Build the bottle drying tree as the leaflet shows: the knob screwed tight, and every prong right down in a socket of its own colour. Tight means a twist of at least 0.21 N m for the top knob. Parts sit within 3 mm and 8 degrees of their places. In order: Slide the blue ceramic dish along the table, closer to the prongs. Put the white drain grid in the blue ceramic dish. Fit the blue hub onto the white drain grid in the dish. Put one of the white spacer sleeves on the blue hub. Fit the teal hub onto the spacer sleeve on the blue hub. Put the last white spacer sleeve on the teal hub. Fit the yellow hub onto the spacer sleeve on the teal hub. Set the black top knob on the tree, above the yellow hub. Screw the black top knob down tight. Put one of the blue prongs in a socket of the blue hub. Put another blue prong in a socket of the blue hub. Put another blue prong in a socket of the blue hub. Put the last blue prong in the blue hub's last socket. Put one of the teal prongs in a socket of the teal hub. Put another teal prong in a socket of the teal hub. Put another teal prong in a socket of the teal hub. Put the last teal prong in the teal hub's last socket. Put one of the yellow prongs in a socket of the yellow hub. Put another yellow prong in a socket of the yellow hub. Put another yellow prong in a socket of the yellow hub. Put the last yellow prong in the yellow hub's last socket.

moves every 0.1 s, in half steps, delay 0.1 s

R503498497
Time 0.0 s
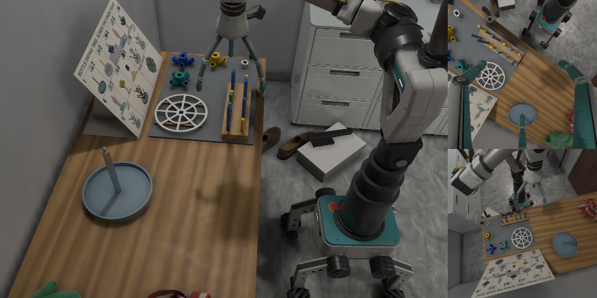C551 R508686463500600500497500400175t500404700i583548700m417548700e539653540

B501500506
B502500521
B503499538
B504499552
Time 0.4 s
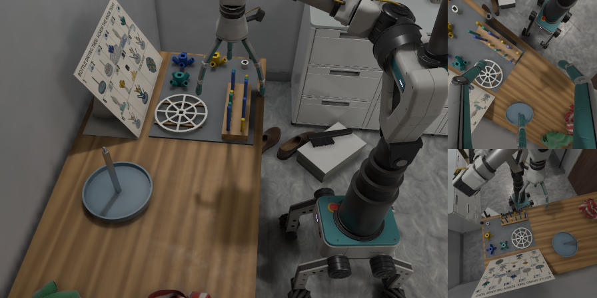C551 R507686459500600500501500400175t500404700i583548700m417548700e536653537

B505499557
B505500553
B504500540
B502500521
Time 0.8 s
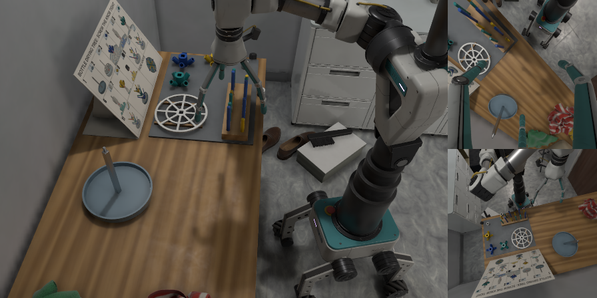C551 R505686438500600500517500401175t500404700i583548700m417548700e522653520

hold
hold
hold
hold
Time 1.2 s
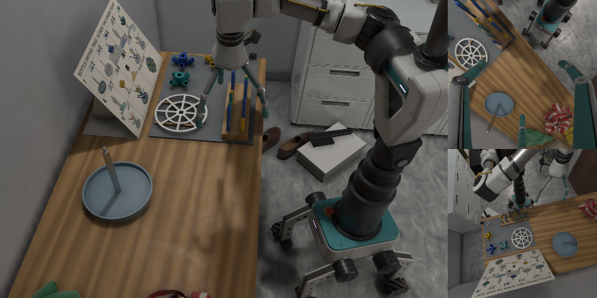C551 R505686435500600500519500402175t500404700i583548700m417548700e519653516

hold
R491514492500512500500t500501500i499500500m501500500e502496504
R475534488500528500500t500507500i494497500m506497500e505488510
R452562481500548500500t500512500i490494500m510494500e507476510
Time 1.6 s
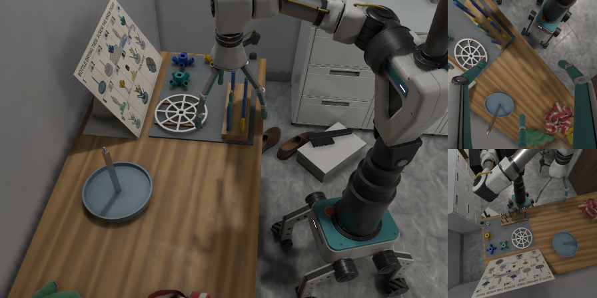C551 R505687435500600500516500401175t500405700i582548700m418548700e519653516

R437582474500564500500t500511500i490494500m509494500e509466502
R418602468500580500500t500511500i491494500m509494500e501484487
R405612464500592503500t500511500i491495500m509495500
R394614462500598503500t500511500i491495500m509495500
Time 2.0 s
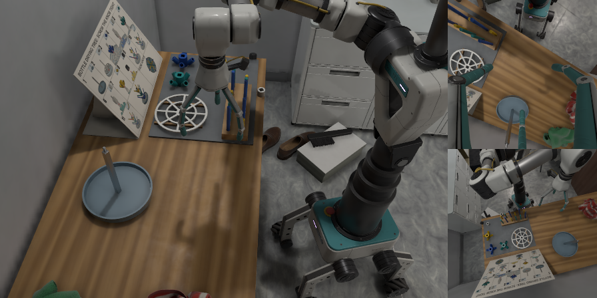C551 R494700431501600500481501402145t500422700i568539700m431539700e520648516

R389612461500600503500t500511500i490495500m510495500
R385602457500600503500t500511500i491495500m510495500
R381592455500602503500t500511500i491494500m510495500e485544413
R372572453500602503500t500511500i490494500m510494500e490536390
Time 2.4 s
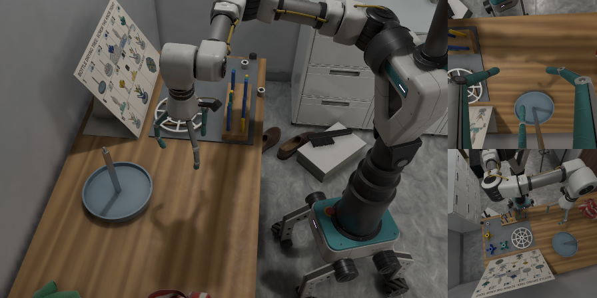C551 R476718425501600500433501426116t500437700i556533700m444533700e518654507

R368554452500602503500t500511500i490494500m510494500e499530371
R379554454500600503500t500511500i490494500m510494500
R399564462500598503500t500512500i490494500m510494500
R431576472500588503500t500512500i490494500m510494500
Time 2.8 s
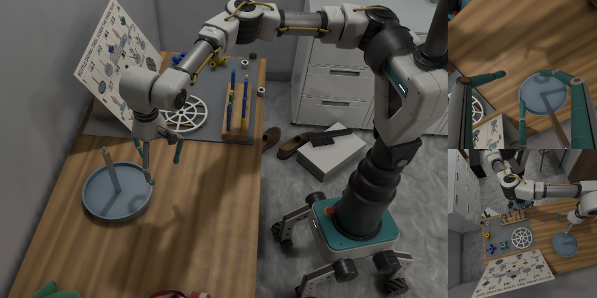C551 R456728418502600500404502473085t500452700i543525700m457525700e517659488

R458580483499574504500t500512500i489494500m510494500
R481574491500554503500t500505500i490494500m510494500
R493562496500538503500t500505500i495497500m505497500
R500548497t500504499i497498499m503498499
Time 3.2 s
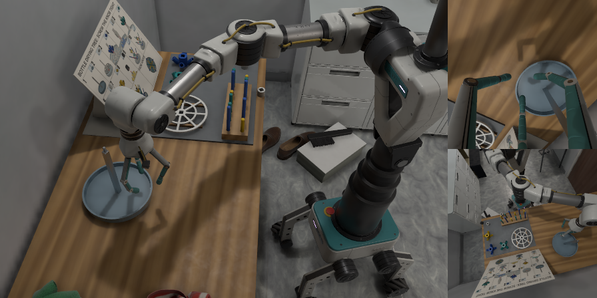C551 R448741415501600500401501512057t500464700i530517700m470517700e518667475

R501534499500510503500t500512498i488494497m511493497
R504522498t500501500i499500500m501499500
Rt500497501
hold
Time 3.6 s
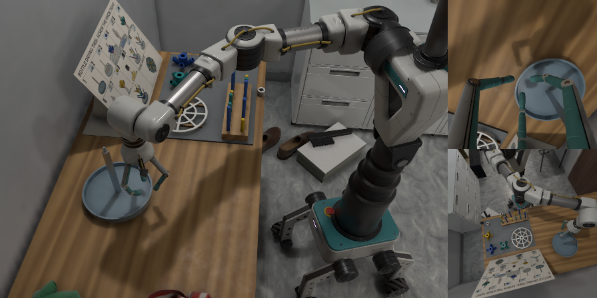C551 R448746415501600500402501519041t500473699i523513698m477513698e518671475

hold
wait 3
R506496500
R507494498
hold
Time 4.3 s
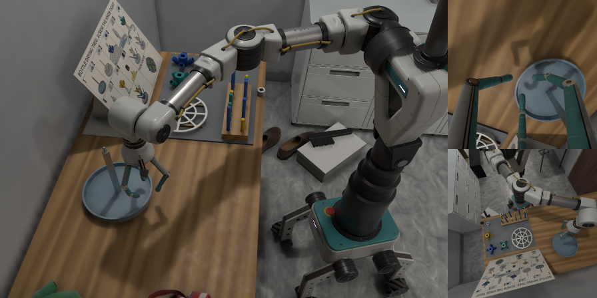C551 R448747415500600500402500518051t500468700i528516700m472516700e518671475

hold
hold
R506514500
R506530500
R506544500500502500500
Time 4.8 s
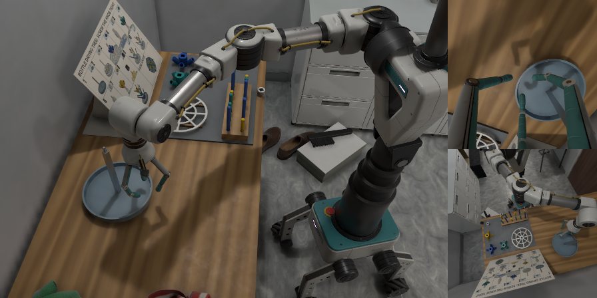C551 R448747414500600500402500518051t500468700i528516700m472516700e518671476

R504546498
R504540498
R504530498
hold
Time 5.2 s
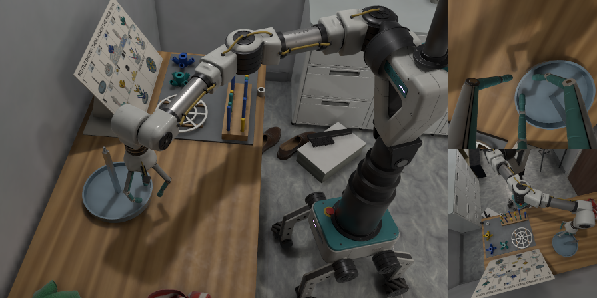C551 R448753414500600500402500519051t500468700i528516700m472516700e518675475

hold
hold
Rt500503500i498499500m502499500
Rt500505500i496497500m504498500
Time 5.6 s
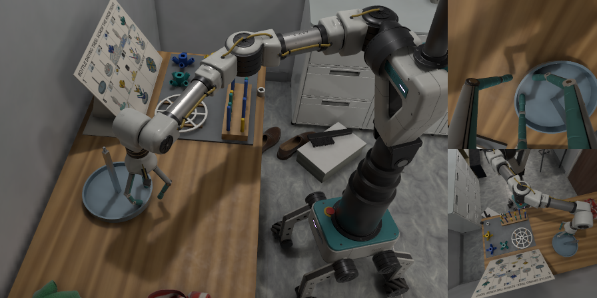C551 R448756414500600500402500519051t500468700i528516699m472516699e518677475

Rt500505500
Rt500505500i496498500m504498500
Rt500505500i496498500m504498500
Rt500505500i496498500m504498500
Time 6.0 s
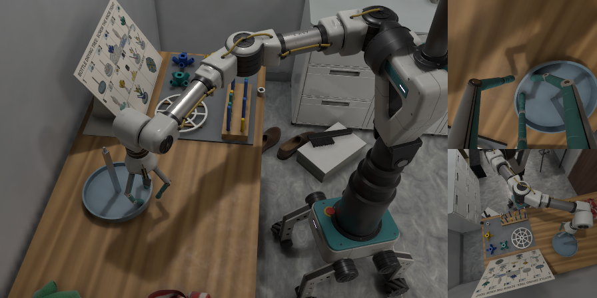C551 R448756414500600500402500519042t500474700i524514699m475514699e518677475

Rt500505500i496498500m504498500
Rt500505500i496498500m504498500
Rt500505500i496498500m504498500
Rt500505500i496498500m504498500
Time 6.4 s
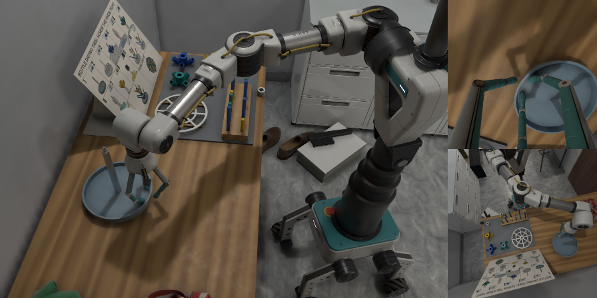C551 R448756414500600500402500519030t500481700i519511699m480512699e518677475

Rt500505500i496498500m504498500
Rt500505500i497498501
Rt500505500i497498501m503498501
Rt500502500i496498501m503498501
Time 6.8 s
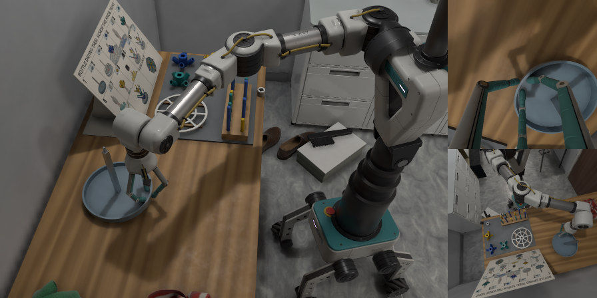C551 R448756414500600500402500519020t500488700i515509699m484509699e518677475

R507502501t500500499i496497500m504498500
R524502498i495496500m505497500
R545502492i495497500m505497500
R567502489i496497500m504497500e489496550
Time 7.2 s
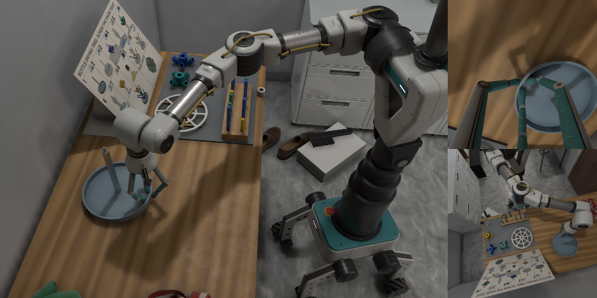C551 R449756414500600500402500519013t500489699i511507700m488508700e518677476

R584502482t500499500i495493499m504493499
R598504479m504487498
R605504477i495485498m504484498
R605504477t500499500i495485498
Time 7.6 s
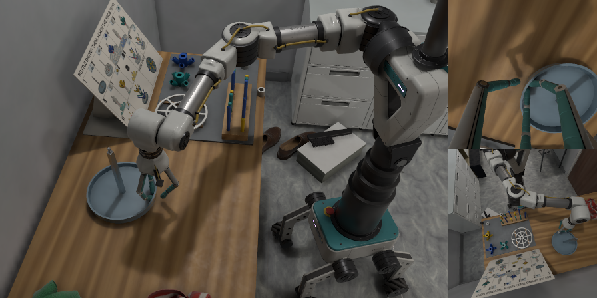C551 R457756413498600500402498520022t500488699i509517702m491519701e516675485

R602504477m504484498
R602504477i495485498
R604504476t500499500m504484498e499502521
R605506477i499487498m504484498e499500516
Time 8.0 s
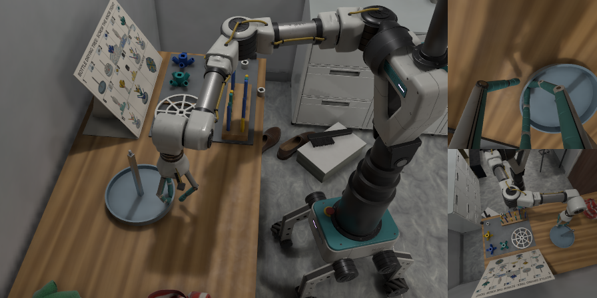C551 R470755410498600500402498520020t500487699i507516702m492518702e516675491

R602506477m505485498
R602506477
R604506479t500504499i492483495m506482495
R604504479t500514495i479476489m518475489
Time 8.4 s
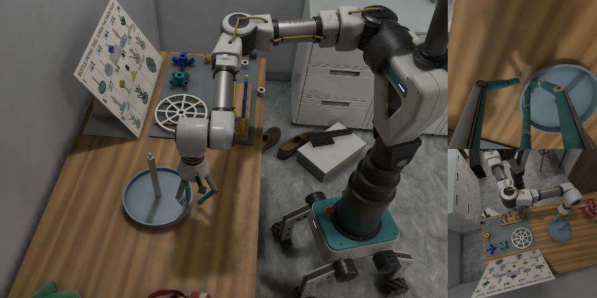C551 R482756408498600500402498520021t500486699i507517702m494518702e515674494

R604504479t500523491i468469481m529468481
R601502479t500520491i466470479m532469479
R591502481t500516492
R579502483t500516493e500500494
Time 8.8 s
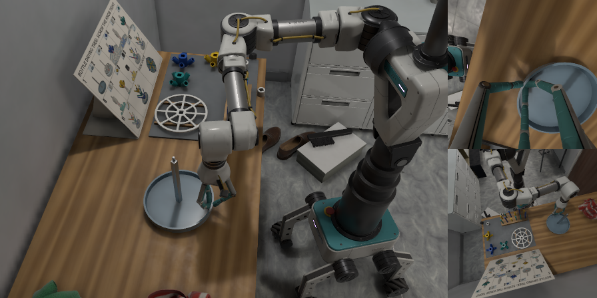C551 R497756405498600500402498520003t500497695i504509700m497510699e515675495

R562502486
R545502490
hold
hold
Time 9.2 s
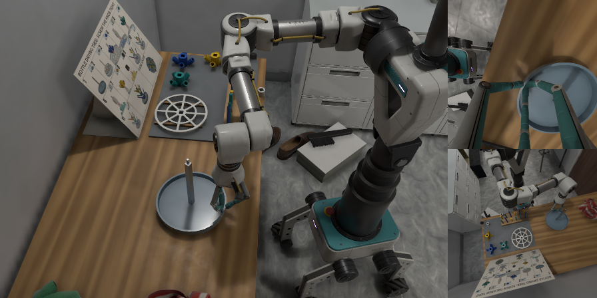C551 R505756404498600500402498520003t500497695i504509700m497510699e515674494

hold
Rm531474481
hold
Rt500512495i475480486m524480487
Rt500504498i491493496m508493496
Rt500499500i501500500m499500500
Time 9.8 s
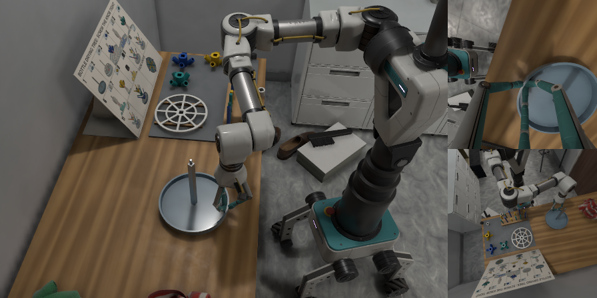C551 R507756403499600500402499520003t500497695i504509700m497510699e515674494

Ri501500500m499500500
Rt500497500i502499500m499499500
R508502497t500495501i505499500m497499500
Rt500491502i510500500m492499500
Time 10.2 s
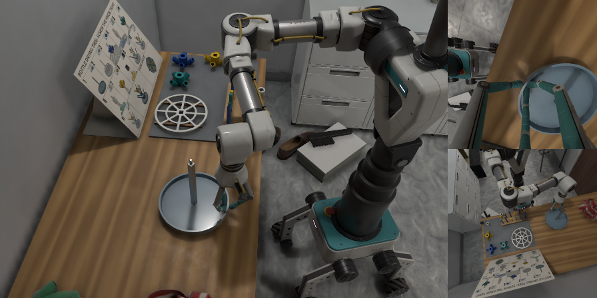C551 R507756403500600500402500519010t500495695i505513700m495514700e515674494

Rt500484503i515502500m484501500
Rt500480503i522505500m477504500
Rt500484502i522504500m477503500
Rt500493501i519501500m481500500
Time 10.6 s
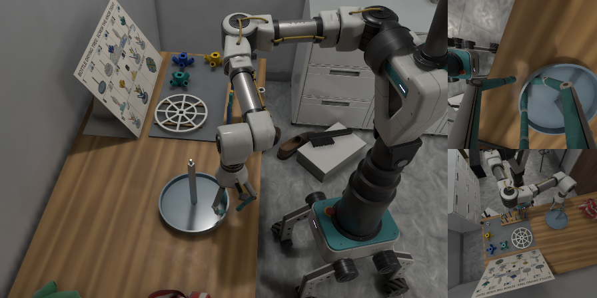C551 R508756403500600500402500519043t500474699i521518699m478518699e515675494

Ri513497500m488497500
Ri508495500m493496500
Ri504494500m495495500
Ri503493501m496494501
Ri501492501m497494501
Ri500492501m498494501
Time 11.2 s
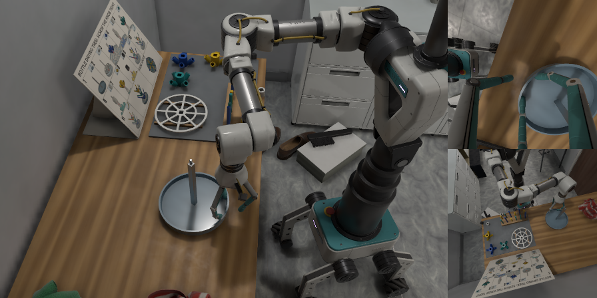C551 R507756403500600500402500520057t500470700i533519699m468518699e515675494

Ri499491500m499493500
Ri498491500m500493500
Ri497490500m501493500
Ri497490500m502493500
Ri496490499m503493500
R510498498i495490499m504493500
R510478498i494489498m504493499
R510454495i493489498m505493499
R510430495i494489498
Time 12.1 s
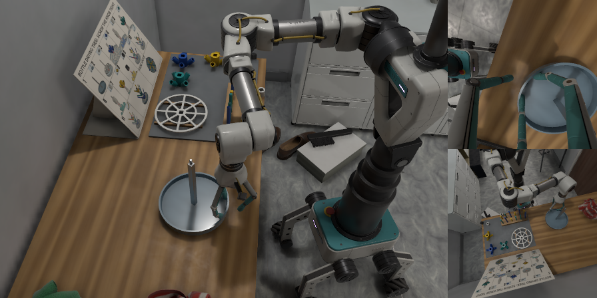C551 R507756403500600500402500520053t500470700i530517700m471516700e515674494

R510420495i496491498m503494499
R504432498i499501500m501501500
R501450499i502507501m500505500
R500470500i503507501m499505500
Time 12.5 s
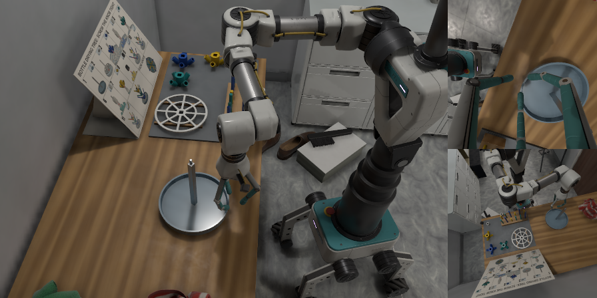C551 R508745403500600500402500519042t500470700i524507698m475510699e515669495

Ri502505501
hold
hold
hold
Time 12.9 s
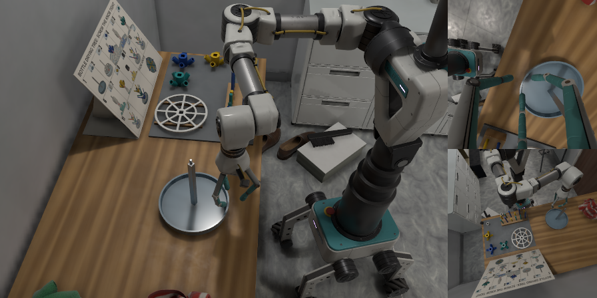C551 R508741403500600500402500519048t500470700i526515700m474515699e516667495

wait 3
R501498499
hold
hold
R501496499
R501490499e503500500
R501478499e506498500
R504466498e508492500
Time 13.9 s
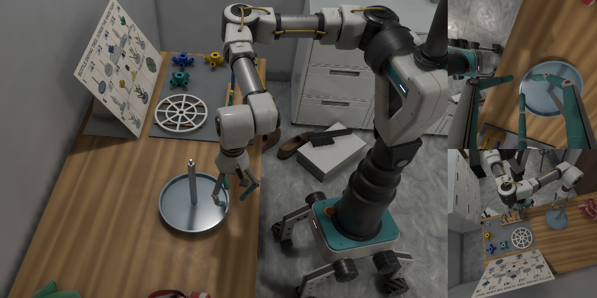C551 R508741403500600500402500519048t500470700i526515700m474515699e516667495

R504456498e511484500
R504446498e514476499
R501436499500500503500e515466498
R503434500e515462498
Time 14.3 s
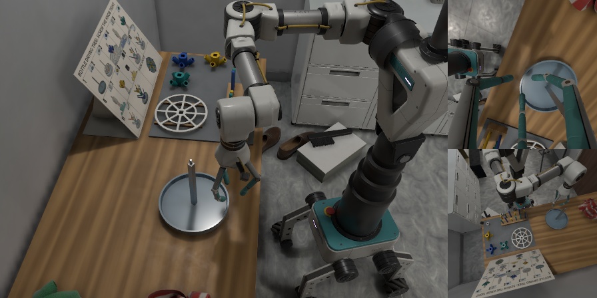C551 R508734403500600500402500519048t500470700i526515700m474515699e517665494

R501438499e515460498
R501440499e515458498
R501438499e514454497
R503440497e513454498
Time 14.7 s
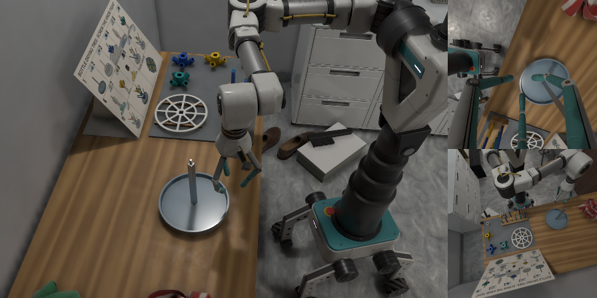C551 R508724403499600500402499519048t500470700i526515700m474515699e520658494

R503444500e511458497
R503446500e510458498
R501448499e510460498
R503446497e508458497
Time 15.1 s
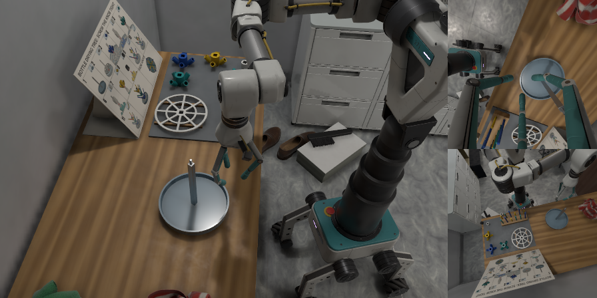C551 R508715403499600500402499519048t500470700i526515700m474515699e522651494

R503450497e508460497
R503446497e508458497
R503442500e507454498
R503442500501500499500e507456498
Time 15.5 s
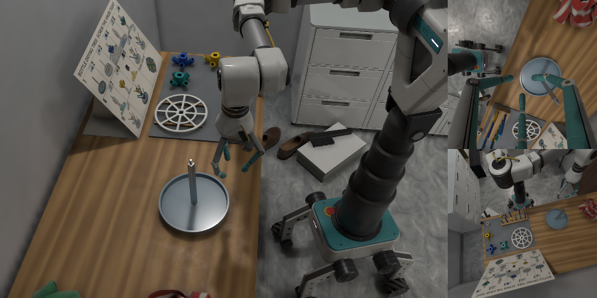C551 R508706403499600500402499519048t500470700i526515700m474515699e523644493

R503444500e506456497
R501448499e506460497
R503446497e506460500
R503442497e504456498
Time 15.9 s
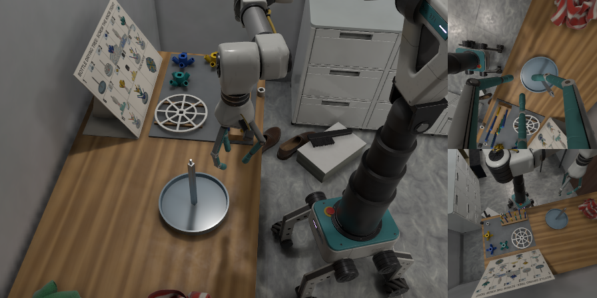C551 R508698403500600500402500519048t500470700i526515700m474515699e524637493

R503446497e504460498
R501448499e504462501
R503446500e504458498
R503440500e503456500
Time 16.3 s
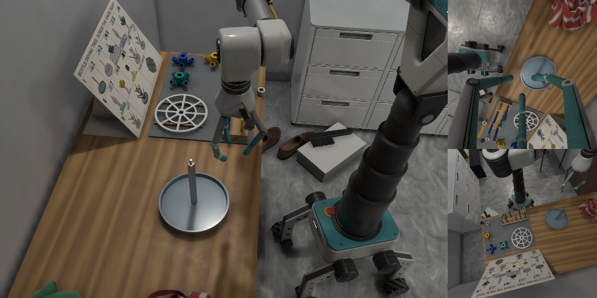C551 R508690403500600500402500519048t500470700i526515700m474515699e525630492

R504444498e503458500
R503444497e503460497
R503446497e503462497
R501446499e503466497
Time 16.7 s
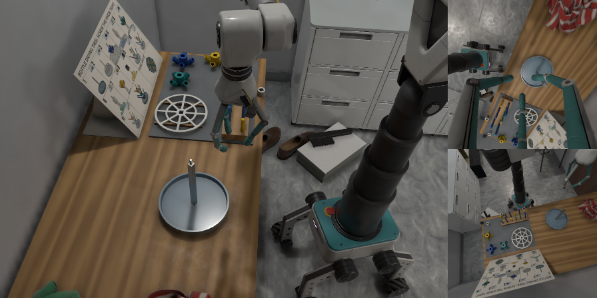C551 R508681403500600500402500519048t500470700i526515700m474515699e525623492

R503450500e504470498
R501454499e504472498
R503462497e504476498
R504472498e506488497
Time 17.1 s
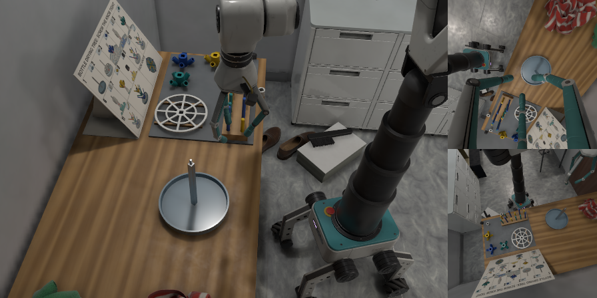C551 R507673403500600500402500519048t500470700i526515700m474515699e526618491

Re504500496
hold
hold
hold
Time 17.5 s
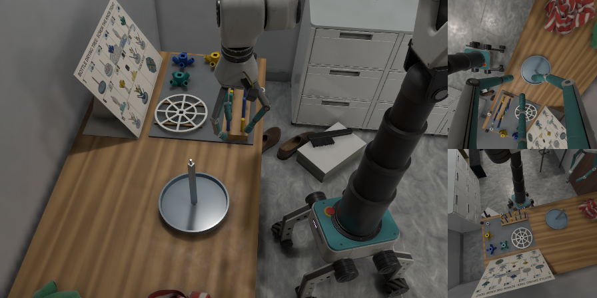C551 R508671403500600500402500519048t500470700i526515700m474515699e526617491

R496510516e498496523
R489526536500504500500e496490545
R479550567500506500500e497500574
R471568593500510500500
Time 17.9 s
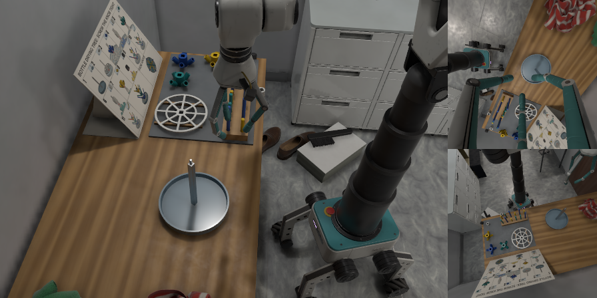C551 R506673406500600500402500520048t500470700i526515700m474515699e526617493

R465586615499510501500
R460596629500512503500
R457602635500512503500
R456604639501512501500
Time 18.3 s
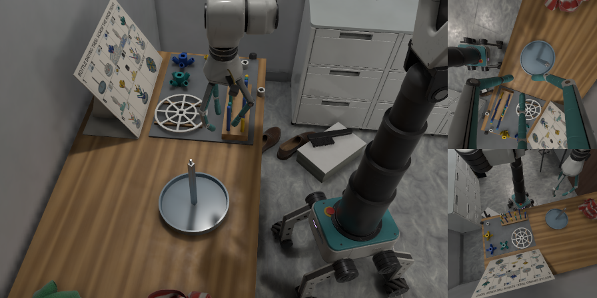C551 R500687424499600500403499526048t500470700i526515700m474515699e527621509

R456606639501514501500
R456606639501514501500
R456606639500514503500
R456606639502512504500
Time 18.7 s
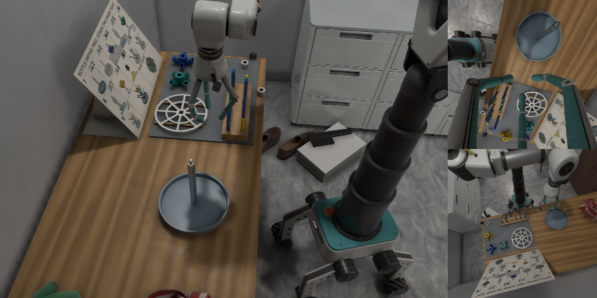C551 R493704446499600500406499533048t500470700i526515700m474515699e533629527

R455606641502512504500
R456606639502512504500
R456606639500514503500
R457606635500514503500
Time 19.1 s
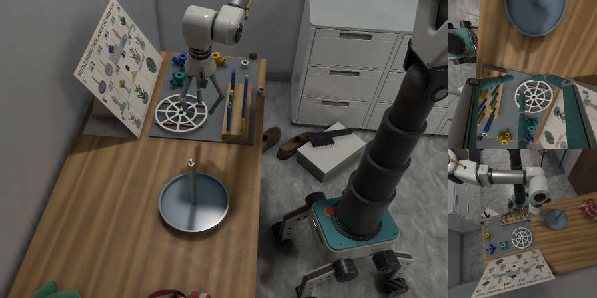C551 R485721469498600501408497539048t500470700i526515700m474515699e540634540

R463602623501512501500e533524535
R468596606503510503500e525522523
R476586579502508504500e516522509
R487576553500508503500
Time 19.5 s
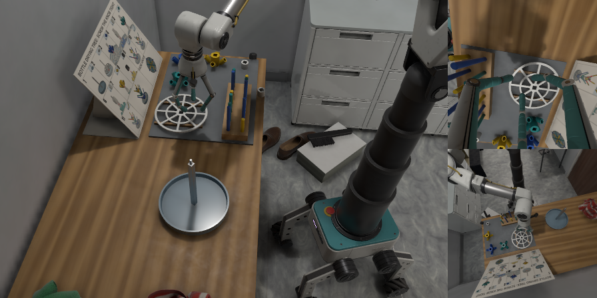C551 R479738488497600501411497545048t500470700i526515700m474515699e546638546

R493558529
R498542511
R500524503
hold
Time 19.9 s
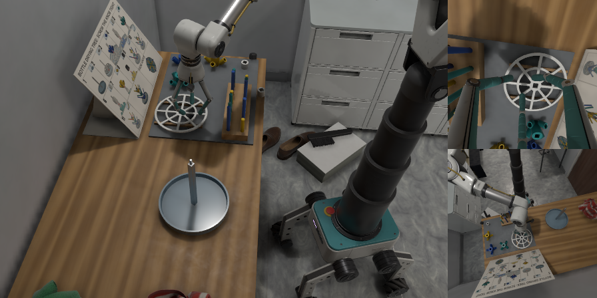C551 R477748493497600501412497548048t500470700i526515700m474515699e548642546

hold
hold
hold
R501516496501500501500
R501534496
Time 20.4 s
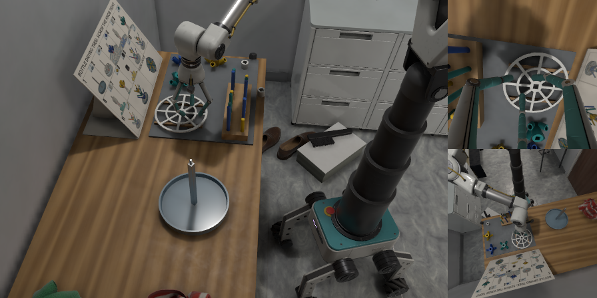C551 R478749494496600501412496548048t500470700i526515700m474515699e548643546

R501542496
R501536499
R503524500
hold
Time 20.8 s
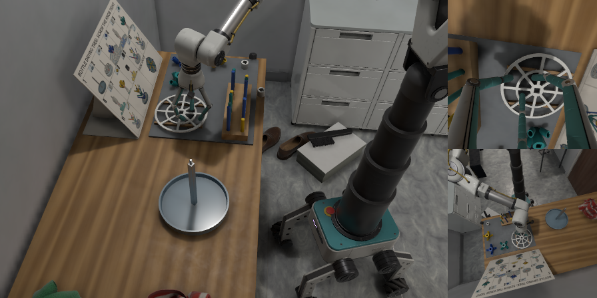C551 R477754493496600502412496548048t500470700i526515700m474515699e548645543

hold
R501498499
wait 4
R501496499
hold
hold
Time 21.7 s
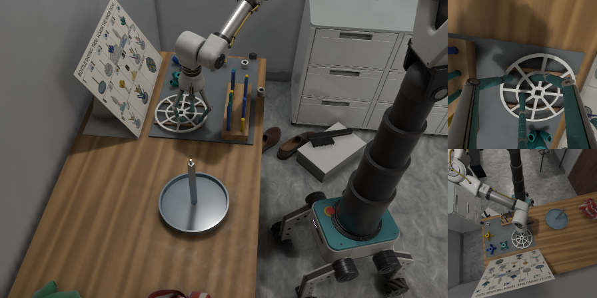C551 R477756493496600502412496548048t500470700i526515700m474515699e548646542

R501496499t500505500i495497500m504498500
hold
Rt500505500i495497500m504498500
Rt500505500i495497500m504498500
Rt500505500i495497500m504498500
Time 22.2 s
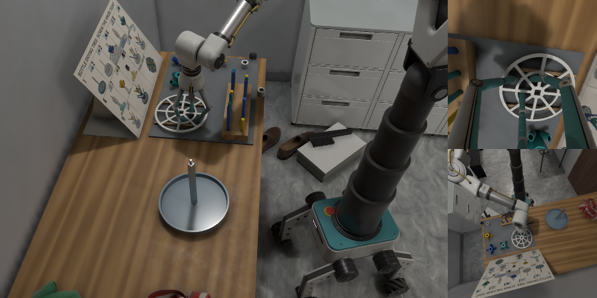C551 R477756493496600502412496548037t500476700i522512700m477513699e548646542

Rt500505500i499500499m500501500
Rt500505500m500501500
Rt500505500
Rt500505500
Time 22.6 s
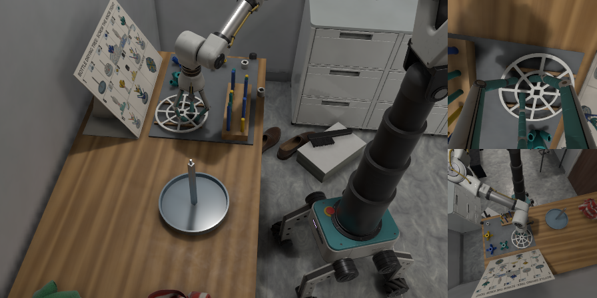C551 R477756493496600502412496548032t500483700i521512699m477513700e548646542

Rt500503499i496497499m505497499
Rt500508497i487492496m513492496
Rt500513495i480488493m521488493
R503484497t500515494i478488492m522487492
R503464497501498501500m521488492
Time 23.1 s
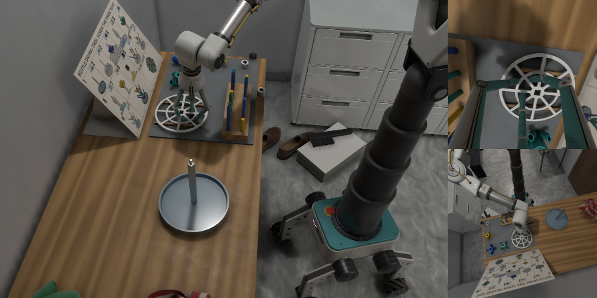C551 R477756493496600502412496548028t500486699i520511699m479512699e548646542

R502440483
R501424460501496501500m522488492e486470503
R502420439500496500500e478470491
R501424428500494500500
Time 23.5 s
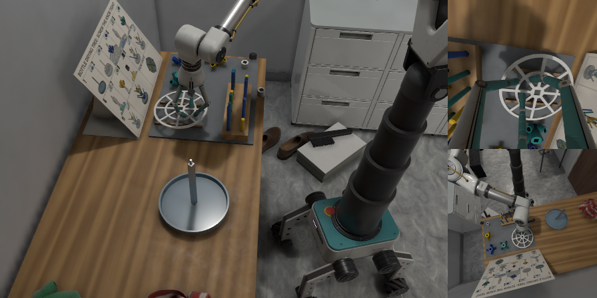C551 R477748490495600502412495547028t500486698i520512699m479512699e547644544

R503440432
R502454445
R503470464
R502482480
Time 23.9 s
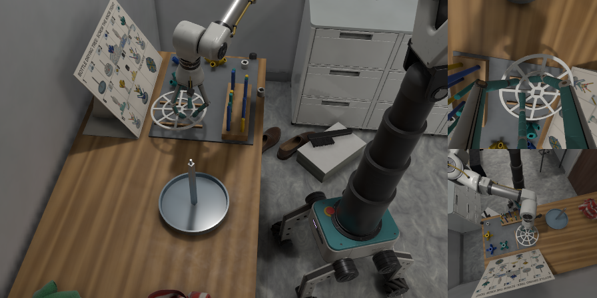C551 R477739480495600502411495545028t500486698i520512699m479512699e544640541

Rt500513496i478488492m522489492
hold
R503496497
hold
hold
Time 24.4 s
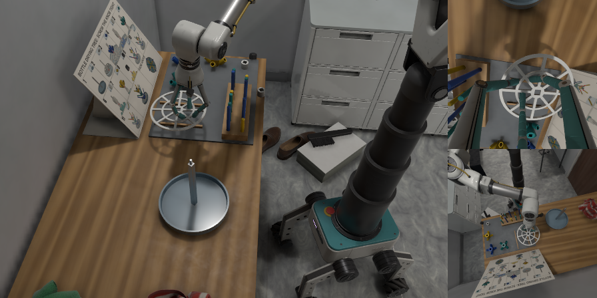C551 R477737479495600502411495545028t500486698i520512699m479513699e543640540

R502484480501498501500
R503468459501496501500
R503446426500494503500t500512496i477488492m523490492
R500428402502494504500
R499410380502492504500e460474434
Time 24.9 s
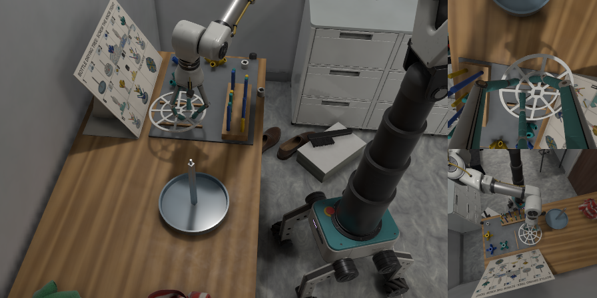C551 R477735475495600502410495543028t500486698i520512699m479513699e542640537

R499398366502492504500i478489492e454464420
R498390360502492504500e455462410
R498390360502492504500e458460404
R500398373502492504500
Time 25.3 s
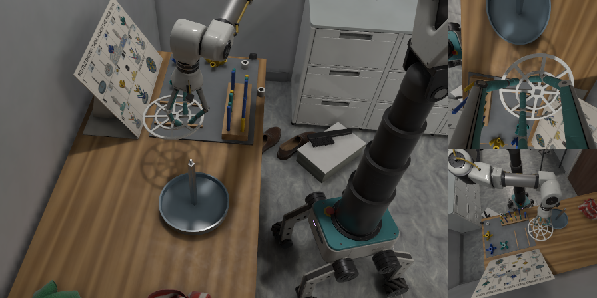C551 R476719454492600502408492539028t500486698i520512699m480513699e535635526

R500412388501492501500
R499434409501494501500
R501454428i477490492m522489492
R502476448500498503500
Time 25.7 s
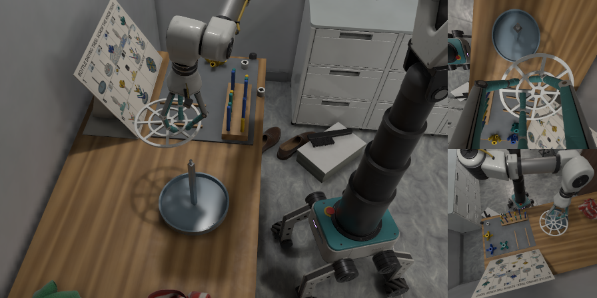C551 R475705435491600503407491535028t500486698i520512699m480513699e530630512

R503490462
R502498477
hold
hold
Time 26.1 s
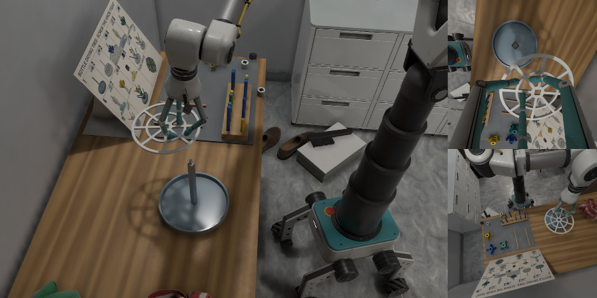C551 R475703428490599503407490535028t500487698i520512699m479513699e529629505

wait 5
R504498498
hold
hold
R510496493500488500500t500511497i476490492m523490492
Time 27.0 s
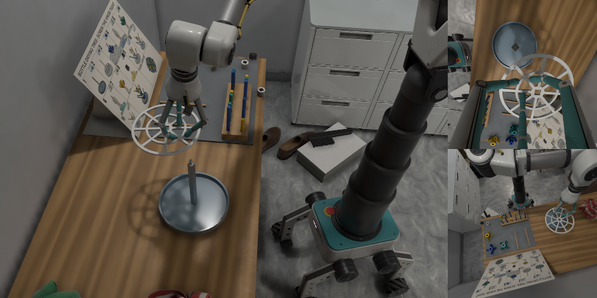C551 R475703428490599503407490535028t500487698i520512699m479513699e529629505

R519496485501474499500
R532494475501454499500
R542494466501438499500
R549496461500428500500e497492500
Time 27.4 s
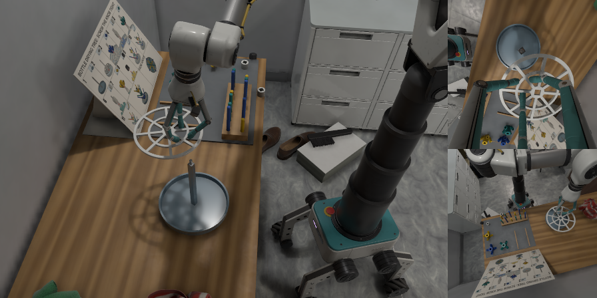C551 R478703425490600502402490520028t500486698i520512699m479513699e529629505

R552500458499422499500e497492500
R551502460499424499500e497492497
R549506461500428500500
R542506466500438500500
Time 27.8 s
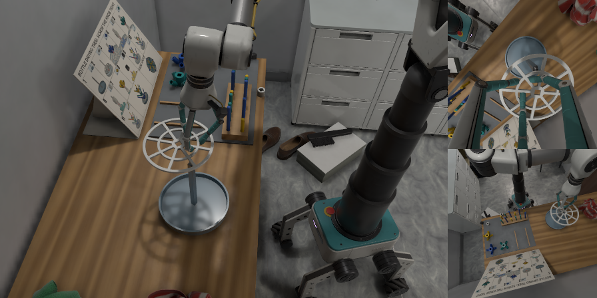C551 R485703419491600498403491479028t500486698i520512699m479513699e529628505

R534506472499450501500
R526504481500462500500
R519504485500474500500
R512500490500484500500
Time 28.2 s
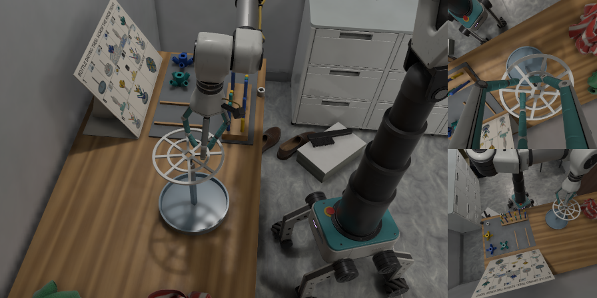C551 R490704415492600495412490453028t500486698i520512699m479513699e529628504

hold
R506498497
hold
hold
hold
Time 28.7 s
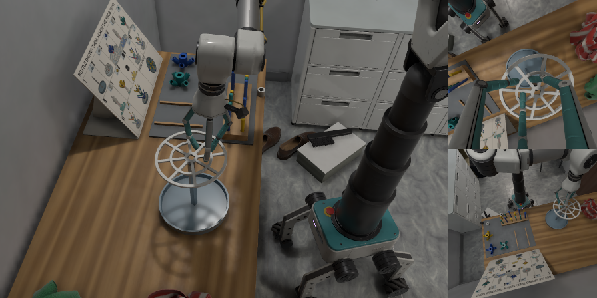C551 R491705414492600495415490449028t500486698i520512699m479513699e529628504

R501512499
R500526500
R500536500
R501538499t501510497i476490491m524491491
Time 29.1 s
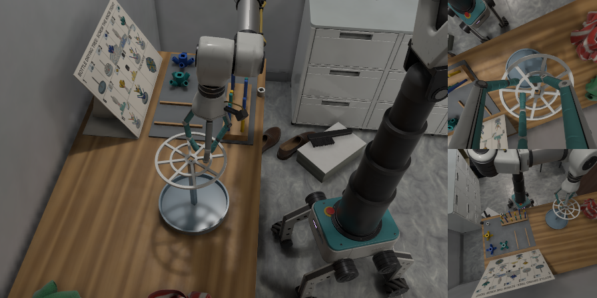C551 R491707414492600495415490449028t500486698i520512699m479513699e529629504

R503534497
R503526497
R501516499
R503508500
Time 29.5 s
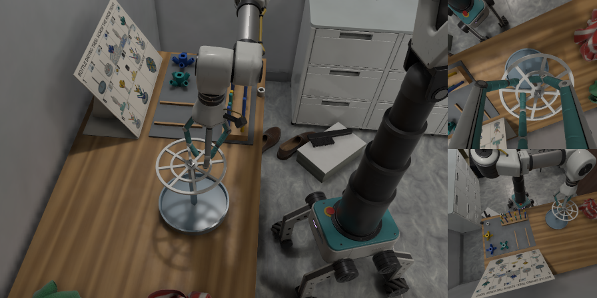C551 R491713414492600495415491449028t500486698i520512699m480513699e530632503

hold
hold
hold
R501520499
R501546499499500499500e505516494
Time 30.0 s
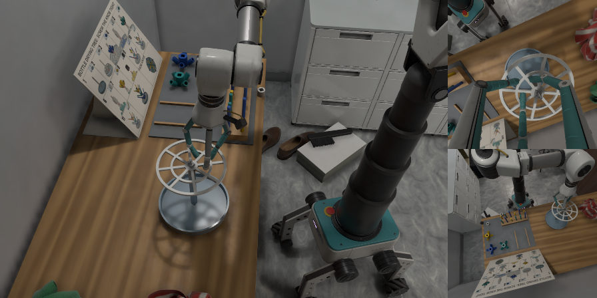C551 R491714414492600495415490449028t500486698i520512699m480513699e530632503

R503578500
R501596499499502499500
R503610500
R503616500
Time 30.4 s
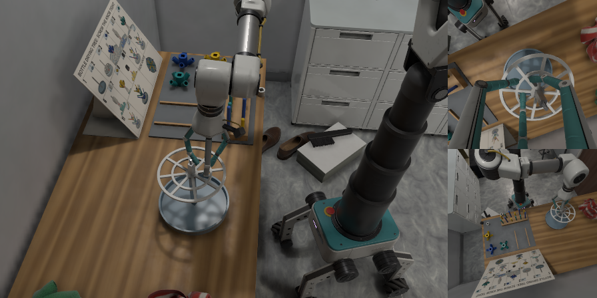C551 R491724414493600494414491449028t500486698i520512699m480513699e531636502

R504618498
R504614498e524550468
R503602497e523542467
R501586499
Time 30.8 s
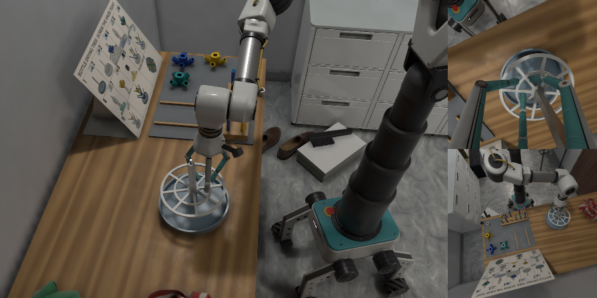C551 R491742414494600494414492449028t500486698i520512699m480513699e536645497

R503566500
R503546500
R503526500
hold
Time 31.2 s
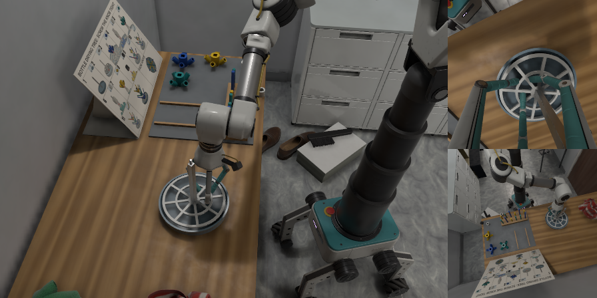C551 R491755414494600494414491449028t500486698i520512699m480513699e539650493

Rt501510497i475490490m523490492
hold
hold
Rt500505499i487495496m512495497
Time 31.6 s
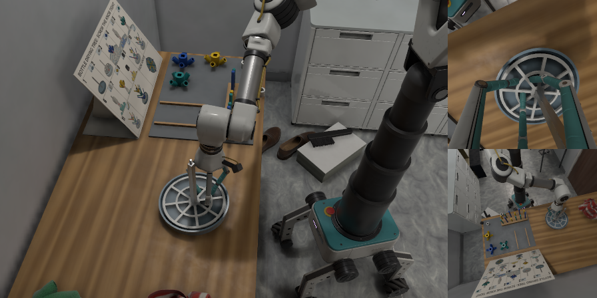C551 R491756414493600494414491449028t500486698i520512699m480513699e539651493

Rt500500501i500500501m501500500
Rt500499500i501500500m499500500
Rt500498500i501500500m499500500
Rt500497500i501500500m499501500
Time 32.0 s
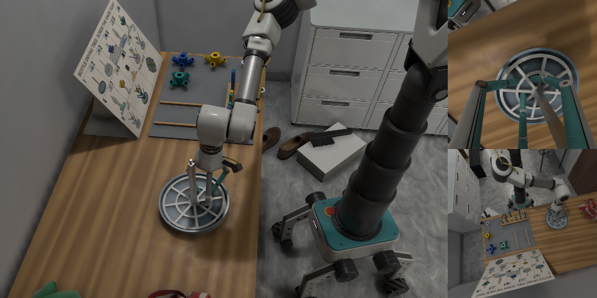C551 R491756414493600494414491449031t500486699i522513700m478514700e539651493

Rt500496500i502501499m498501499
Rt500484501i507504500m493504500
Rt500481501i506503500m494502500
Rt500481502i502501500m497501500
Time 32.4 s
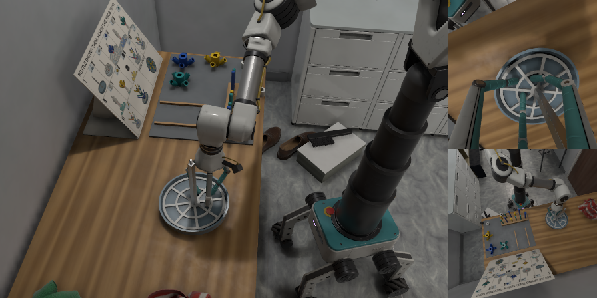C551 R491756414493600494414491449039t500482698i525515699m475516699e539651493

Rt500486502i498499500m501499500
Rt500489502i498499500m502498500
hold
Rt500493502
Rt500494502
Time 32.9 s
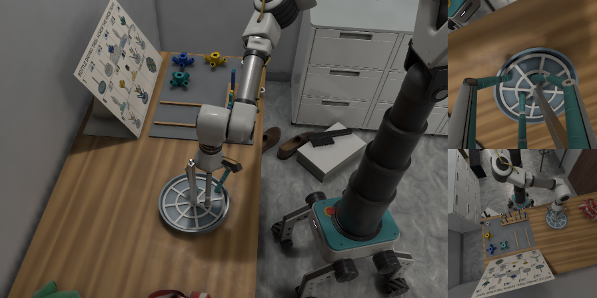C551 R491756414493600494414491449050t500467699i526515699m473516699e539651492

R504492501t500495502
R506472503
R512438505500500500500t500497501
R519398509e474458552
R525364512t500506499e469442561
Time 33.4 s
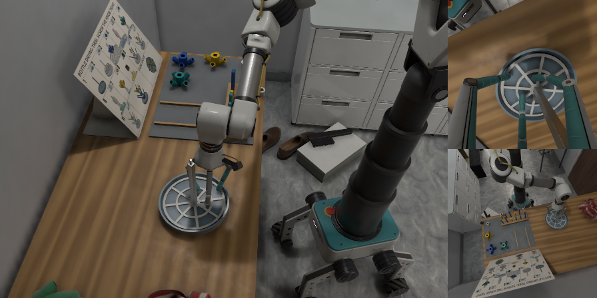C551 R491752414493600494414491449053t500462701i526515699m473515699e538650495

R523342510t500506499e466430558
R517330508t500505499e468426547
R514330505e470426535
R509344511e476432532
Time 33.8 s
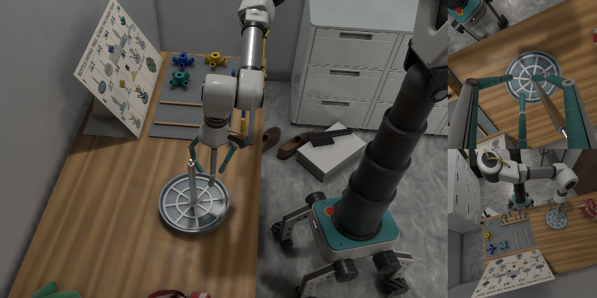C551 R494730416493600493414490450049t500469700i526515699m473515699e533640504

R504368522501498499500e480436536
R495400553500498500500
R485434593499496501500
R478466630499496504500
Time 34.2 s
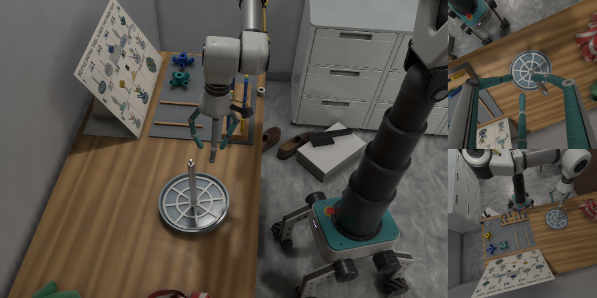C551 R495708419493600493415490449048t500469699i526515699m473515699e530630511

R474492655499496504500
R472512667499496504500
R470524671496496504500e554490639
R470532674496496504500
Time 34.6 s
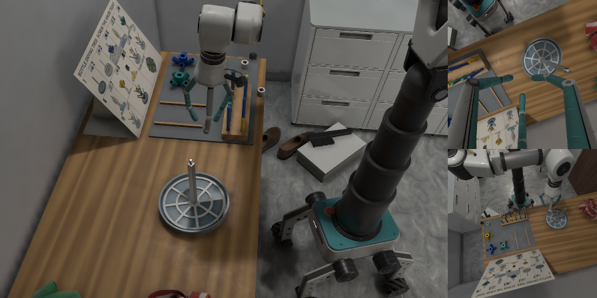C551 R491704438491599492416488448048t500469699i526515699m473515699e534627531

R470536674497496506500
R470538674497496506500
R470536674496496507500
R470538674495496509500e579484603
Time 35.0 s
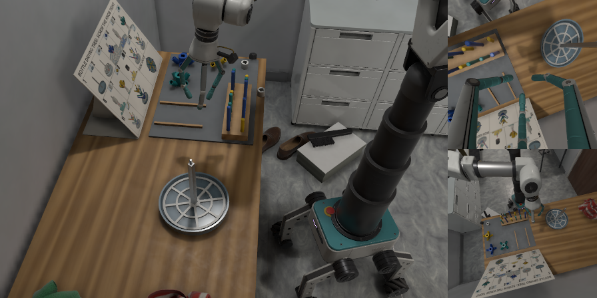C551 R485710469488599490418484446048t500469699i526515699m473515699e544626552

R470536674495496509500e577478593
R470538674495496512500e576478583
R470538674495496512500
R472538675495496512500
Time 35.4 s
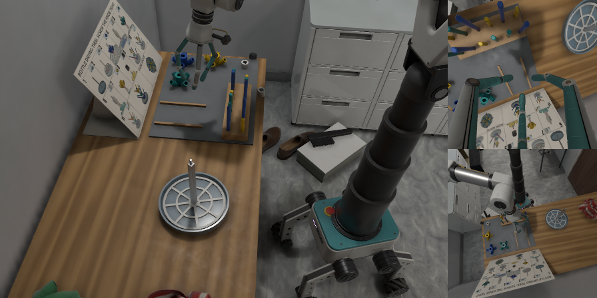C551 R480717497484598486420479444048t500469699i526515699m473515699e557623567

R472538675492496512500
R472536675492496512500
R472538675492496514500
R470540674492496514500
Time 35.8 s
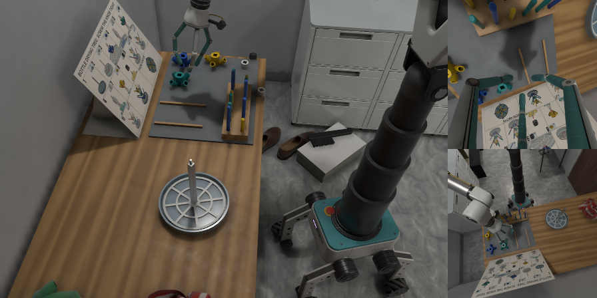C551 R475723524479596482422472443048t500469699i526515699m473515699e567621576

R472542672492496514500e522500512
R473544662492496514500e506508500
R478544645495498514500
R483546613496498513500
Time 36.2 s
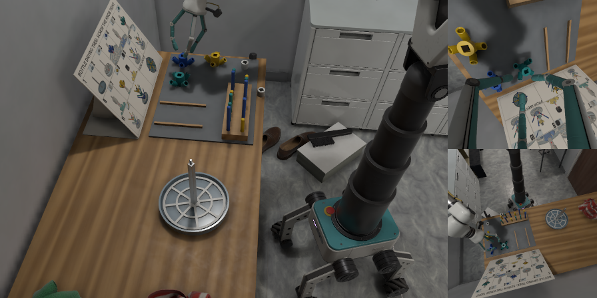C551 R469730551473593476426464443048t500469699i526515699m473515699e572621579

R489546577496498510500
R495544544
R498536520499500504500
R503526506
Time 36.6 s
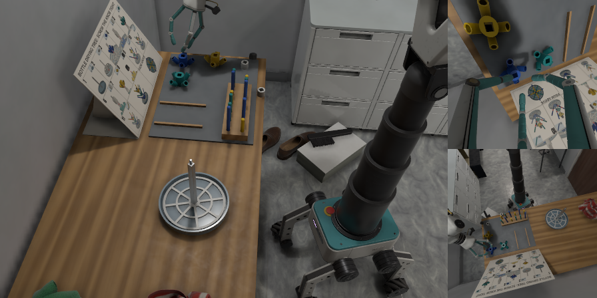C551 R466738567468591473429458444048t500469699i526515699m473515699e570625577

hold
R504504498
hold
hold
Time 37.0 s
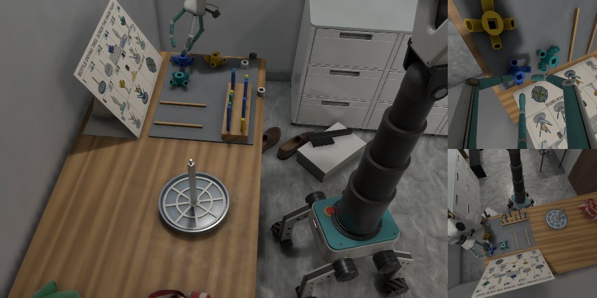C551 R466742568467590473429457444048t500469699i526515699m473515699e569627576

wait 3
R504494496
R503494494
hold
R503494497
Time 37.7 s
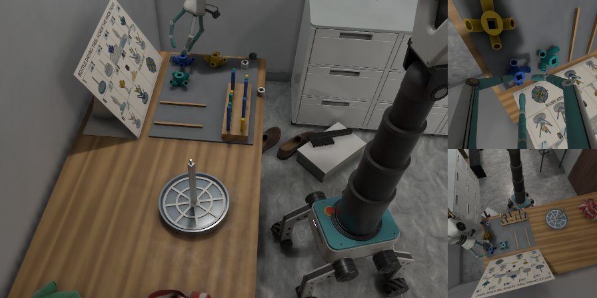C551 R466742567467590473429457444048t500469699i526515699m473515699e569627576

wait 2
R504510496
R507526493
R505540491501498499500
R504542493
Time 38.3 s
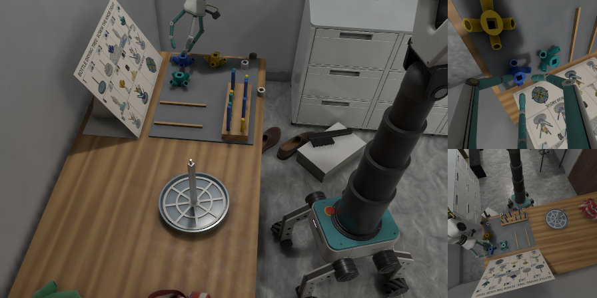C551 R466743567467590473429457444048t500469699i526515699m473515699e569628575

R504536496
R506526497501500501500
R504514498
hold
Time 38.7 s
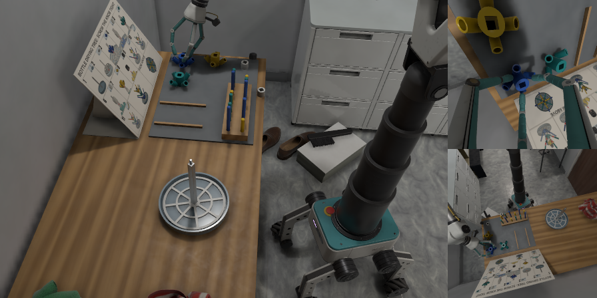C551 R466750567468591473429458443048t500469699i526515699m473515699e567632572

hold
hold
hold
Rt500505500i496498500m504498500
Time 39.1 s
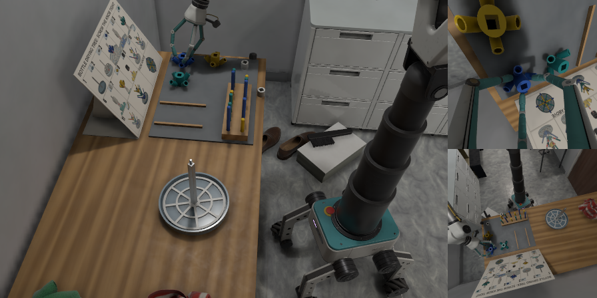C551 R466751567467591473430458443048t500469699i526515699m473515699e567633572

hold
Rt500505500i496498500m504498500
Rt500505500i497498500m504498500
Rt500505500i497498500m504498500
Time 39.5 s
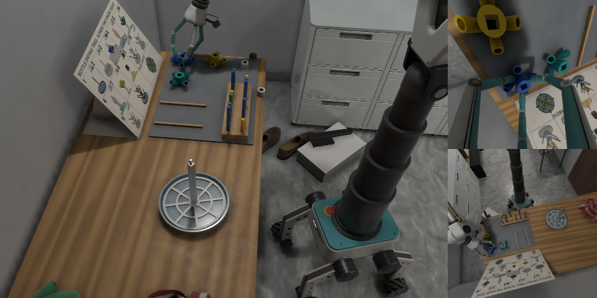C551 R466751567467591473430458443039t500474699i522513699m477513699e567633572

Rt500505500i497498500m504498500
Rt500501500i500499500m500499500
Rt500507498i490494497m509494497
Rt500515495i480488493m519489493
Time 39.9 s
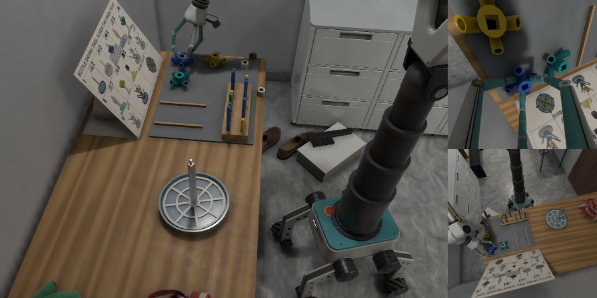C551 R466751567467591473430458443034t500478700i521512700m480512700e567633572

Rt500521493i474485490m526486490
R503486497
R503468497t500518494
R505448491500502500500i474486490m525486490
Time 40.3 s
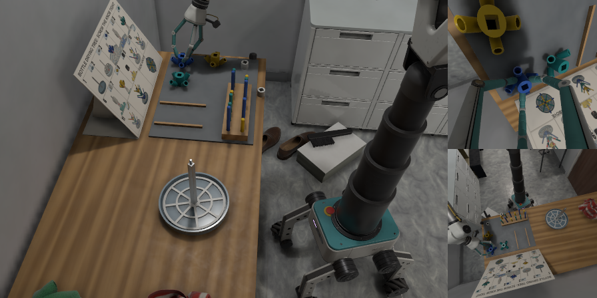C551 R466751567467591473430458443029t500481699i519511699m482511699e567633572

R506432479500504500500e514458526
R510426460500508500500
R510430439501510499500
R513440427
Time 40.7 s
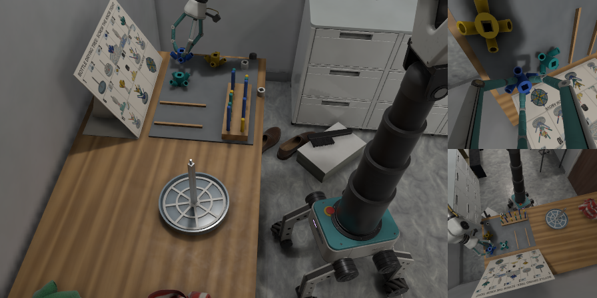C551 R466744565467591474429458444029t500481698i519511699m482511699e569626576

R511452426500508500500
R510464439500506500500
R508474453
R507482469
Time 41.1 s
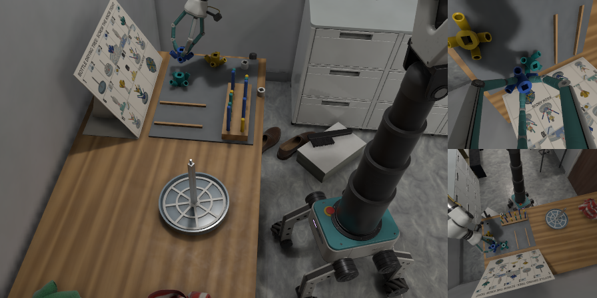C551 R468735554466591476426458447029t500481698i519511699m482511699e572622580

hold
Ri473487489m525487490
hold
hold
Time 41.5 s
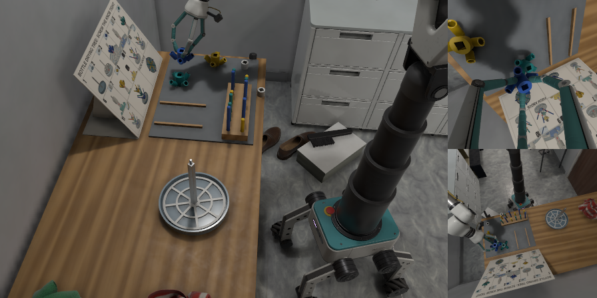C551 R468733551466591476425458448029t500481698i519511699m481511699e573621580

R505490474500504500500
R509482449499506499500
R513470412500510497500
R516460382500512497500
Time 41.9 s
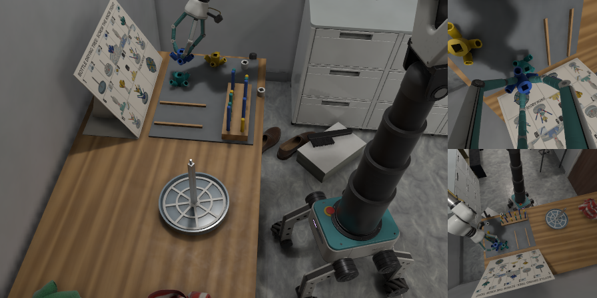C551 R468732548466591477424458449029t500481698i519512699m481511699e573621580

R518450353501514499500
R520446336501516499500m526487490e474508481
R520442328501518499500e465514473
R521442324500518497500e455518464
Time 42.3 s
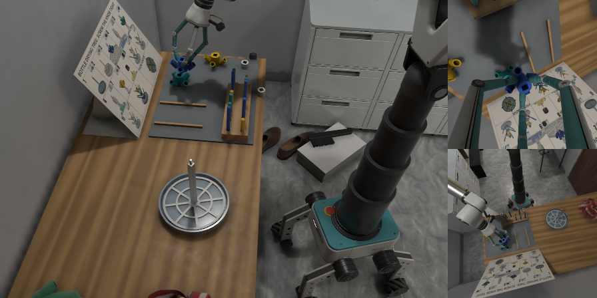C551 R471726528466592480420460455029t500481698i519512699m481511699e571622579

R522444322500518497500e446526453
R522444322499518499500e438526443
R521442324499520499500t500516495m527488490e432528432
R521442324499520499500e426528421
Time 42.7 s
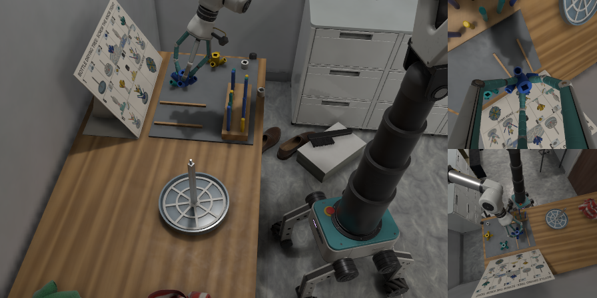C551 R473718500465592483416461463029t500481698i519512699m481511699e563625572

R524442323500518497500e423528410
R522442322501518499500e419526396
R524442323501518499500e420522386
R522442322500518500500e421518373
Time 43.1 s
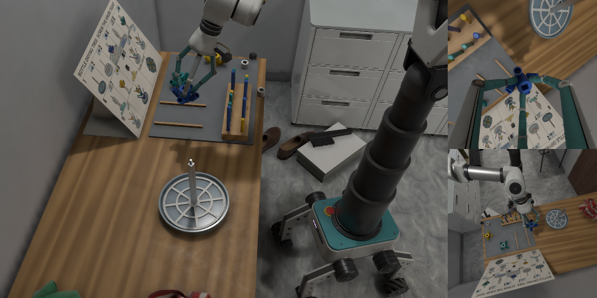C551 R476709473465593487412463472029t500481698i519511699m482511699e551630558

R524444323500518500500i473488490e426512364
R524444323500518500500
R524446323501520499500
R522448325500520500500
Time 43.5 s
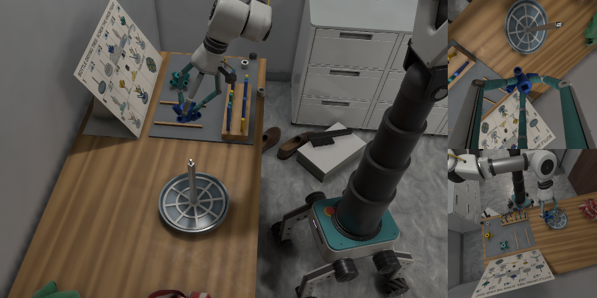C551 R479701445464593491409463481029t500482698i519512699m482511699e538632537

R522458338500518500500e461496345
R521468356500516500500
R517484387500514500500
R513500415499512501500
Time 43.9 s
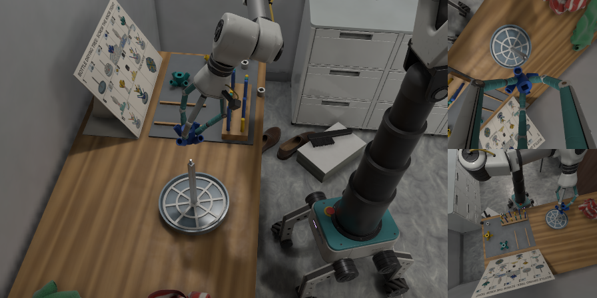C551 R482694419464593495407464490029t500482698i519512699m482511699e531632511

R508514450i472488489m527489489
R505520474
R505518491
hold
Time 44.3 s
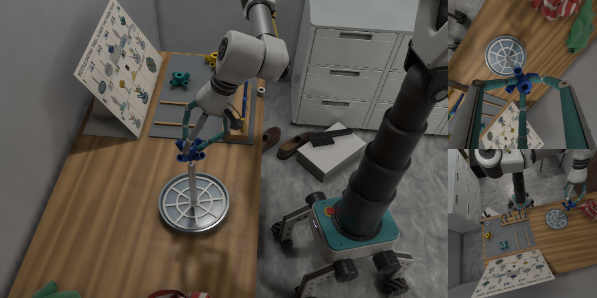C551 R483695409464593496407463495029t500482698i519512699m482511699e530634500

hold
hold
R501498499
hold
R501500499503500500500
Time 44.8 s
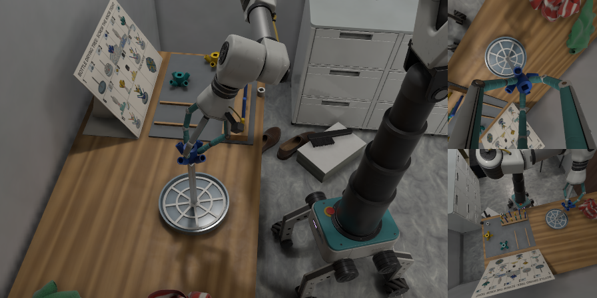C551 R483697408463593496407463495029t500482698i519512699m482511699e531635500

R503514500
R503530500506500500500
R503540500
R503544500
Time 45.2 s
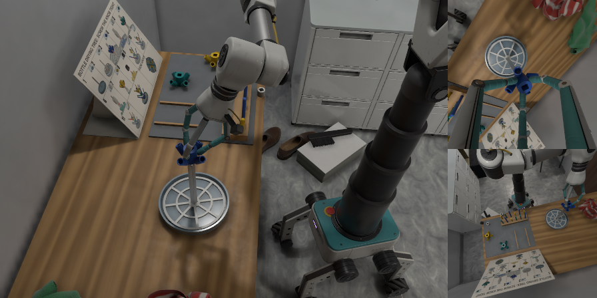C551 R483699408464593497407463495029t500482698i519512699m482511699e531635499

R503550500e507518498
R504564498t500515495i472489489m528489489e510522498
R503586497
R503606497
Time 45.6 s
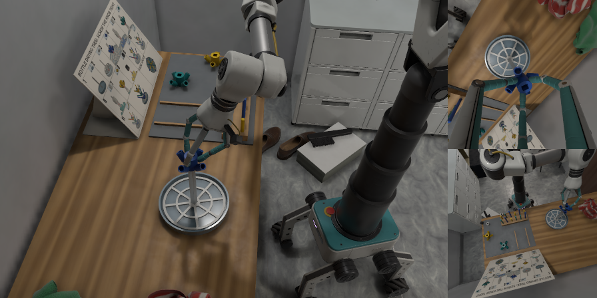C551 R483707409464593498407464494029t500482698i519512699m482512699e532638498

R503620497
R504626498e526552486
R503626500e528550482
R503620500e526546481
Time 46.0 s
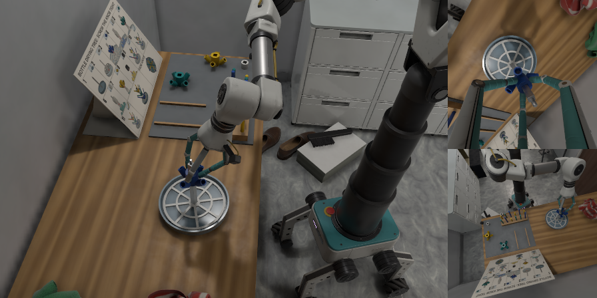C551 R483725408464593499407464494029t500482698i519512699m482512699e536646496

R503604500
R503586500
R501562499
R504544498
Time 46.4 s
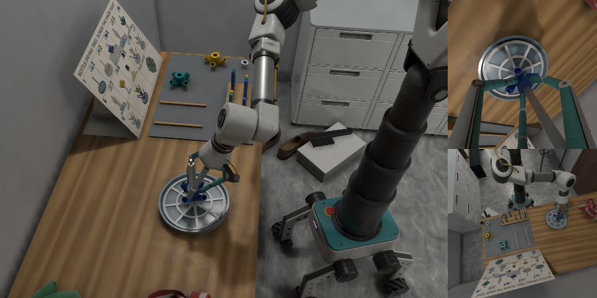C551 R483743409464593499407464494029t500482698i519512699m482512699e540653493

Rt500514496m528490489
R503510500
hold
hold
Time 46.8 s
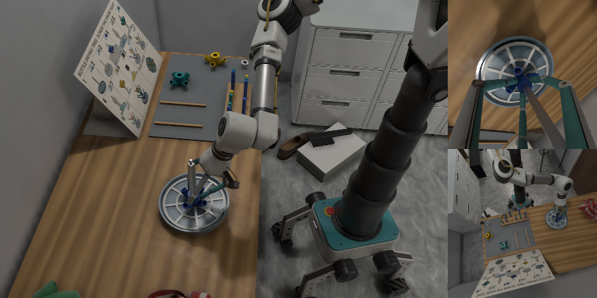C551 R483749408464593498407464494029t500482698i519512699m482512699e542655491

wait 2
Rt500507498i485494495m514494495
Rt500499500i500500501m500500501
Ri501500500m499500500
Rt500498500i501500500m499501500
Rt500498500i501501499m499501499
Rt500497500i501501500m498501500
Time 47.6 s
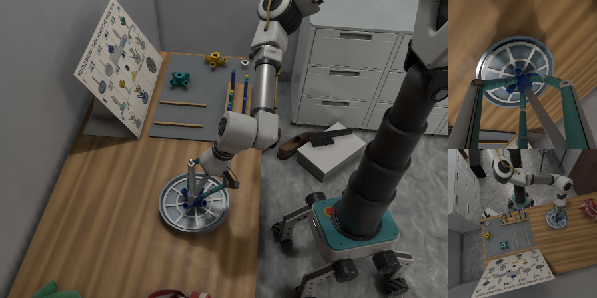C551 R483749409464593498407464494034t500480698i522514699m480514699e542655492

R503498497t500492501i505503500m495502500
Rt500492501i505502500
Rt500494501i503500500m496501500
hold
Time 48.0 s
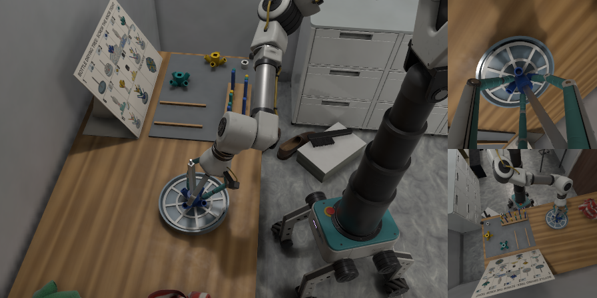C551 R483749409464593498407464494046t500472699i526516699m475516699e542656491

R501486499
R501462499t500499500
R501424499e480468519
R503386500e470452527
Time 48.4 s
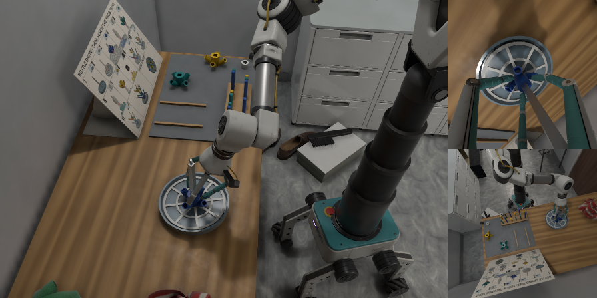C551 R483747408464593498407463494048t500470699i526515699m474516699e541655492

R501354499e462438530
R501332499e460430529
R503326500e461428524
R504330501501500499500e465428517
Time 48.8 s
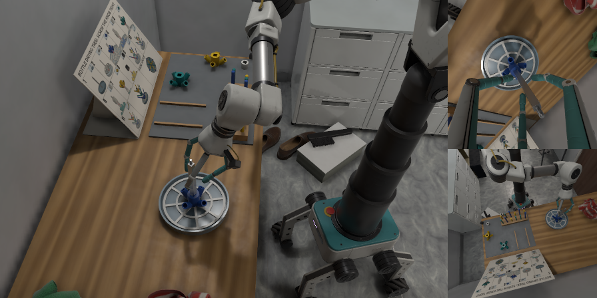C551 R483724408463593498407463495048t500470699i526515699m474516699e536647497

R506350517501500496500e471436525
R509374541501502496500e479446543
R512414579500504494500e491464578
R516456618500504492500e505482613
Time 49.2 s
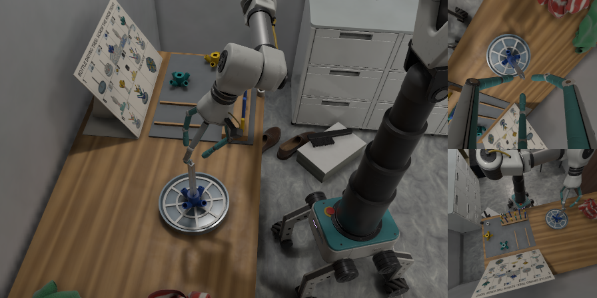C551 R484701412465593498407464495048t500470699i526515699m474516699e531636501

R520500649500504492500e521500642
R524534666500504492500e538510654
R528556670500504492500e552514656
R531566670500504492500e563510653
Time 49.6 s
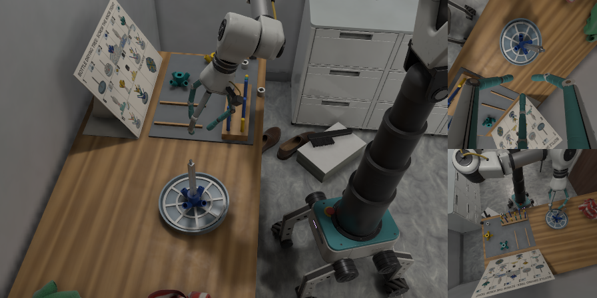C551 R487701435468595498405468497048t500470699i526515699m474516699e534635521

R540564670502504491500
R548558669502504491500
R559548669501504490500
R571536668501504490500
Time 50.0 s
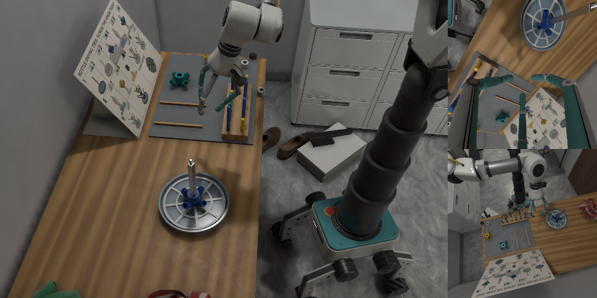C551 R493711462473596499404473499048t500470699i526515699m474516699e544636545

R583522666500504489500e603454639
R594508660500504489500e609438633
R605496654501502487500
R615486647501502487500
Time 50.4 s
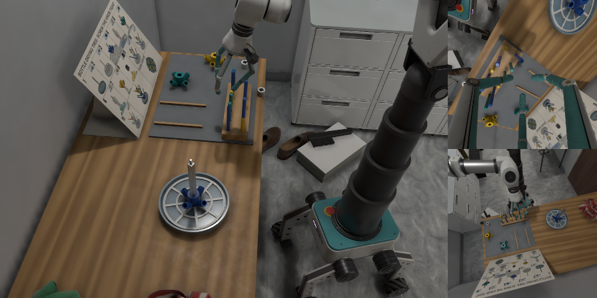C551 R506715489478598499402478501048t500470699i526515699m474516699e560631568

R620490641502504486500
R622506636502504483500
R614542624502504480500
R599586608501504479500
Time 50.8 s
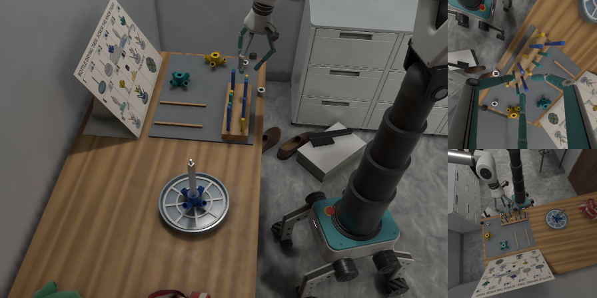C551 R525715512485599500401485503048t500470699i526515699m474516699e580619584

R576618583502504480500
R551634557502504483500
R531630534502504486500
R516612515501504490500
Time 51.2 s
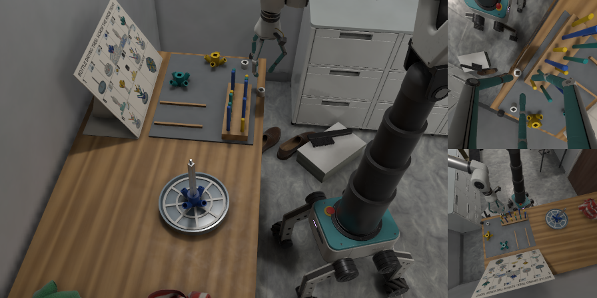C551 R537733525496600500400496505048t500470699i526515699m474516699e589615589

R509588505501502493500
R504562501e481528485
R504540498
hold
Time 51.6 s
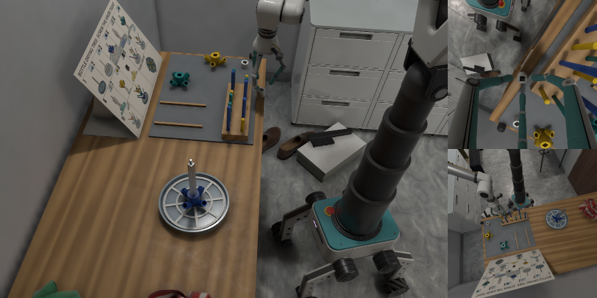C551 R539748527500600501400500506048t500470699i526515699m474516699e585623586

hold
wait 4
R500498500
hold
hold
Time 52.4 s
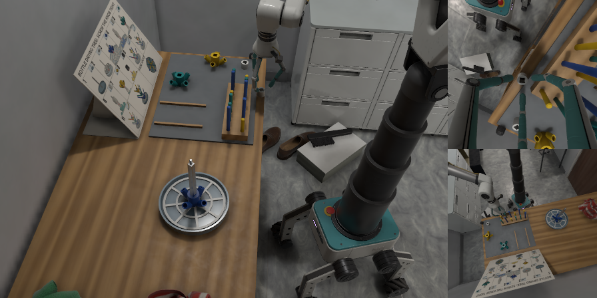C551 R539750526500600501400500506048t500470699i526515699m474516699e584624585

R501498499
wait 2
R504516498
R506532497499500501500
R506540497
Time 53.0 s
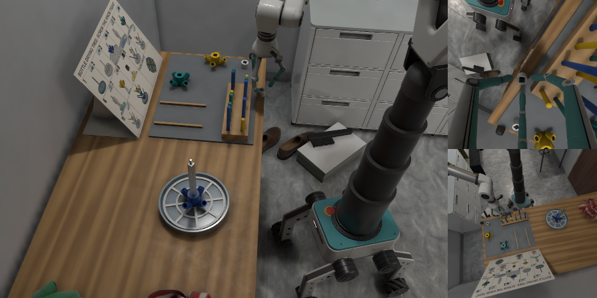C551 R538750527500600501400500506048t500470699i526515699m474516699e584624585

R503534497
R503520497
hold
R503502497
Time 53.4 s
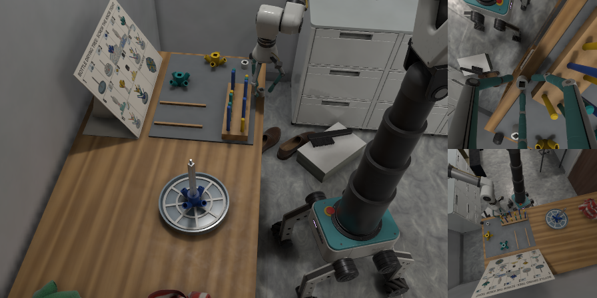C551 R539756526500600500400500506048t500470699i526515699m474516699e583627584

R503500497
hold
hold
Rt500503500i498499500m501499500
Rt500505500i496498500m503498500
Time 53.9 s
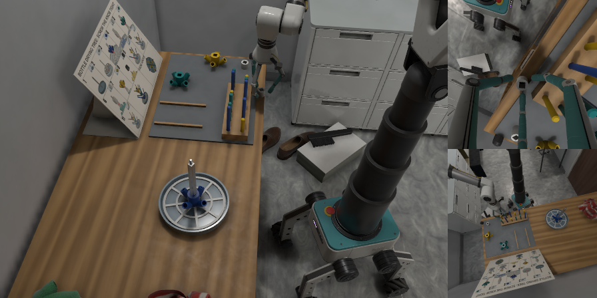C551 R539757526500600500400500506048t500470699i526515699m474516699e583627583

Rt500505500
Rt500505500i496498500m503498500
Rt500505500i497498500m503498500
Rt500505500i497498500m503498500
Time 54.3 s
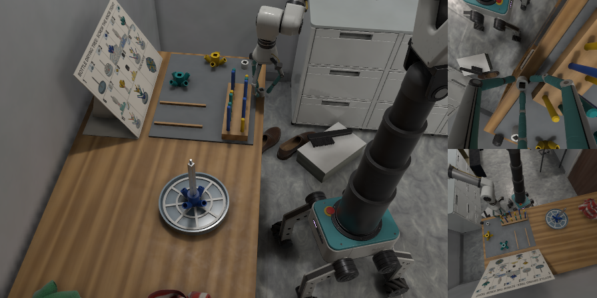C551 R539757526500600500400500506039t500475699i523513699m476514699e583627583

Rt500505500i497498500m503498500
Rt500505500i497498500m503498500
Rt500505500i497498500m503498500
Rt500499500i497498500m503498500
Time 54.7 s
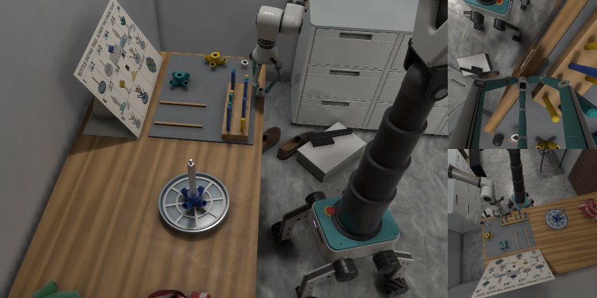C551 R539757526500600500400500506028t500482699i518510699m481511699e583627583

R501494499t500499500i501500501m503498501
R501480499t500502499i499500500m500500501
R501462499t500511497i489494496m509495497
R501440499500498500500t500517494i480489492m518490492
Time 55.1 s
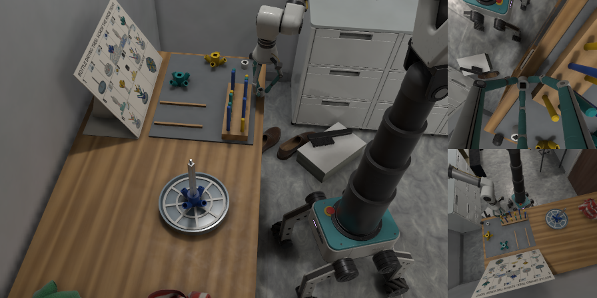C551 R539756526500600500400500506026t500482700i518510700m483510700e583627584

R501426499500496500500t500518494i478487491m522487490
R501426496500494500500i478487491
R501434496i477486491m522487491
R500448494500496500500i476486490
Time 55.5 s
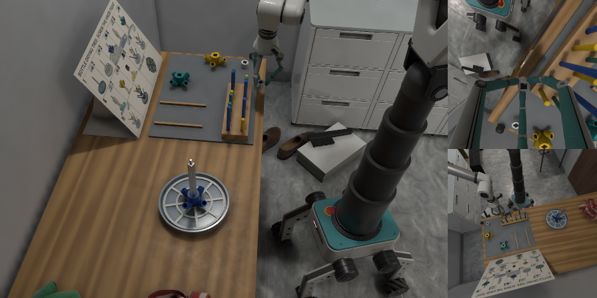C551 R539746526499600500400499504022t500486698i516510699m484510699e585622586

R500460494t500517494m523486490
Ri475486490
R501486496501498499500t500518494
Ri474486489m524486489
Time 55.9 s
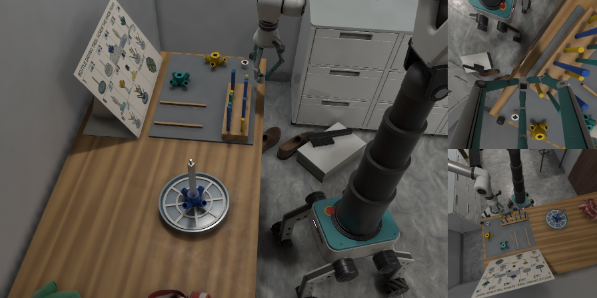C551 R538739526499600500400499503022t500486698i516509699m484510699e587619587

Rt500519493
hold
hold
R500476494500498500500
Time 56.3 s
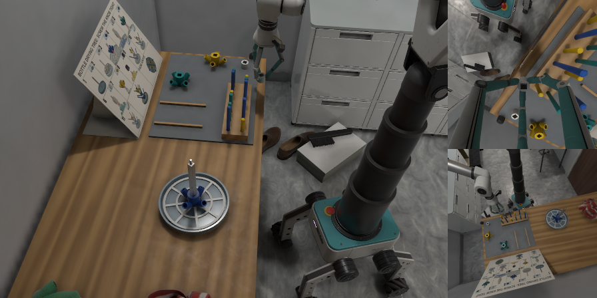C551 R538739525500600500400500502021t500486698i516510699m484510699e586619587

R495452487500496500500
R485420470499492501500
R474398449500488500500
R459386421500486500500
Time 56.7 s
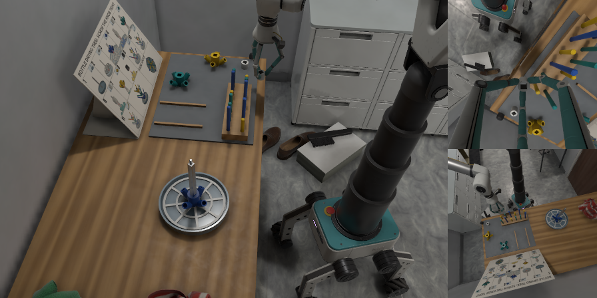C551 R538735525500600500400500501021t500486698i516510699m484510699e587617588

R446384399500484500500e436510469
R436394381500484500500e413520453
R428404369500484500500e394524435
R426416359500484500500
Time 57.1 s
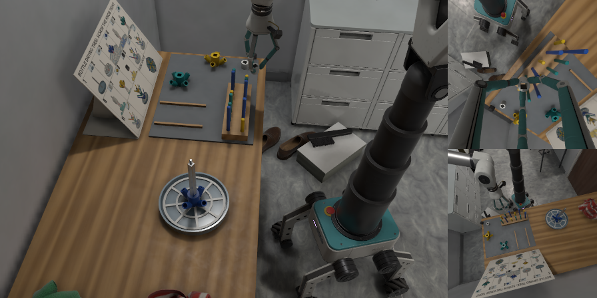C551 R529716510499600499400499492021t500486698i516510699m484510699e578618584

R423426353500484500500
R423434348500484500500
R424442346499484501500t500518494i473486489m525487490
R427448343500484503500
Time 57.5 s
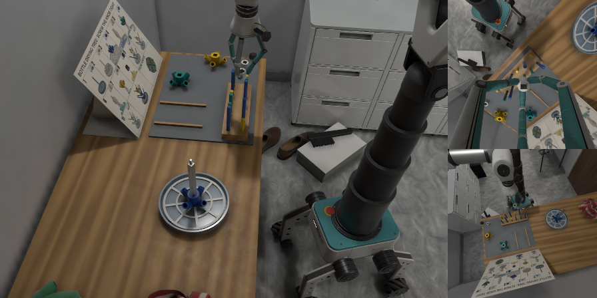C551 R516704488500600499401500484021t500486698i516510699m484510699e559624569

R430454340500484503500e400506367
R432460337500484503500e408502358
R434466336500484503500e417496353
R436474333497484503500e430496349
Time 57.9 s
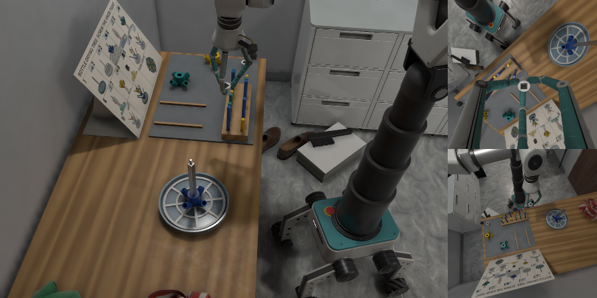C551 R504697463499600499403499475021t500486698i516510699m484510699e541626547

R438482331499484504500
R441488331499484504500
R442494333499484504500t500517494i472487488m525486489
R447500345499486504500
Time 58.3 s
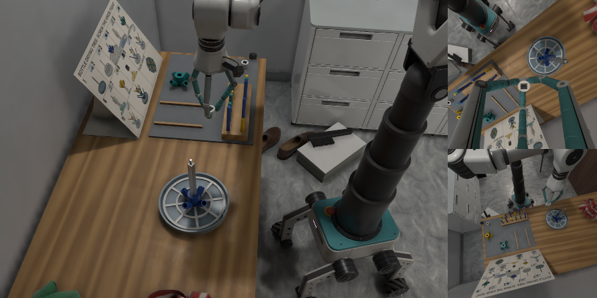C551 R493694437499600499406498466021t500486698i516510699m484510699e530625521

R453506365499488504500
R466518395499488504500m525488490
R476526423
R487528455497494503500
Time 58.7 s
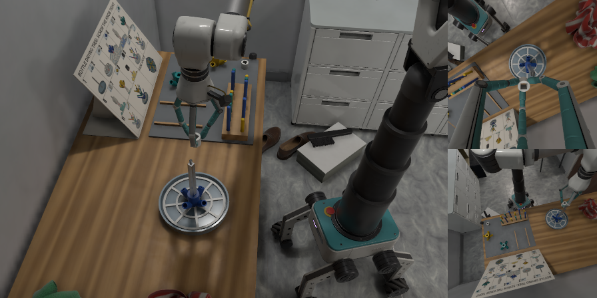C551 R485695414498600499409498460021t500486698i516510699m484510699e528624498

R493528478e502504477
Re501504493
R503510497
hold
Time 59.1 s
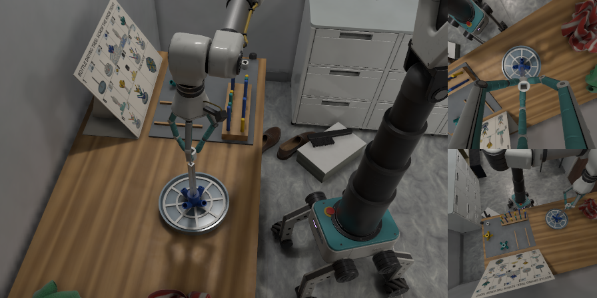C551 R483700409497600498410496457021t500487698i516510699m484510699e528625492

Rm526488489
hold
hold
Ri473488489
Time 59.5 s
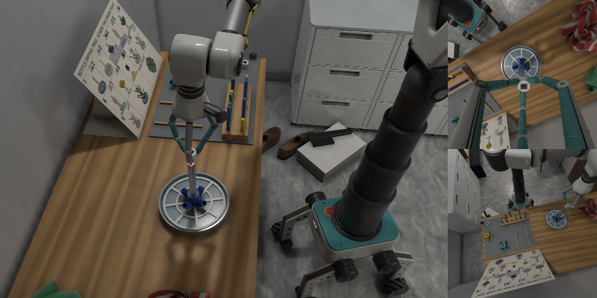C551 R483700408497600497410496457021t500487698i516510699m484510699e528626492

hold
R504498498
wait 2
R503514500
R504530501501502501500
R504542501
R503544500
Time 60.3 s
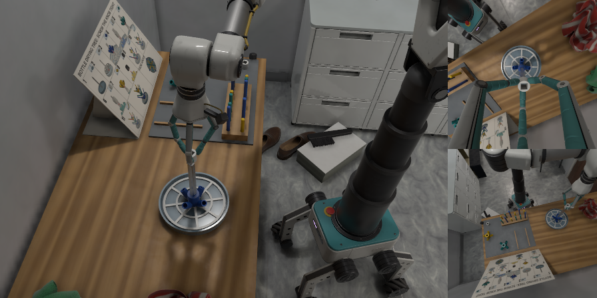C551 R483702409497600498410496458021t500487698i516510699m484510699e528627492

R501550499i472488488m526488489
R503564497
R504586498
R504604498e518544481
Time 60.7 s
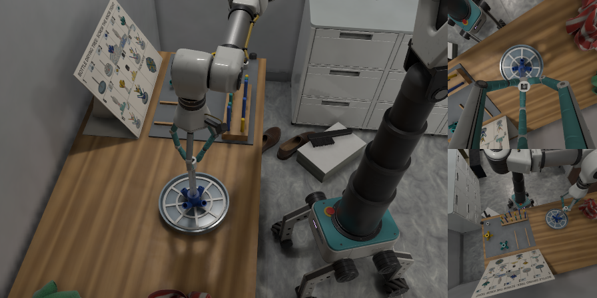C551 R483710409496600498409496458021t500487698i516511699m484511699e530631491

R504614498
R504614498
R504602498t500515495m527489490
R504584498
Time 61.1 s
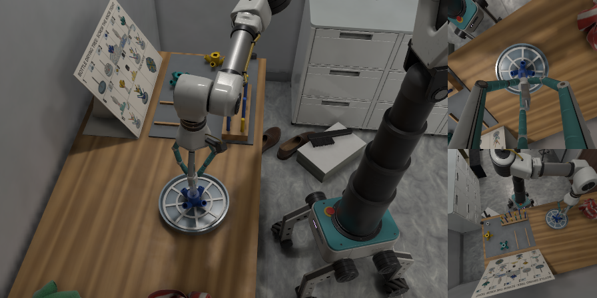C551 R483728409497600498409496458021t500488698i515512699m483511699e533638487

R504562498
R504542498
R503524497
hold
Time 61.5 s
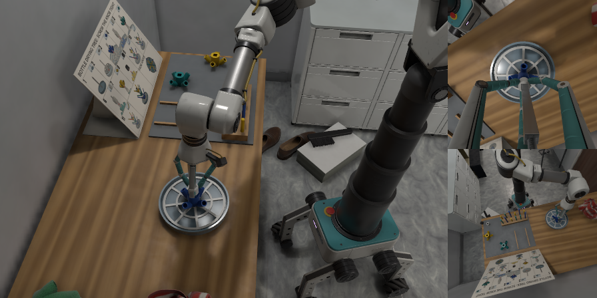C551 R483739409496600498409496458022t500488698i515512699m483511699e536644484

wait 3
Rt500507497i486493495m514495495
Rt500501500i500500501m500500501
Rt500499500i501500500m499500500
R503498500t500498500i501501500m499501500
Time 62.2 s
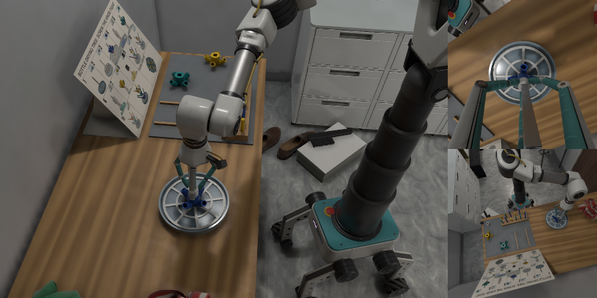C551 R483741409496600498409496458024t500487698i517512700m482512700e536644483

Ri501501499m499501499
Rt500497500i502501500m499501500
Rt500489501i507503500m493504500
Rt500486501i509503500m492504500
Ri506501500m495502500
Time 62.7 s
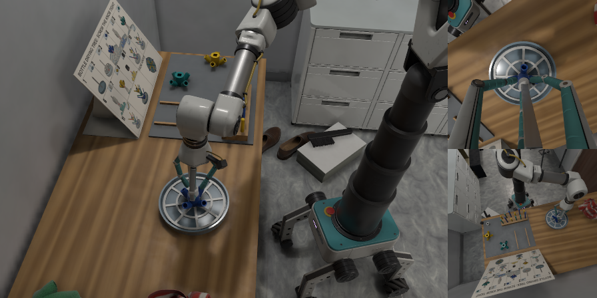C551 R483741409496600498409496458039t500477699i522515699m477515699e536644484

hold
R501486499t500498500m500499500
R501464499
R501428499e480466519
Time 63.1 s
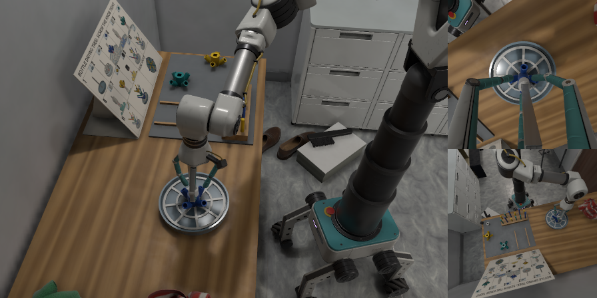C551 R483740409496600498409496458048t500470699i526515699m473516699e536644484

R503394500e473450529
R503370500
R504360498
R504366501
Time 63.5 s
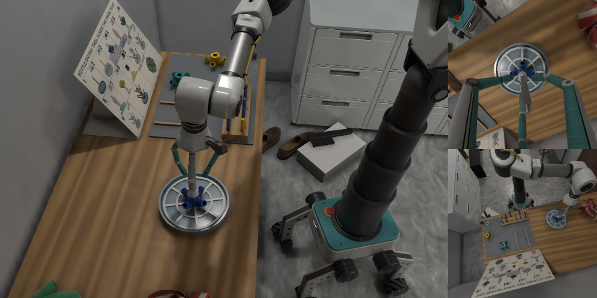C551 R483724409496600498409495458048t500469699i526515699m473515699e533638488

R502378504501504499500
R498396523501508499500
R494408548501514499500e485456552
R488434587501518499500
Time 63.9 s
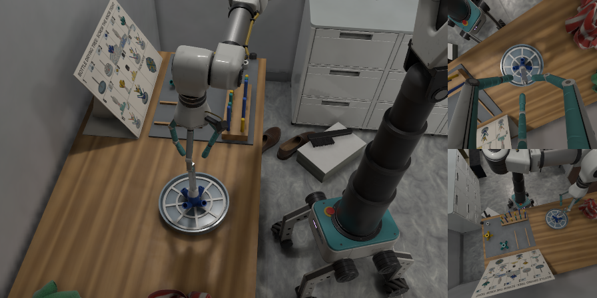C551 R483706410496600498408495460048t500469699i526515699m473515699e529630492

R484468624500522497500
R481506651500522497500
R480536664501520496500
R479552668500518497500e528518626
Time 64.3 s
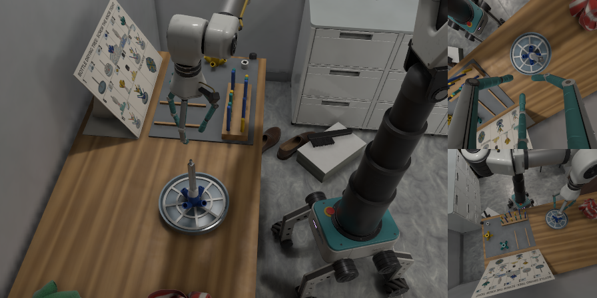C551 R480701430497600498404496471048t500469699i526515699m473515699e529627508

R477562667501518499500e533516618
R477564667501518499500e537516610
R480564666501518499500e541516603
R479560668501518499500e542508599
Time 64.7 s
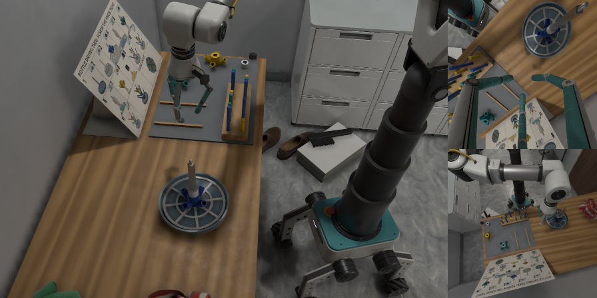C551 R476711456498600499402498480048t500469699i526515699m473515699e534630527

R477558669501518499500
R477554672501516499500
R477550672501516499500
R476544674501516499500
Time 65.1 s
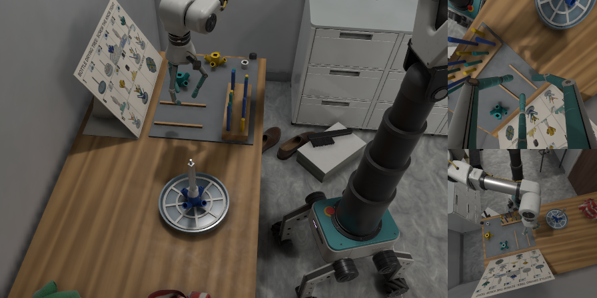C551 R472721484499600499401499490048t500469699i526515699m473515699e541631542

R478542675501518499500
R478540675501518499500e533496550
R479542674500518500500e526496540
R479542665501516501500
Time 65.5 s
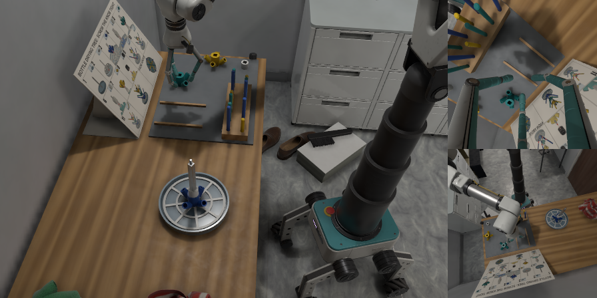C551 R468728512500600499400500499048t500469699i526515699m473515699e547632553

R481544648501516501500
R485546617503514500500
R491548584501512499500
R495544550
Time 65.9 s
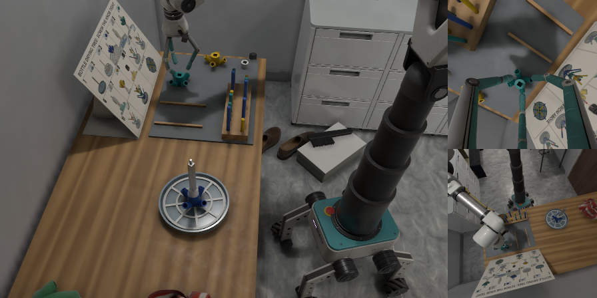C551 R465736535501600500400501508048t500469699i526515699m473515699e550632556

R500538524
R503528508
hold
R504504498501500501500
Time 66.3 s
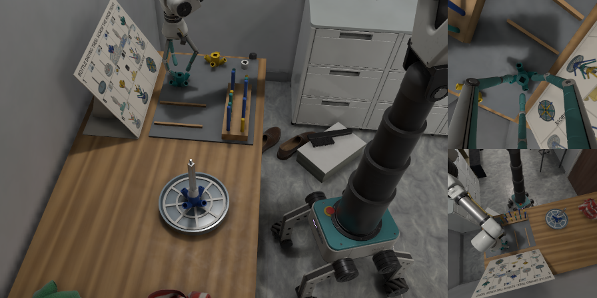C551 R464742539501600500401501510048t500469699i526515699m473515699e549635554

hold
R503498497
hold
hold
R503516497
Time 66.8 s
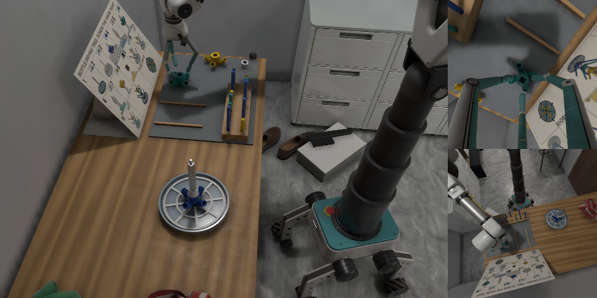C551 R464743539501600500401501510048t500469699i526515699m473515699e549636553

R504532496500502503500
R504542496
R503536497
R503522500
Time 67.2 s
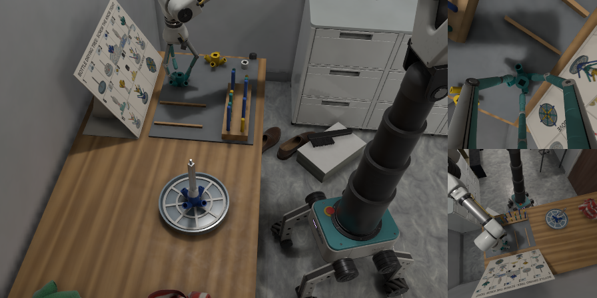C551 R464747539500600500401500511048t500469699i526515699m473515699e549638552

hold
R504502498
hold
hold
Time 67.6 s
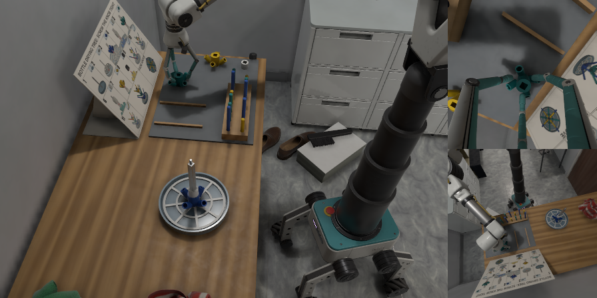C551 R464750539500600500401500511048t500469699i526515699m473515699e549639550

hold
Rt500502500i498499500m502499500
Rt500504500i496498500m504498500
Ri496498500m504498500
Rt500504500i496498500m504498500
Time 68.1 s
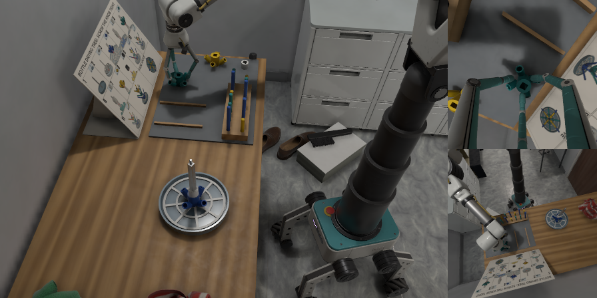C551 R464750539500600500401500511042t500473699i523514699m476514699e549639550

Rt500504500i496498500m504498500
Rt500504500i496498500m504498500
Rt500504500i496498500m504498500
Rt500504500i501500500m499500500
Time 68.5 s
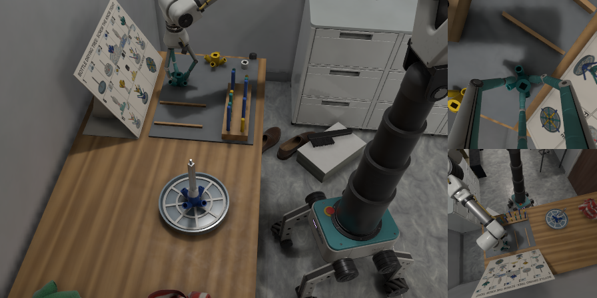C551 R464750539500600500401500511033t500478699i519512699m480512699e549639550

Rt500499500i499499500m501499500
Rt500506498i489493496m511493496
Rt500514495i479488492m521488492
Rt500520493i474486489m526486489
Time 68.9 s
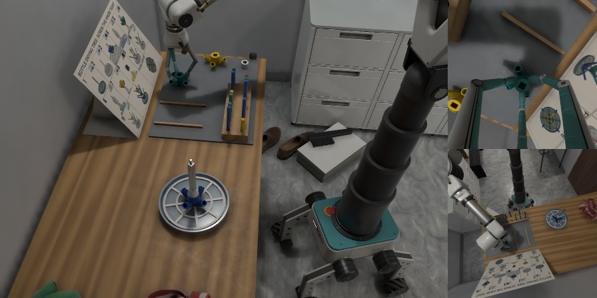C551 R464750539500600500401500511029t500479699i518510699m481510699e549639550

R503492497i475487490m525486490
R503478497i475486490m525485490
R504460496
R505442483500504500500e499472518
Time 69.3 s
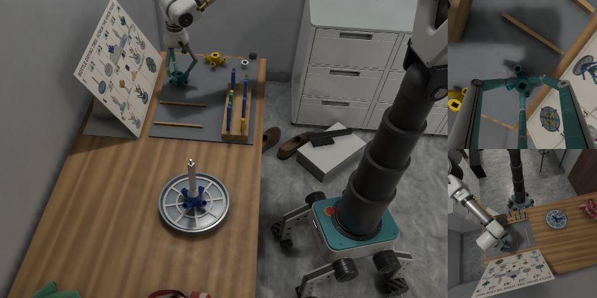C551 R464750539500600500401500511028t500480698i517510699m482511699e549639550

R507434466500506500500
R509432443500510500500
R514438426500510500500
R514446423500510500500
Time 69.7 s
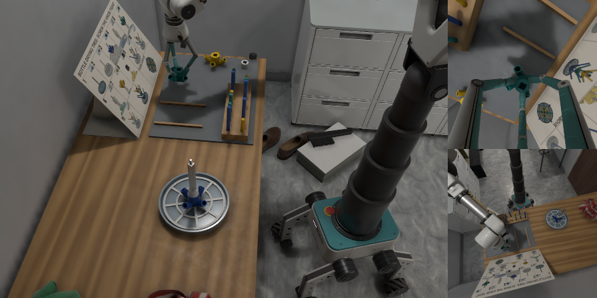C551 R465740533499600500401499515028t500480698i517510699m482511699e550635554

R513456430500508500500
R511468447499506499500
R507478460499504499500
R506486476
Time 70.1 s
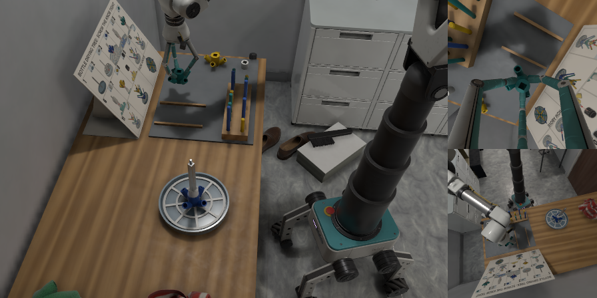C551 R466734523499600500402499519028t500480698i517510699m482511699e550633555

hold
hold
Rm525484490
hold
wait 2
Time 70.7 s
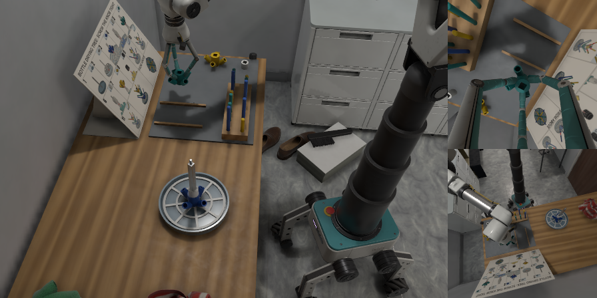C551 R467733521500600500402500520028t500480698i517510699m482511699e549633555

R505488477500504500500
R509478451500506500500
R515462413501510501500e484494482
R519450385501512501500e478492474
R521440359501516501500e470492462
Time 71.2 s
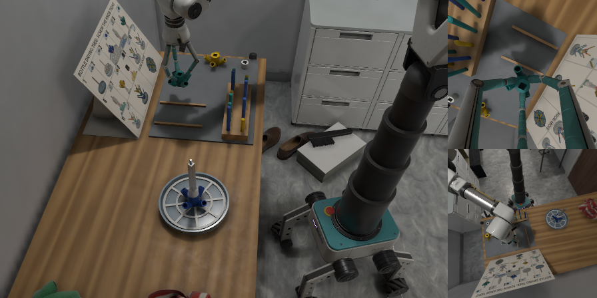C551 R467730515500600500403500522028t500480698i517510699m482511699e548633554

R526436342500518500500e463494449
R526432333500518500500
R527432329500518500500
R525430328500520500500
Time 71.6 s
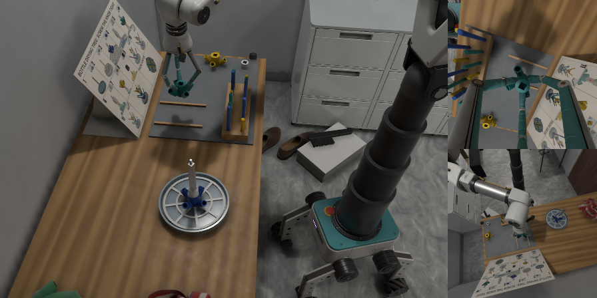C551 R471721492499600500405499531028t500480698i517510699m482511699e543631547

R527430326500520500500
R528430328500520500500e455492399
R528428328500518500500e456486391
R528430328500518500500t500517495i475487490m525483490e458482383
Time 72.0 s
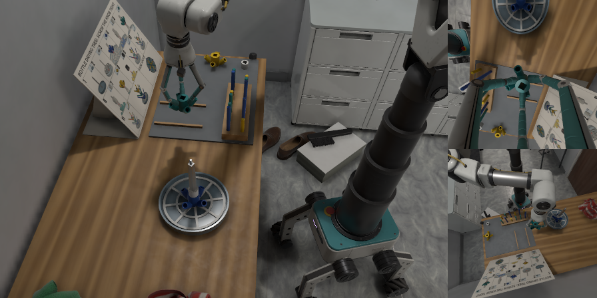C551 R474711465499600500409499541028t500480698i517510699m482511699e536631533

R527430329500520500500
R527432329500520500500
R527434332501520501500
R526442342501518501500
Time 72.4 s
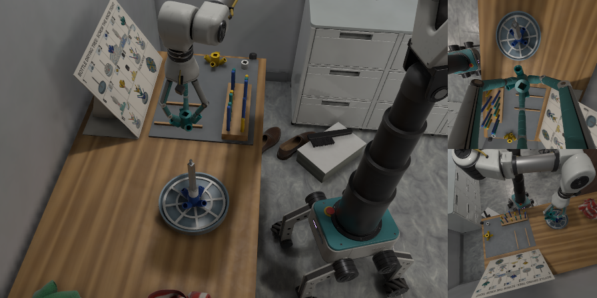C551 R478700438500600501414499550028t500480698i517510698m481510699e530628513

R524454356500516503500e492476376
R521476386499516501500
R515494416499512501500
R511512450499508501500i477486490m526485489
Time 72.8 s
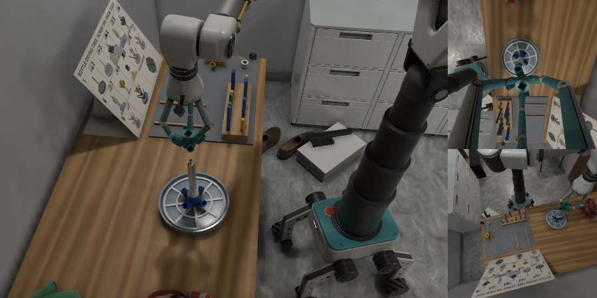C551 R481693414499600501419499558028t500480698i517510698m481510699e528625493

R506520476
R504518490
hold
hold
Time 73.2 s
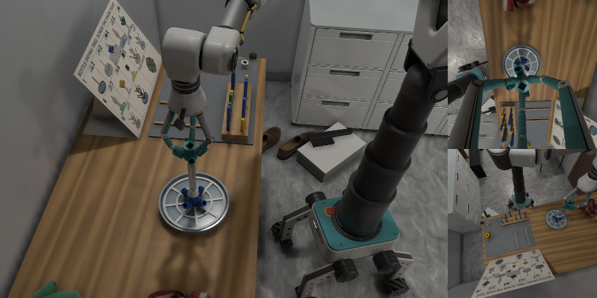C551 R482695408499600501421499561028t500480698i517510698m481510699e529626488

hold
hold
R501516499501500499500
R501532499
R503544497503498500500
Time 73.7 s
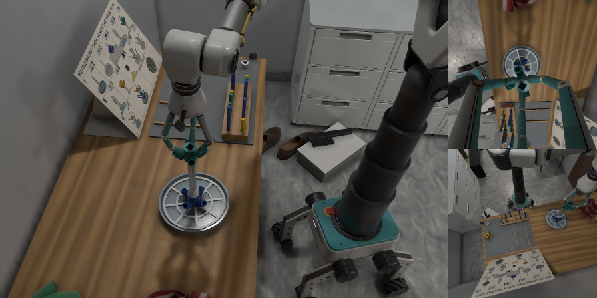C551 R482696408499600501421499561028t500480698i517510698m481510699e529627487

R503548497
R504558498
R504574498500500500500
R503594497e515536481
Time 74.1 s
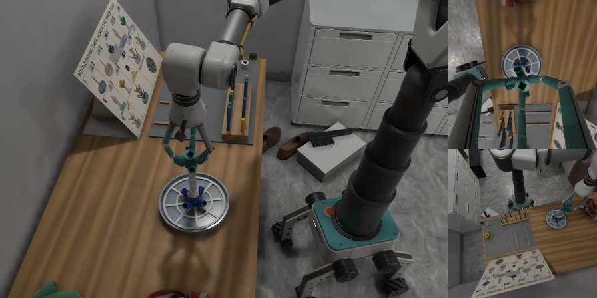C551 R482704408499600502421498561028t500480698i517510698m481510699e530630485

R503608497e519542477
R501606499e519540477
R503592497
R503570497
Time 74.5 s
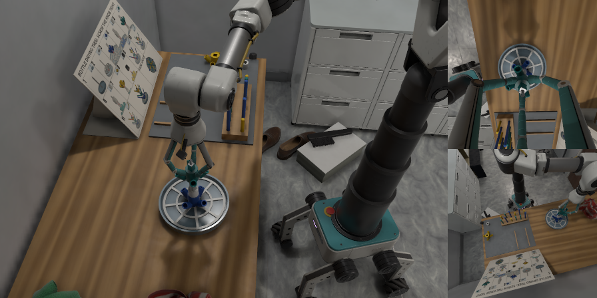C551 R482720408500600502421499561028t500480698i517510698m481510699e533636483

R504548498
R503528500
hold
hold
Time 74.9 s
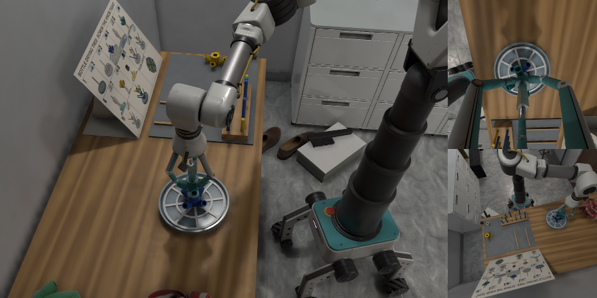C551 R482730408500600502421499561028t500480698i517510698m481510699e535640480

hold
Rt500513496i483489493m520488492
Rt500504499i494496498m507496498
Rt500499500i500501500m499500500
Rt500499500i501501500m499501500
R503500497t500499500i501501500m499501500
Rt500498500i502501500m499501500
Rt500494500i505503500m495503500
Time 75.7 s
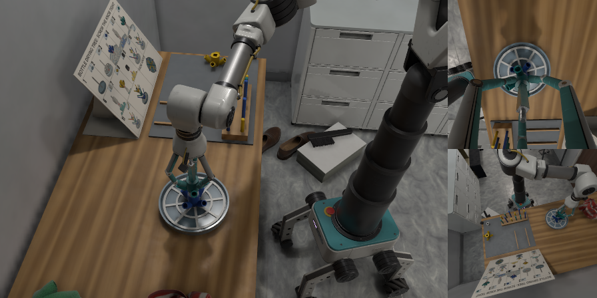C551 R482730408499600502421499561032t500478698i519511699m479511699e535641480

Rt500494501i507504501m495503500
Rt500495501i506503501
Ri505503501
R501494501i505503501m498502501
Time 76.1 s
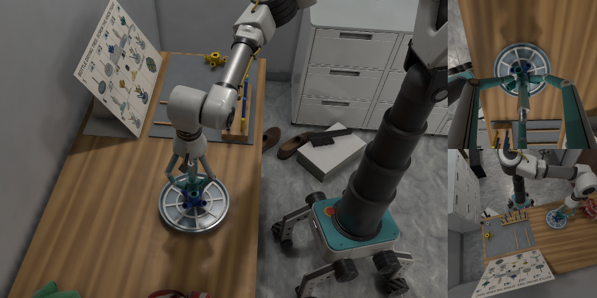C551 R482730408499600502421499561044t500471699i524513699m475514699e535641480

R501474501t500499500
R501448501i503503501m498502501
R501412499
R503384500i499500500m500500499e475450521
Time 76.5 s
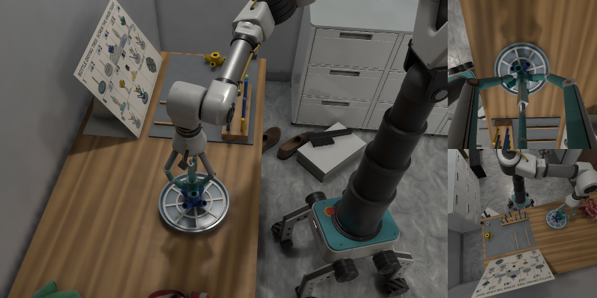C551 R482726408499600502421498561050t500470699i529516700m473516700e535640481

R505370510i498499499e472444531
R511376526501500499500e475448548
R521400566e479466584
R533426603501502499500e488482622
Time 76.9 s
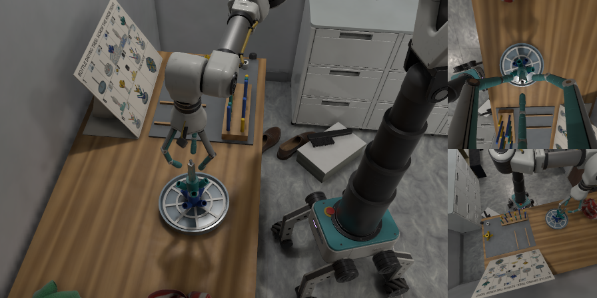C551 R482707410499600502421498561049t500470699i527516699m473515699e531632487

R543462640e501500653
R548488658e517510668
R552512668e531516670
R551524669500502497500e544514668
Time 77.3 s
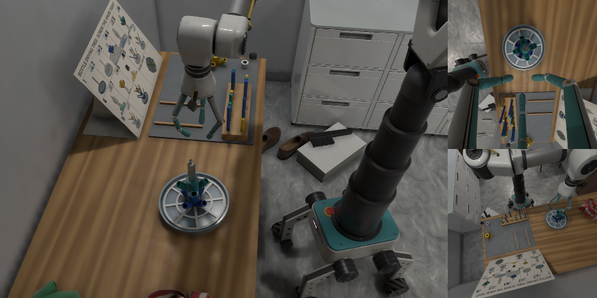C551 R487701428499600502421498561049t500470699i527516699m473516699e530631509

R551530669e555510665
R552534668e566506659
R552534668e574498653
R552534668e584490648
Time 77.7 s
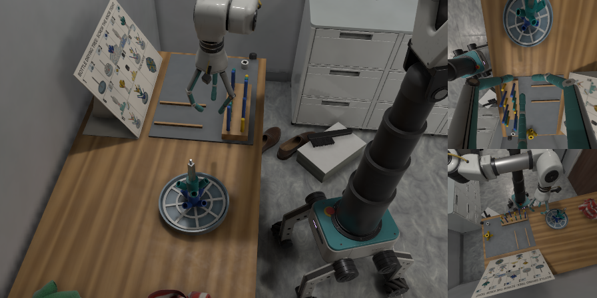C551 R496706459499600501422499562049t500470699i527516699m473516699e538633536

R551532669501502499500e591480643
R552532671e598472636
R552530671
R552528671
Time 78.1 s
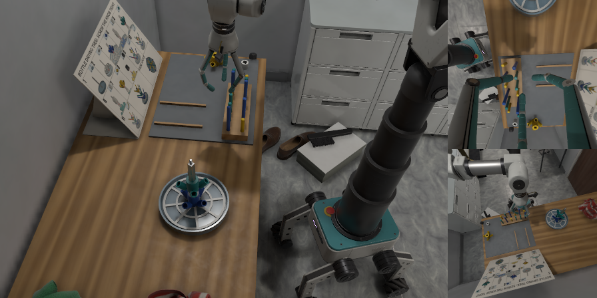C551 R504712486500600501422499563049t500470699i527516699m473516699e552631559

R552528671500502500500
R551526669
R550526671
R550524671
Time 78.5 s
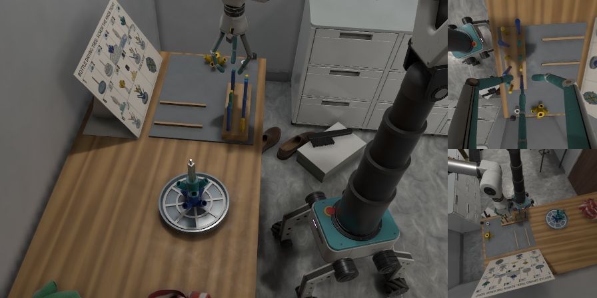C551 R512717513500600501423499563049t500470699i527516699m473516699e569624577

R551530669
R551538669500502500500
R549554662
R547570652
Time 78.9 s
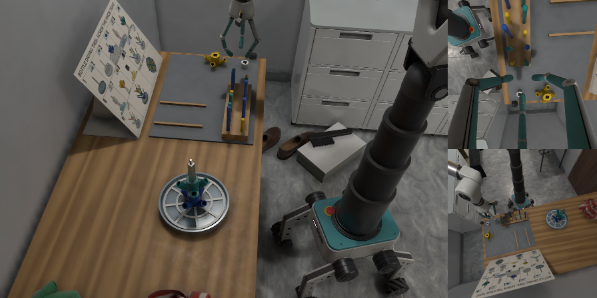C551 R519723540500600501423500564049t500470699i527516699m473516699e586614588

R539586626
R530594598500502500500
R520592561
R511582532
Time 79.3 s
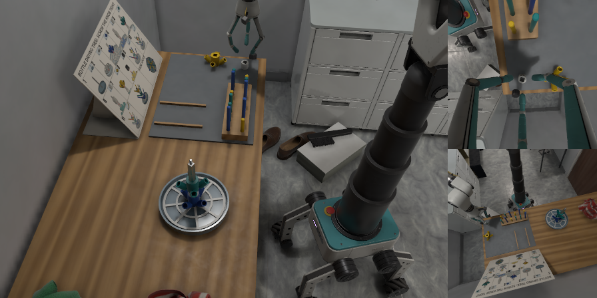C551 R525736560500600500423500564049t500470699i527516699m473516699e593609591

R506564511
R506544503
R503524500
hold
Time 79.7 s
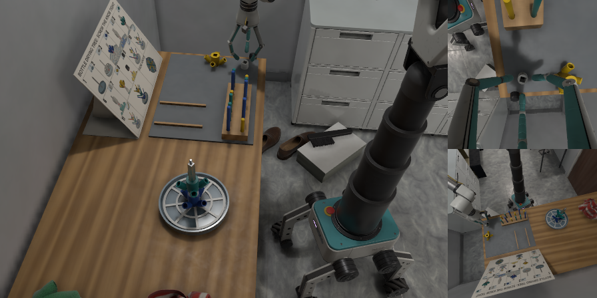C551 R526746563500600500424500565049t500470699i527516699m473516699e591614590

hold
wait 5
R500496497
hold
hold
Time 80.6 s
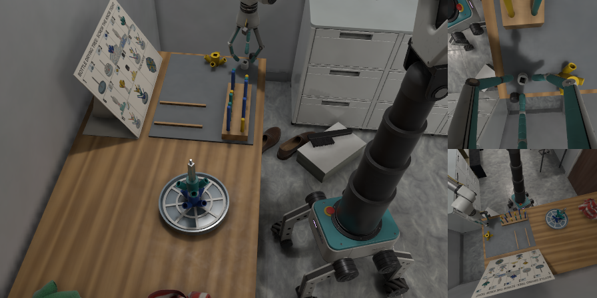C551 R526748563500600500424500565049t500470699i527516699m473516699e591615589

hold
hold
R503514497
R501530496
R503540497e478524488
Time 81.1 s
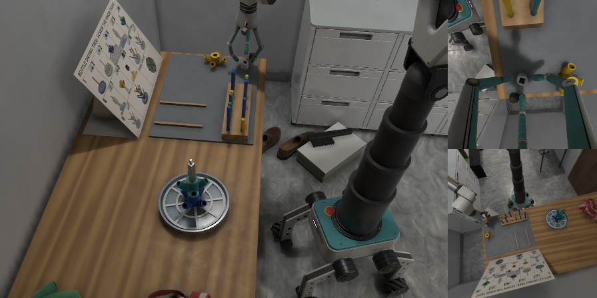C551 R525749563500600500424500565049t500470699i527516699m473516699e591615589

R501534499
R501520499
hold
R503502497
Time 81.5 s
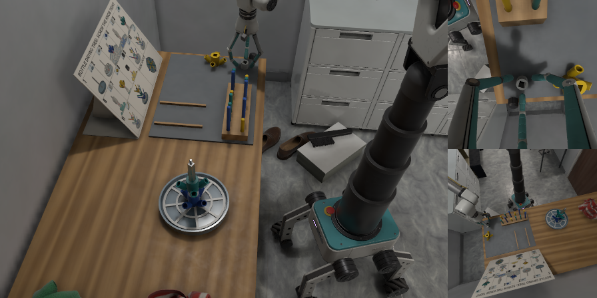C551 R525754563500600500424500565049t500470699i527516699m473516699e588618588

hold
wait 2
Rt500504500i496498500m503498500
hold
Rt500504500i496498500m503498500
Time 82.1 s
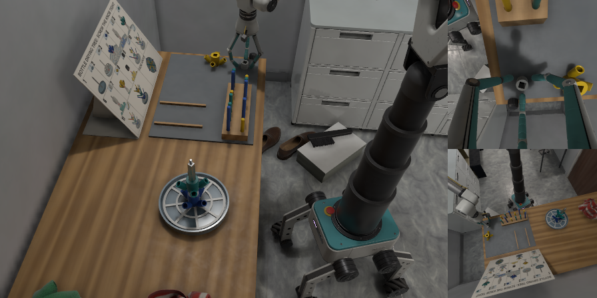C551 R525755563500600500424500565047t500471699i526515699m474515699e588618588

Rt500504500i496498500m503498500
Rt500504500i497498500m503498500
Rt500504500i497498500m503498500
Rt500504500i497498500m503498500
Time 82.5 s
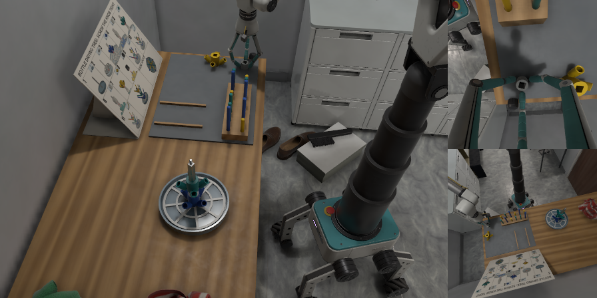C551 R525755563500600500424500565035t500477699i520512699m478512699e588618588

Rt500504500i497498500m503498500
Rt500504500i497498500m503498500
Rt500504500i497498500m503498500
Rt500500501i496498500m503498500
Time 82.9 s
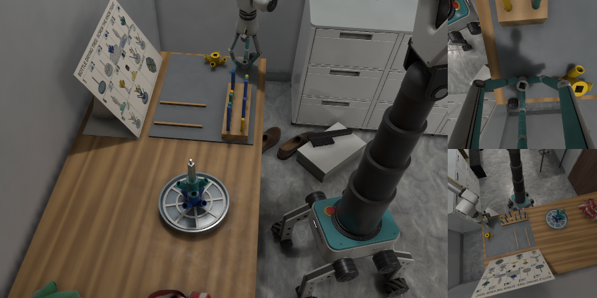C551 R525755563500600500424500565027t500481699i517510699m482510699e588618588

Rt500504499i495497499m505498499
Rt500512496i486492495m514492495
Rt500520492i477487490m523487490
R503486497t500520492i475485488m525486489
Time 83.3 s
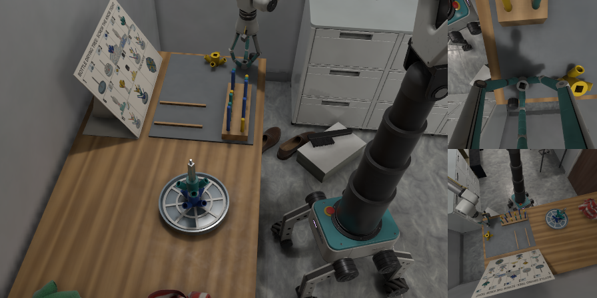C551 R525755563500600500424500565023t500484699i516509699m483510699e588618588

R503466497t500518493
R495442490t500517494
R485422481i476485489
R475418468500502500500
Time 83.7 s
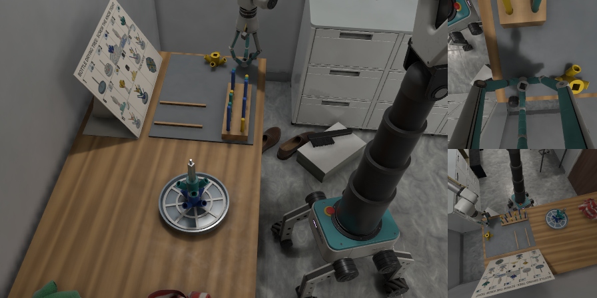C551 R525752563500600500424500565021t500485698i515509699m484510699e589616589

R469428460
R467446459
R473462464500502500500
R482476475
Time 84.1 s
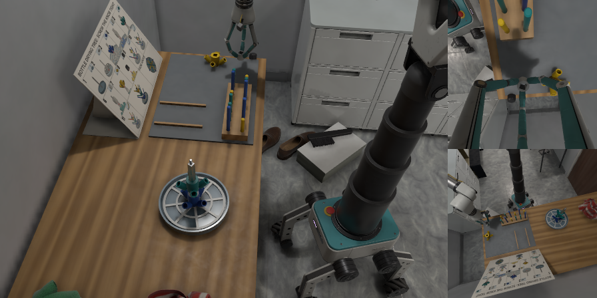C551 R521740557500600500424500565021t500485698i515509699m484509699e589614589

R491486486
hold
R501496496
hold
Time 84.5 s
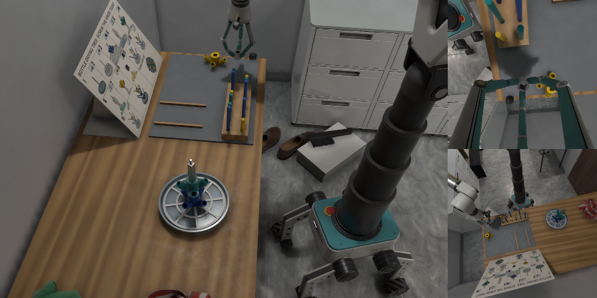C551 R518737554500600500425500566021t500485698i515509699m484509699e588614589

hold
R489486482
R476474464500502500500
R458456434
R447440410
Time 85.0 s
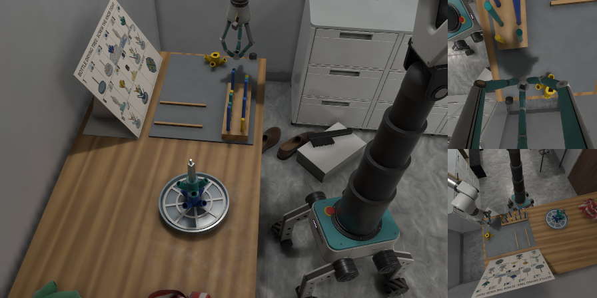C551 R516736552500600500425500566021t500485698i515509699m483509699e587615588

R443428382501504501500
R442420365
R449416352503504500500e420526451
R453414345501504501500
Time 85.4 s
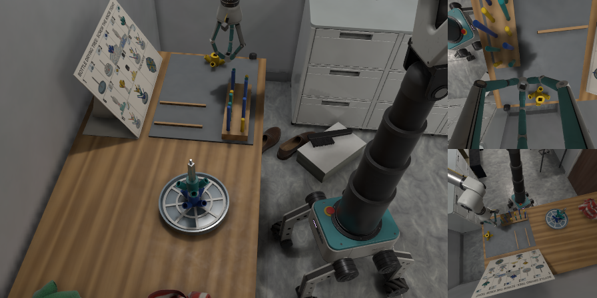C551 R507726536500600500426500567021t500485698i515509699m483509699e579619584

R461416342501504501500t500516494i475486489m526487489
R468418340501504501500
R472420338500504500500
R475424335500504500500
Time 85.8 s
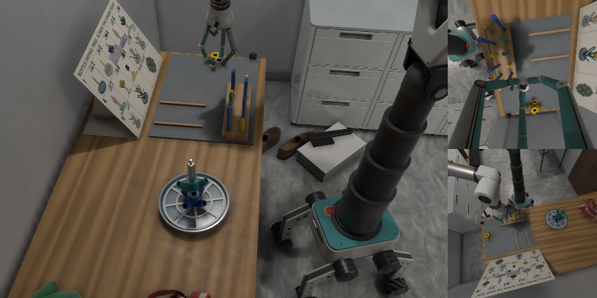C551 R500713512499600501427499569021t500485698i515509699m484509699e565623574

R475430333500504500500e407516401
R475436330501504501500e406512389
R474444327501504501500e409508378
R476450325501506501500e415506370
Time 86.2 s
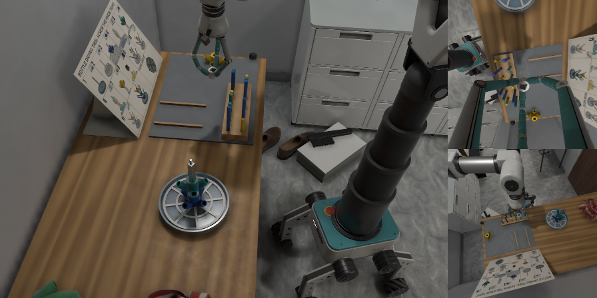C551 R495702486499600501429498570021t500485698i515509699m484509699e550627559

R474458324e422504360
R476464323501504501500e430502351
R474474321500504503500e440500347
R476482320500504503500
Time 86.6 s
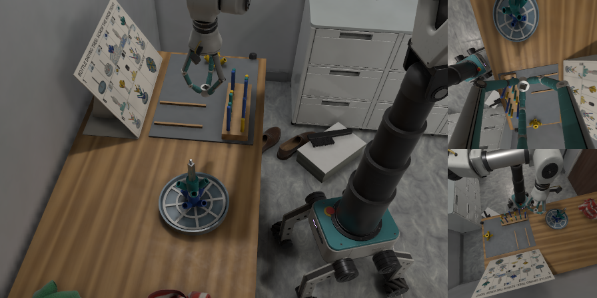C551 R490695459499600502431498572021t500485698i515509699m484509699e536627536

R476488320500504503500
R476494323500504503500
R478500335500504503500
R481508355500504503500e495490352
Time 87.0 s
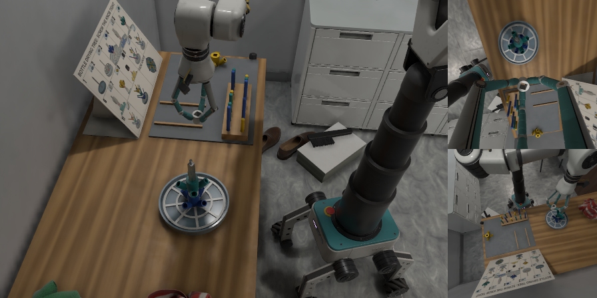C551 R486693430499600503433497574021t500485698i515509699m484509699e529627509

R487516387
R491524418500502503500
R495528452t500515495i474487488
R498528476t500514496i472490489m527487489
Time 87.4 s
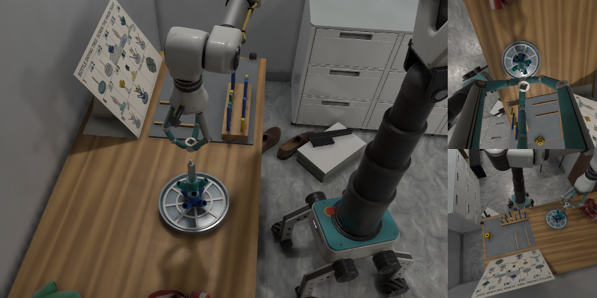C551 R482696410499600503434496575021t500486697i516507699m483509699e529626488

R500520492
hold
hold
Ri472490489m527488489
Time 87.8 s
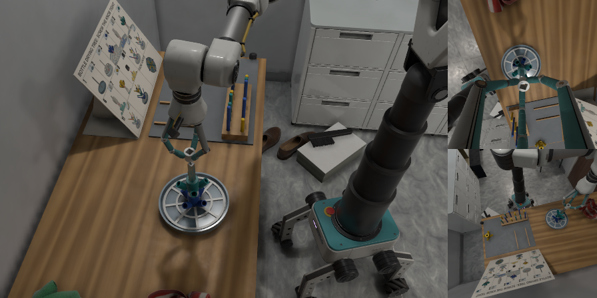C551 R482700407498600503434496575021t500486698i516508699m483509699e529628485

hold
Ri471491489
hold
hold
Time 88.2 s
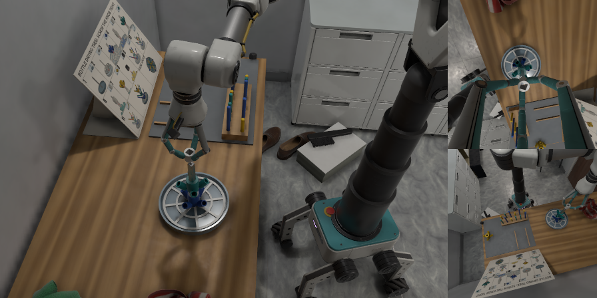C551 R482700407498600503434496575021t500486698i515509699m483509699e529628485

Rt500513496m528489488
R504498498
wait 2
R506514497501500501500t500512496i471491488
R507532498503498503500
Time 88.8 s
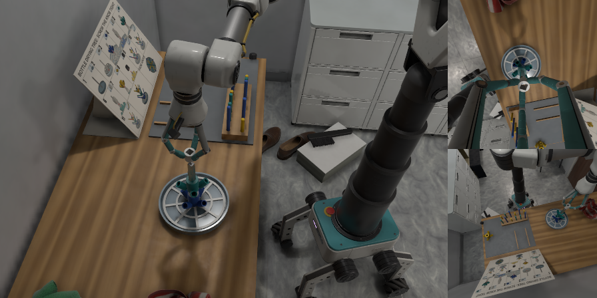C551 R482700407498600503434496575021t500487698i515509699m482510699e530628485

R508544497
R506548497503498503500m529490488
R504556498
R501566499e509524487
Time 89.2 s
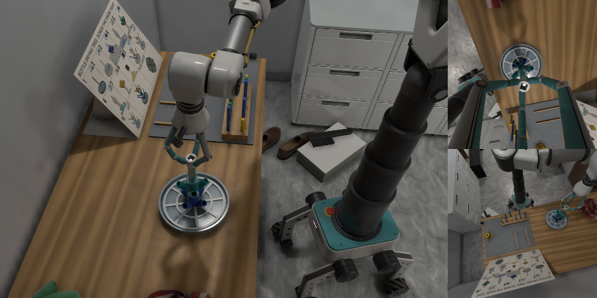C551 R482707407497600505434494574021t500487698i515510699m482510699e531631484

R503576500
R503574500
R504560498t500511497m530490488
R504544498
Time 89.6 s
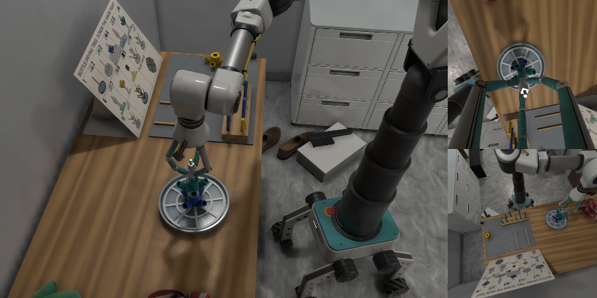C551 R482719407497600505433494574021t500487698i515510699m482510699e532635482

R504526498
hold
hold
hold
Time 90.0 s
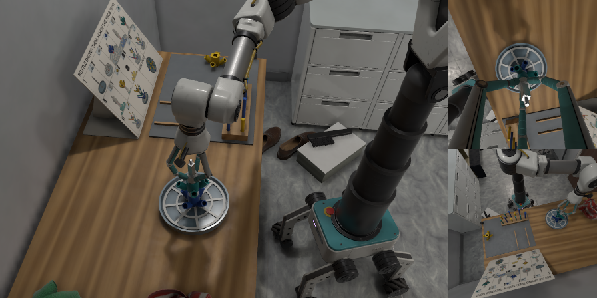C551 R482723407496600505433494574021t500487698i515510699m483511699e534638481

Rt500507498i478493492m523492492
Rt500502499i492498498m508497498
Rt500499500i501500500m499500500
Rt500499500i501501500m499501500
R501500499t500498500i501501500m499501500
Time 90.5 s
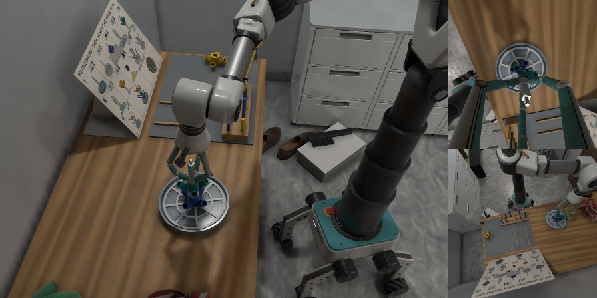C551 R482723407496600505433494574024t500486698i517510699m482511699e534638481

Rt500497500i501501500m499501500
Rt500492501i504502500m496502500
Rt500487501i508504500m491505500
Rt500489501m493503500
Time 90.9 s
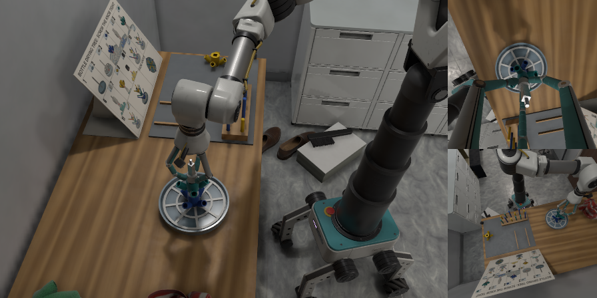C551 R482723407496600505433494574031t500482698i519512699m479513699e534638481

Rt500493500m497501500
R503494500m501499500
R503474500t500499500
R503450500
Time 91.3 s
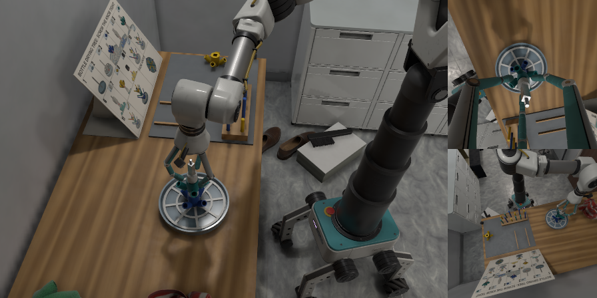C551 R482723407496600505433494574048t500470699i526515699m473516699e534638481

R503418500
R503398506500502500500e480454519
R505396529
R508410562500504500500
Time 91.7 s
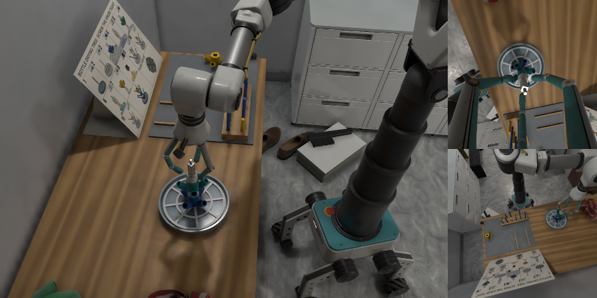C551 R482715407496600505433494574048t500470699i526515699m474515699e532634484

R511442606500506497500
R514472641499508499500e496500643
R517504665500508497500e511510662
R517524673499508499500e524514666
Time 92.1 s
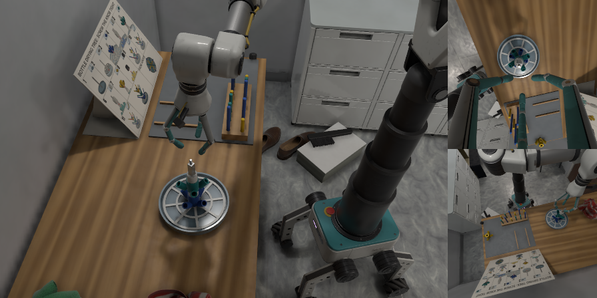C551 R483702421496600504436494576048t500470699i526515699m474515699e529631500

R519538675498506496500e536514661
R518544672500506497500
R520548673500506497500
R520548673499506499500
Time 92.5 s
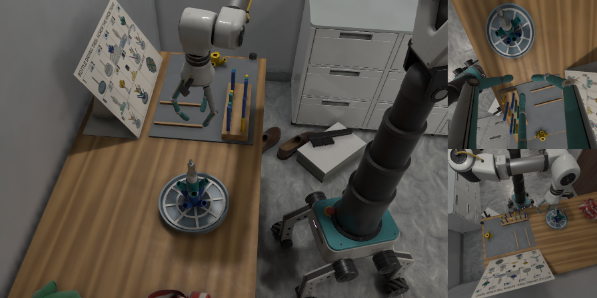C551 R486707449497600503439496579048t500470699i526515699m474515699e534633526

R519546675499506499500
R519544675499506499500e573490630
R519540675e576480621
R517536676499506499500e578476613
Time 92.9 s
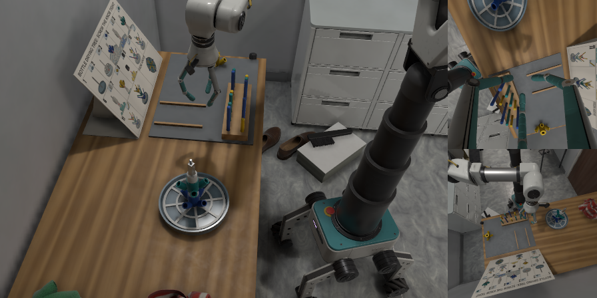C551 R488714473498600502441497581048t500470699i526515699m474515699e545634548

R519534678e581474604
R519532678500506500500e580470596
R520528679500506500500e582466589
R519526680500506500500e577462579
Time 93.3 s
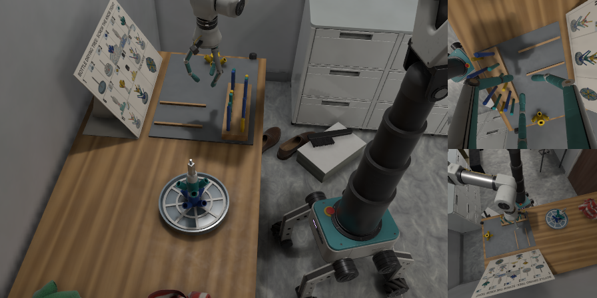C551 R491722505499600501443498582048t500470699i526515699m474515699e558630566

R519524680499506499500
R517526679499506499500
R519528678499506499500
R517532673500506500500
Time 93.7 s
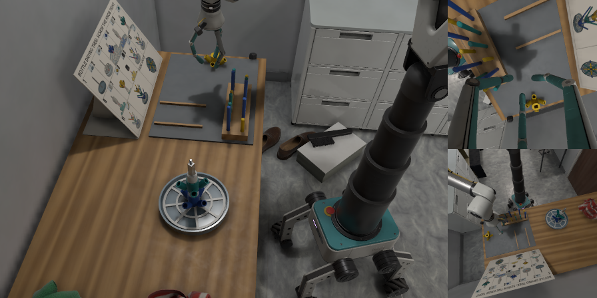C551 R494726533499600500446499584048t500470699i526515699m474515699e570624577

R517540659500506500500
R516548637500506500500
R511554600
R508556565500504500500
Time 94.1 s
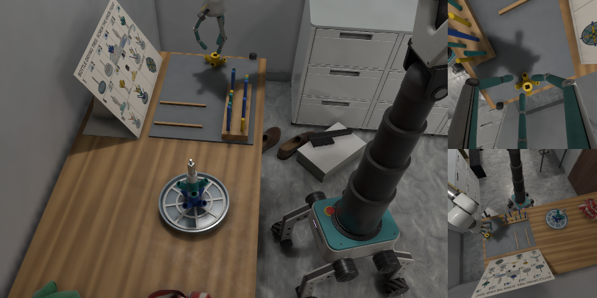C551 R496733559500600500449500586048t500470699i526515699m474515699e577621583

R506550532
R505540513
R503524503
hold
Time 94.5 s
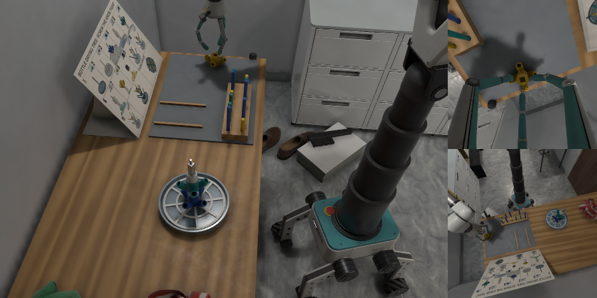C551 R497741568500600499450501587048t500470699i526515699m474515699e577623582

R504502498
hold
hold
hold
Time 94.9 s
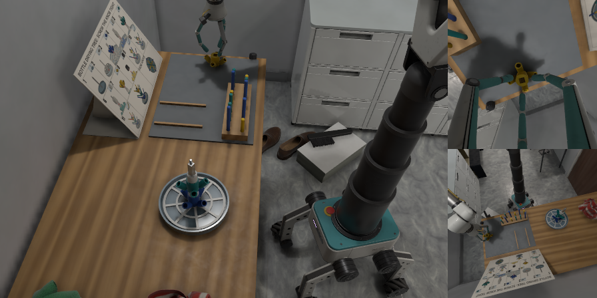C551 R497743568500600500451500587048t500470699i526515699m474515699e577624581

R503514497501500499500
R504532496e484516485
R504540496
R501536496
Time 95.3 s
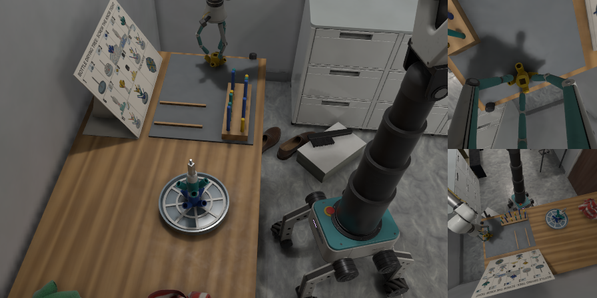C551 R497746568501600500451500587048t500470699i526515699m474515699e576625581

hold
R504510498
hold
hold
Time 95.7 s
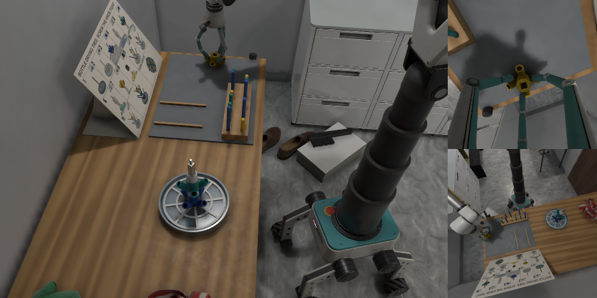C551 R497750568501600500451500587048t500470699i526515699m474515699e574627579

hold
hold
Rt500504500i496497500m504498500
hold
Rt500504500i496498500m504498500
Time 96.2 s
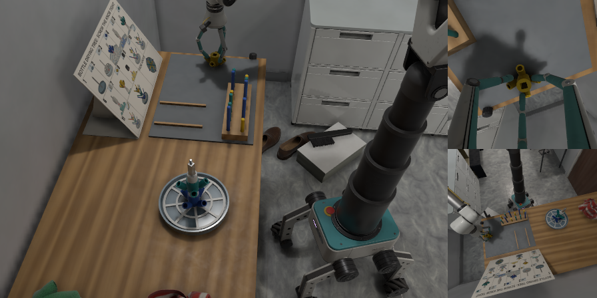C551 R497750568501600500451500587045t500471699i525515699m475515699e575627579

Rt500504500i496498500m504498500
Rt500504500i496498500m504498500
Rt500504500i496498500m504498500
Rt500504500i501500500m499500500
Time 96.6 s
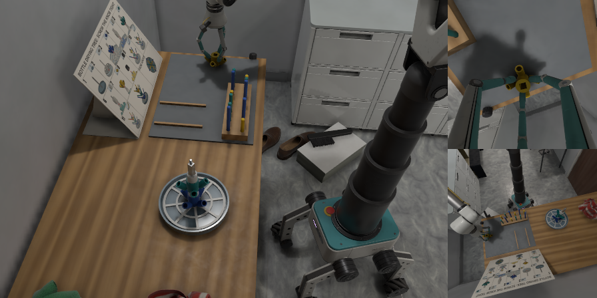C551 R497750568501600500451500587034t500477699i520512699m480512699e575627579

Rt500500501i501500500m499500500
R501488499t500506498i490494497m510494497
R501472499t500514495i480488493m520488493
R500452489500496500500t500520492i473485489m527485489
R500438470500488500500t500519493
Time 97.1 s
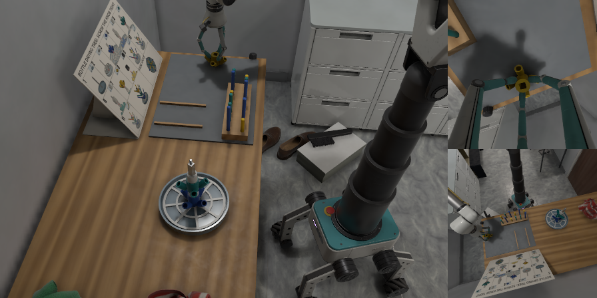C551 R497749568501600500451500587029t500480699i518510699m481511699e575627579

R499432448500482500500t500518494i474485489
R497432421500478500500i474484489m526484489
R493440410500476500500
R495452411500478500500
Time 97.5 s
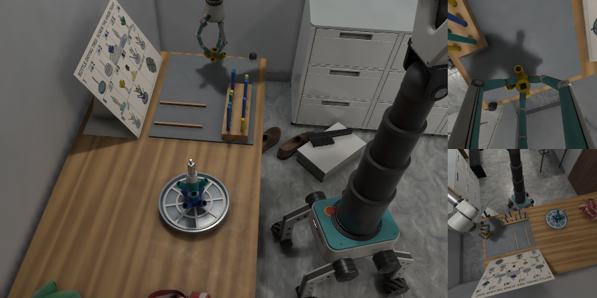C551 R497740561500600500444500583028t500481698i518510699m482511699e576623581

R495464425500482500500
R498474443500488500500
R498484463
R501490479
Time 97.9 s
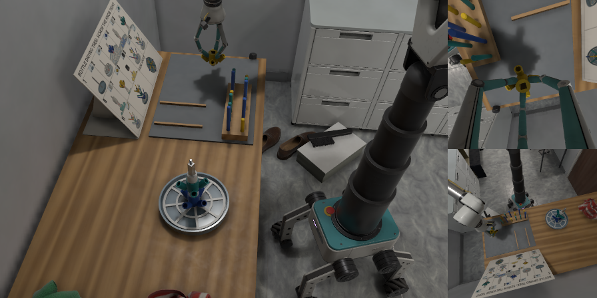C551 R496734549500600500435500576028t500481698i518510699m482511699e574623580

R502494491500498500500
Rt500517495i473486489m525483489
hold
hold
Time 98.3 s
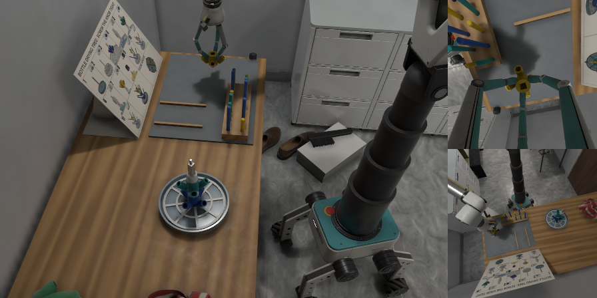C551 R495733547500600500434500575028t500481698i518510699m482511699e573624580

R499490477500496500500
R498482452500492500500
R494470415499484501500i475484489m527485489e475506483
R494460386499478501500e464506475
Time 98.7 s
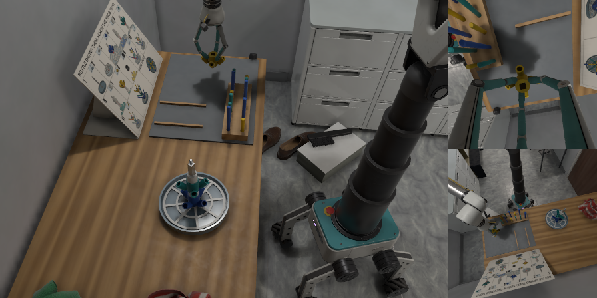C551 R495732545501600500433500575028t500481698i517512699m481509699e573624579

R493452360500472503500i476483489m528486489e452510464
R489446343501470501500
R489444332501468501500
R489442329500468500500
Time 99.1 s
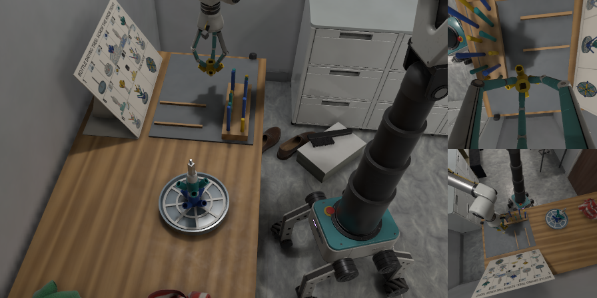C551 R493726525499600500424500565028t500481698i517511699m482510699e566625574

R489442329499466501500
R489440329499466501500e424512420
R487440328500466503500e423508410
R487442328500466503500e422504401
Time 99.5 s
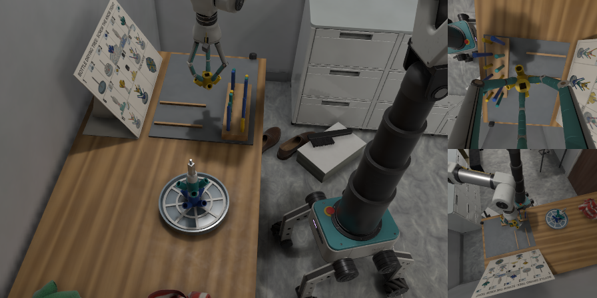C551 R491717498499600500413499550028t500481698i518511699m482510699e555629563

R490442328500466503500i475483489m527487489e425502393
R490442328499466501500e427500384
R490442328499468501500e431496377
R489442329500468503500e437490371
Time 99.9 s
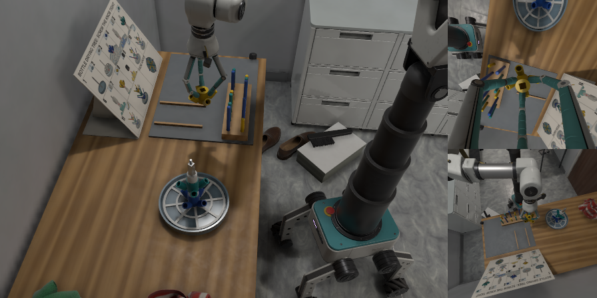C551 R488708471498600500405498533028t500481698i518510699m482510699e542629546

R489442329500466503500e442484365
R489442329500466503500e449478358
R490444328500466503500t500517495m525484489e457474355
R490448331500466503500t500514496i477487491m521486491
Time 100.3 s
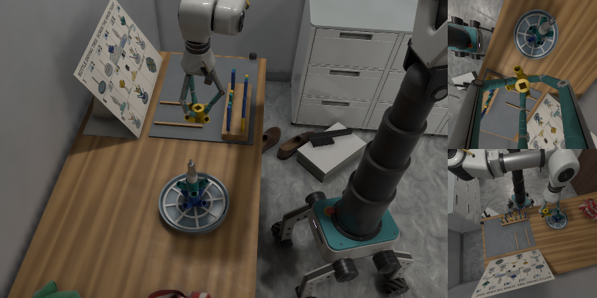C551 R485700444497600499401498515028t500481698i519509699m483511699e532627524

R491456345500468503500t500511497i481490493m517488493
R493468363500470503500
R496486393500474503500
R498500422500480503500i481491493
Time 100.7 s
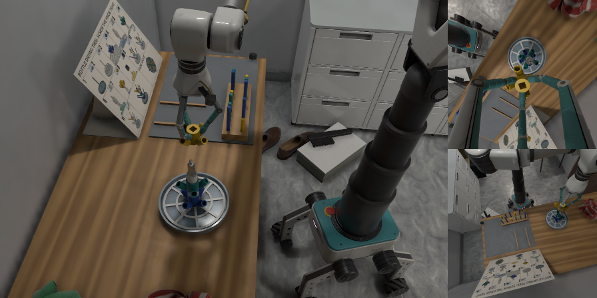C551 R483693418497600499400497497028t500480699i519509699m482510699e527623501

R499514453500486503500
R500520476
R502516491
R503508497499500501500
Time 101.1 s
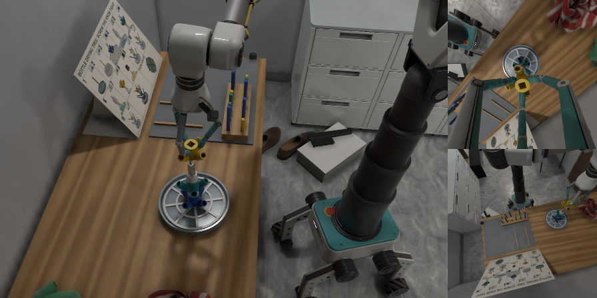C551 R482694408496600499401496487028t500480699i518509699m482510699e527623491

Rt500513497i480490493m519488493
Rt500514496i479489492
Rm520487492
Rt500515496
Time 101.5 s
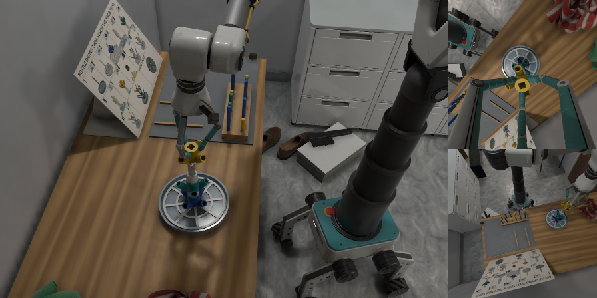C551 R482696408496600499401495487028t500479699i518509699m482510699e528624491

R501502499i478489491
R500516497503500497500t500516495i477488491m521487491
R497534497504500493500m522486491
R498544496t500517495m523486491
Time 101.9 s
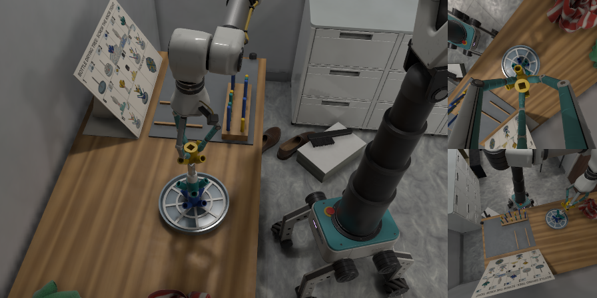C551 R482697408496600499401496488028t500479699i518509699m482509699e528624491

R500548497501498496500i477487491e505516480
R501554499501494499500i476487490m524485490e508518488
R503560500500490500500t500518494e507522490
R503556500i475487490
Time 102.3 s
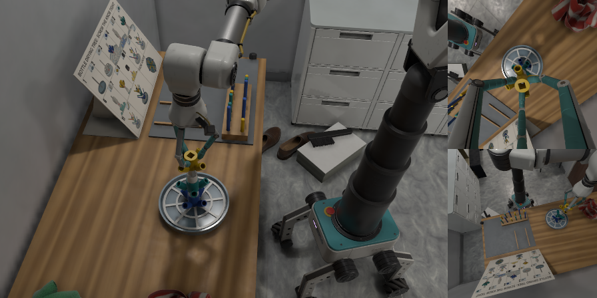C551 R482705408499600500401499486028t500479699i518509699m482509699e529627488

R501546499499494501500t500519494i475486490m525484489
hold
R504512498
hold
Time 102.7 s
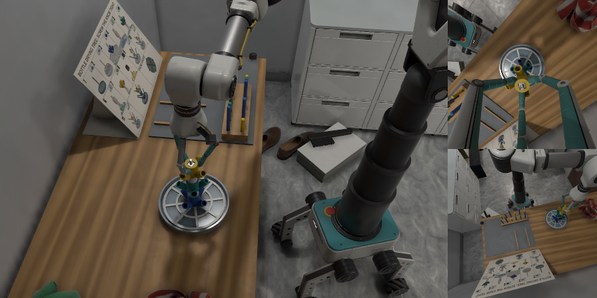C551 R482712408499600500402499483028t500480699i518509699m482509699e530630487

hold
Rt500514496i481489493m519488493
Rt500505499i493496498m507496498
Rt500499500i501500500m499500500
Rt500499500i501501500m499500500
Rt500498500i501501500m499500500
Rt500498500i502501500m499501500
Rt500494500i505503500m496503500
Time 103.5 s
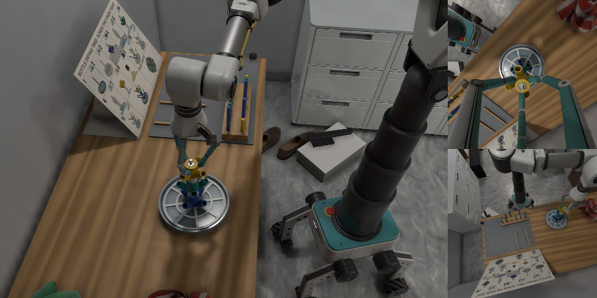C551 R482713408499600500402499482033t500477699i520511699m479511699e530631487

Rt500494500i506504500m494504500
Rt500495500m496503500
hold
R501494499m498503501
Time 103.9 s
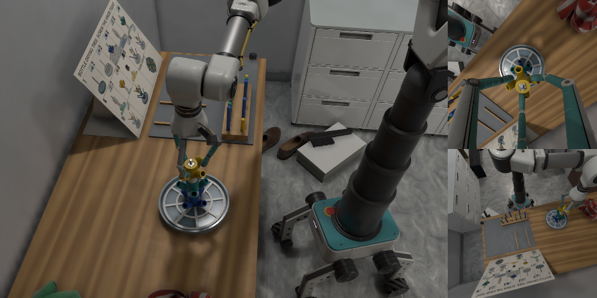C551 R482713408499600500402499482045t500470699i525514699m475513699e530631487

R500476500
R501452501i501501501m497503501
R506434517497498500500
R514430538493496499500m500500499
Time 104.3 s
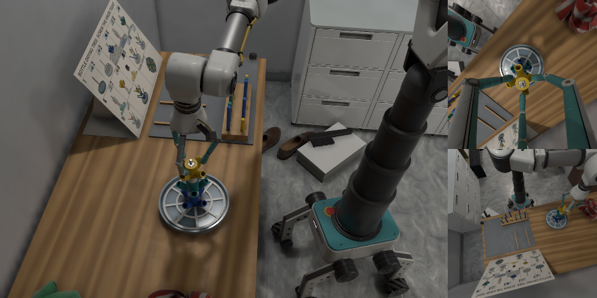C551 R482709408499600500402499482049t500470699i527515700m473516700e530630488

R526444578489492500500m501499500
R536462620486492501500e505498665
R546486654483490501500e524508699
R551502672483490501500e544510709
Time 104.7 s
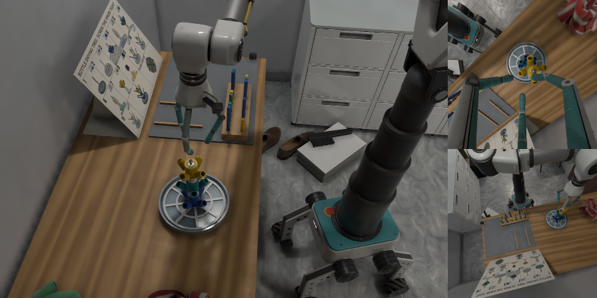C551 R485701421498600493402497479048t500470699i527515700m474515700e528628504

R554518678483490501500e564512705
R556524679484492499500e580506696
R555530676486492501500e594500684
R555532676486492501500e606490674
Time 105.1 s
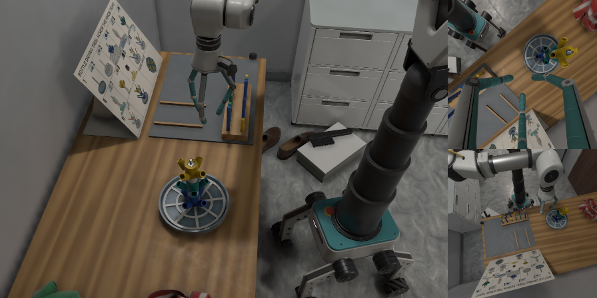C551 R493703449498599484404493474048t500470699i527515700m474515700e537629537

R555534676487492502500e616478664
R555534676489492500500
R555534676489492500500
R554534678489492500500
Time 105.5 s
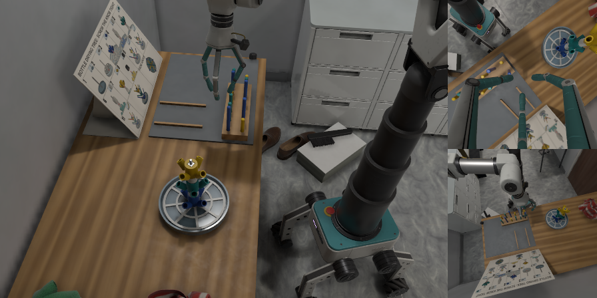C551 R501709476497597476405490471048t500470699i527515700m474515700e555627564

R554534678487492502500
R554534678489492503500
R554532678489492503500
R554532678490492502500
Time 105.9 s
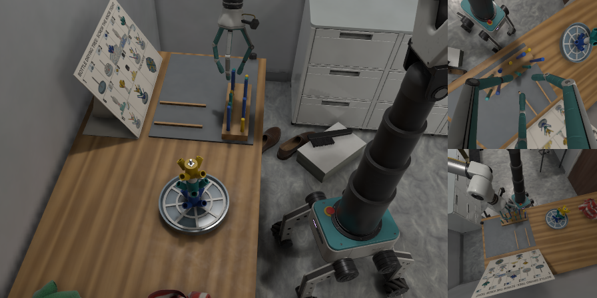C551 R510715504497595470406487467048t500470699i527515700m474515700e575619582

R551534678492492503500
R553534676492492503500
R553534676492492503500
R554534678492492503500
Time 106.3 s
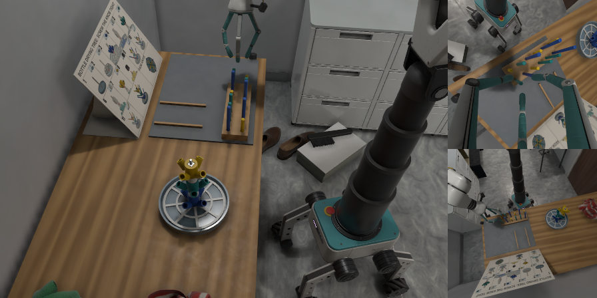C551 R518721532498593464408484464048t500470699i527515700m474515700e592608590

R553536676493492505500
R554542675493492505500
R552550671493490505500
R552560665493490505500
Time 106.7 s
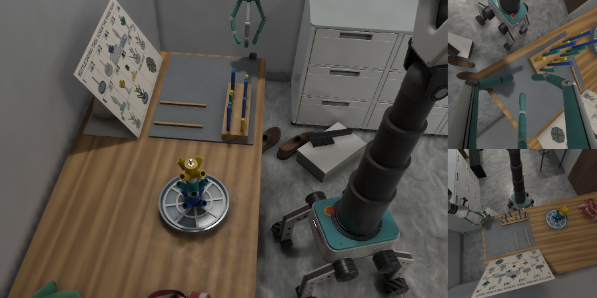C551 R526727560497591460410480461048t500470699i527515700m474515700e599602593

R547574641493490505500
R540584610495490506500
R529586562496492504500
R519578523497494503500
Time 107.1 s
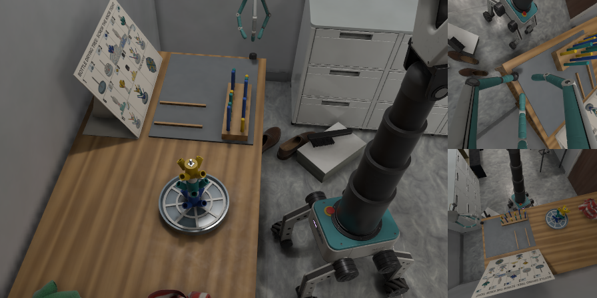C551 R533739582497589455412476458048t500470699i527515700m474515700e597606592

R511562497
R507544487
R504524487
hold
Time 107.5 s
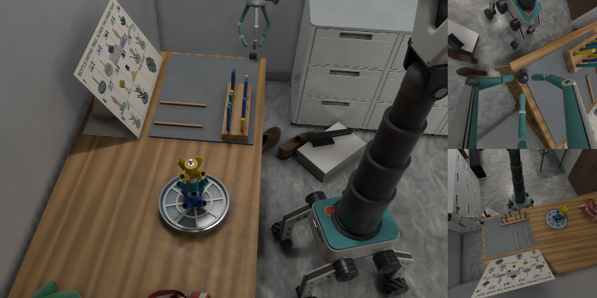C551 R535749583497589454413475456048t500470699i527515700m474515700e592613590

hold
hold
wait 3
R500494497
hold
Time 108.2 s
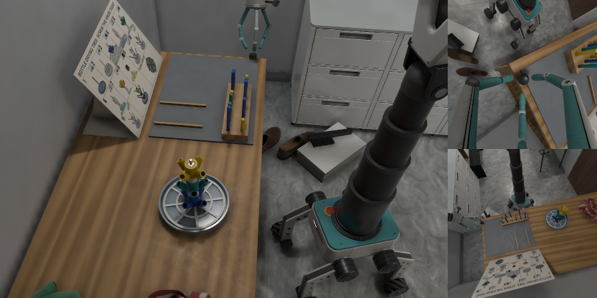C551 R535751582497589455413475456048t500470699i527515700m474515700e592614590

hold
hold
R501514487t500502501i498499500m502499500e480516490
R500530476t500503499i493497498m506497498
R500538470t500501500i498499500m501499500
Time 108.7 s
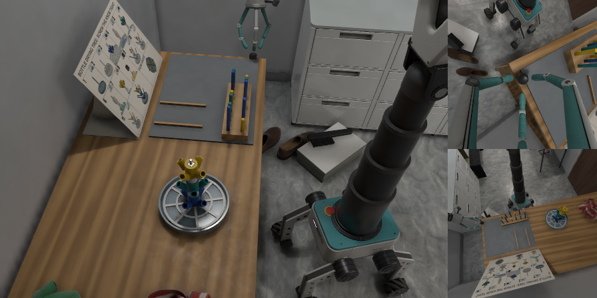C551 R534750582497589455413475456048t500470699i527515700m474515700e591614590

R500534476
R502522483
R502510491501500501500
hold
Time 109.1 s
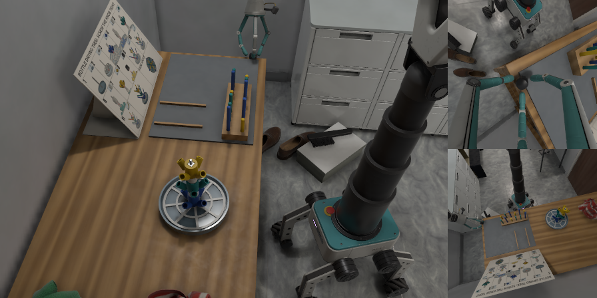C551 R534757578498589454414475456044t500471699i524514700m476514700e588618588

hold
hold
Rt500502500i497498500m503499500
Rt500508500i495497500m505498500
Rt500505500i495497500m505497500
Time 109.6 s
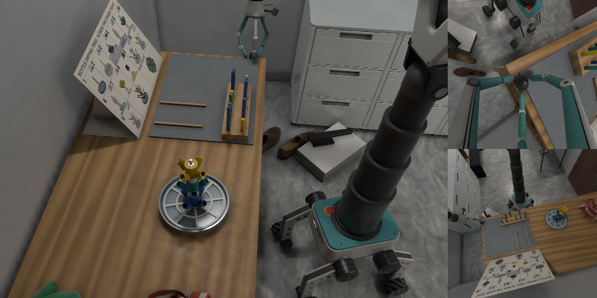C551 R534757578497589455414475456042t500472699i523513700m476514700e588618588

Rt500505500i495497500m505497500
Ri496498499m503498499
Rt500507498i491495497m508495497
Rt500510497i487492495m512493496
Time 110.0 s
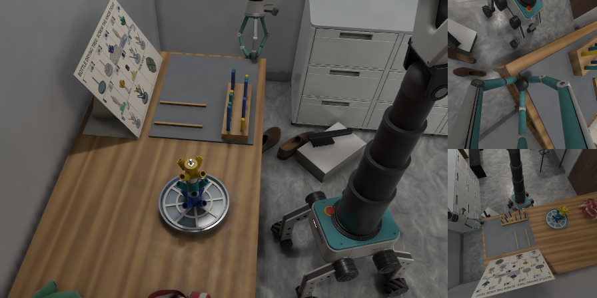C551 R534757578497589455414475456028t500479699i517510700m482510699e588618588

Rt500508498i491494497m509495498
R504494498t500508498i490493496m510495497
R504480504
R503464508500496503500
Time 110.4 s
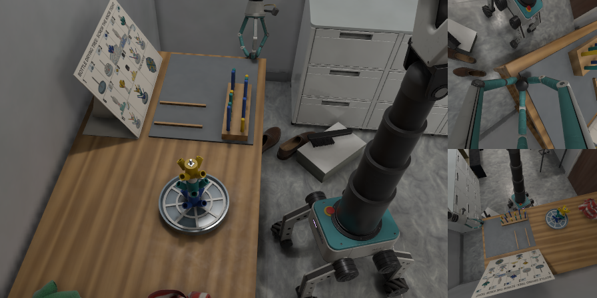C551 R534757578497589455414475456025t500480699i516510699m484509699e588618588

R500442503503486506500
R498426490506476511500
R496420475509468514500
R493422463509466517500
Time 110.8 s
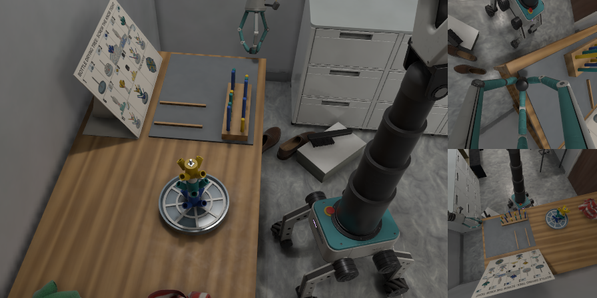C551 R534750579497590456417473451025t500480699i516509699m484509699e591613590

R491436462509470514500
R494454468506478511500
R496472478503486506500
R498484487
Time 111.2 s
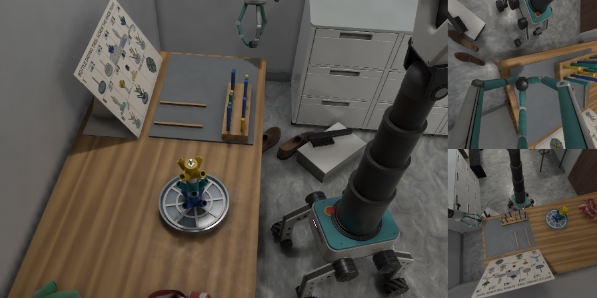C551 R532740574497592460429470437025t500480699i516509699m485509699e597605592

hold
hold
hold
hold
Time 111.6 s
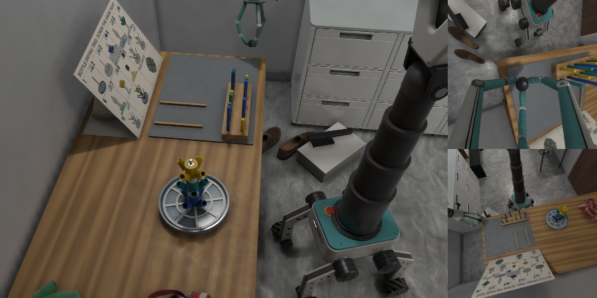C551 R532739573498592460431470434025t500480699i516509699m485509699e598605592

hold
R504498498
Ri490493497m509493497
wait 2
R498484479503492506500
R493468458506482508500
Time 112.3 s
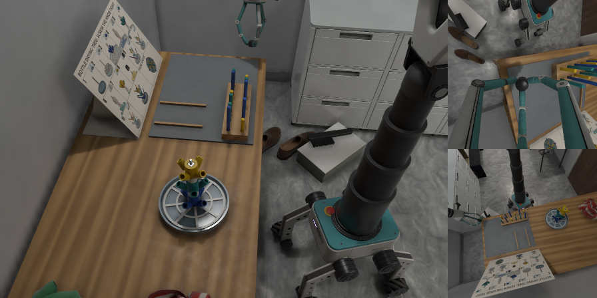C551 R532739573498592460431470434025t500480699i516509699m484509699e598605592

R481450426509466514500i491493497m509495497
R475438398511454518500
R465432370514444521500
R458428350515438522500t500507498i492493497
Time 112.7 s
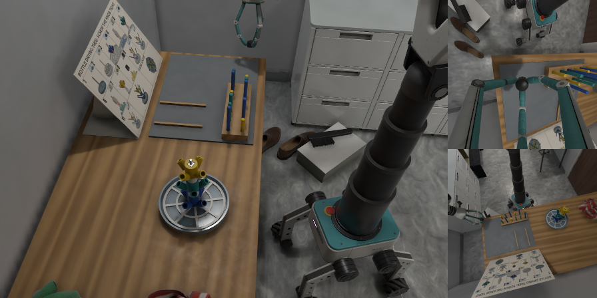C551 R530733564498593463443469424025t500480699i516509699m484509699e600602593

R454430338514434523500
R453432332514430523500
R452438331514430521500i491494497
R452440331514430521500
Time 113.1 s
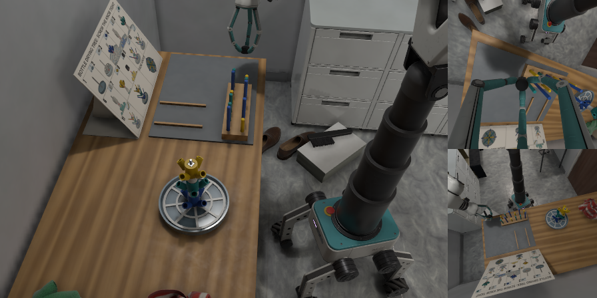C551 R522723540499595470477471407025t500480699i516509699m485509699e596605592

R452442331515430519500e409558460
R452442331513430518500e396556448
R452442331512430516500e383552433
R452442331513430515500
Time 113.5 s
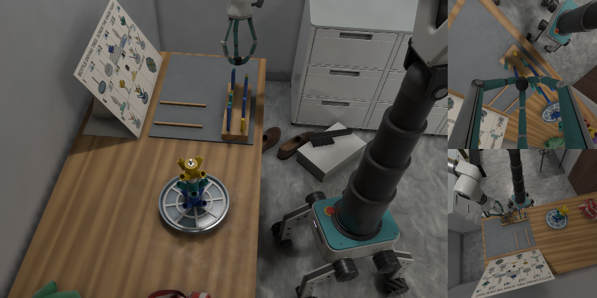C551 R514714514499597477517478404025t500480699i516509699m485509699e582614586

R455442331512430514500
R455442331512428514500
R455442331512428511500
R453442329512428511500
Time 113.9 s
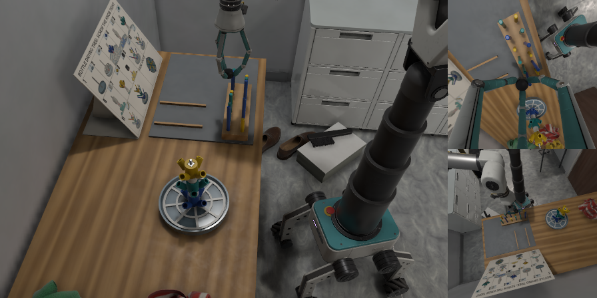C551 R506706488499599483554487417025t500480699i516509699m485509699e562622572

R452444331510428509500
R455444331509428508500
R455444331509428508500e406482348
R455444331509428508500e414472337
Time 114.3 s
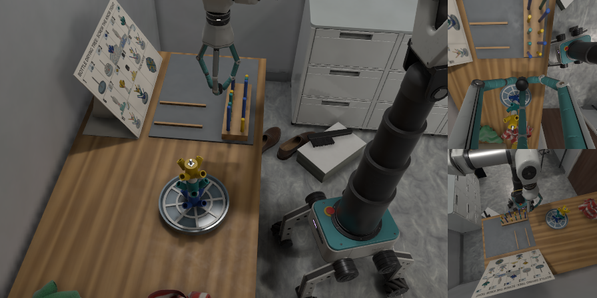C551 R498697462500599489583494444025t500480699i516509699m485509699e543624550

R453450329507426507500e426464332
R453458329507422507500t500509498i489494496m510493496e440468323
R455474331509414505500t500510497i487493495m511492495
R458492336509410505500t500511497i486491495m513491495
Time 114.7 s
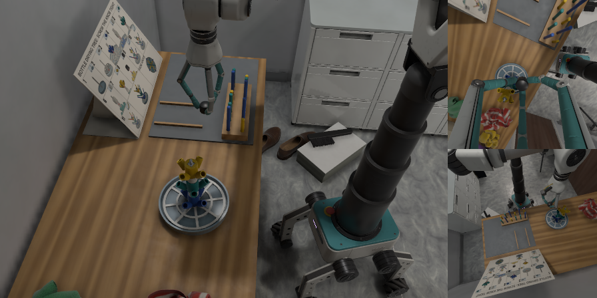C551 R490690436500600494598499481025t500480699i516509699m485509699e529620523

R465520361507412504500
R471544392504420504500t500512497m514491495
R483560433503436503500
R491564462502454504500
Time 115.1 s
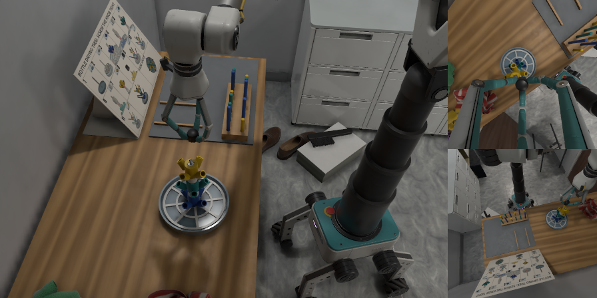C551 R484690415501600498597499523024t500480699i516509699m485509698e526617495

R498552485500472503500t500511497m513492495
R500540494t500507498i492494497m508495497
R501524499t500506498m507495497
Ri493495497
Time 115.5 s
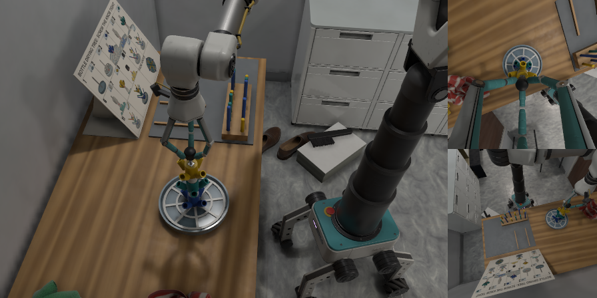C551 R482700408501600500588500548024t500480699i516509699m485509698e527621489

Rt500508498i492494497m508494497
Ri491494497m509494497
Rt500509498i490494497
hold
R504500498
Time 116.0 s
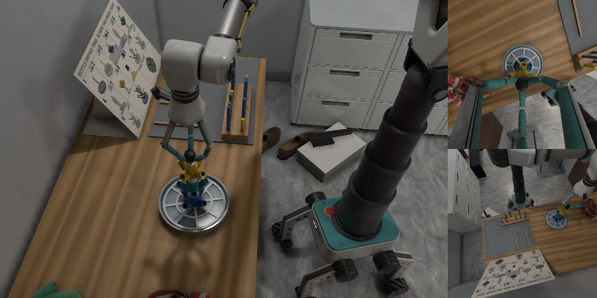C551 R482702408500600499588500548025t500480699i516509699m484509698e528622489

R504508498501500501500
R504520498
R501524499503500500500
R501524499t500508498i492493497
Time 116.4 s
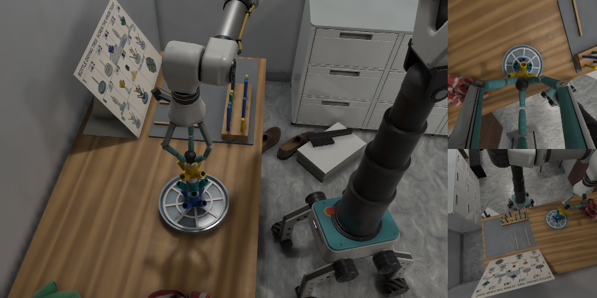C551 R482703408500600500588500548024t500480699i516509699m484509698e528623488

hold
hold
R501502499
Ri489493497
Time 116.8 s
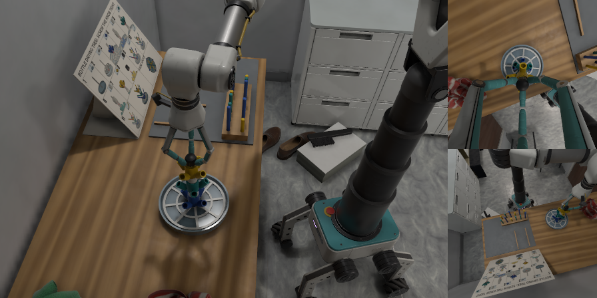C551 R482707408500600500588500548025t500481699i517509699m485509698e528624487

Rt500509497i488492496m510492496
Ri487491495m512491496
R501500499500502500500m511491496
R501500499500516500500t500509497i486491495m512491495
R501500499500538500500t500511497i485490494m514490495
R501500499501576501500i484490494m514490494e503504500
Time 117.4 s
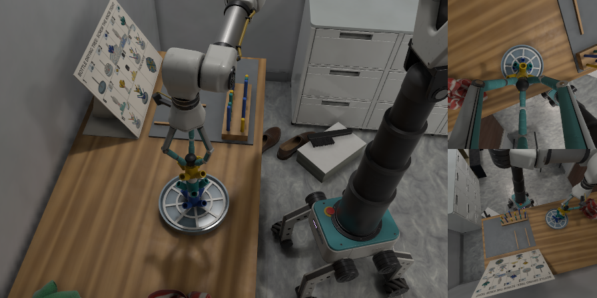C551 R482707408500600500590500545024t500481698i516509699m485510698e528624487

R501500499501612501500m514489494
R501500499500638500500
R503500500500650500500
R503500500500654500500e506520497
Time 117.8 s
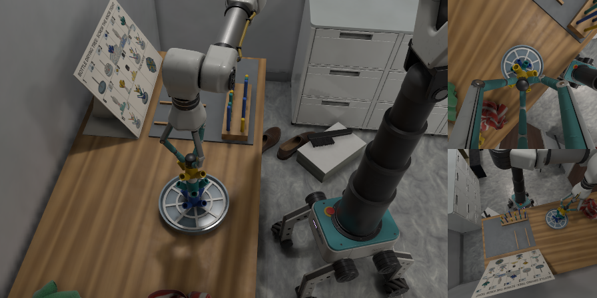C551 R482707408500600500599500488024t500481698i517509699m485510698e529626487

R503500500500656500500
R503500500500656500500
R503500500500656500500
R503500500500656500500e507522493
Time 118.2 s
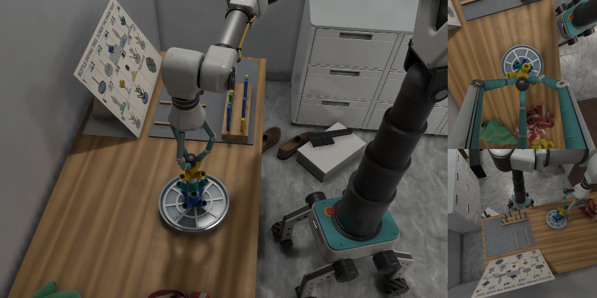C551 R482707408500600500557500418024t500481698i516509699m485509698e530629487

R503500500500654500500
R504500498500654500500
R504500498500654500500
R504500498500656500500i483492494m513489495e511526491
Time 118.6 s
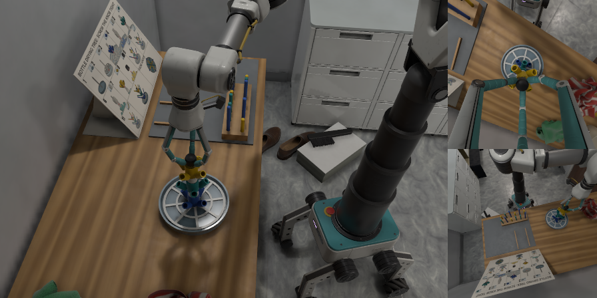C551 R482707408500600500476500403024t500481698i516509699m485509698e531633486

R504500498500656500500
R504500498500656500500
R504500498500654500500
R504500498500654500500
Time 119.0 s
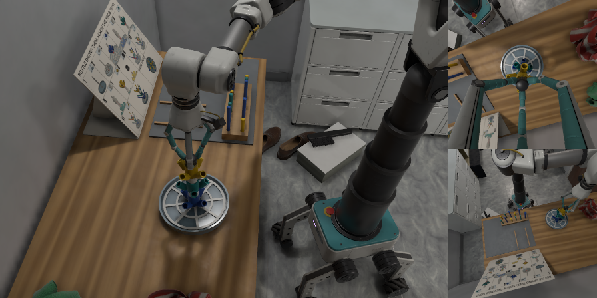C551 R482707408500600500411500454024t500481698i515510699m484509698e533637485

R504500498500654500500e516530485
R504500498500656500500
R503500497500656500500i485490494m515490494
R503500497500656500500
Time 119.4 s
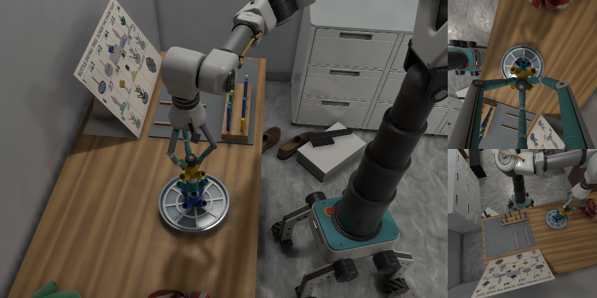C551 R482707408500600500406500535024t500481698i515510699m484509698e536643483

R503500497500654500500e522530476
R504500496501654501500
R503500497501646501500
R503500497501608501500
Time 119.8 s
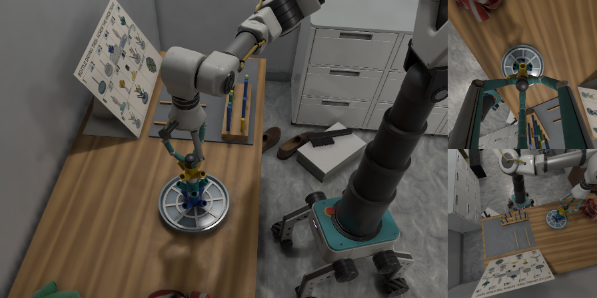C551 R482707408500600500464500593024t500481698i516509699m485509698e539648479

hold
R503500497
hold
hold
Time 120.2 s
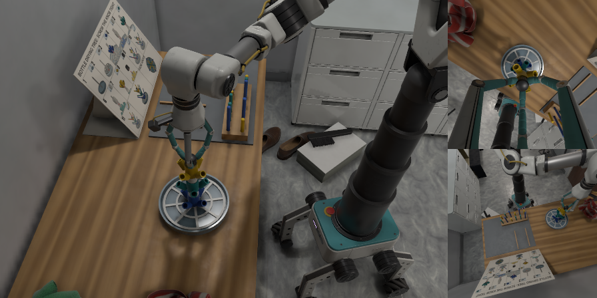C551 R482707408500600500500500600024t500481698i516509699m485509698e542651476

R503500497500502500500
hold
hold
hold
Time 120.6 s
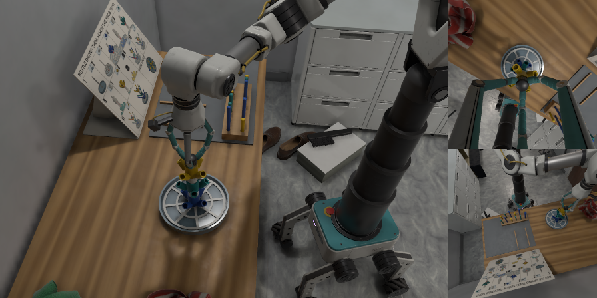C551 R482707408500600500502500600024t500481698i516509699m485509698e542651476

R503500497500494500500t500508498i487493496m511492496
R503500497500486500500t500503499i496498499m504497499
R503500497500466500500t500499500i501500500m499500500e491488510
R503500497500442500500t500499500i501500500m499501500
R503500497500408500500t500498500i501500500m499501500
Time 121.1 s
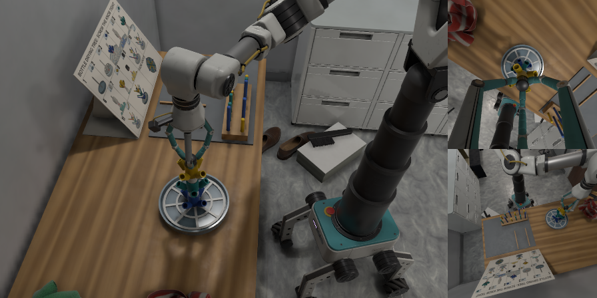C551 R482707408500600500496500600026t500480698i517510699m484510698e541650476

R501498499499380501500t500497500i502500500m499501500
R501496499499362501500m498502500e476468526
R503496500500354500500t500499500
R503496500500352500500i502502500
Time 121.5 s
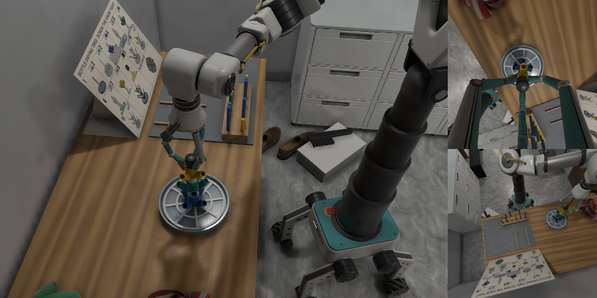C551 R482707408499600500442500582031t500477699i519511700m481511699e539647480

R503498500500350500500t500499501i502502500m498500501
R501498499499350499500t500498501m498500501e478464518
R503498500500350500500
R501498499500350500500t500499500i501500500m499501500
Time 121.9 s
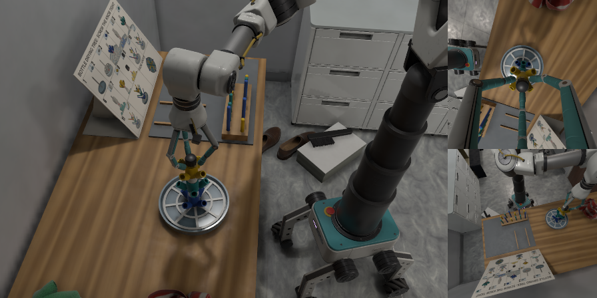C551 R482707408499600500401500514036t500476699i521513700m479512699e535642483

R504498498500350500500
R504498498500350500500
R503498500500350500500e485466505
R501498499500350500500
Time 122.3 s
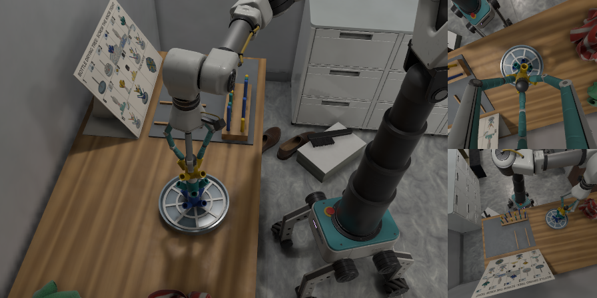C551 R482707408500600499422499437038t500475699i522513700m478513699e533637486

R501498499500350500500
R503498497500350500500
R504498498500350500500
R503496500500350500500
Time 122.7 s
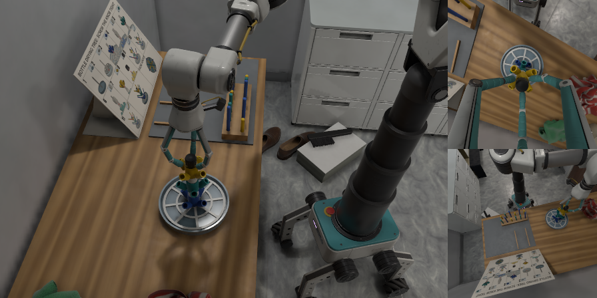C551 R482708408500600499493499400038t500475699i522513700m478513699e531633487

R503498500500350500500e490470499
R503498500501350501500
R501496499501350501500
R504498498500350500500
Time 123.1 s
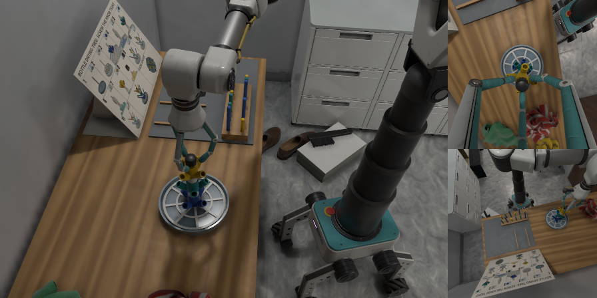C551 R482707408501600500568500427038t500475699i522513700m478513699e529628487

R504498498500350500500
R503498497500350500500
R501498499500350500500
R501498499500350500500e496480499
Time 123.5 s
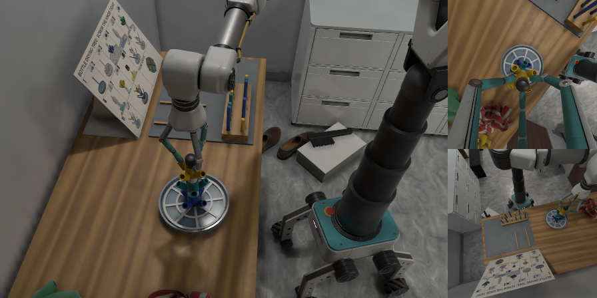C551 R482708408500600500600500500038t500475699i522513700m478513699e529626487

R504498498500358500500
R503498500500396500500
R504498498500440500500
hold
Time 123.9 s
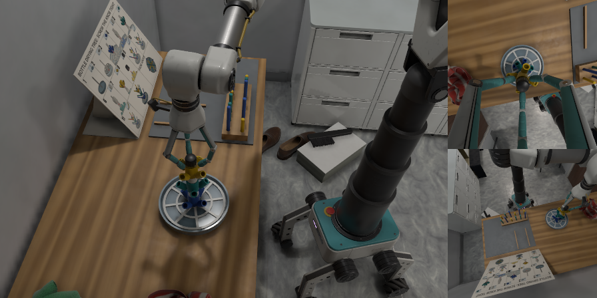C551 R482708408500600501572500569038t500475699i522513700m478513699e528623487

hold
hold
hold
R503498500500504500500t500503500i497498500m502498500
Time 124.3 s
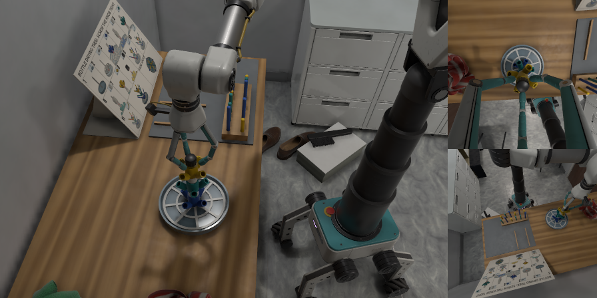C551 R482708408500600501564499576038t500475699i522513700m478513699e528623487

R503498500500512500500t500505500i495497500m504497500
R503498500500530500500t500505500m504498500
R501498499500552500500t500502499i497498499m503499499
R503498497500586500500t500506498i491495497m508496497
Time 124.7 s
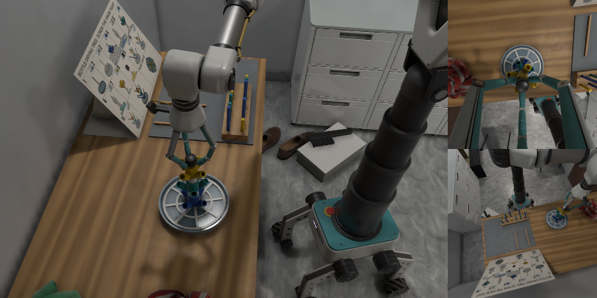C551 R482708408500600500569500573029t500479699i518510700m481510699e528623487

R504498498500616500500t500507498i490495497m509495497e503510497
R504498498501638501500t500505499m507495498
R504496498501648501500t500506499i489496497m507493498
R504498498500650500500t500508498i487496496m509492497
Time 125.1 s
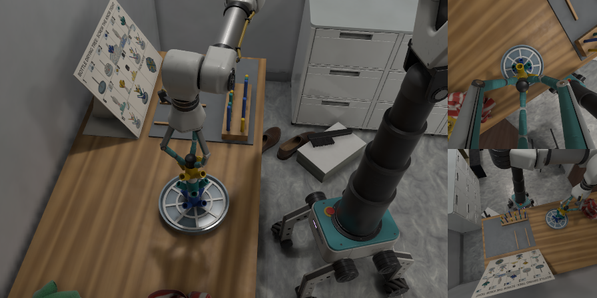C551 R482708408500600500599500516025t500481699i517508699m484511699e528625487

R503498497500652500500
R503498497500652500500t500509497i487496496m510493496e507518495
R503498497500652500500t500508498m509493497
R503498497500652500500
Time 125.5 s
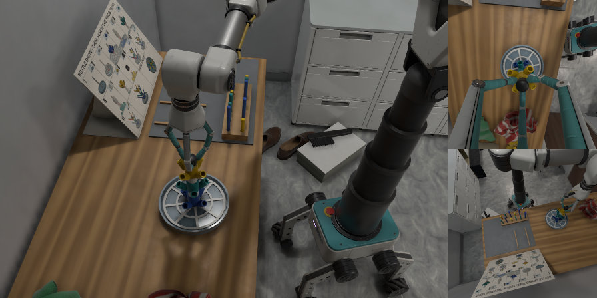C551 R482708408501600500579500438025t500481699i517508699m484510699e529628487

R503498497500652500500t500509497i486495495m510492496
R503498497500654500500e507520495
R503498497500654500500i487496496
R503496497500654500500t500510497i486495496m511492496
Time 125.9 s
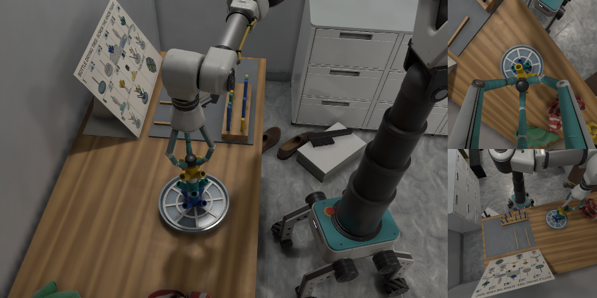C551 R482708408501600500507499400024t500481698i517508699m484510699e531632486

R503496497500652500500t500511497i484494495m513491495
R503498497500652500500t500512497
R504498498500652500500e511526491
R503498500500652500500t500511497
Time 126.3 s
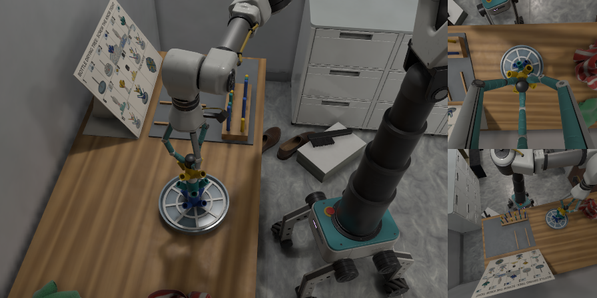C551 R482708408500600499431500428024t500481699i516508699m484509699e532636486

R503498500500652500500t500510497i486495496m512491496
R501498499500652500500
R504498498500652500500t500509497i488495496m511492496
R503498497500654500500t500508498i489495496m510493496e518528481
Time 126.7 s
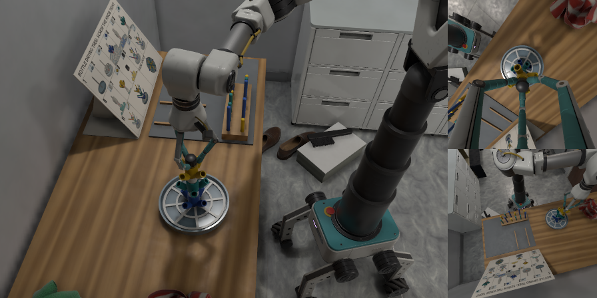C551 R482708408500600499400500502024t500482699i516509699m483509699e534641484

R504498498500654500500t500507498
R503498500500652500500
R503498500500652500500
R504498498503652500500t500508498i488495496e521526471
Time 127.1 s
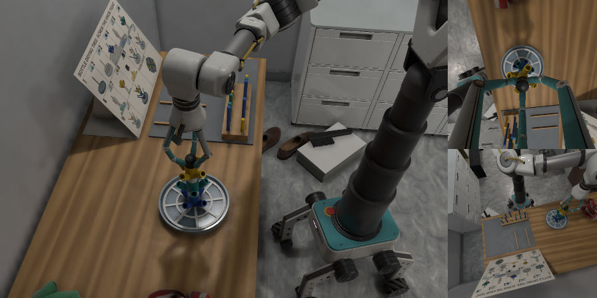C551 R482708408500600499434500575025t500482699i516509699m483510699e538646481

R504498498503646500500
R504498498503606500500m511492496
R504498498500562500500
hold
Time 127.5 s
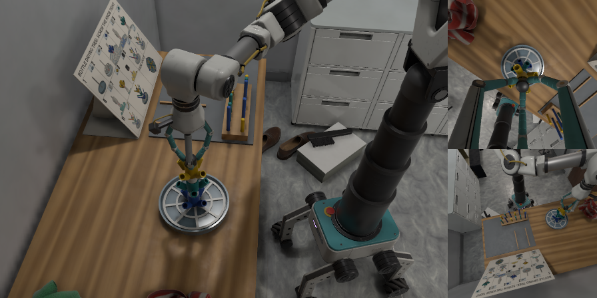C551 R482708408500600500495500600024t500482699i517509699m484510699e541650477

hold
Rm510492497
hold
Rt500506498i491496497m507494497
R504498498501496501500t500502499i497499499m502498499
R504498498501488501500t500499500i500501500m499500500
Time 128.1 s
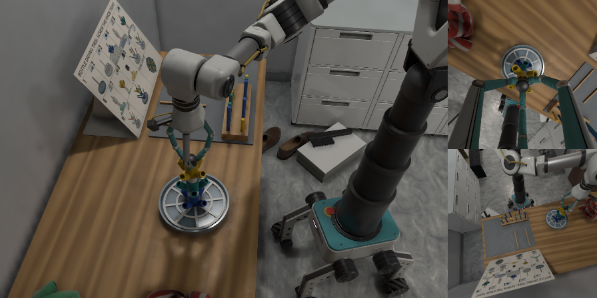C551 R482708408500600500507500600025t500482699i517509699m484510699e542651477

R504496498500468500500t500499500i501501500m499501500
R503498500500442500500t500498500i501501500m498501500
R501498499500408500500t500498500i501501500m498501500e481476518
R501498499500380500500t500497500i502501500m498501500
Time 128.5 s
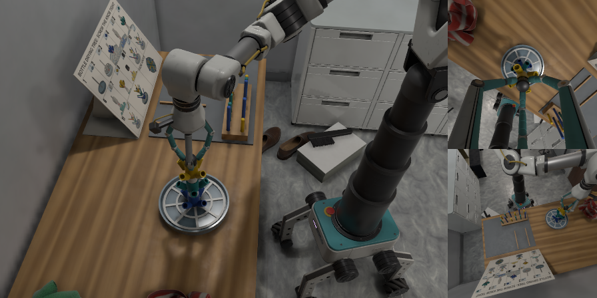C551 R482708408500600500493500600029t500480699i519511699m482511699e541650477

R501496499500362500500
R503496500500354500500t500498500i502501500m498501500
R503496500500350500500t500498501e477464522
R503498500500350500500
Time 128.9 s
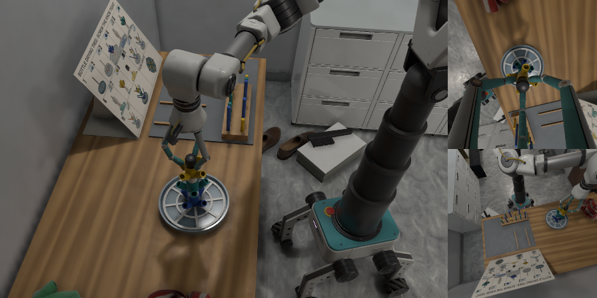C551 R482708408499600500431499572034t500477699i521512700m480512699e538646481

R501498499499348499500m499500501
R503498500499348499500
R501496499500348500500e481464512
R504498498500350500500
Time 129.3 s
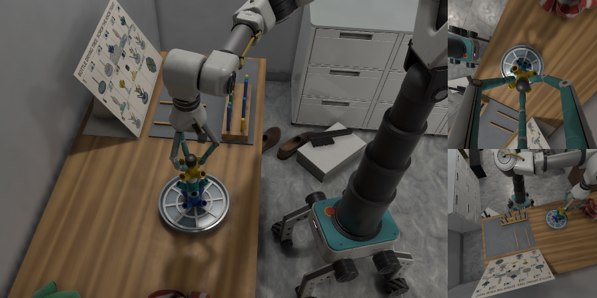C551 R482708408500600499400500498037t500475700i521512700m478513700e535641484

R501498499500350500500
R503498500500348500500
R501496499500348500500
R504498498500348500500e487468502
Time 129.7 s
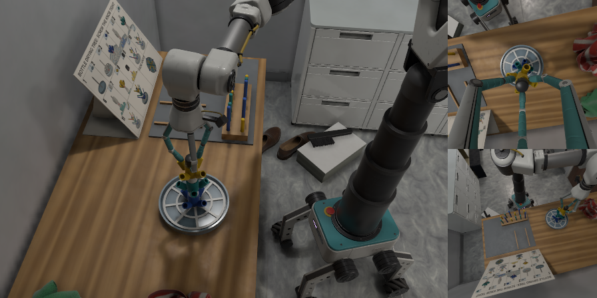C551 R482708408500600499426500432037t500475700i521512700m478513700e532636486

R503496497500348500500
R503498500500348500500
R503498500500348500500
R503498500500348500500
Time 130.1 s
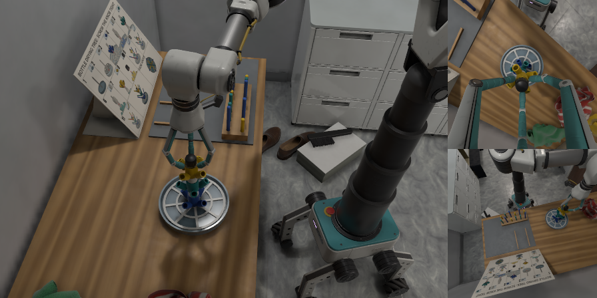C551 R482708408500600499511499401037t500475700i521512700m478513700e530631487

R503498500500348500500
R503496497500348500500e493474496
R504498498500350500500
R501496499501350501500
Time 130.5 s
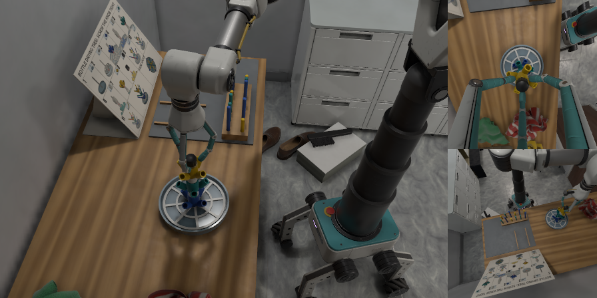C551 R482708408501600500581499441037t500475700i521512700m478513700e529628487

R501498499500348500500
R504498498500348500500
R504498498500348500500e496480502
R504498498499356501500
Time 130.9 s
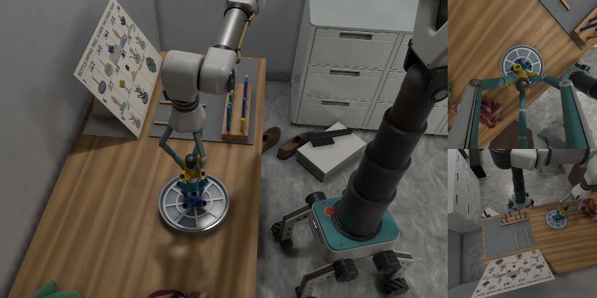C551 R482708408501600501598499520037t500475700i521512700m478513700e529625486

R503498500499394501500
R503498500
R501496499500474500500
hold
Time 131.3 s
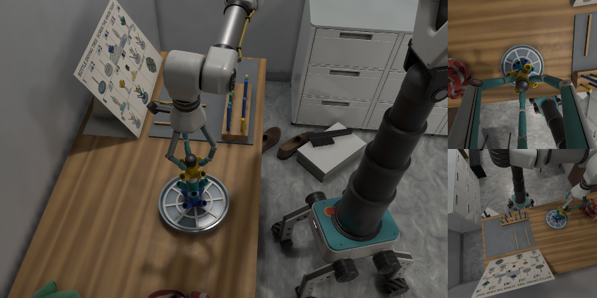C551 R482708408500600500567500574037t500475700i521512700m478513700e528623487

hold
hold
R504498498500506500500t500503500i497499500m503498500
R504498498500512500500t500505500i496498500m505497500
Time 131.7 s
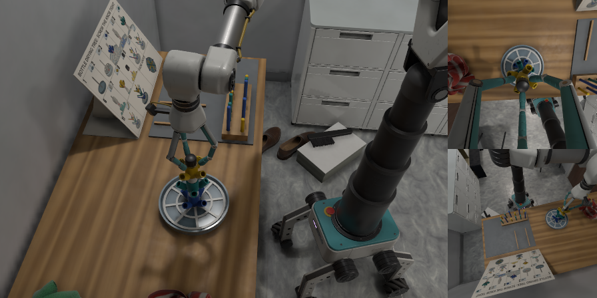C551 R482708408500600500564500577037t500475700i521512700m478513700e528623487

R504498498500530500500t500501500i499500500m501499500
R503498500500552500500t500505499i494496499m507496498
R503498500500588500500t500510497i488493496m513493496
R503498500500618500500t500515495i482489493m518490493e503512497
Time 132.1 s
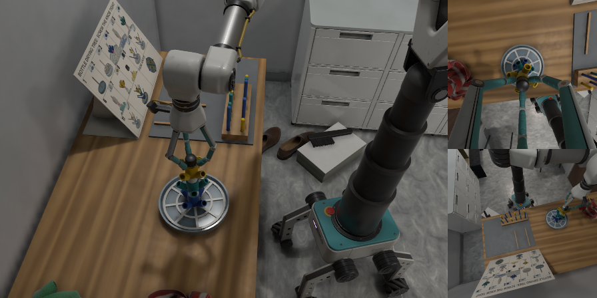C551 R482708408500600500574500568029t500479699i518511699m483510699e528623487

R501498499500638500500t500511496i484492494m515491494
R501498499501646501500t500506498i490496497m508494497
R503498500501650501500
R504498498500652500500t500507499i489495497m510493497e504518493
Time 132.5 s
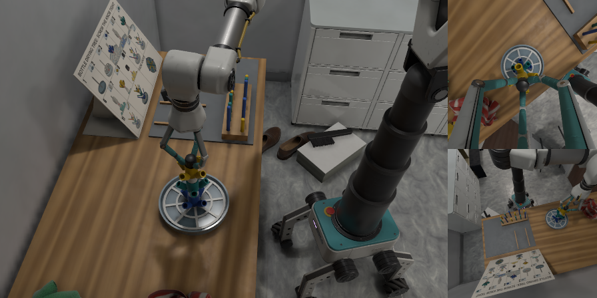C551 R482708408500600500600500506025t500481698i517509699m484510699e529626487

R504498498500652500500t500509498i487494496m512492496
R504498498500652500500
R504498498500652500500e507518495
R504498498500652500500t500508498i489495497m511494497
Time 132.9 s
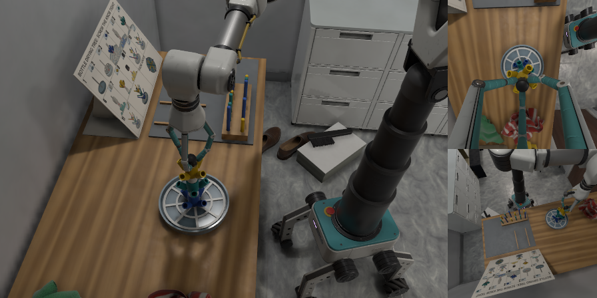C551 R482708408500600500572500431025t500481699i517509699m484509699e529629487

R504498498500654500500t500507498i490496497m510494497
R504498498500654500500t500506498i492497498m508495497
R504498498500652500500e510526493
R503498497500652500500
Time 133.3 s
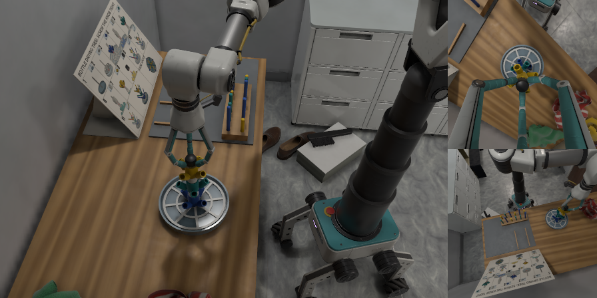C551 R482708408500600500497500400025t500481699i517509699m484509699e531632487

R503498497500652500500
R504498498500652500500e511524491
R503498497500652500500t500507498i490495497m511494496
R504498498500652500500t500509498i489494496m513493496
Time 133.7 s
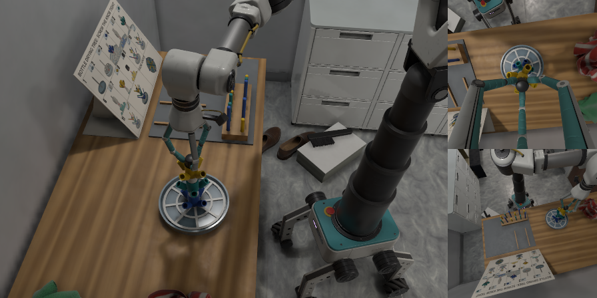C551 R482708408500600500424500435025t500481699i517510699m483509699e533637485

R503498497500654500500t500507498i491495497m510494496
R503498497500654500500t500508498i490495497m512493496e516530485
R503498497500654500500i488494496m513492496
R503498497500652500500t500510497m514492495
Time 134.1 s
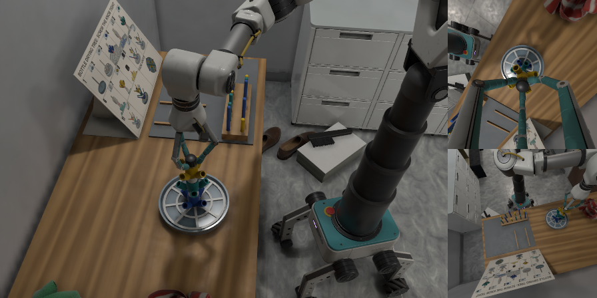C551 R482708408500600499401500513025t500481699i516509699m483509699e535641484

R503498497501652501500t500509497
R503498497501652501500t500508498m513492496e520526478
R503498497501652501500
R503498500500644500500
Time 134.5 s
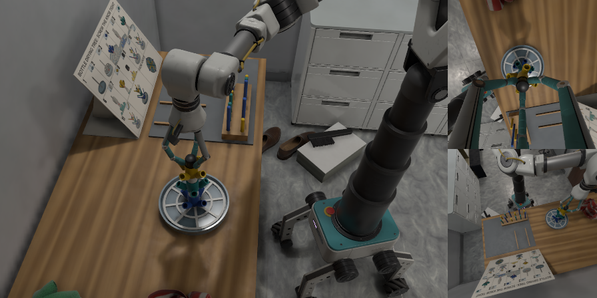C551 R482708408500600500442500582025t500482698i516510699m483510699e538647480

R503498500500606500500
R504498498501562501500t500507498i490494497m512493496
Rt500506498m510494496
Ri491495497
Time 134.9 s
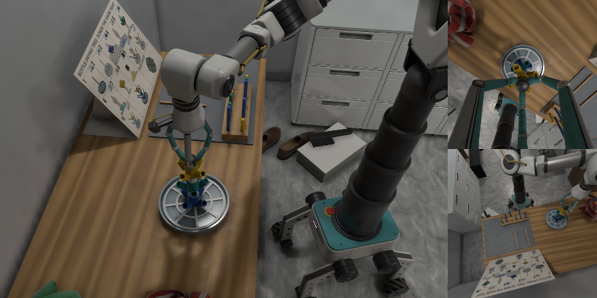C551 R482708408500600500503500600025t500481699i517510699m484510699e541650477

Rm509494497
Ri490495496m510493496
Rt500505499i491496497m508494497
R501498499500496500500t500502499i497499499m503498499
R501498499500488500500t500499500i501500500m499500500
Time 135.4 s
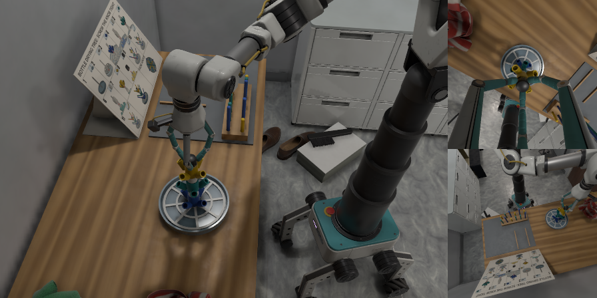C551 R482708408499600501507499600025t500481699i517510699m484510699e541650477

R501498499500468500500t500499500i501500500m499501500
R503498500500444500500t500498500i502501500m499501500
R503498500500410500500t500497500i502501500m498501500e481478521
R503498500500380500500i503501500m498501500
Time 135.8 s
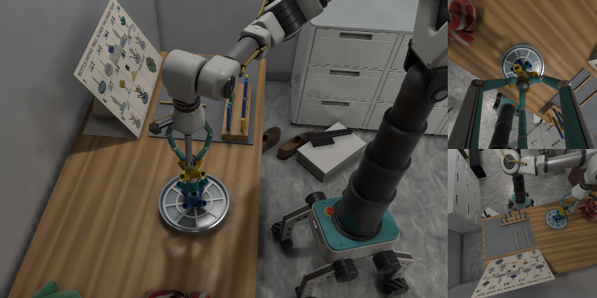C551 R482708408500600500493500600029t500480699i519511699m482511699e541650477

R503498500500362500500t500498500i502501500m497502500
R504498498499352499500t500498500i502501500
R501496499499350499500t500498501e478464521
R501498499500348500500m499500500
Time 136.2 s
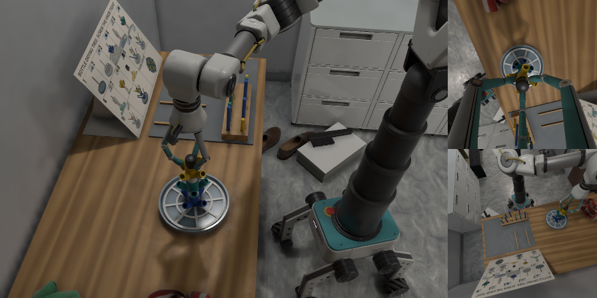C551 R482708408499600500431499572036t500476699i522512699m479513699e537646481

R501496499500350500500
R503498500500350500500
R503496500500348500500e481464512
R503498500500348500500
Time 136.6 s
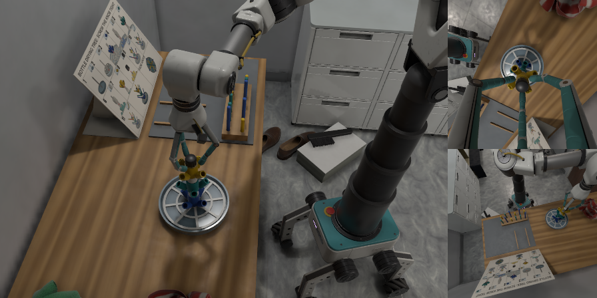C551 R482708408500600500400499498038t500475700i522512699m478513699e534641484

R503496500500348500500
R504498498500348500500
R503498497500348500500
R503498497500348500500e487468499
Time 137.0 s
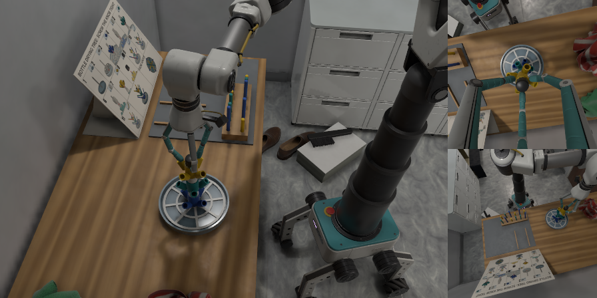C551 R482708408500600499427499432038t500475700i522512699m478513699e532636486

R501498499501348499500
R503498500500348500500
R503496500500348500500
R503498500500348500500
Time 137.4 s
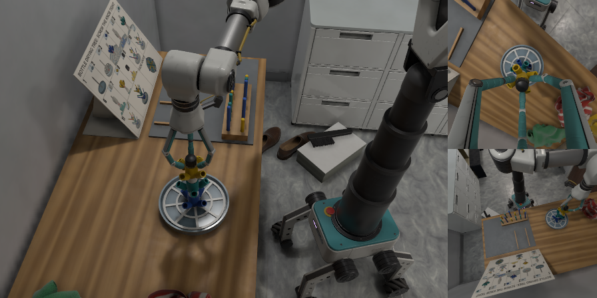C551 R482708408500600500511500401038t500475700i522512699m478513699e530631486

R501496499500350500500
R503498497500350500500e493476496
R504498498500348500500
R503498500500348500500
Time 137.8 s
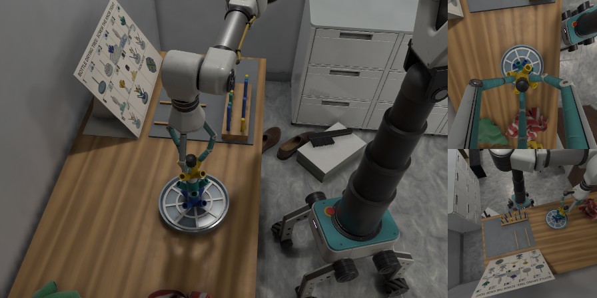C551 R482708408501600500581499441038t500475700i522512699m478513699e529628487

R503498500500348500500
R504498498500348500500e496480499
R503496497499348501500
R503496497499356501500
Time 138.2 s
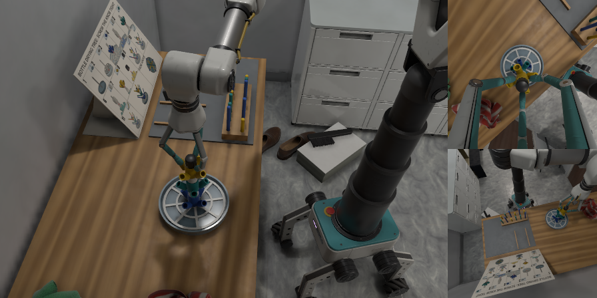C551 R482708408501600501600499509038t500475700i522512699m478513699e528625487

R503498500500394500500
hold
hold
hold
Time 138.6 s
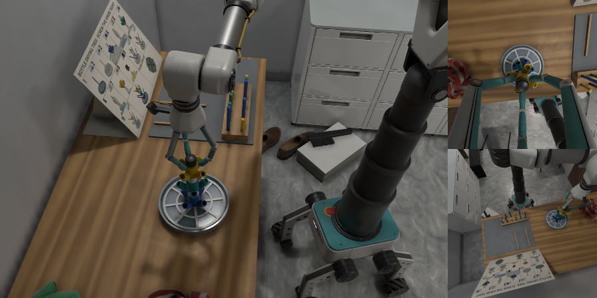C551 R482708408500600500569500572038t500475700i522512699m478513699e528623487

hold
hold
R503498497500504500500t500503500i498499500m502499500
R504498498500512500500t500505500i496498500m504498500
R504498498500530500500t500505500i496498500m504498500
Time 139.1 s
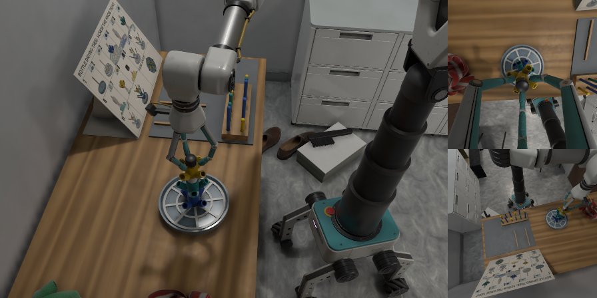C551 R482708408500600501565499576037t500476700i522512699m479512699e528623487

R503498500500552500500t500501500i499500500m501500500
R503498500500586500500t500506498i493497498m506496498e501506496
R503498500501616501500t500511497i488493496m512493496
R504498498501638501500t500509498i490494497m509494497
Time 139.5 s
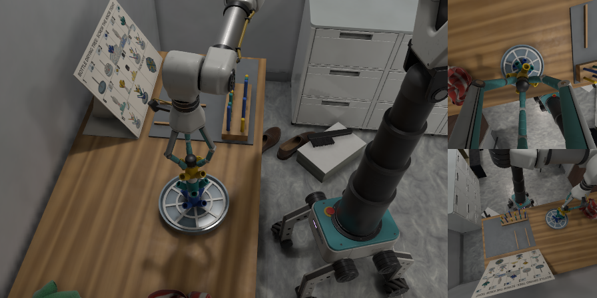C551 R482708408500600500581500558027t500480699i518510699m483510699e528624487

R504498498501648501500t500509498i489494497m510493497
R504498498500650500500t500508497i490496497m508494497e506516497
R503498500500652500500t500507498m507495498
R504498498500652500500t500506498i492497498m506496498
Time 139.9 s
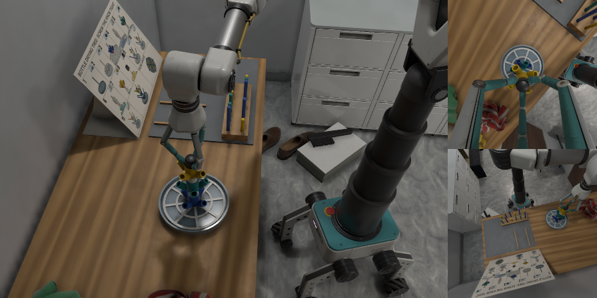C551 R482708408500600500599500486025t500482699i517509699m484510699e529626487

R504498498500652500500
R504498498500652500500t500507498m507495497
R504498498500652500500t500508498i491496497m508495497e505520494
R504498498500652500500t500509498i490495497m509494497
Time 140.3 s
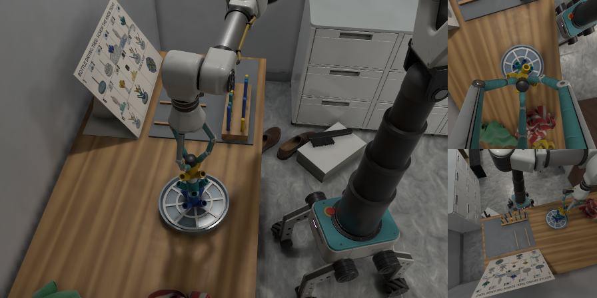C551 R482708408501600500564500424025t500481699i517509699m484510699e530629487

R503498497500652500500t500510497i489495496m510493496
R503498497500654500500t500509497
R503498497500654500500i490495497m509494497e510524493
R503498497500654500500m510494497
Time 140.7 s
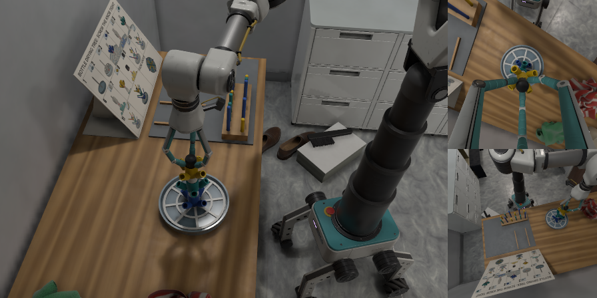C551 R482708408500600499477500403024t500482699i516509699m484509698e531633486

R504498498500652500500t500510497i488494496m511493496
R503498497500652500500
R503498497500652500500e514526488
R503498497500652500500t500510497m512492496
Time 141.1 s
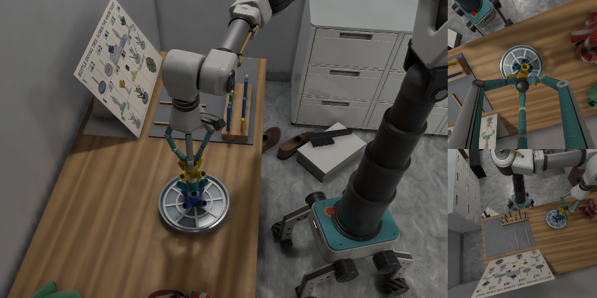C551 R482709408500600499412500452024t500482699i516509699m484509698e533638485

R503498497500652500500
R503498497500652500500
R503498497501652501500e518528481
R503498497501654501500
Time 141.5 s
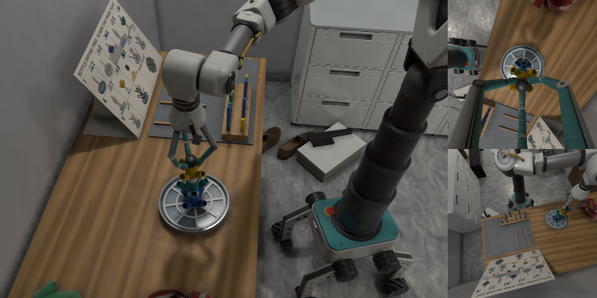C551 R482709408500600499405500532024t500482699i516509699m483509699e536642483

R503498497501654501500
R501498499500654500500e520528475
R503498500500644500500
R503498500500606500500
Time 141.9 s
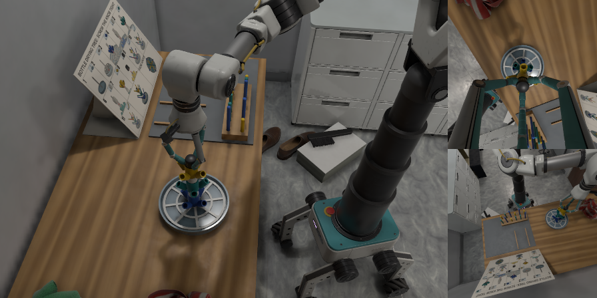C551 R482709408500600500461500592024t500482698i516510699m484510699e539647480

hold
R503498500501526501500
hold
hold
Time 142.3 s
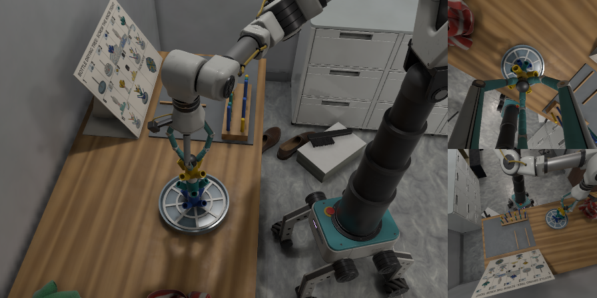C551 R482709408500600500505500600024t500482699i516509699m484510699e541650478

hold
R503498500500496500500t500507498i491495497m509495497
R503498500500488500500t500502499i497498499m503498499
R503496500500468500500t500499500i501500500m499500500
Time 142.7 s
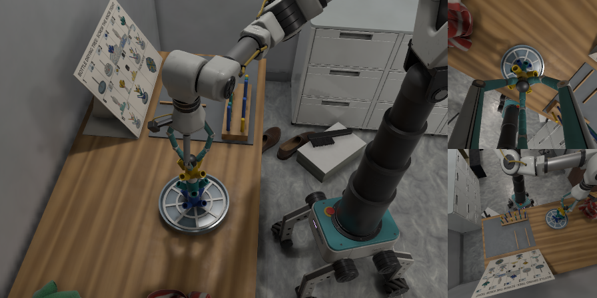C551 R482709408500600500505500600025t500482699i517510699m484510699e541650477

R501498499500444500500t500499500i501501500m499501500
R503498497500410500500t500499500i502501500m499502500e482476516
R503498497500380500500t500498500i502501500m498502500
R503496500500362500500t500497500i502501500m498502500
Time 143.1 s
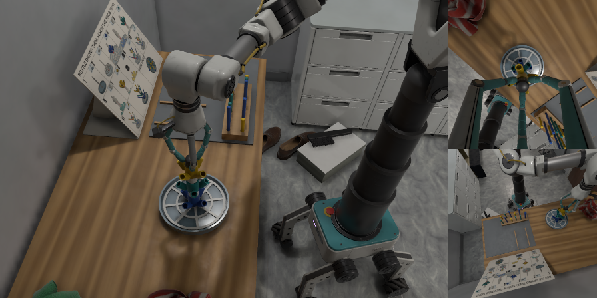C551 R482709408499600500473500596030t500480699i519511699m481511699e540649479

R503496500500352500500i502501500m498501500
R503496500500350500500t500498500i502501500m498501500e478464521
R504498498500348500500t500498500
R503498500500348500500t500498501
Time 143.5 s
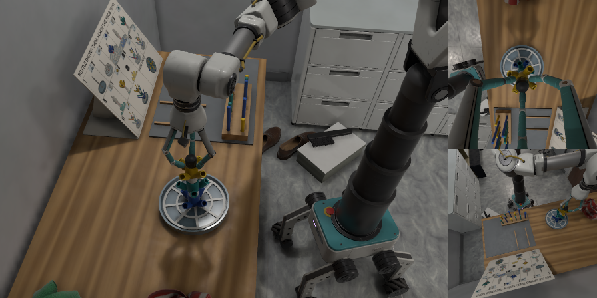C551 R482708408499600500412499547036t500476699i521512699m479513699e536644482

R503498500499348499500
R501498499499348499500
R501496499500350500500e483466506
R503498500500350500500
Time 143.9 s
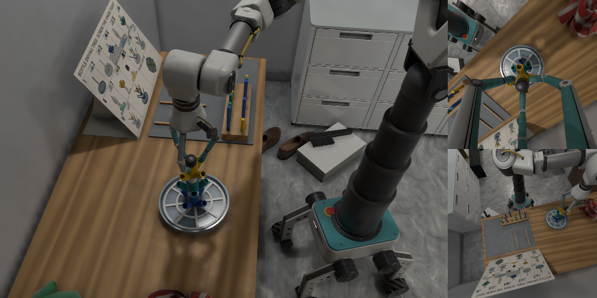C551 R482709408500600499406500467037t500475700i521512699m479513699e534639485

R504498498500348500500
R504498498500348500500
R503496497500348500500
R501496499500348500500e487468496
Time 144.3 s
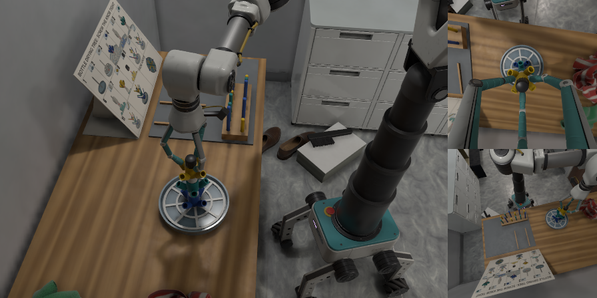C551 R482709408500600499460499408037t500475700i521512699m479513699e532634486

R501498499500348500500
R501498499500348500500
R504498498500348500500
R503496500500348500500
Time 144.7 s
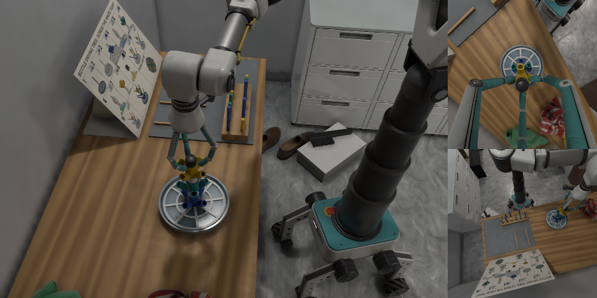C551 R482709408501600500541499409037t500475700i521512699m479513699e530630487

R504498498500348500500e494478497
R503498500500348500500
R501498499499348501500
R503498500499350501500
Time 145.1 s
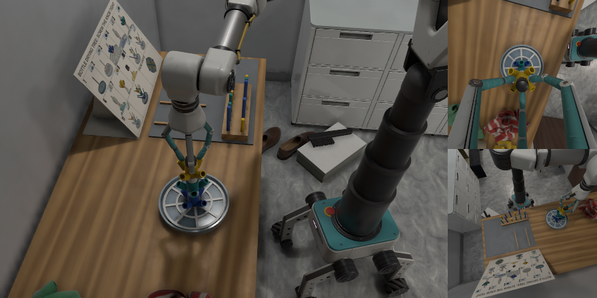C551 R482708408501600500595499469037t500475700i521512699m479513699e529627486

R504498498500350500500e496480499
R504496498500348500500
R503496497500356500500
R504498498500394500500
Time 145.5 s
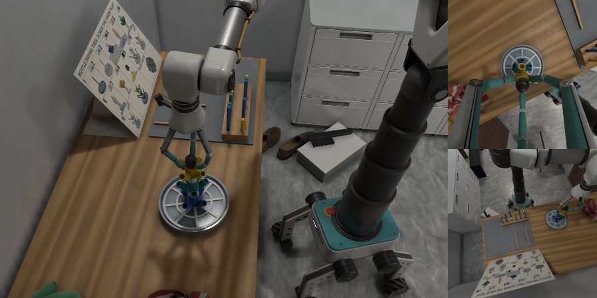C551 R482708408500600501587499549037t500475700i521512699m479513699e528624487

R501498499499438501500
hold
hold
hold
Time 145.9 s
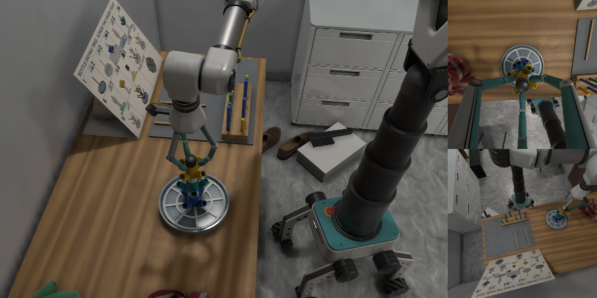C551 R482709408500600500565500576037t500475700i521512699m479513699e528623487

R504498498
hold
Rt500503500i499499501m501499501
R504498498500506500500t500506500i497498501m503498501
R501498499500512500500i496498500m504498500
R501498499501530501500t500502499m503498499
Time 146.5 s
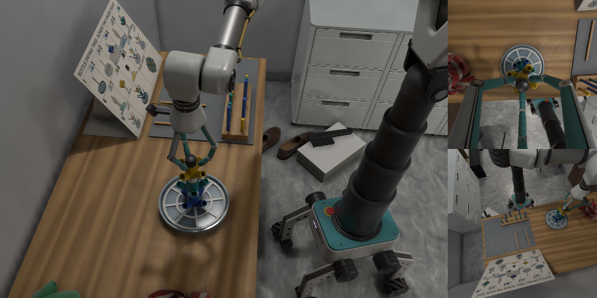C551 R482709408500600500564500577033t500478700i520512700m480512700e528623487

R501496499501552501500t500506498i492495497m508495497
R504496498500588500500t500510497i488493496m512493496e501506496
R504496498500618500500t500511497i486493496m513492496
R504498498500638500500i485494495m512491496
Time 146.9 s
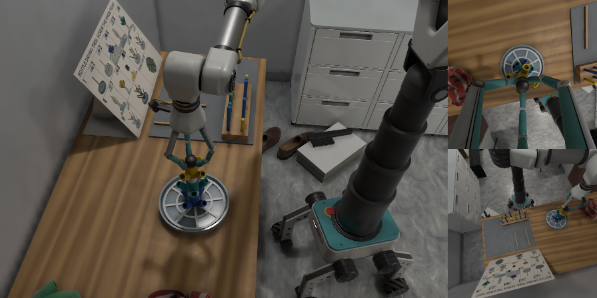C551 R482709408500600500581500559026t500482699i518509699m484511699e528624487

R504498498500646500500t500509497i486495495m510491496e504514496
R504498498500650500500t500508498i487496496m509492497
R504496498500652500500i488496497m508493497
R504498498500652500500
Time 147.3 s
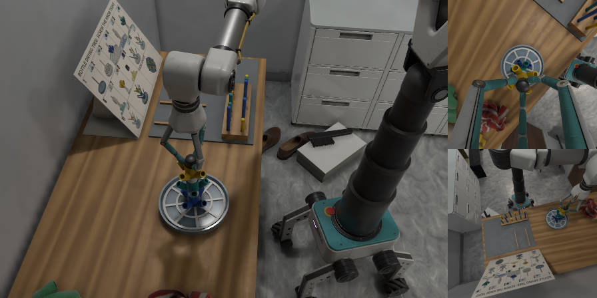C551 R482709408500600500599500486025t500482699i517509699m484510699e529626487

R503498497500652500500t500508498i489496497e505518494
R503498497500652500500i489497497m508493497
R503498497500652500500t500507498m507494497
R504498498500654500500i490498497
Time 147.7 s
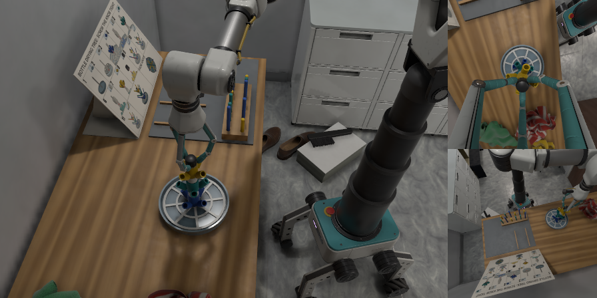C551 R482709408500600500556500417025t500481699i517509699m484510699e529629487

R504498498500654500500m506494498
R503498497500652500500i491498497e510520495
R503498497500652500500i491497497m507494497
R501498499500652500500m508494497
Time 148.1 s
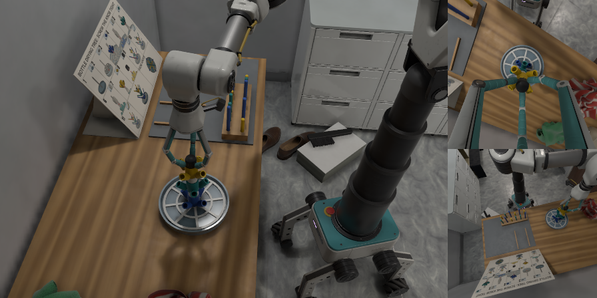C551 R482709408500600500477500403025t500481699i516510699m483510699e531633486

R501498499500652500500
R503498497500652500500
R503498497500654500500t500508498i490496497m509493497e511524491
R504498498500654500500
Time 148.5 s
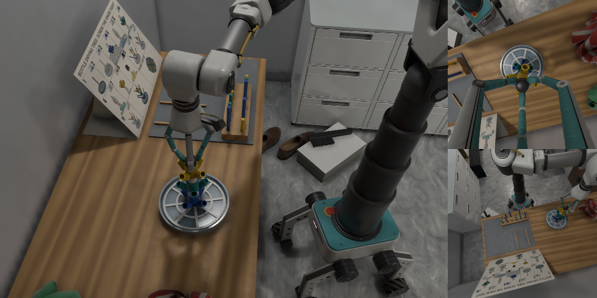C551 R482709408500600499413500451025t500481699i516509699m483509699e533637485

R504498498500654500500
R504498498501652501500
R501498499501652501500
R503498497501652501500t500506498i490499497m506491497e520530478
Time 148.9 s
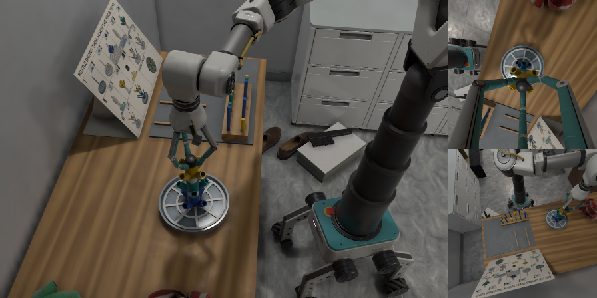C551 R482709408500600499405500532025t500482699i517508699m484511699e535642484

R501498499500654500500t500505499i490501498m504490498
R503498500500654500500i491503498m503489498
R503498500500646500500e522526476
R506498500501606501500i493502498
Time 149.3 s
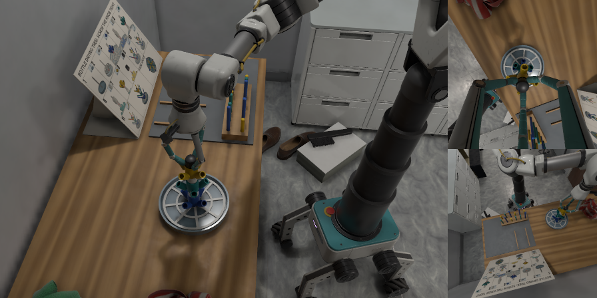C551 R481709408500600500460500592025t500481699i516508699m484512699e538647480

R504498498501562501500t500504499i494498499m505495498
Rt500503499m506498498
Rt500502499i493499498m505501498
Rt500501499i493500498m504500499
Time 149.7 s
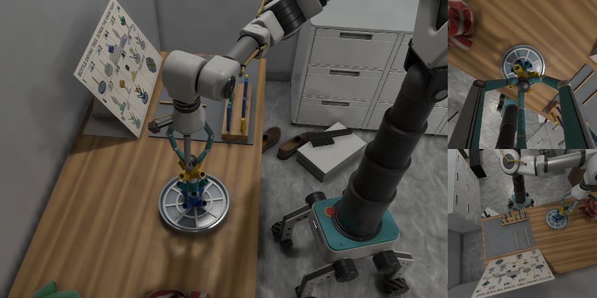C551 R482709408500600500505500600026t500482699i518510700m482507699e541649478

Rm505500499
R503498500500498500500t500503499i493499498m506499499
R503498500500488500500t500501500i498500500m502499500
R504498501500476500500t500499500i501500500m499500500
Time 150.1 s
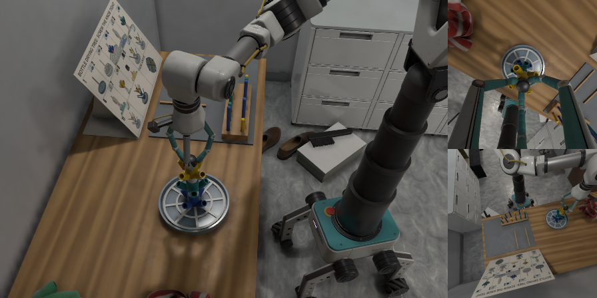C551 R482709408500600500506500600026t500482699i518509699m482508699e541649478

R504498501500462500500i501501500m499501500
R504500501500450500500t500498500i502501500m498502500
R503498500500442500500t500498500i502502500m498502500
R504498498500438500500t500494500i504503500m495503500
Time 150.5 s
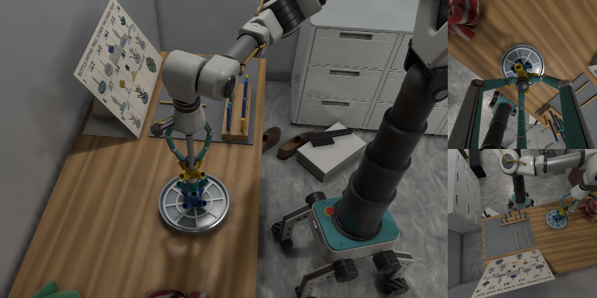C551 R482709408500600500485500599031t500479699i520510699m480509699e540649479

R504498498500438500500m497503500e486484512
R506498500500440500500m498503500
R504500501500446500500
R504498501500454500500t500499500i500501500
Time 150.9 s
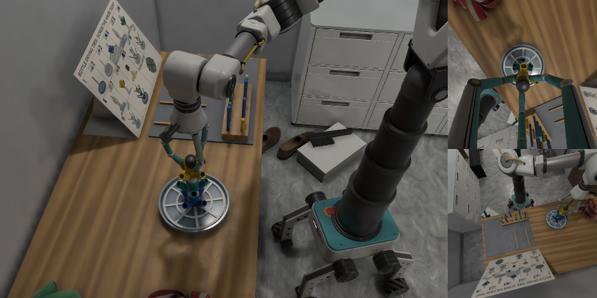C551 R482709409500600500453500588040t500473699i524513699m477512699e538647481

R504500498500466500500m500501500
R504498498500476500500
hold
hold
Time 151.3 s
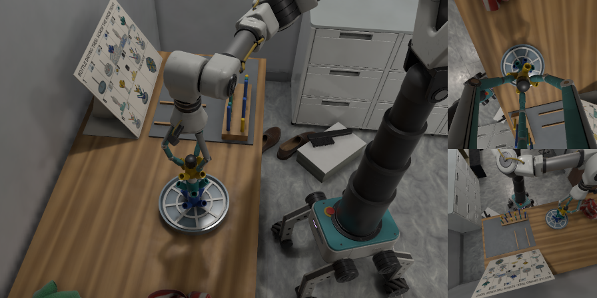C551 R482709409500600500437500578041t500473699i523514699m477513699e537646482

hold
R501498499
hold
hold
Rt500502500i498499500m502499500
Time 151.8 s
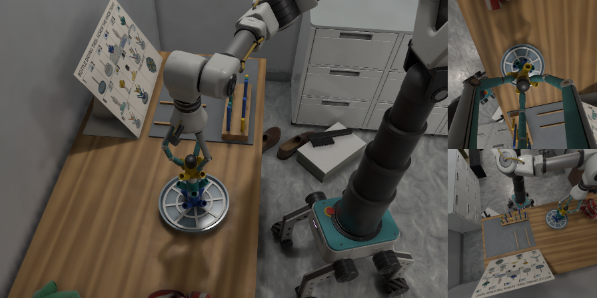C551 R482709409500600500436500577041t500473699i523514699m477513699e537646482

Rt500507500i493496500m507496500
Rt500511500i490494500m510494500
Rt500511500i490494500m510494500
Rt500500499i496497498m502499499
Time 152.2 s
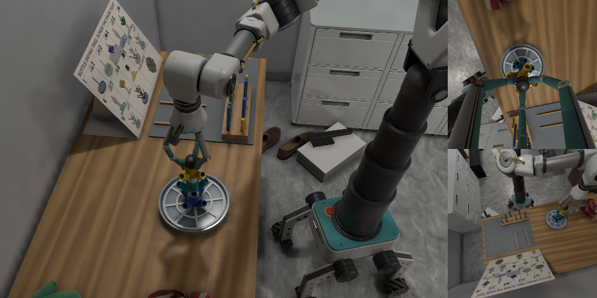C551 R482709409500600500436500577027t500481699i518511700m484509699e537646482

Rt500503498i491494496m506497497
R504500498500502500500t500509497i485491495m511493496
R504498498500516500500t500511497i484491495m512493496
R506498497500532500500t500512497i484490495m513492496
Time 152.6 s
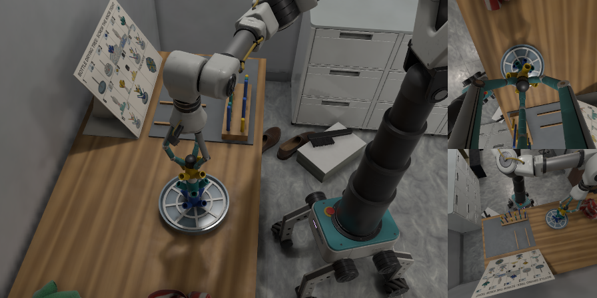C551 R482709409500600500437500577023t500481699i516509699m485509699e537646482

R504498498500544500500t500512497i484491495m514491495
R504498498500552500500t500513496i481491494m515489494
R506498497500554500500t500514496i479492493m516487493e507506490
R504498496500554500500t500515495i476493492m515485493
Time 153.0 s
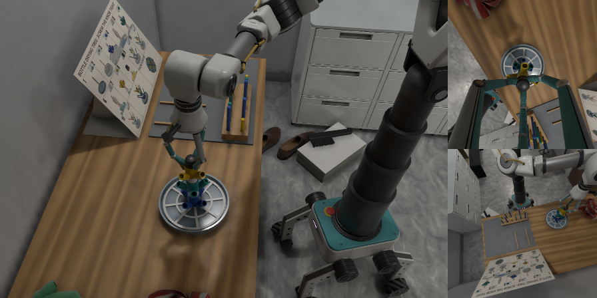C551 R482709409499600500456500590023t500482699i519507699m488511699e538647482

R503498497500554500500t500516495i473493491m515483492
R503498497500554500500t500517494i471493490m517482491
R503500497500554500500t500518494i469493490m518480491
R503500497501552499500t500519493i467493489m519479490
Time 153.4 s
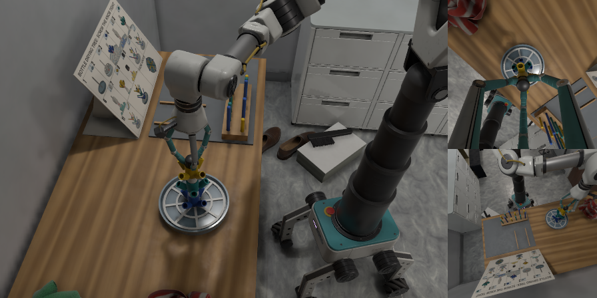C551 R482709408499600500484500599024t500482699i520507699m488511699e540649480

R503500497501540499500t500520493i466493488m520478489
Rt500521493i464493488m521477488
Rt500522492i463492487m523476487
Rt500523492i461492486m524475486
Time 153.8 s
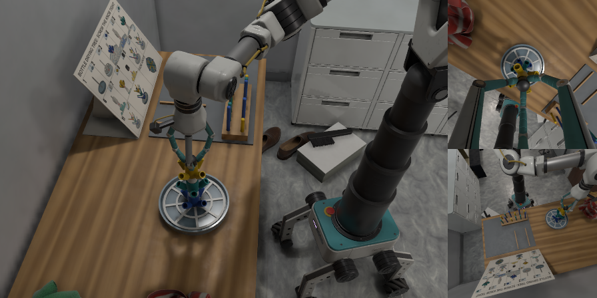C551 R482709408499600500503500600023t500483699i520507699m487509699e541650478

Rt500523491i459491484m527480485
Rt501524491i458490484m529480485
Rt501525490i457490483m531480484
hold
R503500500500498500500t500519493i466492488m524485489
R503500500500486500500t500506498i488497497m508495497
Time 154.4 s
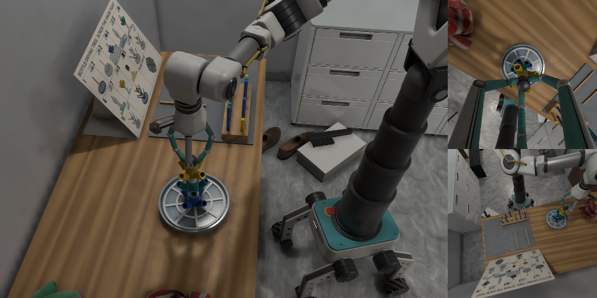C551 R482709408499600501504499600022t500484698i519508699m486506699e541650478

R503498503499470499500t500499500i501500500m499500500e491490510
R501498501499452499500t500499500i501500500m499500500
R501498501499438499500t500498500i501500500m498501500
R501496501500430500500t500498500i501500500
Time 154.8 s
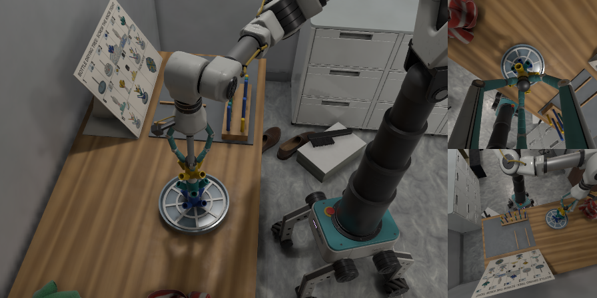C551 R482709408499600500491500600027t500481699i521509700m484506699e540649479

R501496501500428500500t500495500i504503500m495505500
R501496501500434500500t500493500i504504499m493506500
R501496501500442500500t500495501i502503500e486482512
R503496500500454500500i500502500m498502500
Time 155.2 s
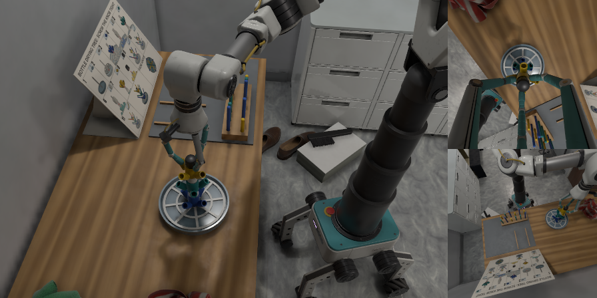C551 R482709409500600500455500589038t500475699i524512699m479511699e538647481

R503496500500468500500i499501500
R503498500500480500500t500499500m500501500
hold
R503498497
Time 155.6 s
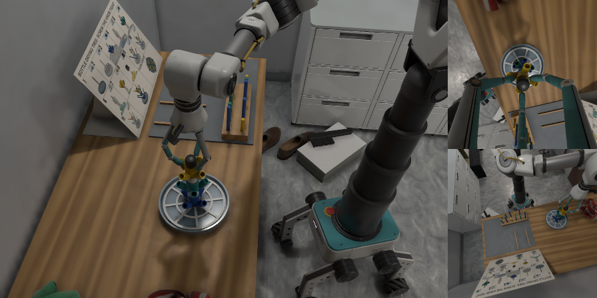C551 R482709409500600500438500578042t500473699i524514699m476513699e537645483

hold
hold
hold
Rt500503500i498499500m502499500
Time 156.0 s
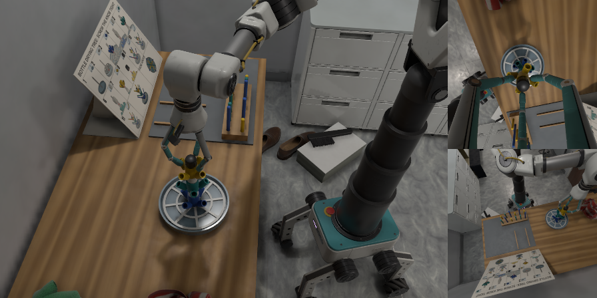C551 R482709409500600500436500576042t500472699i524514699m476514699e537645483

Rt500508500i493496500m506496500
Rt500512500i490494500m510494500
Rt500511500i490494500m510494500
R503498500t500502499i495497498m503498499
Rt500509496i486492494m511494495
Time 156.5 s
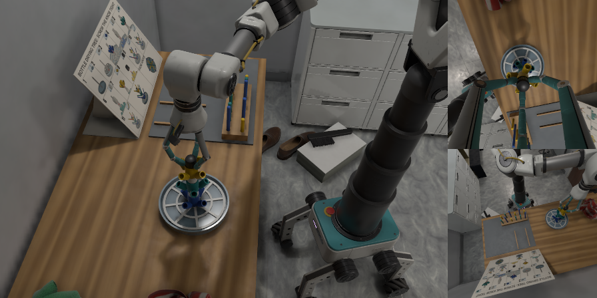C551 R482709409500600500436500576026t500482700i518511700m484509700e537645482

Rt500516493i477487490m519489491
Rt500517493i477487490
R503496500500504500500
R503496500500518500500
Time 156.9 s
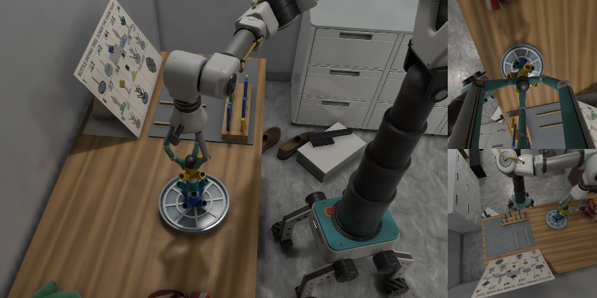C551 R482709409500600500436500577023t500482698i517510699m486508698e537645483

R504496498500532500500t500518494i474485489m521487491
R504496498500546500500t500517494i475487490m519488491
R504496498500552500500t500520493i471486488m522486490
R503496497500554500500t500523492i467486486m524483488
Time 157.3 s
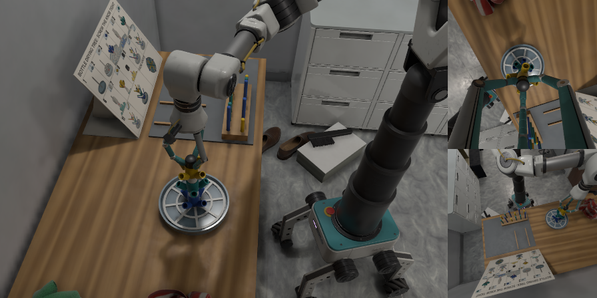C551 R482709409500600500450500586024t500482698i519507699m487510698e538646482

R503496497500554500500t500524491i464486484m524480487
R501496496500554500500i463489485m522478488e505504488
R501496496500554500500m521477487
R501496496500556500500i461491484m521476487
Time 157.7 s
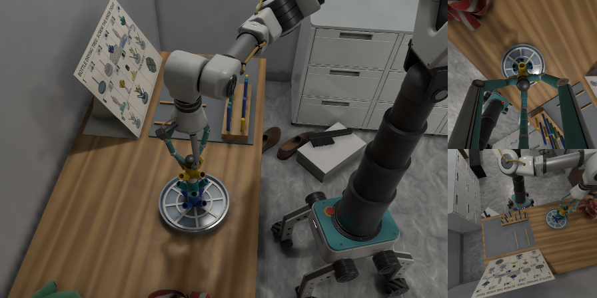C551 R483709408500600500476500597023t500483698i521505699m489511698e539648480

R500496497501554501500
R500496500501540501500t501522492i459493484m521478488
R503496500i459494484m522476487
R504496501500510500500t501522492i459496484m522474487
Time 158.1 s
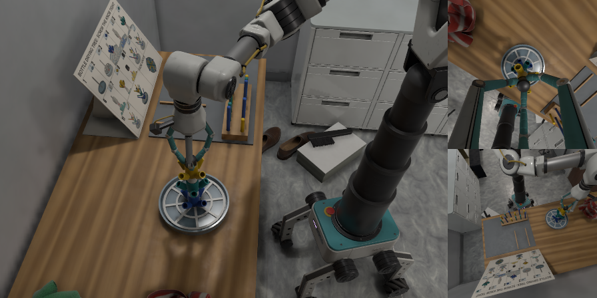C551 R482709408500600500501500600023t500484697i520504699m488512698e540650479

hold
Rt501522492i459495484m521473487
hold
Rt501522492m520472487
hold
R503496500500500500500t501517494i472490489m518484491
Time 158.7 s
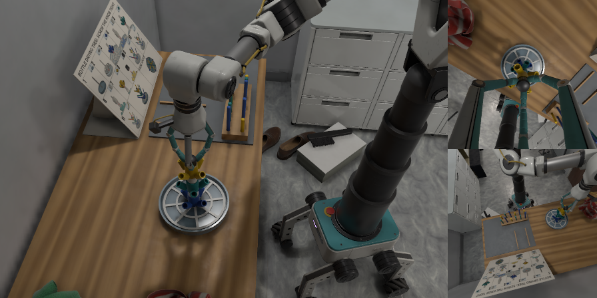C551 R482709408500600500504500600023t500483698i518508699m488511698e541650479

R503496500500488500500t500506498i489498497m505493497
R503496500500472500500t500499500i500501500m500501500
R503496500500452500500t500499500i501501500m499501500
R503496500500438500500t500499500i501501500m499501500e486480512
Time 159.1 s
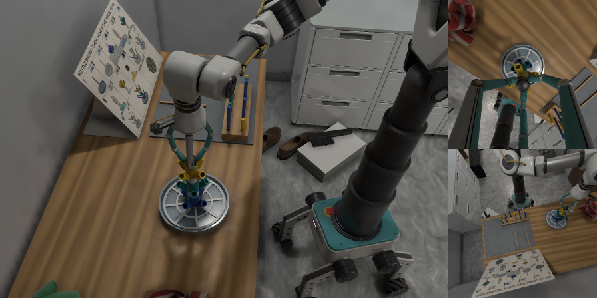C551 R482709408500600500495500600027t500481698i520508699m486512698e540650479

R501498501500430500500t500499500i501501500m498501500
R503498503500428500500t500496500i503502500m495502500
R503500503500432500500t500493501i503503500m493502501
R503498500500442500500i502503500m494501501
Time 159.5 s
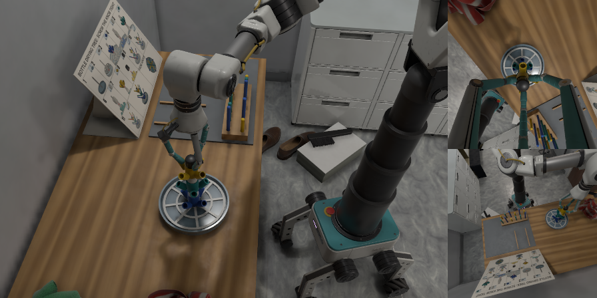C551 R482709409500600500463500593032t500479698i522510699m484513698e538647481

R504498498500454500500m496500501
R504498498500468500500i500501500
hold
hold
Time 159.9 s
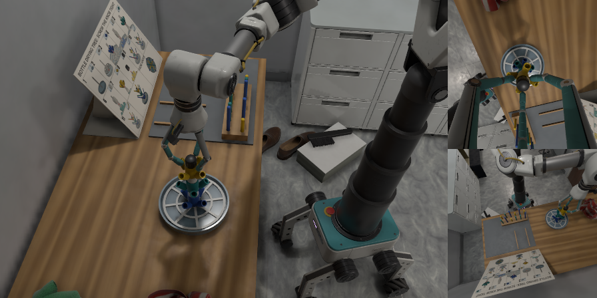C551 R482709409500600500438500578041t500473699i524513699m477514699e537646482

R501498499500496500500
Rm499500500
hold
hold
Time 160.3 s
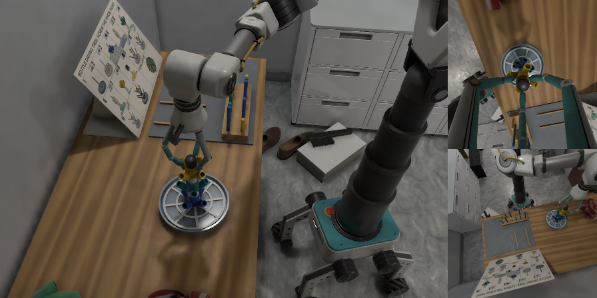C551 R482709409500600500436500576041t500473699i524513699m477514699e537646483

Rt500502500i498500500m502499500
Rt500507500i493497500m507496500
Rt500511500i490495500m510494500
Rt500511500i490494500m510494500
Rt500502499i495497498m503498498
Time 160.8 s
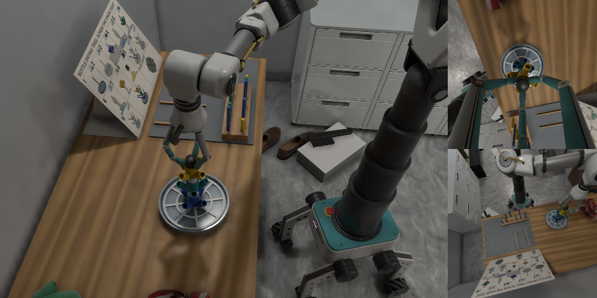C551 R482709409500600500436500576027t500480700i518511700m484509699e537645483

Rt500508496i486491494m511494495
Rt500516493i477486489m519489490
Rm519489492
R506496500500504500500
R506496500500516500500i479486491
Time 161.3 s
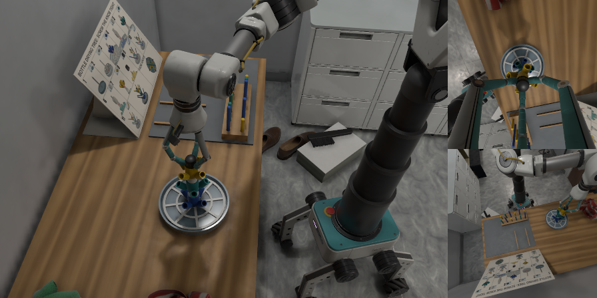C551 R482709409500600500436500577024t500481698i517510699m486508698e537646482

R504496498500532500500t500517494i477485490m520489492
R504496498500544500500t500519493i473483488m523487490
R504496498500552500500t500522492i469482486m525485488e504504490
R504496498500554500500t500519493i471486487m521485490
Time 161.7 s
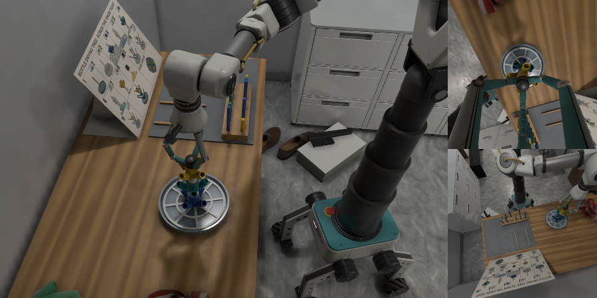C551 R482709409500600500446500584023t500482698i518508699m487509698e538647482

R503496497500554500500t500522492i467486486m522482489
R503496497500554500500t500523491i463487484m522480488
R503496497501554501500i463489485m521478488
R503496497501556501500t500522492i462491485m520476488
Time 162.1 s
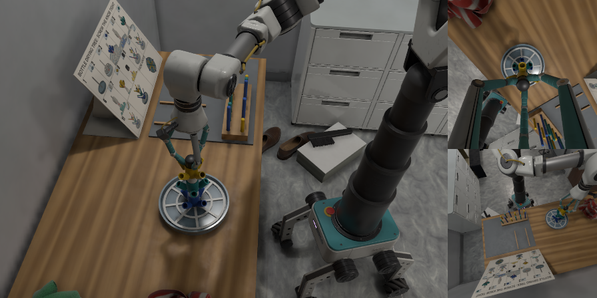C551 R482709409500600500473500596023t500482697i520505699m490512697e539648481

R501496499500554500500i460493484m518473488
R501496499500540500500i459495484m517472488
hold
Rt501522492i458496484m516470488
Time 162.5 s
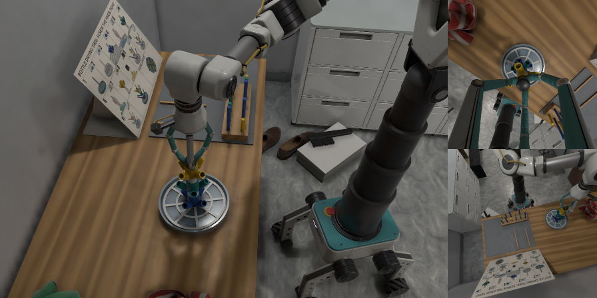C551 R483709408500600500500500600024t500482697i521504699m491513697e541650479

hold
Rt501522492i458498484m516469488
Rt501522492i457498483m515468487
hold
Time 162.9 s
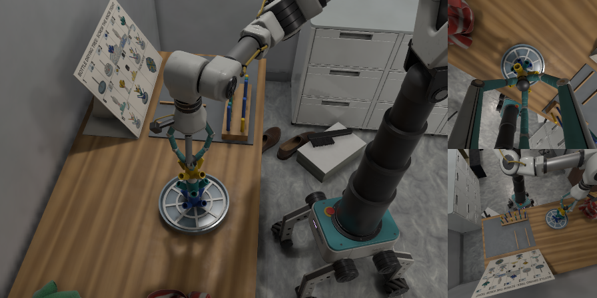C551 R482709408500600500503500600023t500482697i520505699m490513698e541650479

Rt501522492i457499483m515467487
hold
Rt501522492i456500483m515465487
Rt501522492i456501483
R503494500t501522492i455501483m514464486
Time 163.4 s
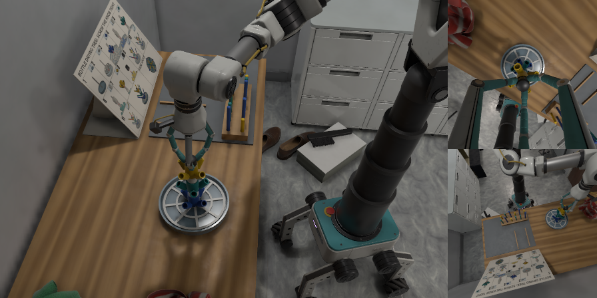C551 R482709408500600500503500600023t500482697i520506699m489512698e541650479

Rt501522492
Rt501524491i481486491m521471485
Rt500522493i505480502m527504493
hold
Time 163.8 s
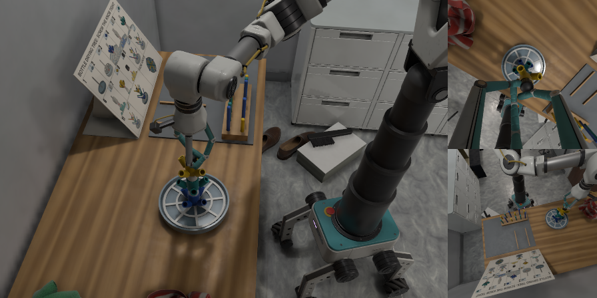C551 R483709407500600500504500600021t500491695i478506683m492482691e541650478

Rt500520494i505487503m528506493
Rt500516495i507490503m524507495
Rt500510498i513493506m517511499
Rt500505499i518497508m511514501
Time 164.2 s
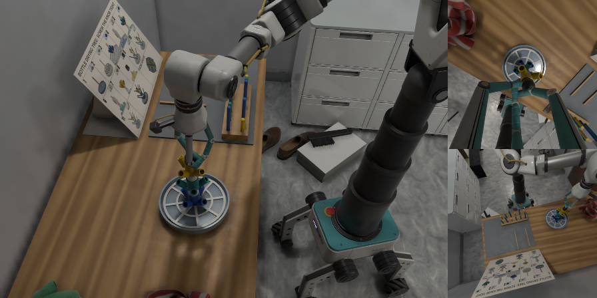C551 R483708407499600500504500600016t500495696i479501687m493484693e541650478

R502500507t500501500i522500509m506517502
R502494504t500499501i522501509m505518503
R500486500t500499501i517501508m506515503
R500478497t500497502i516501507m505514503
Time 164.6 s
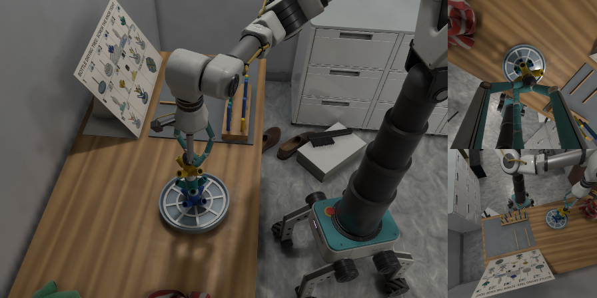C551 R483707407499600500504500600007t500497697i488501691m492488695e541650478

R500472497t500492503i520506508m495508504e490482496
R500470500t500491502i525507507m494509502
R500474500i525506507m497508501
Ri520505505m502509500
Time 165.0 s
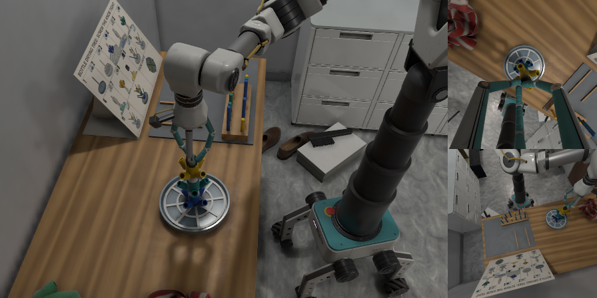C551 R483703407499600500504500600011t500489699i508506699m486499699e540648478

Rt500499500i504500500
Ri495498498
Ri492498498
hold
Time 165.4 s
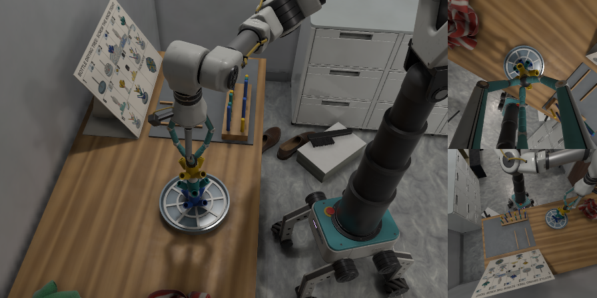C551 R483702407500600500504500600015t500488699i515507700m489506699e539647478

hold
Ri499500500
hold
hold
R503500497
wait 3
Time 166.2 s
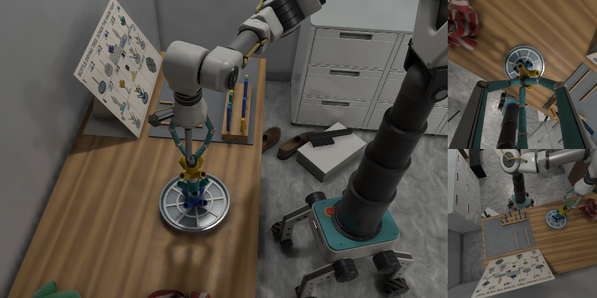C551 R483702407500600500504500600012t500488699i511506699m489506699e539647477

R503498500500490500500t500497500i503502500m497502500
R503498500500478500500t500491500i508504500m492504500
R501498501500468500500t500486500i512507500m488507500
R501496501500462500500
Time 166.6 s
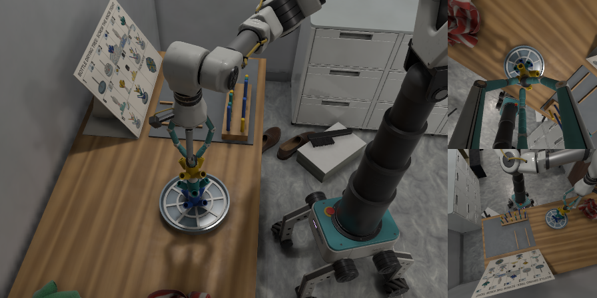C551 R483702407500600500498500600025t500481699i516509699m484509699e539647478

R501496501500460500500
R501496501500460500500
R504498501500460500500
R504498501500460500500
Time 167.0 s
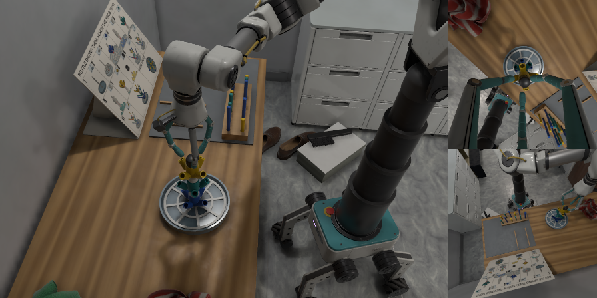C551 R483702407500600500479500598041t500473699i523514699m477514699e538646479

R503498503500460500500
R501498501500460500500
R501498501500460500500e489484509
R503498500500462500500
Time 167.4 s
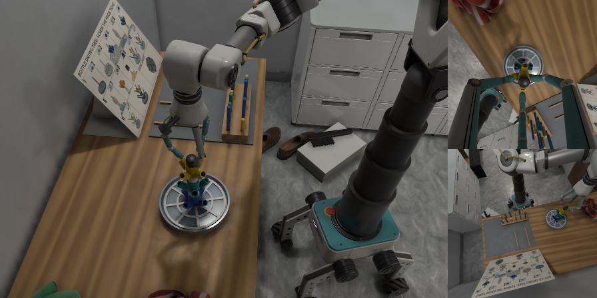C551 R483702408500600500456500590042t500473699i524514699m477514699e537645480

R501498501500470500500
R503498500500478500500
R503498500500486500500
hold
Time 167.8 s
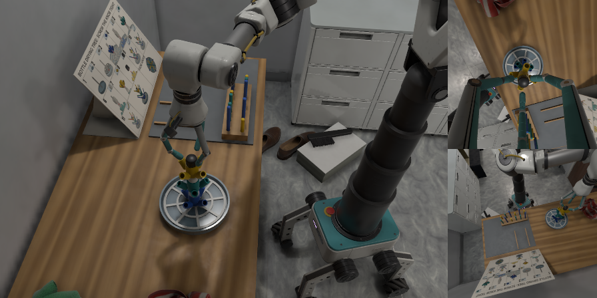C551 R483702408500600500442500581042t500473699i524514699m477514699e536643482

hold
hold
hold
R503514503500496500500
R502530504500492500500
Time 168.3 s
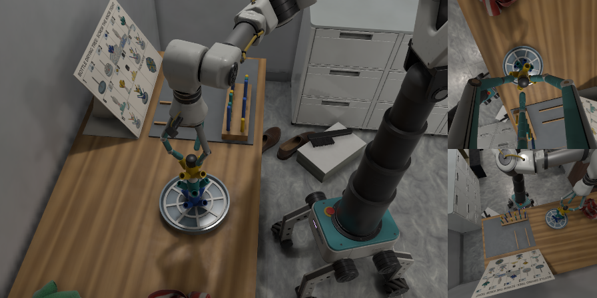C551 R483702408500600500440500580042t500473699i524514699m477514699e536643482

R503540506501492499500
R502534504500492500500
R503520503
hold
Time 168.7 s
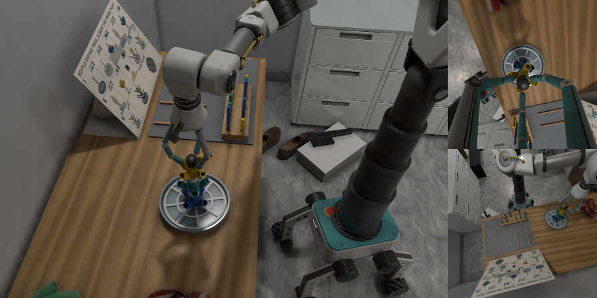C551 R483708409500600500436500577042t500473699i524514699m477514699e537645482

R503502500
hold
hold
hold
Rt500502500i498499500m502499500
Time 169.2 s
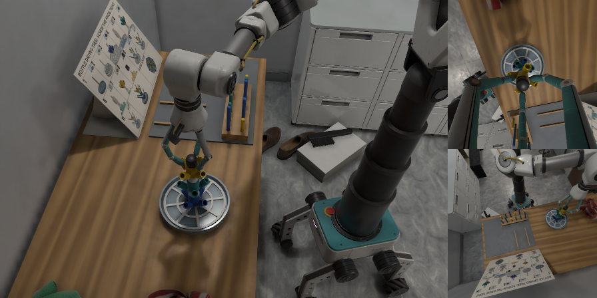C551 R483709409500600500436500577042t500473699i524514699m477514699e537645483

Rt500508500i493496500m507496500
Rt500512500i490494500m510494500
Rt500511500i490494500m510494500
Rt500504498i493496497m505497498
Rt500510495i484490493m513492494
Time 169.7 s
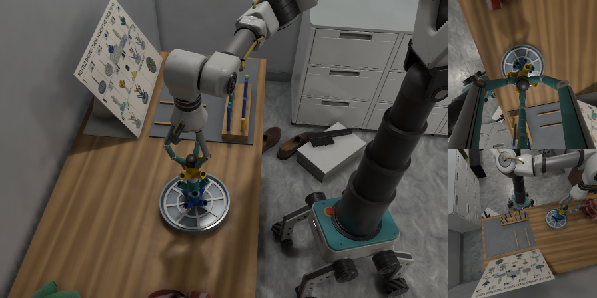C551 R483709409500600500436500577026t500481700i518511701m485509700e537645483

R503498500503502500500t500517493i476485489m520488490
R504498498501514501500i477486490m519489491
R504496498500528500500t500516494m519490492
R504496498500540500500m518490492
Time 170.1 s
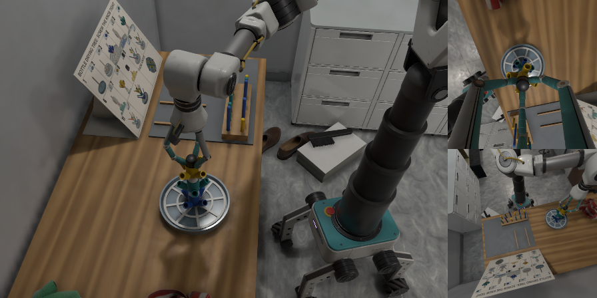C551 R482709409500600500436500577023t500482698i517510699m486508698e537645482

R504496498500546500500
R503496497500548500500t500518493i472487488m520486490
R503496497500548500500t500521492i467487486m522483489e504504490
R503496497500548500500t500523491i462486483m523479487
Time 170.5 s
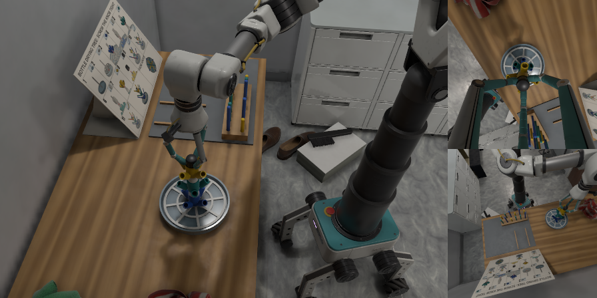C551 R483709409500600500456500590023t500482698i520507699m489511698e539647482

R503496497500550500500t500522492i461487483m522477487
R501496499500550500500i461490484m521476487
R501496499500548500500i460492484m519474487
R501496499501536501500i459494484m517472488
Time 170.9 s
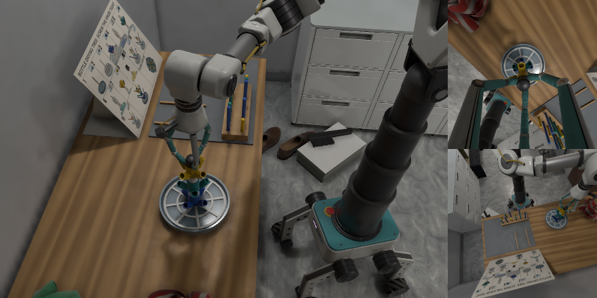C551 R483709409500600500481500598024t500483697i522504699m491514697e540649480

R504496498i460496484m518469487
Rt501522492i460498484m518467486
Rt501522492i459500484m517466486
Rt501522492i458501484m516464486
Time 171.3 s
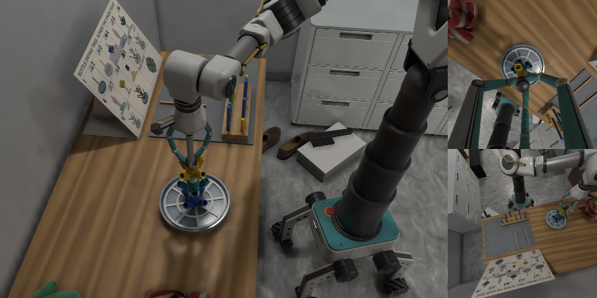C551 R482709409500600500495500600023t500483697i519502698m491515698e540650479

hold
Rt501523492i458503484m516462485
Rt501523492i462497485m515462486
Rt501525491i481484490m518465485
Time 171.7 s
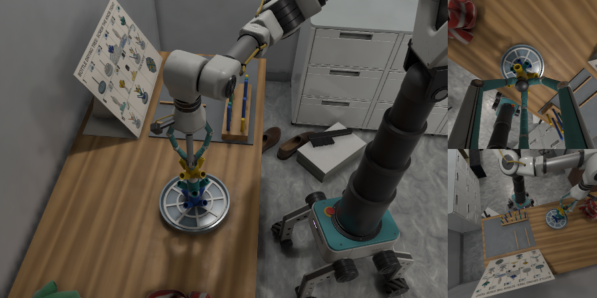C551 R482709409500600500496500600023t500480698i505516696m488511698e540650479

Rt500524491i502479499m528501491
Rt500524492i504482502m526504493
Ri504483501
R500488506t500525491i503482500m526500491
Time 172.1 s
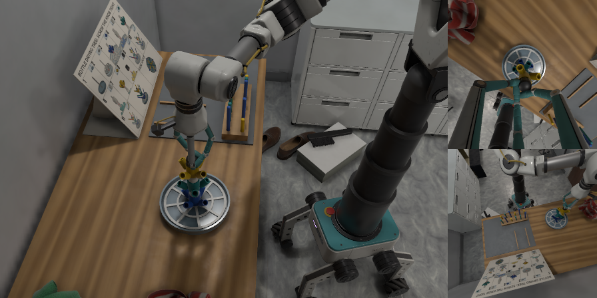C551 R483709407500600500496500600019t500487697i479508686m493489693e540650479

R500472503t500522492i507485501m522502493
R500460500t500517494i512489504m517505496
R501458501t500513497i513492504m514507499
R501466501t500506499i512494504m510508500
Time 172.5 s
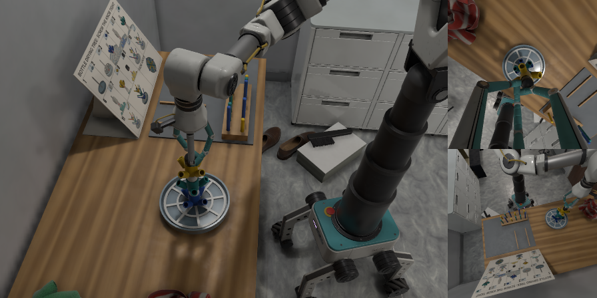C551 R483706407500600500496500600010t500493696i486504691m493490694e540649479

R501480501t500493503i518505506m494509504
Ri516504506m495509504e493488499
Ri513502504
Ri504500501m501506501
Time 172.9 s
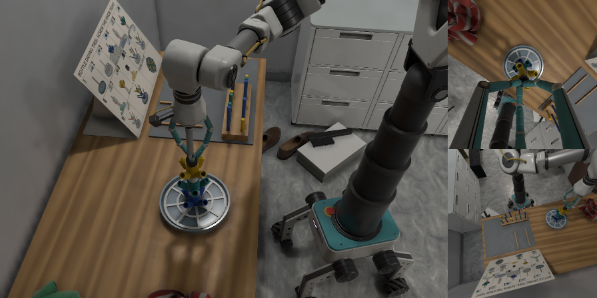C551 R483702408500600500496500600008t500489699i507506698m489500699e539647478

hold
Rt500499500i501500500m501503500
R507494510500492500500t500493500i505503500m495504500
R517490526500482500500t500492500i506504500m493504500
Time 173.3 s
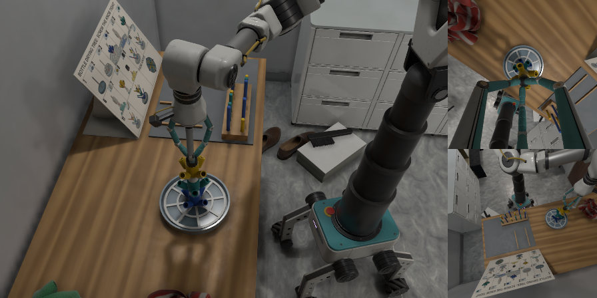C551 R483702408500600500496500600012t500488699i511506700m490506700e539646479

R532490557500468500500i505503500
R546494589500454500500
R559500616500442500500e498520647
R570506640501432499500e491484687
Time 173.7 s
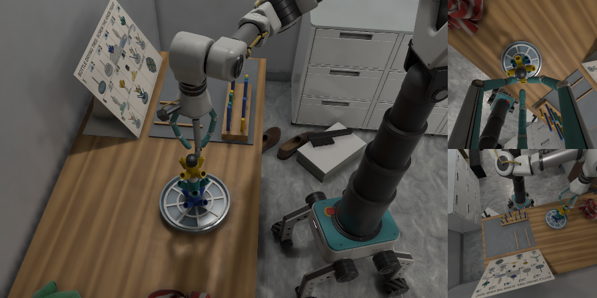C551 R486701414499600500482500598027t500480699i517510700m483510700e539650487

R576512654501428499500e492454710
R583514661501426496500e510452708
R586518663501424496500e534464694
R587516662501424496500e553472682
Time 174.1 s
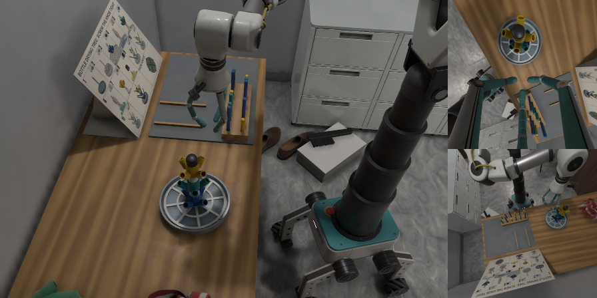C551 R497702438498600500447499585027t500480699i517510700m483510700e538647518

R586516661501422496500
R584518659503422497500
R578528651503422497500
R572542634501422499500
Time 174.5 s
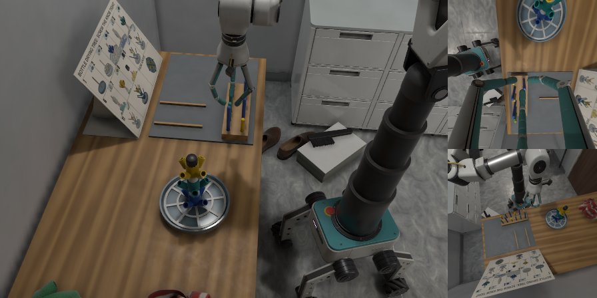C551 R508705460499600500420499560027t500480699i517510700m483510700e548642546

R557554604501432499500
R538560568501444499500
R521564536501462499500
R509568514
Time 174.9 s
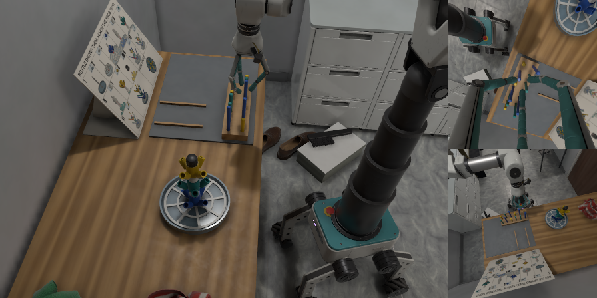C551 R520713482499600500402499520027t500480699i517510700m483510700e560638564

R504576504
R503584500
R504586498
R501582499
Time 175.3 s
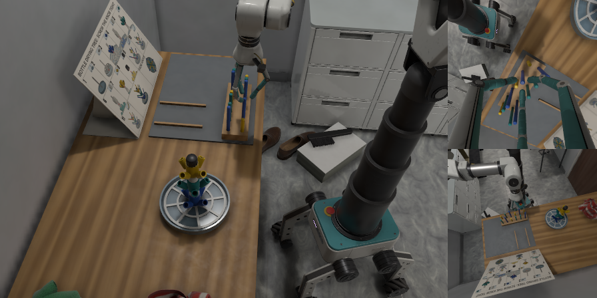C551 R521723484500600501401500511027t500480699i517510700m483510700e563642564

R503568500
R503552500
R503532497
hold
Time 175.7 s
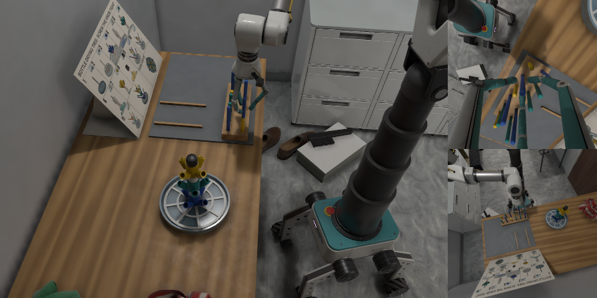C551 R521737484500600501401500511027t500480699i517510700m483510700e564647562

hold
hold
hold
Rt500503500i497498500m503498500
Rt500508500i496497500m505497500
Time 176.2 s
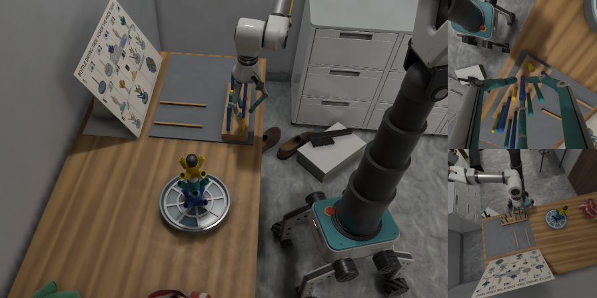C551 R520739484500600501401500511027t500480699i517510700m483510700e565648561

Rt500504500i496497500
Rt500504500i495498500m505497500
Ri497499499m503498499
Rt500508498i491495497m509495497
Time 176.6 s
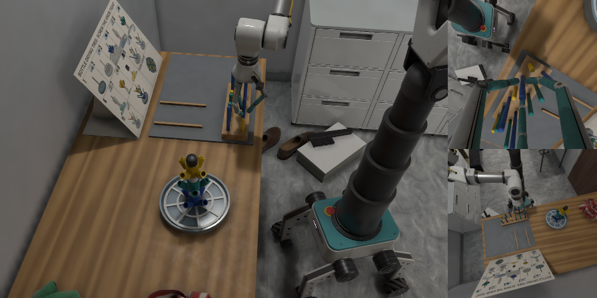C551 R520739484500600501401500511016t500486699i513507700m487507700e565648562

Rt500501500i499499500m502499500
Rt500505498i492495497m508495497
Rt500511495i484491493m515491493
Rt500514495i481489492m518489492
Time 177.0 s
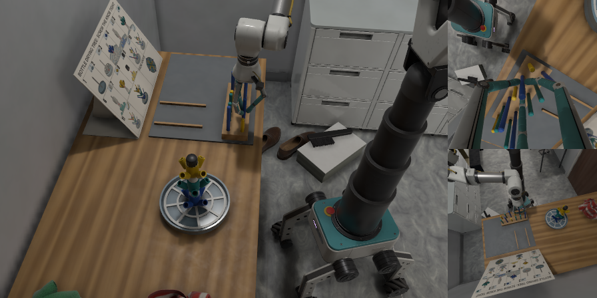C551 R520739484500600501401500511009t500489699i509505699m491505699e565648562

R503494500i483490492m517490492
R503476500t500513495i482489492m518490492
R501456499
R501436499
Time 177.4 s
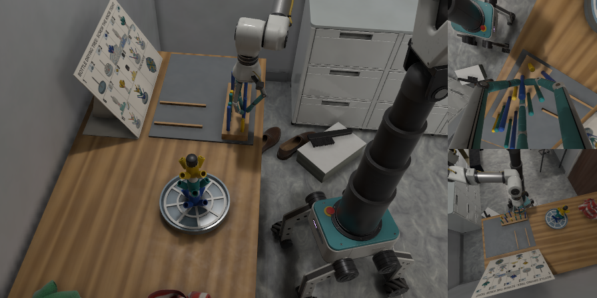C551 R521739484500600501401500511007t500490698i508505698m492504698e565647562

R501428499499498501500
R503426497
R504432498496498502500
R501444499
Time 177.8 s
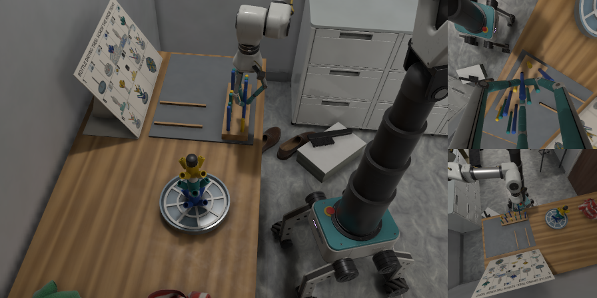C551 R520729484499600500401499510006t500490698i508505698m492505698e564644564

R503458497
R501474499
hold
hold
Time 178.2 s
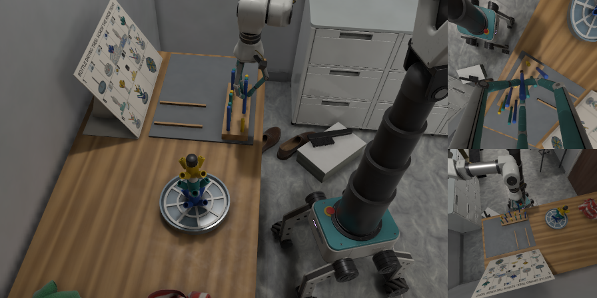C551 R520721484499600498400499510006t500490698i508505698m492505698e564641566

hold
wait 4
Rt500513496m518489492
R501498499499500501500
Ri481488491
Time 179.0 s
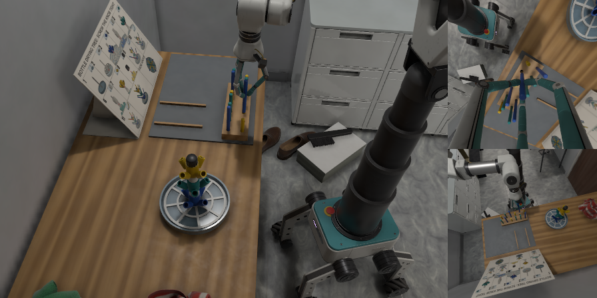C551 R520721484499600498400499510006t500490698i508505698m492505698e564641566

hold
hold
R503476494497498503500t500512496i482489492m517490493
R501454487495498506500
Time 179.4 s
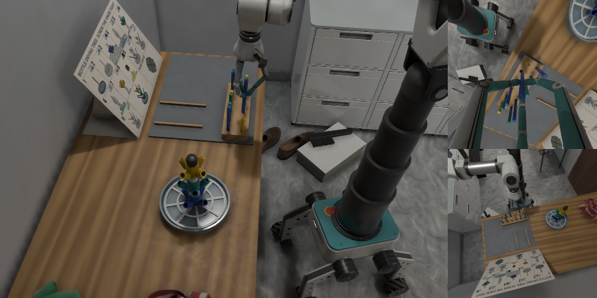C551 R520721484498600498401499510006t500490698i508505698m492504698e564640566

R497434465489498509500
R495432441484496512500i483490493m516490493
R489442408479496514500
R487454387477496517500t500511496i484490493m515491493
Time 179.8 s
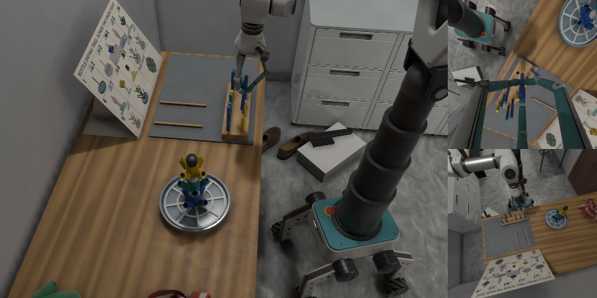C551 R519713480494600493401495509007t500489698i508505698m492504699e564639567

R484464385475496518500
R483474392474496519500i485490493m514492493e488524472
R473502396468496525500
R463538398462496530500
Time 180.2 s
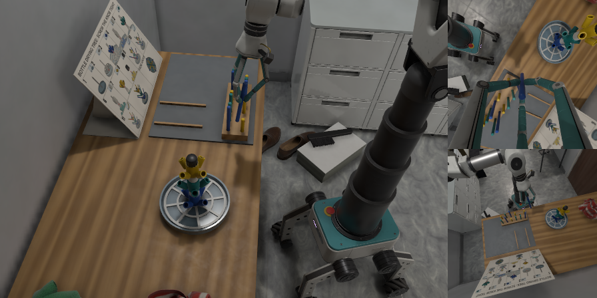C551 R516707462486597480401487508007t500489698i508505699m492504698e560643561

R453574397456496533500i483490492m515491493
R446596402453496536500t500512496i482489492m516490493
R450600413458496534500
R457594428463496531500
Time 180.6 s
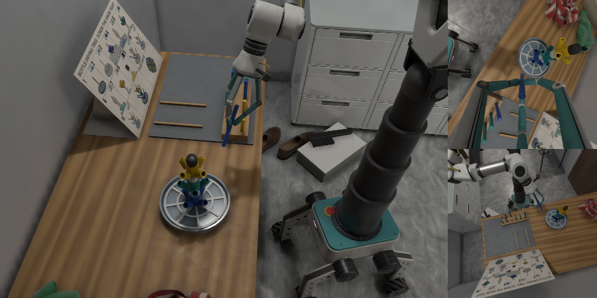C551 R507714444471587460404473510007t500489698i508505699m492504698e564653557

R469576445473498524500
R477560460i483489492m516491493
R483542471490500507500
R486530477e502516483
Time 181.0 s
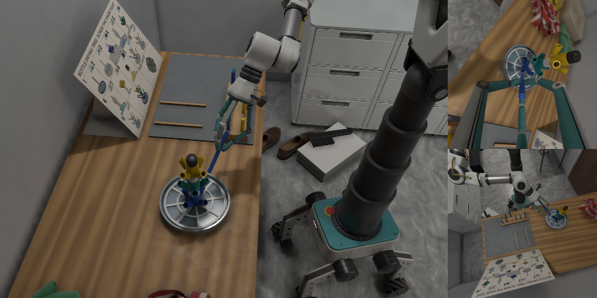C551 R500727434461575446408463514006t500489698i508505699m492503698e571664552

R492518485497500503500e498506490
hold
hold
hold
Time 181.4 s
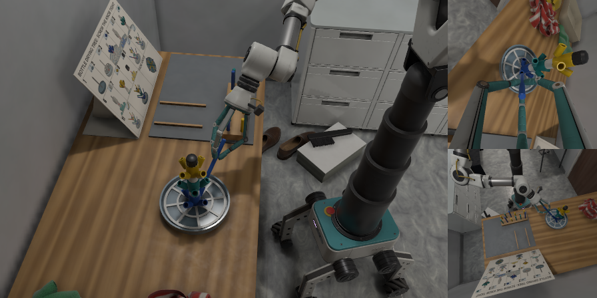C551 R498731431460573444409462515007t500489698i508505699m492504698e571666549

hold
R494508492501500499500
R488518484500498497500
R484524479
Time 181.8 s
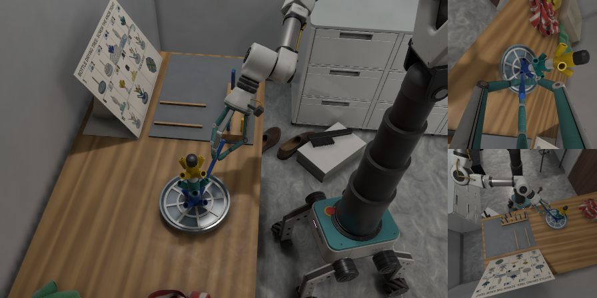C551 R498732430460573444409461515007t500489698i508505699m492504698e571666549

R486522479501498499500m516492493
R492514485
hold
hold
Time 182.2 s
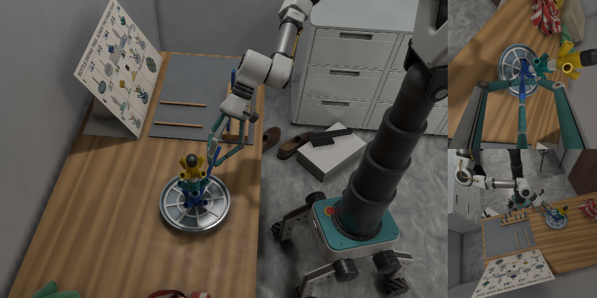C551 R495735428461573444408462514007t500489698i508505699m492504698e569668545

hold
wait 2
R498506493
R495514487
R491518483
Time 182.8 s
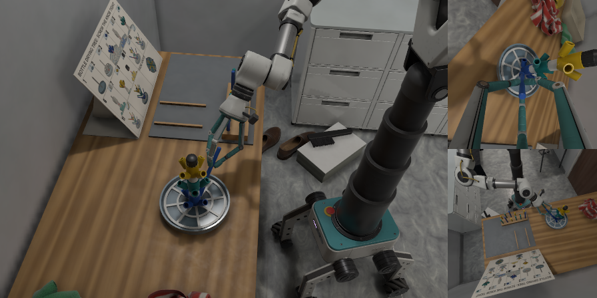C551 R495736427461573444408462514007t500489698i508505699m492504698e569668545

R491518483
R495512487
hold
hold
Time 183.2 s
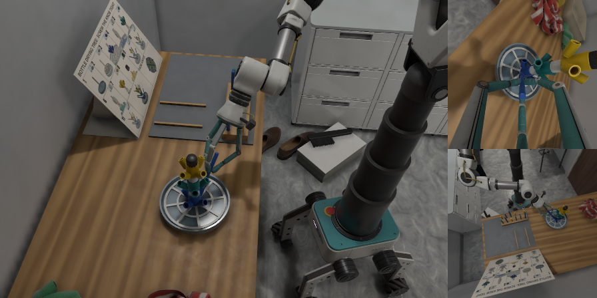C551 R493739425461573444408462514006t500489698i508505698m492504698e568669541

hold
R500500497
hold
Rt500509497i487491494m512494495
Rt500503499i496497498m504498498
Rt500499500i501500500m499500500
Rt500499500i501501500m499501500
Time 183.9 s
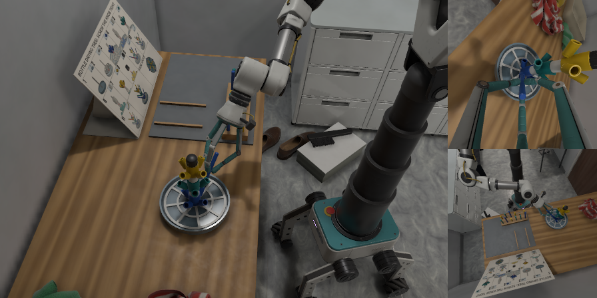C551 R493739425461573444408462514008t500489698i509505699m492504698e568670541

Rt500498500i501501500m499501500
Rt500498500i502501500m498501500
Rt500494500i505503500m494503500
Ri506503501m494504501
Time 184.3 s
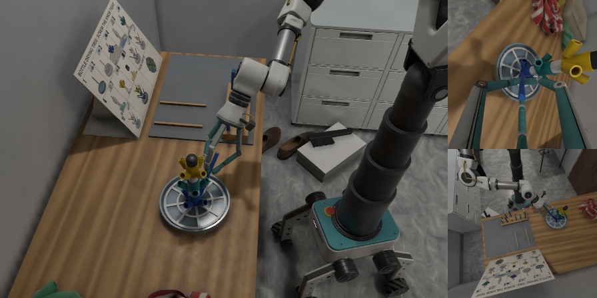C551 R493739425461573444408462514014t500486699i511506699m489506698e568670541

Rt500496501
Rm498502501
R504494501i501501500
R512480514m499501500
R521462527
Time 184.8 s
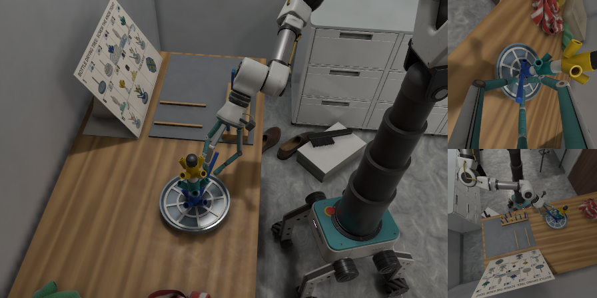C551 R493739425461573444408462514026t500480700i517509700m484509699e568670541

R531442543
R539432549
R536436547501500499500
R529450543504500496500e499456551
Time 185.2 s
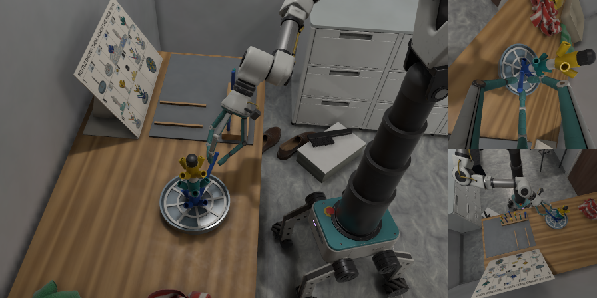C551 R497732430461573444409462514027t500480700i517510700m483510699e570666548

R526458551512500490500
R527460571522502482500
R534454602534502475500
R542450628543504469500
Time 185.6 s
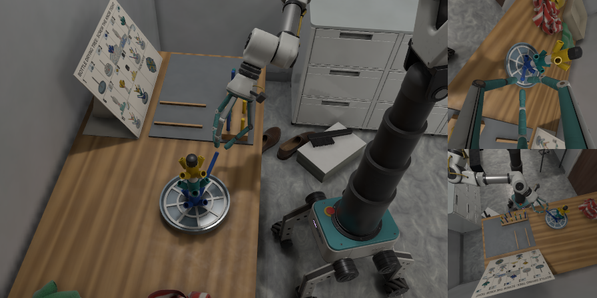C551 R501726437463576447407464513027t500480700i517510700m483510699e570659556

R547446649548504465500
R551444661548504465500
R552444665545504466500
R554444666541504467500e515402566
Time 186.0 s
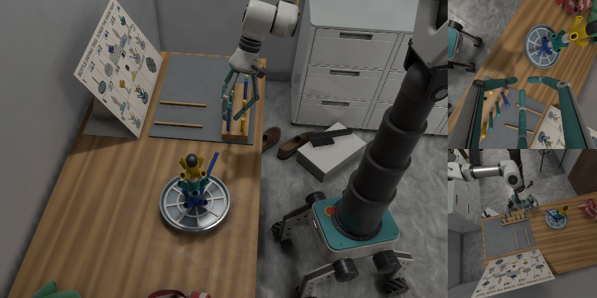C551 R509718462477592469403479509027t500480700i517510700m483510699e567645566

R554450666537506472500e531406567
R552462662533506476500e542416563
R545494640529506480500e540440548
R536528609523504483500
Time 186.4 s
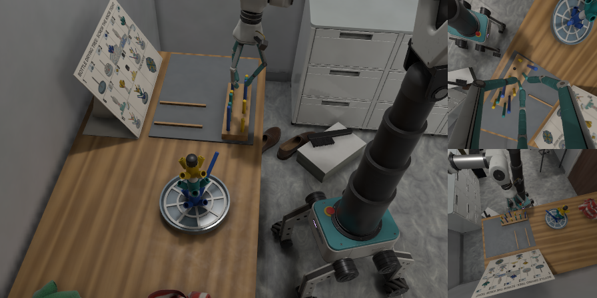C551 R517711490491599489401492509027t500480700i517510700m483510699e571630576

R523558567516504488500
R513576533511502491500
R508588512
R503592503
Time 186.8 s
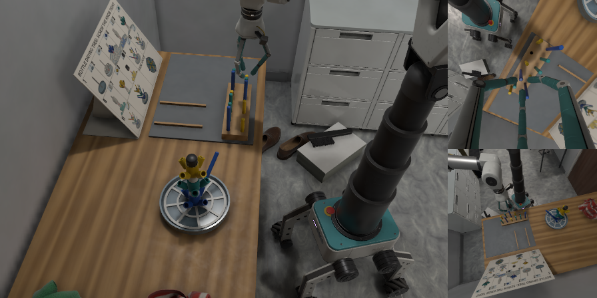C551 R522718505499600499401499510027t500480700i517510700m483510699e575628579

R503592500
R503584497
R503568497
R504548498
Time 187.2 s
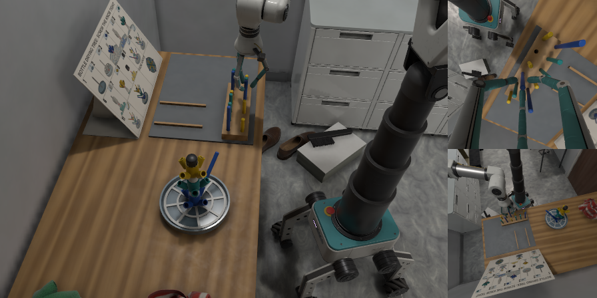C551 R523733506501600500401501510027t500480700i517510700m483510699e574634576

R504528498
hold
hold
hold
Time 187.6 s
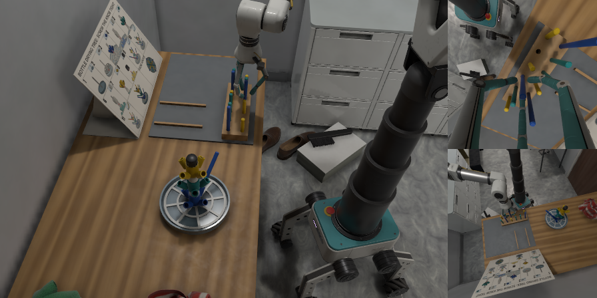C551 R523739506500600500401500510027t500480700i517510700m483510699e574637575

hold
Rt500503500i498499500m502499500
R501498499t500505500i496498500m504498500
Rt500505500i496498500m504498500
Rt500505500i496497500m504497500
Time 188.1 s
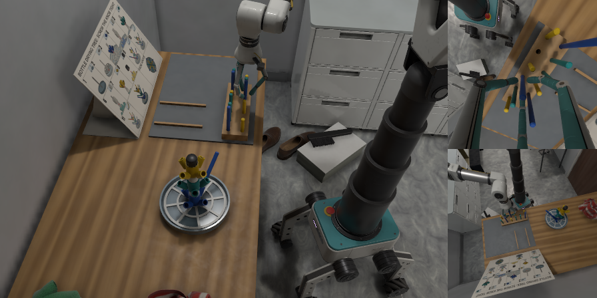C551 R523740505500600500401500510022t500484700i515509700m485509699e574637575

Rt500504500i496497500m504497500
Rt500502499i497498499m502498499
Rt500508497i490495496m509495496
Rt500502499i497499499m503499499
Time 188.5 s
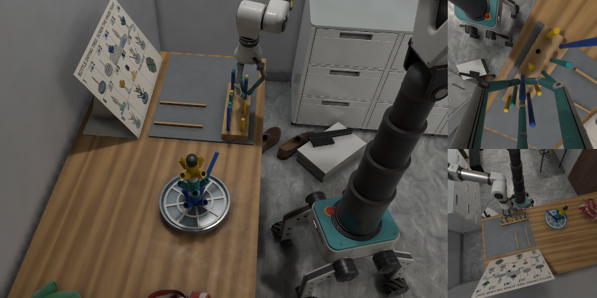C551 R523740506500600500401500510011t500489699i511506699m489506699e574637575

Rt500507498i491495497m509495497
Rt500512496i484490494m516491494
R503494497t500515494i480488491m520489491
R503478497t500513495i482489492m518490492
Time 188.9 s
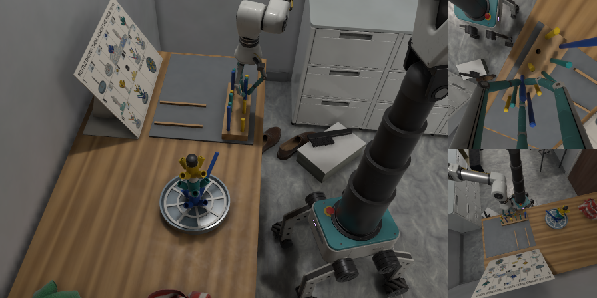C551 R523740506500600500401500510007t500491698i509505699m491505698e574637575

R504458498t500512496i484490493m516491493
R503436500t500511496i485491493m516492494
R504424498501502501500m515492494
R503424494t500510497i486491494
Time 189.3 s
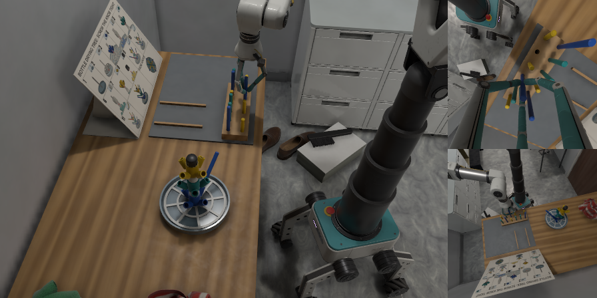C551 R523735505500600500401500510007t500491698i509505699m491505698e574635576

R501430490m515493494
R501444490
R501458490t500509497i487492495m513493495
Ri488493495m512494495
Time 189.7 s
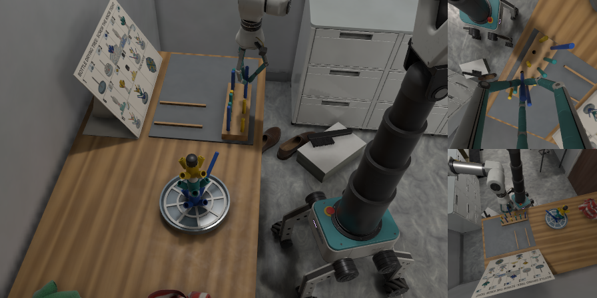C551 R523724505499600500401499511007t500491699i509505699m491505698e574632577

R503486494t500508497
Ri489493495m511495496
Rt500507498
hold
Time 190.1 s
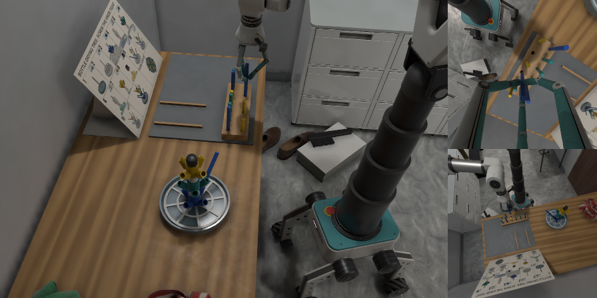C551 R523721504499600501401499511007t500491698i509505699m491505698e574631577

hold
R502476489503498506500
R503454473508494512500i490494496e489490498
R503428440512488519500m510495497
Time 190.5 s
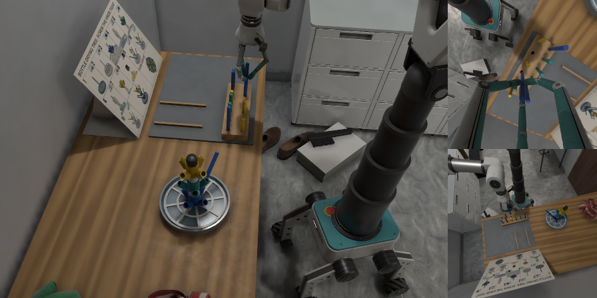C551 R523720504499600501401499511007t500491699i509505699m491505698e574631577

R505416406518484525500t500507498i490495496
R503422367522480529500t500506498
R505440338527478530500i491495497m509496497
R504466319527476530500t500505498i493495497m508496497e381576325
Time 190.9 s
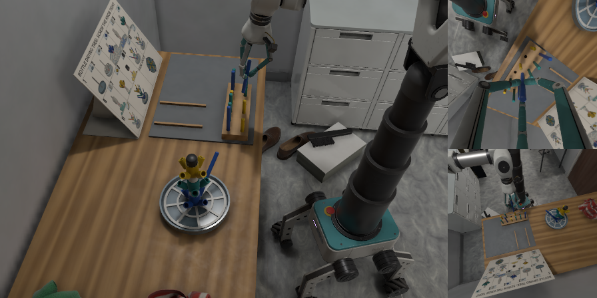C551 R522709492487599508401487503007t500491699i509505699m491505699e565634570

R505488309527478527500m508497497e373538307
R505502306524478524500t500504499i493496498m507497498e370488296
R503510307524480522500i492496497m508497497e374444283
R502514309522480520500t500505499i492495497m508496497e390416271
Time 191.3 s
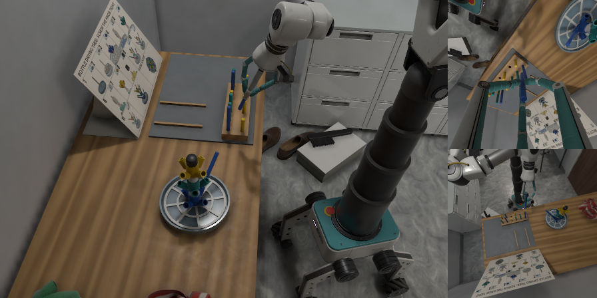C551 R521706464471594519404473488008t500491699i509505699m491505699e545643540

R502516312523480519500e414396260
R501516313522480517500t500504499i494496498m506497498e444388253
R501516313522480515500t500503499i495497498m505498498e480410262
R498518313520480513500t500502499i496498498m504499498e516452276
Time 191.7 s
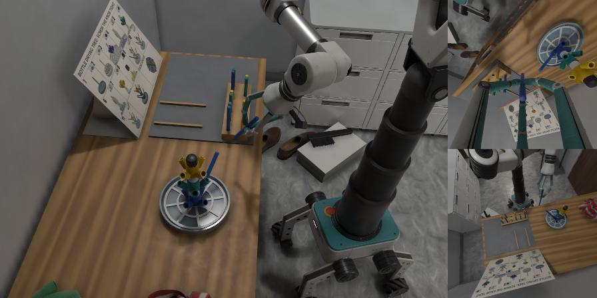C551 R520708434459587528410466473008t500490699i509505699m491505699e529629501

R497522315520480510500i497498499m503499499e546488290
R488536324522480509500t500501499e569514310
R476552340522478509500t500505499i492496497m507496498e585538331
R461572383520478508500t500506498i490495496m509495497e582552372
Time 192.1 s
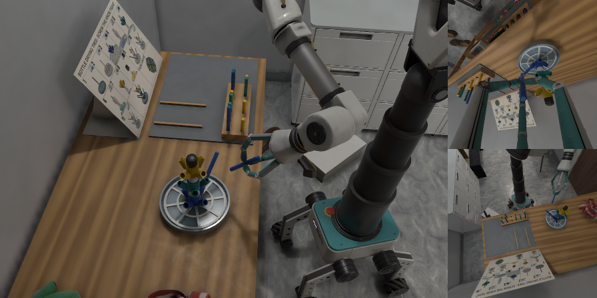C551 R518712405450580534416465460009t500490699i510506699m491506699e534624465

R449584429519480506500t500507497i489494495m510495496e572558416
R445580474513484504500t500506498i491495497m508496497e548560463
R451570503509488502500t500505499i492495497e530560497
R462552517t500507498i490494496m510495496
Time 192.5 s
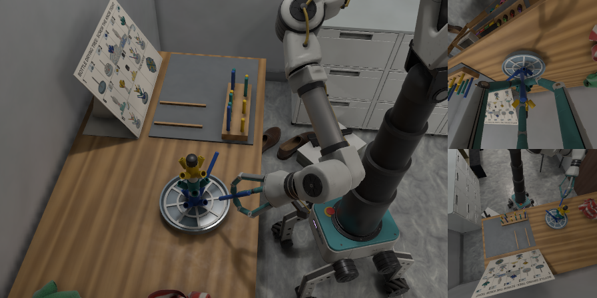C551 R510723390445574538421468448007t500491698i509505699m491505699e546633447

R474538519
Rt500505498i492495497m508496497
R493510507i493495497m507496497
hold
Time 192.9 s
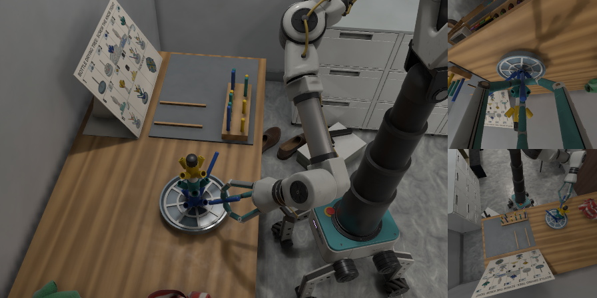C551 R505731393443573537423468445007t500491699i509505699m491505699e548639449

hold
Ri491495496m508496497
Rt500506498
R503498500i490495496
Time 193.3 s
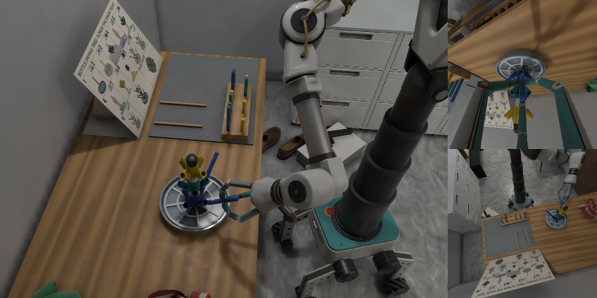C551 R504731393443573537423468445008t500490699i509505699m491505699e548639449

Rt500507498i490494496m509495496
hold
R504498501
hold
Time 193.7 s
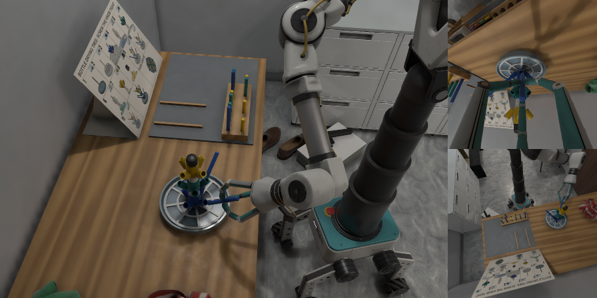C551 R504731393443573537423468445007t500491699i509505699m491505699e548639449

hold
hold
R496504502501502499500
R490510505504504498500
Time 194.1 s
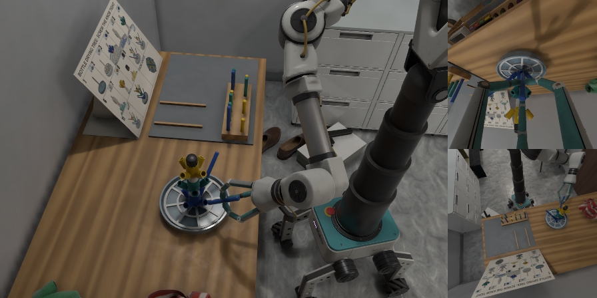C551 R504731393443573537423468445007t500491699i509505699m491505699e548639449

R485516508
R486520509504504498500t500506498i491494497e517524494
R488518510e514528499
R490516507e513528504
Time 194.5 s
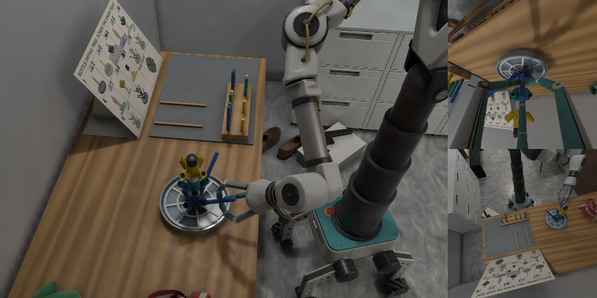C551 R502734395445573540421470446007t500490699i509505699m491505699e549641448

Rm508496497e509518505
R497504503i492495496
Rm507496497
Rt500505498i492495497
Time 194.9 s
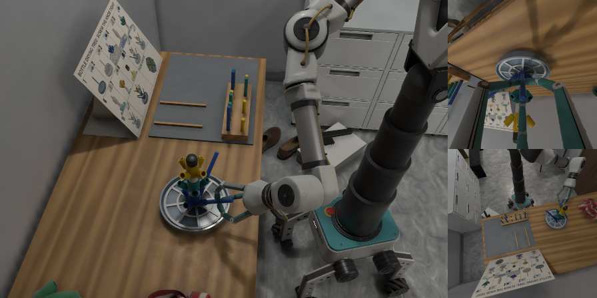C551 R501736395445573540421470446007t500490699i509505699m491505699e551644449

Rt500506498i491495497m508496497
Rt500507497i490494496m510495496
R501500501t500508497i488493495m511494496
R497506506
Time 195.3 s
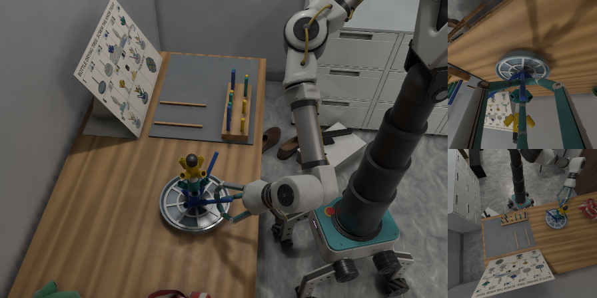C551 R501736396445573540421470446007t500491699i509505699m491505699e551644449

R492514509t500509497i487492494m512493495
R486518512
R486520512m513493495
Ri487492495
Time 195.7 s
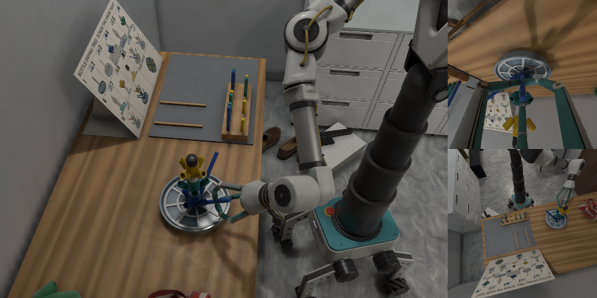C551 R499738397445573540421470446007t500491698i509505698m491505698e551645449

R496506504
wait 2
Rt500507498i490494496m510495496
Rt500502499i497498499m503498499
Rt500499500i501500500m499500500
Rt500499500i501501500m499501500
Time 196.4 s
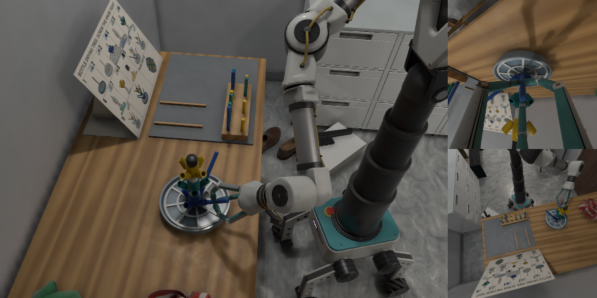C551 R498739397445573540421470446007t500490699i509505699m491505699e551646450

Rt500498500i501501500m499501500
Rt500498500i502501500m498501500
Rt500494500i505503500m495503500
Rt500494500i505503500m494503500
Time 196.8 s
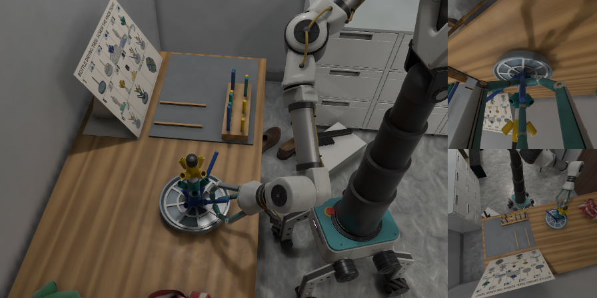C551 R498740398445573540421470446012t500488699i511506699m490506699e551646450

Rt500495501
Rt500497501i502501501m498501501
R504496498
R515480489
R530462479
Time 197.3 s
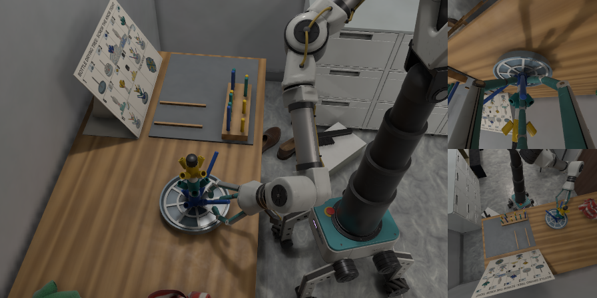C551 R498740398445573540421470446026t500481700i517510700m483509700e551646450

R545442468
R552430464
R550434470500498497500e490470488
R540444486500498494500e480470504
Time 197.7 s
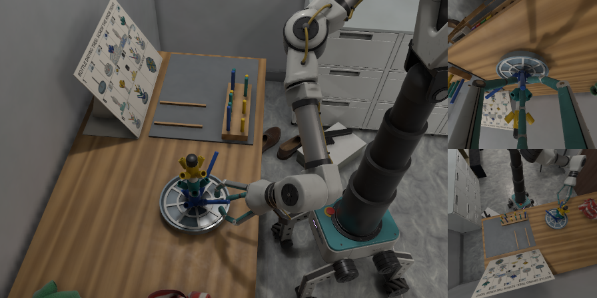C551 R503733394445573540421470446026t500480700i517510700m483509700e550643449

R529452521497496486500e452466549
R521454563492494476500
R512452611486490468500
R506450650483488462500
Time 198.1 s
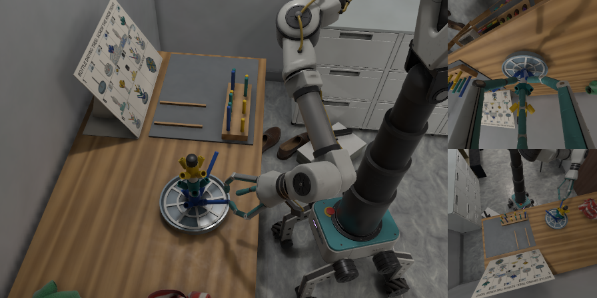C551 R509725394448577537421474445026t500480700i517510700m483509700e544638454

R502450675481488461500e419458733
R499452690483486460500e444454744
R499458693483486462500e471452748
R499462693484486464500e497452745
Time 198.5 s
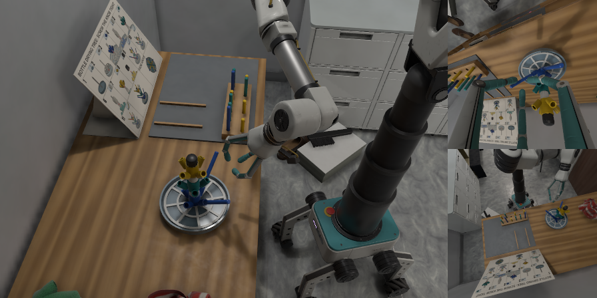C551 R510719419463589526421484441026t500480700i517510700m483509700e531633489

R499468693484484467500e523450738
R499470690486484468500
R502474690488484472500
R502474690488484475500
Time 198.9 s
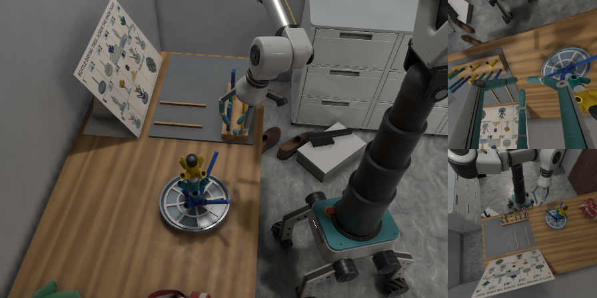C551 R511714449479597515424493435026t500480700i517510700m483509700e532625527

R502478690489484479500
R502482690491484481500e612448671
R501488688491484483500e618448649
R501494685492482485500
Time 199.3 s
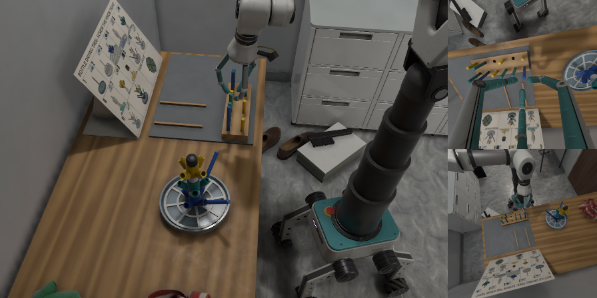C551 R512711479490599507430498429026t500480700i517510700m483509700e547618558

R502506675494482486500
R502520660492482488500
R502540619495486490500
R502558578497488494500
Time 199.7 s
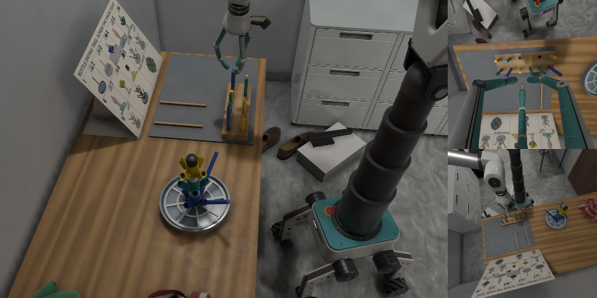C551 R512711504497600502436499423026t500480700i517510700m483509700e565611577

R503576538
R502588515
R503594503e482528484
R503596500
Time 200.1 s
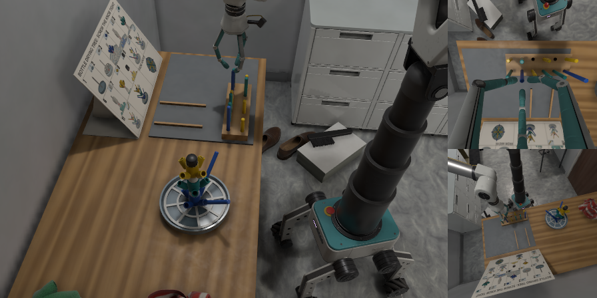C551 R512723517501600500441500419026t500480700i517510700m483509700e569613579

R503592500
R501584499
R504566498
R503548497
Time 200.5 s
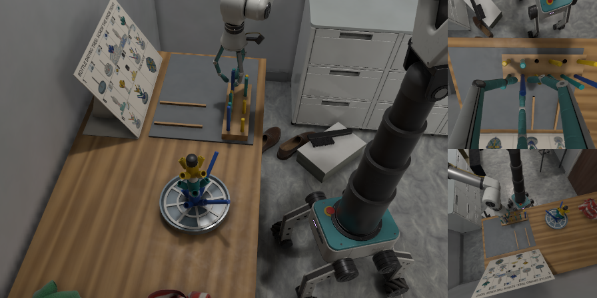C551 R512738517501600500441500419026t500480700i517510700m483509700e565619576

hold
R503512497
hold
hold
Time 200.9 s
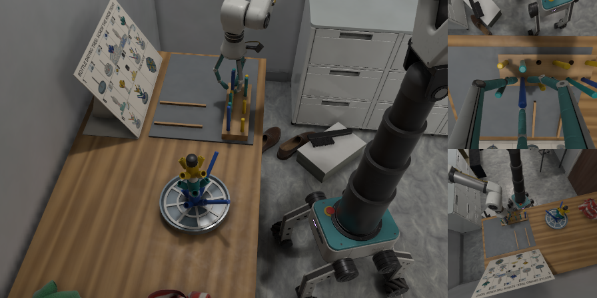C551 R512744517500600500441500419026t500480700i517510700m483509700e564622574

R503498500
hold
Rt500503500i497498500m503499500
Rt500505500i495497500m505497500
Rt500505500i495497500m505497500
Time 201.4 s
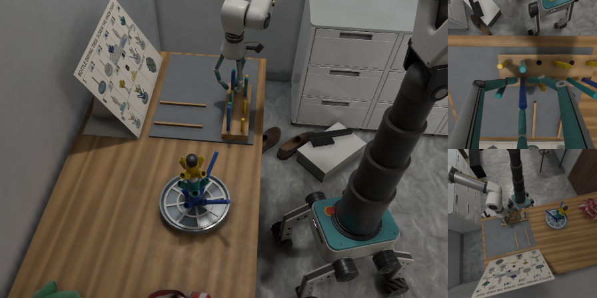C551 R512745517500600500441500419022t500482700i515509700m485509700e564622574

Rt500505500i495497500m505497500
Rt500503499i496498499m504498499
Rt500508497i489494496m510494496
R501494499t500501500i497499499m502499499
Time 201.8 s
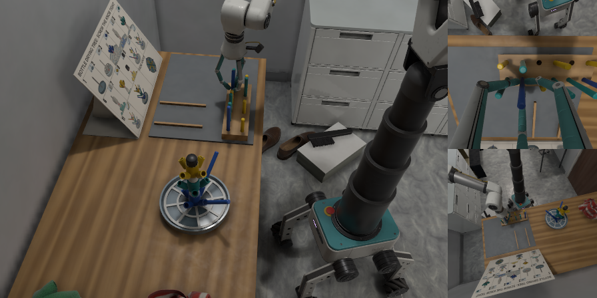C551 R512745517500600500441500419010t500488699i510505699m490505699e564622574

R501474499t500505499i493496498m507496498
R501452499t500510497i487493495m513493495
R501438499499502499500t500513495i483490493m517491493
R500436500497506497500t500511496i486492494m514492494
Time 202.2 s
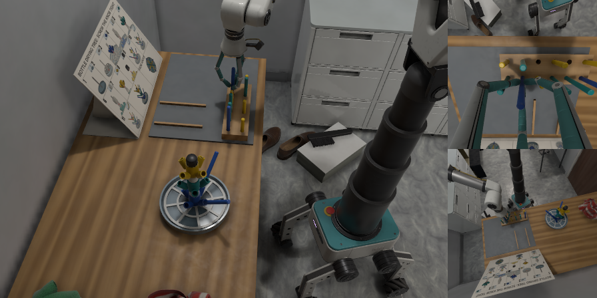C551 R512741517500600500441500419007t500489699i508505699m492505699e565620575

R491432513490516493500t500508497i488493495m512493495
R474432531484528488500t500507498i489494496m510493496
R446440565477542481500i490494496
R420454595469552474500t500507498m509494496e497472503
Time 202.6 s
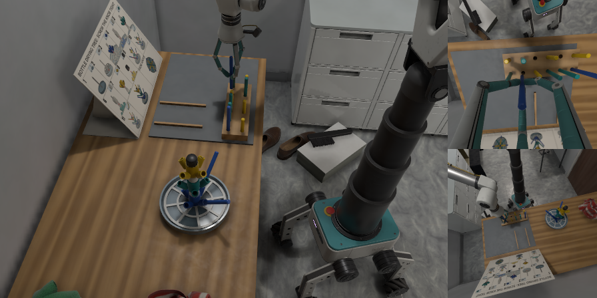C551 R510730520504600494434498425007t500489699i508505699m491505699e568616578

R413470621466560469500t500507498i491494496e484490491
R421482634465562465500t500506498i492495497m508495497e469504477
R465492636464560459500e469520474
R513496634464558456500i493495497e476526478
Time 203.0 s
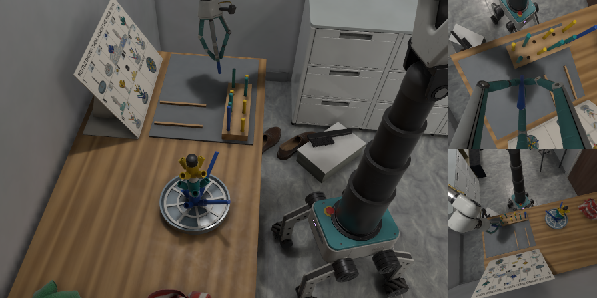C551 R498726538516595474413501450008t500489699i508505699m491505699e567613578

R557496624467554456500t500506498m507495497e495526490
R584496610471548460500i493496497e501528499
R587496588477538463500
R577496570483530468500
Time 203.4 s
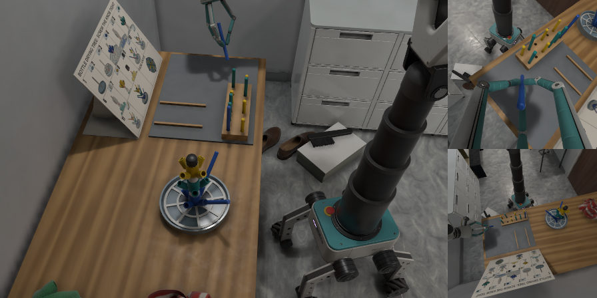C551 R506726556526583451404516476008t500489699i508505699m491505699e566617576

R557498550488520475500
R541498535492514482500
R525496520i493495497m508494497
hold
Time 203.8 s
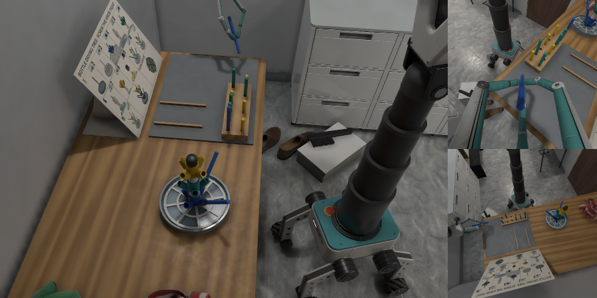C551 R515726564530575442405527485008t500489699i508505699m491505699e566620576

hold
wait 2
R503496497500500500500
Rm507493497
B503504505
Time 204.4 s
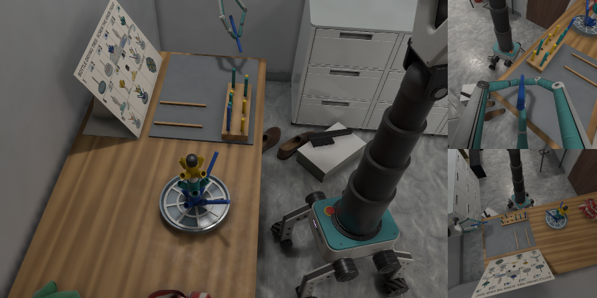C551 R516725565531575441405528486008t500489699i508504699m491505699e566621576

R506496497 B510511513
B518521522
B524530531
B529538540
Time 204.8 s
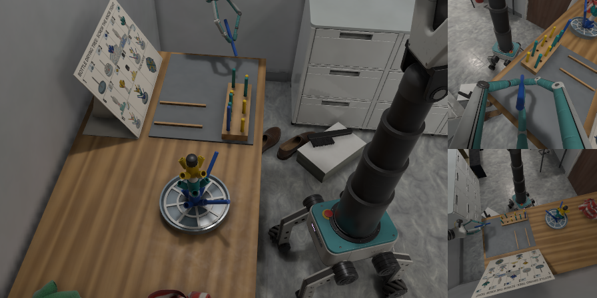C551 R509726557533574442406528483008t500489699i508504699m491505699e559620568

R507488487 B534544547
B538549552
R507494493 B541551555
B541552556
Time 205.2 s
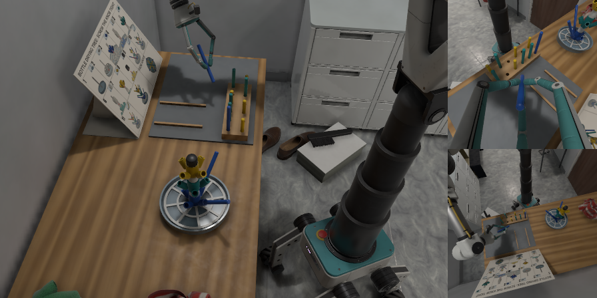C551 R486725517540575447409528470008t500489699i508504699m491505699e535619537

B541551555
R507496504500500500500 B539549553
B536545549
B531540543
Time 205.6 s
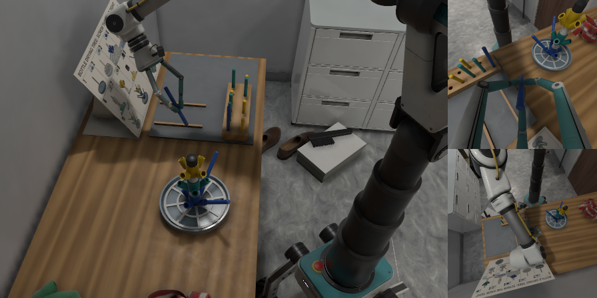C551 R466725466548575455415528456008t500489699i508504699m491505699e510620494

B526533536
B519525527
R503498506 B512515517
R500500506 B505506507
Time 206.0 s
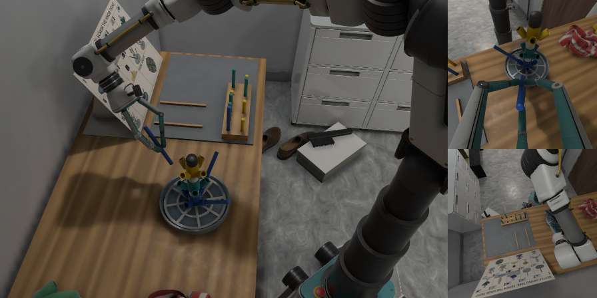C551 R457725431553575461420529447008t500489699i508504699m491505699e497621462

Rt500507497i494496497m508493496
hold
Rt500508498m509492496
Rt500511497i489493496m512490495
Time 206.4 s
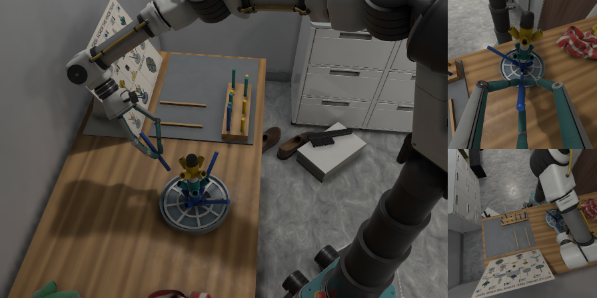C551 R456725428554575461421528446008t500489698i508504699m491505699e496622458

Rt500514495i486491494m516488492
Rt500513495m515488493
Rt500511496i489493496m513490494
Rt500510496i491493496m512490494
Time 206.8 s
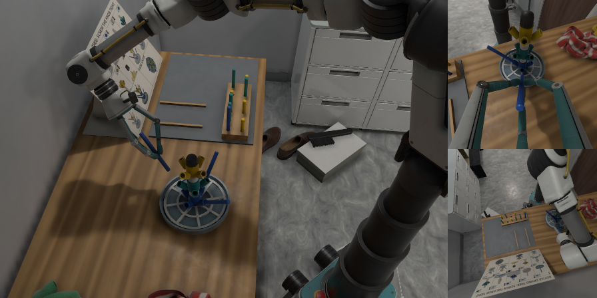C551 R456725428554575461421528446007t500489699i508504699m491505699e496621459

Rt500510497i491494497m511490495
R504496501t500509497i492494497m511491495
Rt500510497i491494496m512490495
Rm511491495
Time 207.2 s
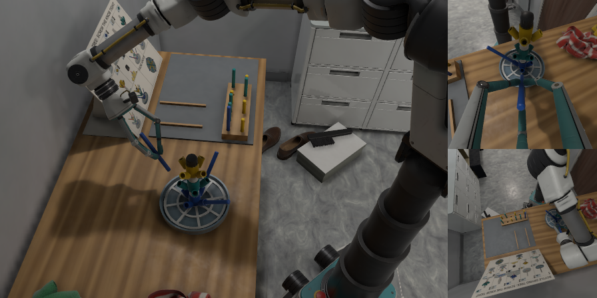C551 R456725427554575461421528446007t500489699i508504699m491504699e496621459

hold
R513504495t500509497i493495497m510491495
R526516486501498501500
R537528477502498504500
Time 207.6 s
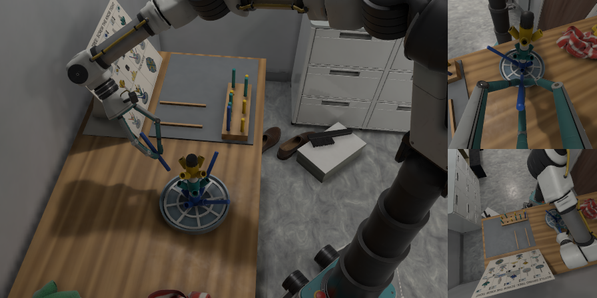C551 R456726428554575461421528446007t500489699i508504699m491504699e496621459

R543536474
R539536476502498504500
R532530480
R522522488
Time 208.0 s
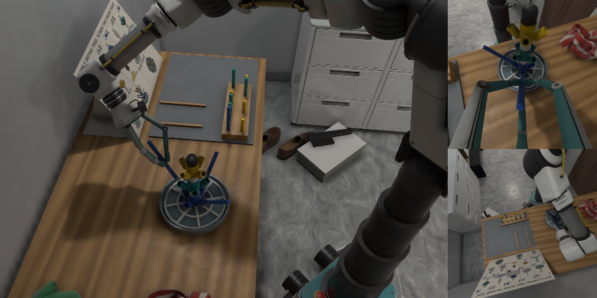C551 R461730425553576462421528445007t500489699i508504699m491504699e498621462

hold
R508502497
hold
hold
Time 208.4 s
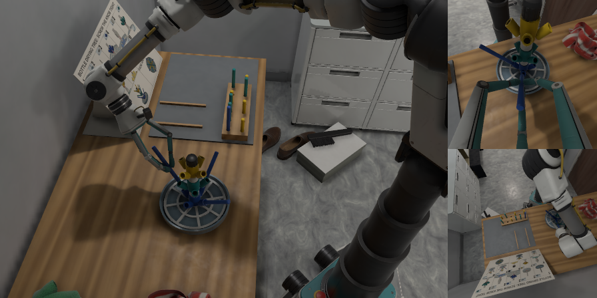C551 R464734423553576463421527445007t500489699i508504699m491504699e498622462

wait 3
R504494498
hold
hold
R504496498
hold
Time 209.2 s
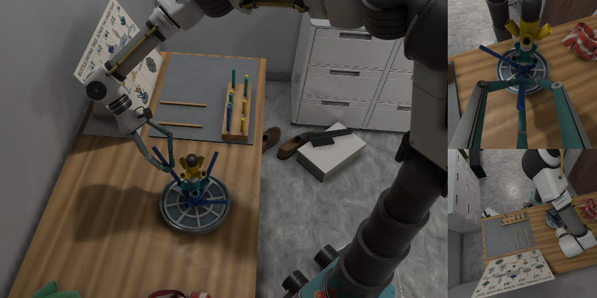C551 R464734422553576462421527445007t500489699i508504699m491504699e498621462

R504496498
hold
Rt499509497i494495498
R505502494
R511514485503500500500
R516522480503498500500
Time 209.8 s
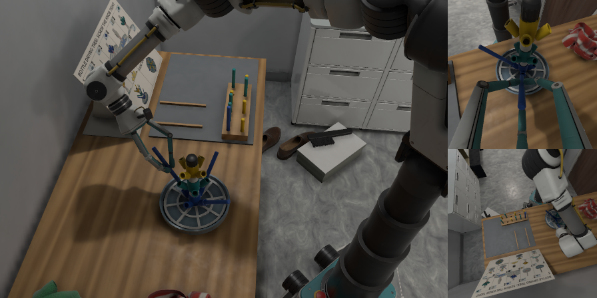C551 R464734422553576462421527445007t500489699i509504699m491504699e498621462

R520526481
R519520485i494496498m509492496
hold
Rt499508498
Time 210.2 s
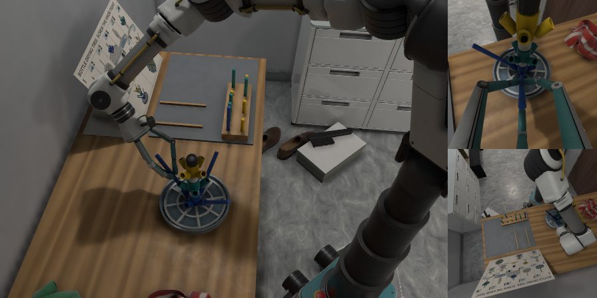C551 R466739419553576464422528444008t500489699i509504700m491504699e498623461

Ri495497498m508492496
hold
Rt499507497m507493496
Rt500506498i497498498m506494497
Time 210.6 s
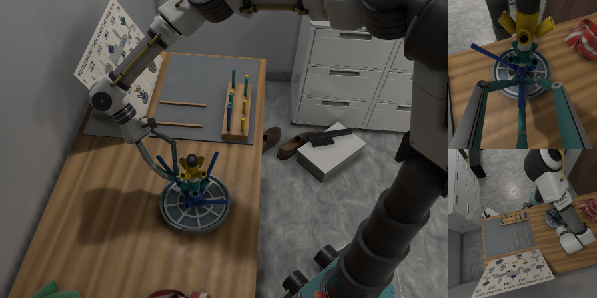C551 R466739419553577464422528444008t500489699i509504700m491504699e498624461

R507500498i497498499m505495498
R512508492t500508497i494496497m509493496
R518516489t500510496i491494496m511491495
R521518486
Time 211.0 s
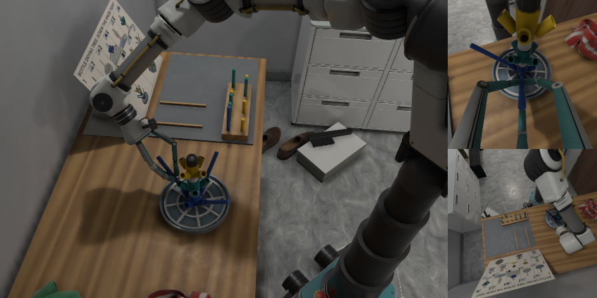C551 R467740419553577464422528444008t500489699i509504699m491505699e498624461

R518516489t500511496i490494496m513490494
Rt499512496i488492495m514488493
Ri487492495m515488493
hold
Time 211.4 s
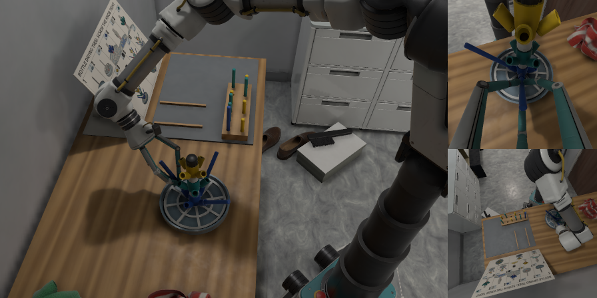C551 R469743417553577464422528444007t500489698i508504699m491504699e498625460

hold
Rt500506498i494496498m508494497
Rt500501500i501500500m500500501
Rt500499500m499500500
Rt500498500i501501500m499500500
Rt500498500i501501500m499500499
Rt500497500i502501500m498501500
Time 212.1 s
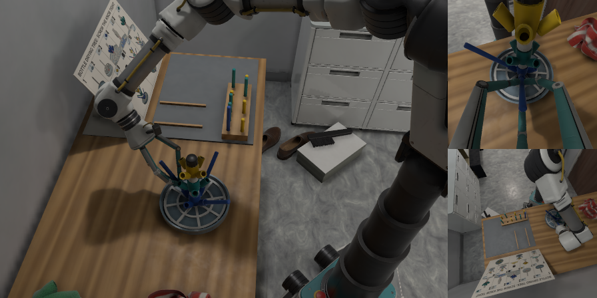C551 R469743417553577464422528444011t500488699i509505699m489505700e498625460

Rt500494500i507504500m494504500
hold
Rt500497501i505503500
Rt500499501
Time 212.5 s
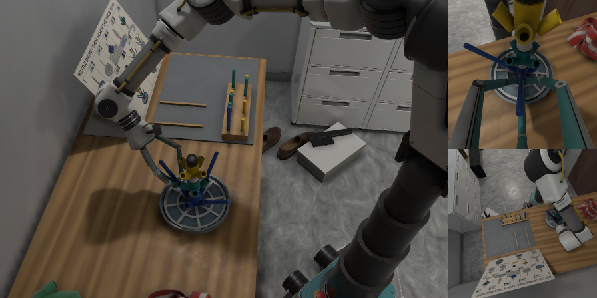C551 R469743417553576464422528444023t500481699i515508699m484509699e498625460

R496486504
R484468512
R467444524e490486491
R455424534
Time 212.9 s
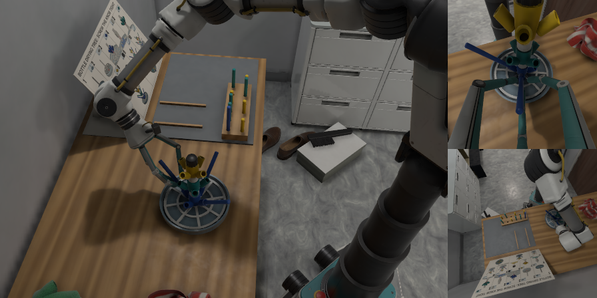C551 R468742418553577464422528444026t500480700i517510699m483509699e498625460

R449416537
R451420536
R467430535503500503500
R489440542509502508500
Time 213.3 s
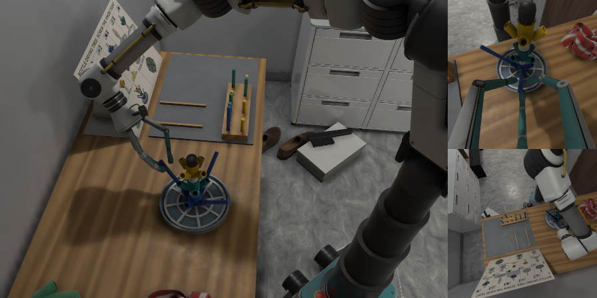C551 R461732423553577464422528445026t500480700i517510699m483509699e497620461

R524452557515502516500
R560462574519504523500
R594470590522504529500
R623474602525506532500
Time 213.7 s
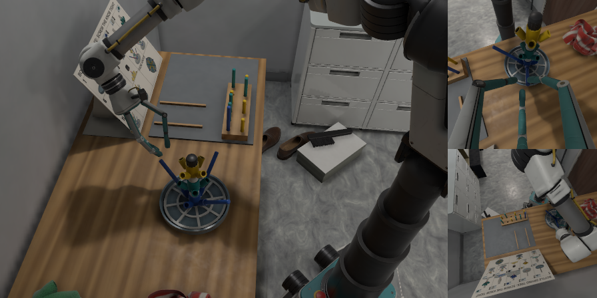C551 R460723432547582469419526447026t500480700i517510699m483509699e503612472

R642476612525506534500
R651472614527506536500e672412623
R655466612526506537500e677406600
R653460608526506537500e684404580
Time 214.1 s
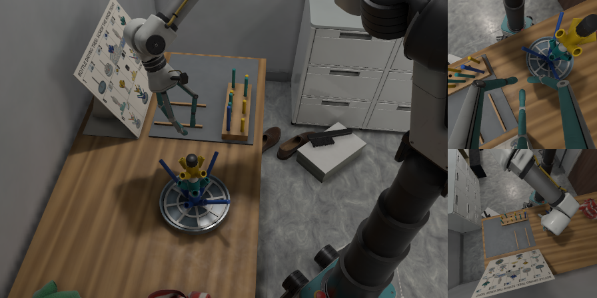C551 R479720451530593481414518453026t500480700i517510699m483509699e527598495

R646462604524506536500
R628474591523506534500
R602492569518506530500
R565514541512504522500
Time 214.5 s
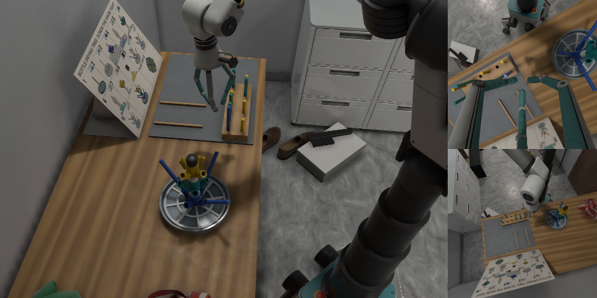C551 R500716469510599494409506458026t500480700i517510699m483509699e555582506

R536538520509502514500e521506506
R514564508
R504582501
R501592499
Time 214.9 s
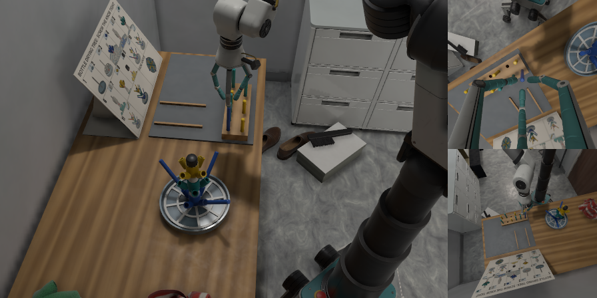C551 R508720475500600500408500460026t500480700i517510699m483509699e563580507

R500594497
R501590499
R501580499
R501562499
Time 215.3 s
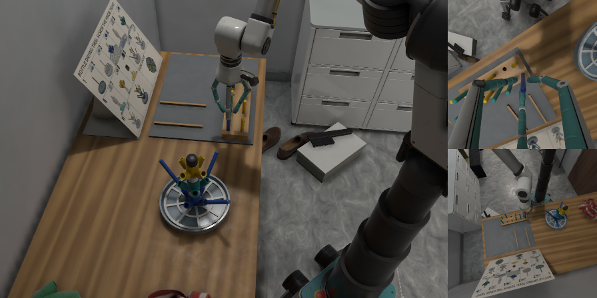C551 R508735476500600500408500460026t500480700i517510699m483509699e553588506

R503542497e457520488
hold
hold
hold
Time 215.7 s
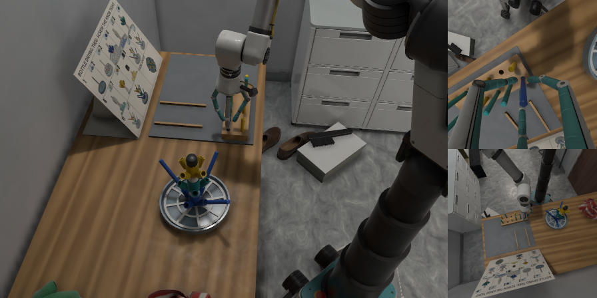C551 R508744476500600500408500460026t500480700i517510699m483509699e547592505

hold
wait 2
R501500499
R500502497
hold
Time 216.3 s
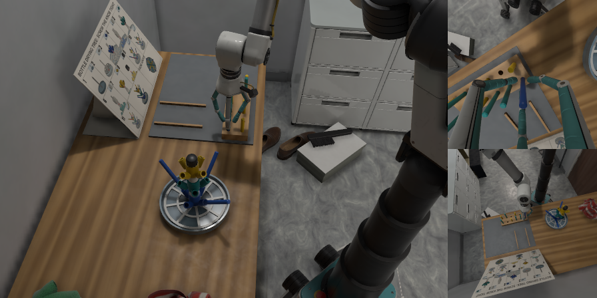C551 R508744475500600500408500460026t500480700i517510699m483509699e546592504

hold
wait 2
Rt500505500i496498500m504498500
hold
Rt500505500i496498500m504498500
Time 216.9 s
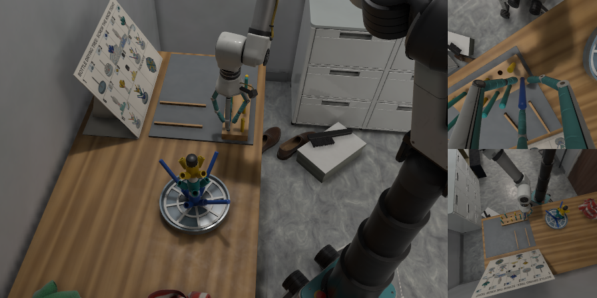C551 R508745475500600500408500460024t500482700i516509699m484509699e546593504

Rt500505500i496498500m504498500
Ri496498500m504498500
Rt500503499i496498499m504498499
Rt500508497i490494496m510494496
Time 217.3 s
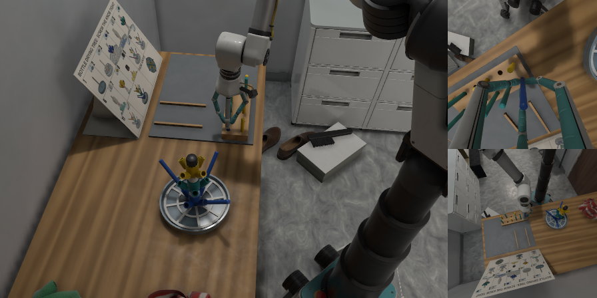C551 R508745475500600500408500460011t500489700i511506699m489506699e546593504

Rt500509497i489494496m511494496
R501490499t500509497i488493495m512493495
R501472499
R501450499t500507498i489494496m511494496
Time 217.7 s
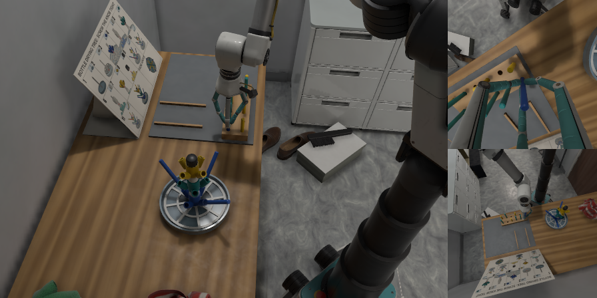C551 R508744475500600500408500460007t500491699i510505699m491505699e546593504

R503432497500502500500
R501424496i490495496
R501424496501504499500t500506498m510495497
R498432496i491496497m509495497e530466503
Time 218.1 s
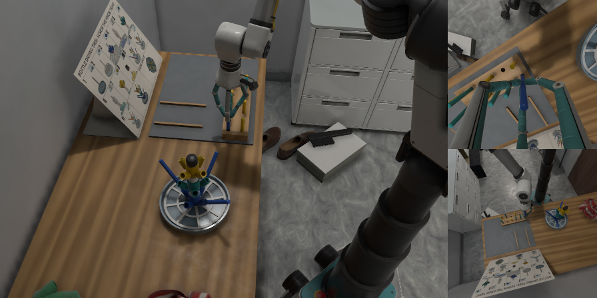C551 R508736475499600500408500461007t500491699i510505699m491505699e551587505

R498446496501504499500t500505498i492496497m508496497e523478502
R498462496
R501478496501502499500t500504499i493497498m507497497
Rm508496497
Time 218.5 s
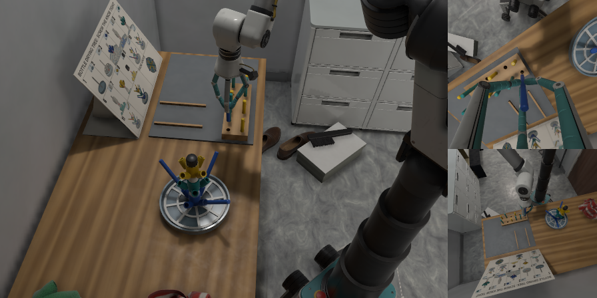C551 R507726475500600501407500462008t500491699i510505699m491505699e556582506

Rt500505498i492496497
hold
Rt500504498i493497497m507497497
Rt500505499i491496497m509496497
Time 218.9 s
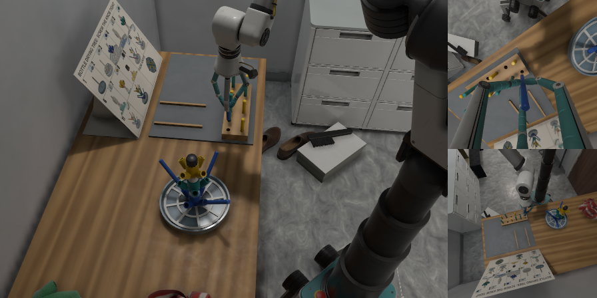C551 R507725475501600501407501463008t500491699i510506699m491505699e556581506

R500488497t500507498i489494496m511494496
R497466494503502500500t500508497i487494495m513493495
R488438486504504498500t500507498i489495496m511494496
R472406469507508495500t500506498i490495496m510495496e513480498
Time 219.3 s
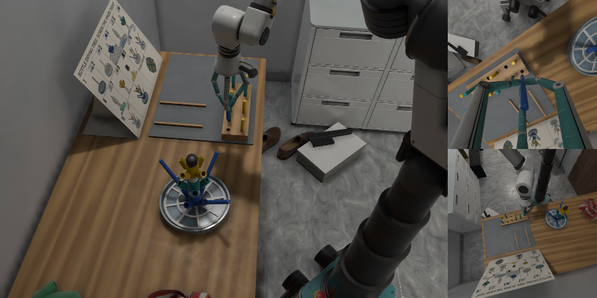C551 R507724475501600502407501463007t500491699i510505699m491505699e557581506

R448392444511512494500t500505498
R420398416514514491500i491496497m509496497
R396424391517516491500t500505499
R379460372518516489500t500506498i490495496m510495496
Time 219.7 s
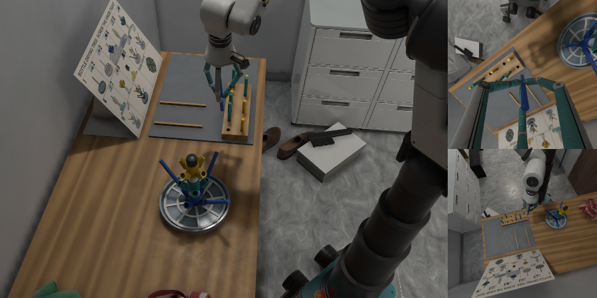C551 R500709469503600506405505468007t500491698i510505699m491505699e556578505

R373490361519516491500i489495496m511495496
R376510351519514491500t500505498i491496496m509496496
R387520342521514492500
R401526333521514492500
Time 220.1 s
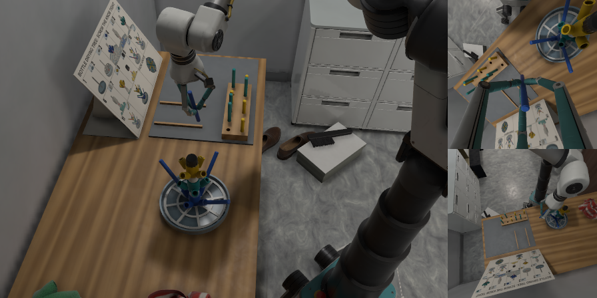C551 R483705452509599514404512476007t500491698i510505699m491505699e531592497

R416526325524514492500t500506498i489495496m512494495e348616349
R434528317525512490500t500508497i486494495m514493494e363604330
R450526312527512492500
R467528309529512492500
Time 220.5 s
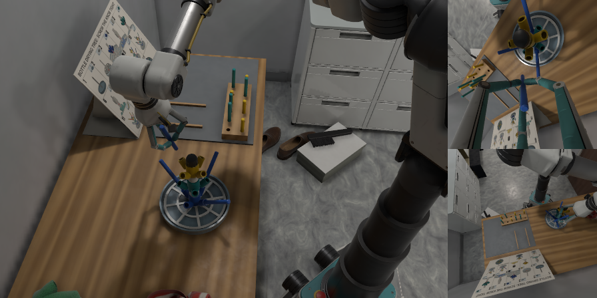C551 R466710424517595526403521487007t500492698i509505698m491505699e505612475

R482536312532512492500i485494495m515492494
R498554325536512487500
R514572355539512487500e464564271
R527588408538512489500m515494494e486556308
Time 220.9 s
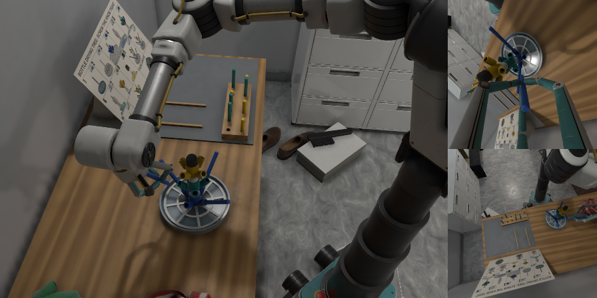C551 R461715395526588540404529498007t500492698i509505699m491505699e490625441

R534588460534510493500t500507498i487494495m514494495e504548363
R534576501524506495500
R529558521
R522542526506502500500t500506498i488496495m513494495
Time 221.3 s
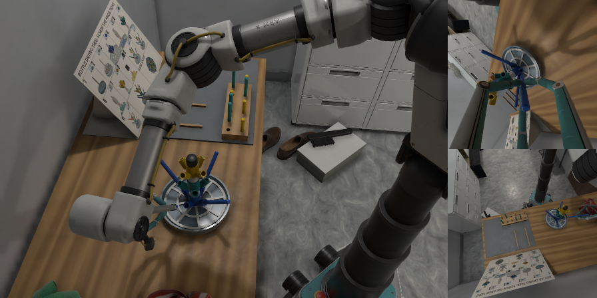C551 R466728385534576555407534510007t500492698i509505699m491505699e489634415

R516528521t500505499i488496496m512495496
Ri489496496
R509506505t500504499i489497496m511496496
Rt500503499i491497497m510496497
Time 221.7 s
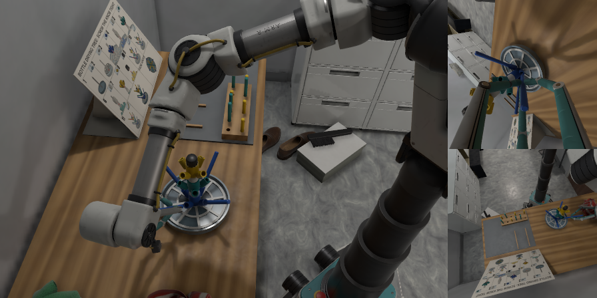C551 R469734389535575557407534512007t500492699i509506699m491506699e490637416

Rt500502499i493498497m508497497
Rt500501499i494499498m507498497
hold
Rt500502499i491497497m510497496
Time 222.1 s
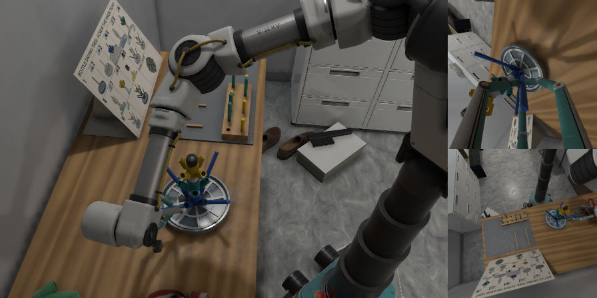C551 R469735389535575556407534512008t500491699i510506699m490506699e490637416

Rt500507498i487495495m514494495
R503496500t500510497i483493493m518492493
R504496501
Rt500508497i484494494m516493494
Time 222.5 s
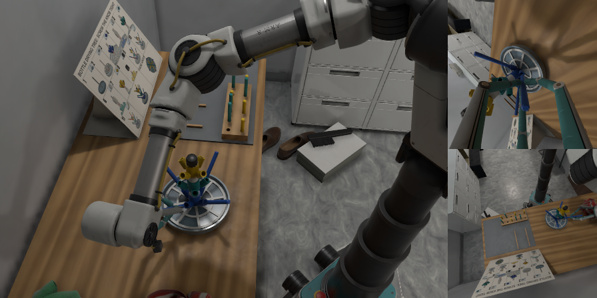C551 R469735389535575556407534512007t500492698i509506699m491506698e490637416

Rt500506498i485494495m515494495
R503496500t500505498i486495495m514495495
Ri487495495m513495495
Rt500504499i488496496
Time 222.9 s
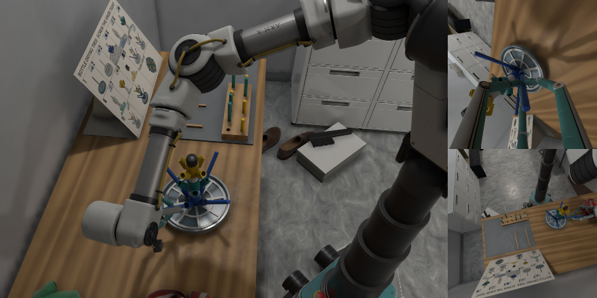C551 R469735389535575556407534512007t500492698i509506699m491506699e490637416

hold
R510504507499498501500
R518514516497498503500t500504499i489496496m512496496
R521520522t500503499m511496496
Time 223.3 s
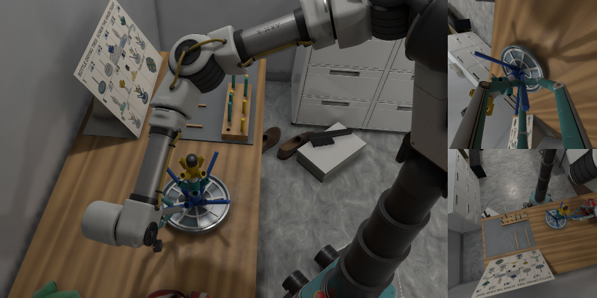C551 R469735389535575556407534512007t500492699i509506699m491506699e490637416

R518520522t500502499i490497496m510497496
R513514515i491497497m510497497
hold
R506502503t500504499i488496496m513495496
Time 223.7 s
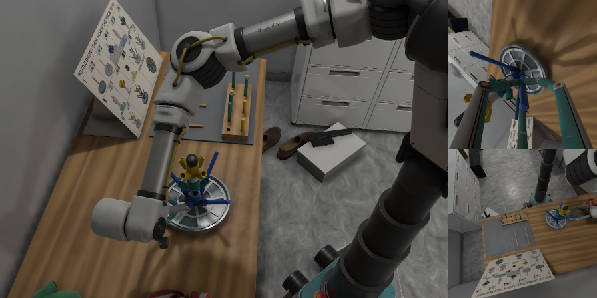C551 R472738392533576556406533511008t500491699i510506699m491506699e491638420

Ri487495495m513495495
hold
Rt500503499i489497496m511496496
Rt500502499i490497496m510497496
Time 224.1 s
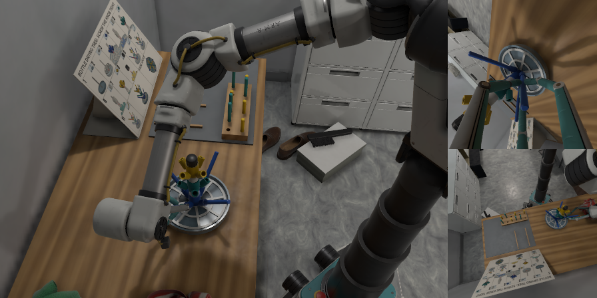C551 R472739393533576556406533511007t500491699i510506699m491506699e491638421

R504502504i490497497
R507506507
R509512511t500505499i487496495m513495495
R510512512t500506498i485495494m514495494
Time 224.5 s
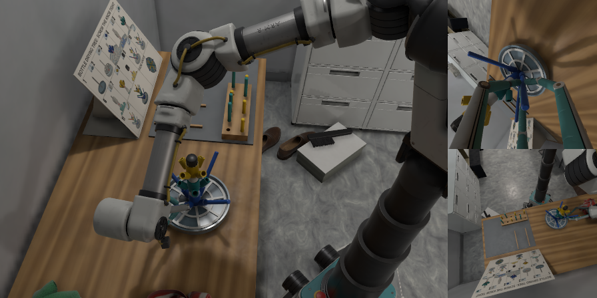C551 R472739393533576556406533511008t500491699i510506699m491506699e491638421

R510514512m514495495
R512512511t500504499i487496496m513496496
R509508508i488496496
R507504504m512496496
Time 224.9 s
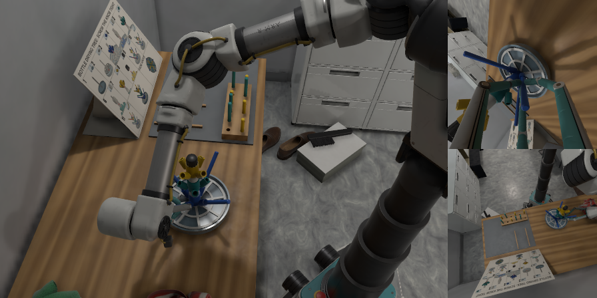C551 R473742395533576556406533511007t500492698i509506699m491506699e492639422

Rt500503499i489497496m511497496
Rt500501500i490497497m510497497
Ri491498497m509498497
Ri492498497m508498497
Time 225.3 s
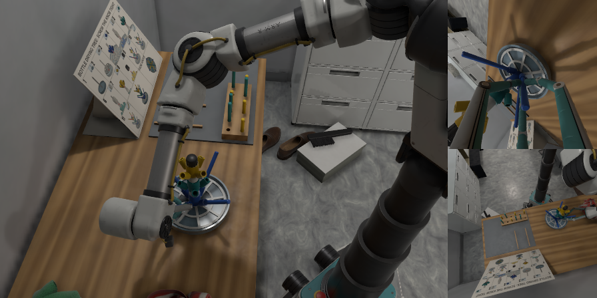C551 R474743395533576556406533511008t500491699i510506699m491506699e492640422

Rt500501500i493498498m507498498
Ri497499499m503499499
Rt500500499i500500501m500500501
Rt500499500i501501500m499501500
Rt500498500i501501500m499501500
Rt500497500i502501499m498501499
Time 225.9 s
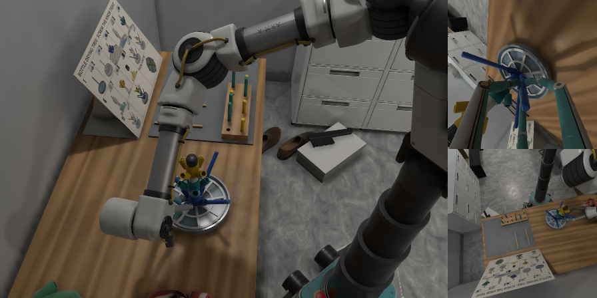C551 R474743396533576556406533511011t500490699i511507699m490507699e492640422

Rt500495500i503502500m496502500
R503496500t500492500i506503500m494503500
hold
hold
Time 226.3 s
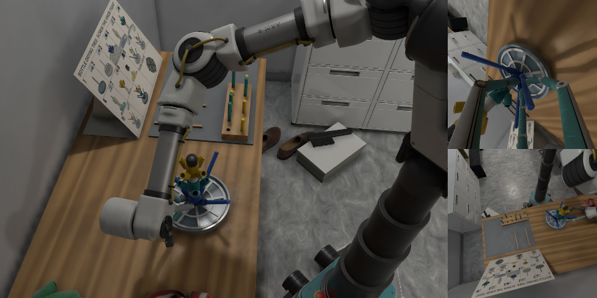C551 R474743396533576556406533511024t500482699i516510699m485509699e492640423

R501496499t500499500i500500501
R497482489
R488464475
R478440456
R471422443e484468458
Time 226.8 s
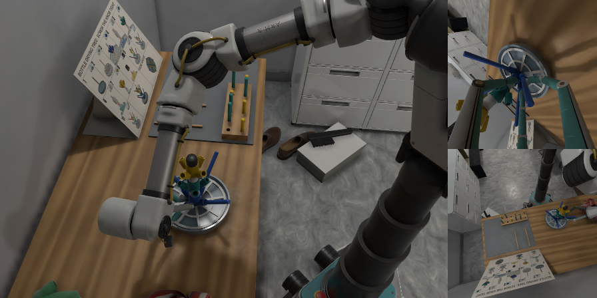C551 R473741394533576556406533511027t500481699i517510700m483510699e491639422

R469418442
R471424449e484460455
R475434474496500504500e482456487
R476444505489498506500e484450532
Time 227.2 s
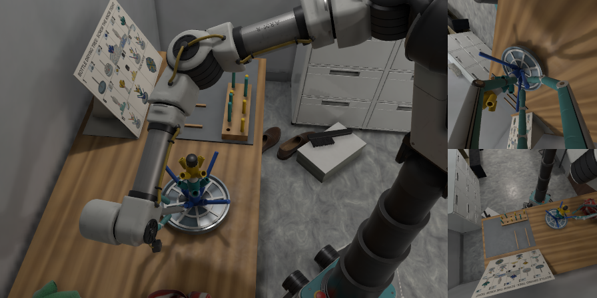C551 R468729386533576556406533511027t500481699i517510700m483510699e489634416

R475450553482498511500e490444594
R472454599475496512500
R468458639471496514500
R466462664468496514500
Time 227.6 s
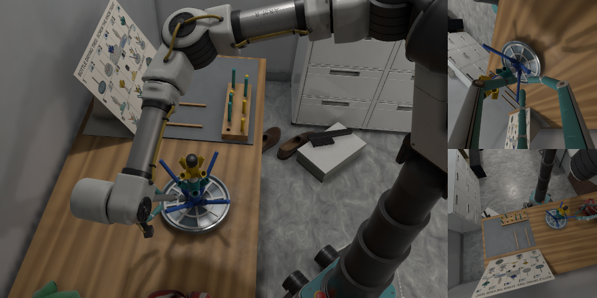C551 R463722390529582550405529507027t500481699i517510700m483510699e487625427

R471464680468496514500
R477466688470496515500
R492464689470496515500
R512464688470494515500
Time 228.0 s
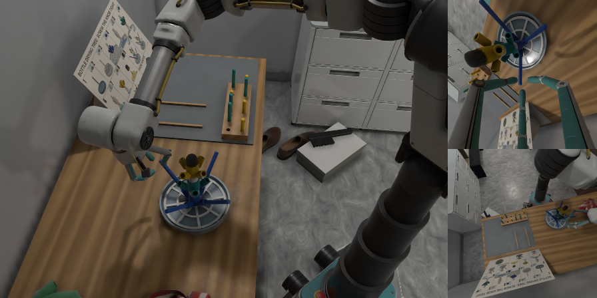C551 R457717417521591535403522500027t500481699i517510700m483510699e495616459

R540462684472494515500
R565462677472494515500
R593464662477494514500
R617466648478494512500e672406615
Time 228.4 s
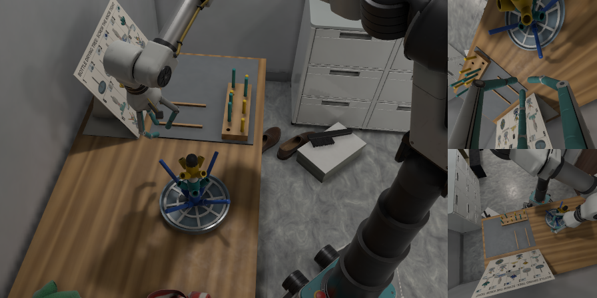C551 R460713445512597521401514494027t500481699i517510700m483510699e515604486

R637468632482494511500e674412592
R651472617483496509500e681416575
R659486608485496508500e672422552
R660504601486494506500e666428536
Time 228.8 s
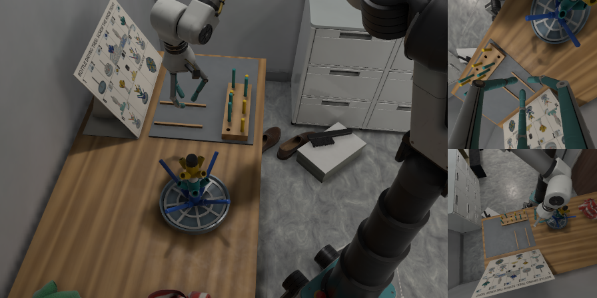C551 R479708467505599510401506490027t500481699i517510700m483510699e543589503

R648534590486494506500e630448519
R626566578487494505500e592474512
R589594554e536508508
R552612532494496503500e485538505
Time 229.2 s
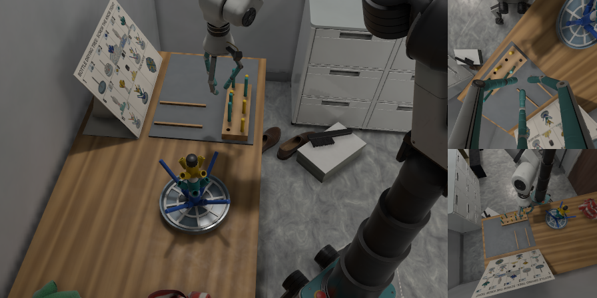C551 R503712481501600503401501486027t500481699i517510700m483510699e567579508

R525616515e452556502
R510610504e441558500
R504598498e436558496
R503586497e440552494
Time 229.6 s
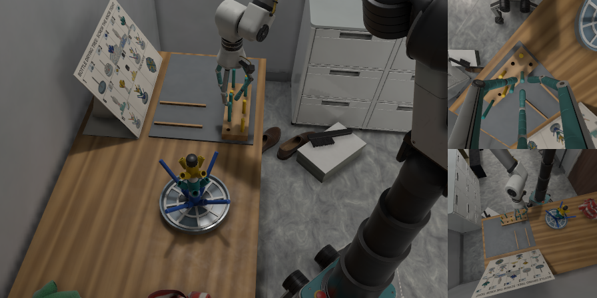C551 R509728486500600500401500485027t500481699i517510700m483510699e564586508

R503568497
R501550496
R501530496500500500500e460516490
Re471506493
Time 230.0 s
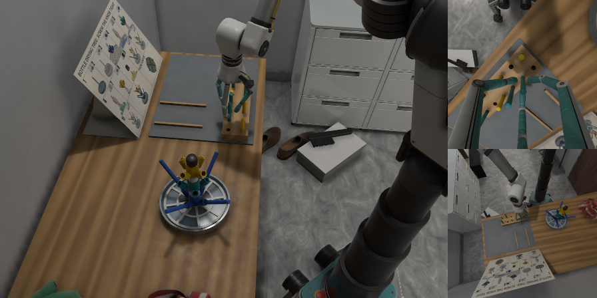C551 R509742486500600500401500485027t500481699i517510700m483510699e556593508

hold
R501500499
hold
hold
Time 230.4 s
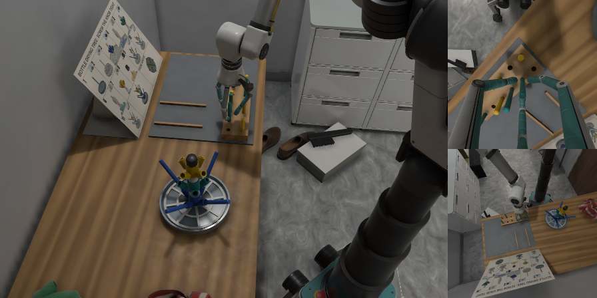C551 R509745486500600500401500485027t500481699i517510700m483510699e554593507

hold
hold
hold
R501500496
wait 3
Rt500501500i497498499
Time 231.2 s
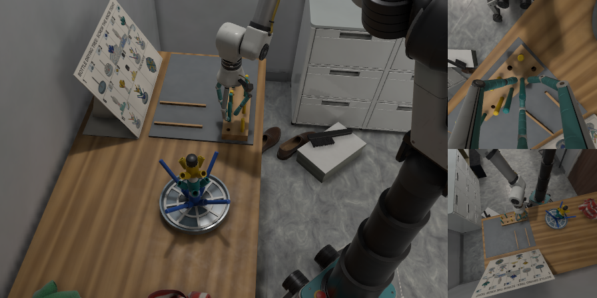C551 R509745486500600500401500485027t500481699i517510700m483510699e554594507

Rt500504500i495497499m503498500
Ri495497500
Rt500504500i496498500m503498500
Rt500504500i497498500m503498500
Rt500504500m503498500
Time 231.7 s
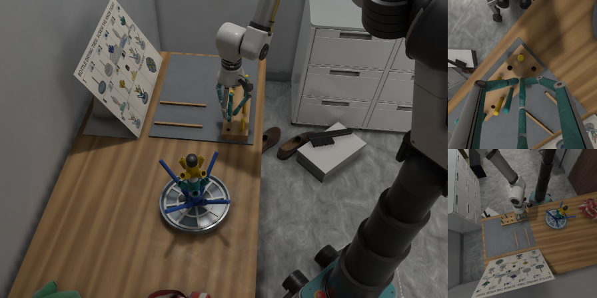C551 R509745486500600500401500485017t500485699i512507700m486508699e554594507

Rm503498500
Ri496498499m503499499
Rt500508497i488493495m510494496
Rt500514495i481489492m517490493
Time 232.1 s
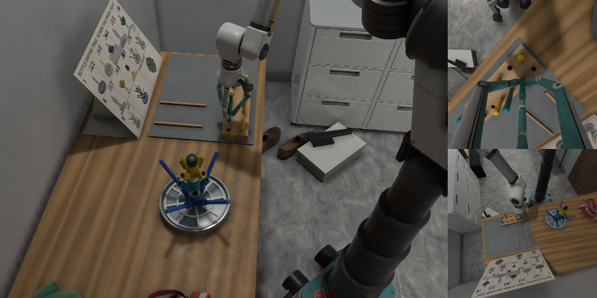C551 R509745486500600500401500485010t500489699i509505699m489506699e554594507

R501496499t500514495i482489492m518490493
R501478499i483490492
R500454497t500512495i484491493m516492493
R498432493501500499500t500511496i485491494m515492494
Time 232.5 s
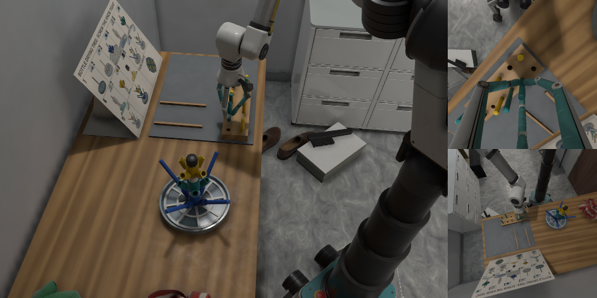C551 R509744486500600500401500485006t500490698i507504698m491505698e554593507

R497422489500498497500t500510496m514492494e530462503
R488426475501498493500
R476434461502498491500
R473450456502498491500
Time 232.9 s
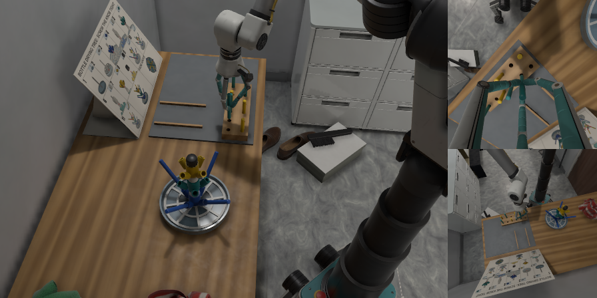C551 R508734485501600500401501484007t500490698i507504699m491505698e559587508

R474466460501498493500t500511496i484491493m516492493
R482480472
R491490483500500497500
R498496490500500497500
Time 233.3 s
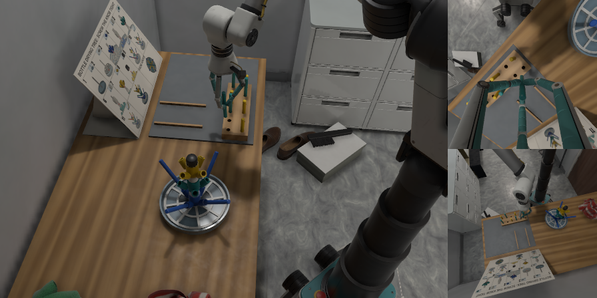C551 R504727479505600501402505483006t500490698i507504699m491505698e556586507

hold
hold
hold
R488490481501500499500
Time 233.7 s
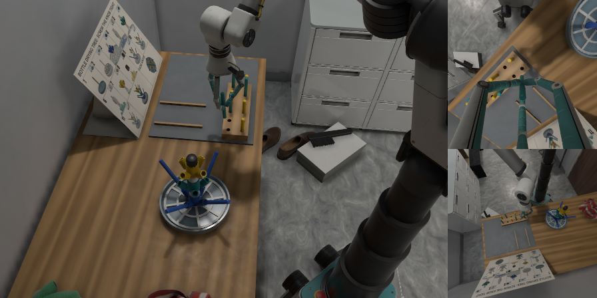C551 R504727478506600501402506483006t500490698i507504699m491505698e555586507

R471482457501498496500
R446474420502498489500e436532484
R425472390502496483500e404550471
R408470364502496477500
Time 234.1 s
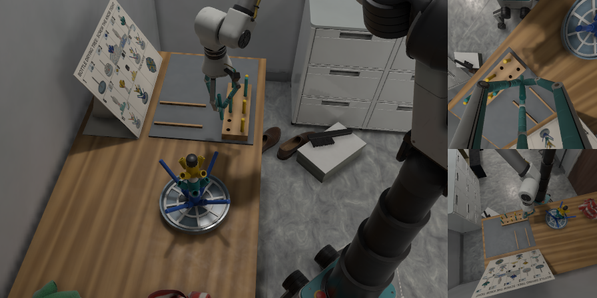C551 R500725473508600501402508483006t500490698i507504699m491505698e551588506

R396468350503496473500
R393468342503496470500
R390468336504496466500
R390470336505496462500
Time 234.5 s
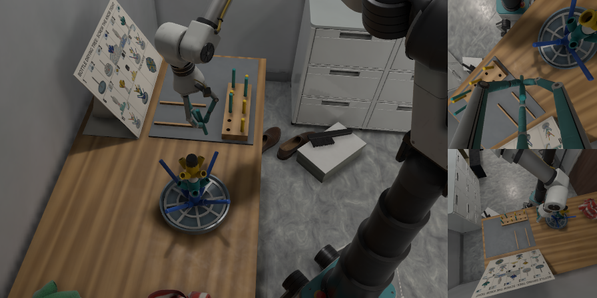C551 R487721455519598503404519481006t500490698i507504699m491505698e530598497

R390470333505496459500e333572330
R394472340505496456500e346564307
R400474346505496456500e362558283
R416480363504496457500i483491493m516491493
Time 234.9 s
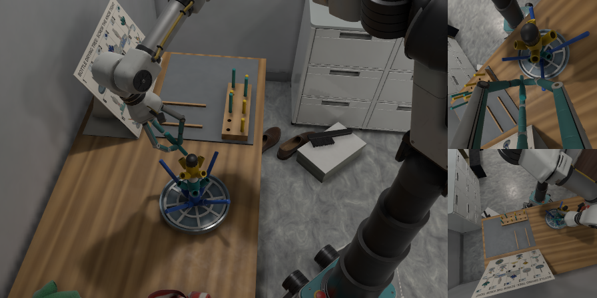C551 R468716427542591506412542480006t500490698i508504699m491505698e504609473

R431486383503496462500
R463498417503498470500
R492512452502498480500
R515520481
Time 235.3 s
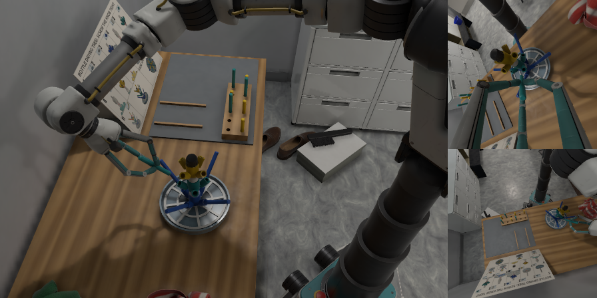C551 R457714407561579508424561479006t500490698i507504699m491505698e488618440

R524520498
R520516502
hold
Rt500510497i483492493m516490493
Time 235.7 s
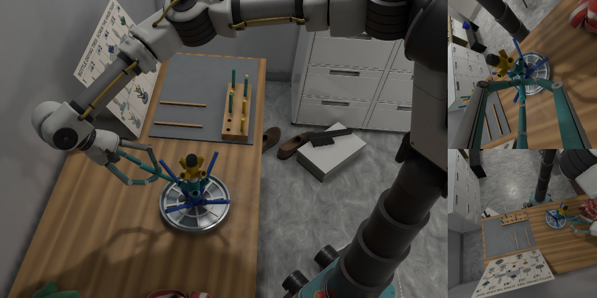C551 R459717405565576509427565479006t500490698i507504699m491505698e488621435

hold
hold
Ri484493493m515492493
Rt500506499i489496496m510495496
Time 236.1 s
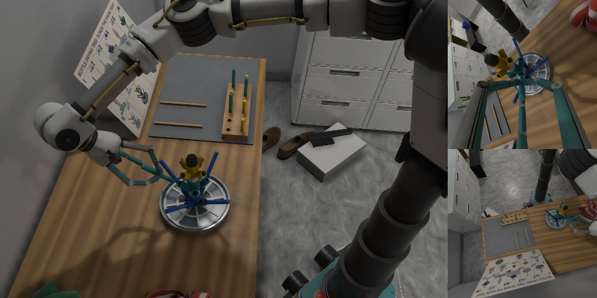C551 R459718405565576509427565479006t500490698i507504699m490505698e488621436

R504496501
R506496503t500505498i490496496
Ri491497497m508496497
Rt500504499i492498497m507496497
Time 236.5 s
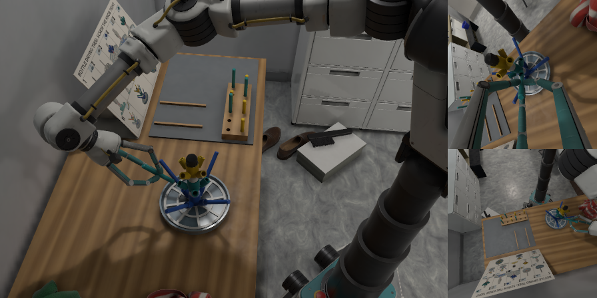C551 R459718405565576509427565479007t500490699i507504699m490505699e488621436

R506496500t500504499i491497497m509495497
Rt500505499i491496496m510495496
hold
Rt500504499i492496497
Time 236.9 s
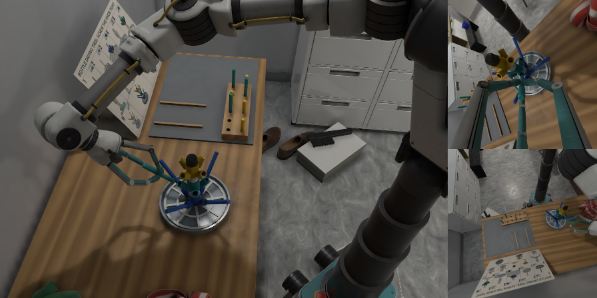C551 R459718405564576509427565479008t500490699i507505699m490505699e488621436

R507500498499500499500m509496497
R515510498500500497500i493497497m508497497
R523520499500500494500
R527522500
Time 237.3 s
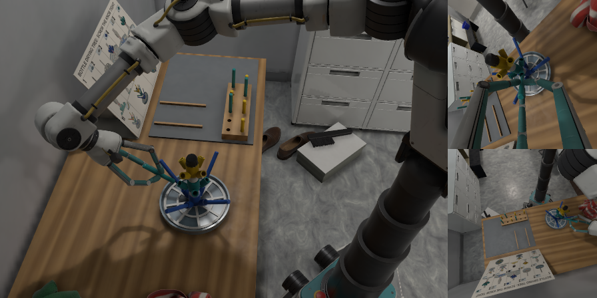C551 R460718405565576509427565479008t500490699i507504699m490505698e488622436

R526520502t500503499
hold
hold
hold
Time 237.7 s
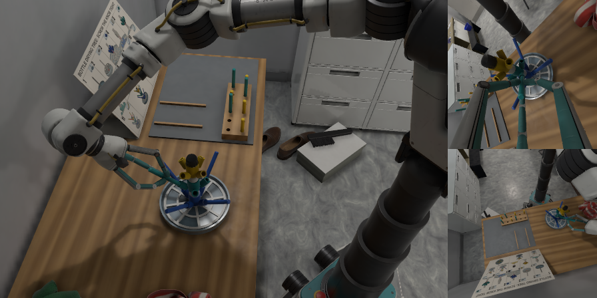C551 R463722405566574509429567479008t500490699i508505699m490506698e488624437

hold
R508502500
R514508502t500504498m508496497
R517512502
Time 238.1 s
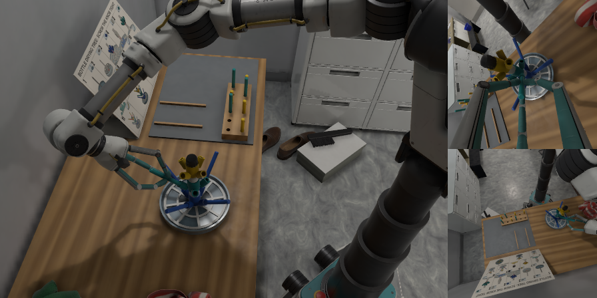C551 R464722405567574509429567479008t500490699i508505699m490506698e488624437

R520514502
R518512501t500506498i489495496m511494496
R517510502t500508498i487494495m513493495
R513506501
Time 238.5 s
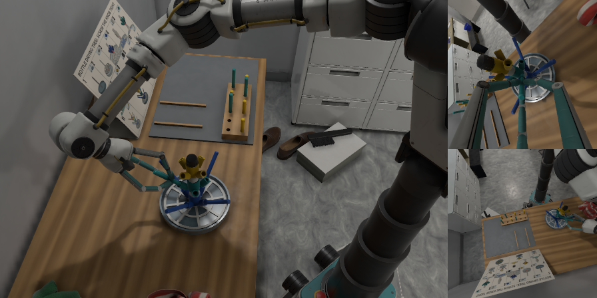C551 R466725406567574509429567479007t500490698i507504699m490505698e489625438

hold
Ri489494495m512494495
Ri488494495m513493495
Ri487493494m514493494
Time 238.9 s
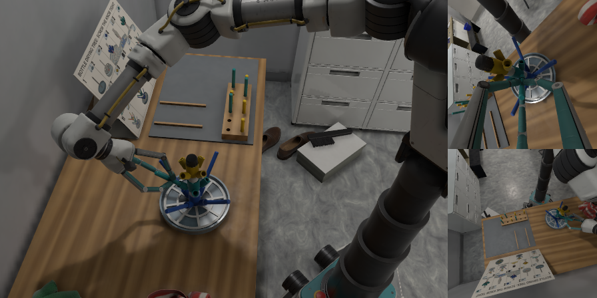C551 R467726406566574509429567479007t500490699i507504698m490505698e489625439

Rt499509497i486492494m515492494
Rt500507498i489494496m511494496
Rt500502499i496498499m504498499
Rt500499500i500501500m499500500
Rt500499500i501501500m499501500
Rt500498500i502501500m499501500
Rt500498500i502501500m498501500
Rt500494500i506503500m495503500
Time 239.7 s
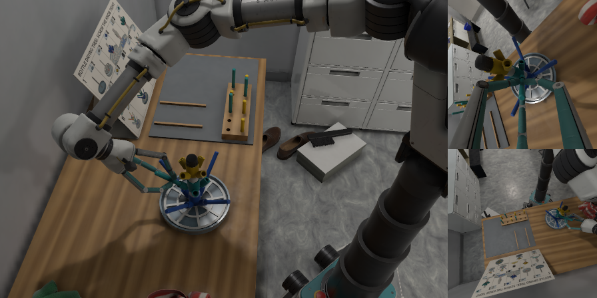C551 R467726406567574509429567479012t500488699i509506699m488507699e489625439

Rt500494500i507504500
Rt500495501m497502501
hold
R500494500
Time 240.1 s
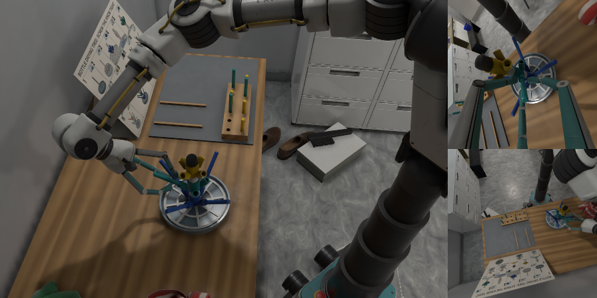C551 R467726406567574509429567479025t500481699i516510699m483509699e489625439

R489480498
R474462495
R457444493e485486457
R446432491
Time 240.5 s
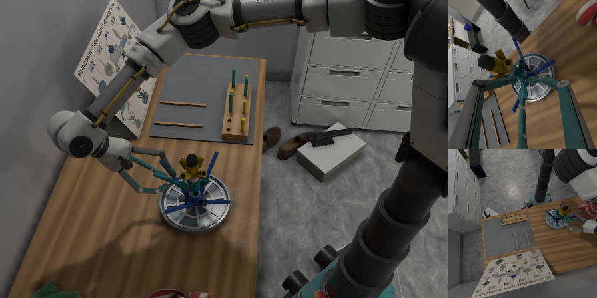C551 R464723406567574509429567479026t500481700i517510699m483510700e489624438

R449434491500498503500
R456440492497496506500
R463444499492492512500
R466442507488488519500
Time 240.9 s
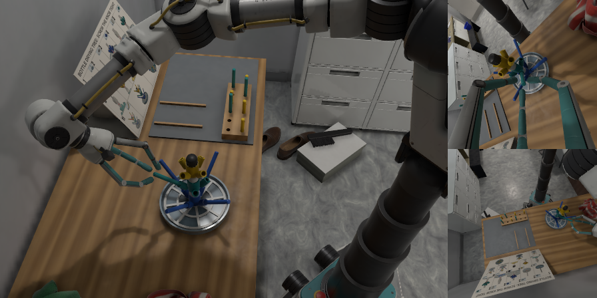C551 R456713404565575509428565477026t500481700i517510699m483510700e487621432

R468444520485486522500
R474450531485484522500
R480460533489488517500
R487470529492490512500
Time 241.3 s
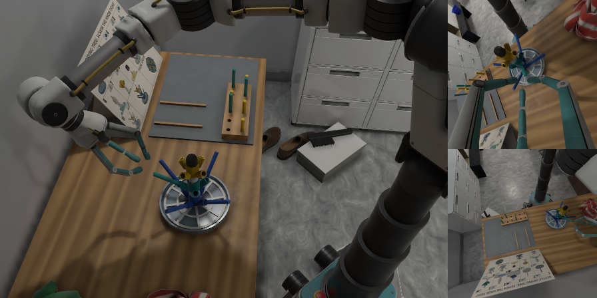C551 R450706407556583508423555467026t500481700i517510699m483510700e488615440

R495480517
hold
R503494503
R504496501499500501500
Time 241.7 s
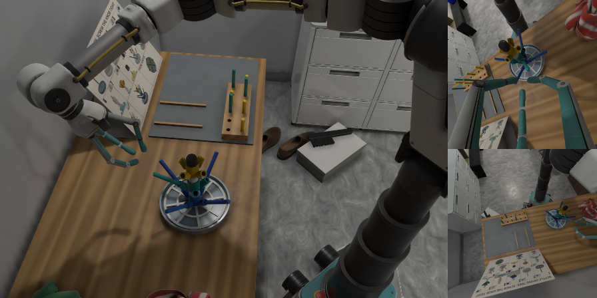C551 R448703410552585507422551463026t500481700i517510699m483510700e489613445

hold
hold
hold
B500501499
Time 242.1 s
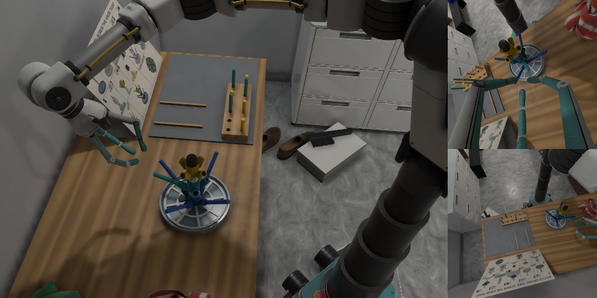C551 R448703410552585507422551463026t500481700i517510699m483510700e489612446

B496503492
R504496498 B490506478
B483511462
B477516448
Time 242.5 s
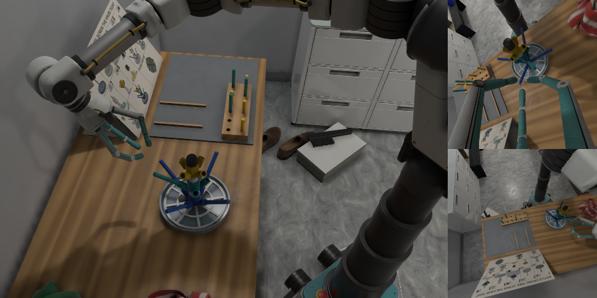C551 R452704418553585505421551467026t500481700i517510699m483510700e493612450

B473519438
B470521432
B469522429
B469521431
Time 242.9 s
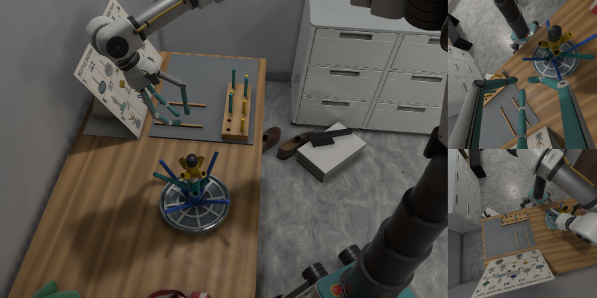C551 R477703447552585495416551482026t500481700i517510699m483510700e521612470

B472518437
B477515446
B483512459
B489507475
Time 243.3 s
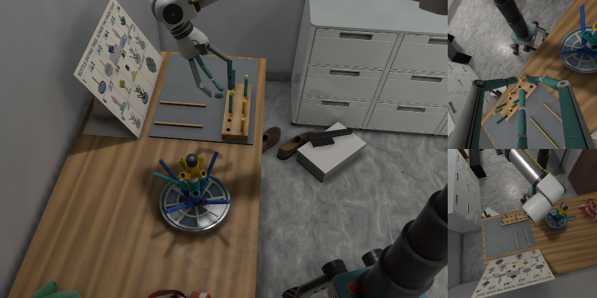C551 R506703470550585485414550497026t500481700i517510699m483510700e554612486

hold
hold
hold
hold
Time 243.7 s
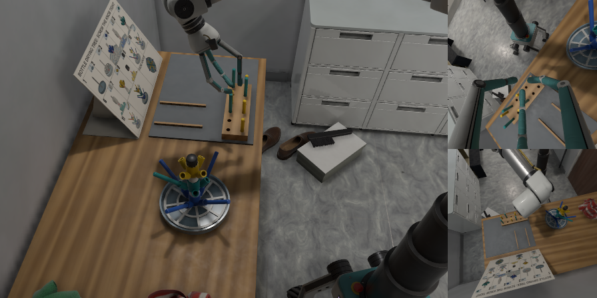C551 R510703473550585484414551500026t500481700i517510699m483510700e562613488

hold
hold
hold
hold
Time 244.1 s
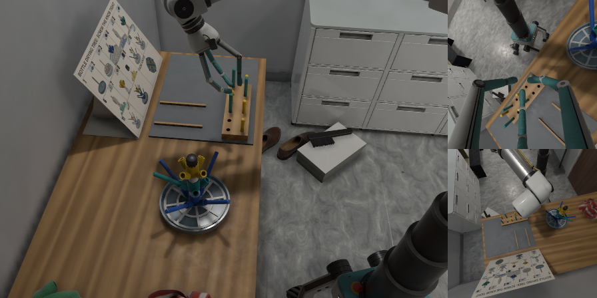C551 R510703474550585484414551499026t500481700i517510699m483510700e562613488

hold
hold
R506486500500496508500
R507480504499490518500
R509492517500482530500
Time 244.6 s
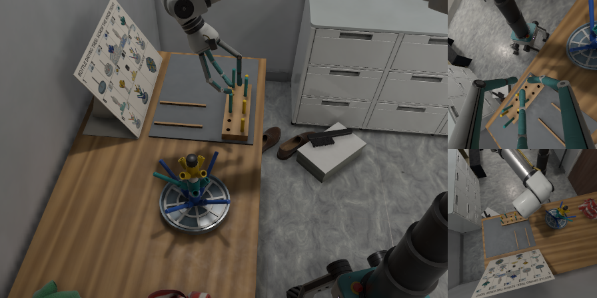C551 R510703473549585484413550499026t500481700i517510699m483510700e563612489

R511514532500474541500
R512550552502466548500
R513576569502460554500
R515580584505458554500
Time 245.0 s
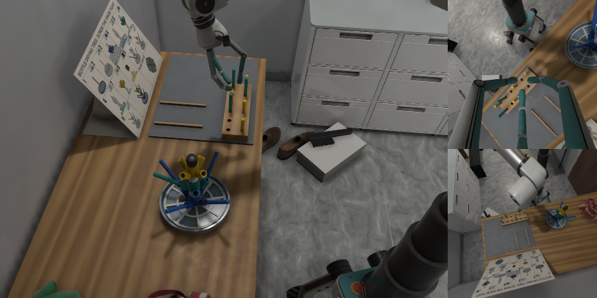C551 R510705478534594490406533488026t500481700i517510699m483510700e573610498

R514570589506458549500
R510558572507464542500
R509556546506470532500
R505558521505480521500
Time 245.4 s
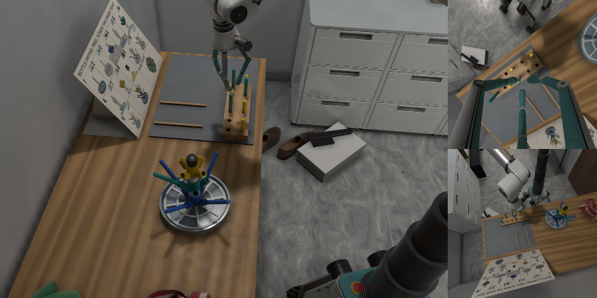C551 R510718492509600498406508467026t500481700i517510699m483510700e588610507

R505564507
R503574500
R503582497
R504582498e468528479
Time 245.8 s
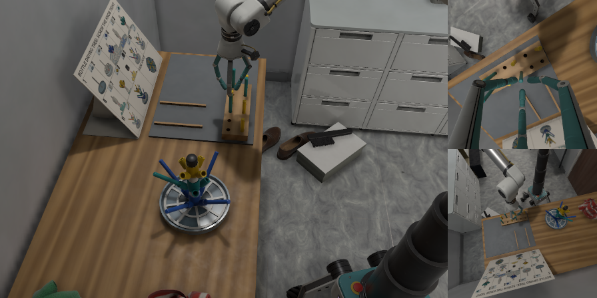C551 R509729495501600500409501459026t500481700i517510699m483510700e590611508

R504576498
R504560498
R503544497
R504524498
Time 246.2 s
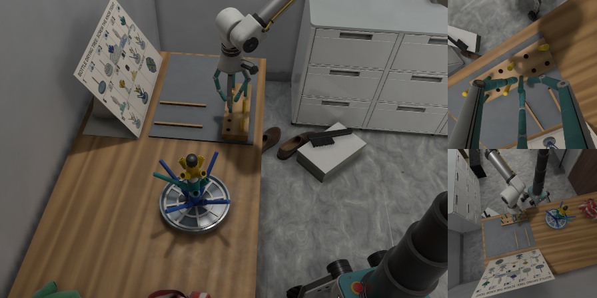C551 R510740495500600500409501459026t500481700i517510699m483510700e585615505

hold
hold
R504498498
hold
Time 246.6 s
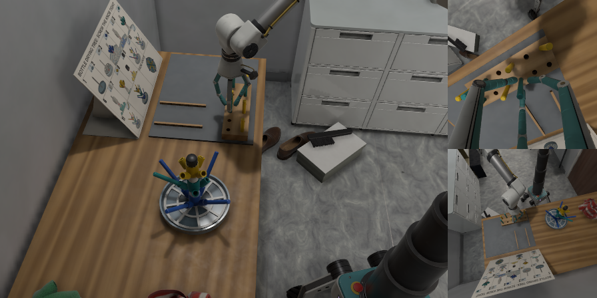C551 R510745495500600500409500459026t500481700i517510699m483510700e584617504

hold
R504498501
R506498505499500501500
hold
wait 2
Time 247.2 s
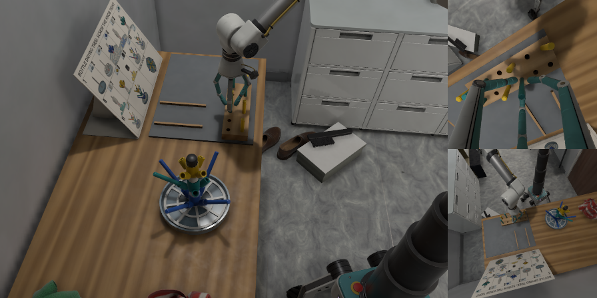C551 R510745496500600500409500459026t500481700i517510699m483510700e585617504

hold
Rt500503500i499499501m503499500
Rt500506500i497498501m504498500
Ri496498500m504497500
Rt500505500i495497500m504497500
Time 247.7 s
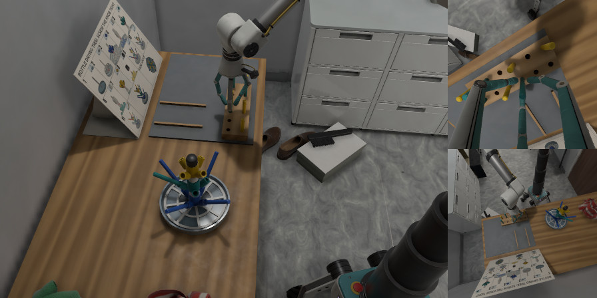C551 R510745496500600500409499459021t500484700i516509700m486509700e585617504

Rt500501500i498499500m501499500
Rt500506498i493496498m507496498
R504494498t500501500i498498500m502499500
R504478498t500504499i495497498m505497498
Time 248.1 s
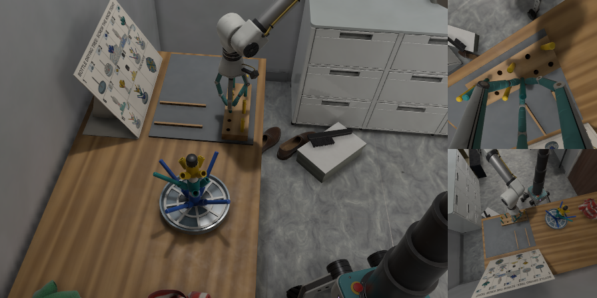C551 R510745496500600500409499459011t500489699i511506699m490506699e585617504

R503458497t500508497i489494496m510494496
R503442497t500510496i487493495m512494495
R501436496t500508497i489494496m510495496
R497434489496496499500t500507498i490494496
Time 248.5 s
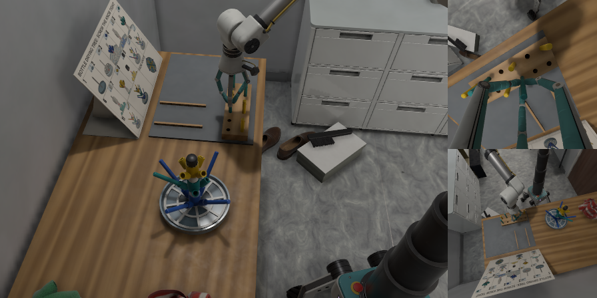C551 R510741496500600500409499459007t500491698i509506699m491505699e587615506

R492436479491492498500
R486444471489490498500
R482454464489490498500
R483468465490492499500t500506498m509495497
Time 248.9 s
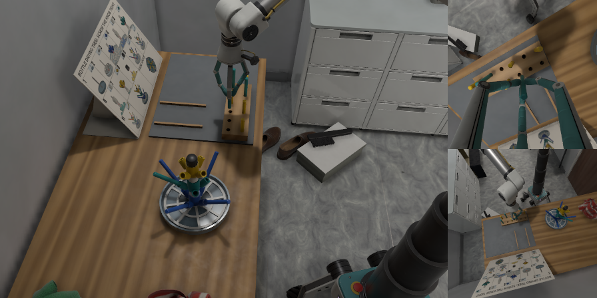C551 R509731494500600496410498457007t500491699i509506699m491505699e589612507

R486478471493494499500i491495496
Rm508496497
R498492490t500505498
hold
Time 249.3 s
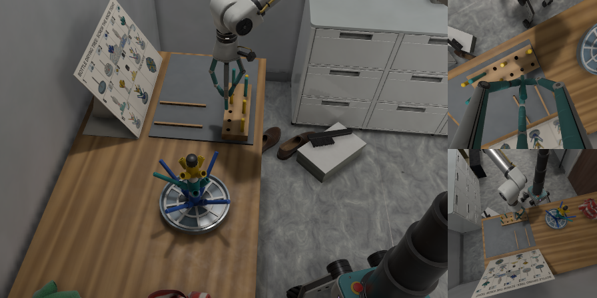C551 R506727489501600492412497453008t500491699i509506699m491505699e587612507

Rt500506498m509496496
Rt500507498i489494496m511495496
Rt500508497i488493495m512494495
R503496494497500500500t500509497i487493495
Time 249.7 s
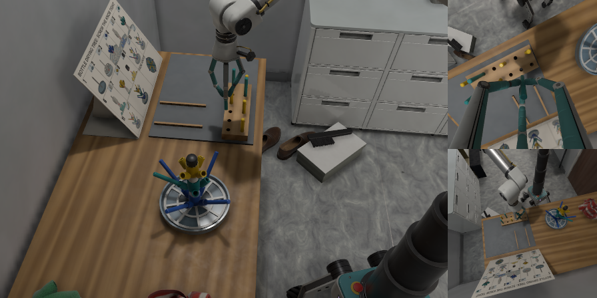C551 R506727489501600492412497453007t500491699i509506699m491505699e587612506

R492490479490498499500t500508497
R477484457482494499500
R456472424467490497500
R439462395456484498500e433516457
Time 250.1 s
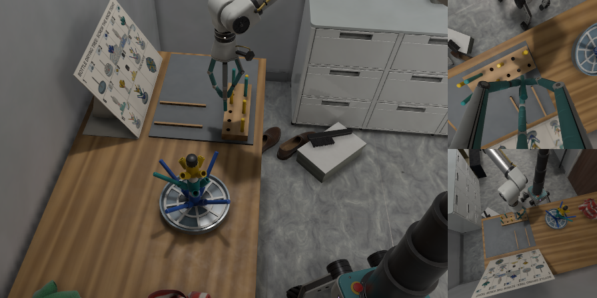C551 R504726486502599487412495453007t500491698i509506699m491505699e586612506

R424454373448482498500e417522443
R415448356442480501500t500509497i486492494m513494495e405528429
R412448348441480502500
R413450346445480504500
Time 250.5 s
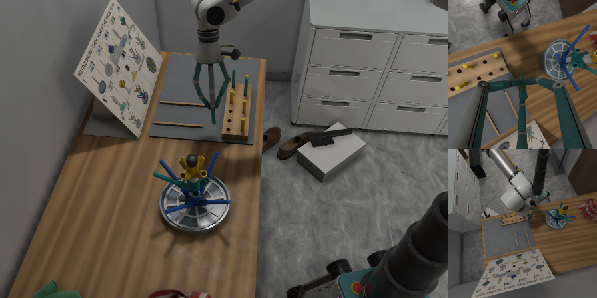C551 R493720467505593463416484448007t500491698i509506699m491505699e575615499

R426464356449482505500
R442480374456484506500
R468502402468488506500
R487518428
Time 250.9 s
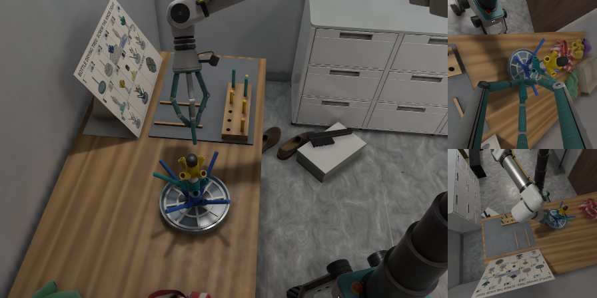C551 R481714445508580441422468446007t500491698i509506699m491505699e561621485

R499524450t500508498i487493495
R504522466496500502500
R508516480
Rt500507497i488494495m511495495
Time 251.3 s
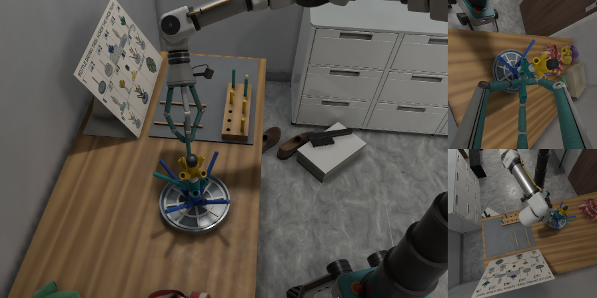C551 R478716433509573433425461447007t500491699i509506699m491505699e557626478

R505500494t500506498i490495496m510495496
Rt500505499i491496497m509496497
Rt500505498i489495496m510495496
Rt500506498
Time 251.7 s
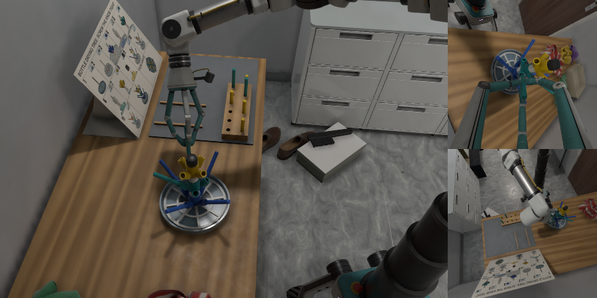C551 R478718431509573432425460447007t500491699i509506699m491505699e557627478

R504498496t500505498i491496497m508496497
R505508488501498499500m509496497
R508518480i490495496
R507522474
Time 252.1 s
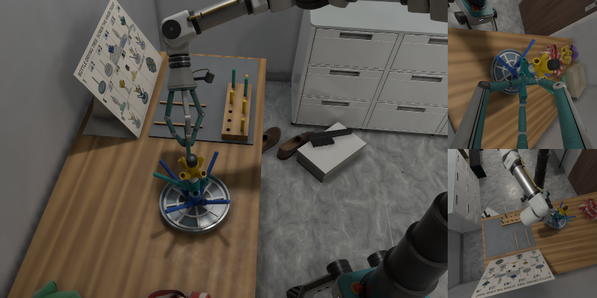C551 R478718431509573432425461447008t500491699i509506699m491505699e557627478

R508520477
R506512484
R505504491501500501500
Re490498488
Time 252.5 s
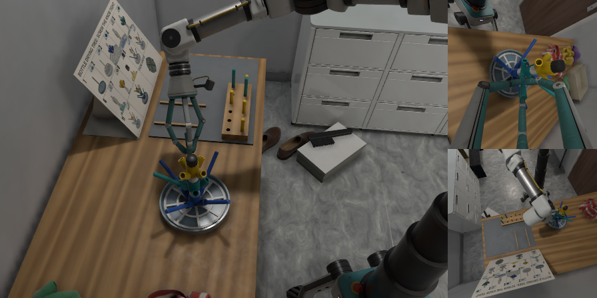C551 R479722428510573433425461446008t500491699i509506699m491505699e556629476

hold
R503496497
hold
hold
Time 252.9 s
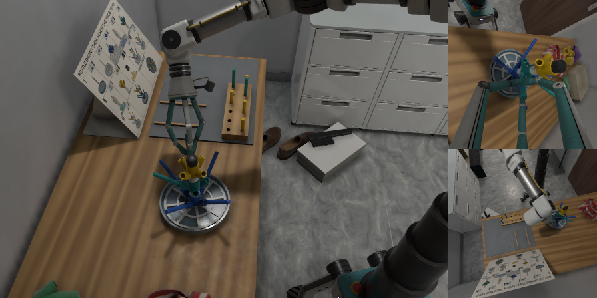C551 R479722428510574433425461446008t500491699i509506699m491505699e556628475

hold
R505504491
R506512484
R509518478
R508518480
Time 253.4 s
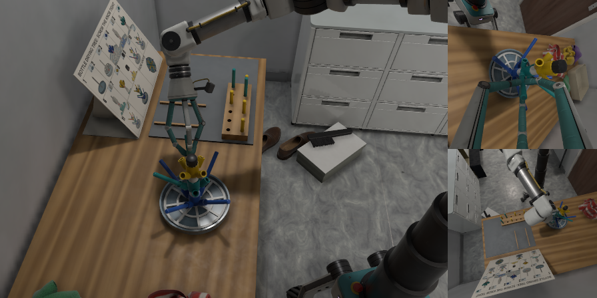C551 R479723427510574433425461446008t500491699i509506699m491505699e556629475

R506512484
Rm510496496
hold
Rt500506498m511496496
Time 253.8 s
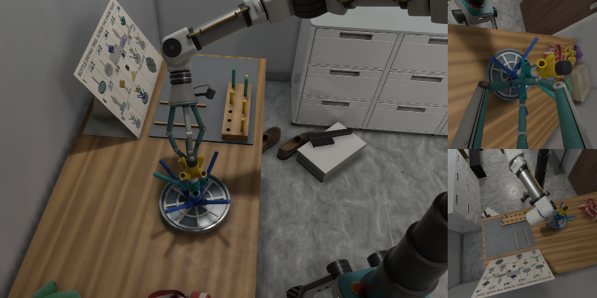C551 R480726425510574433425461446007t500491699i509506699m491505699e555630474

Ri489494496
Rt500507498m512495496
Rt500505499i491495497m509496497
Rt500502499i497498499m503499499
Rt500499500i501500500m499500500
Rt500499500i501501500m499501500
Rt500498500i501501500m499501500
Rt500497500i502501500m498501500
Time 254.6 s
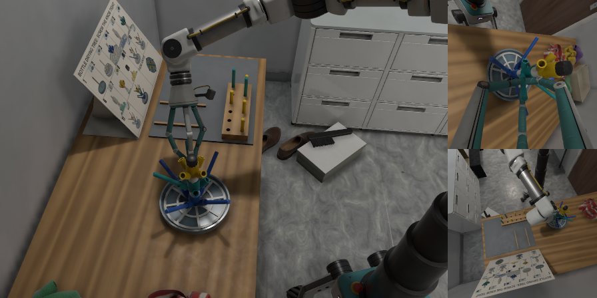C551 R480726424510574433425461446011t500490699i511507699m489506699e555630474

Rt500494500i505503500m495503500
Rt500493500m495503500
Ri504502500
Rt500497500m498501500
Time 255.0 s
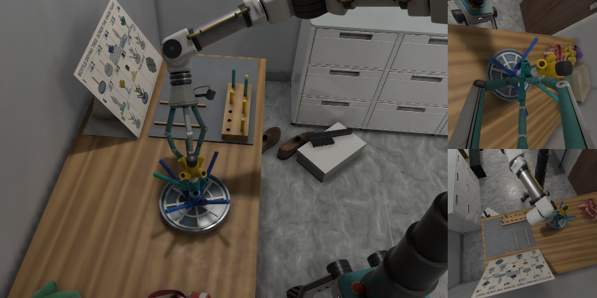C551 R480726424510574433425461446023t500482699i516510699m484509699e555630474

R504492501t500499501
R502478513t500499501
R500460530
R495440550m500500501
R494426565
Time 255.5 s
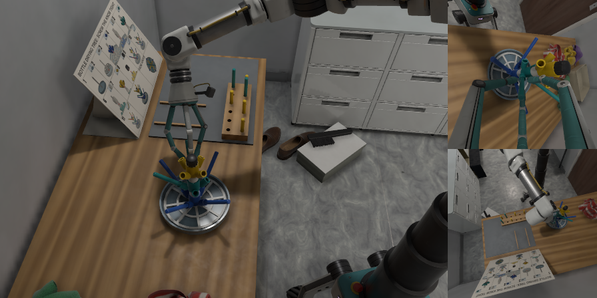C551 R479724426510574433425461446027t500480700i517510699m483510699e556629475

R500426574503500500500
R512436582506500500500
R534458602511500500500e529466546
R557480621517502499500
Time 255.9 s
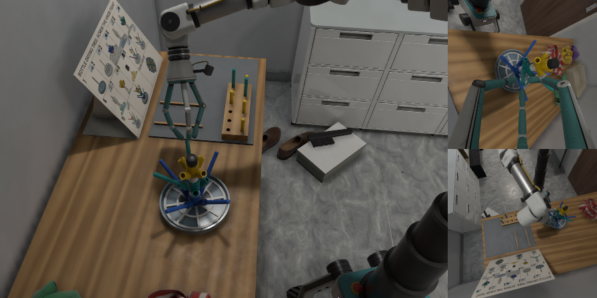C551 R479714437510574434425462446027t500480700i517510699m483510700e558624480

R578502637521502501500
R590514645526504502500
R597520646530504503500
R599520646533504503500
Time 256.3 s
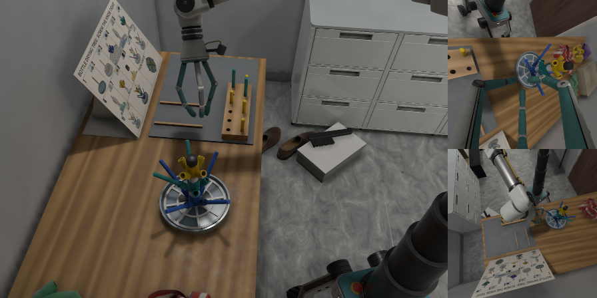C551 R488713458509581442424467443027t500480700i517510699m483510700e568619492

R601518644538504503500
R601514644543502504500
R601510644547504505500
R601508642551504506500
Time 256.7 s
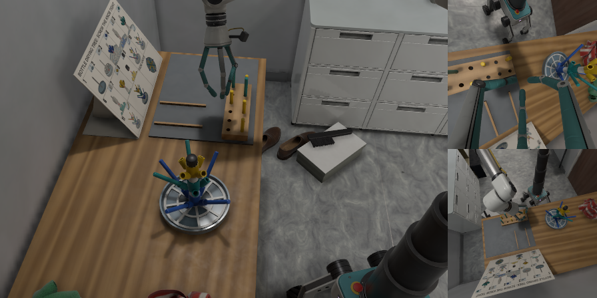C551 R503718483506591458424478440027t500480700i517510699m483510700e584613505

R596508632553504508500
R586510617550502508500
R566516588543502507500
R546522559533502506500
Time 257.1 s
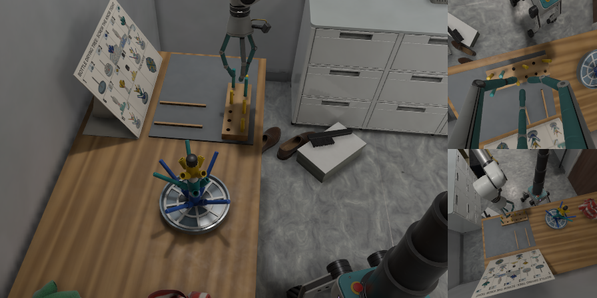C551 R518720507502599485423492437027t500480700i517510699m483510700e600606513

R528536531521502503500
R515550514
R507568504
R503580500
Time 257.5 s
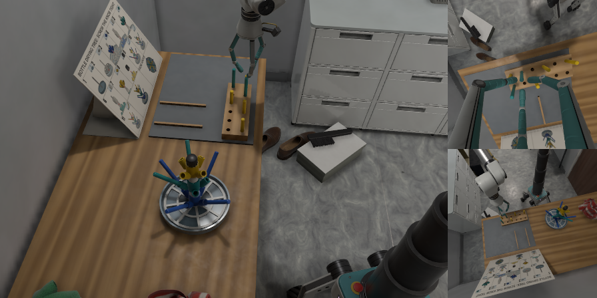C551 R524726515500600499422500437027t500480700i517510699m483510700e604605514

R504584498
R503578497501500501500
R503560497
R504544498e471520487
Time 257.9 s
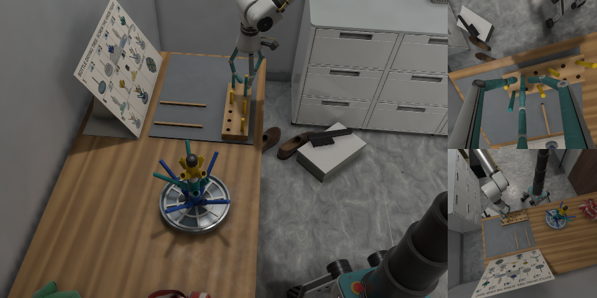C551 R524739516500600500422500437027t500480700i517510699m483510700e599610512

R504524498
R501510499
hold
hold
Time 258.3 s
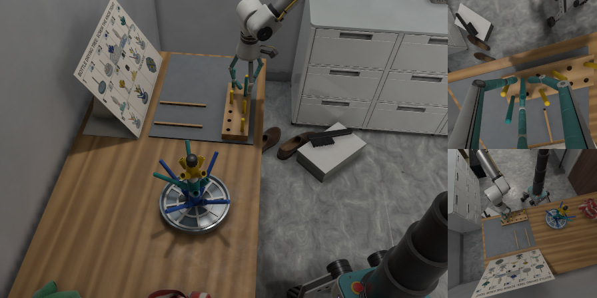C551 R524745516500600500422500437027t500480700i517510699m483510700e596612511

hold
R503496497
Rt500503500i498499501m503498500
Rt500505500i497498501m505497500
Rt500506500i496497500m505497500
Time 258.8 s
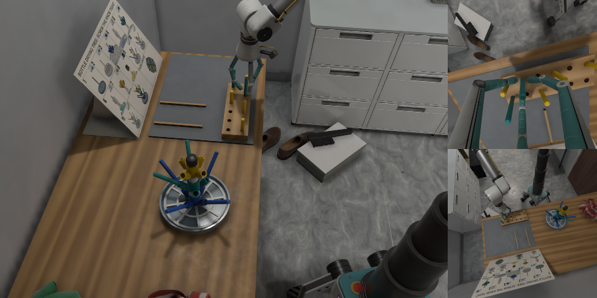C551 R524745516500600500422500437023t500482700i516510700m485509700e596612510

Rt500506500i495497500m505497500
Rt500502499i496498499m504498499
Rt500507497i490494496m510494496
R504494498t500502500i498498499m502499499
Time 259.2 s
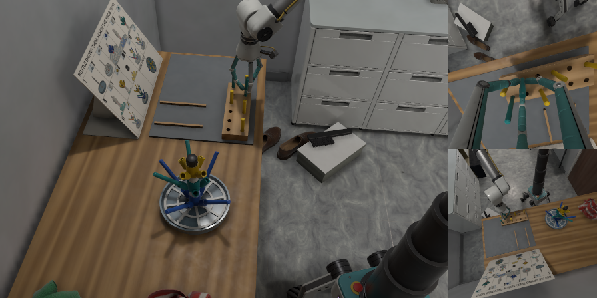C551 R524745516500600500422500437010t500488699i511506699m491505699e596612510

R503476497t500506499i493496498m507496498
R503456497t500512496i486492494m514492494
R503436497t500514494i482490492m518490492
R503426497500502500500t500510496i486492494m514492494
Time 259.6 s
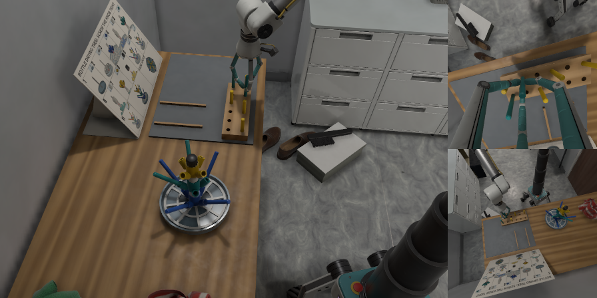C551 R524741516500600500422500437007t500491699i509506699m492505699e597611511

R501424493500504503500t500508497i488493495m512493495
R501430490500506503500
R501442487
R499456486499504501500
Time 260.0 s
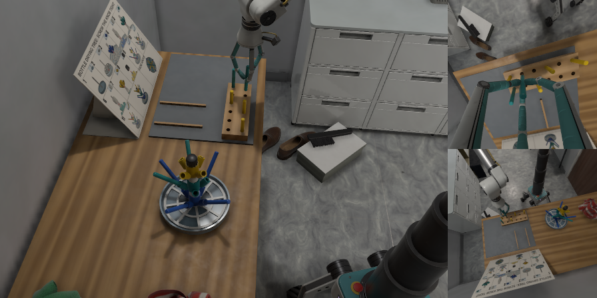C551 R524730515498600501421499439007t500491698i509506699m492505699e602606513

hold
R501486493499502501500
hold
hold
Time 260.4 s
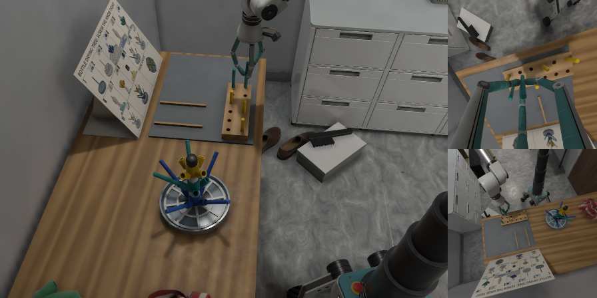C551 R523726514498600500420498440007t500491698i509506699m492505699e604605514

hold
R502478483499502507500
R501460463496506516500
R500444429494510527500
R498442395492514536500
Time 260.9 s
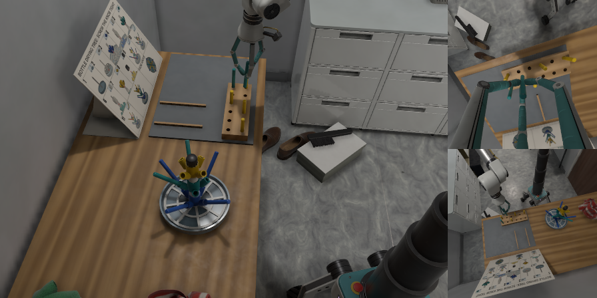C551 R523724512495600499419495441007t500491698i509506699m492505699e607603515

R496454360489516542500
R493470333486518544500
R494484318483518545500
R492492308481518542500
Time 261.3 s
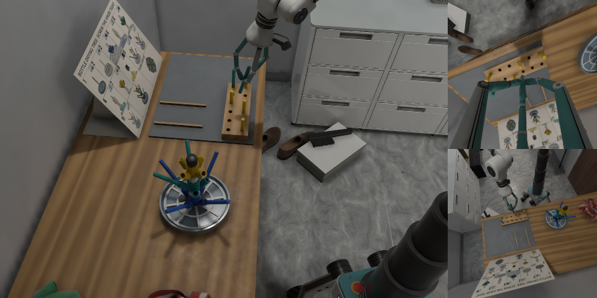C551 R520717494474597497418477448007t500491698i509506699m492505699e615599517

R495494305479516538500
R493494304480516533500
R492490305482516532500
R489484308481516529500
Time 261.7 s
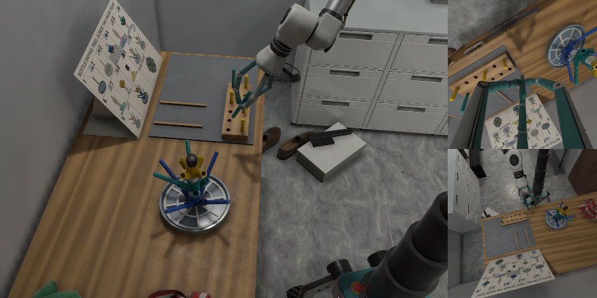C551 R517716464454589493420456459007t500491698i509506699m492505699e611602516

R486480311481514526500e405564464
R485480315481514523500
R480486332483514522500
R477496354485512519500i487494496
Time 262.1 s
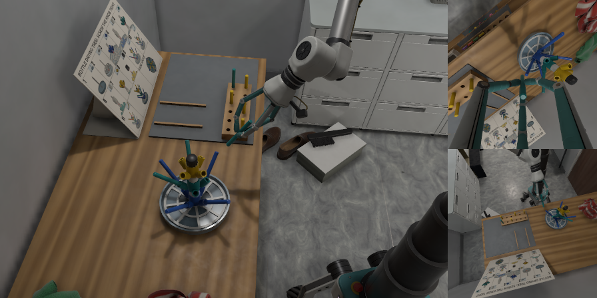C551 R514713434441580489425441471007t500490698i509506699m492505699e596613511

R472510395488510513500
R469522433492506509500
R472528466
R477524484497502503500t500507498i489495496m511493496
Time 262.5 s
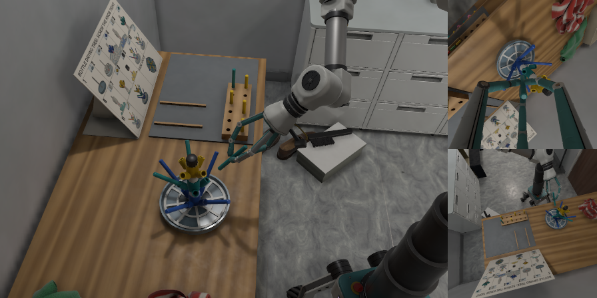C551 R509714415434574488428433479007t500491698i509506699m492505699e582624501

R486516492i490495496m510494496
Rt500506498
Ri491496496m509494496
Rt500505499i492496497m508495497
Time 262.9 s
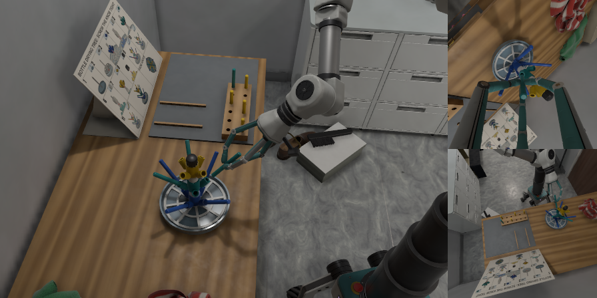C551 R505717413433574488429432481007t500490699i509506699m492505699e580627499

hold
Rm509495496
R500500497i493497497m508496497
R491510498t500504499i494498498m507496498
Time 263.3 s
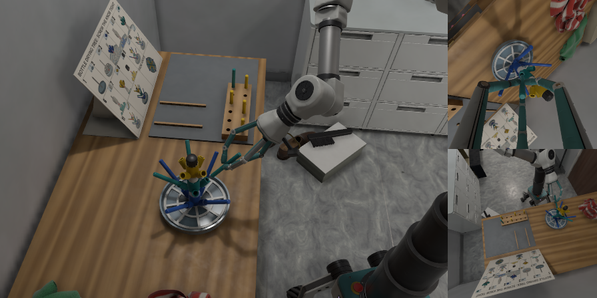C551 R505718413433574487429432481007t500490699i509506699m492505699e580627499

R483520498500500503500t500503499i495498498m506497498e493502496
R477524498m505497498
R479522497t500502499i497498499
Rm504498498
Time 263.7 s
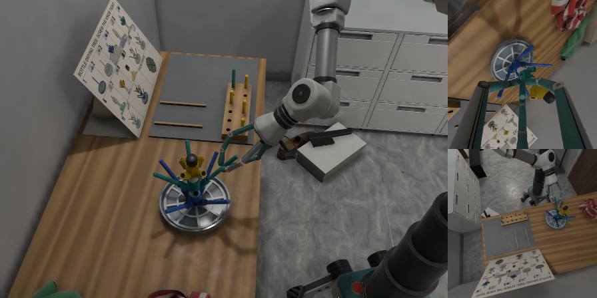C551 R503720412433573487429432481008t500490699i509506699m491505700e578628498

hold
R501502499t500504499i494498498m507496497
Rt500506498i492496497m509495496
Rt500507498i491495497m510494496
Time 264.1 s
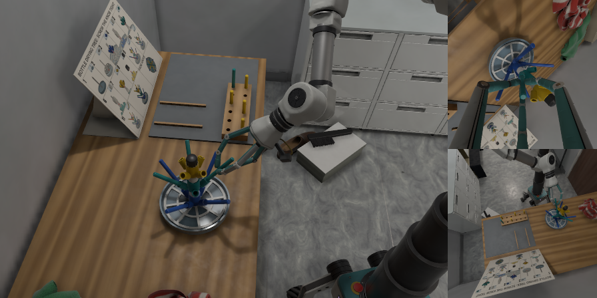C551 R501722412433573487430432481008t500489699i509506699m492505699e577628497

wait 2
Rt500506498i492496497m509495497
R497500497t500505498m508495497
R491508498i493497497m507496497
R486516495
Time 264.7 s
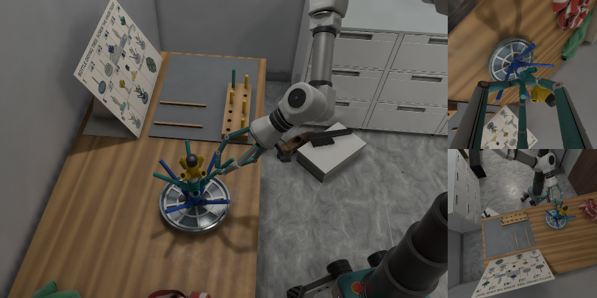C551 R501722412433573487430432481007t500490699i509506699m492505699e577629497

R483520495i493496497m508495496
R486516495t500507498i491494497m511494496
Rt500508497i489494495m512493495
Rt500509497i488493495m513493495
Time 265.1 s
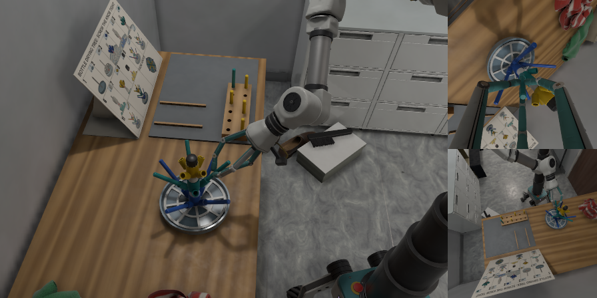C551 R498725412433573487430432481007t500490699i509506699m492505699e576630495

Rm512493495
Rm513492494
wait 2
Rt500505499i494497498m507496498
Rt500501500i499500500m500500501
Rt500499500i501501500m499501500
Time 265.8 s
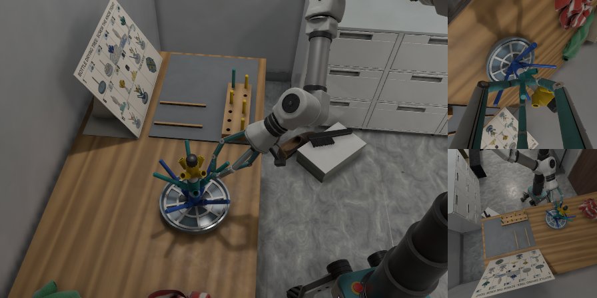C551 R498726412433573487430432481007t500490699i509506699m492505699e576630495

Rt500498500i501501500m499501500
Rt500498500i502501500m499501499
Rt500497500i502501500m498501500
Rt500494500i505502500m494503500
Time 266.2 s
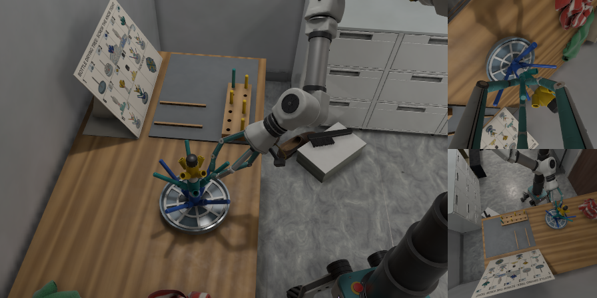C551 R497726412433573487430432481012t500488699i511507699m490506699e576631495

Rt500494500i505502500m494503500
Rm495502500
hold
R511488500
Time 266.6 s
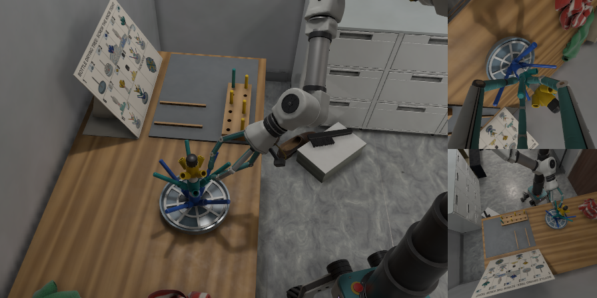C551 R498726412433573487430432481025t500481699i516509699m484509699e576631495

R526472502i501500500
R543454507t500499500
R557436509
R561434513
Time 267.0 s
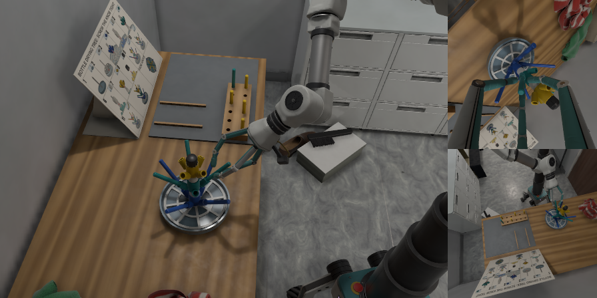C551 R500723412433573487430432481026t500481699i517510699m483509699e577629496

R554440515500498497500
R542454531502498491500
R529466560505498486500
R520476597508496480500
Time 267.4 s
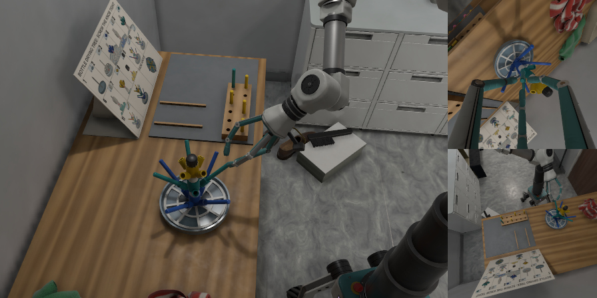C551 R509714415434574487429433480027t500480699i517510699m483509699e583624502

R514486632509496476500
R508494657510494471500
R503500671510494471500
R499502676509494470500
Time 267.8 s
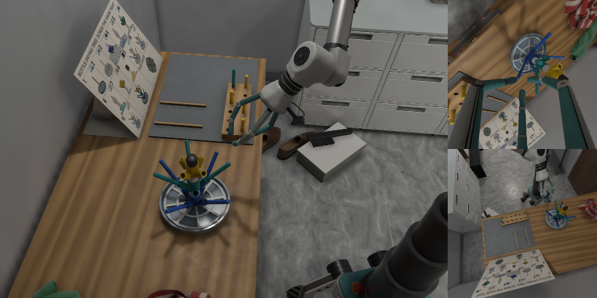C551 R512712434444582489421443476027t500480699i517510699m483509699e596613510

R497504677509494470500
R497504677510494468500
R497506677510494468500
R497506677509492467500
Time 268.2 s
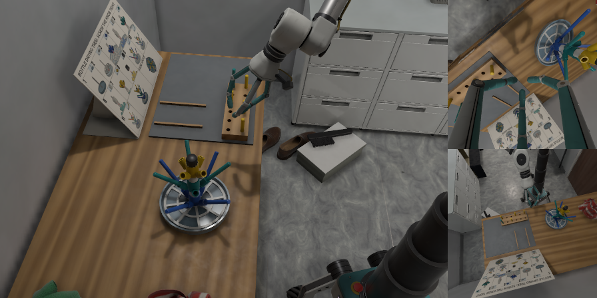C551 R512714462458591492414458470027t500480699i517510699m483509699e608604515

R499506678509492467500
R499506676507492469500
R500508674507492469500
R499512670507494469500
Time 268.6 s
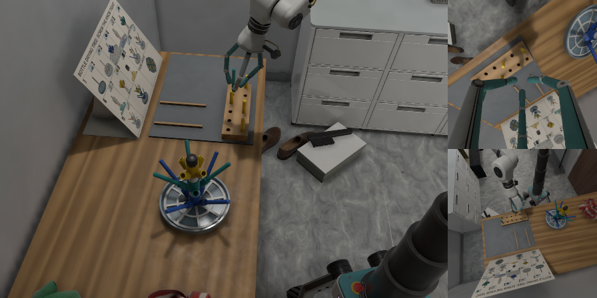C551 R513716492475597495410475465027t500480699i517510699m483509699e610602515

R497516660507494469500
R499522637507494471500
R499530605507494474500e424530473
R501540569506494481500
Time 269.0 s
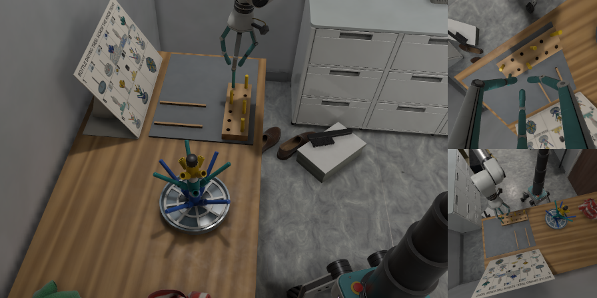C551 R513719518492600497408491462027t500480699i517510699m483509699e602605513

R500548538
R504560517
R504576504
R504582498
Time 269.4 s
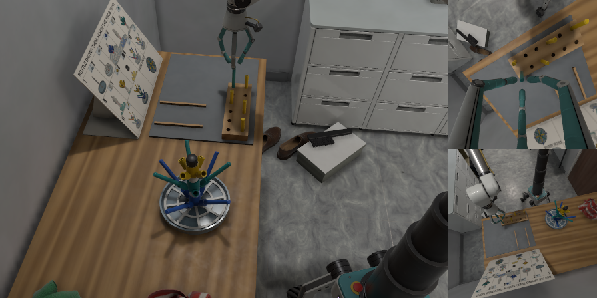C551 R513727527500600499409500459027t500480699i517510699m483509699e593609510

R503582497
R503570497
R504552498
R504532498
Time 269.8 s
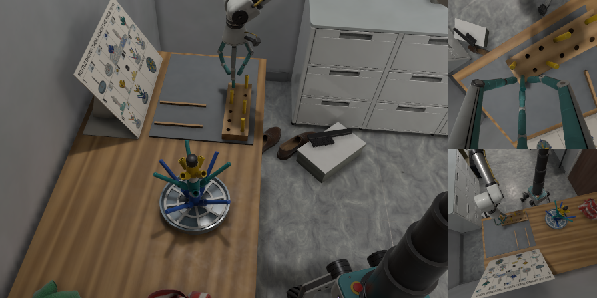C551 R513740528500600500409500459027t500480699i517510699m483509699e587614506

R503516497
hold
hold
hold
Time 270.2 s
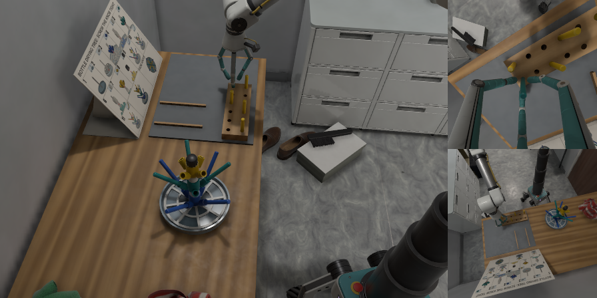C551 R513745528500600500409500459027t500480699i517510699m483509699e585617505

hold
Rt500504500i496498500m504498500
Rt500509500
Rt500503500i496498500
Rt500504500i496498500m503498500
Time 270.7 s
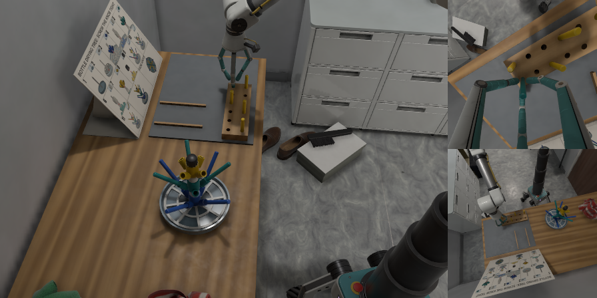C551 R513745528500600500409500459017t500487699i514508699m486508699e585617505

Ri496498500m503498500
Rm503498500
Rt500503499i495497498m505497498
Rt500509497i487493495m512493495
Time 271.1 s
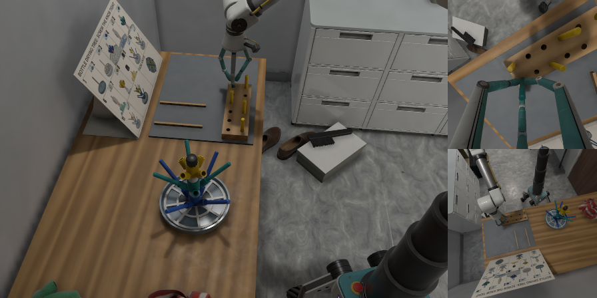C551 R513745528500600500409500459011t500489699i510506699m489506699e585617505

Rt500515494i481489491m519490491
Rm519490492
R504484496
R504466496i483489492
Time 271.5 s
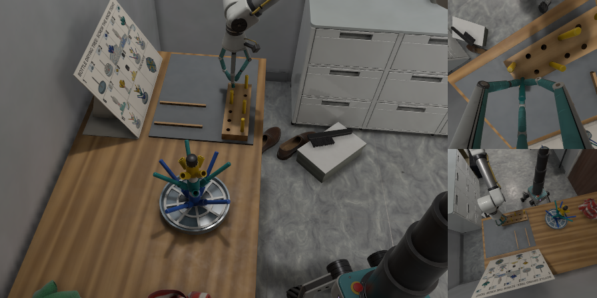C551 R513745528500600500409500459006t500491698i508505698m491505698e585617505

R503444497
R504428498
R504424493
R505426488503500500500
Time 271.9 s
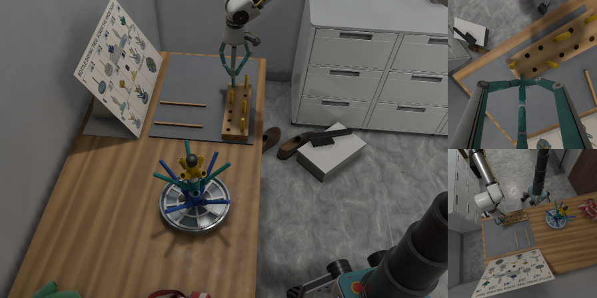C551 R513737528500600500409500459006t500491698i508505698m491504698e588614507

R505438483
R504450484
R504468487
R504480490
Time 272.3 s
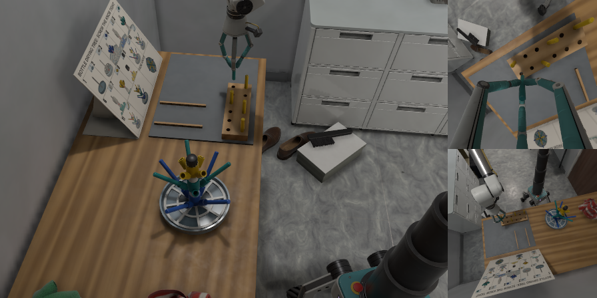C551 R513728526500600501409500459006t500491698i508505698m491504698e594610510

R503490494
hold
hold
R502480480501500501500
R500464459
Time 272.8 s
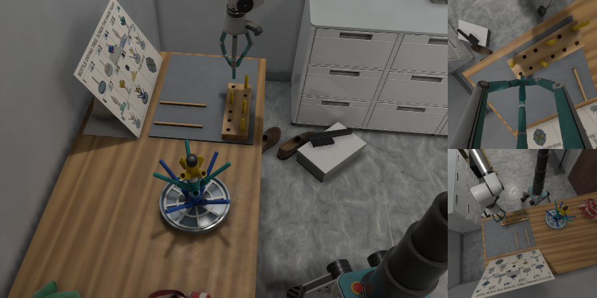C551 R513727525500600501409500459006t500491698i508505698m491504698e594609510

R494442427504498501500
R491428397507498501500
R486418370507498501500i483488492m519491492
R483410354509498502500
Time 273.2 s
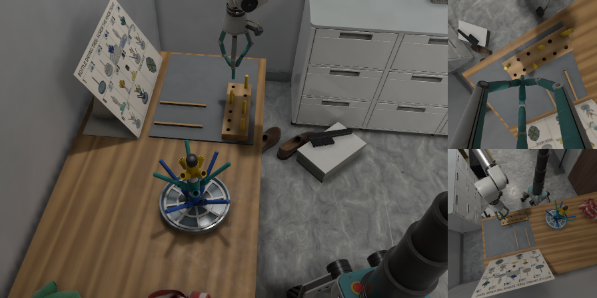C551 R512720516499600503409501459006t500491698i508505698m491504698e597607511

R481410344510498501500
R481408338510496501500e461494486
R479412337510496501500
R479414334511496502500
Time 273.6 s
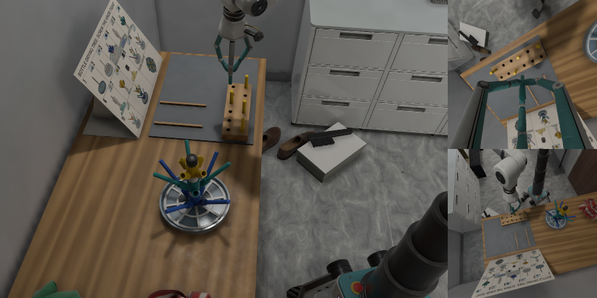C551 R509707493498600508410502457006t500491698i508505698m491505698e595606511

R479422331511498502500
R480430327514498502500
R478442323514498502500e393502434
R478452320517498502500
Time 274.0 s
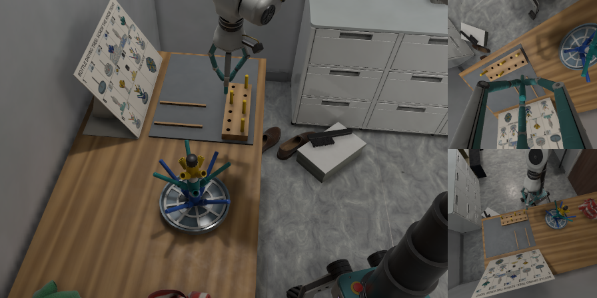C551 R505694467497599515410503456006t500491698i508505698m491505698e583606505

R477464318519498503500
R478476314520498505500
R477490313520496505500
R478502311523496505500
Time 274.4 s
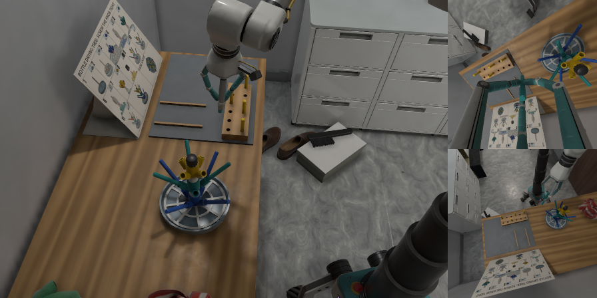C551 R501688443495597523411506456006t500491698i508505698m491505698e564607490

R478516314526496505500e390520328
R480528315527498506500e402524312
R480542315529498507500e415510294
R477556321531496507500e433514278
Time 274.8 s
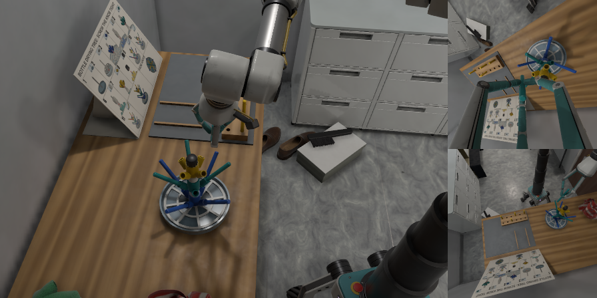C551 R496690411493593537411511455006t500491698i508505698m491505698e545610464

R473572334536496508500e456528267
R472588360539496508500
R475598409537496510500
R480598460534496510500
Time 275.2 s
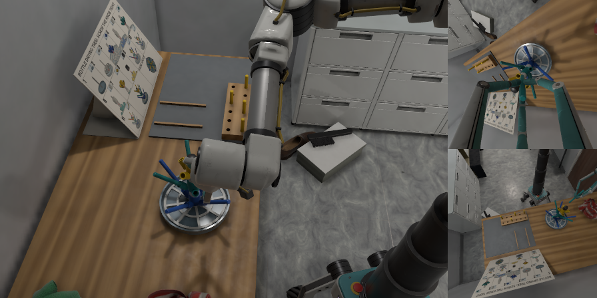C551 R491700386490584554411517457006t500491698i508505698m491505698e535614427

R485582502524496509500
R488562525514496505500
R493542529507498504500
R498530526
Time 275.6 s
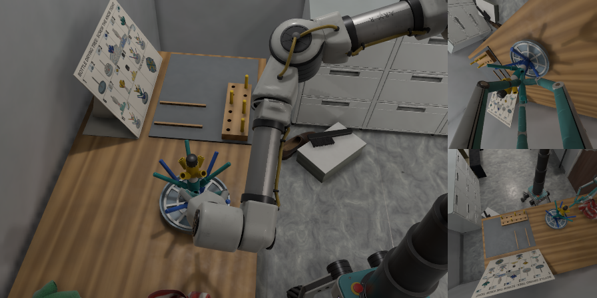C551 R487713382486574566411520459006t500491698i508505698m491505698e538624410

R499518516
Rt500512496i481489492m519491492
R503502503
hold
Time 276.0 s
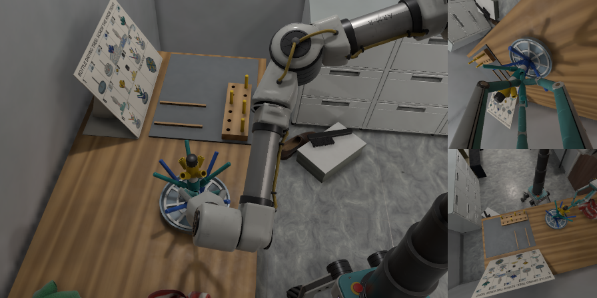C551 R486717386485573567411520458006t500491698i508505698m491505698e539627410

hold
hold
R502508510497498500500
R504518520496498502500e498502523
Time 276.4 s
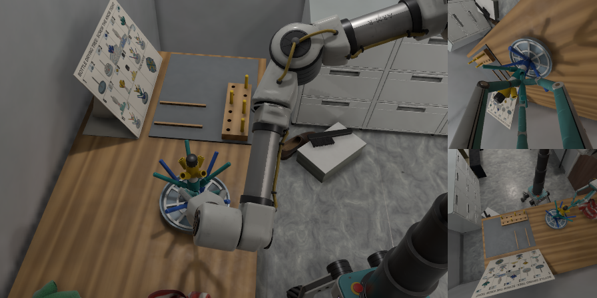C551 R487718386485573567411520458006t500491698i508505698m491505698e539627411

R501526525e500504524
R501524523
R501516514
hold
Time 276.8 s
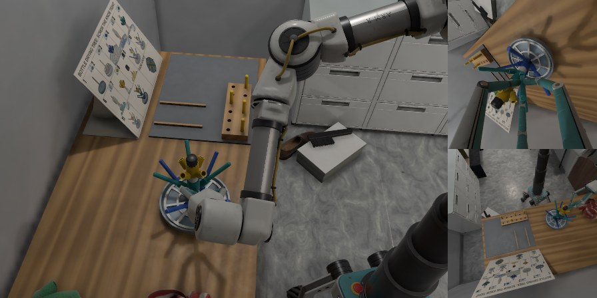C551 R486722390484574566412519457006t500491698i508505699m491505698e538627414

hold
hold
hold
R500504506
R499512513
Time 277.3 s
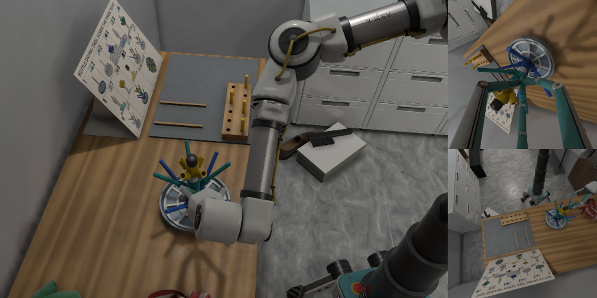C551 R486723390484574566412519457006t500491698i508505699m491505698e539628415

R499518518
R499518518i481490491
R499512513
hold
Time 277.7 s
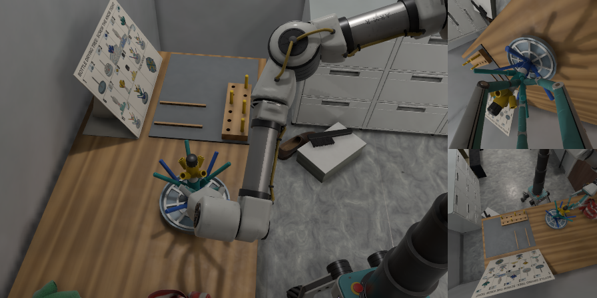C551 R486725393484574566412519457006t500491698i508505698m491505698e539629416

hold
R503500500
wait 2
Rt500506498i490495496m510496497
Rt500500501i500500501m500500501
Rt500499500i501500500m499500500
Rt500498500i501500500m499501500
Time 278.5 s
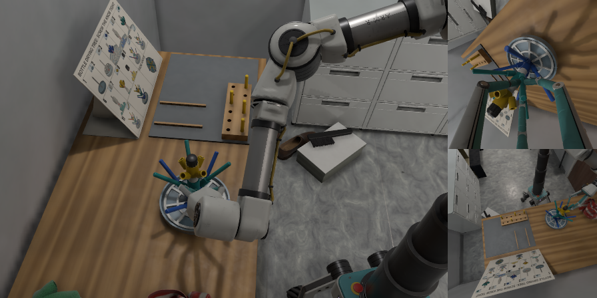C551 R485726393484574566412519457008t500490698i509505699m490505699e539630416

Rt500498499i501501499m499501499
Rt500498500i502501500m498501500
Rt500494500i506503500m495503500
Rt500494501i506503501m495503501
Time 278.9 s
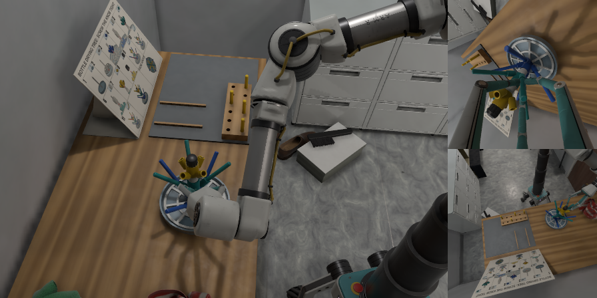C551 R485726394484574566412519457014t500487698i511507699m488507698e539630416

Rt500495501
hold
R504488490i501501500m499501500
R509472476
R514452458t500499500
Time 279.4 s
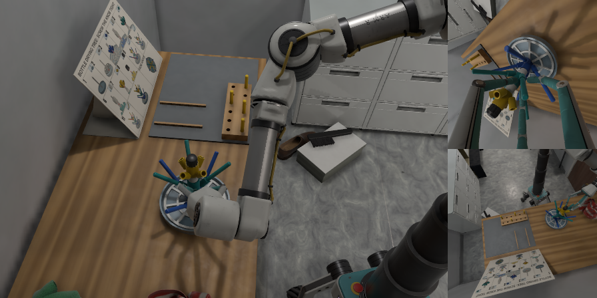C551 R485726394484574566412519457025t500481699i517509699m484509699e539630416

R517434443
R517430440499500499500
R516436447496500499500
R518440460489502498500e490464505
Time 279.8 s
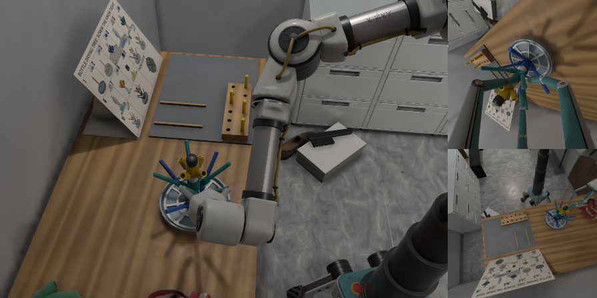C551 R487718386484574565412519457027t500480699i517510699m483510699e538626413

R520436472479502497500e486456536
R530434506469502493500
R541440556457504490500
R548454607453504489500
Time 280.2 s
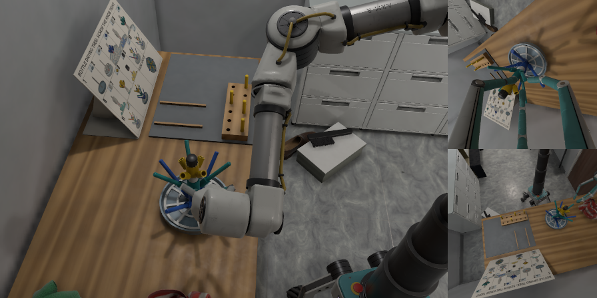C551 R490710381485579560412517456027t500480699i517510699m483510699e536620418

R551472648453506489500e543470740
R554490669457506490500e571478742
R553500676461506492500e593482727
R551504678467504491500e612484709
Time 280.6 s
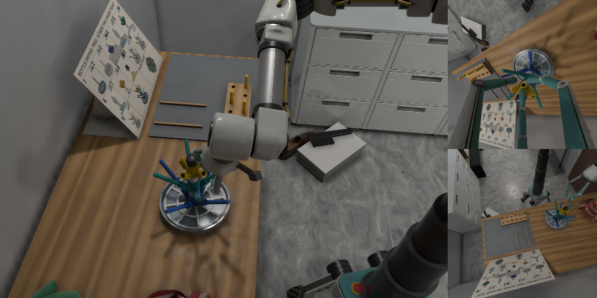C551 R498705399491593536411509454027t500480699i517510699m483510699e541614454

R551506678471504493500e625482689
R550508676473504494500
R550510676476504494500
R550512676479504494500
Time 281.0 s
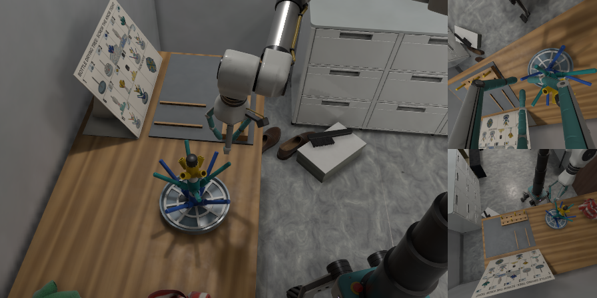C551 R506707427495598519411504455027t500480699i517510699m483510699e560612485

R550516676480504495500
R548530672483504495500
R546552662484506496500
R540580637486506498500
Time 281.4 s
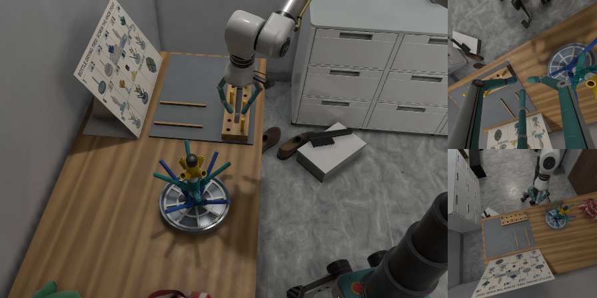C551 R513709451498600509410502456027t500480699i517510699m483510699e582609504

R531608602489504498500
R520620564493504499500
R510618534e475526485
R505606513e467526480
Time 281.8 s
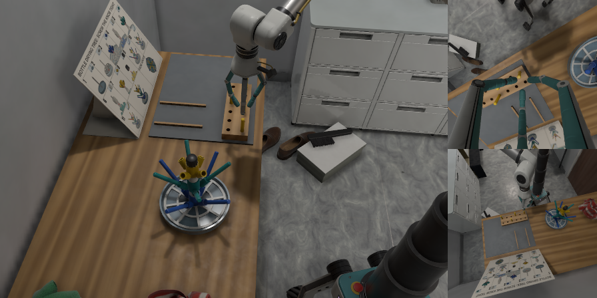C551 R519725472500600500409500459027t500480699i517510699m483510699e591609509

R503590503
R504572498
R504554498
R504534498
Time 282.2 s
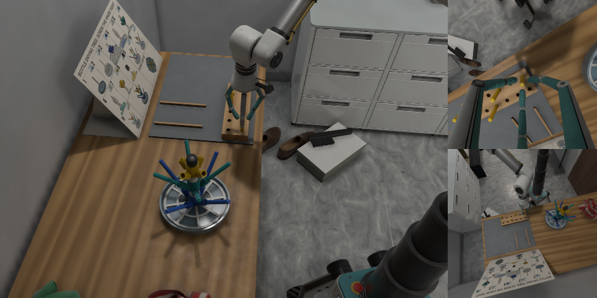C551 R519741474501600500408501460027t500480699i517510699m483510699e586614506

R503518500
hold
hold
hold
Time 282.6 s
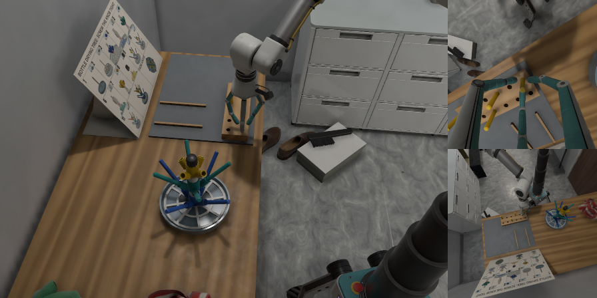C551 R519746474500600500408500460027t500480699i517510699m483510699e585615505

hold
Rt500505500i496498500m504498500
Rt500509500
Rt500504500i496498500m504498500
Rt500504500i496497500m504498500
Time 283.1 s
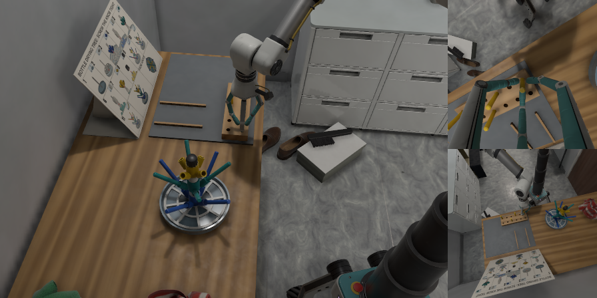C551 R519746474500600500408500460017t500487699i514508699m486508699e585616505

Ri496497500m503498500
Ri497498499m502498499
Rt500507497i491495496m509494496
Rt500513495i484491493m516491493
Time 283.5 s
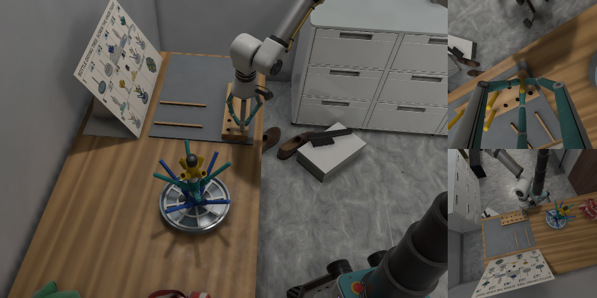C551 R519746474500600500408500460010t500489699i510506699m489506699e585616505

R503486497t500515494i482490492m518490492
R503468497i482489492m519490492
R503452497
R501444499i482489492
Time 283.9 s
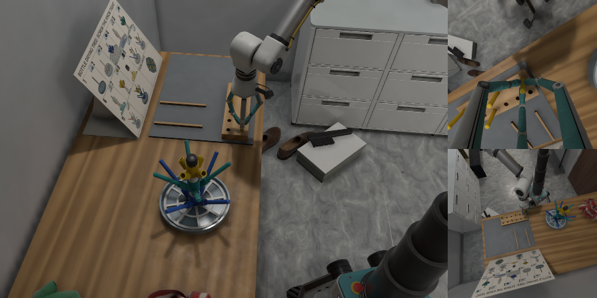C551 R519744474500600500408500460006t500492698i509505698m491505698e585615505

R503442497496500502500
R500440489490498507500
R496440483486498509500
R493444475484496512500
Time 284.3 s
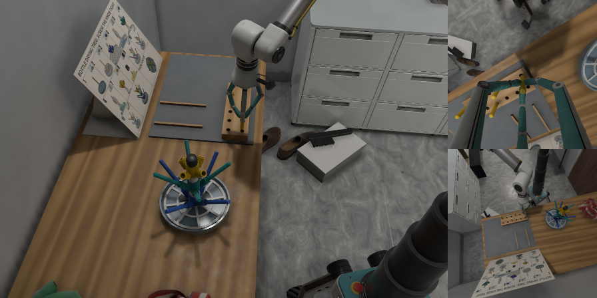C551 R519735473498600497409497459006t500491698i509505698m491505698e589612508

R492454473485498511500
R492466473488498510500
R495476479
hold
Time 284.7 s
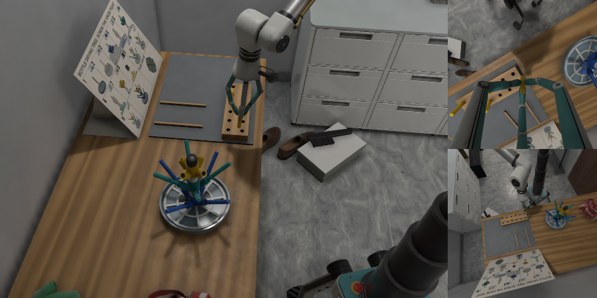C551 R517728469492599490410489459006t500491698i509505698m491505698e594609510

hold
R501496499499500501500
R501496499
hold
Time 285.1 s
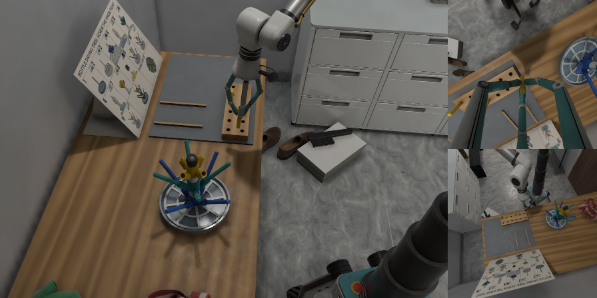C551 R516727468491599488410487459006t500491698i509505698m491505698e595608510

hold
R496484483493500505500
R489470465488498510500
R479448440477498519500
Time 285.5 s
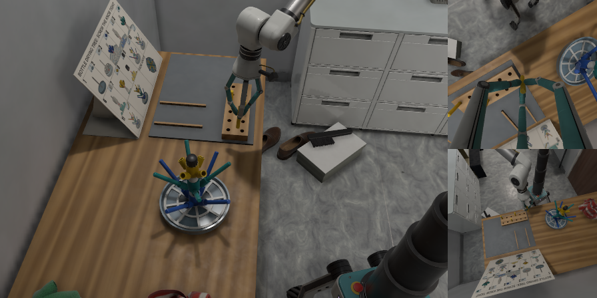C551 R516726467490599487410485459006t500491698i509505698m491505698e595608511

R470430418470496527500t500512496i481489492m520491492
R463414398462496533500
R457404387458494537500
R456402383456494539500
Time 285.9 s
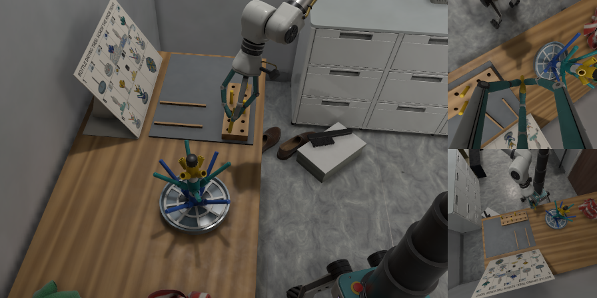C551 R509715453477593471414466461006t500491698i509505698m492505698e599606512

R457406387458496537500
R463422401463496534500
R470444421469498528500i481490492m518491492
R476472440480498519500
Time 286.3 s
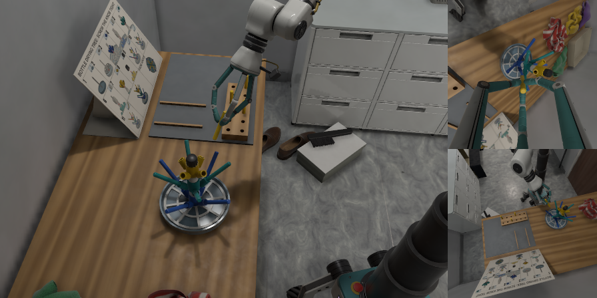C551 R501701435461578451424443469006t500491698i509505698m492505698e601605513

R483496457486500512500
R487512467
R490518475497500503500
hold
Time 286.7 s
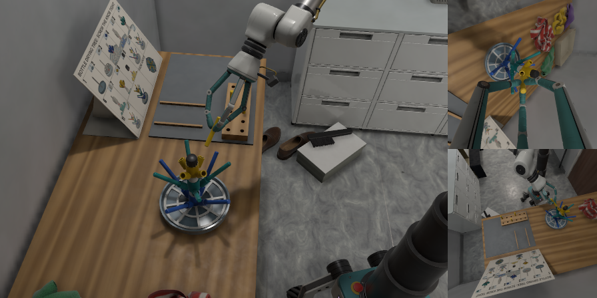C551 R497699428456571446428436473006t500491698i509505698m491506698e599606512

R500506489
hold
hold
hold
hold
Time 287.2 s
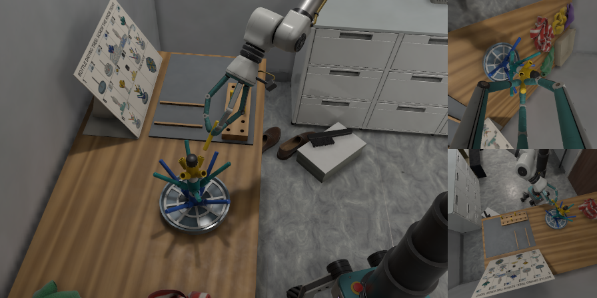C551 R496701427456571445429435473006t500491698i509505698m491506698e597608512

R497510489501500499500
R489520482
R488526478
R488524478501500499500
R495516485e478504491
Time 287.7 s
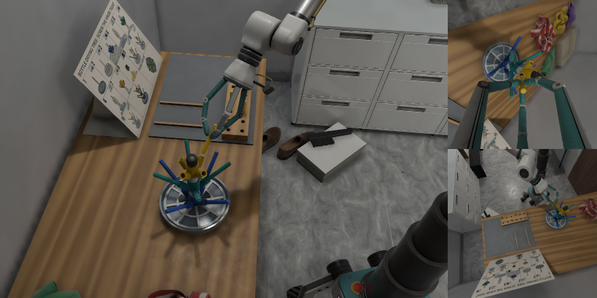C551 R495703425456572446428436473006t500491698i509505698m491506698e594609510

hold
hold
hold
R504498496
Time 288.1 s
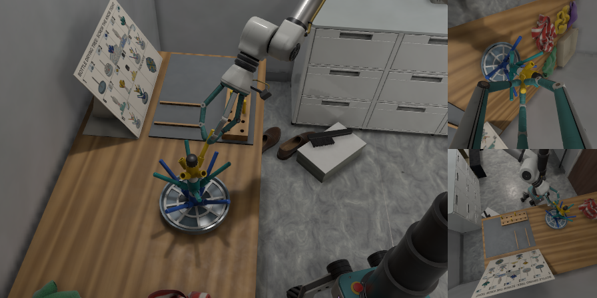C551 R494706424457572446428436473006t500491698i509505698m491506698e592610509

hold
R503500494
R500506492
R495514485
R494518480
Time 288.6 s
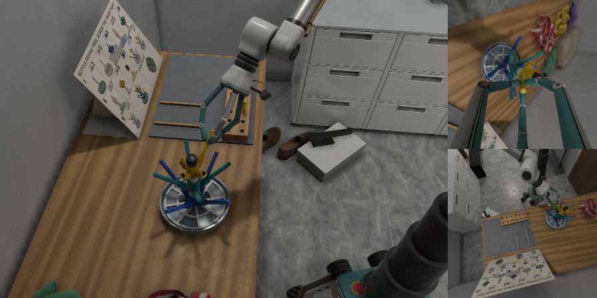C551 R493706423457572446428437473006t500491698i509505698m491506698e591610509

R492520479
Rt500511496i481491491m518490492
hold
R503500494
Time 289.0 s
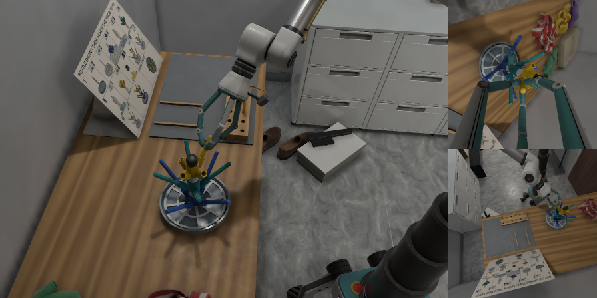C551 R492709421457572446428437473006t500491698i509505698m491505698e589612507

hold
hold
Rt500506498i490495496m510495496
Rt500500501i500500501m500500501
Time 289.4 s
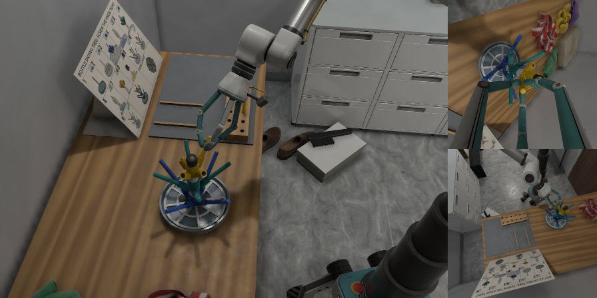C551 R492709421457572446428436473007t500491698i509505698m491505698e588612507

Rt500499500i501500500m499500500
Rt500498500i501501500m499501500
Rt500498499i501501499m499501499
Rt500497500i502501500m498501500
Rt500494500i505503500m495503500
Rt500494501i505503501m495503501
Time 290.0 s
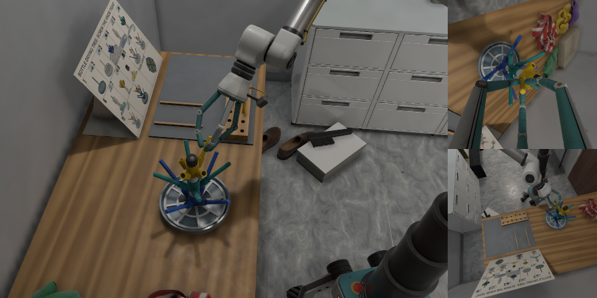C551 R492709421457572446428437473013t500488698i511507698m489507698e588612507

Rt500495501i504502501
Rm498501501
R510490504
R519472515i501501500
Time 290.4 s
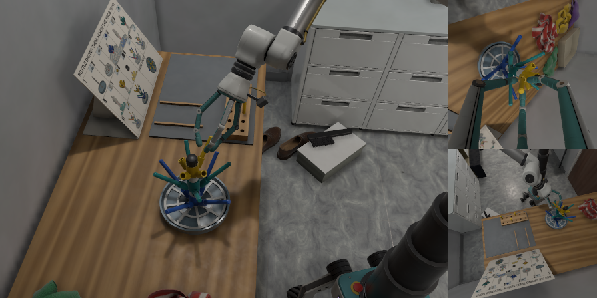C551 R492709421457572446428436473025t500481699i516509699m484510699e588612507

R528458526
R532450533
R533454535504500498500
R530466538510500493500
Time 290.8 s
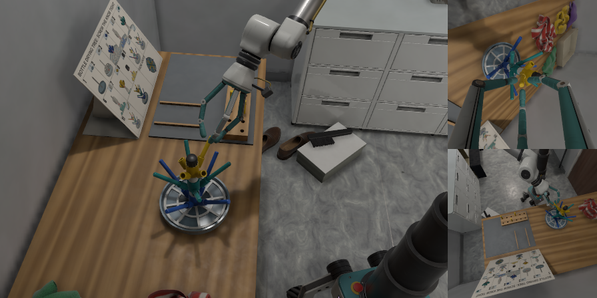C551 R495703425457572446428436473026t500481699i517510699m483510700e593609510

R533486552518500484500
R537512575529502475500
R542538602537502469500
R546560621541504464500
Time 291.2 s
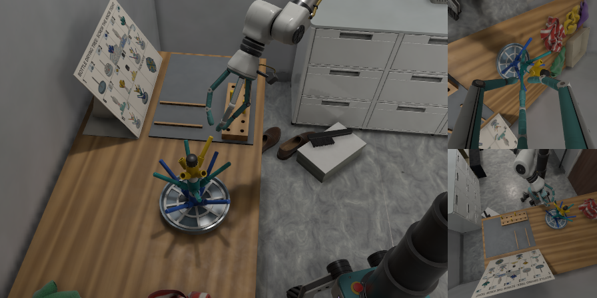C551 R500703435463581454422446467026t500481699i517510699m483510700e599606512

R548572637542504463500
R551574645541504464500
R553564652541504467500
R555554656538506470500
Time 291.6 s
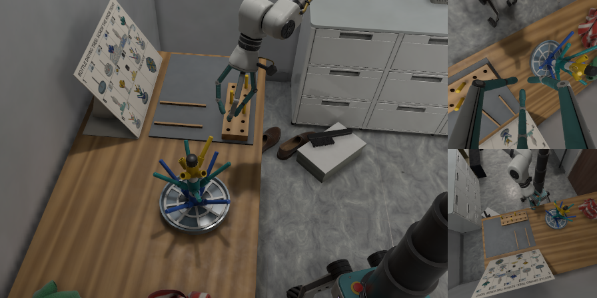C551 R509715458479594474414470460026t500481699i517510699m483510700e599606512

R555546656534506472500
R553542649530506476500
R543542627526504481500
R534548593521504484500
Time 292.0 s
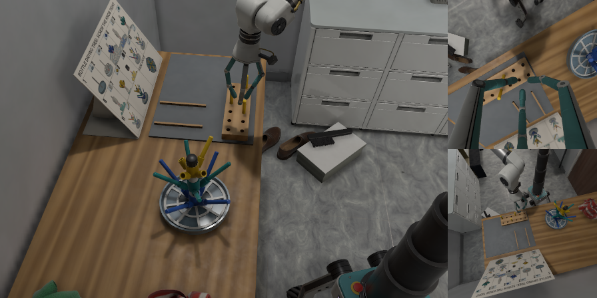C551 R517723481492599490410488459026t500481699i517510699m483510700e600606513

R522556559515502489500
R512568528510502493500
R506574511e460524482
R504576501e454524479
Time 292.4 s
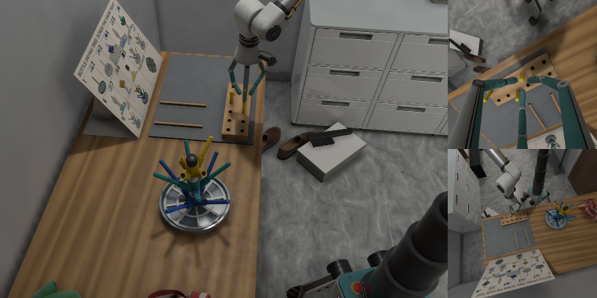C551 R522733495500600499409499459026t500481699i517510699m483510700e598608512

R503568500
R504554498
R503534497
R503518497
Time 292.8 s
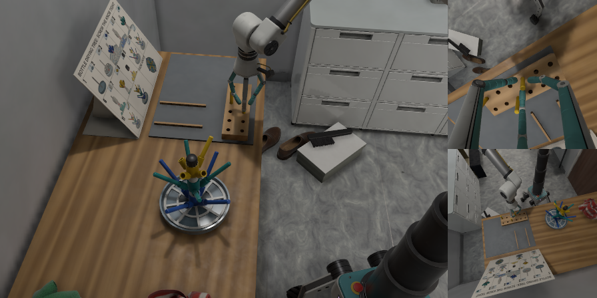C551 R522744495500600500408500460026t500481699i517510699m483510700e592612509

hold
hold
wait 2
Rt500504500i496497500m504497500
hold
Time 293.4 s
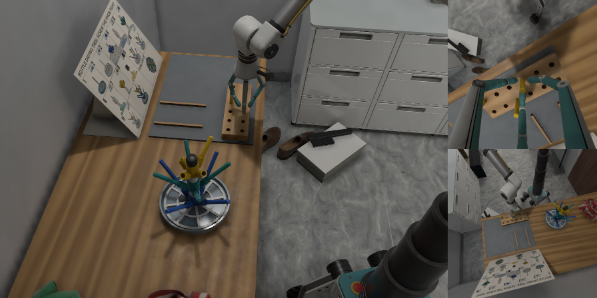C551 R522746495500600500408500460026t500481699i517510699m483510700e591613508

Rt500504500i496497500m505497500
Rt500504500i496498500m505498500
Rt500504500i496498500
Ri496498499m504498499
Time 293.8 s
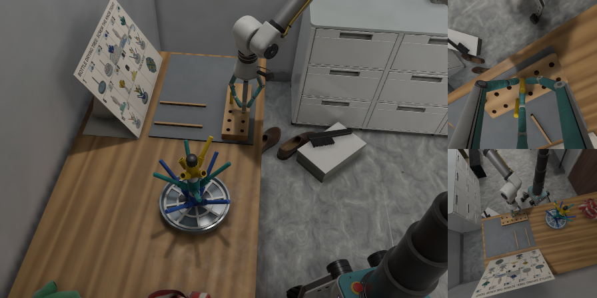C551 R522746495500600500408500460016t500485699i513507699m488507700e591613508

Rt500507498i490494496m510494496
Rt500513495i483490492m517490492
R504484498i484491493m516491493
R504462498t500511496i487492494m513492494
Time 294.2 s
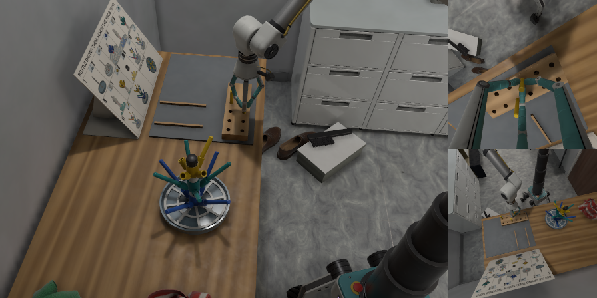C551 R522746495500600500408500460007t500489699i509505699m492505699e591613508

R503440497501500501500
R501426493i487491494
R499424483503498503500
R500430470503498503500
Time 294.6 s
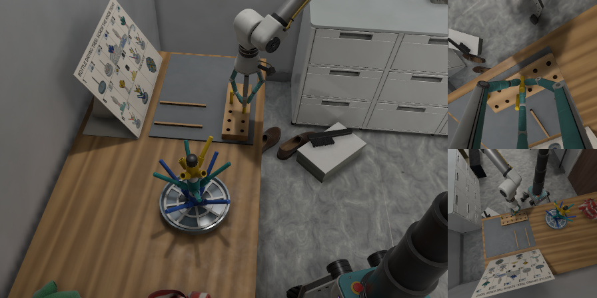C551 R522739495499600500408500460007t500490698i508506698m493505699e594610510

R500442462503498506500
R500456462
R502470472
R502482483501500501500
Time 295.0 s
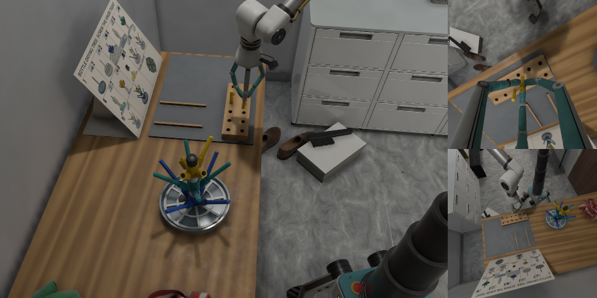C551 R521730491497600502409498459007t500490699i508505698m493505699e598607512

hold
hold
Ri487490494m513491494
hold
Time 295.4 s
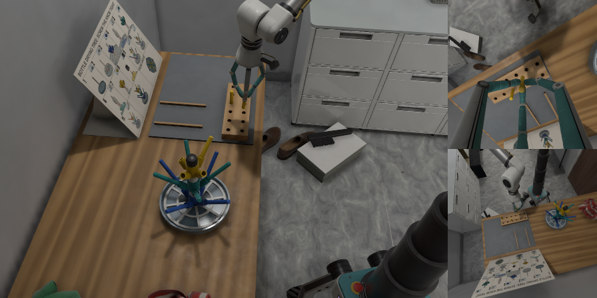C551 R521728488497600503409498459007t500490699i508505698m493505699e599607512

hold
R502492474501502501500
R499482448503502503500
R499470407505504507500
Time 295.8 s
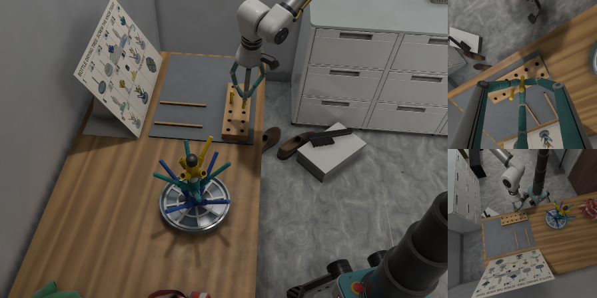C551 R521728488497600503409498459007t500489699i509505698m493504699e598607512

R496460374507506510500
R496450347508506512500
R494442329509506514500e441514473
R494438323511508515500e423512462
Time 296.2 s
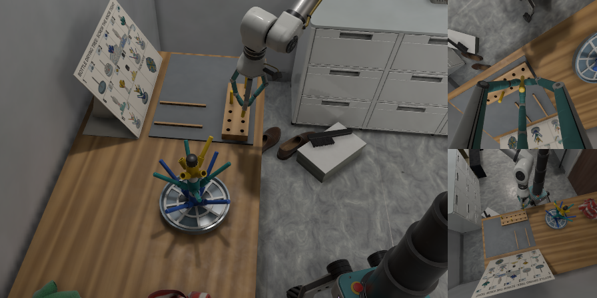C551 R520723471492600506408495461007t500489699i509505698m493504698e595608510

R492434319512508516500e409514451
R494430320511508518500
R497426320512508519500
R495422322514508521500t500511496i487489495
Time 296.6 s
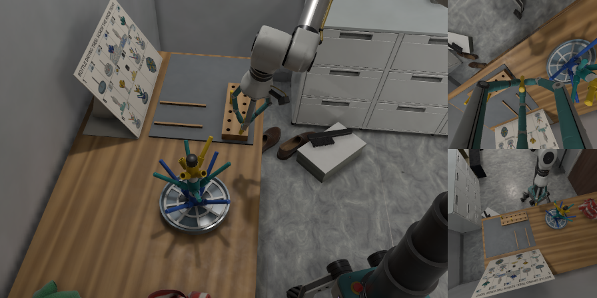C551 R518713443484598513407490464007t500489699i509505698m493504698e581611503

R497420323515508522500
R494414326515508525500e376510369
R491414329518508528500i487489494m512493495
R482428339521508533500t500510496i488490494m511493495
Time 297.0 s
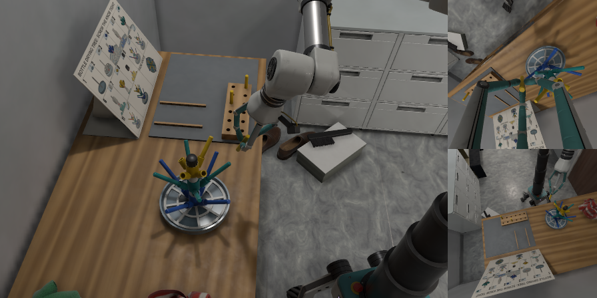C551 R515701416474594521407482467007t500489699i509505699m493504698e561615486

R470454358523508537500i489490495m510493496e401498330
R458494401521508539500e429496359
R448526447520506537500t500512496i487490494m512493495e456502397
R451544488515504528500i486489493m513492495
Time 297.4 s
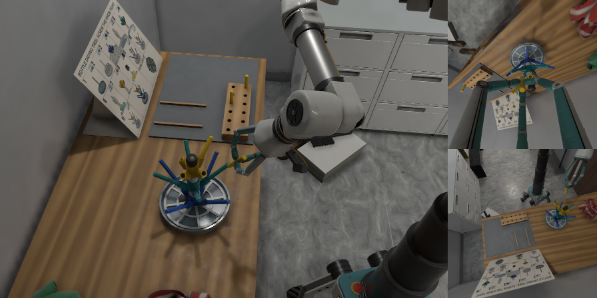C551 R510692394459585533410469469007t500489698i509505699m493504698e543615459

R459546509511502518500t500513496
R470538515
R478530515
Rt500511496i487490494m511493495
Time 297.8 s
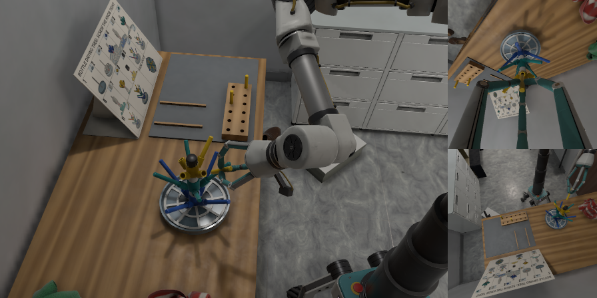C551 R502698394450577540414460468006t500489699i509504699m493504699e541617452

R496508504t500510496i489490494m510493495
Rt500510497m509494496
Ri489491495
Rt500512496i487490494m511493495
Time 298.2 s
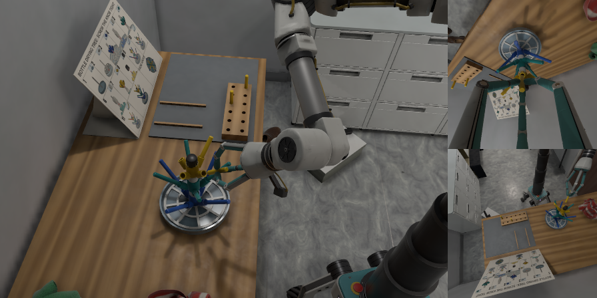C551 R500701395449576540414460468007t500489698i509504699m493504699e541618453

hold
R501498499t500511496i488490494m510493496
R496508504497498503500
R489516512496496504500
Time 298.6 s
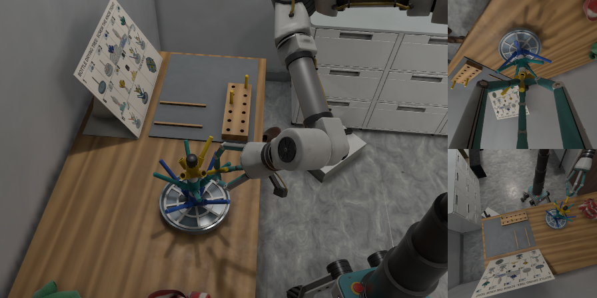C551 R500701395449576540414460468007t500489699i509504699m493504699e541618453

R485522516
R486520515
R492514509
hold
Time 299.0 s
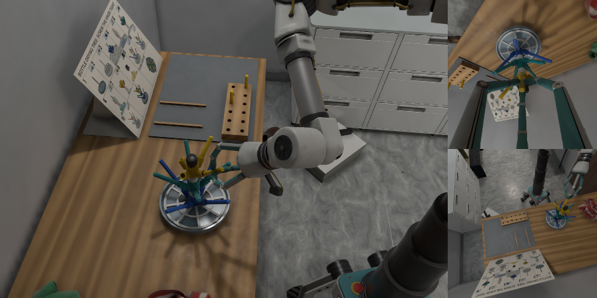C551 R497704398447576538416458467007t500489699i509504699m493504699e543619455

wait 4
R501498499
hold
hold
R499502501
R493508505
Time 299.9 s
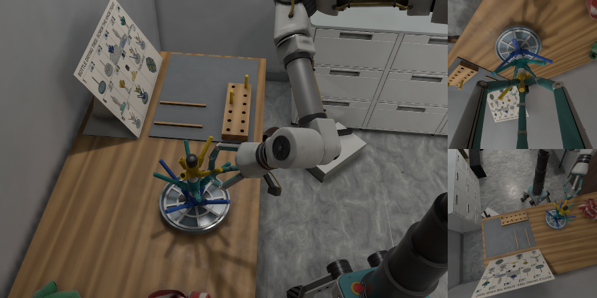C551 R497705398447576538416458467007t500489699i509504699m493504699e543620456

R490512507
R490514507t501512496m509492496
R492514506
R493512505
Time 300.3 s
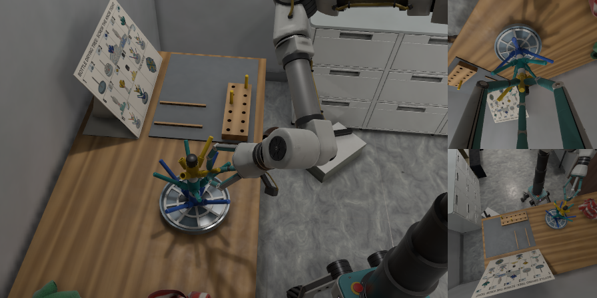C551 R495707399447576538416458467007t500489699i509504699m493504699e543621456

R496508504
hold
hold
hold
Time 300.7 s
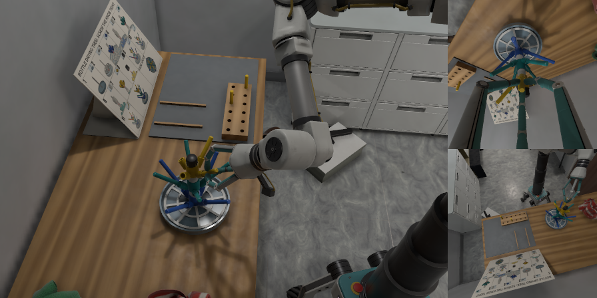C551 R494709400447576538416458467007t500489699i509504699m493503699e543621457

Rt500506498i494495497m504497498
Rt500499500i500500501m500500501
Ri501500500m499500500
Rt500499500i501500500m499501500
Rt500498500i502501499m498501499
Rt500497500m498501500
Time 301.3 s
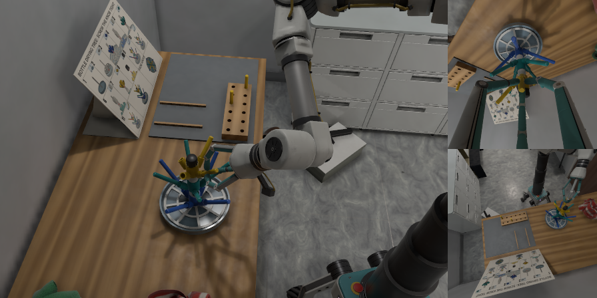C551 R494709400447576538416458467011t500487699i511505699m491505699e544621457

Rt500494500i506504500m493504500
Rm493504501
hold
Rm498502500
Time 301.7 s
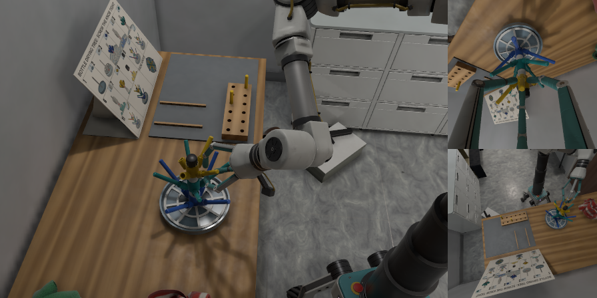C551 R494709400447576538416458467025t500480699i517509699m484508699e544621457

R508488494t500500501e497490497
R519472485
R532456477
R539446473
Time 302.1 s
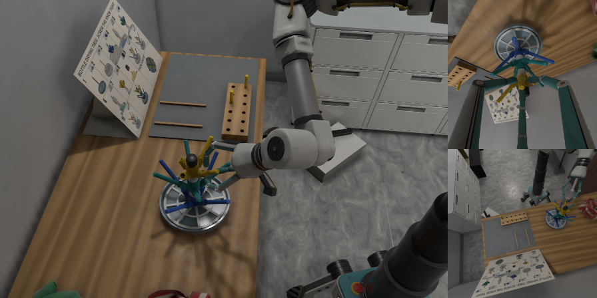C551 R495707399447576538416458467026t500480700i517509699m483510699e543620456

R541442476499500499500
R540442486494502492500
R539450517488502484500
R538464562481504474500e544462606
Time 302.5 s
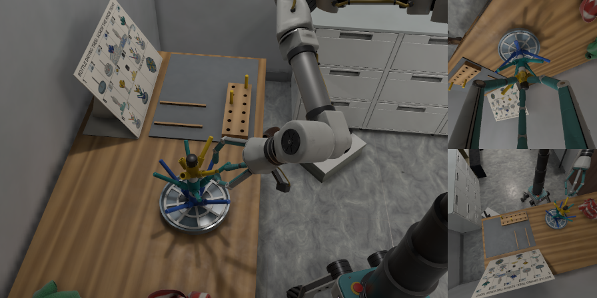C551 R501699396449578537415459468026t500480700i517509699m483510699e542618456

R533484609476504467500e576458651
R524506645475504466500e603462671
R515524664475504468500e625472672
R507534672478504471500e631480650
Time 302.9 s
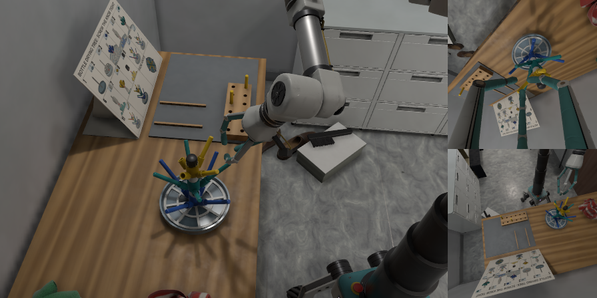C551 R507698412463589527408470474026t500480700i517509699m483510699e552612475

R506538674478504474500e633480630
R504538675481502477500
R504538675482502478500
R505536678484502479500
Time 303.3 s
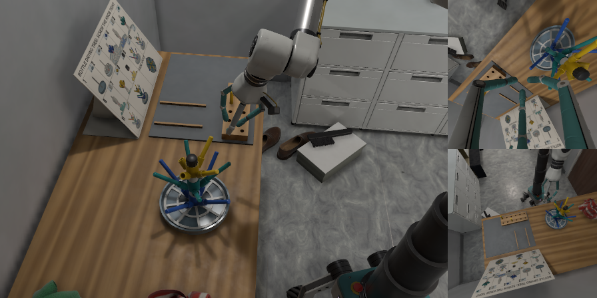C551 R508705439477596516404481478026t500480700i517509699m483510699e572609497

R505534678485504481500
R505530678488504484500
R505530678489504485500
R505530678489504485500
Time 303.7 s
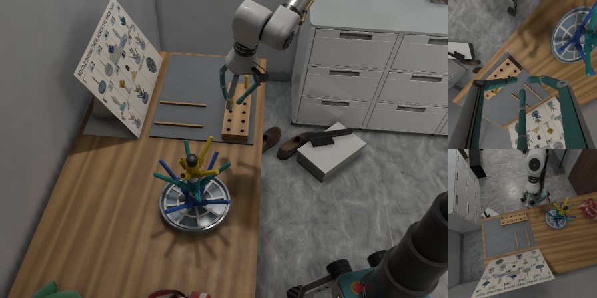C551 R510711467488599509402490481026t500480700i517509699m483510699e588606508

R504538675491504486500
R506552668490504488500
R506568647491504489500
R506582612494504492500e467514486
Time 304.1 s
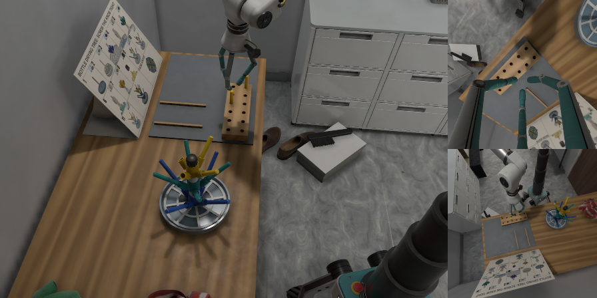C551 R511718495496600502401497484026t500480700i517509699m483510699e595606511

R503590571497502494500
R502594537
R503590514
R506584503
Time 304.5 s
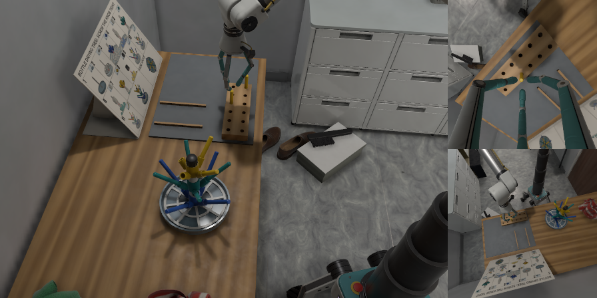C551 R511733506500600500401500485026t500480700i517509699m483510699e590608508

R506568500
R504552498
R503532497
R504516498500500500500
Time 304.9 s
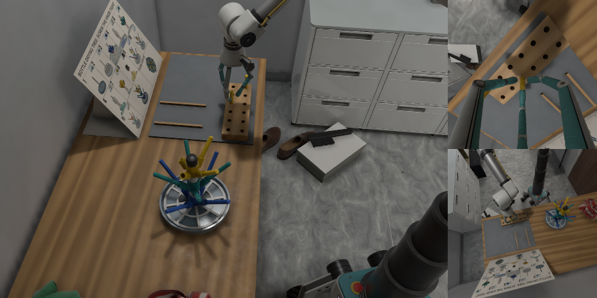C551 R511744507500600500401500485026t500480700i517509699m483510699e585613505

hold
hold
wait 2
Rt500506499i496498500m504498500
hold
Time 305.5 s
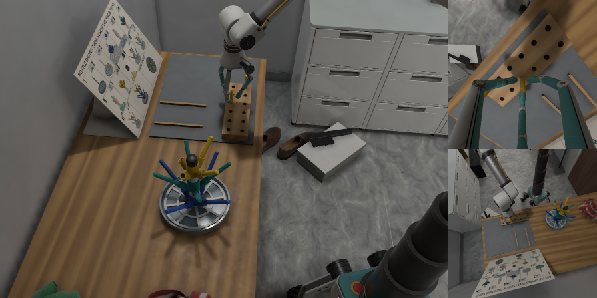C551 R511746507500600500401500485026t500480700i517509699m483510699e583614504

Rt500505500m504498500
Rt500504500i497498500m504498500
Ri497498500m504498500
Rt500502500i497498500
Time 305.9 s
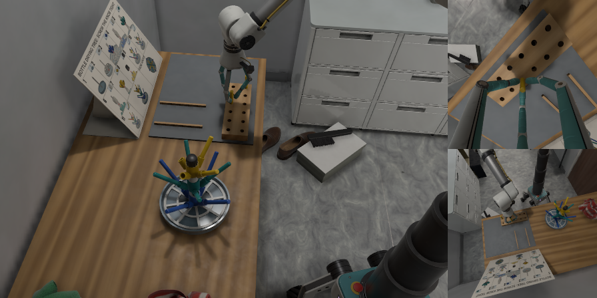C551 R511746507500600500401500485015t500487699i513507699m488507699e583614504

Rt500503499i496498499m504497499
Rt500510496i489494495m511493495
Rt500515494i482490492m518490492
Rt500512496i484491494m516491493
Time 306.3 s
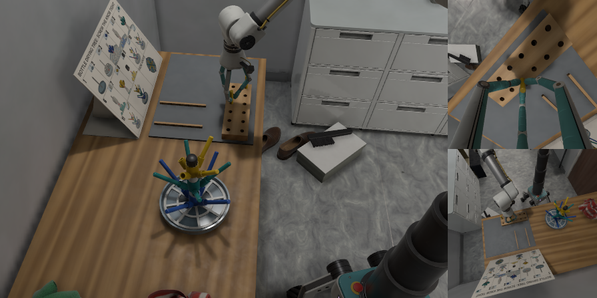C551 R511746507500600500401500485008t500490698i510505699m491505699e583614504

R503486497t500512496i484490493m517490493
R503470497i483490493m517490492
R501450499i484491493m516490493
R503434497
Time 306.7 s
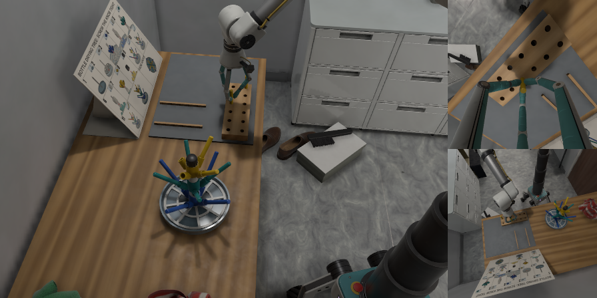C551 R511745507500600500401500485006t500491698i509505698m492505699e584613505

R501428499t500511496i485492493m515491493
R503430497
R504442498t500510497i486492494m514491494
R503458497t500511496i485491494m515491493
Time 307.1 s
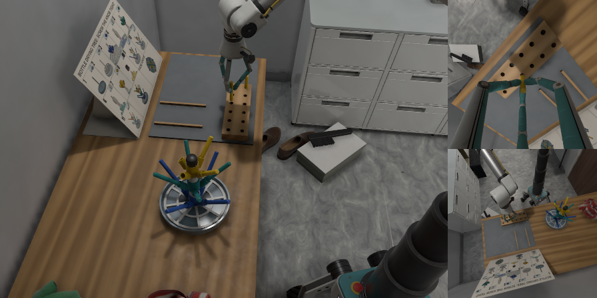C551 R511735507500600500401500485006t500491698i509505698m492505699e589610508

R503472500
hold
hold
hold
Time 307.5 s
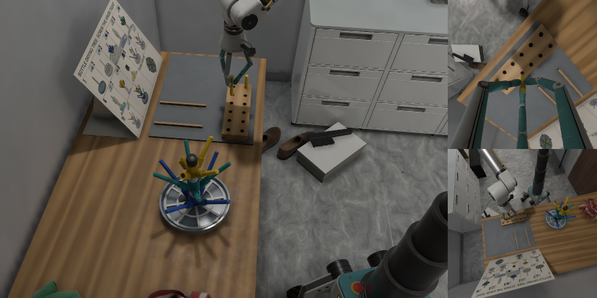C551 R511729507500600500401500485006t500491698i509505698m492505698e591608509

R503496497
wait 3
B501500501
B509500505
B523499512
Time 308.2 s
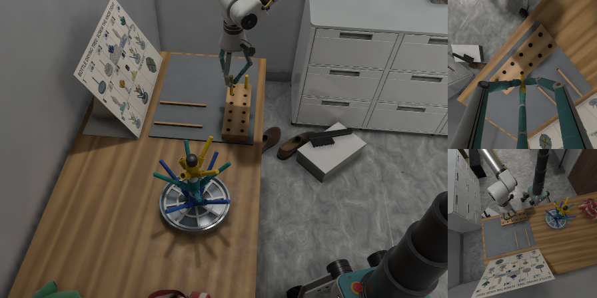C551 R510729506500600500401500485006t500491698i509505698m492505698e591608509

B539499520
B550499526
B555499529
B553499529
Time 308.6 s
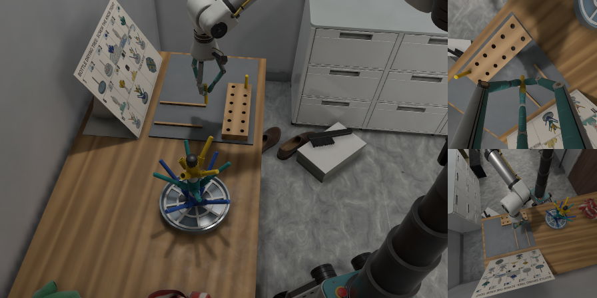C551 R485729494500600500402500478006t500491698i509505698m492505698e569608503

B545500525
B532500518
B516500509
hold
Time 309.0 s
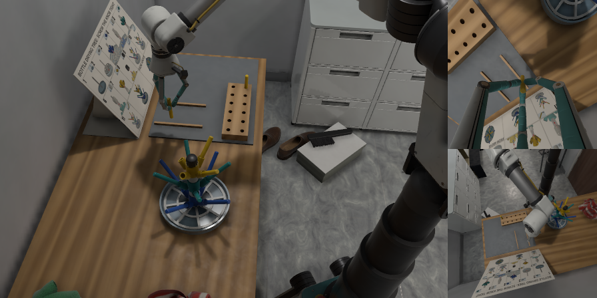C551 R460730479501600500404501472006t500491698i509505698m492505698e542608493

hold
hold
hold
hold
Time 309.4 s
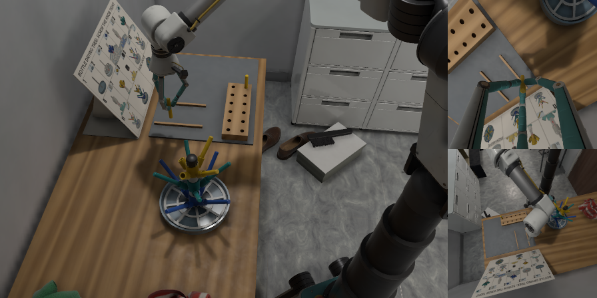C551 R461729480500600500404500472006t500491698i509505698m492505698e540608492

hold
hold
hold
hold
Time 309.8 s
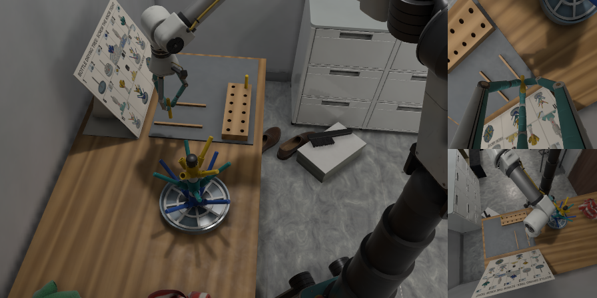C551 R461729480500600500404500472006t500491698i509505698m492505698e540608492

R502484480496500496500
R501472460491500489500
R499452431484502479500
R497438405478502471500
R495424381473504464500t500510497i485492494m515492494
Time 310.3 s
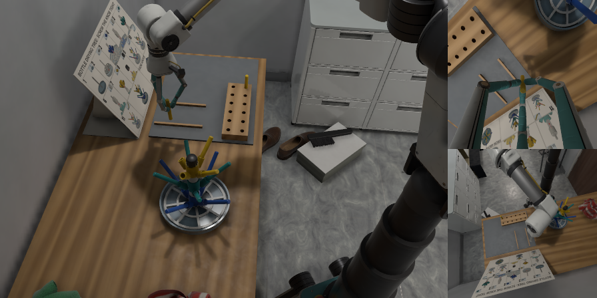C551 R461726475505600496404503472006t500491698i509505698m492505698e538608491

R496414366470504459500
R495408357467504456500
R497408356466502455500e413502417
R498412360467502456500t500509497i486493494m514493494e417502413
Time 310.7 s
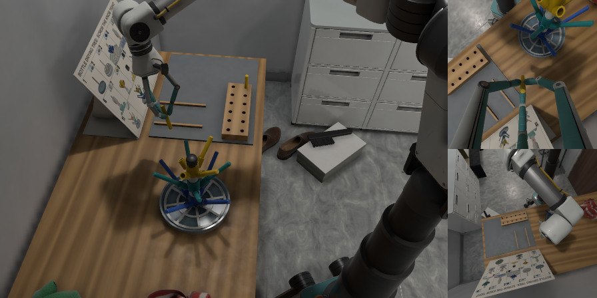C551 R461714455524595480405518473007t500491698i509505698m492505699e528608483

R499418368469502460500i487493495m513493494e417506410
R501432390473502464500t500508497i487494495
R503450411478502471500
R512476437485502481500m512493495
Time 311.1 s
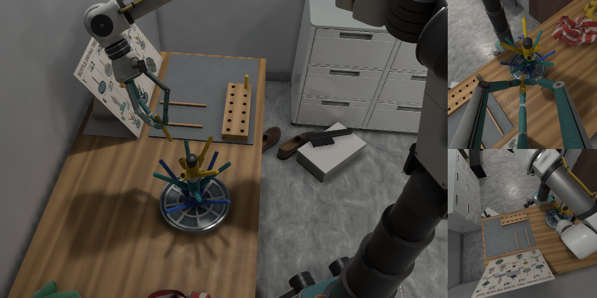C551 R461701433544583464411534470007t500491698i509505698m492505698e516608471

R518498460t500509497m513493494
R522512474495500493500i486493494m514492494
R521516484
R514514488499500499500
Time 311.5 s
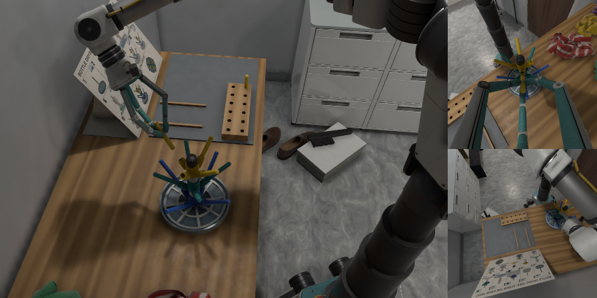C551 R463698424550576459414540468007t500491698i509505698m492506698e513610467

R510506493
hold
hold
hold
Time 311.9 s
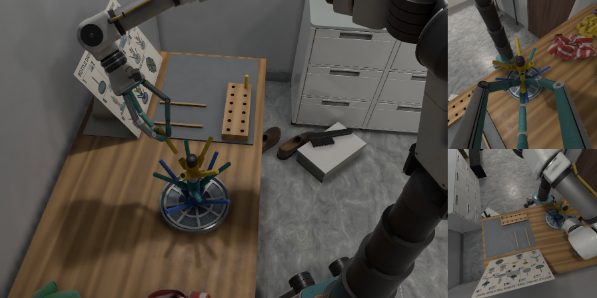C551 R465700423551575458414540467007t500491698i509505698m492505698e513611467

hold
R510508493
R516520485503498500500
R522526482
R521524484
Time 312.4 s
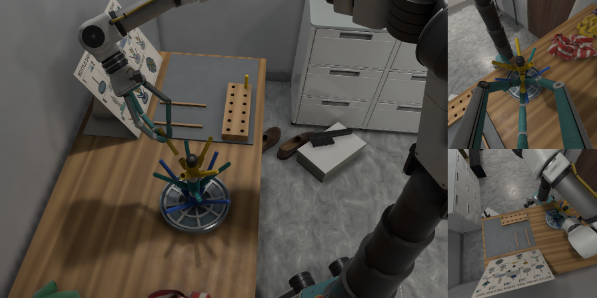C551 R465702422551575459414540467007t500491698i509505698m492505698e513611467

R516514488
hold
hold
hold
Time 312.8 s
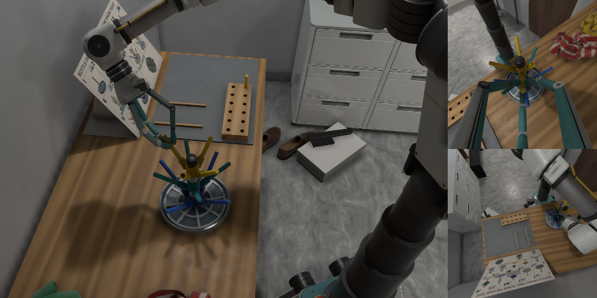C551 R468705420552576460415541467007t500491698i509505698m492505698e514612467

hold
R510504495
R514512491
R519518488
R518520487
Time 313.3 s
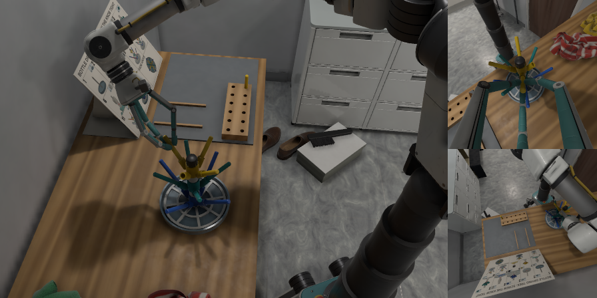C551 R469706420552576460415541467007t500491698i509505698m492505698e514613468

R515514489
hold
hold
hold
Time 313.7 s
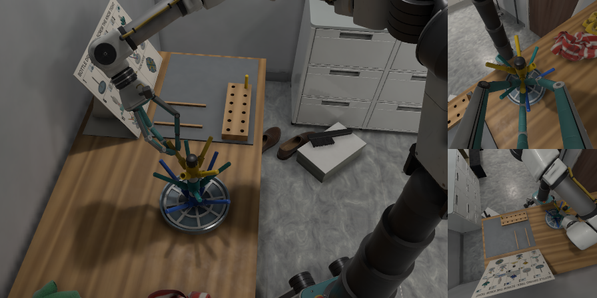C551 R470709418552576460415541467007t500491698i509505698m492505698e515614468

Rt500507498i490495496m510494496
Rt500502499i497498499m504498499
Rt500499500i501500500m499500500
Rt500499500i501501500m499501500
Rt500498500i501501500m499501500
Rt500498500i502501500m498501500
Rt500494500i505503500m495503500
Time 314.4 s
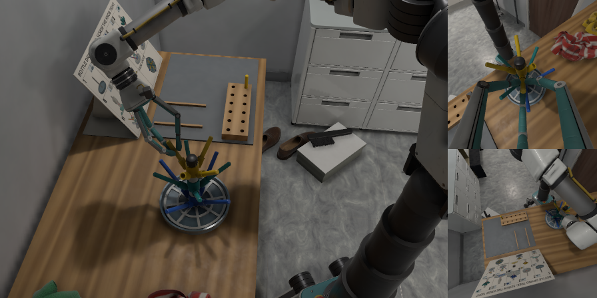C551 R471709418552576460415541467011t500489698i511506699m490507699e515614468

R503496500t500493500m494503500
Rt500494501i503502501
Ri502501501
R500494500m499500501
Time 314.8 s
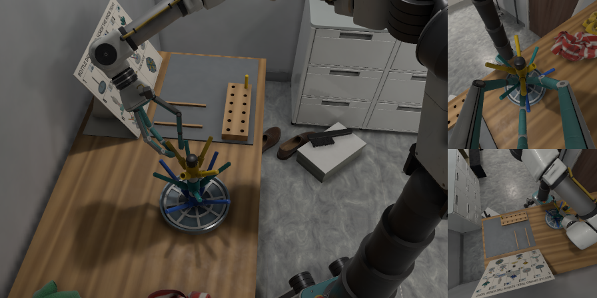C551 R471709418552576460415541467025t500481699i516509699m484510699e515614468

R490480507
R481464515
R474450522e485486484
R473448527e482486481
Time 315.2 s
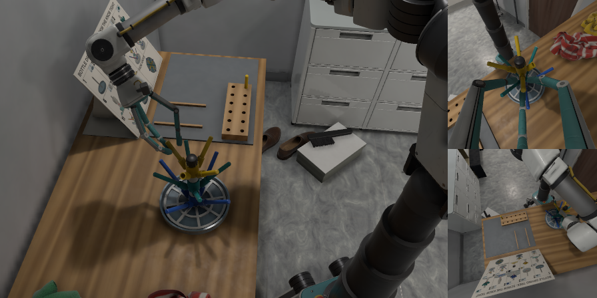C551 R468706420551576460415541467026t500481699i517510699m483510700e514613468

R483454536504500504500e497480500
R498466547509500511500
R524480571516502518500
R549496597521502525500
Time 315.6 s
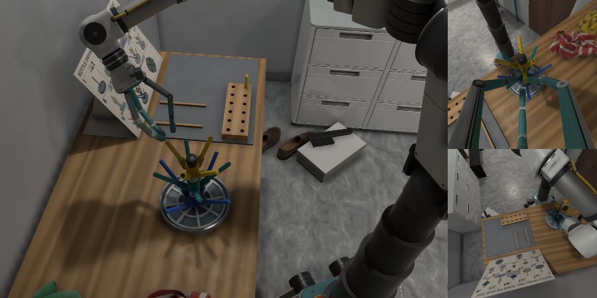C551 R465700426549578462413539468026t500481699i517510699m483510700e514610469

R572510620524502527500
R588520632524502530500
R596528640525502532500
R601530642524504530500
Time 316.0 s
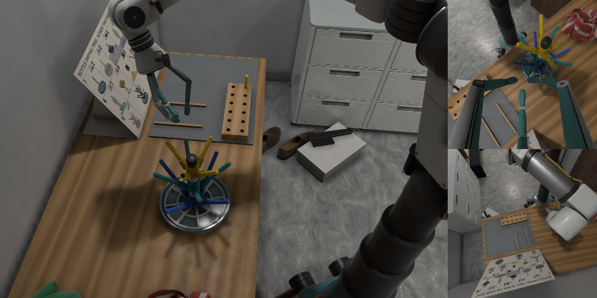C551 R475703445536589472408529474026t500481699i517510699m483510700e530606485

R604530641522504529500
R602530643522504526500
R602528643521502525500
R601526644518502522500e641482545
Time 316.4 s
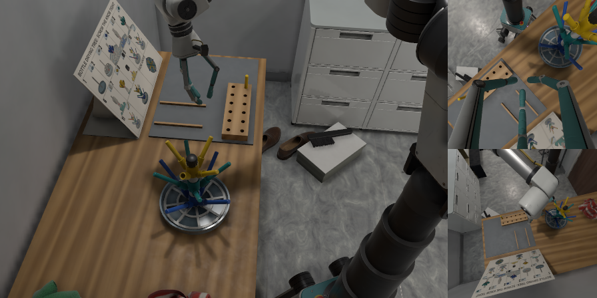C551 R490709469521596483404517479026t500481699i517510699m483510700e555603500

R602522646516502521500e637484534
R601522647515504519500e628482523
R601522647513504515500e620482515
R602524646512504514500
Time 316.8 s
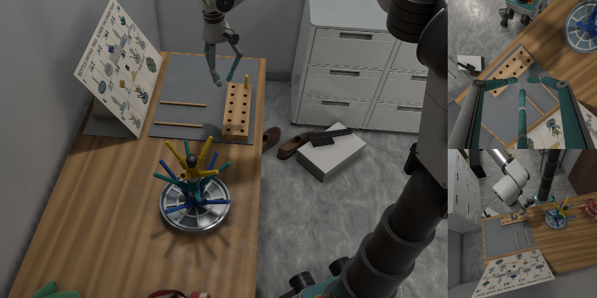C551 R504713493510599491402508482026t500481699i517510699m483510700e578599506

R598532645512502514500
R595546639510502512500
R580566617509504511500e535504500
R562586589509504508500e504518501
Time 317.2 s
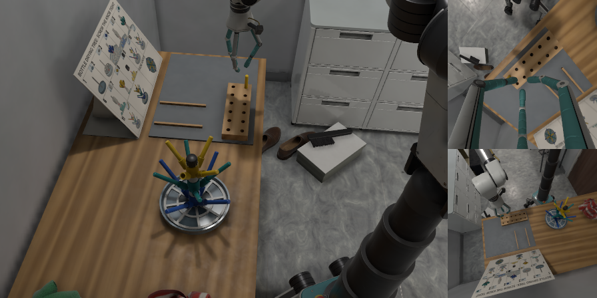C551 R519719517503600497401502483026t500481699i517510699m483510700e594596507

R538598554
R518600525
R506592508
R501580501
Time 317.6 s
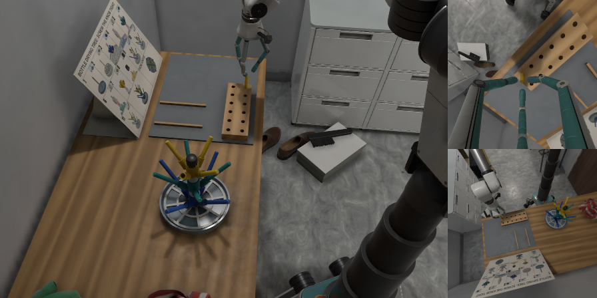C551 R525733526500600499401500485026t500481699i517510699m483510700e593598507

R501560499501500501500e432514497
R501542499e440508497
R503524497
hold
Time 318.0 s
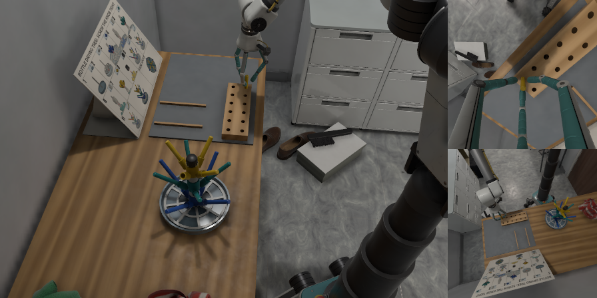C551 R525745527500600500401500485026t500481699i517510699m483510700e583601507

hold
hold
hold
Rt500505500i496498500m505497500
hold
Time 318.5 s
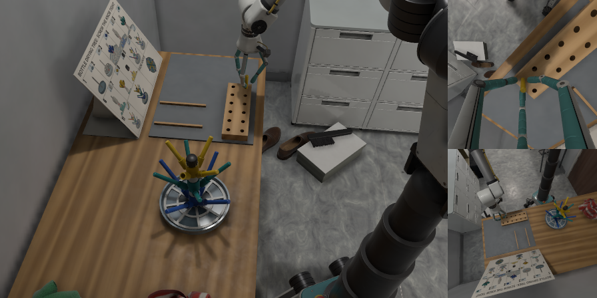C551 R525746527500600500401500485026t500481699i517510699m483510700e581601507

Rt500505500i496498500m505497500
Rt500505500i496498500m504498500
Rt500502499i497498499m503498498
Rt500507498i491494497m510494496
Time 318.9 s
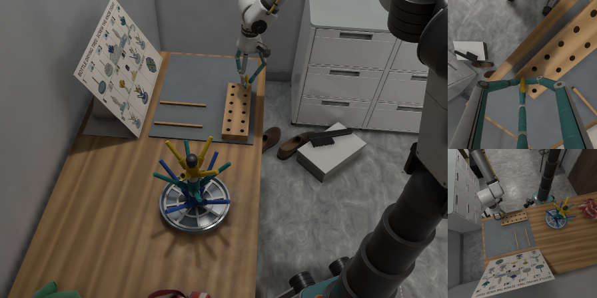C551 R525746526500600500401500485011t500488699i511507699m490506700e581601507

R501486496t500501500i498499500m502499500
R503466497t500506499i492496498m508496498
R501444496t500512496i485492494m515492494
R503428494t500512495i484491493m516491493
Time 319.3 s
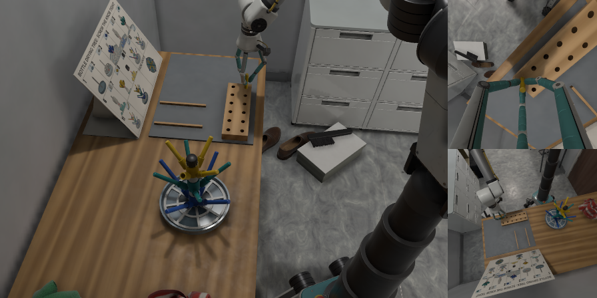C551 R525743526500600500401500485008t500490699i510505699m492505699e583600507

R497424489t500508497i489494495m511493495
R494430480501498499500t500505498i491495496m508494496
R490442475i492496497m508495497
R490456475
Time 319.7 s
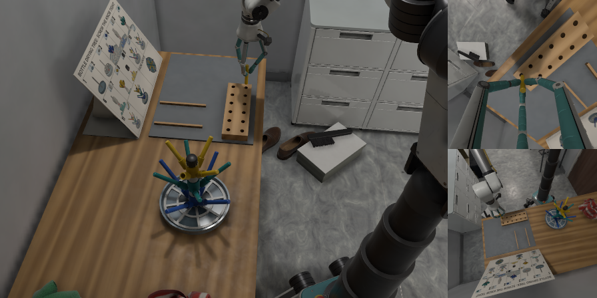C551 R524732525500600500401500485007t500490699i509505699m492505699e590596507

R492470479t500507498i490495496m510494496
Ri490494496
hold
R501496496
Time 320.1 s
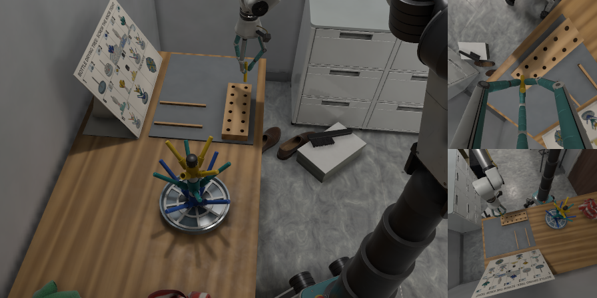C551 R523728522500600501401500484007t500490699i509505699m492505699e592594507

Ri491495496
hold
hold
hold
hold
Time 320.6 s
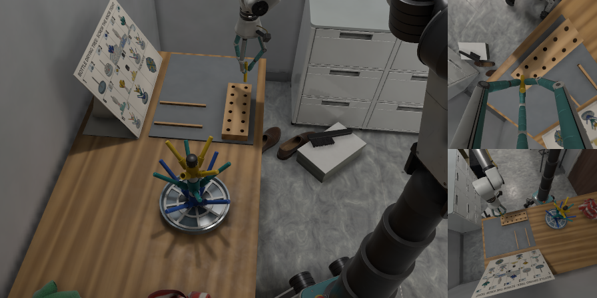C551 R523728522500600501401500484007t500490699i509505699m492505699e593594507

R498498496
hold
hold
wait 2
R495482482503500500500e500504500
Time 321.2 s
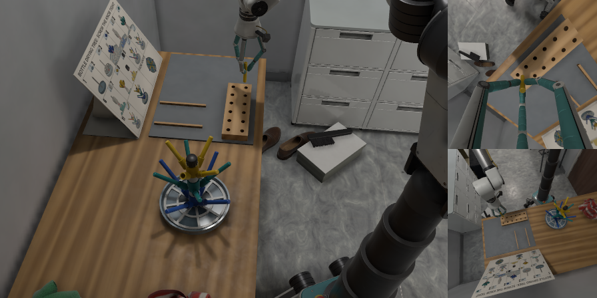C551 R523728522500600501401500484007t500490699i509505699m492505699e592594507

R486464462504500498500e503500500
R475440433507500495500e503498500
R462424408508498494500
R450414383511498491500
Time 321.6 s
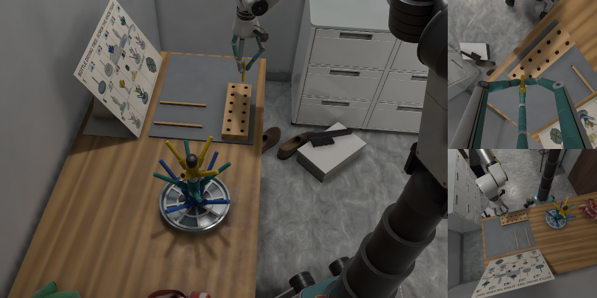C551 R520723516501600503401502484007t500490699i509505699m492505699e594594507

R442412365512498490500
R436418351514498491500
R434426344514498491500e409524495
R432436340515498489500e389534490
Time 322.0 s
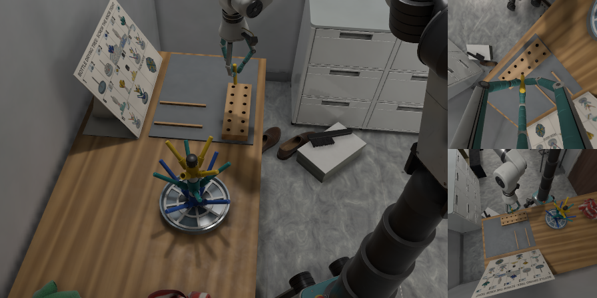C551 R511709496506599510402508483007t500490699i509505699m492505699e588593507

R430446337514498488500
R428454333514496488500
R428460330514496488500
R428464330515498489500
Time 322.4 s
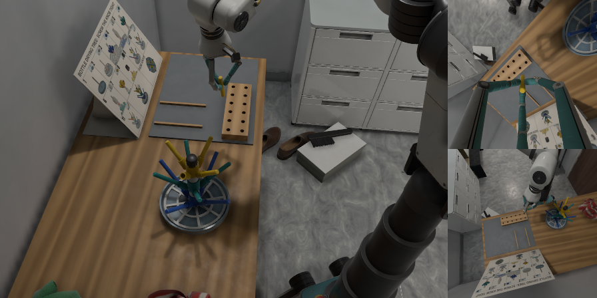C551 R500701471512598517403515483007t500490699i509505699m492505699e569599505

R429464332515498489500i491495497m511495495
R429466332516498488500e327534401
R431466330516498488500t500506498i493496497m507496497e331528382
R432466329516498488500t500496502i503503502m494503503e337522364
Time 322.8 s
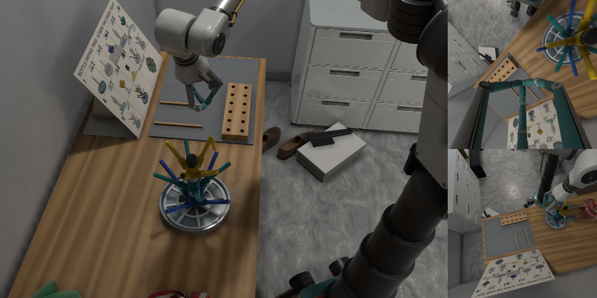C551 R489696445518595526404523483000t500494698i506503698m496503697e541606493

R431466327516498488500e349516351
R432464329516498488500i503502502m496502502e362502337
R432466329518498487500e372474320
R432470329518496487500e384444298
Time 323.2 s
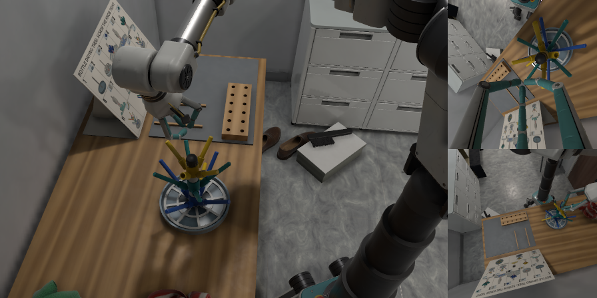C551 R477691419524591534406531485008t500490700i509505700m491505700e516609470

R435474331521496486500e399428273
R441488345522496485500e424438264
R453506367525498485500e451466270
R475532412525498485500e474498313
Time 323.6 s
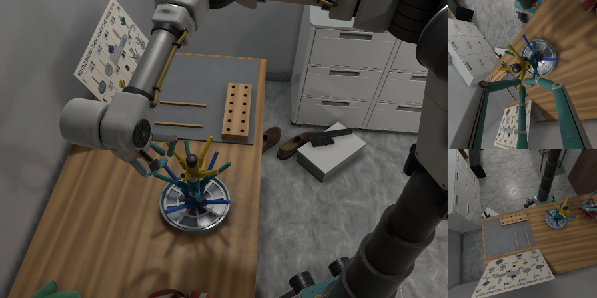C551 R467688394532583545410542487008t500490700i509505700m491505700e498600436

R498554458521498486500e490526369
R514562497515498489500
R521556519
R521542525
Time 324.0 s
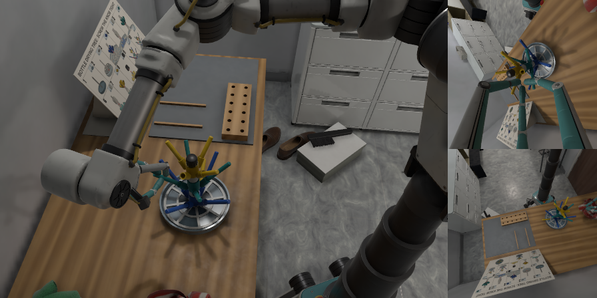C551 R466695387538575554414550492008t500490700i509505700m491505700e495601411

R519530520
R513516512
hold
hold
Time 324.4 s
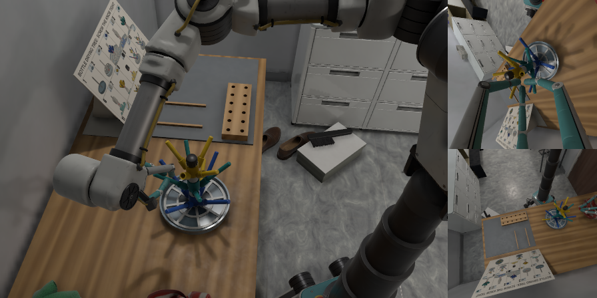C551 R468700390538574555414550492008t500490700i509505700m491505700e495604413

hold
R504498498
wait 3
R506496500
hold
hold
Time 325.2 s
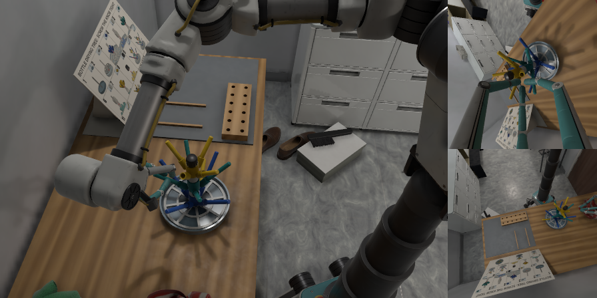C551 R469701390538574555414550492008t500490700i509505700m491505700e495604413

hold
R495482493493500502500t500498500i502501500m498501500
R484468488483502506500t500492500i507504500m493504500
R467456497471506511500t500491500i508504500m492505500
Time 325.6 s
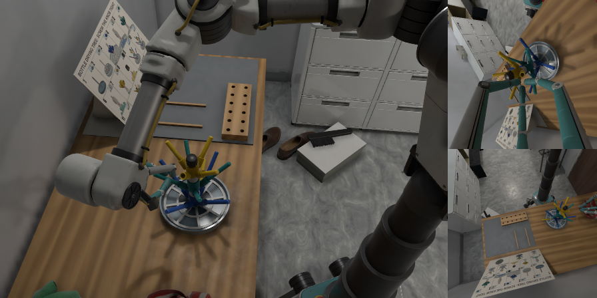C551 R469700390538575555414550492009t500489700i509506700m491505700e495603413

R454458517458508516500
R444476555447510519500
R439496587440510521500e535482666
R436520623437510521500
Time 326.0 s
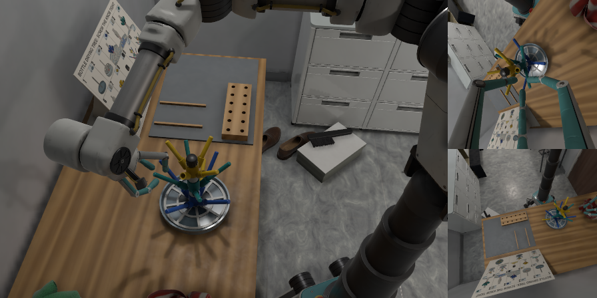C551 R462695391534586538410542486027t500480700i517510700m483510700e496598427

R435540644437510521500
R447556658437512521500
R461566663436512522500
R487574659436512522500e598542645
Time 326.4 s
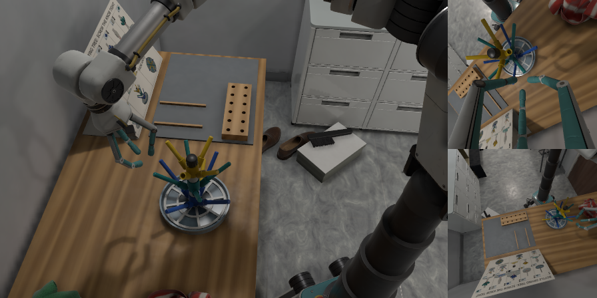C551 R451702409525597504406526479027t500480700i517510700m483510700e505600455

R512576652436512522500
R541580641436512520500
R566584632436512520500
R593588621436512520500
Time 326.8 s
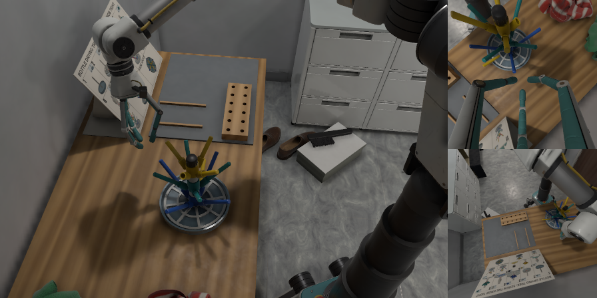C551 R450714431514594468402508480027t500480700i517510700m483510700e521607477

R611586610439512520500
R603572586450510516500
R586554560461508513500
R570540540469504510500
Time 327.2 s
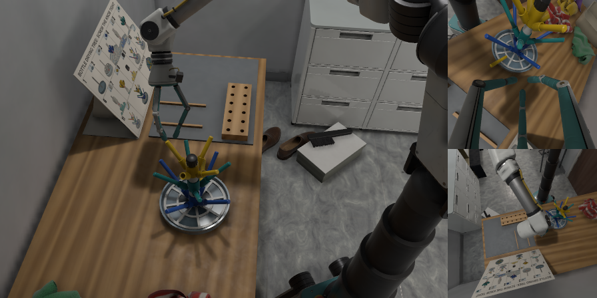C551 R465728447503579438401493486027t500480700i517510700m483510700e536613489

R562536530473504508500
R561534529473504508500
R556532525475504507500e510564493
R550530519476502505500e518576492
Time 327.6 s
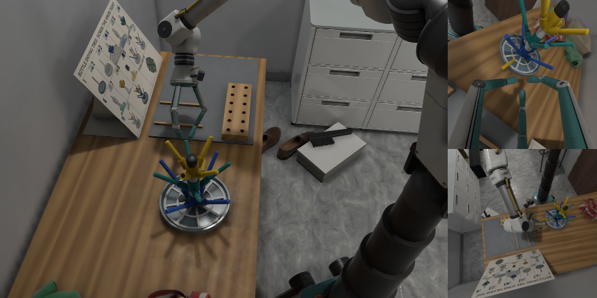C551 R475734453497568426401486490027t500480700i517510700m483510700e539617490

R549530515476502505500e525584490
R547530516479502505500e525586488
R549532515479504505500e525586482
R549532512476504505500e519594471
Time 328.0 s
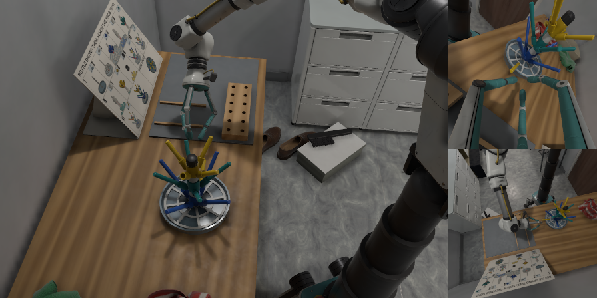C551 R481738455495557418402481493027t500480700i517510700m483510700e543628490

R548538504472504507500e511612450
R546540491469504507500e501624431
R537536474475504504500e497606435
R525528464482504502500e499576448
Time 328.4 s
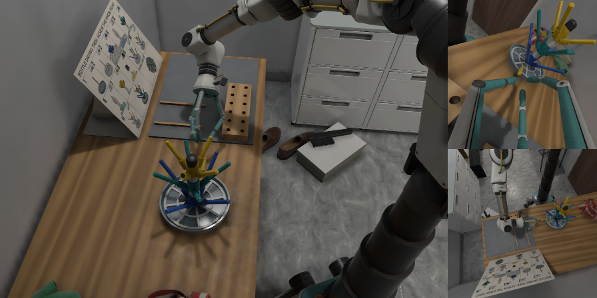C551 R487744456491545411403477498027t500480700i517510700m483510700e546642485

R512516460e503546470
R505508462
hold
hold
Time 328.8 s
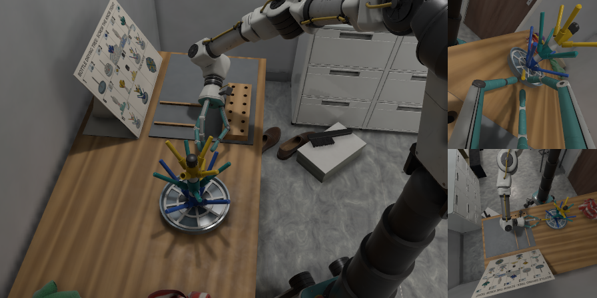C551 R490748451489538408403477502027t500480700i517510700m483510700e547650481

hold
hold
R504496493
R502500477500502503500
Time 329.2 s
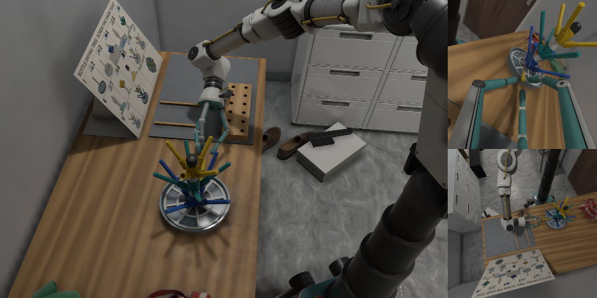C551 R490748449489538408403477502027t500480700i517510700m483510700e548650481

R500506459497506506500e517516496
R498510446e522522496
R496512445e521528492
R497512451e514526488
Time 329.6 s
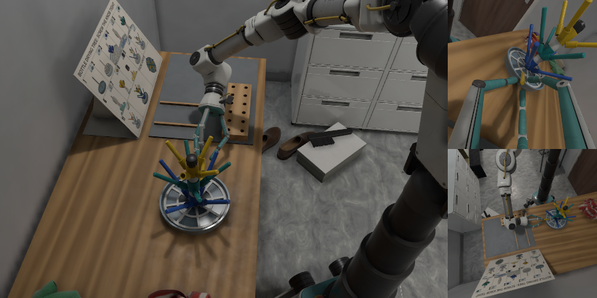C551 R489750444487536408403475504027t500480700i517510700m483510700e550651482

R497510459e509522487
R499506472
R501500484
hold
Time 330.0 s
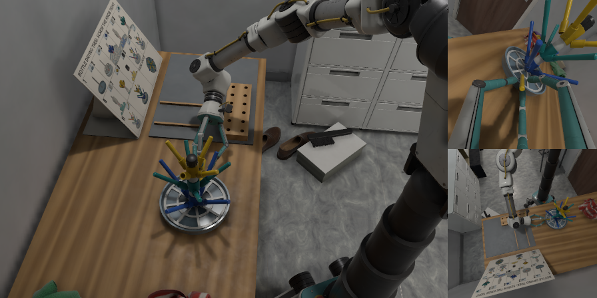C551 R488752438486536408403474504027t500480700i517510700m483510700e553654481

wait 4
R503494497
hold
hold
hold
Rt500505500i495497500m505497500
hold
Rt500505500i495497500m505497500
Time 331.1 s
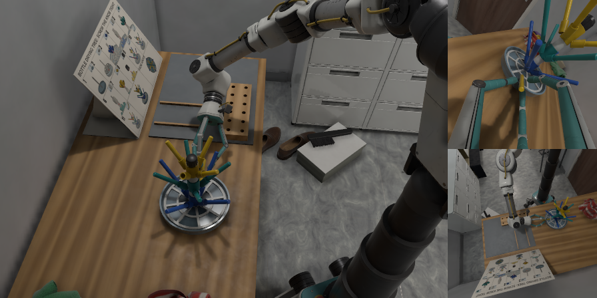C551 R488752437486536408403474505027t500480700i517510700m483510700e553654482

Rt500501499i498499499m502499499
Rt500506498i493496497m507495497
Rt500502500i498499500m502498500
Rt500502500i496498499m504498499
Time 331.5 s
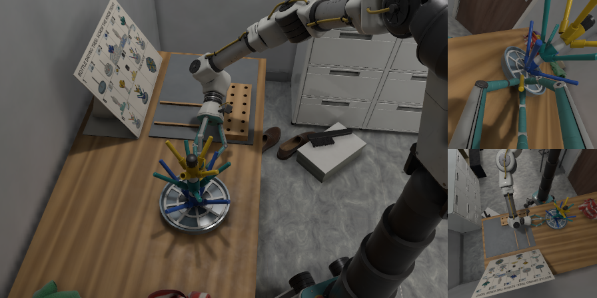C551 R488752437486536408403474505011t500487699i510505698m490506699e553654482

Rt500508497i490495496m511493495
Rt500514494i483490492m518489491
Rt500511495i487492494m514491493
R504488501t500508497i490494496m511492495
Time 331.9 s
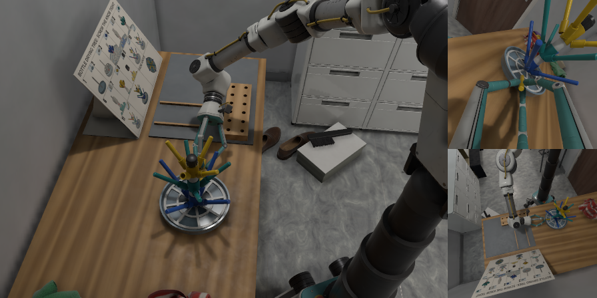C551 R488752437486536408403474505006t500489698i507504698m492506698e553654482

R506478508e507498507
R507466522e518492513
R510454539e525488520
R512444552e528486523
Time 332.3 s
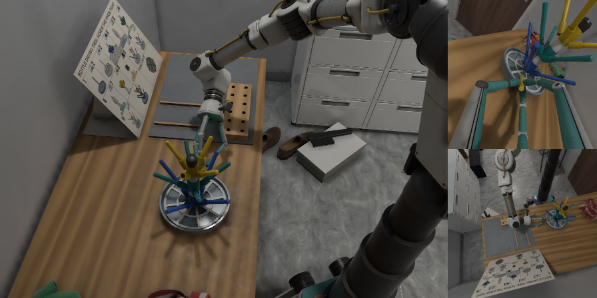C551 R488750439486536408403474505007t500489698i507504698m492506698e555653483

R514436565m510492495e529482524
R513428566e531478526
R511416562e534470531
R512412552e535466533
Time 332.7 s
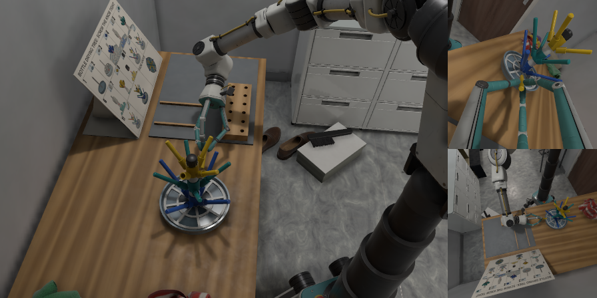C551 R490741448486536408403474505007t500489698i507504698m492505698e560648489

R510416539e531468528
R508430527i491495496m510491495e525476520
R506446517e517486511
R503462508e510496504
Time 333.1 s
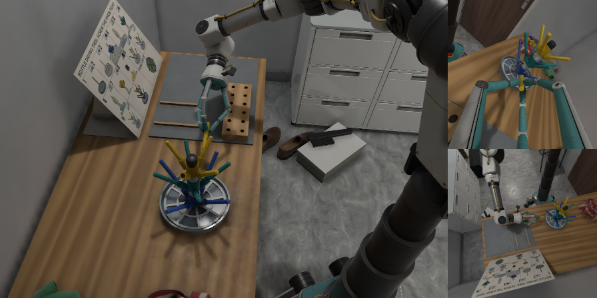C551 R491728456486537408403474505007t500489698i507504698m492505698e566641495

hold
R503488500
hold
hold
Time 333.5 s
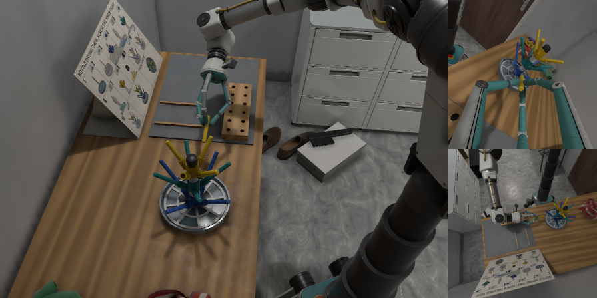C551 R491724457486536408403474504007t500488698i507504698m492505698e568640496

hold
Re504520490
Re514536485
Rt500509497i492494497m510490496e525552479
Re529564472
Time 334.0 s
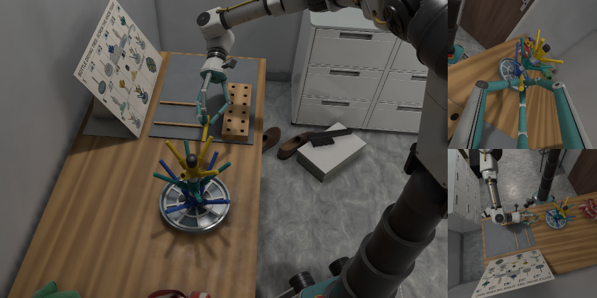C551 R491724457486536408403474504007t500488698i507504698m492505698e569641496

Re527572465
Re524574459
Re516576453
Re509574449
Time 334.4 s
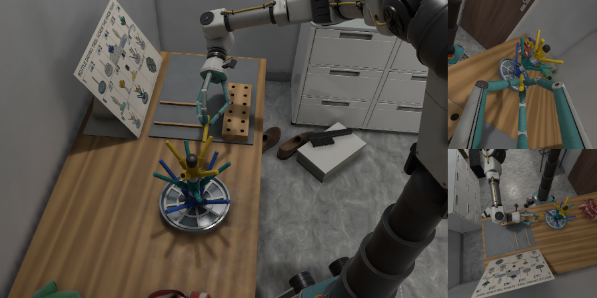C551 R491724457486536408403474504007t500488698i507504698m492505698e575651492

Re502574442
Re493570439
R503486497504500498500e497550456
R501460496510500495500e511516488
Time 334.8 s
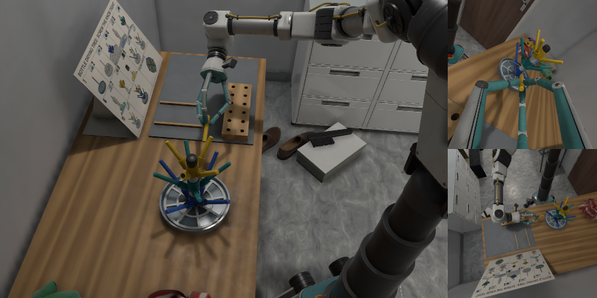C551 R491724457486536408404474505007t500488698i507504698m492505698e578663483

R498426496520498494500e525482520
R493392493529498489500e530454544
R482370487538496486500
R471364476543496483500t500510497i491494496m511489494
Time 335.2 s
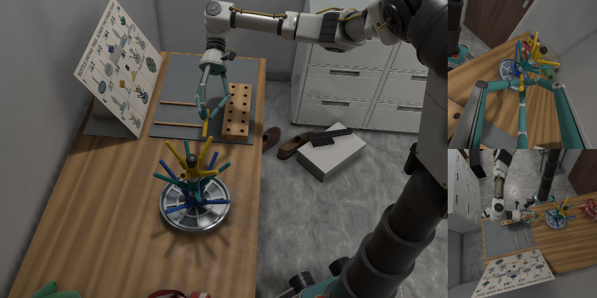C551 R490716457488544411403477502007t500488698i507504698m492505698e583663484

R456370465546496483500t500512496i489493495m513488493
R442388457549498482500t500513495i487492494m515487492
R426410448549498482500t500514495i486491494m516487492
R407436439549498482500t500509497i493495497m510490495e371394525
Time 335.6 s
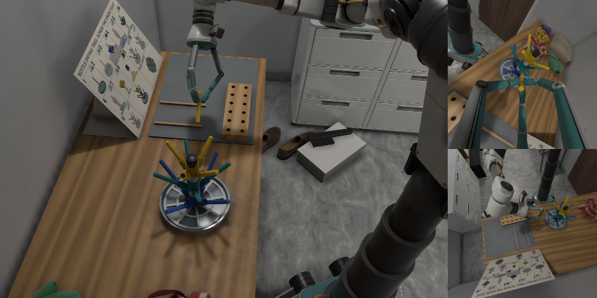C551 R484697454495566425401487496006t500488698i507503698m492504698e580651492

R401460436545498484500e362390511
R410480444536498487500t500510497i492494497e372406497
R425496458528500490500t500512496i490493496m513488493e393428486
R436504466524502492500t500514495i487492494m515487492e408464473
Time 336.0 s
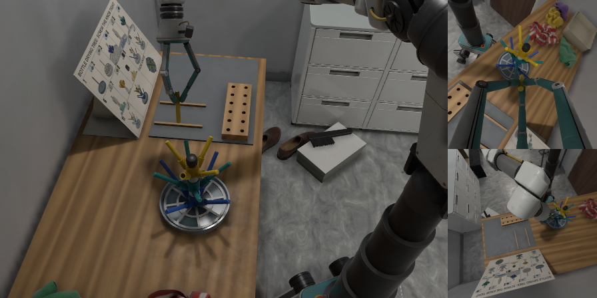C551 R470691445504583444400499492007t500488698i507503698m492504698e560634496

R436508463522502493500t500515495m516487492e410504453
R433510452525500493500t500512496i490493496m513489494
R427512438529498492500t500510497i493495497m509490495
R424508420534498490500t500511496i491494496m512489494
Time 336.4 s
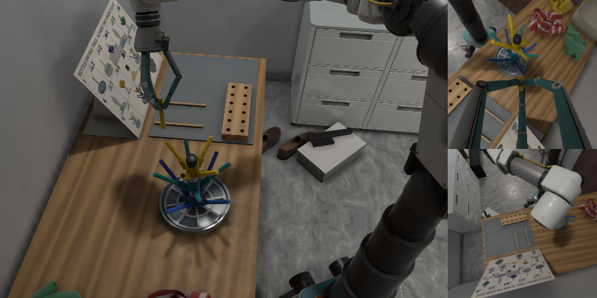C551 R461692442508588453400504492006t500488698i507503698m492504698e545632490

R422502398542498487500t500513495i489492495m514488493e369530368
R433492378548498487500t500515494i487491494m516487491e368500365
R449482363552498485500e371468365
R471468357550498487500e384446375
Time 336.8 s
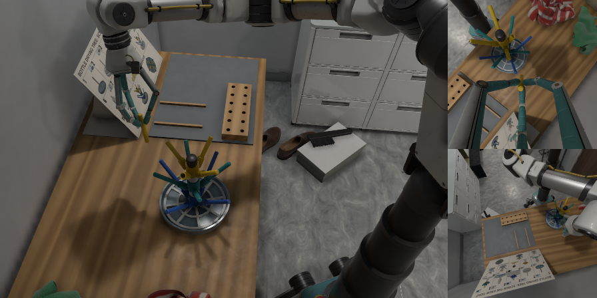C551 R448696428516595473401515493006t500488698i507503698m492504698e525638471

R495460354550498487500t500512496i490493496m512488494e399434380
R518454356548498487500t500510497i493494497m510489495e413428385
R535452358546498488500i494495497m509490495e423428383
R547458366546498488500e436426384
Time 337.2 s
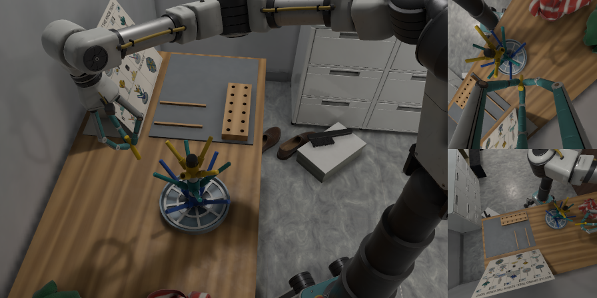C551 R445691407525597500403525497006t500488698i507503698m492504698e508629451

R557468376548498487500e444432375
R564486395549498485500t500512496i491493496m511489494e451432370
R566508419550498484500t500510496i493495497m509490495e464440374
R565530453550498484500t500512496i491493496m511489494e478458390
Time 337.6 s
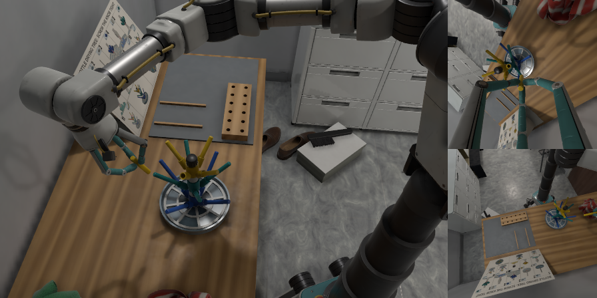C551 R453686388532591525405532503007t500488698i507503698m492504698e499618432

R562552489546500485500t500510496i494495497m509490495e488482413
R554560512538500489500e493496437
R545558525527500492500e497500465
R532546527e498496487
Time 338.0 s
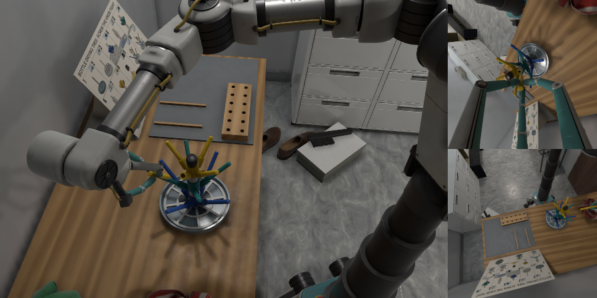C551 R463692385539579547408538512007t500488698i507503698m492504698e496613417

R525536526e497494500
R518524516
R513512509
R506504503500500500500
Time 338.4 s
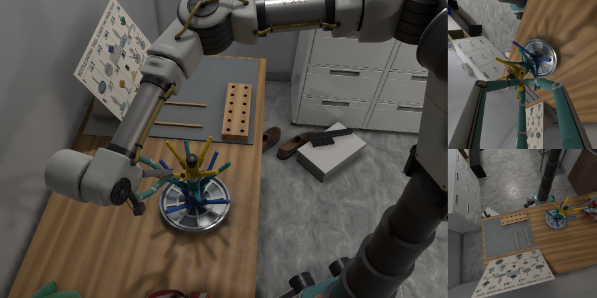C551 R467698389541575553409540514007t500488698i507503698m492504698e495612416

hold
hold
hold
hold
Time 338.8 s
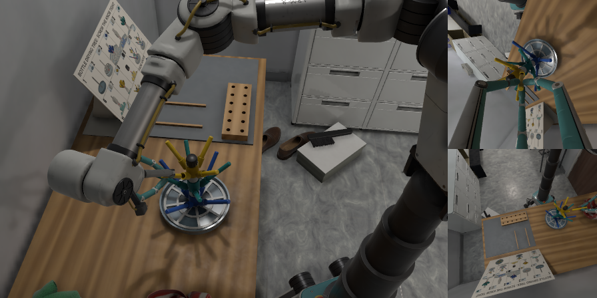C551 R468699390541575553409540514007t500488698i507503698m492504698e495612417

hold
hold
R503498500
Rt500511497i494494498
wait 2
R510508507501498501500e499496499
R515520514502496504500e499486504
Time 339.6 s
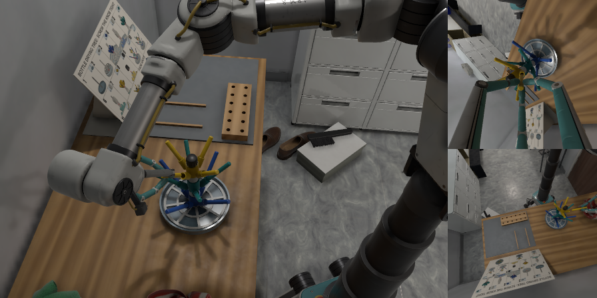C551 R468699390541575553409540514007t500488698i508503698m492504698e495612417

R518526519e497486506
R516522518e499488507
R513514512e499494504
hold
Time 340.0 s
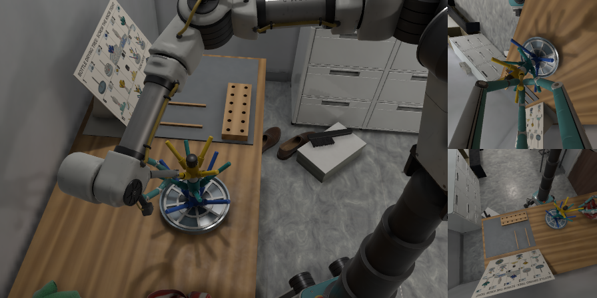C551 R470703392539575554408538513007t500488698i508503698m492504698e495610418

hold
hold
hold
R507506504
R512514511
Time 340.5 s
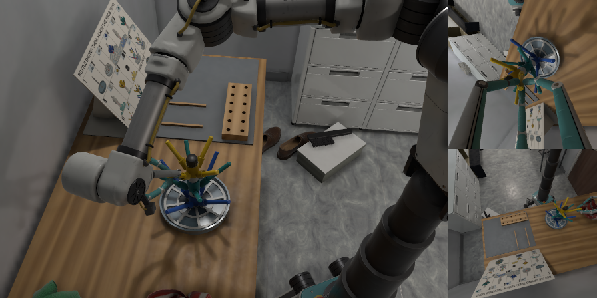C551 R470704393539575554408538513007t500488698i508503698m492504698e495609418

R513520515
R513520515
R512512511
hold
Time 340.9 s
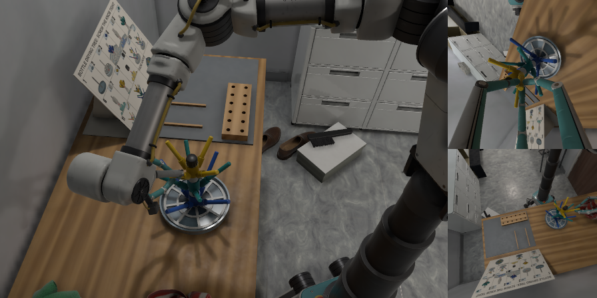C551 R472707395539575554408538513007t500488698i508503698m492504698e495610420

hold
Rt500513496i492492496m511490495
Rt500514495i490490495m513488493
R504500501t500515494i488489494m515487492
Rt500512496i491492496m511490495
Rt500504499i497497499m504497499
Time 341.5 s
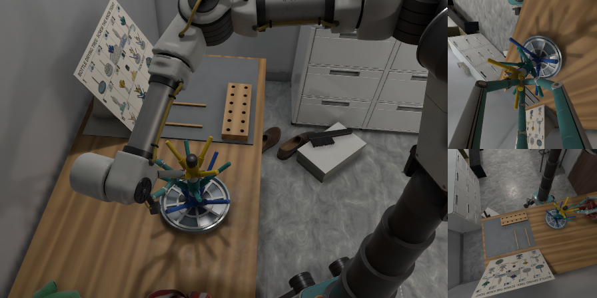C551 R472708396538575554408538513006t500488698i507503698m492504698e496610421

Rt500499500i501500500m499500500
Rt500499500i501501500m499501500
Rt500498500i502501500m498501500
Rt500498500i502501500m498501500
Rt500494500i506504500m494503500
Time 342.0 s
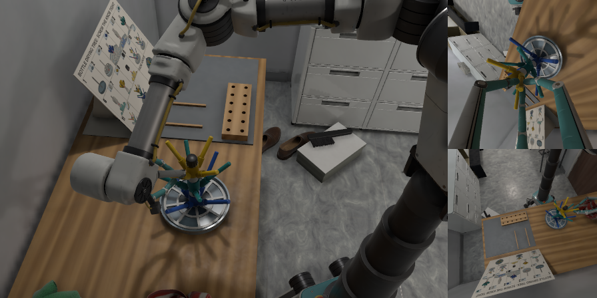C551 R472708396539575554408538513011t500486698i509504698m490505698e496610421

Rt500488501i512508501m489506501
Rt500486501i514509501m486508501
Rt500491501i510507501
Rt500497500
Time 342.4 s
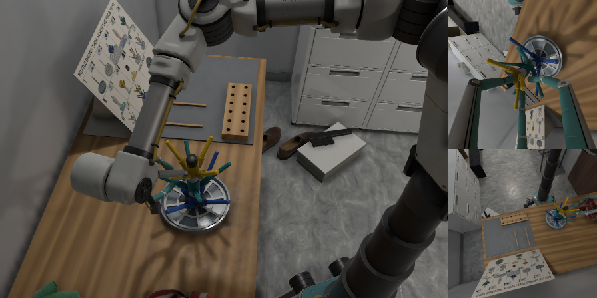C551 R472708396539575554408538513032t500475699i519510699m482510699e496610421

hold
R503494497m499501500
R495482487i501500500
R488468478
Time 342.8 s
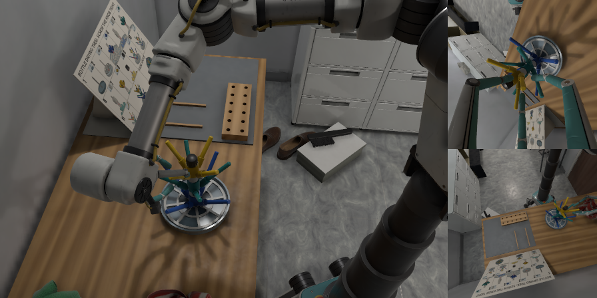C551 R472708396539575554408538513047t500470699i526515700m474515699e496610421

R482456470
R480452468499500501500
R483444468492500506500
R486436474485500511500
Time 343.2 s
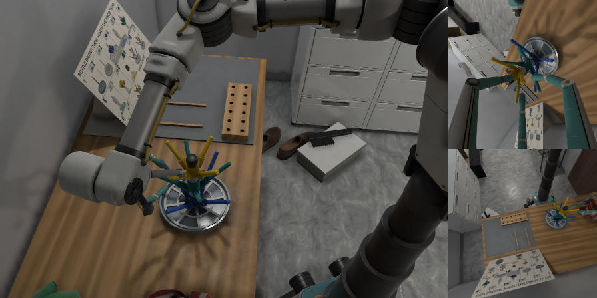C551 R469702391538575553408538512048t500470699i526515700m473515699e495609418

R491420483478500518500e504438558
R497408492474500519500
R500408494474500519500
R501420493477500517500
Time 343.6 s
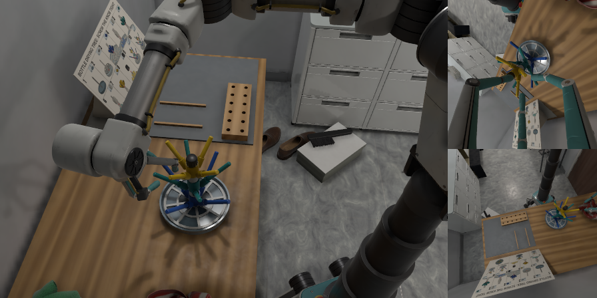C551 R466690388531584544405531508048t500470699i526515700m473515699e496600425

R501438493481500512500
R498454493488500508500
R501472496493502505500
hold
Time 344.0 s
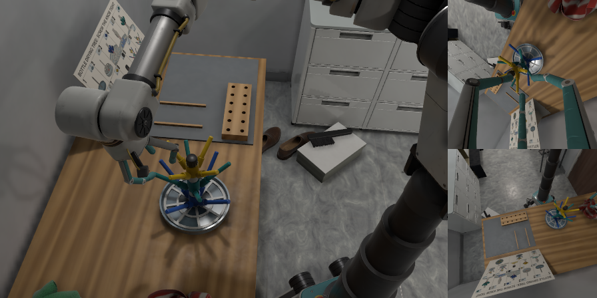C551 R466681387525590535403525505048t500470699i526515700m473515699e498593435

hold
hold
hold
hold
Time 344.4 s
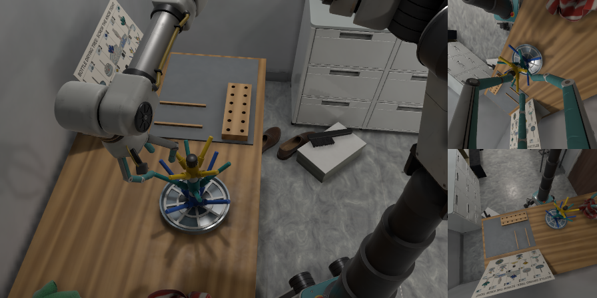C551 R466680387525591534403524506048t500470699i526515700m473515699e498593436

hold
hold
hold
hold
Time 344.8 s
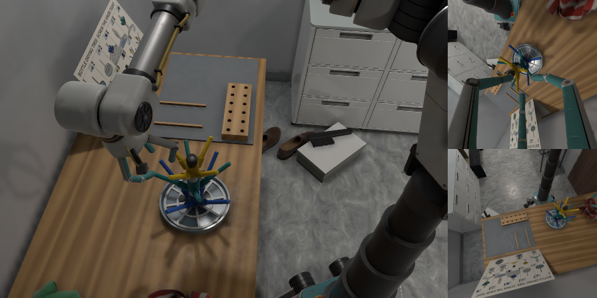C551 R466680387525591534403524506048t500470699i526515700m473515699e498593436

hold
hold
hold
hold
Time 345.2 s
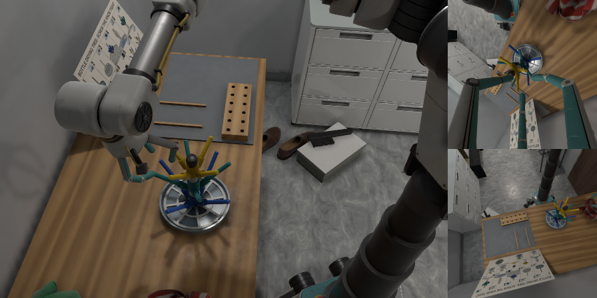C551 R466680387525591534403524506048t500470699i526515700m473515699e498593436

done
